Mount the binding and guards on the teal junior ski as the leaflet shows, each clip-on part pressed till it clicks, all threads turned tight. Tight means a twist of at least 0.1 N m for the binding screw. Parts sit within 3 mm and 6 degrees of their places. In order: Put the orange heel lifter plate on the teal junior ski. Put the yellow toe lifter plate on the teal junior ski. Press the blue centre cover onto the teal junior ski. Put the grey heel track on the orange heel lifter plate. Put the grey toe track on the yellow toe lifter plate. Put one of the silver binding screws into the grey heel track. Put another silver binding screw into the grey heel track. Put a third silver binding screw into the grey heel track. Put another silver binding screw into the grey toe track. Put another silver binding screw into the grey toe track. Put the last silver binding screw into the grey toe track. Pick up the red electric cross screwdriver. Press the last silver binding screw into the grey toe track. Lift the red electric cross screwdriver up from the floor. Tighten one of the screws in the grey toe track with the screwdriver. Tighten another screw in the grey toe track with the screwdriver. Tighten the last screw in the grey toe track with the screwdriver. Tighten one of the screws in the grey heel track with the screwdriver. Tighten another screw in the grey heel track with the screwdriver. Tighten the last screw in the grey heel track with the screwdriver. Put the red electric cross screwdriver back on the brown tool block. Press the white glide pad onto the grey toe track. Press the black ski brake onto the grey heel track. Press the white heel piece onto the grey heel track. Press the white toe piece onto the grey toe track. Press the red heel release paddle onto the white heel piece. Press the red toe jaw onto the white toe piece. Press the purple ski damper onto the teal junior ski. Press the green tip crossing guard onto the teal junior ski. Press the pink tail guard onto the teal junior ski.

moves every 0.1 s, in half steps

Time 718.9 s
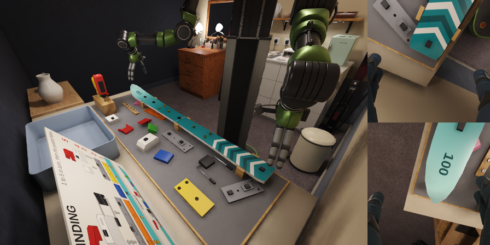C533 R423585526500600500455500411126t500425646i512574647m488574647e502521510 L568584345500600500545500589126t500575645i512426647m488426647e597497401

R502498501 L503498502t500499500i500501500m500501500
L507498497496494500500t500497501i500503501m500503501
L510496487489484495500t500490504i500507503m500507503
L520490475478468494500t500496501i500503501m500503501
L526484465470452491500t500481505i500515504m500515504
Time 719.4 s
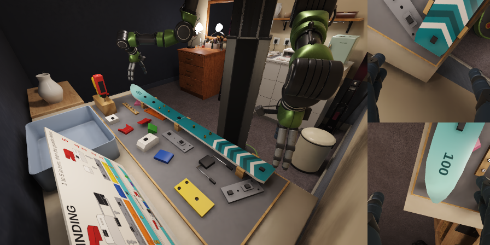C533 R423585526500600500455500411126t500425646i512574647m488574647e501521510 L569584343502600495538504592121t500569648i512431648m488431648e598499402

L536474461464440490500t500502497i500500498m500500498
L540464461461434490500t500502497i500499498m500499498
L545458469463430491500t500506496i500496497m500496497
L546454479465428495500t500499498i500501498m500501498
L547452489467428496500t500496499i500503499m500503499
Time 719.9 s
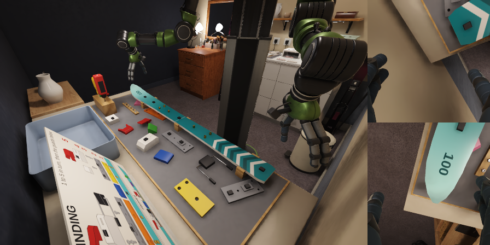C533 R423585526500600500455500411126t500425646i512574647m488574647e501521510 L578576334517595473491529595114t500566646i512435647m488435647e605507410

L549452497469428500500t500495500i500504500m500504500
L550452507471426501500t500495500i500505500m500505500
L550452514475426503500t500495500i500505500m500505500
L546452524478424505500t500495500i500505500m500505500
L544450532480424509500t500495500i500505500m500505500
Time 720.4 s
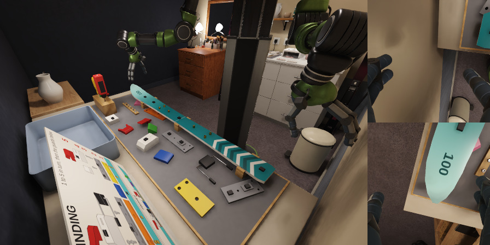C533 R423585526500600500455500411126t500425646i512574647m488574647e501521510 L587566336532589469446544571101t500559645i512441647m488441647e611514420

L542450539482424510500t500495500i500505500m500505500
L538450545483426513500t500495500i500505500m500505500
L535450554486426515500t500495500i500505500m500505500
L532450559489426519500i500503500m500503500
L528450566491426523500t500482500i500513501m500513501
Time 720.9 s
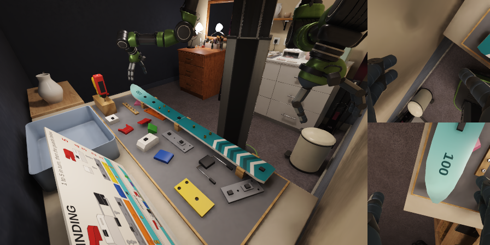C533 R423585526500600500455500411126t500425646i512574647m488574647e501521510 L595556346537590478414542529087t500552645i512448647m488448647e617520431

L523452570493428524500t500496500i500504500m500504500
L515452575495430527500t500497500i500505500m500505500
L511450577497430528500t500497500i500503500m500503500
L507448581499432532500t500484498i500511499m500511499
L503446584501434533500t500497500i500502500m500502500
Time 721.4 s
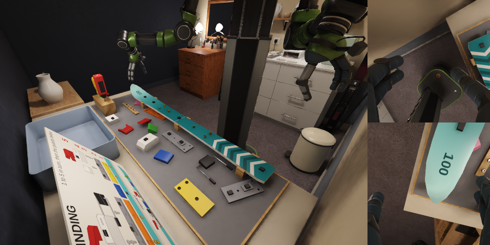C533 R423585526500600500455500411126t500425646i512574647m488574647e501521510 L597546362526596490405524482061t500537645i512459647m488459647e622523444

L498442588503436537500t500484498i500514499m500514499
L492436589504438540500t500503501i500503500m500503500
L491438584505444538500
L491444569505454531500
L494460548505470522500
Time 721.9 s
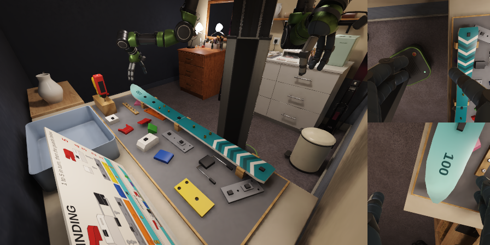C533 R423585526500600500455500411126t500425646i512574647m488574647e501521510 L595535377505600498414504449057t500537646i512463646m488463646e626525457

L496478526i500499500m500499500
hold
hold
L503500502500498500500
hold
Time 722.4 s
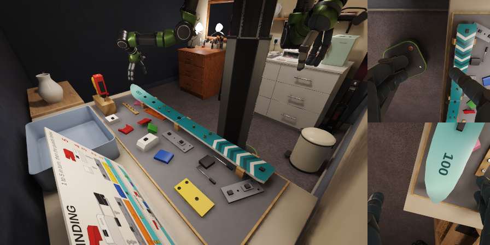C533 R423585526500600500455500411126t500425646i512574647m488574647e501521510 L594533380500600500418500443059t500538646i512463646m488463646e627525459

R503498502
L503498502 B501501499
B504506490
B511514475
B520523458
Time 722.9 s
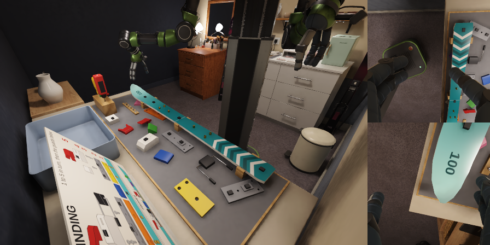C533 R425585529500600500452500412126t500425646i512574647m488574647e503521510 L591532378500600499416500445059t500538646i512463646m488463646e627525455

B527531446
B531536437
B533538432
B533537432
B530535437
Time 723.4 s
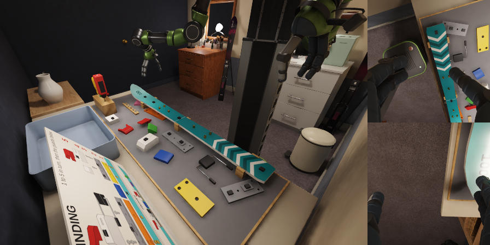C533 R446584542500600500431500427126t500425646i512574647m488574647e515521506 L568533353500600500405500468059t500538646i512463646m488463646e622525423

B526530445
B520523458
B512514474
B504505490
hold
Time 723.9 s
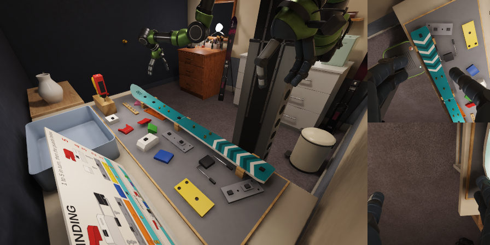C533 R455584546500600500424500435126t500425646i512574647m488574647e521521502 L555533345500600500402500479059t500538646i512463646m488463646e617525406

hold
hold
hold
hold
hold
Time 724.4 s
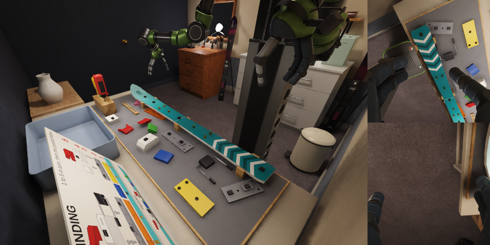C533 R455585547500600500424500435126t500425646i512574647m488574647e521521503 L555533346500600500402500479059t500538646i512463646m488463646e616525407

hold
hold
hold
hold
hold
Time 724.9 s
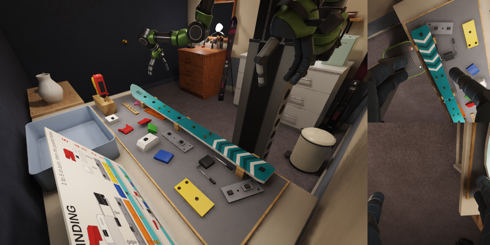C533 R455585547500600500424500435126t500425646i512574647m488574647e521521503 L555533347500600500402500479059t500538646i512463646m488463646e617525407

hold
hold
R503504499e500506500 L504506500e500506500
R503516502e500518500 L504516500e500516500
R503530502e500532500 L503530502e500532500
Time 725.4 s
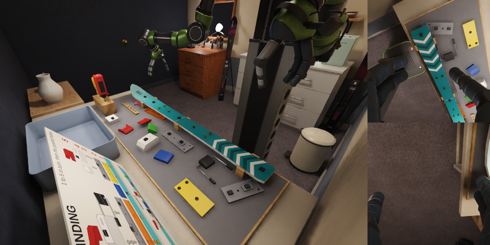C533 R455586547500600500424500435126t500425646i512574647m488574647e521522503 L555534346500600500402500479059t500538646i512463646m488463646e617526407

R502542501e500544500 L502542501e498544499
R503554499e500552500 L503556499e502552501
R503566499e498554499 L503568499e504556505
R503564499e500556500 L503566499e504556505
R503558499e500556500 L504560500e502556504
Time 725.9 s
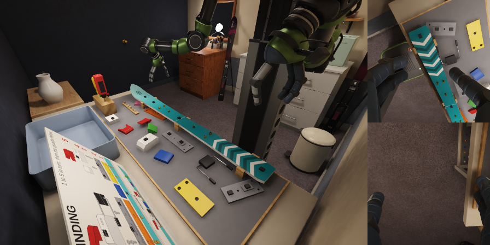C533 R455598547500600500424500435126t500425646i512574647m488574647e521532503 L555546346500600500402500479059t500538646i512463646m488463646e617536408

R502554501e500556500 L503554499e500556500
R502554501e500556500 L503554499e500556500
R503556499e500556500 L503556499e500556500
R503552499e500556500 L503554499e500556500
R503554499e500556500 L502556501e500556500
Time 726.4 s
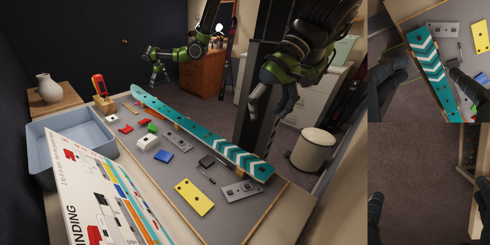C533 R455609547500600500424500435126t500425646i512574647m488574647e521543503 L555558346500600500402500479059t500538646i512463646m488463646e617547408

R502554501e500556500 L502556501e500556500
R502556501e500556500 L502556501e500556500
R502554501e500556500 L503554499e500556500
R503552499e500556500 L503554499e498556499
R503552499e500556500 L503554499e498556499
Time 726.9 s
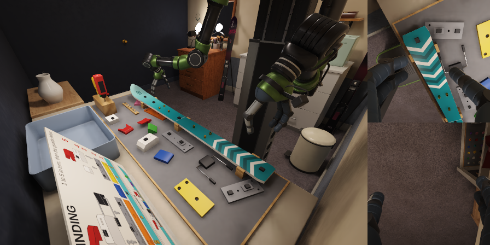C533 R455621547500600500424500435126t500425646i512574647m488574647e521554503 L555569346500600500402500479059t500538646i512463646m488463646e617558408

R503552499e500556500 L503554499e498556499
R503554499e500556500 L504554500e500556500
R502552501e500556500 L504552500e498556499
R502550501e500556500 L503550499e498556496
R502540501e500556500 L502542501e495556492
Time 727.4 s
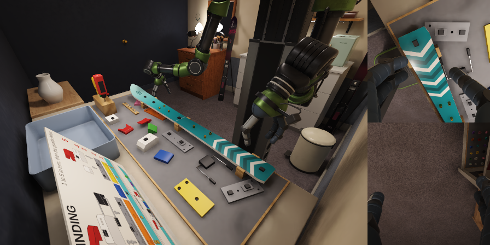C533 R455632547500600500424500435126t500425646i512574647m488574647e521565503 L555580346500600500402500479059t500538646i512463646m488463646e617569408

R500530500e500544500 L502530501e495544492
hold
R503506499 L503508499
hold
L503502499
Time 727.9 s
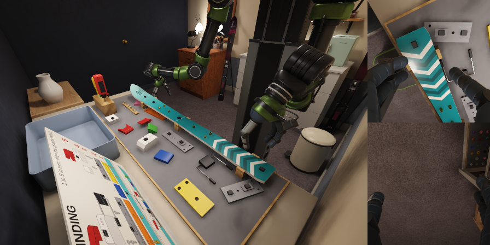C533 R455634547500600500424500435126t500425646i512574647m488574647e521571503 L555583346500600500402500479059t500538646i512463646m488463646e616575407

hold
hold
R505492491494506510500
R510484480486514522500
R518470467476526539500
R523460455467534550500
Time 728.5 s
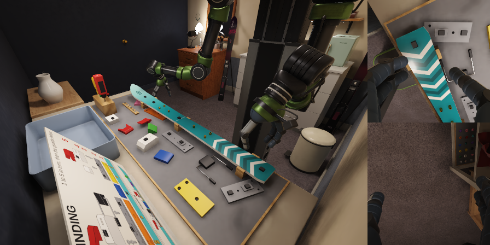C533 R456632544486599492419485443126t500425646i512574647m488574647e526572501 L555583346500600500402500479059t500538646i512463646m488463646e617575407

R527454448460538558500
R528452447455538559500
R527452444447538559500
R525452443444536557500
R524452445441534555500
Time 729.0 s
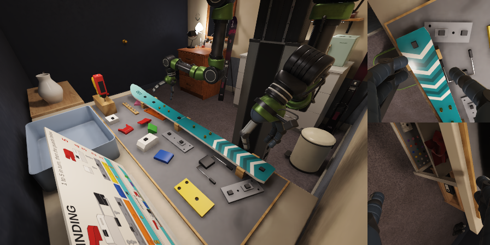C533 R461622532445578471424439478126t500425646i512574647m488574647e545575493 L555583346500600500402500479059t500538646i512463646m488463646e616575407

R524454445439530554500
R524454445436526555500
R523454444433524553500
R523454444431520552500
R521456443429514551500
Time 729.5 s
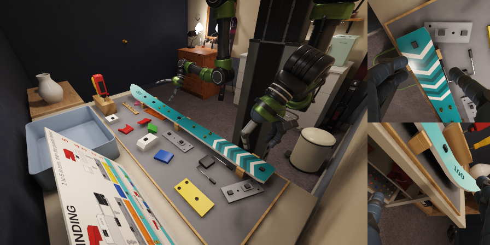C533 R464612520417536457451416524126t500425646i512574647m488574647e555574481 L555583346500600500402500479059t500538646i512463646m488463646e616575407

R521456443428510550500
R521456443428506550500
R521456443428502550500
R518460443428498550500
R512472442432494545500
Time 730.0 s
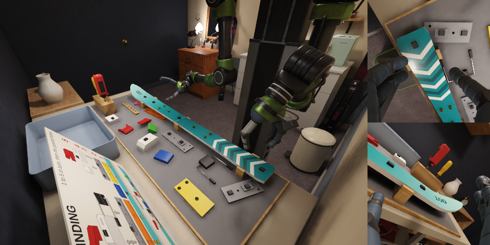C533 R468604509412488454478425562126t500425646i512574647m488574647e556573475 L555583346500600500402500479059t500538646i512463646m488463646e616575407

R507486443441492539500
R500504453460494527500
R496516467479496515500
R496516484
hold
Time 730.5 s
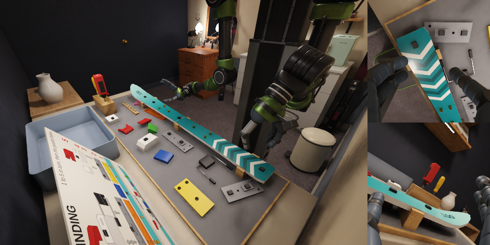C533 R468603500418460458488441580126t500425646i512574647m488574647e557573478 L555583346500600500402500479059t500538646i512463646m488463646e617575407

hold
R500500500
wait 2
Rt500498499i500502499m500502499
Rt500491495i500509495m500509495
Rt500481489i500519489m500519489
Rt500476484i500525485m500525485
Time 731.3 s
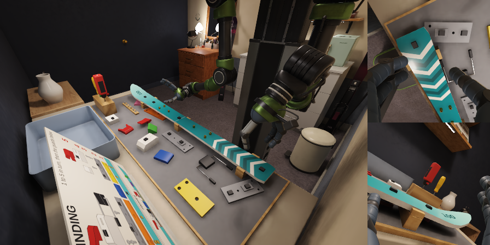C533 R467604500418461458487441580126t500417641i512581643m488581643e557573478 L555583346500600500402500479059t500538646i512463646m488463646e617575407

Rt500480486i500521486m500521486
Rt500488490
hold
hold
hold
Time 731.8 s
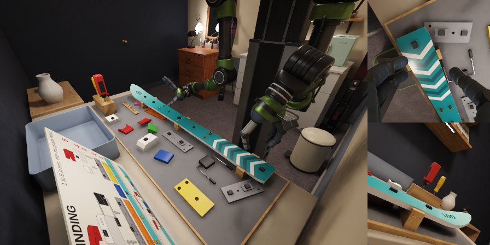C533 R467604500418461458487441580126t500397627i512602629m488602629e557573478 L555583346500600500402500479059t500538646i512463646m488463646e617575407

R502500501
R503502499499502502500
R492502486
R480500471
R469500458500500500500
R465498453
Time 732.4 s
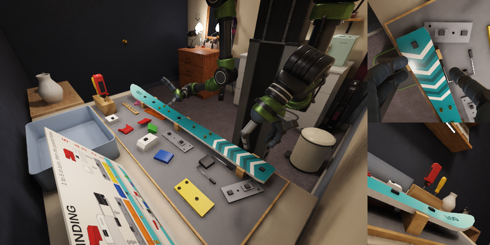C533 R466604497418460459488441580126t500397627i512602629m488602629e559573478 L555583346500600500402500479059t500538646i512463646m488463646e617575407

R464500452
R464500455
R468500460
R472500462
R476498467
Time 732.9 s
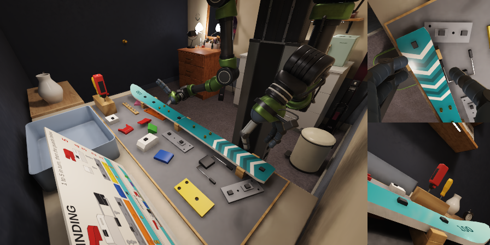C533 R458604487418460459488441580126t500397627i512602629m488602629e562573481 L555583346500600500402500479059t500538646i512463646m488463646e617575407

R478498470
R483498478
R489498484
hold
hold
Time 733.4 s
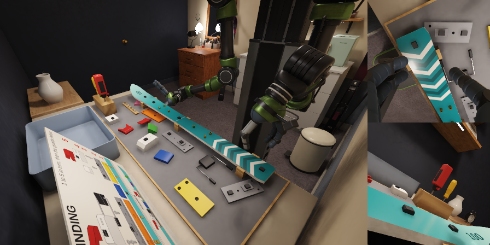C533 R454604482418460459488441580126t500397627i512602629m488602629e563573482 L555583346500600500402500479059t500538646i512463646m488463646e617575407

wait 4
R503498502
hold
hold
hold
R511498516
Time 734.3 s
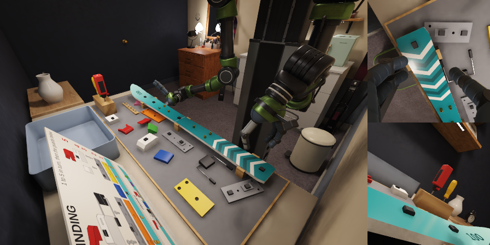C533 R454604482418460459488441580126t500397627i512602629m488602629e563573482 L555583346500600500402500479059t500538646i512463646m488463646e617575407

R523498531
R540498553
R553500570
R563500581
R564500584
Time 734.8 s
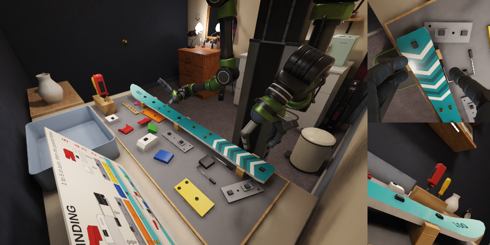C533 R462604493418460459488441580126t500397627i512602629m488602629e560573479 L555583346500600500402500479059t500538646i512463646m488463646e617575407

R557492575
R547482561
R532482540
hold
hold
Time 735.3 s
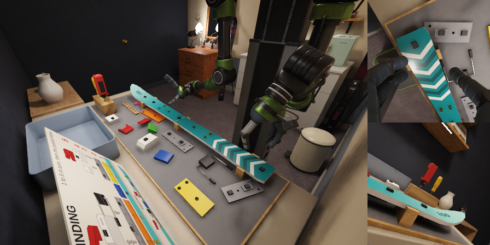C533 R470602504418460459488441580126t500397627i512602629m488602629e556573477 L555583346500600500402500479059t500538646i512463646m488463646e617575407

hold
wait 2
Rt500504503i500496503m500496503
Rt500512510i500487509m500487509
Rt500521516i500478515m500478515
Rt500524516i500476515m500476515
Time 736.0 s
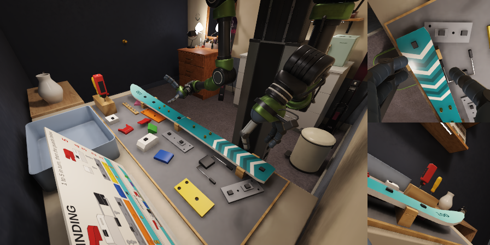C533 R471601504418460459488441580126t500407635i512592637m488592637e556573477 L555583346500600500402500479059t500538646i512463646m488463646e617575407

hold
hold
hold
hold
R496490495505496496500t500502500i500498500m500498500
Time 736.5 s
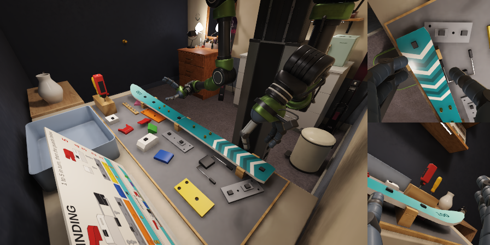C533 R471601504418460459488441580126t500425646i512575647m488575647e556573477 L555583346500600500402500479059t500538646i512463646m488463646e617575407

R488480488514492492500
R477468476526486485500t500507502i500494502m500494502
R469456470536480482500t500502500i500497500m500497500
R462446463547478480500t500511504i500491503m500491503
R457438460557478479500t500500499i500499499m500499499
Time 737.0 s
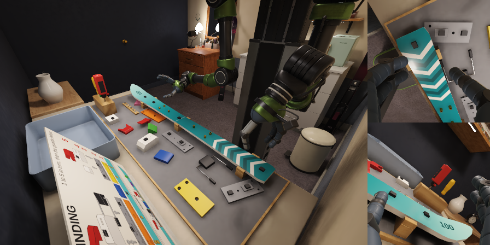C533 R465595498420480443472427563118t500432648i512567648m488567648e558573477 L555583346500600500402500479059t500538646i512463646m488463646e617575407

R450426460571480480500t500507501i500495501m500495501
R443418463582484485500t500520503i500485503m500485503
R435418468593490494500t500500498i500499499m500499499
R431422472597498506500t500497497i500501498m500501498
R433416475597508522500t500492496i500505497m500505497
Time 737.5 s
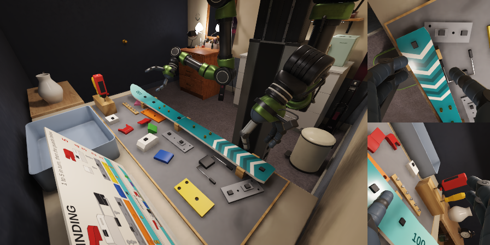C533 R452581490425524438463408509109t500437647i512563648m488563648e559574484 L555583346500600500402500479059t500538646i512463646m488463646e617575407

R439406477591514535500t500499498i500500498m500500498
R451404480586508536500t500503499i500498499m500498499
R463412484583498529500t500504500i500496500m500496500
R468436487583484513500t500505500i500495500m500496500
R469462490586474501500t500505500i500495500m500495500
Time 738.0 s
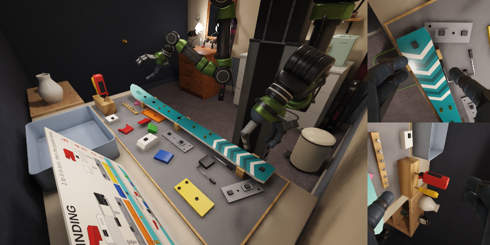C533 R443565487420542457481414452101t500441646i512559647m488559647e556574490 L556583346500600500402500479059t500538646i512463646m488463646e617575407

R469480493587464492500t500505500i500496500m500496500
R471490494587458485500t500505500i500495500m500495500
R474492496584452481500t500505500i500495500m500495500
R479494499581446479500t500505500i500495500m500495500
R486494503576440476500t500505500i500495500m500495500
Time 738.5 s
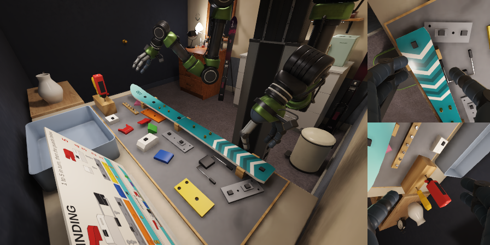C533 R438564486436569467495453412089t500447645i512553647m488553647e537575492 L555583346500600500402500479059t500538646i512463646m488463646e617575407

R492494509572436474500t500505500i500495500m500495500
R498496515568432473500t500505500i500495500m500495500
R501496517563428470500t500505500i500495500m500495500
R505496522558424467500t500505500i500495500m500495500
R507496523552422464500t500505500i500495500m500495500
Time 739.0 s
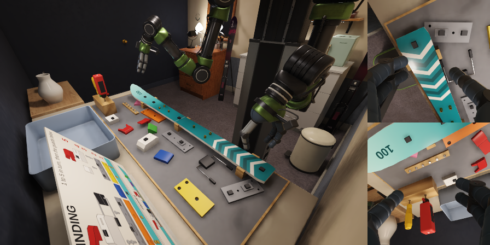C533 R437564489468593483541497409073t500455645i512545647m488545647e524572490 L555583346500600500402500479059t500538646i512463646m488463646e617575407

R510496525546420463500t500505500i500495500m500495500
R510498525540420461500t500505500i500495500m500495500
R508496521531430465500i500495500m500495500
R507498519523444470500t500506500i500496500m500496500
R504498512514464481500t500519496i500486498m500486498
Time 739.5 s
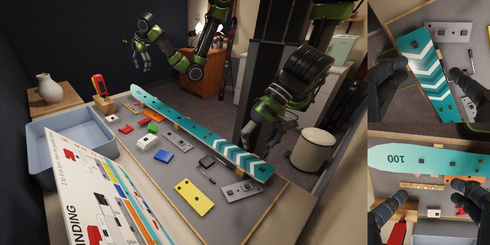C533 R439564494498600498579501439059t500462645i512538647m488539647e515570489 L555583346500600500402500479059t500538646i512463646m488463646e617575407

Rt500506500i500495500m500495500
Rt500496500i500501500m500501500
Rt500489502
hold
hold
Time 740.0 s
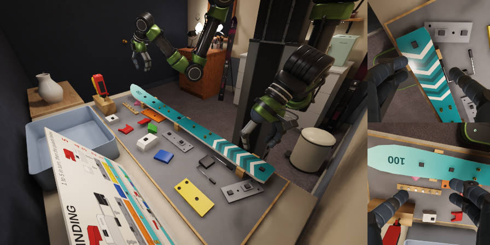C533 R440564494500600500582500443058t500462646i512537646m488537646e514569489 L555583346500600500402500479059t500538646i512463646m488463646e617575407

B500496500
B500486500
B499471500
R498502508 B499458500
B499450499
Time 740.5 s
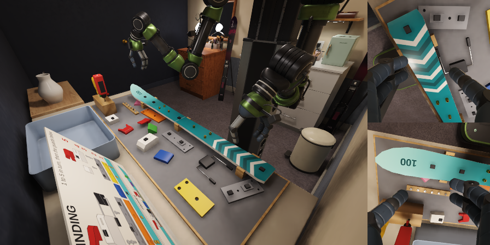C533 R432563504500600500582500443059t500461646i512537646m488537646e507569498 L547583356500600500402500479059t500538646i512463646m488463646e610575415

B499447499
B498449499
B499457500
B499470500
B500485500
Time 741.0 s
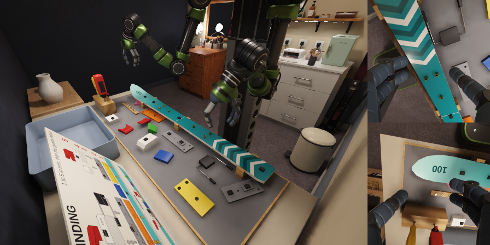C533 R416564524501600499582499443059t500461646i512537646m488537646e492569517 L532582376500600499402500479059t500538646i512463646m488463646e594575434

hold
hold
hold
hold
hold
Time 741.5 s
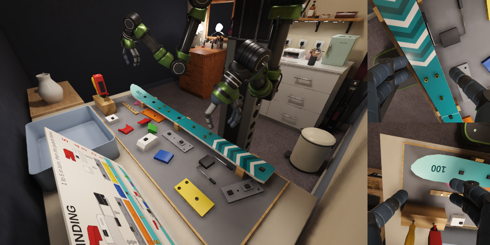C533 R417564522500600500582500443059t500461646i512537646m488537646e491569518 L533583374500600500402500479059t500538646i512463646m488463646e594575435

hold
hold
hold
L502500501t500501500i500499500m500499500
L496502514495506501500t500502500i500498500m500498500
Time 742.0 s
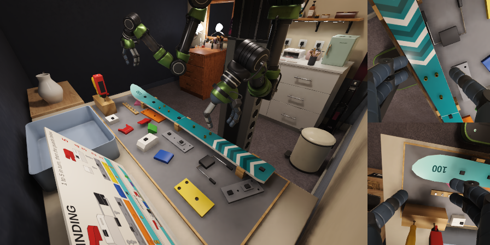C533 R417564523500600500582500443059t500461646i512537646m488537646e491569518 L532583375500600500402500479059t500539646i512462646m488462646e594575435

L490504531486512501500t500504500i500496500m500496500
L481508554474520500500t500504500i500496500m500496500
L472510572466526502500t500504500i500496500m500496500
L469514584460530501500t500505500i500495500m500495500
L469514589455532501500
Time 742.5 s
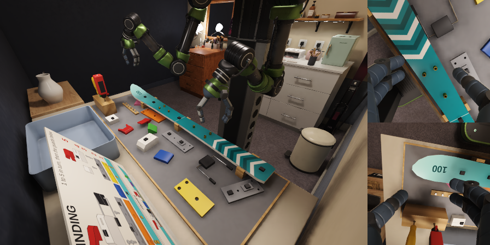C533 R417564523500600500582500443059t500461646i512537646m488537646e491569518 L527585387498598480400497495071t500544646i512457646m488457646e603574443

L470516592452534499500t500506500i500494500m500494500
L470516592450534498500t500504500i500496500m500496500
L471516593449534495500t500506500i500494500m500494500
L471516593448534494500t500504500
L470516594443534493500t500506500i500494500m500494500
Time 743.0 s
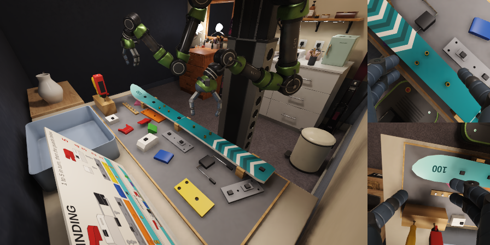C533 R417564523500600500582500443059t500461646i512537646m488537646e491569518 L521588404494585447402504518085t500551646i512450646m488450646e621571440

L469516596441532492500
L468518598440530491500t500506500i500494500m500494500
L470516599438530490500
L469516601435528491500t500506500i500494500m500494500
L471516602435528491500
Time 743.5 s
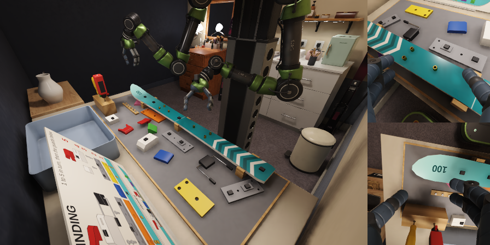C533 R417564523500600500582500443059t500461646i512537646m488537646e491569518 L514591423484556418408522533100t500559646i512442647m488442647e617572426

L470518603434526490500t500506500i500494500m500494500
L471518604434524490500
L470520606432520492500t500506500i500494500m500494500
L473520610431520493500i500495500m500495500
L473520613431518493500t500506500i500494500m500494500
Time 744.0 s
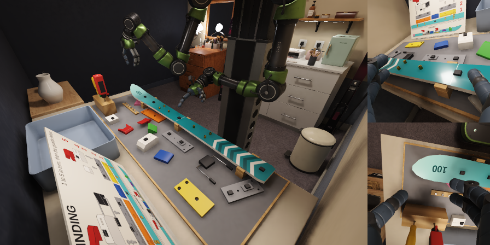C533 R417564523500600500582500443059t500461646i512537646m488537646e491569518 L507594444473513405415544531115t500567646i512435647m488435647e600575430

L475518614431516493500i500495500m500495500
L479518616430514495500t500505500i500494500m500494500
L481522615432512496500t500504500
L480528602438510497500t500504500i500496500m500496500
L478536585447508498500
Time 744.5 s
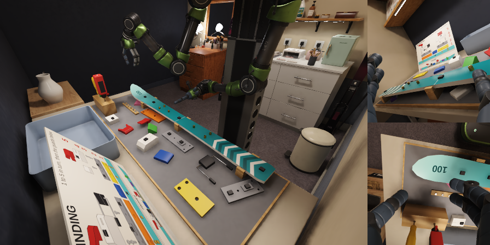C533 R417564523500600500582500443059t500461646i512537646m488537646e491569518 L502598467464470412419557513126t500574646i512427646m488427646e586574447

L479538550466506498500
L483534520482504498500
L491524499
hold
hold
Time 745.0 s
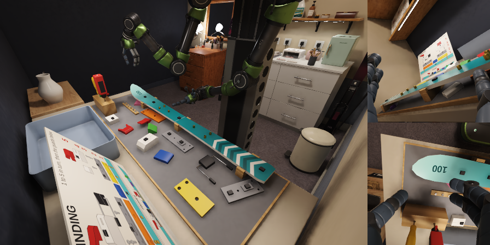C533 R417564523500600500582500443059t500461646i512537646m488537646e491569518 L499603471462460416419559508126t500575646i512426647m488426647e579571457

hold
hold
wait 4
L506486506
L506478509
L502488504
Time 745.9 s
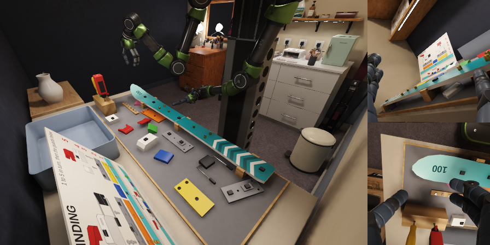C533 R417564523500600500582500443059t500461646i512537646m488537646e491569518 L499602472462461416420559509126t500575646i512426647m488426647e580572456

L494506494
L494512491
hold
hold
hold
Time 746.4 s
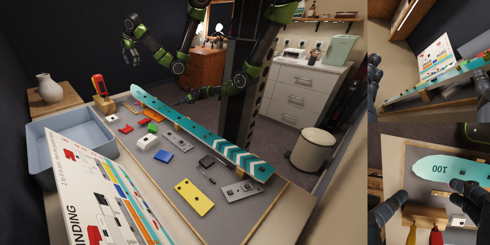C533 R417564523500600500582500443059t500461646i512537646m488537646e491569518 L498603471462461416420559509126t500575646i512426647m488426647e579571457

hold
Lt500502499i500498499m500498499
Lt500509495i500491496m500491496
Lt500519488i500481489m500481489
Lt500524484i500476485m500476485
Lt500520485i500479485m500479485
Li500487490m500487490
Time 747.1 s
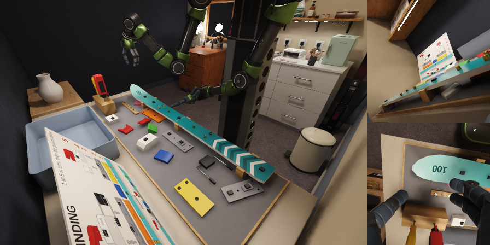C533 R417564523500600500582500443059t500461646i512537646m488537646e491569518 L498603471462461416420559509126t500598631i512403633m488403633e579571457

hold
hold
hold
L497502501
L491502499
L481504493
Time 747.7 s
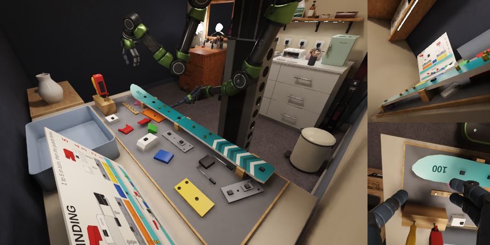C533 R417564523500600500582500443059t500461646i512537646m488537646e491569518 L498603471462461416420559509126t500601628i512398629m488398629e578571457

L472504488
L463504475
L457502467
L452500459
L452498456
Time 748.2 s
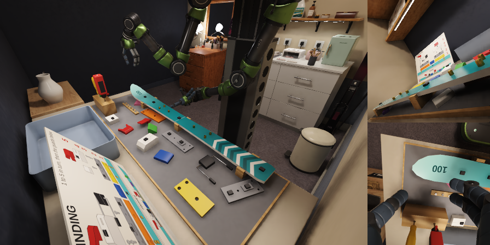C533 R417564523500600500582500443059t500461646i512537646m488537646e491569518 L490604466462460416419559508126t500601628i512398629m488398629e575570457

L452498456
L452500456
L455500458
L460498462
L472498473500500500500
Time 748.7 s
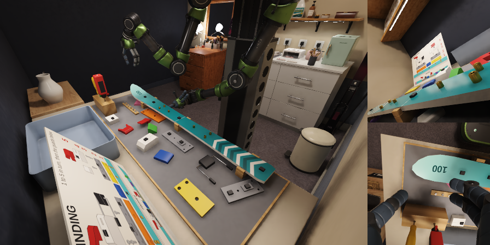C533 R417564523500600500582500443059t500461646i512537646m488537646e491569518 L480604457462460416419559508126t500601628i512398629m488398629e571570456

L483498482
hold
L498498496
hold
Lt500503498
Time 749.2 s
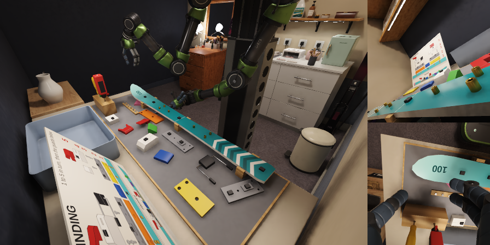C533 R417564523500600500582500443059t500461646i512537646m488537646e491569518 L477604455462460416419559508126t500601628i512398629m488398629e570570455

hold
hold
hold
L512500507
L525500517t500499500
L541500532
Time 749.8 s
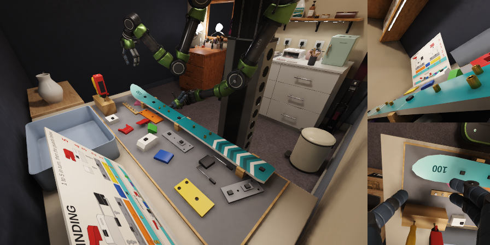C533 R417564523500600500582500443059t500461646i512537646m488537646e491569518 L479604457462461416419559509126t500603627i512398629m488398629e571570455

L554498542
L561498549
L565500551
L566500552
L565498551
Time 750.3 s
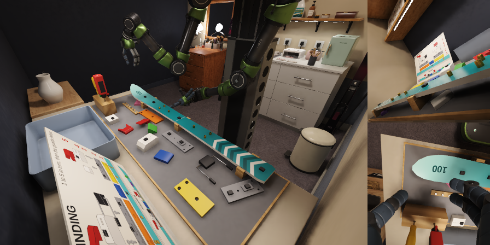C533 R417564523500600500582500443059t500461646i512537646m488537646e491569518 L491604467462461416420559509126t500600629i512398629m488398629e575571457

L558488547
L547480538
L530482523
hold
L508496502
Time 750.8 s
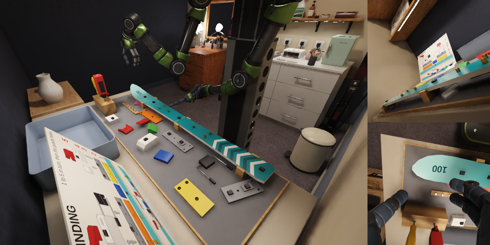C533 R417564523500600500582500443059t500461646i512537646m488537646e491569518 L498602473462461416420559509126t500600629i512398629m488398629e578571458

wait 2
Lt500501499i500501501m500501501
Lt500495504i500508506m500508506
Lt500485512i500518513m500518513
Lt500477516i500524516m500524516
Lt500479513i500522513m500522513
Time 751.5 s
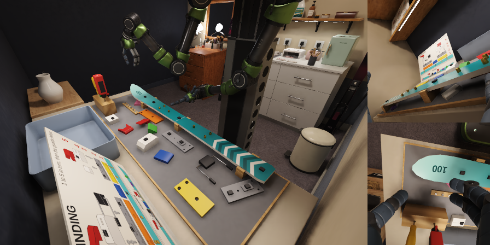C533 R417564523500600500582500443059t500461646i512537646m488537646e491569518 L498602473462460416419559508126t500585641i512416642m488416642e578571458

hold
Li500507503m500507503
hold
hold
R506504487500496500500t500499500i500502500m500502500 L512482488507502504500t500499500i500501500m500501500
R508510472500492500500t500496500i500505500m500504500 L521462473517504506500t500497500i500503500m500503500
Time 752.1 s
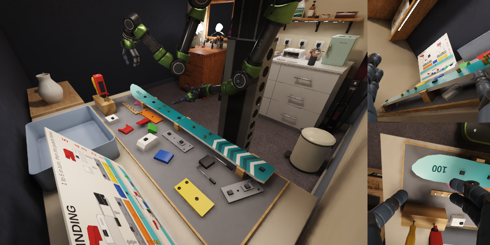C533 R417564522501600500583499444060t500461646i512538646m488538646e491569518 L499601472462462416419558510126t500575645i512427647m488427647e579571457

R510520450500488500500 L536434449530508512500t500490504i500508503m500508503
R512526435500484500500t500496500m500504500 L547414430541508513500t500497500i500503500m500503500
R514532424500480500500t500496500i500504500m500505500 L549410408547502515500t500492503i500506502m500506502
R514534420500478500500t500496500i500504500 L541418394549494511500t500479503i500516503m500516503
R514534420500478500500t500495500i500505500m500505500 L527442383546480505500t500499499i500500499m500500499
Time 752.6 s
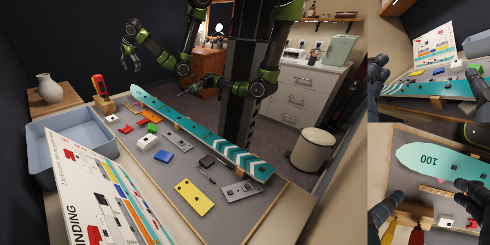C533 R419570508501600500589499454073t500455646i512544646m488544646e497571515 L507586456463486408415546527103t500559650i512439650m488439650e594575437

R513536421500478500500 L516466378543472498500t500490501i500508501m500508501
R514536420498478499500t500495500i500506500m500505500 L512484376541464494500t500510496i500494497m500494497
R514534420497478501500i500504500 L514490377541462494500t500498500i500502500m500502500
R515534418497478501500t500494500i500506500m500506500 L521494377543460496500t500480500i500515501m500515501
R514534420500480500500t500496500m500504500 L528494377546458498500t500500498i500501498m500501498
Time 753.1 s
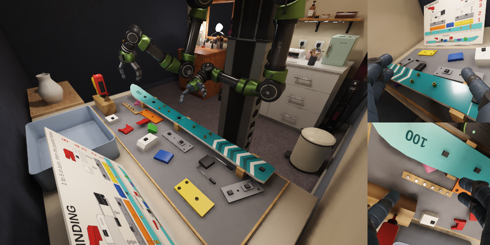C533 R421578492501600500595499468086t500448646i512551646m488551646e502572512 L510583430488515402411542518090t500551649i512445649m488445649e601575431

R514534420500480500500t500494500i500506500m500506500 L536494379547458500500i500499498m500499498
R514534420500478500500 L542494381550458502500t500502499i500500499m500500499
R514536420500478500500t500494500i500506500m500506500 L549494382551456505500t500503499i500499499m500499499
R514536420497478501500 L555494383551456508500t500492500i500506500m500506500
R514536420497478501500t500494500i500506500m500506500 L561492385552454511500t500501499i500500499m500500499
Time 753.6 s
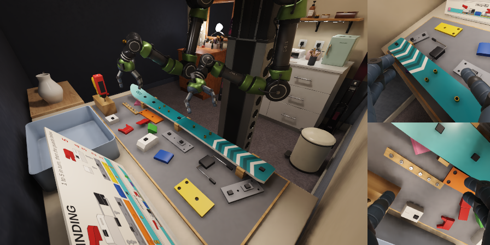C533 R423585476501600501599499483100t500441646i512558647m488558647e504572510 L519583406515549414407536504093t500555646i512445647m488445647e607574432

R514534420498478499500 L566492388554452514500t500489500i500508500m500508500
R514534420500478500500t500495500i500506500m500506500 L573492388555450517500t500500499i500501499m500501499
R512534418500480500500t500496500 L578494391555450522500t500489500i500509501m500508501
R512536418500480500500t500495500i500505500m500506500 L582494393553450525500t500501500i500501500m500501500
R512534418497478501500t500496500i500504500 L587494396549450527500t500488499i500510500m500510500
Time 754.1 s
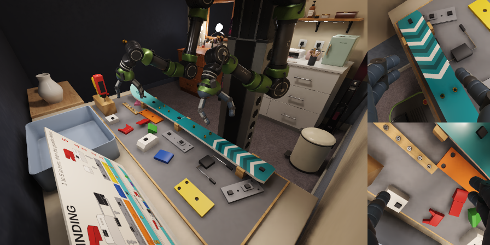C533 R425592461501600501600499496113t500434646i512565647m488565647e505572506 L533583386531577445405527485080t500547646i512451647m488451647e607574439

R514534420497478501500t500495500i500505500m500505500 L589494400545450530500t500501499i500501499m500502499
R514534420498478499500t500496500i500504500m500504500 L592496404541450532500t500490499i500507500m500507500
R513536421498478499500t500495500i500505500m500505500 L595496410536450534500t500502500i500501500m500501500
R512534423500480500500t500496500i500504500m500504500 L597498414533452534500t500499500i500504500m500503500
R511530432499482502500t500496500i500503500m500503500 L601498419527454533500i500502500
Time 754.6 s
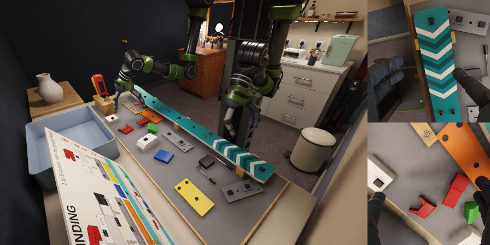C533 R428600443502600501599498513126t500426646i512573646m488573646e504571502 L552583366522596484411513456070t500543645i512457647m488457647e599575442

R511522448499486502500 L605498424522454532500t500497500i500504500m500504500
R507514469t500499500 L607498429518456532500t500494500i500504500m500504500
R504506486498496499500 L607498436513458532500t500481497i500513498m500513498
L594498450509464527500t500497500i500502500m500502500
L577498463505472519500t500502500i500501500m500501500
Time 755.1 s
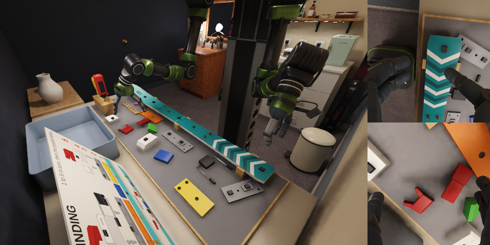C533 R429602437502600501598498518126t500425646i512574646m488574646e503570499 L572583353502600499426501433051t500533645i512465646m488465646e595575437

L550498479503482511500i500497501
hold
Li500499500m500499500
hold
hold
R502498501
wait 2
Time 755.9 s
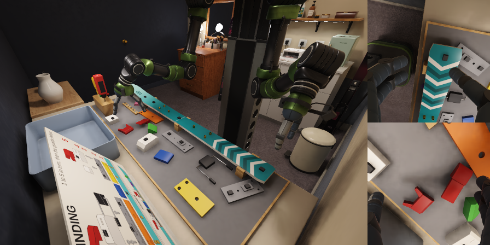C533 R429602437502600500598498518126t500425646i512574646m488574646e503570499 L576583351499600500429500429059t500538645i512462647m488462646e594575435

L499498502
hold
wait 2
R501510503
R501522505500502500500
R501538510500506500500
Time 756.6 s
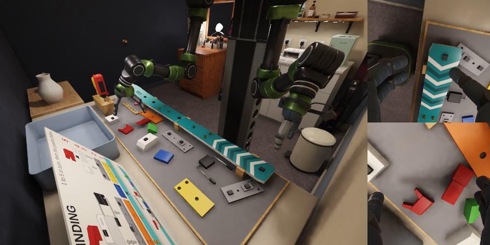C533 R429604437502600501598498517126t500425646i512574646m488574646e503570500 L576583351499600500429500429059t500538645i512462647m488462646e594575435

R501548510
R500550507499506502500
R500548504
R501538503
R502530501500500500500 L501500503
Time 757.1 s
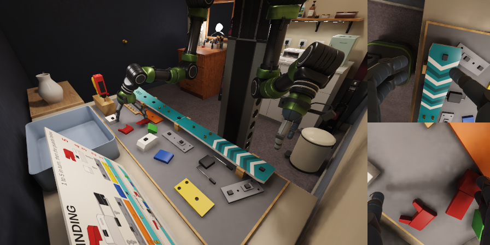C533 R429614438502600500599498514126t500425646i512574646m488574646e505571502 L576583351499600500429500429059t500538645i512462647m488462646e594575435

R502518501
hold
hold
hold
hold
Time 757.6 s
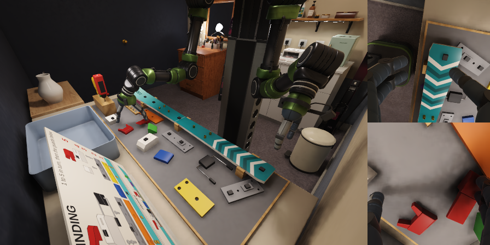C533 R429616438502600500599498514126t500425646i512574646m488574646e505571502 L576583351499600500429500429059t500538645i512462647m488462646e594575436

R501500503
R499502502
R489502498
R480502495
R471500489
R467502489
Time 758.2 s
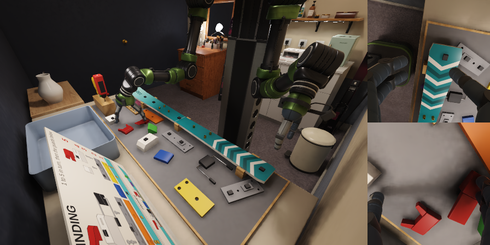C533 R426616437502600501599498514126t500425646i512574646m488576646e503571500 L576583351499600500429500429059t500538645i512462647m488462646e594575436

R465500488
R467502489m500497502
R467502489m500496502
R467502489m500495502
R465502488
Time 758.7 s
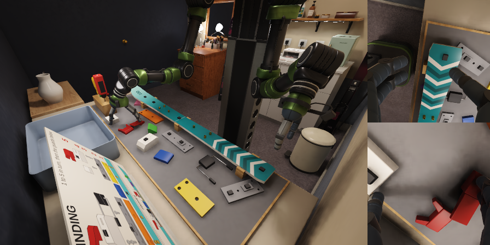C533 R420616435502600500599497514126t500425646i512574646m488578645e498568496 L576583351499600500429500429059t500538645i512462647m488462646e594575436

R467502489m500493503
R476502493
Rm500493503
Rm500492503
Rm500491503
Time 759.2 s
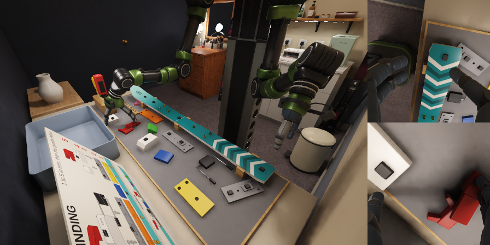C533 R415616433503600500599497514126t500425646i512574646m488577645e494566494 L576583351499600500429500429059t500538645i512462647m488462646e594575436

Rm500490503
Rm500491503
Rm500491503
R501496503500500500500
R501484503501500503500
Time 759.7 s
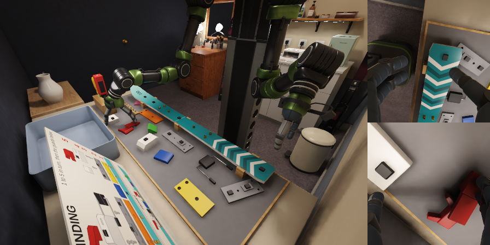C533 R415616433503600500599497514126t500425646i512574646m488574646e494566494 L576583351499600500429500429059t500538645i512462647m488462646e594575436

R499468502m500492503
R501448503
R502432501m500503499
R503432502m500506498
R502444501m500507498
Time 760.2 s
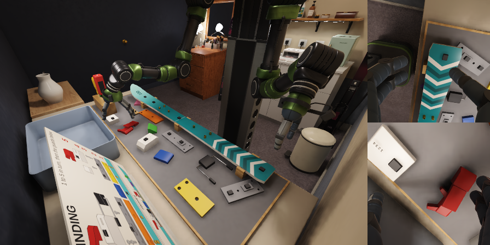C533 R415607433502600501599498514126t500425646i512574646m488570648e494566493 L576583351499600500429500429059t500538645i512462647m488462646e594575436

R502466501
hold
hold
hold
R504498500500502500500
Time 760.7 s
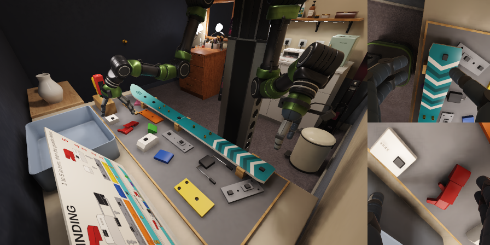C533 R415602433502600501599498514126t500425646i512574646m488574647e493566493 L576583351499600500429500429059t500538645i512462647m488462646e594575436

R522494495500508500500
R545490488500518500500
R578484475500532500500
R602480467498542499500
R602480467497542501500
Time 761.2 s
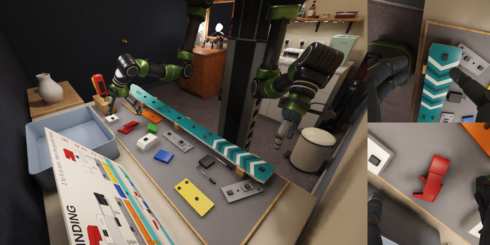C533 R427600429502600500600498497126t500425646i512574646m488574647e498567492 L576583351499600500429500429059t500538645i512462647m488462646e594575436

R587482473500536500500
R554488484500524500500
R529494492
hold
hold
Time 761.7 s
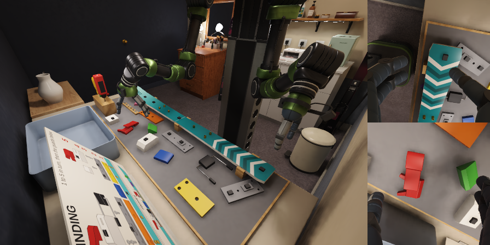C533 R436598425501600499599499483126t500425646i512574646m488574647e501567490 L576583351499600500429500429059t500538645i512462647m488462646e594575436

hold
R502510501
R503522502500498500500
R503538502
R503548502501496498500
R503550502
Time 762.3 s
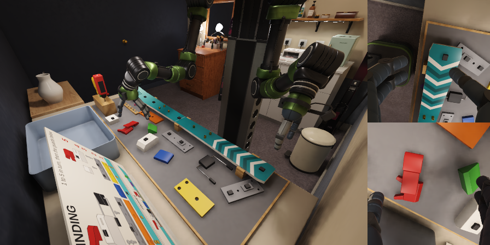C533 R437604425502600500599498484126t500425646i512574646m488574647e502568491 L576583351499600500429500429059t500538645i512462647m488462646e594575436

R502548501
R501540503
R501530503
R501518503
hold
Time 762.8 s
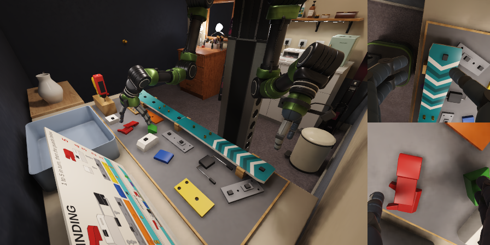C533 R437611425502600500599498485126t500425646i512574646m488574647e503568492 L576583351499600500429500429059t500538645i512462647m488462646e594575436

hold
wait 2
R501500503
R501502503
R496502502
R487502502m500499500
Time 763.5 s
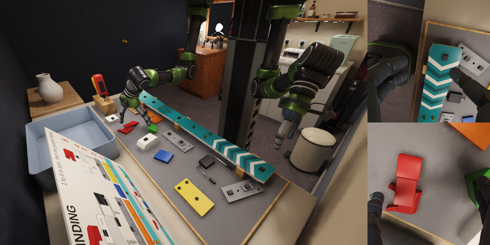C533 R437612425503600500599497485126t500425646i512574646m488575646e503568492 L576583351499600500429500429059t500538645i512462647m488462646e594575436

R477502503
R471502501
R468502502
R468502502
R468502502m500498501
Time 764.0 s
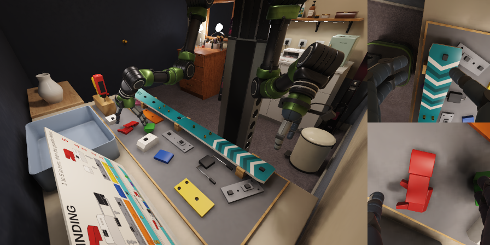C533 R431612425503600500599497485126t500425646i512575646m488574646e500567490 L576583351499600500429500429059t500538645i512462647m488462646e594575436

R470502503i500498501m500499500
R475500503i500498501
R485498502499500502500i500500501m500501500
Rm500501500
R499498502
Ri500500499
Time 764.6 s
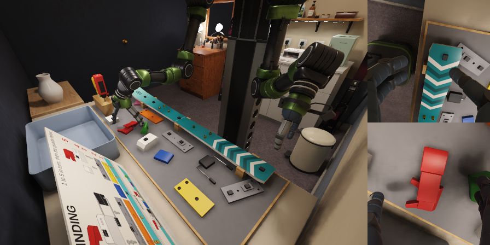C533 R427613425502600500599498485126t500425646i512574647m488574647e498566489 L576583351499600500429500429059t500538645i512462647m488462646e594575436

hold
R501496503
R502486501
R502470501
R500450500
R500434500
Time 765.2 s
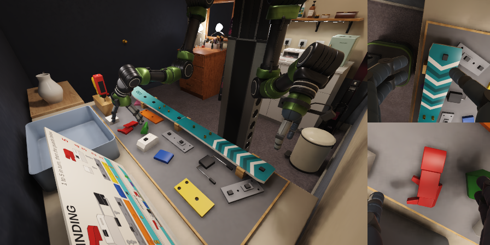C533 R427609425502600500599498485126t500425646i512574646m488574647e497566489 L576583351499600500429500429059t500538645i512462647m488462646e594575436

R501434503
R501444503
R501464503
hold
hold
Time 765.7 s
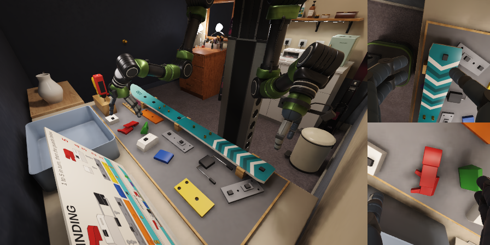C533 R427599425502600500599498485126t500425646i512574646m488574647e496565488 L576583351499600500429500429059t500538645i512462647m488462646e594575436

hold
hold
R503496518500504500500t500501500i500498501m500499500 L482500515500510500500t500502500i500498500m500498500
R505492538500506500500t500508502i500493502m500494502 L461502530500522500500t500505500i500496500m500496500
R508490568500510500500t500503500i500496501m500497500 L428506552500538500500
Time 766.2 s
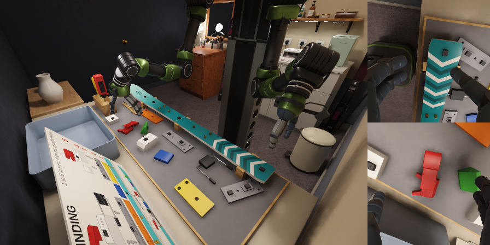C533 R427598429502600500599498483125t500429647i512571647m488571647e497565489 L572584353500600500425500434064t500541645i512460647m488460646e594575436

R509486590500514500500t500511503i500491503m500492503 L404510568498550499500i500497500m500496500
R509486604500516500500t500526504i500479504m500479504 L387512578498560499500t500504500i500496500m500496500
R511484608500516500500t500501499i500498499m500498499 L382512582499564502500i500496500m500496500
R513484609502518501500t500495496i500503497 L379514583499564502500t500505500i500494500m500495500
R513484609502518501500t500490495i500506496m500506496 L379514583501564503500i500496500
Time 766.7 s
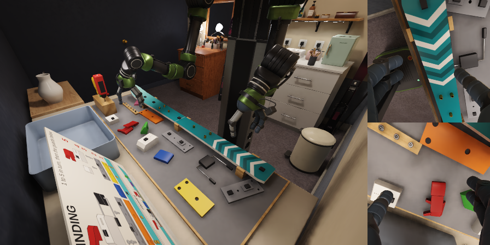C533 R429595449502600499596498472111t500436647i512564648m488564648e502570499 L550586369500600499405500470075t500546645i512455647m488455646e597575442

R513484609502518501500t500498498i500501498m500501498 L379514583500564500500t500506500i500494500m500494500
R510484610502516501500t500503499i500497499m500497499 L379514583500564500500t500503500i500497500m500497500
R510484610500516500500t500505500i500495500m500496500 L379514583502564501500t500506500i500494500m500494500
R513484609500518500500t500505500i500495500m500495500 L379514583501564503500t500503500i500497500m500496500
R513484609502518501500t500505500i500495500m500495500 L379512583501564503500t500506500i500494500m500494500
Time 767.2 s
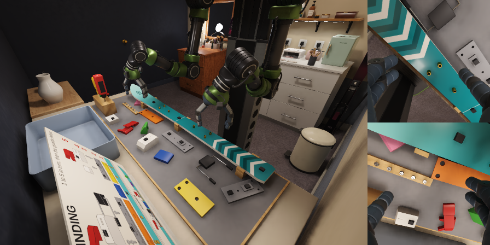C533 R431592471501600499592499461103t500440646i512559647m488560647e509573510 L525589385501600499401501514088t500553645i512448647m488448647e596575438

R513484609502518501500t500505500i500495500m500495500 L377512582501564503500t500503500i500497500m500497500
R513484609502518501500t500505500i500495500m500495500 L376512584502566501500t500506500i500493500m500494500
R513484609502518501500t500505500i500495500m500495500 L378514585500566500500t500503500i500496500m500496500
R513486609503516499500t500505500i500495500m500495500 L378514585500564500500t500507500i500493500m500493500
R511484608501516498500t500505500i500495500m500495500 L379512583500564500500t500504500i500497500m500496500
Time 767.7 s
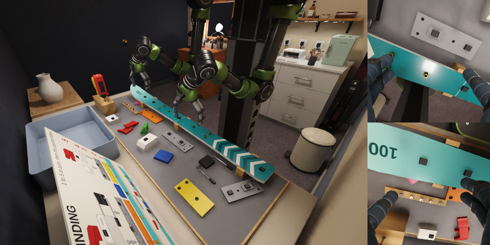C533 R434590493501600500586499450088t500447645i512552646m488553647e516575517 L500593402501600498417502556102t500560645i512441647m488441647e585574430

R511484608500516500500t500505500i500495500m500495500 L377512582502564501500t500507500i500494500m500494500
R513484609500518500500t500505500i500495500m500495500 L377512582502564501500t500504500
R513484609502518501500t500505500i500495500m500495500 L379512583502564501500t500506500i500494500m500494500
R514484607502518501500t500505500i500495500m500495500 L379512583500564500500
R514484607502518501500t500505500i500495500m500495500 L380512581500564500500t500505500i500494500m500494500
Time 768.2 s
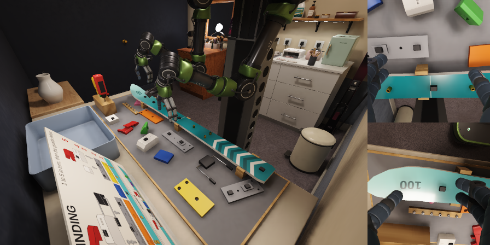C533 R436586515501600499580499440074t500454645i512545646m488546647e521575520 L475595418501600498450502587117t500568645i512434647m488433647e564570427

R513484609502518501500t500505500i500495500m500495500 L380512581500564500500
R513484609502516501500t500505500i500495500m500495500 L382512582502564501500t500505500i500495500m500495500
R513484606502516501500t500505500i500495500m500495500 L384510582502562501500t500504500
R513486590502514501500t500506500i500496500m500495500 L401508571502554501500t500504500i500497500m500497500
R511488570502512501500t500517497i500487499m500487499 L422506555500542500500i500498500m500498500
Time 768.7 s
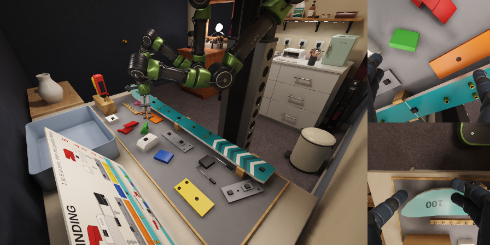C533 R438584535500600499572500431060t500462645i512538646m488539647e523575520 L452598434501600498490502600126t500574645i512427647m488427647e540557428

R509492543t500501500i500499500m500498500 L454504533500526500500
R505494522t500497500 L479500515
L494498506501506503500
L502498501
hold
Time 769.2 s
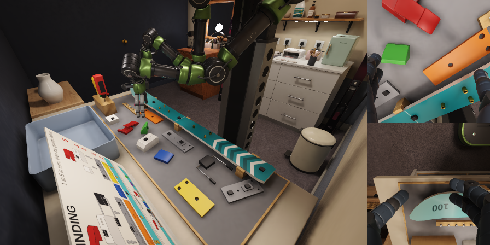C533 R438583539500600500571500429058t500462645i512537646m488537646e523575520 L448599437500600498499502600126t500575645i512426647m488426647e533552430

hold
R503502488500498500500t500498500i500502500m500502500 L522496487500490500500t500497502i500502501m500502501
R502506473500494500500t500495500i500504500m500504500 L543494472500478500500t500489504i500508503m500508503
R500510453500490500500i500504500m500504500 L577490451500462500500t500494502i500504501m500504501
R499514436500486500500i500504500m500504500 L601488435502448501500t500481504i500514504m500514504
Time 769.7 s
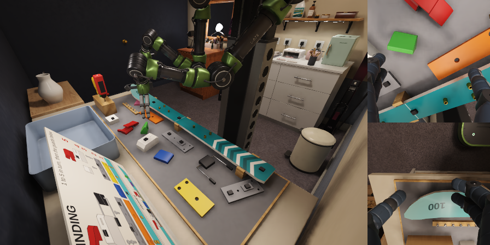C533 R438584536500600500573500431065t500458645i512540646m488540646e524575520 L453598434500600498490502599120t500568648i512431649m488431648e539557429

R498516426500484500500t500496500i500505500m500505500 L617486424502440501500t500503497i500499498m500499498
R498518423500484500500 L623484421502436501500t500503497i500499498m500500498
R496518422500484500500t500495500i500505500m500505500 L624484419500436500500t500506496i500496497
R496520422498484499500 L624484419500436500500t500499498i500500498m500501498
R496520422498484499500t500494500i500505500m500506500 L624484419500436500500t500497499i500503499m500503499
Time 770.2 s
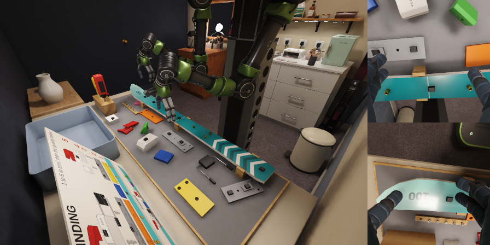C533 R437588521501600500580500440076t500453645i512546646m488546647e525575521 L476595418500600499449501586117t500567646i512433647m488433647e563569426

R496518422498482499500t500497500i500503500m500503500 L626484420500436500500t500495500i500504500m500504500
R496518422500482500500t500494500i500506500m500506500 L625486422500436500500t500495500i500504500m500505500
R496518422500482500500t500497500i500504500m500503500 L623486421500436500500t500495500i500505500m500505500
R496520422497484501500t500494500i500507500m500507500 L624486419500436500500t500495500m500505500
R496520422497484501500t500497500i500503500m500503500 L624484419500436500500t500495500i500504500m500505500
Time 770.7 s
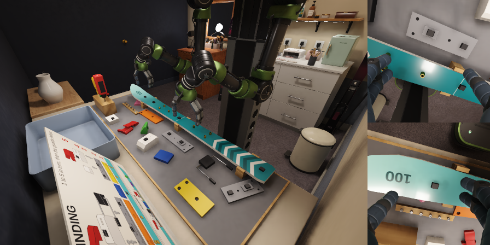C533 R436592505501600501586499450089t500447645i512552647m488552647e523575520 L501592401499600500416500555103t500560645i512440647m488440647e584574430

R498520423498484499500t500493500i500506500m500507500 L624484419498436499500t500495500i500504500m500505500
R498518423500482500500t500496500i500503500m500503500 L623484421498436499500t500495500i500508500m500505500
R496518422500482500500t500493500i500507500m500507500 L623486421498436499500t500495500i500505500m500505500
R496518422498482499500t500497500i500504500m500504500 L623486421500436500500t500495500i500505500m500505500
R496520422498484499500t500494500i500507500m500506500 L623486421501436498500t500495500i500505500m500505500
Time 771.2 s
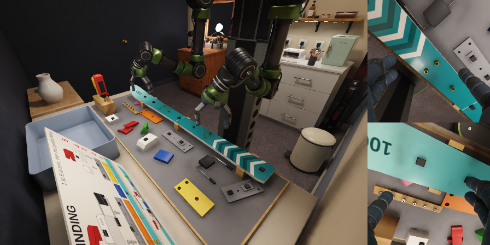C533 R434596489501600501592499460104t500439645i512560647m488560647e520575519 L526589385499600500401499513089t500552645i512446647m488447646e596575438

R498520423498484499500t500496500i500504500 L624486419501436498500t500495500m500505500
R496520422497484501500t500494500i500506500m500506500 L624486419499438497500t500495500i500505500m500505500
R496520422497484501500 L624486419499436497500t500495500i500505500m500505500
R496520422500482500500t500495500i500506500m500506500 L624484419499436497500t500495500i500505500m500505500
R496518422500482500500 L623486418499436497500t500495500i500505500m500505500
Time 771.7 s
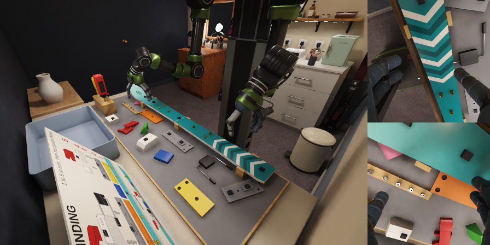C533 R433601472502600500596498473121t500431645i512569647m488569647e515575515 L553586367499600501407500464073t500544645i512454647m488455646e597575442

R496518422500482500500t500495500i500505500m500505500 L624486416498436499500t500495500i500505500m500505500
R496518425498484499500t500496500 L622486420498438499500t500495500i500505500m500505500
R497516435498486499500t500496500i500503500m500504500 L606488431499446497500i500505500m500505500
R498512450497490501500m500502500 L584490446499458497500t500496500i500503500m500503500
R500508469 L553492467499474497500t500486498i500510499m500510499
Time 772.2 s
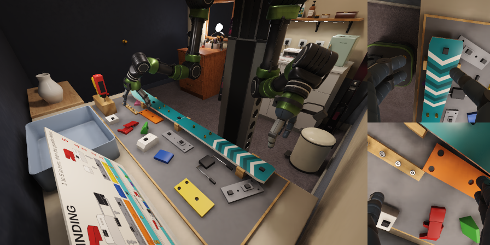C533 R432604458502600500598498482126t500425645i512574647m488574647e511574510 L574584353499600500427500432060t500538645i512460647m488461646e595575437

Lt500500501i500502500m500502500
R499500497500498500500 L510496495t500503500
hold
L502500501500500500500
L500500500t500501500m500499500
R502504501
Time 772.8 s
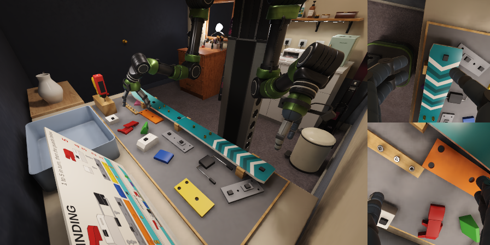C533 R432605457502600500599498483126t500425645i512574647m488574647e510573509 L576583351500600500429500429059t500539645i512462647m488463646e594575435

R503514502
R503528502
R502542504497500501500
R502548504
R502550504
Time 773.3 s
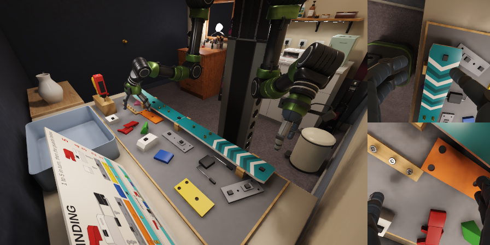C533 R432611457502600500599498483126t500425645i512574647m488574647e512574510 L576583351500600500429500429059t500539645i512462647m488463646e594575435

R502544504
R502536501
R502524501
hold
hold
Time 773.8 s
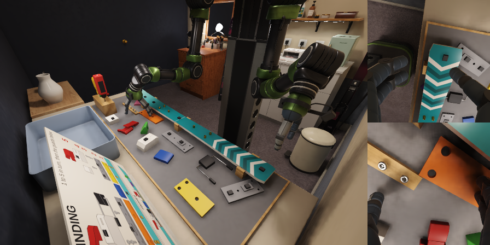C533 R433618457502600499599498483126t500425645i512574647m488574647e513574511 L576583351500600500429500429059t500539645i512462647m488463646e594575435

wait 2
R499500502
hold
R499502495
R498502485
R497502475
R496502467m500499500
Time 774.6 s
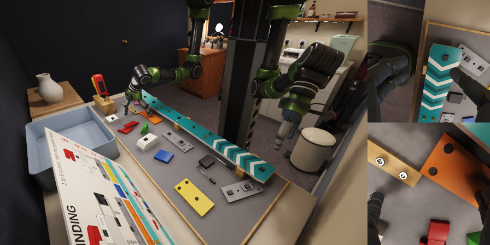C533 R432618455502600499599498484126t500425645i512575646m488574647e512574510 L576583351500600500429500429059t500539645i512462647m488463646e594575435

R496502465
R494502464
R494502464
R496502465
R495502466i500498501
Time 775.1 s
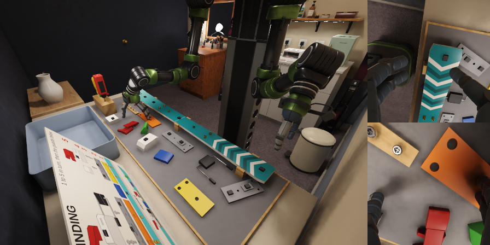C533 R431618448502600499599497484126t500425645i512575646m488575646e508573505 L576584351500600500429500429059t500539645i512462647m488463646e594575435

R495502466
R494500471m500498501
Ri500497501
R500502493
R501502498
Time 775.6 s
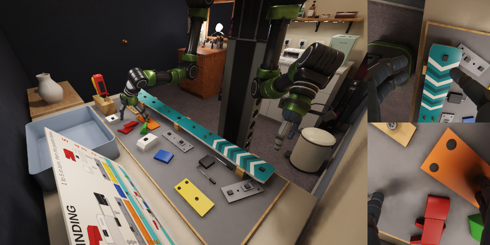C533 R430618443503600499599497484126t500425645i512575646m488575646e506571502 L576584351500600500429500429059t500539645i512462647m488463646e594575435

Ri500497501m500498501
hold
R501496503500500500500m500498501
R501486503501500503500
R501470503
R502448501i500500501
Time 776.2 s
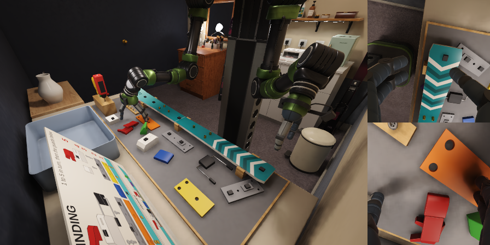C533 R430617442502600499599498484126t500425645i512572647m488573647e506572502 L576584351500600500429500429059t500539645i512462647m488463646e594575435

R502432501i500501500m500501500
R502434501
R501444503i500501499m500501499
R501464503
hold
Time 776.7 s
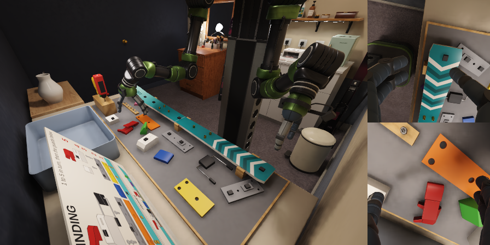C533 R430605442501600499599499484126t500425645i512573647m488573647e504571501 L576583351500600500429500429059t500539645i512462647m488463646e594575435

hold
hold
hold
L480498514500508500500
L456498527500518500500
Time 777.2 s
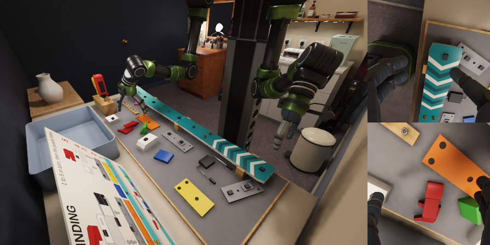C533 R430604442501600499599498484126t500425645i512574646m488574646e504571500 L576583351500600500429500430059t500539645i512462647m488463646e594575435

L421498545500530500500
L395496560500540500500
L378496569499546502500
L371496573499550502500
L368498574499552502500
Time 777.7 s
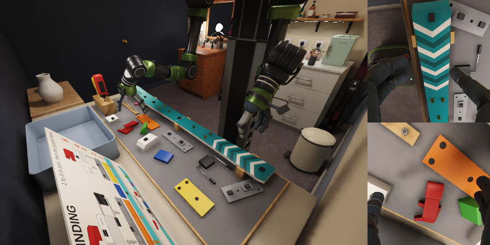C533 R430604442501600499599498484126t500425645i512574646m488574646e504571500 L553583364500600500411500454059t500539645i512462647m488463646e595575438

L371498573499550502500
L388498565502544501500
L410498551502534501500
L445498532502522501500
L472498516
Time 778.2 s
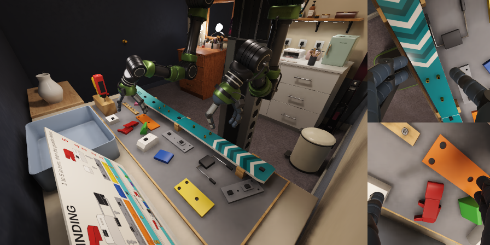C533 R430604442501600499599498484126t500425645i512574646m488574646e504571500 L534583374501600500402501478059t500539645i512462647m488463646e594575435

L490498508
hold
hold
hold
R502496501 L502496501
R502486501e497486498 L502486501e500488500
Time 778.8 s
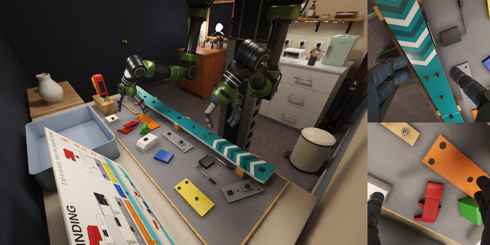C533 R430604443502600499599498484126t500425645i512574646m488574646e504571500 L533583375500600500402500479059t500539645i512462647m488463646e594575435

R502472501e497472498 L502472501e500474500
R502456501e497456498 L502456501e500458500
R502442501e497448498 L502442501e499448497
R502432501e496442495 L502432501e496444495
R502432501e496440495 L502432501e496442495
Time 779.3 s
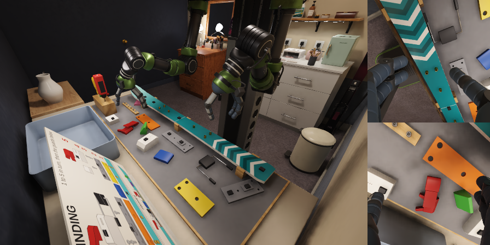C533 R430594442502600500599498484126t500425645i512574646m488574646e504563500 L533573375500600500402500479059t500539645i512462647m488463646e593567435

R500436500e497440498 L502436501e498442496
R499440502e497442498 L502442501e500442500
R501442503e498442499 L502444501e500444500
R501442503e498442499 L501442503e498444499
R502442501e498442499 L501442503e500444500
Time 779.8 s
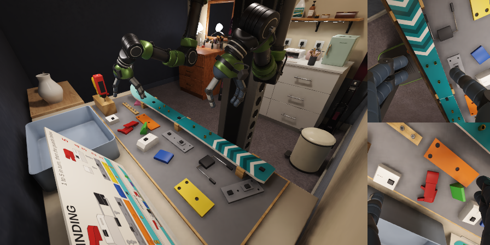C533 R430583442502600499599498484126t500425645i512574646m488574646e504551500 L533562375500600500402500479059t500539645i512462647m488463646e593556434

R502442501e497442498 L501440503e500444500
R502442501e498442499 L502442501e500444500
R502444501e498442499 L502444501e500444500
R502444501e498442499 L502444501e500444500
R502448501e498444499 L502448501e502444504
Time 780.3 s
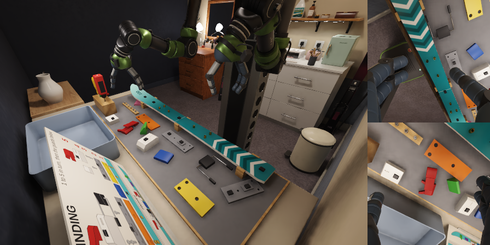C533 R430571442502600499599498484126t500425645i512574646m488574646e504540500 L533549375500600500402500479059t500539645i512462647m488463646e593544434

R501460503e500448500 L502460501e505448508
R501474503 L502474501e506464506
Le502482504
hold
R502498501
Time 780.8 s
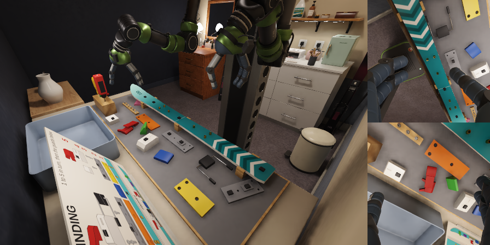C533 R430567442501600499599498484126t500425645i512574646m488574646e504533500 L533545375500600500402500479059t500539645i512462647m488463646e594537435

hold
L501498503
hold
B500502500
B500511500
B500525501
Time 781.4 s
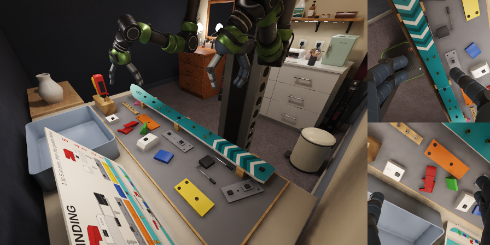C533 R431567442502600499599498484126t500425645i512574646m488574646e505533499 L533545374500600500402500479059t500539645i512462647m488463646e595537434

B500539502
B500549502
B500553502
B500552502
B500547502
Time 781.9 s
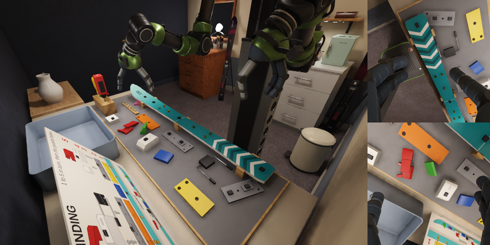C533 R447566422501600500599499485126t500425645i512574646m488574646e522533479 L550545355500600500402500478059t500539645i512462647m488463646e612537415

B500537501
B500522501
B500508500
hold
hold
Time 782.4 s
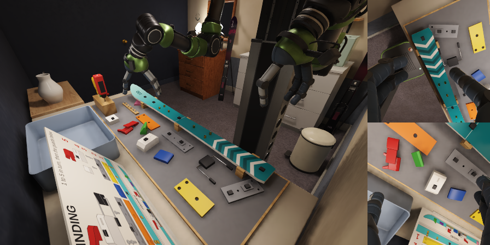C533 R455567412501600500599499485126t500425645i512574646m488574646e529533471 L558545345500600500402500478059t500539645i512462647m488463646e619537407

hold
hold
hold
hold
hold
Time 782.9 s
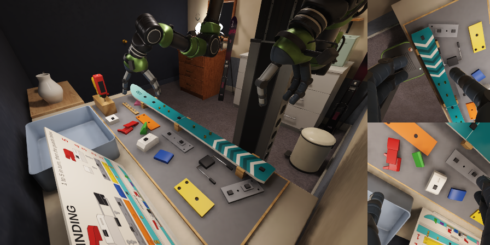C533 R455567412501600500599499485126t500425645i512574646m488574646e529533471 L558545345500600500402500478059t500539645i512462647m488463646e619537407

hold
R498500503497502501500t500501500i500499500m500499500
R496502495490514501500
R493506484480532502500t500504500i500496500m500496500
R488512474465556500500t500510504i500492503m500492503
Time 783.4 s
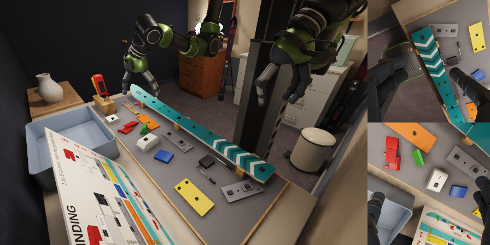C533 R454567411501600495598498478126t500427645i512572647m488572646e528533471 L558545346500600500402500478059t500539645i512462647m488463646e619537407

R481514465453576500500t500503500i500497500m500497500
R472512464444590499500t500508502i500494502m500494502
R465508465441596497500t500521503i500484503m500483503
R458504472439600496500t500501499i500498499m500498499
R456500480439602493500t500498497i500501498m500501498
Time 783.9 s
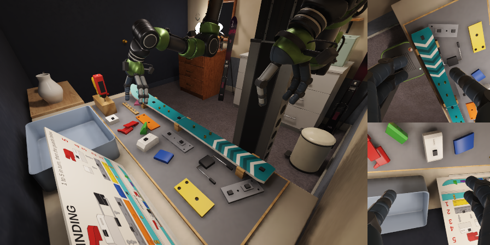C533 R449570403489592462569480431098t500444649i512559650m488558650e527533472 L558545346500600500402500478059t500539645i512462647m488463646e619537407

R451496491440604491500t500493496i500504497m500504497
R450494502441604490500t500499498i500500498m500500498
R448494513442606488500t500503499i500497499m500497499
R449494523440608487500t500505500i500496500m500496500
R449498534441610485500t500505500i500495500m500495500
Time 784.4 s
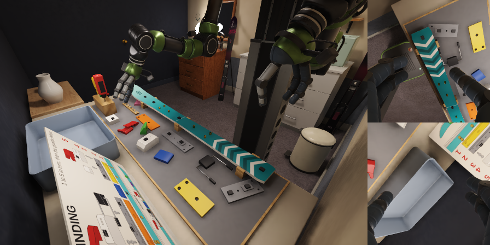C533 R438568403459573446507443418104t500440645i512560646m488560646e527533474 L558545346500600500402500478059t500539645i512462647m488463646e619537407

R451500545443612486500t500510501i500492501m500492501
R456506553446612486500t500526500i500479501m500479501
R462510559447610484500t500505500i500495500m500495500
R468516565448608482500t500502500i500499500m500498500
R474522569448608482500t500493499i500502499m500503499
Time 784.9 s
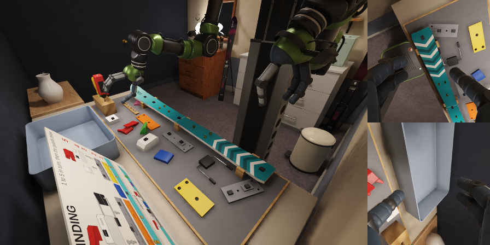C533 R428570413429561464451421464078t500453646i512549647m488548647e528534477 L558545346500600500402500478059t500539645i512462647m488463646e619537407

R482530571449608480500
R490536574449610480500t500501500i500497500m500497500
R497542573449610480500t500505500i500498500m500497500
R505548573450612479500t500517499i500489500m500488500
R515556572449612476500t500504500i500495500m500496500
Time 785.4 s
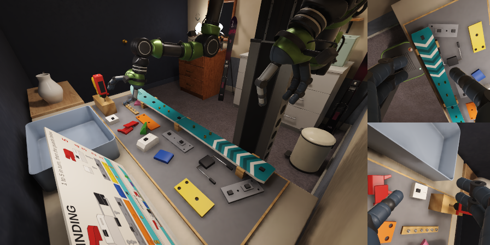C533 R425577428424564500440429537072t500457645i512546647m488545647e530535480 L558545346500600500402500478059t500539645i512462647m488463646e619537407

R521560569447614475500t500510499i500491499m500491499
R532564562446614474500t500497500i500498500m500499500
R539566555444614473500t500501500i500496500m500496500
R548568544445612471500
R552566534445612471500t500503500i500496500m500496500
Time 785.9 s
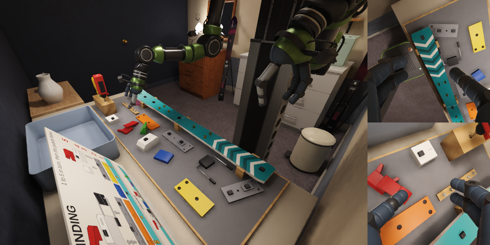C533 R431591441449582525484462591060t500461645i512538647m488538647e533536484 L558545346500600500402500478059t500539645i512462647m488463646e619537407

R556564520446612469500t500506500i500496500m500496500
R559560510446610469500t500518497i500487498m500487498
R558554498445610467500t500502500i500499500m500499500
R556548489447606468500t500514497i500488498m500488498
R547538484455592470500t500496502i500500501m500500501
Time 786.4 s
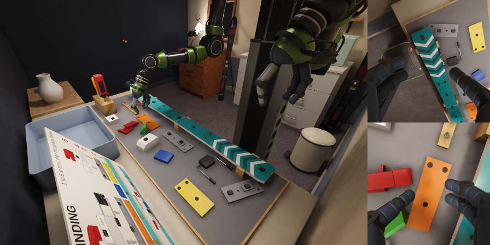C533 R443603443487598515552493585042t500472644i512530646m488530646e537536486 L558545346500600500402500478059t500539645i512462647m488463646e619537407

R537528485463572475500t500497501
R522516490477546484500
hold
Rm500501500
hold
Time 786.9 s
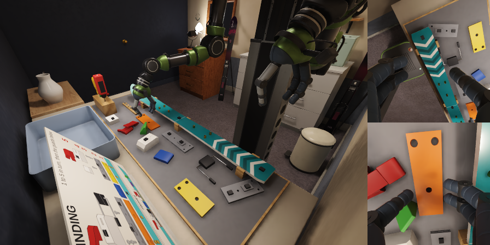C533 R448607440501600501576498565043t500469645i512529647m488529647e538537487 L558545346500600500402500478059t500539645i512462647m488463646e619537407

hold
hold
R503510499
R503524499
R503542499
R501552498
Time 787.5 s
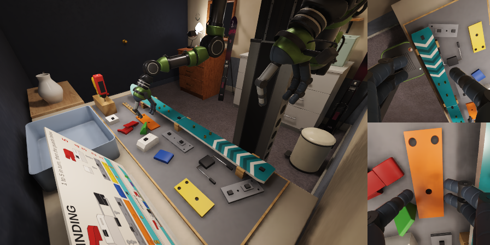C533 R448610440502600501577498564044t500469645i512529647m488530647e538537487 L558545346500600500402500478059t500539645i512462647m488463646e619537407

R501550498
R502538501
R502524501
hold
hold
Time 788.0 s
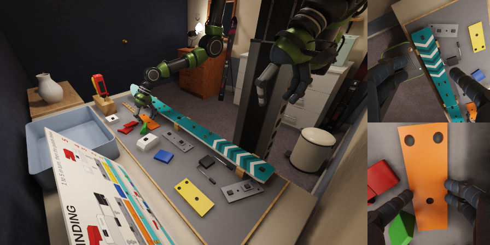C533 R448617440502600501577498564044t500469645i512530647m488530647e536536486 L558545346500600500402500478059t500539645i512462647m488463646e619537407

R503504502500502500500
hold
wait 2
Ri500501500
Rt500505500i500495500m500495500
R502502501
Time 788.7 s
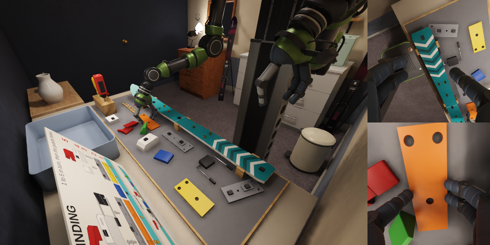C533 R448618440502600501577498564043t500469645i512530646m488530646e536536486 L558545346500600500402500478059t500539645i512462647m488463646e619537407

hold
Rt500505500i500500501m500495500
Rt500505500i500501500m500500499
R503502502t500501500i500499500m500499500
Rt500506498i500494498m500494498
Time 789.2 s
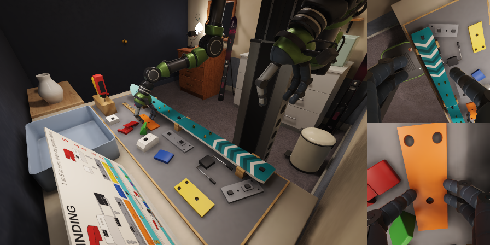C533 R448617440501600501577498564038t500474646i512529647m488529647e536536486 L558545346500600500402500478059t500539645i512462647m488463646e619537407

Rt500511496i500489497m500489497
Rt500516494i500486496m500485496
Rt500516495
Rm500486497
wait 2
R503488502 L520500486500492500500
R503472502 L544500471500484500500
R502448501 L573498449500470500500
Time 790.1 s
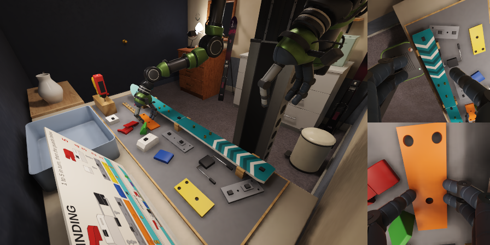C533 R448616440502600501577498564038t500473645i512528646m488528647e536536486 L560545344500600500403500475059t500539645i512462647m488463646e619537407

R502434501 L595498434500462500500
R502444501 L595498434500462500500
L581500444500468500500
L552500464498480499500
hold
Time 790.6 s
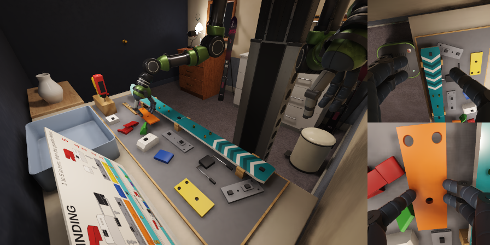C533 R449607440502600501577498564038t500473645i512528646m488528647e538537487 L577545332500600501411500454059t500539645i512462647m488463646e619537406

hold
hold
hold
hold
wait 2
L503500499
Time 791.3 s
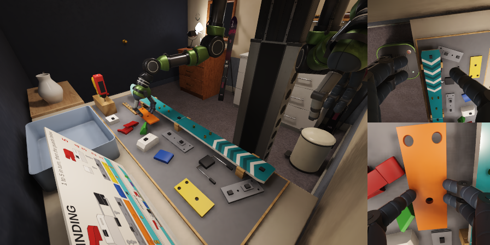C533 R448607440502600501577498564038t500473645i512528646m488528647e538537487 L578545331500600500412500452059t500539645i512462647m488463646e619537406

hold
hold
hold
hold
B500493500
B500481500
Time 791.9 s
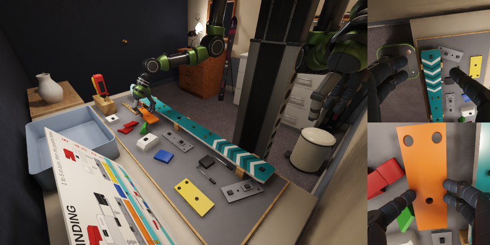C533 R448607441501600501577498564038t500473645i512528646m488528647e538537488 L577546331500600500412500452059t500539645i512462647m488463646e618537407

B500467500
B500455499
B500447499
B500442499
B500442499
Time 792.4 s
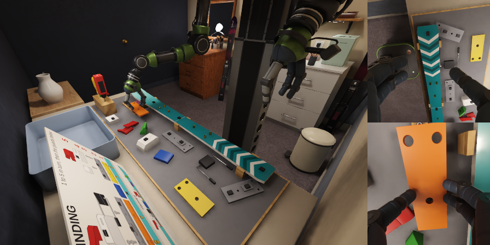C533 R429608462502600501577498563038t500473645i512528646m488528647e522537506 L558545353500600500412500453059t500539645i512462647m488463646e602537426

B500445499
B500451499
B500460499
B500473499
B500486500
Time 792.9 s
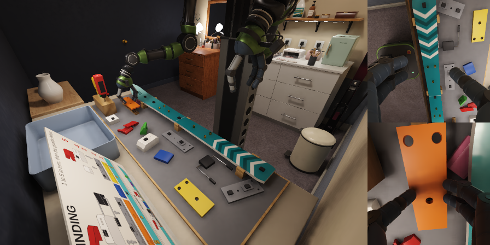C533 R415608480502600501578498563038t500473645i512528646m488528647e506537525 L543545370501600499412500453059t500539645i512462647m488463646e586537444

hold
hold
hold
hold
hold
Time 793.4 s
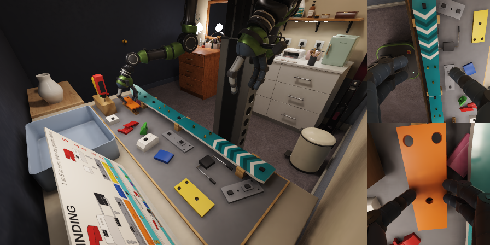C533 R416607478502600501578498563038t500473645i512528646m488528647e506537525 L545545368500600500412500453059t500539645i512462647m488463646e586537444

hold
hold
hold
hold
hold
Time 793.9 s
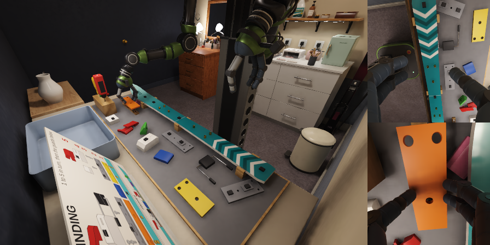C533 R416607479502600501578498563038t500473645i512528646m488528647e506537525 L544545369500600500412500453059t500539645i512462647m488463646e586537445

hold
hold
R504498500500498500500
R518490490500486500500
R538480476500468500500
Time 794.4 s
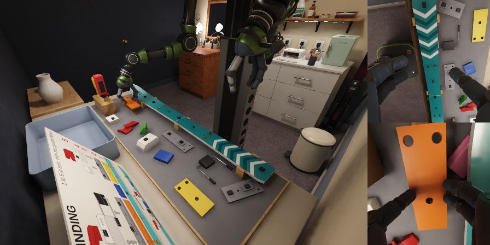C533 R416607479502600501576498565038t500473645i512528646m488528647e506537526 L544545369500600500412500453059t500539645i512462647m488463646e586537445

R566468458497446501500
R589464442497426501500
R603468432497414501500
R609478428498408499500
R610486427498406499500
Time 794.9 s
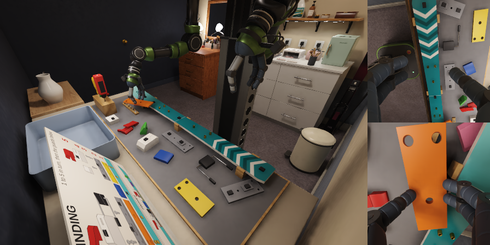C533 R435601466500600501532499595038t500473645i512528646m488528647e512537528 L544545369500600500412500453059t500539645i512462647m488463646e586537445

R610494427497406498500
R611496425497404498500
R611498425497404498500
R613498426498404499500
R612498428498406499500
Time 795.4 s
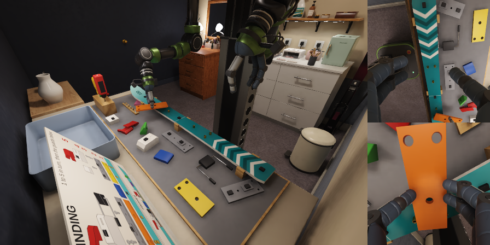C533 R457601451500600501466499594038t500473645i512528646m488528647e513537528 L544545369500600500412500453059t500539645i512462647m488463646e586537444

R612498428498406499500
R612500428498406499500
R611498425498406499500
R612500428498406499500
R611498425498406499500
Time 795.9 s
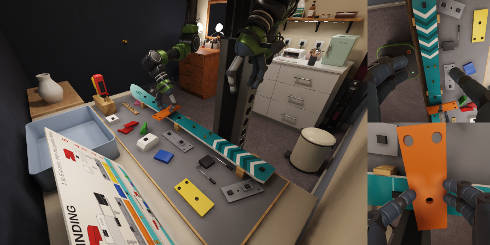C533 R479601436499600500416499554038t500473645i512528646m488528647e509536520 L544545369500600500412500453059t500539645i512462647m488463646e586537444

R612498428500406500500
R613498426500406500500
R612498428500406500500
R612498428500406500500
R612498428500406500500
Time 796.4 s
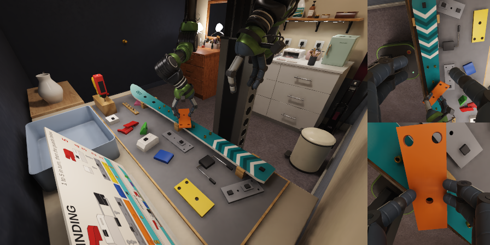C533 R501601420498600499400498491038t500473645i512528646m488528647e507533504 L544545369500600500412500453059t500539645i512462647m488463646e586537445

R612496428500406500500
R608496430500408500500
R595496441500420500500
R575496454500438500500
R546498474500462500500
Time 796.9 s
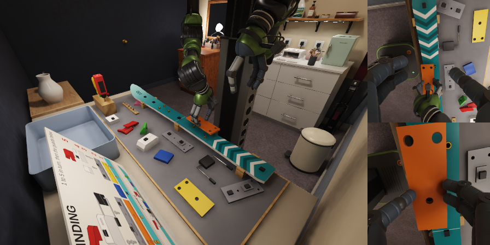C533 R521601407498600499421498439038t500473645i512528646m488528647e512525483 L545545369500600500412500453059t500539645i512462647m488463646e586537445

hold
R507498500
hold
hold
hold
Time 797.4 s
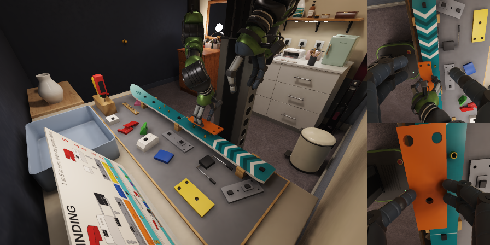C533 R522601407498600499424498435038t500473645i512528646m488528647e513523480 L544545369500600500412500453059t500539645i512462647m488463646e586537445

R487500502
R475502503502500501500
R456506503
R446510504503502502500
R456512503
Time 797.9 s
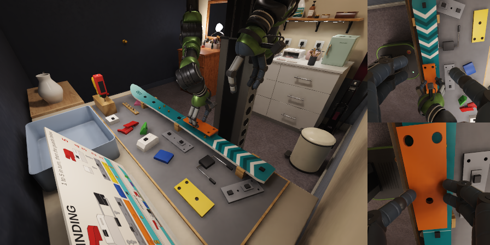C533 R515602407498600500424498435038t500473645i512528646m488528647e511522478 L544545369500600500412500453059t500539645i512462647m488463646e586537445

R472514504
hold
hold
hold
hold
hold
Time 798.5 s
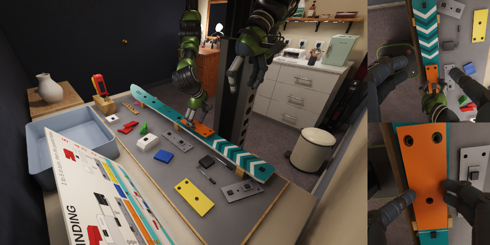C533 R513604407497600500423498436038t500473645i512528646m488528647e509521477 L545545369500600500412500453059t500539645i512462647m488463646e586537445

hold
hold
hold
R500498504
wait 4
R502500501
R502502501
R502506501
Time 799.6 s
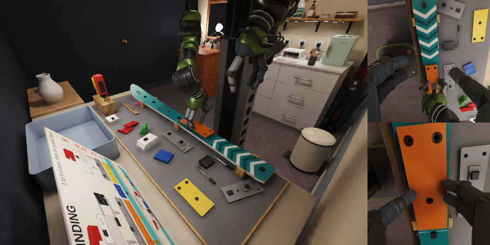C533 R513604407497600500423498436038t500473645i512528646m488528647e509521477 L544545369500600500412500453059t500539645i512462647m488463646e586537445

R501508503
R501510503
R501510503
R501512503
R500512504
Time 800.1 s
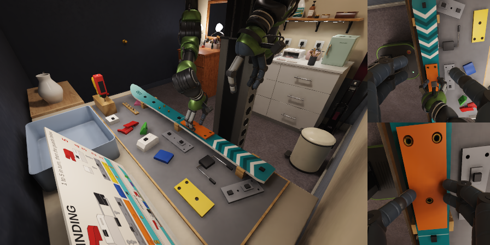C533 R513606407497600500423498436038t500473645i512528646m488528647e509520476 L544545369500600500412500453059t500539645i512462647m488463646e586537445

R501510503
hold
R501498503
hold
hold
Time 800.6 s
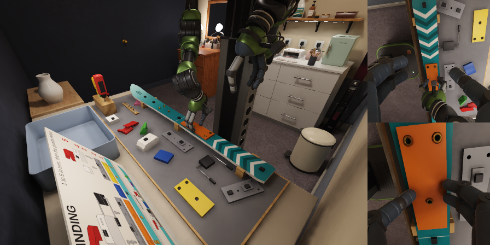C533 R513607407497600500423498436038t500473645i512528646m488528647e509520476 L544545369500600500412500453059t500539645i512462647m488463646e586537445

hold
hold
hold
Ri500487497 L490514494500498500500i500501500
Rt500510497i500492498m500492498 L478536479500496500500t500499500
Rt500500499i500499499m500499499 L460564459500494500500t500494500i500505500m500504500
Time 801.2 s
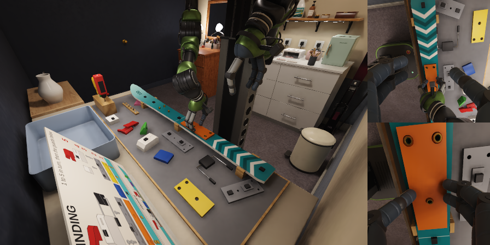C533 R513607407497600500423498436038t500473645i512528647m488528647e509520476 L543547368500600500412500452059t500539645i512463647m488463646e586537444

R499496502t500495501i500503500m500503500 L446584446500492500500t500497500i500502500m500502500
R498482503t500494501 L435598437500490500500t500491498i500507499m500508499
R492466505500504500500t500494501i500504501m500504500 L433604433498488499500t500499500i500501500m500501500
R459454513498520503500t500497500m500502500 L433606433498488499500t500501500
R423448523498538508500 L433606433497488501500t500502501i500500501m500499501
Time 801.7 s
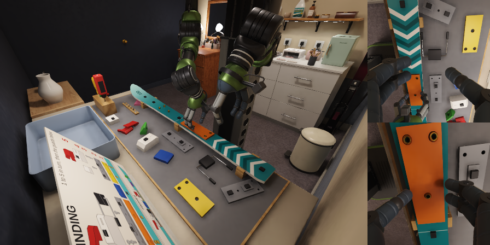C533 R511603407497600500422498438047t500467646i512531647m488531647e509522479 L531567355501600501416502446049t500533645i512467646m488467646e582537438

R391448532498554511500 L431606432497488501500
R376452542498562511500m500501500 L431606432499488502500
R371456550500566512500 L431606432500488500500t500494499i500505499m500505499
R372458556500568512500t500499500i500501500 L432606431498488499500t500498500i500502500m500503500
R377458563500568512500m500501500 L432606431497488501500t500492499i500508499m500507499
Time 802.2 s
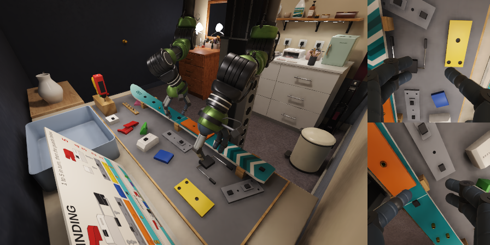C533 R487594415490599502404491475048t500467645i512532647m488532647e502528491 L517589341502600502420502439045t500531645i512470647m488469646e574534425

R380458570498568511500m500501500 L436604433497488501500t500501500i500501500m500499500
R382456578498568511500 L444588442497490501500t500501500m500500501
R386456583498570511500t500499500i500501500m500501500 L454568456i500497500m500499500
R391460590499572509500 L472542473499496502500i500498500
R396464598499572509500t500499500i500502500m500501500
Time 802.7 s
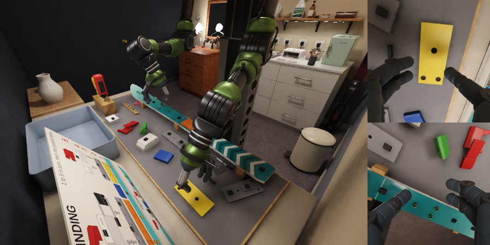C533 R463585430486599507404484523050t500466645i512533647m488533647e499532504 L506606329502600501424502435044t500531645i512470647m488470646e564528411

R401468604500574507500t500499500m500501500
R405470609500574507500t500499500
R412466613499576506500m500501500
R417462616499576506500t500499500m500502500
R425458618497576505500
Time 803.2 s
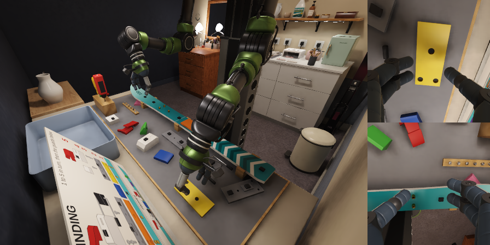C533 R444578452487598513429481568052t500465645i512534647m488534647e500535516 L506607329501600501425502434044t500531645i512470647m488471646e564527410

R434454624497578505500t500499500i500501500
R442452626495580504500t500499500
R447450629495580504500t500499500i500502500m500501500
R455450632495582504500t500499500
R461448633493584503500t500498500m500501500
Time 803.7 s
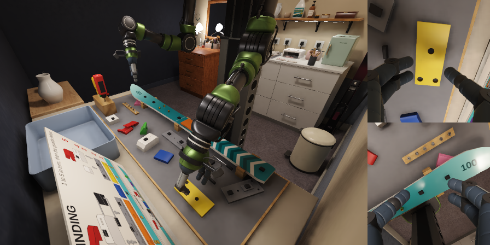C533 R433570474493599515471483594054t500464645i512535647m488535647e504536524 L506607329501600501425502434044t500531645i512470647m488471646e564527410

R469446636493586503500
R476442635492588502500i500501500m500501500
R483440635489590503500
R490436635488590504500t500499500i500502500m500502500
R499432633486594503500
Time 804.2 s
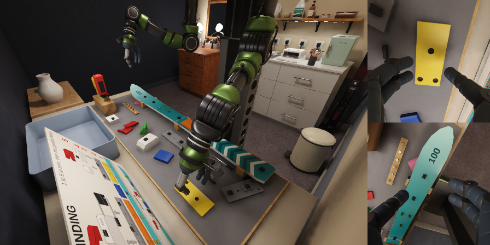C533 R427557504500600510538491592057t500462645i512536647m488536646e510537529 L506607329501600501425502434044t500531645i512470647m488471646e564527410

R503430629485592505500t500499500
R508438610486582503500
R509450585490566505500
R507468554493542503500
hold
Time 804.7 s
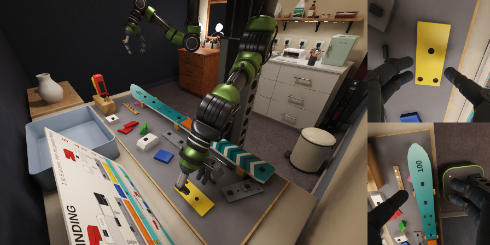C533 R428546524500600500580500561059t500462645i512537647m488537646e514537530 L506607329501600501425502434044t500531645i512470647m488471646e563527410

R503494511
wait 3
L502498501
hold
R503498499
hold
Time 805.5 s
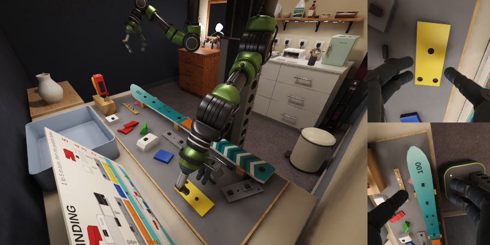C533 R428545525500600500581500558059t500462645i512537647m488537646e514537530 L506607329501600501425502434044t500531645i512470647m488471646e563527410

hold
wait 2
L502512501
L500526500
L500544500
R502500501 L498554499
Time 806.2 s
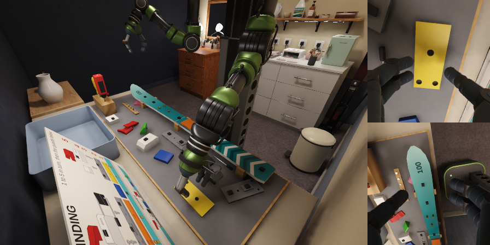C533 R428545525500600500581500558059t500462645i512537647m488537646e514537530 L506610329501600501425502434044t500531645i512470647m488471646e562526408

L500552500498500499500
L500538500
L502522504
hold
L502504504
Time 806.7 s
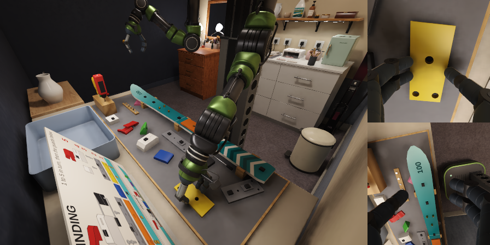C533 R428545525500600500581500558059t500462645i512537647m488537646e514537530 L505617328502600501425502434044t500531645i512470646m488470646e560524405

Lm500499501
Lt500500501
hold
Lt500496500i500505500m500504500
Lt500495500
L502502504t500495500
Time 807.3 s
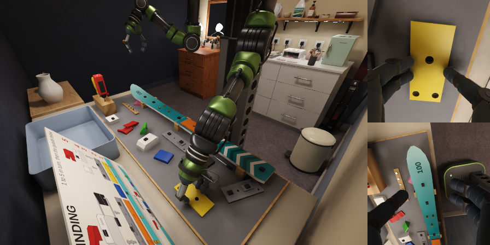C533 R428545525500600500581500558059t500462645i512537647m488537646e514537530 L505617328502600501425502434041t500529646i512471647m488471646e560524405

Lt500495500i500500501m500499500
Lt500495500m500499500
Lt500495500i500499500
Lt500495500
Lt500494498i500506498m500504499
Lt500489496i500511497m500510498
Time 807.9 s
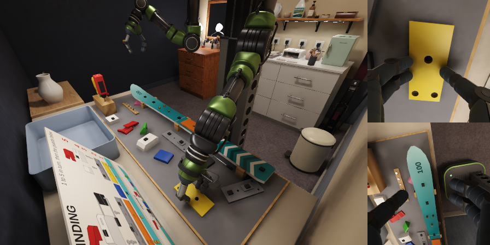C533 R428545525500600500581500558059t500462645i512537647m488537646e514537530 L505617328501600500425501434038t500525646i512470647m488470646e560524405

L505502503t500484494i500516496m500514497
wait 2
L502492501
L502482504500502500500
L500462507497512498500
L498448515494528494500
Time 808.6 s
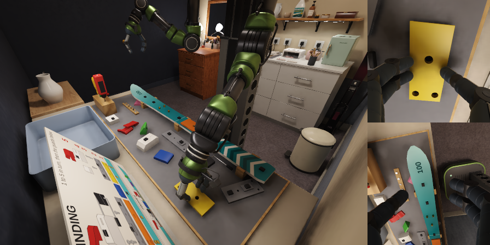C533 R428545525500600500581500558059t500462645i512537647m488537646e514537530 L505615328502600500424502436038t500525645i512471647m488470646e561525407

L496450526488552488500
L493464535484572483500
L487478541483586482500
L482482541481590481500
L479484541481592481500
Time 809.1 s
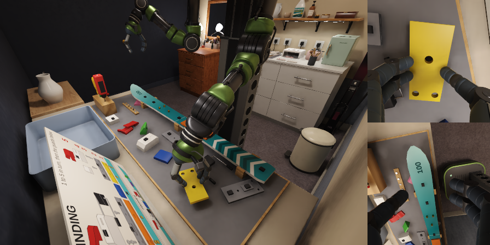C533 R428545525500600500581500558059t500462645i512537647m488537646e514537530 L504608335510599487403506477038t500525645i512471647m488470646e564529414

L477482542482592480500
L477480542482592480500
L471478543481592481500
L470478545481592481500
L468478548481592481500
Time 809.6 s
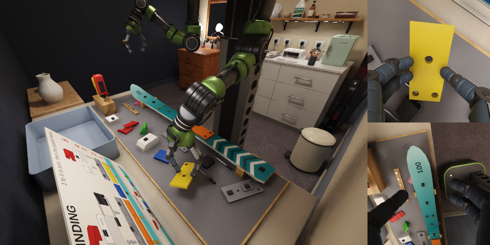C533 R428545525500600500581500558059t500462645i512537647m488537646e514537530 L498604343508594467410521538038t500525645i512471647m488470646e564531419

L465476549483590482500
L464476551483590482500
L464476555483590482500
L465478558482588484500
L464478560482588484500
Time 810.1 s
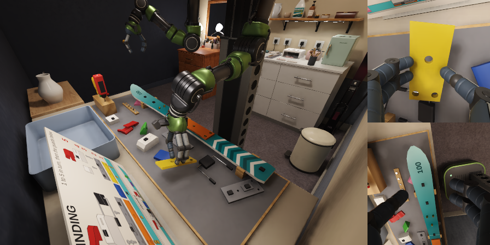C533 R428545525500600500581500558059t500462645i512537647m488537646e514537530 L491600353494589454452538579038t500525645i512471647m488470646e564532424

L462480561483588485500
L465480565483588485500
L466482568483588485500
L468482572483586485500
L470484573483586485500
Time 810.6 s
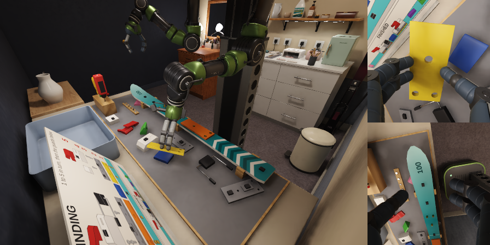C533 R428545525500600500581500558059t500462645i512537647m488537646e514537530 L482596366474584453510551585038t500525645i512471647m488470646e564533429

L471486574484586488500
L473488575484586488500
L475490579484586488500
L479490581482586487500
L482494583482588487500
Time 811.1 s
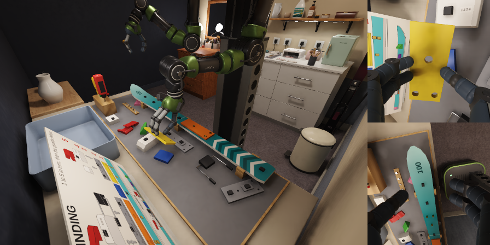C533 R428545525500600500581500558059t500462645i512537647m488537646e514537530 L476594381456582465560556557038t500525645i512471647m488470646e566534434

L485494582482588487500
L488496584484588488500
L491496584482586487500
L496500584482586487500
L499500586482586487500
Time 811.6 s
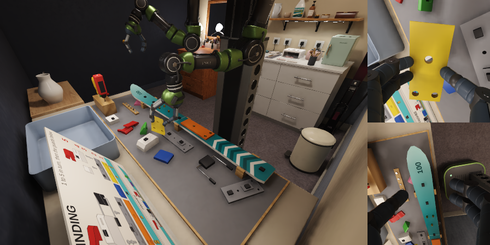C533 R428545525500600500581500558059t500462645i512537647m488537646e514537530 L473593399448584485584553504038t500525645i512471647m488470646e568535438

L502500585482588487500
L506502586481588486500
L512504584480588487500
L514504584480588487500
L519506580480588487500
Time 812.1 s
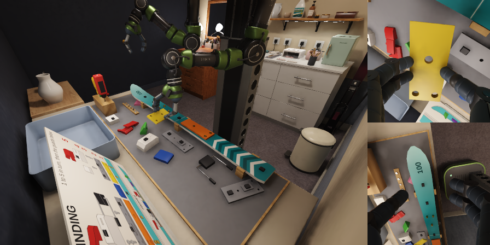C533 R428545525500600500581500558059t500462645i512537647m488537646e514537530 L474594415452587503576544452038t500525645i512471647m488470646e572536442

L522506579480588487500
L526506577478590486500
L530506574478590486500
L533504569477590488500
L537506567475590487500
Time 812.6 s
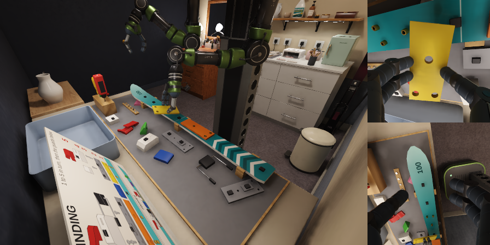C533 R428545525500600500581500558059t500462645i512537647m488537646e514537530 L479595431466593515535527410038t500525645i512471647m488470646e578537445

L537504562475590487500
L539502559476592485500
L540500553476592485500
L541498548476592485500
L541496544475592487500
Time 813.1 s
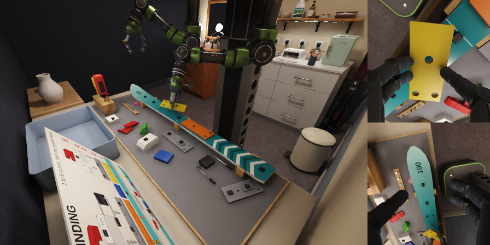C533 R428545525500600500581500558059t500462645i512537647m488537646e514537530 L487596444488598513469509405038t500525645i512471647m488470646e586537446

L540494538475590487500
L534494533480578487500
L528494524484562488500
L517494515491540492500
hold
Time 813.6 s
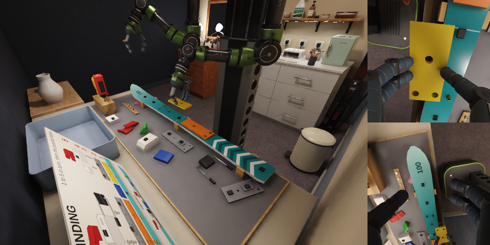C533 R428545525500600500581500558059t500462645i512537647m488537646e514537530 L494595450501600502427502432038t500525645i512471647m488470646e591537445

hold
hold
L503500499
hold
L497502501
L487504502
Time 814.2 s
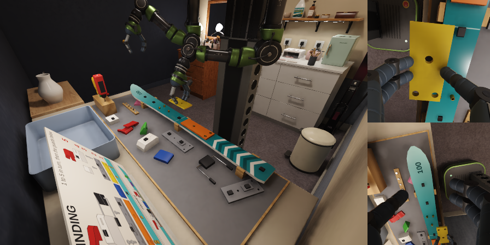C533 R428545525500600500581500558059t500462645i512537647m488537646e514537530 L494595450501600502424502435038t500525645i512471647m488470646e591537445

L471510501
L456514503
L444518503499502502500
L439522505
L437522504
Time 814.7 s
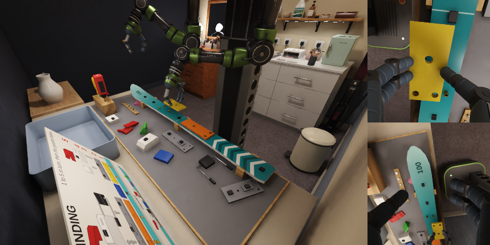C533 R428545525500600500581500558059t500462645i512537647m488537646e514537530 L486598451501600502424502435038t500525645i512471647m488470646e583537446

L437524504
L450522502
L468520502
L487514502
hold
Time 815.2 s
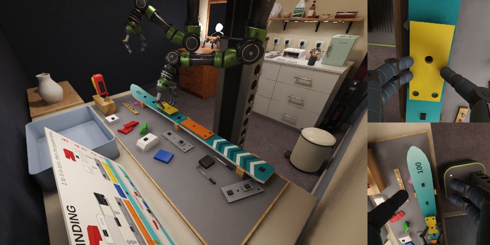C533 R428545525500600500581500558059t500462645i512537647m488537646e514537530 L476603451501600501424502435038t500525645i512471647m488470646e573536448

L502502501
hold
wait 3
L502500501
L502504501498500499500
L503508499
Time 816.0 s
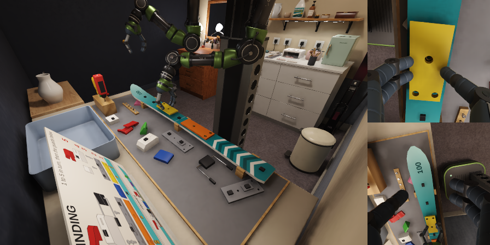C533 R428545525500600500581500558059t500462645i512537647m488537646e514537530 L475604451501600501424502435038t500525645i512471647m488470646e573536448

L503510499
L503510499
L503510499
L503510499
L503510499
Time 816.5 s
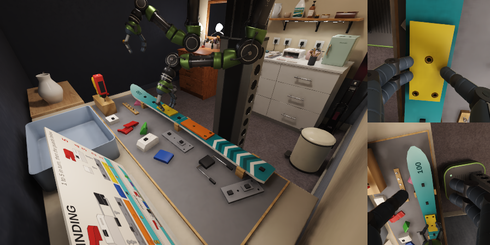C533 R428545525500600500581500558059t500462645i512537647m488537646e514537530 L475606451502600501424502435038t500525645i512471647m488470646e572536448

L502508501
hold
L503498499
hold
hold
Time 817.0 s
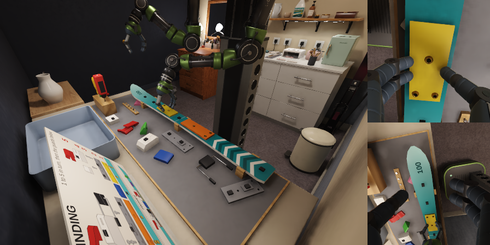C533 R428545525500600500581500558059t500462645i512537647m488537646e514537530 L475607451502600501424502435038t500525645i512471647m488470646e572536448

hold
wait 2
Lt500486495i500514497m500512497
Lt500494498i500508499m500507499
Lt500504500i500501500m500501500
Lt500507500i500498500m500499500
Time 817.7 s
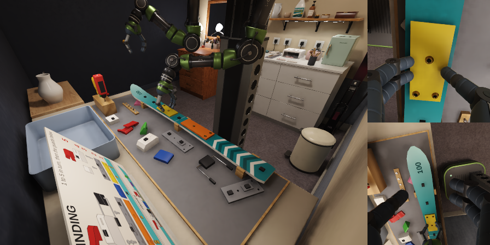C533 R428545525500600500581500558059t500462645i512537647m488537646e514537530 L475607451502600501424502435038t500526645i512471647m488471647e572536448

Lt500507500m500498500
Lt500507500
L502500501t500503500
Lt500501500
Lt500499500
hold
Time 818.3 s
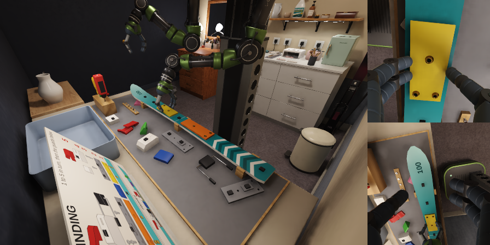C533 R428545525500600500581500558059t500462645i512537647m488537646e514537530 L475607451502600501424502435047t500533645i512469647m488469647e572536448

L501490498
L502474497
L503466472500496500500t500501500i500499500m500498500
L505474430500490500500
L506488391502484501500t500502500i500498500m500497500
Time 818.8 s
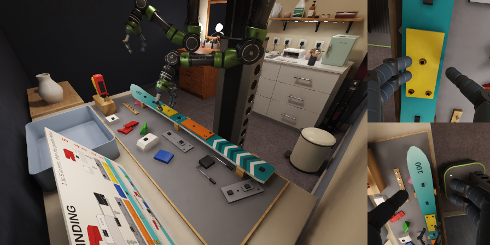C533 R428545525500600500581500558059t500462645i512537647m488537646e514537530 L475603445502600501426502433048t500533645i512468647m488468647e573536447

L507500366502480501500m500498500
L507506354500480500500t500503500i500497500m500497500
L509510351500480500500m500498500
L507510350499480502500t500503500i500497500m500497500
L509512351499478502500
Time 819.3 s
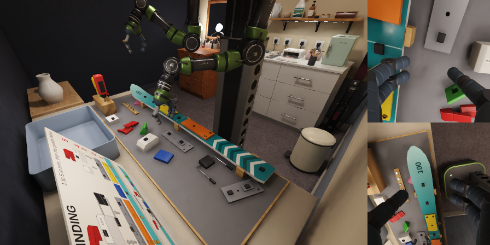C533 R428545525500600500581500558059t500462645i512537647m488537646e514537530 L476604419501600502435502424054t500536645i512466647m488465646e572536443

L507512350497478501500t500503500i500497500m500497500
L509512351498478499500
L507510350498478499500t500503500i500497500m500497500
L509510351500478500500
L507510361499480502500i500498500m500498500
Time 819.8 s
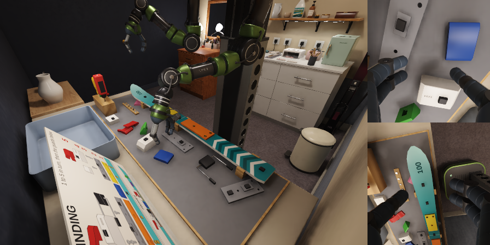C533 R428545525500600500581500558059t500462645i512537647m488537646e514537530 L477607386501600503449503414061t500540645i512462647m488462646e564534436

L507508385499484502500
L507504420497490501500
L504500455497494501500i500499500
hold
hold
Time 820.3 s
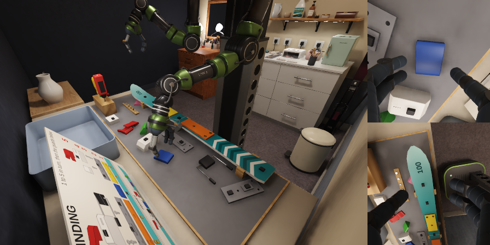C533 R428545525500600500581500558059t500462645i512537647m488537646e514537530 L477608373500600502454502411062t500540645i512461647m488461646e558531429

hold
hold
L502512501
L502524501
L503542502
L502550501
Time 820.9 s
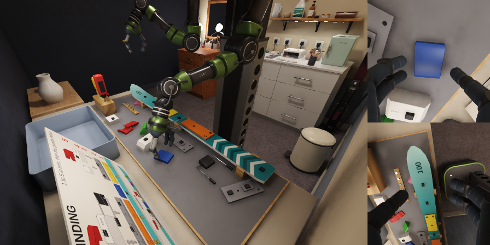C533 R428545525500600500581500558059t500462645i512537647m488537646e514537530 L477611373501600502454502411062t500540645i512461647m488461646e557531429

L502546501
L502534501500500500500
L502520501
hold
hold
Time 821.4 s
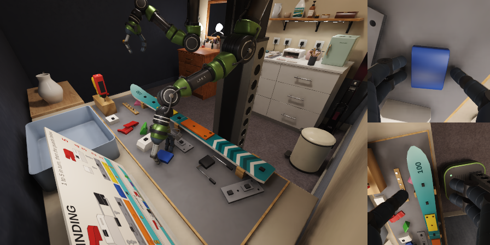C533 R428545525500600500581500558059t500462645i512537647m488537646e514537530 L477618373501600502454502411062t500540645i512461647m488461646e555530427

Lt500496500i500504500m500504500
Lt500495500i500505500m500505500
Li500505500
Lt500495500i500505500m500505500
Lt500495500i500505500m500505500
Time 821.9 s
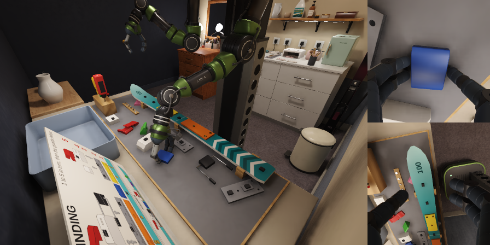C533 R428545525500600500581500558059t500462645i512537647m488537646e514537530 L477618373501600502454502411051t500534645i512466647m488466646e555530427

Lt500495500i500505500m500505500
Lt500495500i500505500m500505500
Lt500492499i500506499m500506499
Lt500474491i500520494m500520494
Lt500459480i500533488m500533488
Lt500456476i500537485m500537486
Lt500456476i500539484m500538485
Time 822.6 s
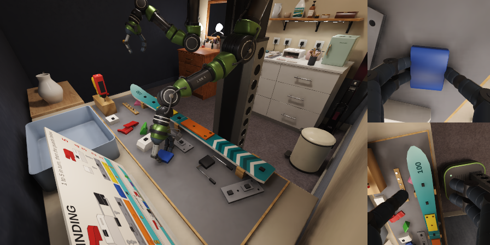C533 R428545525500600500581500558059t500462645i512537647m488537646e514537530 L477618373501600502454502411043t500529644i512469646m488469646e555530427

Lt500457477
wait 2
L502494501
L502484501
L503462502
L506438509500502500500
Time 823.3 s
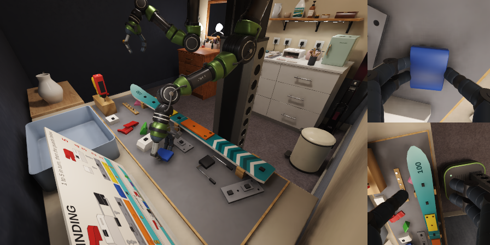C533 R428545525500600500581500558059t500462645i512537647m488537646e514537530 L477615373501600502454502411043t500529644i512469646m488469646e556530428

L517418529501506498500
L527408552501512498500
L539414578501516498500
L548428595501522498500
L555452606501524498500
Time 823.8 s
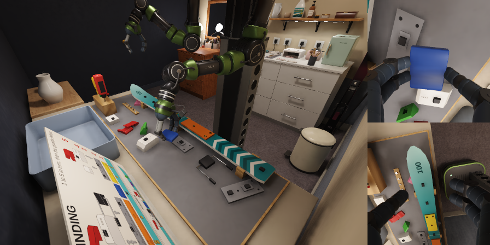C533 R428545525500600500581500558059t500462645i512537647m488537646e514537530 L484599386502600502446502416043t500529644i512469646m488469646e568535436

L559474614503526499500
L560490616504528498500
L561500619504528498500
L560514616504528498500
L558526613503526499500
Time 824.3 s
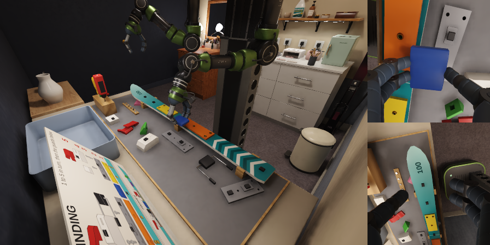C533 R428545525500600500581500558059t500462645i512537647m488537646e514537530 L494598407503600502432504427043t500529644i512469646m488469646e586537446

L548534595503522499500
L538532572503516499500
L523522542503510499500
hold
L506504509
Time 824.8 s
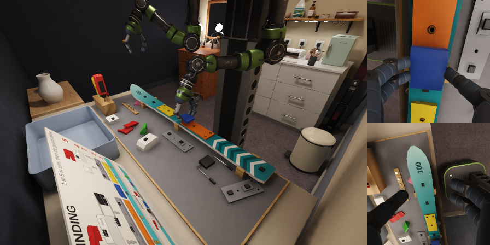C533 R428545525500600500581500558059t500462645i512537647m488537646e514537530 L501603421504600503424505435043t500529644i512469646m488469646e596537448

hold
hold
hold
L495500509
L487502518
L474502531
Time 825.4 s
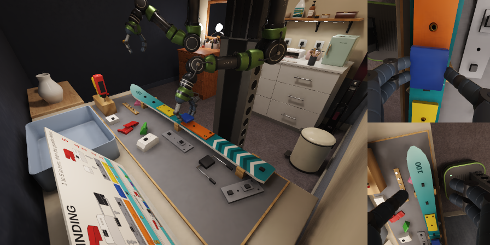C533 R428545525500600500581500558059t500462645i512537647m488537646e514537530 L500603422504600504424505435043t500529644i512469646m488469646e596537447

L466502540499500502500
L460504546
L462508547
L472510534t500458478m500539484
L486512519
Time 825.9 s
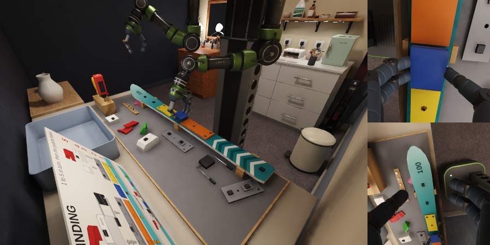C533 R428545525500600500581500558059t500462645i512537647m488537646e514537530 L493605430504600503424505435043t500529644i512469646m488469646e590537446

hold
L501504503
hold
L502500501
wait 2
L502502501
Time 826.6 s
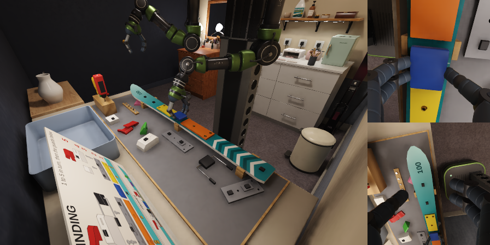C533 R428545525500600500581500558059t500462645i512537647m488537646e514537530 L492606431504600503424505435043t500529644i512469646m488469646e589537446

L502506501497500501500
L502514501
L503520499
L503524499
L503526499
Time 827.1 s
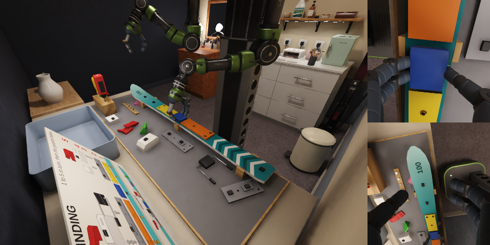C533 R428545525500600500581500558059t500462645i512537647m488537646e514537530 L492608431503600502424504435043t500529644i512469646m488469646e589537446

L503528499
L503530499t500458477i500538485m500538485
L503530499501500498500
hold
hold
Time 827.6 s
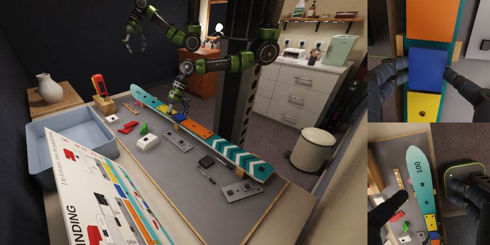C533 R428545526500600499581500558059t500462645i512537647m488537646e514537530 L491609431503600502424503435043t500527643i512467646m488467646e588537446

hold
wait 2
L510514499t500468486i500531491m500531491
L510500499t500489497i500511499m500511499
L508498498t500501500i500499500m500499500
L507496500t500501500i500498500m500498500
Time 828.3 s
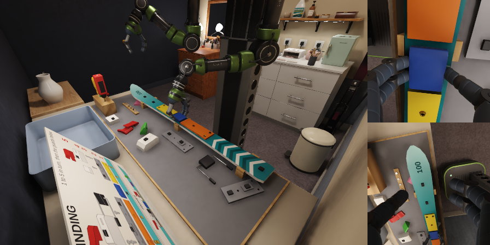C533 R428546525500600500581500558059t500462645i512537647m488537646e514537530 L492609431504600503424504435045t500529643i512467646m488467646e588537446

L505484499t500502500i500497500m500497500
L507470493t500499500i500499500m500499500
L503466464499500502500t500500499i500499500m500499500
L501472433t500503502i500503500m500503500
L498482403
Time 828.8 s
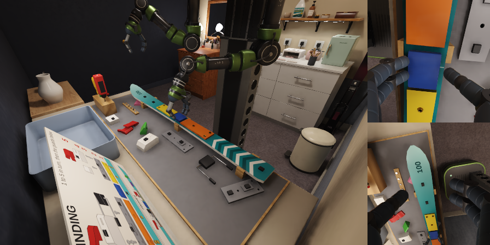C533 R428545525500600500581500558059t500462645i512537647m488537646e514537530 L492604427503600502424504435049t500530643i512465646m488465646e589537446

L498492389499500502500t500501502i500504500m500504500
L498502384t500496501
L498510384496498502500t500483496i500512498m500511498
L498514400t500496500i500503500m500503500
L501516421t500484495i500514497m500514497
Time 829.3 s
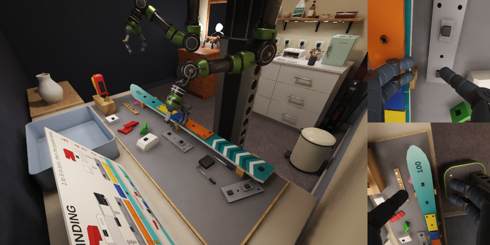C533 R428545525500600500581500558059t500462645i512537647m488537646e514537530 L491605404503600502424503435032t500522643i512474646m488473645e584537445

L501510452t500508502i500497501m500498501
L503506476499500502500i500497501
Lt500511503
hold
hold
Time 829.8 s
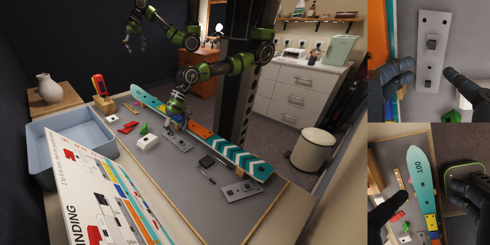C533 R428545525500600500581500558059t500462645i512537647m488537646e514537530 L491606398502600501424502435041t500530645i512472647m488472646e582537443

hold
L500512500
L497528501
L496546500
L496558500500498500500
L497554501
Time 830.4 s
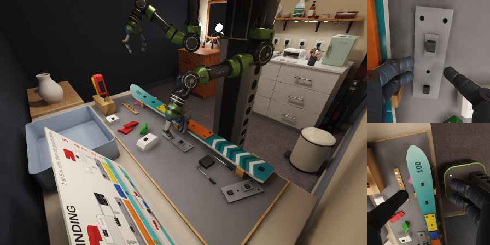C533 R428545525500600500581500558059t500462645i512537647m488537646e514537530 L490612398502600501425502434041t500530645i512472647m488472646e580537443

L502542501
L502524501
hold
hold
hold
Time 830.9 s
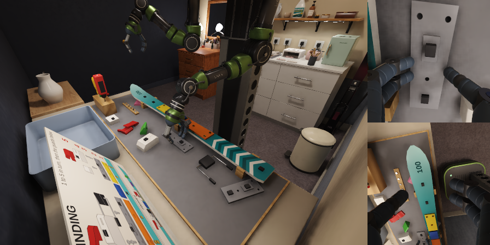C533 R428545525500600500581500558059t500462645i512537647m488537646e514537530 L490617398502600501425502434042t500530645i512471646m488471646e578537442

hold
Lt500496500i500504500m500503500
Lt500495500m500504500
hold
L504502500499500502500t500495500i500500501m500499500
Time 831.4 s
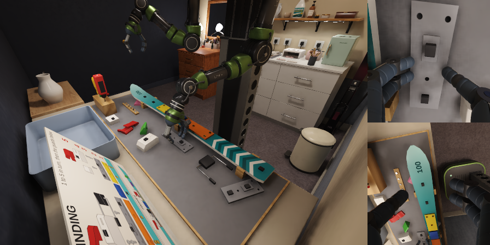C533 R428545525500600500581500558059t500462645i512537647m488537646e514537530 L490617398502600501425502434039t500527646i512472647m488472647e578537442

Lt500495500
L503502499t500495500
Lt500495500
L503502502t500499500i500502499
Lt500494498i500507498m500505499
Lt500488495i500512497m500510498
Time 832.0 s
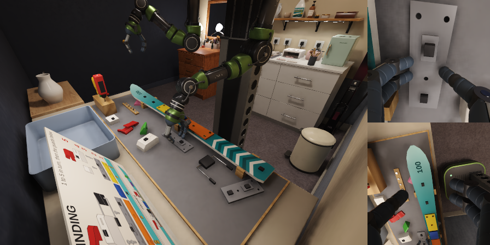C533 R428545525500600500581500558059t500462645i512537647m488537646e514537530 L490617398501600501425501434036t500523646i512471647m488470646e578537442

Lt500484494i500515496m500514497
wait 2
L503494499
L504484500
L504464500
L512444500
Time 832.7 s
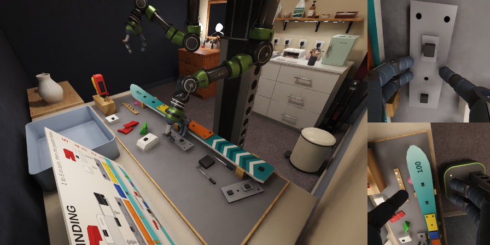C533 R428545525500600500581500558059t500462645i512537647m488537646e514537530 L490615398502600501425502434036t500523645i512471647m488471647e579537442

L532426501
L560420502
L586430501500502500500
L604448503
L599470502
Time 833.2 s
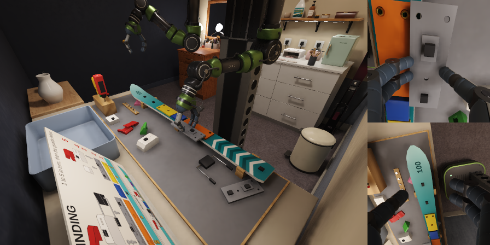C533 R428545525500600500581500558059t500462645i512537647m488537646e514537530 L504601398501600501424501434036t500523645i512471647m488471647e591537448

L581484502502502501500
L552494503
hold
hold
hold
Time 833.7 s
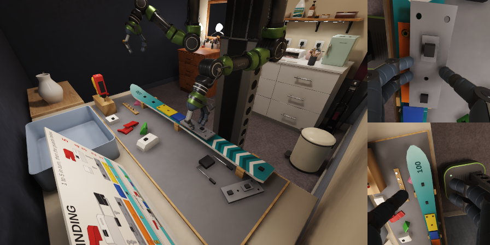C533 R428545525500600500581500558059t500462645i512537647m488537646e514537530 L512600398501600502424501435036t500523645i512471647m488471647e599536453

hold
hold
L503502511
L504504524
L504510540498500499500
L504512551
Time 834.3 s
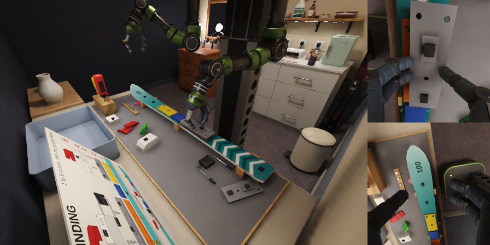C533 R428545525500600500581500558059t500462645i512537647m488537646e514537530 L512601401501600501424502435036t500523645i512471647m488471647e601536453

L503516544
L504516528
hold
hold
hold
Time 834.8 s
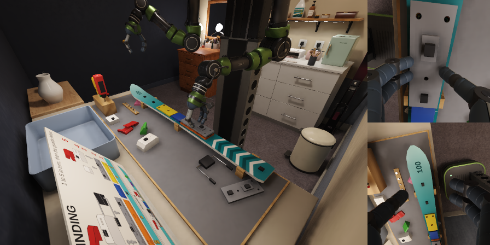C533 R428545525500600500581500558059t500462645i512537647m488537646e514537530 L513604407501600501424502435036t500523645i512471647m488471647e603535453

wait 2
L500500500502498501500
L500502500
L500506500
L500508500
L502508501
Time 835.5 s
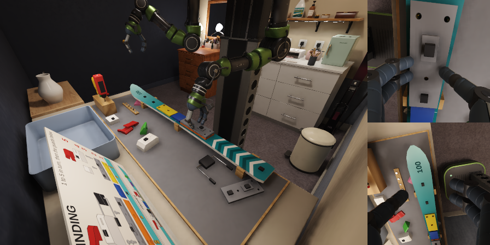C533 R428545525500600500581500558059t500462645i512537647m488537646e514537530 L512605407501600502425502434036t500523645i512471647m488471647e603535453

L502508501
L502498501
hold
hold
hold
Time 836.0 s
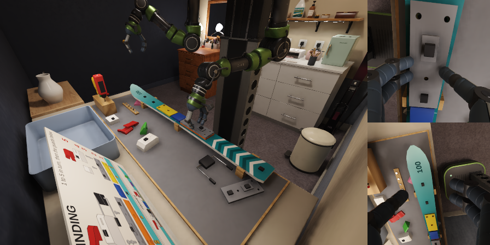C533 R428545525500600500581500558059t500462645i512537647m488537646e514537530 L512605407501600502425502434036t500523645i512471647m488471647e603535453

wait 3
Lt500486495i500513497m500512497
Lt500495498i500507499m500506499
Lt500505500i500501500m500501500
Lt500508500i500499500m500499500
Lt500509501m500499500
L502500501t500506501
Lt500502500
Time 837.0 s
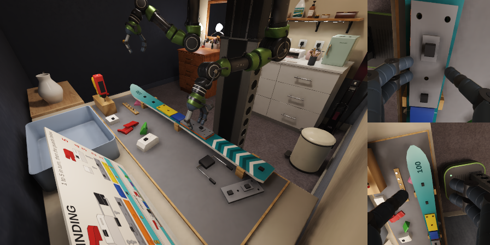C533 R428545525500600500581500558059t500462645i512537647m488537646e514537530 L512605407501600502425502434045t500532646i512470647m488470647e603535453

hold
Lt500499500
hold
L503478499
L503446499
L502438501
L503454502
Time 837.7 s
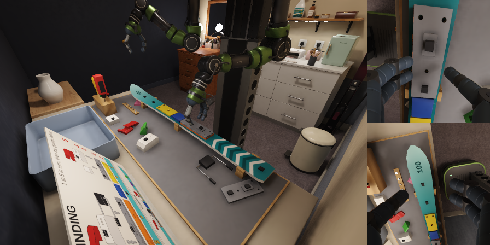C533 R428545525500600500581500558059t500462645i512537647m488537646e514537530 L512598407501600502425502434044t500531646i512470647m488470647e603535453

hold
hold
hold
hold
B500502500
B500511500
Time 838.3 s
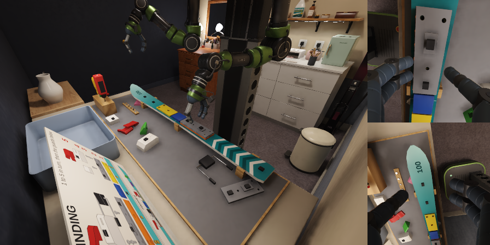C533 R428545525500600500581500558059t500462645i512537647m488537646e514537530 L513596407501600502425502434044t500531646i512470647m488470647e604535453

B500526500
B501540499
B501547499
B501545499
B500535500
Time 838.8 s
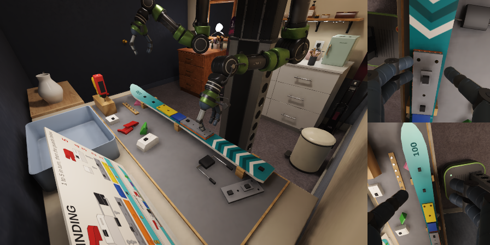C533 R442545509500600500581500558059t500462645i512537647m488537646e527537515 L526597391501600502424502435044t500531646i512470647m488470647e616535438

B500519500
hold
hold
hold
hold
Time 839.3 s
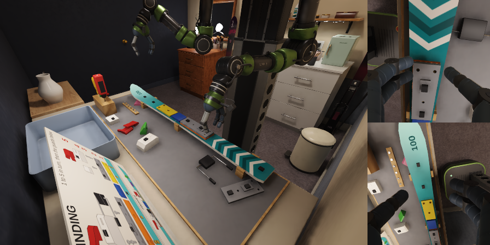C533 R442546508500600499582500558059t500462645i512537647m488537646e529537511 L527596389501600501424502435044t500531646i512470647m488470647e619535434

hold
hold
hold
hold
hold
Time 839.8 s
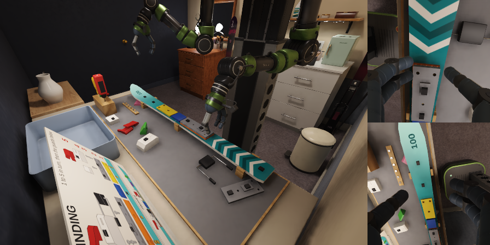C533 R444545506500600500582500558059t500462645i512537647m488537646e530537511 L529597388501600502424502435044t500531646i512470647m488470647e619535434

L498498503
hold
hold
hold
L509502477500488500500
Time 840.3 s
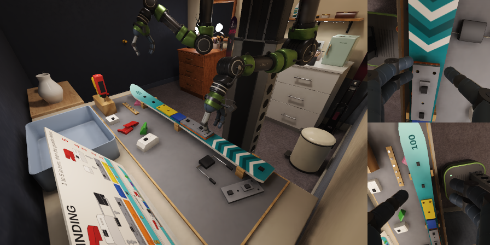C533 R444545507500600500582500558059t500462645i512537647m488537646e530537511 L528596388501600502424502435044t500531646i512470647m488470647e619535434

L516508454500472500500
L526514420500450500500
L532518393500434500500
L538522373498424499500
L542524366498420499500
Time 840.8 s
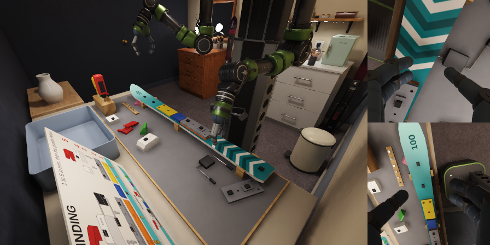C533 R444545507500600500582500558059t500462645i512537647m488537646e530537511 L532599375500600503445502416044t500531646i512470647m488470647e613536434

L544524363498418499500
L544524363498418499500t500499500i500501500m500501500
L542522362498418499500
L542522366498420499500
L536518384498430499500
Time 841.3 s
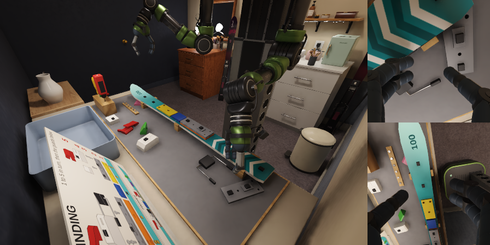C533 R444545507500600500582500558059t500462645i512537647m488537646e530537511 L540604345499600503504503400043t500530646i512471647m488471647e599537423

L530514408498444499500
L521508443498464499500
hold
hold
hold
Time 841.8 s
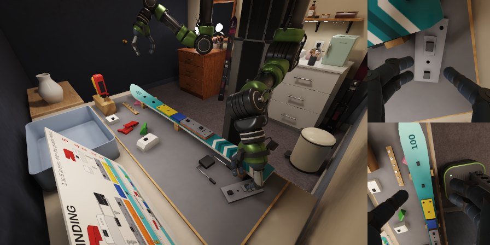C533 R444545506500600500582500558059t500462645i512537647m488537646e530537511 L544607332499600502530502404042t500530646i512471647m488471647e593536415

hold
L500500500
hold
L500506500
L499518502
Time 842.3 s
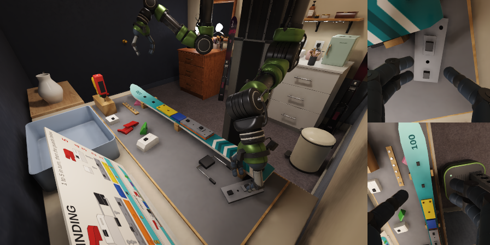C533 R444545506500600500582500558059t500462645i512537647m488537646e530537511 L544607332499600502530502404042t500530646i512471647m488471647e593536415

L496536502499500497500
L496552502
L497556501
L499548502
L502532501
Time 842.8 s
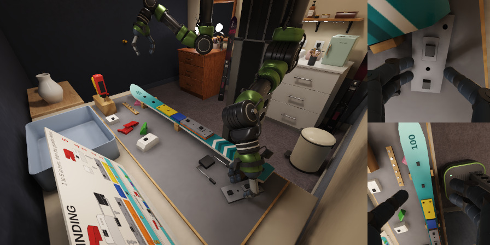C533 R444545506500600500582500558059t500462645i512537647m488537646e530537511 L543616332500600502530501404042t500530646i512471647m488471647e590535412

L503518502
hold
hold
hold
hold
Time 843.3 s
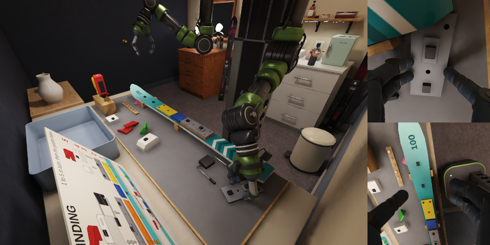C533 R444545507500600500582500558059t500462645i512537647m488537646e530537511 L543617332500600502529502404042t500530646i512471646m488471646e590535412

Lt500494499i500505500m500504500
L503504502
L503502502t500495500
Lt500495500i500505500m500501500
Lt500496500i500500499m500499500
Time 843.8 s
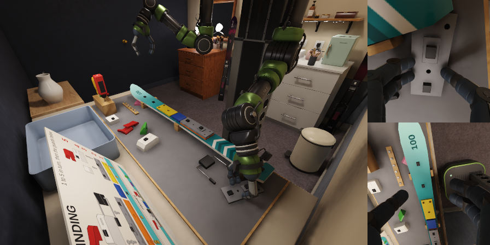C533 R444545507500600500582500558059t500462645i512537647m488537646e530537511 L543617332500600501529501404036t500525645i512472647m488472647e590535412

Lt500498500i500502500m500502500
Lt500492497i500508498m500507498
L503502502t500487495i500513497m500512497
Lt500484494i500514496m500514496
hold
Lm500514497
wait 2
L502494501
L502490501
L497484498
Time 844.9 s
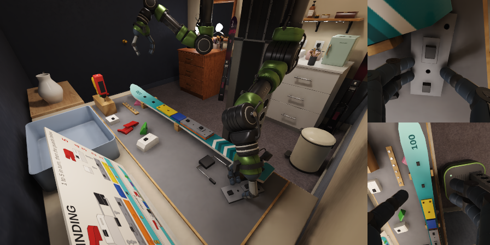C533 R444545507500600500582500558059t500462645i512537647m488537646e530537511 L543617332500600502530502404036t500525645i512472647m488472647e590535412

L489478491
L476478478
L464474471
L462456482500494500500
L464432506500488500500
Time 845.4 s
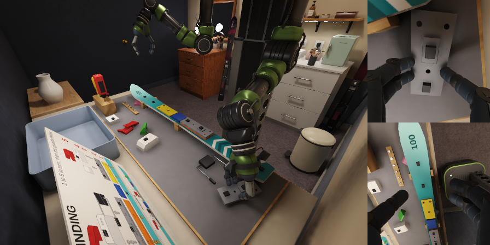C533 R444545507500600500582500558059t500462645i512537647m488537646e530537511 L538612329500600502530501405036t500525645i512472647m488472647e587534408

L463414541500478500500
L459408575499468502500
L446420596501460505500
L432436604503456514500
L416460603507456523500
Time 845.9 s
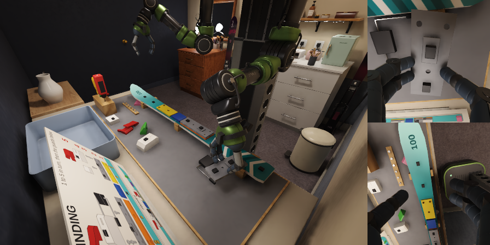C533 R444545507500600500582500558059t500462645i512537647m488537646e530537511 L528596342497600501550502413036t500525645i512472647m488472647e586535413

L406480600510458530500
L401492601513458532500
L400496603515456533500
L401498608516454531500
L408498612517452529500
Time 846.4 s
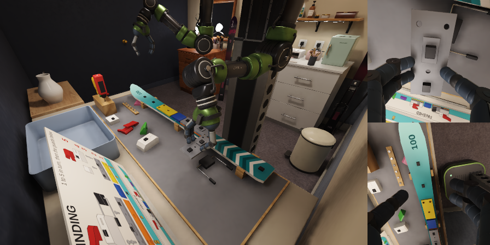C533 R444545506500600500582500558059t500462645i512537647m488537646e530537511 L508594362475597504571521433036t500525645i512472647m488472647e584535416

L412500617521450527500
L419500621522450525500
L426500626524448522500
L432498630526446516500
L442498633526444511500
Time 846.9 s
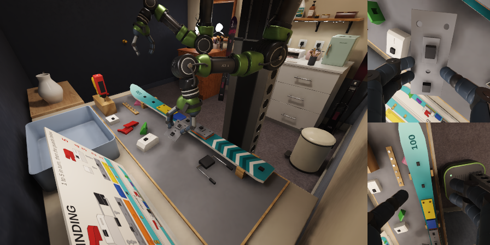C533 R444545507500600500582500558059t500462645i512537647m488537646e530537511 L491594387458591505584541465036t500525645i512472647m488472647e581534419

L449498637528442508500
L460498642528442503500
L470498646529442499500
L482500648529444492500
L492500647527444486500
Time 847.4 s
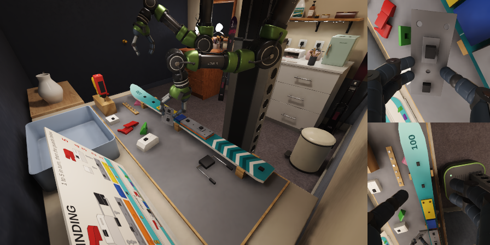C533 R444545507500600500582500558059t500462645i512537647m488537646e530537511 L482593415455589504589545509036t500525645i512472647m488472647e578534423

L505500649526446481500
L512502646524448477500
L505508637519450469500
L492516624512452461500
L477524610508456453500
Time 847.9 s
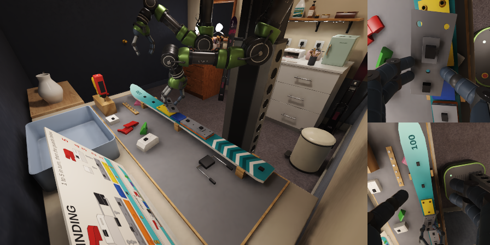C533 R444545507500600500582500558059t500462645i512537647m488537646e530537511 L483594441467594502586529543036t500525645i512472647m488472647e570532428

L468526595503462453500
L469524577502468459500
L476516558499476467500
L488508535501484479500
L497502517
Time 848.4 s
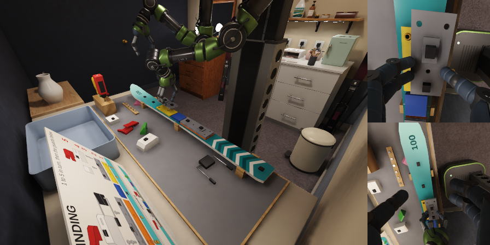C533 R443546507500600500582500558059t500462645i512537647m488537646e530537511 L477600458497600499577503564036t500525645i512472647m488472647e548520435

hold
hold
hold
hold
L502500489
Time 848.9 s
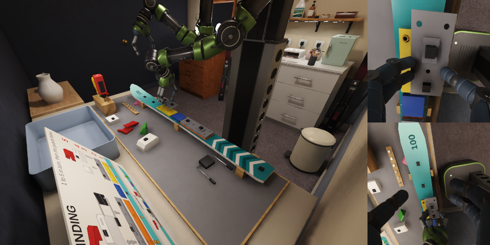C533 R444545507500600500582500558059t500462645i512537647m488537646e530537511 L477600459499600499576501565036t500525645i512472647m488472647e546519435

L500504477
L500508458497502501500
L500512446
L501514456
L502516473
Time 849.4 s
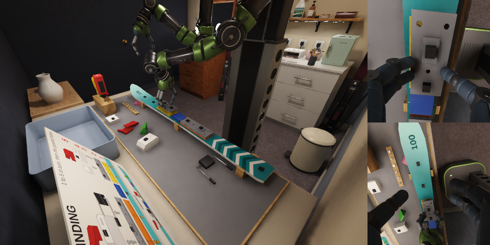C533 R444545507500600500582500558059t500462645i512537647m488537646e530537511 L477602453499600498576502564036t500525645i512472647m488472647e546518432

hold
hold
hold
hold
hold
L503500499
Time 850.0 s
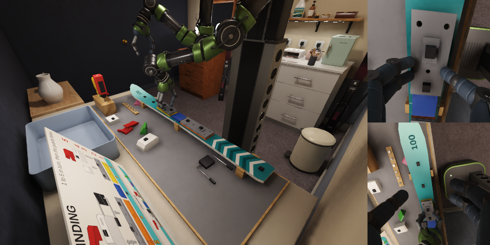C533 R444545507500600500582500558059t500462645i512537647m488537646e530537511 L477604451499600498577502564036t500525645i512472647m488472647e545518432

hold
L503504499
L503506499
L503510499
L503508499
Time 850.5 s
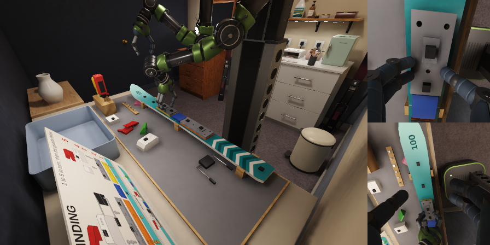C533 R443545507500600500582500558059t500462645i512537647m488537646e530537511 L477605450499600498577502564036t500525645i512472647m488472647e544517432

L503506499
L503498499
hold
hold
hold
hold
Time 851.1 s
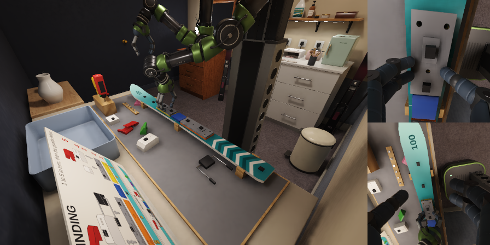C533 R443545507500600500582500558059t500462645i512537647m488537646e530537511 L477605450499600498577502564036t500525645i512472647m488472647e544517432

hold
Rt500499500i500501500m500501500
Rt500492502i500508501m500508502
Rt500480503i500520502m500520503
Rt500473502i500526501m500529501
Rt500474499i500526499m500529498
Rt500480497i500520497
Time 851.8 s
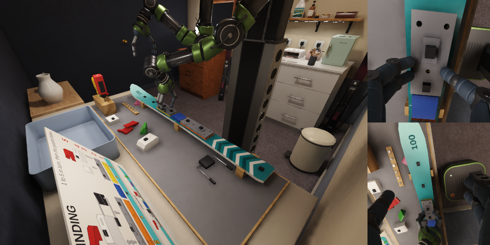C533 R443545507500600500582500558110t500436648i512562649m488564649e530537511 L477605450499600498577502564036t500525645i512472647m488472647e544517432

Ri500512498
hold
hold
R493504503506488506500t500501500i500498500m500499500 Lt500485495m500513496
R482508506513474510500t500507503i500494502m500495502 Lt500491498i500509498m500509498
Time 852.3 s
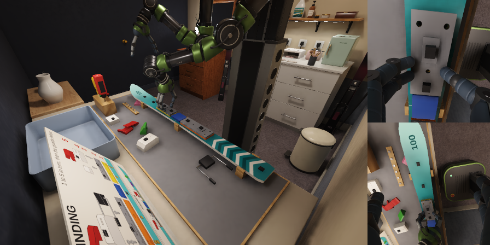C533 R443546507500600500581500559126t500425646i512574647m488573647e530537511 L477605450499600498577502564036t500525645i512472647m488472647e544517432

R466516510525452517500t500503501i500499501m500499501 Lt500501500i500502499m500502499
R452522513532438520500t500506502i500496501m500495501 L503496499t500506501i500498500m500498500
R442524514539426524500t500499498i500499499m500499499 L503482499t500507501
R439522512542422523500t500501498i500493499m500494499 L509466494501494498500t500507500i500496500m500496500
R439518505544420524500t500501498i500498499m500499499 L526448469500474500500t500503500i500498500m500498500
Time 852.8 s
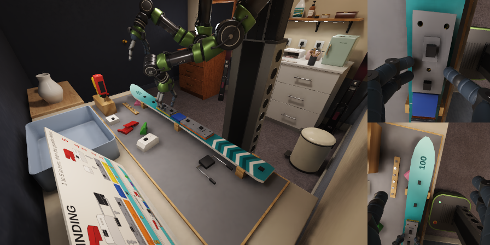C533 R433550510483597518550493586121t500430646i512568647m488568647e527537511 L477603450499600498576502565043t500531646i512471646m488471647e546518432

R438516497545418523500t500504499i500497499m500497499 L551436440502450501500i500498500m500498500
R438512490545416523500t500505500i500497500m500497500 L574434414502428501500
R440508482545416523500t500505500i500496500m500496500 L589434400502416501500t500501500
R442506476545416523500t500505500i500496500m500496500 L595438394503410499500i500499500m500499500
R443508470546414521500t500505500i500496500m500496500 L596440392503408499500t500502500i500498500m500498500
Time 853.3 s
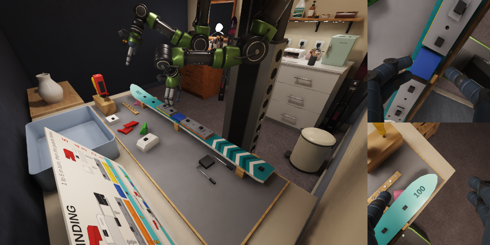C533 R421552509457586529504470595110t500436646i512563647m488563647e523537511 L487592437499600499545502589046t500532645i512469646m488469647e569531424

R446508462549412520500t500505500i500496500m500496500 L595440394501408498500t500501500
R450508455549412520500t500505500i500496500m500493500 L593440393500408500500t500501500m500498500
R457508448547410519500t500505500i500496500m500496500 L593440393500408500500t500501500
R463510442547408519500t500505500i500492500m500493500 L595440391500408500500t500502500i500498500
R469512436547408519500t500505500i500496500m500496500 L593440393500408500500m500499500
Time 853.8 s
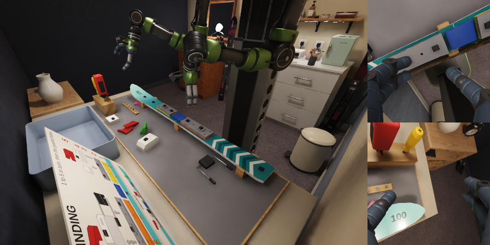C533 R408554499428568517455436563095t500444646i512556647m488556647e521537510 L507579413499600499477500597050t500534645i512467646m488467647e593537423

R473516432548406518500t500505500i500493500m500492500 L593440393500408500500m500498500
R480520429548404518500t500505500m500496500 L593442393500408500500t500501500
R487524426548404518500t500505500i500492500m500496500 L593442393500408500500t500501500i500499500
R495530424548402518500t500505500i500496500m500496500 L593442393501408498500
R502534424550402519500t500505500i500495500m500496500 L592440392501408498500t500502500i500498500m500499500
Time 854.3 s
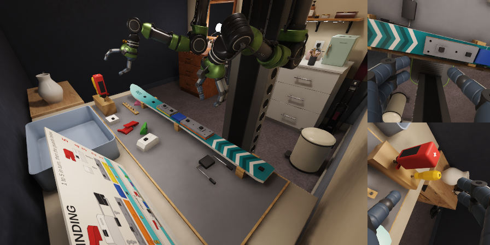C533 R404559484419557486442418501080t500451645i512547647m488549647e520536509 L526567391499600500423499564053t500536645i512466646m488465647e605537429

R509540424551400517500t500505498i500495498m500496500 L592440392499408497500
R515546425549400516500t500505496i500495497m500495498 L592442392498408499500t500502500i500498500m500498500
R520552428549400516500t500506494i500495495m500495497 L592442392498408499500
R526558434549400516500t500505493i500495493m500494493 L592442392498408499500i500498500m500498500
R532562440549402516500t500505493i500496493m500495493 L592440392499408497500t500501500
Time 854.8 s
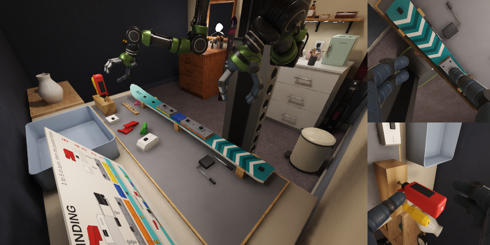C533 R406568468434559453473424441063t500460640i512539642m488541644e520536508 L544555369499600501400499505057t500538645i512464646m488464646e606537432

R536566445552402515500t500504493i500496493m500496493 L590442395499410497500t500501500
R541568452552402515500t500505493i500496493m500496493 L578450407499422497500m500499500
R542572458552402515500t500505494i500496493m500496493 L562460425498438499500
R543574468550404514500t500505496i500495495m500496494 L540474454498462499500
R543576475550404514500t500505498i500495498m500496496 L521486478498480499500
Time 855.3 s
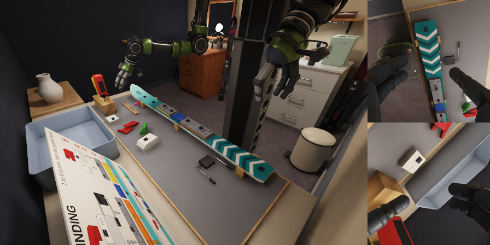C533 R414583458465573442531450419048t500467630i512532631m488533633e520536507 L558546352499600501410500456059t500538645i512463646m488463646e602537426

R543576487550406514500t500504499i500495499m500495498
R542574493550406514500t500505500i500495500
R539574501552406515500t500505500i500495500m500495500
R535572507552406515500t500505500i500495500m500495500
R529568513552406515500t500505500i500495500m500495500
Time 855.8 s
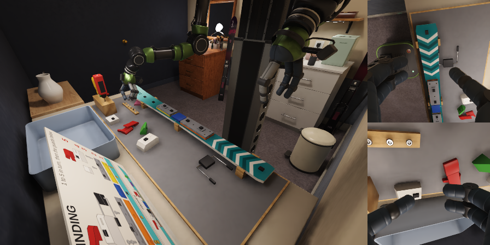C533 R422597456490589455578478441036t500474630i512526631m488528631e520536506 L559545351500600500412500453059t500538645i512463646m488463646e601537425

R525564520552408515500t500505500i500495500m500495500
R518558525553408513500t500505500i500495500m500495500
R514554527551410512500t500505500i500495500m500495500
R509544524543422510500t500504500i500495500m500495500
R506534520535438507500m500495500
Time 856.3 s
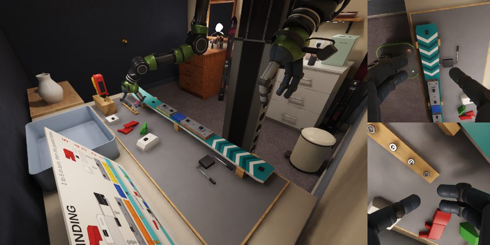C533 R427611461501600490600499502021t500481629i512518631m488520631e519536505 L559545351500600500412500453059t500538645i512463646m488463646e601537425

R503520514523460505500t500502499i500498499m500498499
R502508508t500501500i500499500m500498500
hold
hold
hold
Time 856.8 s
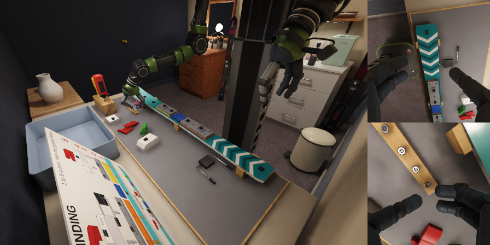C533 R427614463500600500598500519016t500483629i512516630m488516631e519536505 L559545351500600500412500453059t500538645i512463646m488463646e601537425

hold
R502506501
R501512503
R501520503
R501524503
R501528503498500499500
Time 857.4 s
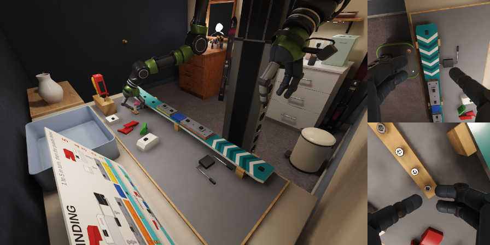C533 R427616463500600500598500519016t500483629i512516630m488516631e518536504 L559545351500600500412500453059t500538645i512463646m488463646e601537425

R500526500
R500522500
R502516501
hold
hold
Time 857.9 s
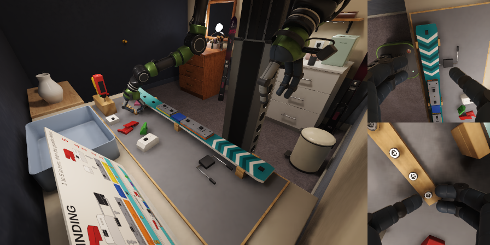C533 R427621463500600500598500519016t500483629i512516630m488516631e517536504 L559545351500600500412500453059t500538645i512463646m488463646e601537425

hold
hold
Rt500505500i500495500m500495500
R502500501
Rt500505500i500495500m500495500
Rt500499500i500495500m500495500
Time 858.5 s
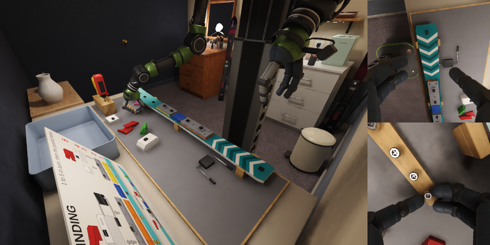C533 R427621463500600500598500519009t500486630i512511631m488512631e516536504 L559545351500600500412500453059t500538645i512463646m488463646e601537425

Ri500495500m500495500
Ri500495500m500495500
Ri500500501m500495500
Rt500503499i500500499m500500499
Ri500501500
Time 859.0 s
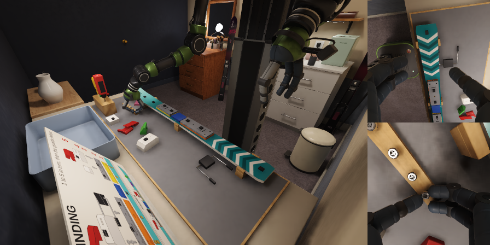C533 R427621463500600500598500519006t500484630i512508630m488506630e517536504 L559545351500600500412500453059t500538645i512463646m488463646e601537425

Ri500499500m500501500
hold
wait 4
R503500502
R508498502
R508492502
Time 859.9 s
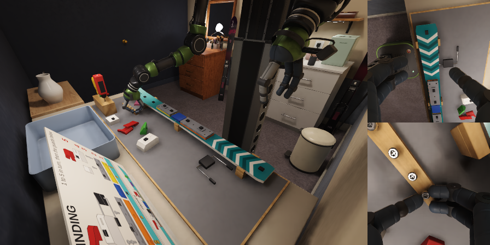C533 R427621463500600500598500519007t500484631i512508631m488507630e517536504 L559545351500600500412500453059t500538645i512463646m488463646e601537425

R506486501
R505482503
R503482502
R508486495i500499499
R509492489
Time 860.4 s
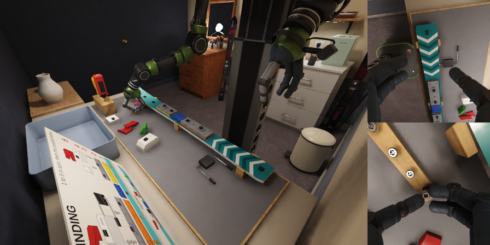C533 R428618463501600500598500519005t500486630i512508631m488507630e518536505 L559545351500600500412500453059t500538645i512463646m488463646e601537425

R509498489
R506502494
R504506498
R502506501
hold
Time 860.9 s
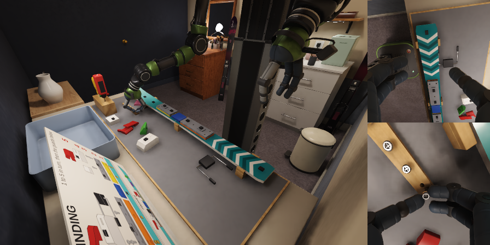C533 R429619462500600500598500519005t500486630i512508630m488507630e519536504 L559545351500600500412500453059t500538645i512463646m488463646e601537425

hold
hold
R502496501i500498499
R502488501
R504466498
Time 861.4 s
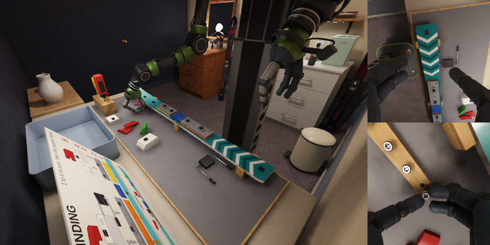C533 R429618462501600500598500519005t500486630i512508630m488507630e519536504 L559545351500600500412500453059t500538645i512463646m488463646e601537425

R510442495
R532420482499498502500
R559410465500494500500i500497499
R585418449500492500500
R604436437500490500500
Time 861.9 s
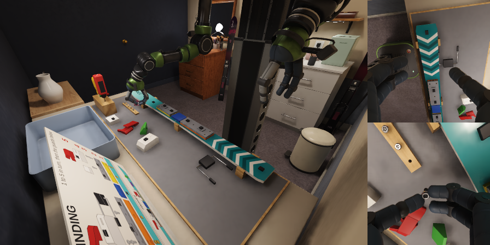C533 R439603456500600500598500522004t500486630i512507630m488507630e526537508 L559545351500600500412500453059t500538645i512463646m488463646e601537425

R615460430500490500500
R620480426500490500500
R621492424500490500500
R624498423498490499500
R624500423498490499500
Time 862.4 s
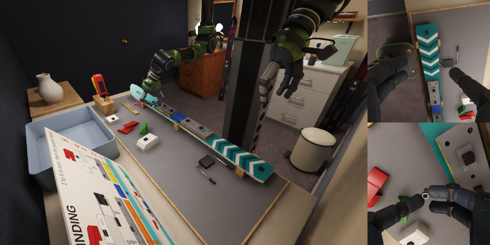C533 R463599440499600500596501529004t500486630i512507630m488507630e533537513 L559545351500600500412500453059t500538645i512463646m488463646e601537425

R624500423499490497500
R624500423501490498500
R625500422500490500500
R625500422498488499500
R624500423498488499500
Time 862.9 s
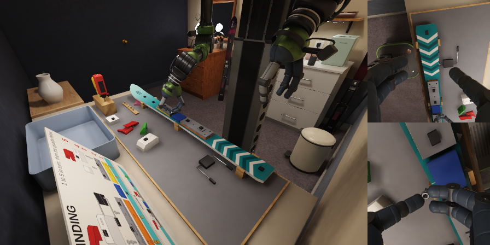C533 R488600424499600500593501536004t500486630i512507630m488507630e531537513 L559545351500600500412500453059t500538645i512463646m488463646e601537425

R624500423499488497500
R621502424499490497500
R610508431498492499500
R594518442500492500500
R562526463
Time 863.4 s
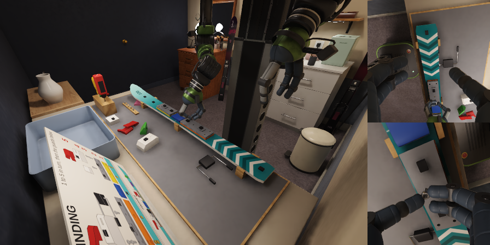C533 R510602410499600500591501542004t500486630i512507630m488507630e530537504 L559545350500600500412500453059t500538645i512463646m488463646e601537425

R532526482
R512518496
R503510502
hold
hold
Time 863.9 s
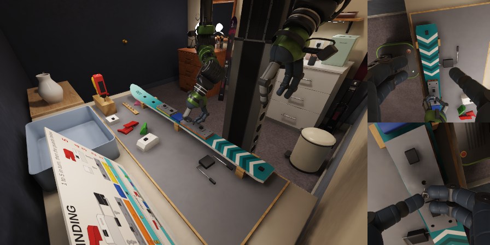C533 R512605408499600500590501543004t500486630i512507630m488507630e530537501 L559545351500600500412500453059t500538645i512463646m488463646e601537425

hold
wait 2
R498500503
R497500505
R495502509
R494502510
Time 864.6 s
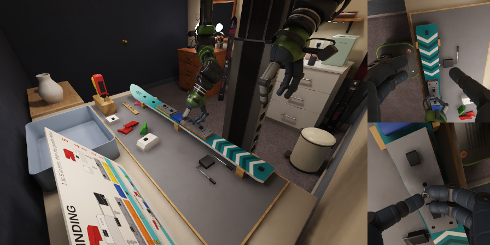C533 R512605409499600500590501543004t500486630i512507630m488507630e530537502 L559545351500600501412500453059t500538645i512463646m488463646e601537425

R494504510
R496506507
R498506503
R499506502
R500506500
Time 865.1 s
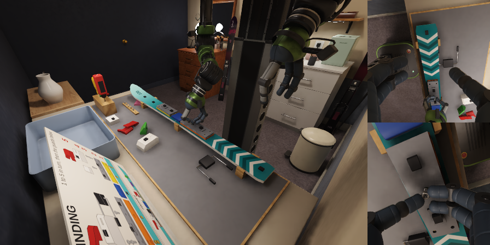C533 R511606410499600500590501543004t500486630i512507630m488507630e530537503 L559545351500600500412500453059t500538645i512463646m488463646e601537425

R500506500
R502506501
hold
hold
hold
R501502503
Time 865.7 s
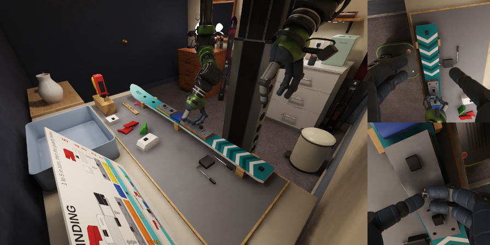C533 R511607410499600500590501543004t500486630i512507630m488507630e530537502 L559545351500600500412500453059t500538645i512463646m488463646e601537425

R499504502i500498499
R499504502i500499500
Rt500499500i500501500m500501500
Rt500497500i500502500m500503500
R501500503t500496500i500504500m500504500
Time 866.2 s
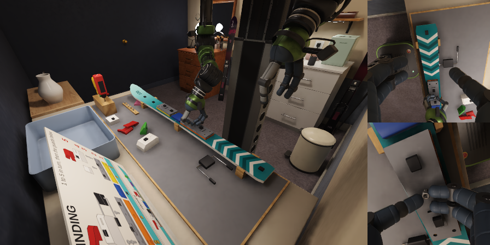C533 R511608410499600500590501543008t500484630i512509631m488509630e530537502 L559545351500600501412500453059t500538645i512463646m488463646e601537425

Rt500495500i500505500m500505500
Rt500497500i500507500m500507500
Rt500500499
Rt500502500
hold
R502498501t500501500
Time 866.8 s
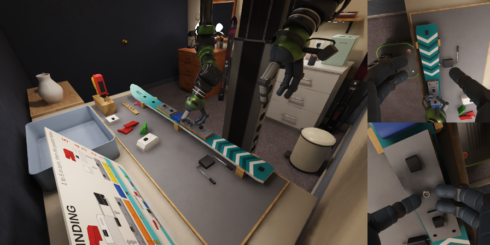C533 R511608410499600500590501543017t500482630i512516631m488516630e530537502 L559545351500600501412500453059t500538645i512463646m488463646e601537425

R502492501
R502484501
R501472503
R494462506
R467464524500502500500
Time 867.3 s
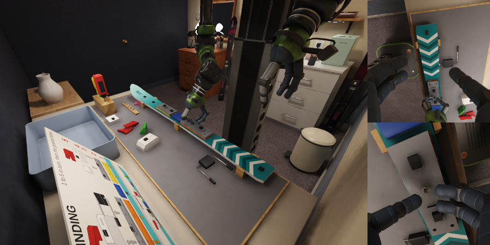C533 R511606410499600500590501543017t500483629i512516631m488516630e530537503 L559545351500600501412500453059t500538645i512463646m488463646e601537425

R435470545498506499500
R405480566498508499500
R387490578500510500500
R379496583500510500500
R375498585500510500500
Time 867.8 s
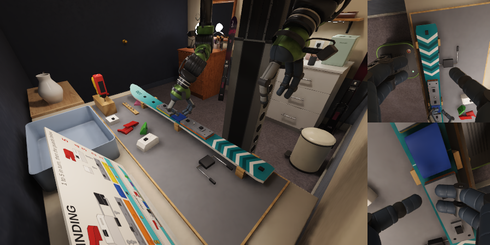C533 R493601421500600500592500538017t500483629i512516631m488516630e531537511 L559545351500600501412500453059t500538645i512463646m488463646e601537425

R375500585500510500500
R375500585499510502500
R374500587501510503500
R374500587501510503500
R374500587501510503500
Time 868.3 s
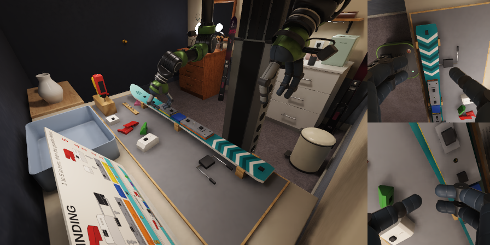C533 R468601438501600500595499532017t500483629i512516631m488516630e533537515 L559545351500600500412500453059t500538645i512463646m488463646e601537425

R374500587502510501500
R372498586502510501500
R373500584500510500500
R375510585499510502500
R379524583501510503500
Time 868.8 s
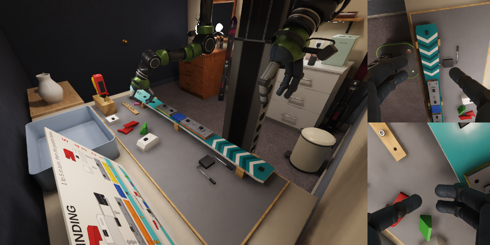C533 R442602455501600499597499525017t500483629i512516631m488516630e529537510 L559545351500600500412500453059t500538645i512463646m488463646e601537425

R387548578501510503500
R401570571502508501500
R427576551500506500500
R454572533
R478560517
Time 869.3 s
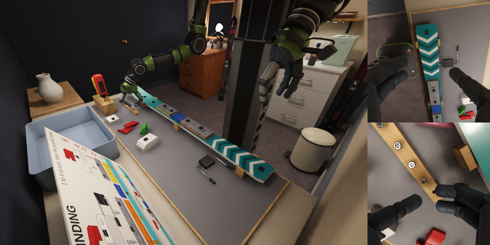C533 R423614468502600499598499520017t500483629i512516631m488516630e516536505 L559545351500600500412500453059t500538645i512463646m488463646e601537425

R493546507501502503500
R500532504
R502522501
R502514501
hold
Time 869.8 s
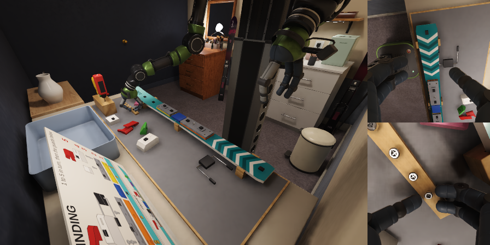C533 R422621469500600500598500519017t500483629i512516630m488516630e514535504 L559545351500600500412500453059t500538645i512463646m488463646e601537425

hold
hold
Rt500504500i500497501m500497501
R503502499t500505500i500496501m500496501
Rt500505500i500496501
Rt500501500i500501501m500496501
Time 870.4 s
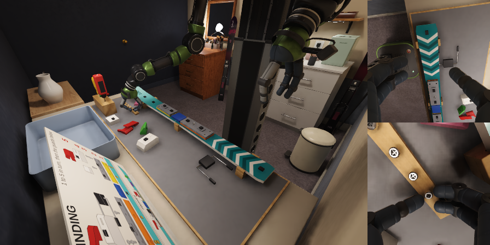C533 R422621469500600500598500519011t500485630i512514630m488514630e514535504 L559545351500600500412500453059t500538645i512463646m488463646e601537425

Rt500500499m500495500
hold
Rt500499500m500496501
Rm500496501
Rm500496501
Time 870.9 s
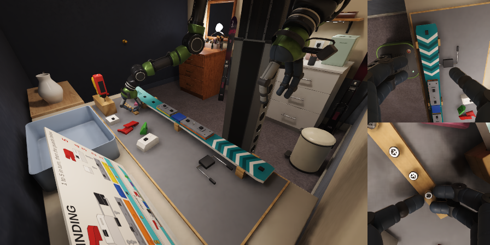C533 R422621469500600500598500519008t500485629i512514630m488507630e514535504 L559545351500600500412500453059t500538645i512463646m488463646e601537425

Rt500501499i500499500m500501500
Rt500502499m500502500
Rm500502500
hold
hold
R502498501
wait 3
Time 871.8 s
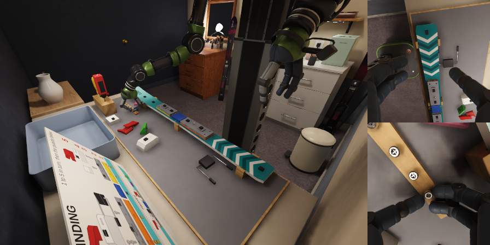C533 R422621469500600500598500519007t500486629i512513630m488507630e514535504 L559545351500600500412500453059t500538645i512463646m488463646e601537425

hold
Rt500500499i500501501m500502501
Rt500498500i500502501m500506501
Rt500497501i500503501m500508501
R502500501t500497501m500508501
Ri500503501m500507501
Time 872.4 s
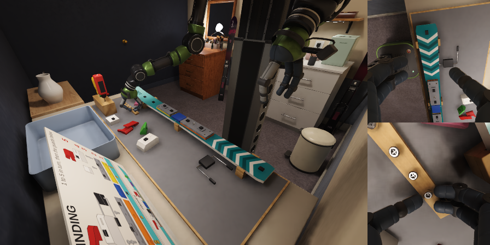C533 R422621469500600500598500519014t500484630i512515630m488514630e514535504 L559545351500600500412500453059t500538645i512463646m488463646e601537425

hold
Rm500504501
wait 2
R502500504
Rt500504500i500497501m500497501
R504502505t500505500i500495500m500496500
Rt500505500m500495500
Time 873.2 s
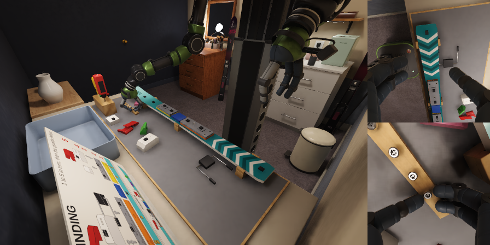C533 R422621469500600500598500519011t500485630i512513631m488515631e514535504 L559545351500600500412500453059t500538645i512463646m488463646e601537425

Rt500501500i500500499m500495500
Rt500500499i500501500m500495500
Rm500495500
Rm500495500
Rm500496501
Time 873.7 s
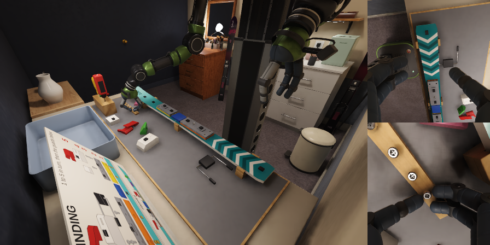C533 R422621469500600500598500519008t500485630i512513630m488508630e514535504 L559545351500600500412500453059t500538645i512463646m488463646e601537425

Rm500498500
Rt500502499m500501500
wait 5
Rm500502500
Rt500500499i500501501m500504501
Rt500499500i500503501m500507501
Rt500498500m500507501
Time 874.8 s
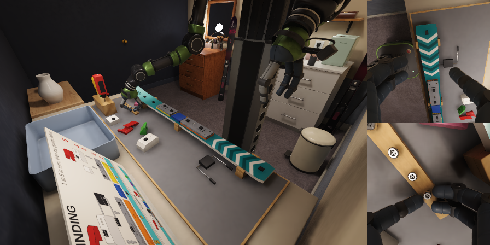C533 R422621469500600500598500519011t500484629i512513630m488511630e514535504 L559545351500600500412500453059t500538645i512463646m488463646e601537425

R502500501i500504501m500507501
R502500501m500506501
Ri500503501m500505501
Ri500503501m500504501
Ri500503501
Rm500503501
hold
Rm500502501
hold
R502500501m500501502
R500498500t500505500i500497501m500497501
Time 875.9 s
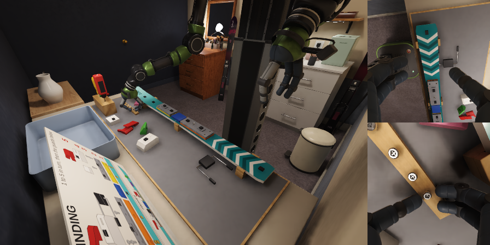C533 R422621469501600500598500519017t500483630i512517630m488518630e514535504 L559545351500600500412500453059t500538645i512463646m488463646e601537425

Ri500496501m500496501
Rt500505500i500495500m500495500
Rt500500499i500495500m500495500
Ri500495500m500495500
Ri500495500m500495500
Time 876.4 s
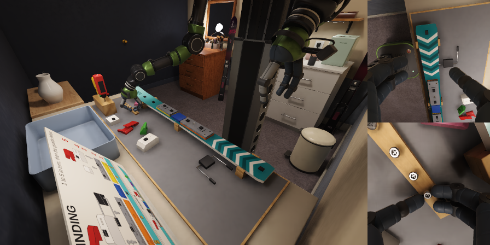C533 R422621469501600500598499519009t500485630i512511631m488512631e514535504 L559545351500600500412500453059t500538645i512463646m488463646e601537425

Ri500495500m500495500
Ri500495500m500495500
Ri500499500m500498500
Rt500502499m500500499
Ri500500499
hold
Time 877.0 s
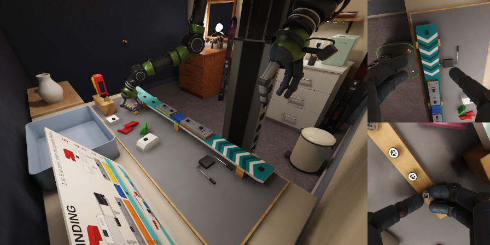C533 R422621469500600500598500519006t500485629i512509631m488507630e514535504 L559545351500600500412500453059t500538645i512463646m488463646e601537425

Rm500501500
hold
Rt500501500
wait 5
R502498504
R504498505
R504492505
R504488505t500501499
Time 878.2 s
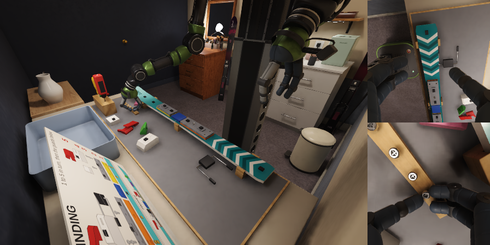C533 R422621469500600500598500519007t500484630i512509630m488508630e514535504 L559545351500600500412500453059t500538645i512463646m488463646e601537425

R504482505
R503482502i500499500
R506486494
R510492487
R509498489
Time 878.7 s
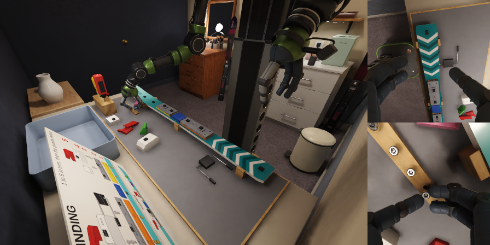C533 R423618468500600500598500519006t500485629i512508631m488508630e516536505 L559545351500600500412500453059t500538645i512463646m488463646e601537425

hold
R505504499i500498499
R504504500
hold
hold
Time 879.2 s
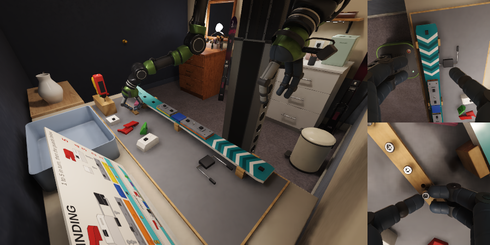C533 R424619468500600500598500519006t500485629i512508630m488508630e516536504 L559545351500600500412500453059t500538645i512463646m488463646e601537425

hold
R500496500t500501500
R500486500m500499500
R504462498
R514438492i500498499
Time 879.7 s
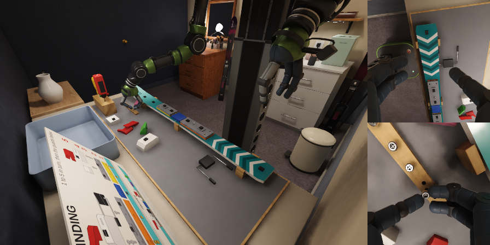C533 R424616467500600500598500519005t500486629i512508630m488507630e517536505 L559545351500600500412500453059t500538645i512463646m488463646e601537425

R539420475
R568412455
R592418437
R609434426
R617456419
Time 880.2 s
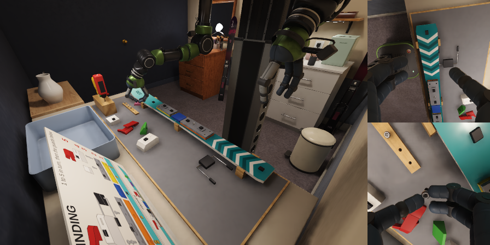C533 R439600457500600500598500519005t500486629i512508630m488507630e527537508 L559545351500600500412500453059t500538645i512463646m488463646e601537425

R622478415
R623490414
R623496414
R624500412
R624500412
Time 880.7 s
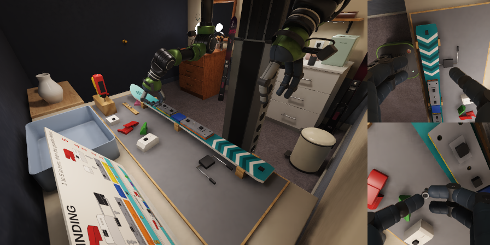C533 R464598439500600500598500519005t500486629i512508630m488507630e532537512 L559545351500600500412500453059t500538645i512463646m488463646e601537425

R626500413
R626498413
R624498412
R624498412
R626500413
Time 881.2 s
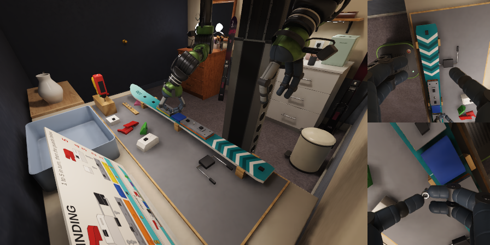C533 R489598420500600500598500519005t500486629i512508630m488507630e530537508 L559545351500600500412500453059t500538645i512463646m488463646e601537425

R627500411
R626500413500502500500
R626498413
R626498413
R623500414
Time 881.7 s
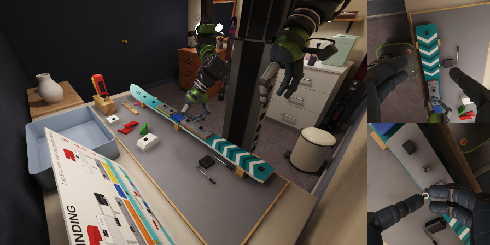C533 R512599404499600500598501518005t500486629i512508630m488507630e530535493 L559545351500600500412500453059t500538645i512463646m488463646e601537425

R613508422
R596516435
R564524457
R534526479
hold
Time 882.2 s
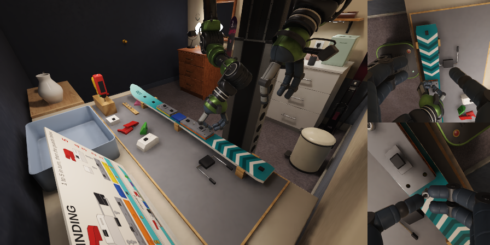C533 R529602391499600500598501518005t500486629i512508630m488507630e535531479 L559545350500600501412500453059t500538645i512463646m488463646e601537425

R503510502
hold
hold
hold
R498500503
R498500508
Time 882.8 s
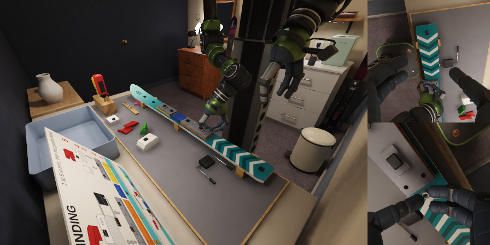C533 R529604391500600500598500518005t500486629i512508630m488507630e535531479 L559545350500600501412500453059t500538645i512463646m488463646e601537425

R495502511
R496504514
R495504516
R495504516 L501498503
R495504516
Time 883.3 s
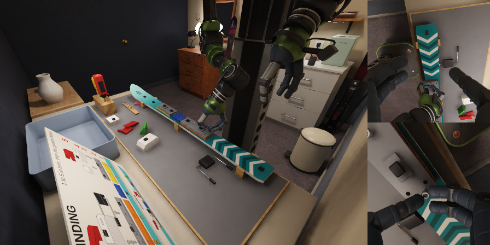C533 R529605394500600500598500518005t500486629i512508630m488507630e535532481 L559545350500600501412500453059t500538645i512463646m488463646e601537425

R495506516
R497508512
R499508509
R500506504
R501506503
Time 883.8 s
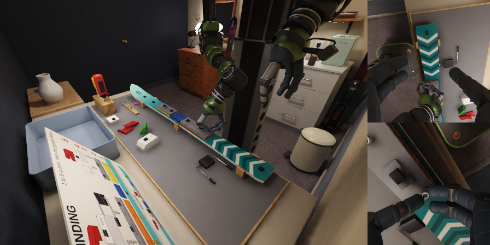C533 R528606395500600500598500518005t500486629i512508630m488507630e534533482 L559545350500600501412500453059t500538645i512463646m488463646e601537425

R499506502
R500506500
hold
R501504503
hold
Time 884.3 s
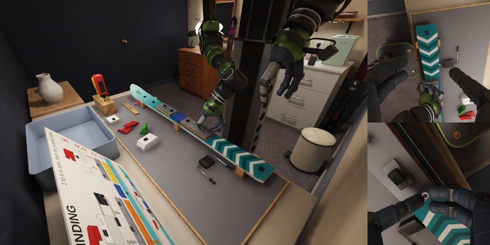C533 R528607395500600500598500518005t500486629i512508630m488507630e534532482 L559545350500600501412500453059t500538645i512463646m488463646e601537425

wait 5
R499498502
hold
hold
R501502503
R501504503
Ri500499500
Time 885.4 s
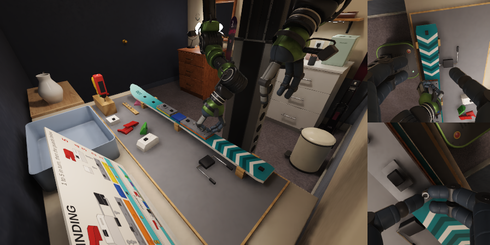C533 R528608395500600500598500518005t500486629i512508630m488507630e534532482 L559545350500600501412500453059t500538645i512463646m488463646e601537425

Rt500499500i500501500m500501500
Rt500497500i500502500m500503500
Rt500496500i500504500m500504500
Rt500495500i500505500m500505500
Rt500498500i500505500m500505500
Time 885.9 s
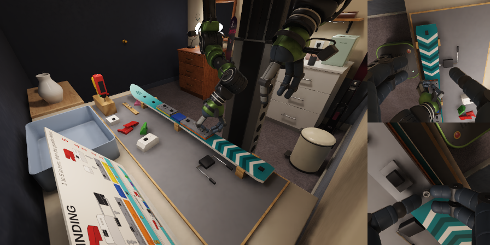C533 R528608395500600500598500518012t500482630i512511631m488510630e534532482 L559545350500600501412500453059t500538645i512463646m488463646e601537425

Rt500501500i500505500m500506500
hold
R501492503t500501500m500503501
R501484503
R501472503
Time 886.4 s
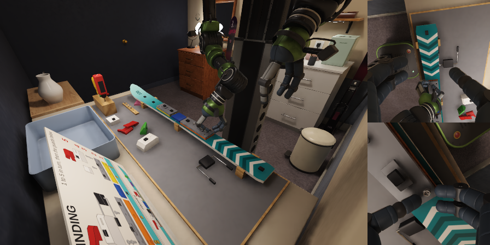C533 R528607395500600500598500518017t500482629i512516631m488516631e534533482 L559545350500600501412500453059t500538645i512463646m488463646e601537425

R494466506
R472464523500504500500
R444468541500508500500
R415480563500512500500
R396488577500514500500
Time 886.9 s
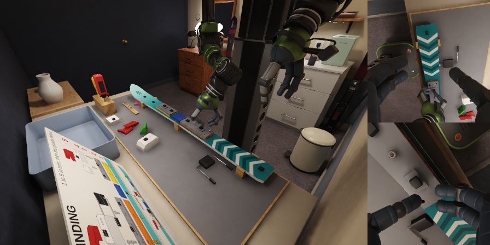C533 R521601400500600500599500515017t500482630i512516631m488516631e532534488 L559545350500600501412500453059t500538645i512463646m488463646e601537425

R387496586500514500500
R384498586500516500500
R384500586500516500500
R382500585500516500500
R381500587500516500500
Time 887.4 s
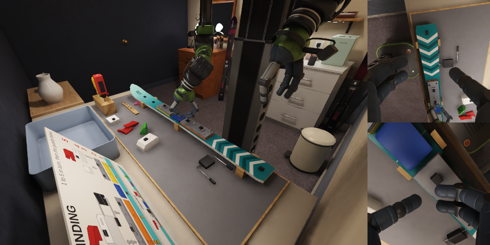C533 R497601417501600500600499504017t500482630i512516631m488516631e529537502 L559545351500600501412500453059t500538645i512463646m488463646e601537425

R381500587501516503500
R383500588501516503500
R383500588501516503500
R383500588499516502500
R381500587499516502500
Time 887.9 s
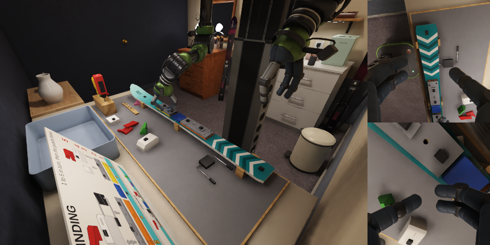C533 R476601432501600500600499494017t500482630i512516631m488516631e530537509 L559545351500600501412500453059t500538645i512463646m488463646e601537425

R381498587501516503500
R382500585502516501500
R382500585502514501500
R382500585502514501500
R381500587501516503500
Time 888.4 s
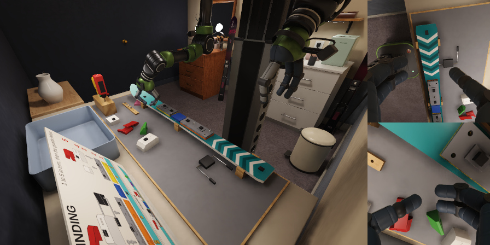C533 R452601449501600500599499483017t500482630i512516631m488516631e528537508 L559545351500600500412500453059t500538645i512463646m488463646e601537425

R383504588501516503500
R385516584501516503500
R389532582500514500500
R394550578500514500500
R403564570501512503500
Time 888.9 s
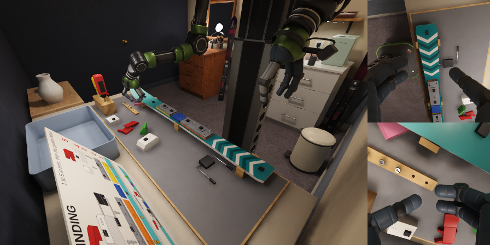C533 R428605466501600500596499473017t500482630i512516631m488516631e517536504 L559545351500600500412500453059t500538645i512463646m488463646e601537425

R428568552501510503500
R457562532
R481552516
R494542506
R501532503
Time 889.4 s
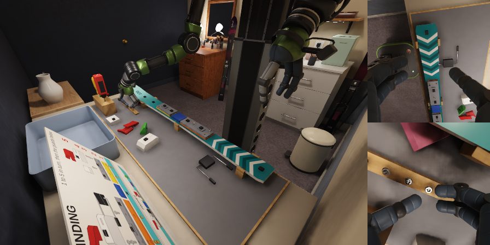C533 R416618475501600500595499468017t500482630i512516631m488516631e508534501 L559545351500600500412500453059t500538645i512463646m488463646e601537425

R502522501
R500512500
hold
hold
Rt500500501
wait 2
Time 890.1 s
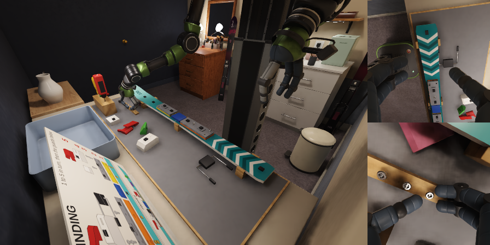C533 R416621475500600500595500468016t500484629i512516631m488516631e507533501 L559545351500600500412500453059t500538645i512463646m488463646e601537425

R505502499t500499501
R505500499t500503501i500496500m500496500
Rt500504501i500495500m500495500
Ri500495500m500495500
Rt500505501i500495500m500495500
Rt500505500i500495500m500495500
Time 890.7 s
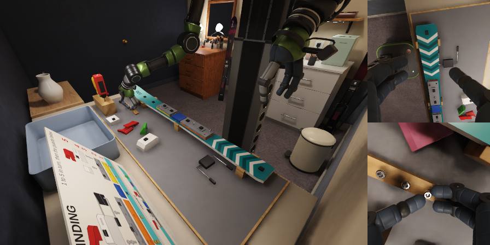C533 R416621475500600500595500468008t500487629i512512631m488512631e507534501 L559545351500600500412500453059t500538645i512463646m488463646e601537425

Rt500502500i500499500m500495500
R504502500t500499500i500500499m500495500
Rt500501499i500498498m500500499
hold
Ri500497499
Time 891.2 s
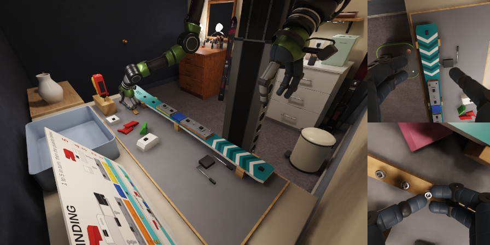C533 R416621475500600500595500468003t500489629i512511631m488507630e507534501 L559545351500600500412500453059t500538645i512463646m488463646e601537425

hold
hold
R504498500
R503496502
R503490502
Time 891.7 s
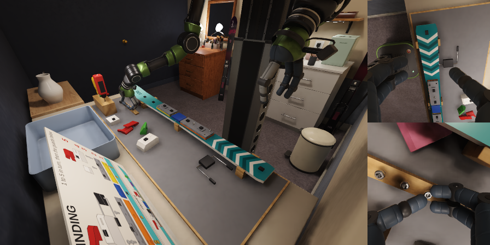C533 R417621475500600500595500468003t500489629i512511631m488508630e507534501 L559545351500600500412500453059t500538645i512463646m488463646e601537425

R502484501
R502482501
R503482499
R508488495
R511494490
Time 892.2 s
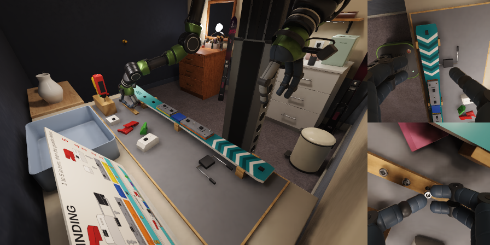C533 R417618474500600500595500468003t500489629i512511631m488508630e509534501 L559545351500600500412500453059t500538645i512463646m488463646e601537425

R511498490
R507502493
R504504498
R502504501
R502502501
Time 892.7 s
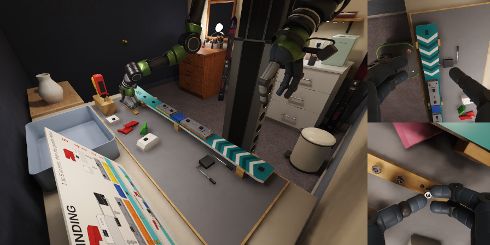C533 R418618473500600500595500468003t500489629i512511631m488508630e509534501 L559545351500600500412500453059t500538645i512463646m488463646e601537425

hold
R502500501
hold
hold
hold
hold
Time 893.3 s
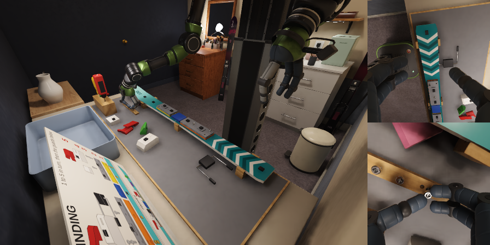C533 R418619473500600500595500468003t500489629i512510631m488508630e509534501 L559545351500600500412500453059t500538645i512463646m488463646e601537425

R503500499
hold
hold
R502500501
hold
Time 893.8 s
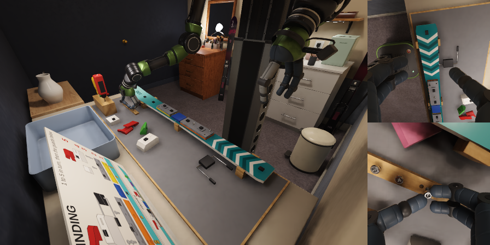C533 R418619473500600500595500468003t500489629i512510631m488508630e509534501 L559545351500600500412500453059t500538645i512463646m488463646e601537425

hold
R502494501t500502499m500499500
R502486501
R507466497
R517448487
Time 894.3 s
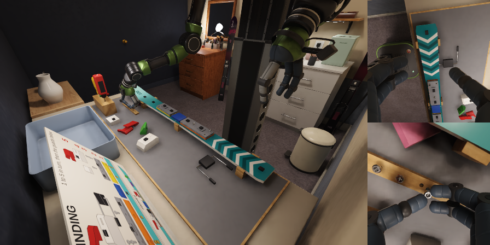C533 R418617473500600500595500468003t500489629i512511631m488507630e510534501 L559545351500600500412500453059t500538645i512463646m488463646e601537425

R546450463
R576462436
R600476416
R611482406500502500500
R615484404
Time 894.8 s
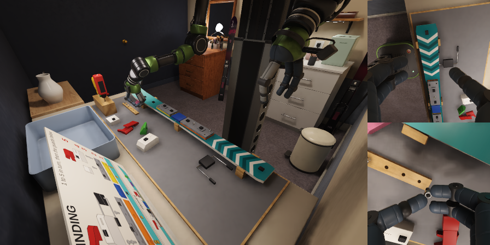C533 R432609460500600500595500468003t500489629i512511631m488507630e519536503 L559545351500600500412500453059t500538645i512463646m488463646e601537425

R614486406
R614484406
R614486406
R613484403
R615486404
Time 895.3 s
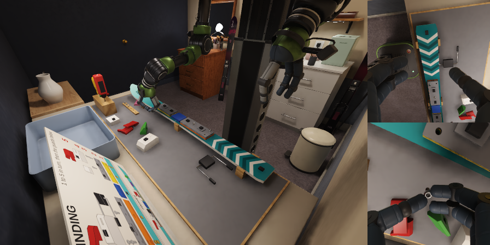C533 R455607441499600500594501467003t500490629i512511631m488507630e524537502 L559545351500600500412500453059t500538645i512463646m488463646e601537425

R615486404
R615486404
R614486406
R612484405
R612484405
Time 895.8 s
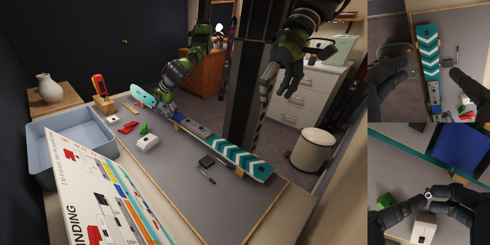C533 R478604421499600500594501467003t500490629i512511631m488507630e525536495 L559545351500600500412500453059t500538645i512463646m488463646e601537425

R614484406499502497500
R615484404
R615484404
R615484404
R613486407
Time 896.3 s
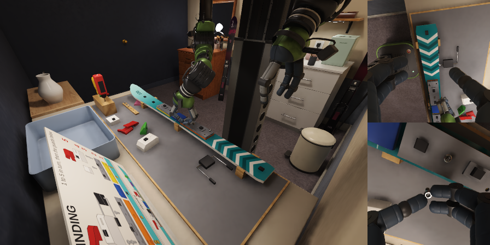C533 R501601401500600500594500466003t500490629i512511631m488507630e527532480 L559545350500600500412500453059t500538645i512463646m488463646e601537425

R602496417500500500500
R586508428
R559518454
R531522477
hold
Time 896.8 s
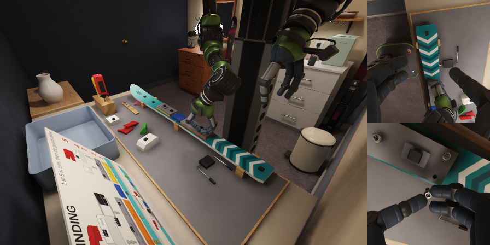C533 R517603388499600501594501466003t500490629i512511631m488507630e532525465 L559545350500600501412500453059t500538645i512463646m488463646e601537425

R502508501
hold
hold
hold
hold
hold
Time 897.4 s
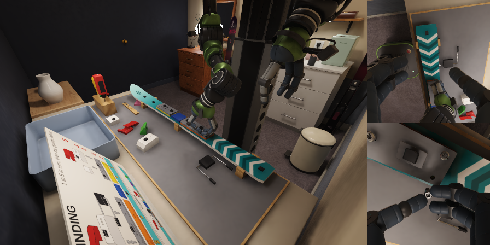C533 R517604387500600500594500466003t500490629i512511631m488507630e532525465 L559545350500600501412500453059t500538645i512463646m488463646e601537425

hold
R498498503
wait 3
R502500504
R506500506
R511502509
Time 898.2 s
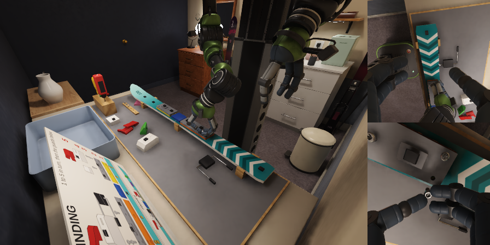C533 R517604388500600500594500466003t500490629i512511631m488507630e532525465 L559545350500600501412500453059t500538645i512463646m488463646e601537425

R512502512
R513504513
R514504511
R513504510
R509504508
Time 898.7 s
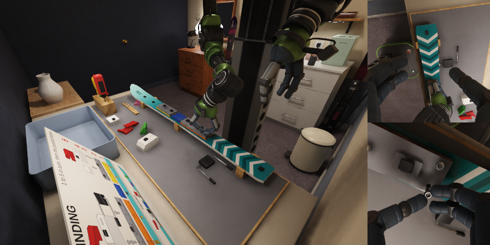C533 R520605389500600500594500466003t500490629i512511631m488507630e533526467 L559545350500600501412500453059t500538645i512463646m488463646e601537425

R506506506
R502508504
R501508503
R499506502
R499504502
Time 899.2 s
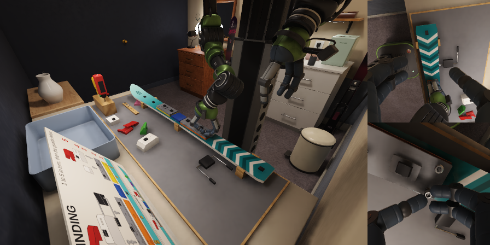C533 R520607390500600500594500466003t500490629i512511631m488507630e533526466 L559545350500600501412500453059t500538645i512463646m488463646e601537425

R499504502
hold
hold
hold
R501502503
R501504503t500501500
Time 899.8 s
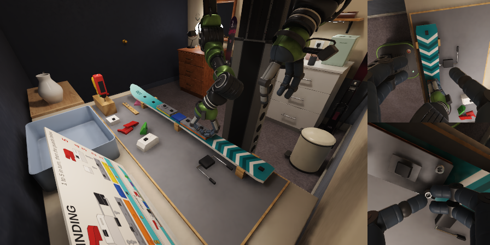C533 R520608390500600500594500466003t500489629i512511631m488507630e533526466 L559545350500600501412500453059t500538645i512463646m488463646e601537425

Ri500499500
Rt500499500i500501500m500501500
Rt500498500i500502500m500503500
Rt500496500i500504500m500504500
Rt500495500i500505500m500505500
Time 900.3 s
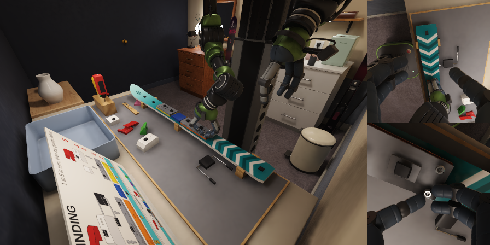C533 R520608390500600500594500466008t500487630i512513631m488510630e533526466 L559545350500600501412500453059t500538645i512463646m488463646e601537425

Rt500495500m500507501
hold
Ri500501499
hold
Rm500501500
R501492503
R501482503
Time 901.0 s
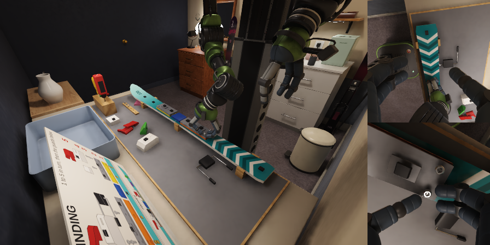C533 R520608390500600500594500466017t500482630i512516631m488516631e533526466 L559545350500600501412500453059t500538645i512463646m488463646e601537425

R499470502
R493462503498508499500
R461466507489538498500
R424478512478576498500
R390492519469608497500
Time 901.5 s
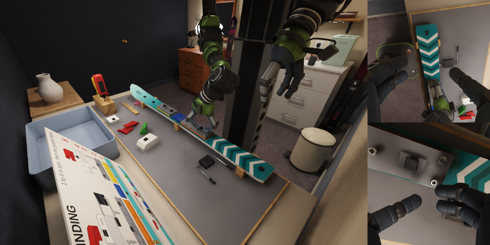C533 R516602390500600495587497451017t500482630i512516631m488517631e531527469 L559545350500600501412500453059t500538645i512463646m488463646e601537425

R367502526465628495500
R357504535464634494500
R354506544465636495500
R357504553467636496500
R359502562470634496500
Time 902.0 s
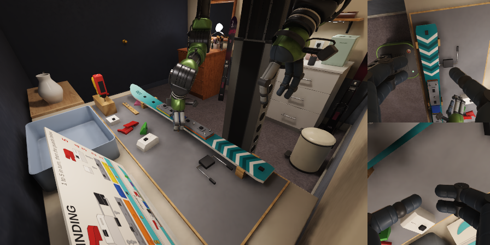C533 R487603396489596474515476404017t500482630i512516631m488517631e520529475 L559545350500600501412500453059t500538645i512463646m488463646e601537425

R365500572473632495500
R369500577474630496500
R373500584474628496500
R378502592476628497500
R383502600477630495500
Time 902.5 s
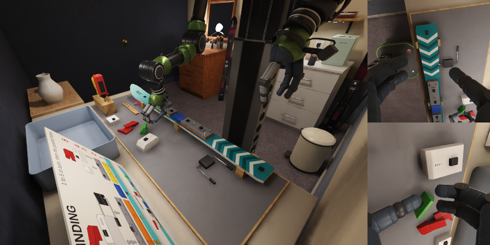C533 R460603411468592477434461436017t500482630i512516631m488517631e513532484 L559545350500600501412500453059t500538645i512463646m488463646e601537425

R390506606478630494500
R396508610478632494500
R403510617478634494500
R411512619476636493500
R416514622477636491500
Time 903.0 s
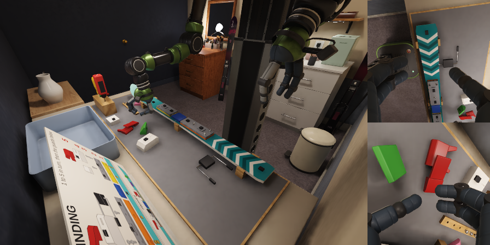C533 R439605433460591498410461520017t500482630i512516631m488517631e510533494 L559545351500600501412500453059t500538645i512463646m488463646e601537425

R425518623476638490500
R433518621476638490500
R441520619474640489500
R446520615472640488500
R450518608471640487500
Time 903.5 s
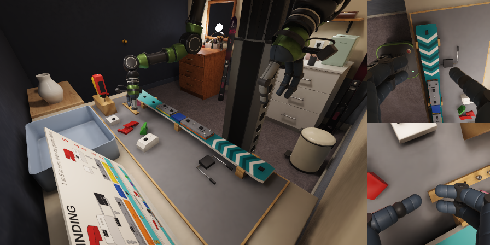C533 R425609458475596515467477592017t500482630i512516631m488517631e510534501 L559545351500600500412500453059t500538645i512463646m488463646e601537425

R452516602469640486500
R453514596466640486500
R455514590466638486500
R462522573470618488500
R469532554477592491500
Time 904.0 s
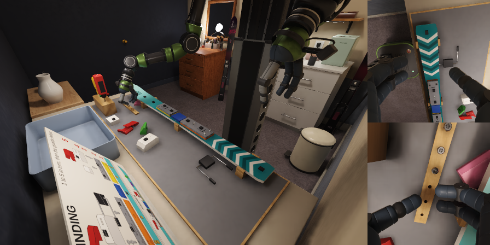C533 R416613477497600506557497582017t500482630i512516631m488517631e509534506 L559545351500600500412500453059t500538645i512463646m488463646e601537425

R480538532486558496500
R491536515
R499530506
R503524502500502500500
hold
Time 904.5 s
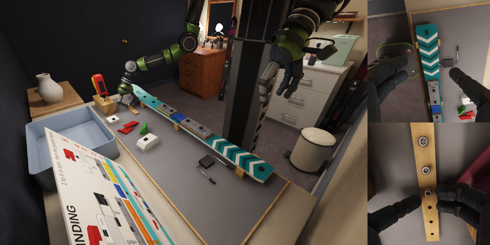C533 R413620481500600500576500566017t500482630i512516631m488517631e506534507 L559545351500600500412500453059t500538645i512463646m488463646e601537425

R502506501
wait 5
R503498499
hold
hold
Rt500505500i500495500m500495500
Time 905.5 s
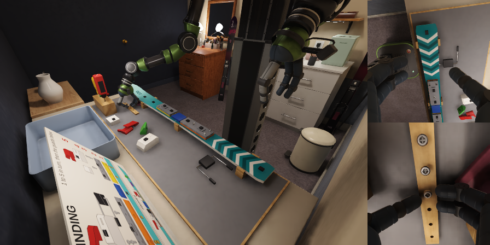C533 R413621481500600500575500566017t500482630i512517631m488517631e506534506 L559545351500600500412500453059t500538645i512463646m488463646e601537425

hold
R500500500t500505500i500495500m500499500
Rt500500499i500495500m500500499
R500500500t500500499i500495500
Ri500495500
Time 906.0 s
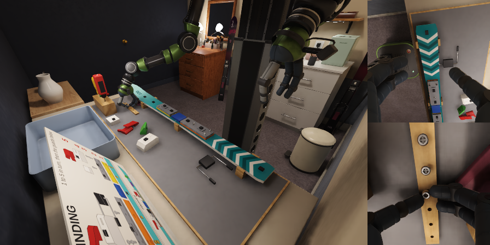C533 R413621481500600500575500566011t500485629i512509630m488516631e506534506 L559545351500600500412500453059t500538645i512463646m488463646e601537425

Ri500495500
Rt500501500i500500499m500498499
Ri500501499
hold
hold
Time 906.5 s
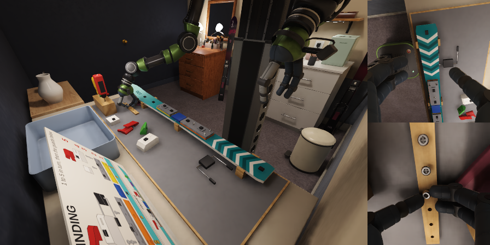C533 R413621480500600500575500566010t500486629i512510630m488515630e506534506 L559545351500600500412500453059t500538645i512463646m488463646e601537425

Ri500499500
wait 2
R502498504t500501499
R503496507
R503492507
R504486505
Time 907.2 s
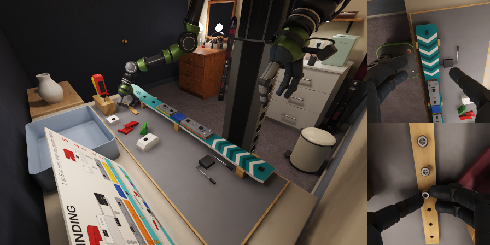C533 R413621481500600500575500566010t500485630i512509630m488515630e506534507 L559545351500600500412500453059t500538645i512463646m488463646e601537425

R505482503
R504482500t500501500
R508488495
R512494488
hold
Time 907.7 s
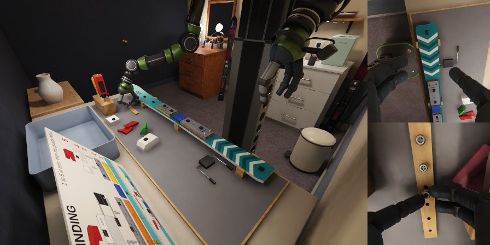C533 R414618481500600500575500566009t500486629i512509630m488515630e508534507 L559545351500600500412500453059t500538645i512463646m488463646e601537425

R506500494
R504502498
R503504499
hold
hold
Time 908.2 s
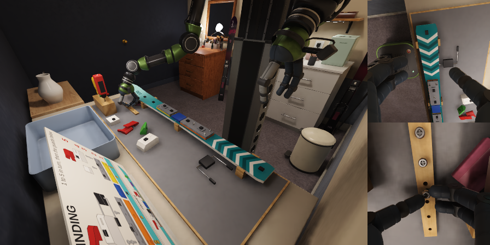C533 R415619480500600500575500566009t500486629i512509630m488515630e508534507 L559545351500600500412500453059t500538645i512463646m488463646e601537425

hold
R502496501m500499500
R502488501i500498500
R503466499i500498499
R508444498t500501500
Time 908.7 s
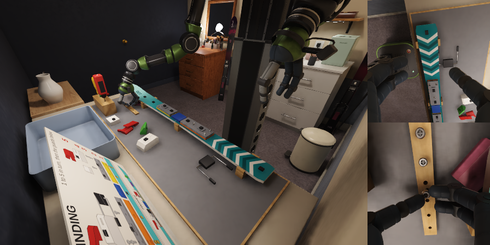C533 R415617480500600500575500566008t500486629i512509631m488514630e509535507 L559545351500600500412500453059t500538645i512463646m488463646e601537425

R532422487500494500500m500499500
R560412475500488500500
R587418462500480500500t500502499
R606434452500476500500
R619460446500474500500
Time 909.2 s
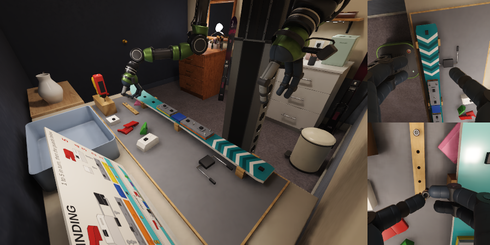C533 R427602474500600500569500572007t500487629i512508630m488513630e522537509 L559545351500600500412500453059t500538645i512463646m488463646e601537425

R627480442498472499500
R630492441498472499500
R630498441499472497500
R631498442499472497500
R631500442498470499500
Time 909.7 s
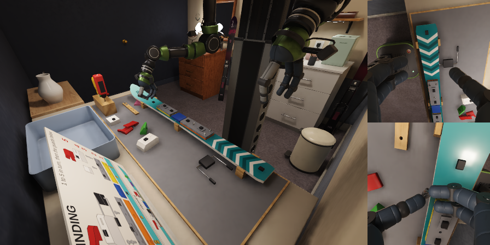C533 R452599462500600500554500584007t500487629i512509630m488513630e539537515 L559545351500600500412500453059t500538645i512463646m488463646e601537425

R631500442498470499500
R628502444500472500500
R615510450500476500500
R596520458498480499500
R562526472498486499500
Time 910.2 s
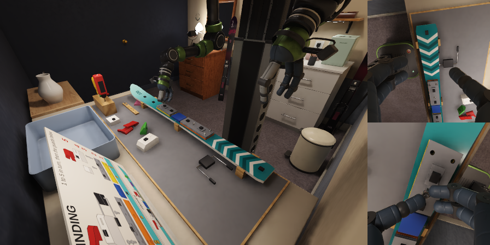C533 R476601451499600501537500593007t500487629i512509630m488513630e546535525 L559545351500600500412500453059t500538645i512463646m488463646e601537425

R534526486
R512518496
R504510500
hold
hold
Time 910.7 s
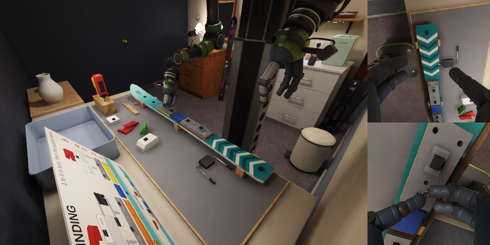C533 R481604449500600500534500594007t500487629i512509630m488513630e546535527 L559545351500600500412500453059t500538645i512463646m488463646e601537425

hold
R499500502
R496502502
R492504502
R491506504
R492506502
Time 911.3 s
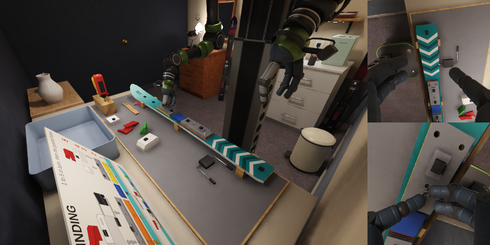C533 R479605449500600500534500594007t500487629i512509630m488513630e546535526 L559545351500600500412500453059t500538645i512463646m488463646e601537425

R496508502
R499506502
R502506501
R502506501
R502506501
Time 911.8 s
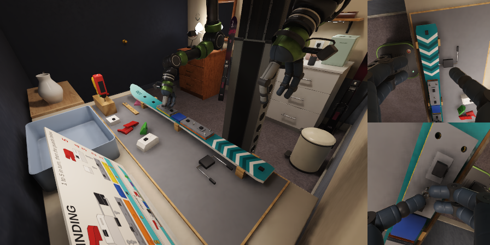C533 R479607449500600500534500594007t500487629i512509630m488513630e545535525 L559545351500600500412500453059t500538645i512463646m488463646e601537425

R502506501
hold
R503502502
hold
hold
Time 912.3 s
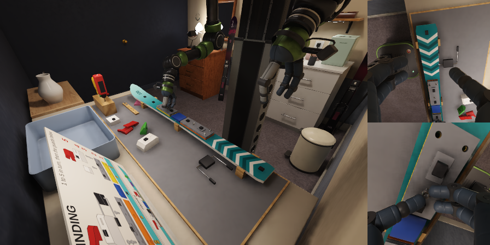C533 R479607449500600500534500594007t500487629i512509630m488513630e545535525 L559545351500600500412500453059t500538645i512463646m488463646e601537425

hold
hold
R501500503
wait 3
R501502503
R502504501t500501500
R502504501t500501500i500499500
Rt500499500i500501500m500501500
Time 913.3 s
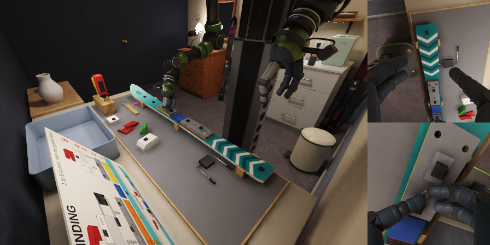C533 R479608449500600500534500594007t500487629i512509630m488513630e545535525 L559545351500600500412500453059t500538645i512463646m488463646e601537425

Rt500498500i500502500m500503500
Rt500496500i500504500m500504500
Rt500496500i500504500m500502500
Rt500498500
Ri500503501
R501498503
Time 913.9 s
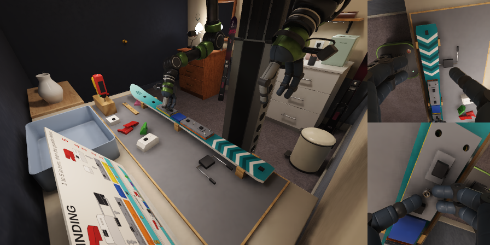C533 R479608449500600500534500594014t500483629i512513630m488516630e545535525 L559545351500600500412500453059t500538645i512463646m488463646e601537425

R501492503
R501484503i500502500
R501474503i500502500
R497466505i500504500
R473468517i500502500
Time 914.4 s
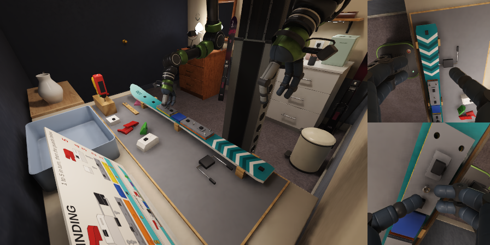C533 R479605449500600500534500594016t500483629i512515630m488516630e546535526 L559545351500600500412500453059t500538645i512463646m488463646e601537425

R442478533t500499500
R411494549
R392506561500498500500
R382514566
R377518568
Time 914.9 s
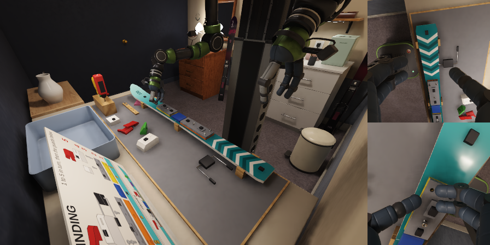C533 R460604460500600500534500594017t500482629i512516631m488516630e542536518 L559545351500600500412500453059t500538645i512463646m488463646e601537425

R376520569
R376520569t500501500
R377520570
R376518569
R375518571
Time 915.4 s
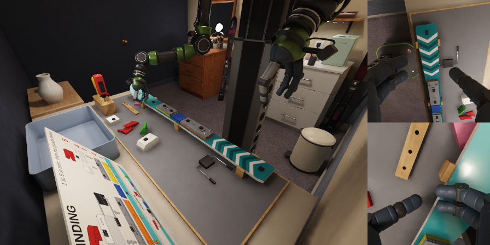C533 R434609473500600499533500594016t500483629i512516631m488516630e525537509 L559545351500600500412500453059t500538645i512463646m488463646e601537425

R376518569500498500500
R377520570
R382520566
R409528552
R441534535
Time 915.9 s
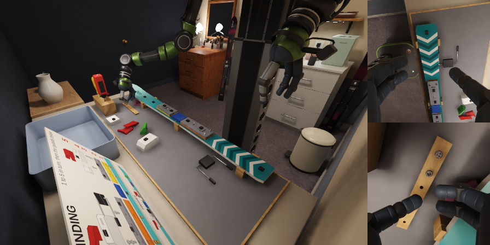C533 R413613485501600499532500595016t500483629i512516631m488516630e501532509 L559545351500600500412500453059t500538645i512463646m488463646e601537425

R472538518
R490534508
R498528503
R502522501
hold
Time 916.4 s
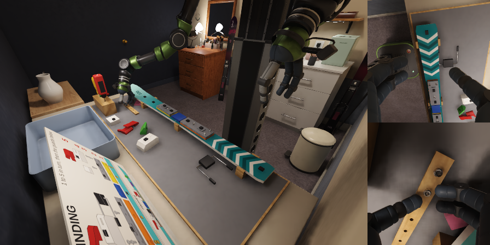C533 R409620487501600500533500595016t500483629i512516631m488516630e493529509 L559545351500600500412500453059t500538645i512463646m488463646e601537425

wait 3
Rt500499500
Rt500504500i500496500m500496500
Rt500505500i500495500m500495500
R501500498i500495500
Rt500505500i500495500m500495500
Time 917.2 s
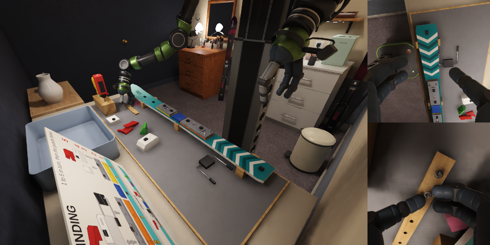C533 R409621487500600500533500595007t500488629i512512631m488512630e493529509 L559545351500600500412500453059t500538645i512463646m488463646e601537425

Rt500504500i500495500m500495500
Rt500499500i500499500m500495500
Ri500500499m500495500
Rt500501500i500498499m500500499
Rt500502500m500501500
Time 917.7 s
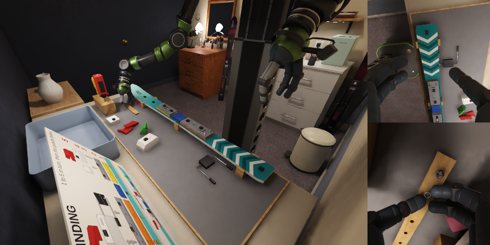C533 R409621487500600500533500595003t500488629i512511631m488506630e493529509 L559545351500600500412500453059t500538645i512463646m488463646e601537425

hold
hold
R501498503
R502494504
R502490504
R502484501
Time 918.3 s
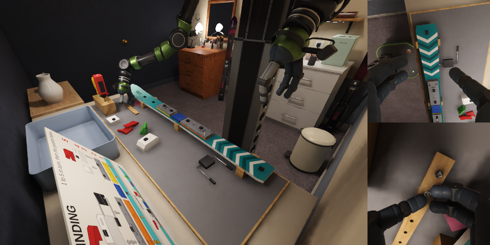C533 R409620487501600500533500595003t500489629i512511631m488508630e493529509 L559545351500600500412500453059t500538645i512463646m488463646e601537425

R502482501
R503482499
R506486494
R512492488
R511498490
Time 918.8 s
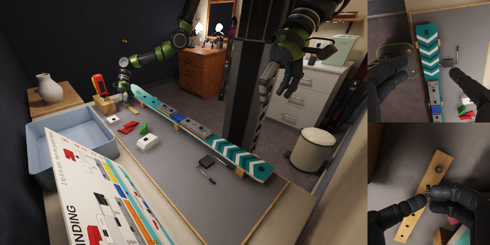C533 R409617487500600500533500595003t500489630i512511631m488508630e495530509 L559545351500600500412500453059t500538645i512463646m488463646e601537425

R509502494
R504504498
R503504499
hold
hold
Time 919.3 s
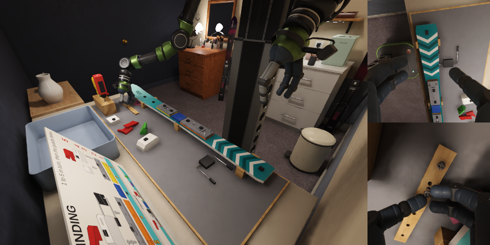C533 R410618486500600500533500595003t500489629i512511631m488508630e496530508 L559545351500600500412500453059t500538645i512463646m488463646e601537425

R502500501
hold
hold
R503496499t500502499
R503488499
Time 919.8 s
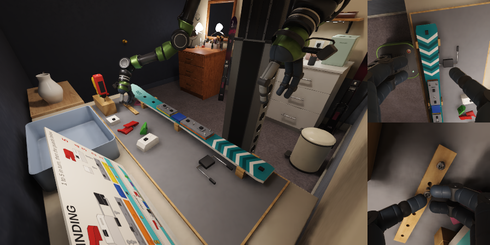C533 R410618486500600500533500595003t500489629i512511631m488508630e496530508 L559545351500600500412500453059t500538645i512463646m488463646e601537425

R507468500500498500500
R516448496500492500500
R551444486502476501500
R589454477502458501500
R619464470500446500500
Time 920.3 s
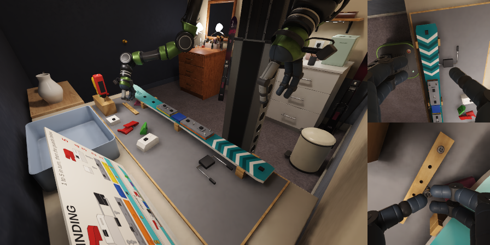C533 R416611484500600500522500598003t500489629i512511631m488508630e504533508 L559545351500600500412500453059t500538645i512463646m488463646e601537425

R633470466500440500500
R637472464500438500500
R638474462500436500500
R638474462498436499500
R638474462499436497500
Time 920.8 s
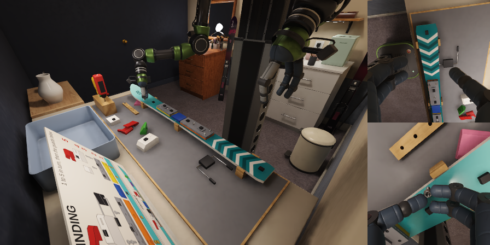C533 R443605476499600500479499598003t500489629i512511631m488508630e524537510 L559545351500600500412500453059t500538645i512463646m488463646e601537425

R637474464499436497500
R634476465501436498500
R622488469500442500500
R604502475500452500500
R570514484499468497500
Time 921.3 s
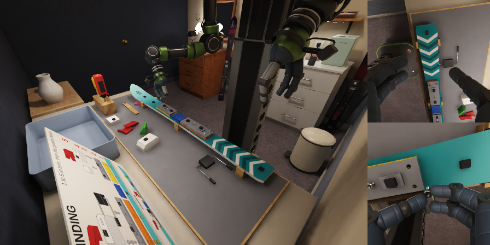C533 R469601469499600501441499581003t500489629i512511631m488508630e539537514 L559545351500600500412500453059t500538645i512463646m488463646e601537425

R537522492
R514518497
hold
hold
hold
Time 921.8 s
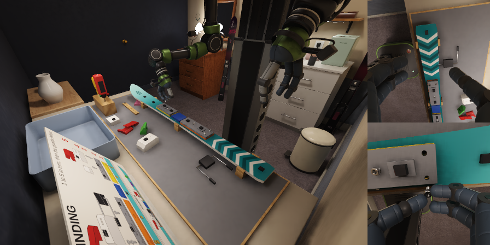C533 R474604468500600500435500576003t500489629i512511631m488508630e541536515 L559545351500600500412500453059t500538645i512463646m488463646e601537425

hold
R500500500
R497500498
R493500496
R491500492
R489502491
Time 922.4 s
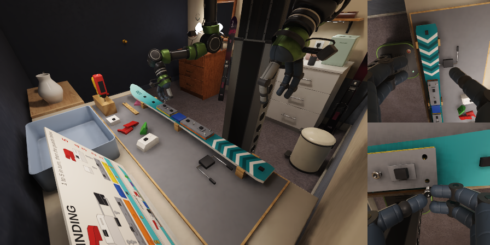C533 R472605467500600500435500576003t500489629i512511631m488508630e540537515 L559545351500600500412500453059t500538645i512463646m488463646e601537425

R489502491
R494504494
R497506498
R500506500
R502506501
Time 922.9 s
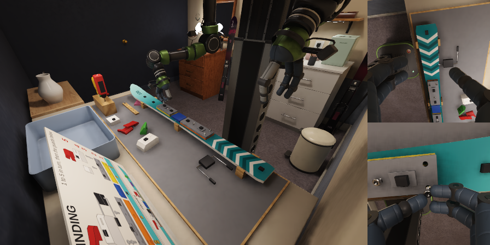C533 R471606466500600500435500576003t500489629i512511631m488508630e538537514 L559545351500600500412500453059t500538645i512463646m488463646e601537425

R502506501
R503506502
R502506501
hold
R502502501
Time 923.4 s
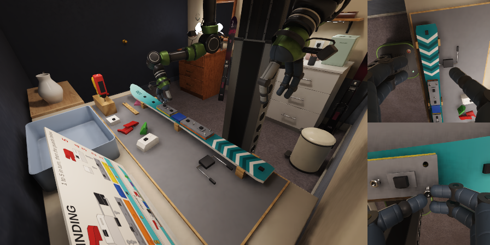C533 R471607466500600500435500576003t500489629i512511631m488508630e538537514 L559545351500600500412500453059t500538645i512463646m488463646e601537425

hold
hold
R501498503
R501494503
R502492504
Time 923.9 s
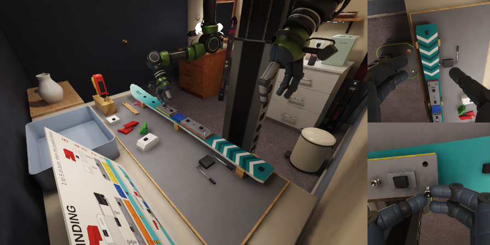C533 R471607466500600500435500576003t500489629i512511631m488508630e538537514 L559545351500600500412500453059t500538645i512463646m488463646e601537425

R506488506
R508488510
R511490513
R511492513
R509492512
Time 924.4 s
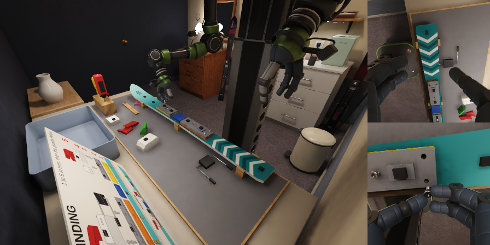C533 R473605468500600500435500576003t500489629i512511631m488508630e540537515 L559545351500600500412500453059t500538645i512463646m488463646e601537425

hold
hold
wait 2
R500500500
R499502497
R496502495
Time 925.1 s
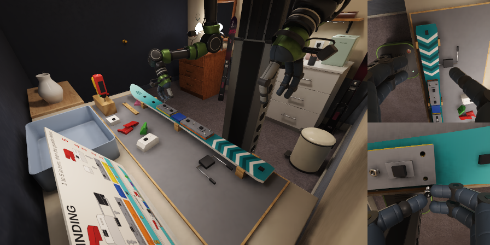C533 R473605468500600500435500576003t500489629i512511631m488508630e540537515 L559545351500600500412500453059t500538645i512463646m488463646e601537425

R494502491
R492504490
R493504489
R495506492
R498506496
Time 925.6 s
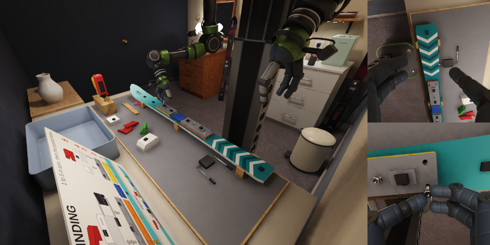C533 R471606466500600500435500576003t500489629i512511631m488508630e538537514 L559545351500600500412500453059t500538645i512463646m488463646e601537425

R500506500
R502506501
R502506501
R502506501
R502506501
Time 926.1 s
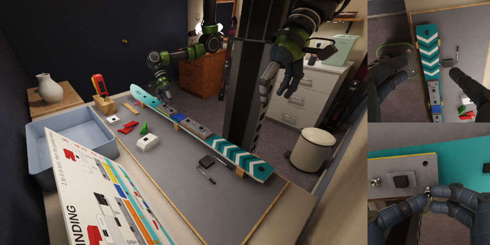C533 R471607466500600500435500576003t500489629i512511631m488508630e538537514 L559545351500600500412500453059t500538645i512463646m488463646e601537425

hold
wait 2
R501498503
R501496503
R504492505
R506488506
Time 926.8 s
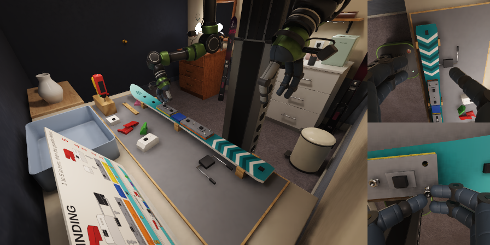C533 R471607466500600500435500576003t500489629i512511631m488508630e538537514 L559545351500600500412500453059t500538645i512463646m488463646e601537425

R510488511
R512488512
R512492512
R508492510
hold
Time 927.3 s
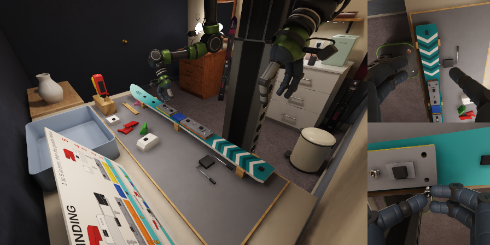C533 R473605468500600500435500576003t500489629i512511631m488508630e540537515 L559545351500600500412500453059t500538645i512463646m488463646e601537425

R504498505
hold
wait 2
R500498500
R497500498
R494500494
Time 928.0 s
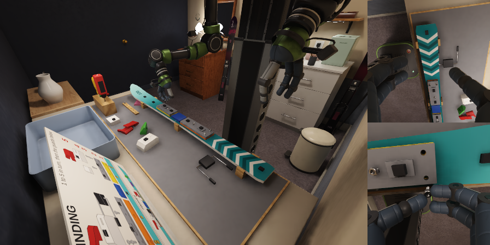C533 R473605468500600500435500576003t500489629i512511631m488508630e541536515 L559545351500600500412500453059t500538645i512463646m488463646e601537425

R492502490
R492502490
R492502490
R494504494
R498506496
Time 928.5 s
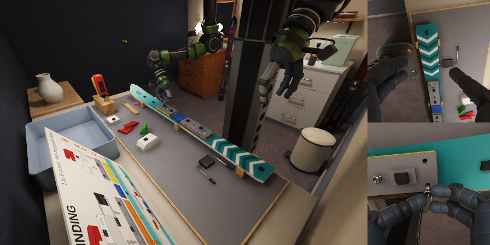C533 R472606466500600500435500576003t500489629i512511631m488508630e538537514 L559545351500600500412500453059t500538645i512463646m488463646e601537425

R500508500
R502506501
R502506501
R502506501
hold
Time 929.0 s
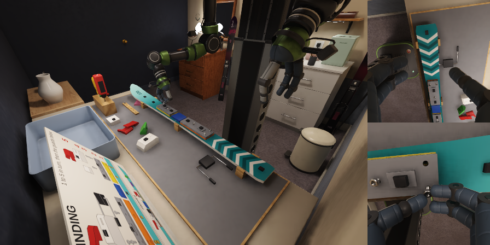C533 R472607466500600500435500576003t500489629i512511631m488508630e538537514 L559545351500600500412500453059t500538645i512463646m488463646e601537425

R501504503
hold
hold
R502500501
hold
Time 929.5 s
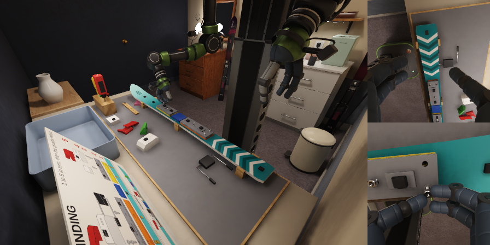C533 R471608466500600500435500576003t500489629i512511631m488508630e538537514 L559545351500600500412500453059t500538645i512463646m488463646e601537425

hold
R502498501
R503494502
R504490505
R506488506
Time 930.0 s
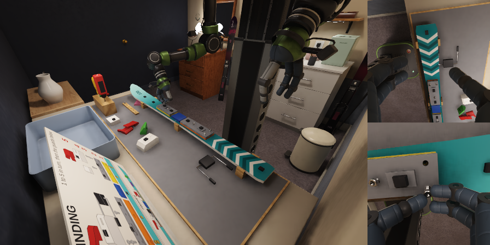C533 R472607466500600500435500576003t500489629i512511631m488508630e538537514 L559545351500600500412500453059t500538645i512463646m488463646e601537425

R508488510
R511490513
R511492513i500498499
R510494511t500501500m500499500
hold
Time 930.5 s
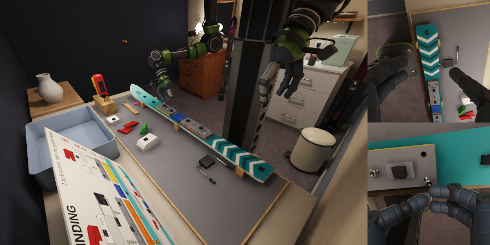C533 R473605468500600500435500576000t500491629i512508630m488507630e540537515 L559545351500600500412500453059t500538645i512463646m488463646e601537425

R504498505
Rt500501500i500499500
hold
R502492501i500499500
R502482501i500499500m500499500
R497468505500502500500
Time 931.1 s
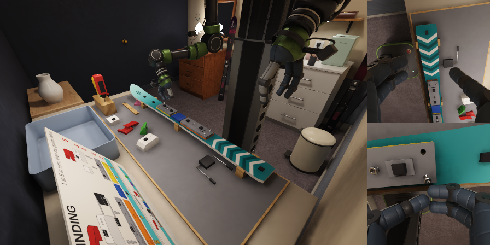C533 R474605469500600500435500576000t500492629i512507630m488507630e541536515 L559545351500600500412500453059t500538645i512463646m488463646e601537425

R487454511500506500500
R454458521500516500500
R412472533500528500500t500499500i500501500m500502500
R380488544500538500500t500496501i500504501m500505501
R362496549500544500500t500498501i500502501m500503501
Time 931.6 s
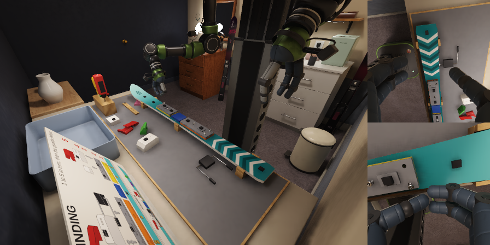C533 R463598473500600500446500584000t500491629i512508630m488507630e535537512 L559545351500600500412500453059t500538645i512463646m488463646e601537425

R356498552500546500500t500495500i500505500m500505500
R356498552500546500500t500498500i500502500m500502500
R356496552501546503500t500496500i500504500m500504500
R357498553501546503500t500498500i500502500m500502500
R358506552501546503500t500497500i500504500m500504500
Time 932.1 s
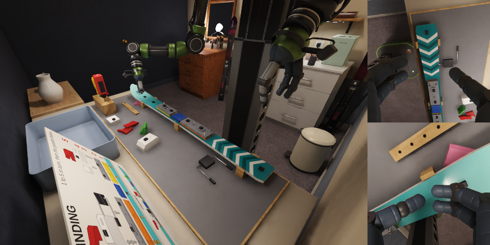C533 R433598483501600500475500597009t500486629i512512631m488512631e514536509 L559545351500600500412500453059t500538645i512463646m488463646e601537425

R361520551501544503500i500502500m500502500
R371546546502540501500t500497500i500503500m500503500
R386574541502536501500
R416586531499528502500
R445584520501518503500
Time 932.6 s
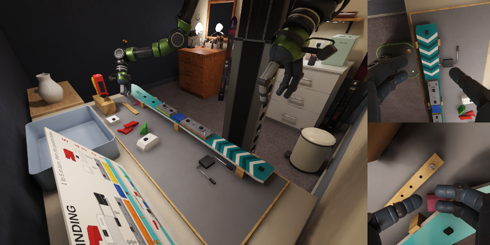C533 R408608492501600500503500600016t500483629i512516631m488516631e491528511 L559545351500600500412500453059t500538645i512463646m488463646e601537425

R474568512501510503500
R490552505
R499538502
R503528499
R504516500
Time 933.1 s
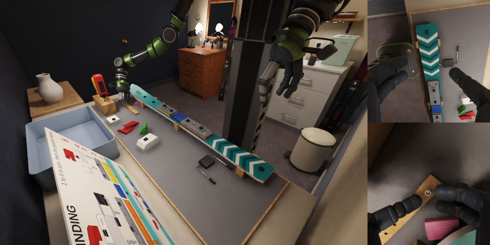C533 R404619493500600500507500600016t500483629i512516631m488516631e482523511 L559545351500600500412500453059t500538645i512463646m488463646e601537425

hold
hold
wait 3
R501498498
hold
hold
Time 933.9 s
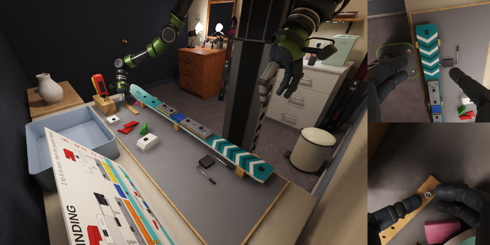C533 R404621493500600500507500600016t500483629i512516631m488516631e481523511 L559545351500600500412500453059t500538645i512463646m488463646e601537425

hold
Rt500501500i500498500m500498500
Rt500505500i500495500m500495500
Rm500495500
Rt500505500i500495500m500495500
Rt500505500i500495500m500495500
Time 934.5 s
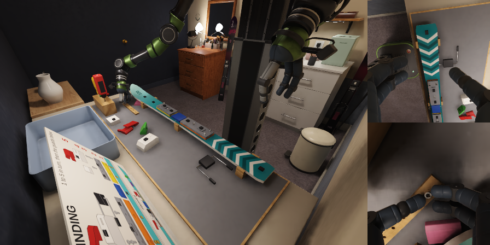C533 R404621493500600500507500600007t500488629i512511631m488511631e481523511 L559545351500600500412500453059t500538645i512463646m488463646e601537425

Rt500505500i500495500m500495500
Rt500499500i500500499m500495500
Rt500501499i500498498m500500499
hold
Ri500498499
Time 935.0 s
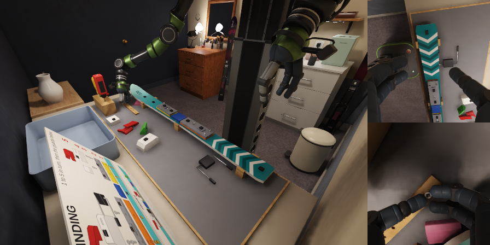C533 R404621493500600500507500600003t500489629i512510631m488507630e481523511 L559545351500600500412500453059t500538645i512463646m488463646e601537425

Rm500501500
hold
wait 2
R502496501
R502490501
R502486501
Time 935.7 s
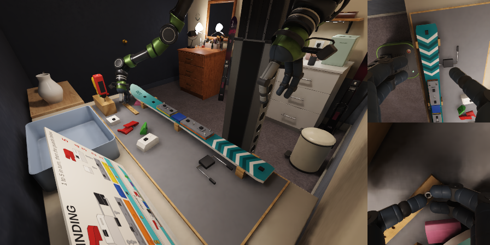C533 R404620493500600500507500600003t500489629i512510631m488508630e481523511 L559545351500600500412500453059t500538645i512463646m488463646e601537425

R503482499
R505482499
R509488494
R511492490
R511498490
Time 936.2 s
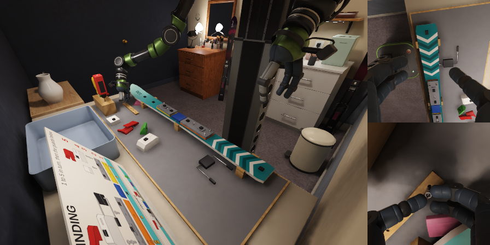C533 R405618493500600500507500600003t500489629i512510631m488508630e484525511 L559545351500600500412500453059t500538645i512463646m488463646e601537425

R509502494
R507506497
R503506499
hold
hold
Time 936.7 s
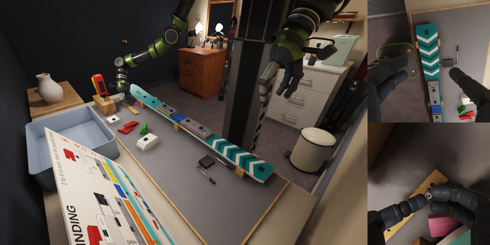C533 R405619492500600500507500600003t500489629i512510631m488508630e484525510 L559545351500600500412500453059t500538645i512463646m488463646e601537425

hold
R502494501i500498500
R504486500t500502499m500499500
R508464498500498500500
R519446493500496500500
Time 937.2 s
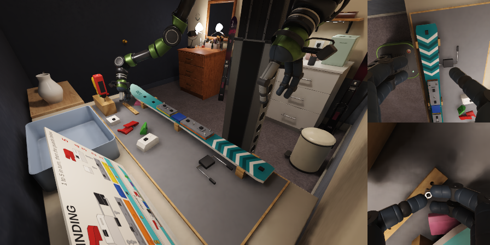C533 R406617492500600500507500600003t500490629i512511631m488508630e486526510 L559545351500600500412500453059t500538645i512463646m488463646e601537425

R551444475500488500500
R589454458500480500500
R616464444500474500500i500497498
R629470438500470500500
R633472436500468500500
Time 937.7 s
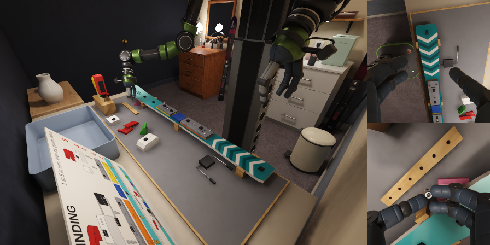C533 R419608485500600500496500600002t500490629i512511631m488507630e505534509 L559545351500600500412500453059t500538645i512463646m488463646e601537425

R633474436498468499500
R633474436499468497500
R633474436499468497500
R630472437499468497500
R629474438498470499500
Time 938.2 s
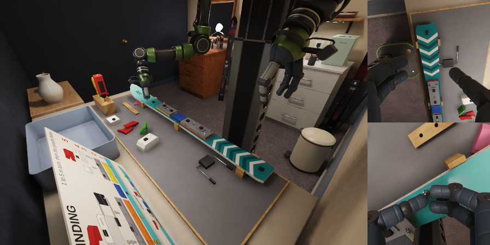C533 R448603470500600500471500596001t500490629i512510631m488507630e526537510 L559545351500600500412500453059t500538645i512463646m488463646e601537425

R619486444498472499500
R602500452498476499500
R568514469
R535520484
R513518494
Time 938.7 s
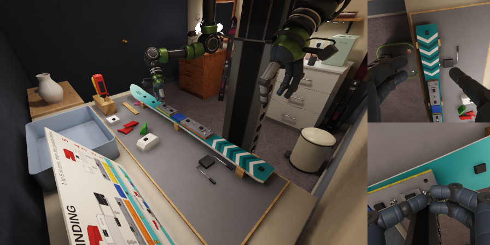C533 R466603461500600500458500591001t500490629i512510631m488507630e536537513 L559545351500600500412500453059t500538645i512463646m488463646e601537425

R503510499
hold
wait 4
R501500503
hold
R501500503
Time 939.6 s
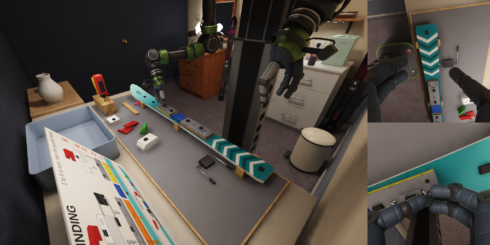C533 R466604461500600500458501591001t500490629i512510631m488507630e536537513 L559545351500600500412500453059t500538645i512463646m488463646e601537425

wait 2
R500500500
R497502498
R494504494
R494506491
R495508492
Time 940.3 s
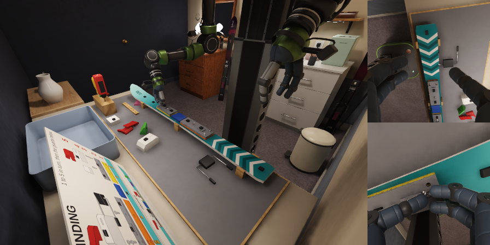C533 R466605460500600500458500591001t500490629i512510631m488507630e535537513 L559545351500600500412500453059t500538645i512463646m488463646e601537425

R496508495
R498508499
R502506501
R502506501
R503506502
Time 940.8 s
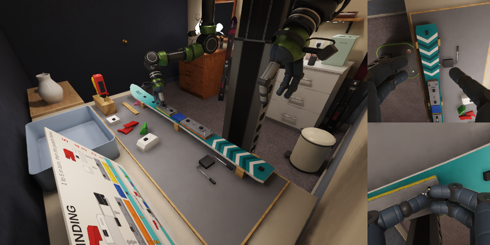C533 R465607459500600500458501591001t500491628i512510631m488507630e534537513 L559545351500600500412500453059t500538645i512463646m488463646e601537425

R502506501
R502504501
hold
hold
hold
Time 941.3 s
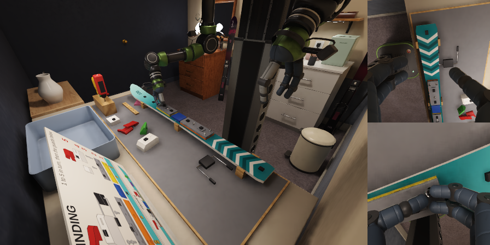C533 R465607459500600500458501591001t500491628i512510631m488507630e534537513 L559545351500600500412500453059t500538645i512463646m488463646e601537425

R501498503502500501500
R501496503503500507500
R498496503505498515500
R496494502507500523500
R495496504509500531500
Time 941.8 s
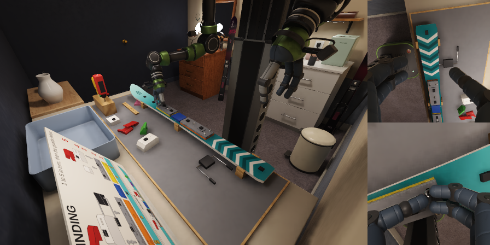C533 R464607460492600503458494590001t500491628i512510631m488507630e536537514 L559545351500600500412500453059t500538645i512463646m488463646e601537425

R497496505511500535500
R498498503510500537500
R498498503510500537500
R501500503510500537500
R499498502509500531500
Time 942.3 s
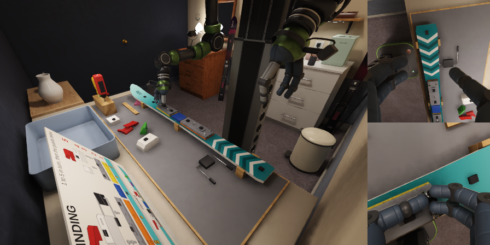C533 R463607461468594511461477589001t500491628i512510631m488507630e543536519 L559545351500600500412500453059t500538645i512463646m488463646e601537425

R501498503508500526500
hold
hold
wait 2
R502500501
R500502500
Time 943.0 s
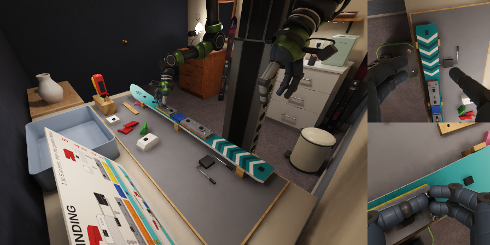C533 R463606461459590513464471589001t500491628i512510631m488507630e545535523 L559545351500600500412500453059t500538645i512463646m488463646e601537425

R500504500
R500504500
hold
R502502501
R502502501
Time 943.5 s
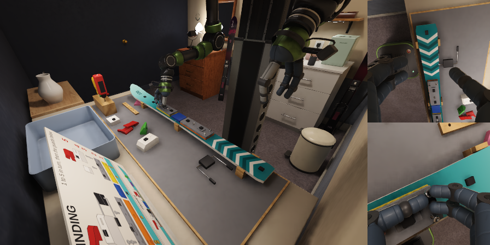C533 R463607460460590513464471589001t500491628i512510631m488507630e545535522 L559545351500600500412500453059t500538645i512463646m488463646e601537425

R503504502
hold
hold
hold
R502500501
hold
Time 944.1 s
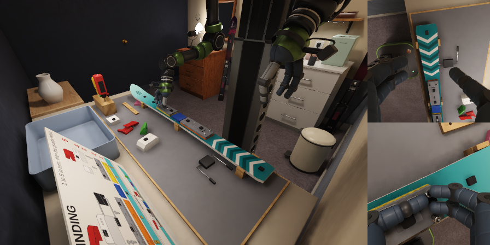C533 R463608461459590513464471589001t500491628i512510631m488507630e545535522 L559545351500600500412500453059t500538645i512463646m488463646e601537425

hold
hold
hold
hold
hold
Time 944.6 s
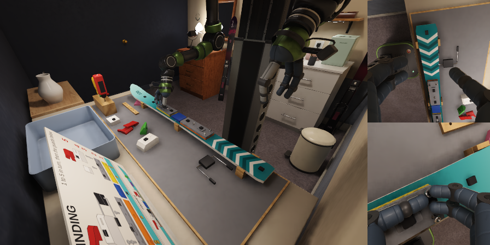C533 R463608460459590513464471589001t500491628i512510631m488507630e545535522 L559545351500600500412500453059t500538645i512463646m488463646e601537425

hold
hold
hold
hold
R502500501
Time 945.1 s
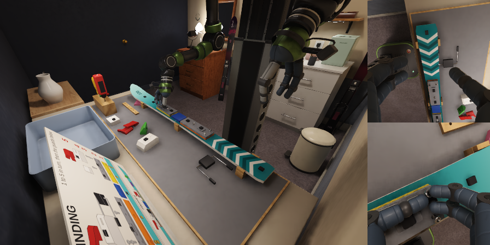C533 R463608460460590513464471589001t500491628i512510631m488507630e545535522 L559545351500600500412500453059t500538645i512463646m488463646e601537425

R504500500
hold
R507500500
hold
R507500500t500499501i500497498
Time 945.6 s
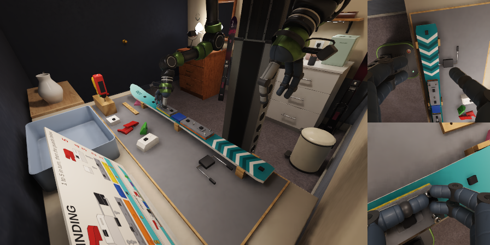C533 R463608460459590513464471589000t500491628i512510631m488507630e545535523 L559545351500600500412500453059t500538645i512463646m488463646e601537425

hold
R506500501
hold
hold
Rt500500501i500498499
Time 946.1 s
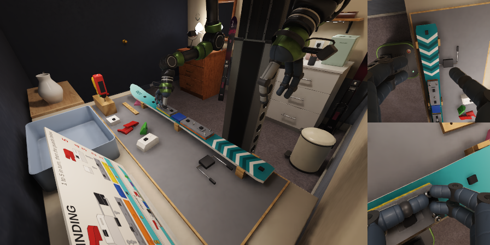C533 R464608460459590513464471589000t500491628i512510631m488507630e545535523 L559545351500600500412500453059t500538645i512463646m488463646e601537425

R505500503t500500499i500499500
R503498507t500498500i500502500m500502500
R502498508t500496500i500503500m500503500
R500496507t500495501i500505500m500505500
R500494507t500493501m500506500
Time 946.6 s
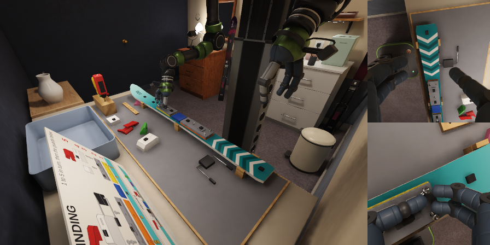C533 R464607461460591513464471589007t500489628i512514631m488511630e545535523 L559545351500600500412500453059t500538645i512463646m488463646e601537425

Rt500493502i500503500m500506501
Rt500493502
Rt500494502i500501499
Rt500494502m500501500
hold
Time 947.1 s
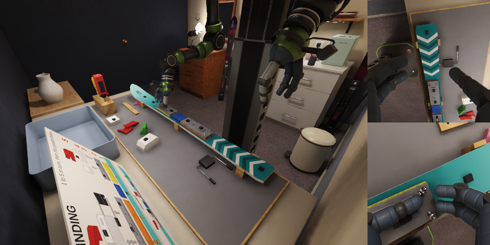C533 R464607462460591513464471589015t500484628i512516631m488515631e546535523 L559545351500600500412500453059t500538645i512463646m488463646e601537425

Rt500494502
R501496498
R503488499t500494503
R504478498
R504466498
R503458499t500502499
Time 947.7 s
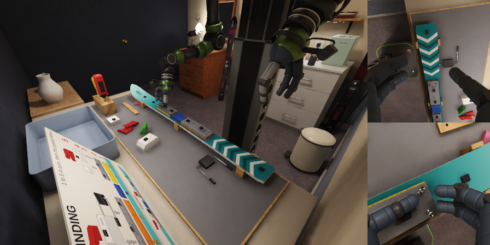C533 R464605461460591513464471589020t500479631i512516630m488515631e546535524 L559545351500600500412500453059t500538645i512463646m488463646e601537425

R499450502499502502500t500504498
R478442505494510499500t500501498i500503500m500503500
R443434509487524494500t500500499
R410426513480538490500t500496500i500505500m500506500
R389424517477546491500i500504500
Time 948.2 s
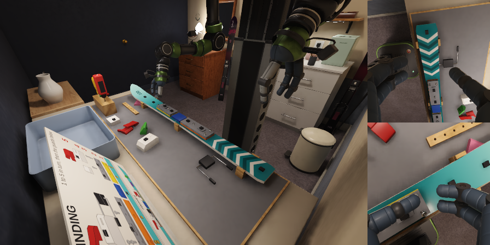C533 R457592462463592512473477593022t500480629i512519630m488518631e544536520 L559545351500600500412500453059t500538645i512463646m488463646e601537425

R382422517477550491500t500494500i500506500m500506500
R379422518478552489500
R381422519480552487500t500494500i500506500m500506500
R381422519480552487500
R383422520481552489500t500494500i500506500m500506500
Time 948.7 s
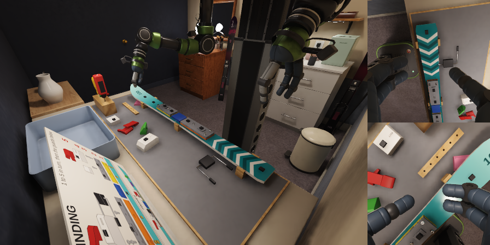C533 R433577465474596508507493600037t500472630i512526631m488526631e527537510 L559545351500600500412500453059t500538645i512463646m488463646e601537425

R381422519484552488500t500496500
R382422517484552488500t500494502i500506502m500506502
R382422517485552486500
R382422517487554487500t500494506i500506506m500506506
R382422517488554485500
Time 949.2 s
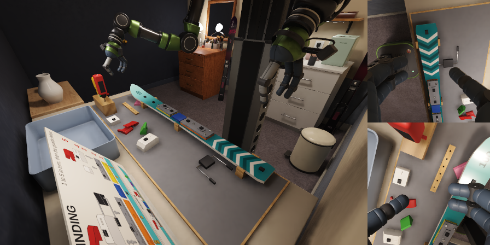C533 R409562468487599505542502591052t500465632i512533633m488534633e503533504 L559545351500600500412500453059t500538645i512463646m488463646e601537425

R381422519489554487500t500495507i500506507m500506507
R384422518489554487500i500504505
R394428517491550488500t500496505i500504505m500504505
R412438514495540490500
R438456509497528493500i500501502
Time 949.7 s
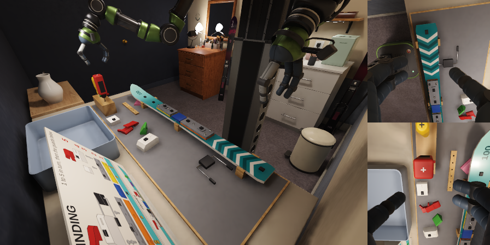C533 R386548471498600501571501570066t500458640i512541642m488541642e480522500 L559545351500600500412500453059t500538645i512463646m488463646e601537425

R466474505499516497500
Rt500500501
R499494502500502500500
hold
hold
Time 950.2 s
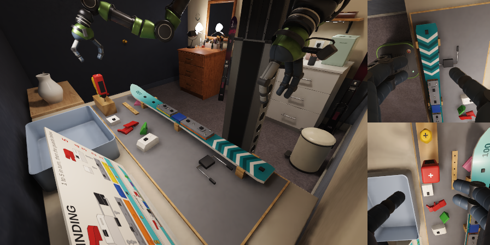C533 R382545472500600500576500565066t500458642i512541642m488541642e475518500 L559545351500600500412500453059t500538645i512463646m488463646e601537425

hold
hold
R503498499
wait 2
Rt500498501i500501501m500502501
Rt500490504i500509504m500509504
Rt500479505i500520505m500519505
Rt500476504i500528504m500528504
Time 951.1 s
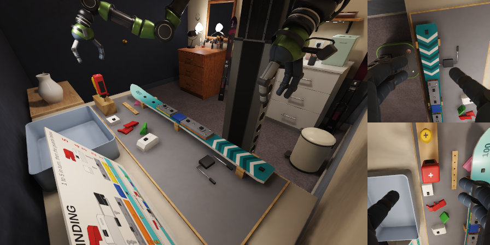C533 R382545472499600500576500565085t500448645i512550646m488550646e475518500 L559545351500600500412500453059t500538645i512463646m488463646e601537425

Rt500479501i500520502m500520502
Rt500486499i500514499m500514499
hold
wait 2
R503500499t500502500i500499500m500498500
R504502500t500503501i500498501m500498501
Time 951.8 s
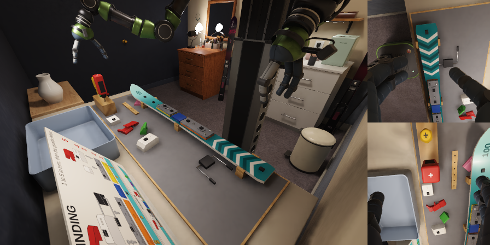C533 R382545472499600500576500565126t500426646i512573647m488573647e475518500 L559545351500600500412500453059t500538645i512463646m488463646e601537425

R504506500t500502500i500499500m500499500
R503508502t500502501i500498501m500499501
R502510501t500501499i500498499m500498499
R502512501t500503499i500493499m500496499
R502512501i500497499m500497499
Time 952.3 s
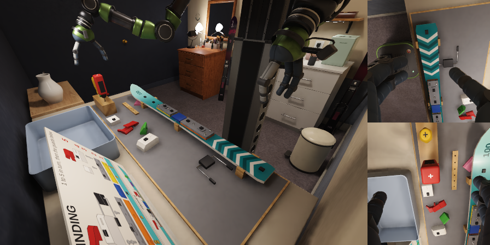C533 R382547472500600500576500565123t500429646i512569647m488569647e476519500 L559545351500600500412500453059t500538645i512463646m488463646e601537425

R502512501t500507499i500497499m500496499
R502510501t500504500i500496500m500495500
R503512502t500505500m500495500
R503512502t500505500i500495500m500494500
R503512502500502500500i500495500m500495500
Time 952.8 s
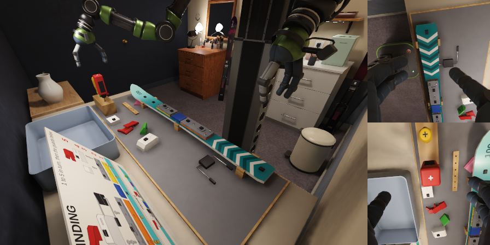C533 R382550472500600500576500565109t500437646i512563647m488562646e477519500 L559545351500600500412500453059t500538645i512463646m488463646e601537425

R502510501t500505500m500495500
R502510501t500505500i500495500m500494500
R502510501t500505500i500495500m500494500
R502512501t500505500i500495500m500494500
R502512501t500505500i500495500m500494500
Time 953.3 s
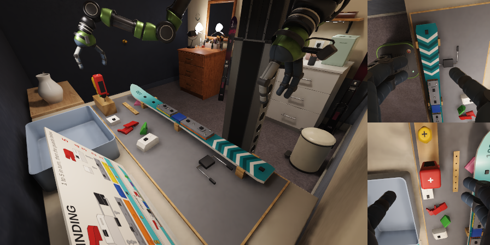C533 R382552472500600500577500564094t500444646i512555647m488554646e477520500 L559545351500600500412500453059t500538645i512463646m488463646e601537425

R502512501t500505500i500495500m500494500
R502510501t500505500i500495500m500494500
R502510501t500505500i500495500m500494500
R503510502t500505500i500495500m500495500
R503512502t500505500i500495500m500494500
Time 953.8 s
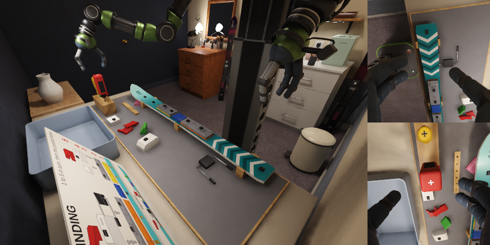C533 R382555472500600500577500564079t500451646i512549647m488546646e478520500 L559545351500600500412500453059t500538645i512463646m488463646e601537425

R503512502t500505500i500495500m500495500
R502512501t500505500i500495500m500495500
R502510501t500505500i500495500
Rt500504500i500495500
Ri500498500m500498500
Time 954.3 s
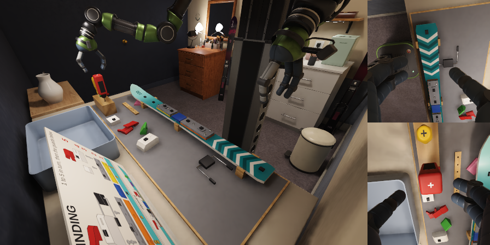C533 R382557473500600500577500564066t500458646i512542647m488540646e478520500 L559545351500600500412500453059t500538645i512463646m488463646e601537425

Rt500503500i500498500m500497500
R503500502t500502500m500499500
Rt500501500i500498500
Rm500501500
Rt500499500
R503504499
R504514498498500499500
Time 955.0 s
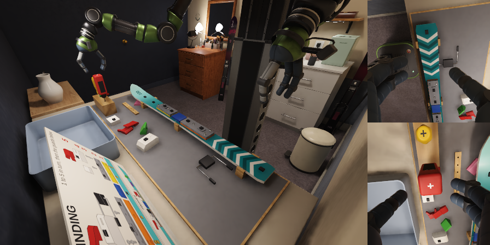C533 R382558473500600500577500564062t500460646i512539647m488539646e478521501 L559545351500600500412500453059t500538645i512463646m488463646e601537425

R505536499
R505562499
R505588499
R504604500
R504606500
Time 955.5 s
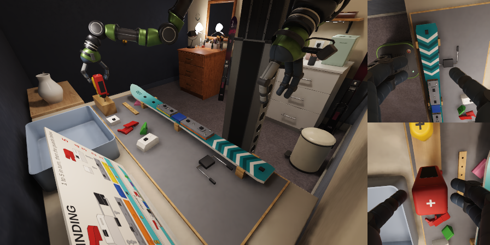C533 R382573472500600500576500564062t500460646i512539647m488539646e480522501 L559545351500600500412500453059t500538645i512463646m488463646e601537425

R504598500
R504578500
R503556499
R502532501
R502516501
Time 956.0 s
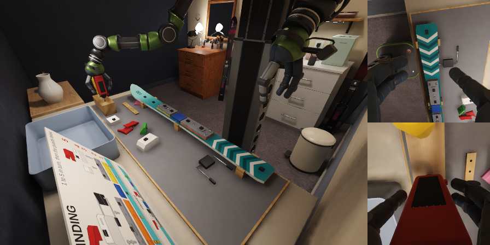C533 R382587472500600500577500564062t500460646i512539647m488539646e480522501 L559545351500600500412500453059t500538645i512463646m488463646e601537425

hold
hold
Rt500505500i500495500m500495500
hold
Rt500505500i500495500
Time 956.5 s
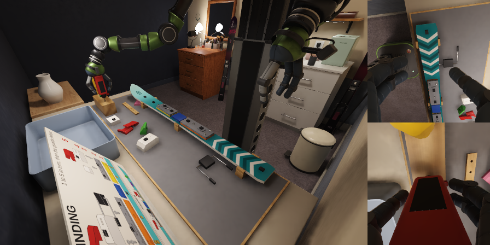C533 R382587472500600500577500564055t500464646i512535647m488535646e480522501 L559545351500600500412500453059t500538645i512463646m488463646e601537425

Rt500505500i500495500m500495500
Rt500505500i500495500m500495500
Rt500505500i500495500m500495500
Rt500505500i500495500m500495500
Rt500505500i500495500m500495500
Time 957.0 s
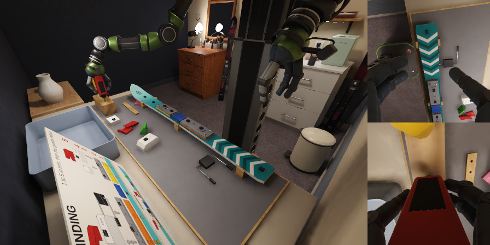C533 R382587472500600500577500564042t500470646i512529647m488529646e480522501 L559545351500600500412500453059t500538645i512463646m488463646e601537425

Rt500505500i500495500m500495500
Rt500501500i500499500m500499500
Rt500518494i500487496m500487496
Rt500534484i500474490m500474491
Rt500545473i500463483m500464484
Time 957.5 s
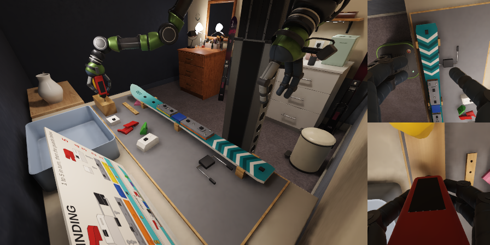C533 R382588472500600500577500564036t500474644i512527646m488527646e480522501 L559545351500600500412500453059t500538645i512463646m488463646e601537425

Rt500542475i500464484
Ri500463484m500463484
Rt500541476
hold
hold
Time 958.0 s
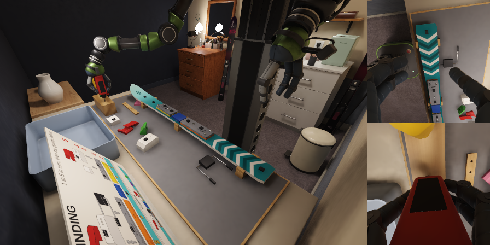C533 R382588472500600500577500564035t500475644i512527646m488527646e480522501 L559545351500600500412500453059t500538645i512463646m488463646e601537425

hold
hold
R503492499
hold
hold
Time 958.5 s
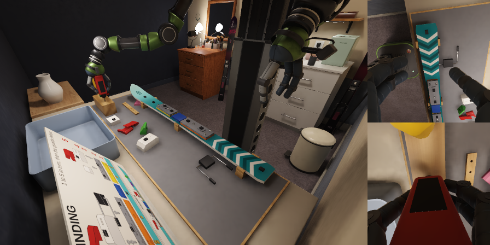C533 R382587472500600500577500564035t500475644i512527646m488527646e480522501 L559545351500600500412500453059t500538645i512463646m488463646e601537425

hold
hold
R502486501
R502476501
R502450501
R502426501
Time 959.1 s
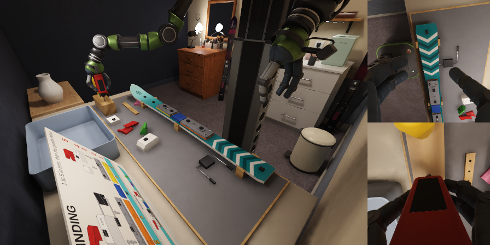C533 R382584472500600500576500564035t500475644i512527646m488527646e481522501 L559545351500600500412500453059t500538645i512463646m488463646e601537425

R502402501
R509392501499496502500
R538404495500486500500
R575428489500474500500
R611458483500460500500
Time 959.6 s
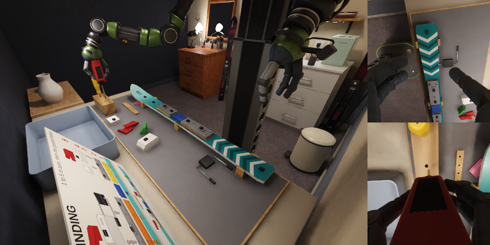C533 R387567472500600499572500569035t500475644i512527646m488527646e484524501 L559545351500600500412500453059t500538645i512463646m488463646e601537425

R635478479500452500500
R647492477500446500500
R653498476500444500500
R654500474500444500500
R654500474501444498500
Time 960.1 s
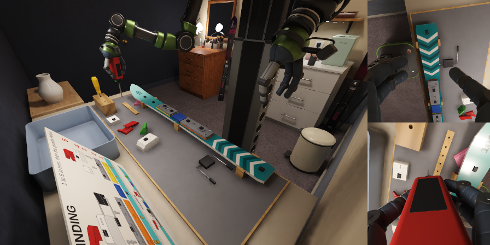C533 R414564467499600499544501590035t500475644i512527646m488527646e503533504 L559545351500600500412500453059t500538645i512463646m488463646e601537425

R654500474501444498500
R654502474499442497500
R655502477498442499500
R655502477498442499500
R652502478500444500500
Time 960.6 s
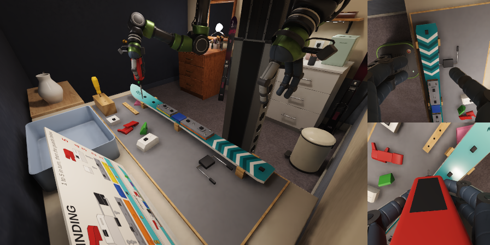C533 R445565462499600499506501600035t500475644i512527646m488527646e523537508 L559545351500600500412500453059t500538645i512463646m488463646e601537425

R642506479501448498500
R604510486501462498500
R564514492
R529512499t500541477i500462483m500463483
hold
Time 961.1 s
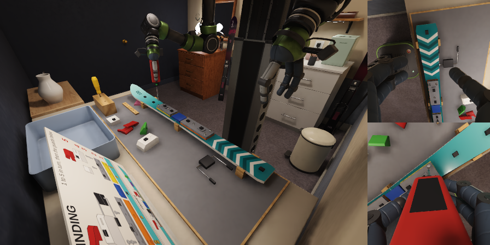C533 R464567459499600500482500598035t500475644i512527646m488527646e535537513 L559545351500600500412500453059t500538645i512463646m488463646e601537425

R503502502
hold
hold
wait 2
R502498501
R502500501
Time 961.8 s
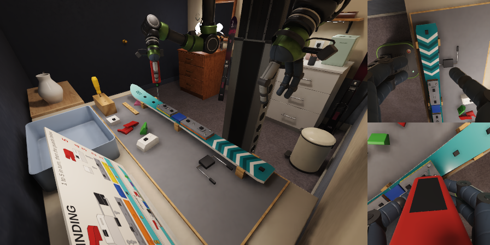C533 R464568459500600500482500598035t500475644i512527646m488527646e535537513 L559545351500600500412500453059t500538645i512463646m488463646e601537425

hold
hold
R501498503
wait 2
R499500502
R497502501
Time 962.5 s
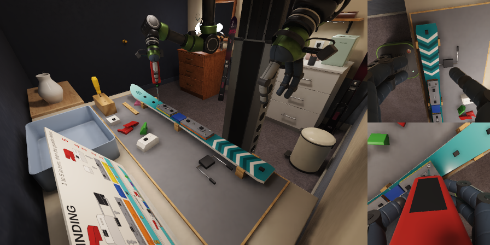C533 R464568459500600500482500598035t500475644i512527646m488527646e535537513 L559545351500600500412500453059t500538645i512463646m488463646e601537425

R493506500
R488510500503500499500
R488512500
R488510500
R493508500
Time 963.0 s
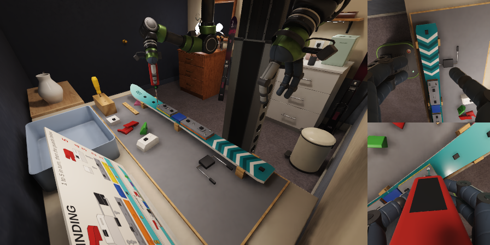C533 R462571459500600501482499598035t500475644i512527646m488527646e534537512 L559545351500600500412500453059t500538645i512463646m488463646e601537425

R497506501
R502504501
R506502501
R507500500
R507498500
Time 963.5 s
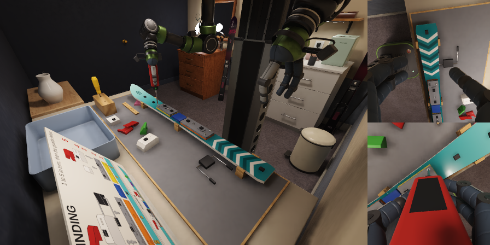C533 R462572459500600501482499598035t500475644i512527646m488527646e534537512 L559545351500600500412500453059t500538645i512463646m488463646e601537425

R507498500
R506498501
R508498502
R508496502
hold
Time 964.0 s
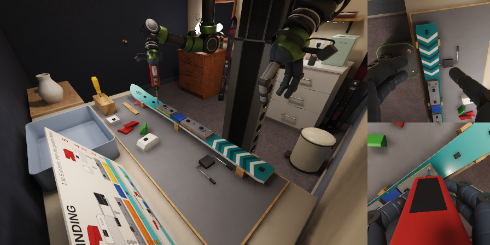C533 R463572459500600501482499598035t500475644i512527646m488527646e535537513 L559545351500600500412500453059t500538645i512463646m488463646e601537425

R506498501
hold
hold
Rt500540478i500462482
hold
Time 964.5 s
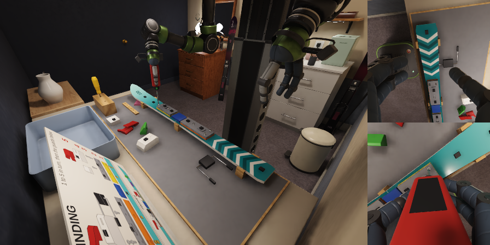C533 R464572459500600501482499598035t500475644i512527646m488527646e535537513 L559545351500600500412500453059t500538645i512463646m488463646e601537425

hold
hold
hold
R503498499
R504498500
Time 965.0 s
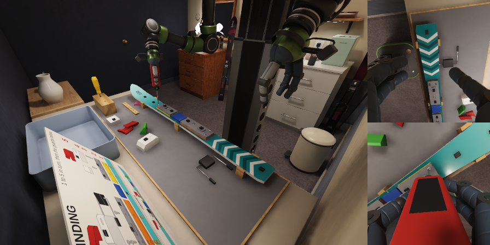C533 R464572458500600501482499598035t500475644i512527646m488527646e535537513 L559545351500600500412500453059t500538645i512463646m488463646e601537425

hold
R504500500
R502502501
R502504501
hold
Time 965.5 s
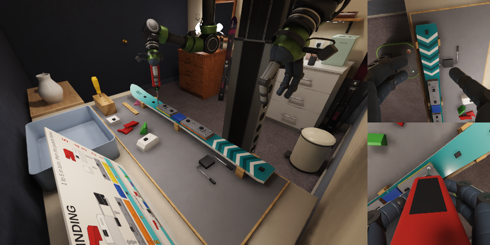C533 R464572458500600501482499598035t500475644i512527646m488527646e535537513 L559545351500600500412500453059t500538645i512463646m488463646e601537425

hold
hold
hold
hold
hold
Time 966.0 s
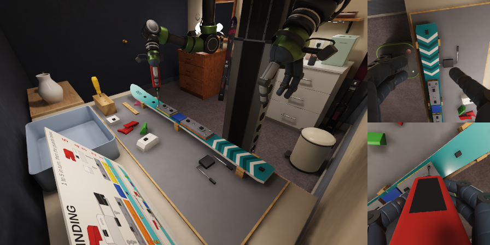C533 R464573458500600501482499598035t500475644i512527646m488527646e535537513 L559545351500600500412500453059t500538645i512463646m488463646e601537425

hold
hold
hold
hold
hold
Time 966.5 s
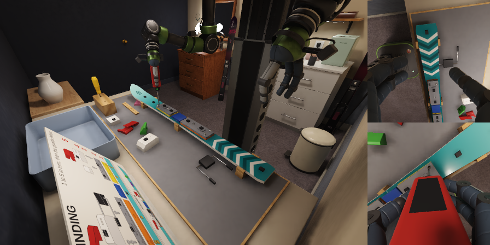C533 R464573458500600501482499598035t500475644i512527646m488527646e535537513 L559545351500600500412500453059t500538645i512463646m488463646e601537425

hold
hold
hold
hold
hold
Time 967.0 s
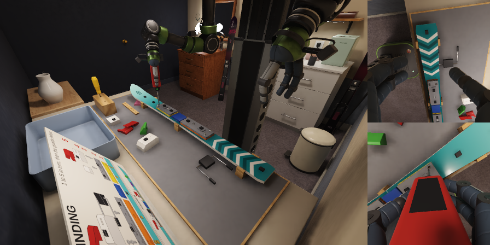C533 R464573458500600501482499598035t500475644i512527646m488527646e535537513 L559545351500600500412500453059t500538645i512463646m488463646e601537425

hold
hold
Rt500540479m500462482
hold
hold
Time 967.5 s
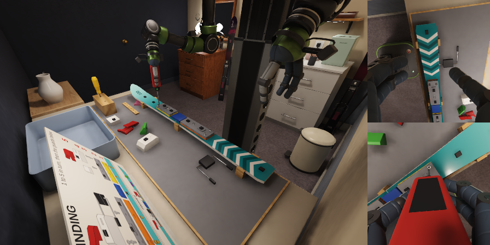C533 R464573458500600501482499598035t500475644i512526646m488527646e535537513 L559545351500600500412500453059t500538645i512463646m488463646e601537425

hold
hold
hold
hold
hold
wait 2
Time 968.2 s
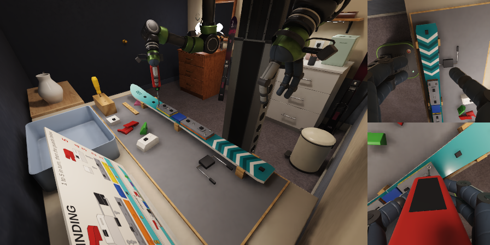C533 R464573458500600501482499598035t500475644i512526646m488527646e535537513 L559545351500600500412500453059t500538645i512463646m488463646e601537425

hold
hold
hold
hold
hold
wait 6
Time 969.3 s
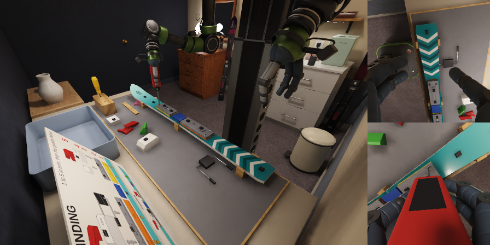C533 R464573458500600501482499598035t500475644i512526646m488526646e535537513 L559545351500600500412500453059t500538645i512463646m488463646e601537425

hold
hold
hold
hold
hold
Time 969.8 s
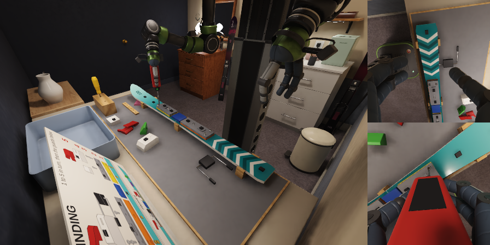C533 R464573458500600501482499598035t500475644i512526646m488526646e535537513 L559545351500600500412500453059t500538645i512463646m488463646e601537425

hold
hold
hold
hold
hold
R502490501
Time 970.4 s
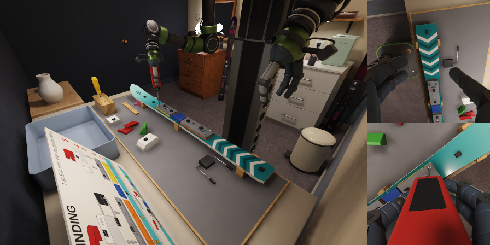C533 R464573458500600501482499598035t500475644i512526646m488526646e535537513 L559545351500600500412500453059t500538645i512463646m488463646e601537425

R502480501
R503468502
R503458507500502500500
R498454527500514500500
R490454550500528500500
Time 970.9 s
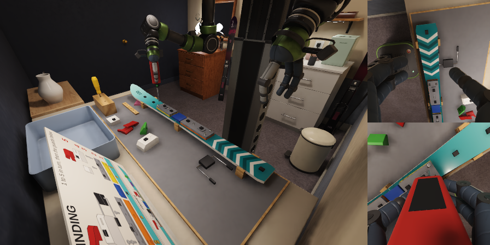C533 R464567459500600501483499599035t500475644i512526646m488526646e535537513 L559545351500600500412500453059t500538645i512463646m488463646e601537425

R487462572500540500500
R484468584500546500500
R482470587500548500500
R481472589500548500500
R481472589502548501500
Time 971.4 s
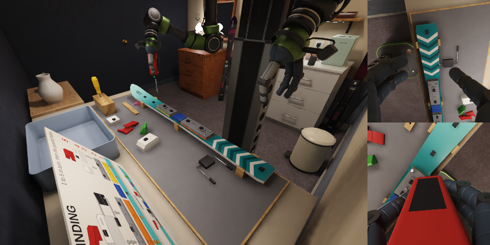C533 R460561475501600500514500599035t500475644i512526646m488526646e540537513 L559545351500600500412500453059t500538645i512463646m488463646e601537425

R480474591502548501500
R480474591502550501500
R481474592502550501500t500538482i500464483m500464483
R482474590502550501500t500534485i500467485m500467485
R481474589501548503500t500526491i500475491m500475491
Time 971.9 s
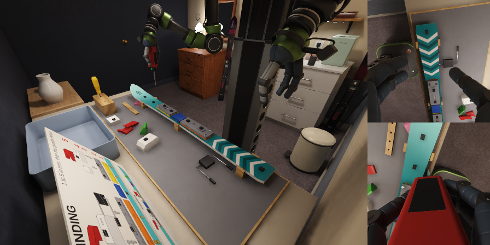C533 R456556493500600500547499588035t500474645i512526646m488526646e542536511 L559545351500600500412500453059t500538645i512463646m488463646e601537425

R481474589499548502500t500509498i500491498m500491498
R480474591500550500500t500500499i500501500m500501500
R480474591500550500500t500499499i500503500m500503500
R480474591502550501500t500502499i500501500m500501500
R481474589502548501500t500501500i500501500m500501500
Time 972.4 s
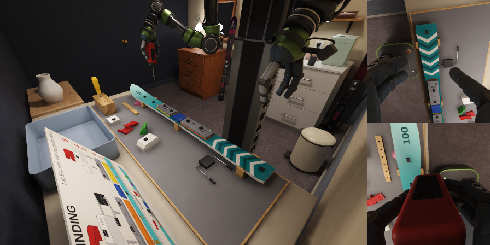C533 R452551511500600499574500567041t500472644i512529646m488529646e539537509 L559545351500600500412500453059t500538645i512463646m488463646e601537425

R481474589502548501500t500496500i500504500m500504500
R481474589500548500500t500491500i500507500m500507500
R482476587500548500500t500494500i500504500m500504500
R485480578500542500500t500493501i500506501m500506501
R489484561502534501500i500504500
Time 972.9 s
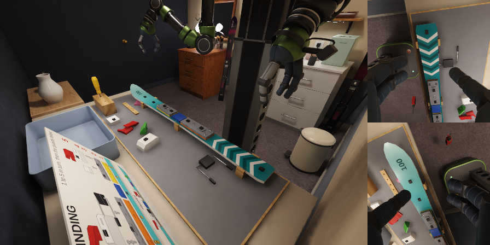C533 R447546528500600499592500539052t500465645i512534646m488534646e532537510 L559545351500600500412500453059t500538645i512463646m488463646e601537425

R493488538t500496501
hold
hold
hold
R503498502500500500500
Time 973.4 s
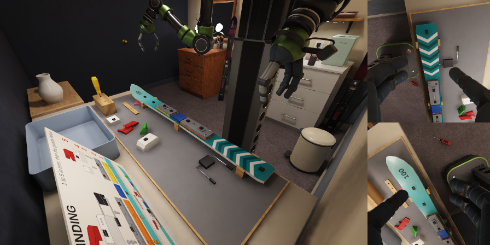C533 R446545533499600500595501531059t500461646i512537646m488537647e530537511 L559545351500600500412500453059t500538645i512463646m488463646e601537425

hold
hold
R502504501 L502504501
R502518501e500518500 L502516501e500518500
R502536501e500536500 L503536502e500536500
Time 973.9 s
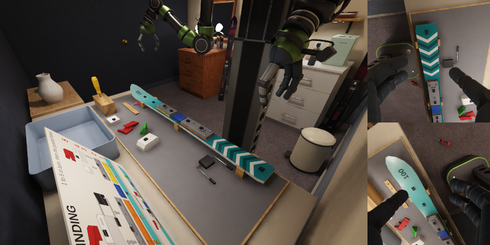C533 R446546533499600500595500531059t500461646i512538646m488537647e530537511 L559546351500600500412500453059t500538645i512463646m488463646e601537425

R502552501e500552500 L503552502e502552501
R502558501e500556500 L502558501e501556503
R502554501e499556502 L502554501e500556500
R502540501e496548502 L502540501e498548496
hold
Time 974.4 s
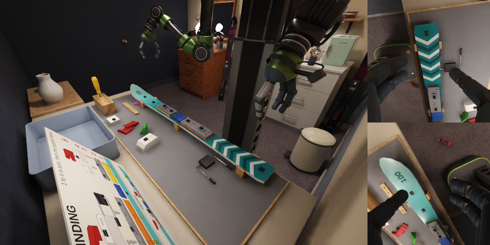C533 R446557533500600500595500531059t500461646i512538646m488537647e530548511 L559557351500600500412500453059t500538645i512463646m488463646e601548425

R502508501 L502508501
hold
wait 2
Lt500504501i500496501m500496501
Lt500515503i500485503m500485503
Lt500527502i500475502m500473502
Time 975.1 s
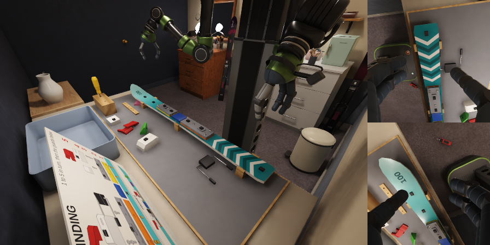C533 R446558533500600500595500531059t500461646i512538646m488537647e529550511 L559558351500600500412500453068t500543647i512458648m488458648e601550425

Lt500529500i500474500m500470499
Lt500524497i500476497m500477497
Lt500513497
hold
hold
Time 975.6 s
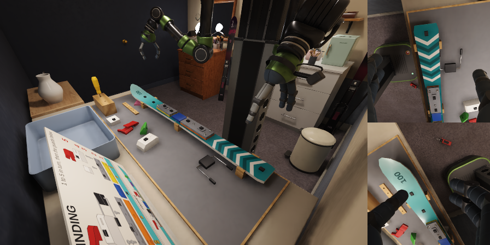C533 R446558533500600500595500531059t500461646i512538646m488537647e529550511 L559558351500600500412500453126t500574646i512427646m488427647e601550425

L495504497495512497500t500499500i500501500m500501500
L485512491491526492500t500496500i500504500m500503500
L470520484484546483500t500495501i500504501m500504501
L459526479479562478500t500497500i500503500m500503500
L449528476476574474500t500498501i500502501m500502501
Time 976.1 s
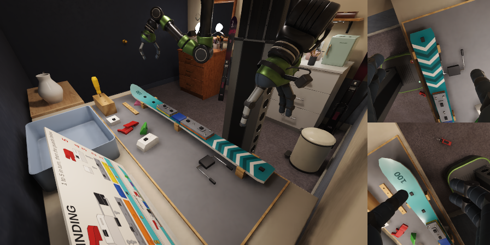C533 R446558533500600500595500531059t500461646i512538646m488537647e529550511 L555560348507599492404504472123t500570646i512430647m488430647e600550423

L441530478474578473500t500493502i500506502m500506502
L433526480474582473500t500496500i500504500m500504500
L428524484476582474500t500498499m500502499
L421522487476584474500t500499498m500501498
L415520493476584474500t500498499i500502499m500502499
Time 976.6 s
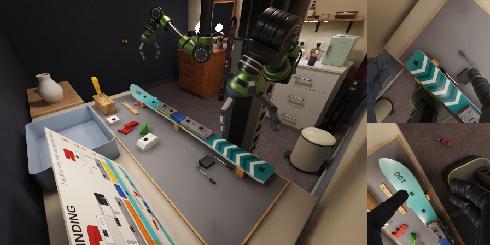C533 R446558533500600500595500531059t500461646i512538646m488537647e529550511 L541566344515594469406524525114t500566646i512435647m488435647e595549418

L409518499476586474500t500496500i500503500m500504500
L404516504478588475500t500495500i500507500m500505500
L398516513478588475500t500495500i500504500m500505500
L395514518478590475500t500496500i500507500m500504500
L390514527480590476500t500496500i500504500m500505500
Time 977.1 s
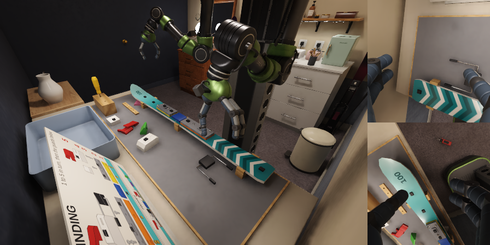C533 R446558533500600500595500531059t500461646i512538646m488537647e529550511 L521569344506584447442546567101t500559646i512442647m488441647e588548414

L387514536480592476500t500495500i500507500m500505500
L386516545480594476500i500504500m500505500
L387518555480594476500t500495500i500504500m500505500
L386518564480596476500t500495500i500504500m500505500
L387520574482596475500t500492500i500508500m500505500
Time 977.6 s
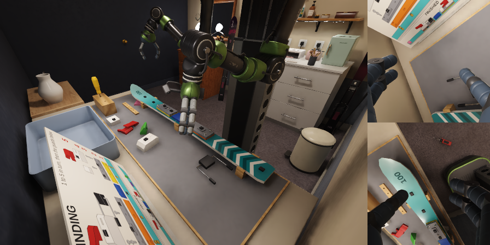C533 R446558533500600500595500531059t500461646i512538646m488537647e529550511 L498573352482577439502563578088t500553646i512448647m488448647e579546413

L389522582482596475500t500495500i500504500m500505500
L393524591482596475500t500495500i500504500m500505500
L398526597482598475500t500495498i500505498m500505500
L403526605483598473500t500495497m500505498
R504498500 L412528610483598473500t500495494i500505495m500505496
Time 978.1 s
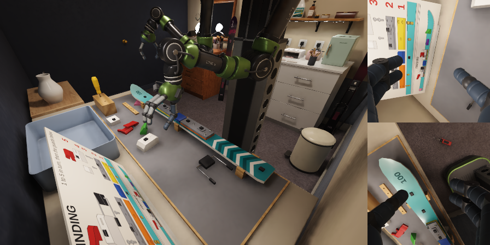C533 R446558533500600500595500531059t500461646i512538646m488537647e529550511 L475578371457575450559565548071t500544644i512457646m488455646e569543416

L419530617483596473500t500495493i500505493m500506493
L428532622483596473500t500495493i500504493m500505493
L436534625483596473500t500495493i500504493m500504493
L444536630484596472500t500495493i500504493m500504493
L452536632485596470500t500495493i500505493m500505493
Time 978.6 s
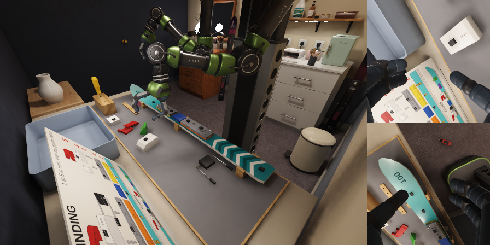C533 R446558533500600500595500531059t500461646i512538646m488537647e530550511 L459585396446580475584553490055t500536634i512464636m488464636e560540422

L461536633484596469500t500495496i500505495m500505495
L473536633484596469500t500495498i500505498m500505497
L482534632484596469500t500496499i500505499m500504498
L491532630482596468500t500495499i500505499m500504499
L500530627482596468500t500495500i500505500m500505500
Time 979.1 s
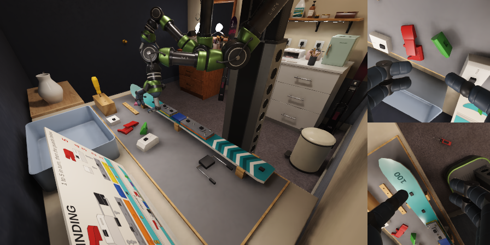C533 R446558533500600500595500531059t500461646i512538646m488537647e530550511 L453592423456590498567531432041t500529629i512472631m488471631e552535430

L507528624480594467500t500495500i500505500m500505500
L515526617480594464500t500495500i500505500m500505500
L520524613480592464500t500495500i500505500m500505500
L527524606480592464500t500495500i500505500m500505500
L529524598479588466500t500495500i500505500m500505500
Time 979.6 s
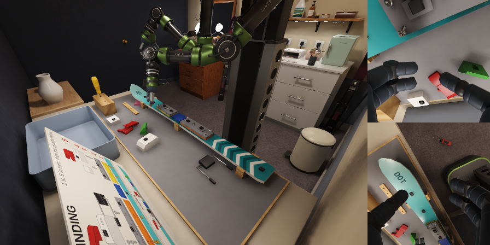C533 R446558533500600500595500531059t500461646i512538646m488537647e530550511 L456598447482598506514508401026t500522629i512479631m488478631e546530441

L528520580481576470500t500496500i500505500m500505500
L525516562487560476500t500499500i500501500m500501500
L517510538493538484500t500497499i500503499m500503499
Lt500499500i500502500m500502500
L506500506499508497500t500496498i500503499m500503499
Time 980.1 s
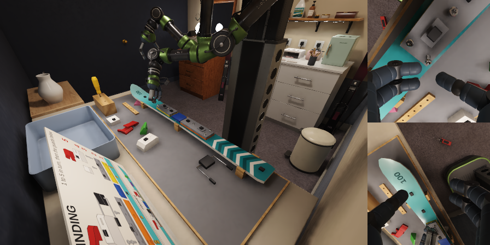C533 R446558534500600500595500531059t500461646i512538646m488537647e530550511 L460602459500600500476500403017t500517629i512483630m488482630e544527447

Lt500493497i500505498m500505498
Lt500500501i500500501m500501501
Li500499501m500500501
L502500501t500503502i500499501m500500501
L500502500
L499504502t500499500
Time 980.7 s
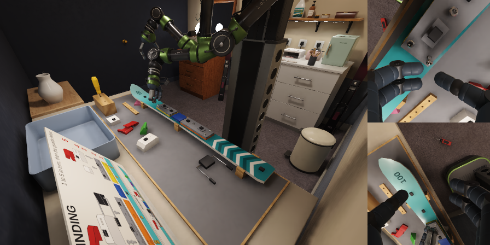C533 R446558533500600500595500531059t500461646i512538646m488537647e530550511 L460602460500600500474500403014t500516629i512485630m488485630e544527448

L498506503t500496498i500503499m500503499
L497508505t500495500i500505500m500505500
L496510507
L497514505t500497501i500504500m500504500
L498516503t500496500i500505500m500505500
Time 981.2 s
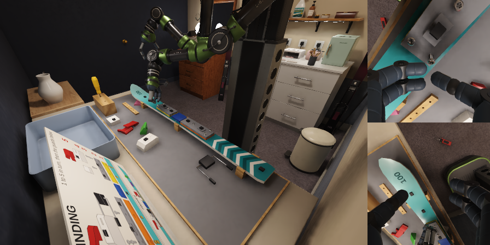C533 R446558533500600500595500531059t500461646i512538646m488537647e530550511 L459604460500600500475500403005t500511629i512489630m488489630e542524449

L499518502t500495500i500505500m500505500
L503518499t500495500i500505500
L504516500t500499500i500501500m500501500
L505512499t500496498i500503499m500503499
L507508500t500493495i500506497m500506497
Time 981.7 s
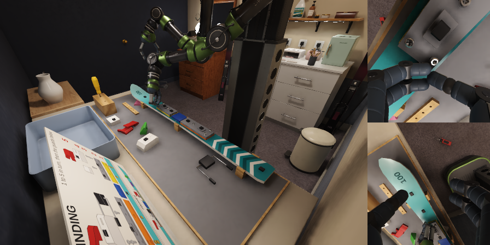C533 R446558533500600500595500531059t500461646i512538646m488537647e530550511 L459608461500600500475500403000t500506629i512494630m488494630e540522449

Lt500491494i500507496m500508496
L507502500t500494496m500506497
L507500500t500498499i500502499m500502499
L510498499t500501502i500500501m500500501
Lt500501501
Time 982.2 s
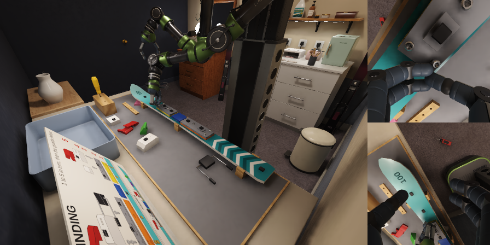C533 R446558533500600500595500531059t500461646i512538646m488537647e530550511 L460609461500600500475500403000t500504628i512496630m488496630e541523449

L507498500
L507498500
L507498500t500499500
L507498500
hold
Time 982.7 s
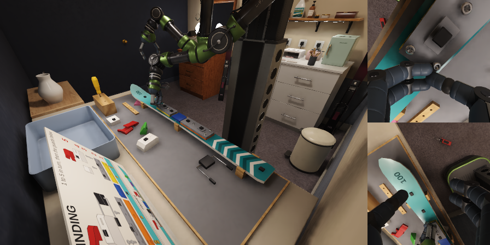C533 R446558533500600500595500531059t500461646i512538646m488537647e530550511 L461609461500600500474500403000t500505629i512496631m488496631e542525449

hold
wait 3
L504498498
hold
hold
hold
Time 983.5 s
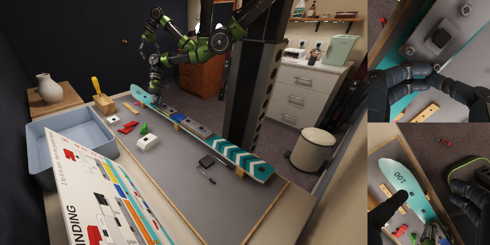C533 R446558533500600500595500531059t500461646i512538646m488537647e530550511 L461609461500600500474500403000t500505629i512496631m488496631e542525449

hold
hold
Lt500497498i500503498m500503498
L502498501t500499499i500501499m500501499
Lt500505500i500495500m500495500
Lt500511501i500489500m500489500
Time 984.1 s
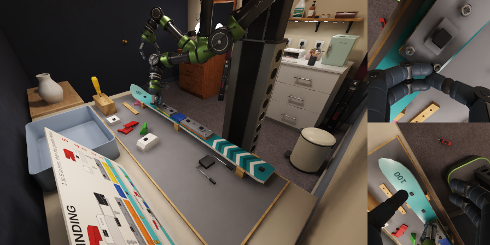C533 R446558533500600500595500531059t500461646i512538646m488537647e530550511 L461609461500600500475500403000t500505628i512495630m488496630e542525449

L502498501t500513501i500488500m500488500
hold
hold
L503498499
L505498499
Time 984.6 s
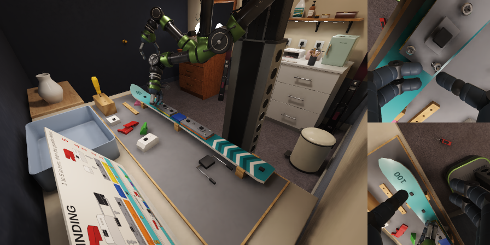C533 R446558533500600500595500531059t500461646i512538646m488537647e530550511 L461609461500600500474500403017t500518629i512483630m488484630e542525449

L508498495
L510498492
R503498499 L509498489
L509498489
L509498489
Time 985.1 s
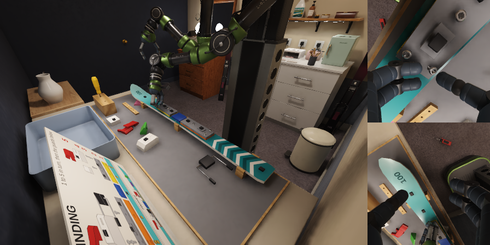C533 R446558533500600500595500531059t500461646i512538646m488537647e530550511 L462609459500600500475500403018t500518630i512483630m488484630e544527448

L508498491
L510498492497498501500
L509498494
hold
L504498498500500500500
L504500498
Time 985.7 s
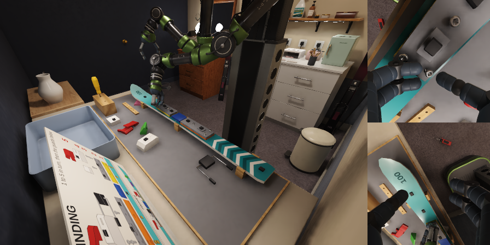C533 R446558533500600500595500531059t500461646i512538646m488537647e530550511 L463608458500600499475499403018t500518630i512483630m488484630e545528447

hold
Li500500501
hold
L504500498500494500500
L504500498500482500500
L504500498500476500500t500495500i500505500m500505500
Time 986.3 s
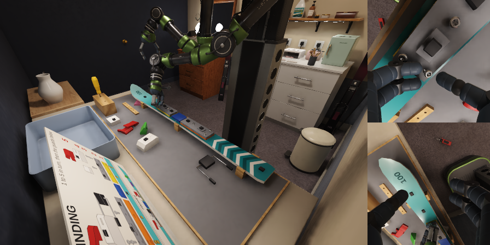C533 R446558533500600500595500531059t500461646i512538646m488537647e530550511 L463608458500600500477500403018t500518630i512483631m488484630e545527447

Li500505500
Lt500495500i500505500
Lt500495500i500505500m500505500
Lt500495500i500505500m500505500
Lt500499500i500503500m500505500
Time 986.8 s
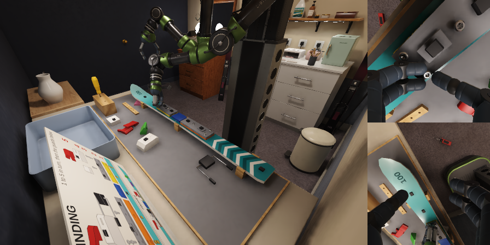C533 R446558533500600500595500531059t500461646i512538646m488537647e530550511 L463609457500600500486500401005t500512630i512490631m488490631e543526448

Lt500500499i500500499m500505500
Lt500498499i500502499m500500499
Lt500496498i500502499
hold
Lm500499500
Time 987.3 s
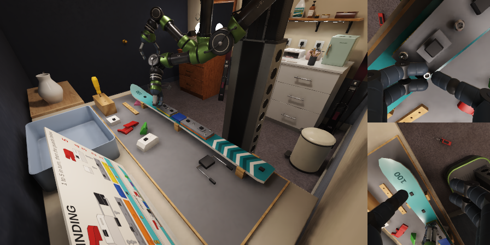C533 R446558533500600500595500531059t500461646i512538646m488537647e530550511 L463609457500600500486500401003t500512630i512491631m488492630e543526448

hold
hold
hold
Lt500499499i500501500
Lt500499500i500501500
Lt500502500i500498500m500498500
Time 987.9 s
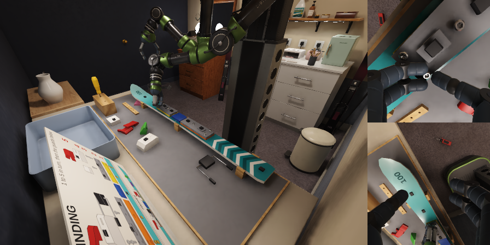C533 R446558533500600500595500531059t500461646i512538646m488537647e530550511 L463609457500600500486500401004t500512630i512491631m488492630e543526448

Lt500503500i500497500m500497500
Lt500504500i500495500m500495500
Lt500505500i500494500m500494501
Lm500494501
hold
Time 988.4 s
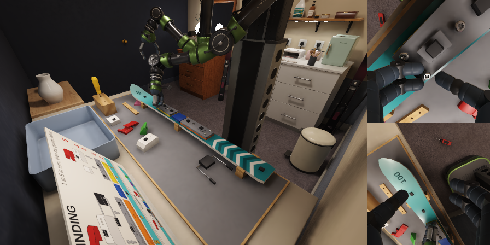C533 R446558533500600500595500531059t500461646i512538646m488537647e530550511 L463609458500600500486500401015t500517630i512485631m488486630e543526448

Lt500500499
Lt500500499
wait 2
L502498501
hold
L500498504
L499496506
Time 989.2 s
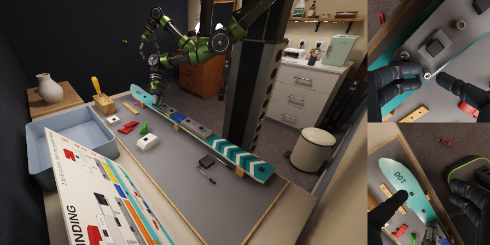C533 R446558533500600500595500531059t500461646i512538646m488537647e530550511 L463609458500600500486500401017t500518629i512483631m488484631e542526448

L499496506
L501496505
hold
hold
Lt500495500i500506500m500505500
hold
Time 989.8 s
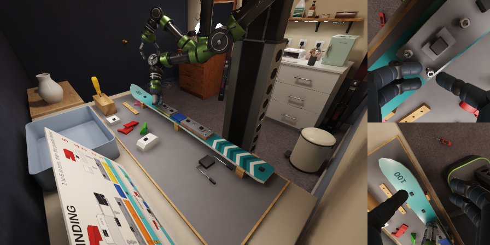C533 R446558533500600500595500531059t500461646i512538646m488537647e530550511 L462608459500600500486500401016t500517629i512484631m488484631e542525448

Lt500495500m500505500
Lt500495500i500506499m500505500
Lt500495500i500506499m500505500
Lt500495500m500505500
Lt500501500i500499500m500505500
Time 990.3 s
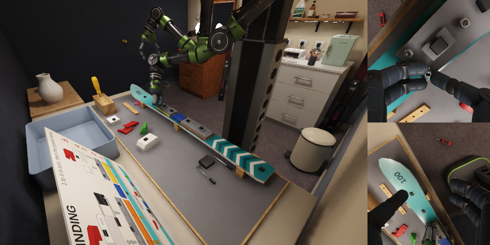C533 R446558533500600500595500531059t500461646i512538646m488537647e530550511 L462608459500600500486500401001t500510630i512492631m488492631e542525448

L503500499t500499499i500501499m500500499
hold
Lt500497499i500503499m500499499
hold
hold
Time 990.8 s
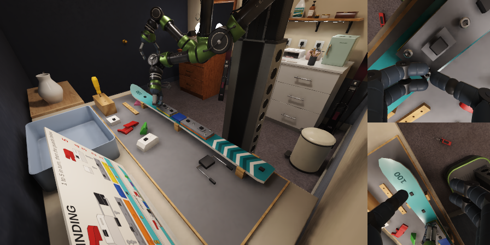C533 R446558533500600500595500531059t500461646i512538646m488537647e530550511 L462608459500600500486500401001t500510629i512491630m488493630e542525448

hold
hold
L505500499
hold
hold
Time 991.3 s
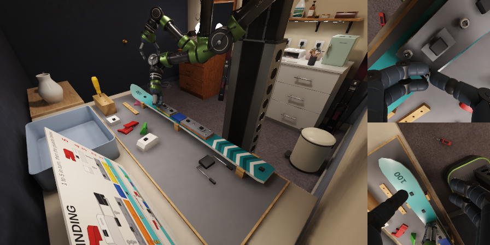C533 R446558533500600500595500531059t500461646i512538646m488537647e530550511 L462608459500600500486500401000t500509629i512491631m488493630e542525448

L505500499
hold
hold
hold
L503498499
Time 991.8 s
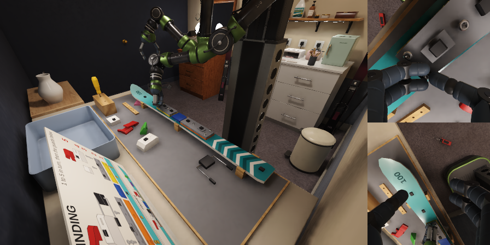C533 R446558533500600500595500531059t500461646i512538646m488537647e530550511 L463608459500600500486500401000t500509629i512493630m488493630e542525448

hold
hold
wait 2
L504498498
hold
L507498497
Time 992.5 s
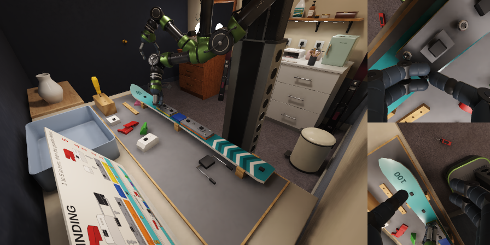C533 R446558533500600500595500531059t500461646i512538646m488537647e530550511 L463608458500600500486500401000t500509629i512493630m488493630e543526448

L507498497
L507498497
hold
hold
L504500498
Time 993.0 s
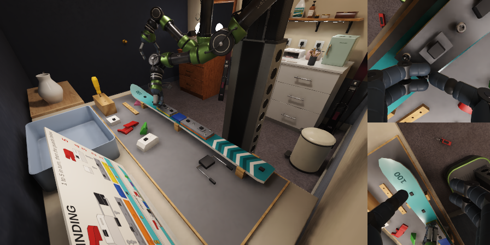C533 R446558533500600500595500531059t500461646i512538646m488537647e530550511 L463608458500600500486500401000t500509629i512493630m488493629e543526448

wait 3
Lt500501500i500499500m500499501
Lt500503500i500496500m500496501
Lt500507500i500493500m500493501
Lt500507501i500492501m500492501
Lm500493501
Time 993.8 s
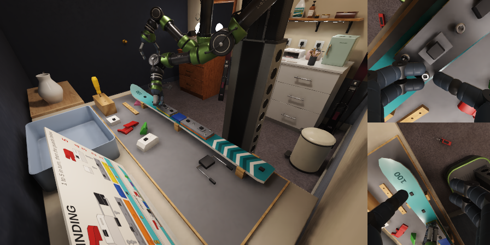C533 R446558533500600500595500531059t500461646i512538646m488537647e530550511 L464608458500600500486500401011t500515629i512487630m488487631e544527447

Lt500503500m500497500
Lt500501500
hold
Li500499500
hold
Li500499500
Li500499500
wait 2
R508500479500490500500 L503490499
R514500454500476500500 L503482499
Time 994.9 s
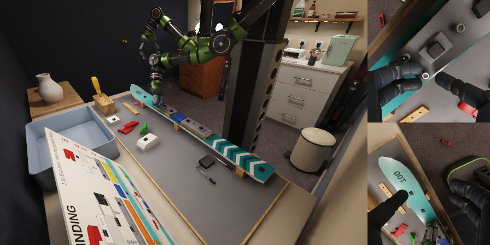C533 R447558532500600500594500534059t500461646i512538646m488537647e530550511 L463608458500600500486500401015t500517630i512484631m488485631e544527447

R521504419500458500500 L502470501
R527508395500442500500 L504460498t500501500m500499500
R532510379500434500500 L519452484502498501500
R534512371500428500500 L538448465502496501500t500502500i500498500m500498500
R534512368500428500500 L565452439500492500500t500502500m500498500
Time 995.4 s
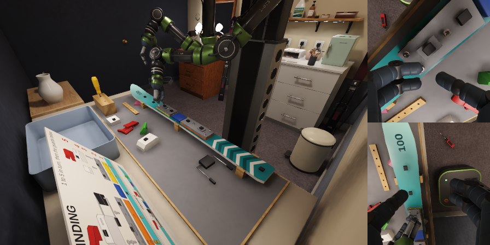C533 R451560510500600501573500568059t500461646i512538646m488537647e536550510 L466599455500600500487500401018t500518630i512483631m488483631e549531445

R535514367500428500500 L585456418500490500500t500503500i500497500m500497500
R535514367499428502500 L600460406500490500500
R534514368499426502500 L605462400500488500500t500503500i500497500m500497500
R534514368498426499500 L606462399498488499500
R534514368498426499500 L606464399498488499500t500503500i500497500m500496500
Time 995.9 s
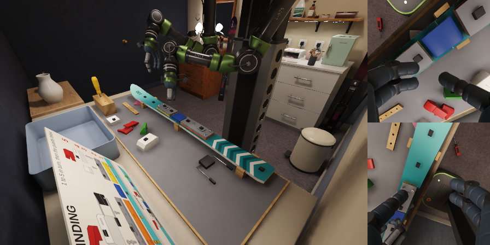C533 R458563484499600501530499595059t500461646i512538646m488537647e538549512 L486591436499600500495500400025t500522630i512479631m488480631e569543435

R534514368498428499500 L606464399498488499500m500497500
R533514370500430500500 L606464399501488498500t500503500i500497500m500496500
R531518388500438500500 L606464399501488498500
R527524409500450500500 L606464399498488499500t500503500i500496500m500497500
R520526444498468499500 L606464399498490499500i500497500
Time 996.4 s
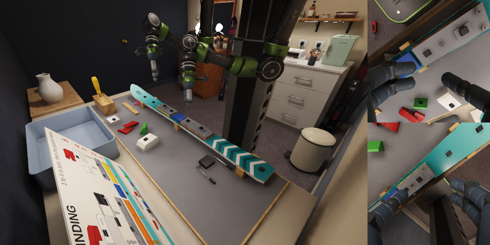C533 R463567461499600502487498599059t500461646i512538646m488537647e531550511 L506584415499600501503501400033t500525630i512475631m488475631e588549428

R513522471 L605462400498490499500t500504500i500496500m500497500
L605462400498488499500i500498500
L605462400498488499500t500503500i500497500m500497500
L605464400498488499500
R502500501 L605464400498488499500t500503500i500497500m500497500
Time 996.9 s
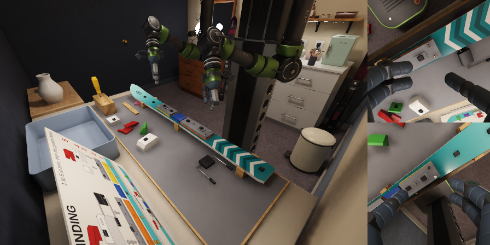C533 R464569458499600501483499598059t500461646i512538646m488537647e531550511 L527577394499600501511501401041t500529630i512472631m488472631e604550427

L605464400498488499500
L605462400498488499500t500503500i500497500m500496500
L605462400498488499500
L605464400498490499500t500503502i500496502m500496502
L604464399498490499500i500497502m500498502
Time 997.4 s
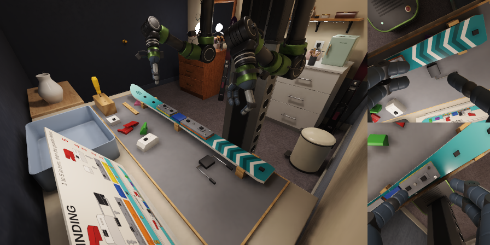C533 R464569458499600501483499598059t500461646i512538646m488537647e531550511 L548569374499600501519501402049t500533631i512468632m488467632e612549432

L604464399498488499500t500504504i500496504m500497504
L605464398498488499500i500498503
L605464398498488499500t500503504i500497504m500497504
L605464398498488499500
L603464401498488499500t500502503i500498503m500498503
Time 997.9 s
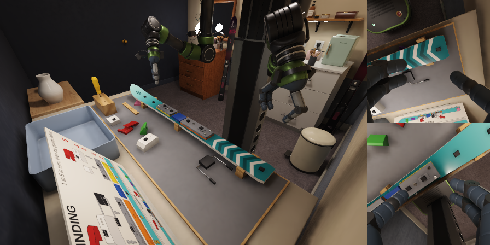C533 R464569458499600501483499598059t500461646i512538646m488537647e531550511 L567563356499600501526501404057t500538635i512463637m488463636e606549433

L590468414498490499500
L572474432
L545484457498496499500
hold
hold
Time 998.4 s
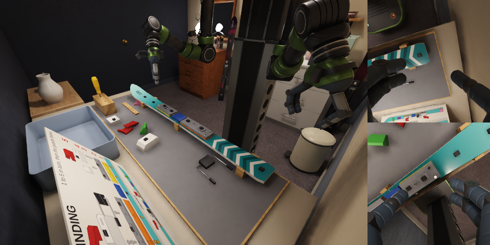C533 R464569458499600501483499598059t500461646i512538646m488537647e531550511 L580558343499600501531501405060t500539637i512462638m488462638e602550426

hold
L502498501
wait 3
L501500503
hold
hold
B497500500
B488500500
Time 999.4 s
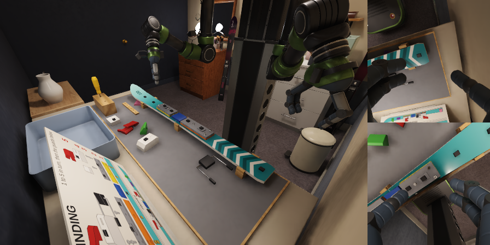C533 R465569458499600501483499598059t500461646i512538646m488537647e532550511 L580559343500600501531501405060t500539637i512462638m488462638e602550426

B474500500
B461500500
B450500500
B443500500
B438500500
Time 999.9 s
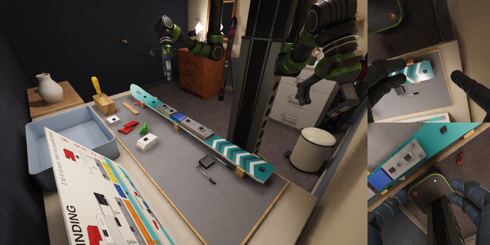C533 R482569473499600501483499598059t500461646i512538646m488537647e549550526 L598558357500600500531501405060t500539637i512462638m488462638e619550441

L497500498 B438500500
B441500500
B447500500
B455500500
B466500500
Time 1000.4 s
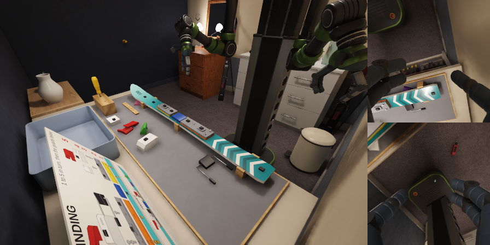C533 R505569493499600501483499598059t500461646i512538646m488537647e571550545 L621558377499600500531500405060t500539637i512462638m488462638e642550460

B479500500
hold
hold
R490506496 B500500500
R485516509496498502500
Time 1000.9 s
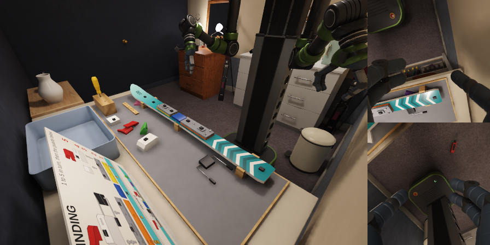C533 R508570495499600501483499598059t500461646i512538646m488537647e575550549 L624559379500600501531501405060t500539637i512462638m488462638e646550463

R479528527493494507500t500499500i500501501m500501500
R460550546487490513500i500501501
R441570558482488517500i500501500m500502500
R425578573476488523500t500499500
R420574585473490528500t500498500i500501500
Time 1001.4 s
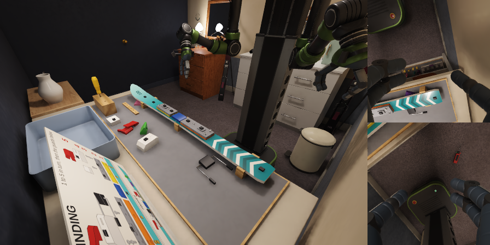C533 R500580504491599491476506597061t500461646i512538647m488539647e579550550 L625558380500600500531501405060t500539637i512462638m488462638e646550464

R427572593472494534500i500501500
R438576601473498540500i500502500m500501500
R453580605476504544500
R463582606479508546500t500499500m500502500
R473584605482514548500
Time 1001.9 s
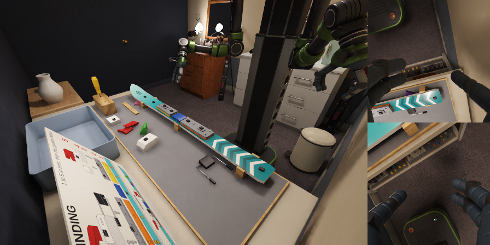C533 R486595523466590473472518594064t500459646i512540647m488540647e586549547 L625558380500600501531501405060t500539637i512462638m488462638e646550464

R482582606487518548500t500498500i500501500
R495582605491524549500t500499500
R506578602497526547500t500499500i500501500m500501500
R518574598501528545500t500499500i500501500
R524570595506530544500i500502500m500502500
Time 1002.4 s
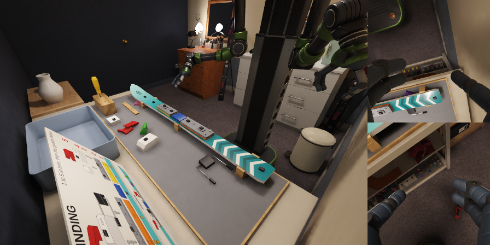C533 R484611544435572475480516597066t500458646i512541647m488541647e591548541 L624558380500600501531501405060t500539637i512462638m488462638e646550463

R533568588510532541500
R538566584513532536500t500499500
R545564577515532533500
R547562569517532529500
R544552558518528525500
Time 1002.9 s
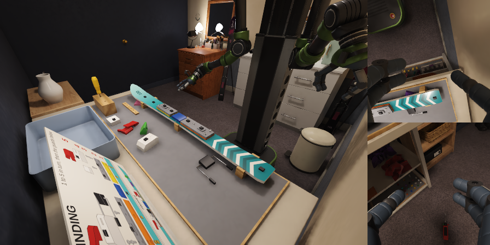C533 R491624561415553496499506600069t500457646i512542647m488542647e591547534 L625558380500600501531501405060t500539637i512462638m488462638e646550463

R537540544515524518500
R524524526510516511500
hold
R506504506
hold
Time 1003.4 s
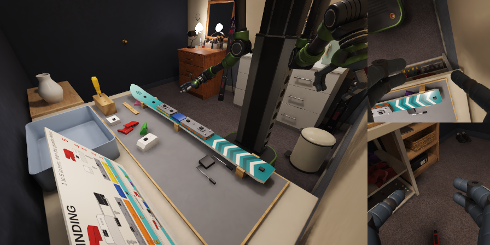C533 R495629567412546509509500600069t500457646i512542647m488542647e590547532 L625558380500600501531501405060t500539637i512462638m488462638e646550463

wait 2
R500500500 L502500501
R500506500 L502504501
R500512500e499514502 L502512501e500514500
R501520503e500524500 L501522503e500524500
R501530503e501534498 L501530503e500534500
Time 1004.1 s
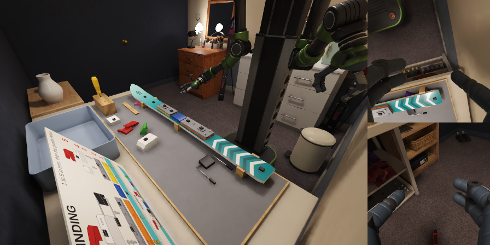C533 R495631567412546509509500600069t500457646i512542647m488542647e590549532 L625560380500600501531501405060t500539637i512462638m488462638e646551464

R501538503e500540500 L501536503e500542500
R500546500e500548500 L502544501e500548500
R500554500e499554502 L502554501e502552501
R500560500e495556504 L502562501e502554504
R502562501e494556506 L502564501e503554507
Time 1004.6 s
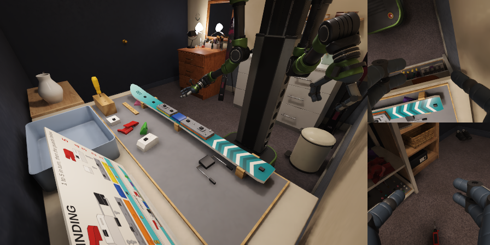C533 R495641567412546509509500600069t500457646i512542647m488542647e590558532 L625570380500600501531501405060t500539637i512462638m488462638e646561464

R501562503e494556506 L502560501e501554505
R501558503e496556502 L502556501e501554503
R502554501e500556500 L502552501e500556500
R502556501e500556500 L501556503e500556500
R502556501e500556500 L499556502e500556500
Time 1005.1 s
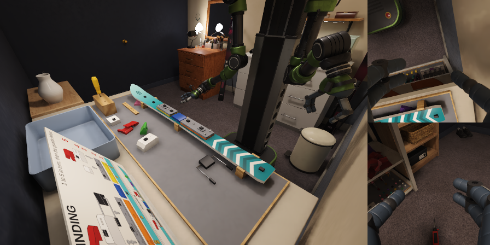C533 R495653567412546509509500600069t500457646i512542647m488542647e589569533 L625582380500600501531501405060t500539637i512462638m488462638e646572465

R500554500e500556500 L500554500e500556500
R500554500e499556502 L502554501e500554500
R500552500e500554500 L502552501e500554500
R502552501e500554500 L502552501e500554500
R501550503e500554500 L502550501e498554499
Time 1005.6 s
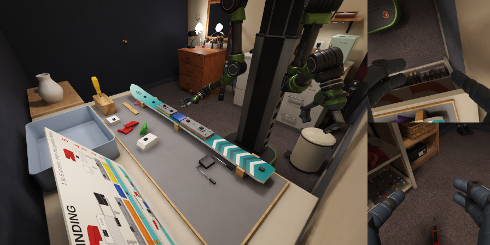C533 R495664567412546509509500600069t500457646i512542647m488542647e589580533 L625593380500600501531501405060t500539637i512462638m488462638e647583465

R502552501e500554500 L502550501e499554497
R500556500e499554502 L501554503e500554500
R500556500e499556502 L499554502e500554500
R500554500e499556502 L499554502e500556500
R502552501e500556500 L502552501e500556500
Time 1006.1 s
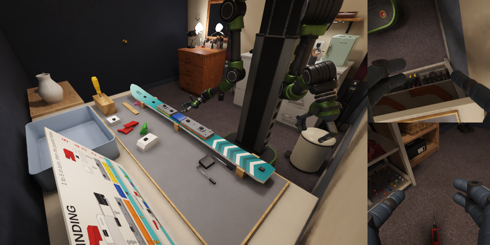C533 R495675567412546509509500600069t500457646i512542647m488542647e589591533 L625604380500600501531501405060t500539637i512462638m488462638e646594465

R502552501e501556498 L502552501e500556500
R502556501e499556502 L502556501e500556500
R500556500e499556502 L502556501e500556500
R499554502e499556502 L502554501e500556500
R499552502e500556500 L502552501e500556500
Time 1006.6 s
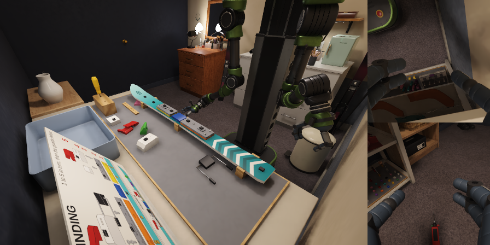C533 R495686567412546509509500600069t500457646i512542647m488542647e589602533 L625615380500600501531501405060t500539637i512462638m488462638e647605465

R501554503e499556502 L500554500e500556500
R502554501e500556500 L500554500e500556500
R502554501e500556500 L499552502e500556500
R500554500e500556500 L501554503e500556500
R500556500e500556500 L502554501e500556500
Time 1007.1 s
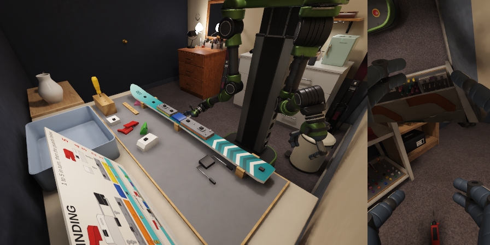C533 R495697567412546509509500600069t500457646i512542647m488542647e589614533 L625626380500600500531501405060t500539637i512462638m488462638e646616464

R500556500e499556502 L502556501e500556500
R502556501e500556500 L502554501e500556500
R502554501e500556500 L502554501e500556500
R502554501e500556500 L502554501e500556500
R500556500e500556500 L500556500e500556500
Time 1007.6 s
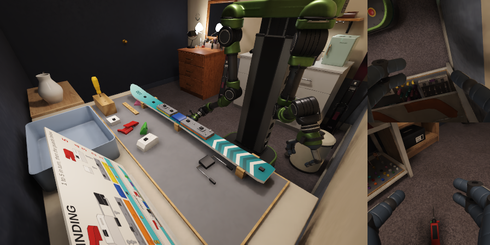C533 R495709567412546509509500600069t500457646i512542647m488542647e589625533 L625638380500600501531501405060t500539637i512462638m488462638e646627465

R500556500e500556500 L500554500e500556500
R500556500e499556502 L499554502e500556500
R500554500e500556500 L501552503e500556500
R500554500e500556500 L502554501e500556500
R502552501e500556500 L502554501e500556500
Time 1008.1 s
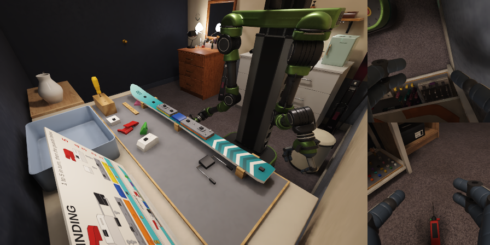C533 R495719567412546509509500600069t500457646i512542647m488542647e589636533 L625648380500600500531501405060t500539637i512462638m488462638e646639464

R502548501e502554497 L502550501e499556497
R502542501e504554493 L500542500e497556493
R500534500e506544494 L500534500e497546493
R500526500e502532497 L500524500e499534495
R500516500e500520500 L501516503e500520500
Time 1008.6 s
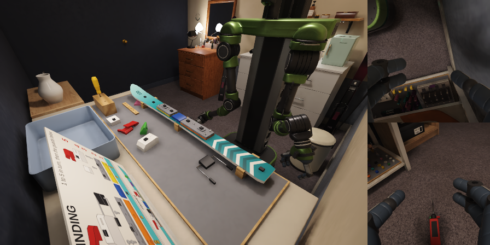C533 R495728567412546509510500600069t500457646i512542647m488542647e590646532 L625657380500600500531501405060t500539637i512462638m488462638e646649463

hold
hold
hold
hold
R500502500 L500502500
R500510500e499508502 L500508500e500508500
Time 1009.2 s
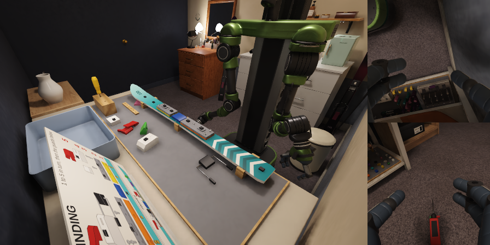C533 R495729567412546509509500600069t500457646i512542647m488542647e590647532 L625658380500600501531501405060t500539637i512462638m488462638e646650464

R500520500e499520502 L502520501e500520500
R502534501e500534500 L502532501e500534500
R501546503e497546501 L502546501e502546501
R499558502e495554504 L500558500e502552504
R500566500e493558507 L500566500e503554507
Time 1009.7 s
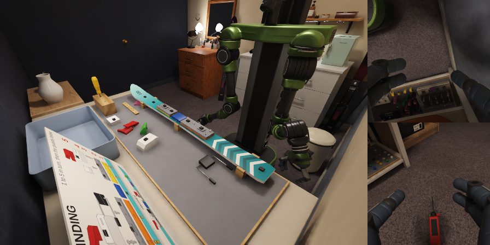C533 R495736567412546509510500600069t500457646i512542647m488542647e590654532 L625665380500600501531501405060t500539637i512462638m488462638e646656464

R500564500e494556506 L500564500e503554507
R500556500e497554501 L502556501e501554503
R500552500e500554500 L502552501e500554500
R500552500e500554500 L502552501e500554500
R502552501e500554500 L500552500e500554500
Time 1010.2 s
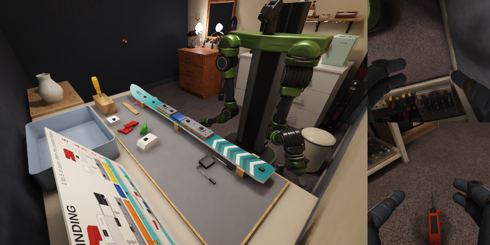C533 R495748567412546509509500600069t500457646i512542647m488542647e589665533 L625677380500600501531501405060t500539637i512462638m488462638e646667465

R502554501e497554501 L500554500e500554500
R502554501e499554502 L500552500e500554500
R500552500e500554500 L500550500e500554500
R500552500e500554500 L502552501e500554500
R500554500e500554500 L502552501e500554500
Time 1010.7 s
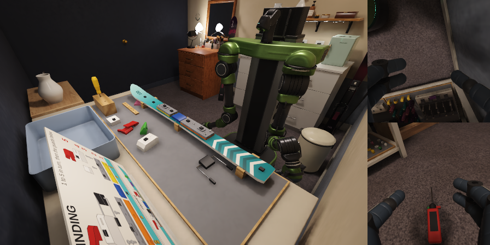C533 R495759567412546509509500600069t500457646i512542647m488542647e589675533 L625688380500600500531501405060t500539637i512462638m488462638e646678464

R500554500e499556502 L502554501e500554500
R500554500e500554500 L499552502e500554500
R499552502e499554502 L499554502e500554500
R500552500e500554500 L500552500e500554500
R500552500e500554500 L502552501e500554500
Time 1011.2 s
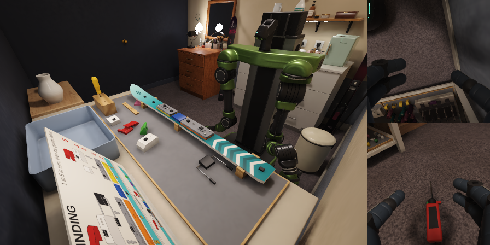C533 R495770567412546509509500600069t500457646i512542647m488542647e589686533 L625699380500600501531501405060t500539637i512462638m488462638e647689465

R500552500e500554500 L502552501e500554500
R500548500e501554498 L500548500e499554497
R500540500e504552493 L500540500e497554493
R502528501e504540493 L500526500e498542492
hold
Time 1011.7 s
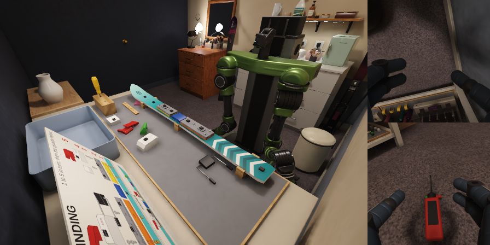C533 R495779567412546509509500600069t500457646i512542647m488542647e590697532 L625708380500600500531501405060t500539637i512462638m488462638e646699464

hold
hold
hold
R496512500
R493524500
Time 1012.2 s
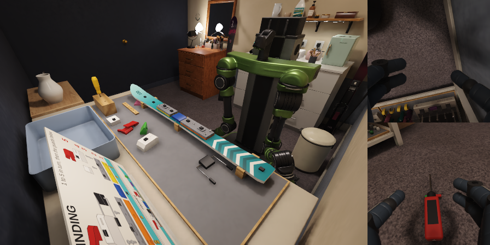C533 R495780567412546509509500600069t500457646i512542647m488542647e590698532 L625709380500600500531501405060t500539637i512462638m488462638e646700463

R487544502
R485560502499500502500
R482570503
R480572502
R485564502
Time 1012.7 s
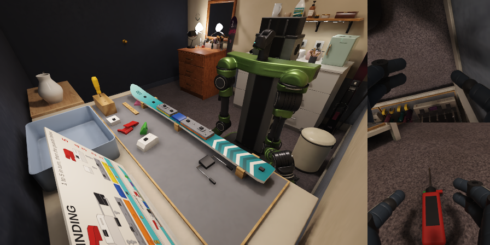C533 R492793567411545508510500600069t500457646i512542647m488542647e582700542 L625709380500600501531501405060t500539637i512462638m488462638e646700463

R487550502
R493532500
hold
hold
hold
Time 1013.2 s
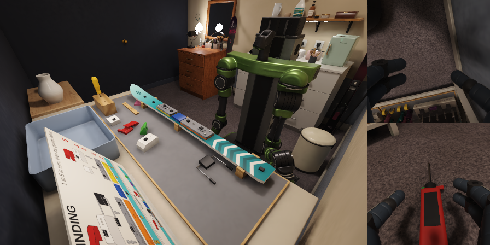C533 R490798567411545508509500600069t500457646i512542647m488542647e575700548 L625709380500600501531501405060t500539637i512462638m488462638e646700463

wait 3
R500500500
R498500499
hold
hold
R500500500
hold
hold
R500504500e499504502 L502504501
R500518500e499518502 L502518501e502518501
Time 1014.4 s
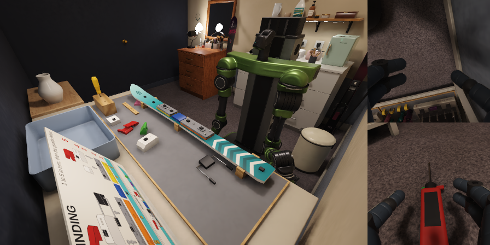C533 R490799567411545508509500600069t500457646i512542647m488542647e575701549 L625709380500600500531501405060t500539637i512462638m488462638e646701463

R500532500e499532502 L500532500e500532500
R500540500e500542500 L500540500e500542500
R499534502e501538498 L500534500e498538499
hold
hold
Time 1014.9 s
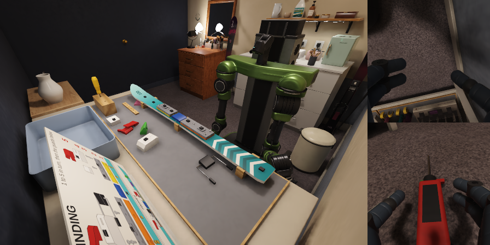C533 R490805567411545508509500600069t500457646i512542647m488542647e575707549 L625716380500600501531501405060t500539637i512462638m488462638e646707463

hold
hold
R503504499499500497500
R507510500499500495500
R512520500500500488500
R514528499498500485500
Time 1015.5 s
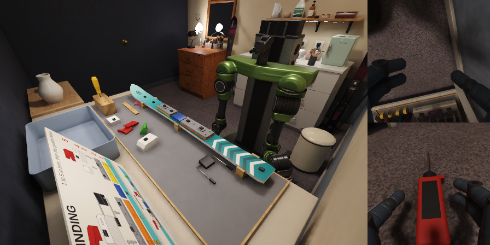C533 R491807567413548508509500600069t500457646i512542647m488542647e575707549 L625716380500600501531501405060t500539637i512462638m488462638e646707463

R516534500497500482500
R514534499497500482500
R512530500
R504524500500500493500
R502518501
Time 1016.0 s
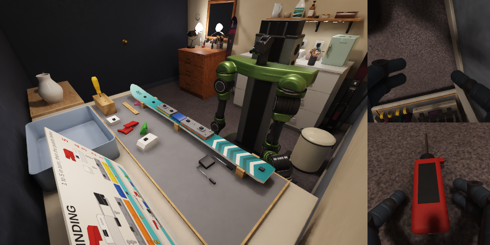C533 R494813567418556508509500600069t500457646i512542647m488542647e572707551 L625716380500600501531501405060t500539637i512462638m488462638e646707463

R500514500
hold
hold
hold
Rt500504500i500496500m500496500
Rt500505500i500495500m500495500
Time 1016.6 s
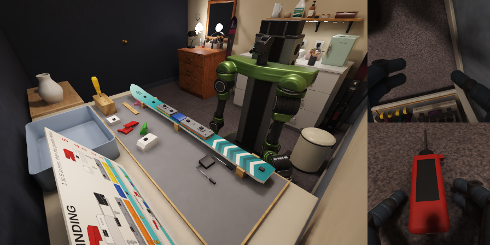C533 R494815568418557508509500600068t500457646i512542647m488542647e570707553 L625716380500600501531501405060t500539637i512462638m488462638e646707463

hold
R501502498498500499500t500505500i500495500m500495500
Rt500505500i500495500
Rt500505500i500495500m500495500
Rt500505500i500495500m500499500
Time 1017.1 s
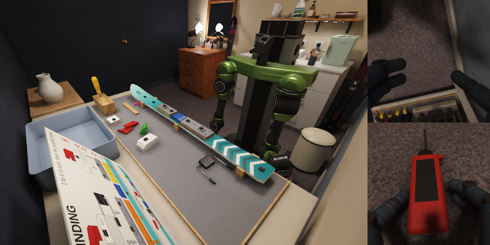C533 R494815568418557508510499600056t500465646i512535647m488541646e570707553 L625716380500600501531501405060t500539637i512462638m488462638e646707463

Rt500505500i500495500
Rt500505500i500495500
Rt500505500i500495500m500499500
Rt500506500i500495500m500499500
Rt500501500i500495500m500499500
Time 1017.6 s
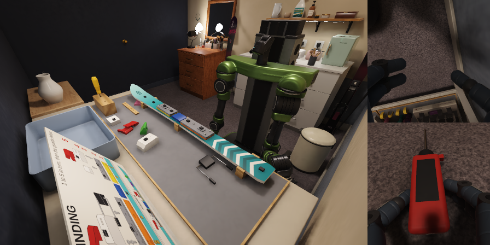C533 R494815568418557508509499600047t500471646i512528647m488542646e570707553 L625716380500600501531501405060t500539637i512462638m488462638e646707463

Ri500494500m500500501
Rt500510497i500493498m500492500
Rt500529489i500479493m500478497
Rt500543477i500467486m500464491
Rt500542474i500461481m500463489
Rt500540476i500453478m500471491
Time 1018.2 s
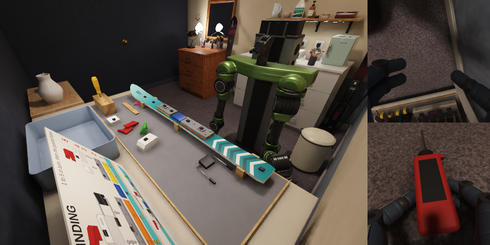C533 R494815568418557508510499600035t500479643i512530647m488532645e570707553 L625716380500600501531501405060t500539637i512462638m488462638e646707463

Rt500538477i500453477
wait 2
L500498500
R502496497e499494502 L500494500e500494500
R502488497e499486502 L500486500e502486501
R501478498e499476502 L502476501e501476503
R499466502e499468502 L502468501e501468503
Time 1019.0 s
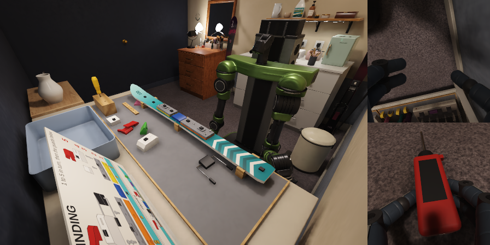C533 R494814567418557508510500600035t500479643i512530647m488532645e570705553 L625715380500600500531501405060t500539637i512462638m488462638e646706463

R499458502e499460502 L502462501e501460503
R500448500e504452498 L502454501e502452501
R500442500e507448493 L500446500e500446500
R501434498t500538479e516446486 L500438500e498444496
R502430501e518446483 L500432500e497444493
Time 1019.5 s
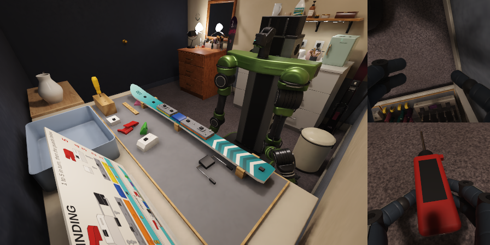C533 R494804567419557508509500600035t500479643i512530647m488532645e571696552 L625704380500600501531501405060t500539637i512462638m488462638e646696463

R502432501e516444486 L502434501e499444495
R500438500e506444494 L502440501e499444497
R500444500e500444500 L502444501e500444500
R500444500e500444500 L500446500e500444500
R500442500e500444500 L500444500e500444500
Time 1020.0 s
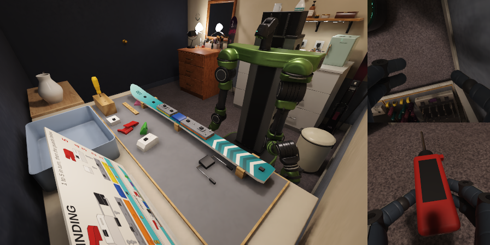C533 R494792567419557508510500600035t500479643i512530647m488531645e572685551 L625692380500600501531501405060t500539637i512462638m488462638e646685462

R500442500e501444498 L500444500e500444500
R500444500e500444500 L502444501e502444501
R500442500i500453476e502446497 L502444501e500446500
R502444501e501446498 L502446501e500446500
R503444499e501446498 L502446501e500446500
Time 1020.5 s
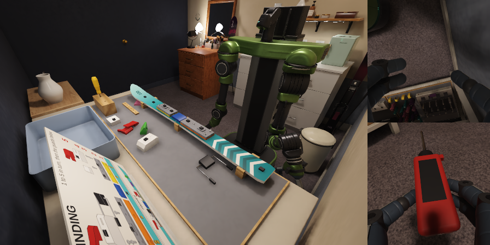C533 R494780567418557508510500600035t500479643i512530647m488531645e572674551 L625681380500600500531501405060t500539637i512462638m488462638e646674462

R503446499e499446502 L500448500e502446501
R500442500e504446498 L500444500e500446500
R500442500e504446498 L500444500e500446500
R500442500e502446497 L502444501e500446500
R500444500e501446498 L502444501e500446500
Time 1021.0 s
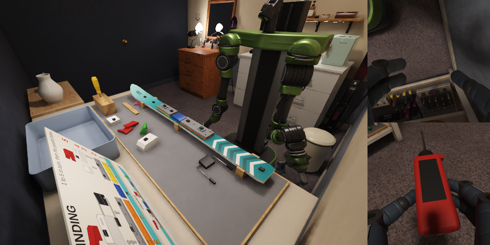C533 R494769567418557508510500600035t500479643i512530647m488531645e573663551 L625670380500600500531501405060t500539637i512462638m488462638e646663462

R500444500e500446500 L502446501e500446500
R500444500e500446500 L502446501e500446500
R502444501e500446500 L503446499e500446500
R502444501t500537479i500452475e499446502 L502446501e502446501
R502446501e499444502 L502446501e501444503
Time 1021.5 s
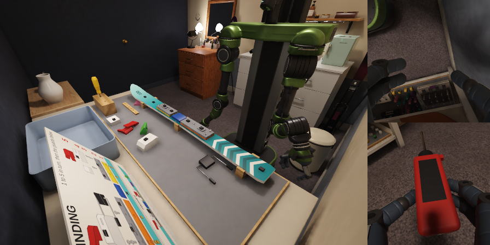C533 R494759567418557508509500600035t500479643i512530647m488531645e573652551 L625660380500600501531501405060t500539637i512462638m488462638e646652462

R500442500e501444498 L500444500e500444500
R500444500e500444500 L500444500e500444500
R500440500e504444498 L500444500e500444500
R502444501e499444502 L502446501e501444503
R502442501e500444500 L502444501e502444501
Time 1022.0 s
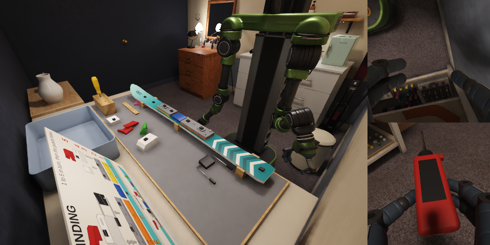C533 R494747567418557508510500600035t500479643i512530647m488531645e572641551 L624648380500600500531501405060t500539637i512462638m488462638e646641462

R502444501e500444500 L502444501e500444500
R500442500e501444498 L502444501e500444500
R500444500e500444500 L503444499e500444500
R500442500t500537481e501444498 L503444499e500444500
R500442500e502444497 L502444501e500444500
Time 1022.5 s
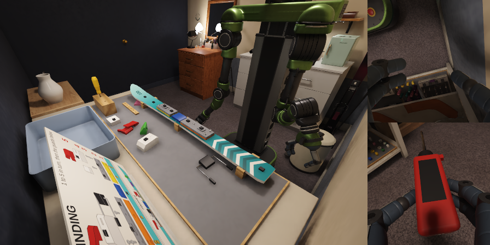C533 R494737567418557508510500600035t500479643i512530647m488531645e572630551 L625638380500600501531501405060t500539637i512462638m488462638e646630462

R500442500e504446498 L502444501e500444500
R503444499t500538479e500446500 L502446501e500446500
R502442501e501446498 L502444501e500446500
R502444501e501444498 L502444501e500444500
R500444500e500446500 L502446501e500446500
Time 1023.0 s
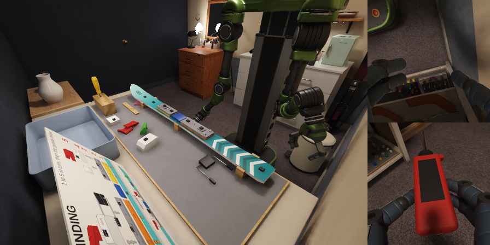C533 R494726567418557508509500600035t500478644i512529647m488530645e572618551 L625627380500600501531501405060t500539637i512462638m488462638e646619462

R501448498e495446504 L502450501e501446503
R500454500e485444512 L502456501e503446507
R502462501e483450516 L502464501e502452508
R502470501e484462514 L502472501e501464505
R502480501e493478507 L502482501
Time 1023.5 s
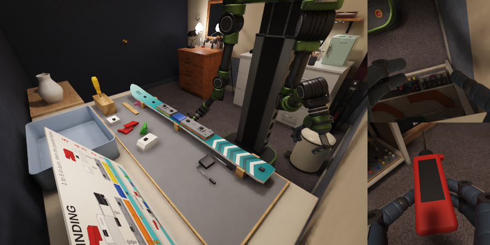C533 R494716567418557508509500600035t500478644i512529647m488530645e570608553 L625617380500600501531501405060t500539637i512462638m488462638e646608464

Re499490502
hold
hold
hold
R502494501 L502494501
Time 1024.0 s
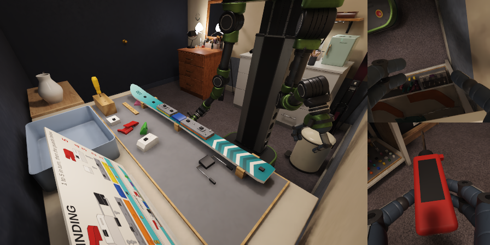C533 R494715567418557508509500600035t500478644i512529647m488530645e570607554 L625616380500600501531501405060t500539637i512462638m488462638e646607464

R502486501e505490496 L502486501e499490497
R500474500e504478498 L502474501e498478499
R500462500e500462500 L500462500e500462500
R500450500e504454498 L502452501e500452500
R502438501e512448488 L502440501e498448496
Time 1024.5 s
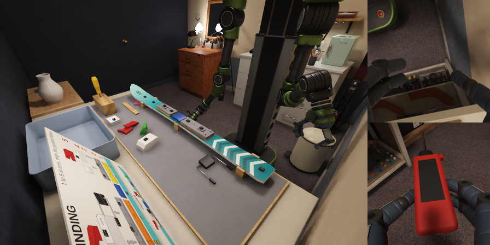C533 R494709567418557508510500600035t500478644i512529647m488530645e570602553 L625610380500600500531501405060t500539637i512462638m488462638e646602463

R503430499e521446480 L502432501e497446493
R503432499e516446486 L503434499e497444493
R502438501e507444493 L503440499e499444497
R502442501e501444498 L502444501e500444500
R502442501t500538480i500453474e501444498 L502444501e500444500
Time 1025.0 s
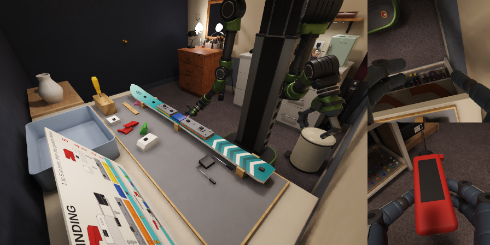C533 R494697567419557508510500600035t500478644i512529647m488530645e572591551 L625597380500600500531501405060t500539637i512462638m488462638e646591462

R500440500e505444496 L502442501e500444500
R500442500e501444498 L502444501e500444500
R502444501e499444502 L502446501e500444500
R502444501e500444500 L502444501e500444500
R502444501e499444502 L502446501e500444500
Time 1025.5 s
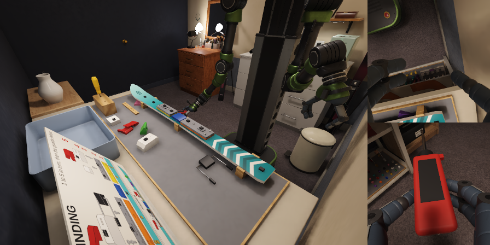C533 R494685567418557508510500600035t500477644i512529647m488530645e572580551 L625586380500600501531501405060t500539637i512462638m488462638e646580462

R502442501e501444498 L502444501e500444500
R502442501e501444498 L502444501e500444500
R502440501e504444498 L502442501e500444500
R500442500e501444498 L502442501e500444500
R500444500e500444500 L503444499e500444500
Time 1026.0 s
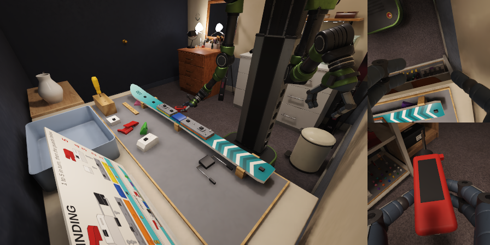C533 R494674567418557508510500600035t500477644i512529647m488530645e572569551 L624575380500600500531501405060t500539637i512462638m488462638e646569462

R500444500e500446500 L503446499e500446500
R502444501e501446498 L502446501e500446500
R502444501e501446498 L502446501e500446500
R503444499e502446497 L502444501e500446500
R503446499e499446502 L502448501e501446503
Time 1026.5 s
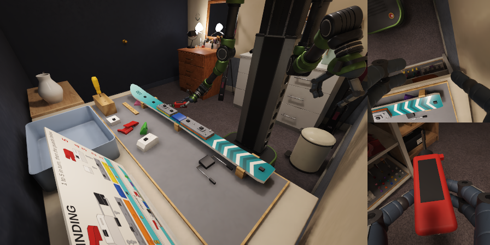C533 R494663567418557508510500600035t500477644i512529647m488530645e572558551 L624564380500600500531501405060t500539637i512462638m488462638e646558462

R503454499e487444513 L502456501e503446507
R502466501e482454517 L502468501e504454509
R501478503e483470516 L502480501e503472507
hold
hold
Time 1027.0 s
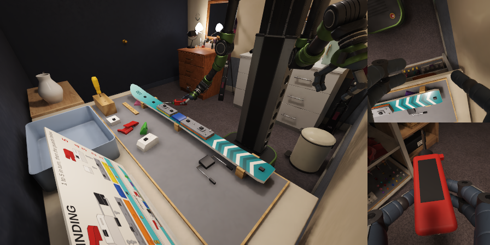C533 R494658567418557508510500600035t500477644i512529647m488530645e570550554 L624559380500600500531501405060t500539637i512462638m488462638e646550464

hold
R495474497494502494500
R489448495486504484500
R481414493477508472500
R475388492471510463500
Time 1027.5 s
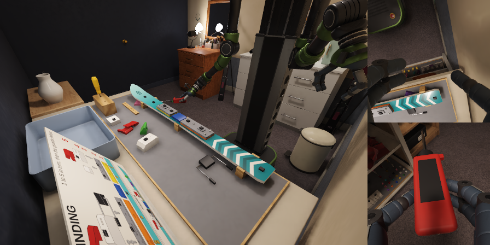C533 R492652567423564505511506599035t500477644i512529647m488530645e577550547 L624559380500600500531500405060t500539637i512462638m488462638e646550464

R470368491467514459500
R466354491464516452500
R464346490463520449500
R461342490462522447500
R461344490465524446500
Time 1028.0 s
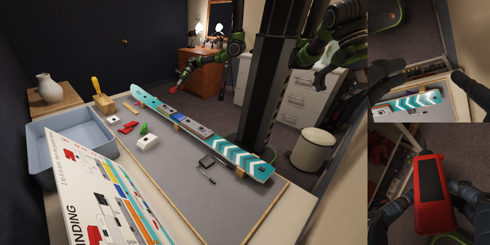C533 R486625564449586494527523593035t500477644i512529647m488530645e586549541 L624559380500600500531501405060t500539637i512462638m488462638e646550463

R461344490466524444500i500453473
R460346489470524442500
R460346489471524440500
R460348489474526439500
R460348489474526439500
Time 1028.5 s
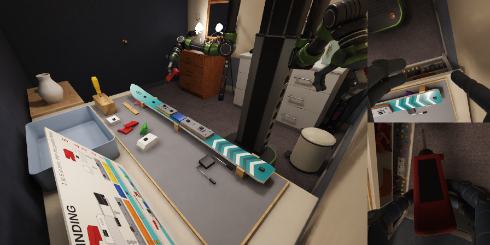C533 R478592561488597479555524580035t500477644i512528646m488530645e574550549 L624558380500600501531501405060t500539637i512462638m488462638e646550463

R458348488476526439500
R458346488479526438500
R451350480482524437500
R441354466486524438500
R424370444489520444500
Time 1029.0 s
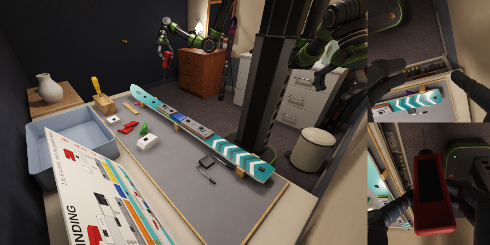C533 R468563557525590465574505567035t500477644i512528646m488529645e547545559 L624558380500600500531501405060t500539637i512462638m488462638e646550464

R411390420492516455500
R403422398494512468500
R398448384
R395470377
R394482374
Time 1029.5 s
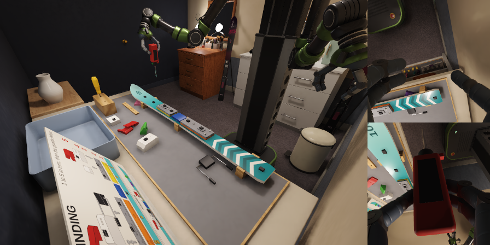C533 R448551535539583461578493562035t500477644i512528646m488529645e522533557 L624558380500600500531500405060t500539637i512462638m488462638e646550464

R395486373
R395488373 L504500500
R404490385
R420492404
R446494434
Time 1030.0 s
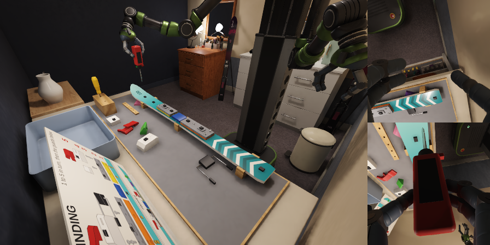C533 R429549514539583460578493562035t500477645i512528646m488529645e506520548 L624559380500600500531501405060t500539637i512462638m488462638e646550464

R472494464
hold
hold
hold
R502496501500500500500
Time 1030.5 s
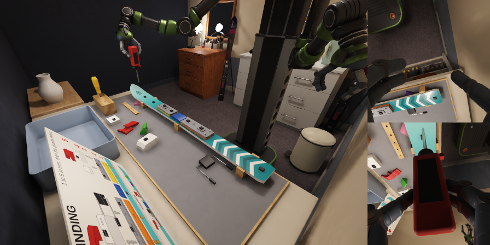C533 R426549509538583460578494562035t500477645i512528646m488529645e504517546 L624558380500600500531500405060t500539637i512462638m488462638e646550464

hold
hold
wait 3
R504494500
R506492501
hold
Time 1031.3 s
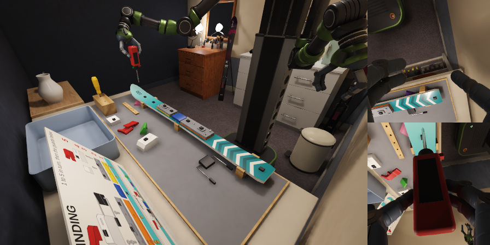C533 R426549509538583460578493562035t500477645i512528646m488529645e503517546 L624558380500600500531500405060t500539637i512462638m488462638e646550464

R504494500
hold
hold
B502500500
B508500500
R503496499 B518500500
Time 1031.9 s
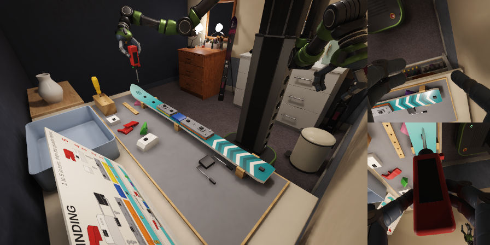C533 R425548509538583460578494562035t500477645i512528646m488529645e502517545 L623558379500600500531500405060t500539637i512462638m488462638e645550463

B529501500
B538501499
B545501499
B550500500
B552501500
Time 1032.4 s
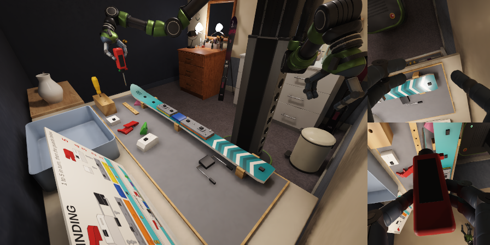C533 R407549493538583460578493562035t500477645i512528646m488529645e487517531 L605559363500600501531501405060t500539637i512462638m488462638e629550449

B552501499
B550501499
B546500500
B540500500
B533501499
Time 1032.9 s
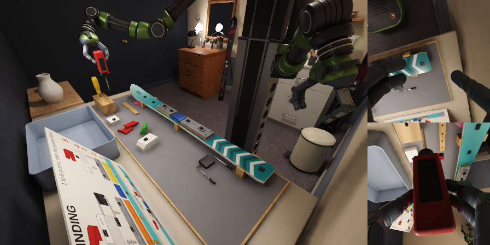C533 R389549478538583460579493561035t500477645i512528646m488529645e467517515 L587559348500600501531501405060t500539637i512462638m488462638e610550432

B524501499
B514500500
hold
hold
hold
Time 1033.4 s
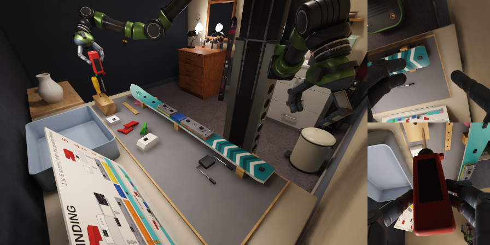C533 R385548475538583460579493561035t500477645i512528646m488529645e462517510 L583558345500600500531500405060t500539637i512462638m488462638e604550428

hold
hold
hold
hold
hold
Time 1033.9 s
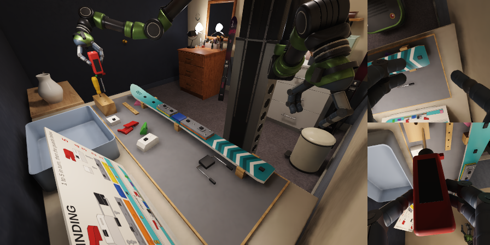C533 R384549474538583460579493561035t500477645i512528646m488529645e462517510 L582559344500600501531501405060t500539637i512462638m488462638e604550428

hold
hold
hold
hold
R499506495498500499500
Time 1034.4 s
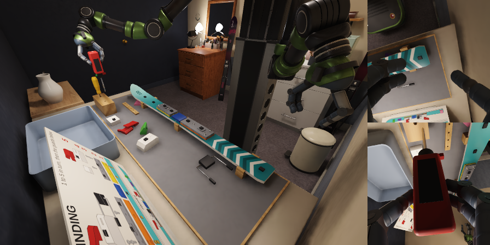C533 R384549474538583460579493561035t500477645i512528646m488529645e462517510 L582558344500600500531500405060t500539637i512462638m488462638e604550428

R495516492496502500500
R491530488494502499500
R489538487493502500500
R492540490
R497536493496502500500
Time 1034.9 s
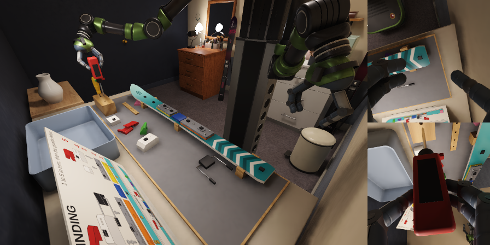C533 R382556472538581457579495561035t500477645i512528646m488529645e461516510 L582558344500600500531500405060t500539637i512462638m488462638e604550428

R501528498
R503518499
hold
R503502499
hold
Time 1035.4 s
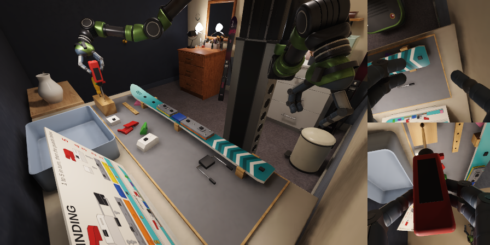C533 R382560472539581456580495560035t500477645i512528646m488529645e461516510 L582558344500600500531500405060t500539637i512462638m488462638e604550428

hold
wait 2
R504498500
R504502500
R503508502
R503514502
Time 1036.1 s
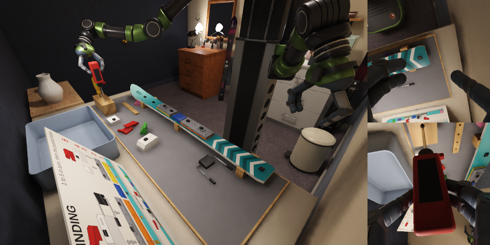C533 R382561472538581456580495560035t500477645i512528646m488529645e461516510 L582558344500600500531501405060t500539637i512462638m488462638e604550428

R503526502
R504536500
R504550500
R503558502
R503556502502500501500
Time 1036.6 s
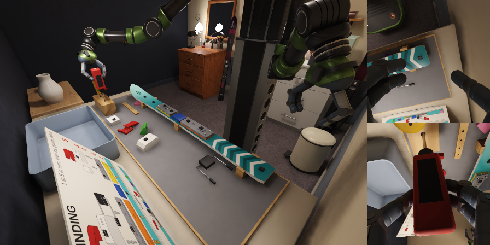C533 R382571472539581456580495560035t500477645i512528646m488529645e461515510 L582558344500600500531501405060t500539637i512462638m488462638e604550428

R502548501
R503534499
R503520499
R504508500
hold
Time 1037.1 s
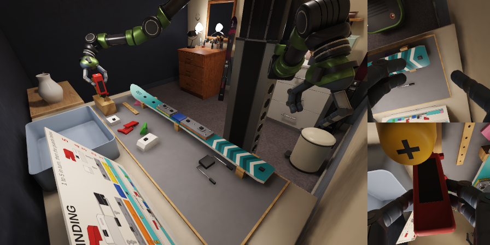C533 R382577472538581456580495560035t500477645i512528646m488529645e460514510 L582558344500600500531500405060t500539637i512462638m488462638e604550428

hold
hold
R503498499t500531486i500464483m500480494
Rt500511497i500486497m500493499
R503496499t500499500i500501500m500501500
Rt500498500i500502500m500502500
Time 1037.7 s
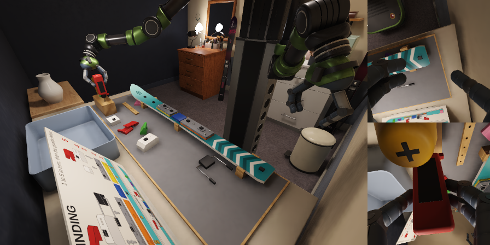C533 R382577472538581456580495560039t500474645i512529647m488530646e460514510 L582558344500600500531501405060t500539637i512462638m488462638e604550428

Rt500498500i500503500m500503500
Rt500497500i500503500m500504500
Rt500485500i500511500m500512501
Rt500486500i500509500m500510501
Rm500505500
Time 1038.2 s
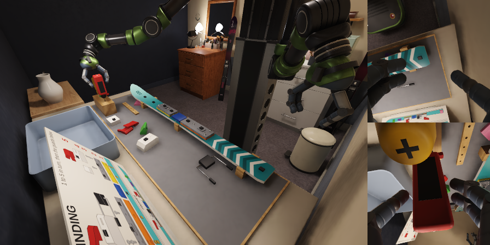C533 R382577472538581456580495560062t500461645i512539647m488541647e460514510 L582558344500600500531501405060t500539637i512462638m488462638e604550428

Rt500496500
Rm500499500
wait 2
R504496500506500506500
R505496499513500513500
R507494497523498524500
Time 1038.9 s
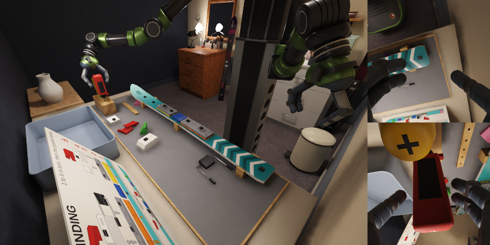C533 R382577472535584459580496560064t500459645i512540647m488540647e461516510 L582558344500600500531500405060t500539637i512462638m488462638e604550428

R509494496532498529500
R509492496537498535500
R510492495541498537500
R508492495541498537500
R508492495541498537500
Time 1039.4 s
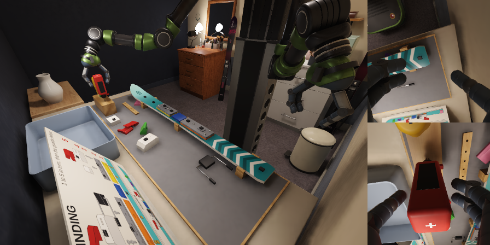C533 R382576472513598484579499561064t500459645i512540647m488540647e473528504 L582558344500600500531501405060t500539637i512462638m488462638e604550428

R507492497535498531500
R507494497528498524500
R505496499517498515500
R504498500509500508500
hold
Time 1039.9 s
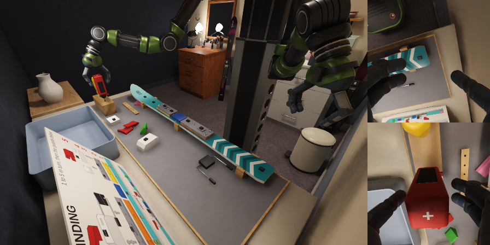C533 R383576472500600500579500561064t500459645i512540647m488540647e480532501 L582559344500600501531501405060t500539637i512462638m488462638e604550428

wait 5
R500500500
hold
hold
hold
hold
R502508501
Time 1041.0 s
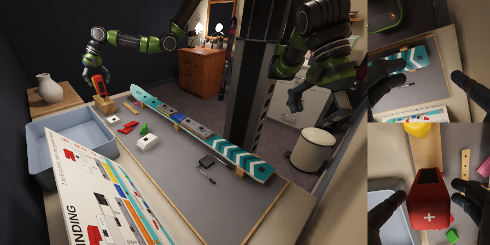C533 R383576471500600500579500561064t500459645i512540647m488540647e480532501 L582559344500600500531501405060t500539637i512462638m488462638e604550428

R502518501502500501500
R502532501
R502542501
R500544500502500501500
R502540501
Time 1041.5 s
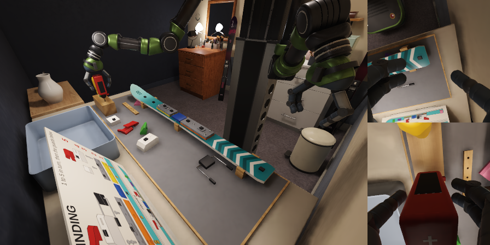C533 R382583472500600501579500561064t500459645i512540647m488540647e481533501 L582559344500600500531501405060t500539637i512462638m488462638e604550428

R503530499
R503522499
R503514499
hold
hold
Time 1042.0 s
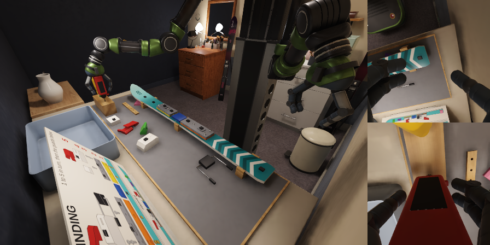C533 R382587471500600501579500561064t500459645i512540647m488540647e481533501 L582558344500600500531501405060t500539637i512462638m488462638e604550428

Rt500504500i500496500m500496500
Rt500505500i500495500m500495500
Rt500505500i500495500m500495500
Rt500505500i500495500m500495500
Rt500505500i500495500m500495500
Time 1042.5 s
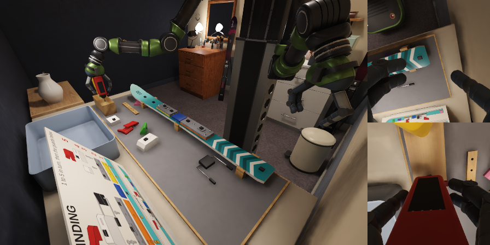C533 R382588471499600501579500561055t500463645i512536647m488536647e481533501 L582559344500600500531501405060t500539637i512462638m488462638e604550428

Rt500505500i500495500m500495500
Rt500505500i500495500m500495500
Rt500505500i500495500m500495500
Rt500505500i500495500m500495500
Rt500505500i500495500m500495500
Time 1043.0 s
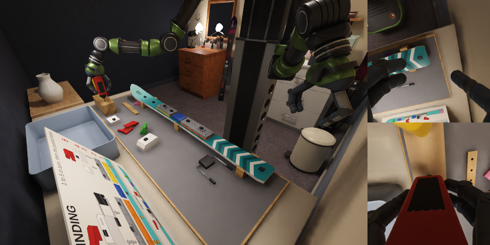C533 R382588471499600501579500561041t500471645i512529647m488529647e481533501 L582559344500600500531501405060t500539637i512462638m488462638e604550428

R502498501t500502500i500500499m500500499
Rt500517494i500486496m500487496
Rt500533484i500473490m500473490
Rt500544474i500463484m500463484
Rt500541475i500463484
Rt500541476i500462484m500463484
hold
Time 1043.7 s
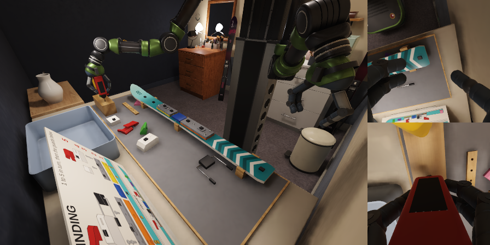C533 R382588472500600501579500561035t500475644i512527646m488527646e481533501 L582558344500600500531501405060t500539637i512462638m488462638e604550428

hold
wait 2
R502494501
hold
hold
R503486499
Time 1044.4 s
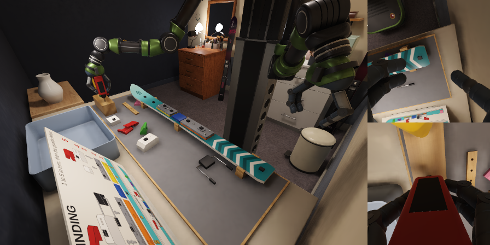C533 R382588472500600501579500561035t500475644i512527646m488527646e481533501 L582558344500600500531501405060t500539637i512462638m488462638e604550428

R503474499
R503452499
R503430499
R503408499
R507398500500498500500
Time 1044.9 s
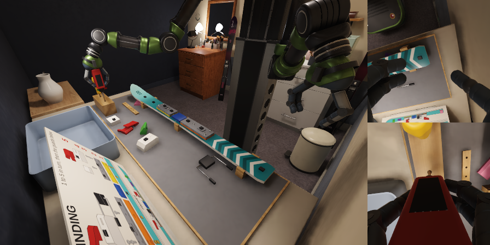C533 R382578471499600501579500561035t500475644i512527646m488527646e481533501 L582558344500600500531501405060t500539637i512462638m488462638e604550428

R528404496500490500500
R556420492500480500500
R591450485501466498500
R618474483501456498500
R636490480501448498500
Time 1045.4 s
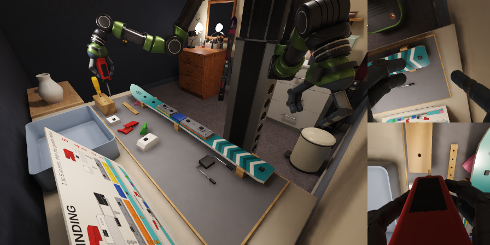C533 R396564469499600501566500575035t500475644i512527646m488527646e486536501 L582558344500600500531501405060t500539637i512462638m488462638e604550428

R645496478498446499500
R646498476498444499500
R646500476499444497500
R645500478499444497500
R646500479499446497500
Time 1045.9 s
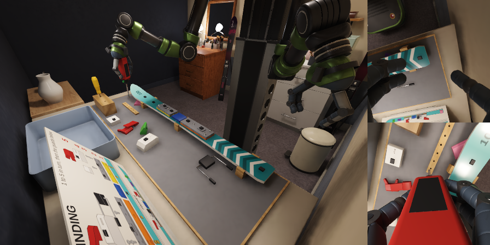C533 R425564464499600501533500594035t500475644i512527646m488527646e504545504 L582559344500600501531501405060t500539637i512462638m488462638e604550428

R647500477499446497500
R647500477499444497500
R647500477499444497500
R642502479499446497500
R626510481501452498500
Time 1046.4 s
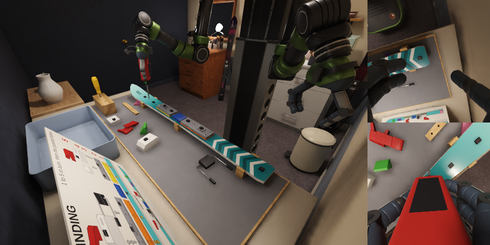C533 R454565460499600500496500600035t500475644i512527646m488527646e522549508 L582559344500600501531501405060t500539637i512462638m488462638e604550428

R604516486501460498500
R571520492499474497500
R540520496
hold
hold
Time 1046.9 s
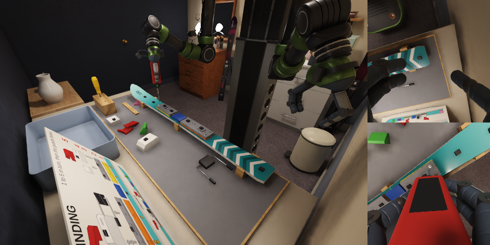C533 R465568458500600500482500598035t500475644i512527646m488527646e531550511 L582559344500600501531501405060t500539637i512462638m488462638e604550427

R503502502
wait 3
R502496501t500540477i500462483
hold
R499498502
hold
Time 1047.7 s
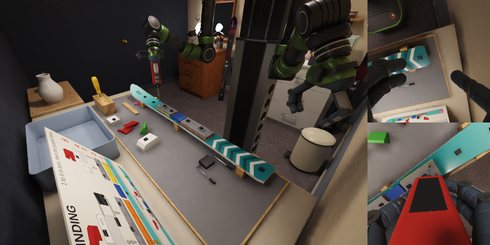C533 R465569458500600500482500598035t500475644i512527646m488527646e531550511 L582559344500600501531501405060t500539637i512462638m488462638e604550427

hold
R502498501
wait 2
R501502503
R498506503
R495512504501500503500
R492516505
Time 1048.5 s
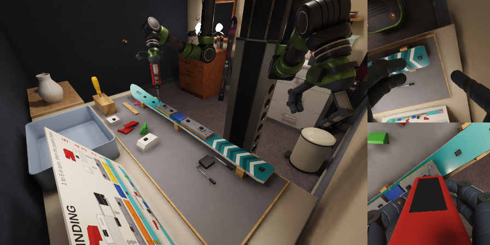C533 R465570458500600500482500598035t500475644i512527646m488527646e531550511 L582559344500600501531501405060t500539637i512462638m488462638e604550427

R495514504
R496510502
hold
hold
hold
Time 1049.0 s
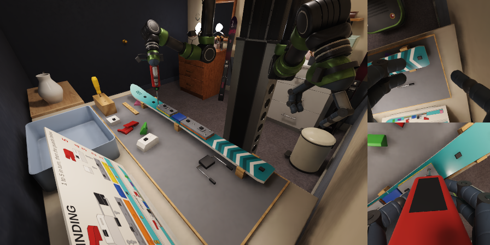C533 R464573458499600501482499598035t500475644i512527646m488527646e532550512 L582559344500600501531501405060t500539637i512462638m488462638e604550427

hold
R502500501
R502506501
R502512501
R503516502
hold
R501514503
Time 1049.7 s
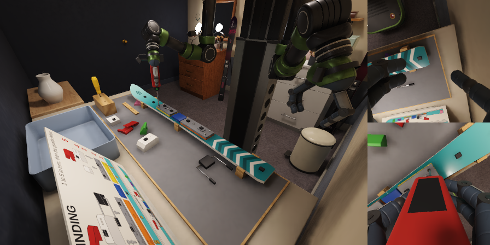C533 R464573458499600501482499598035t500475644i512527646m488527646e532550512 L583559344500600501531501405060t500539637i512462638m488462638e604550428

hold
R499512502
hold
hold
R501512505
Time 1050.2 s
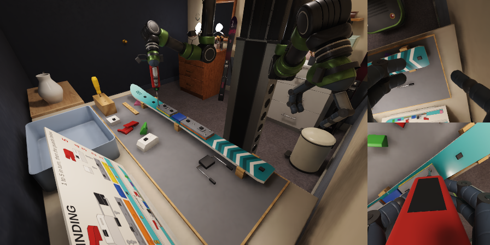C533 R463573458499600500482500598035t500475644i512527646m488527645e532550512 L583559344500600501531501405060t500539637i512462638m488462638e604550427

hold
R503512502
hold
hold
R501512505501502498500
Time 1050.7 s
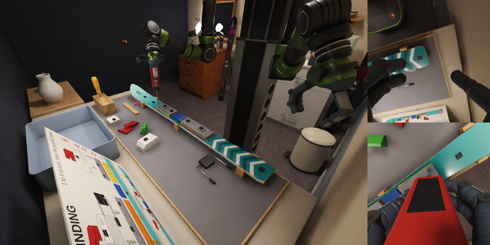C533 R464574458499600501482499598035t500475644i512527646m488527645e532550512 L583559344500600501531501405060t500539637i512462638m488462638e604550427

R502512504
R502512501
hold
R502514504
hold
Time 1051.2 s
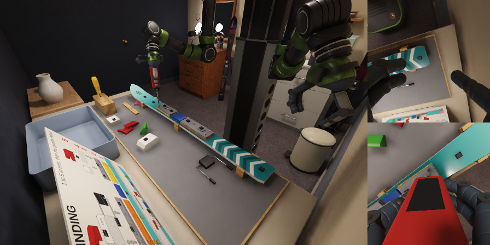C533 R464574458499600501482499598035t500475644i512527646m488527645e532550512 L583559344500600501531501405060t500539637i512462638m488462638e604550427

hold
R501512503
hold
hold
R502512501
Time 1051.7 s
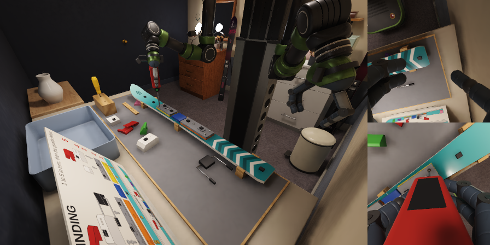C533 R464574458499600500482500598035t500475644i512527646m488527645e532550512 L583559344500600501531501405060t500539637i512462638m488462638e604550427

R502512501500502500500
hold
R502512504
R502514504
hold
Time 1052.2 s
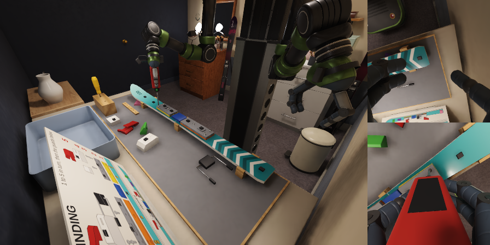C533 R464574458499600500483500599035t500475644i512527646m488527645e533550512 L583559344500600501531501405060t500539637i512462638m488462638e604550427

hold
hold
hold
hold
hold
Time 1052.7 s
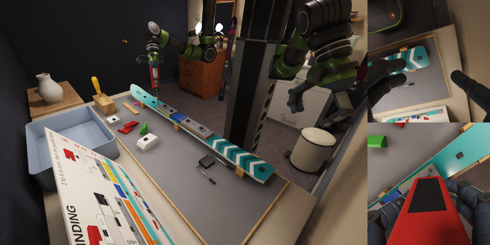C533 R464574458499600500483500599035t500475644i512527646m488527645e533550512 L583559344500600501531501405060t500539637i512462638m488462638e604550427

hold
hold
hold
hold
R501512505501502498500
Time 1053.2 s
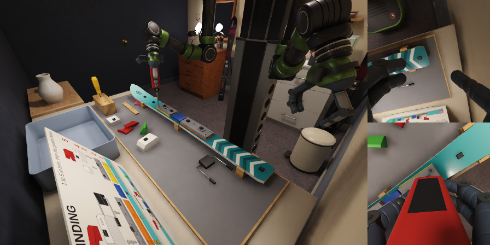C533 R464574458499600500483500599035t500475644i512527646m488527645e533550512 L583559344500600501531501405060t500539637i512462638m488462638e604550427

hold
R501514505
hold
hold
hold
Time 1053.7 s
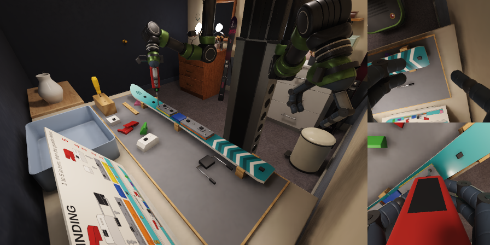C533 R464574458499600500484500599035t500475644i512527646m488527645e533550512 L583559344500600501531501405060t500539637i512462638m488462638e604550427

R502514504
Rt500540478
hold
hold
hold
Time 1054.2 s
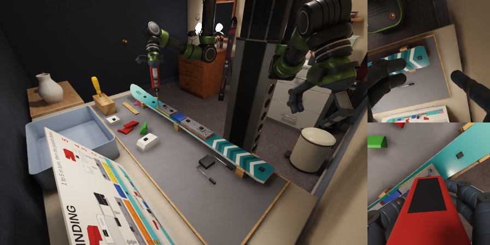C533 R464574458499600500484500599035t500475644i512527646m488527645e533550512 L583559344500600501531501405060t500539637i512462638m488462638e604550427

hold
hold
hold
hold
hold
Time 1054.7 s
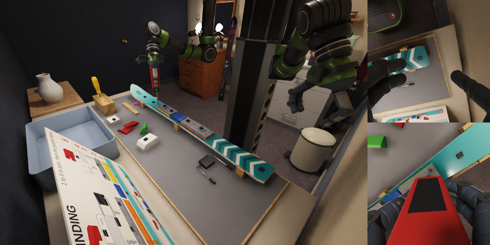C533 R464574458499600500484500599035t500475644i512527646m488527645e533550512 L583559344500600501531501405060t500539637i512462638m488462638e604550427

hold
hold
hold
R502506504501486498500
R502496504501472498500
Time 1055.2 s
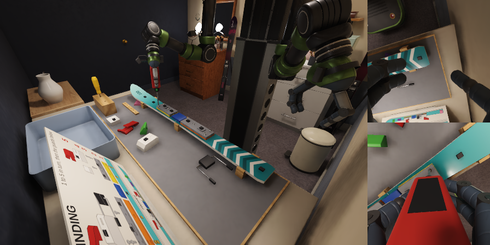C533 R464574458499600500480500598035t500475644i512527646m488527645e533550512 L583559344500600501531501405060t500539637i512462638m488462638e604550427

R502488504501474498500
R501478503
R504472505501506498500
R507470507503522499500
R509478505503522499500
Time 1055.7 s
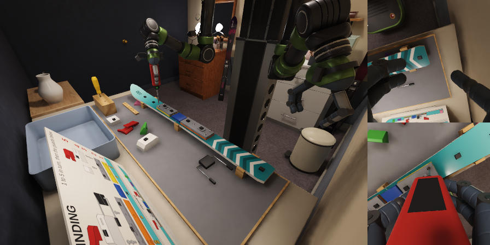C533 R464571459500600501476499597035t500475644i512527646m488527645e530550511 L582558344500600501531501405060t500539637i512462638m488462638e604550427

R505488503
R502494501500506500500
hold
hold
hold
hold
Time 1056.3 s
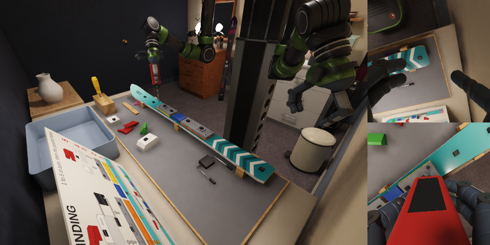C533 R464570459500600501483499598035t500475644i512527646m488527645e531550511 L582558344500600501531501405060t500539637i512462638m488462638e604550427

hold
R503498502
hold
hold
R501498503
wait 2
R502498501
R500500500
R500502500497500501500
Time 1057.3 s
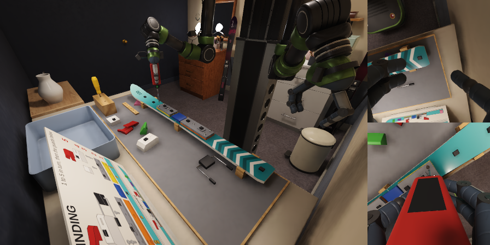C533 R464570459500600501482499598035t500475644i512527646m488527645e531550511 L582559344500600501531501405060t500539637i512462638m488462638e604550427

R498506499
R496510500497500501500
R496512500
R498510499
R500506500
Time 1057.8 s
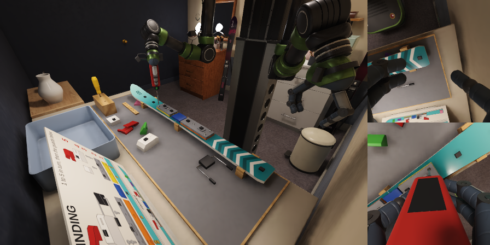C533 R463572459500600500482500598035t500475644i512527646m488527645e532550512 L582559344500600501531501405060t500539637i512462638m488462638e604550427

hold
hold
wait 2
R503502502
R502508501
R502514501
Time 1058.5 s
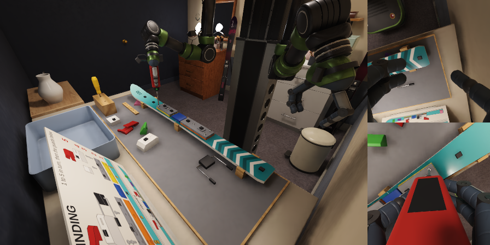C533 R464574458500600500482500598035t500475644i512527646m488527645e532550512 L582559344500600501531501405060t500539637i512462638m488462638e604550427

R502516501
R502516501
R501516503
R501514503
Rt500540479i500463482
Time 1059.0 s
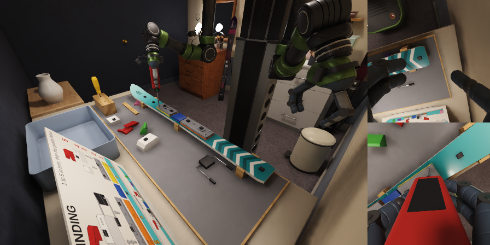C533 R464575458500600500482500598035t500475644i512527646m488527645e532550512 L583559344500600501531501405060t500539637i512462638m488462638e604550428

hold
hold
R502512504500502500500
hold
hold
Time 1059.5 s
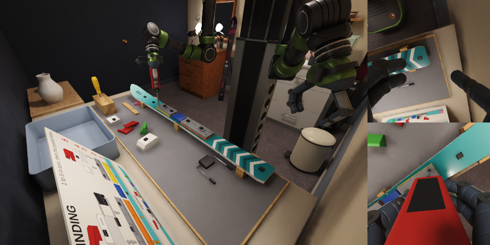C533 R463575459500600500482500598035t500475644i512526645m488527645e533550512 L583559344500600501531501405060t500539637i512462638m488462638e604550427

R500498500500500500500
hold
hold
hold
hold
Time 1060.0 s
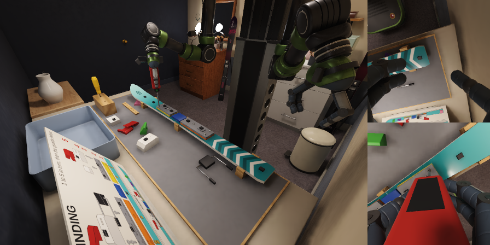C533 R463575458500600500481500598035t500475644i512526645m488527645e532550512 L582559344500600501531501405060t500539637i512462638m488462638e604550427

R501496503500488500500
R501494503500474500500
R501488503500474500500
R502482504499486502500
R518474513499504502500
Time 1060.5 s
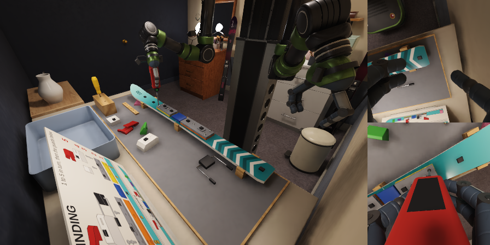C533 R463574458500600500469500595035t500475644i512526645m488527645e530550511 L582559344500600501531501405060t500539637i512462638m488462638e604550427

R532468524500516500500
R543472533500524500500
R543480533500524500500
R532488524
R518494513
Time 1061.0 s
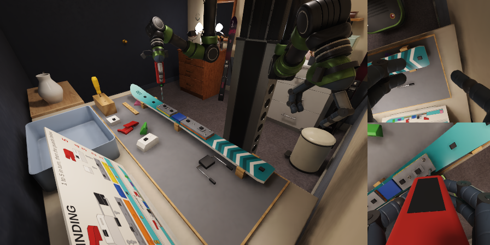C533 R470570464500600500481500598035t500475644i512526645m488527645e538550515 L583558344500600501531501405060t500539637i512462638m488462638e604550427

R507496504500504500500
hold
hold
hold
R501502503
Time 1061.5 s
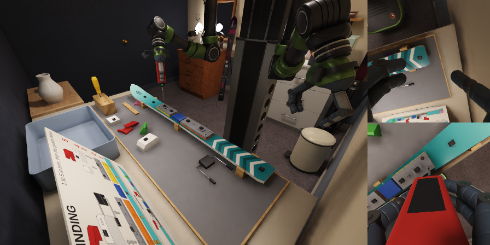C533 R471570464500600500483500599035t500475644i512526645m488527645e539550515 L582559344500600501531501405060t500539637i512462638m488462638e604550427

R501506503
R498512503
R499514502
R499512502
R499510502
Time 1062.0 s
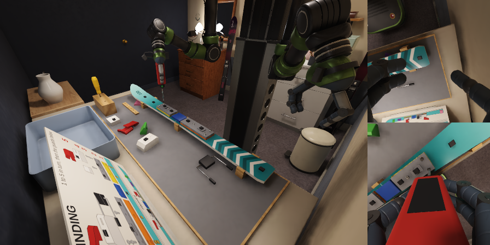C533 R470572464500600500483500599035t500475644i512526645m488527645e540550515 L582559344500600501531501405060t500539637i512462638m488462638e604550427

hold
hold
R502498501
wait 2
R502500501
R502506501
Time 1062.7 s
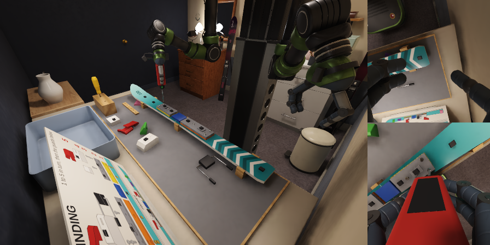C533 R470573464500600500483500599035t500475644i512526645m488527645e540550515 L582559344500600501531501405060t500539637i512462638m488462638e604550427

R502510501
R502514501
R502516504
R502514504
hold
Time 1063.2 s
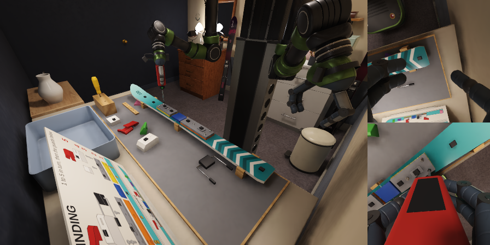C533 R470574464499600499483501599035t500475644i512526645m488527645e540549516 L583559344500600501531501405060t500539637i512462638m488462638e604550427

R501512503
hold
R501512503
hold
hold
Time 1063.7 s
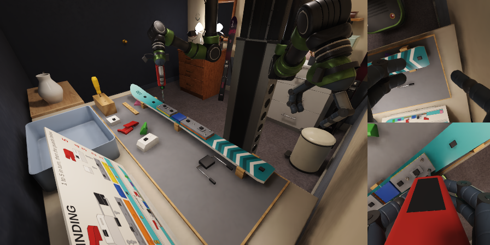C533 R470574464499600499483501599035t500475644i512526645m488527645e540549516 L583559344500600501531501405060t500539637i512462638m488462638e604550427

R501512503
R501512503501502498500
hold
R501512503
hold
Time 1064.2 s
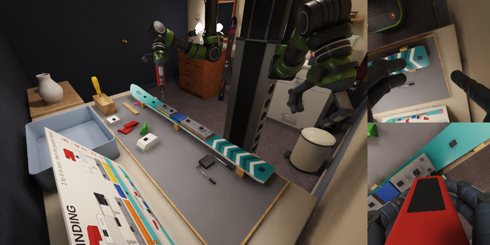C533 R470574464500600500484500599035t500475644i512526645m488527645e540549516 L583559344500600501531501405060t500539637i512462638m488462638e604550427

R502512504
R502512504
hold
R501512503
R501514503
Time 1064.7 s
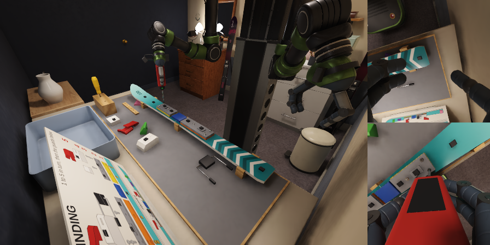C533 R470574464500600499484500599035t500475644i512526645m488527645e540549516 L583559344500600501531501405060t500539637i512462638m488462638e604550427

hold
hold
hold
hold
hold
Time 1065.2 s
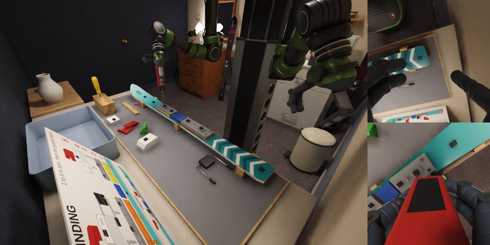C533 R470575464500600500484500599035t500475644i512526645m488527645e540549516 L583559344500600501531501405060t500539637i512462638m488462638e604550427

hold
R502512504
R502514504
hold
R501512503500502500500
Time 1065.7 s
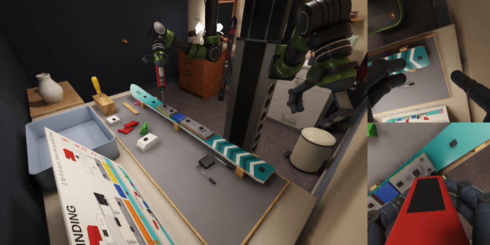C533 R470575464500600500484500599035t500475644i512526645m488527645e541549516 L583559344500600501531501405060t500539637i512462638m488462638e604550427

R501512503
hold
hold
R501514503
R499498502500500500500
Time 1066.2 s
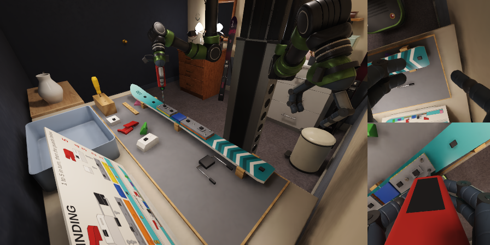C533 R470575464500600499483501599035t500475644i512526645m488527645e541549516 L583559344500600501531501405060t500539637i512462638m488462638e604550427

hold
hold
hold
hold
hold
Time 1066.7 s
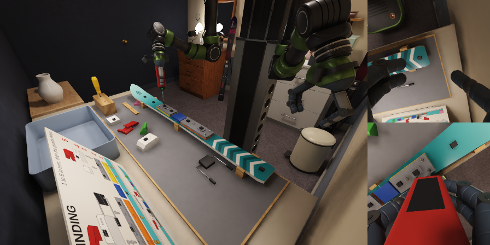C533 R470575464500600499482501598035t500475644i512526645m488527645e540550516 L582559344500600501531501405060t500539637i512462638m488462638e604550427

R502498501500488500500
R502496501500474500500
R502490501499474502500
R503482499
R511474486500498500500
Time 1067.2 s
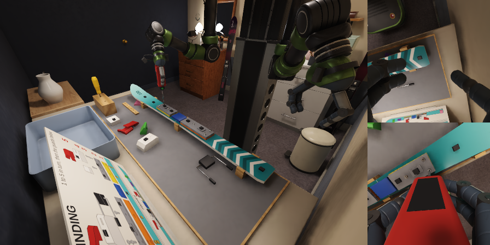C533 R470575464500600499472501596035t500475644i512526645m488527645e538550515 L582559344500600501531501405060t500539637i512462638m488462638e604550427

R520472468500508500500
R532476444500516500500
R540482431500518500500
R540486431500518500500
R533490443500516500500
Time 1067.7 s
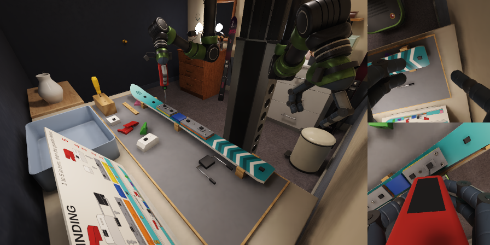C533 R475570454500600500479500598035t500475644i512526645m488527645e537550515 L582559344500600501531501405060t500539637i512462638m488462638e604550427

R522494464
hold
hold
hold
R502496501498500499500
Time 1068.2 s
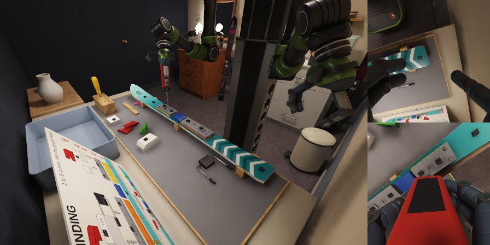C533 R478570449500600500484500599035t500475644i512526645m488527645e537550515 L582559344500600501531501405060t500539637i512462638m488462638e604550427

hold
hold
hold
R502502501
R499506502
R499512502502500501500
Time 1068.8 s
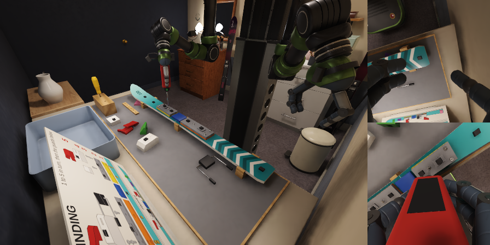C533 R478570449500600499484501599035t500475644i512526645m488527645e537550515 L582559344500600501531501405060t500539637i512462638m488462638e604550427

R499514502
R500514500
R500510500
hold
hold
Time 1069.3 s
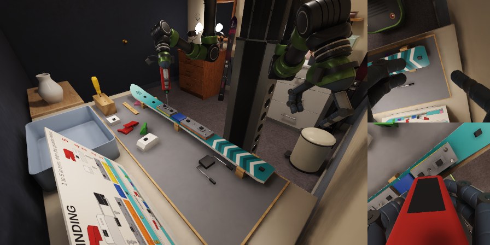C533 R478573449500600500484500599035t500475644i512526645m488527645e537550516 L582559344500600501531501405060t500539637i512462638m488462638e604550427

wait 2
R501500503
R501506503
R502512501
R502514501
R502516504
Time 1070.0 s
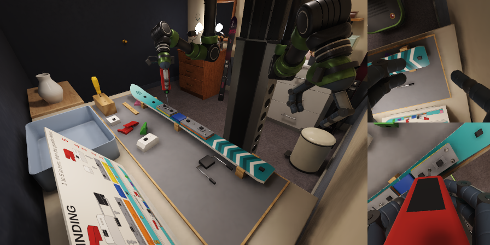C533 R477574448500600500484500599035t500475644i512526645m488527645e538550516 L583559344500600501531501405060t500539637i512462638m488462638e604550427

R502514504
hold
R501512503
hold
R501514503
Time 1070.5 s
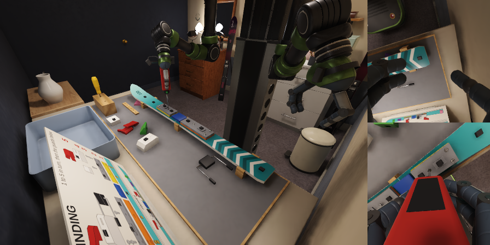C533 R477574448499600500484500599035t500475644i512526645m488527645e538550516 L583559344500600501531501405060t500539637i512462638m488462638e604550427

hold
R502512504
hold
R502512504500502500500
hold
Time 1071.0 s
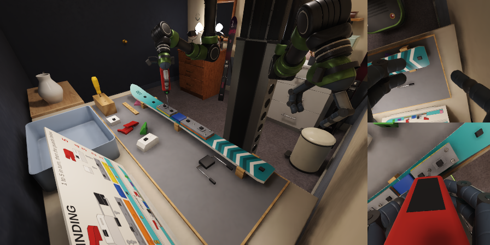C533 R478574448499600500484500599035t500475644i512526645m488527645e538550516 L583559344500600501531501405060t500539637i512462638m488462638e604550427

R501512503
R501512503
hold
R501512503
hold
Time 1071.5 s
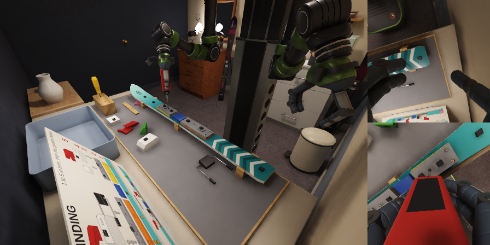C533 R478574448499600500484500599035t500475644i512526645m488527645e538550516 L583559344500600501531501405060t500539637i512462638m488462638e604550427

R501512503
R502514504
hold
hold
R501512503
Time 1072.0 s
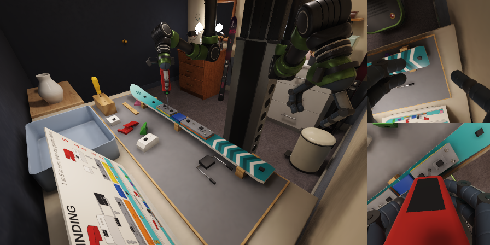C533 R478575449499600500484500599035t500475644i512526645m488527645e538550516 L583559344500600501531501405060t500539637i512462638m488462638e604550427

hold
R501512503
R501512503501502498500
hold
R501512503
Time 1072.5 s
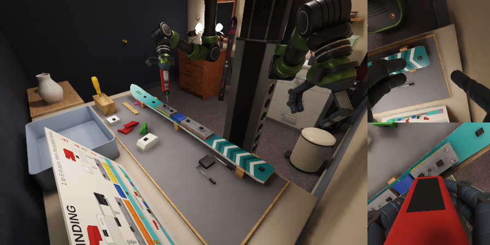C533 R478575448500600500485500599035t500475644i512526645m488527645e538550516 L583559344500600501531501405060t500539637i512462638m488462638e604550427

hold
R501512503
hold
Rt500540480m500463484
hold
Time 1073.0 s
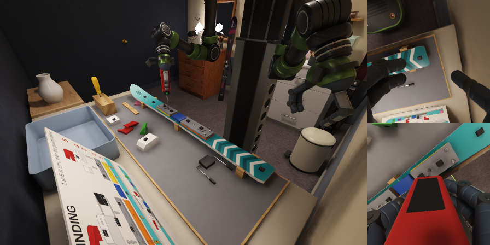C533 R477575449500600500485500599035t500475644i512526645m488527645e538550516 L583559344500600500531501405060t500539637i512462638m488462638e604550427

hold
R500498500500500500500
hold
hold
hold
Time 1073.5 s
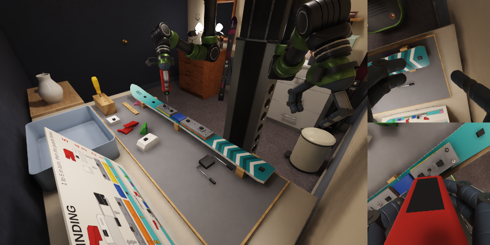C533 R477575449500600500483500599035t500475644i512526645m488527645e538550516 L582559344500600501531501405060t500539637i512462638m488462638e604550427

hold
R500496500500488500500
R501494503500476500500
R501488503500476500500
R503482499
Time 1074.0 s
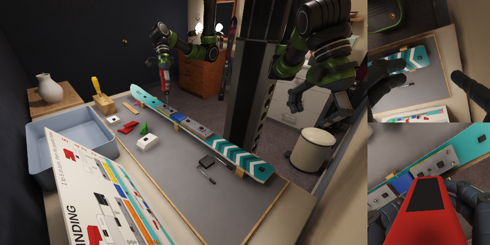C533 R477575448500600500474500596035t500474644i512526645m488526645e536550515 L582559344500600501531501405060t500539637i512462638m488462638e604550427

R513476487
R527474472499500502500
R544478454499504502500
R556486438500508500500
R564492429500508500500
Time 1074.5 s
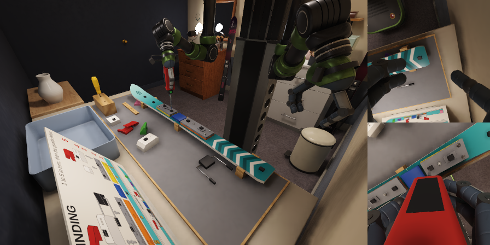C533 R484571441500600500474500596035t500474644i512526645m488526645e535550514 L582558344500600501531501405060t500539637i512462638m488462638e604550427

R567494424500508500500
R567494424500508500500
R569494422498508499500
R570494423498508499500
R569496425497508501500
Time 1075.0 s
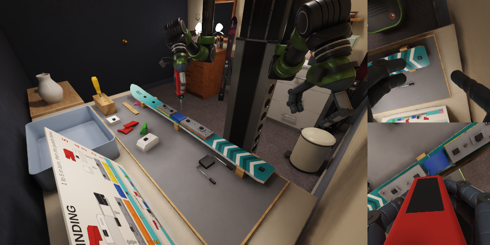C533 R496570426500600501479499598035t500474644i512526645m488526645e533550511 L582559344500600501531501405060t500539637i512462638m488462638e604550427

R569496425497508501500
R566494426497508501500
R557494437
R546494451500504500500
R529496471
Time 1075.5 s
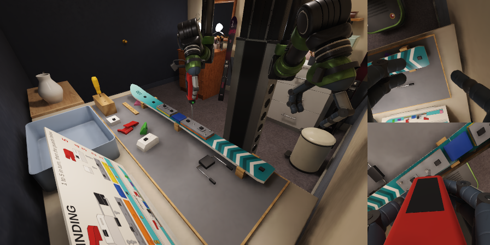C533 R509570411499600500483500599035t500474644i512526645m488526645e531549504 L583559344500600501531501405060t500539637i512462638m488462638e604550427

R516496486
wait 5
R499498502
hold
hold
hold
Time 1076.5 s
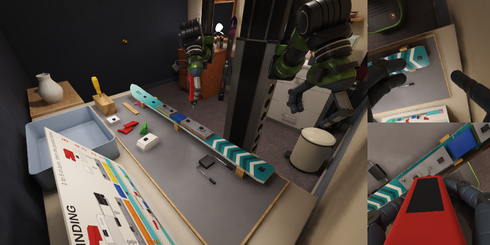C533 R510570410499600500484500599035t500474644i512526645m488526645e531549503 L582559344500600501531501405060t500539637i512462638m488462638e604550427

R500500504498500499500
R499504506
R500510507
R500514507497500501500
R501512505
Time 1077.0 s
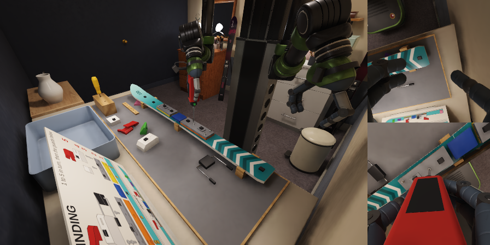C533 R510571410500600499484501599035t500474644i512526645m488526645e531549504 L582559344500600501531501405060t500539637i512462638m488462638e604550427

R500508504
hold
hold
R502498501
R502498501
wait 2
R501500503
R501506503
R501510503
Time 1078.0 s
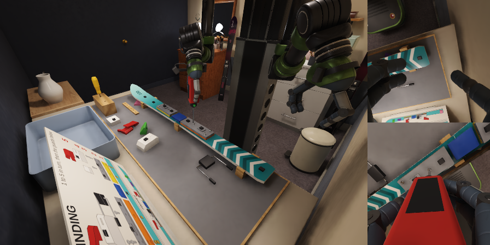C533 R510573410500600499484501599035t500474644i512526645m488526645e531549505 L583559344500600501531501405060t500539637i512462638m488462638e604550427

R501512503
R501514503
hold
hold
R499514502498502499500
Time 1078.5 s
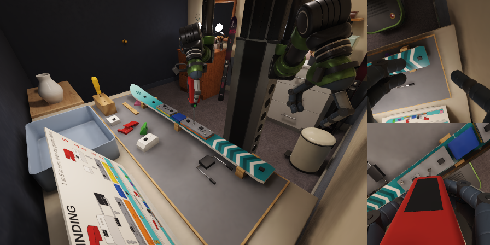C533 R510573410500600499484501599035t500474644i512526645m488526645e531549505 L583559344500600500531501405060t500539637i512462638m488462638e604550427

hold
R500512504
hold
R501512505
hold
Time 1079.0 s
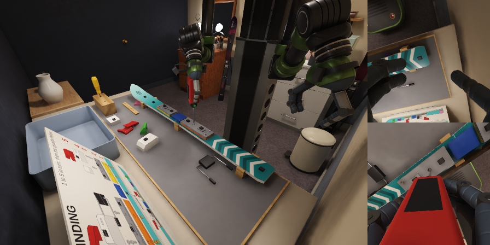C533 R510573410500600498485502599035t500474644i512526645m488526645e531549505 L583559344500600500531501405060t500539637i512462638m488462638e604550427

R501514503500500500500
hold
hold
hold
hold
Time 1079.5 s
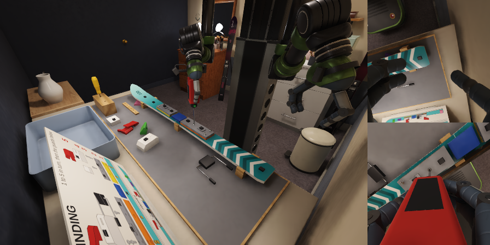C533 R510574410500600498484502599035t500474644i512526645m488526645e531549505 L583559344500600500531501405060t500539637i512462638m488462638e604550427

R501514503
R500514504
hold
hold
R501514503500502500500
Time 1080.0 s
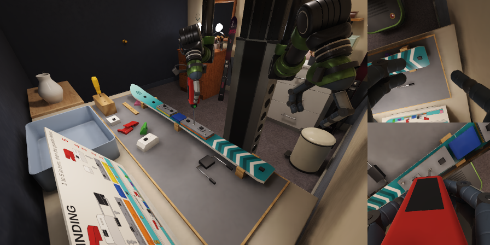C533 R510574410500600498484502599035t500474644i512526645m488526645e531549505 L583559344500600501531501405060t500539637i512462638m488462638e604550427

hold
hold
R501514503
hold
Rt500541479i500464484
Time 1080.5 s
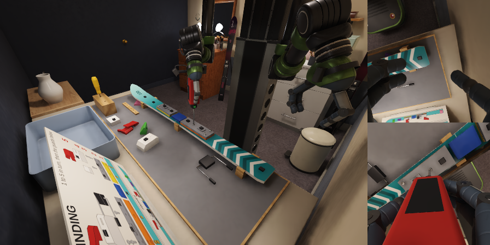C533 R510574410500600498485502599035t500474644i512526645m488526645e531549505 L583559344500600501531501405060t500539637i512462638m488462638e604550427

hold
hold
R501516505
hold
hold
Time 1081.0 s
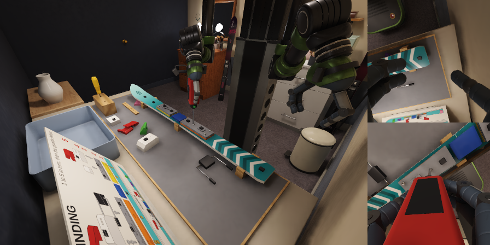C533 R510574410500600498485502599035t500474644i512526645m488526645e531549506 L583559344500600501531501405060t500539637i512462638m488462638e604550427

R500514504
R500514504
hold
R500516504
hold
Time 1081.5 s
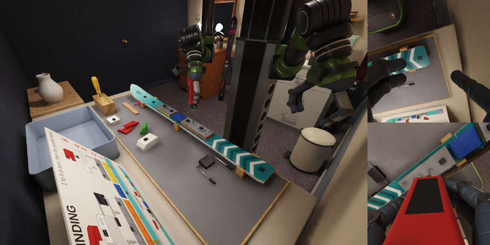C533 R510574410500600498485502599035t500474644i512526645m488526645e531549505 L583559344500600501531501405060t500539637i512462638m488462638e604550427

hold
R501514505
hold
hold
R500516504
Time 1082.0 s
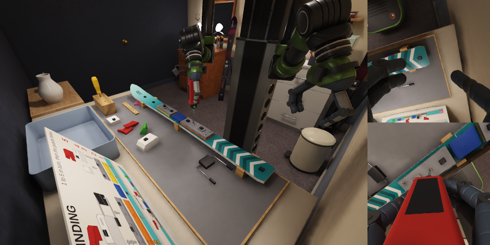C533 R510574410500600498485502599035t500474644i512526645m488526645e531549506 L583559344500600501531501405060t500539637i512462638m488462638e604550427

R500516504500502500500
hold
R500514507
R501514505503500499500
R501516505
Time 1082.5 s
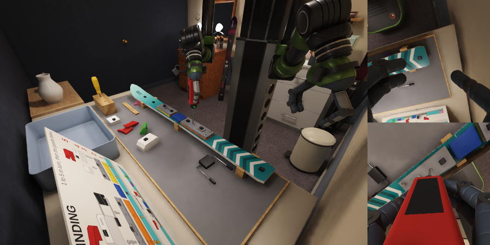C533 R510574410500600497486502599035t500474644i512526645m488526645e531550506 L583559344500600500531501405060t500539637i512462638m488462638e604550427

hold
hold
hold
R500514504
hold
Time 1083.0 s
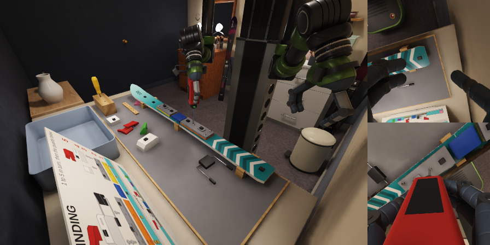C533 R510574410500600498486502599035t500474644i512526645m488526645e531549505 L583559344500600501531501405060t500539637i512462638m488462638e604550427

hold
hold
R501516505500502500500
hold
hold
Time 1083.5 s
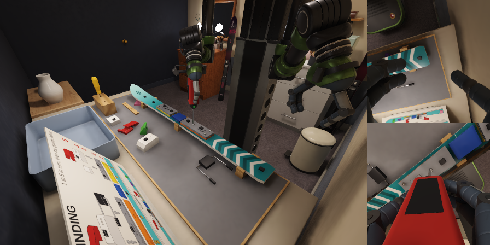C533 R510574410500600498487502599035t500474644i512526645m488526645e531549506 L583559344500600501531501405060t500539637i512462638m488462638e604550427

R501516505503500499500
hold
hold
hold
hold
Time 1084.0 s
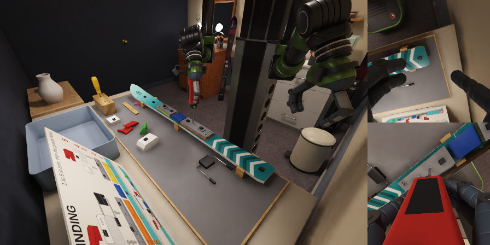C533 R510574410500600498487502599035t500474644i512526645m488526645e531549506 L583559344500600501531501405060t500539637i512462638m488462638e604550427

hold
R500506504500484500500
R500498504500472500500
R500488504500472500500
R501480505501484498500
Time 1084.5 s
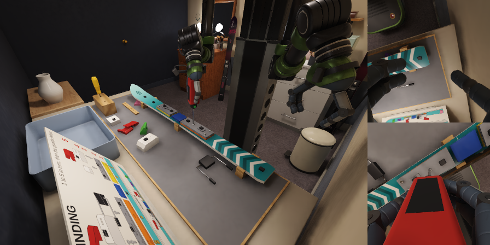C533 R510574410500600498476502597035t500474644i512526645m488526645e531550505 L582559344500600501531501405060t500539637i512462638m488462638e604550427

R505472503501504498500
R509472505501520498500
R507480504500520500500
R505488503
hold
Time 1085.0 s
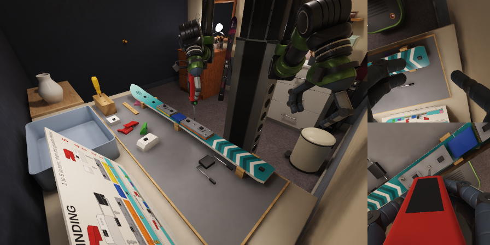C533 R511570411501600499483501599035t500474644i512526645m488526645e531549504 L583558344500600501531501405060t500539637i512462638m488462638e604550427

hold
hold
R501498503
R501500503
R498504503
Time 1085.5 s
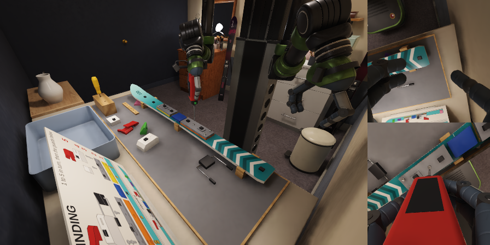C533 R511570410500600499484501599035t500474644i512526645m488526645e531549504 L582559344500600501531501405060t500539637i512462638m488462638e604550427

R496508502
R495512501
R497512501
R499510502
hold
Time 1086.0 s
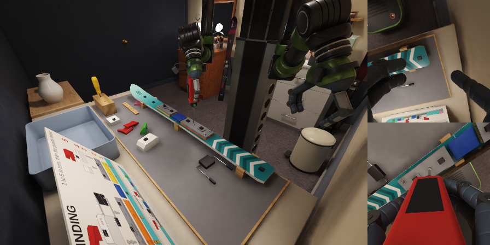C533 R510573410500600499484501599035t500474644i512526645m488526645e531549505 L582559344500600501531501405060t500539637i512462638m488462638e604550427

R501502503
hold
hold
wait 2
R501502503
R502508501
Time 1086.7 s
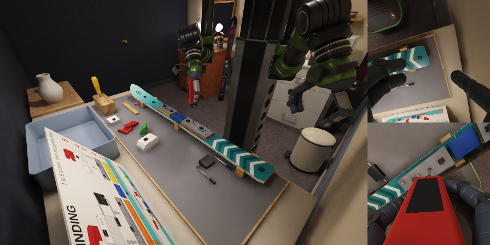C533 R510573410500600499484501599035t500474644i512526645m488526645e531549505 L582559344500600501531501405060t500539637i512462638m488462638e604550427

R502510501
R501510503
R501508503
R501510503
R501512503
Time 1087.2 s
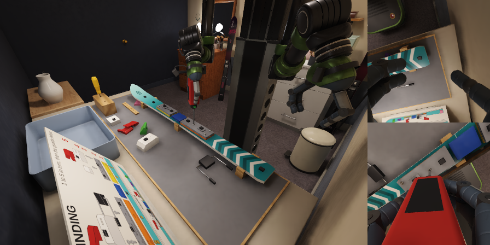C533 R510575410500600498484502599035t500474644i512526645m488526645e531549506 L583559344500600501531501405060t500539637i512462638m488462638e604550427

R501514503
hold
R501514503501502498500
hold
hold
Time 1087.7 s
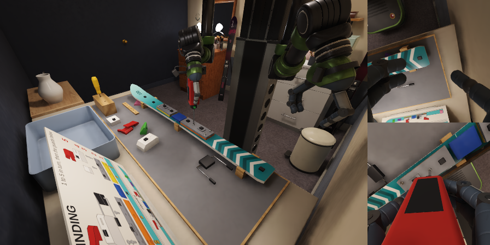C533 R510575410501600499484501599035t500474644i512526645m488526645e531549505 L583559344500600501531501405060t500539637i512462638m488462638e604550427

R501514503
hold
hold
R500498500500500500500
hold
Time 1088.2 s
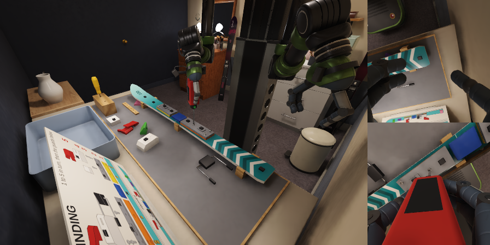C533 R510575410501600499482501598035t500474644i512526645m488527645e531549505 L582559344500600500531501405060t500539637i512462638m488462638e604550427

hold
hold
hold
R502496501499488502500
R502494501499476502500
R501490503498476499500
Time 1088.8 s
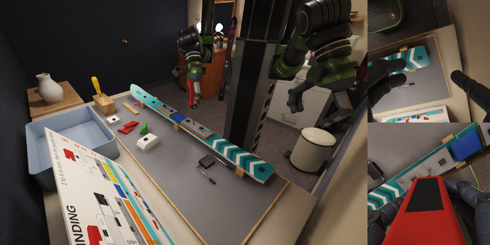C533 R510575410501600499477501597035t500474644i512526645m488526645e531549504 L582559344500600501531501405060t500539637i512462638m488462638e604550427

R502482501
R508464491498496499500
R517450475499504502500
R533442450499512502500
R544446428500516500500
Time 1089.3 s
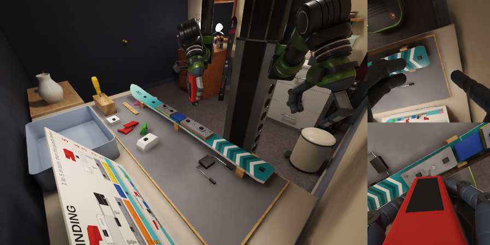C533 R512568406501600499473502596035t500474644i512526645m488526645e530549499 L582559344500600501531501405060t500539637i512462638m488462638e604550427

R551474421500518500500
R548504426500516500500
R539524440498514499500
R529526457497510501500
R517518475
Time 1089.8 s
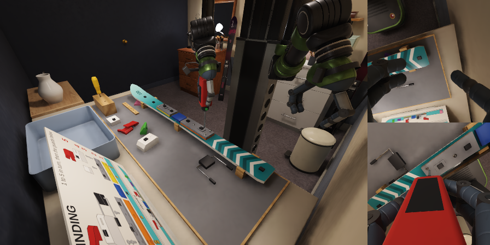C533 R521568392501600499483501599035t500474644i512526645m488526645e530547489 L583559344500600501531501405060t500539637i512462638m488462638e604550427

hold
hold
hold
hold
R500500504
R499504506
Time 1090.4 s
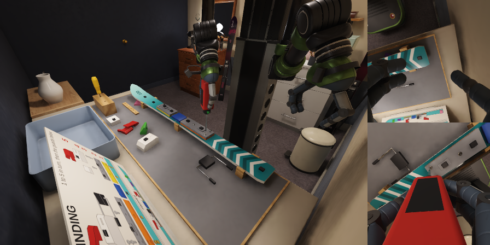C533 R522570390500600498484502599035t500474644i512526645m488526645e530547488 L583559344500600501531501405060t500539637i512462638m488462638e604550428

R497510505
R497514505502500501500
R498512503
R498508503
R501504503
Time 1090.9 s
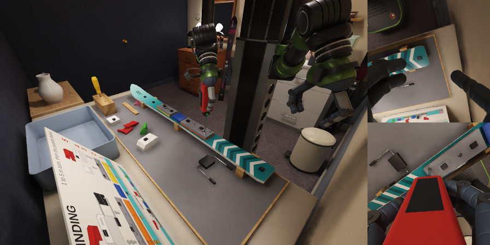C533 R521573391500600499484501599035t500474644i512526645m488526645e530547489 L583559344500600501531501405060t500539637i512462638m488462638e604550428

hold
hold
hold
Rt500541478i500465485m500464483
R501502503
R501508503
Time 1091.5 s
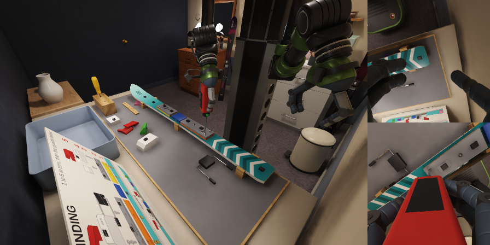C533 R521574391500600499484501599035t500474644i512526645m488526645e530547489 L583559344500600501531501405060t500539637i512462638m488462638e604550428

R501514503
R501516503
R500516504500502500500
hold
hold
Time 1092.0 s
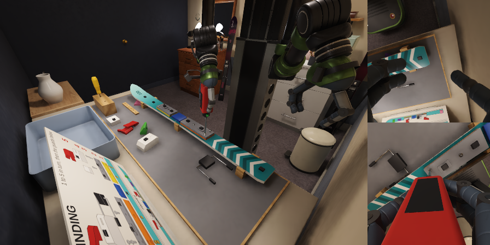C533 R521574391500600498485502599035t500474644i512526645m488526645e530547489 L583559344500600500531501405060t500539637i512462638m488462638e604550428

hold
hold
hold
hold
hold
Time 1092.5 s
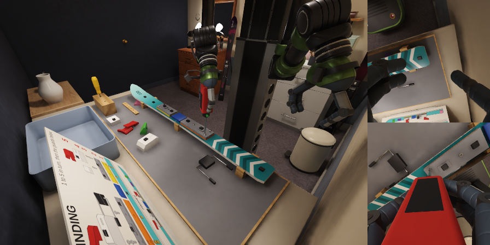C533 R521574391500600498485502599035t500474644i512526645m488526645e530547490 L583559344500600501531501405060t500539637i512462638m488462638e604550427

R501514503
hold
R501514503
R500514504
hold
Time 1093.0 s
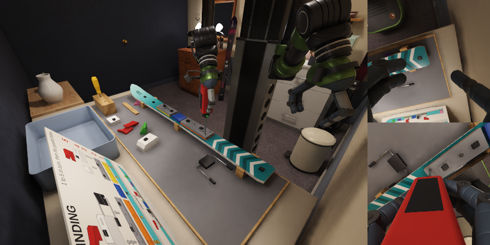C533 R521574391500600499485501599035t500474644i512526645m488526645e530547489 L583559344500600501531501405060t500539637i512462638m488462638e604550427

R500514504
hold
hold
R502516504500502500500
hold
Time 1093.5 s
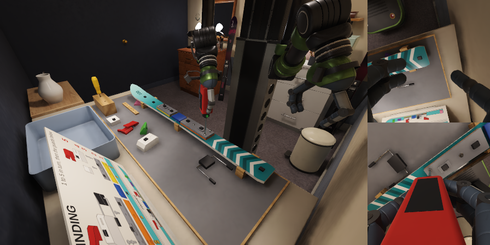C533 R521575391500600499485501599035t500474644i512526645m488526645e530547490 L583559344500600501531501405060t500539637i512462638m488462638e604550427

hold
R500514504
hold
hold
hold
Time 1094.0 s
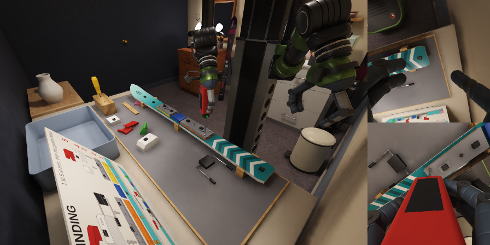C533 R521575391500600499486501599035t500474644i512526645m488526645e530547490 L583559344500600501531501405060t500539637i512462638m488462638e604550427

R501514505
hold
R502514504
R501512503
R501514503
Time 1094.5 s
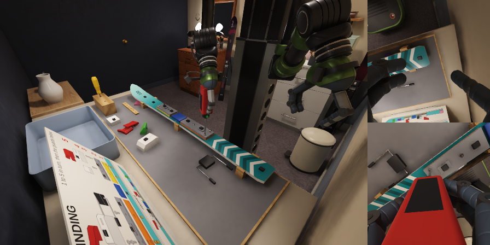C533 R521575391500600498485502599035t500475644i512526645m488527645e530547490 L583559344500600501531501405060t500539637i512462638m488462638e604550427

R502498501500500500500
hold
R500498500
hold
hold
R501498503500502500500
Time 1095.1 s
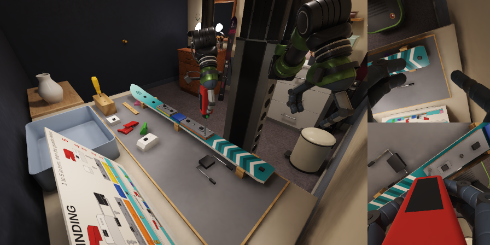C533 R521575391500600499484501599035t500475644i512526645m488527645e530547490 L583559344500600501531501405060t500539637i512462638m488462638e604550427

R501496503500488500500
R502494501500476500500
R501490503497476501500
R502482504497486501500
R515474514498502499500
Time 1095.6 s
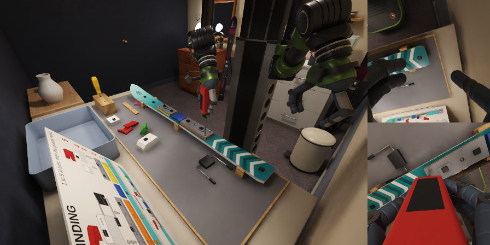C533 R521574391499600498473501596035t500475644i512526646m488527645e530547489 L582559344500600501531501405060t500539637i512462638m488462638e604550427

R531470526498514499500
R540474534500520500500
R542480535500522500500
R529488525
hold
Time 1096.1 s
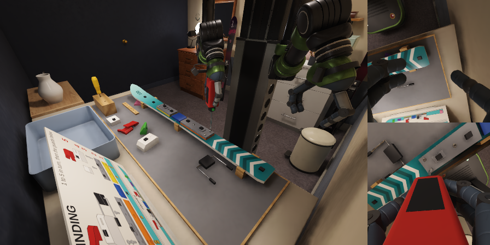C533 R528570396500600498483502599035t500475644i512526646m488527645e532548493 L583559344500600501531501405060t500539637i512462638m488462638e604550427

R506496506
hold
hold
hold
R501500503
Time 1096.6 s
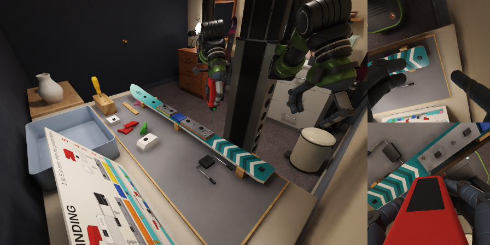C533 R528570396500600498485502599035t500475644i512526646m488527645e532548494 L582559344500600501531501405060t500539637i512462638m488462638e604550427

R498504503
R497510505499500502500
R495514504
R498512503
R498508503
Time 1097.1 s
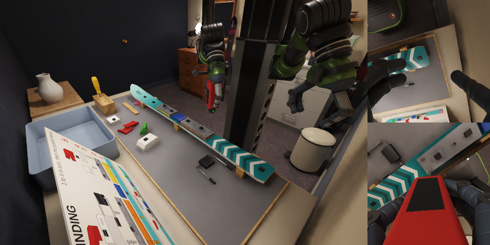C533 R528572396499600498484502599035t500475644i512526646m488527645e532548495 L583559344500600501531501405060t500539637i512462638m488462638e604550427

R501504503
hold
hold
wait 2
R501502503
R501508503
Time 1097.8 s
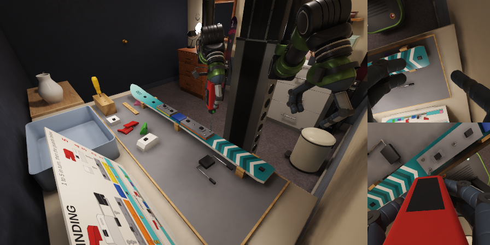C533 R528573396499600498485502599035t500475644i512526646m488527645e532548495 L583559344500600501531501405060t500539637i512462638m488462638e604550427

R501510503
R499510502
R499512502
R499514502
hold
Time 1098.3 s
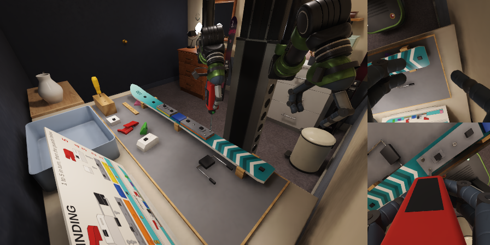C533 R528574396499600498484502599035t500475644i512526645m488527645e532548495 L583559344500600501531501405060t500539637i512462638m488462638e604550427

R501512503500502500500
hold
R501514503
hold
hold
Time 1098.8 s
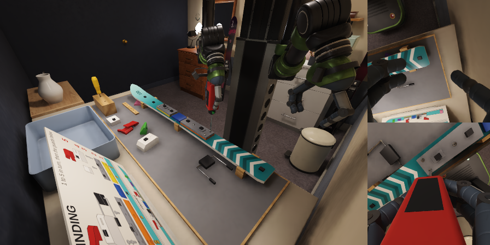C533 R528574396499600498485502599035t500475644i512526645m488527645e532548495 L583559344500600501531501405060t500539637i512462638m488462638e604550427

hold
hold
hold
R500514504
hold
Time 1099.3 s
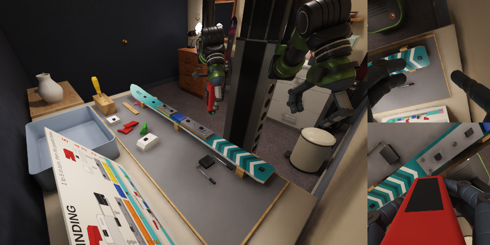C533 R528574396499600498485501599035t500475644i512526645m488527645e532548495 L583559344500600501531501405060t500539637i512462638m488462638e604550427

hold
hold
hold
R501514503
hold
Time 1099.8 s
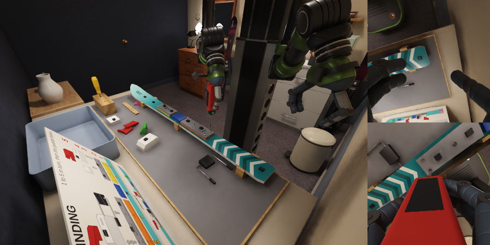C533 R528575396499600498485502599035t500475644i512526645m488527645e532548495 L583559344500600501531501405060t500539637i512462638m488462638e604550427

hold
R501514503500502500500
hold
hold
hold
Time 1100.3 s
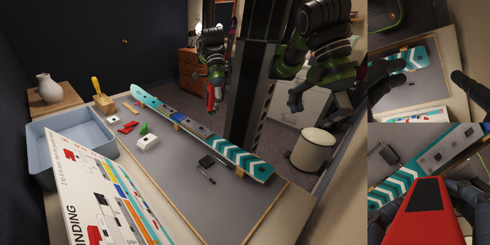C533 R528575396499600498486501599035t500475644i512526645m488527645e532548495 L583559344500600501531501405060t500539637i512462638m488462638e604550427

R500514504
hold
hold
hold
R501514503
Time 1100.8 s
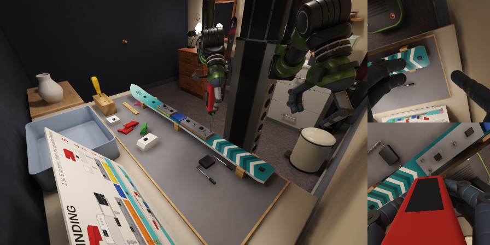C533 R528575396499600498486501599035t500475644i512526645m488527645e532548496 L583559344500600501531501405060t500539637i512462638m488462638e604550427

hold
R501514503
hold
hold
hold
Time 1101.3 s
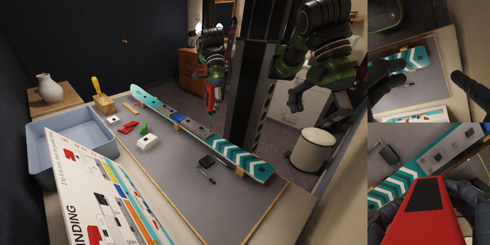C533 R528575396499600498485502599035t500475644i512526645m488527645e532548495 L583558344500600500531501405060t500539637i512462638m488462638e604550427

R500498500500500500500
hold
hold
R502498501
hold
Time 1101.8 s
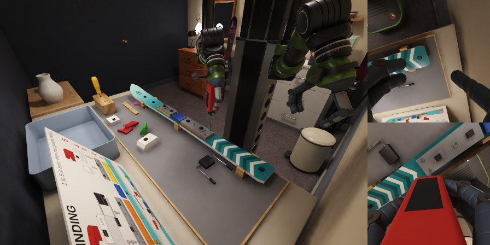C533 R528575396499600499484501599035t500475644i512526645m488527645e532548495 L582559344500600501531501405060t500539637i512462638m488462638e604550427

R502498501498496499500
R502496501498480499500
R502490501500474500500
R501484503
R488478509499494502500
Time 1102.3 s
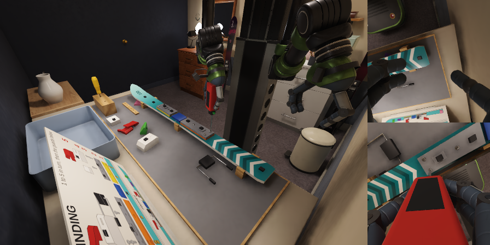C533 R528574396499600499472501596035t500475644i512526646m488527645e532548494 L583559344500600501531501405060t500539637i512462638m488462638e604550427

R462474524497506501500
R430474542498516499500
R402478557498524499500
R384484567500528500500
R375488571500530500500
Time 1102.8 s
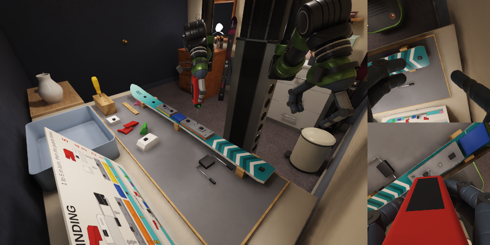C533 R511570405499600498485502599035t500475644i512526646m488527645e530549499 L582559344500600501531501405060t500539637i512462638m488462638e604550427

R371490573500530500500
R371490573502530501500
R372490574502530501500
R371490573502530501500
R370490575502532501500
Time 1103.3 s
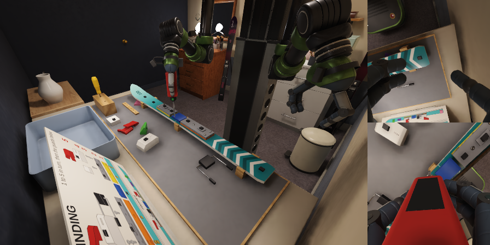C533 R485569419499600499506501600035t500475644i512526646m488527645e528549504 L582559344500600501531501405060t500539637i512462638m488462638e604550427

R370490575500532500500
R370490575499532502500
R369490572501530503500i500464484m500464485
R371490573501530503500
R371490573502530501500
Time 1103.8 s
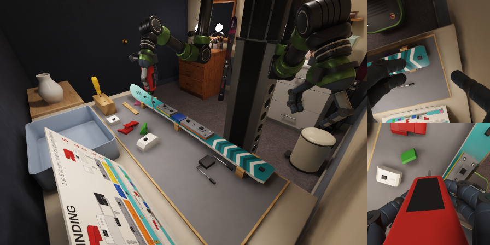C533 R458567434499600499527502596035t500475644i512526646m488527645e523549503 L582559344500600501531501405060t500539637i512462638m488462638e604550427

R371490573502532501500
R371490573502532501500
R369488572501530503500
R371490573499530502500
R371490573499530502500
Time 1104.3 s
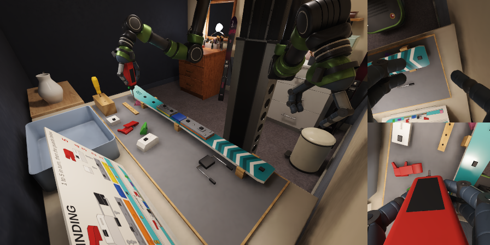C533 R432566448499600499548502588035t500475644i512526646m488527645e512547501 L582559344500600501531501405060t500539637i512462638m488462638e604550428

R371490573500532500500
R371488573502532501500
R371488573502532501500
R372488572501530503500
R372488572501530503500
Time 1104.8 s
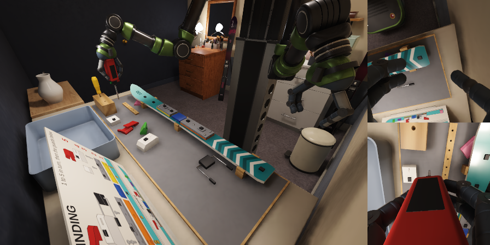C533 R408565461499600499564501577035t500475644i512526646m488527645e496541500 L582559344500600501531501405060t500539637i512462638m488462638e604550428

R372488572501530503500
R375490571502530501500
R396500559500526500500
R434514539
R470518519
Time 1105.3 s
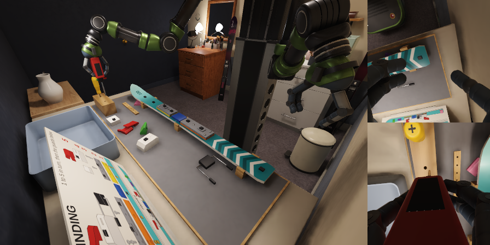C533 R384566475500600500578500563035t500475644i512526646m488527645e480533502 L582558344500600500531501405060t500539637i512462638m488462638e604550428

R494512506501502503500
hold
R504498498
hold
hold
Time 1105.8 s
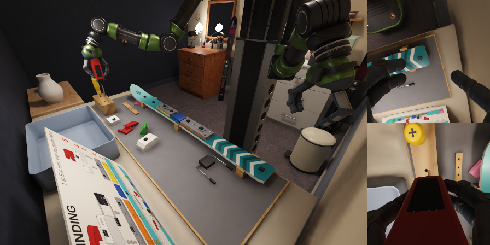C533 R383567475498600500578501563035t500475644i512526646m488527645e480533502 L582559344500600500531501405060t500539637i512462638m488462638e604550428

hold
hold
R504494500
R505494499
hold
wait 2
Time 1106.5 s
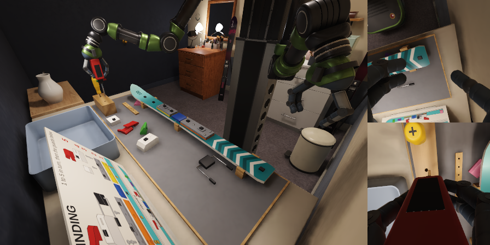C533 R384567474498600500578501563035t500475644i512526646m488527645e481533502 L582558344500600500531501405060t500539637i512462638m488462638e604550428

hold
R501496498
R499498495500498500500
R495502490
R494506487500496500500
R495512490
R499518495
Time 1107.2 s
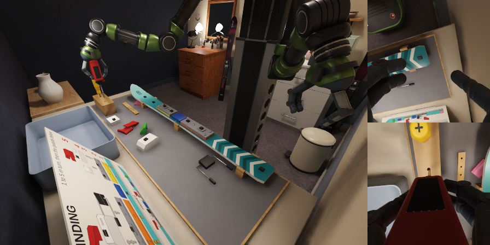C533 R382568473499600500577501564035t500475644i512526646m488527645e479532501 L582558344500600500531501405060t500539637i512462638m488462638e604550428

R503522499
R504526500
R504542500
R502560501
R502572501
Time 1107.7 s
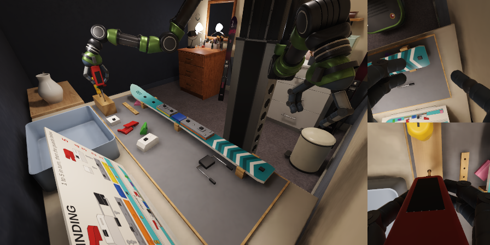C533 R382575472499600500577501564035t500475644i512526646m488527645e480533501 L582558344500600500531501405060t500539637i512462638m488462638e604550428

R502570501
R502552501
R504536500t500532485i500472489m500472489
Rt500512497i500490498m500490498
R504506500t500499500i500501500m500501500
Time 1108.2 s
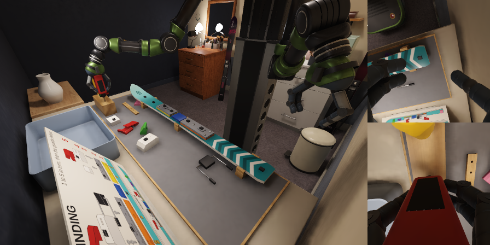C533 R382587472499600500577501564035t500474644i512526646m488527645e481533502 L582558344500600500531501405060t500539637i512462638m488462638e604550428

Rt500498500i500502500m500502500
Rt500497500i500503500m500503500
Rt500497500i500503500m500503500
Rt500489500i500509500m500509500
hold
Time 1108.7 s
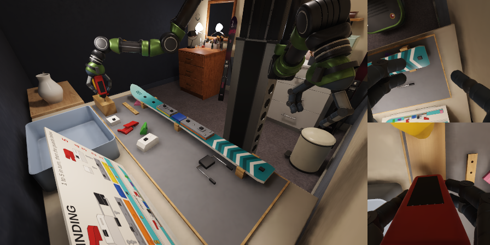C533 R382587472499600500577501564047t500468645i512532646m488532646e481533502 L582559344500600500531501405060t500539637i512462638m488462638e604550428

Rt500492501m500507501
hold
hold
Ri500501500
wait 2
Lt500502501i500498501m500498501
Lt500510506i500490506m500490506
Lt500523509i500482508m500482508
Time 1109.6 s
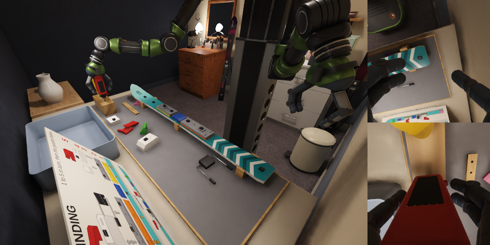C533 R382587472499600500577501564061t500460645i512538646m488539647e481533502 L582559344500600500531501405066t500542639i512459640m488459640e604550428

R502498501 Lt500530508i500474508m500474508
Lt500525503i500477504m500477504
Lt500515500i500483501m500483501
Lt500506499i500491499m500491499
hold
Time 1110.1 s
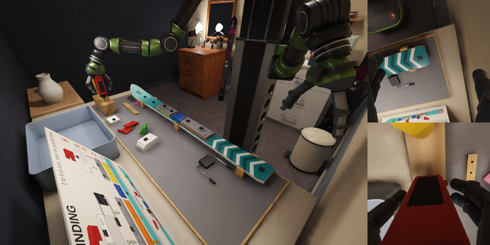C533 R382587472499600500577501564061t500460645i512538646m488539647e481533502 L582559344500600500531501405126t500575646i512427647m488427647e604550428

hold
R502478501
R502452501 Lm500499500
R502418501
R503392499
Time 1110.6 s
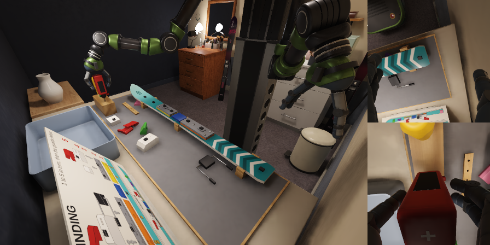C533 R382579472498600500577501564061t500460645i512538646m488539647e481533502 L582559344500600500531501405126t500575646i512427647m488426647e604550428

R503376499
R508374498500498500500t500498500i500502501m500502500
R531406484502486504500
R561446465506470506500t500496500i500504500m500504500
R593490447508456510500i500503500
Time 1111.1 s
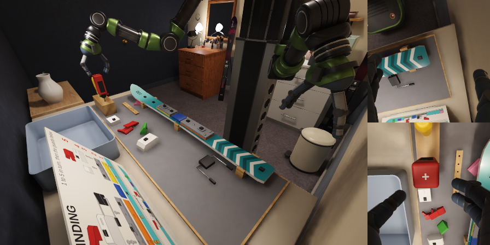C533 R388561469496600501570502571067t500458646i512541647m488541647e481533500 L582558344500600500531501405126t500575646i512427647m488426647e604550428

R615516439511446513500t500496500i500504500m500504500
R628530440513440517500t500496500i500504500m500504500
R635532444515436518500t500496500i500504500m500504500
R640532452517434522500t500496500i500504500m500504500
R643534458519432523500t500496500i500504500m500504500
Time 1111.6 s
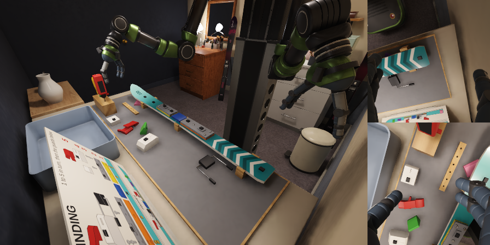C533 R413566457481598507534500594077t500452646i512546647m488547647e501543500 L582559344500600501531501405126t500575646i512427647m488426647e604550428

R644534468521430527500t500495500i500505500m500505500
R646536476523428531500
R648536485526426535500t500495500i500505500m500505500
R648538492528424538500t500496500i500505500m500504500
R644538499529422544500t500495500i500506500m500506500
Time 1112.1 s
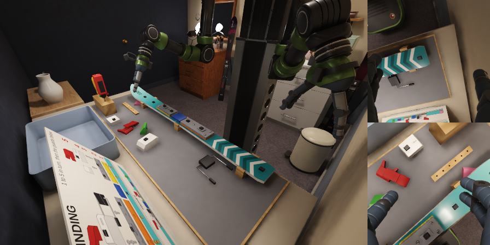C533 R442574453454589507485484598090t500446646i512553647m488553647e529550510 L582559344500600501531501405126t500575646i512427647m488426647e604550428

R640540506532422548500t500496500
R634540511534422551500t500495500i500505500m500506500
R628540517534424556500t500495500i500504500
R620536519535424559500t500494500i500506500m500505500
R613530522534426563500m500504500
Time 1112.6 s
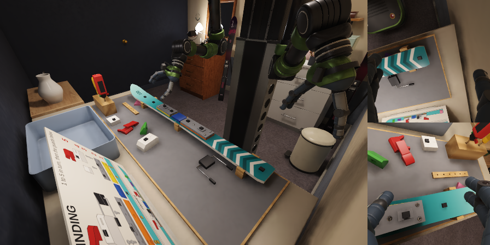C533 R467581455424565493451450571105t500438646i512560647m488560647e553545535 L583559344500600501531501405126t500575646i512427647m488426647e604550427

R606530522535430566500t500495500i500506500m500505500
R600532521533432569500t500495500i500505500m500505500
R592538519532436571500t500495500i500505500m500505500
R585540514530440570500t500496500i500504500m500505500
R580540511527444571500t500496500i500504500m500504500
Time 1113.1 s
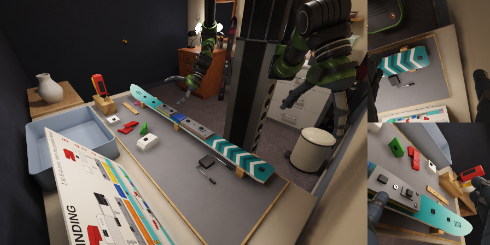C533 R486588458410528466460414533120t500431646i512568647m488568647e544534563 L583558344500600501531501405126t500575646i512427647m488426647e604550427

R575536508526448569500t500496500i500504500m500505500
R571534506523452570500t500496500i500504500
R567532501519456568500t500496500i500504500m500504500
R557538495516462562500t500497500
R542544488513470555500
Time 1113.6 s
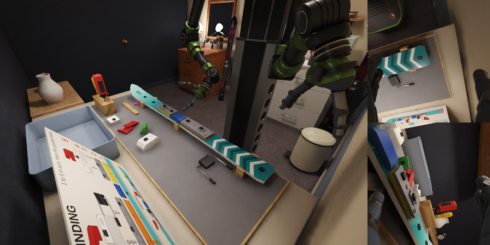C533 R499595458420495441498401511126t500425645i512574647m488574647e510534559 L582558344500600500531501405126t500575646i512427647m488426647e604550427

R523544486510480537500
R506536487
R498522492
hold
R500504500500500500500
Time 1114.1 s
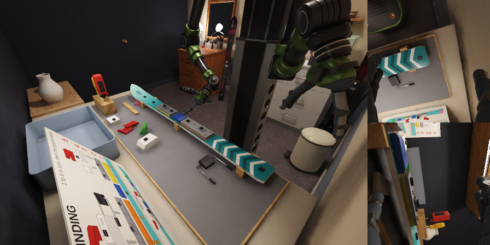C533 R501601456425488435509401508126t500425646i512574647m488574647e510538553 L583559344500600500531501405126t500575646i512427647m488426647e604550427

hold
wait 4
R502500501
hold
hold
R500504500
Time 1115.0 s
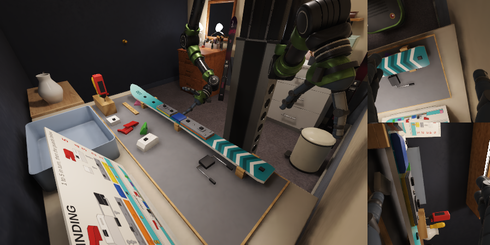C533 R501601456425488436509401508126t500425646i512574647m488574647e510538552 L582559344500600501531501405126t500575646i512427647m488426647e604550427

R498506499
R489506491
R480502483
R472500476
R471500475
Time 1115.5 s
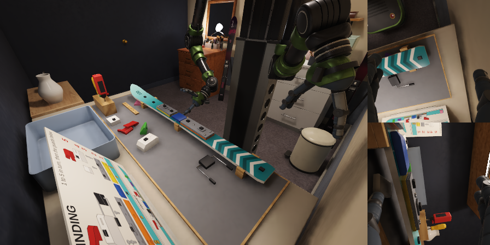C533 R497602453424488436509401508126t500425646i512574647m488574647e517538554 L582559344500600501531501405126t500575646i512427647m488426647e604550427

R469500474
R469498474
R469498474
R469498474
R469498474
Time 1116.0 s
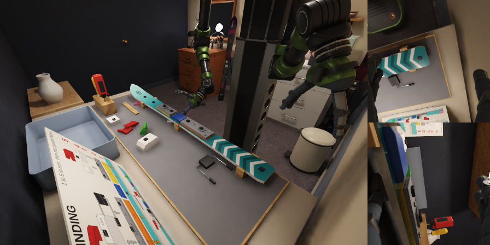C533 R492602448425488436509401508126t500425646i512574647m488574647e531540554 L582559344500600501531501405126t500575646i512427647m488426647e604550427

R471500475
R472500476
R474500477
R480500483
R486498489
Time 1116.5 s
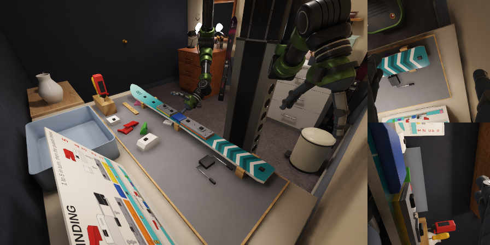C533 R486602443425488436509401508126t500425646i512574647m488574647e538542550 L582559344500600501531501405126t500575646i512427647m488426647e604550427

R491498495
hold
hold
hold
R516498512
R533498527
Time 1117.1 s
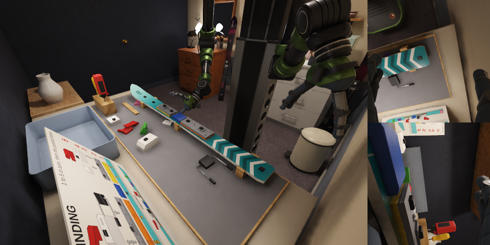C533 R485602443424488436509401508126t500425646i512574647m488574647e539542550 L582559344500600501531501405126t500575646i512427647m488426647e604550427

R553498544
R564498556
R570498562498500499500
R570496559499500495500
R564494553499500490500
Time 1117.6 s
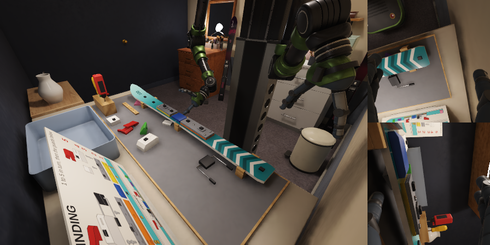C533 R498602453424489435508401508126t500425646i512574647m488574647e519538555 L583558344500600500531501405126t500575646i512427647m488426647e604550427

R542488528500500474500
R517480499499502455500
R496474476499502441500
R486470466496506434500
R482468461493508430500
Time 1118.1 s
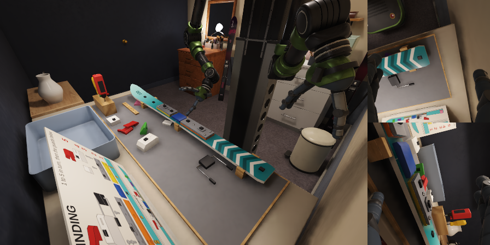C533 R501600454423513437478403507126t500425646i512574647m488574647e519534563 L582559344500600501531501405126t500575646i512427647m488426647e604550427

R479466454492512429500
R473470448493518423500
R468474441494522417500
R468480434496528411500
R468484429498534407500
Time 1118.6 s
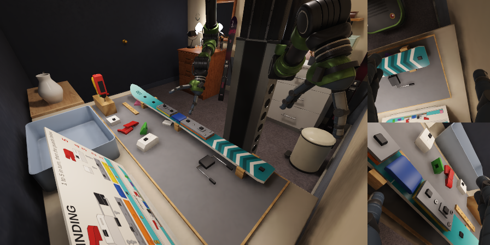C533 R495596444432551447433428517126t500425646i512574647m488574647e548538556 L583558344500600500531501405126t500575646i512427647m488426647e604550427

R468488429502542408500
R466490430509550409500
R463498430515556411500
R462508432521562416500
R461518434527566421500
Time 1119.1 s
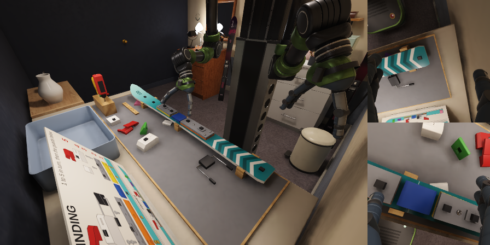C533 R489596430462588470413477544126t500425646i512574647m488574647e542548526 L582559344500600500531501405126t500575646i512427647m488426647e604550427

R462530435531568425500
R467532440531562437500
R474530451529552452500
R484520469522536469500
R491510485
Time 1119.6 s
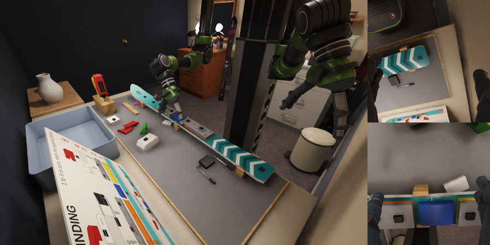C533 R483603419496600499433498574126t500425646i512574647m488574647e526549502 L582559344500600501531501405126t500575646i512427647m488426647e604550428

hold
hold
hold
hold
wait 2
R501500503
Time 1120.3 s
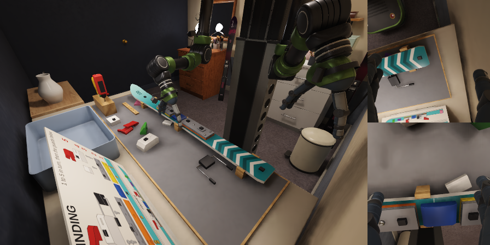C533 R483603418499600501435498576126t500425646i512574647m488574647e524548500 L582559344500600501531501405126t500575646i512427647m488426647e604550428

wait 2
R501510503
R501522503
R502538504
R502550504501502498500
R502552504
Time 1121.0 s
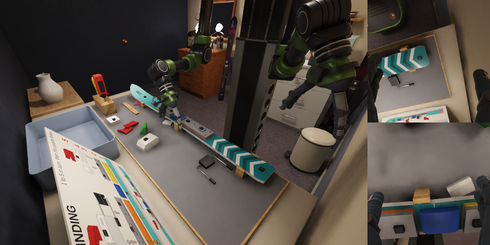C533 R483608419499600501435498576126t500425646i512574647m488574647e524549500 L582559344500600501531501405126t500575646i512427647m488426647e604550428

R501550503
R501540503
R501530503
R502518501
hold
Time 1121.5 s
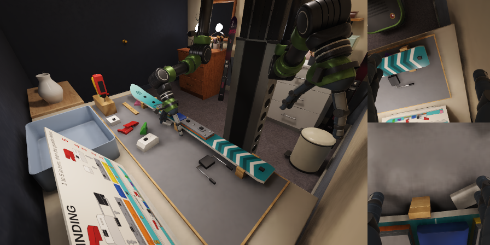C533 R483616419500600502436498577126t500425646i512574647m488574647e524548500 L582559344500600501531501405126t500575646i512427647m488426647e604550428

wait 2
Rm500499500
hold
R499502502
R489502498m500499500
R478502494
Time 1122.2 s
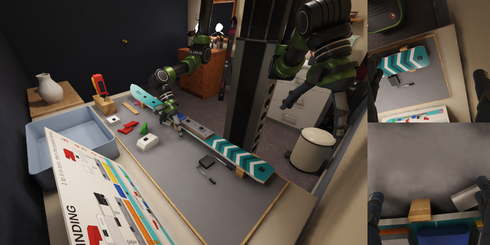C533 R482617419499600502436498577126t500425646i512574647m488575646e523548499 L583559344500600501531501405126t500575646i512427647m488426647e604550428

R470500491
R467500489
R467502489
R465502488
R467502489m500498501
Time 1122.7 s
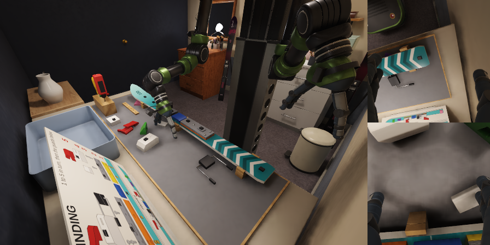C533 R475617416499600502436498577126t500425646i512574647m488575646e519547495 L582559344500600501531501405126t500575646i512427647m488426647e604550427

R465500488
R465500488
R467502489
R476502493m500497501
hold
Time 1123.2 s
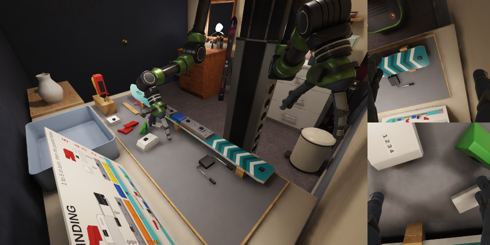C533 R469617414499600502436498577126t500425646i512574647m488575646e514545490 L582559344500600501531501405126t500575646i512427647m488426647e604550428

hold
hold
hold
Rm500497502
R501498503500500500500
R501490503
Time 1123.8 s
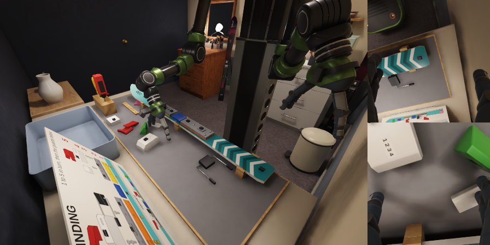C533 R469617413499600502436497577126t500425646i512574647m488574647e514545490 L583559344500600501531501405126t500575646i512427647m488426647e604550428

R501478503
R502458504
R502438504m500501500
R503432502498498499500m500502499
R502438501
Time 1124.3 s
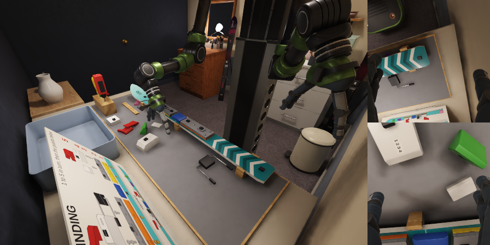C533 R469608414499600502436498577126t500425646i512574647m488573647e515545491 L582559344500600501531501405126t500575646i512427647m488426647e604550428

R502456501
R499474502500500500500
hold
hold
hold
hold
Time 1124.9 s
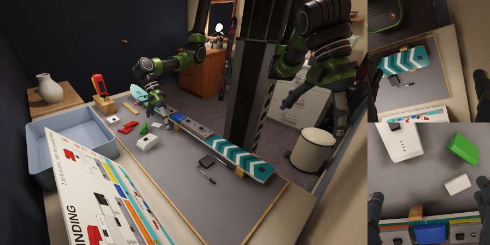C533 R469603414499600502436498576126t500425646i512574647m488574647e515545491 L582559344500600501531501405126t500575646i512427647m488426647e604550428

R497498505498484508500t500501500i500499500m500499500
R492500509495466516500t500508503i500494502m500494502
R484500514493442526500t500503500i500497500m500497500
R479500515494422534500t500511503i500492502m500492502
R478500517495408539500t500526504i500480504m500480504
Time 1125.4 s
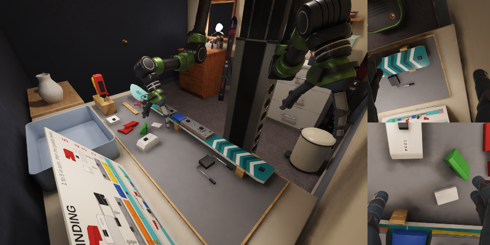C533 R465603415484599495415489552118t500433648i512567648m488567648e516546492 L582559344500600501531501405126t500575646i512427647m488426647e604550428

R481500516498400541500t500501499i500498499m500498499
R486500515500398542500t500496497i500502498
R489498514503396542500t500490495i500506496m500506496
R494498513506396541500t500498498i500501498m500501498
R499498513509396538500t500502499i500498499m500498499
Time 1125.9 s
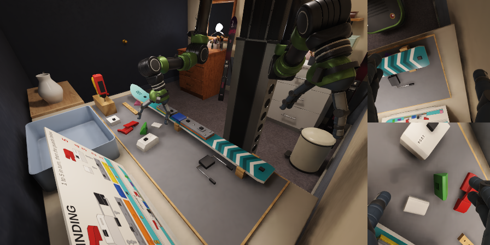C533 R462603418467592479407464492112t500435646i512564647m488564647e519547495 L582559344500600501531501405126t500575646i512427647m488426647e604550428

R505498515512398538500t500504500i500496500m500496500
R508498517515398537500t500504500i500495500m500496500
R513500522518400536500t500504500i500495500m500496500
R516500524521400534500t500504500i500495500m500496500
R517502527528402531500t500504500i500495500m500495500
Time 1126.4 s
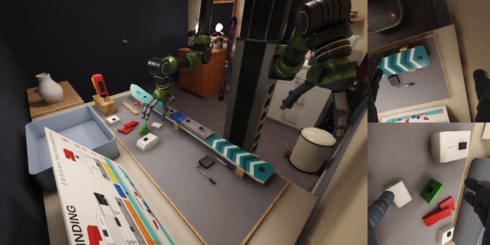C533 R464603421465586462453449428099t500441646i512557647m488558647e524548500 L582559344500600501531501405126t500575646i512427647m488426647e604550428

R513502524534404528500t500504500i500495500m500495500
R507506523542404523500t500504500i500495500m500495500
R500508519551404517500t500504500i500495500m500495500
R496510518554404512500t500504500i500495500m500495500
R493510515554402507500t500508500i500495500m500495500
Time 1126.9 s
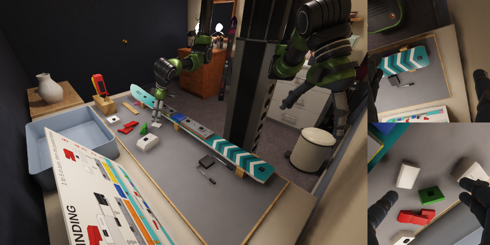C533 R465605425476592468512470405088t500446646i512551647m488552647e526549499 L582559344500600501531501405126t500575646i512427647m488426647e604550427

R492510516552400503500t500504500i500495500m500495500
R493510515549398500500t500507500i500495500m500495500
R494510517546396493500i500495500m500495500
R494510517541398490500i500495500m500495500
R493510515535410489500t500505500i500495500m500495500
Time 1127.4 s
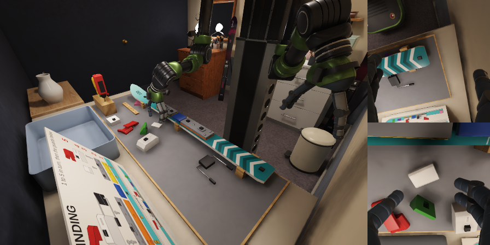C533 R463607428495599491578499437072t500455646i512543647m488544647e524548496 L583559344500600501531501405126t500575646i512427647m488426647e604550428

R495508511525428490500t500505500i500496500m500495500
R498504508516456493500t500510499i500492500m500492500
R499502506507478497500t500524495i500481497m500481497
Rt500506499i500495499m500495499
Rt500494501i500505500m500504500
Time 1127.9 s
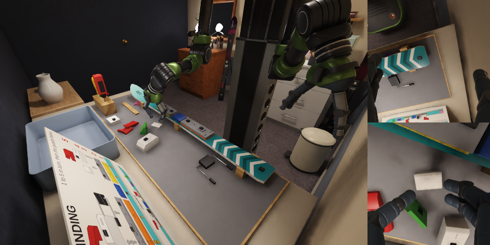C533 R463608429499600500591500459042t500471644i512530645m488531645e524548496 L582559344500600501531501405126t500575646i512427647m488426647e604550428

hold
R502498501t500491501i500507501
hold
hold
R502498501
hold
R502498501
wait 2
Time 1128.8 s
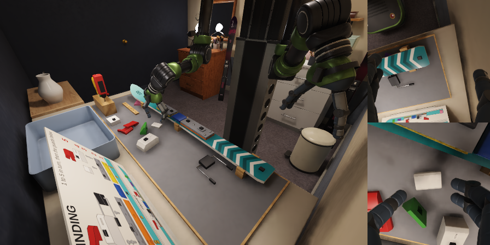C533 R463608429499600500591500459063t500459645i512539646m488539646e524548496 L582559344500600501531501405126t500575646i512427647m488426647e604550428

R501510503
R501524503501500498500
R502542504
R501550503
R501548503
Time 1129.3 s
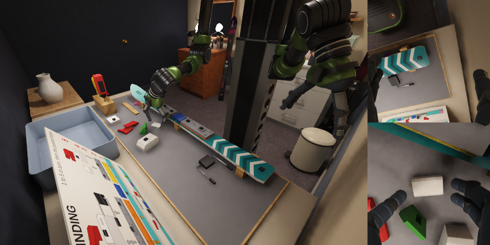C533 R463615430500600500591500459063t500459645i512539646m488539646e523548496 L582559344500600501531501405126t500575646i512427647m488426647e604550428

R501536503500498500500
R501522503
hold
hold
Rt500504500i500496500m500496500
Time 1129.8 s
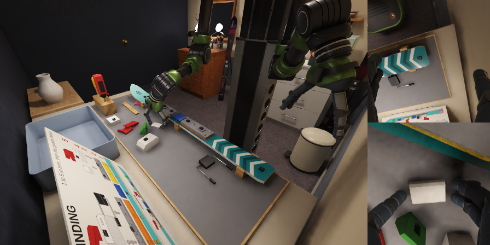C533 R463619430500600500591500460063t500459645i512539646m488539646e523548495 L582559344500600501531501405126t500575646i512427647m488426647e604550428

Rt500505500i500495500m500495500
Rt500505500i500495500
Rt500505500i500495500m500495500
Rt500505500i500495500m500495500
Rt500505500i500495500m500495500
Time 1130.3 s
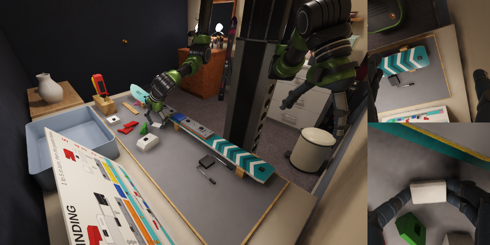C533 R463619430500600500591500460048t500467645i512532647m488532646e523548495 L582559344500600501531501405126t500575646i512427647m488426647e604550428

Rt500505500i500495500m500495500
Rt500508498i500494499m500495499
Rt500526491i500480495m500481495
Rt500541480i500468488m500468488
Rt500544476i500463485m500463485
Rt500543477i500461484m500462485
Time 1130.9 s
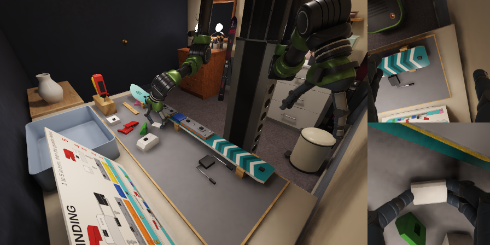C533 R463619430500600500591500460043t500471644i512531647m488531646e523548495 L582559344500600501531501405126t500575646i512427647m488426647e604550428

Rt500542478
Rm500461484
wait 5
R499500502
hold
hold
hold
R501492503
R501482503
R504458505500496500500
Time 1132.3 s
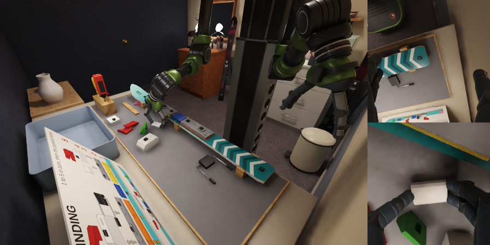C533 R463617430500600500592500460043t500471644i512531647m488531646e523548495 L582559344500600501531501405126t500575646i512427647m488426647e604550428

R509432508500486500500
R525404517500462500500
R539390528499436497500
R553396540499414497500
R560416544499400497500
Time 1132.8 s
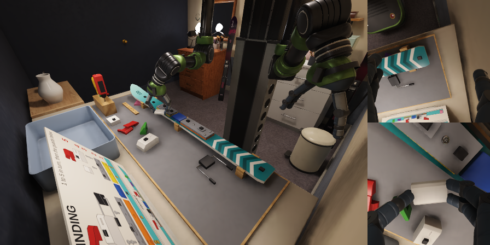C533 R469599434502600500600498495043t500471644i512531647m488531646e529549505 L583559344500600501531501405126t500575646i512427647m488426647e604550428

R567458548501390498500
R567498548501388498500
R558522543499400497500
R545528534498422499500
R527520521498450499500t500541479i500460483
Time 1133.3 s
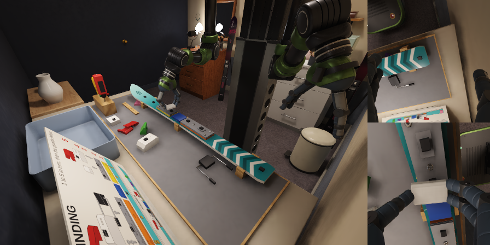C533 R481599442502600502581497559043t500471644i512531647m488531646e540549523 L582559344500600501531501405126t500575646i512427647m488426647e604550427

hold
R506504506
hold
hold
hold
R501510503498500499500
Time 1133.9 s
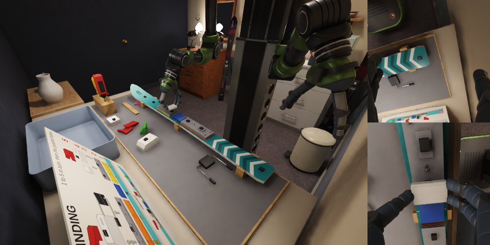C533 R482600443502600502576497564043t500471644i512531646m488531646e542549525 L582559344500600501531501405126t500575646i512427647m488426647e604550427

R499518502
R499520502
hold
hold
hold
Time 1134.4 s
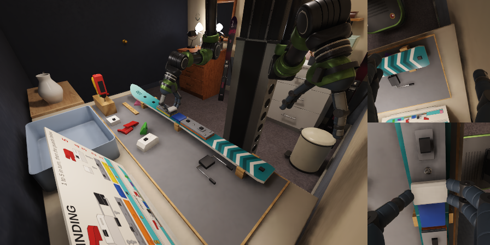C533 R482603443503600501576497564043t500471644i512531646m488531646e542549525 L582559344500600501531501405126t500575646i512427647m488426647e604550427

hold
R502502504
R501506503
R501514503
R502520501
R502524501
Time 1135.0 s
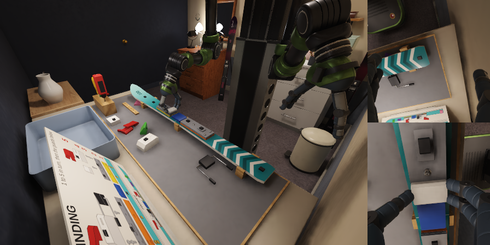C533 R482605443503600502576497564043t500471644i512531646m488531646e542549525 L582559344500600501531501405126t500575646i512427647m488426647e604550427

R502524501500498500500
R502528501
R501530503t500542477i500462485m500462485
R502528501
hold
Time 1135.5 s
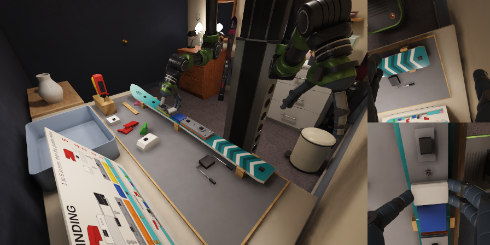C533 R482606443502600501576497565043t500472643i512532646m488532646e542549525 L583558344499600500531501405126t500575646i512427647m488426647e604550428

hold
R504526505
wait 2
R504512505t500522492i500479495m500479495 L478504498501492510500t500498501i500501501m500502501
R504502505t500501500i500499500m500499500 L452512494503482523500
R505500503t500499500i500501500m500501500 L418522492504468540500t500499500i500501500m500501500
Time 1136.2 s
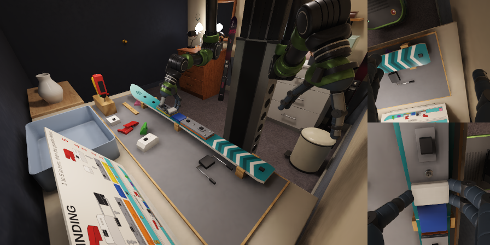C533 R482606443503600501576497565044t500472642i512533646m488533646e542549525 L580559344495600501534502406126t500574646i512427647m488427647e604550427

R503498502t500498500i500503500m500503500 L392528488507458554500t500499500i500501500m500501500
R502484504t500498500i500503500m500503500 L376528488511448563500t500499499i500502499m500502499
R498464511500504500500t500494501i500505500m500505500 L372526487513440567500t500497499i500503499m500503499
R482446538500520500500t500492502i500503500m500503500 L372522487518434567500t500497499i500503499m500503499
R463434571502536501500t500492502i500501500 L376518485523430566500t500496500i500504500m500504500
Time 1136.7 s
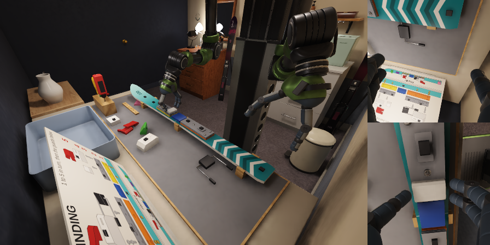C533 R481601445503600502578496563056t500465644i512538646m488538646e543549525 L555565341456590499559528424122t500570646i512431647m488431647e603550424

R448432600501550503500t500496501 L384516483527428563500t500496500i500505500m500505500
R442434617501558503500t500499501 L391514483531426561500t500495500i500505500m500505500
R441436623503560502500t500500501 L401514482536424557500i500505500m500505500
R443436627503562502500 L411516481539422552500t500493500i500504500m500504500
R444436630503562502500 L422520478543420545500t500496500i500504500m500505500
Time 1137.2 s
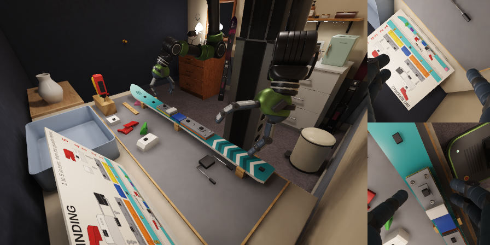C533 R470588466503600501596497529060t500461645i512538646m488538646e550547526 L532568337427566484567567469109t500564646i512438647m488438647e601549421

R448438632503562502500 L433526480546418540500t500496500i500504500m500505500
R449438633503562502500 L443530482549418535500t500496500i500505500m500505500
R454438633503562502500 L452538487553418532500t500492500i500505500m500505500
R455436634502564504500 L460544492556416527500t500496500i500505500m500505500
R459436637502564504500 L469550497556416523500t500496500i500505500m500505500
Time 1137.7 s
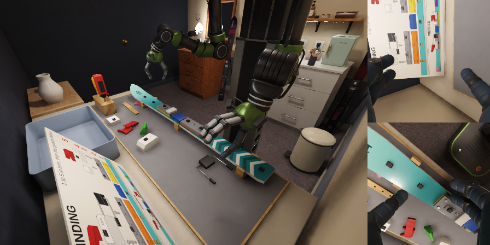C533 R460577490502600501600498491060t500461646i512538646m488538646e552548520 L520573333426557465551582525095t500556646i512444647m488444647e598549418

R462436636502564501500 L478556505559416515500t500496500i500505500m500505500
R463436637502564501500m500500501 L484562514561416511500t500492500i500505500m500505500
R467436639502564501500 L490568524565416505500t500496500i500505500m500505500
R469438636502562501500 L495570535566416500500t500496500i500505500m500505500
R476446619502556501500m500499500 L501570548567416494500t500496500i500505500m500505500
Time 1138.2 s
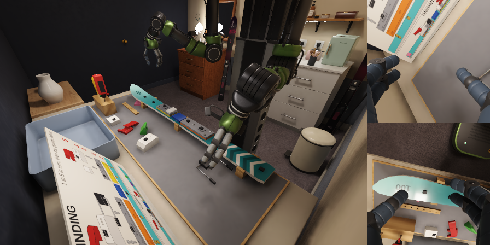C533 R452563520501600500584499445060t500461646i512538646m488538647e541549513 L516587335449571452508559580081t500549646i512451647m488452647e595549416

R482456595502544501500 L506570560570418489500i500505500m500505500
R491472560502528501500 L509568573571420483500t500496500i500505500m500505500
L511562582572422478500t500496500i500505500m500505500
R500494512 L512554592569424474500t500496500i500505500m500505500
L513548594567430471500t500495500i500505500m500505500
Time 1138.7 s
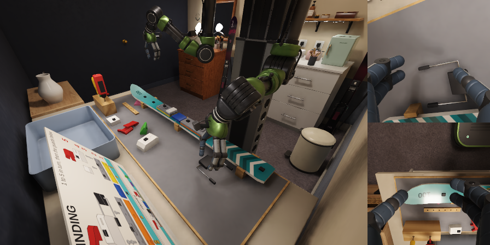C533 R450557532501600500571499430060t500461646i512538646m488538647e533550513 L518601350481595473462518591068t500543646i512458647m488459647e592548414

L511538586557442472500t500495500i500505500m500505500
L509526569545454476500t500495500i500505500m500504500
L506514544528472484500t500498500i500502500m500502500
Lt500498500i500502500m500502500
Lt500498500
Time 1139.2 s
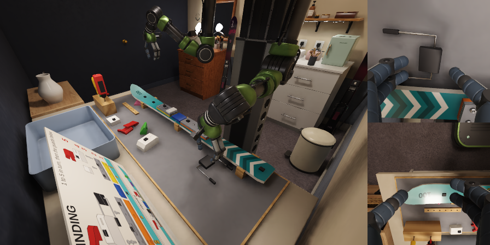C533 R449557532501600500571500430060t500461646i512538646m488538647e533550513 L520607363500600499438501578058t500538646i512463647m488464647e590547413

Li500502500
Li500501500
L502498501
L502506501
L502520501499498502500
L503538502
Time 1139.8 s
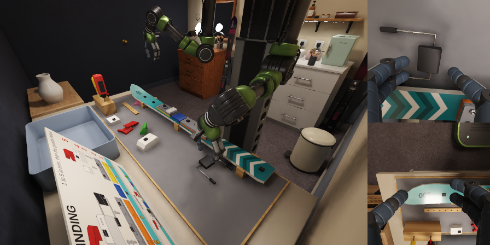C533 R449557532501600500571500430060t500461646i512538646m488538647e533550513 L520609364500600500437500578055t500536646i512465647m488464647e590547413

L503552502
L502556501
L502548501
L502532501
hold
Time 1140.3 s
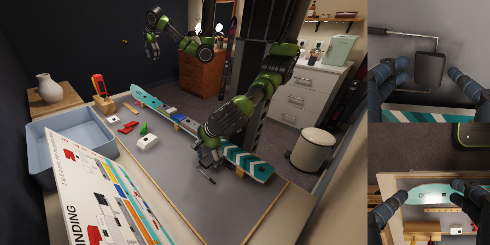C533 R449557532501600500571500430060t500461646i512538646m488538647e533550513 L520618364500600500437500577055t500536646i512465647m488464647e590547412

L502506501
hold
Lt500495500i500505500m500505500
hold
Lt500495500i500505500m500505500
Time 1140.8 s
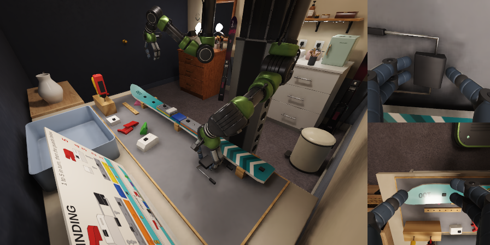C533 R449557532501600500571500430060t500461646i512538646m488538647e533550513 L520619364500600500437500577048t500533646i512468647m488468647e590547412

Lt500494500i500505500m500505500
Lt500494500i500505500m500505500
Lt500494500i500505500m500505500
Lt500499500i500505500m500502500
Lt500482493i500513496m500513496
Lt500465483i500526490m500527490
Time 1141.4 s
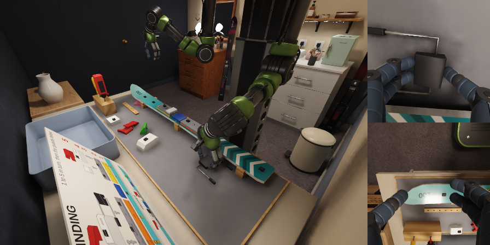C533 R449557532501600500571500430060t500461646i512538646m488538647e533550513 L520619364500600500437500577038t500528646i512473647m488472647e590547412

Lt500455472i500536484m500537484
Lt500457474i500536484
Li500537484m500537484
Li500537483
Lm500538483
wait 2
L503494499
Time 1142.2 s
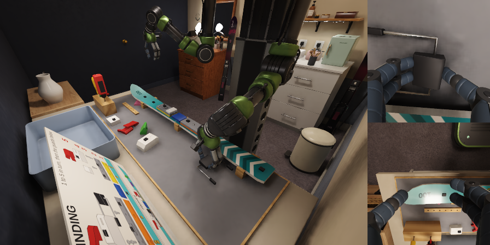C533 R449557532501600500571500430060t500461646i512538646m488538647e533550513 L520618364500600500437500577035t500524644i512473646m488473646e590547412

L501490498
L496482495
L491474492
L485452493
L484430500
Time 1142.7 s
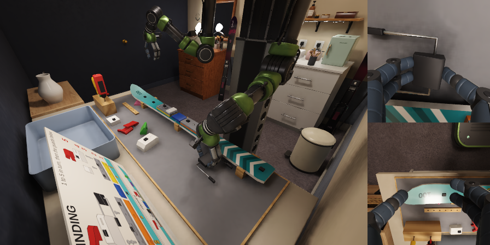C533 R449557532501600500571500430060t500461646i512538646m488538647e533550513 L519613363500600500437500577035t500524644i512473646m488473646e589547411

L483406525
L481396554
L479404588t500459476i500538483
L475424609
L471450625
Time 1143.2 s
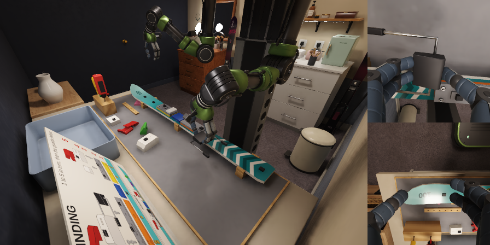C533 R449557532501600500571500430060t500461646i512538646m488538647e533550513 L514596374500600499437500577035t500524644i512473646m488473646e591548417

L470474634498498499500
L467490639
L467498639
L467510639
L470522634500498500500
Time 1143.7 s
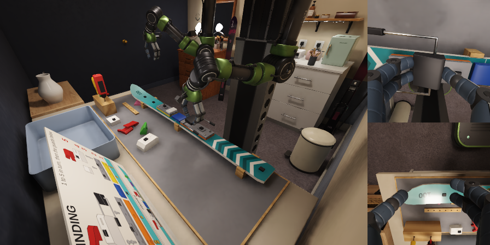C533 R449557532501600500571500430060t500461646i512538646m488538647e533550513 L507594404501600498436502577035t500524644i512473646m488473646e596549424

L475532614
L482534587
L489524552
hold
hold
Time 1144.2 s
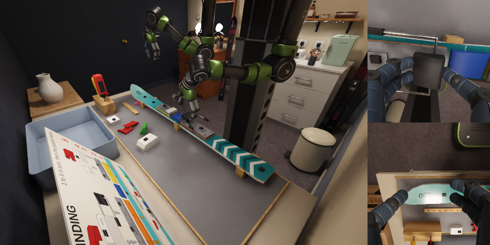C533 R449557532501600500571500430060t500461646i512538646m488538647e533550513 L503599418501600498435503576035t500524644i512473646m488473646e598550426

hold
L503500502
hold
L502506501
L499516502498498499500
L498520503
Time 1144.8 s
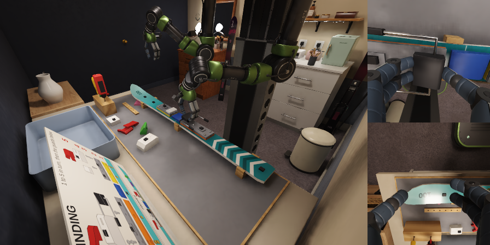C533 R449557532501600500571500430060t500461646i512538646m488538647e533550513 L503601418501600498435503576035t500524644i512473646m488473646e598550426

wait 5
Lt500459477i500538482
L503500499
hold
hold
L503502499498500499500
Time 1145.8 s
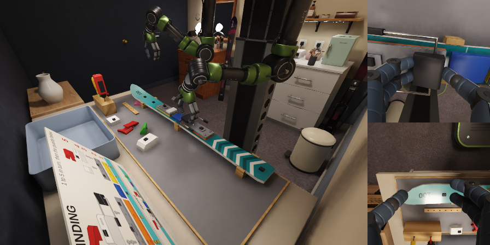C533 R449557532501600500571500430060t500461646i512538646m488538647e533550513 L503603419502600497435503576035t500524644i512473646m488473646e598550426

L503506499
L501512498
L501518498
L503524499
L503526499
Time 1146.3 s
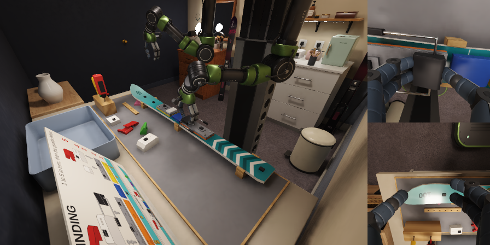C533 R449557532501600500571500430060t500461646i512538646m488538647e533550513 L503605418502600497435504576035t500524644i512473646m488472646e597549426

L503528499
L503530499t500458475i500537484m500537484
L503530499501500498500
hold
hold
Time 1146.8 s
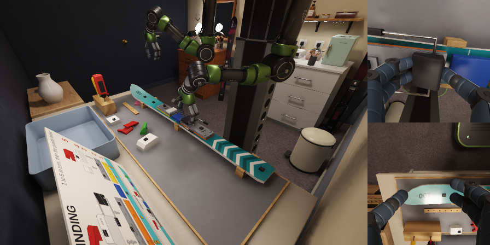C533 R450557533500600500571500430060t500461646i512538646m488538647e533550513 L503605419502600496435505576035t500523643i512472646m488471646e597549426

hold
R501500472500492500500 L504514498t500477491i500520495m500520495
R501500444500484500500 L505500496t500501500i500501500m500501500
R505500404500470500500 L505498496t500502500i500499500m500499500
R506498375500460500500 L504492498t500502500i500498500m500498500
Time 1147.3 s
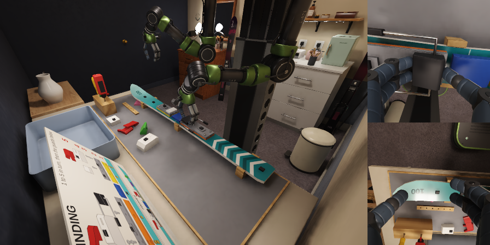C533 R450558523501600500578500437060t500461646i512538646m488538647e534550513 L503605418503600496435505576039t500526644i512470646m488470646e597550426

R510498356500452500500 L504462498t500502500i500497500m500497500
R512498350500450500500 L503432499t500505500i500495500m500495500
R515500350499450502500 L503434499t500507501i500497500m500497500
R514500351497450501500 Lt500507502
R512500369497456501500 Lm500500501
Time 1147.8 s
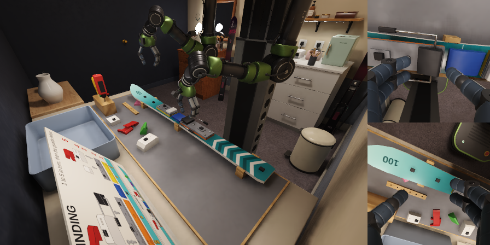C533 R451558496500600502593500464060t500461646i512538646m488538647e535550513 L503596418502600497435504576050t500533645i512467646m488466646e597549426

R510500396497466501500 Lt500502501
R506500436498478499500 L502498501
R504500467
hold
hold
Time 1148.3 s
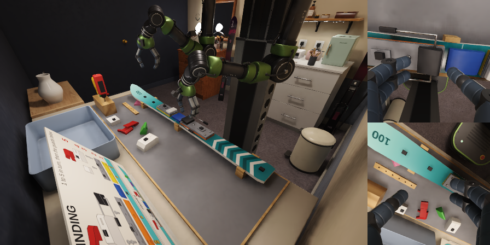C533 R452558482500600501598500479060t500461646i512538646m488538647e533550512 L503596418502600497435504576052t500535645i512467646m488466647e597549426

hold
hold
B500498500
B500490500
B501480500
B502469501
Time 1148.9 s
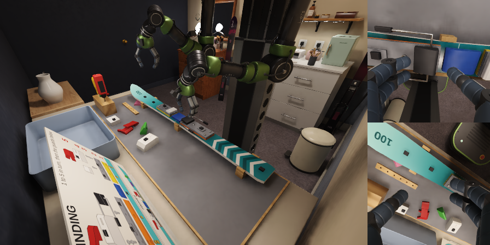C533 R451557483500600501598500479060t500461646i512538646m488538647e530550515 L502596419502600497435503576052t500535645i512467646m488466647e594549429

B502460501
B502452501
B502446500
B502441500
B502439501
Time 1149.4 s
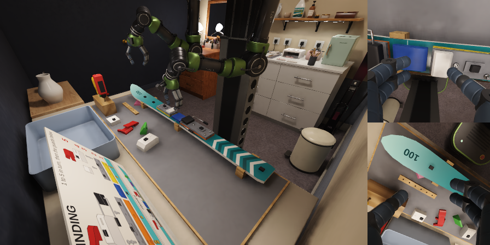C533 R432558504500600501598500479060t500461646i512538646m488538647e512550534 L483596441502600497435504576052t500535645i512467646m488466647e576549449

B503438501
B503439501
B503443501
B502448501
B502454500
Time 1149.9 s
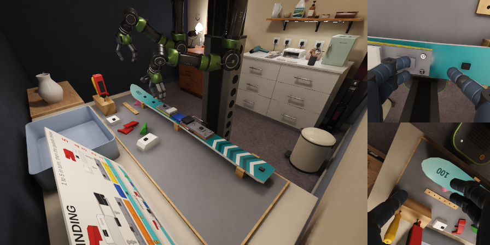C533 R409558528501600500598499480060t500461646i512538646m488538647e490550558 L461596464503600497434504575052t500535645i512467646m488466647e555549472

B501462500
B501472501
B501482501
B501492500
hold
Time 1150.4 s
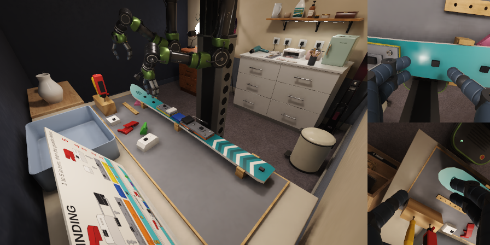C533 R400558538501600500598499480060t500461646i512538646m488538647e481550568 L452596474503600497434504575052t500535645i512467646m488466647e546549482

hold
hold
hold
hold
L503500480500498500500i500499501m500499500
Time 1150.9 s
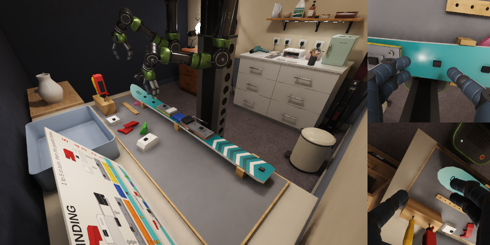C533 R401558537500600501598500480060t500461646i512538646m488538647e481550567 L452596473502600497434504575052t500535645i512467646m488466647e546549482

L506502452t500501500i500498501m500498500
L510504415500494500500
L513506386500492500500t500502500i500498500m500498500
L516506369500492500500
L516508362502492501500t500502500i500498500m500498500
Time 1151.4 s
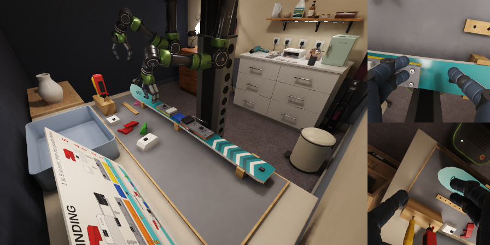C533 R401558537501600501598500480060t500461646i512538646m488538647e481550567 L453597457503600498431503573055t500537645i512464647m488464647e543549479

L514508361499492502500
L514508361499490502500t500502500i500498500m500498500
L514506361499490502500
L517506361500490500500t500502500i500498500m500498500
L517506361500492500500t500502500
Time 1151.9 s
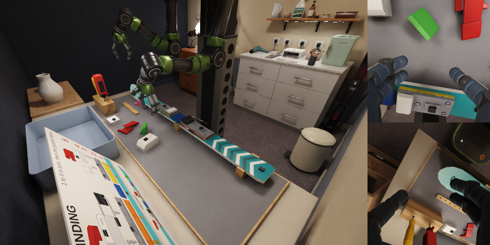C533 R401558537501600501598500480060t500461646i512538646m488538647e481550567 L456598429502600499427502568060t500539645i512462647m488462647e536547470

L516506359500492500500t500502500i500498500m500498500
L514506361500492500500m500498500
L515506364500490500500t500502500i500498500m500498500
L513506383
L511504409497494501500t500501500
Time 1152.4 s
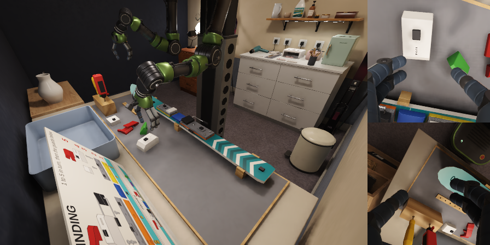C533 R401558537500600501598500480060t500461646i512538646m488538647e481550568 L458600401502600500423501564064t500541645i512460647m488460647e528542455

L508502444497496501500
L505498473
hold
hold
hold
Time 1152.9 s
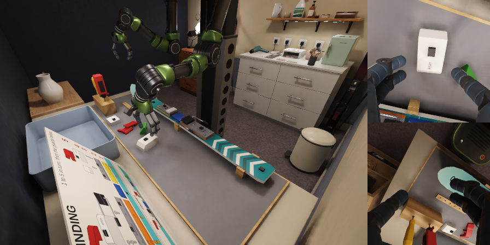C533 R401558537500600501598500480060t500461646i512538646m488538647e481550568 L459600394502600499422502562065t500541645i512460647m488460647e527540451

hold
L501514503
L501528503
L500548504
L498558503
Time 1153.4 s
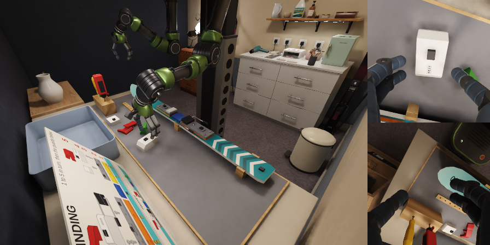C533 R401558537500600501598500480060t500461646i512538646m488538647e481550568 L459606394502600499422502562065t500541645i512460647m488460647e526539451

L498562503
L501560503
L503550502
L503536502
L502520501
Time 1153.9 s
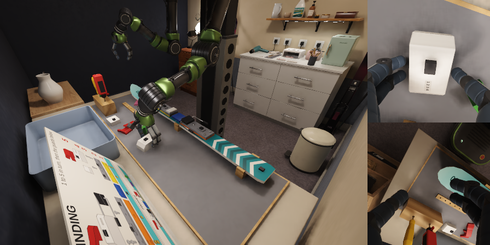C533 R401558537500600501598500480060t500461646i512538646m488538647e481550568 L459616394502600499422502562065t500541645i512460647m488460647e525538449

hold
hold
Lt500496500i500504500m500504500
L502500501t500495500i500505500m500505500
Lt500495500m500505500
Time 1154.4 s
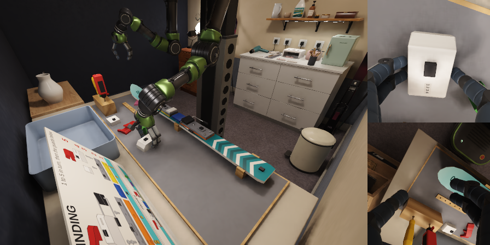C533 R401558537500600501598500480060t500461646i512538646m488538647e481550568 L459617394502600499422502562058t500538645i512463647m488463647e525538449

Lt500495500i500505500m500505500
Lt500495500i500505500m500505500
Lt500495500i500505500m500505500
Lt500499500i500505500m500505500
Lt500499500i500501500m500501500
Lt500481495i500514497m500514497
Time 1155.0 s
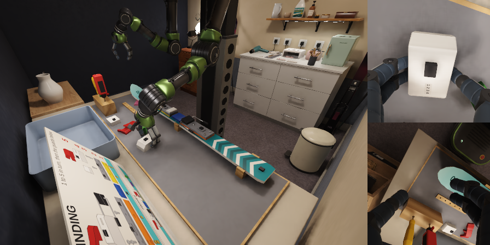C533 R401558537500600501598500480060t500461646i512538646m488538647e481550568 L459617394501600499422502562050t500535646i512468647m488468647e525538449

Lt500463485i500527491m500527491
Lt500453475i500537485m500537485
Lt500456477i500537485m500537485
Lt500456477i500539484m500539484
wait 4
L499496502
hold
hold
L502488501
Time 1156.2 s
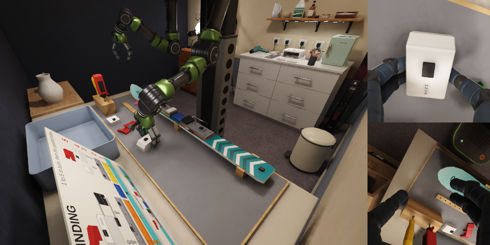C533 R401558537500600501598500480060t500461646i512538646m488538647e481550568 L459617394502600499422502562045t500530644i512469647m488468647e525538449

L503478502
L510452504500496500500
L520428505500488500500
L547408508500472500500
L576402514502454501500
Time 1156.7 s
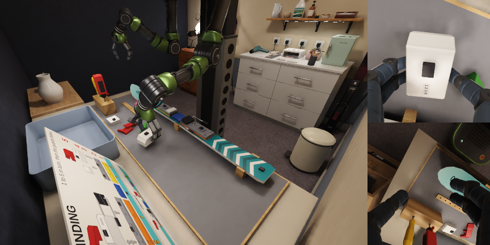C533 R401558537501600501598500480060t500461646i512538646m488538647e481550568 L461608394501600499418502557045t500530644i512469647m488468647e529541453

L608418519503436499500
L626442523501422498500
L639466526501414498500
L643482527501410498500
L646492526501410498500
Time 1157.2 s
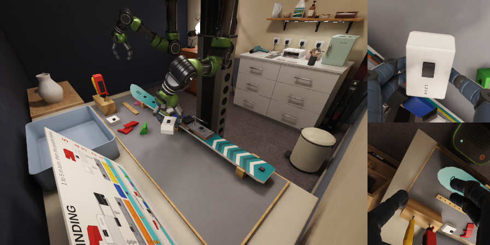C533 R401558537501600501598500480060t500461646i512538646m488538647e481550568 L486596399502600501400502509045t500530644i512469647m488468647e546549471

L646496526500410496500
L647498524500408496500
L644498525500410496500
L625498522498422496500
L599498518498440496500
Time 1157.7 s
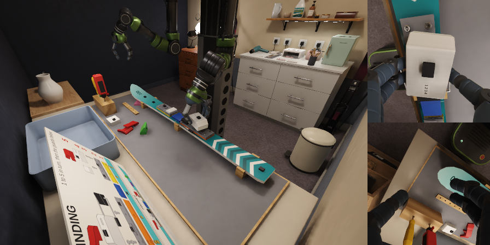C533 R401558537500600501598500480060t500461646i512538646m488538647e481550567 L515596403502600503414504449045t500530644i512469647m488468647e556549492

L561500511499462497500
L532500505
hold
Lt500457479
L502498501499500497500
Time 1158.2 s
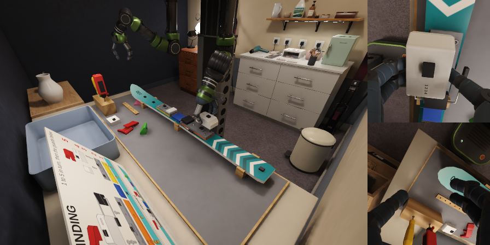C533 R401558537501600501598500480060t500461646i512538646m488538647e481550567 L522596404503600504424504435045t500530644i512469647m488468647e557549497

hold
hold
hold
L489502491
L478506479
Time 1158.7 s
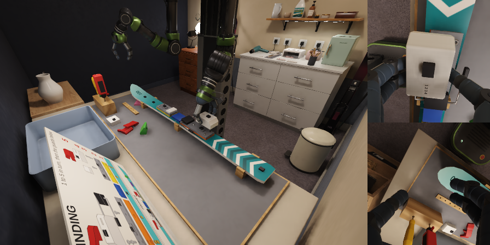C533 R401558537500600501598500480060t500461646i512538646m488538647e481550567 L522597404504600503424505435045t500530644i512469647m488468647e557549496

L475514475497500501500
L479516480
L487514490
hold
hold
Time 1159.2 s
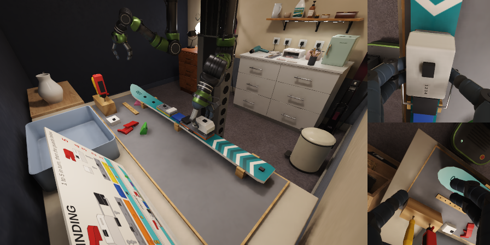C533 R401558537500600501598500480060t500461646i512538646m488538647e481550567 L518600401504600503424505435045t500530644i512469647m488468647e556549492

hold
hold
L502500501
L502506501
L502512501
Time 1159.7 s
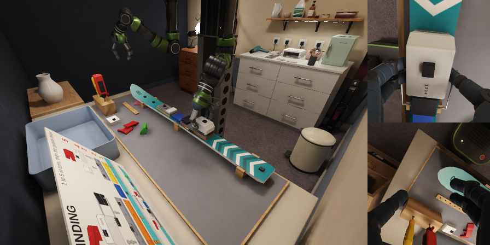C533 R401558537500600501598500480060t500461646i512538646m488538647e481550567 L518600400504600502424504435045t500530644i512469647m488468647e556549492

L502518501
L502522501
L502524501
L502526501
L502530501
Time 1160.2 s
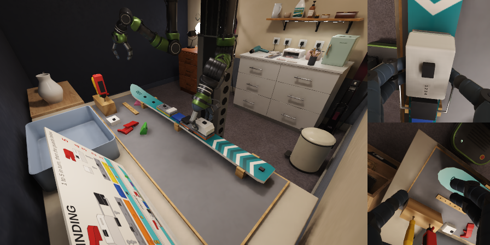C533 R401558538500600500598500480060t500461646i512538646m488538647e481550567 L518602400503600501424504435045t500530644i512468646m488468646e556549492

Lt500457477i500538485m500538485
hold
hold
hold
hold
L506516501t500477492i500521495m500521495
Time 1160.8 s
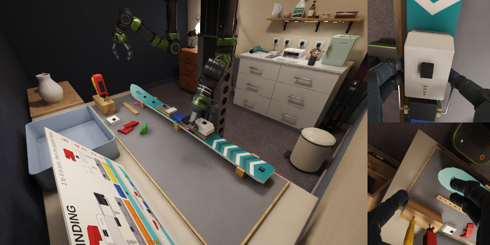C533 R401558538501600500598500480060t500461646i512538646m488538647e481550567 L518603400504600502424504435045t500529643i512467646m488467646e556549492

L506506501t500501500i500501500m500501500
L504504500502500501500t500501500i500499500m500499500
L504500500t500502500i500497500m500497500
L503486502t500502500i500497500m500497500
L503464502t500506501i500495500m500495500
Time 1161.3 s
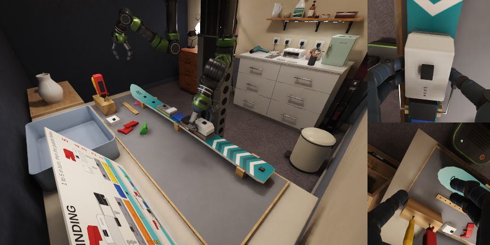C533 R401558537501600501598500480060t500461646i512538646m488538647e481550567 L518602400504600503424505435052t500533643i512464646m488464646e556550492

L511436502t500508502
L521416501499496502500i500498501m500498501
L550408498499488502500i500499500
L579408497499480502500t500500501i500501500
L604410495499474502500m500501500
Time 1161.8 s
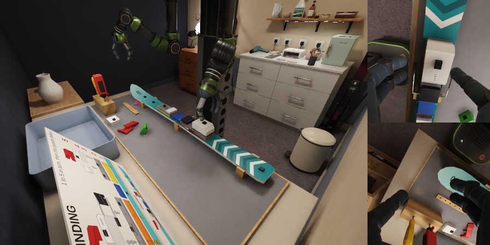C533 R401558537501600501598500480060t500461646i512538646m488538647e481550567 L526585399502600502429503430062t500540646i512461646m488461647e556549493

L614410494499472502500t500499500
L618412495499472502500
L618412495500472500500
L618412495500472500500
L615414495500472500500t500499500i500501500m500501500
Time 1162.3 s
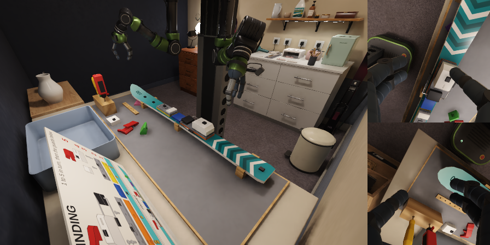C533 R401558537501600501598500480060t500461646i512538646m488538647e481550567 L550568398500600502444501417061t500539645i512461646m488461647e553550490

L599424495499476502500t500499500
L578440499500480500500t500499500
L549464500t500501500
L527480502
hold
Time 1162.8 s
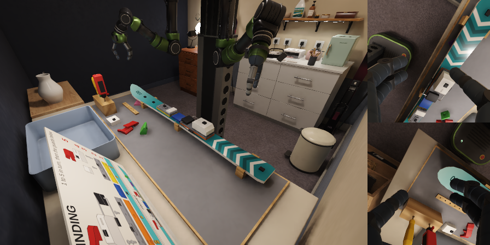C533 R401558537500600501598500480060t500461646i512538646m488538647e481550567 L562558397499600501453501412060t500539645i512462646m488462647e554550482

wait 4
L502500501
hold
L502502501
hold
hold
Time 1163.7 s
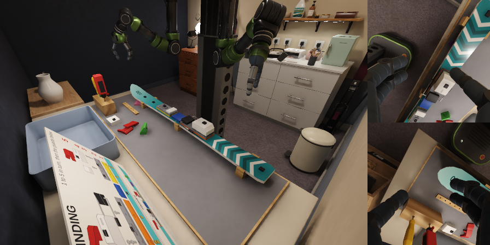C533 R401558537500600501598500480060t500461646i512538646m488538647e481550567 L562559397500600502453501412060t500539645i512462646m488462647e554550482

hold
R502500501
R502508501e500508500 L501506503e499508502
R502522501e500524500 L501522503e499524502
R502540501e500540500 L501540503e499540502
R501556503e503550502 L501558503e499550506
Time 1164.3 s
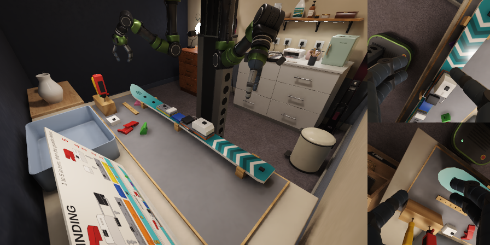C533 R401562537500600501598500480060t500461646i512538646m488538647e481553567 L562563397500600502453501412060t500539645i512462646m488462647e554553482

R501564503e507554504 L502564501e498554508
R501562503e505554503 L502560501e499554506
R503556502e502554501 L502554501e499554502
R502552501e500554500 L501552503e499554502
R502552501e500554500 L501552503e499554502
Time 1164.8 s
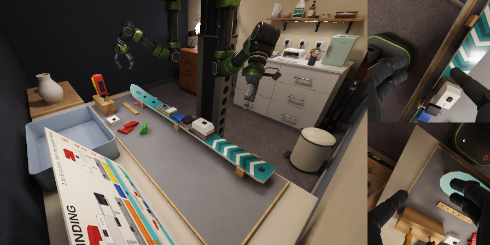C533 R401574537501600501598500480060t500461646i512538646m488538647e482563568 L562575397500600502453501412060t500539645i512462646m488462647e554563483

R501552503e500554500 L501552503e499554502
R501550503e498554499 L502550501e500554500
R501540503e493554496 L502540501e502554492
R502524501e493538496 Le502538492
Re495522497
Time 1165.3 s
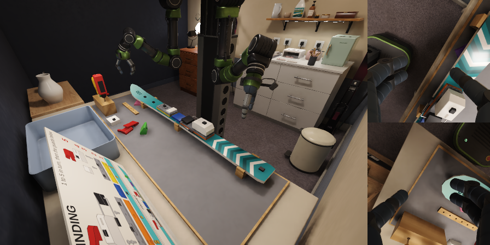C533 R401583537500600501598500480060t500461646i512538646m488538647e481574568 L562583397500600501453501412060t500539645i512462646m488462647e554574482

hold
hold
hold
R521500489500506500500t500499500i500501500m500501500
R541500471500512500500t500497500i500502500m500503500
R569500444497520501500
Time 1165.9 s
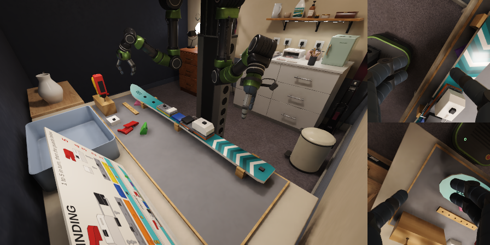C533 R403583535500600501597500477061t500460646i512538646m488538647e482575568 L562583397500600502453501412060t500539645i512462646m488462647e554575482

R585500418495528501500t500497500i500503500m500504500
R576500392490532505500t500498500m500502500
R554498374482532510500t500497500i500504500m500503500
R529500361477530511500
R514500354474528512500t500497500i500503500m500503500
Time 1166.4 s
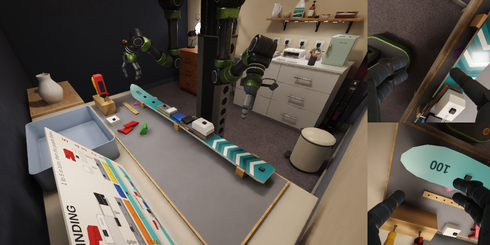C533 R416583513495600493591502458069t500456646i512542646m488542647e480575566 L562583397500600502453501412060t500539645i512462646m488462647e554575482

R508500353471528513500
R505500350471528513500t500497500i500503500m500503500
R501502353473526509500
R495506354477524507500t500498500m500502500
R479520358488518500500
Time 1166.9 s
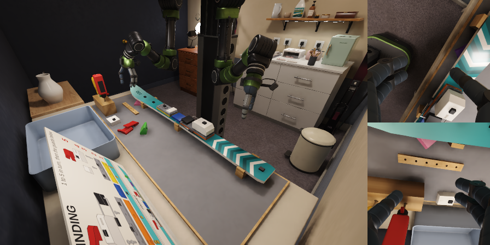C533 R416583486485597479582500443075t500453646i512545646m488545647e473573551 L562583397500600502453501412060t500539645i512462646m488462647e554575482

R463534365500514493500t500499500i500502500m500502500
R451546369511512486500t500499500
R447554372518510483500t500498500m500502500
R447562376520512482500
R450566385521514480500t500498500i500502500
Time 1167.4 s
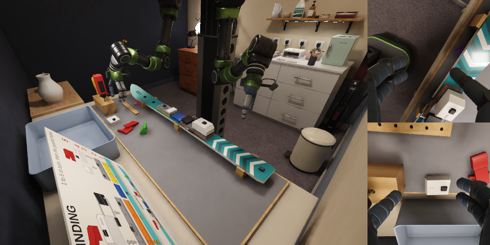C533 R407593455491599486575498434079t500451646i512547646m488547647e462563526 L562584397500600502453501412060t500539645i512462646m488462647e554575482

R460564405521514480500m500501500
R469556427520514482500i500501500
R481540458515510488500
hold
hold
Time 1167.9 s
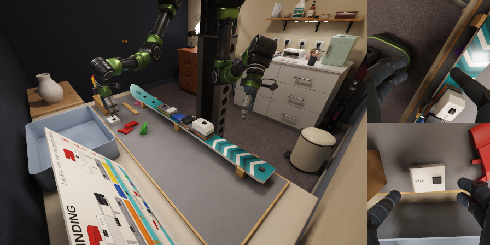C533 R401604441501600499569499428081t500450646i512548646m488548647e452545507 L562584397500600502453501412060t500539645i512462646m488462647e554575482

R499500502
hold
hold
hold
R502512504
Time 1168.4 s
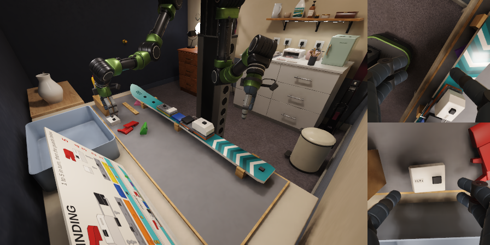C533 R401604441501600499569499428081t500450646i512548646m488548647e451545506 L562584397500600502453501412060t500539645i512462646m488462647e554575482

R501524505
R503542507
R501552505498500499500
R501556505
R500552504
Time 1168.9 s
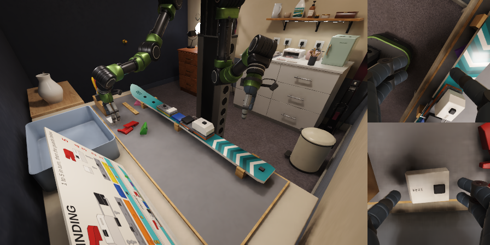C533 R402613441501600499569498428081t500450646i512548646m488548647e451545506 L562584397500600502453501412060t500539645i512462646m488462647e554575482

R501542503
R501532503
R501518503
R501508503
hold
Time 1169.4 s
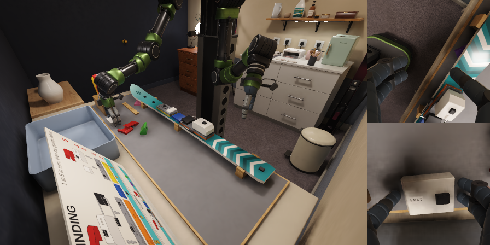C533 R402618441501600499569498428081t500450646i512548646m488548647e451543505 L562584397500600502453501412060t500539645i512462646m488462647e554575482

Rt500504500i500495500m500496500
hold
Rt500504500i500495500m500495500
Rt500505500i500495500m500495500
Rt500505500i500495500m500495500
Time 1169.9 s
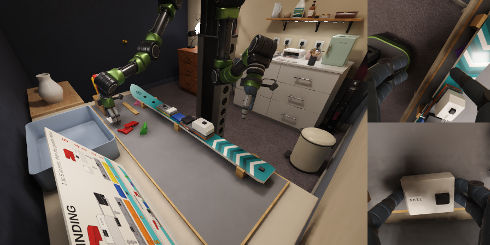C533 R402619441501600498569498428072t500455646i512543646m488543647e451543505 L562584397500600502453501412060t500539645i512462646m488462647e554575482

Rt500505500i500495500m500495500
Rt500500499i500495500m500495500
Rt500499500i500500501m500499500
Rt500519497i500487499m500487498
Rt500539489i500473494m500474494
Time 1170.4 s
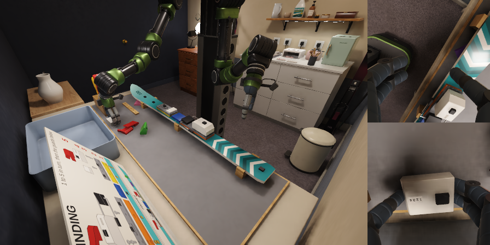C533 R402619441501600498569498428065t500458645i512539647m488539647e451543505 L562584397500600502453501412060t500539645i512462646m488462647e554575482

Rt500550479i500461488m500462489
Rt500547480m500462488
Rt500547479i500458486m500459487
Rt500547480
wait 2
R501492503
R501480503
R501454503
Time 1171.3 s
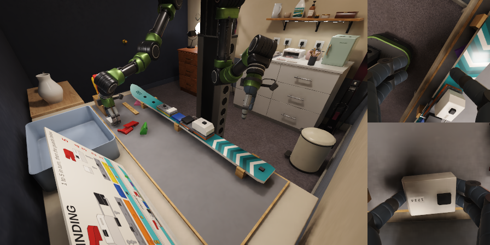C533 R402618441501600498569498428061t500462644i512539647m488539647e451544505 L562584397500600502453501412060t500539645i512462646m488462647e554575482

R501426503496500502500
R501394503492500505500
R501378505488500509500
R501382505486500508500
R503404507489500507500
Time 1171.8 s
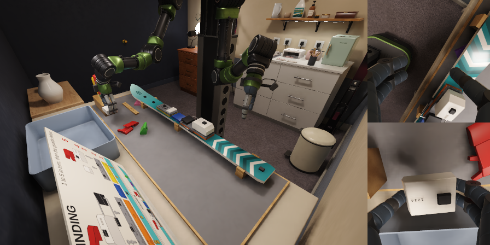C533 R401599441498600493569496428061t500462644i512539647m488539647e453549510 L562584397500600502453501412060t500539645i512462646m488462647e554575482

R501438505492500505500
hold
hold
hold
hold
R501496503
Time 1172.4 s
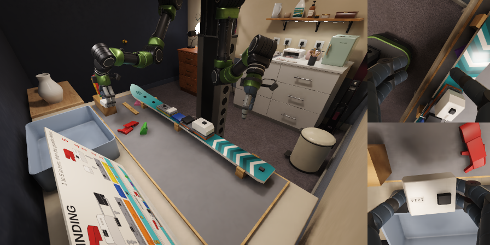C533 R401591441495599489569496428061t500462644i512539647m488539647e454550511 L562584397500600502453501412060t500539645i512462646m488462647e554575482

R501492503 L501492503
R501482503e498482499 L501482503e499484502
R501468503e498468499 L501470503e499470502
R501454503e498452499 L501456503e500454504
R501444503e498446499 L500444504e500448500
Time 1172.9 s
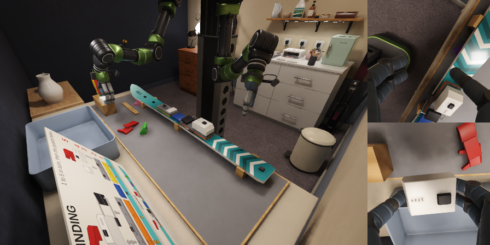C533 R402586441495599489569496428061t500462644i512539647m488539647e454546511 L562579397500600502453501412060t500539645i512462646m488462647e554571482

R501432503e498442496 L500432504e501444494
R501432503e498442496 L501432503e501444494
R501434503e498442496 L501434503e501444494
R501442503e498442499 L501442503e500444500
R501442503e498442499 L501442503e499444502
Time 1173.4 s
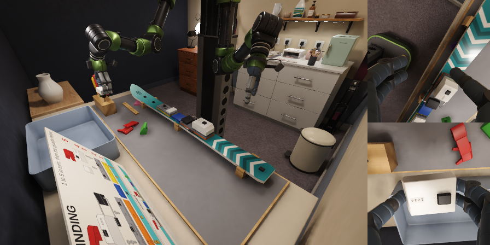C533 R402573441495599489569496428061t500462644i512539647m488539647e454535511 L562566397500600502453501412060t500539645i512462646m488462647e554560481

R501442503e498442499 L501442503e499444502
R500442504e498442499 L501442503e500444500
R500440504e498442499 L501440503e500444500
R501440503e498442499 L501440503e500444500
R501440503e498442499 L501440503e500444500
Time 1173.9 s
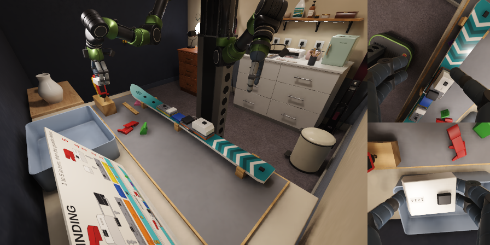C533 R402562441495599489569495428061t500462644i512539647m488539647e454523511 L562554397500600502453501412060t500539645i512462646m488462647e554548481

R501442503e498442499 L501442503e500444500
R501444503e498442499 L501444503e499444502
R501444503e498442499 L501444503e499444502
R501442503e498442499 L501444503e499444502
R500440504e498442499 L501442503e500444500
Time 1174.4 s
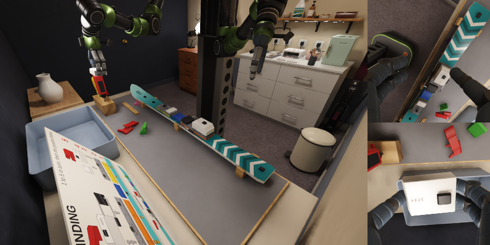C533 R402550441495599489569496428061t500462644i512539647m488539647e454512511 L562543397500600502453501412060t500539645i512462646m488462647e554537481

R500442504e498442499 L501442503e499444502
R500448504e498442499 L501448503e499444506
R501460503e500448500 L500460504e498448508
R501474503e500464500 L500474504e498464508
hold
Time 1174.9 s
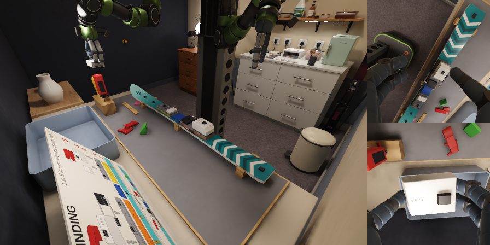C533 R402542441495599489569496428061t500462644i512539647m488539647e454501511 L562535397500600502453501412060t500539645i512462646m488462647e554526482

hold
hold
hold
R520510503
R540530503501500498500
R571556503502502497500
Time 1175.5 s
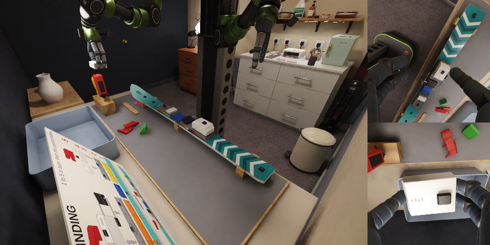C533 R405545441496599490569495428061t500462644i512539647m488539647e455502512 L562534397500600502453501412060t500539645i512462646m488462647e554525482

R591576504502502497500
R606588506503502495500
R610596511503502495500
R613596515503502495500
R613596518503502495500
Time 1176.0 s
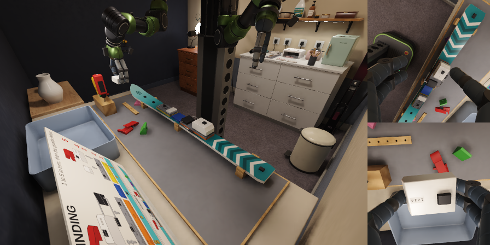C533 R426563442499600492568495427061t500462644i512539647m488539647e464508516 L562534397500600502453501412060t500539645i512462646m488462647e554525482

R613596522505502496500
R614594525505504496500
R613594529
R615592535504504498500
R613594538504504498500
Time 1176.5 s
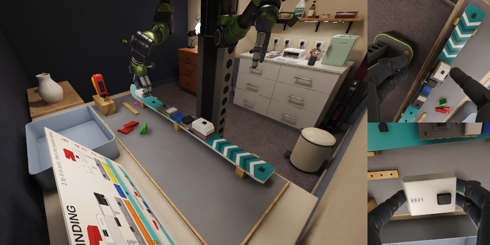C533 R449583447500600495566496425061t500462644i512539647m488539647e474512521 L562534397500600502453501412060t500539645i512462646m488462647e554525482

R607592540507504497500
R592580537
R570562531504502498500
R543538522503502499500
R522518514
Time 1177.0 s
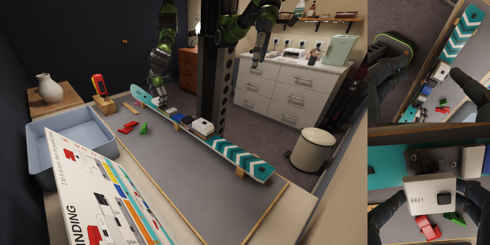C533 R465597453501600499565498424061t500462644i512539647m488539647e480514522 L562534397500600502453501412060t500539645i512462646m488462647e554525482

hold
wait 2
Rt500546481i500458485m500459486
R506500509
R517504522498500499500
R524510529497500501500
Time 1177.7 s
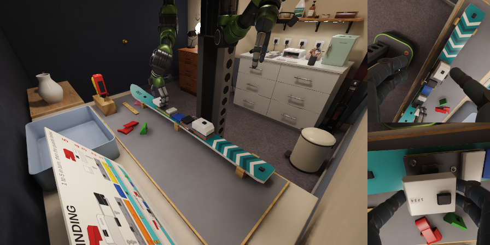C533 R466598454501600499564498424061t500461644i512539647m488539646e480514524 L562534397500600502453501412060t500539645i512462646m488462647e554525482

R524516529
R517516522
R511510513
hold
hold
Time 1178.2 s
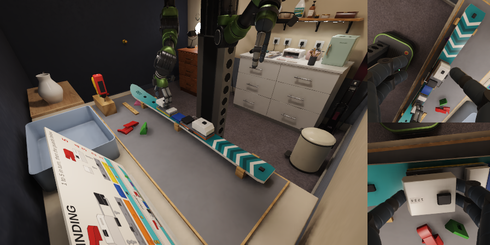C533 R470601458501600498564498424061t500461644i512539647m488539646e482516528 L562534397500600502453501412060t500539645i512462646m488462647e554525482

hold
hold
R501502503500502500500
R501506503
R502512501
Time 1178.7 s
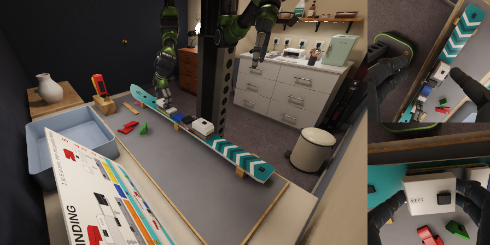C533 R470601458501600498564498423061t500461644i512539647m488539646e482516527 L562534397500600502453501412060t500539645i512462646m488462647e554525482

R501520503
R501524503
R501526503
R500526504
R500528504t500548479i500461488m500461488
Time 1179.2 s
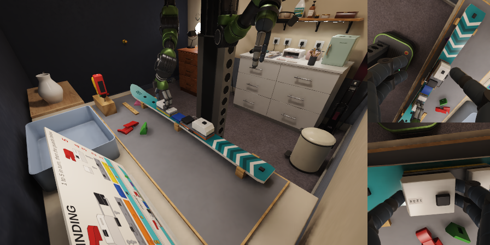C533 R470604457501600497564497423061t500460644i512538646m488538646e482515525 L563534398500600501453501412060t500539645i512462646m488462647e554525482

R499528506
hold
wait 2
R499512506t500538488i500470493m500470493
R499498506t500514498i500489499m500489499
R499496506t500499500i500500501m500500501
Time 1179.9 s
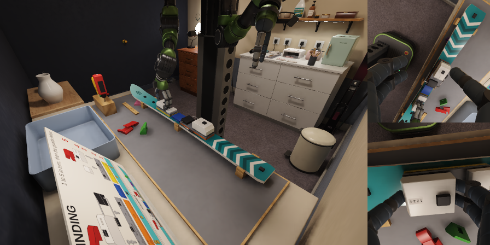C533 R470604458501600497564497423062t500460643i512539646m488539646e481515526 L563534398500600501453501412060t500539645i512462646m488462647e554525482

R500494504t500498500i500501500m500501500
R500482504t500497500i500502500m500502500
R497462505500500500500t500499500i500500499m500500499
R485436505498498496500t500495500i500505500m500505500
R465418507496494491500t500497501i500504500m500504500
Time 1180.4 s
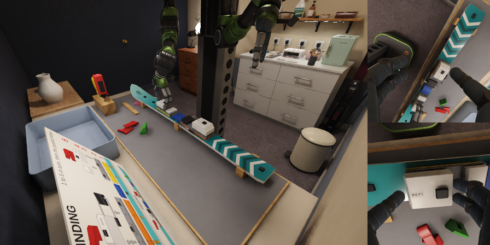C533 R469599458502600497564497423069t500456644i512542646m488542646e481517528 L562534397500600502453501412060t500539645i512462646m488462647e554525482

R432412512493488484500i500504501m500504501
R404414519489482479500t500500501i500501500m500501500
R382424531487478478500
R374434545485476482500t500502501i500499500m500499500
R377438556485474486500t500501501i500499500m500499500
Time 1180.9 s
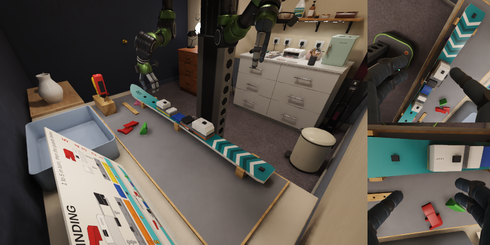C533 R451583461516598491571483432074t500454645i512545646m488545646e475520538 L562534397500600502453501412060t500539645i512462646m488462647e554525482

R383434565485474491500t500502501
R391432574487474494500t500506500i500496500m500496500
R398430583489474498500t500502500i500497500m500497500
R404430589492476502500t500508499i500493500m500493500
R409430595492476505500t500500501i500499500m500499500
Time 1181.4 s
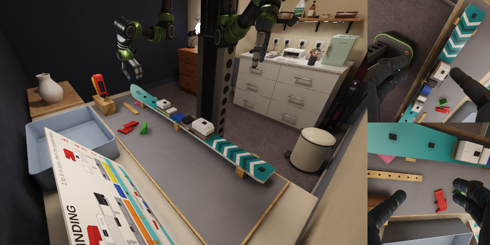C533 R431570474522596486580474446067t500459645i512542646m488542646e472523549 L562534397500600502453501412060t500539645i512462646m488462647e554525482

R417430602495476509500t500499500
R423430607496476510500t500497500i500501500m500501500
R431430613500478512500
R436430616502480513500t500501500i500499500m500499500
R444432618502480515500t500501500
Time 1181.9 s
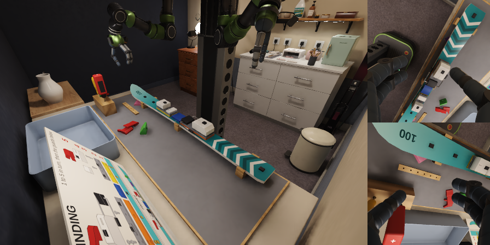C533 R413555497519597487590477462065t500459645i512541646m488541646e473524558 L562534397500600502453501412060t500539645i512462646m488462647e554525482

R449432621506480518500
R457432624508480517500t500506500i500495500m500495500
R463432625510482518500t500502500i500498500m500498500
R469432627513484517500t500507499i500494500m500494500
R478432625515486518500t500499500i500500501m500500501
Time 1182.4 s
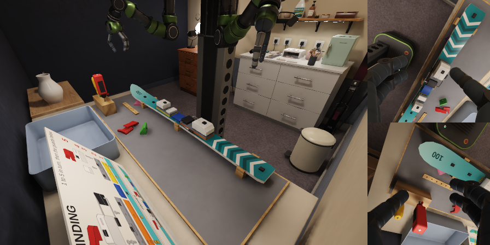C533 R404541521509599493596490474058t500463645i512537646m488537646e478525565 L562534397500600502453501412060t500539645i512462646m488462647e554525482

R484442610514488516500m500501500
R489454587512490515500i500502500m500502500
R494472555
hold
hold
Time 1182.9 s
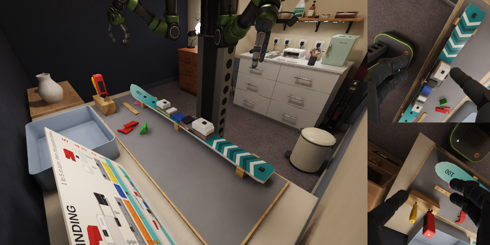C533 R401532538500600500598500479059t500462645i512538647m488538647e481525567 L562534397500600502453501412060t500539645i512462646m488462647e554525482

R502498504
hold
hold
R501504503 L502504501
R501518503e500518500 L502516501e499518502
R501536503e500536500 L501536503e499536502
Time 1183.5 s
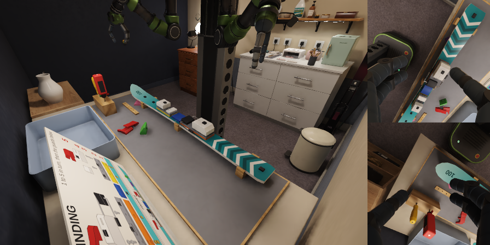C533 R401533538500600501598500480059t500462645i512538646m488538647e481526568 L562535397500600502453501412060t500539645i512462646m488462647e554526482

R502552501e500550500 L501550503e498550503
R502556501e502554501 L501556503e500554504
R502552501e498554499 L502550501e500554500
R501536503e497546498 L502538501e501546498
hold
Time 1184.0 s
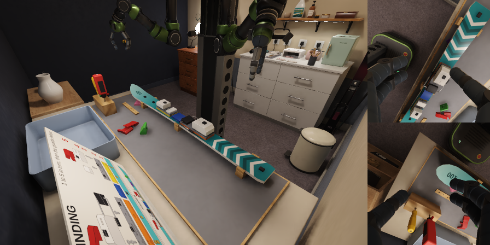C533 R401543538500600501598500480059t500462645i512538646m488538647e481536568 L562545397500600502453501412060t500539645i512462646m488462647e554536482

hold
L502500504
hold
hold
hold
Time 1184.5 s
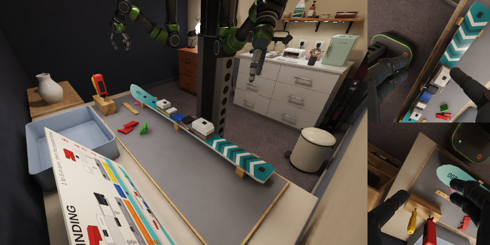C533 R401544538500600501598500480059t500462645i512538646m488538647e481537567 L562546397500600501453501412060t500539645i512462646m488462647e554537482

L480508506500506500500
L456520515500514500500t500499500
L420536524499526502500t500495500i500503500m500504500
L394546531497536501500t500499500i500501500m500501500
L377554537497542501500t500494499i500505499m500505499
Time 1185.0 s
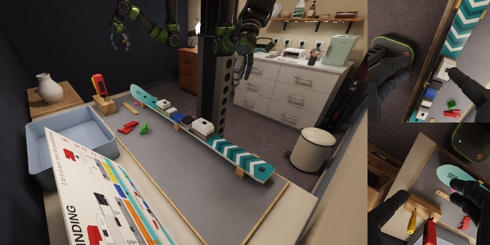C533 R401544538500600501598500480059t500462645i512538646m488538647e481537567 L549552401500600501440501420056t500537645i512463647m488464647e553537488

L370556540499544502500t500501500i500501500m500500499
R503500502 L367558541499544502500m500499500
L367558541499546502500t500502501m500499501
L367560541499546502500
L368560539499546502500m500501500
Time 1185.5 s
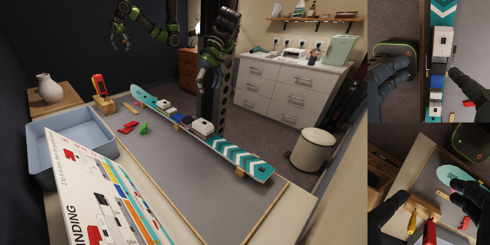C533 R401544538500600501598500480059t500462645i512538646m488538647e481537567 L522564408501600501418501442056t500537646i512464646m488464647e556536497

L368560539499546502500t500499500
L366558540499546502500i500501500
L366558540499544502500
L366558540500544500500
L366558540500546500500t500499500m500501500
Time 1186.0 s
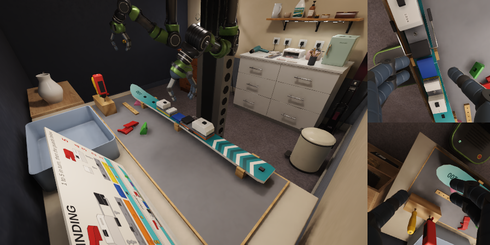C533 R401544538500600501598500480059t500462645i512538646m488538647e481537568 L498575415502600500406501467055t500536646i512465646m488465647e559537492

L366558540501546503500
L364558539501546503500t500495499i500503500m500503500
L365558537501546503500t500499500i500501500m500501500
L365558537499546502500i500501500
L365556537499544502500t500501500
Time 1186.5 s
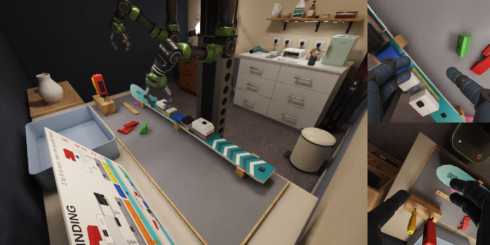C533 R401544538500600501598500480059t500462645i512538646m488538647e481537568 L468588424502600499400502502051t500534646i512466647m488467647e551537482

L364556539502544501500
L365556537502544501500t500499500m500501500
L365556537502546501500i500501500
L368554536499544502500
L387546532499538502500
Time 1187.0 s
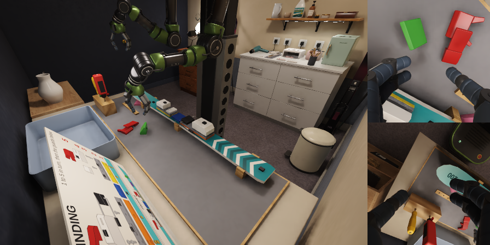C533 R401544538500600501598500480059t500462645i512538646m488538647e481537568 L443599431502600499405503530050t500534646i512467647m488467647e532534471

L411536527501530503500
L446522516501520503500
hold
hold
hold
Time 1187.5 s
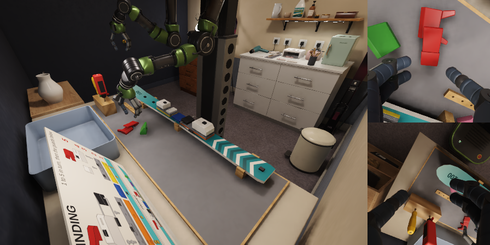C533 R401544538500600501598500480059t500462645i512538646m488538647e481537568 L431604434501600499410502543049t500534646i512467647m488467647e521530467

L502498501500500500500
hold
hold
L502510501
L502522501
L501540503
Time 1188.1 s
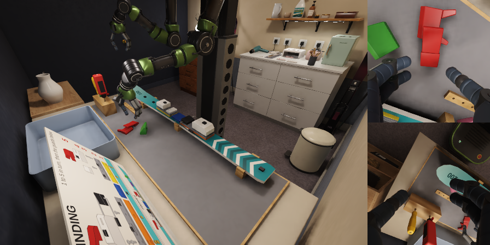C533 R401544538500600501598500480059t500462645i512538646m488538647e481537568 L431606434502600499410502543049t500534646i512467647m488467647e521530467

L501552503
L501556503
L503552502
L503542502
L502530501
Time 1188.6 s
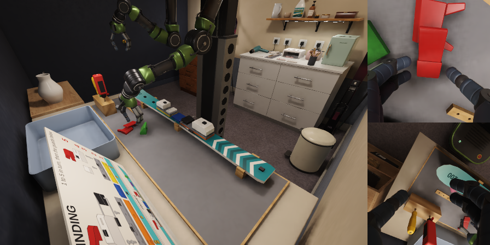C533 R401544538500600501598500480059t500462645i512538646m488538647e481537568 L431617434502600499410502543049t500534646i512467647m488467647e518528465

L503518499
hold
hold
L502500501t500496500i500504500m500504500
Lt500495500i500505500m500505500
Lt500495500i500505500m500505500
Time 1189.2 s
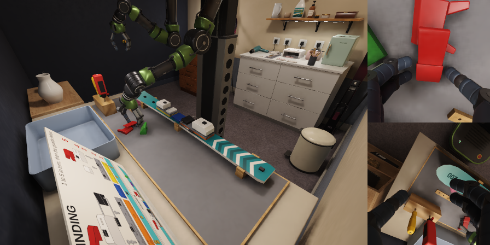C533 R401544538500600501598500480059t500462645i512538646m488538647e481537568 L431618434502600499410502543046t500532646i512469647m488469647e517528464

Lt500495500i500505500m500505500
Lt500495500i500505500m500505500
Lt500495500i500505500m500505500
Lt500495500i500505500m500505500
Lt500498500i500501500m500501500
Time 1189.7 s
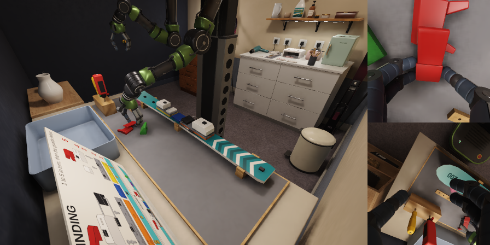C533 R401544538500600501598500480059t500462645i512538646m488538647e481537568 L431618434502600499410502543033t500526646i512475647m488475647e517528464

Lt500482493i500513496m500514496
Lt500466482i500527489m500527489
Lt500456471i500536482m500536482
Lt500459474m500537482
Lt500460475i500538482m500538481
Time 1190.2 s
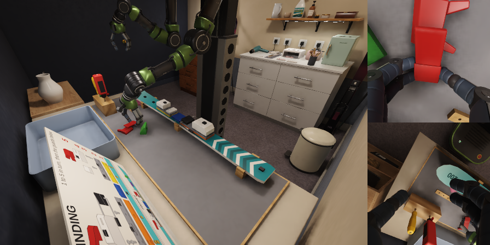C533 R401544538500600501598500480059t500462645i512538646m488538647e481537568 L431619434502600499410502543029t500521644i512475646m488475647e517528464

Lt500461476
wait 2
L502492501
L503480499
L507454500500498500500
L514426497500494500500
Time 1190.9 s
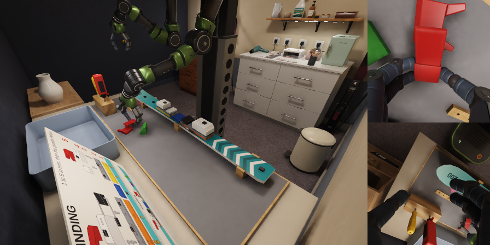C533 R401544538500600501598500480059t500462645i512538646m488538647e481537568 L432615434502600499410502543029t500521644i512475646m488475647e518528465

L531398491500488500500
L552382485500482500500
L577384477501474498500
L598398471501466498500
L617426466501458498500
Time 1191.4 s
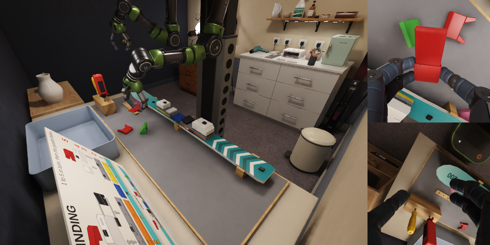C533 R401544538500600501598500480059t500462645i512538646m488538647e481537568 L444593430502600499404502528029t500521644i512475646m488475647e532534471

L632456461501452498500
L640478459501450498500
L644490457501448498500
L644496457501448498500
L644500457499448497500
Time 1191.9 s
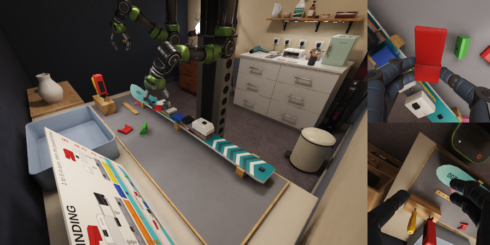C533 R401544538500600501598500480059t500462645i512538646m488538647e481537568 L472589421502600501400502493029t500521644i512475646m488475647e550537480

L645500458500448496500
L644500459500448496500
L645500458500448496500t500461477i500538481
L644500457499448497500
L644500457499448497500
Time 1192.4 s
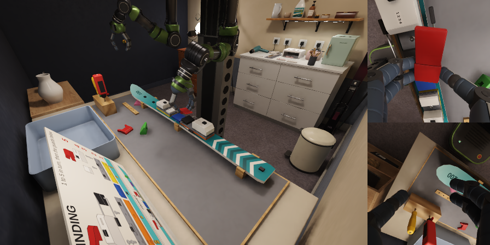C533 R401544538500600501598500480059t500462645i512538646m488538647e481537568 L501589413502600503409504458029t500521644i512475646m488475647e558537492

L641500457499450497500
L622500465499456495500
L597500472499464495500
L562500484
L531500491
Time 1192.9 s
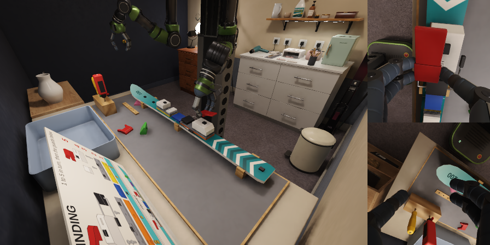C533 R401544538500600501598500480059t500462645i512538646m488538647e481537568 L521589406504600504424505436029t500521644i512475646m488475647e558536498

hold
hold
hold
hold
L502500489
L500502474t500462478m500539480
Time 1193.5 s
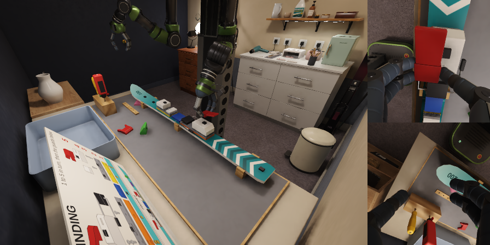C533 R401544538500600501598500480059t500462645i512538646m488538647e481537568 L522589405504600503424505435029t500521644i512475646m488475647e558536498

L498504454501500503500
L497508444
L498510454
L499514471
hold
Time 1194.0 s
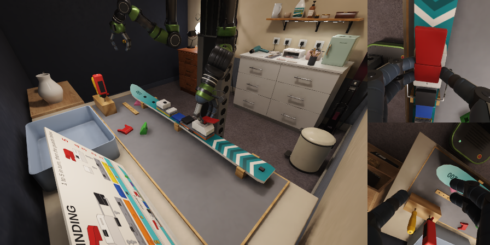C533 R401544538500600501598500480059t500462645i512538646m488538647e481537568 L521592396503600504424505435029t500521644i512476646m488476647e555537490

L501506498
hold
hold
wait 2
L500502500500502500500
L499506502
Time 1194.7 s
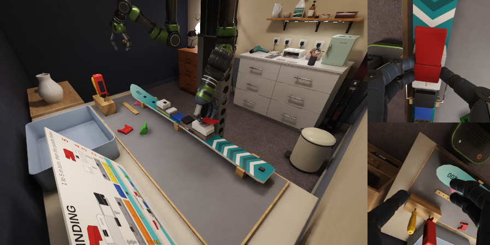C533 R401544538500600501598500480059t500462645i512538646m488538647e481537568 L521592396503600504424505436029t500521644i512476646m488476647e555537489

L501512503
L501518503
L502524501
L502526501
L502526501
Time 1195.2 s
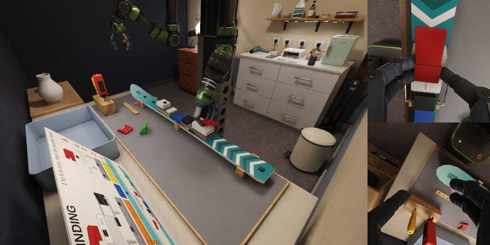C533 R401544538500600501598500480059t500462645i512538646m488538647e481537568 L521594396503600504423505436029t500521644i512476646m488476646e555537489

L502530501t500460475i500536483m500536483
hold
hold
hold
hold
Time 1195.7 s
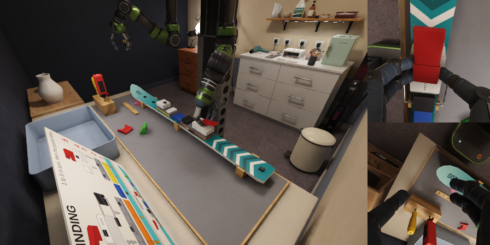C533 R401544539500600500598500480059t500462645i512538646m488538647e481537568 L521595396503600503423504436029t500520643i512474646m488474646e555537488

L503532502501500498500
L503536502502500497500
L503538502
L503542502503502495500
hold
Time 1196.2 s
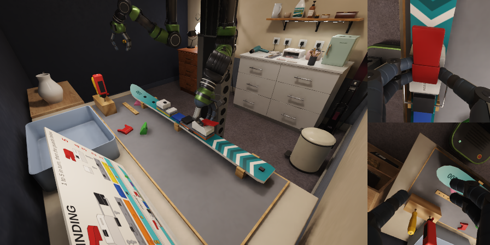C533 R401544539500600500598500479059t500462645i512538646m488538647e481537568 L520595396505600503423506436029t500519642i512473646m488473646e554537488

hold
L505542503503500499500
hold
hold
L505520503t500471485i500531489m500531489
L505504503t500490496i500511498m500511498
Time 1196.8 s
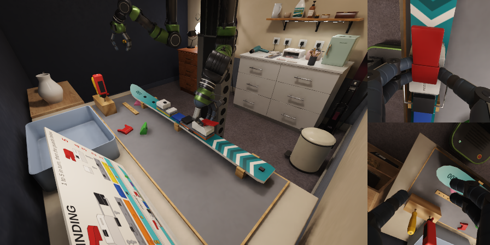C533 R401544539500600500598500480059t500462645i512538646m488538647e481537568 L520595396506600504423507436029t500519641i512473646m488473646e554537487

L505500503t500501500i500499500m500499500
L505498503t500501500i500498500m500498500
L503484502t500502500i500497500m500497500
L503468502t500499500i500499500m500499500
L505450503500500500500t500500499
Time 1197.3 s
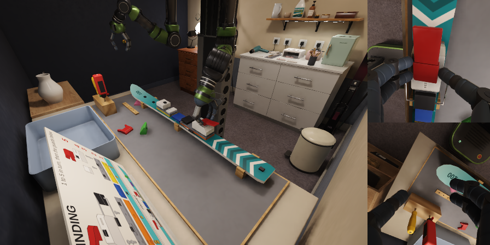C533 R401544538500600501598500480059t500462645i512538646m488538647e481538567 L521592396506600504423507436035t500521642i512470646m488470646e555537488

L504444505502500497500t500507504i500503501m500503501
L506458506506500494500t500497501i500508499m500507499
L505478508507500493500t500486496i500516496m500515496
L507494507510500492500t500501501i500503500m500502500
L508500510511500490500t500497501i500505500m500504500
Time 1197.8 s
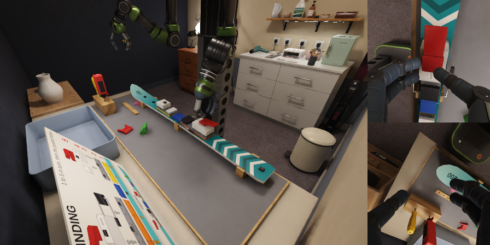C533 R401544538500600501598500480059t500462645i512538646m488538647e481537568 L522586397510599509424513437022t500518642i512479645m488479645e554537486

L510502511511500490500t500489497i500511498m500511498
L510504511509500489500t500500502i500503501m500502501
L510506511509500489500m500501501
L508508510508500491500t500502502i500500501m500499501
L506516509507500493500t500504502i500498501m500500501
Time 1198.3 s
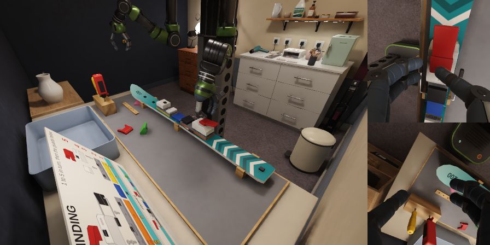C533 R401544538500600501598500480059t500462645i512538646m488538647e481537568 L524587399517597515425523438016t500516644i512484646m488482646e553537484

L504522505t500502501m500500501
L504526505
L503526502
L503528502
L504532505t500504501
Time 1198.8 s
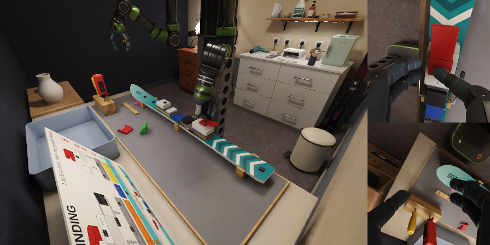C533 R401544538500600500598500479059t500462645i512538646m488538647e481537568 L523590399518597515425524438015t500514643i512482647m488482647e553537483

L506534506t500506503
L509536508t500508504
Lt500511505
Lt500514506
Lt500516507
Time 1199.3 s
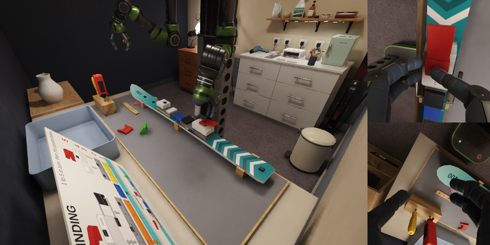C533 R401545539500600500598500479059t500462645i512538646m488538647e481537568 L522591399518597514425522438012t500511641i512482647m488482647e553537483

Lt500518508
Lt500520508
Lt500521508
L512516507507500497500t500523508
L510486506t500524508
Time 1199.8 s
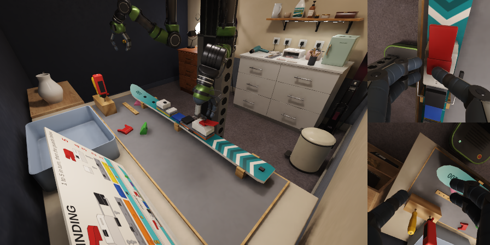C533 R401544539500600500598500480059t500462645i512538646m488538647e481537568 L523590399518597514425522438014t500513643i512482647m488482647e553537483

L502472497505524496500t500526507i500498500m500499500
L483474478499564495500t500524505
L462484463494602491500t500520502i500497500m500497500
L447496456490626489500t500505499
L436502456489634487500t500490497i500497500m500497500
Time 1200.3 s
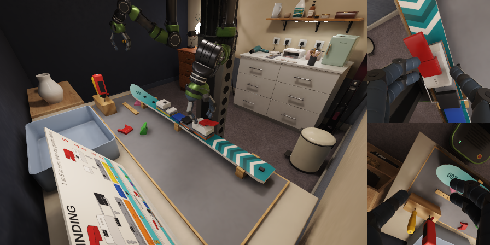C533 R401544538500600501598500480059t500462645i512538646m488538647e481537567 L518587393528596499405527485043t500539649i512479647m488479647e551537478

L426502457491636488500t500485496
L418502462491636488500t500491497i500497500m500497500
L410500466491636488500t500494498
L405500472491636488500t500499499i500497500m500497500
L398500480492636486500
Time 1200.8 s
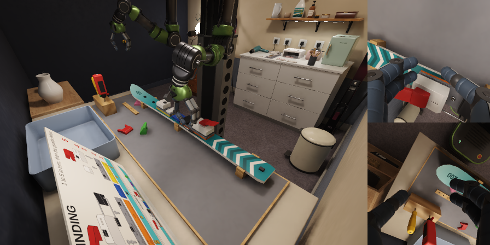C533 R401544538500600501598500480059t500462645i512538646m488538647e481537568 L501587385521592467435538566033t500526645i512476647m488476647e544536468

L394500489492634486500t500502500i500497500m500497500
R501500503 L392500497492634486500i500498500
L391502506491632488500t500503500i500497500m500497500
L390504515491632488500t500502500i500498500
L390508522492632486500t500502500i500498500m500497500
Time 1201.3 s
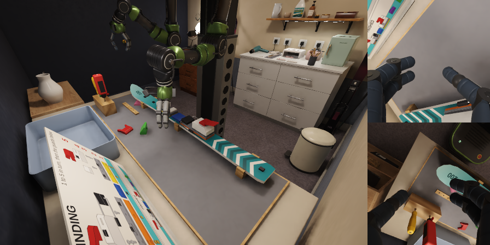C533 R401544538500600501598500480059t500462645i512538646m488538647e481537568 L480588384495589455508545589039t500529645i512472647m488473647e536533462

L392510530491632485500
L395514537491632485500t500502500i500498500m500497500
L398516543491632485500t500502500i500498500m500498500
L404520549492632483500t500503500i500497500m500498500
L408522554490632482500
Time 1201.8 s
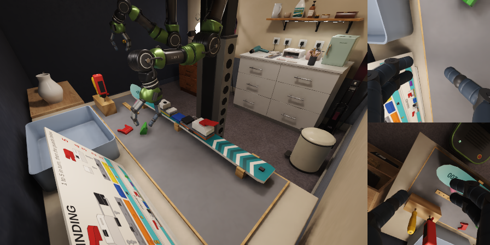C533 R401544538500600501598500480059t500462645i512538646m488538647e481537568 L456591393465589470583544535045t500532645i512470647m488469647e527530460

L415526558488632481500t500503500i500497500m500497500
L422528562488632481500m500498500
L428532564486632480500t500503500i500497500m500497500
L434534565485634479500
L443534563483634478500t500503500i500497500m500497500
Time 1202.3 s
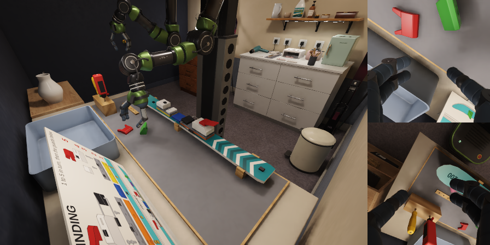C533 R401544538500600501598500480059t500462645i512538646m488538647e481537568 L440598406463593498580531449052t500535645i512466647m488466647e520528462

L450536563483634478500
L456536560481634477500t500503500i500497500m500497500
L460534553480634476500
L465530546478636475500t500503500i500497500m500497500
L467526538476636474500m500497500
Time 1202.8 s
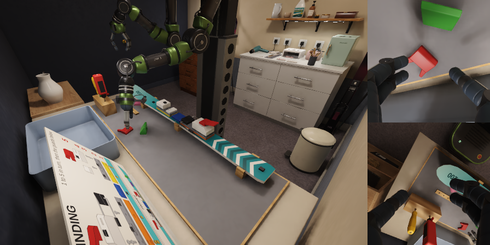C533 R401544538500600501598500480059t500462645i512538646m488538647e481537568 L432604416482598511517514402058t500538645i512463647m488463647e515527465

L471522532477626476500t500502500i500497500m500497500
L478516521482606480500
L484510514488574485500t500501500
L493504507493542493500
hold
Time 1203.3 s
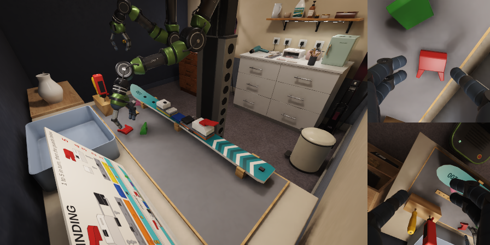C533 R401544538500600501598500480059t500462645i512538646m488538647e481537568 L428608421502600505451505413062t500540645i512461647m488461647e511525466

hold
hold
L503498499500500500500
hold
L501500498
L501510498
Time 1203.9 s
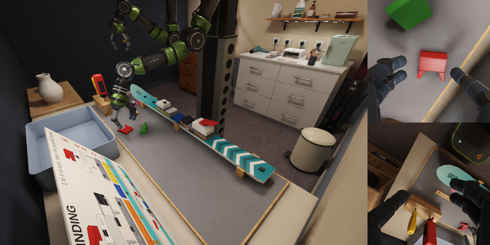C533 R401544538500600501598500480059t500462645i512538646m488538647e481537568 L428608421502600504450505414062t500540645i512461647m488461647e512526466

L498524496497500501500
L496540495496498502500
L493550496496498502500
L497546498
L500536500497500501500
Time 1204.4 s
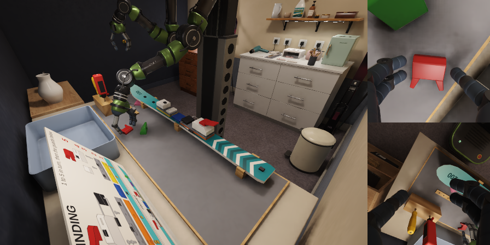C533 R401544538500600501598500480059t500462645i512538646m488538647e481537568 L427617420501600502451503413063t500540645i512461647m488461647e507523464

L502520501
hold
hold
Lt500496500i500504500m500504500
Lt500495500i500505500m500505500
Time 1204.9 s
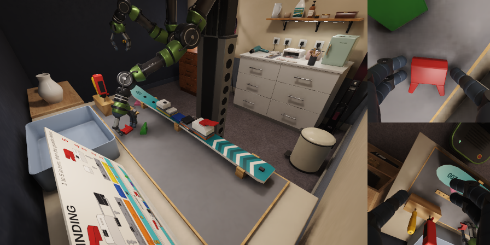C533 R401544538500600501598500480059t500462645i512538646m488538647e481537568 L427619420501600502450502413062t500540645i512461647m488461647e505521464

Lt500495500i500505500m500505500
Lt500495500i500505500m500505500
Lt500495500i500505500m500505500
Lt500495500i500505500m500505500
Lt500495500i500505500m500505500
Lt500492499i500506499m500506499
Lt500474491i500520494m500520494
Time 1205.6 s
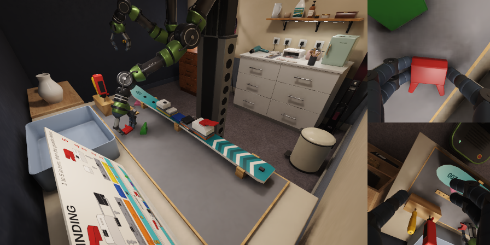C533 R401544538500600501598500480059t500462645i512538646m488538647e481537568 L427619420501600502450502413046t500532646i512469647m488469647e505521464

Lt500459479i500533487m500533487
Lt500455475i500537485m500537485
Li500539484m500539484
Lt500457477
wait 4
L503498499
hold
hold
L503490499
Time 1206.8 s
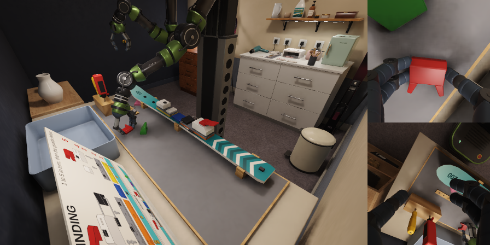C533 R401544538500600501598500480059t500462645i512538646m488538647e481537568 L427619419501600502450502413043t500529644i512469646m488469646e505521463

L503482499
L507460504
L516442512
L538430533
L562426552
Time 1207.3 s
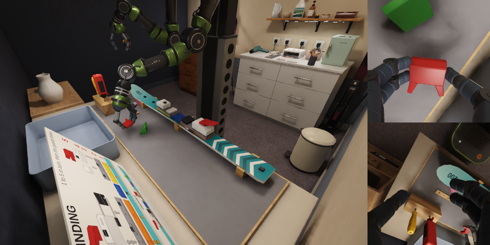C533 R401544538500600501598500480059t500462645i512538646m488538647e481537568 L429609422501600501450502413043t500529644i512469646m488469646e512526467

L581426566
L587428572
L578440564
L562452552
L540470531
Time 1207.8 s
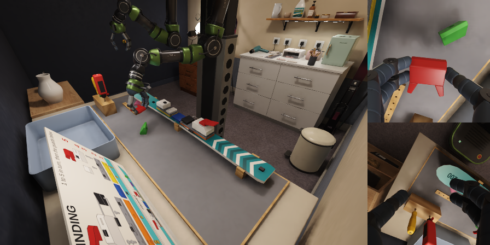C533 R401544538500600501598500480059t500462645i512538646m488538647e481537568 L444597434501600501450501413043t500529644i512469646m488469646e533535477

hold
hold
L503498502
hold
hold
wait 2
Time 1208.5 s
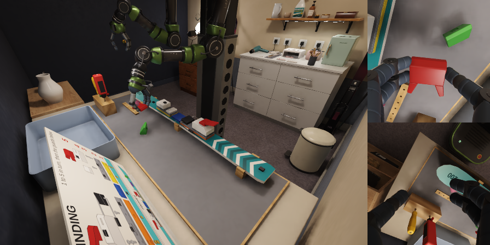C533 R401544538500600501598500480059t500462645i512538646m488538647e481537568 L446596436501600502450502413043t500529644i512469646m488469646e536535478

R502488501e498490499 L502488501e498490499
R502472501e498472499 L502472501e498472499
R502452501e497456498 L502452501e500456500
R503442499e497446498 L503442499e500446500
R504442500e498444499 L504442500e498444499
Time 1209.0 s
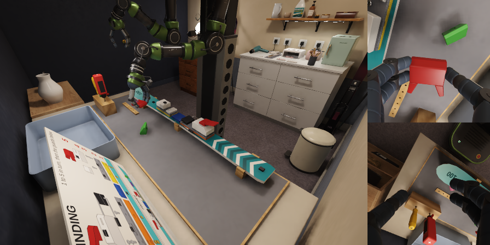C533 R401538538500600501598500480059t500462645i512538646m488538647e481532567 L446590436501600502450502413043t500529644i512469646m488469646e536530478

R504452500e502450501 L504454500e498450499
L502472501
R502488501 L502488501
hold
hold
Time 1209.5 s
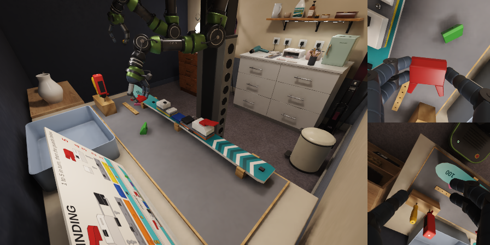C533 R401533538500600501598500480059t500462645i512538646m488538647e481526568 L446584436501600502450502413043t500529644i512469646m488469646e536524478

B500502500
B500508500
B500518500
B500531500
B500542500
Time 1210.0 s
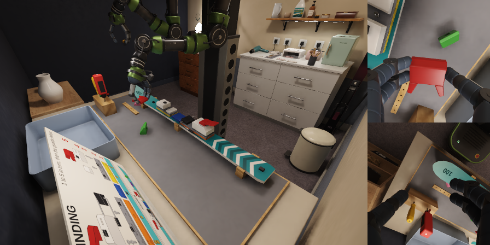C533 R403533535501600500598499479059t500462645i512538646m488538647e486526562 L448584433502600501450502413043t500529644i512469646m488469646e540524472

Lt500458478m500539483 B500551500
B500558500
B500562500
B500562500
B500559500
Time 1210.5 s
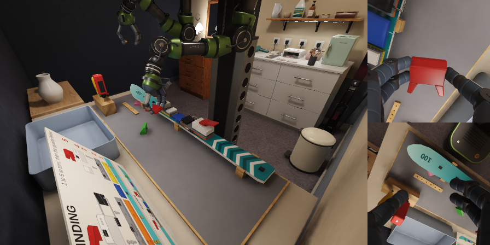C533 R426532508500600501598500480059t500462645i512538646m488538647e506526538 L471584406501600502450502413043t500529644i512469646m488469646e561524449

B500555499
B500548499
B500540500
B500529501
B500517500
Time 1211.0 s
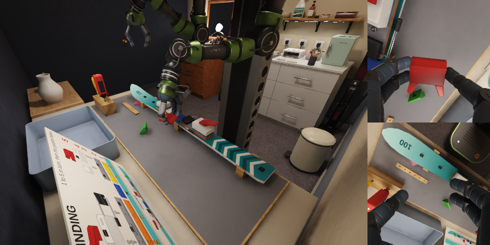C533 R442532490500600501598500479059t500462645i512538646m488538647e522526520 L487584387501600502450502413043t500529644i512469646m488469646e576524430

hold
hold
hold
hold
hold
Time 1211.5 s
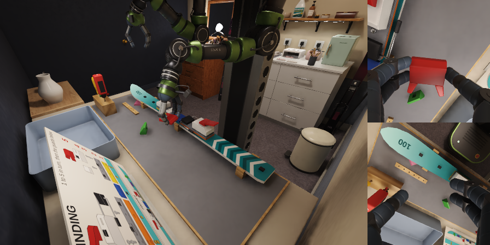C533 R442533490500600500598500479059t500462645i512538646m488538647e522526519 L486584388501600501450502413043t500529644i512469646m488469646e577524429

hold
L496500518507484504500 B500500500
L481502547514464508500
L463506583524434510500
L450508608532408513500
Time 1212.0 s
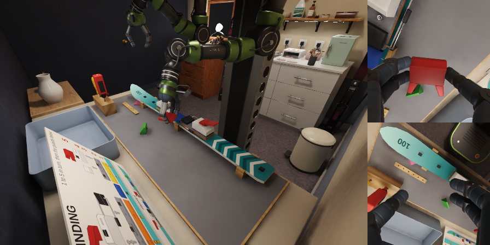C533 R443532489500600501598500479059t500462645i512538646m488538647e523526519 L484585393497600508465506407043t500529644i512469646m488469646e575523429

L443508620535390512500
L443510620536380510500
L447508613535378505500
L453508605532376501500
L459506597528376496500
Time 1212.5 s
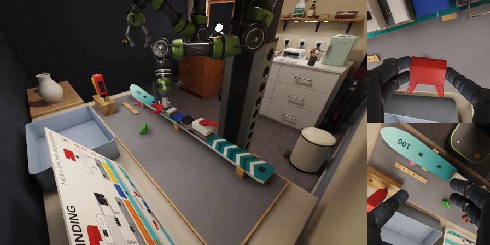C533 R442533490500600501598500479059t500462645i512538646m488538647e522526519 L472587417478595522541530414043t500529644i512469646m488469646e563520431

L468508591524376491500
L477510587521376485500
L487512583519376481500
L497512582516376474500
L506512583512376470500
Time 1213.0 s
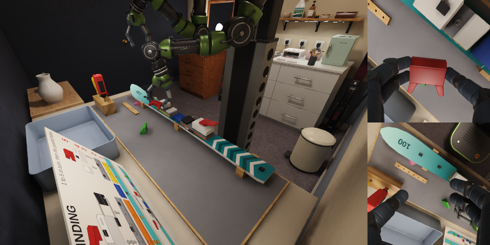C533 R442533490500600501598500479059t500462645i512538646m488538647e522526519 L467589435471595512593531481043t500529644i512469646m488469646e552515434

L518510586507376465500
L528510588505378461500
L535508577501394463500
L534506563498414468500
L526504542499446478500
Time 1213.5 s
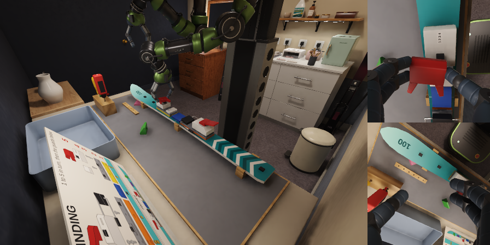C533 R442533490500600501598500479059t500462645i512538646m488538647e522526519 L472592451491600498583508555043t500529644i512469646m488469646e546512438

hold
hold
L504498500500496500500
hold
hold
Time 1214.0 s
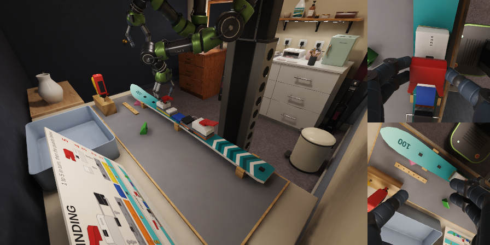C533 R442533490500600501598500479059t500462645i512538646m488538647e522526519 L474592454496600497576505565043t500529644i512469646m488469646e545512439

hold
L498510503
L495520509
L495518509t500458479i500539483
L499510506
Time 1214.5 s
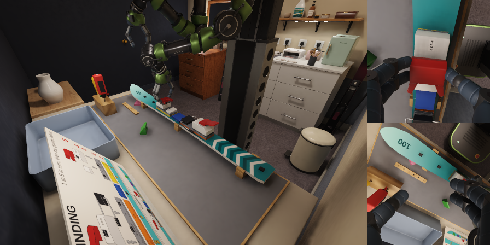C533 R442533490500600501598500479059t500462645i512538646m488538647e522526519 L473595455496600497576505565043t500529644i512469646m488469646e543510439

hold
hold
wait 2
L502502501
L502506501
L502514501
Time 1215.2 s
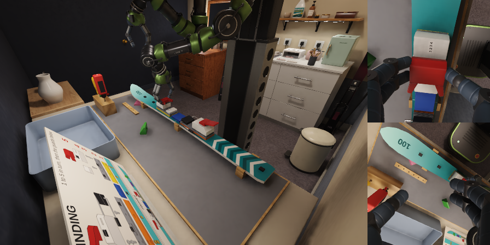C533 R442533490500600501598500479059t500462645i512538646m488538647e522526519 L473596455496600497576505565043t500529644i512469646m488469646e543510439

L503518499
L504524500
L503524499
L504528500
L504530500500502500500t500457476i500538485m500538485
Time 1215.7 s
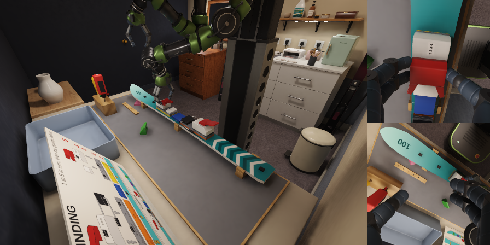C533 R443532490500600501598500479059t500462645i512538646m488538647e523525519 L473598455496600497576505565043t500529644i512470646m488470646e541508439

L504530500
hold
hold
hold
hold
L504510500t500476492i500520495m500520495
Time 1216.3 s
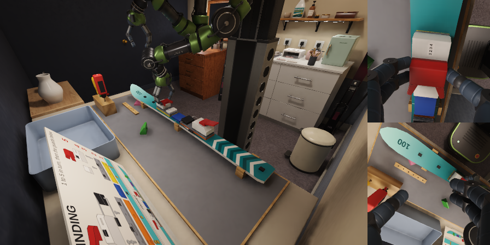C533 R443532490500600501598500479059t500462645i512538646m488538647e522526519 L473598455495600497576506564043t500529643i512470646m488470646e540508439

L504496500t500500501i500501500m500501500
L504494500t500501500i500499500m500499500
L504494500t500502500i500498500m500498500
L503484502500500500500t500503499i500497500m500497500
L503468502t500505500i500495500m500495500
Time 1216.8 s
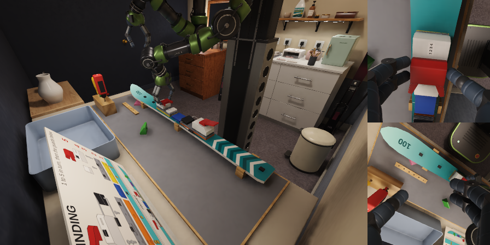C533 R442533490500600501598500479059t500462645i512538646m488538647e522526519 L472597455496600497576505564050t500533643i512466646m488466646e542510439

L504440500501500510500t500507501
L505418499504500521500t500505502
L508400498505500534500m500498501
L508388498506500541500
L508382498507500546500t500500501
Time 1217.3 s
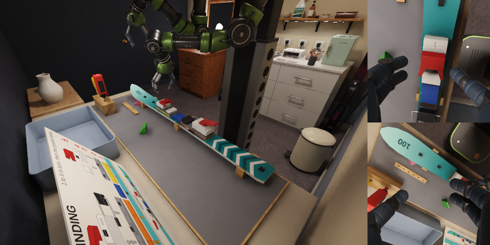C533 R442533490500600500598500479059t500462645i512538646m488538647e522526519 L472579455478598499574517565060t500539645i512463646m488462647e556517438

L510384499507502546500
L508398498507502542500
L507420500505502534500
L504448500503500523500
L503474499
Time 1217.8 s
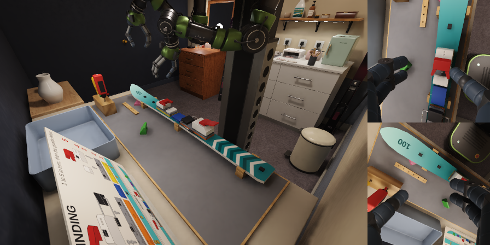C533 R442532490500600501598500479059t500462645i512538646m488538647e522526519 L473562455455589503569532565060t500539645i512463646m488462647e570522437

hold
hold
hold
B500501500
B497508500
B493521500
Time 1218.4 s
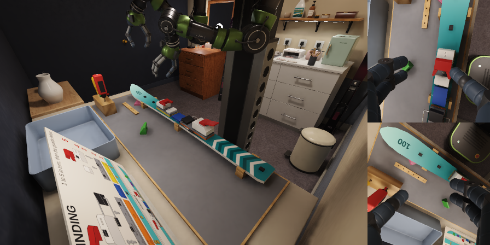C533 R443533490501600500598500479059t500462645i512538646m488538647e523526518 L473562455454589503569533565060t500539645i512463646m488462647e572523436

B488536501
L513496494502500501500 B484547501
B482553502
L509496496 B482553502
B484548501
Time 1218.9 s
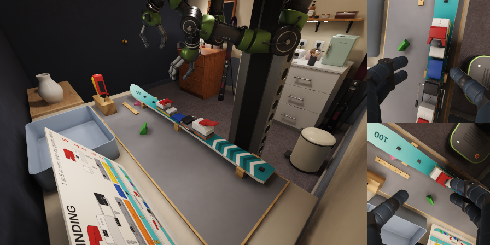C533 R467532474500600501598500480059t500462645i512538646m488538647e546526505 L497561440454589503568533566060t500539645i512463646m488462647e595523423

B487538500
B492525500
B497510501
hold
hold
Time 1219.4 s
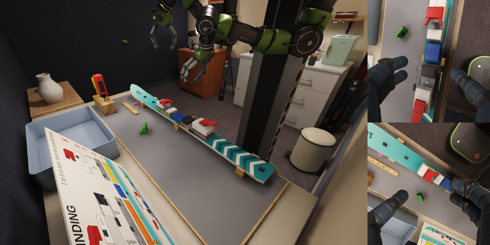C533 R477532468500600501598500480059t500462645i512538646m488538647e556526498 L508561434454589503568533566060t500539645i512463646m488462647e604522416

hold
hold
hold
hold
hold
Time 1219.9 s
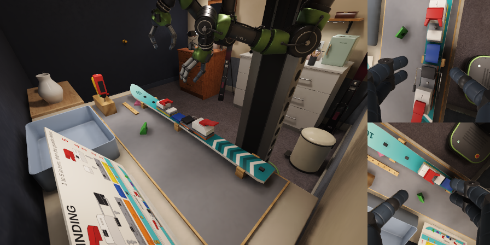C533 R476532469500600501598500480059t500462645i512538646m488538647e556526499 L507561434454589503568533566060t500539645i512463646m488462647e605523416

hold
hold
hold
hold
hold
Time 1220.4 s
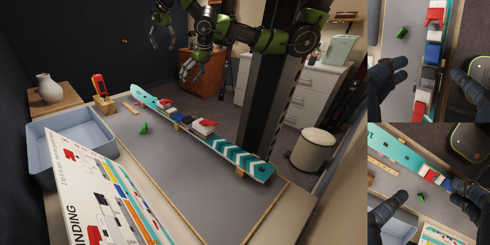C533 R476533469500600500598500480059t500462645i512538646m488538647e556526498 L506562434454589503568533566060t500539645i512463646m488462647e605523416

hold
R503502499 L503502499
R503510499e498512499 L502510501e498512499
R502526501e498528499 L502526501e498526499
R502542501e498544499 L503542499e500544500
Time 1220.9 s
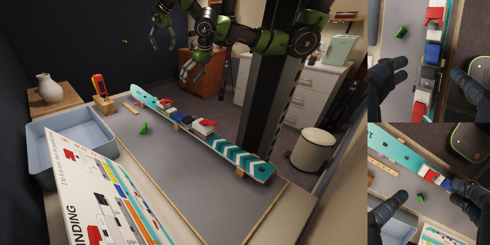C533 R476534469500600501598500480059t500462645i512538646m488538647e556527499 L507563434454589503568533566060t500539645i512463646m488462647e605524416

R503556499e502552501 L503556499e500552500
R503564499e505556503 L503564499e500556500
R504562500e503556502 L503562499e500556500
R504558500e502556501 L503558499e500556500
R504554500e500556500 L502554501e500556500
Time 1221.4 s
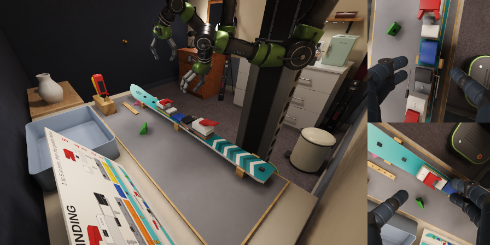C533 R476547469500600501598500480059t500462645i512538646m488538647e557538499 L507575434455589503568532566060t500539645i512463646m488462647e605535416

R503554499e498556499 L502554501e500556500
R503556499e500556500 L502556501e500556500
R502554501e498556499 L503556499e500556500
R502554501e500556500 L503556499e500556500
R502552501e498556499 L503554499e500556500
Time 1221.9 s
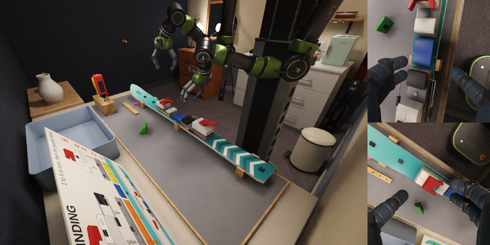C533 R476557469500600501598500480059t500462645i512538646m488538647e557549499 L507586434454589503568533566060t500539645i512463646m488462647e605546416

R503552499e498556499 L503552499e498556499
R503552499e498556499 L502552501e498556499
R503546499e495556497 L502546501e497556501
R503536499e491550495 L502534501e497548501
hold
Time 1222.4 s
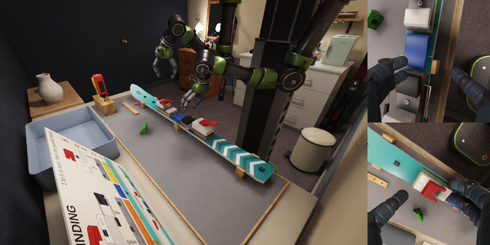C533 R476567469500600500598500480059t500462645i512538646m488538647e556560499 L507596434454589503568533566060t500539645i512463646m488462647e605557416

L503508499
hold
hold
hold
hold
L512498496492498505500t500501500i500498501m500499500
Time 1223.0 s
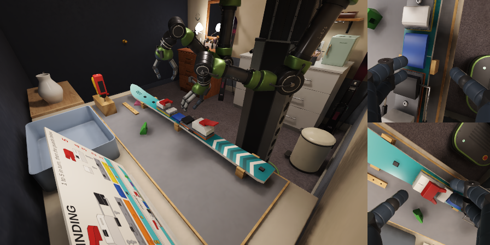C533 R476569469500600501598500480059t500462645i512538646m488538647e556562498 L507598434454589503568533566060t500539645i512463646m488462647e605559416

L523498489485494509500t500504500i500495501m500496500
L539496482472490516500
L552496476464486520500t500504500
L562494472458484523500t500505500i500496500m500495500
L564494469456482527500i500496500
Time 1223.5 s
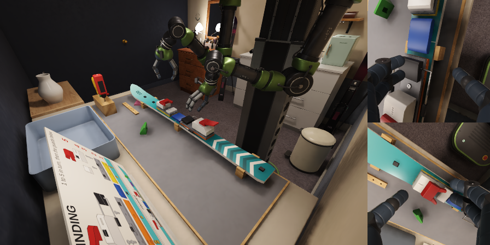C533 R476569469500600501598500480059t500462645i512538646m488538647e556562498 L512598431447584487561548563068t500543645i512458647m488458647e617562417

L565494467454484528500t500506500i500494500m500494500
L565496467454484528500t500504500
L565494467453484530500t500506500i500494500m500494500
L562496468455484531500t500504500
L562496468455486531500t500506500i500494500m500494500
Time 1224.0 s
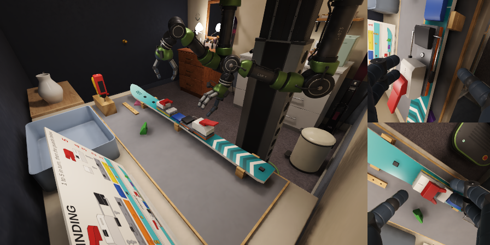C533 R476569469500600501598500480059t500462645i512538646m488538647e556562498 L526596423436561454540579547084t500551646i512450647m488450647e636562413

L562496468455486531500
L563496466455486531500t500506500i500494500m500494500
L563496466457486532500
L562496468456488534500t500506500i500494500m500494500
L562496468456488534500
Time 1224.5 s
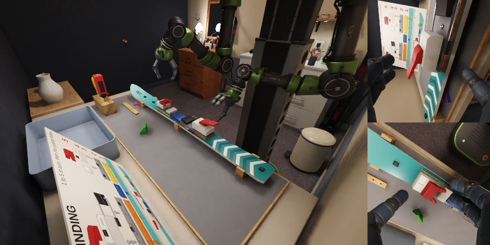C533 R476569469500600501598500480059t500462645i512538646m488538647e555562498 L538595415431528433517596523098t500558646i512443647m488443647e647560404

L560496467456490534500t500506500i500494500m500494500
L561498465456490534500i500495500m500495500
L561498465456490534500t500506499i500494499m500494499
L561498465458490535500t500505500i500495499m500495499
L560498464458492535500t500505500i500494499m500494499
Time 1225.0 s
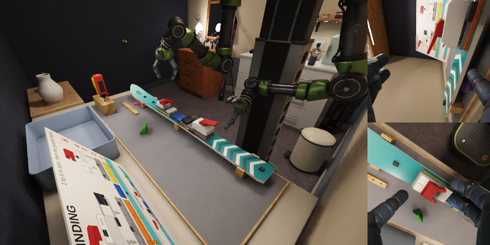C533 R476569469500600501598500480059t500462645i512538646m488538647e555562498 L550594408434490425493599493114t500566645i512435647m488435647e650558396

L560498464458492535500i500496500m500496500
L560498464456492534500t500505500i500494500m500495500
L558498463456492534500i500497500
L550508460459494533500t500505500i500495500m500495500
L539518458463496529500i500497500
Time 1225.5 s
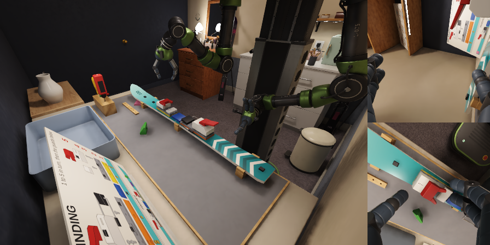C533 R476569468500600501598500480059t500462645i512538646m488538647e556562498 L562593400445453431471588463126t500573645i512428646m488428646e650557394

L522526464476498520500
L507528474
L499522486
hold
hold
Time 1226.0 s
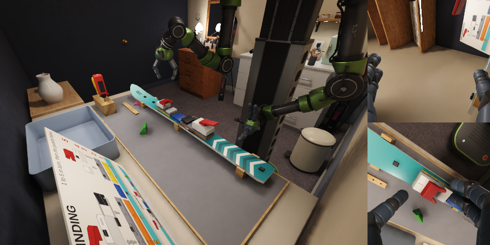C533 R476569469500600501598500480059t500462645i512538646m488538647e555562498 L564597395451441436464581454126t500575645i512426646m488425646e649559399

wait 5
L501500503
hold
hold
hold
hold
Lt500504498i500496498m500496498
Lt500514492i500486493m500486493
Lt500523486i500477487m500477487
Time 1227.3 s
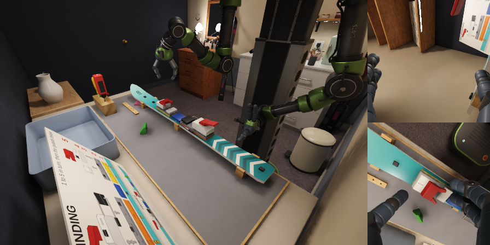C533 R476569469500600501598500480059t500462645i512538646m488538647e556562498 L564598395451441436464581454126t500579643i512422645m488422645e649559399

Lt500523483i500476484m500476484
Lt500516488
Lt500508493
hold
hold
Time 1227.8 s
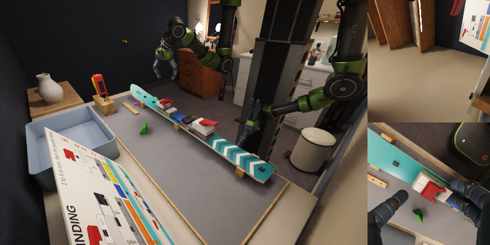C533 R476569469500600501598500480059t500462645i512538646m488538647e556562498 L564598395451441436464581454126t500603627i512398629m488398629e649559399

L499498497
L498500492
L493500481
L486500473498498499500
L480500467
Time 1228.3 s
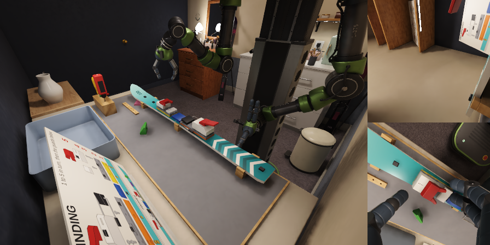C533 R476569468500600501598500480059t500462645i512538646m488538647e556562498 L562598392451441436464581453126t500603627i512398629m488398629e650559401

L477500465
L474500465500500500500
L476500467
L476500467
L478500468
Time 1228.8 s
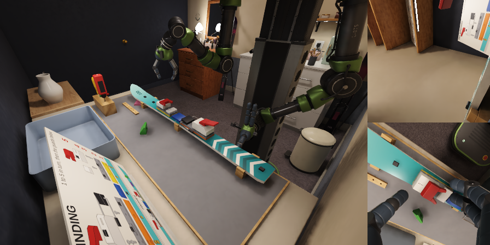C533 R476569469500600501598500480059t500462645i512538646m488538647e556562498 L557598385451441436464581453126t500603627i512398629m488398629e651559406

L477498469
L477498469
L477498469
L478500468
L478500470
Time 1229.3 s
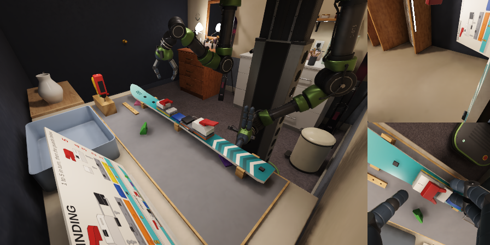C533 R476569469500600501598500480059t500462645i512538646m488538647e556562498 L552598378451441436464581453126t500603627i512398629m488398629e650560411

L480500471
L483498478
L488498485
L495500492
L499500497
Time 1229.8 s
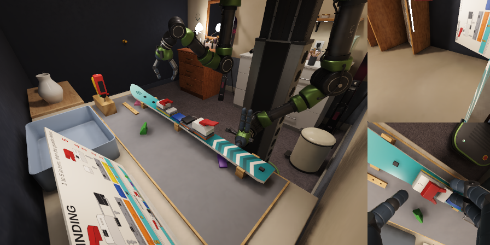C533 R476569469500600501598500480059t500462645i512538646m488538647e556562498 L549598374451441436464581453126t500603627i512398629m488398629e648560414

hold
hold
L512498515
L525498532
L542500554
L554500568
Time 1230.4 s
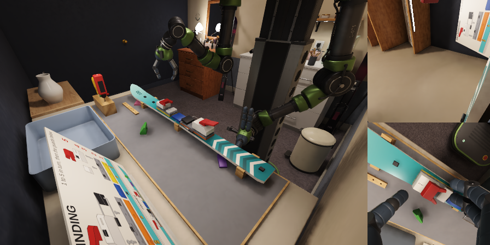C533 R476569469500600501598500480059t500462645i512538646m488538647e556562498 L552598378451441436465581453126t500603627i512398629m488398629e650560412

L563500581
L567498583
L558488573
L548480560
L531482538
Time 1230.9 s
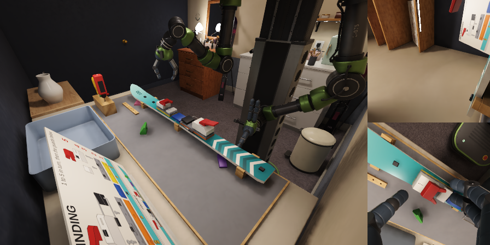C533 R476569468500600501598500480059t500462645i512538646m488538647e556562498 L564597393450442436465581454126t500603627i512398629m488398629e651558399

hold
hold
hold
hold
hold
Lt500496503i500504503m500504503
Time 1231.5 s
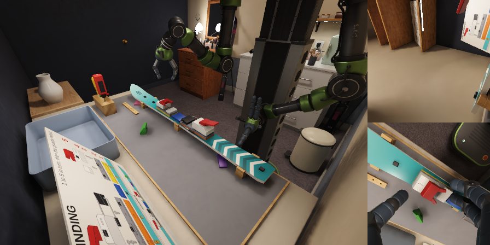C533 R476569469500600501598500480059t500462645i512538646m488538647e556562498 L566595395451441436465581453126t500603627i512398629m488398629e650558397

Lt500487510i500513510m500513510
Lt500478515i500522515m500522515
Lt500476515i500524515m500524515
Lt500483510i500518510m500518510
hold
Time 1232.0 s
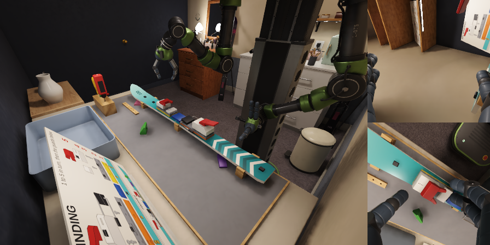C533 R476569469500600501598500480059t500462645i512538646m488538647e556562498 L566595395451441436464581453126t500579643i512422645m488422645e650558397

hold
hold
L490480494508502498500
L476460485516506496500
L457430471531508495500
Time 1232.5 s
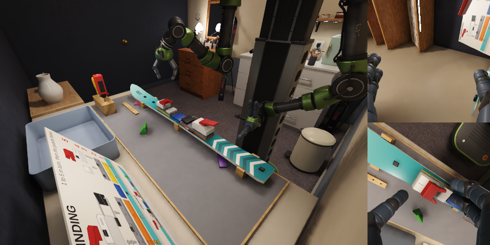C533 R476569469500600501598500480059t500462645i512538646m488538647e556562498 L563592394449446433465584458126t500575645i512426647m488425646e652557397

L442408460541510494500
L432390454546512493500
L429382452548512494500
L427380451551510496500
L425382450554510496500
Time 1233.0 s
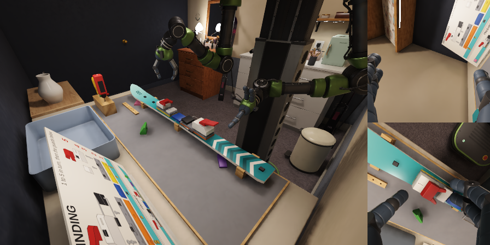C533 R476569468500600501598500480059t500462645i512538646m488538647e556562498 L549572384443473423468594491126t500575645i512426647m488426646e666553401

L424394451564508495500
L423408453573506495500
L426430460580502495500
L429448466585498496500
L433466471586494494500
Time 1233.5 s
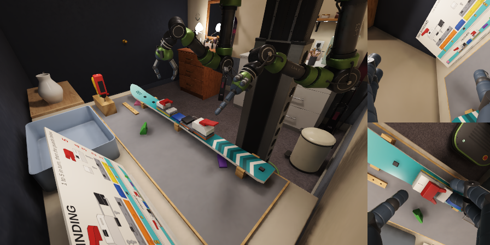C533 R476569469500600501598500480059t500462645i512538646m488538647e556562498 L534558374443518420471587540126t500575645i512426647m488426646e656558416

L436476475586490494500
L440484475585486491500
L444492477582482489500
L448500478581476486500
L451508477579472482500
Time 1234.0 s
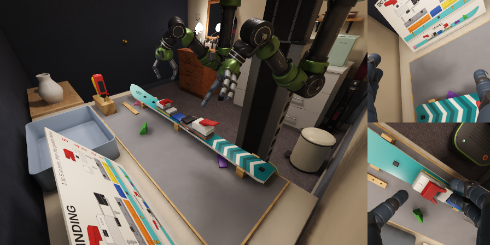C533 R476569469500600501598500480059t500462645i512538646m488538647e556562498 L522557370454564438468553578126t500575645i512426647m488426646e623562414

L456524480578468480500
L463544484575466478500
L475576494567464478500
L488604504560466478500
R503498502 L500626512551468477500
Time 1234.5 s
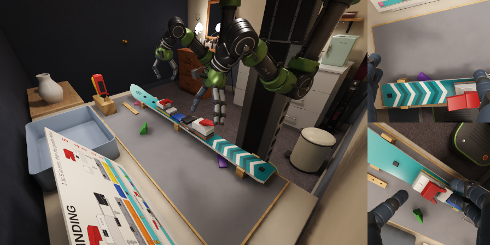C533 R476569468500600501598500480059t500462645i512538646m488538647e556562498 L516571368478592469453518586126t500575645i512426647m488426646e605559404

L507634519546470479500
L509640520542470477500
L511638521540470477500
L508620517533474480500
L509594512526480485500
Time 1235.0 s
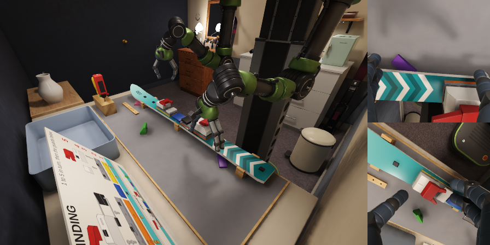C533 R476569469500600501598500480059t500462645i512538646m488538647e556562499 L518596372496600492439504579126t500575645i512426647m488426646e605558403

L506558509515488491500
hold
hold
hold
hold
L500510500
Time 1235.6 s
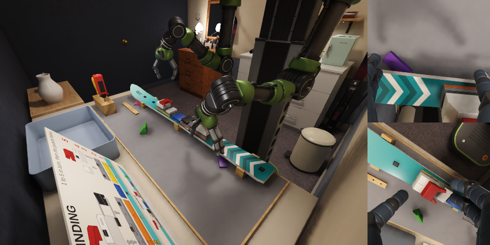C533 R476569469500600501598500480059t500462645i512538646m488538647e556562499 L519604373501600498435502576126t500575645i512426647m488426646e605558402

L500522500
L501538498500502500500
L501548498
L501550498
L500548500
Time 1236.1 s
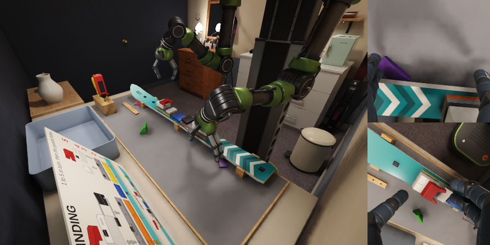C533 R476569469500600501598500480059t500462645i512538646m488538647e556562499 L518610373501600498436502577126t500575645i512426647m488426646e605558402

L502538501
L502530501
hold
hold
L502502501
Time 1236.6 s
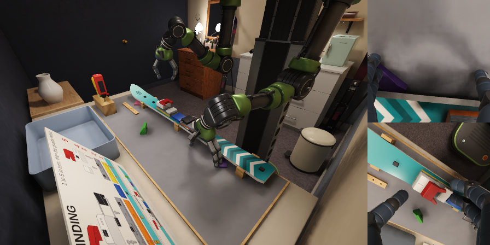C533 R476569469500600501598500480059t500462645i512538646m488538647e556562499 L518617373501600498436502577126t500575645i512426647m488426646e605558402

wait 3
L503500499
L501502498
L496504488
L489504479m500501500
L485504470
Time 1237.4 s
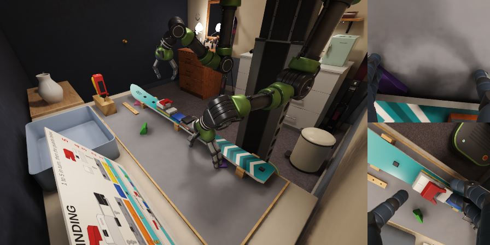C533 R476569469500600501598500480059t500462645i512538646m488538647e556562499 L518618372501600498436502577126t500575645i512426647m488425646e604558401

L483502466502500501500
L481500465
L481500465
L483500466500500500500
L483502466
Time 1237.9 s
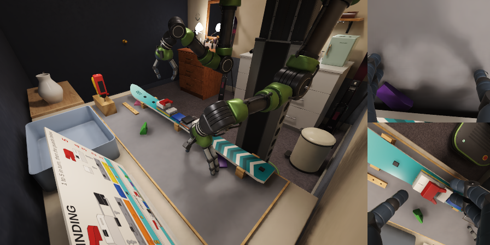C533 R476569469500600501598500480059t500462645i512538646m488538647e556562499 L514618365501600499436501577126t500575645i512426647m488426646e598555397

L483502466
L481504465
L483504466
L481504465
L483504466
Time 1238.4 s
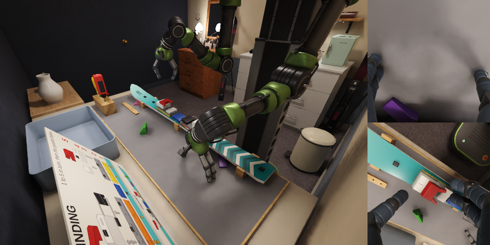C533 R476569469500600501598500480059t500462645i512538646m488538647e556562499 L510619358501600499436501577126t500576645i512426647m488426646e592552392

L482502468
L489502477t500499501
hold
Lt500498501
Lt500497501
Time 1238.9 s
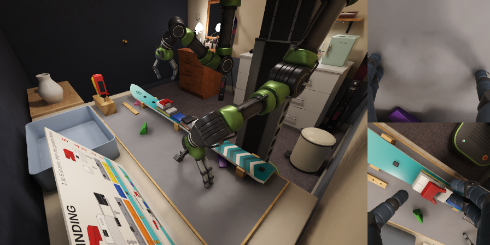C533 R476569469500600501598500480059t500462645i512538646m488538647e556562499 L507619353501600499436501577126t500577645i512426647m488426646e589549388

hold
Lt500497501
L502492501t500497501
L502478501i500501500
L503460502t500497501
L503438502t500499500
L502430501t500501500i500499500
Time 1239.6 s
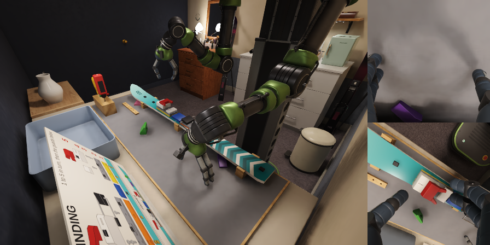C533 R476569469500600501598500480059t500462645i512538646m488538647e556562499 L507614353501600499436501577126t500573646i512427647m488426646e589550389

L502436501
L502454501
L502474501
hold
hold
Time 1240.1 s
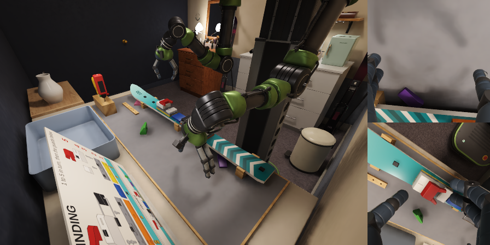C533 R476569469500600501598500480059t500462645i512538646m488538647e556562499 L507606353501600499436502577126t500575646i512425647m488426646e590550389

hold
hold
L509498515502500501500
L519500530
L534502551504500505500
L545502568506500506500
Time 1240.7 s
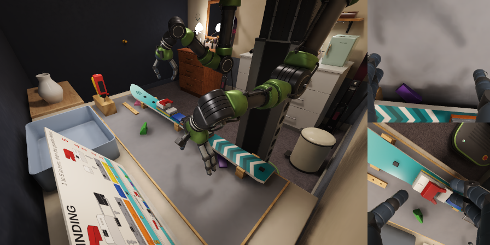C533 R476569469500600501598500480059t500462645i512538646m488538647e556562499 L509606356501600500436501577126t500575646i512426647m488426646e593552391

L553504579506500506500
L553508579506498506500
L545524565
L535538547503500502500
L523544528
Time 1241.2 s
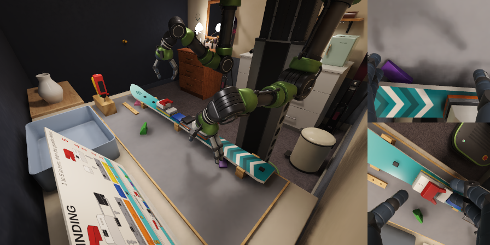C533 R476569469500600501598500480059t500462645i512538646m488538647e556562499 L518609371497600503435496576126t500575646i512426647m488426646e605558401

L512540515
L506530506502500501500
L503520502
hold
L503506499
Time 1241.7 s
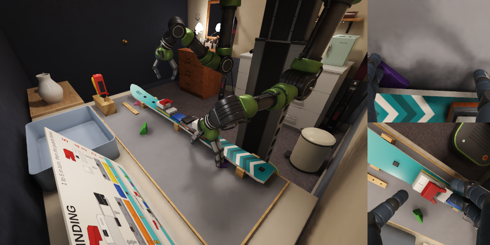C533 R476569469500600501598500480059t500462645i512538646m488538647e556562499 L520615373496600504436495576126t500575646i512426647m488426646e607559402

L502502501
hold
hold
hold
hold
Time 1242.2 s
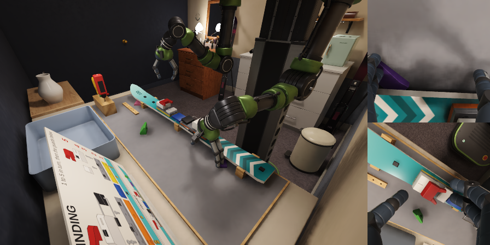C533 R476569469500600501598500480059t500462645i512538646m488538647e556562499 L520616373496600504436495576126t500575646i512426647m488426646e607559402

L502500501
L502502501
L502504501
L502506501
hold
Lm500500501
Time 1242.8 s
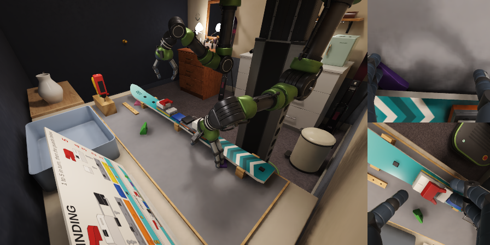C533 R476569469500600501598500480059t500462645i512538646m488538647e556562499 L520616373497600504436495576126t500575646i512426647m488426646e607559402

L503504499
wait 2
L501504498
L497504493m500501500
L489504487
L484504481
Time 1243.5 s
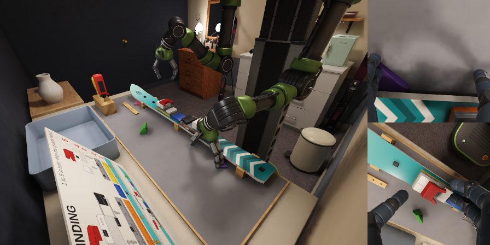C533 R476569469500600501598500480059t500462645i512538646m488538647e556562499 L519616372497600503435496576126t500575646i512426647m488424646e606558401

L478504475
L474504473m500503501
L472502469m500504502
L470504468m500505502
L469504467
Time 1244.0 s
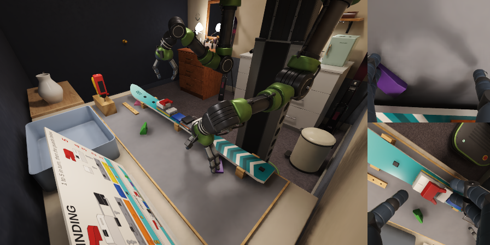C533 R476569469500600501598500480059t500462645i512538646m488538647e556562499 L514617367497600503435496576126t500575646i512426647m488424646e600556397

L469504467m500506502
L470504468
L470504468m500506503
L472504469m500506503
L476504474m500507503
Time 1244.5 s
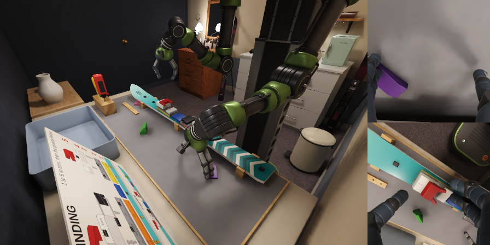C533 R476569469500600501598500480059t500462645i512538646m488538647e556562499 L507617360498600503435496576126t500575646i512426647m488424646e592552392

L484504481
L491504488
hold
Lm500507503
hold
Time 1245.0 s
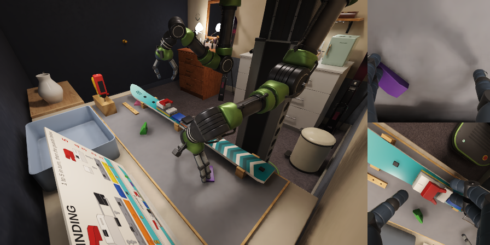C533 R476569469500600501598500480059t500462645i512538646m488538647e556562499 L505616357498600503435496576126t500575646i512426647m488426646e589550389

hold
hold
L502486501m500506502
L503470502
L503448502
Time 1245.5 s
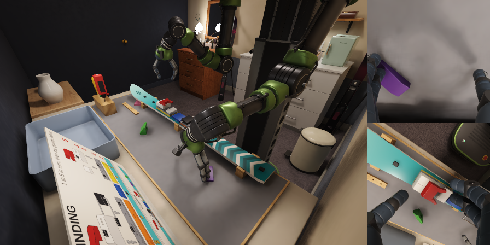C533 R476569469500600501598500480059t500462645i512538646m488538647e556562499 L505616357498600503435496576126t500575646i512426647m488429648e590550389

L504432500m500499500
L503432502m500496498
L503444502m500495498
L502464501
hold
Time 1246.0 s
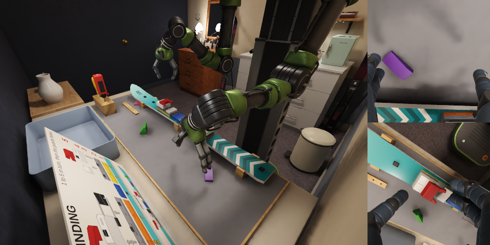C533 R476569469500600501598500480059t500462645i512538646m488538647e556562499 L505604357496600504435495576126t500575646i512426647m488427647e591551390

hold
hold
hold
L512494500500494500500t500497501i500503501m500502501
L522488499500490500500t500489504i500509503m500508503
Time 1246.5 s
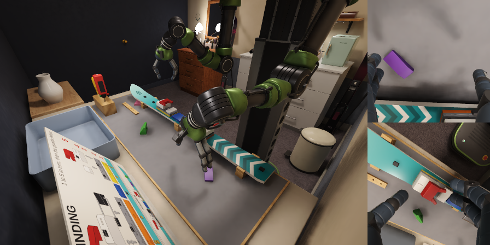C533 R476569469500600501598500480059t500462645i512538646m488538647e556562499 L506602357496600504434495575126t500574646i512427647m488427647e591551390

L538480500501482498500t500495501i500504501m500503501
L549472497499476497500t500482505i500514504m500514504
L558470498499472497500t500504497i500499498m500498498
L560468497499472497500t500503497i500499498m500499498
L559468499499470497500t500507496i500496497m500496497
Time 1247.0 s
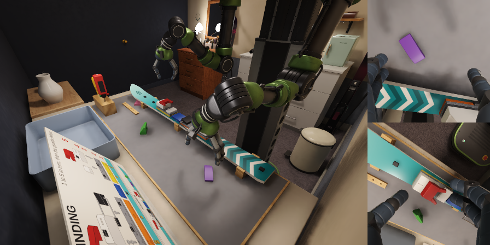C533 R476569469500600501598500480059t500462645i512538646m488538647e556562499 L516597357497600503423496563118t500568647i512433648m488433648e599555394

L559468499499470497500t500500498i500501498m500501498
L560470497499470497500t500497499i500503499m500503499
L560468497501470498500t500496500i500504500m500504500
L560468497501470498500t500495500i500505500m500505500
L560468497498470499500t500495500i500505500m500505500
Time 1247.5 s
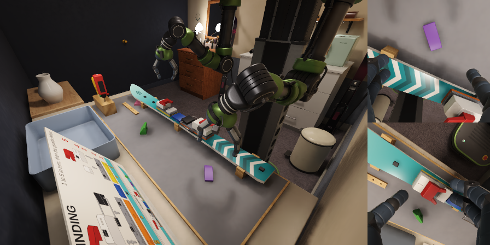C533 R476569469500600501598500480059t500462645i512538646m488538647e556562499 L527591356498600503411497545109t500563646i512438647m488438647e608558399

L560468497498472499500t500495500i500505500m500504500
L559468499498472499500t500496500i500505500m500505500
L560468497499470497500t500495500i500505500m500505500
L559470499499470497500t500495500i500505500m500505500
L560468497499470497500t500495500i500505500m500505500
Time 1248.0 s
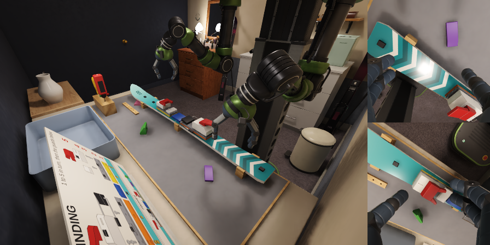C533 R476569469500600501598500480059t500462645i512538646m488538647e556562499 L539585355498600502403498526094t500556646i512445647m488444647e616561404

L560468497499470497500t500495500i500505500m500505500
L562468498499470497500t500495500i500505500m500505500
L560468497499470497500t500495500i500505500m500505500
L559468499498472499500t500495500i500505500m500505500
L559468499498472499500t500495500i500505500m500505500
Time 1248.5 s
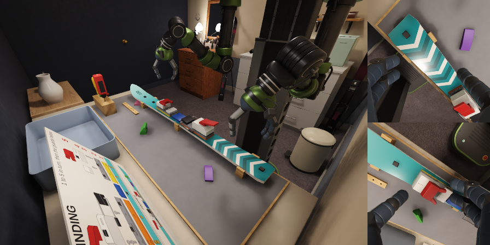C533 R476569469500600501598500480059t500462645i512538646m488538647e556562499 L551578354499600501400499506080t500549646i512452647m488451647e622562408

L559468499498470499500t500495500i500505500m500505500
L560468497499470497500t500495500i500505500m500505500
L560468497501470498500t500495500i500505500m500505500
L559470499499472497500t500495500i500505500m500505500
L550474498498476499500t500495500i500505500m500505500
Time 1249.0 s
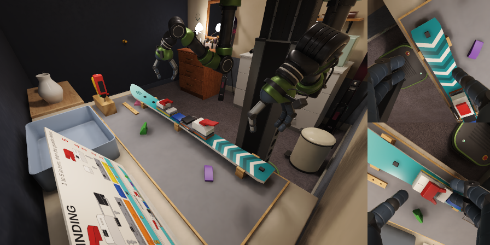C533 R476569469500600501598500480059t500462645i512538646m488538647e556562498 L563572354500600500401500485066t500542646i512459646m488458647e626562412

L540480499498480499500t500495500i500504500m500504500
L526486500t500482497i500514499m500514499
Lt500499500i500501500m500502500
Li500499500
hold
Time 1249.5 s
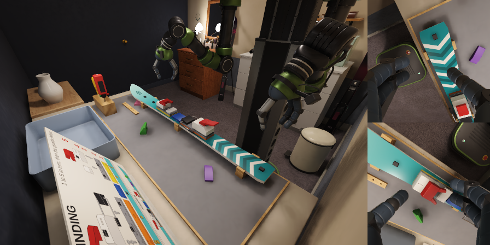C533 R476569469500600501598500480059t500462645i512538646m488538647e556562498 L567570353500600500402500478056t500536645i512464646m488464647e628562414

hold
hold
R502504501 L502504501
R502518501e500518500 L502516501e498518499
R502536501e500536500 L502536501e498536499
R502552501e500552500 L502552501e500552500
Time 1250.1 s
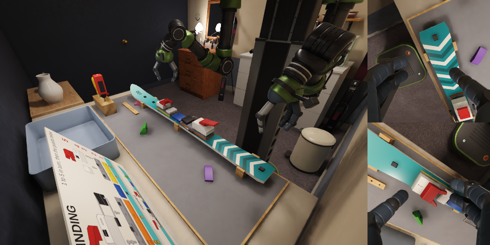C533 R476573469500600501598500480059t500462645i512538646m488538647e556564499 L567574353500600500402500478059t500538646i512463646m488463647e628564414

R502556501e500556500 L502558501e500556500
R502554501e498556499 L502554501e498556499
R502540501e497546498 L502540501e498546496
hold
hold
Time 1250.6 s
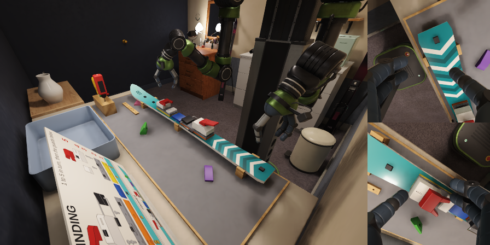C533 R476582469500600501598500480059t500462645i512538646m488538647e556574498 L567582353500600500402500478059t500538646i512463646m488463647e628574414

hold
hold
R498502480492504498500
R495506455483510497500i500499500m500499500
R491510419471520494500
R489512392461526490500t500501500
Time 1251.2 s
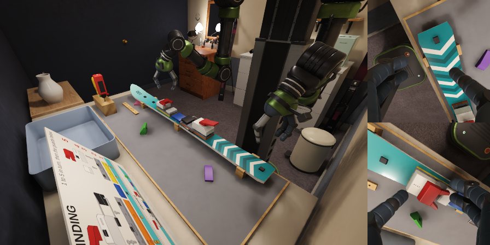C533 R475583462502600493597497476059t500462645i512537647m488537647e553575497 L567582353500600500402500478059t500538646i512463646m488463647e628575414

R488514373454532486500
R488514366454534484500
R492516364453536481500i500499500m500499500
R495516363454538479500
R496516361456542476500t500505500i500496500m500496500
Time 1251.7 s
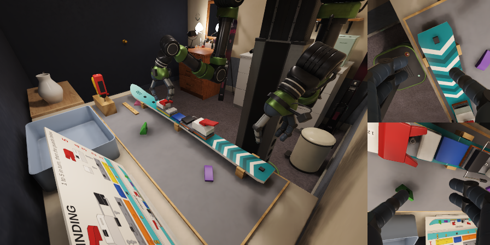C533 R473586435507592462587476458058t500462645i512537647m488537647e545574491 L567582353500600500402500478059t500538646i512463646m488463647e628575414

R497516362457544474500t500501500i500499500m500499500
R497516362459548471500t500506499i500495499m500495499
R500516362460550466500t500499500i500499500m500499500
R500514362462554463500t500499500
R503512361464558459500t500498500
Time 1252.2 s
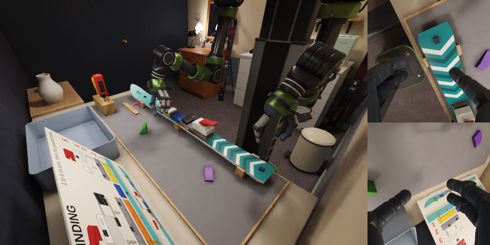C533 R472589406508576435562445443052t500465645i512534646m488534646e539572484 L567582353500600500402500478059t500538646i512463646m488463647e628575414

R506510360469564455500
R508510360472568450500t500501500i500499500m500499500
R514512361478574444500
R521518363483580440500t500500501i500499500m500499500
R530526366491588434500t500505499i500496499m500496499
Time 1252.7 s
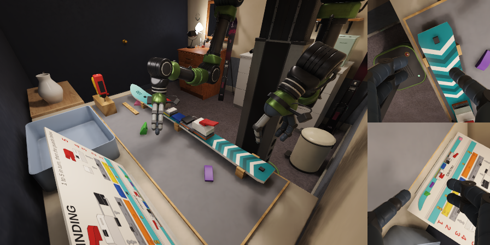C533 R473591377496561421508421439051t500465645i512533647m488533647e532567472 L567582353500600500402500478059t500538646i512463646m488463647e628575414

R540532372501594430500t500502500i500498500m500498500
R558540386513600426500t500508498i500494499m500494499
R575544400524602423500t500500501i500501500m500500501
R594540424534600425500i500500501
R606534445543596430500t500498501i500501501m500501501
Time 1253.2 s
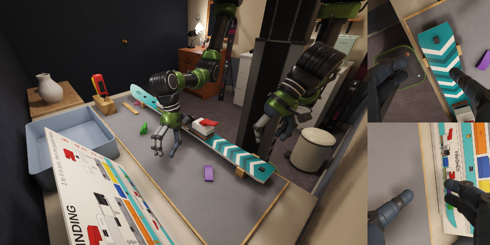C533 R485600353479574436433442454045t500469645i512531646m488531647e529559454 L567582353500600500402500478059t500538646i512463646m488463647e628575414

R616528468550588437500
R620524484555582445500t500501500
R625520499558574451500i500499500m500499500
R624518508559566457500
R609514513552554464500
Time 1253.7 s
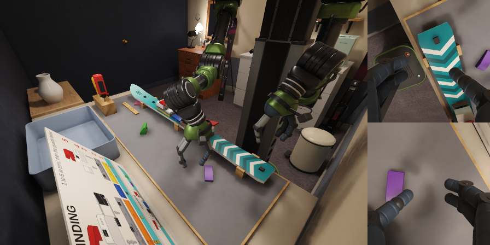C533 R509606350488597480402486490044t500469646i512530647m488530647e532549440 L567582353500600500402500478059t500538646i512463646m488463647e628575414

R586510513542540474500
R555506510527524483500
hold
hold
R502498504501502498500
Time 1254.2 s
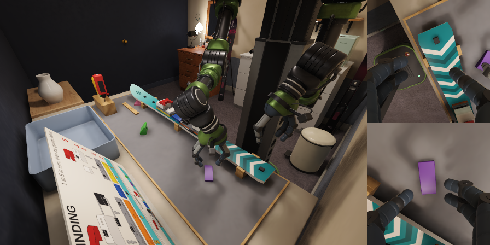C533 R520607352498600500400498507044t500469646i512530647m488530647e533545434 L567582353500600500402500478059t500538646i512463646m488463647e628575414

hold
hold
hold
R498512503
R500526504
R500544504
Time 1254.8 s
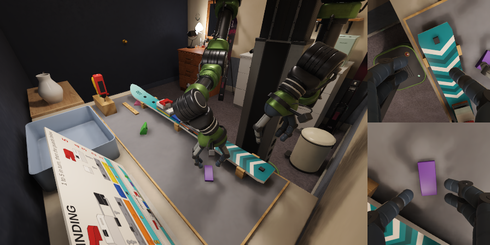C533 R520609352498600500400498507044t500469646i512530647m488530647e533545434 L567582353500600500402500478059t500538646i512463646m488463647e628575414

R500552504497500501500
R500548504
R500538504
R501522503
hold
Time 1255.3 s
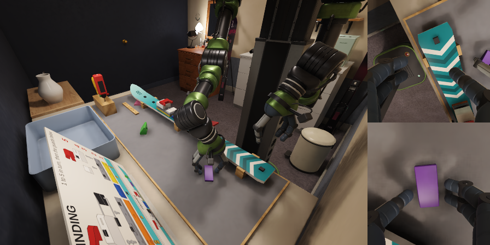C533 R520618352498600500400498507044t500469646i512530647m488530647e533544434 L567582353500600500402500478059t500538646i512463646m488463647e628575414

hold
Rt500504500i500495500m500495500
Rt500505500m500494500
Rt500505500i500495500
Rt500505500i500495500m500494500
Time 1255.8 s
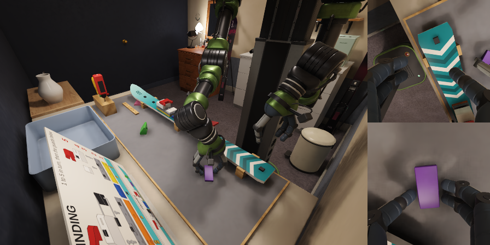C533 R520618352498600499400498507034t500474646i512525647m488525647e533544433 L567582353500600500402500478059t500538646i512463646m488463647e628575414

Rt500505500i500495500m500494500
Rt500505500i500495500m500494500
Rt500505500i500495500m500494500
Rt500501499i500499499m500498499
Rt500518492i500486495m500485494
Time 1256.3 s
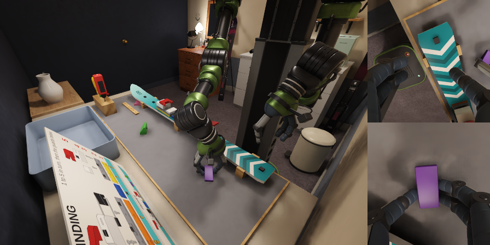C533 R520618352498600499400498507027t500477646i512521647m488521648e533544433 L567582353500600500402500478059t500538646i512463646m488463647e628575414

Rt500534481i500474488m500473487
Rt500543471i500465482m500464481
Rt500541473m500464481
Rt500539475i500464482
Rm500463480
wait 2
R501492503
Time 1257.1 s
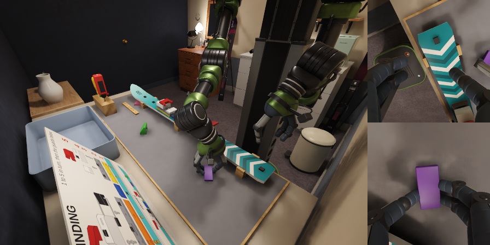C533 R520618352498600499400498507023t500481643i512521646m488520647e533544433 L567582353500600500402500478059t500538646i512463646m488463647e628575414

R501480503
R499454506497502501500
R495426511495506501500
R487398525488512504500
R482378538480520506500
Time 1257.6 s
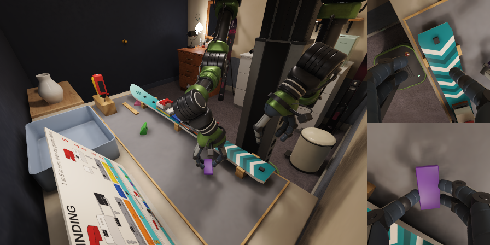C533 R520609353497600497401498510023t500481643i512521646m488520647e534549438 L567583353500600500402500478059t500538646i512463646m488463647e628575414

R477368549473524507500
R475364557469526505500
R471366562470530503500
R464372570471536501500
R456392583477544495500
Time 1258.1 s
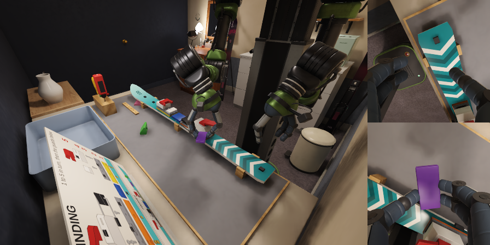C533 R514582363491597478404498529023t500481643i512521646m488520647e535560453 L567582353500600500402500478059t500538646i512463646m488463647e628575414

R444414599485554491500
R436444613493562484500
R429470623501568479500
R427488627505570477500t500538477i500464481
R427494627507572476500
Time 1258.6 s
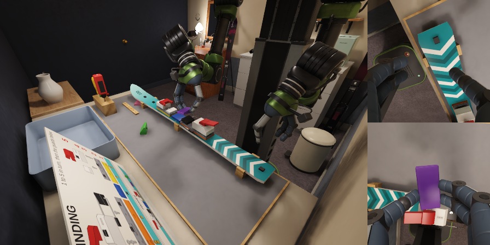C533 R501571385491597476425509566023t500481643i512521646m488520647e534567468 L567582353500600500402500478059t500538646i512463646m488463647e628575414

R427496627508572479500
R427498627510572480500
R426500628510572483500
R426500628512574484500
R427498627512574484500
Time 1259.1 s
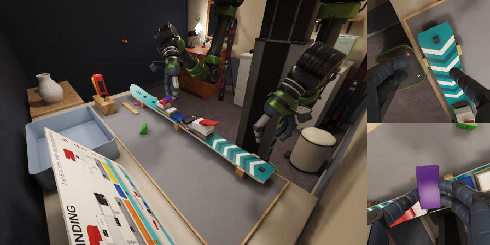C533 R486571411496599486469512594023t500481643i512521646m488520647e535570480 L567582353500600500402500478059t500538646i512463646m488463647e628575414

R427498627513574487500
R427498627513574489500
R426500628513574489500
R427502627515574491500
R427508627514572492500
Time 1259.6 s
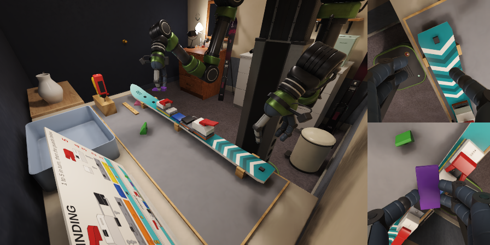C533 R471571437500600495521505598023t500481643i512521646m488520647e533571487 L567582353500600500402500478059t500538646i512463646m488463647e628575414

R430524622515570495500
R435548615514566497500
R443576601511558497500m500462479
R451600585508550498500
R459618571506540501500
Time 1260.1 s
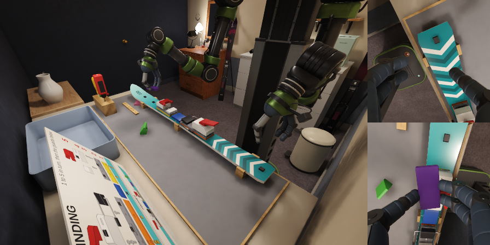C533 R459579457504600502559497581023t500481643i512521646m488520647e536572493 L567582353500600500402500478059t500538646i512463646m488463647e628575414

R464624562505534503500
R473612552503528502500
R480590540503522502500
R488556523
hold
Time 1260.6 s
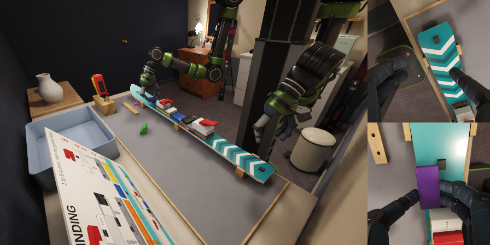C533 R452602469504600503575495565023t500481643i512521646m488520647e543574496 L567582353500600500402500478059t500538646i512463646m488463647e628575414

hold
R502502501
hold
Rt500538478i500463480
hold
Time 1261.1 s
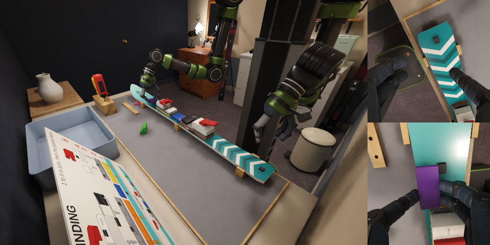C533 R452603469504600504576495565023t500481643i512521646m488520647e543574496 L567582353500600500402500478059t500538646i512463646m488463647e628575414

hold
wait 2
R503500511
R503500525498500499500
R503504544
R504506554
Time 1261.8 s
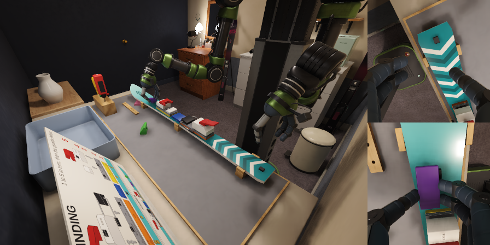C533 R452603472504600503576495565023t500480644i512520646m488520647e544574497 L567582353500600500402500478059t500538646i512463646m488463647e628575414

R505512545
R506514529
R504512512
L502500501
hold
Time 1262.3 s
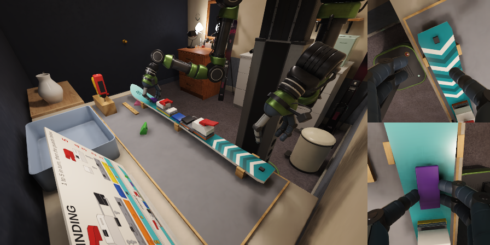C533 R453606478504600503576495565023t500480644i512520646m488520647e546574498 L567582353500600500402500478059t500538646i512463646m488463647e628575414

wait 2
R499500502
R499504502497498501500
R499512502
R501520503
R502524501t500537479m500462478
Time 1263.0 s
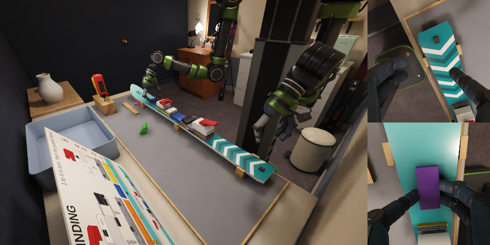C533 R452608478504600502575496566023t500480644i512521646m488520646e546574498 L567582353500600500402500478059t500538646i512463646m488463647e628575414

R502528501
R499530502
R499528502
Rt500540474i500466483m500465482
R499528502501500498500
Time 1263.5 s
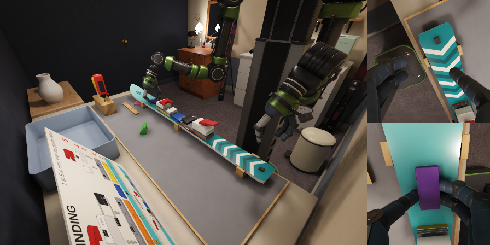C533 R452609478503600502575496566023t500481643i512521645m488520646e546574498 L568582353500600500402500478059t500538646i512463646m488463647e628575414

hold
hold
hold
R502530504
R500534504500500496500
R500538504
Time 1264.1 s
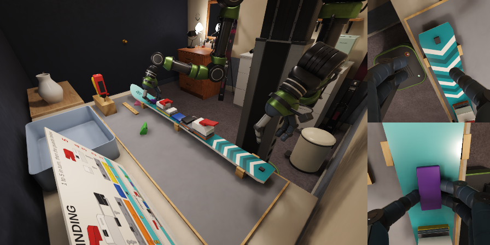C533 R452609478504600503575495566023t500482642i512522645m488521646e546574498 L568582353500600500402500478059t500538646i512463646m488463647e628575414

R500542504501500494500
hold
hold
hold
R501524505t500529484i500471489m500470488
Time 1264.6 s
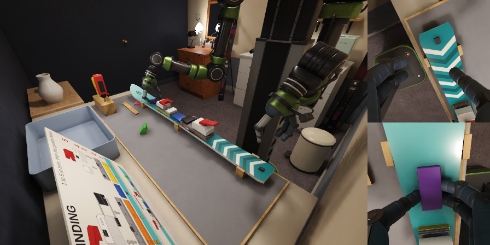C533 R452609478505600503575494565023t500483642i512523645m488522646e544574498 L568582353500600500402500478059t500538646i512463646m488463647e628575414

R501508505t500510496i500489498m500489498
R501504505t500499500i500500501m500500501
R502502504t500499500i500502500m500502500
R502490504t500498500i500503500m500503500
R502476504t500501500i500500499m500500499
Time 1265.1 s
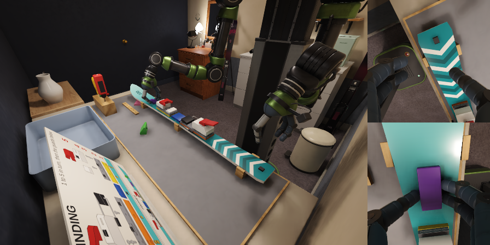C533 R452609478507600503575493566029t500480642i512525646m488525646e544574498 L567583353500600500402500478059t500538646i512463646m488463647e628575414

R504464505502500497500t500501500i500499500
R506462506506500494500t500494504i500498501m500498501
R507472507508500491500t500506499i500491498m500491498
R509482508512500488500t500521492i500480494m500480494
R510488511513500487500t500538478i500468486m500468486
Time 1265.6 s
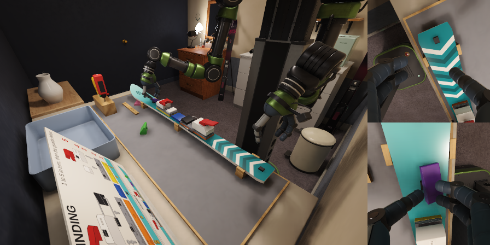C533 R453603479511599507575487565016t500485642i512517644m488517644e541573497 L567582353500600500402500478059t500538646i512463646m488463647e628575414

R510492511513500487500t500495504i500502502m500502502
R510496511512500488500t500490507i500506504m500506504
R511500509510500487500t500480511i500513506m500513506
R509510508508500491500
R507518504
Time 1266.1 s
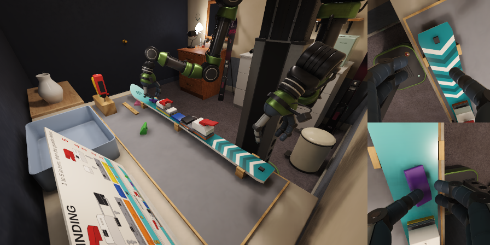C533 R455603481519597515573475564016t500484644i512517646m488516646e538573496 L567582353500600500402500478059t500538646i512463646m488463647e628575414

R503524502
R503530502
R505534503t500494503
R506538501t500490504
R506538501t500487505
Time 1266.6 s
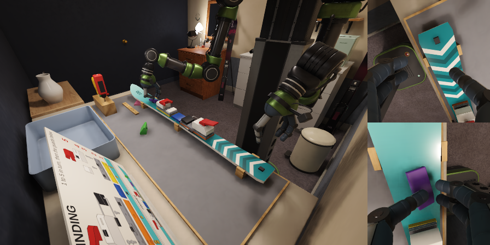C533 R454605481519597515573476564009t500492640i512518646m488517646e538573496 L567582353500600500402500478059t500538646i512463646m488463647e628575414

R508538502t500483507
Rt500479508
Rt500476509
Rt500473510
Rt500470510
Rt500467511
Rt500466510
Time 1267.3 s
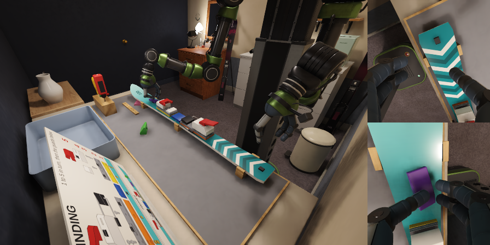C533 R454605481518597515573476564008t500493640i512518646m488517646e537573496 L568583353500600500402500478059t500538646i512463646m488463647e628575414

R510538504t500465510
R510542504t500464509
R510546504t500463509
R510550504t500462509
R510552504t500461509
Rt500460508
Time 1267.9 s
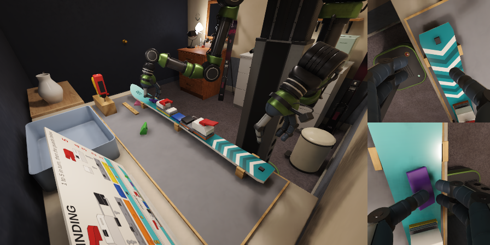C533 R454605481517597515574477564009t500492640i512518646m488517646e538573496 L568582353500600500402500478059t500538646i512463646m488463647e628575414

Rt500458508
Rt500457508
Rt500456509
hold
R508546502
R508522502
R506496501t500454508i500503501m500503501
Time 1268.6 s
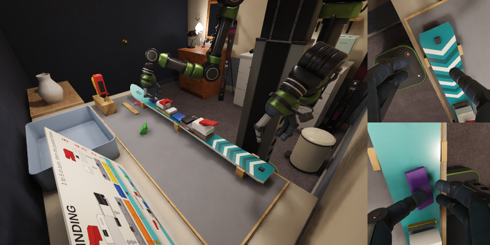C533 R455604482518597515573476564012t500488641i512518646m488517646e538573496 L568582354500600500402500478059t500538646i512463646m488463647e628575414

R504490500501500498500m500503500
R499492495497498501500t500457504i500505500m500505500
R499500495495498504500t500476501m500504500
R499500495494500506500t500498499i500506500m500506500
R500494496495500509500t500520499
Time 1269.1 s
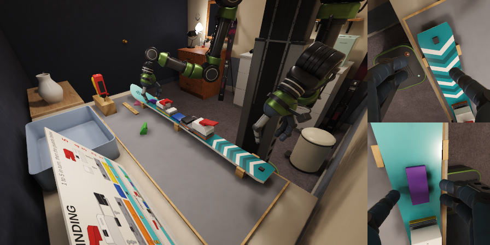C533 R454603481517598513573478565057t500449647i512523646m488523647e538573496 L567582353500600500402500478059t500538646i512463646m488463647e628575414

R502494497495500509500t500502499i500503499
R500498496493500507500t500510498i500489496m500490496
R498500496493500507500t500506498i500506500m500506500
R496500495493500507500t500509499
R498498496493500507500t500502500i500514502m500514502
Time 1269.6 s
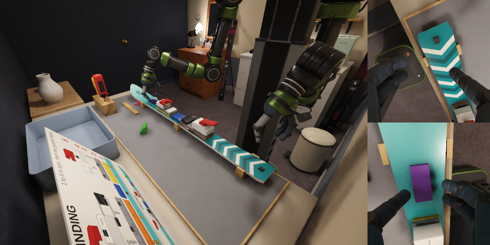C533 R453603479511599508574486565046t500466646i512529646m488528646e541573497 L567582353500600500402500478059t500538646i512463646m488463647e628575414

R500498496493500507500t500499500m500508501
R500498496493500507500t500498500i500505500m500505500
R499500497494500506500t500498500i500503500m500503500
R499500497497500505500
R500500500498500503500
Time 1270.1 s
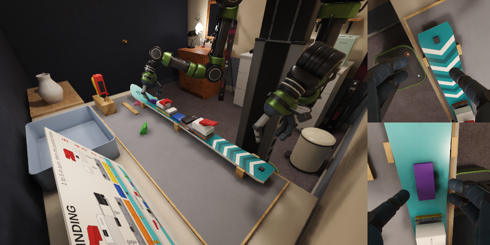C533 R453603479508600505575491566055t500464646i512535647m488535647e543574497 L567582353500600500402500478059t500538646i512463646m488463647e628575414

hold
hold
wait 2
Rt500501500i500499500m500499500
R502498501501500498500t500504500i500496500m500496500
R503498502502500497500t500511498i500492499m500492499
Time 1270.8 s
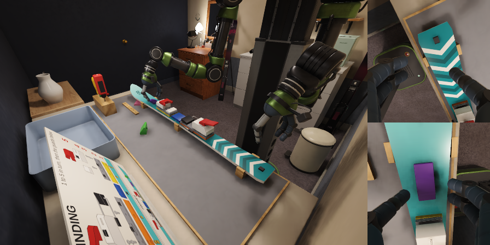C533 R453603479507600505575492566052t500465646i512534647m488534647e543574497 L567582353500600500402500478059t500538646i512463646m488463647e628575414

R505496503506500494500t500503500i500497500m500497500
R505496503506500494500t500508498i500494499m500494499
R504496505506500494500t500519495i500485497m500485497
R504498505506500494500t500502500i500499500m500498500
R504498505506500494500t500513497i500489498m500489498
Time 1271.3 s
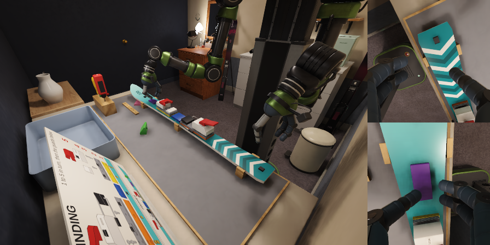C533 R454602479511599508574486565027t500479643i512523645m488523645e541573497 L567582353500600500402500478059t500538646i512463646m488463647e628575414

R507498504507500493500t500494503i500502502m500502502
R507496504507500493500t500507499i500494499m500494499
R504496505506500494500t500496503i500501502m500500502
R504496505506500494500t500506499i500495499m500495499
R504500505506500494500t500519492i500484495m500485495
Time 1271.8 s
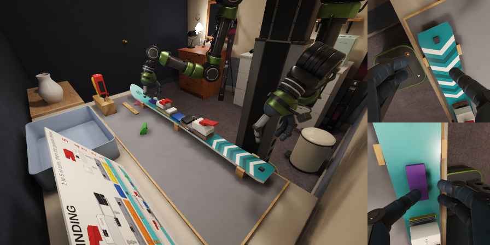C533 R455602480516598513574480565019t500483644i512519646m488518646e539573496 L567582353500600500402500478059t500538646i512463646m488463647e628575414

R505504503506500494500t500501500i500499500m500499500
R505512503505500496500t500512495i500490497m500490497
R503518502t500488505i500507503m500507503
R503522502
R502524501m500507503
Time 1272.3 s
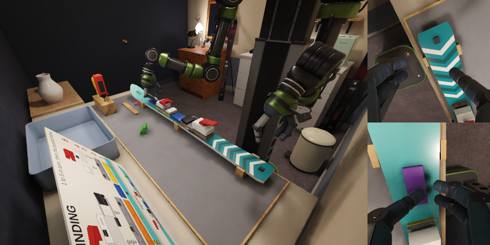C533 R455604481518597515573476564013t500486643i512516646m488516646e539573496 L567582353500600500402500478059t500538646i512463646m488463647e628575414

R502524501
R502528501t500493503
R503530502t500491504
R505532503t500488505
Rt500485506
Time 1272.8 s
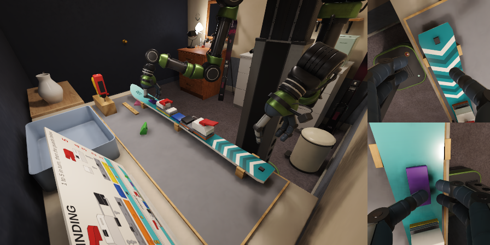C533 R454606480517598515573478564011t500491641i512518646m488518647e539573496 L568583353500600500402500478059t500538646i512463646m488463647e628575414

Rt500482507
Rt500480508
Rt500477509
Rt500475509
Rt500473509
R506504506t500472508
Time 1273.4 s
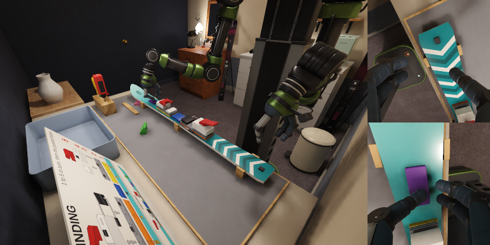C533 R454605480516598514573478564012t500489642i512518646m488518647e539573496 L568583353500600500402500478059t500538646i512463646m488463647e628575414

R504460505t500470508
R503438502t500471507
R498444499t500476504
Rt500505499
Rt500517496
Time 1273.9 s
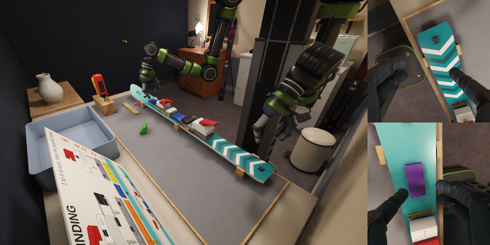C533 R454597480518597515573476564037t500464650i512518646m488518647e536572496 L567582353500600500402500478059t500538646i512463646m488463647e628575414

Rt500519496
R503498502t500512497
Rt500506498
hold
hold
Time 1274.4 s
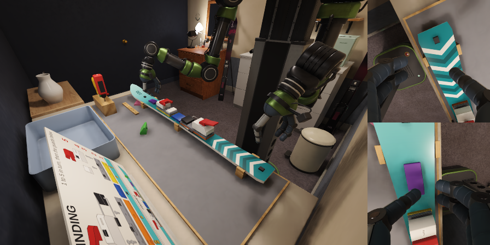C533 R455597481518597515573476564021t500481646i512518646m488518647e536572496 L567582353500600500402500478059t500538646i512463646m488463647e628575414

R502500501
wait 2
R502500501 B502496500
B507485500
B513471499
B518459499
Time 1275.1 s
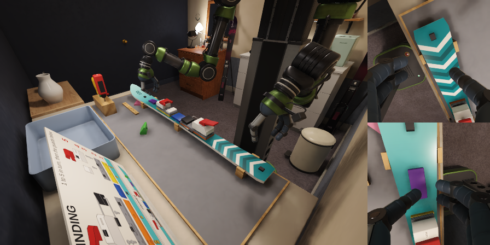C533 R452596482517597516573477564021t500481645i512518646m488518647e530572499 L564583355500600500402500478059t500538646i512463646m488463647e622575417

B520454499
B520455499
B516464499
B510478499
hold
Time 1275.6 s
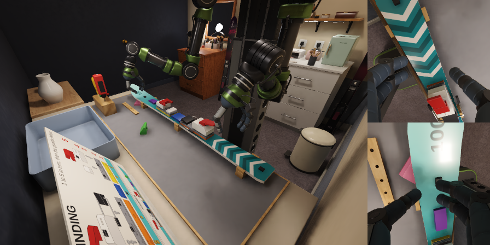C533 R427598495519597515573476564021t500481645i512518646m488518647e510572509 L539582367501600499402501479059t500538646i512463646m488463647e601575427

hold
hold
hold
hold
hold
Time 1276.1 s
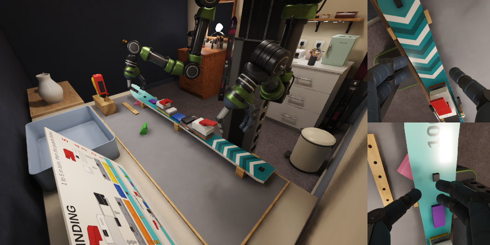C533 R429597494518597515573476564021t500481645i512518646m488518647e510572508 L541582366500600500402500479059t500538646i512463646m488463647e602575426

hold
hold
hold
hold
hold
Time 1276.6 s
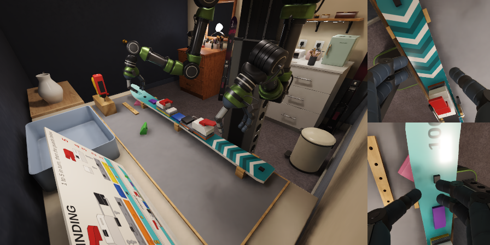C533 R429597494518597515573476564021t500481645i512518646m488518647e510572509 L541582366500600500402500479059t500538646i512463646m488463647e601575427

hold
R503500483498494496500t500499500i500501500m500501500
R510502461495488492500t500496500i500504500m500504500
R515504429492478486500
R520508407488470481500t500496500i500504500m500504500
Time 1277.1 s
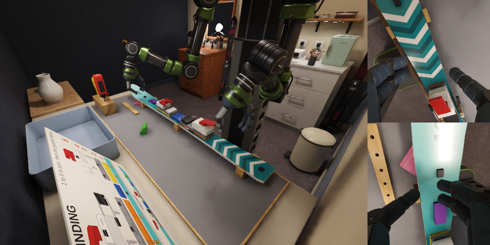C533 R430597489521597514569475568026t500478645i512521646m488521647e509572508 L540582366500600500402500479059t500538646i512463646m488463647e601575427

R521508393486466477500t500496500i500504500m500504500
R522510387484464476500t500496500i500504500m500504500
R523510385482464475500t500495500i500505500m500505500
R524510384481462477500
R524508384479464478500t500495500i500506500m500506500
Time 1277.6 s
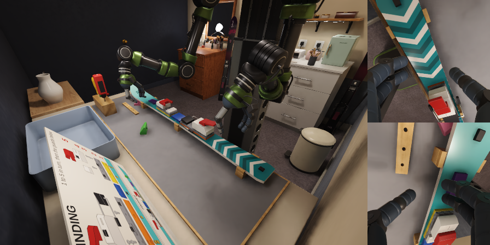C533 R434600466533594511545473585038t500472646i512527646m488527647e501569502 L540582366500600500402500479059t500538646i512463646m488463647e601575427

R524508384479464478500i500504500m500504500
R523510385479464478500t500494500i500506500m500506500
R523510385479466478500t500496500i500504500m500504500
R523510385476466478500t500494500i500506500m500506500
R523510385475468480500t500497500i500504500m500504500
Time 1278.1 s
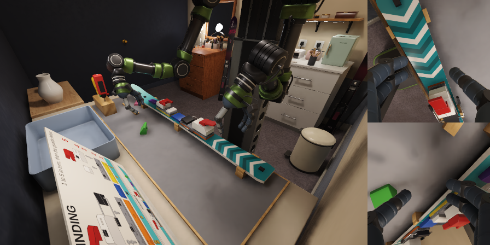C533 R439602442546589508518481597051t500465646i512533646m488533647e493565493 L540582366500600500402500479059t500538646i512463646m488463647e601575427

R524510384473468479500t500494500i500506500m500506500
R524508388473468479500t500496500i500504500m500504500
R520508402475472483500t500495500i500505500m500505500
R516506423481480486500
R512502453488488493500
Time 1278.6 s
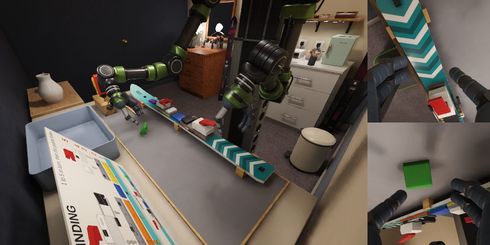C533 R443604421556583505496497600064t500459646i512540646m488540647e484557482 L540583366500600500402500479059t500538646i512463646m488463647e601575427

R506500478
hold
hold
hold
hold
R503508502
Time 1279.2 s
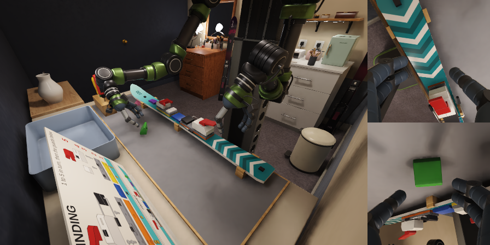C533 R443604418557582504493500600065t500458646i512541646m488541647e483556481 L540582366500600500402500479059t500538646i512463646m488463647e601575427

R506522501
R511538502498500499500
R512550503
R512554503
R512550503
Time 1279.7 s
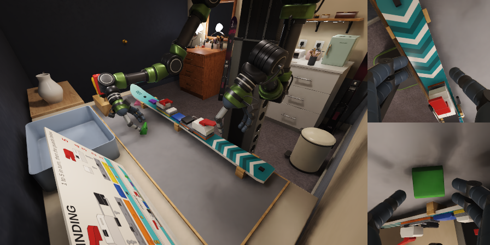C533 R445611418558582504493500600065t500458646i512541646m488541647e484556481 L540582366500600500402500479059t500538646i512463646m488463647e601575427

R511538502
R508528502
R504516500
hold
hold
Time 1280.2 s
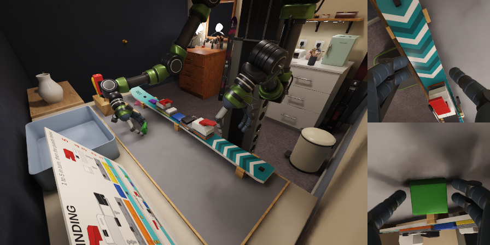C533 R446617418557582503493500600066t500458646i512541646m488541647e484556481 L540582366500600500402500479059t500538646i512463646m488463647e601575427

Rt500504500i500496500m500496500
Rt500505500i500495501m500495500
Rt500505500
Rt500505500i500495500m500495500
Rt500505500i500495500m500495500
Rt500505500i500495500m500495500
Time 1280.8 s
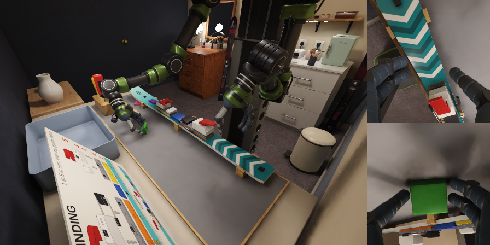C533 R446617418557582504493500600054t500465646i512538647m488534647e484556481 L540582366500600500402500479059t500538646i512463646m488463647e601575427

Rt500505500i500495500m500495500
Rt500505500i500495500m500495500
Rt500500499i500495500m500499500
Rt500499500i500495500
Ri500495500
Ri500495500
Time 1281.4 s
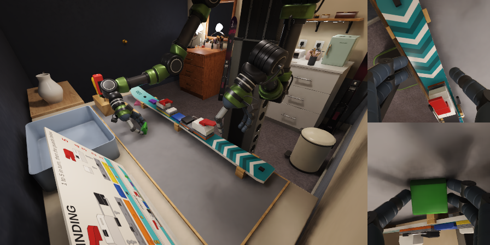C533 R446617418557582504493500600049t500467646i512533647m488532647e484556481 L540582366500600500402500479059t500538646i512463646m488463647e601575427

Ri500495500
Ri500495500
Ri500494500
Rt500518495i500486497m500486497
Rt500535486i500473491m500472491
Rt500546475i500463485m500462485
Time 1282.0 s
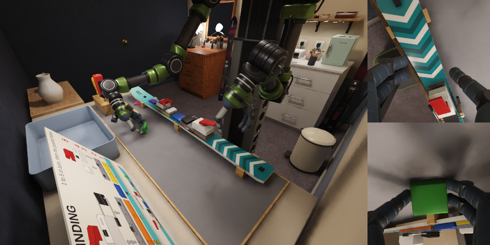C533 R446617418557582504493500600044t500470644i512531647m488530647e484556481 L540582366500600500402500479059t500538646i512463646m488463647e601575427

Rt500544476i500463484m500463484
Ri500461484m500461484
Rt500542478
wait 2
R502492501
R502482501
R501454503496498502500
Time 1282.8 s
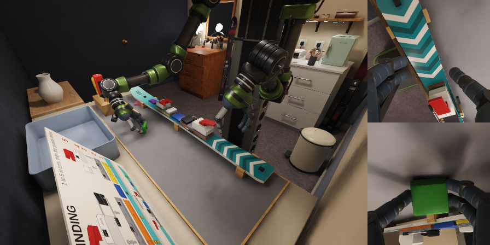C533 R446617418557582504493500600043t500471644i512531647m488531647e484556481 L540583366500600500402500479059t500538646i512463646m488463647e601575427

R499432502489494507500
R493432503469484521500
R488448504449474534500
R487470506437466546500
R484482504433462553500
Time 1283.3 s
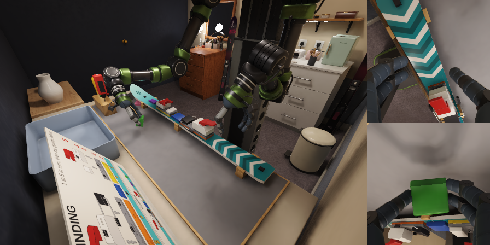C533 R444606418541590487476525594043t500471644i512531647m488531647e490561486 L540582366500600500402500479059t500538646i512463646m488463647e601575427

R484492504434460558500
R484498504436460562500
R484500504440460567500
R482502503443460571500
R482502503448462574500
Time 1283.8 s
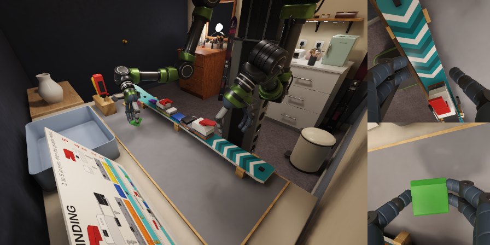C533 R439606418507589454437540567043t500471644i512531647m488531647e499568495 L540582366500600500402500479059t500538646i512463646m488463647e601575427

R482504503451464576500
R482508503455466581500
R482512503459468583500
R484524504464472579500
R486536503470476573500
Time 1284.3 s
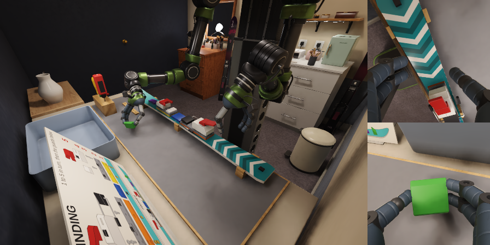C533 R434608418477567429409513541043t500471644i512531647m488531647e508571501 L540582366500600500402500479059t500538646i512463646m488463647e601575427

R492548502479484550500
R496552502
R499542502
R500530500
hold
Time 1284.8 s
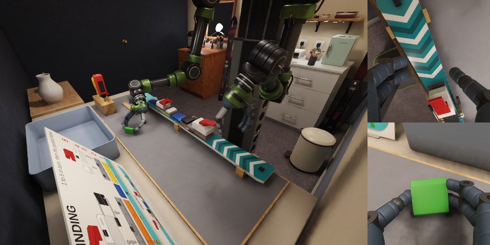C533 R433617418471557423406500535043t500471644i512531647m488531647e511572503 L540582366500600500402500479059t500538646i512463646m488463647e601575427

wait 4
Rt500542479i500460483m500461483
R502498501
hold
hold
Rt500523492i500479494m500479494
Rt500501500i500499500m500499500
Rt500499500i500501500m500501500
Rt500498500i500503500m500503500
Rt500497500i500503500m500503500
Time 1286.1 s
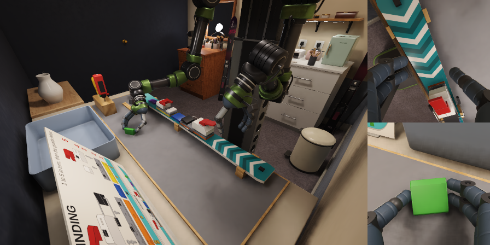C533 R433617418471557423406500535049t500468644i512533647m488533647e511572502 L540582366500600500402500479059t500538646i512463646m488463647e601575427

Rt500492500i500508500m500508500
Rt500491501i500507500
Rt500494501i500505500m500505500
Rt500497501
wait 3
R502496501503500499500
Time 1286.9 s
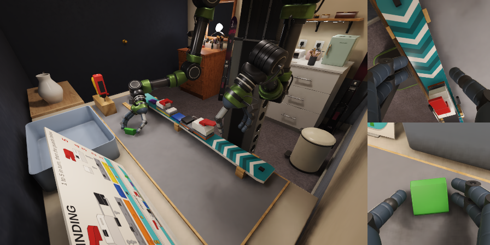C533 R433617418471557423406500535064t500459645i512540647m488540647e510572502 L540582366500600500402500479059t500538646i512463646m488463647e601575427

R502492501508500498500
R501490498522500495500
R500490496541500487500
R497490493555500482500
R498492492565500479500
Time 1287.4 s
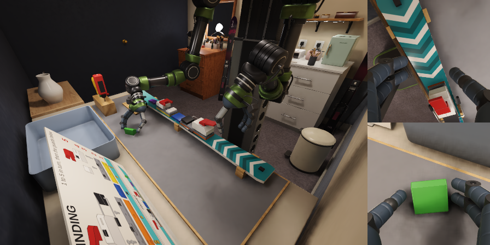C533 R433616417474568432406499535064t500459645i512540647m488540647e507571500 L540582366500600500402500479059t500538646i512463646m488463647e601575427

R495494492567500478500
R497494493568500476500
R497494493568500476500
R498494492568500476500
R498494492563500478500
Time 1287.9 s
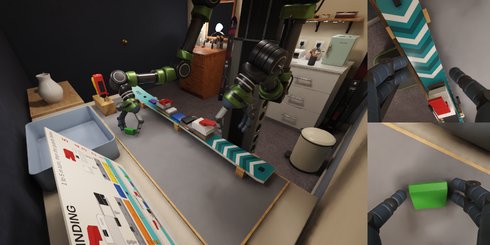C533 R432617417489596475406498534064t500459645i512540647m488540647e493563486 L540582366500600500402500479059t500538646i512463646m488463647e601575427

R499494495554500481500
R499496497538500488500
hold
R502498501
hold
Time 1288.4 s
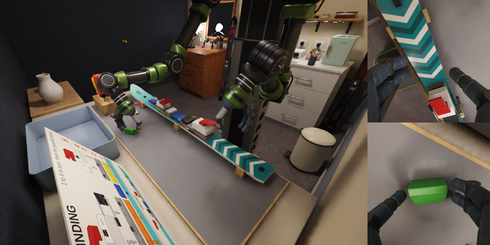C533 R432616416497600501406497533064t500459645i512540647m488540647e485555476 L540583366500600500402500479059t500538646i512463646m488463647e601575427

hold
hold
R502482501
R500466500499498502500
R495454497494486513500
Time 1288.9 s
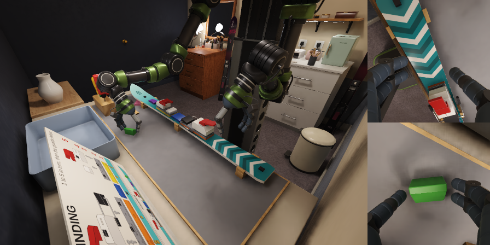C533 R432615416497600501406497533064t500459645i512540647m488540647e485555476 L540583366500600500402500479059t500538646i512463646m488463647e601575427

R489454495489470529500
R484462492484450546500
R483472494481432559500
R489478495483416569500
R497482498487404574500
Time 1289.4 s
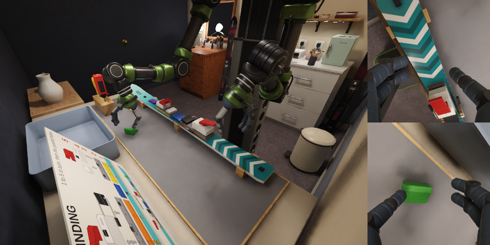C533 R428607414470594484405469501064t500459645i512540647m488540647e493561480 L540582366500600500402500479059t500538646i512463646m488463647e601575427

R510482506495394577500
R522484511505388576500
R529484513520384566500
R529486511537386555500
R520490503555386541500
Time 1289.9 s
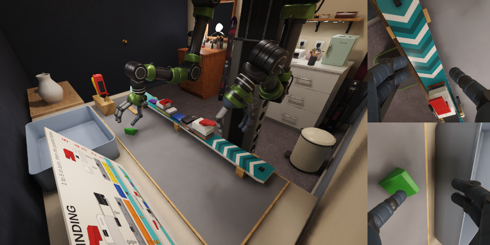C533 R431604415452575455454435440064t500459645i512540647m488540647e509569490 L541582366500600500402500479059t500538646i512463646m488463647e601575427

R511494493568386527500
R505496491576382518500
R504496490577380512500
R502496497573376507500
R502496501572372502500
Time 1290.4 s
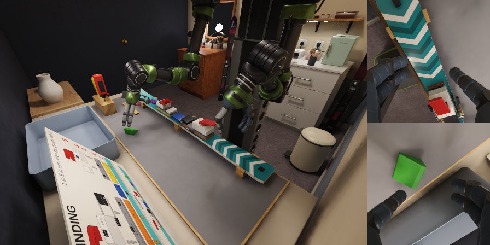C533 R433603413475590464530472409064t500459645i512540647m488540647e506566482 L540583366500600500402500479059t500538646i512463646m488463647e601575427

R499496506566368496500
R495496509562370491500
R494498510551386489500
R493498512540410489500
R496498510526442492500
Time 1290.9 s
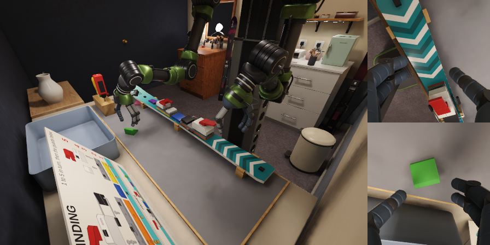C533 R432603415500600494590498457064t500459645i512540647m488540647e502563477 L540583366500600500402500479059t500538646i512463646m488463647e601575427

hold
hold
hold
hold
hold
R501512503
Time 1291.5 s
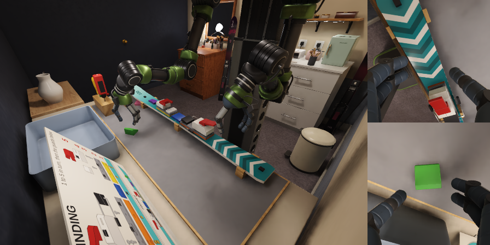C533 R432603416502600500595498469064t500459645i512540647m488540647e502563476 L540583366500600500402500479059t500538646i512463646m488463647e601575427

R501524503498502499500
R502542504498504499500
R502552504
R502556504
R502552501499502502500
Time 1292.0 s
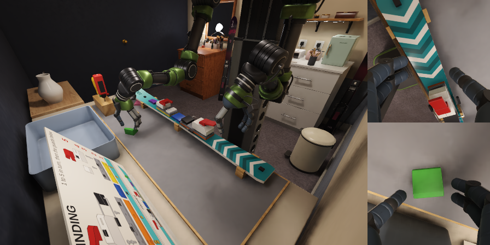C533 R432611416502600499595497468064t500459645i512540647m488540647e502564477 L540583366500600500402500479059t500538646i512463646m488463647e601575427

R502542501
R502532501
R502520501
hold
hold
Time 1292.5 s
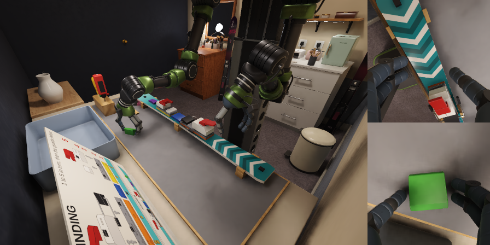C533 R432618416502600499594498467064t500459645i512540647m488540647e503564478 L540582366500600500402500479059t500538646i512463646m488463647e601575427

Rt500504500i500496500m500496500
Rt500505500i500495500m500495500
Rt500505500m500495500
Rt500505500i500495500m500495500
Rt500505500i500495500m500495500
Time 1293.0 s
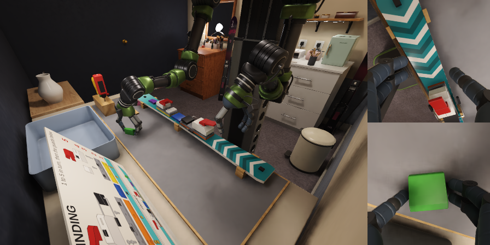C533 R432618416502600499594498467054t500464645i512535647m488535647e503564478 L540583366500600500402500479059t500538646i512463646m488463647e601575427

Rt500505500i500495500m500495500
Rt500505500i500494500m500495500
Rt500501500i500494500m500498500
Rt500517495i500487497m500486497
Rt500535486i500474491m500473491
Rt500546475i500463485m500463485
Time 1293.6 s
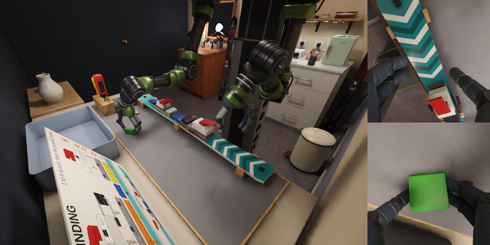C533 R432618416502600499594498467044t500469645i512530647m488530647e503564478 L540583366500600500402500479059t500538646i512463646m488463647e601575427

Ri500463485
Rt500544476i500462484m500462484
Rt500543477
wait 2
R501492503
R499482502500502500500
R495462501492514502500
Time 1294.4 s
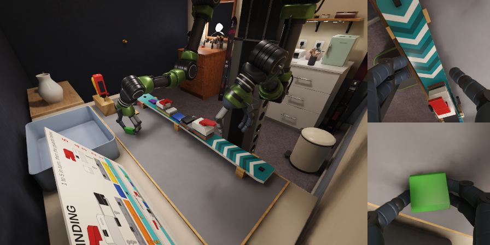C533 R432617416502600499594498467043t500471644i512530647m488530647e503564478 L540583366500600500402500479059t500538646i512463646m488463647e601575427

R489448503482532503500
R477452507465564504500
R465466511449590504500
R454474518440610503500
R446474528437618504500
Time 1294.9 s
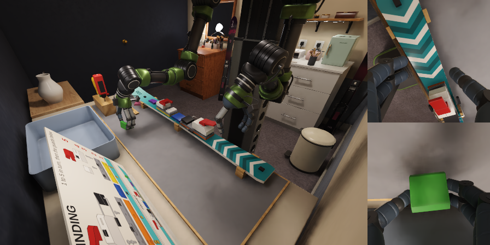C533 R427609416494597475571487431043t500471644i512530647m488530647e502565481 L540583366500600500402500479059t500538646i512463646m488463647e601575427

R441470539440620503500
R442468549442620502500
R444466562443618501500
R446464570446618500500
R451468580449614499500
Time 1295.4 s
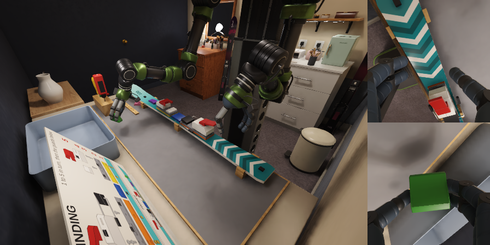C533 R415603426461581456501452412043t500471644i512530647m488530647e502567488 L540582366500600500402500479059t500538646i512463646m488463647e601575427

R457470586450612498500
R464474593453610497500
R469476596454610495500
R476480600456610495500
R484484603456610495500
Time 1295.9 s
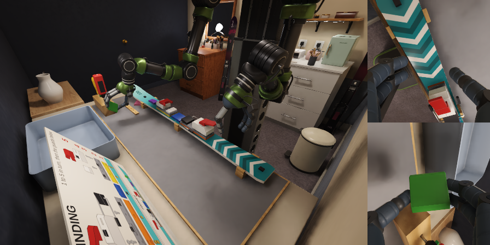C533 R406597444433569473445430455043t500471644i512530647m488530647e504570495 L540582366500600500402500479059t500538646i512463646m488463647e601575427

R495490605456608495500
R504494605456608492500
R511498605456608492500
R518502605457610490500
R526508603457610490500
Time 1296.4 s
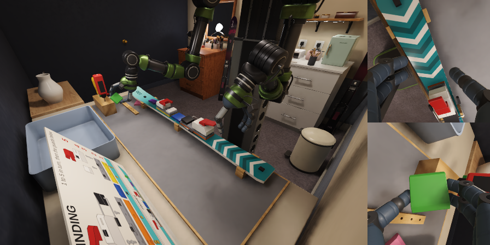C533 R406596464428569503433429520043t500471644i512530647m488530647e509572502 L540582366500600500402500479059t500538646i512463646m488463647e601575427

R536512599455610489500
R544514593453612488500
R555516587453614485500
R562518578449616483500
R569518571449618480500
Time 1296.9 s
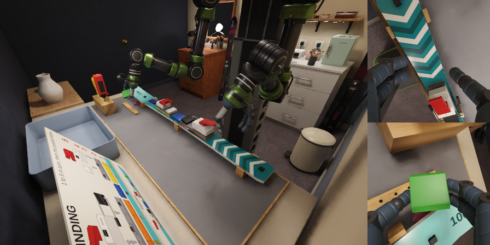C533 R415600485452582530475454585043t500471644i512530647m488530647e516573507 L540582366500600500402500479059t500538646i512463646m488463647e601575427

R577516559447620479500
R582514546445622478500t500543478i500461483m500461483
R584508531443622475500
R581502517443618475500
R569498507452602475500
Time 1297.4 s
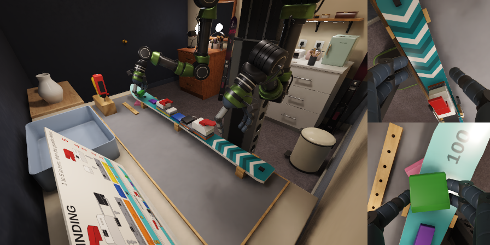C533 R432603494490598520548488587043t500471644i512530647m488530647e527575511 L540582366500600500402500479059t500538646i512463646m488463647e601575427

R552496499463580480500
R532496498478550486500
R517498499
hold
R504498500498502499500
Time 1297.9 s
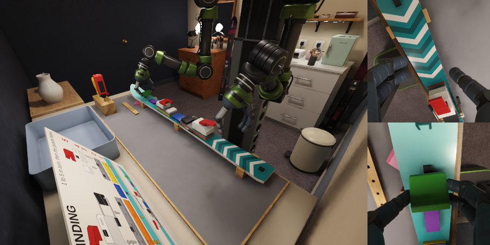C533 R439603493504600504576495565043t500471644i512530647m488530647e531575512 L540582366500600500402500479059t500538646i512463646m488463647e601575427

hold
R502498501
hold
R495500509
R484504523500502500500
R478508531
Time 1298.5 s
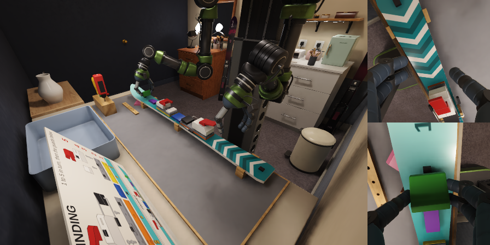C533 R438603494504600503576495565043t500471644i512530647m488530647e530575512 L540582366500600500402500479059t500538646i512463646m488463647e601575427

R478516531
R485516521499502502500
R493510512
hold
R501500503
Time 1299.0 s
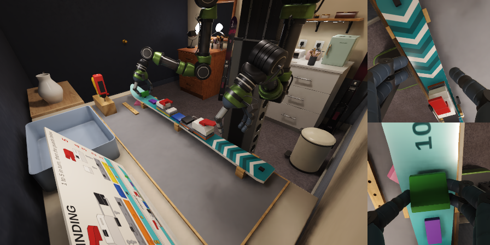C533 R435605499504600503577495564043t500471644i512530647m488530647e529575512 L540582366500600500402500479059t500538646i512463646m488463647e601575427

hold
hold
R502504501
R502508501
R503510499
R503510499
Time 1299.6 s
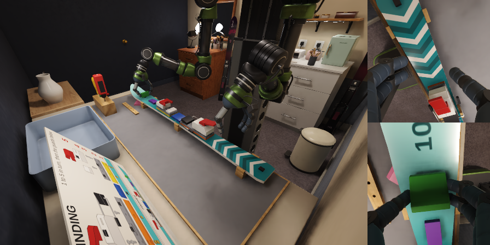C533 R435606499503600503577496564043t500471644i512530647m488530647e529575512 L540582366500600500402500479059t500538646i512463646m488463647e601575427

R503508499t500542479
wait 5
R502506501
R502504501
hold
R505500499
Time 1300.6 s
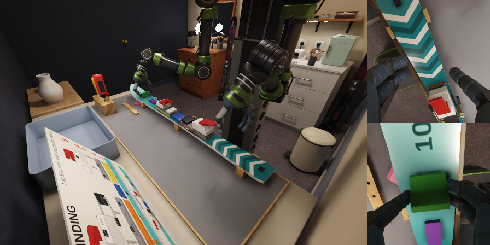C533 R435606499503600503577496564043t500471644i512530647m488530646e529575512 L540583366500600500402500479059t500538646i512463646m488463647e601575427

hold
R503500499
R500498500
R498500499
R501502498
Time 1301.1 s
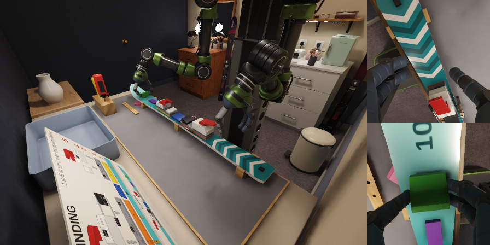C533 R435606498503600503577495564043t500471644i512530647m488530646e529575512 L540582366500600500402500479059t500538646i512463646m488463647e601575427

R503504499
hold
R503504502
R502506501
R501504503
R500502504
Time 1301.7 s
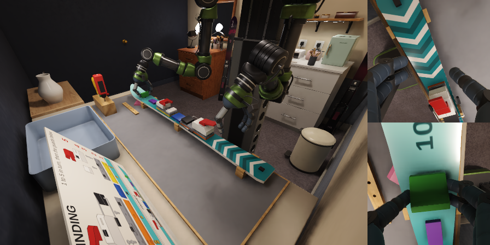C533 R435606498503600503577496564043t500471644i512530647m488530646e529575512 L540582366500600500402500479059t500538646i512463646m488463647e601575427

hold
R501500505501500498500
R503498507
R501500505
R501498505
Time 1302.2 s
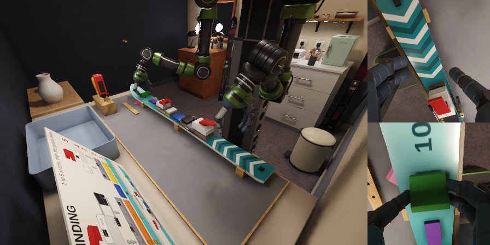C533 R435606499504600503577495564043t500471644i512530647m488530646e529575512 L540582366500600500402500479059t500538646i512463646m488463647e601575427

R504498505
R504500500
R504502500
R503504499
R503506499
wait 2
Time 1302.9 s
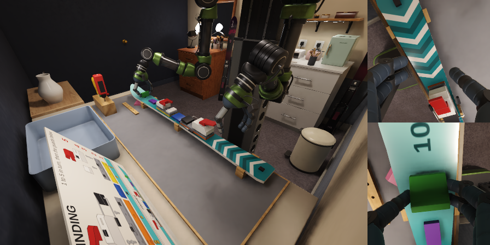C533 R435606499504600503577495564043t500471644i512530647m488530646e529575512 L540582366500600500402500479059t500538646i512463646m488463647e601575427

hold
R505502496
Rt500542480i500461482
R505502496
R505500496
hold
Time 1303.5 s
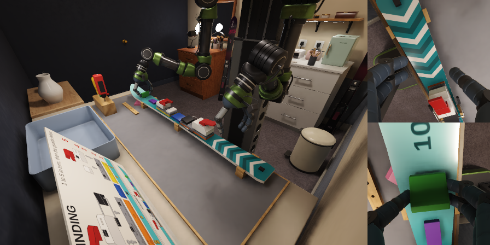C533 R435606499504600503577495564043t500470644i512530646m488530646e529575512 L540583366500600500402500479059t500538646i512463646m488463647e601575426

R504500498
R501496498
R500498500
R500502500
R502506501
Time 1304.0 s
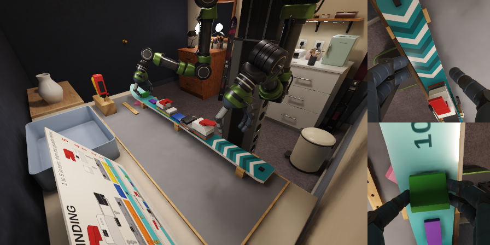C533 R435607498504600503577495564043t500470644i512530646m488530646e529575512 L540582366500600500402500479059t500538646i512463646m488463647e601575427

R502508501
R503508502
R503510502499500502500
R503512502
R503516502499500502500
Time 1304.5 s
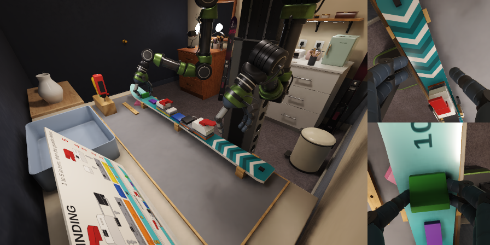C533 R435608498503600503577496564043t500470644i512530646m488530646e530575512 L540582366500600500402500479059t500538646i512463646m488463647e601575427

R503518502499500502500
R503518502499500502500
hold
R501518503t500544476i500463485m500463485
R501520503
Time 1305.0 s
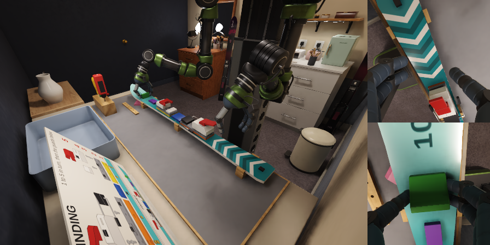C533 R436608498502600502577497564043t500471644i512530646m488530646e531575512 L541583366500600500402500479059t500538646i512463646m488463647e601575427

R502522504
R502524504
R503526502501502498500
R499500502500500500500
hold
hold
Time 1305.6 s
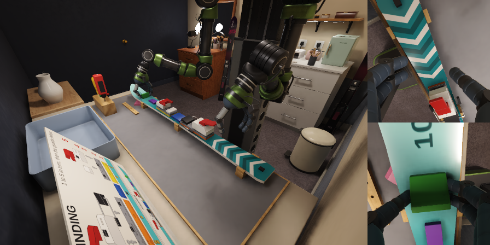C533 R435608498502600503577496564043t500471643i512531646m488531646e530575512 L541583366500600500402500479059t500538646i512463646m488463647e601575427

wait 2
Rt500528489i500476493m500476493
R499498502t500505499i500496500m500496500
Rt500499500i500501500m500501500
R499496502t500498500i500502500m500502500
R501482503t500497500i500503500m500503500
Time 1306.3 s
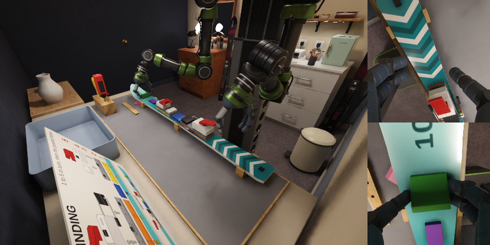C533 R435608498502600503577497564048t500469644i512534646m488534646e531575512 L540582366500600500402500479059t500538646i512463646m488463647e601575426

R501466503498496503500t500500499i500499500m500499500
R496442502499472513500t500493501i500505500m500505500
R493430503499442528500t500494501i500504500m500504500
R486432503504408543500t500490502i500508500m500508500
R484446504512386554500t500496501i500503500m500503500
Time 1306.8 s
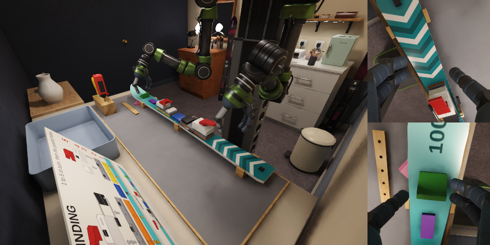C533 R434598498489599502558505582060t500462645i512538646m488538646e530575512 L540582366500600500402500479059t500538646i512463646m488463647e601575427

R479456504522374563500t500492501i500507500m500507500
R477462503534372567500t500496500i500503500m500503500
R476462502546374570500t500492500i500507500m500507500
R476464502557378572500t500496500i500503500m500503500
R477464500568386572500t500493500i500507500m500507500
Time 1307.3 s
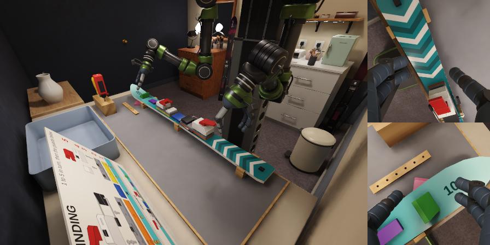C533 R429590499450587497482493598074t500454645i512545647m488545646e532575511 L540582366500600500402500479059t500538646i512463646m488463647e601575427

R476468502579392570500t500497500i500504500m500504500
R471478501589400557500t500494500i500507500m500507500
R466486502598404543500t500497500i500504500m500504500
R464494501602410529500t500493500i500507500m500506500
R465498500605412520500t500496500i500504500
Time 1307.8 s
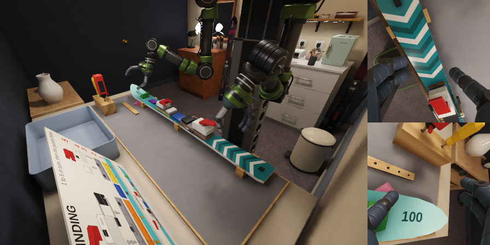C533 R421585500422561492440427533090t500446646i512553647m488553647e532575512 L540582366500600500402500479059t500538646i512463646m488463647e601575426

R471498498605414512500t500494500i500506500m500506500
R475498499607414509500
R481498500607414502500t500494500i500506500m500506500
R483502501608412496500m500504500
R479514504606408480500t500494500i500506500m500506500
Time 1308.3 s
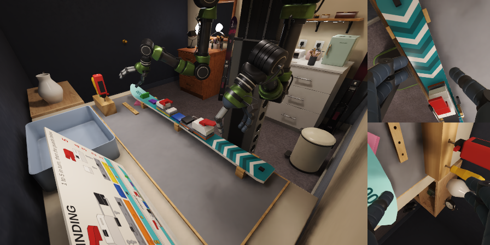C533 R416585499423563490449429450104t500439646i512560647m488560647e526575511 L540582366500600500402500479059t500538646i512463646m488463647e601575427

R473526502601402465500
R468536502595396452500t500495500i500505500m500506500
R467542504588390448500t500496500i500504500
R467544504577382446500t500495500i500505500m500505500
R467544504567376445500t500496500i500504500m500504500
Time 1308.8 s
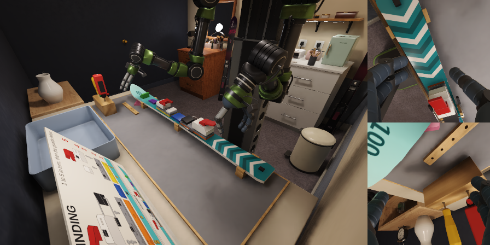C533 R410592499450586492499490400118t500432646i512567647m488567647e514573507 L540582366500600500402500479059t500538646i512463646m488463647e601575427

R466542505553370443500t500495500i500505500m500505500
R468542506542370443500t500496500i500504500
R471536506529386449500t500497500i500503500m500503500
R478528505517408461500
R486516503508440475500
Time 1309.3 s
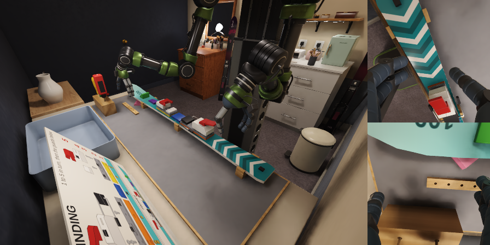C533 R404602500495600498579502439126t500425645i512574647m488574646e502570506 L540582366500600500402500479059t500538646i512463646m488463647e601575427

hold
hold
hold
hold
hold
R503510499
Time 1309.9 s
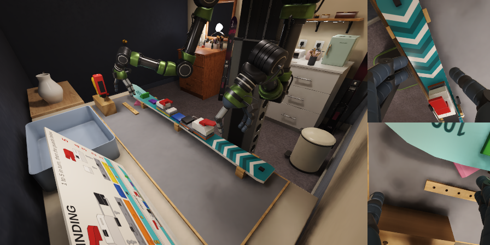C533 R403603500501600499587499451126t500425645i512574647m488574646e500569506 L540582366500600500402500479059t500538646i512463646m488463647e601575427

R505522499
R507538497
R507548497
R505552499
R504550500
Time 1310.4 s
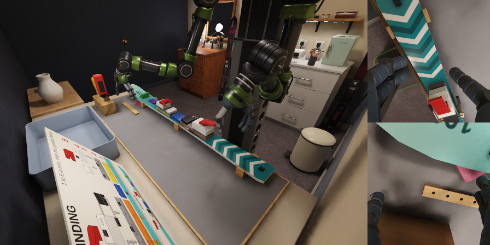C533 R404610499501600499587498451126t500425645i512574647m488574646e502570506 L540582366500600500402500479059t500538646i512463646m488463647e601575427

R502540501
R502530501
R502518501
hold
hold
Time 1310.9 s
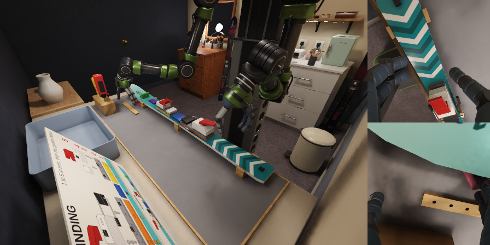C533 R404616500501600499587499451126t500425645i512574647m488574646e503570507 L540582366500600500402500479059t500538646i512463646m488463647e601575427

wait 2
R500502500
hold
R503502499
R503502499
R503504499
R502504501
R497504505
R491504511
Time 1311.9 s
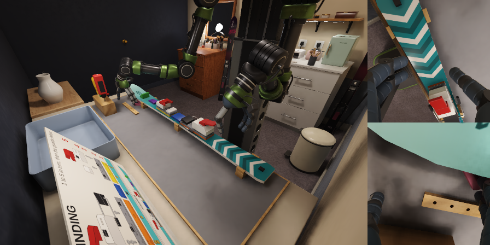C533 R403617500502600498587498451126t500425645i512576646m488574646e502570507 L540582366500600500402500479059t500538646i512463646m488463647e601575427

R482502517i500498501
R474502524
R468502530i500494502
R464504532i500493503
R464504532i500492503
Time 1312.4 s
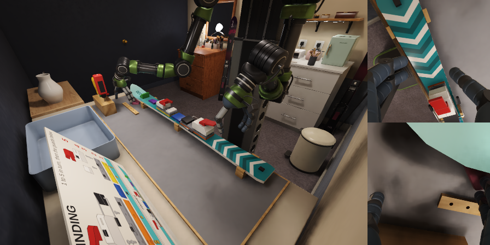C533 R398617504502600498587498451126t500425645i512578645m488574646e498569507 L540582366500600500402500479059t500538646i512463646m488463647e601575427

R464504532i500492503
R464504532i500490504
R464504532i500490504
R464504532i500489504
R463504534i500488505
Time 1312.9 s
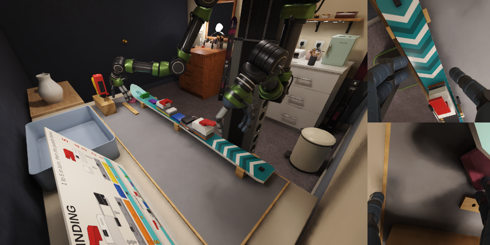C533 R390617510502600498587497450126t500425645i512578645m488574646e491566509 L540582366500600500402500479059t500538646i512463646m488463647e601575427

R463504534i500487505
R463504534i500487505
R463504534i500485505
R466506533i500485505
R466506533
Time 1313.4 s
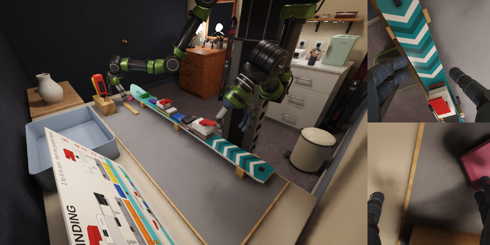C533 R383617516503600498587497451126t500425645i512577645m488574646e484562511 L540582366500600500402500479059t500538646i512463646m488463647e601575427

R466506533i500485506
R468506530i500484506
R474504524
R485504517i500483506
R492506509i500483506
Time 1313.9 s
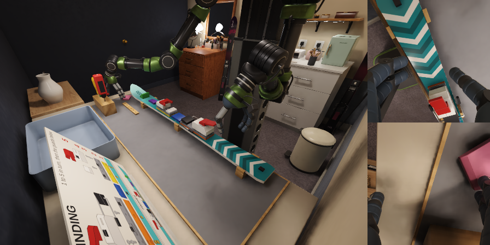C533 R377617521503600498587497450126t500425645i512575646m488574646e477558512 L540582366500600500402500479059t500538646i512463646m488463647e601575427

R497506505502500504500i500483505
Ri500483505
hold
hold
R502486501
R502470501
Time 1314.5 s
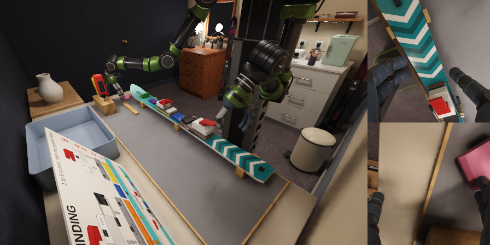C533 R377617522503600498587496450126t500425645i512571648m488574646e477558513 L540582366500600500402500479059t500538646i512463646m488463647e601575427

R503450502
R504434500i500499500
R505432499i500511497
R504440498i500513496
R503462499i500511496
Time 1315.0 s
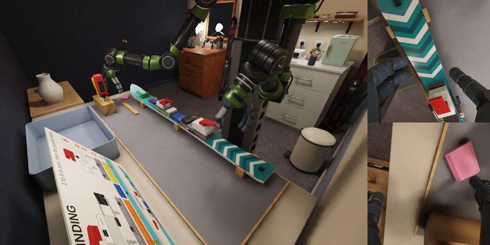C533 R377607522501600499587498450126t500425645i512565650m488574646e478559512 L540582366500600500402500479059t500538646i512463646m488463647e601575427

Ri500506498
R502492501
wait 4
R503498499
hold
R504498498
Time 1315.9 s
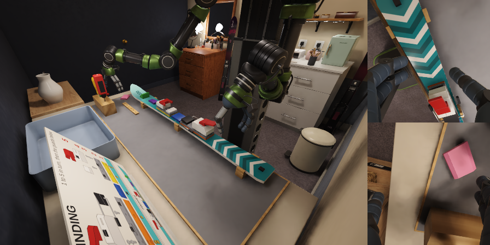C533 R377603522501600499587498450126t500425645i512574647m488574646e477558512 L540582366500600500402500479059t500538646i512463646m488463647e601575427

hold
hold
hold
R506498501500506500500t500501500m500499500
R509498501500514500500t500508503i500494502m500494502
R514500499500522500500t500503500i500497500m500497500
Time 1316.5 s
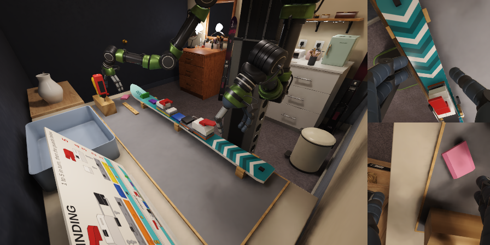C533 R378604522501600499585498448126t500427646i512573647m488573647e478558512 L540582366500600500402500479059t500538646i512463646m488463647e601575427

R518500497500530500500t500511504i500491503m500491503
R520502498500534500500t500526505i500480505m500480505
R522502499500536500500t500501499i500498499m500497499
R522502499500538500500t500494496i500503497m500502497
R523502497500538500500t500488495i500504496m500507496
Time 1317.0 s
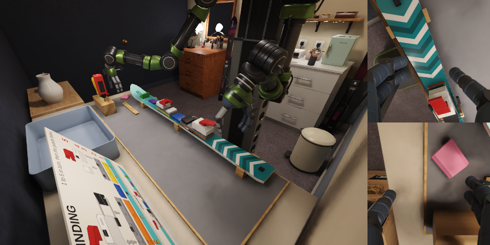C533 R381604521501600498573498432101t500442650i512560650m488560650e479559511 L540582366500600500402500479059t500538646i512463646m488463647e601575427

R521502496500538500500t500497497i500502498m500501498
R523502497500538500500t500502499i500498499m500497499
R522502499500538500500t500504500i500497500m500496500
R523504497500538500500t500505500i500496500m500495500
R523504497500536500500t500505500i500496500m500495500
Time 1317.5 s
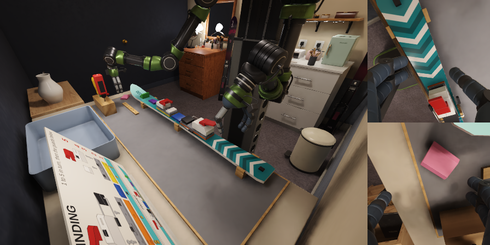C533 R385605521500600498552498415108t500436646i512562647m488561647e479560510 L540582366500600500402500479059t500538646i512463646m488463647e601575427

R523504497501536498500t500504500i500496500m500495500
R522502499501536498500t500504500i500496500m500495500
R522502499500538500500t500504500i500496500m500495500
R522502499500538500500t500504500i500496500m500495500
R522502499500538500500t500504500i500492500m500495500
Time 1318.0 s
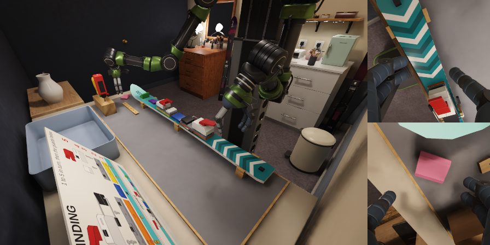C533 R389606520500600498526498403094t500444646i512556647m488553647e480560509 L540582366500600500402500479059t500538646i512463646m488463647e601575427

R523502497500538500500t500504500i500496500m500495500
R523502497500538500500t500505500i500493500m500495500
R523502497500538500500t500505500m500495500
R522502499500536500500t500505500m500495500
R517502499500530500500t500505500i500496500m500496500
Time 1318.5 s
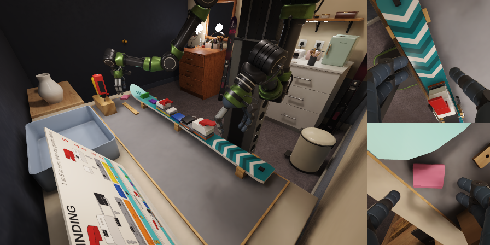C533 R393607520499600498500498400080t500450646i512548647m488546647e479560509 L540582366500600500402500479059t500538646i512463646m488463647e601575427

R514502499501524498500t500505500i500496500m500497500
R510500499501516498500t500508500i500494500m500493500
Rt500522497i500484498m500483498
Rt500506500i500495500m500495500
Rt500495500i500503500m500505500
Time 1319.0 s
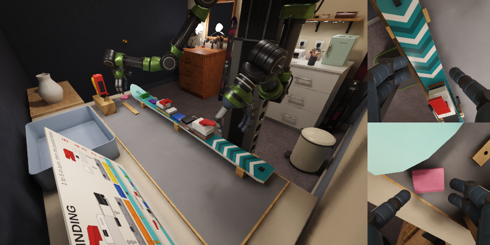C533 R395608520500600499488499401051t500467644i512536646m488534646e479559508 L540582366500600500402500479059t500538646i512463646m488463647e601575427

hold
hold
Ri500502500
R503504499
R503516499
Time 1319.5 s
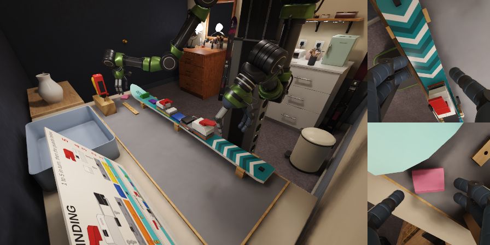C533 R395608520500600499488499401071t500456645i512543647m488543646e479559509 L540582366500600500402500479059t500538646i512463646m488463647e601575427

R503532499499498502500
R503548499
R503552499
R503544499
R503528499
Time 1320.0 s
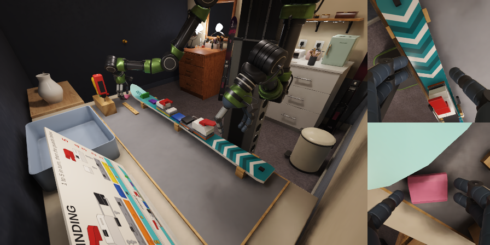C533 R395616520500600498489498401071t500456645i512543647m488543646e480560509 L540582366500600500402500479059t500538646i512463646m488463647e601575427

R503514499
hold
R502500501
Rt500505500i500495500m500495500
hold
Rt500505500i500495500m500495500
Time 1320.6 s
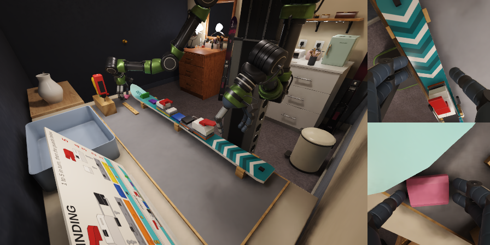C533 R395618520499600498489498401065t500459645i512540647m488540646e480560509 L540582366500600500402500479059t500538646i512463646m488463647e601575427

Rt500505500i500495500m500495500
R503498499t500505500i500495500m500495500
Rt500505500i500495500m500495500
Rt500501500i500495500m500495500
Rt500509498i500494499m500494499
Rt500528492i500480495m500480496
Rt500544481i500467489m500468490
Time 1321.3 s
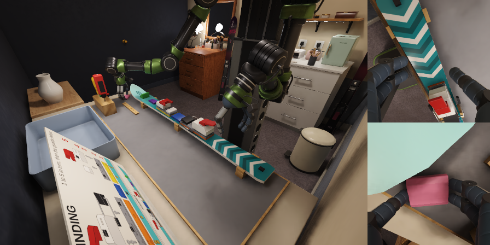C533 R395618520499600498489498401053t500465645i512535647m488535646e480560509 L540582366500600500402500479059t500538646i512463646m488463647e601575427

Rt500546477i500463486m500463487
Rt500546478i500461486m500461486
Rt500544478
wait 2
R502490501
R503480499
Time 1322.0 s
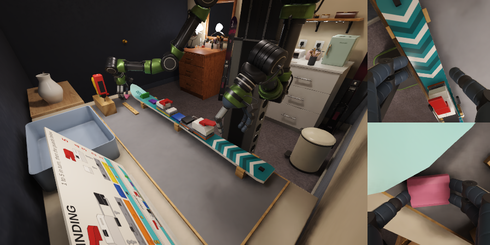C533 R395618520499600498489498401051t500467644i512535646m488535646e480560509 L540582366500600500402500479059t500538646i512463646m488463647e601575427

R505454496499498502500
R509428489499496506500
R521400473500490516500
R533384457500486526500
R542374446501482533500
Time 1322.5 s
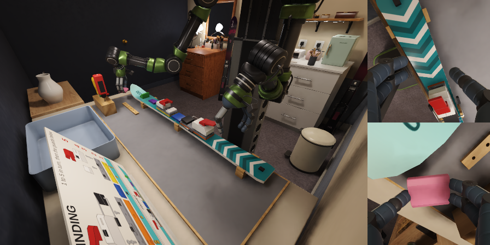C533 R397601515490599498495497400051t500467644i512535646m488535646e485563508 L540582366500600500402500479059t500538646i512463646m488463647e601575427

R546372439500480535500
R548376433501478536500
R549386424502474532500
R548418405504470521500
R550452388505464508500
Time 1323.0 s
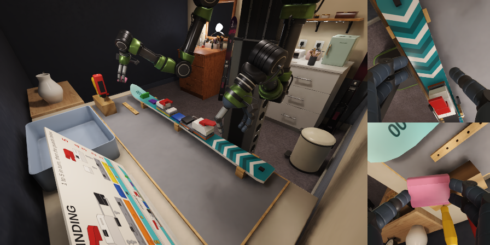C533 R406579500470595495513499401051t500467644i512535646m488535646e497568504 L540582366500600500402500479059t500538646i512463646m488463647e601575427

R552480372505460499500
R555492367506458494500
R558498367505458491500
R562498367505458491500
R566498369505458491500
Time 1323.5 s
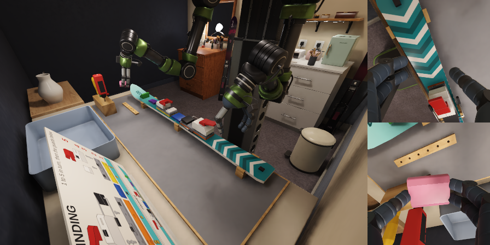C533 R417578473476597492541503409051t500467644i512535646m488535646e503569497 L540582366500600500402500479059t500538646i512463646m488463647e601575427

R569498371504458493500
R573498373504458493500
R574498374504458493500
R578496376506456494500
R581498379506456494500
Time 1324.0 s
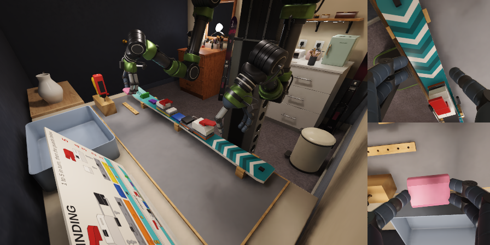C533 R432578447483598490566504425051t500467644i512535646m488535646e507569490 L540582366500600500402500479059t500538646i512463646m488463647e601575427

R585498381504456493500
R588498383504458493500t500544479i500460485m500460485
R589496385504458493500
R592496388504458493500
R596496390503456495500
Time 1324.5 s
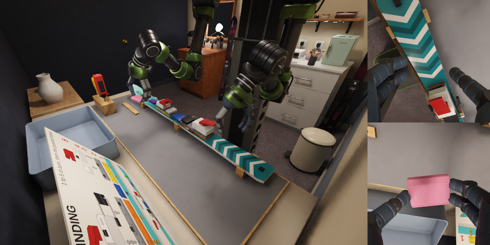C533 R450578423490599490585503448051t500467644i512535646m488535646e510568482 L540583366500600500402500479059t500538646i512463646m488463647e601575427

R599500392503456495500
R599506396503456495500
R594520400504458493500
R579552412506464494500
R563586424506470494500
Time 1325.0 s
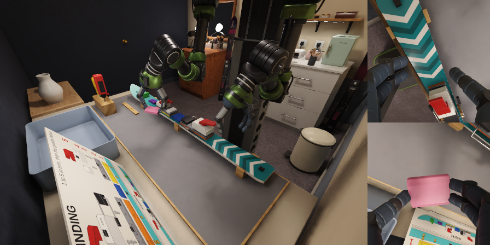C533 R468583402496600492597502474051t500467644i512535646m488535646e515566474 L541583366500600500402500479059t500538646i512463646m488463647e601575427

R550612434508476495500
R541622441509478494500
R537626443509480494500
R535624446509480494500
R527608460
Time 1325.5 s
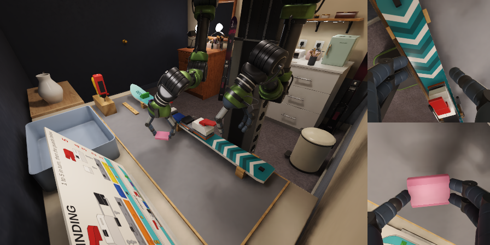C533 R476607389501600499599499489051t500467644i512535646m488535646e518564471 L540583366500600500402500479059t500538646i512463646m488463647e601575427

R517588475504492498500
R508558491500496500500
R501534498
hold
hold
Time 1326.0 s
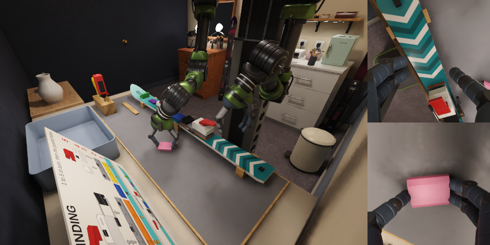C533 R478617387502600500600498492051t500467644i512535646m488535646e518564469 L541583366500600500402500479059t500538646i512463646m488463647e601575427

R501500503
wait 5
R498498503
Rt500544480
hold
hold
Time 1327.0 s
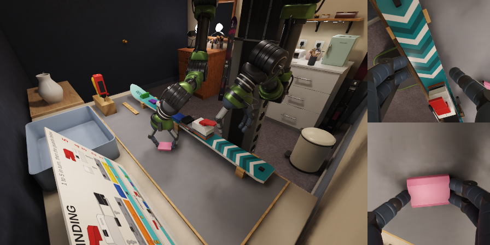C533 R477617387502600499600498492051t500467644i512535646m488535646e518564469 L541583366500600500402500479059t500538646i512463646m488463647e601575427

R501502503 Lt500501500i500499500m500499500
R501506503t500534487i500469490m500469490
R501506503t500512497i500489498m500489498
Rt500499500i500501500m500501500
Rt500498500i500502500m500502500
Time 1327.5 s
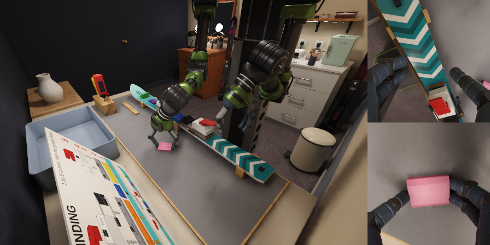C533 R477618388502600499600498492055t500465644i512536647m488536646e518564469 L541583366500600500402500479060t500539646i512462646m488462647e601575427

Rt500498500i500503500m500503500
Rt500497500i500504500m500504500
Rt500492501i500507500m500508500
Rt500492501m500505500
Ri500504500
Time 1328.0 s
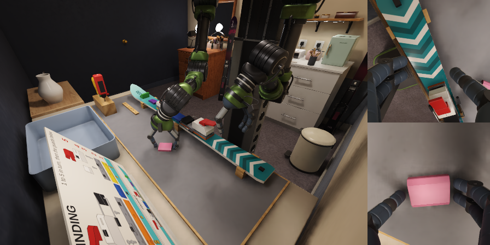C533 R477618388502600499600498492068t500458645i512542647m488543646e518564470 L540583366500600500402500479060t500539646i512462646m488462647e601575427

Ri500501500
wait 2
R501496503 L498500503
R501482503 L480508509500502500500
R500464507 L456516518500506500500t500501500i500499500m500499500
R498432522497504501500 L424528529500510500500
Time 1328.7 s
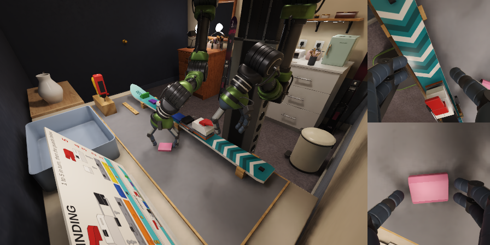C533 R478616388501600499600498492071t500455645i512543647m488543646e518564470 L538584367500600500402500480060t500539646i512462646m488462647e601575426

R495406544495508501500 L397538538500514500500t500502500i500498500m500498500
R492388563491510504500 L382546543500516500500
R490380578490512505500 L375548548500518500500t500502500i500498500m500498500
R489380587490514505500 L372550548500518500500
R486386592491516504500t500502500i500499500m500499500 L370550547500518500500t500502500i500498500m500498500
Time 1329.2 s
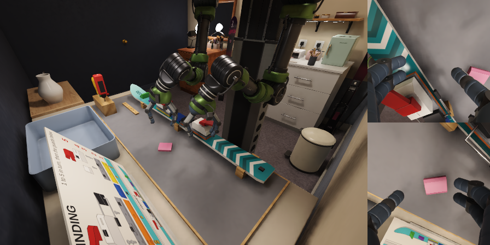C533 R476593401498600492599501484071t500455645i512543647m488543646e520568478 L513594375502600500400502492065t500542646i512460646m488460646e595574422

R478410606493518503500t500501500 L371550546500518500500m500498500
R469438619497522501500 L371550546499518502500t500502500i500497500m500497500
R463468634501524498500i500499500 L371550546499518502500t500502500m500498500
R459484639502524497500t500501500 L376548546499516502500m500498500
R459494644504524498500i500499500 L392542542500514500500
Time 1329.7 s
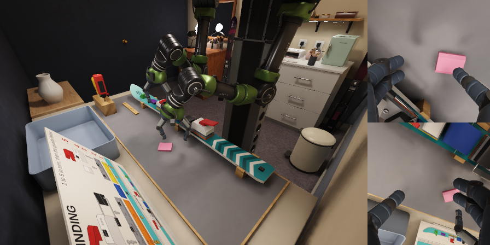C533 R469583425497600491595500470069t500457645i512543647m488542646e520572490 L487604384502600499400502504070t500544646i512457646m488457646e581572418

R459498644504524498500 L415532532502512501500
R464500644504524498500i500499500m500499500 L448520520
R466500643504524498500t500501500
R471498644504524498500t500505500i500496500m500496500 L492502505
R472498645504524498500t500501500i500499500m500499500 L499498502499500502500
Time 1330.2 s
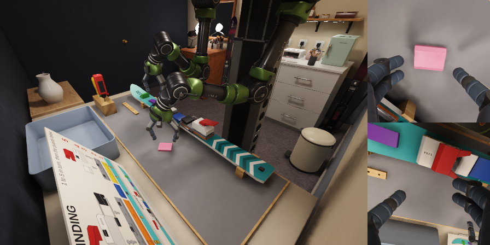C533 R462583452498600492590498456066t500458645i512541647m488541646e524574504 L478608388502600500400502508070t500544646i512457646m488457646e573570416

R474498646504524498500i500499500m500499500
R476500647504526498500t500499500
R479500646505526499500
R483500647505526499500t500501500i500499500m500499500
R485498648504524500500
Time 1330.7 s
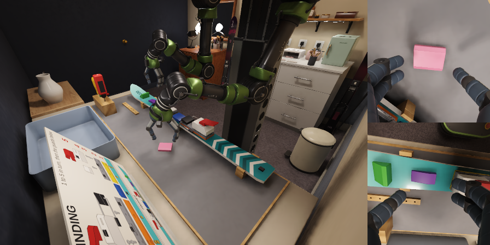C533 R457583481499600495580497441065t500459645i512540647m488540646e532575512 L478608388502600500400502508070t500544646i512457646m488457646e573570417

R486498649503524499500
R489500648503524499500
R489500648505526499500
R494500648505526499500i500499500m500499500
R496498648505526499500
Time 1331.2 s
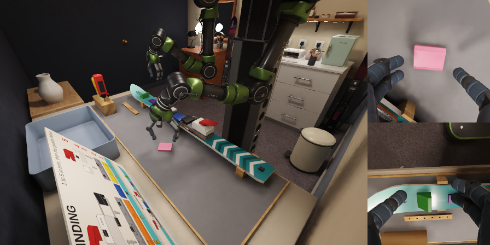C533 R454583511500600496569498428063t500459645i512540647m488540646e537574513 L478608388502600500400502508070t500544646i512457646m488457646e573570417

R498498649504526500500t500505500i500496500m500496500
R500498650504526500500t500501500i500499500m500499500
R503500649505526499500t500507500i500495500m500495500
R505500646505526499500t500499500i500501500m500501500
R504500627505522499500i500501500m500501500
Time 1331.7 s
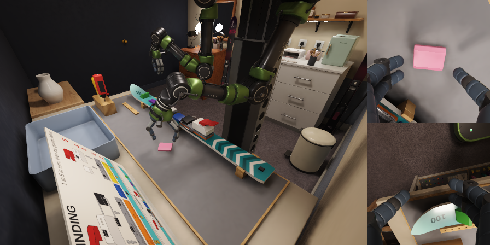C533 R454583544500600498553499415056t500463645i512537647m488536646e533575511 L478608388502600500400502508070t500544646i512457646m488457646e573570417

R504498601504518500500
R504498563i500501500
hold
hold
hold
hold
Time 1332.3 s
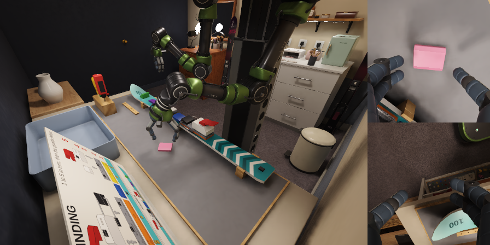C533 R454583554500600500548500412060t500461645i512538647m488538646e530575512 L478608388502600500400502508070t500544646i512457646m488457646e573570417

hold
hold
hold
R504500498
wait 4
L503512499
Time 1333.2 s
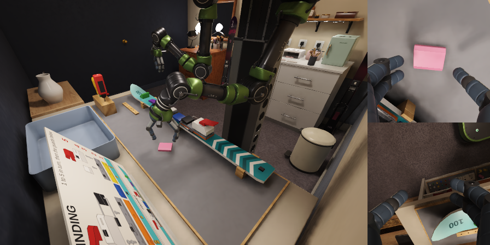C533 R454583554500600500548500412060t500461645i512538647m488538646e530575512 L478608388502600500400502508070t500544646i512457646m488457646e573570417

L503524499
L504542498
L504552498
L504550498
L503538499
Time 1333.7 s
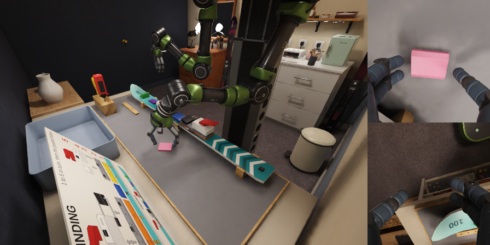C533 R454583554500600500548500412060t500461645i512538647m488538646e530575512 L478615387502600500400502508070t500544646i512457646m488457646e574570417

R502498501 L503522499
hold
hold
Lt500496500i500504500m500504500
Lt500495500i500505500m500505500
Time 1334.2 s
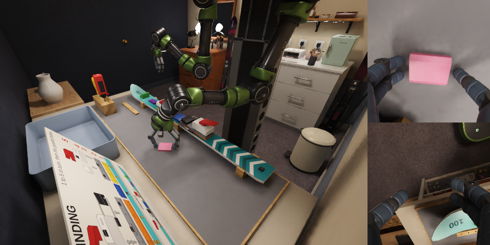C533 R454583554500600500548500412060t500461645i512538647m488538646e530575512 L478618387502600500400502508068t500543646i512458646m488458646e575570417

Lt500495500i500505500m500505500
Lt500495500i500505500m500505500
Lt500495500i500505500m500505500
Lt500495500i500505500m500505500
Lt500495500i500505500m500505500
Lt500492498i500506499m500506499
Lt500473492i500520496m500520496
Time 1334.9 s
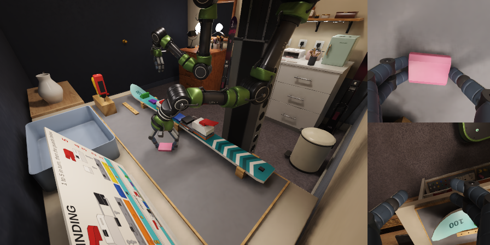C533 R454583554500600500548500412060t500461645i512538647m488538646e530575512 L478618387502600500400502508054t500536645i512465646m488465647e575570417

Lt500457481i500533489m500533489
Lt500454477i500538486m500538486
Li500540486m500540486
hold
Lt500457479
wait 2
L502492501
L503482499
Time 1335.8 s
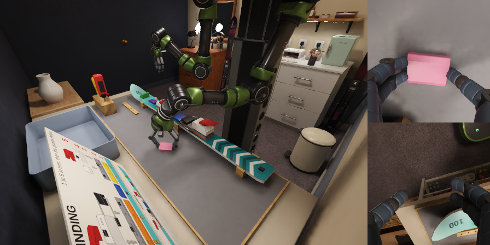C533 R454583554500600500548500412060t500461645i512538647m488538646e530575512 L478618387502600500400502508051t500532644i512465646m488465646e575570417

L509458496502496501500
L522436490502494501500
L554424477501486498500
L586428463501478498500
L614448452501470498500
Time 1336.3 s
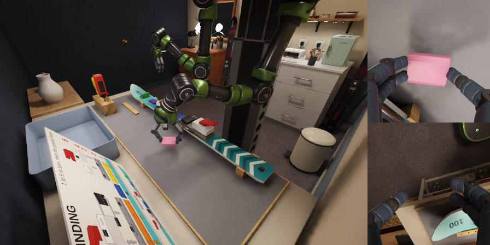C533 R454583554500600500548500412060t500461645i512538647m488538646e530575512 L484607384502600500400502502051t500532644i512465646m488465646e578571417

L628468447501466498500
L635486444501464498500
L637494445501464498500
L636498442501462498500
L638498443500462496500
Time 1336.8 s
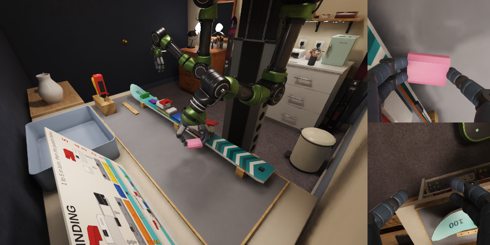C533 R454583554500600500548500412060t500461645i512538647m488538646e530575512 L511603373502600502403502477051t500532644i512465646m488465646e594574422

L638500443500464496500
L637500445500464496500
L635500444499464497500
L636500442499464497500
L636500442499464497500
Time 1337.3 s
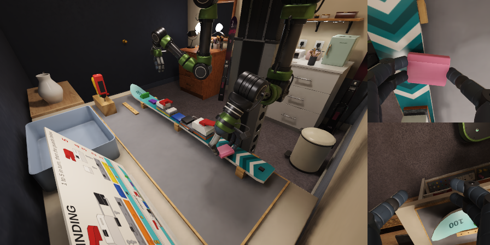C533 R454583554500600500548500412060t500461645i512538647m488538646e530575512 L538603361502600503412504453051t500532644i512465646m488465646e604575430

L632500445500464496500
L615500453500468496500
L591500462499476497500
L558500477499484497500
L531500488
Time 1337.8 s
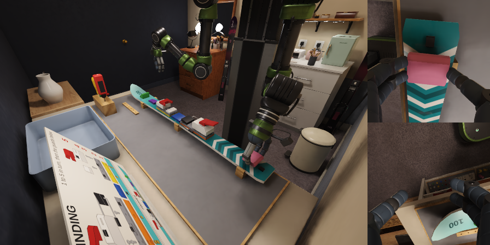C533 R454583554500600500548500412060t500461645i512538647m488538646e530575512 L559603352503600504423505436051t500532644i512465646m488465646e606574435

hold
hold
hold
hold
L512502484
L522506469499502502500
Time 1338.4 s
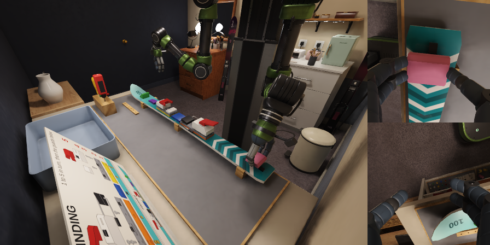C533 R454583554500600500548500412060t500461645i512538647m488538646e530575512 L561603351504600504424506435051t500532644i512465646m488465646e605574435

L525512463
L522516469499502502500
L514514481
hold
hold
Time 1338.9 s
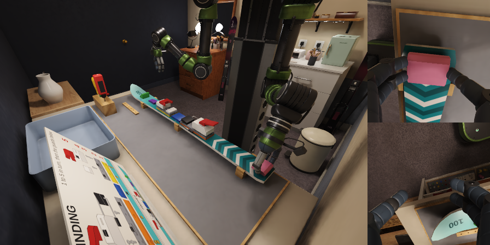C533 R454583554500600500548500412060t500461645i512538647m488538646e530575512 L564606346503600504423505436051t500532644i512465646m488465646e604575432

hold
hold
L502504501
L501508503t500457480i500540485m500540485
L501510503
L501510503
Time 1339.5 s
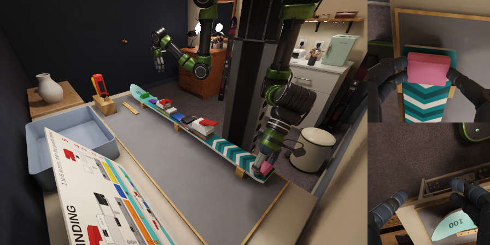C533 R454583554500600500548500412060t500461645i512538647m488538646e530575512 L564607346503600504423505436051t500532644i512465646m488465646e604575433

L502508501
hold
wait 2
L502508501
L502516501
L502524501
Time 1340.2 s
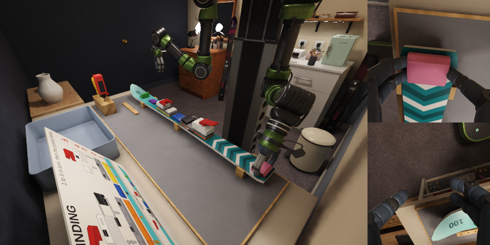C533 R454583554500600500548500412060t500461645i512538647m488538646e530575512 L564608346503600503423505436051t500532644i512465646m488465646e604574433

L502530501
L502532501t500456478i500539487m500539487
L502530501
hold
hold
L502514501t500466487i500531492m500531492
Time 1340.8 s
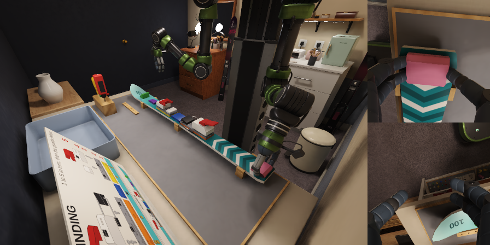C533 R454583555500600500548500412060t500461645i512538647m488538646e530575512 L564609346503600502423503436051t500532643i512464646m488464646e604574433

L502504501t500488498i500511499m500511499
L502502501t500501500i500499500m500499500
L502500501t500502500i500498500m500498500
L502488501t500503500i500498500m500498500
L501470503t500501500i500501500m500501500
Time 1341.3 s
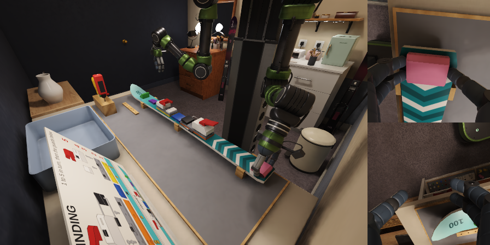C533 R454583554500600500548500412060t500461645i512538647m488538646e530575512 L564609346503600503423505436056t500534643i512461646m488461646e604575433

L498440508499508502500t500506500i500496500m500496500
L494414517499516502500t500506501
L489396526498524503500t500511501i500493500m500493500
L487392532500526504500t500505501i500498500m500498500
L487404529500524504500t500507501i500495500m500495500
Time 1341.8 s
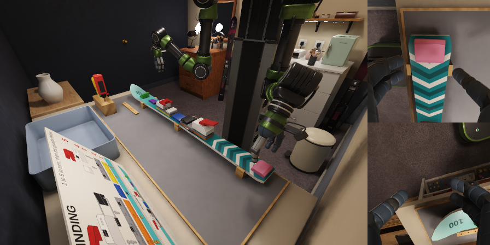C533 R454583554500600500548500412060t500461645i512538647m488538646e530575512 L562592349502600502417503444071t500544644i512456646m488456646e603575430

L492424525500520504500
L495454516499514502500
L498476508
hold
Lt500501500
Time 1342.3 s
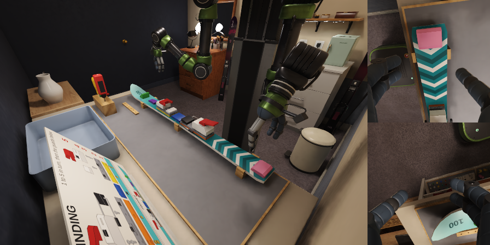C533 R454583554500600500548500412060t500461645i512538647m488538646e530575512 L561583352501600501412501452078t500548645i512453646m488453646e602575426

hold
hold
hold
hold
hold
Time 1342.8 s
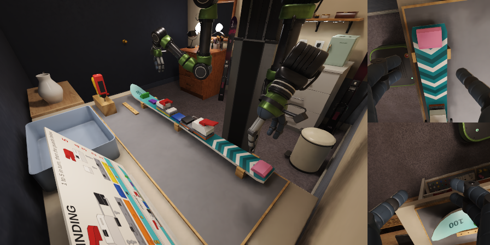C533 R454583554500600500548500412060t500461645i512538647m488538646e530575512 L561583352501600501412501452079t500549645i512453646m488453646e602575426

hold
hold
hold
hold
hold
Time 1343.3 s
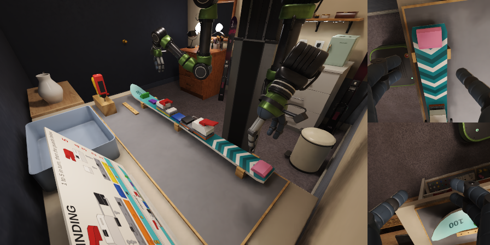C533 R454583554500600500548500412060t500461645i512538647m488538646e530575512 L561583352501600501412501452079t500549645i512453646m488453646e602575426

done
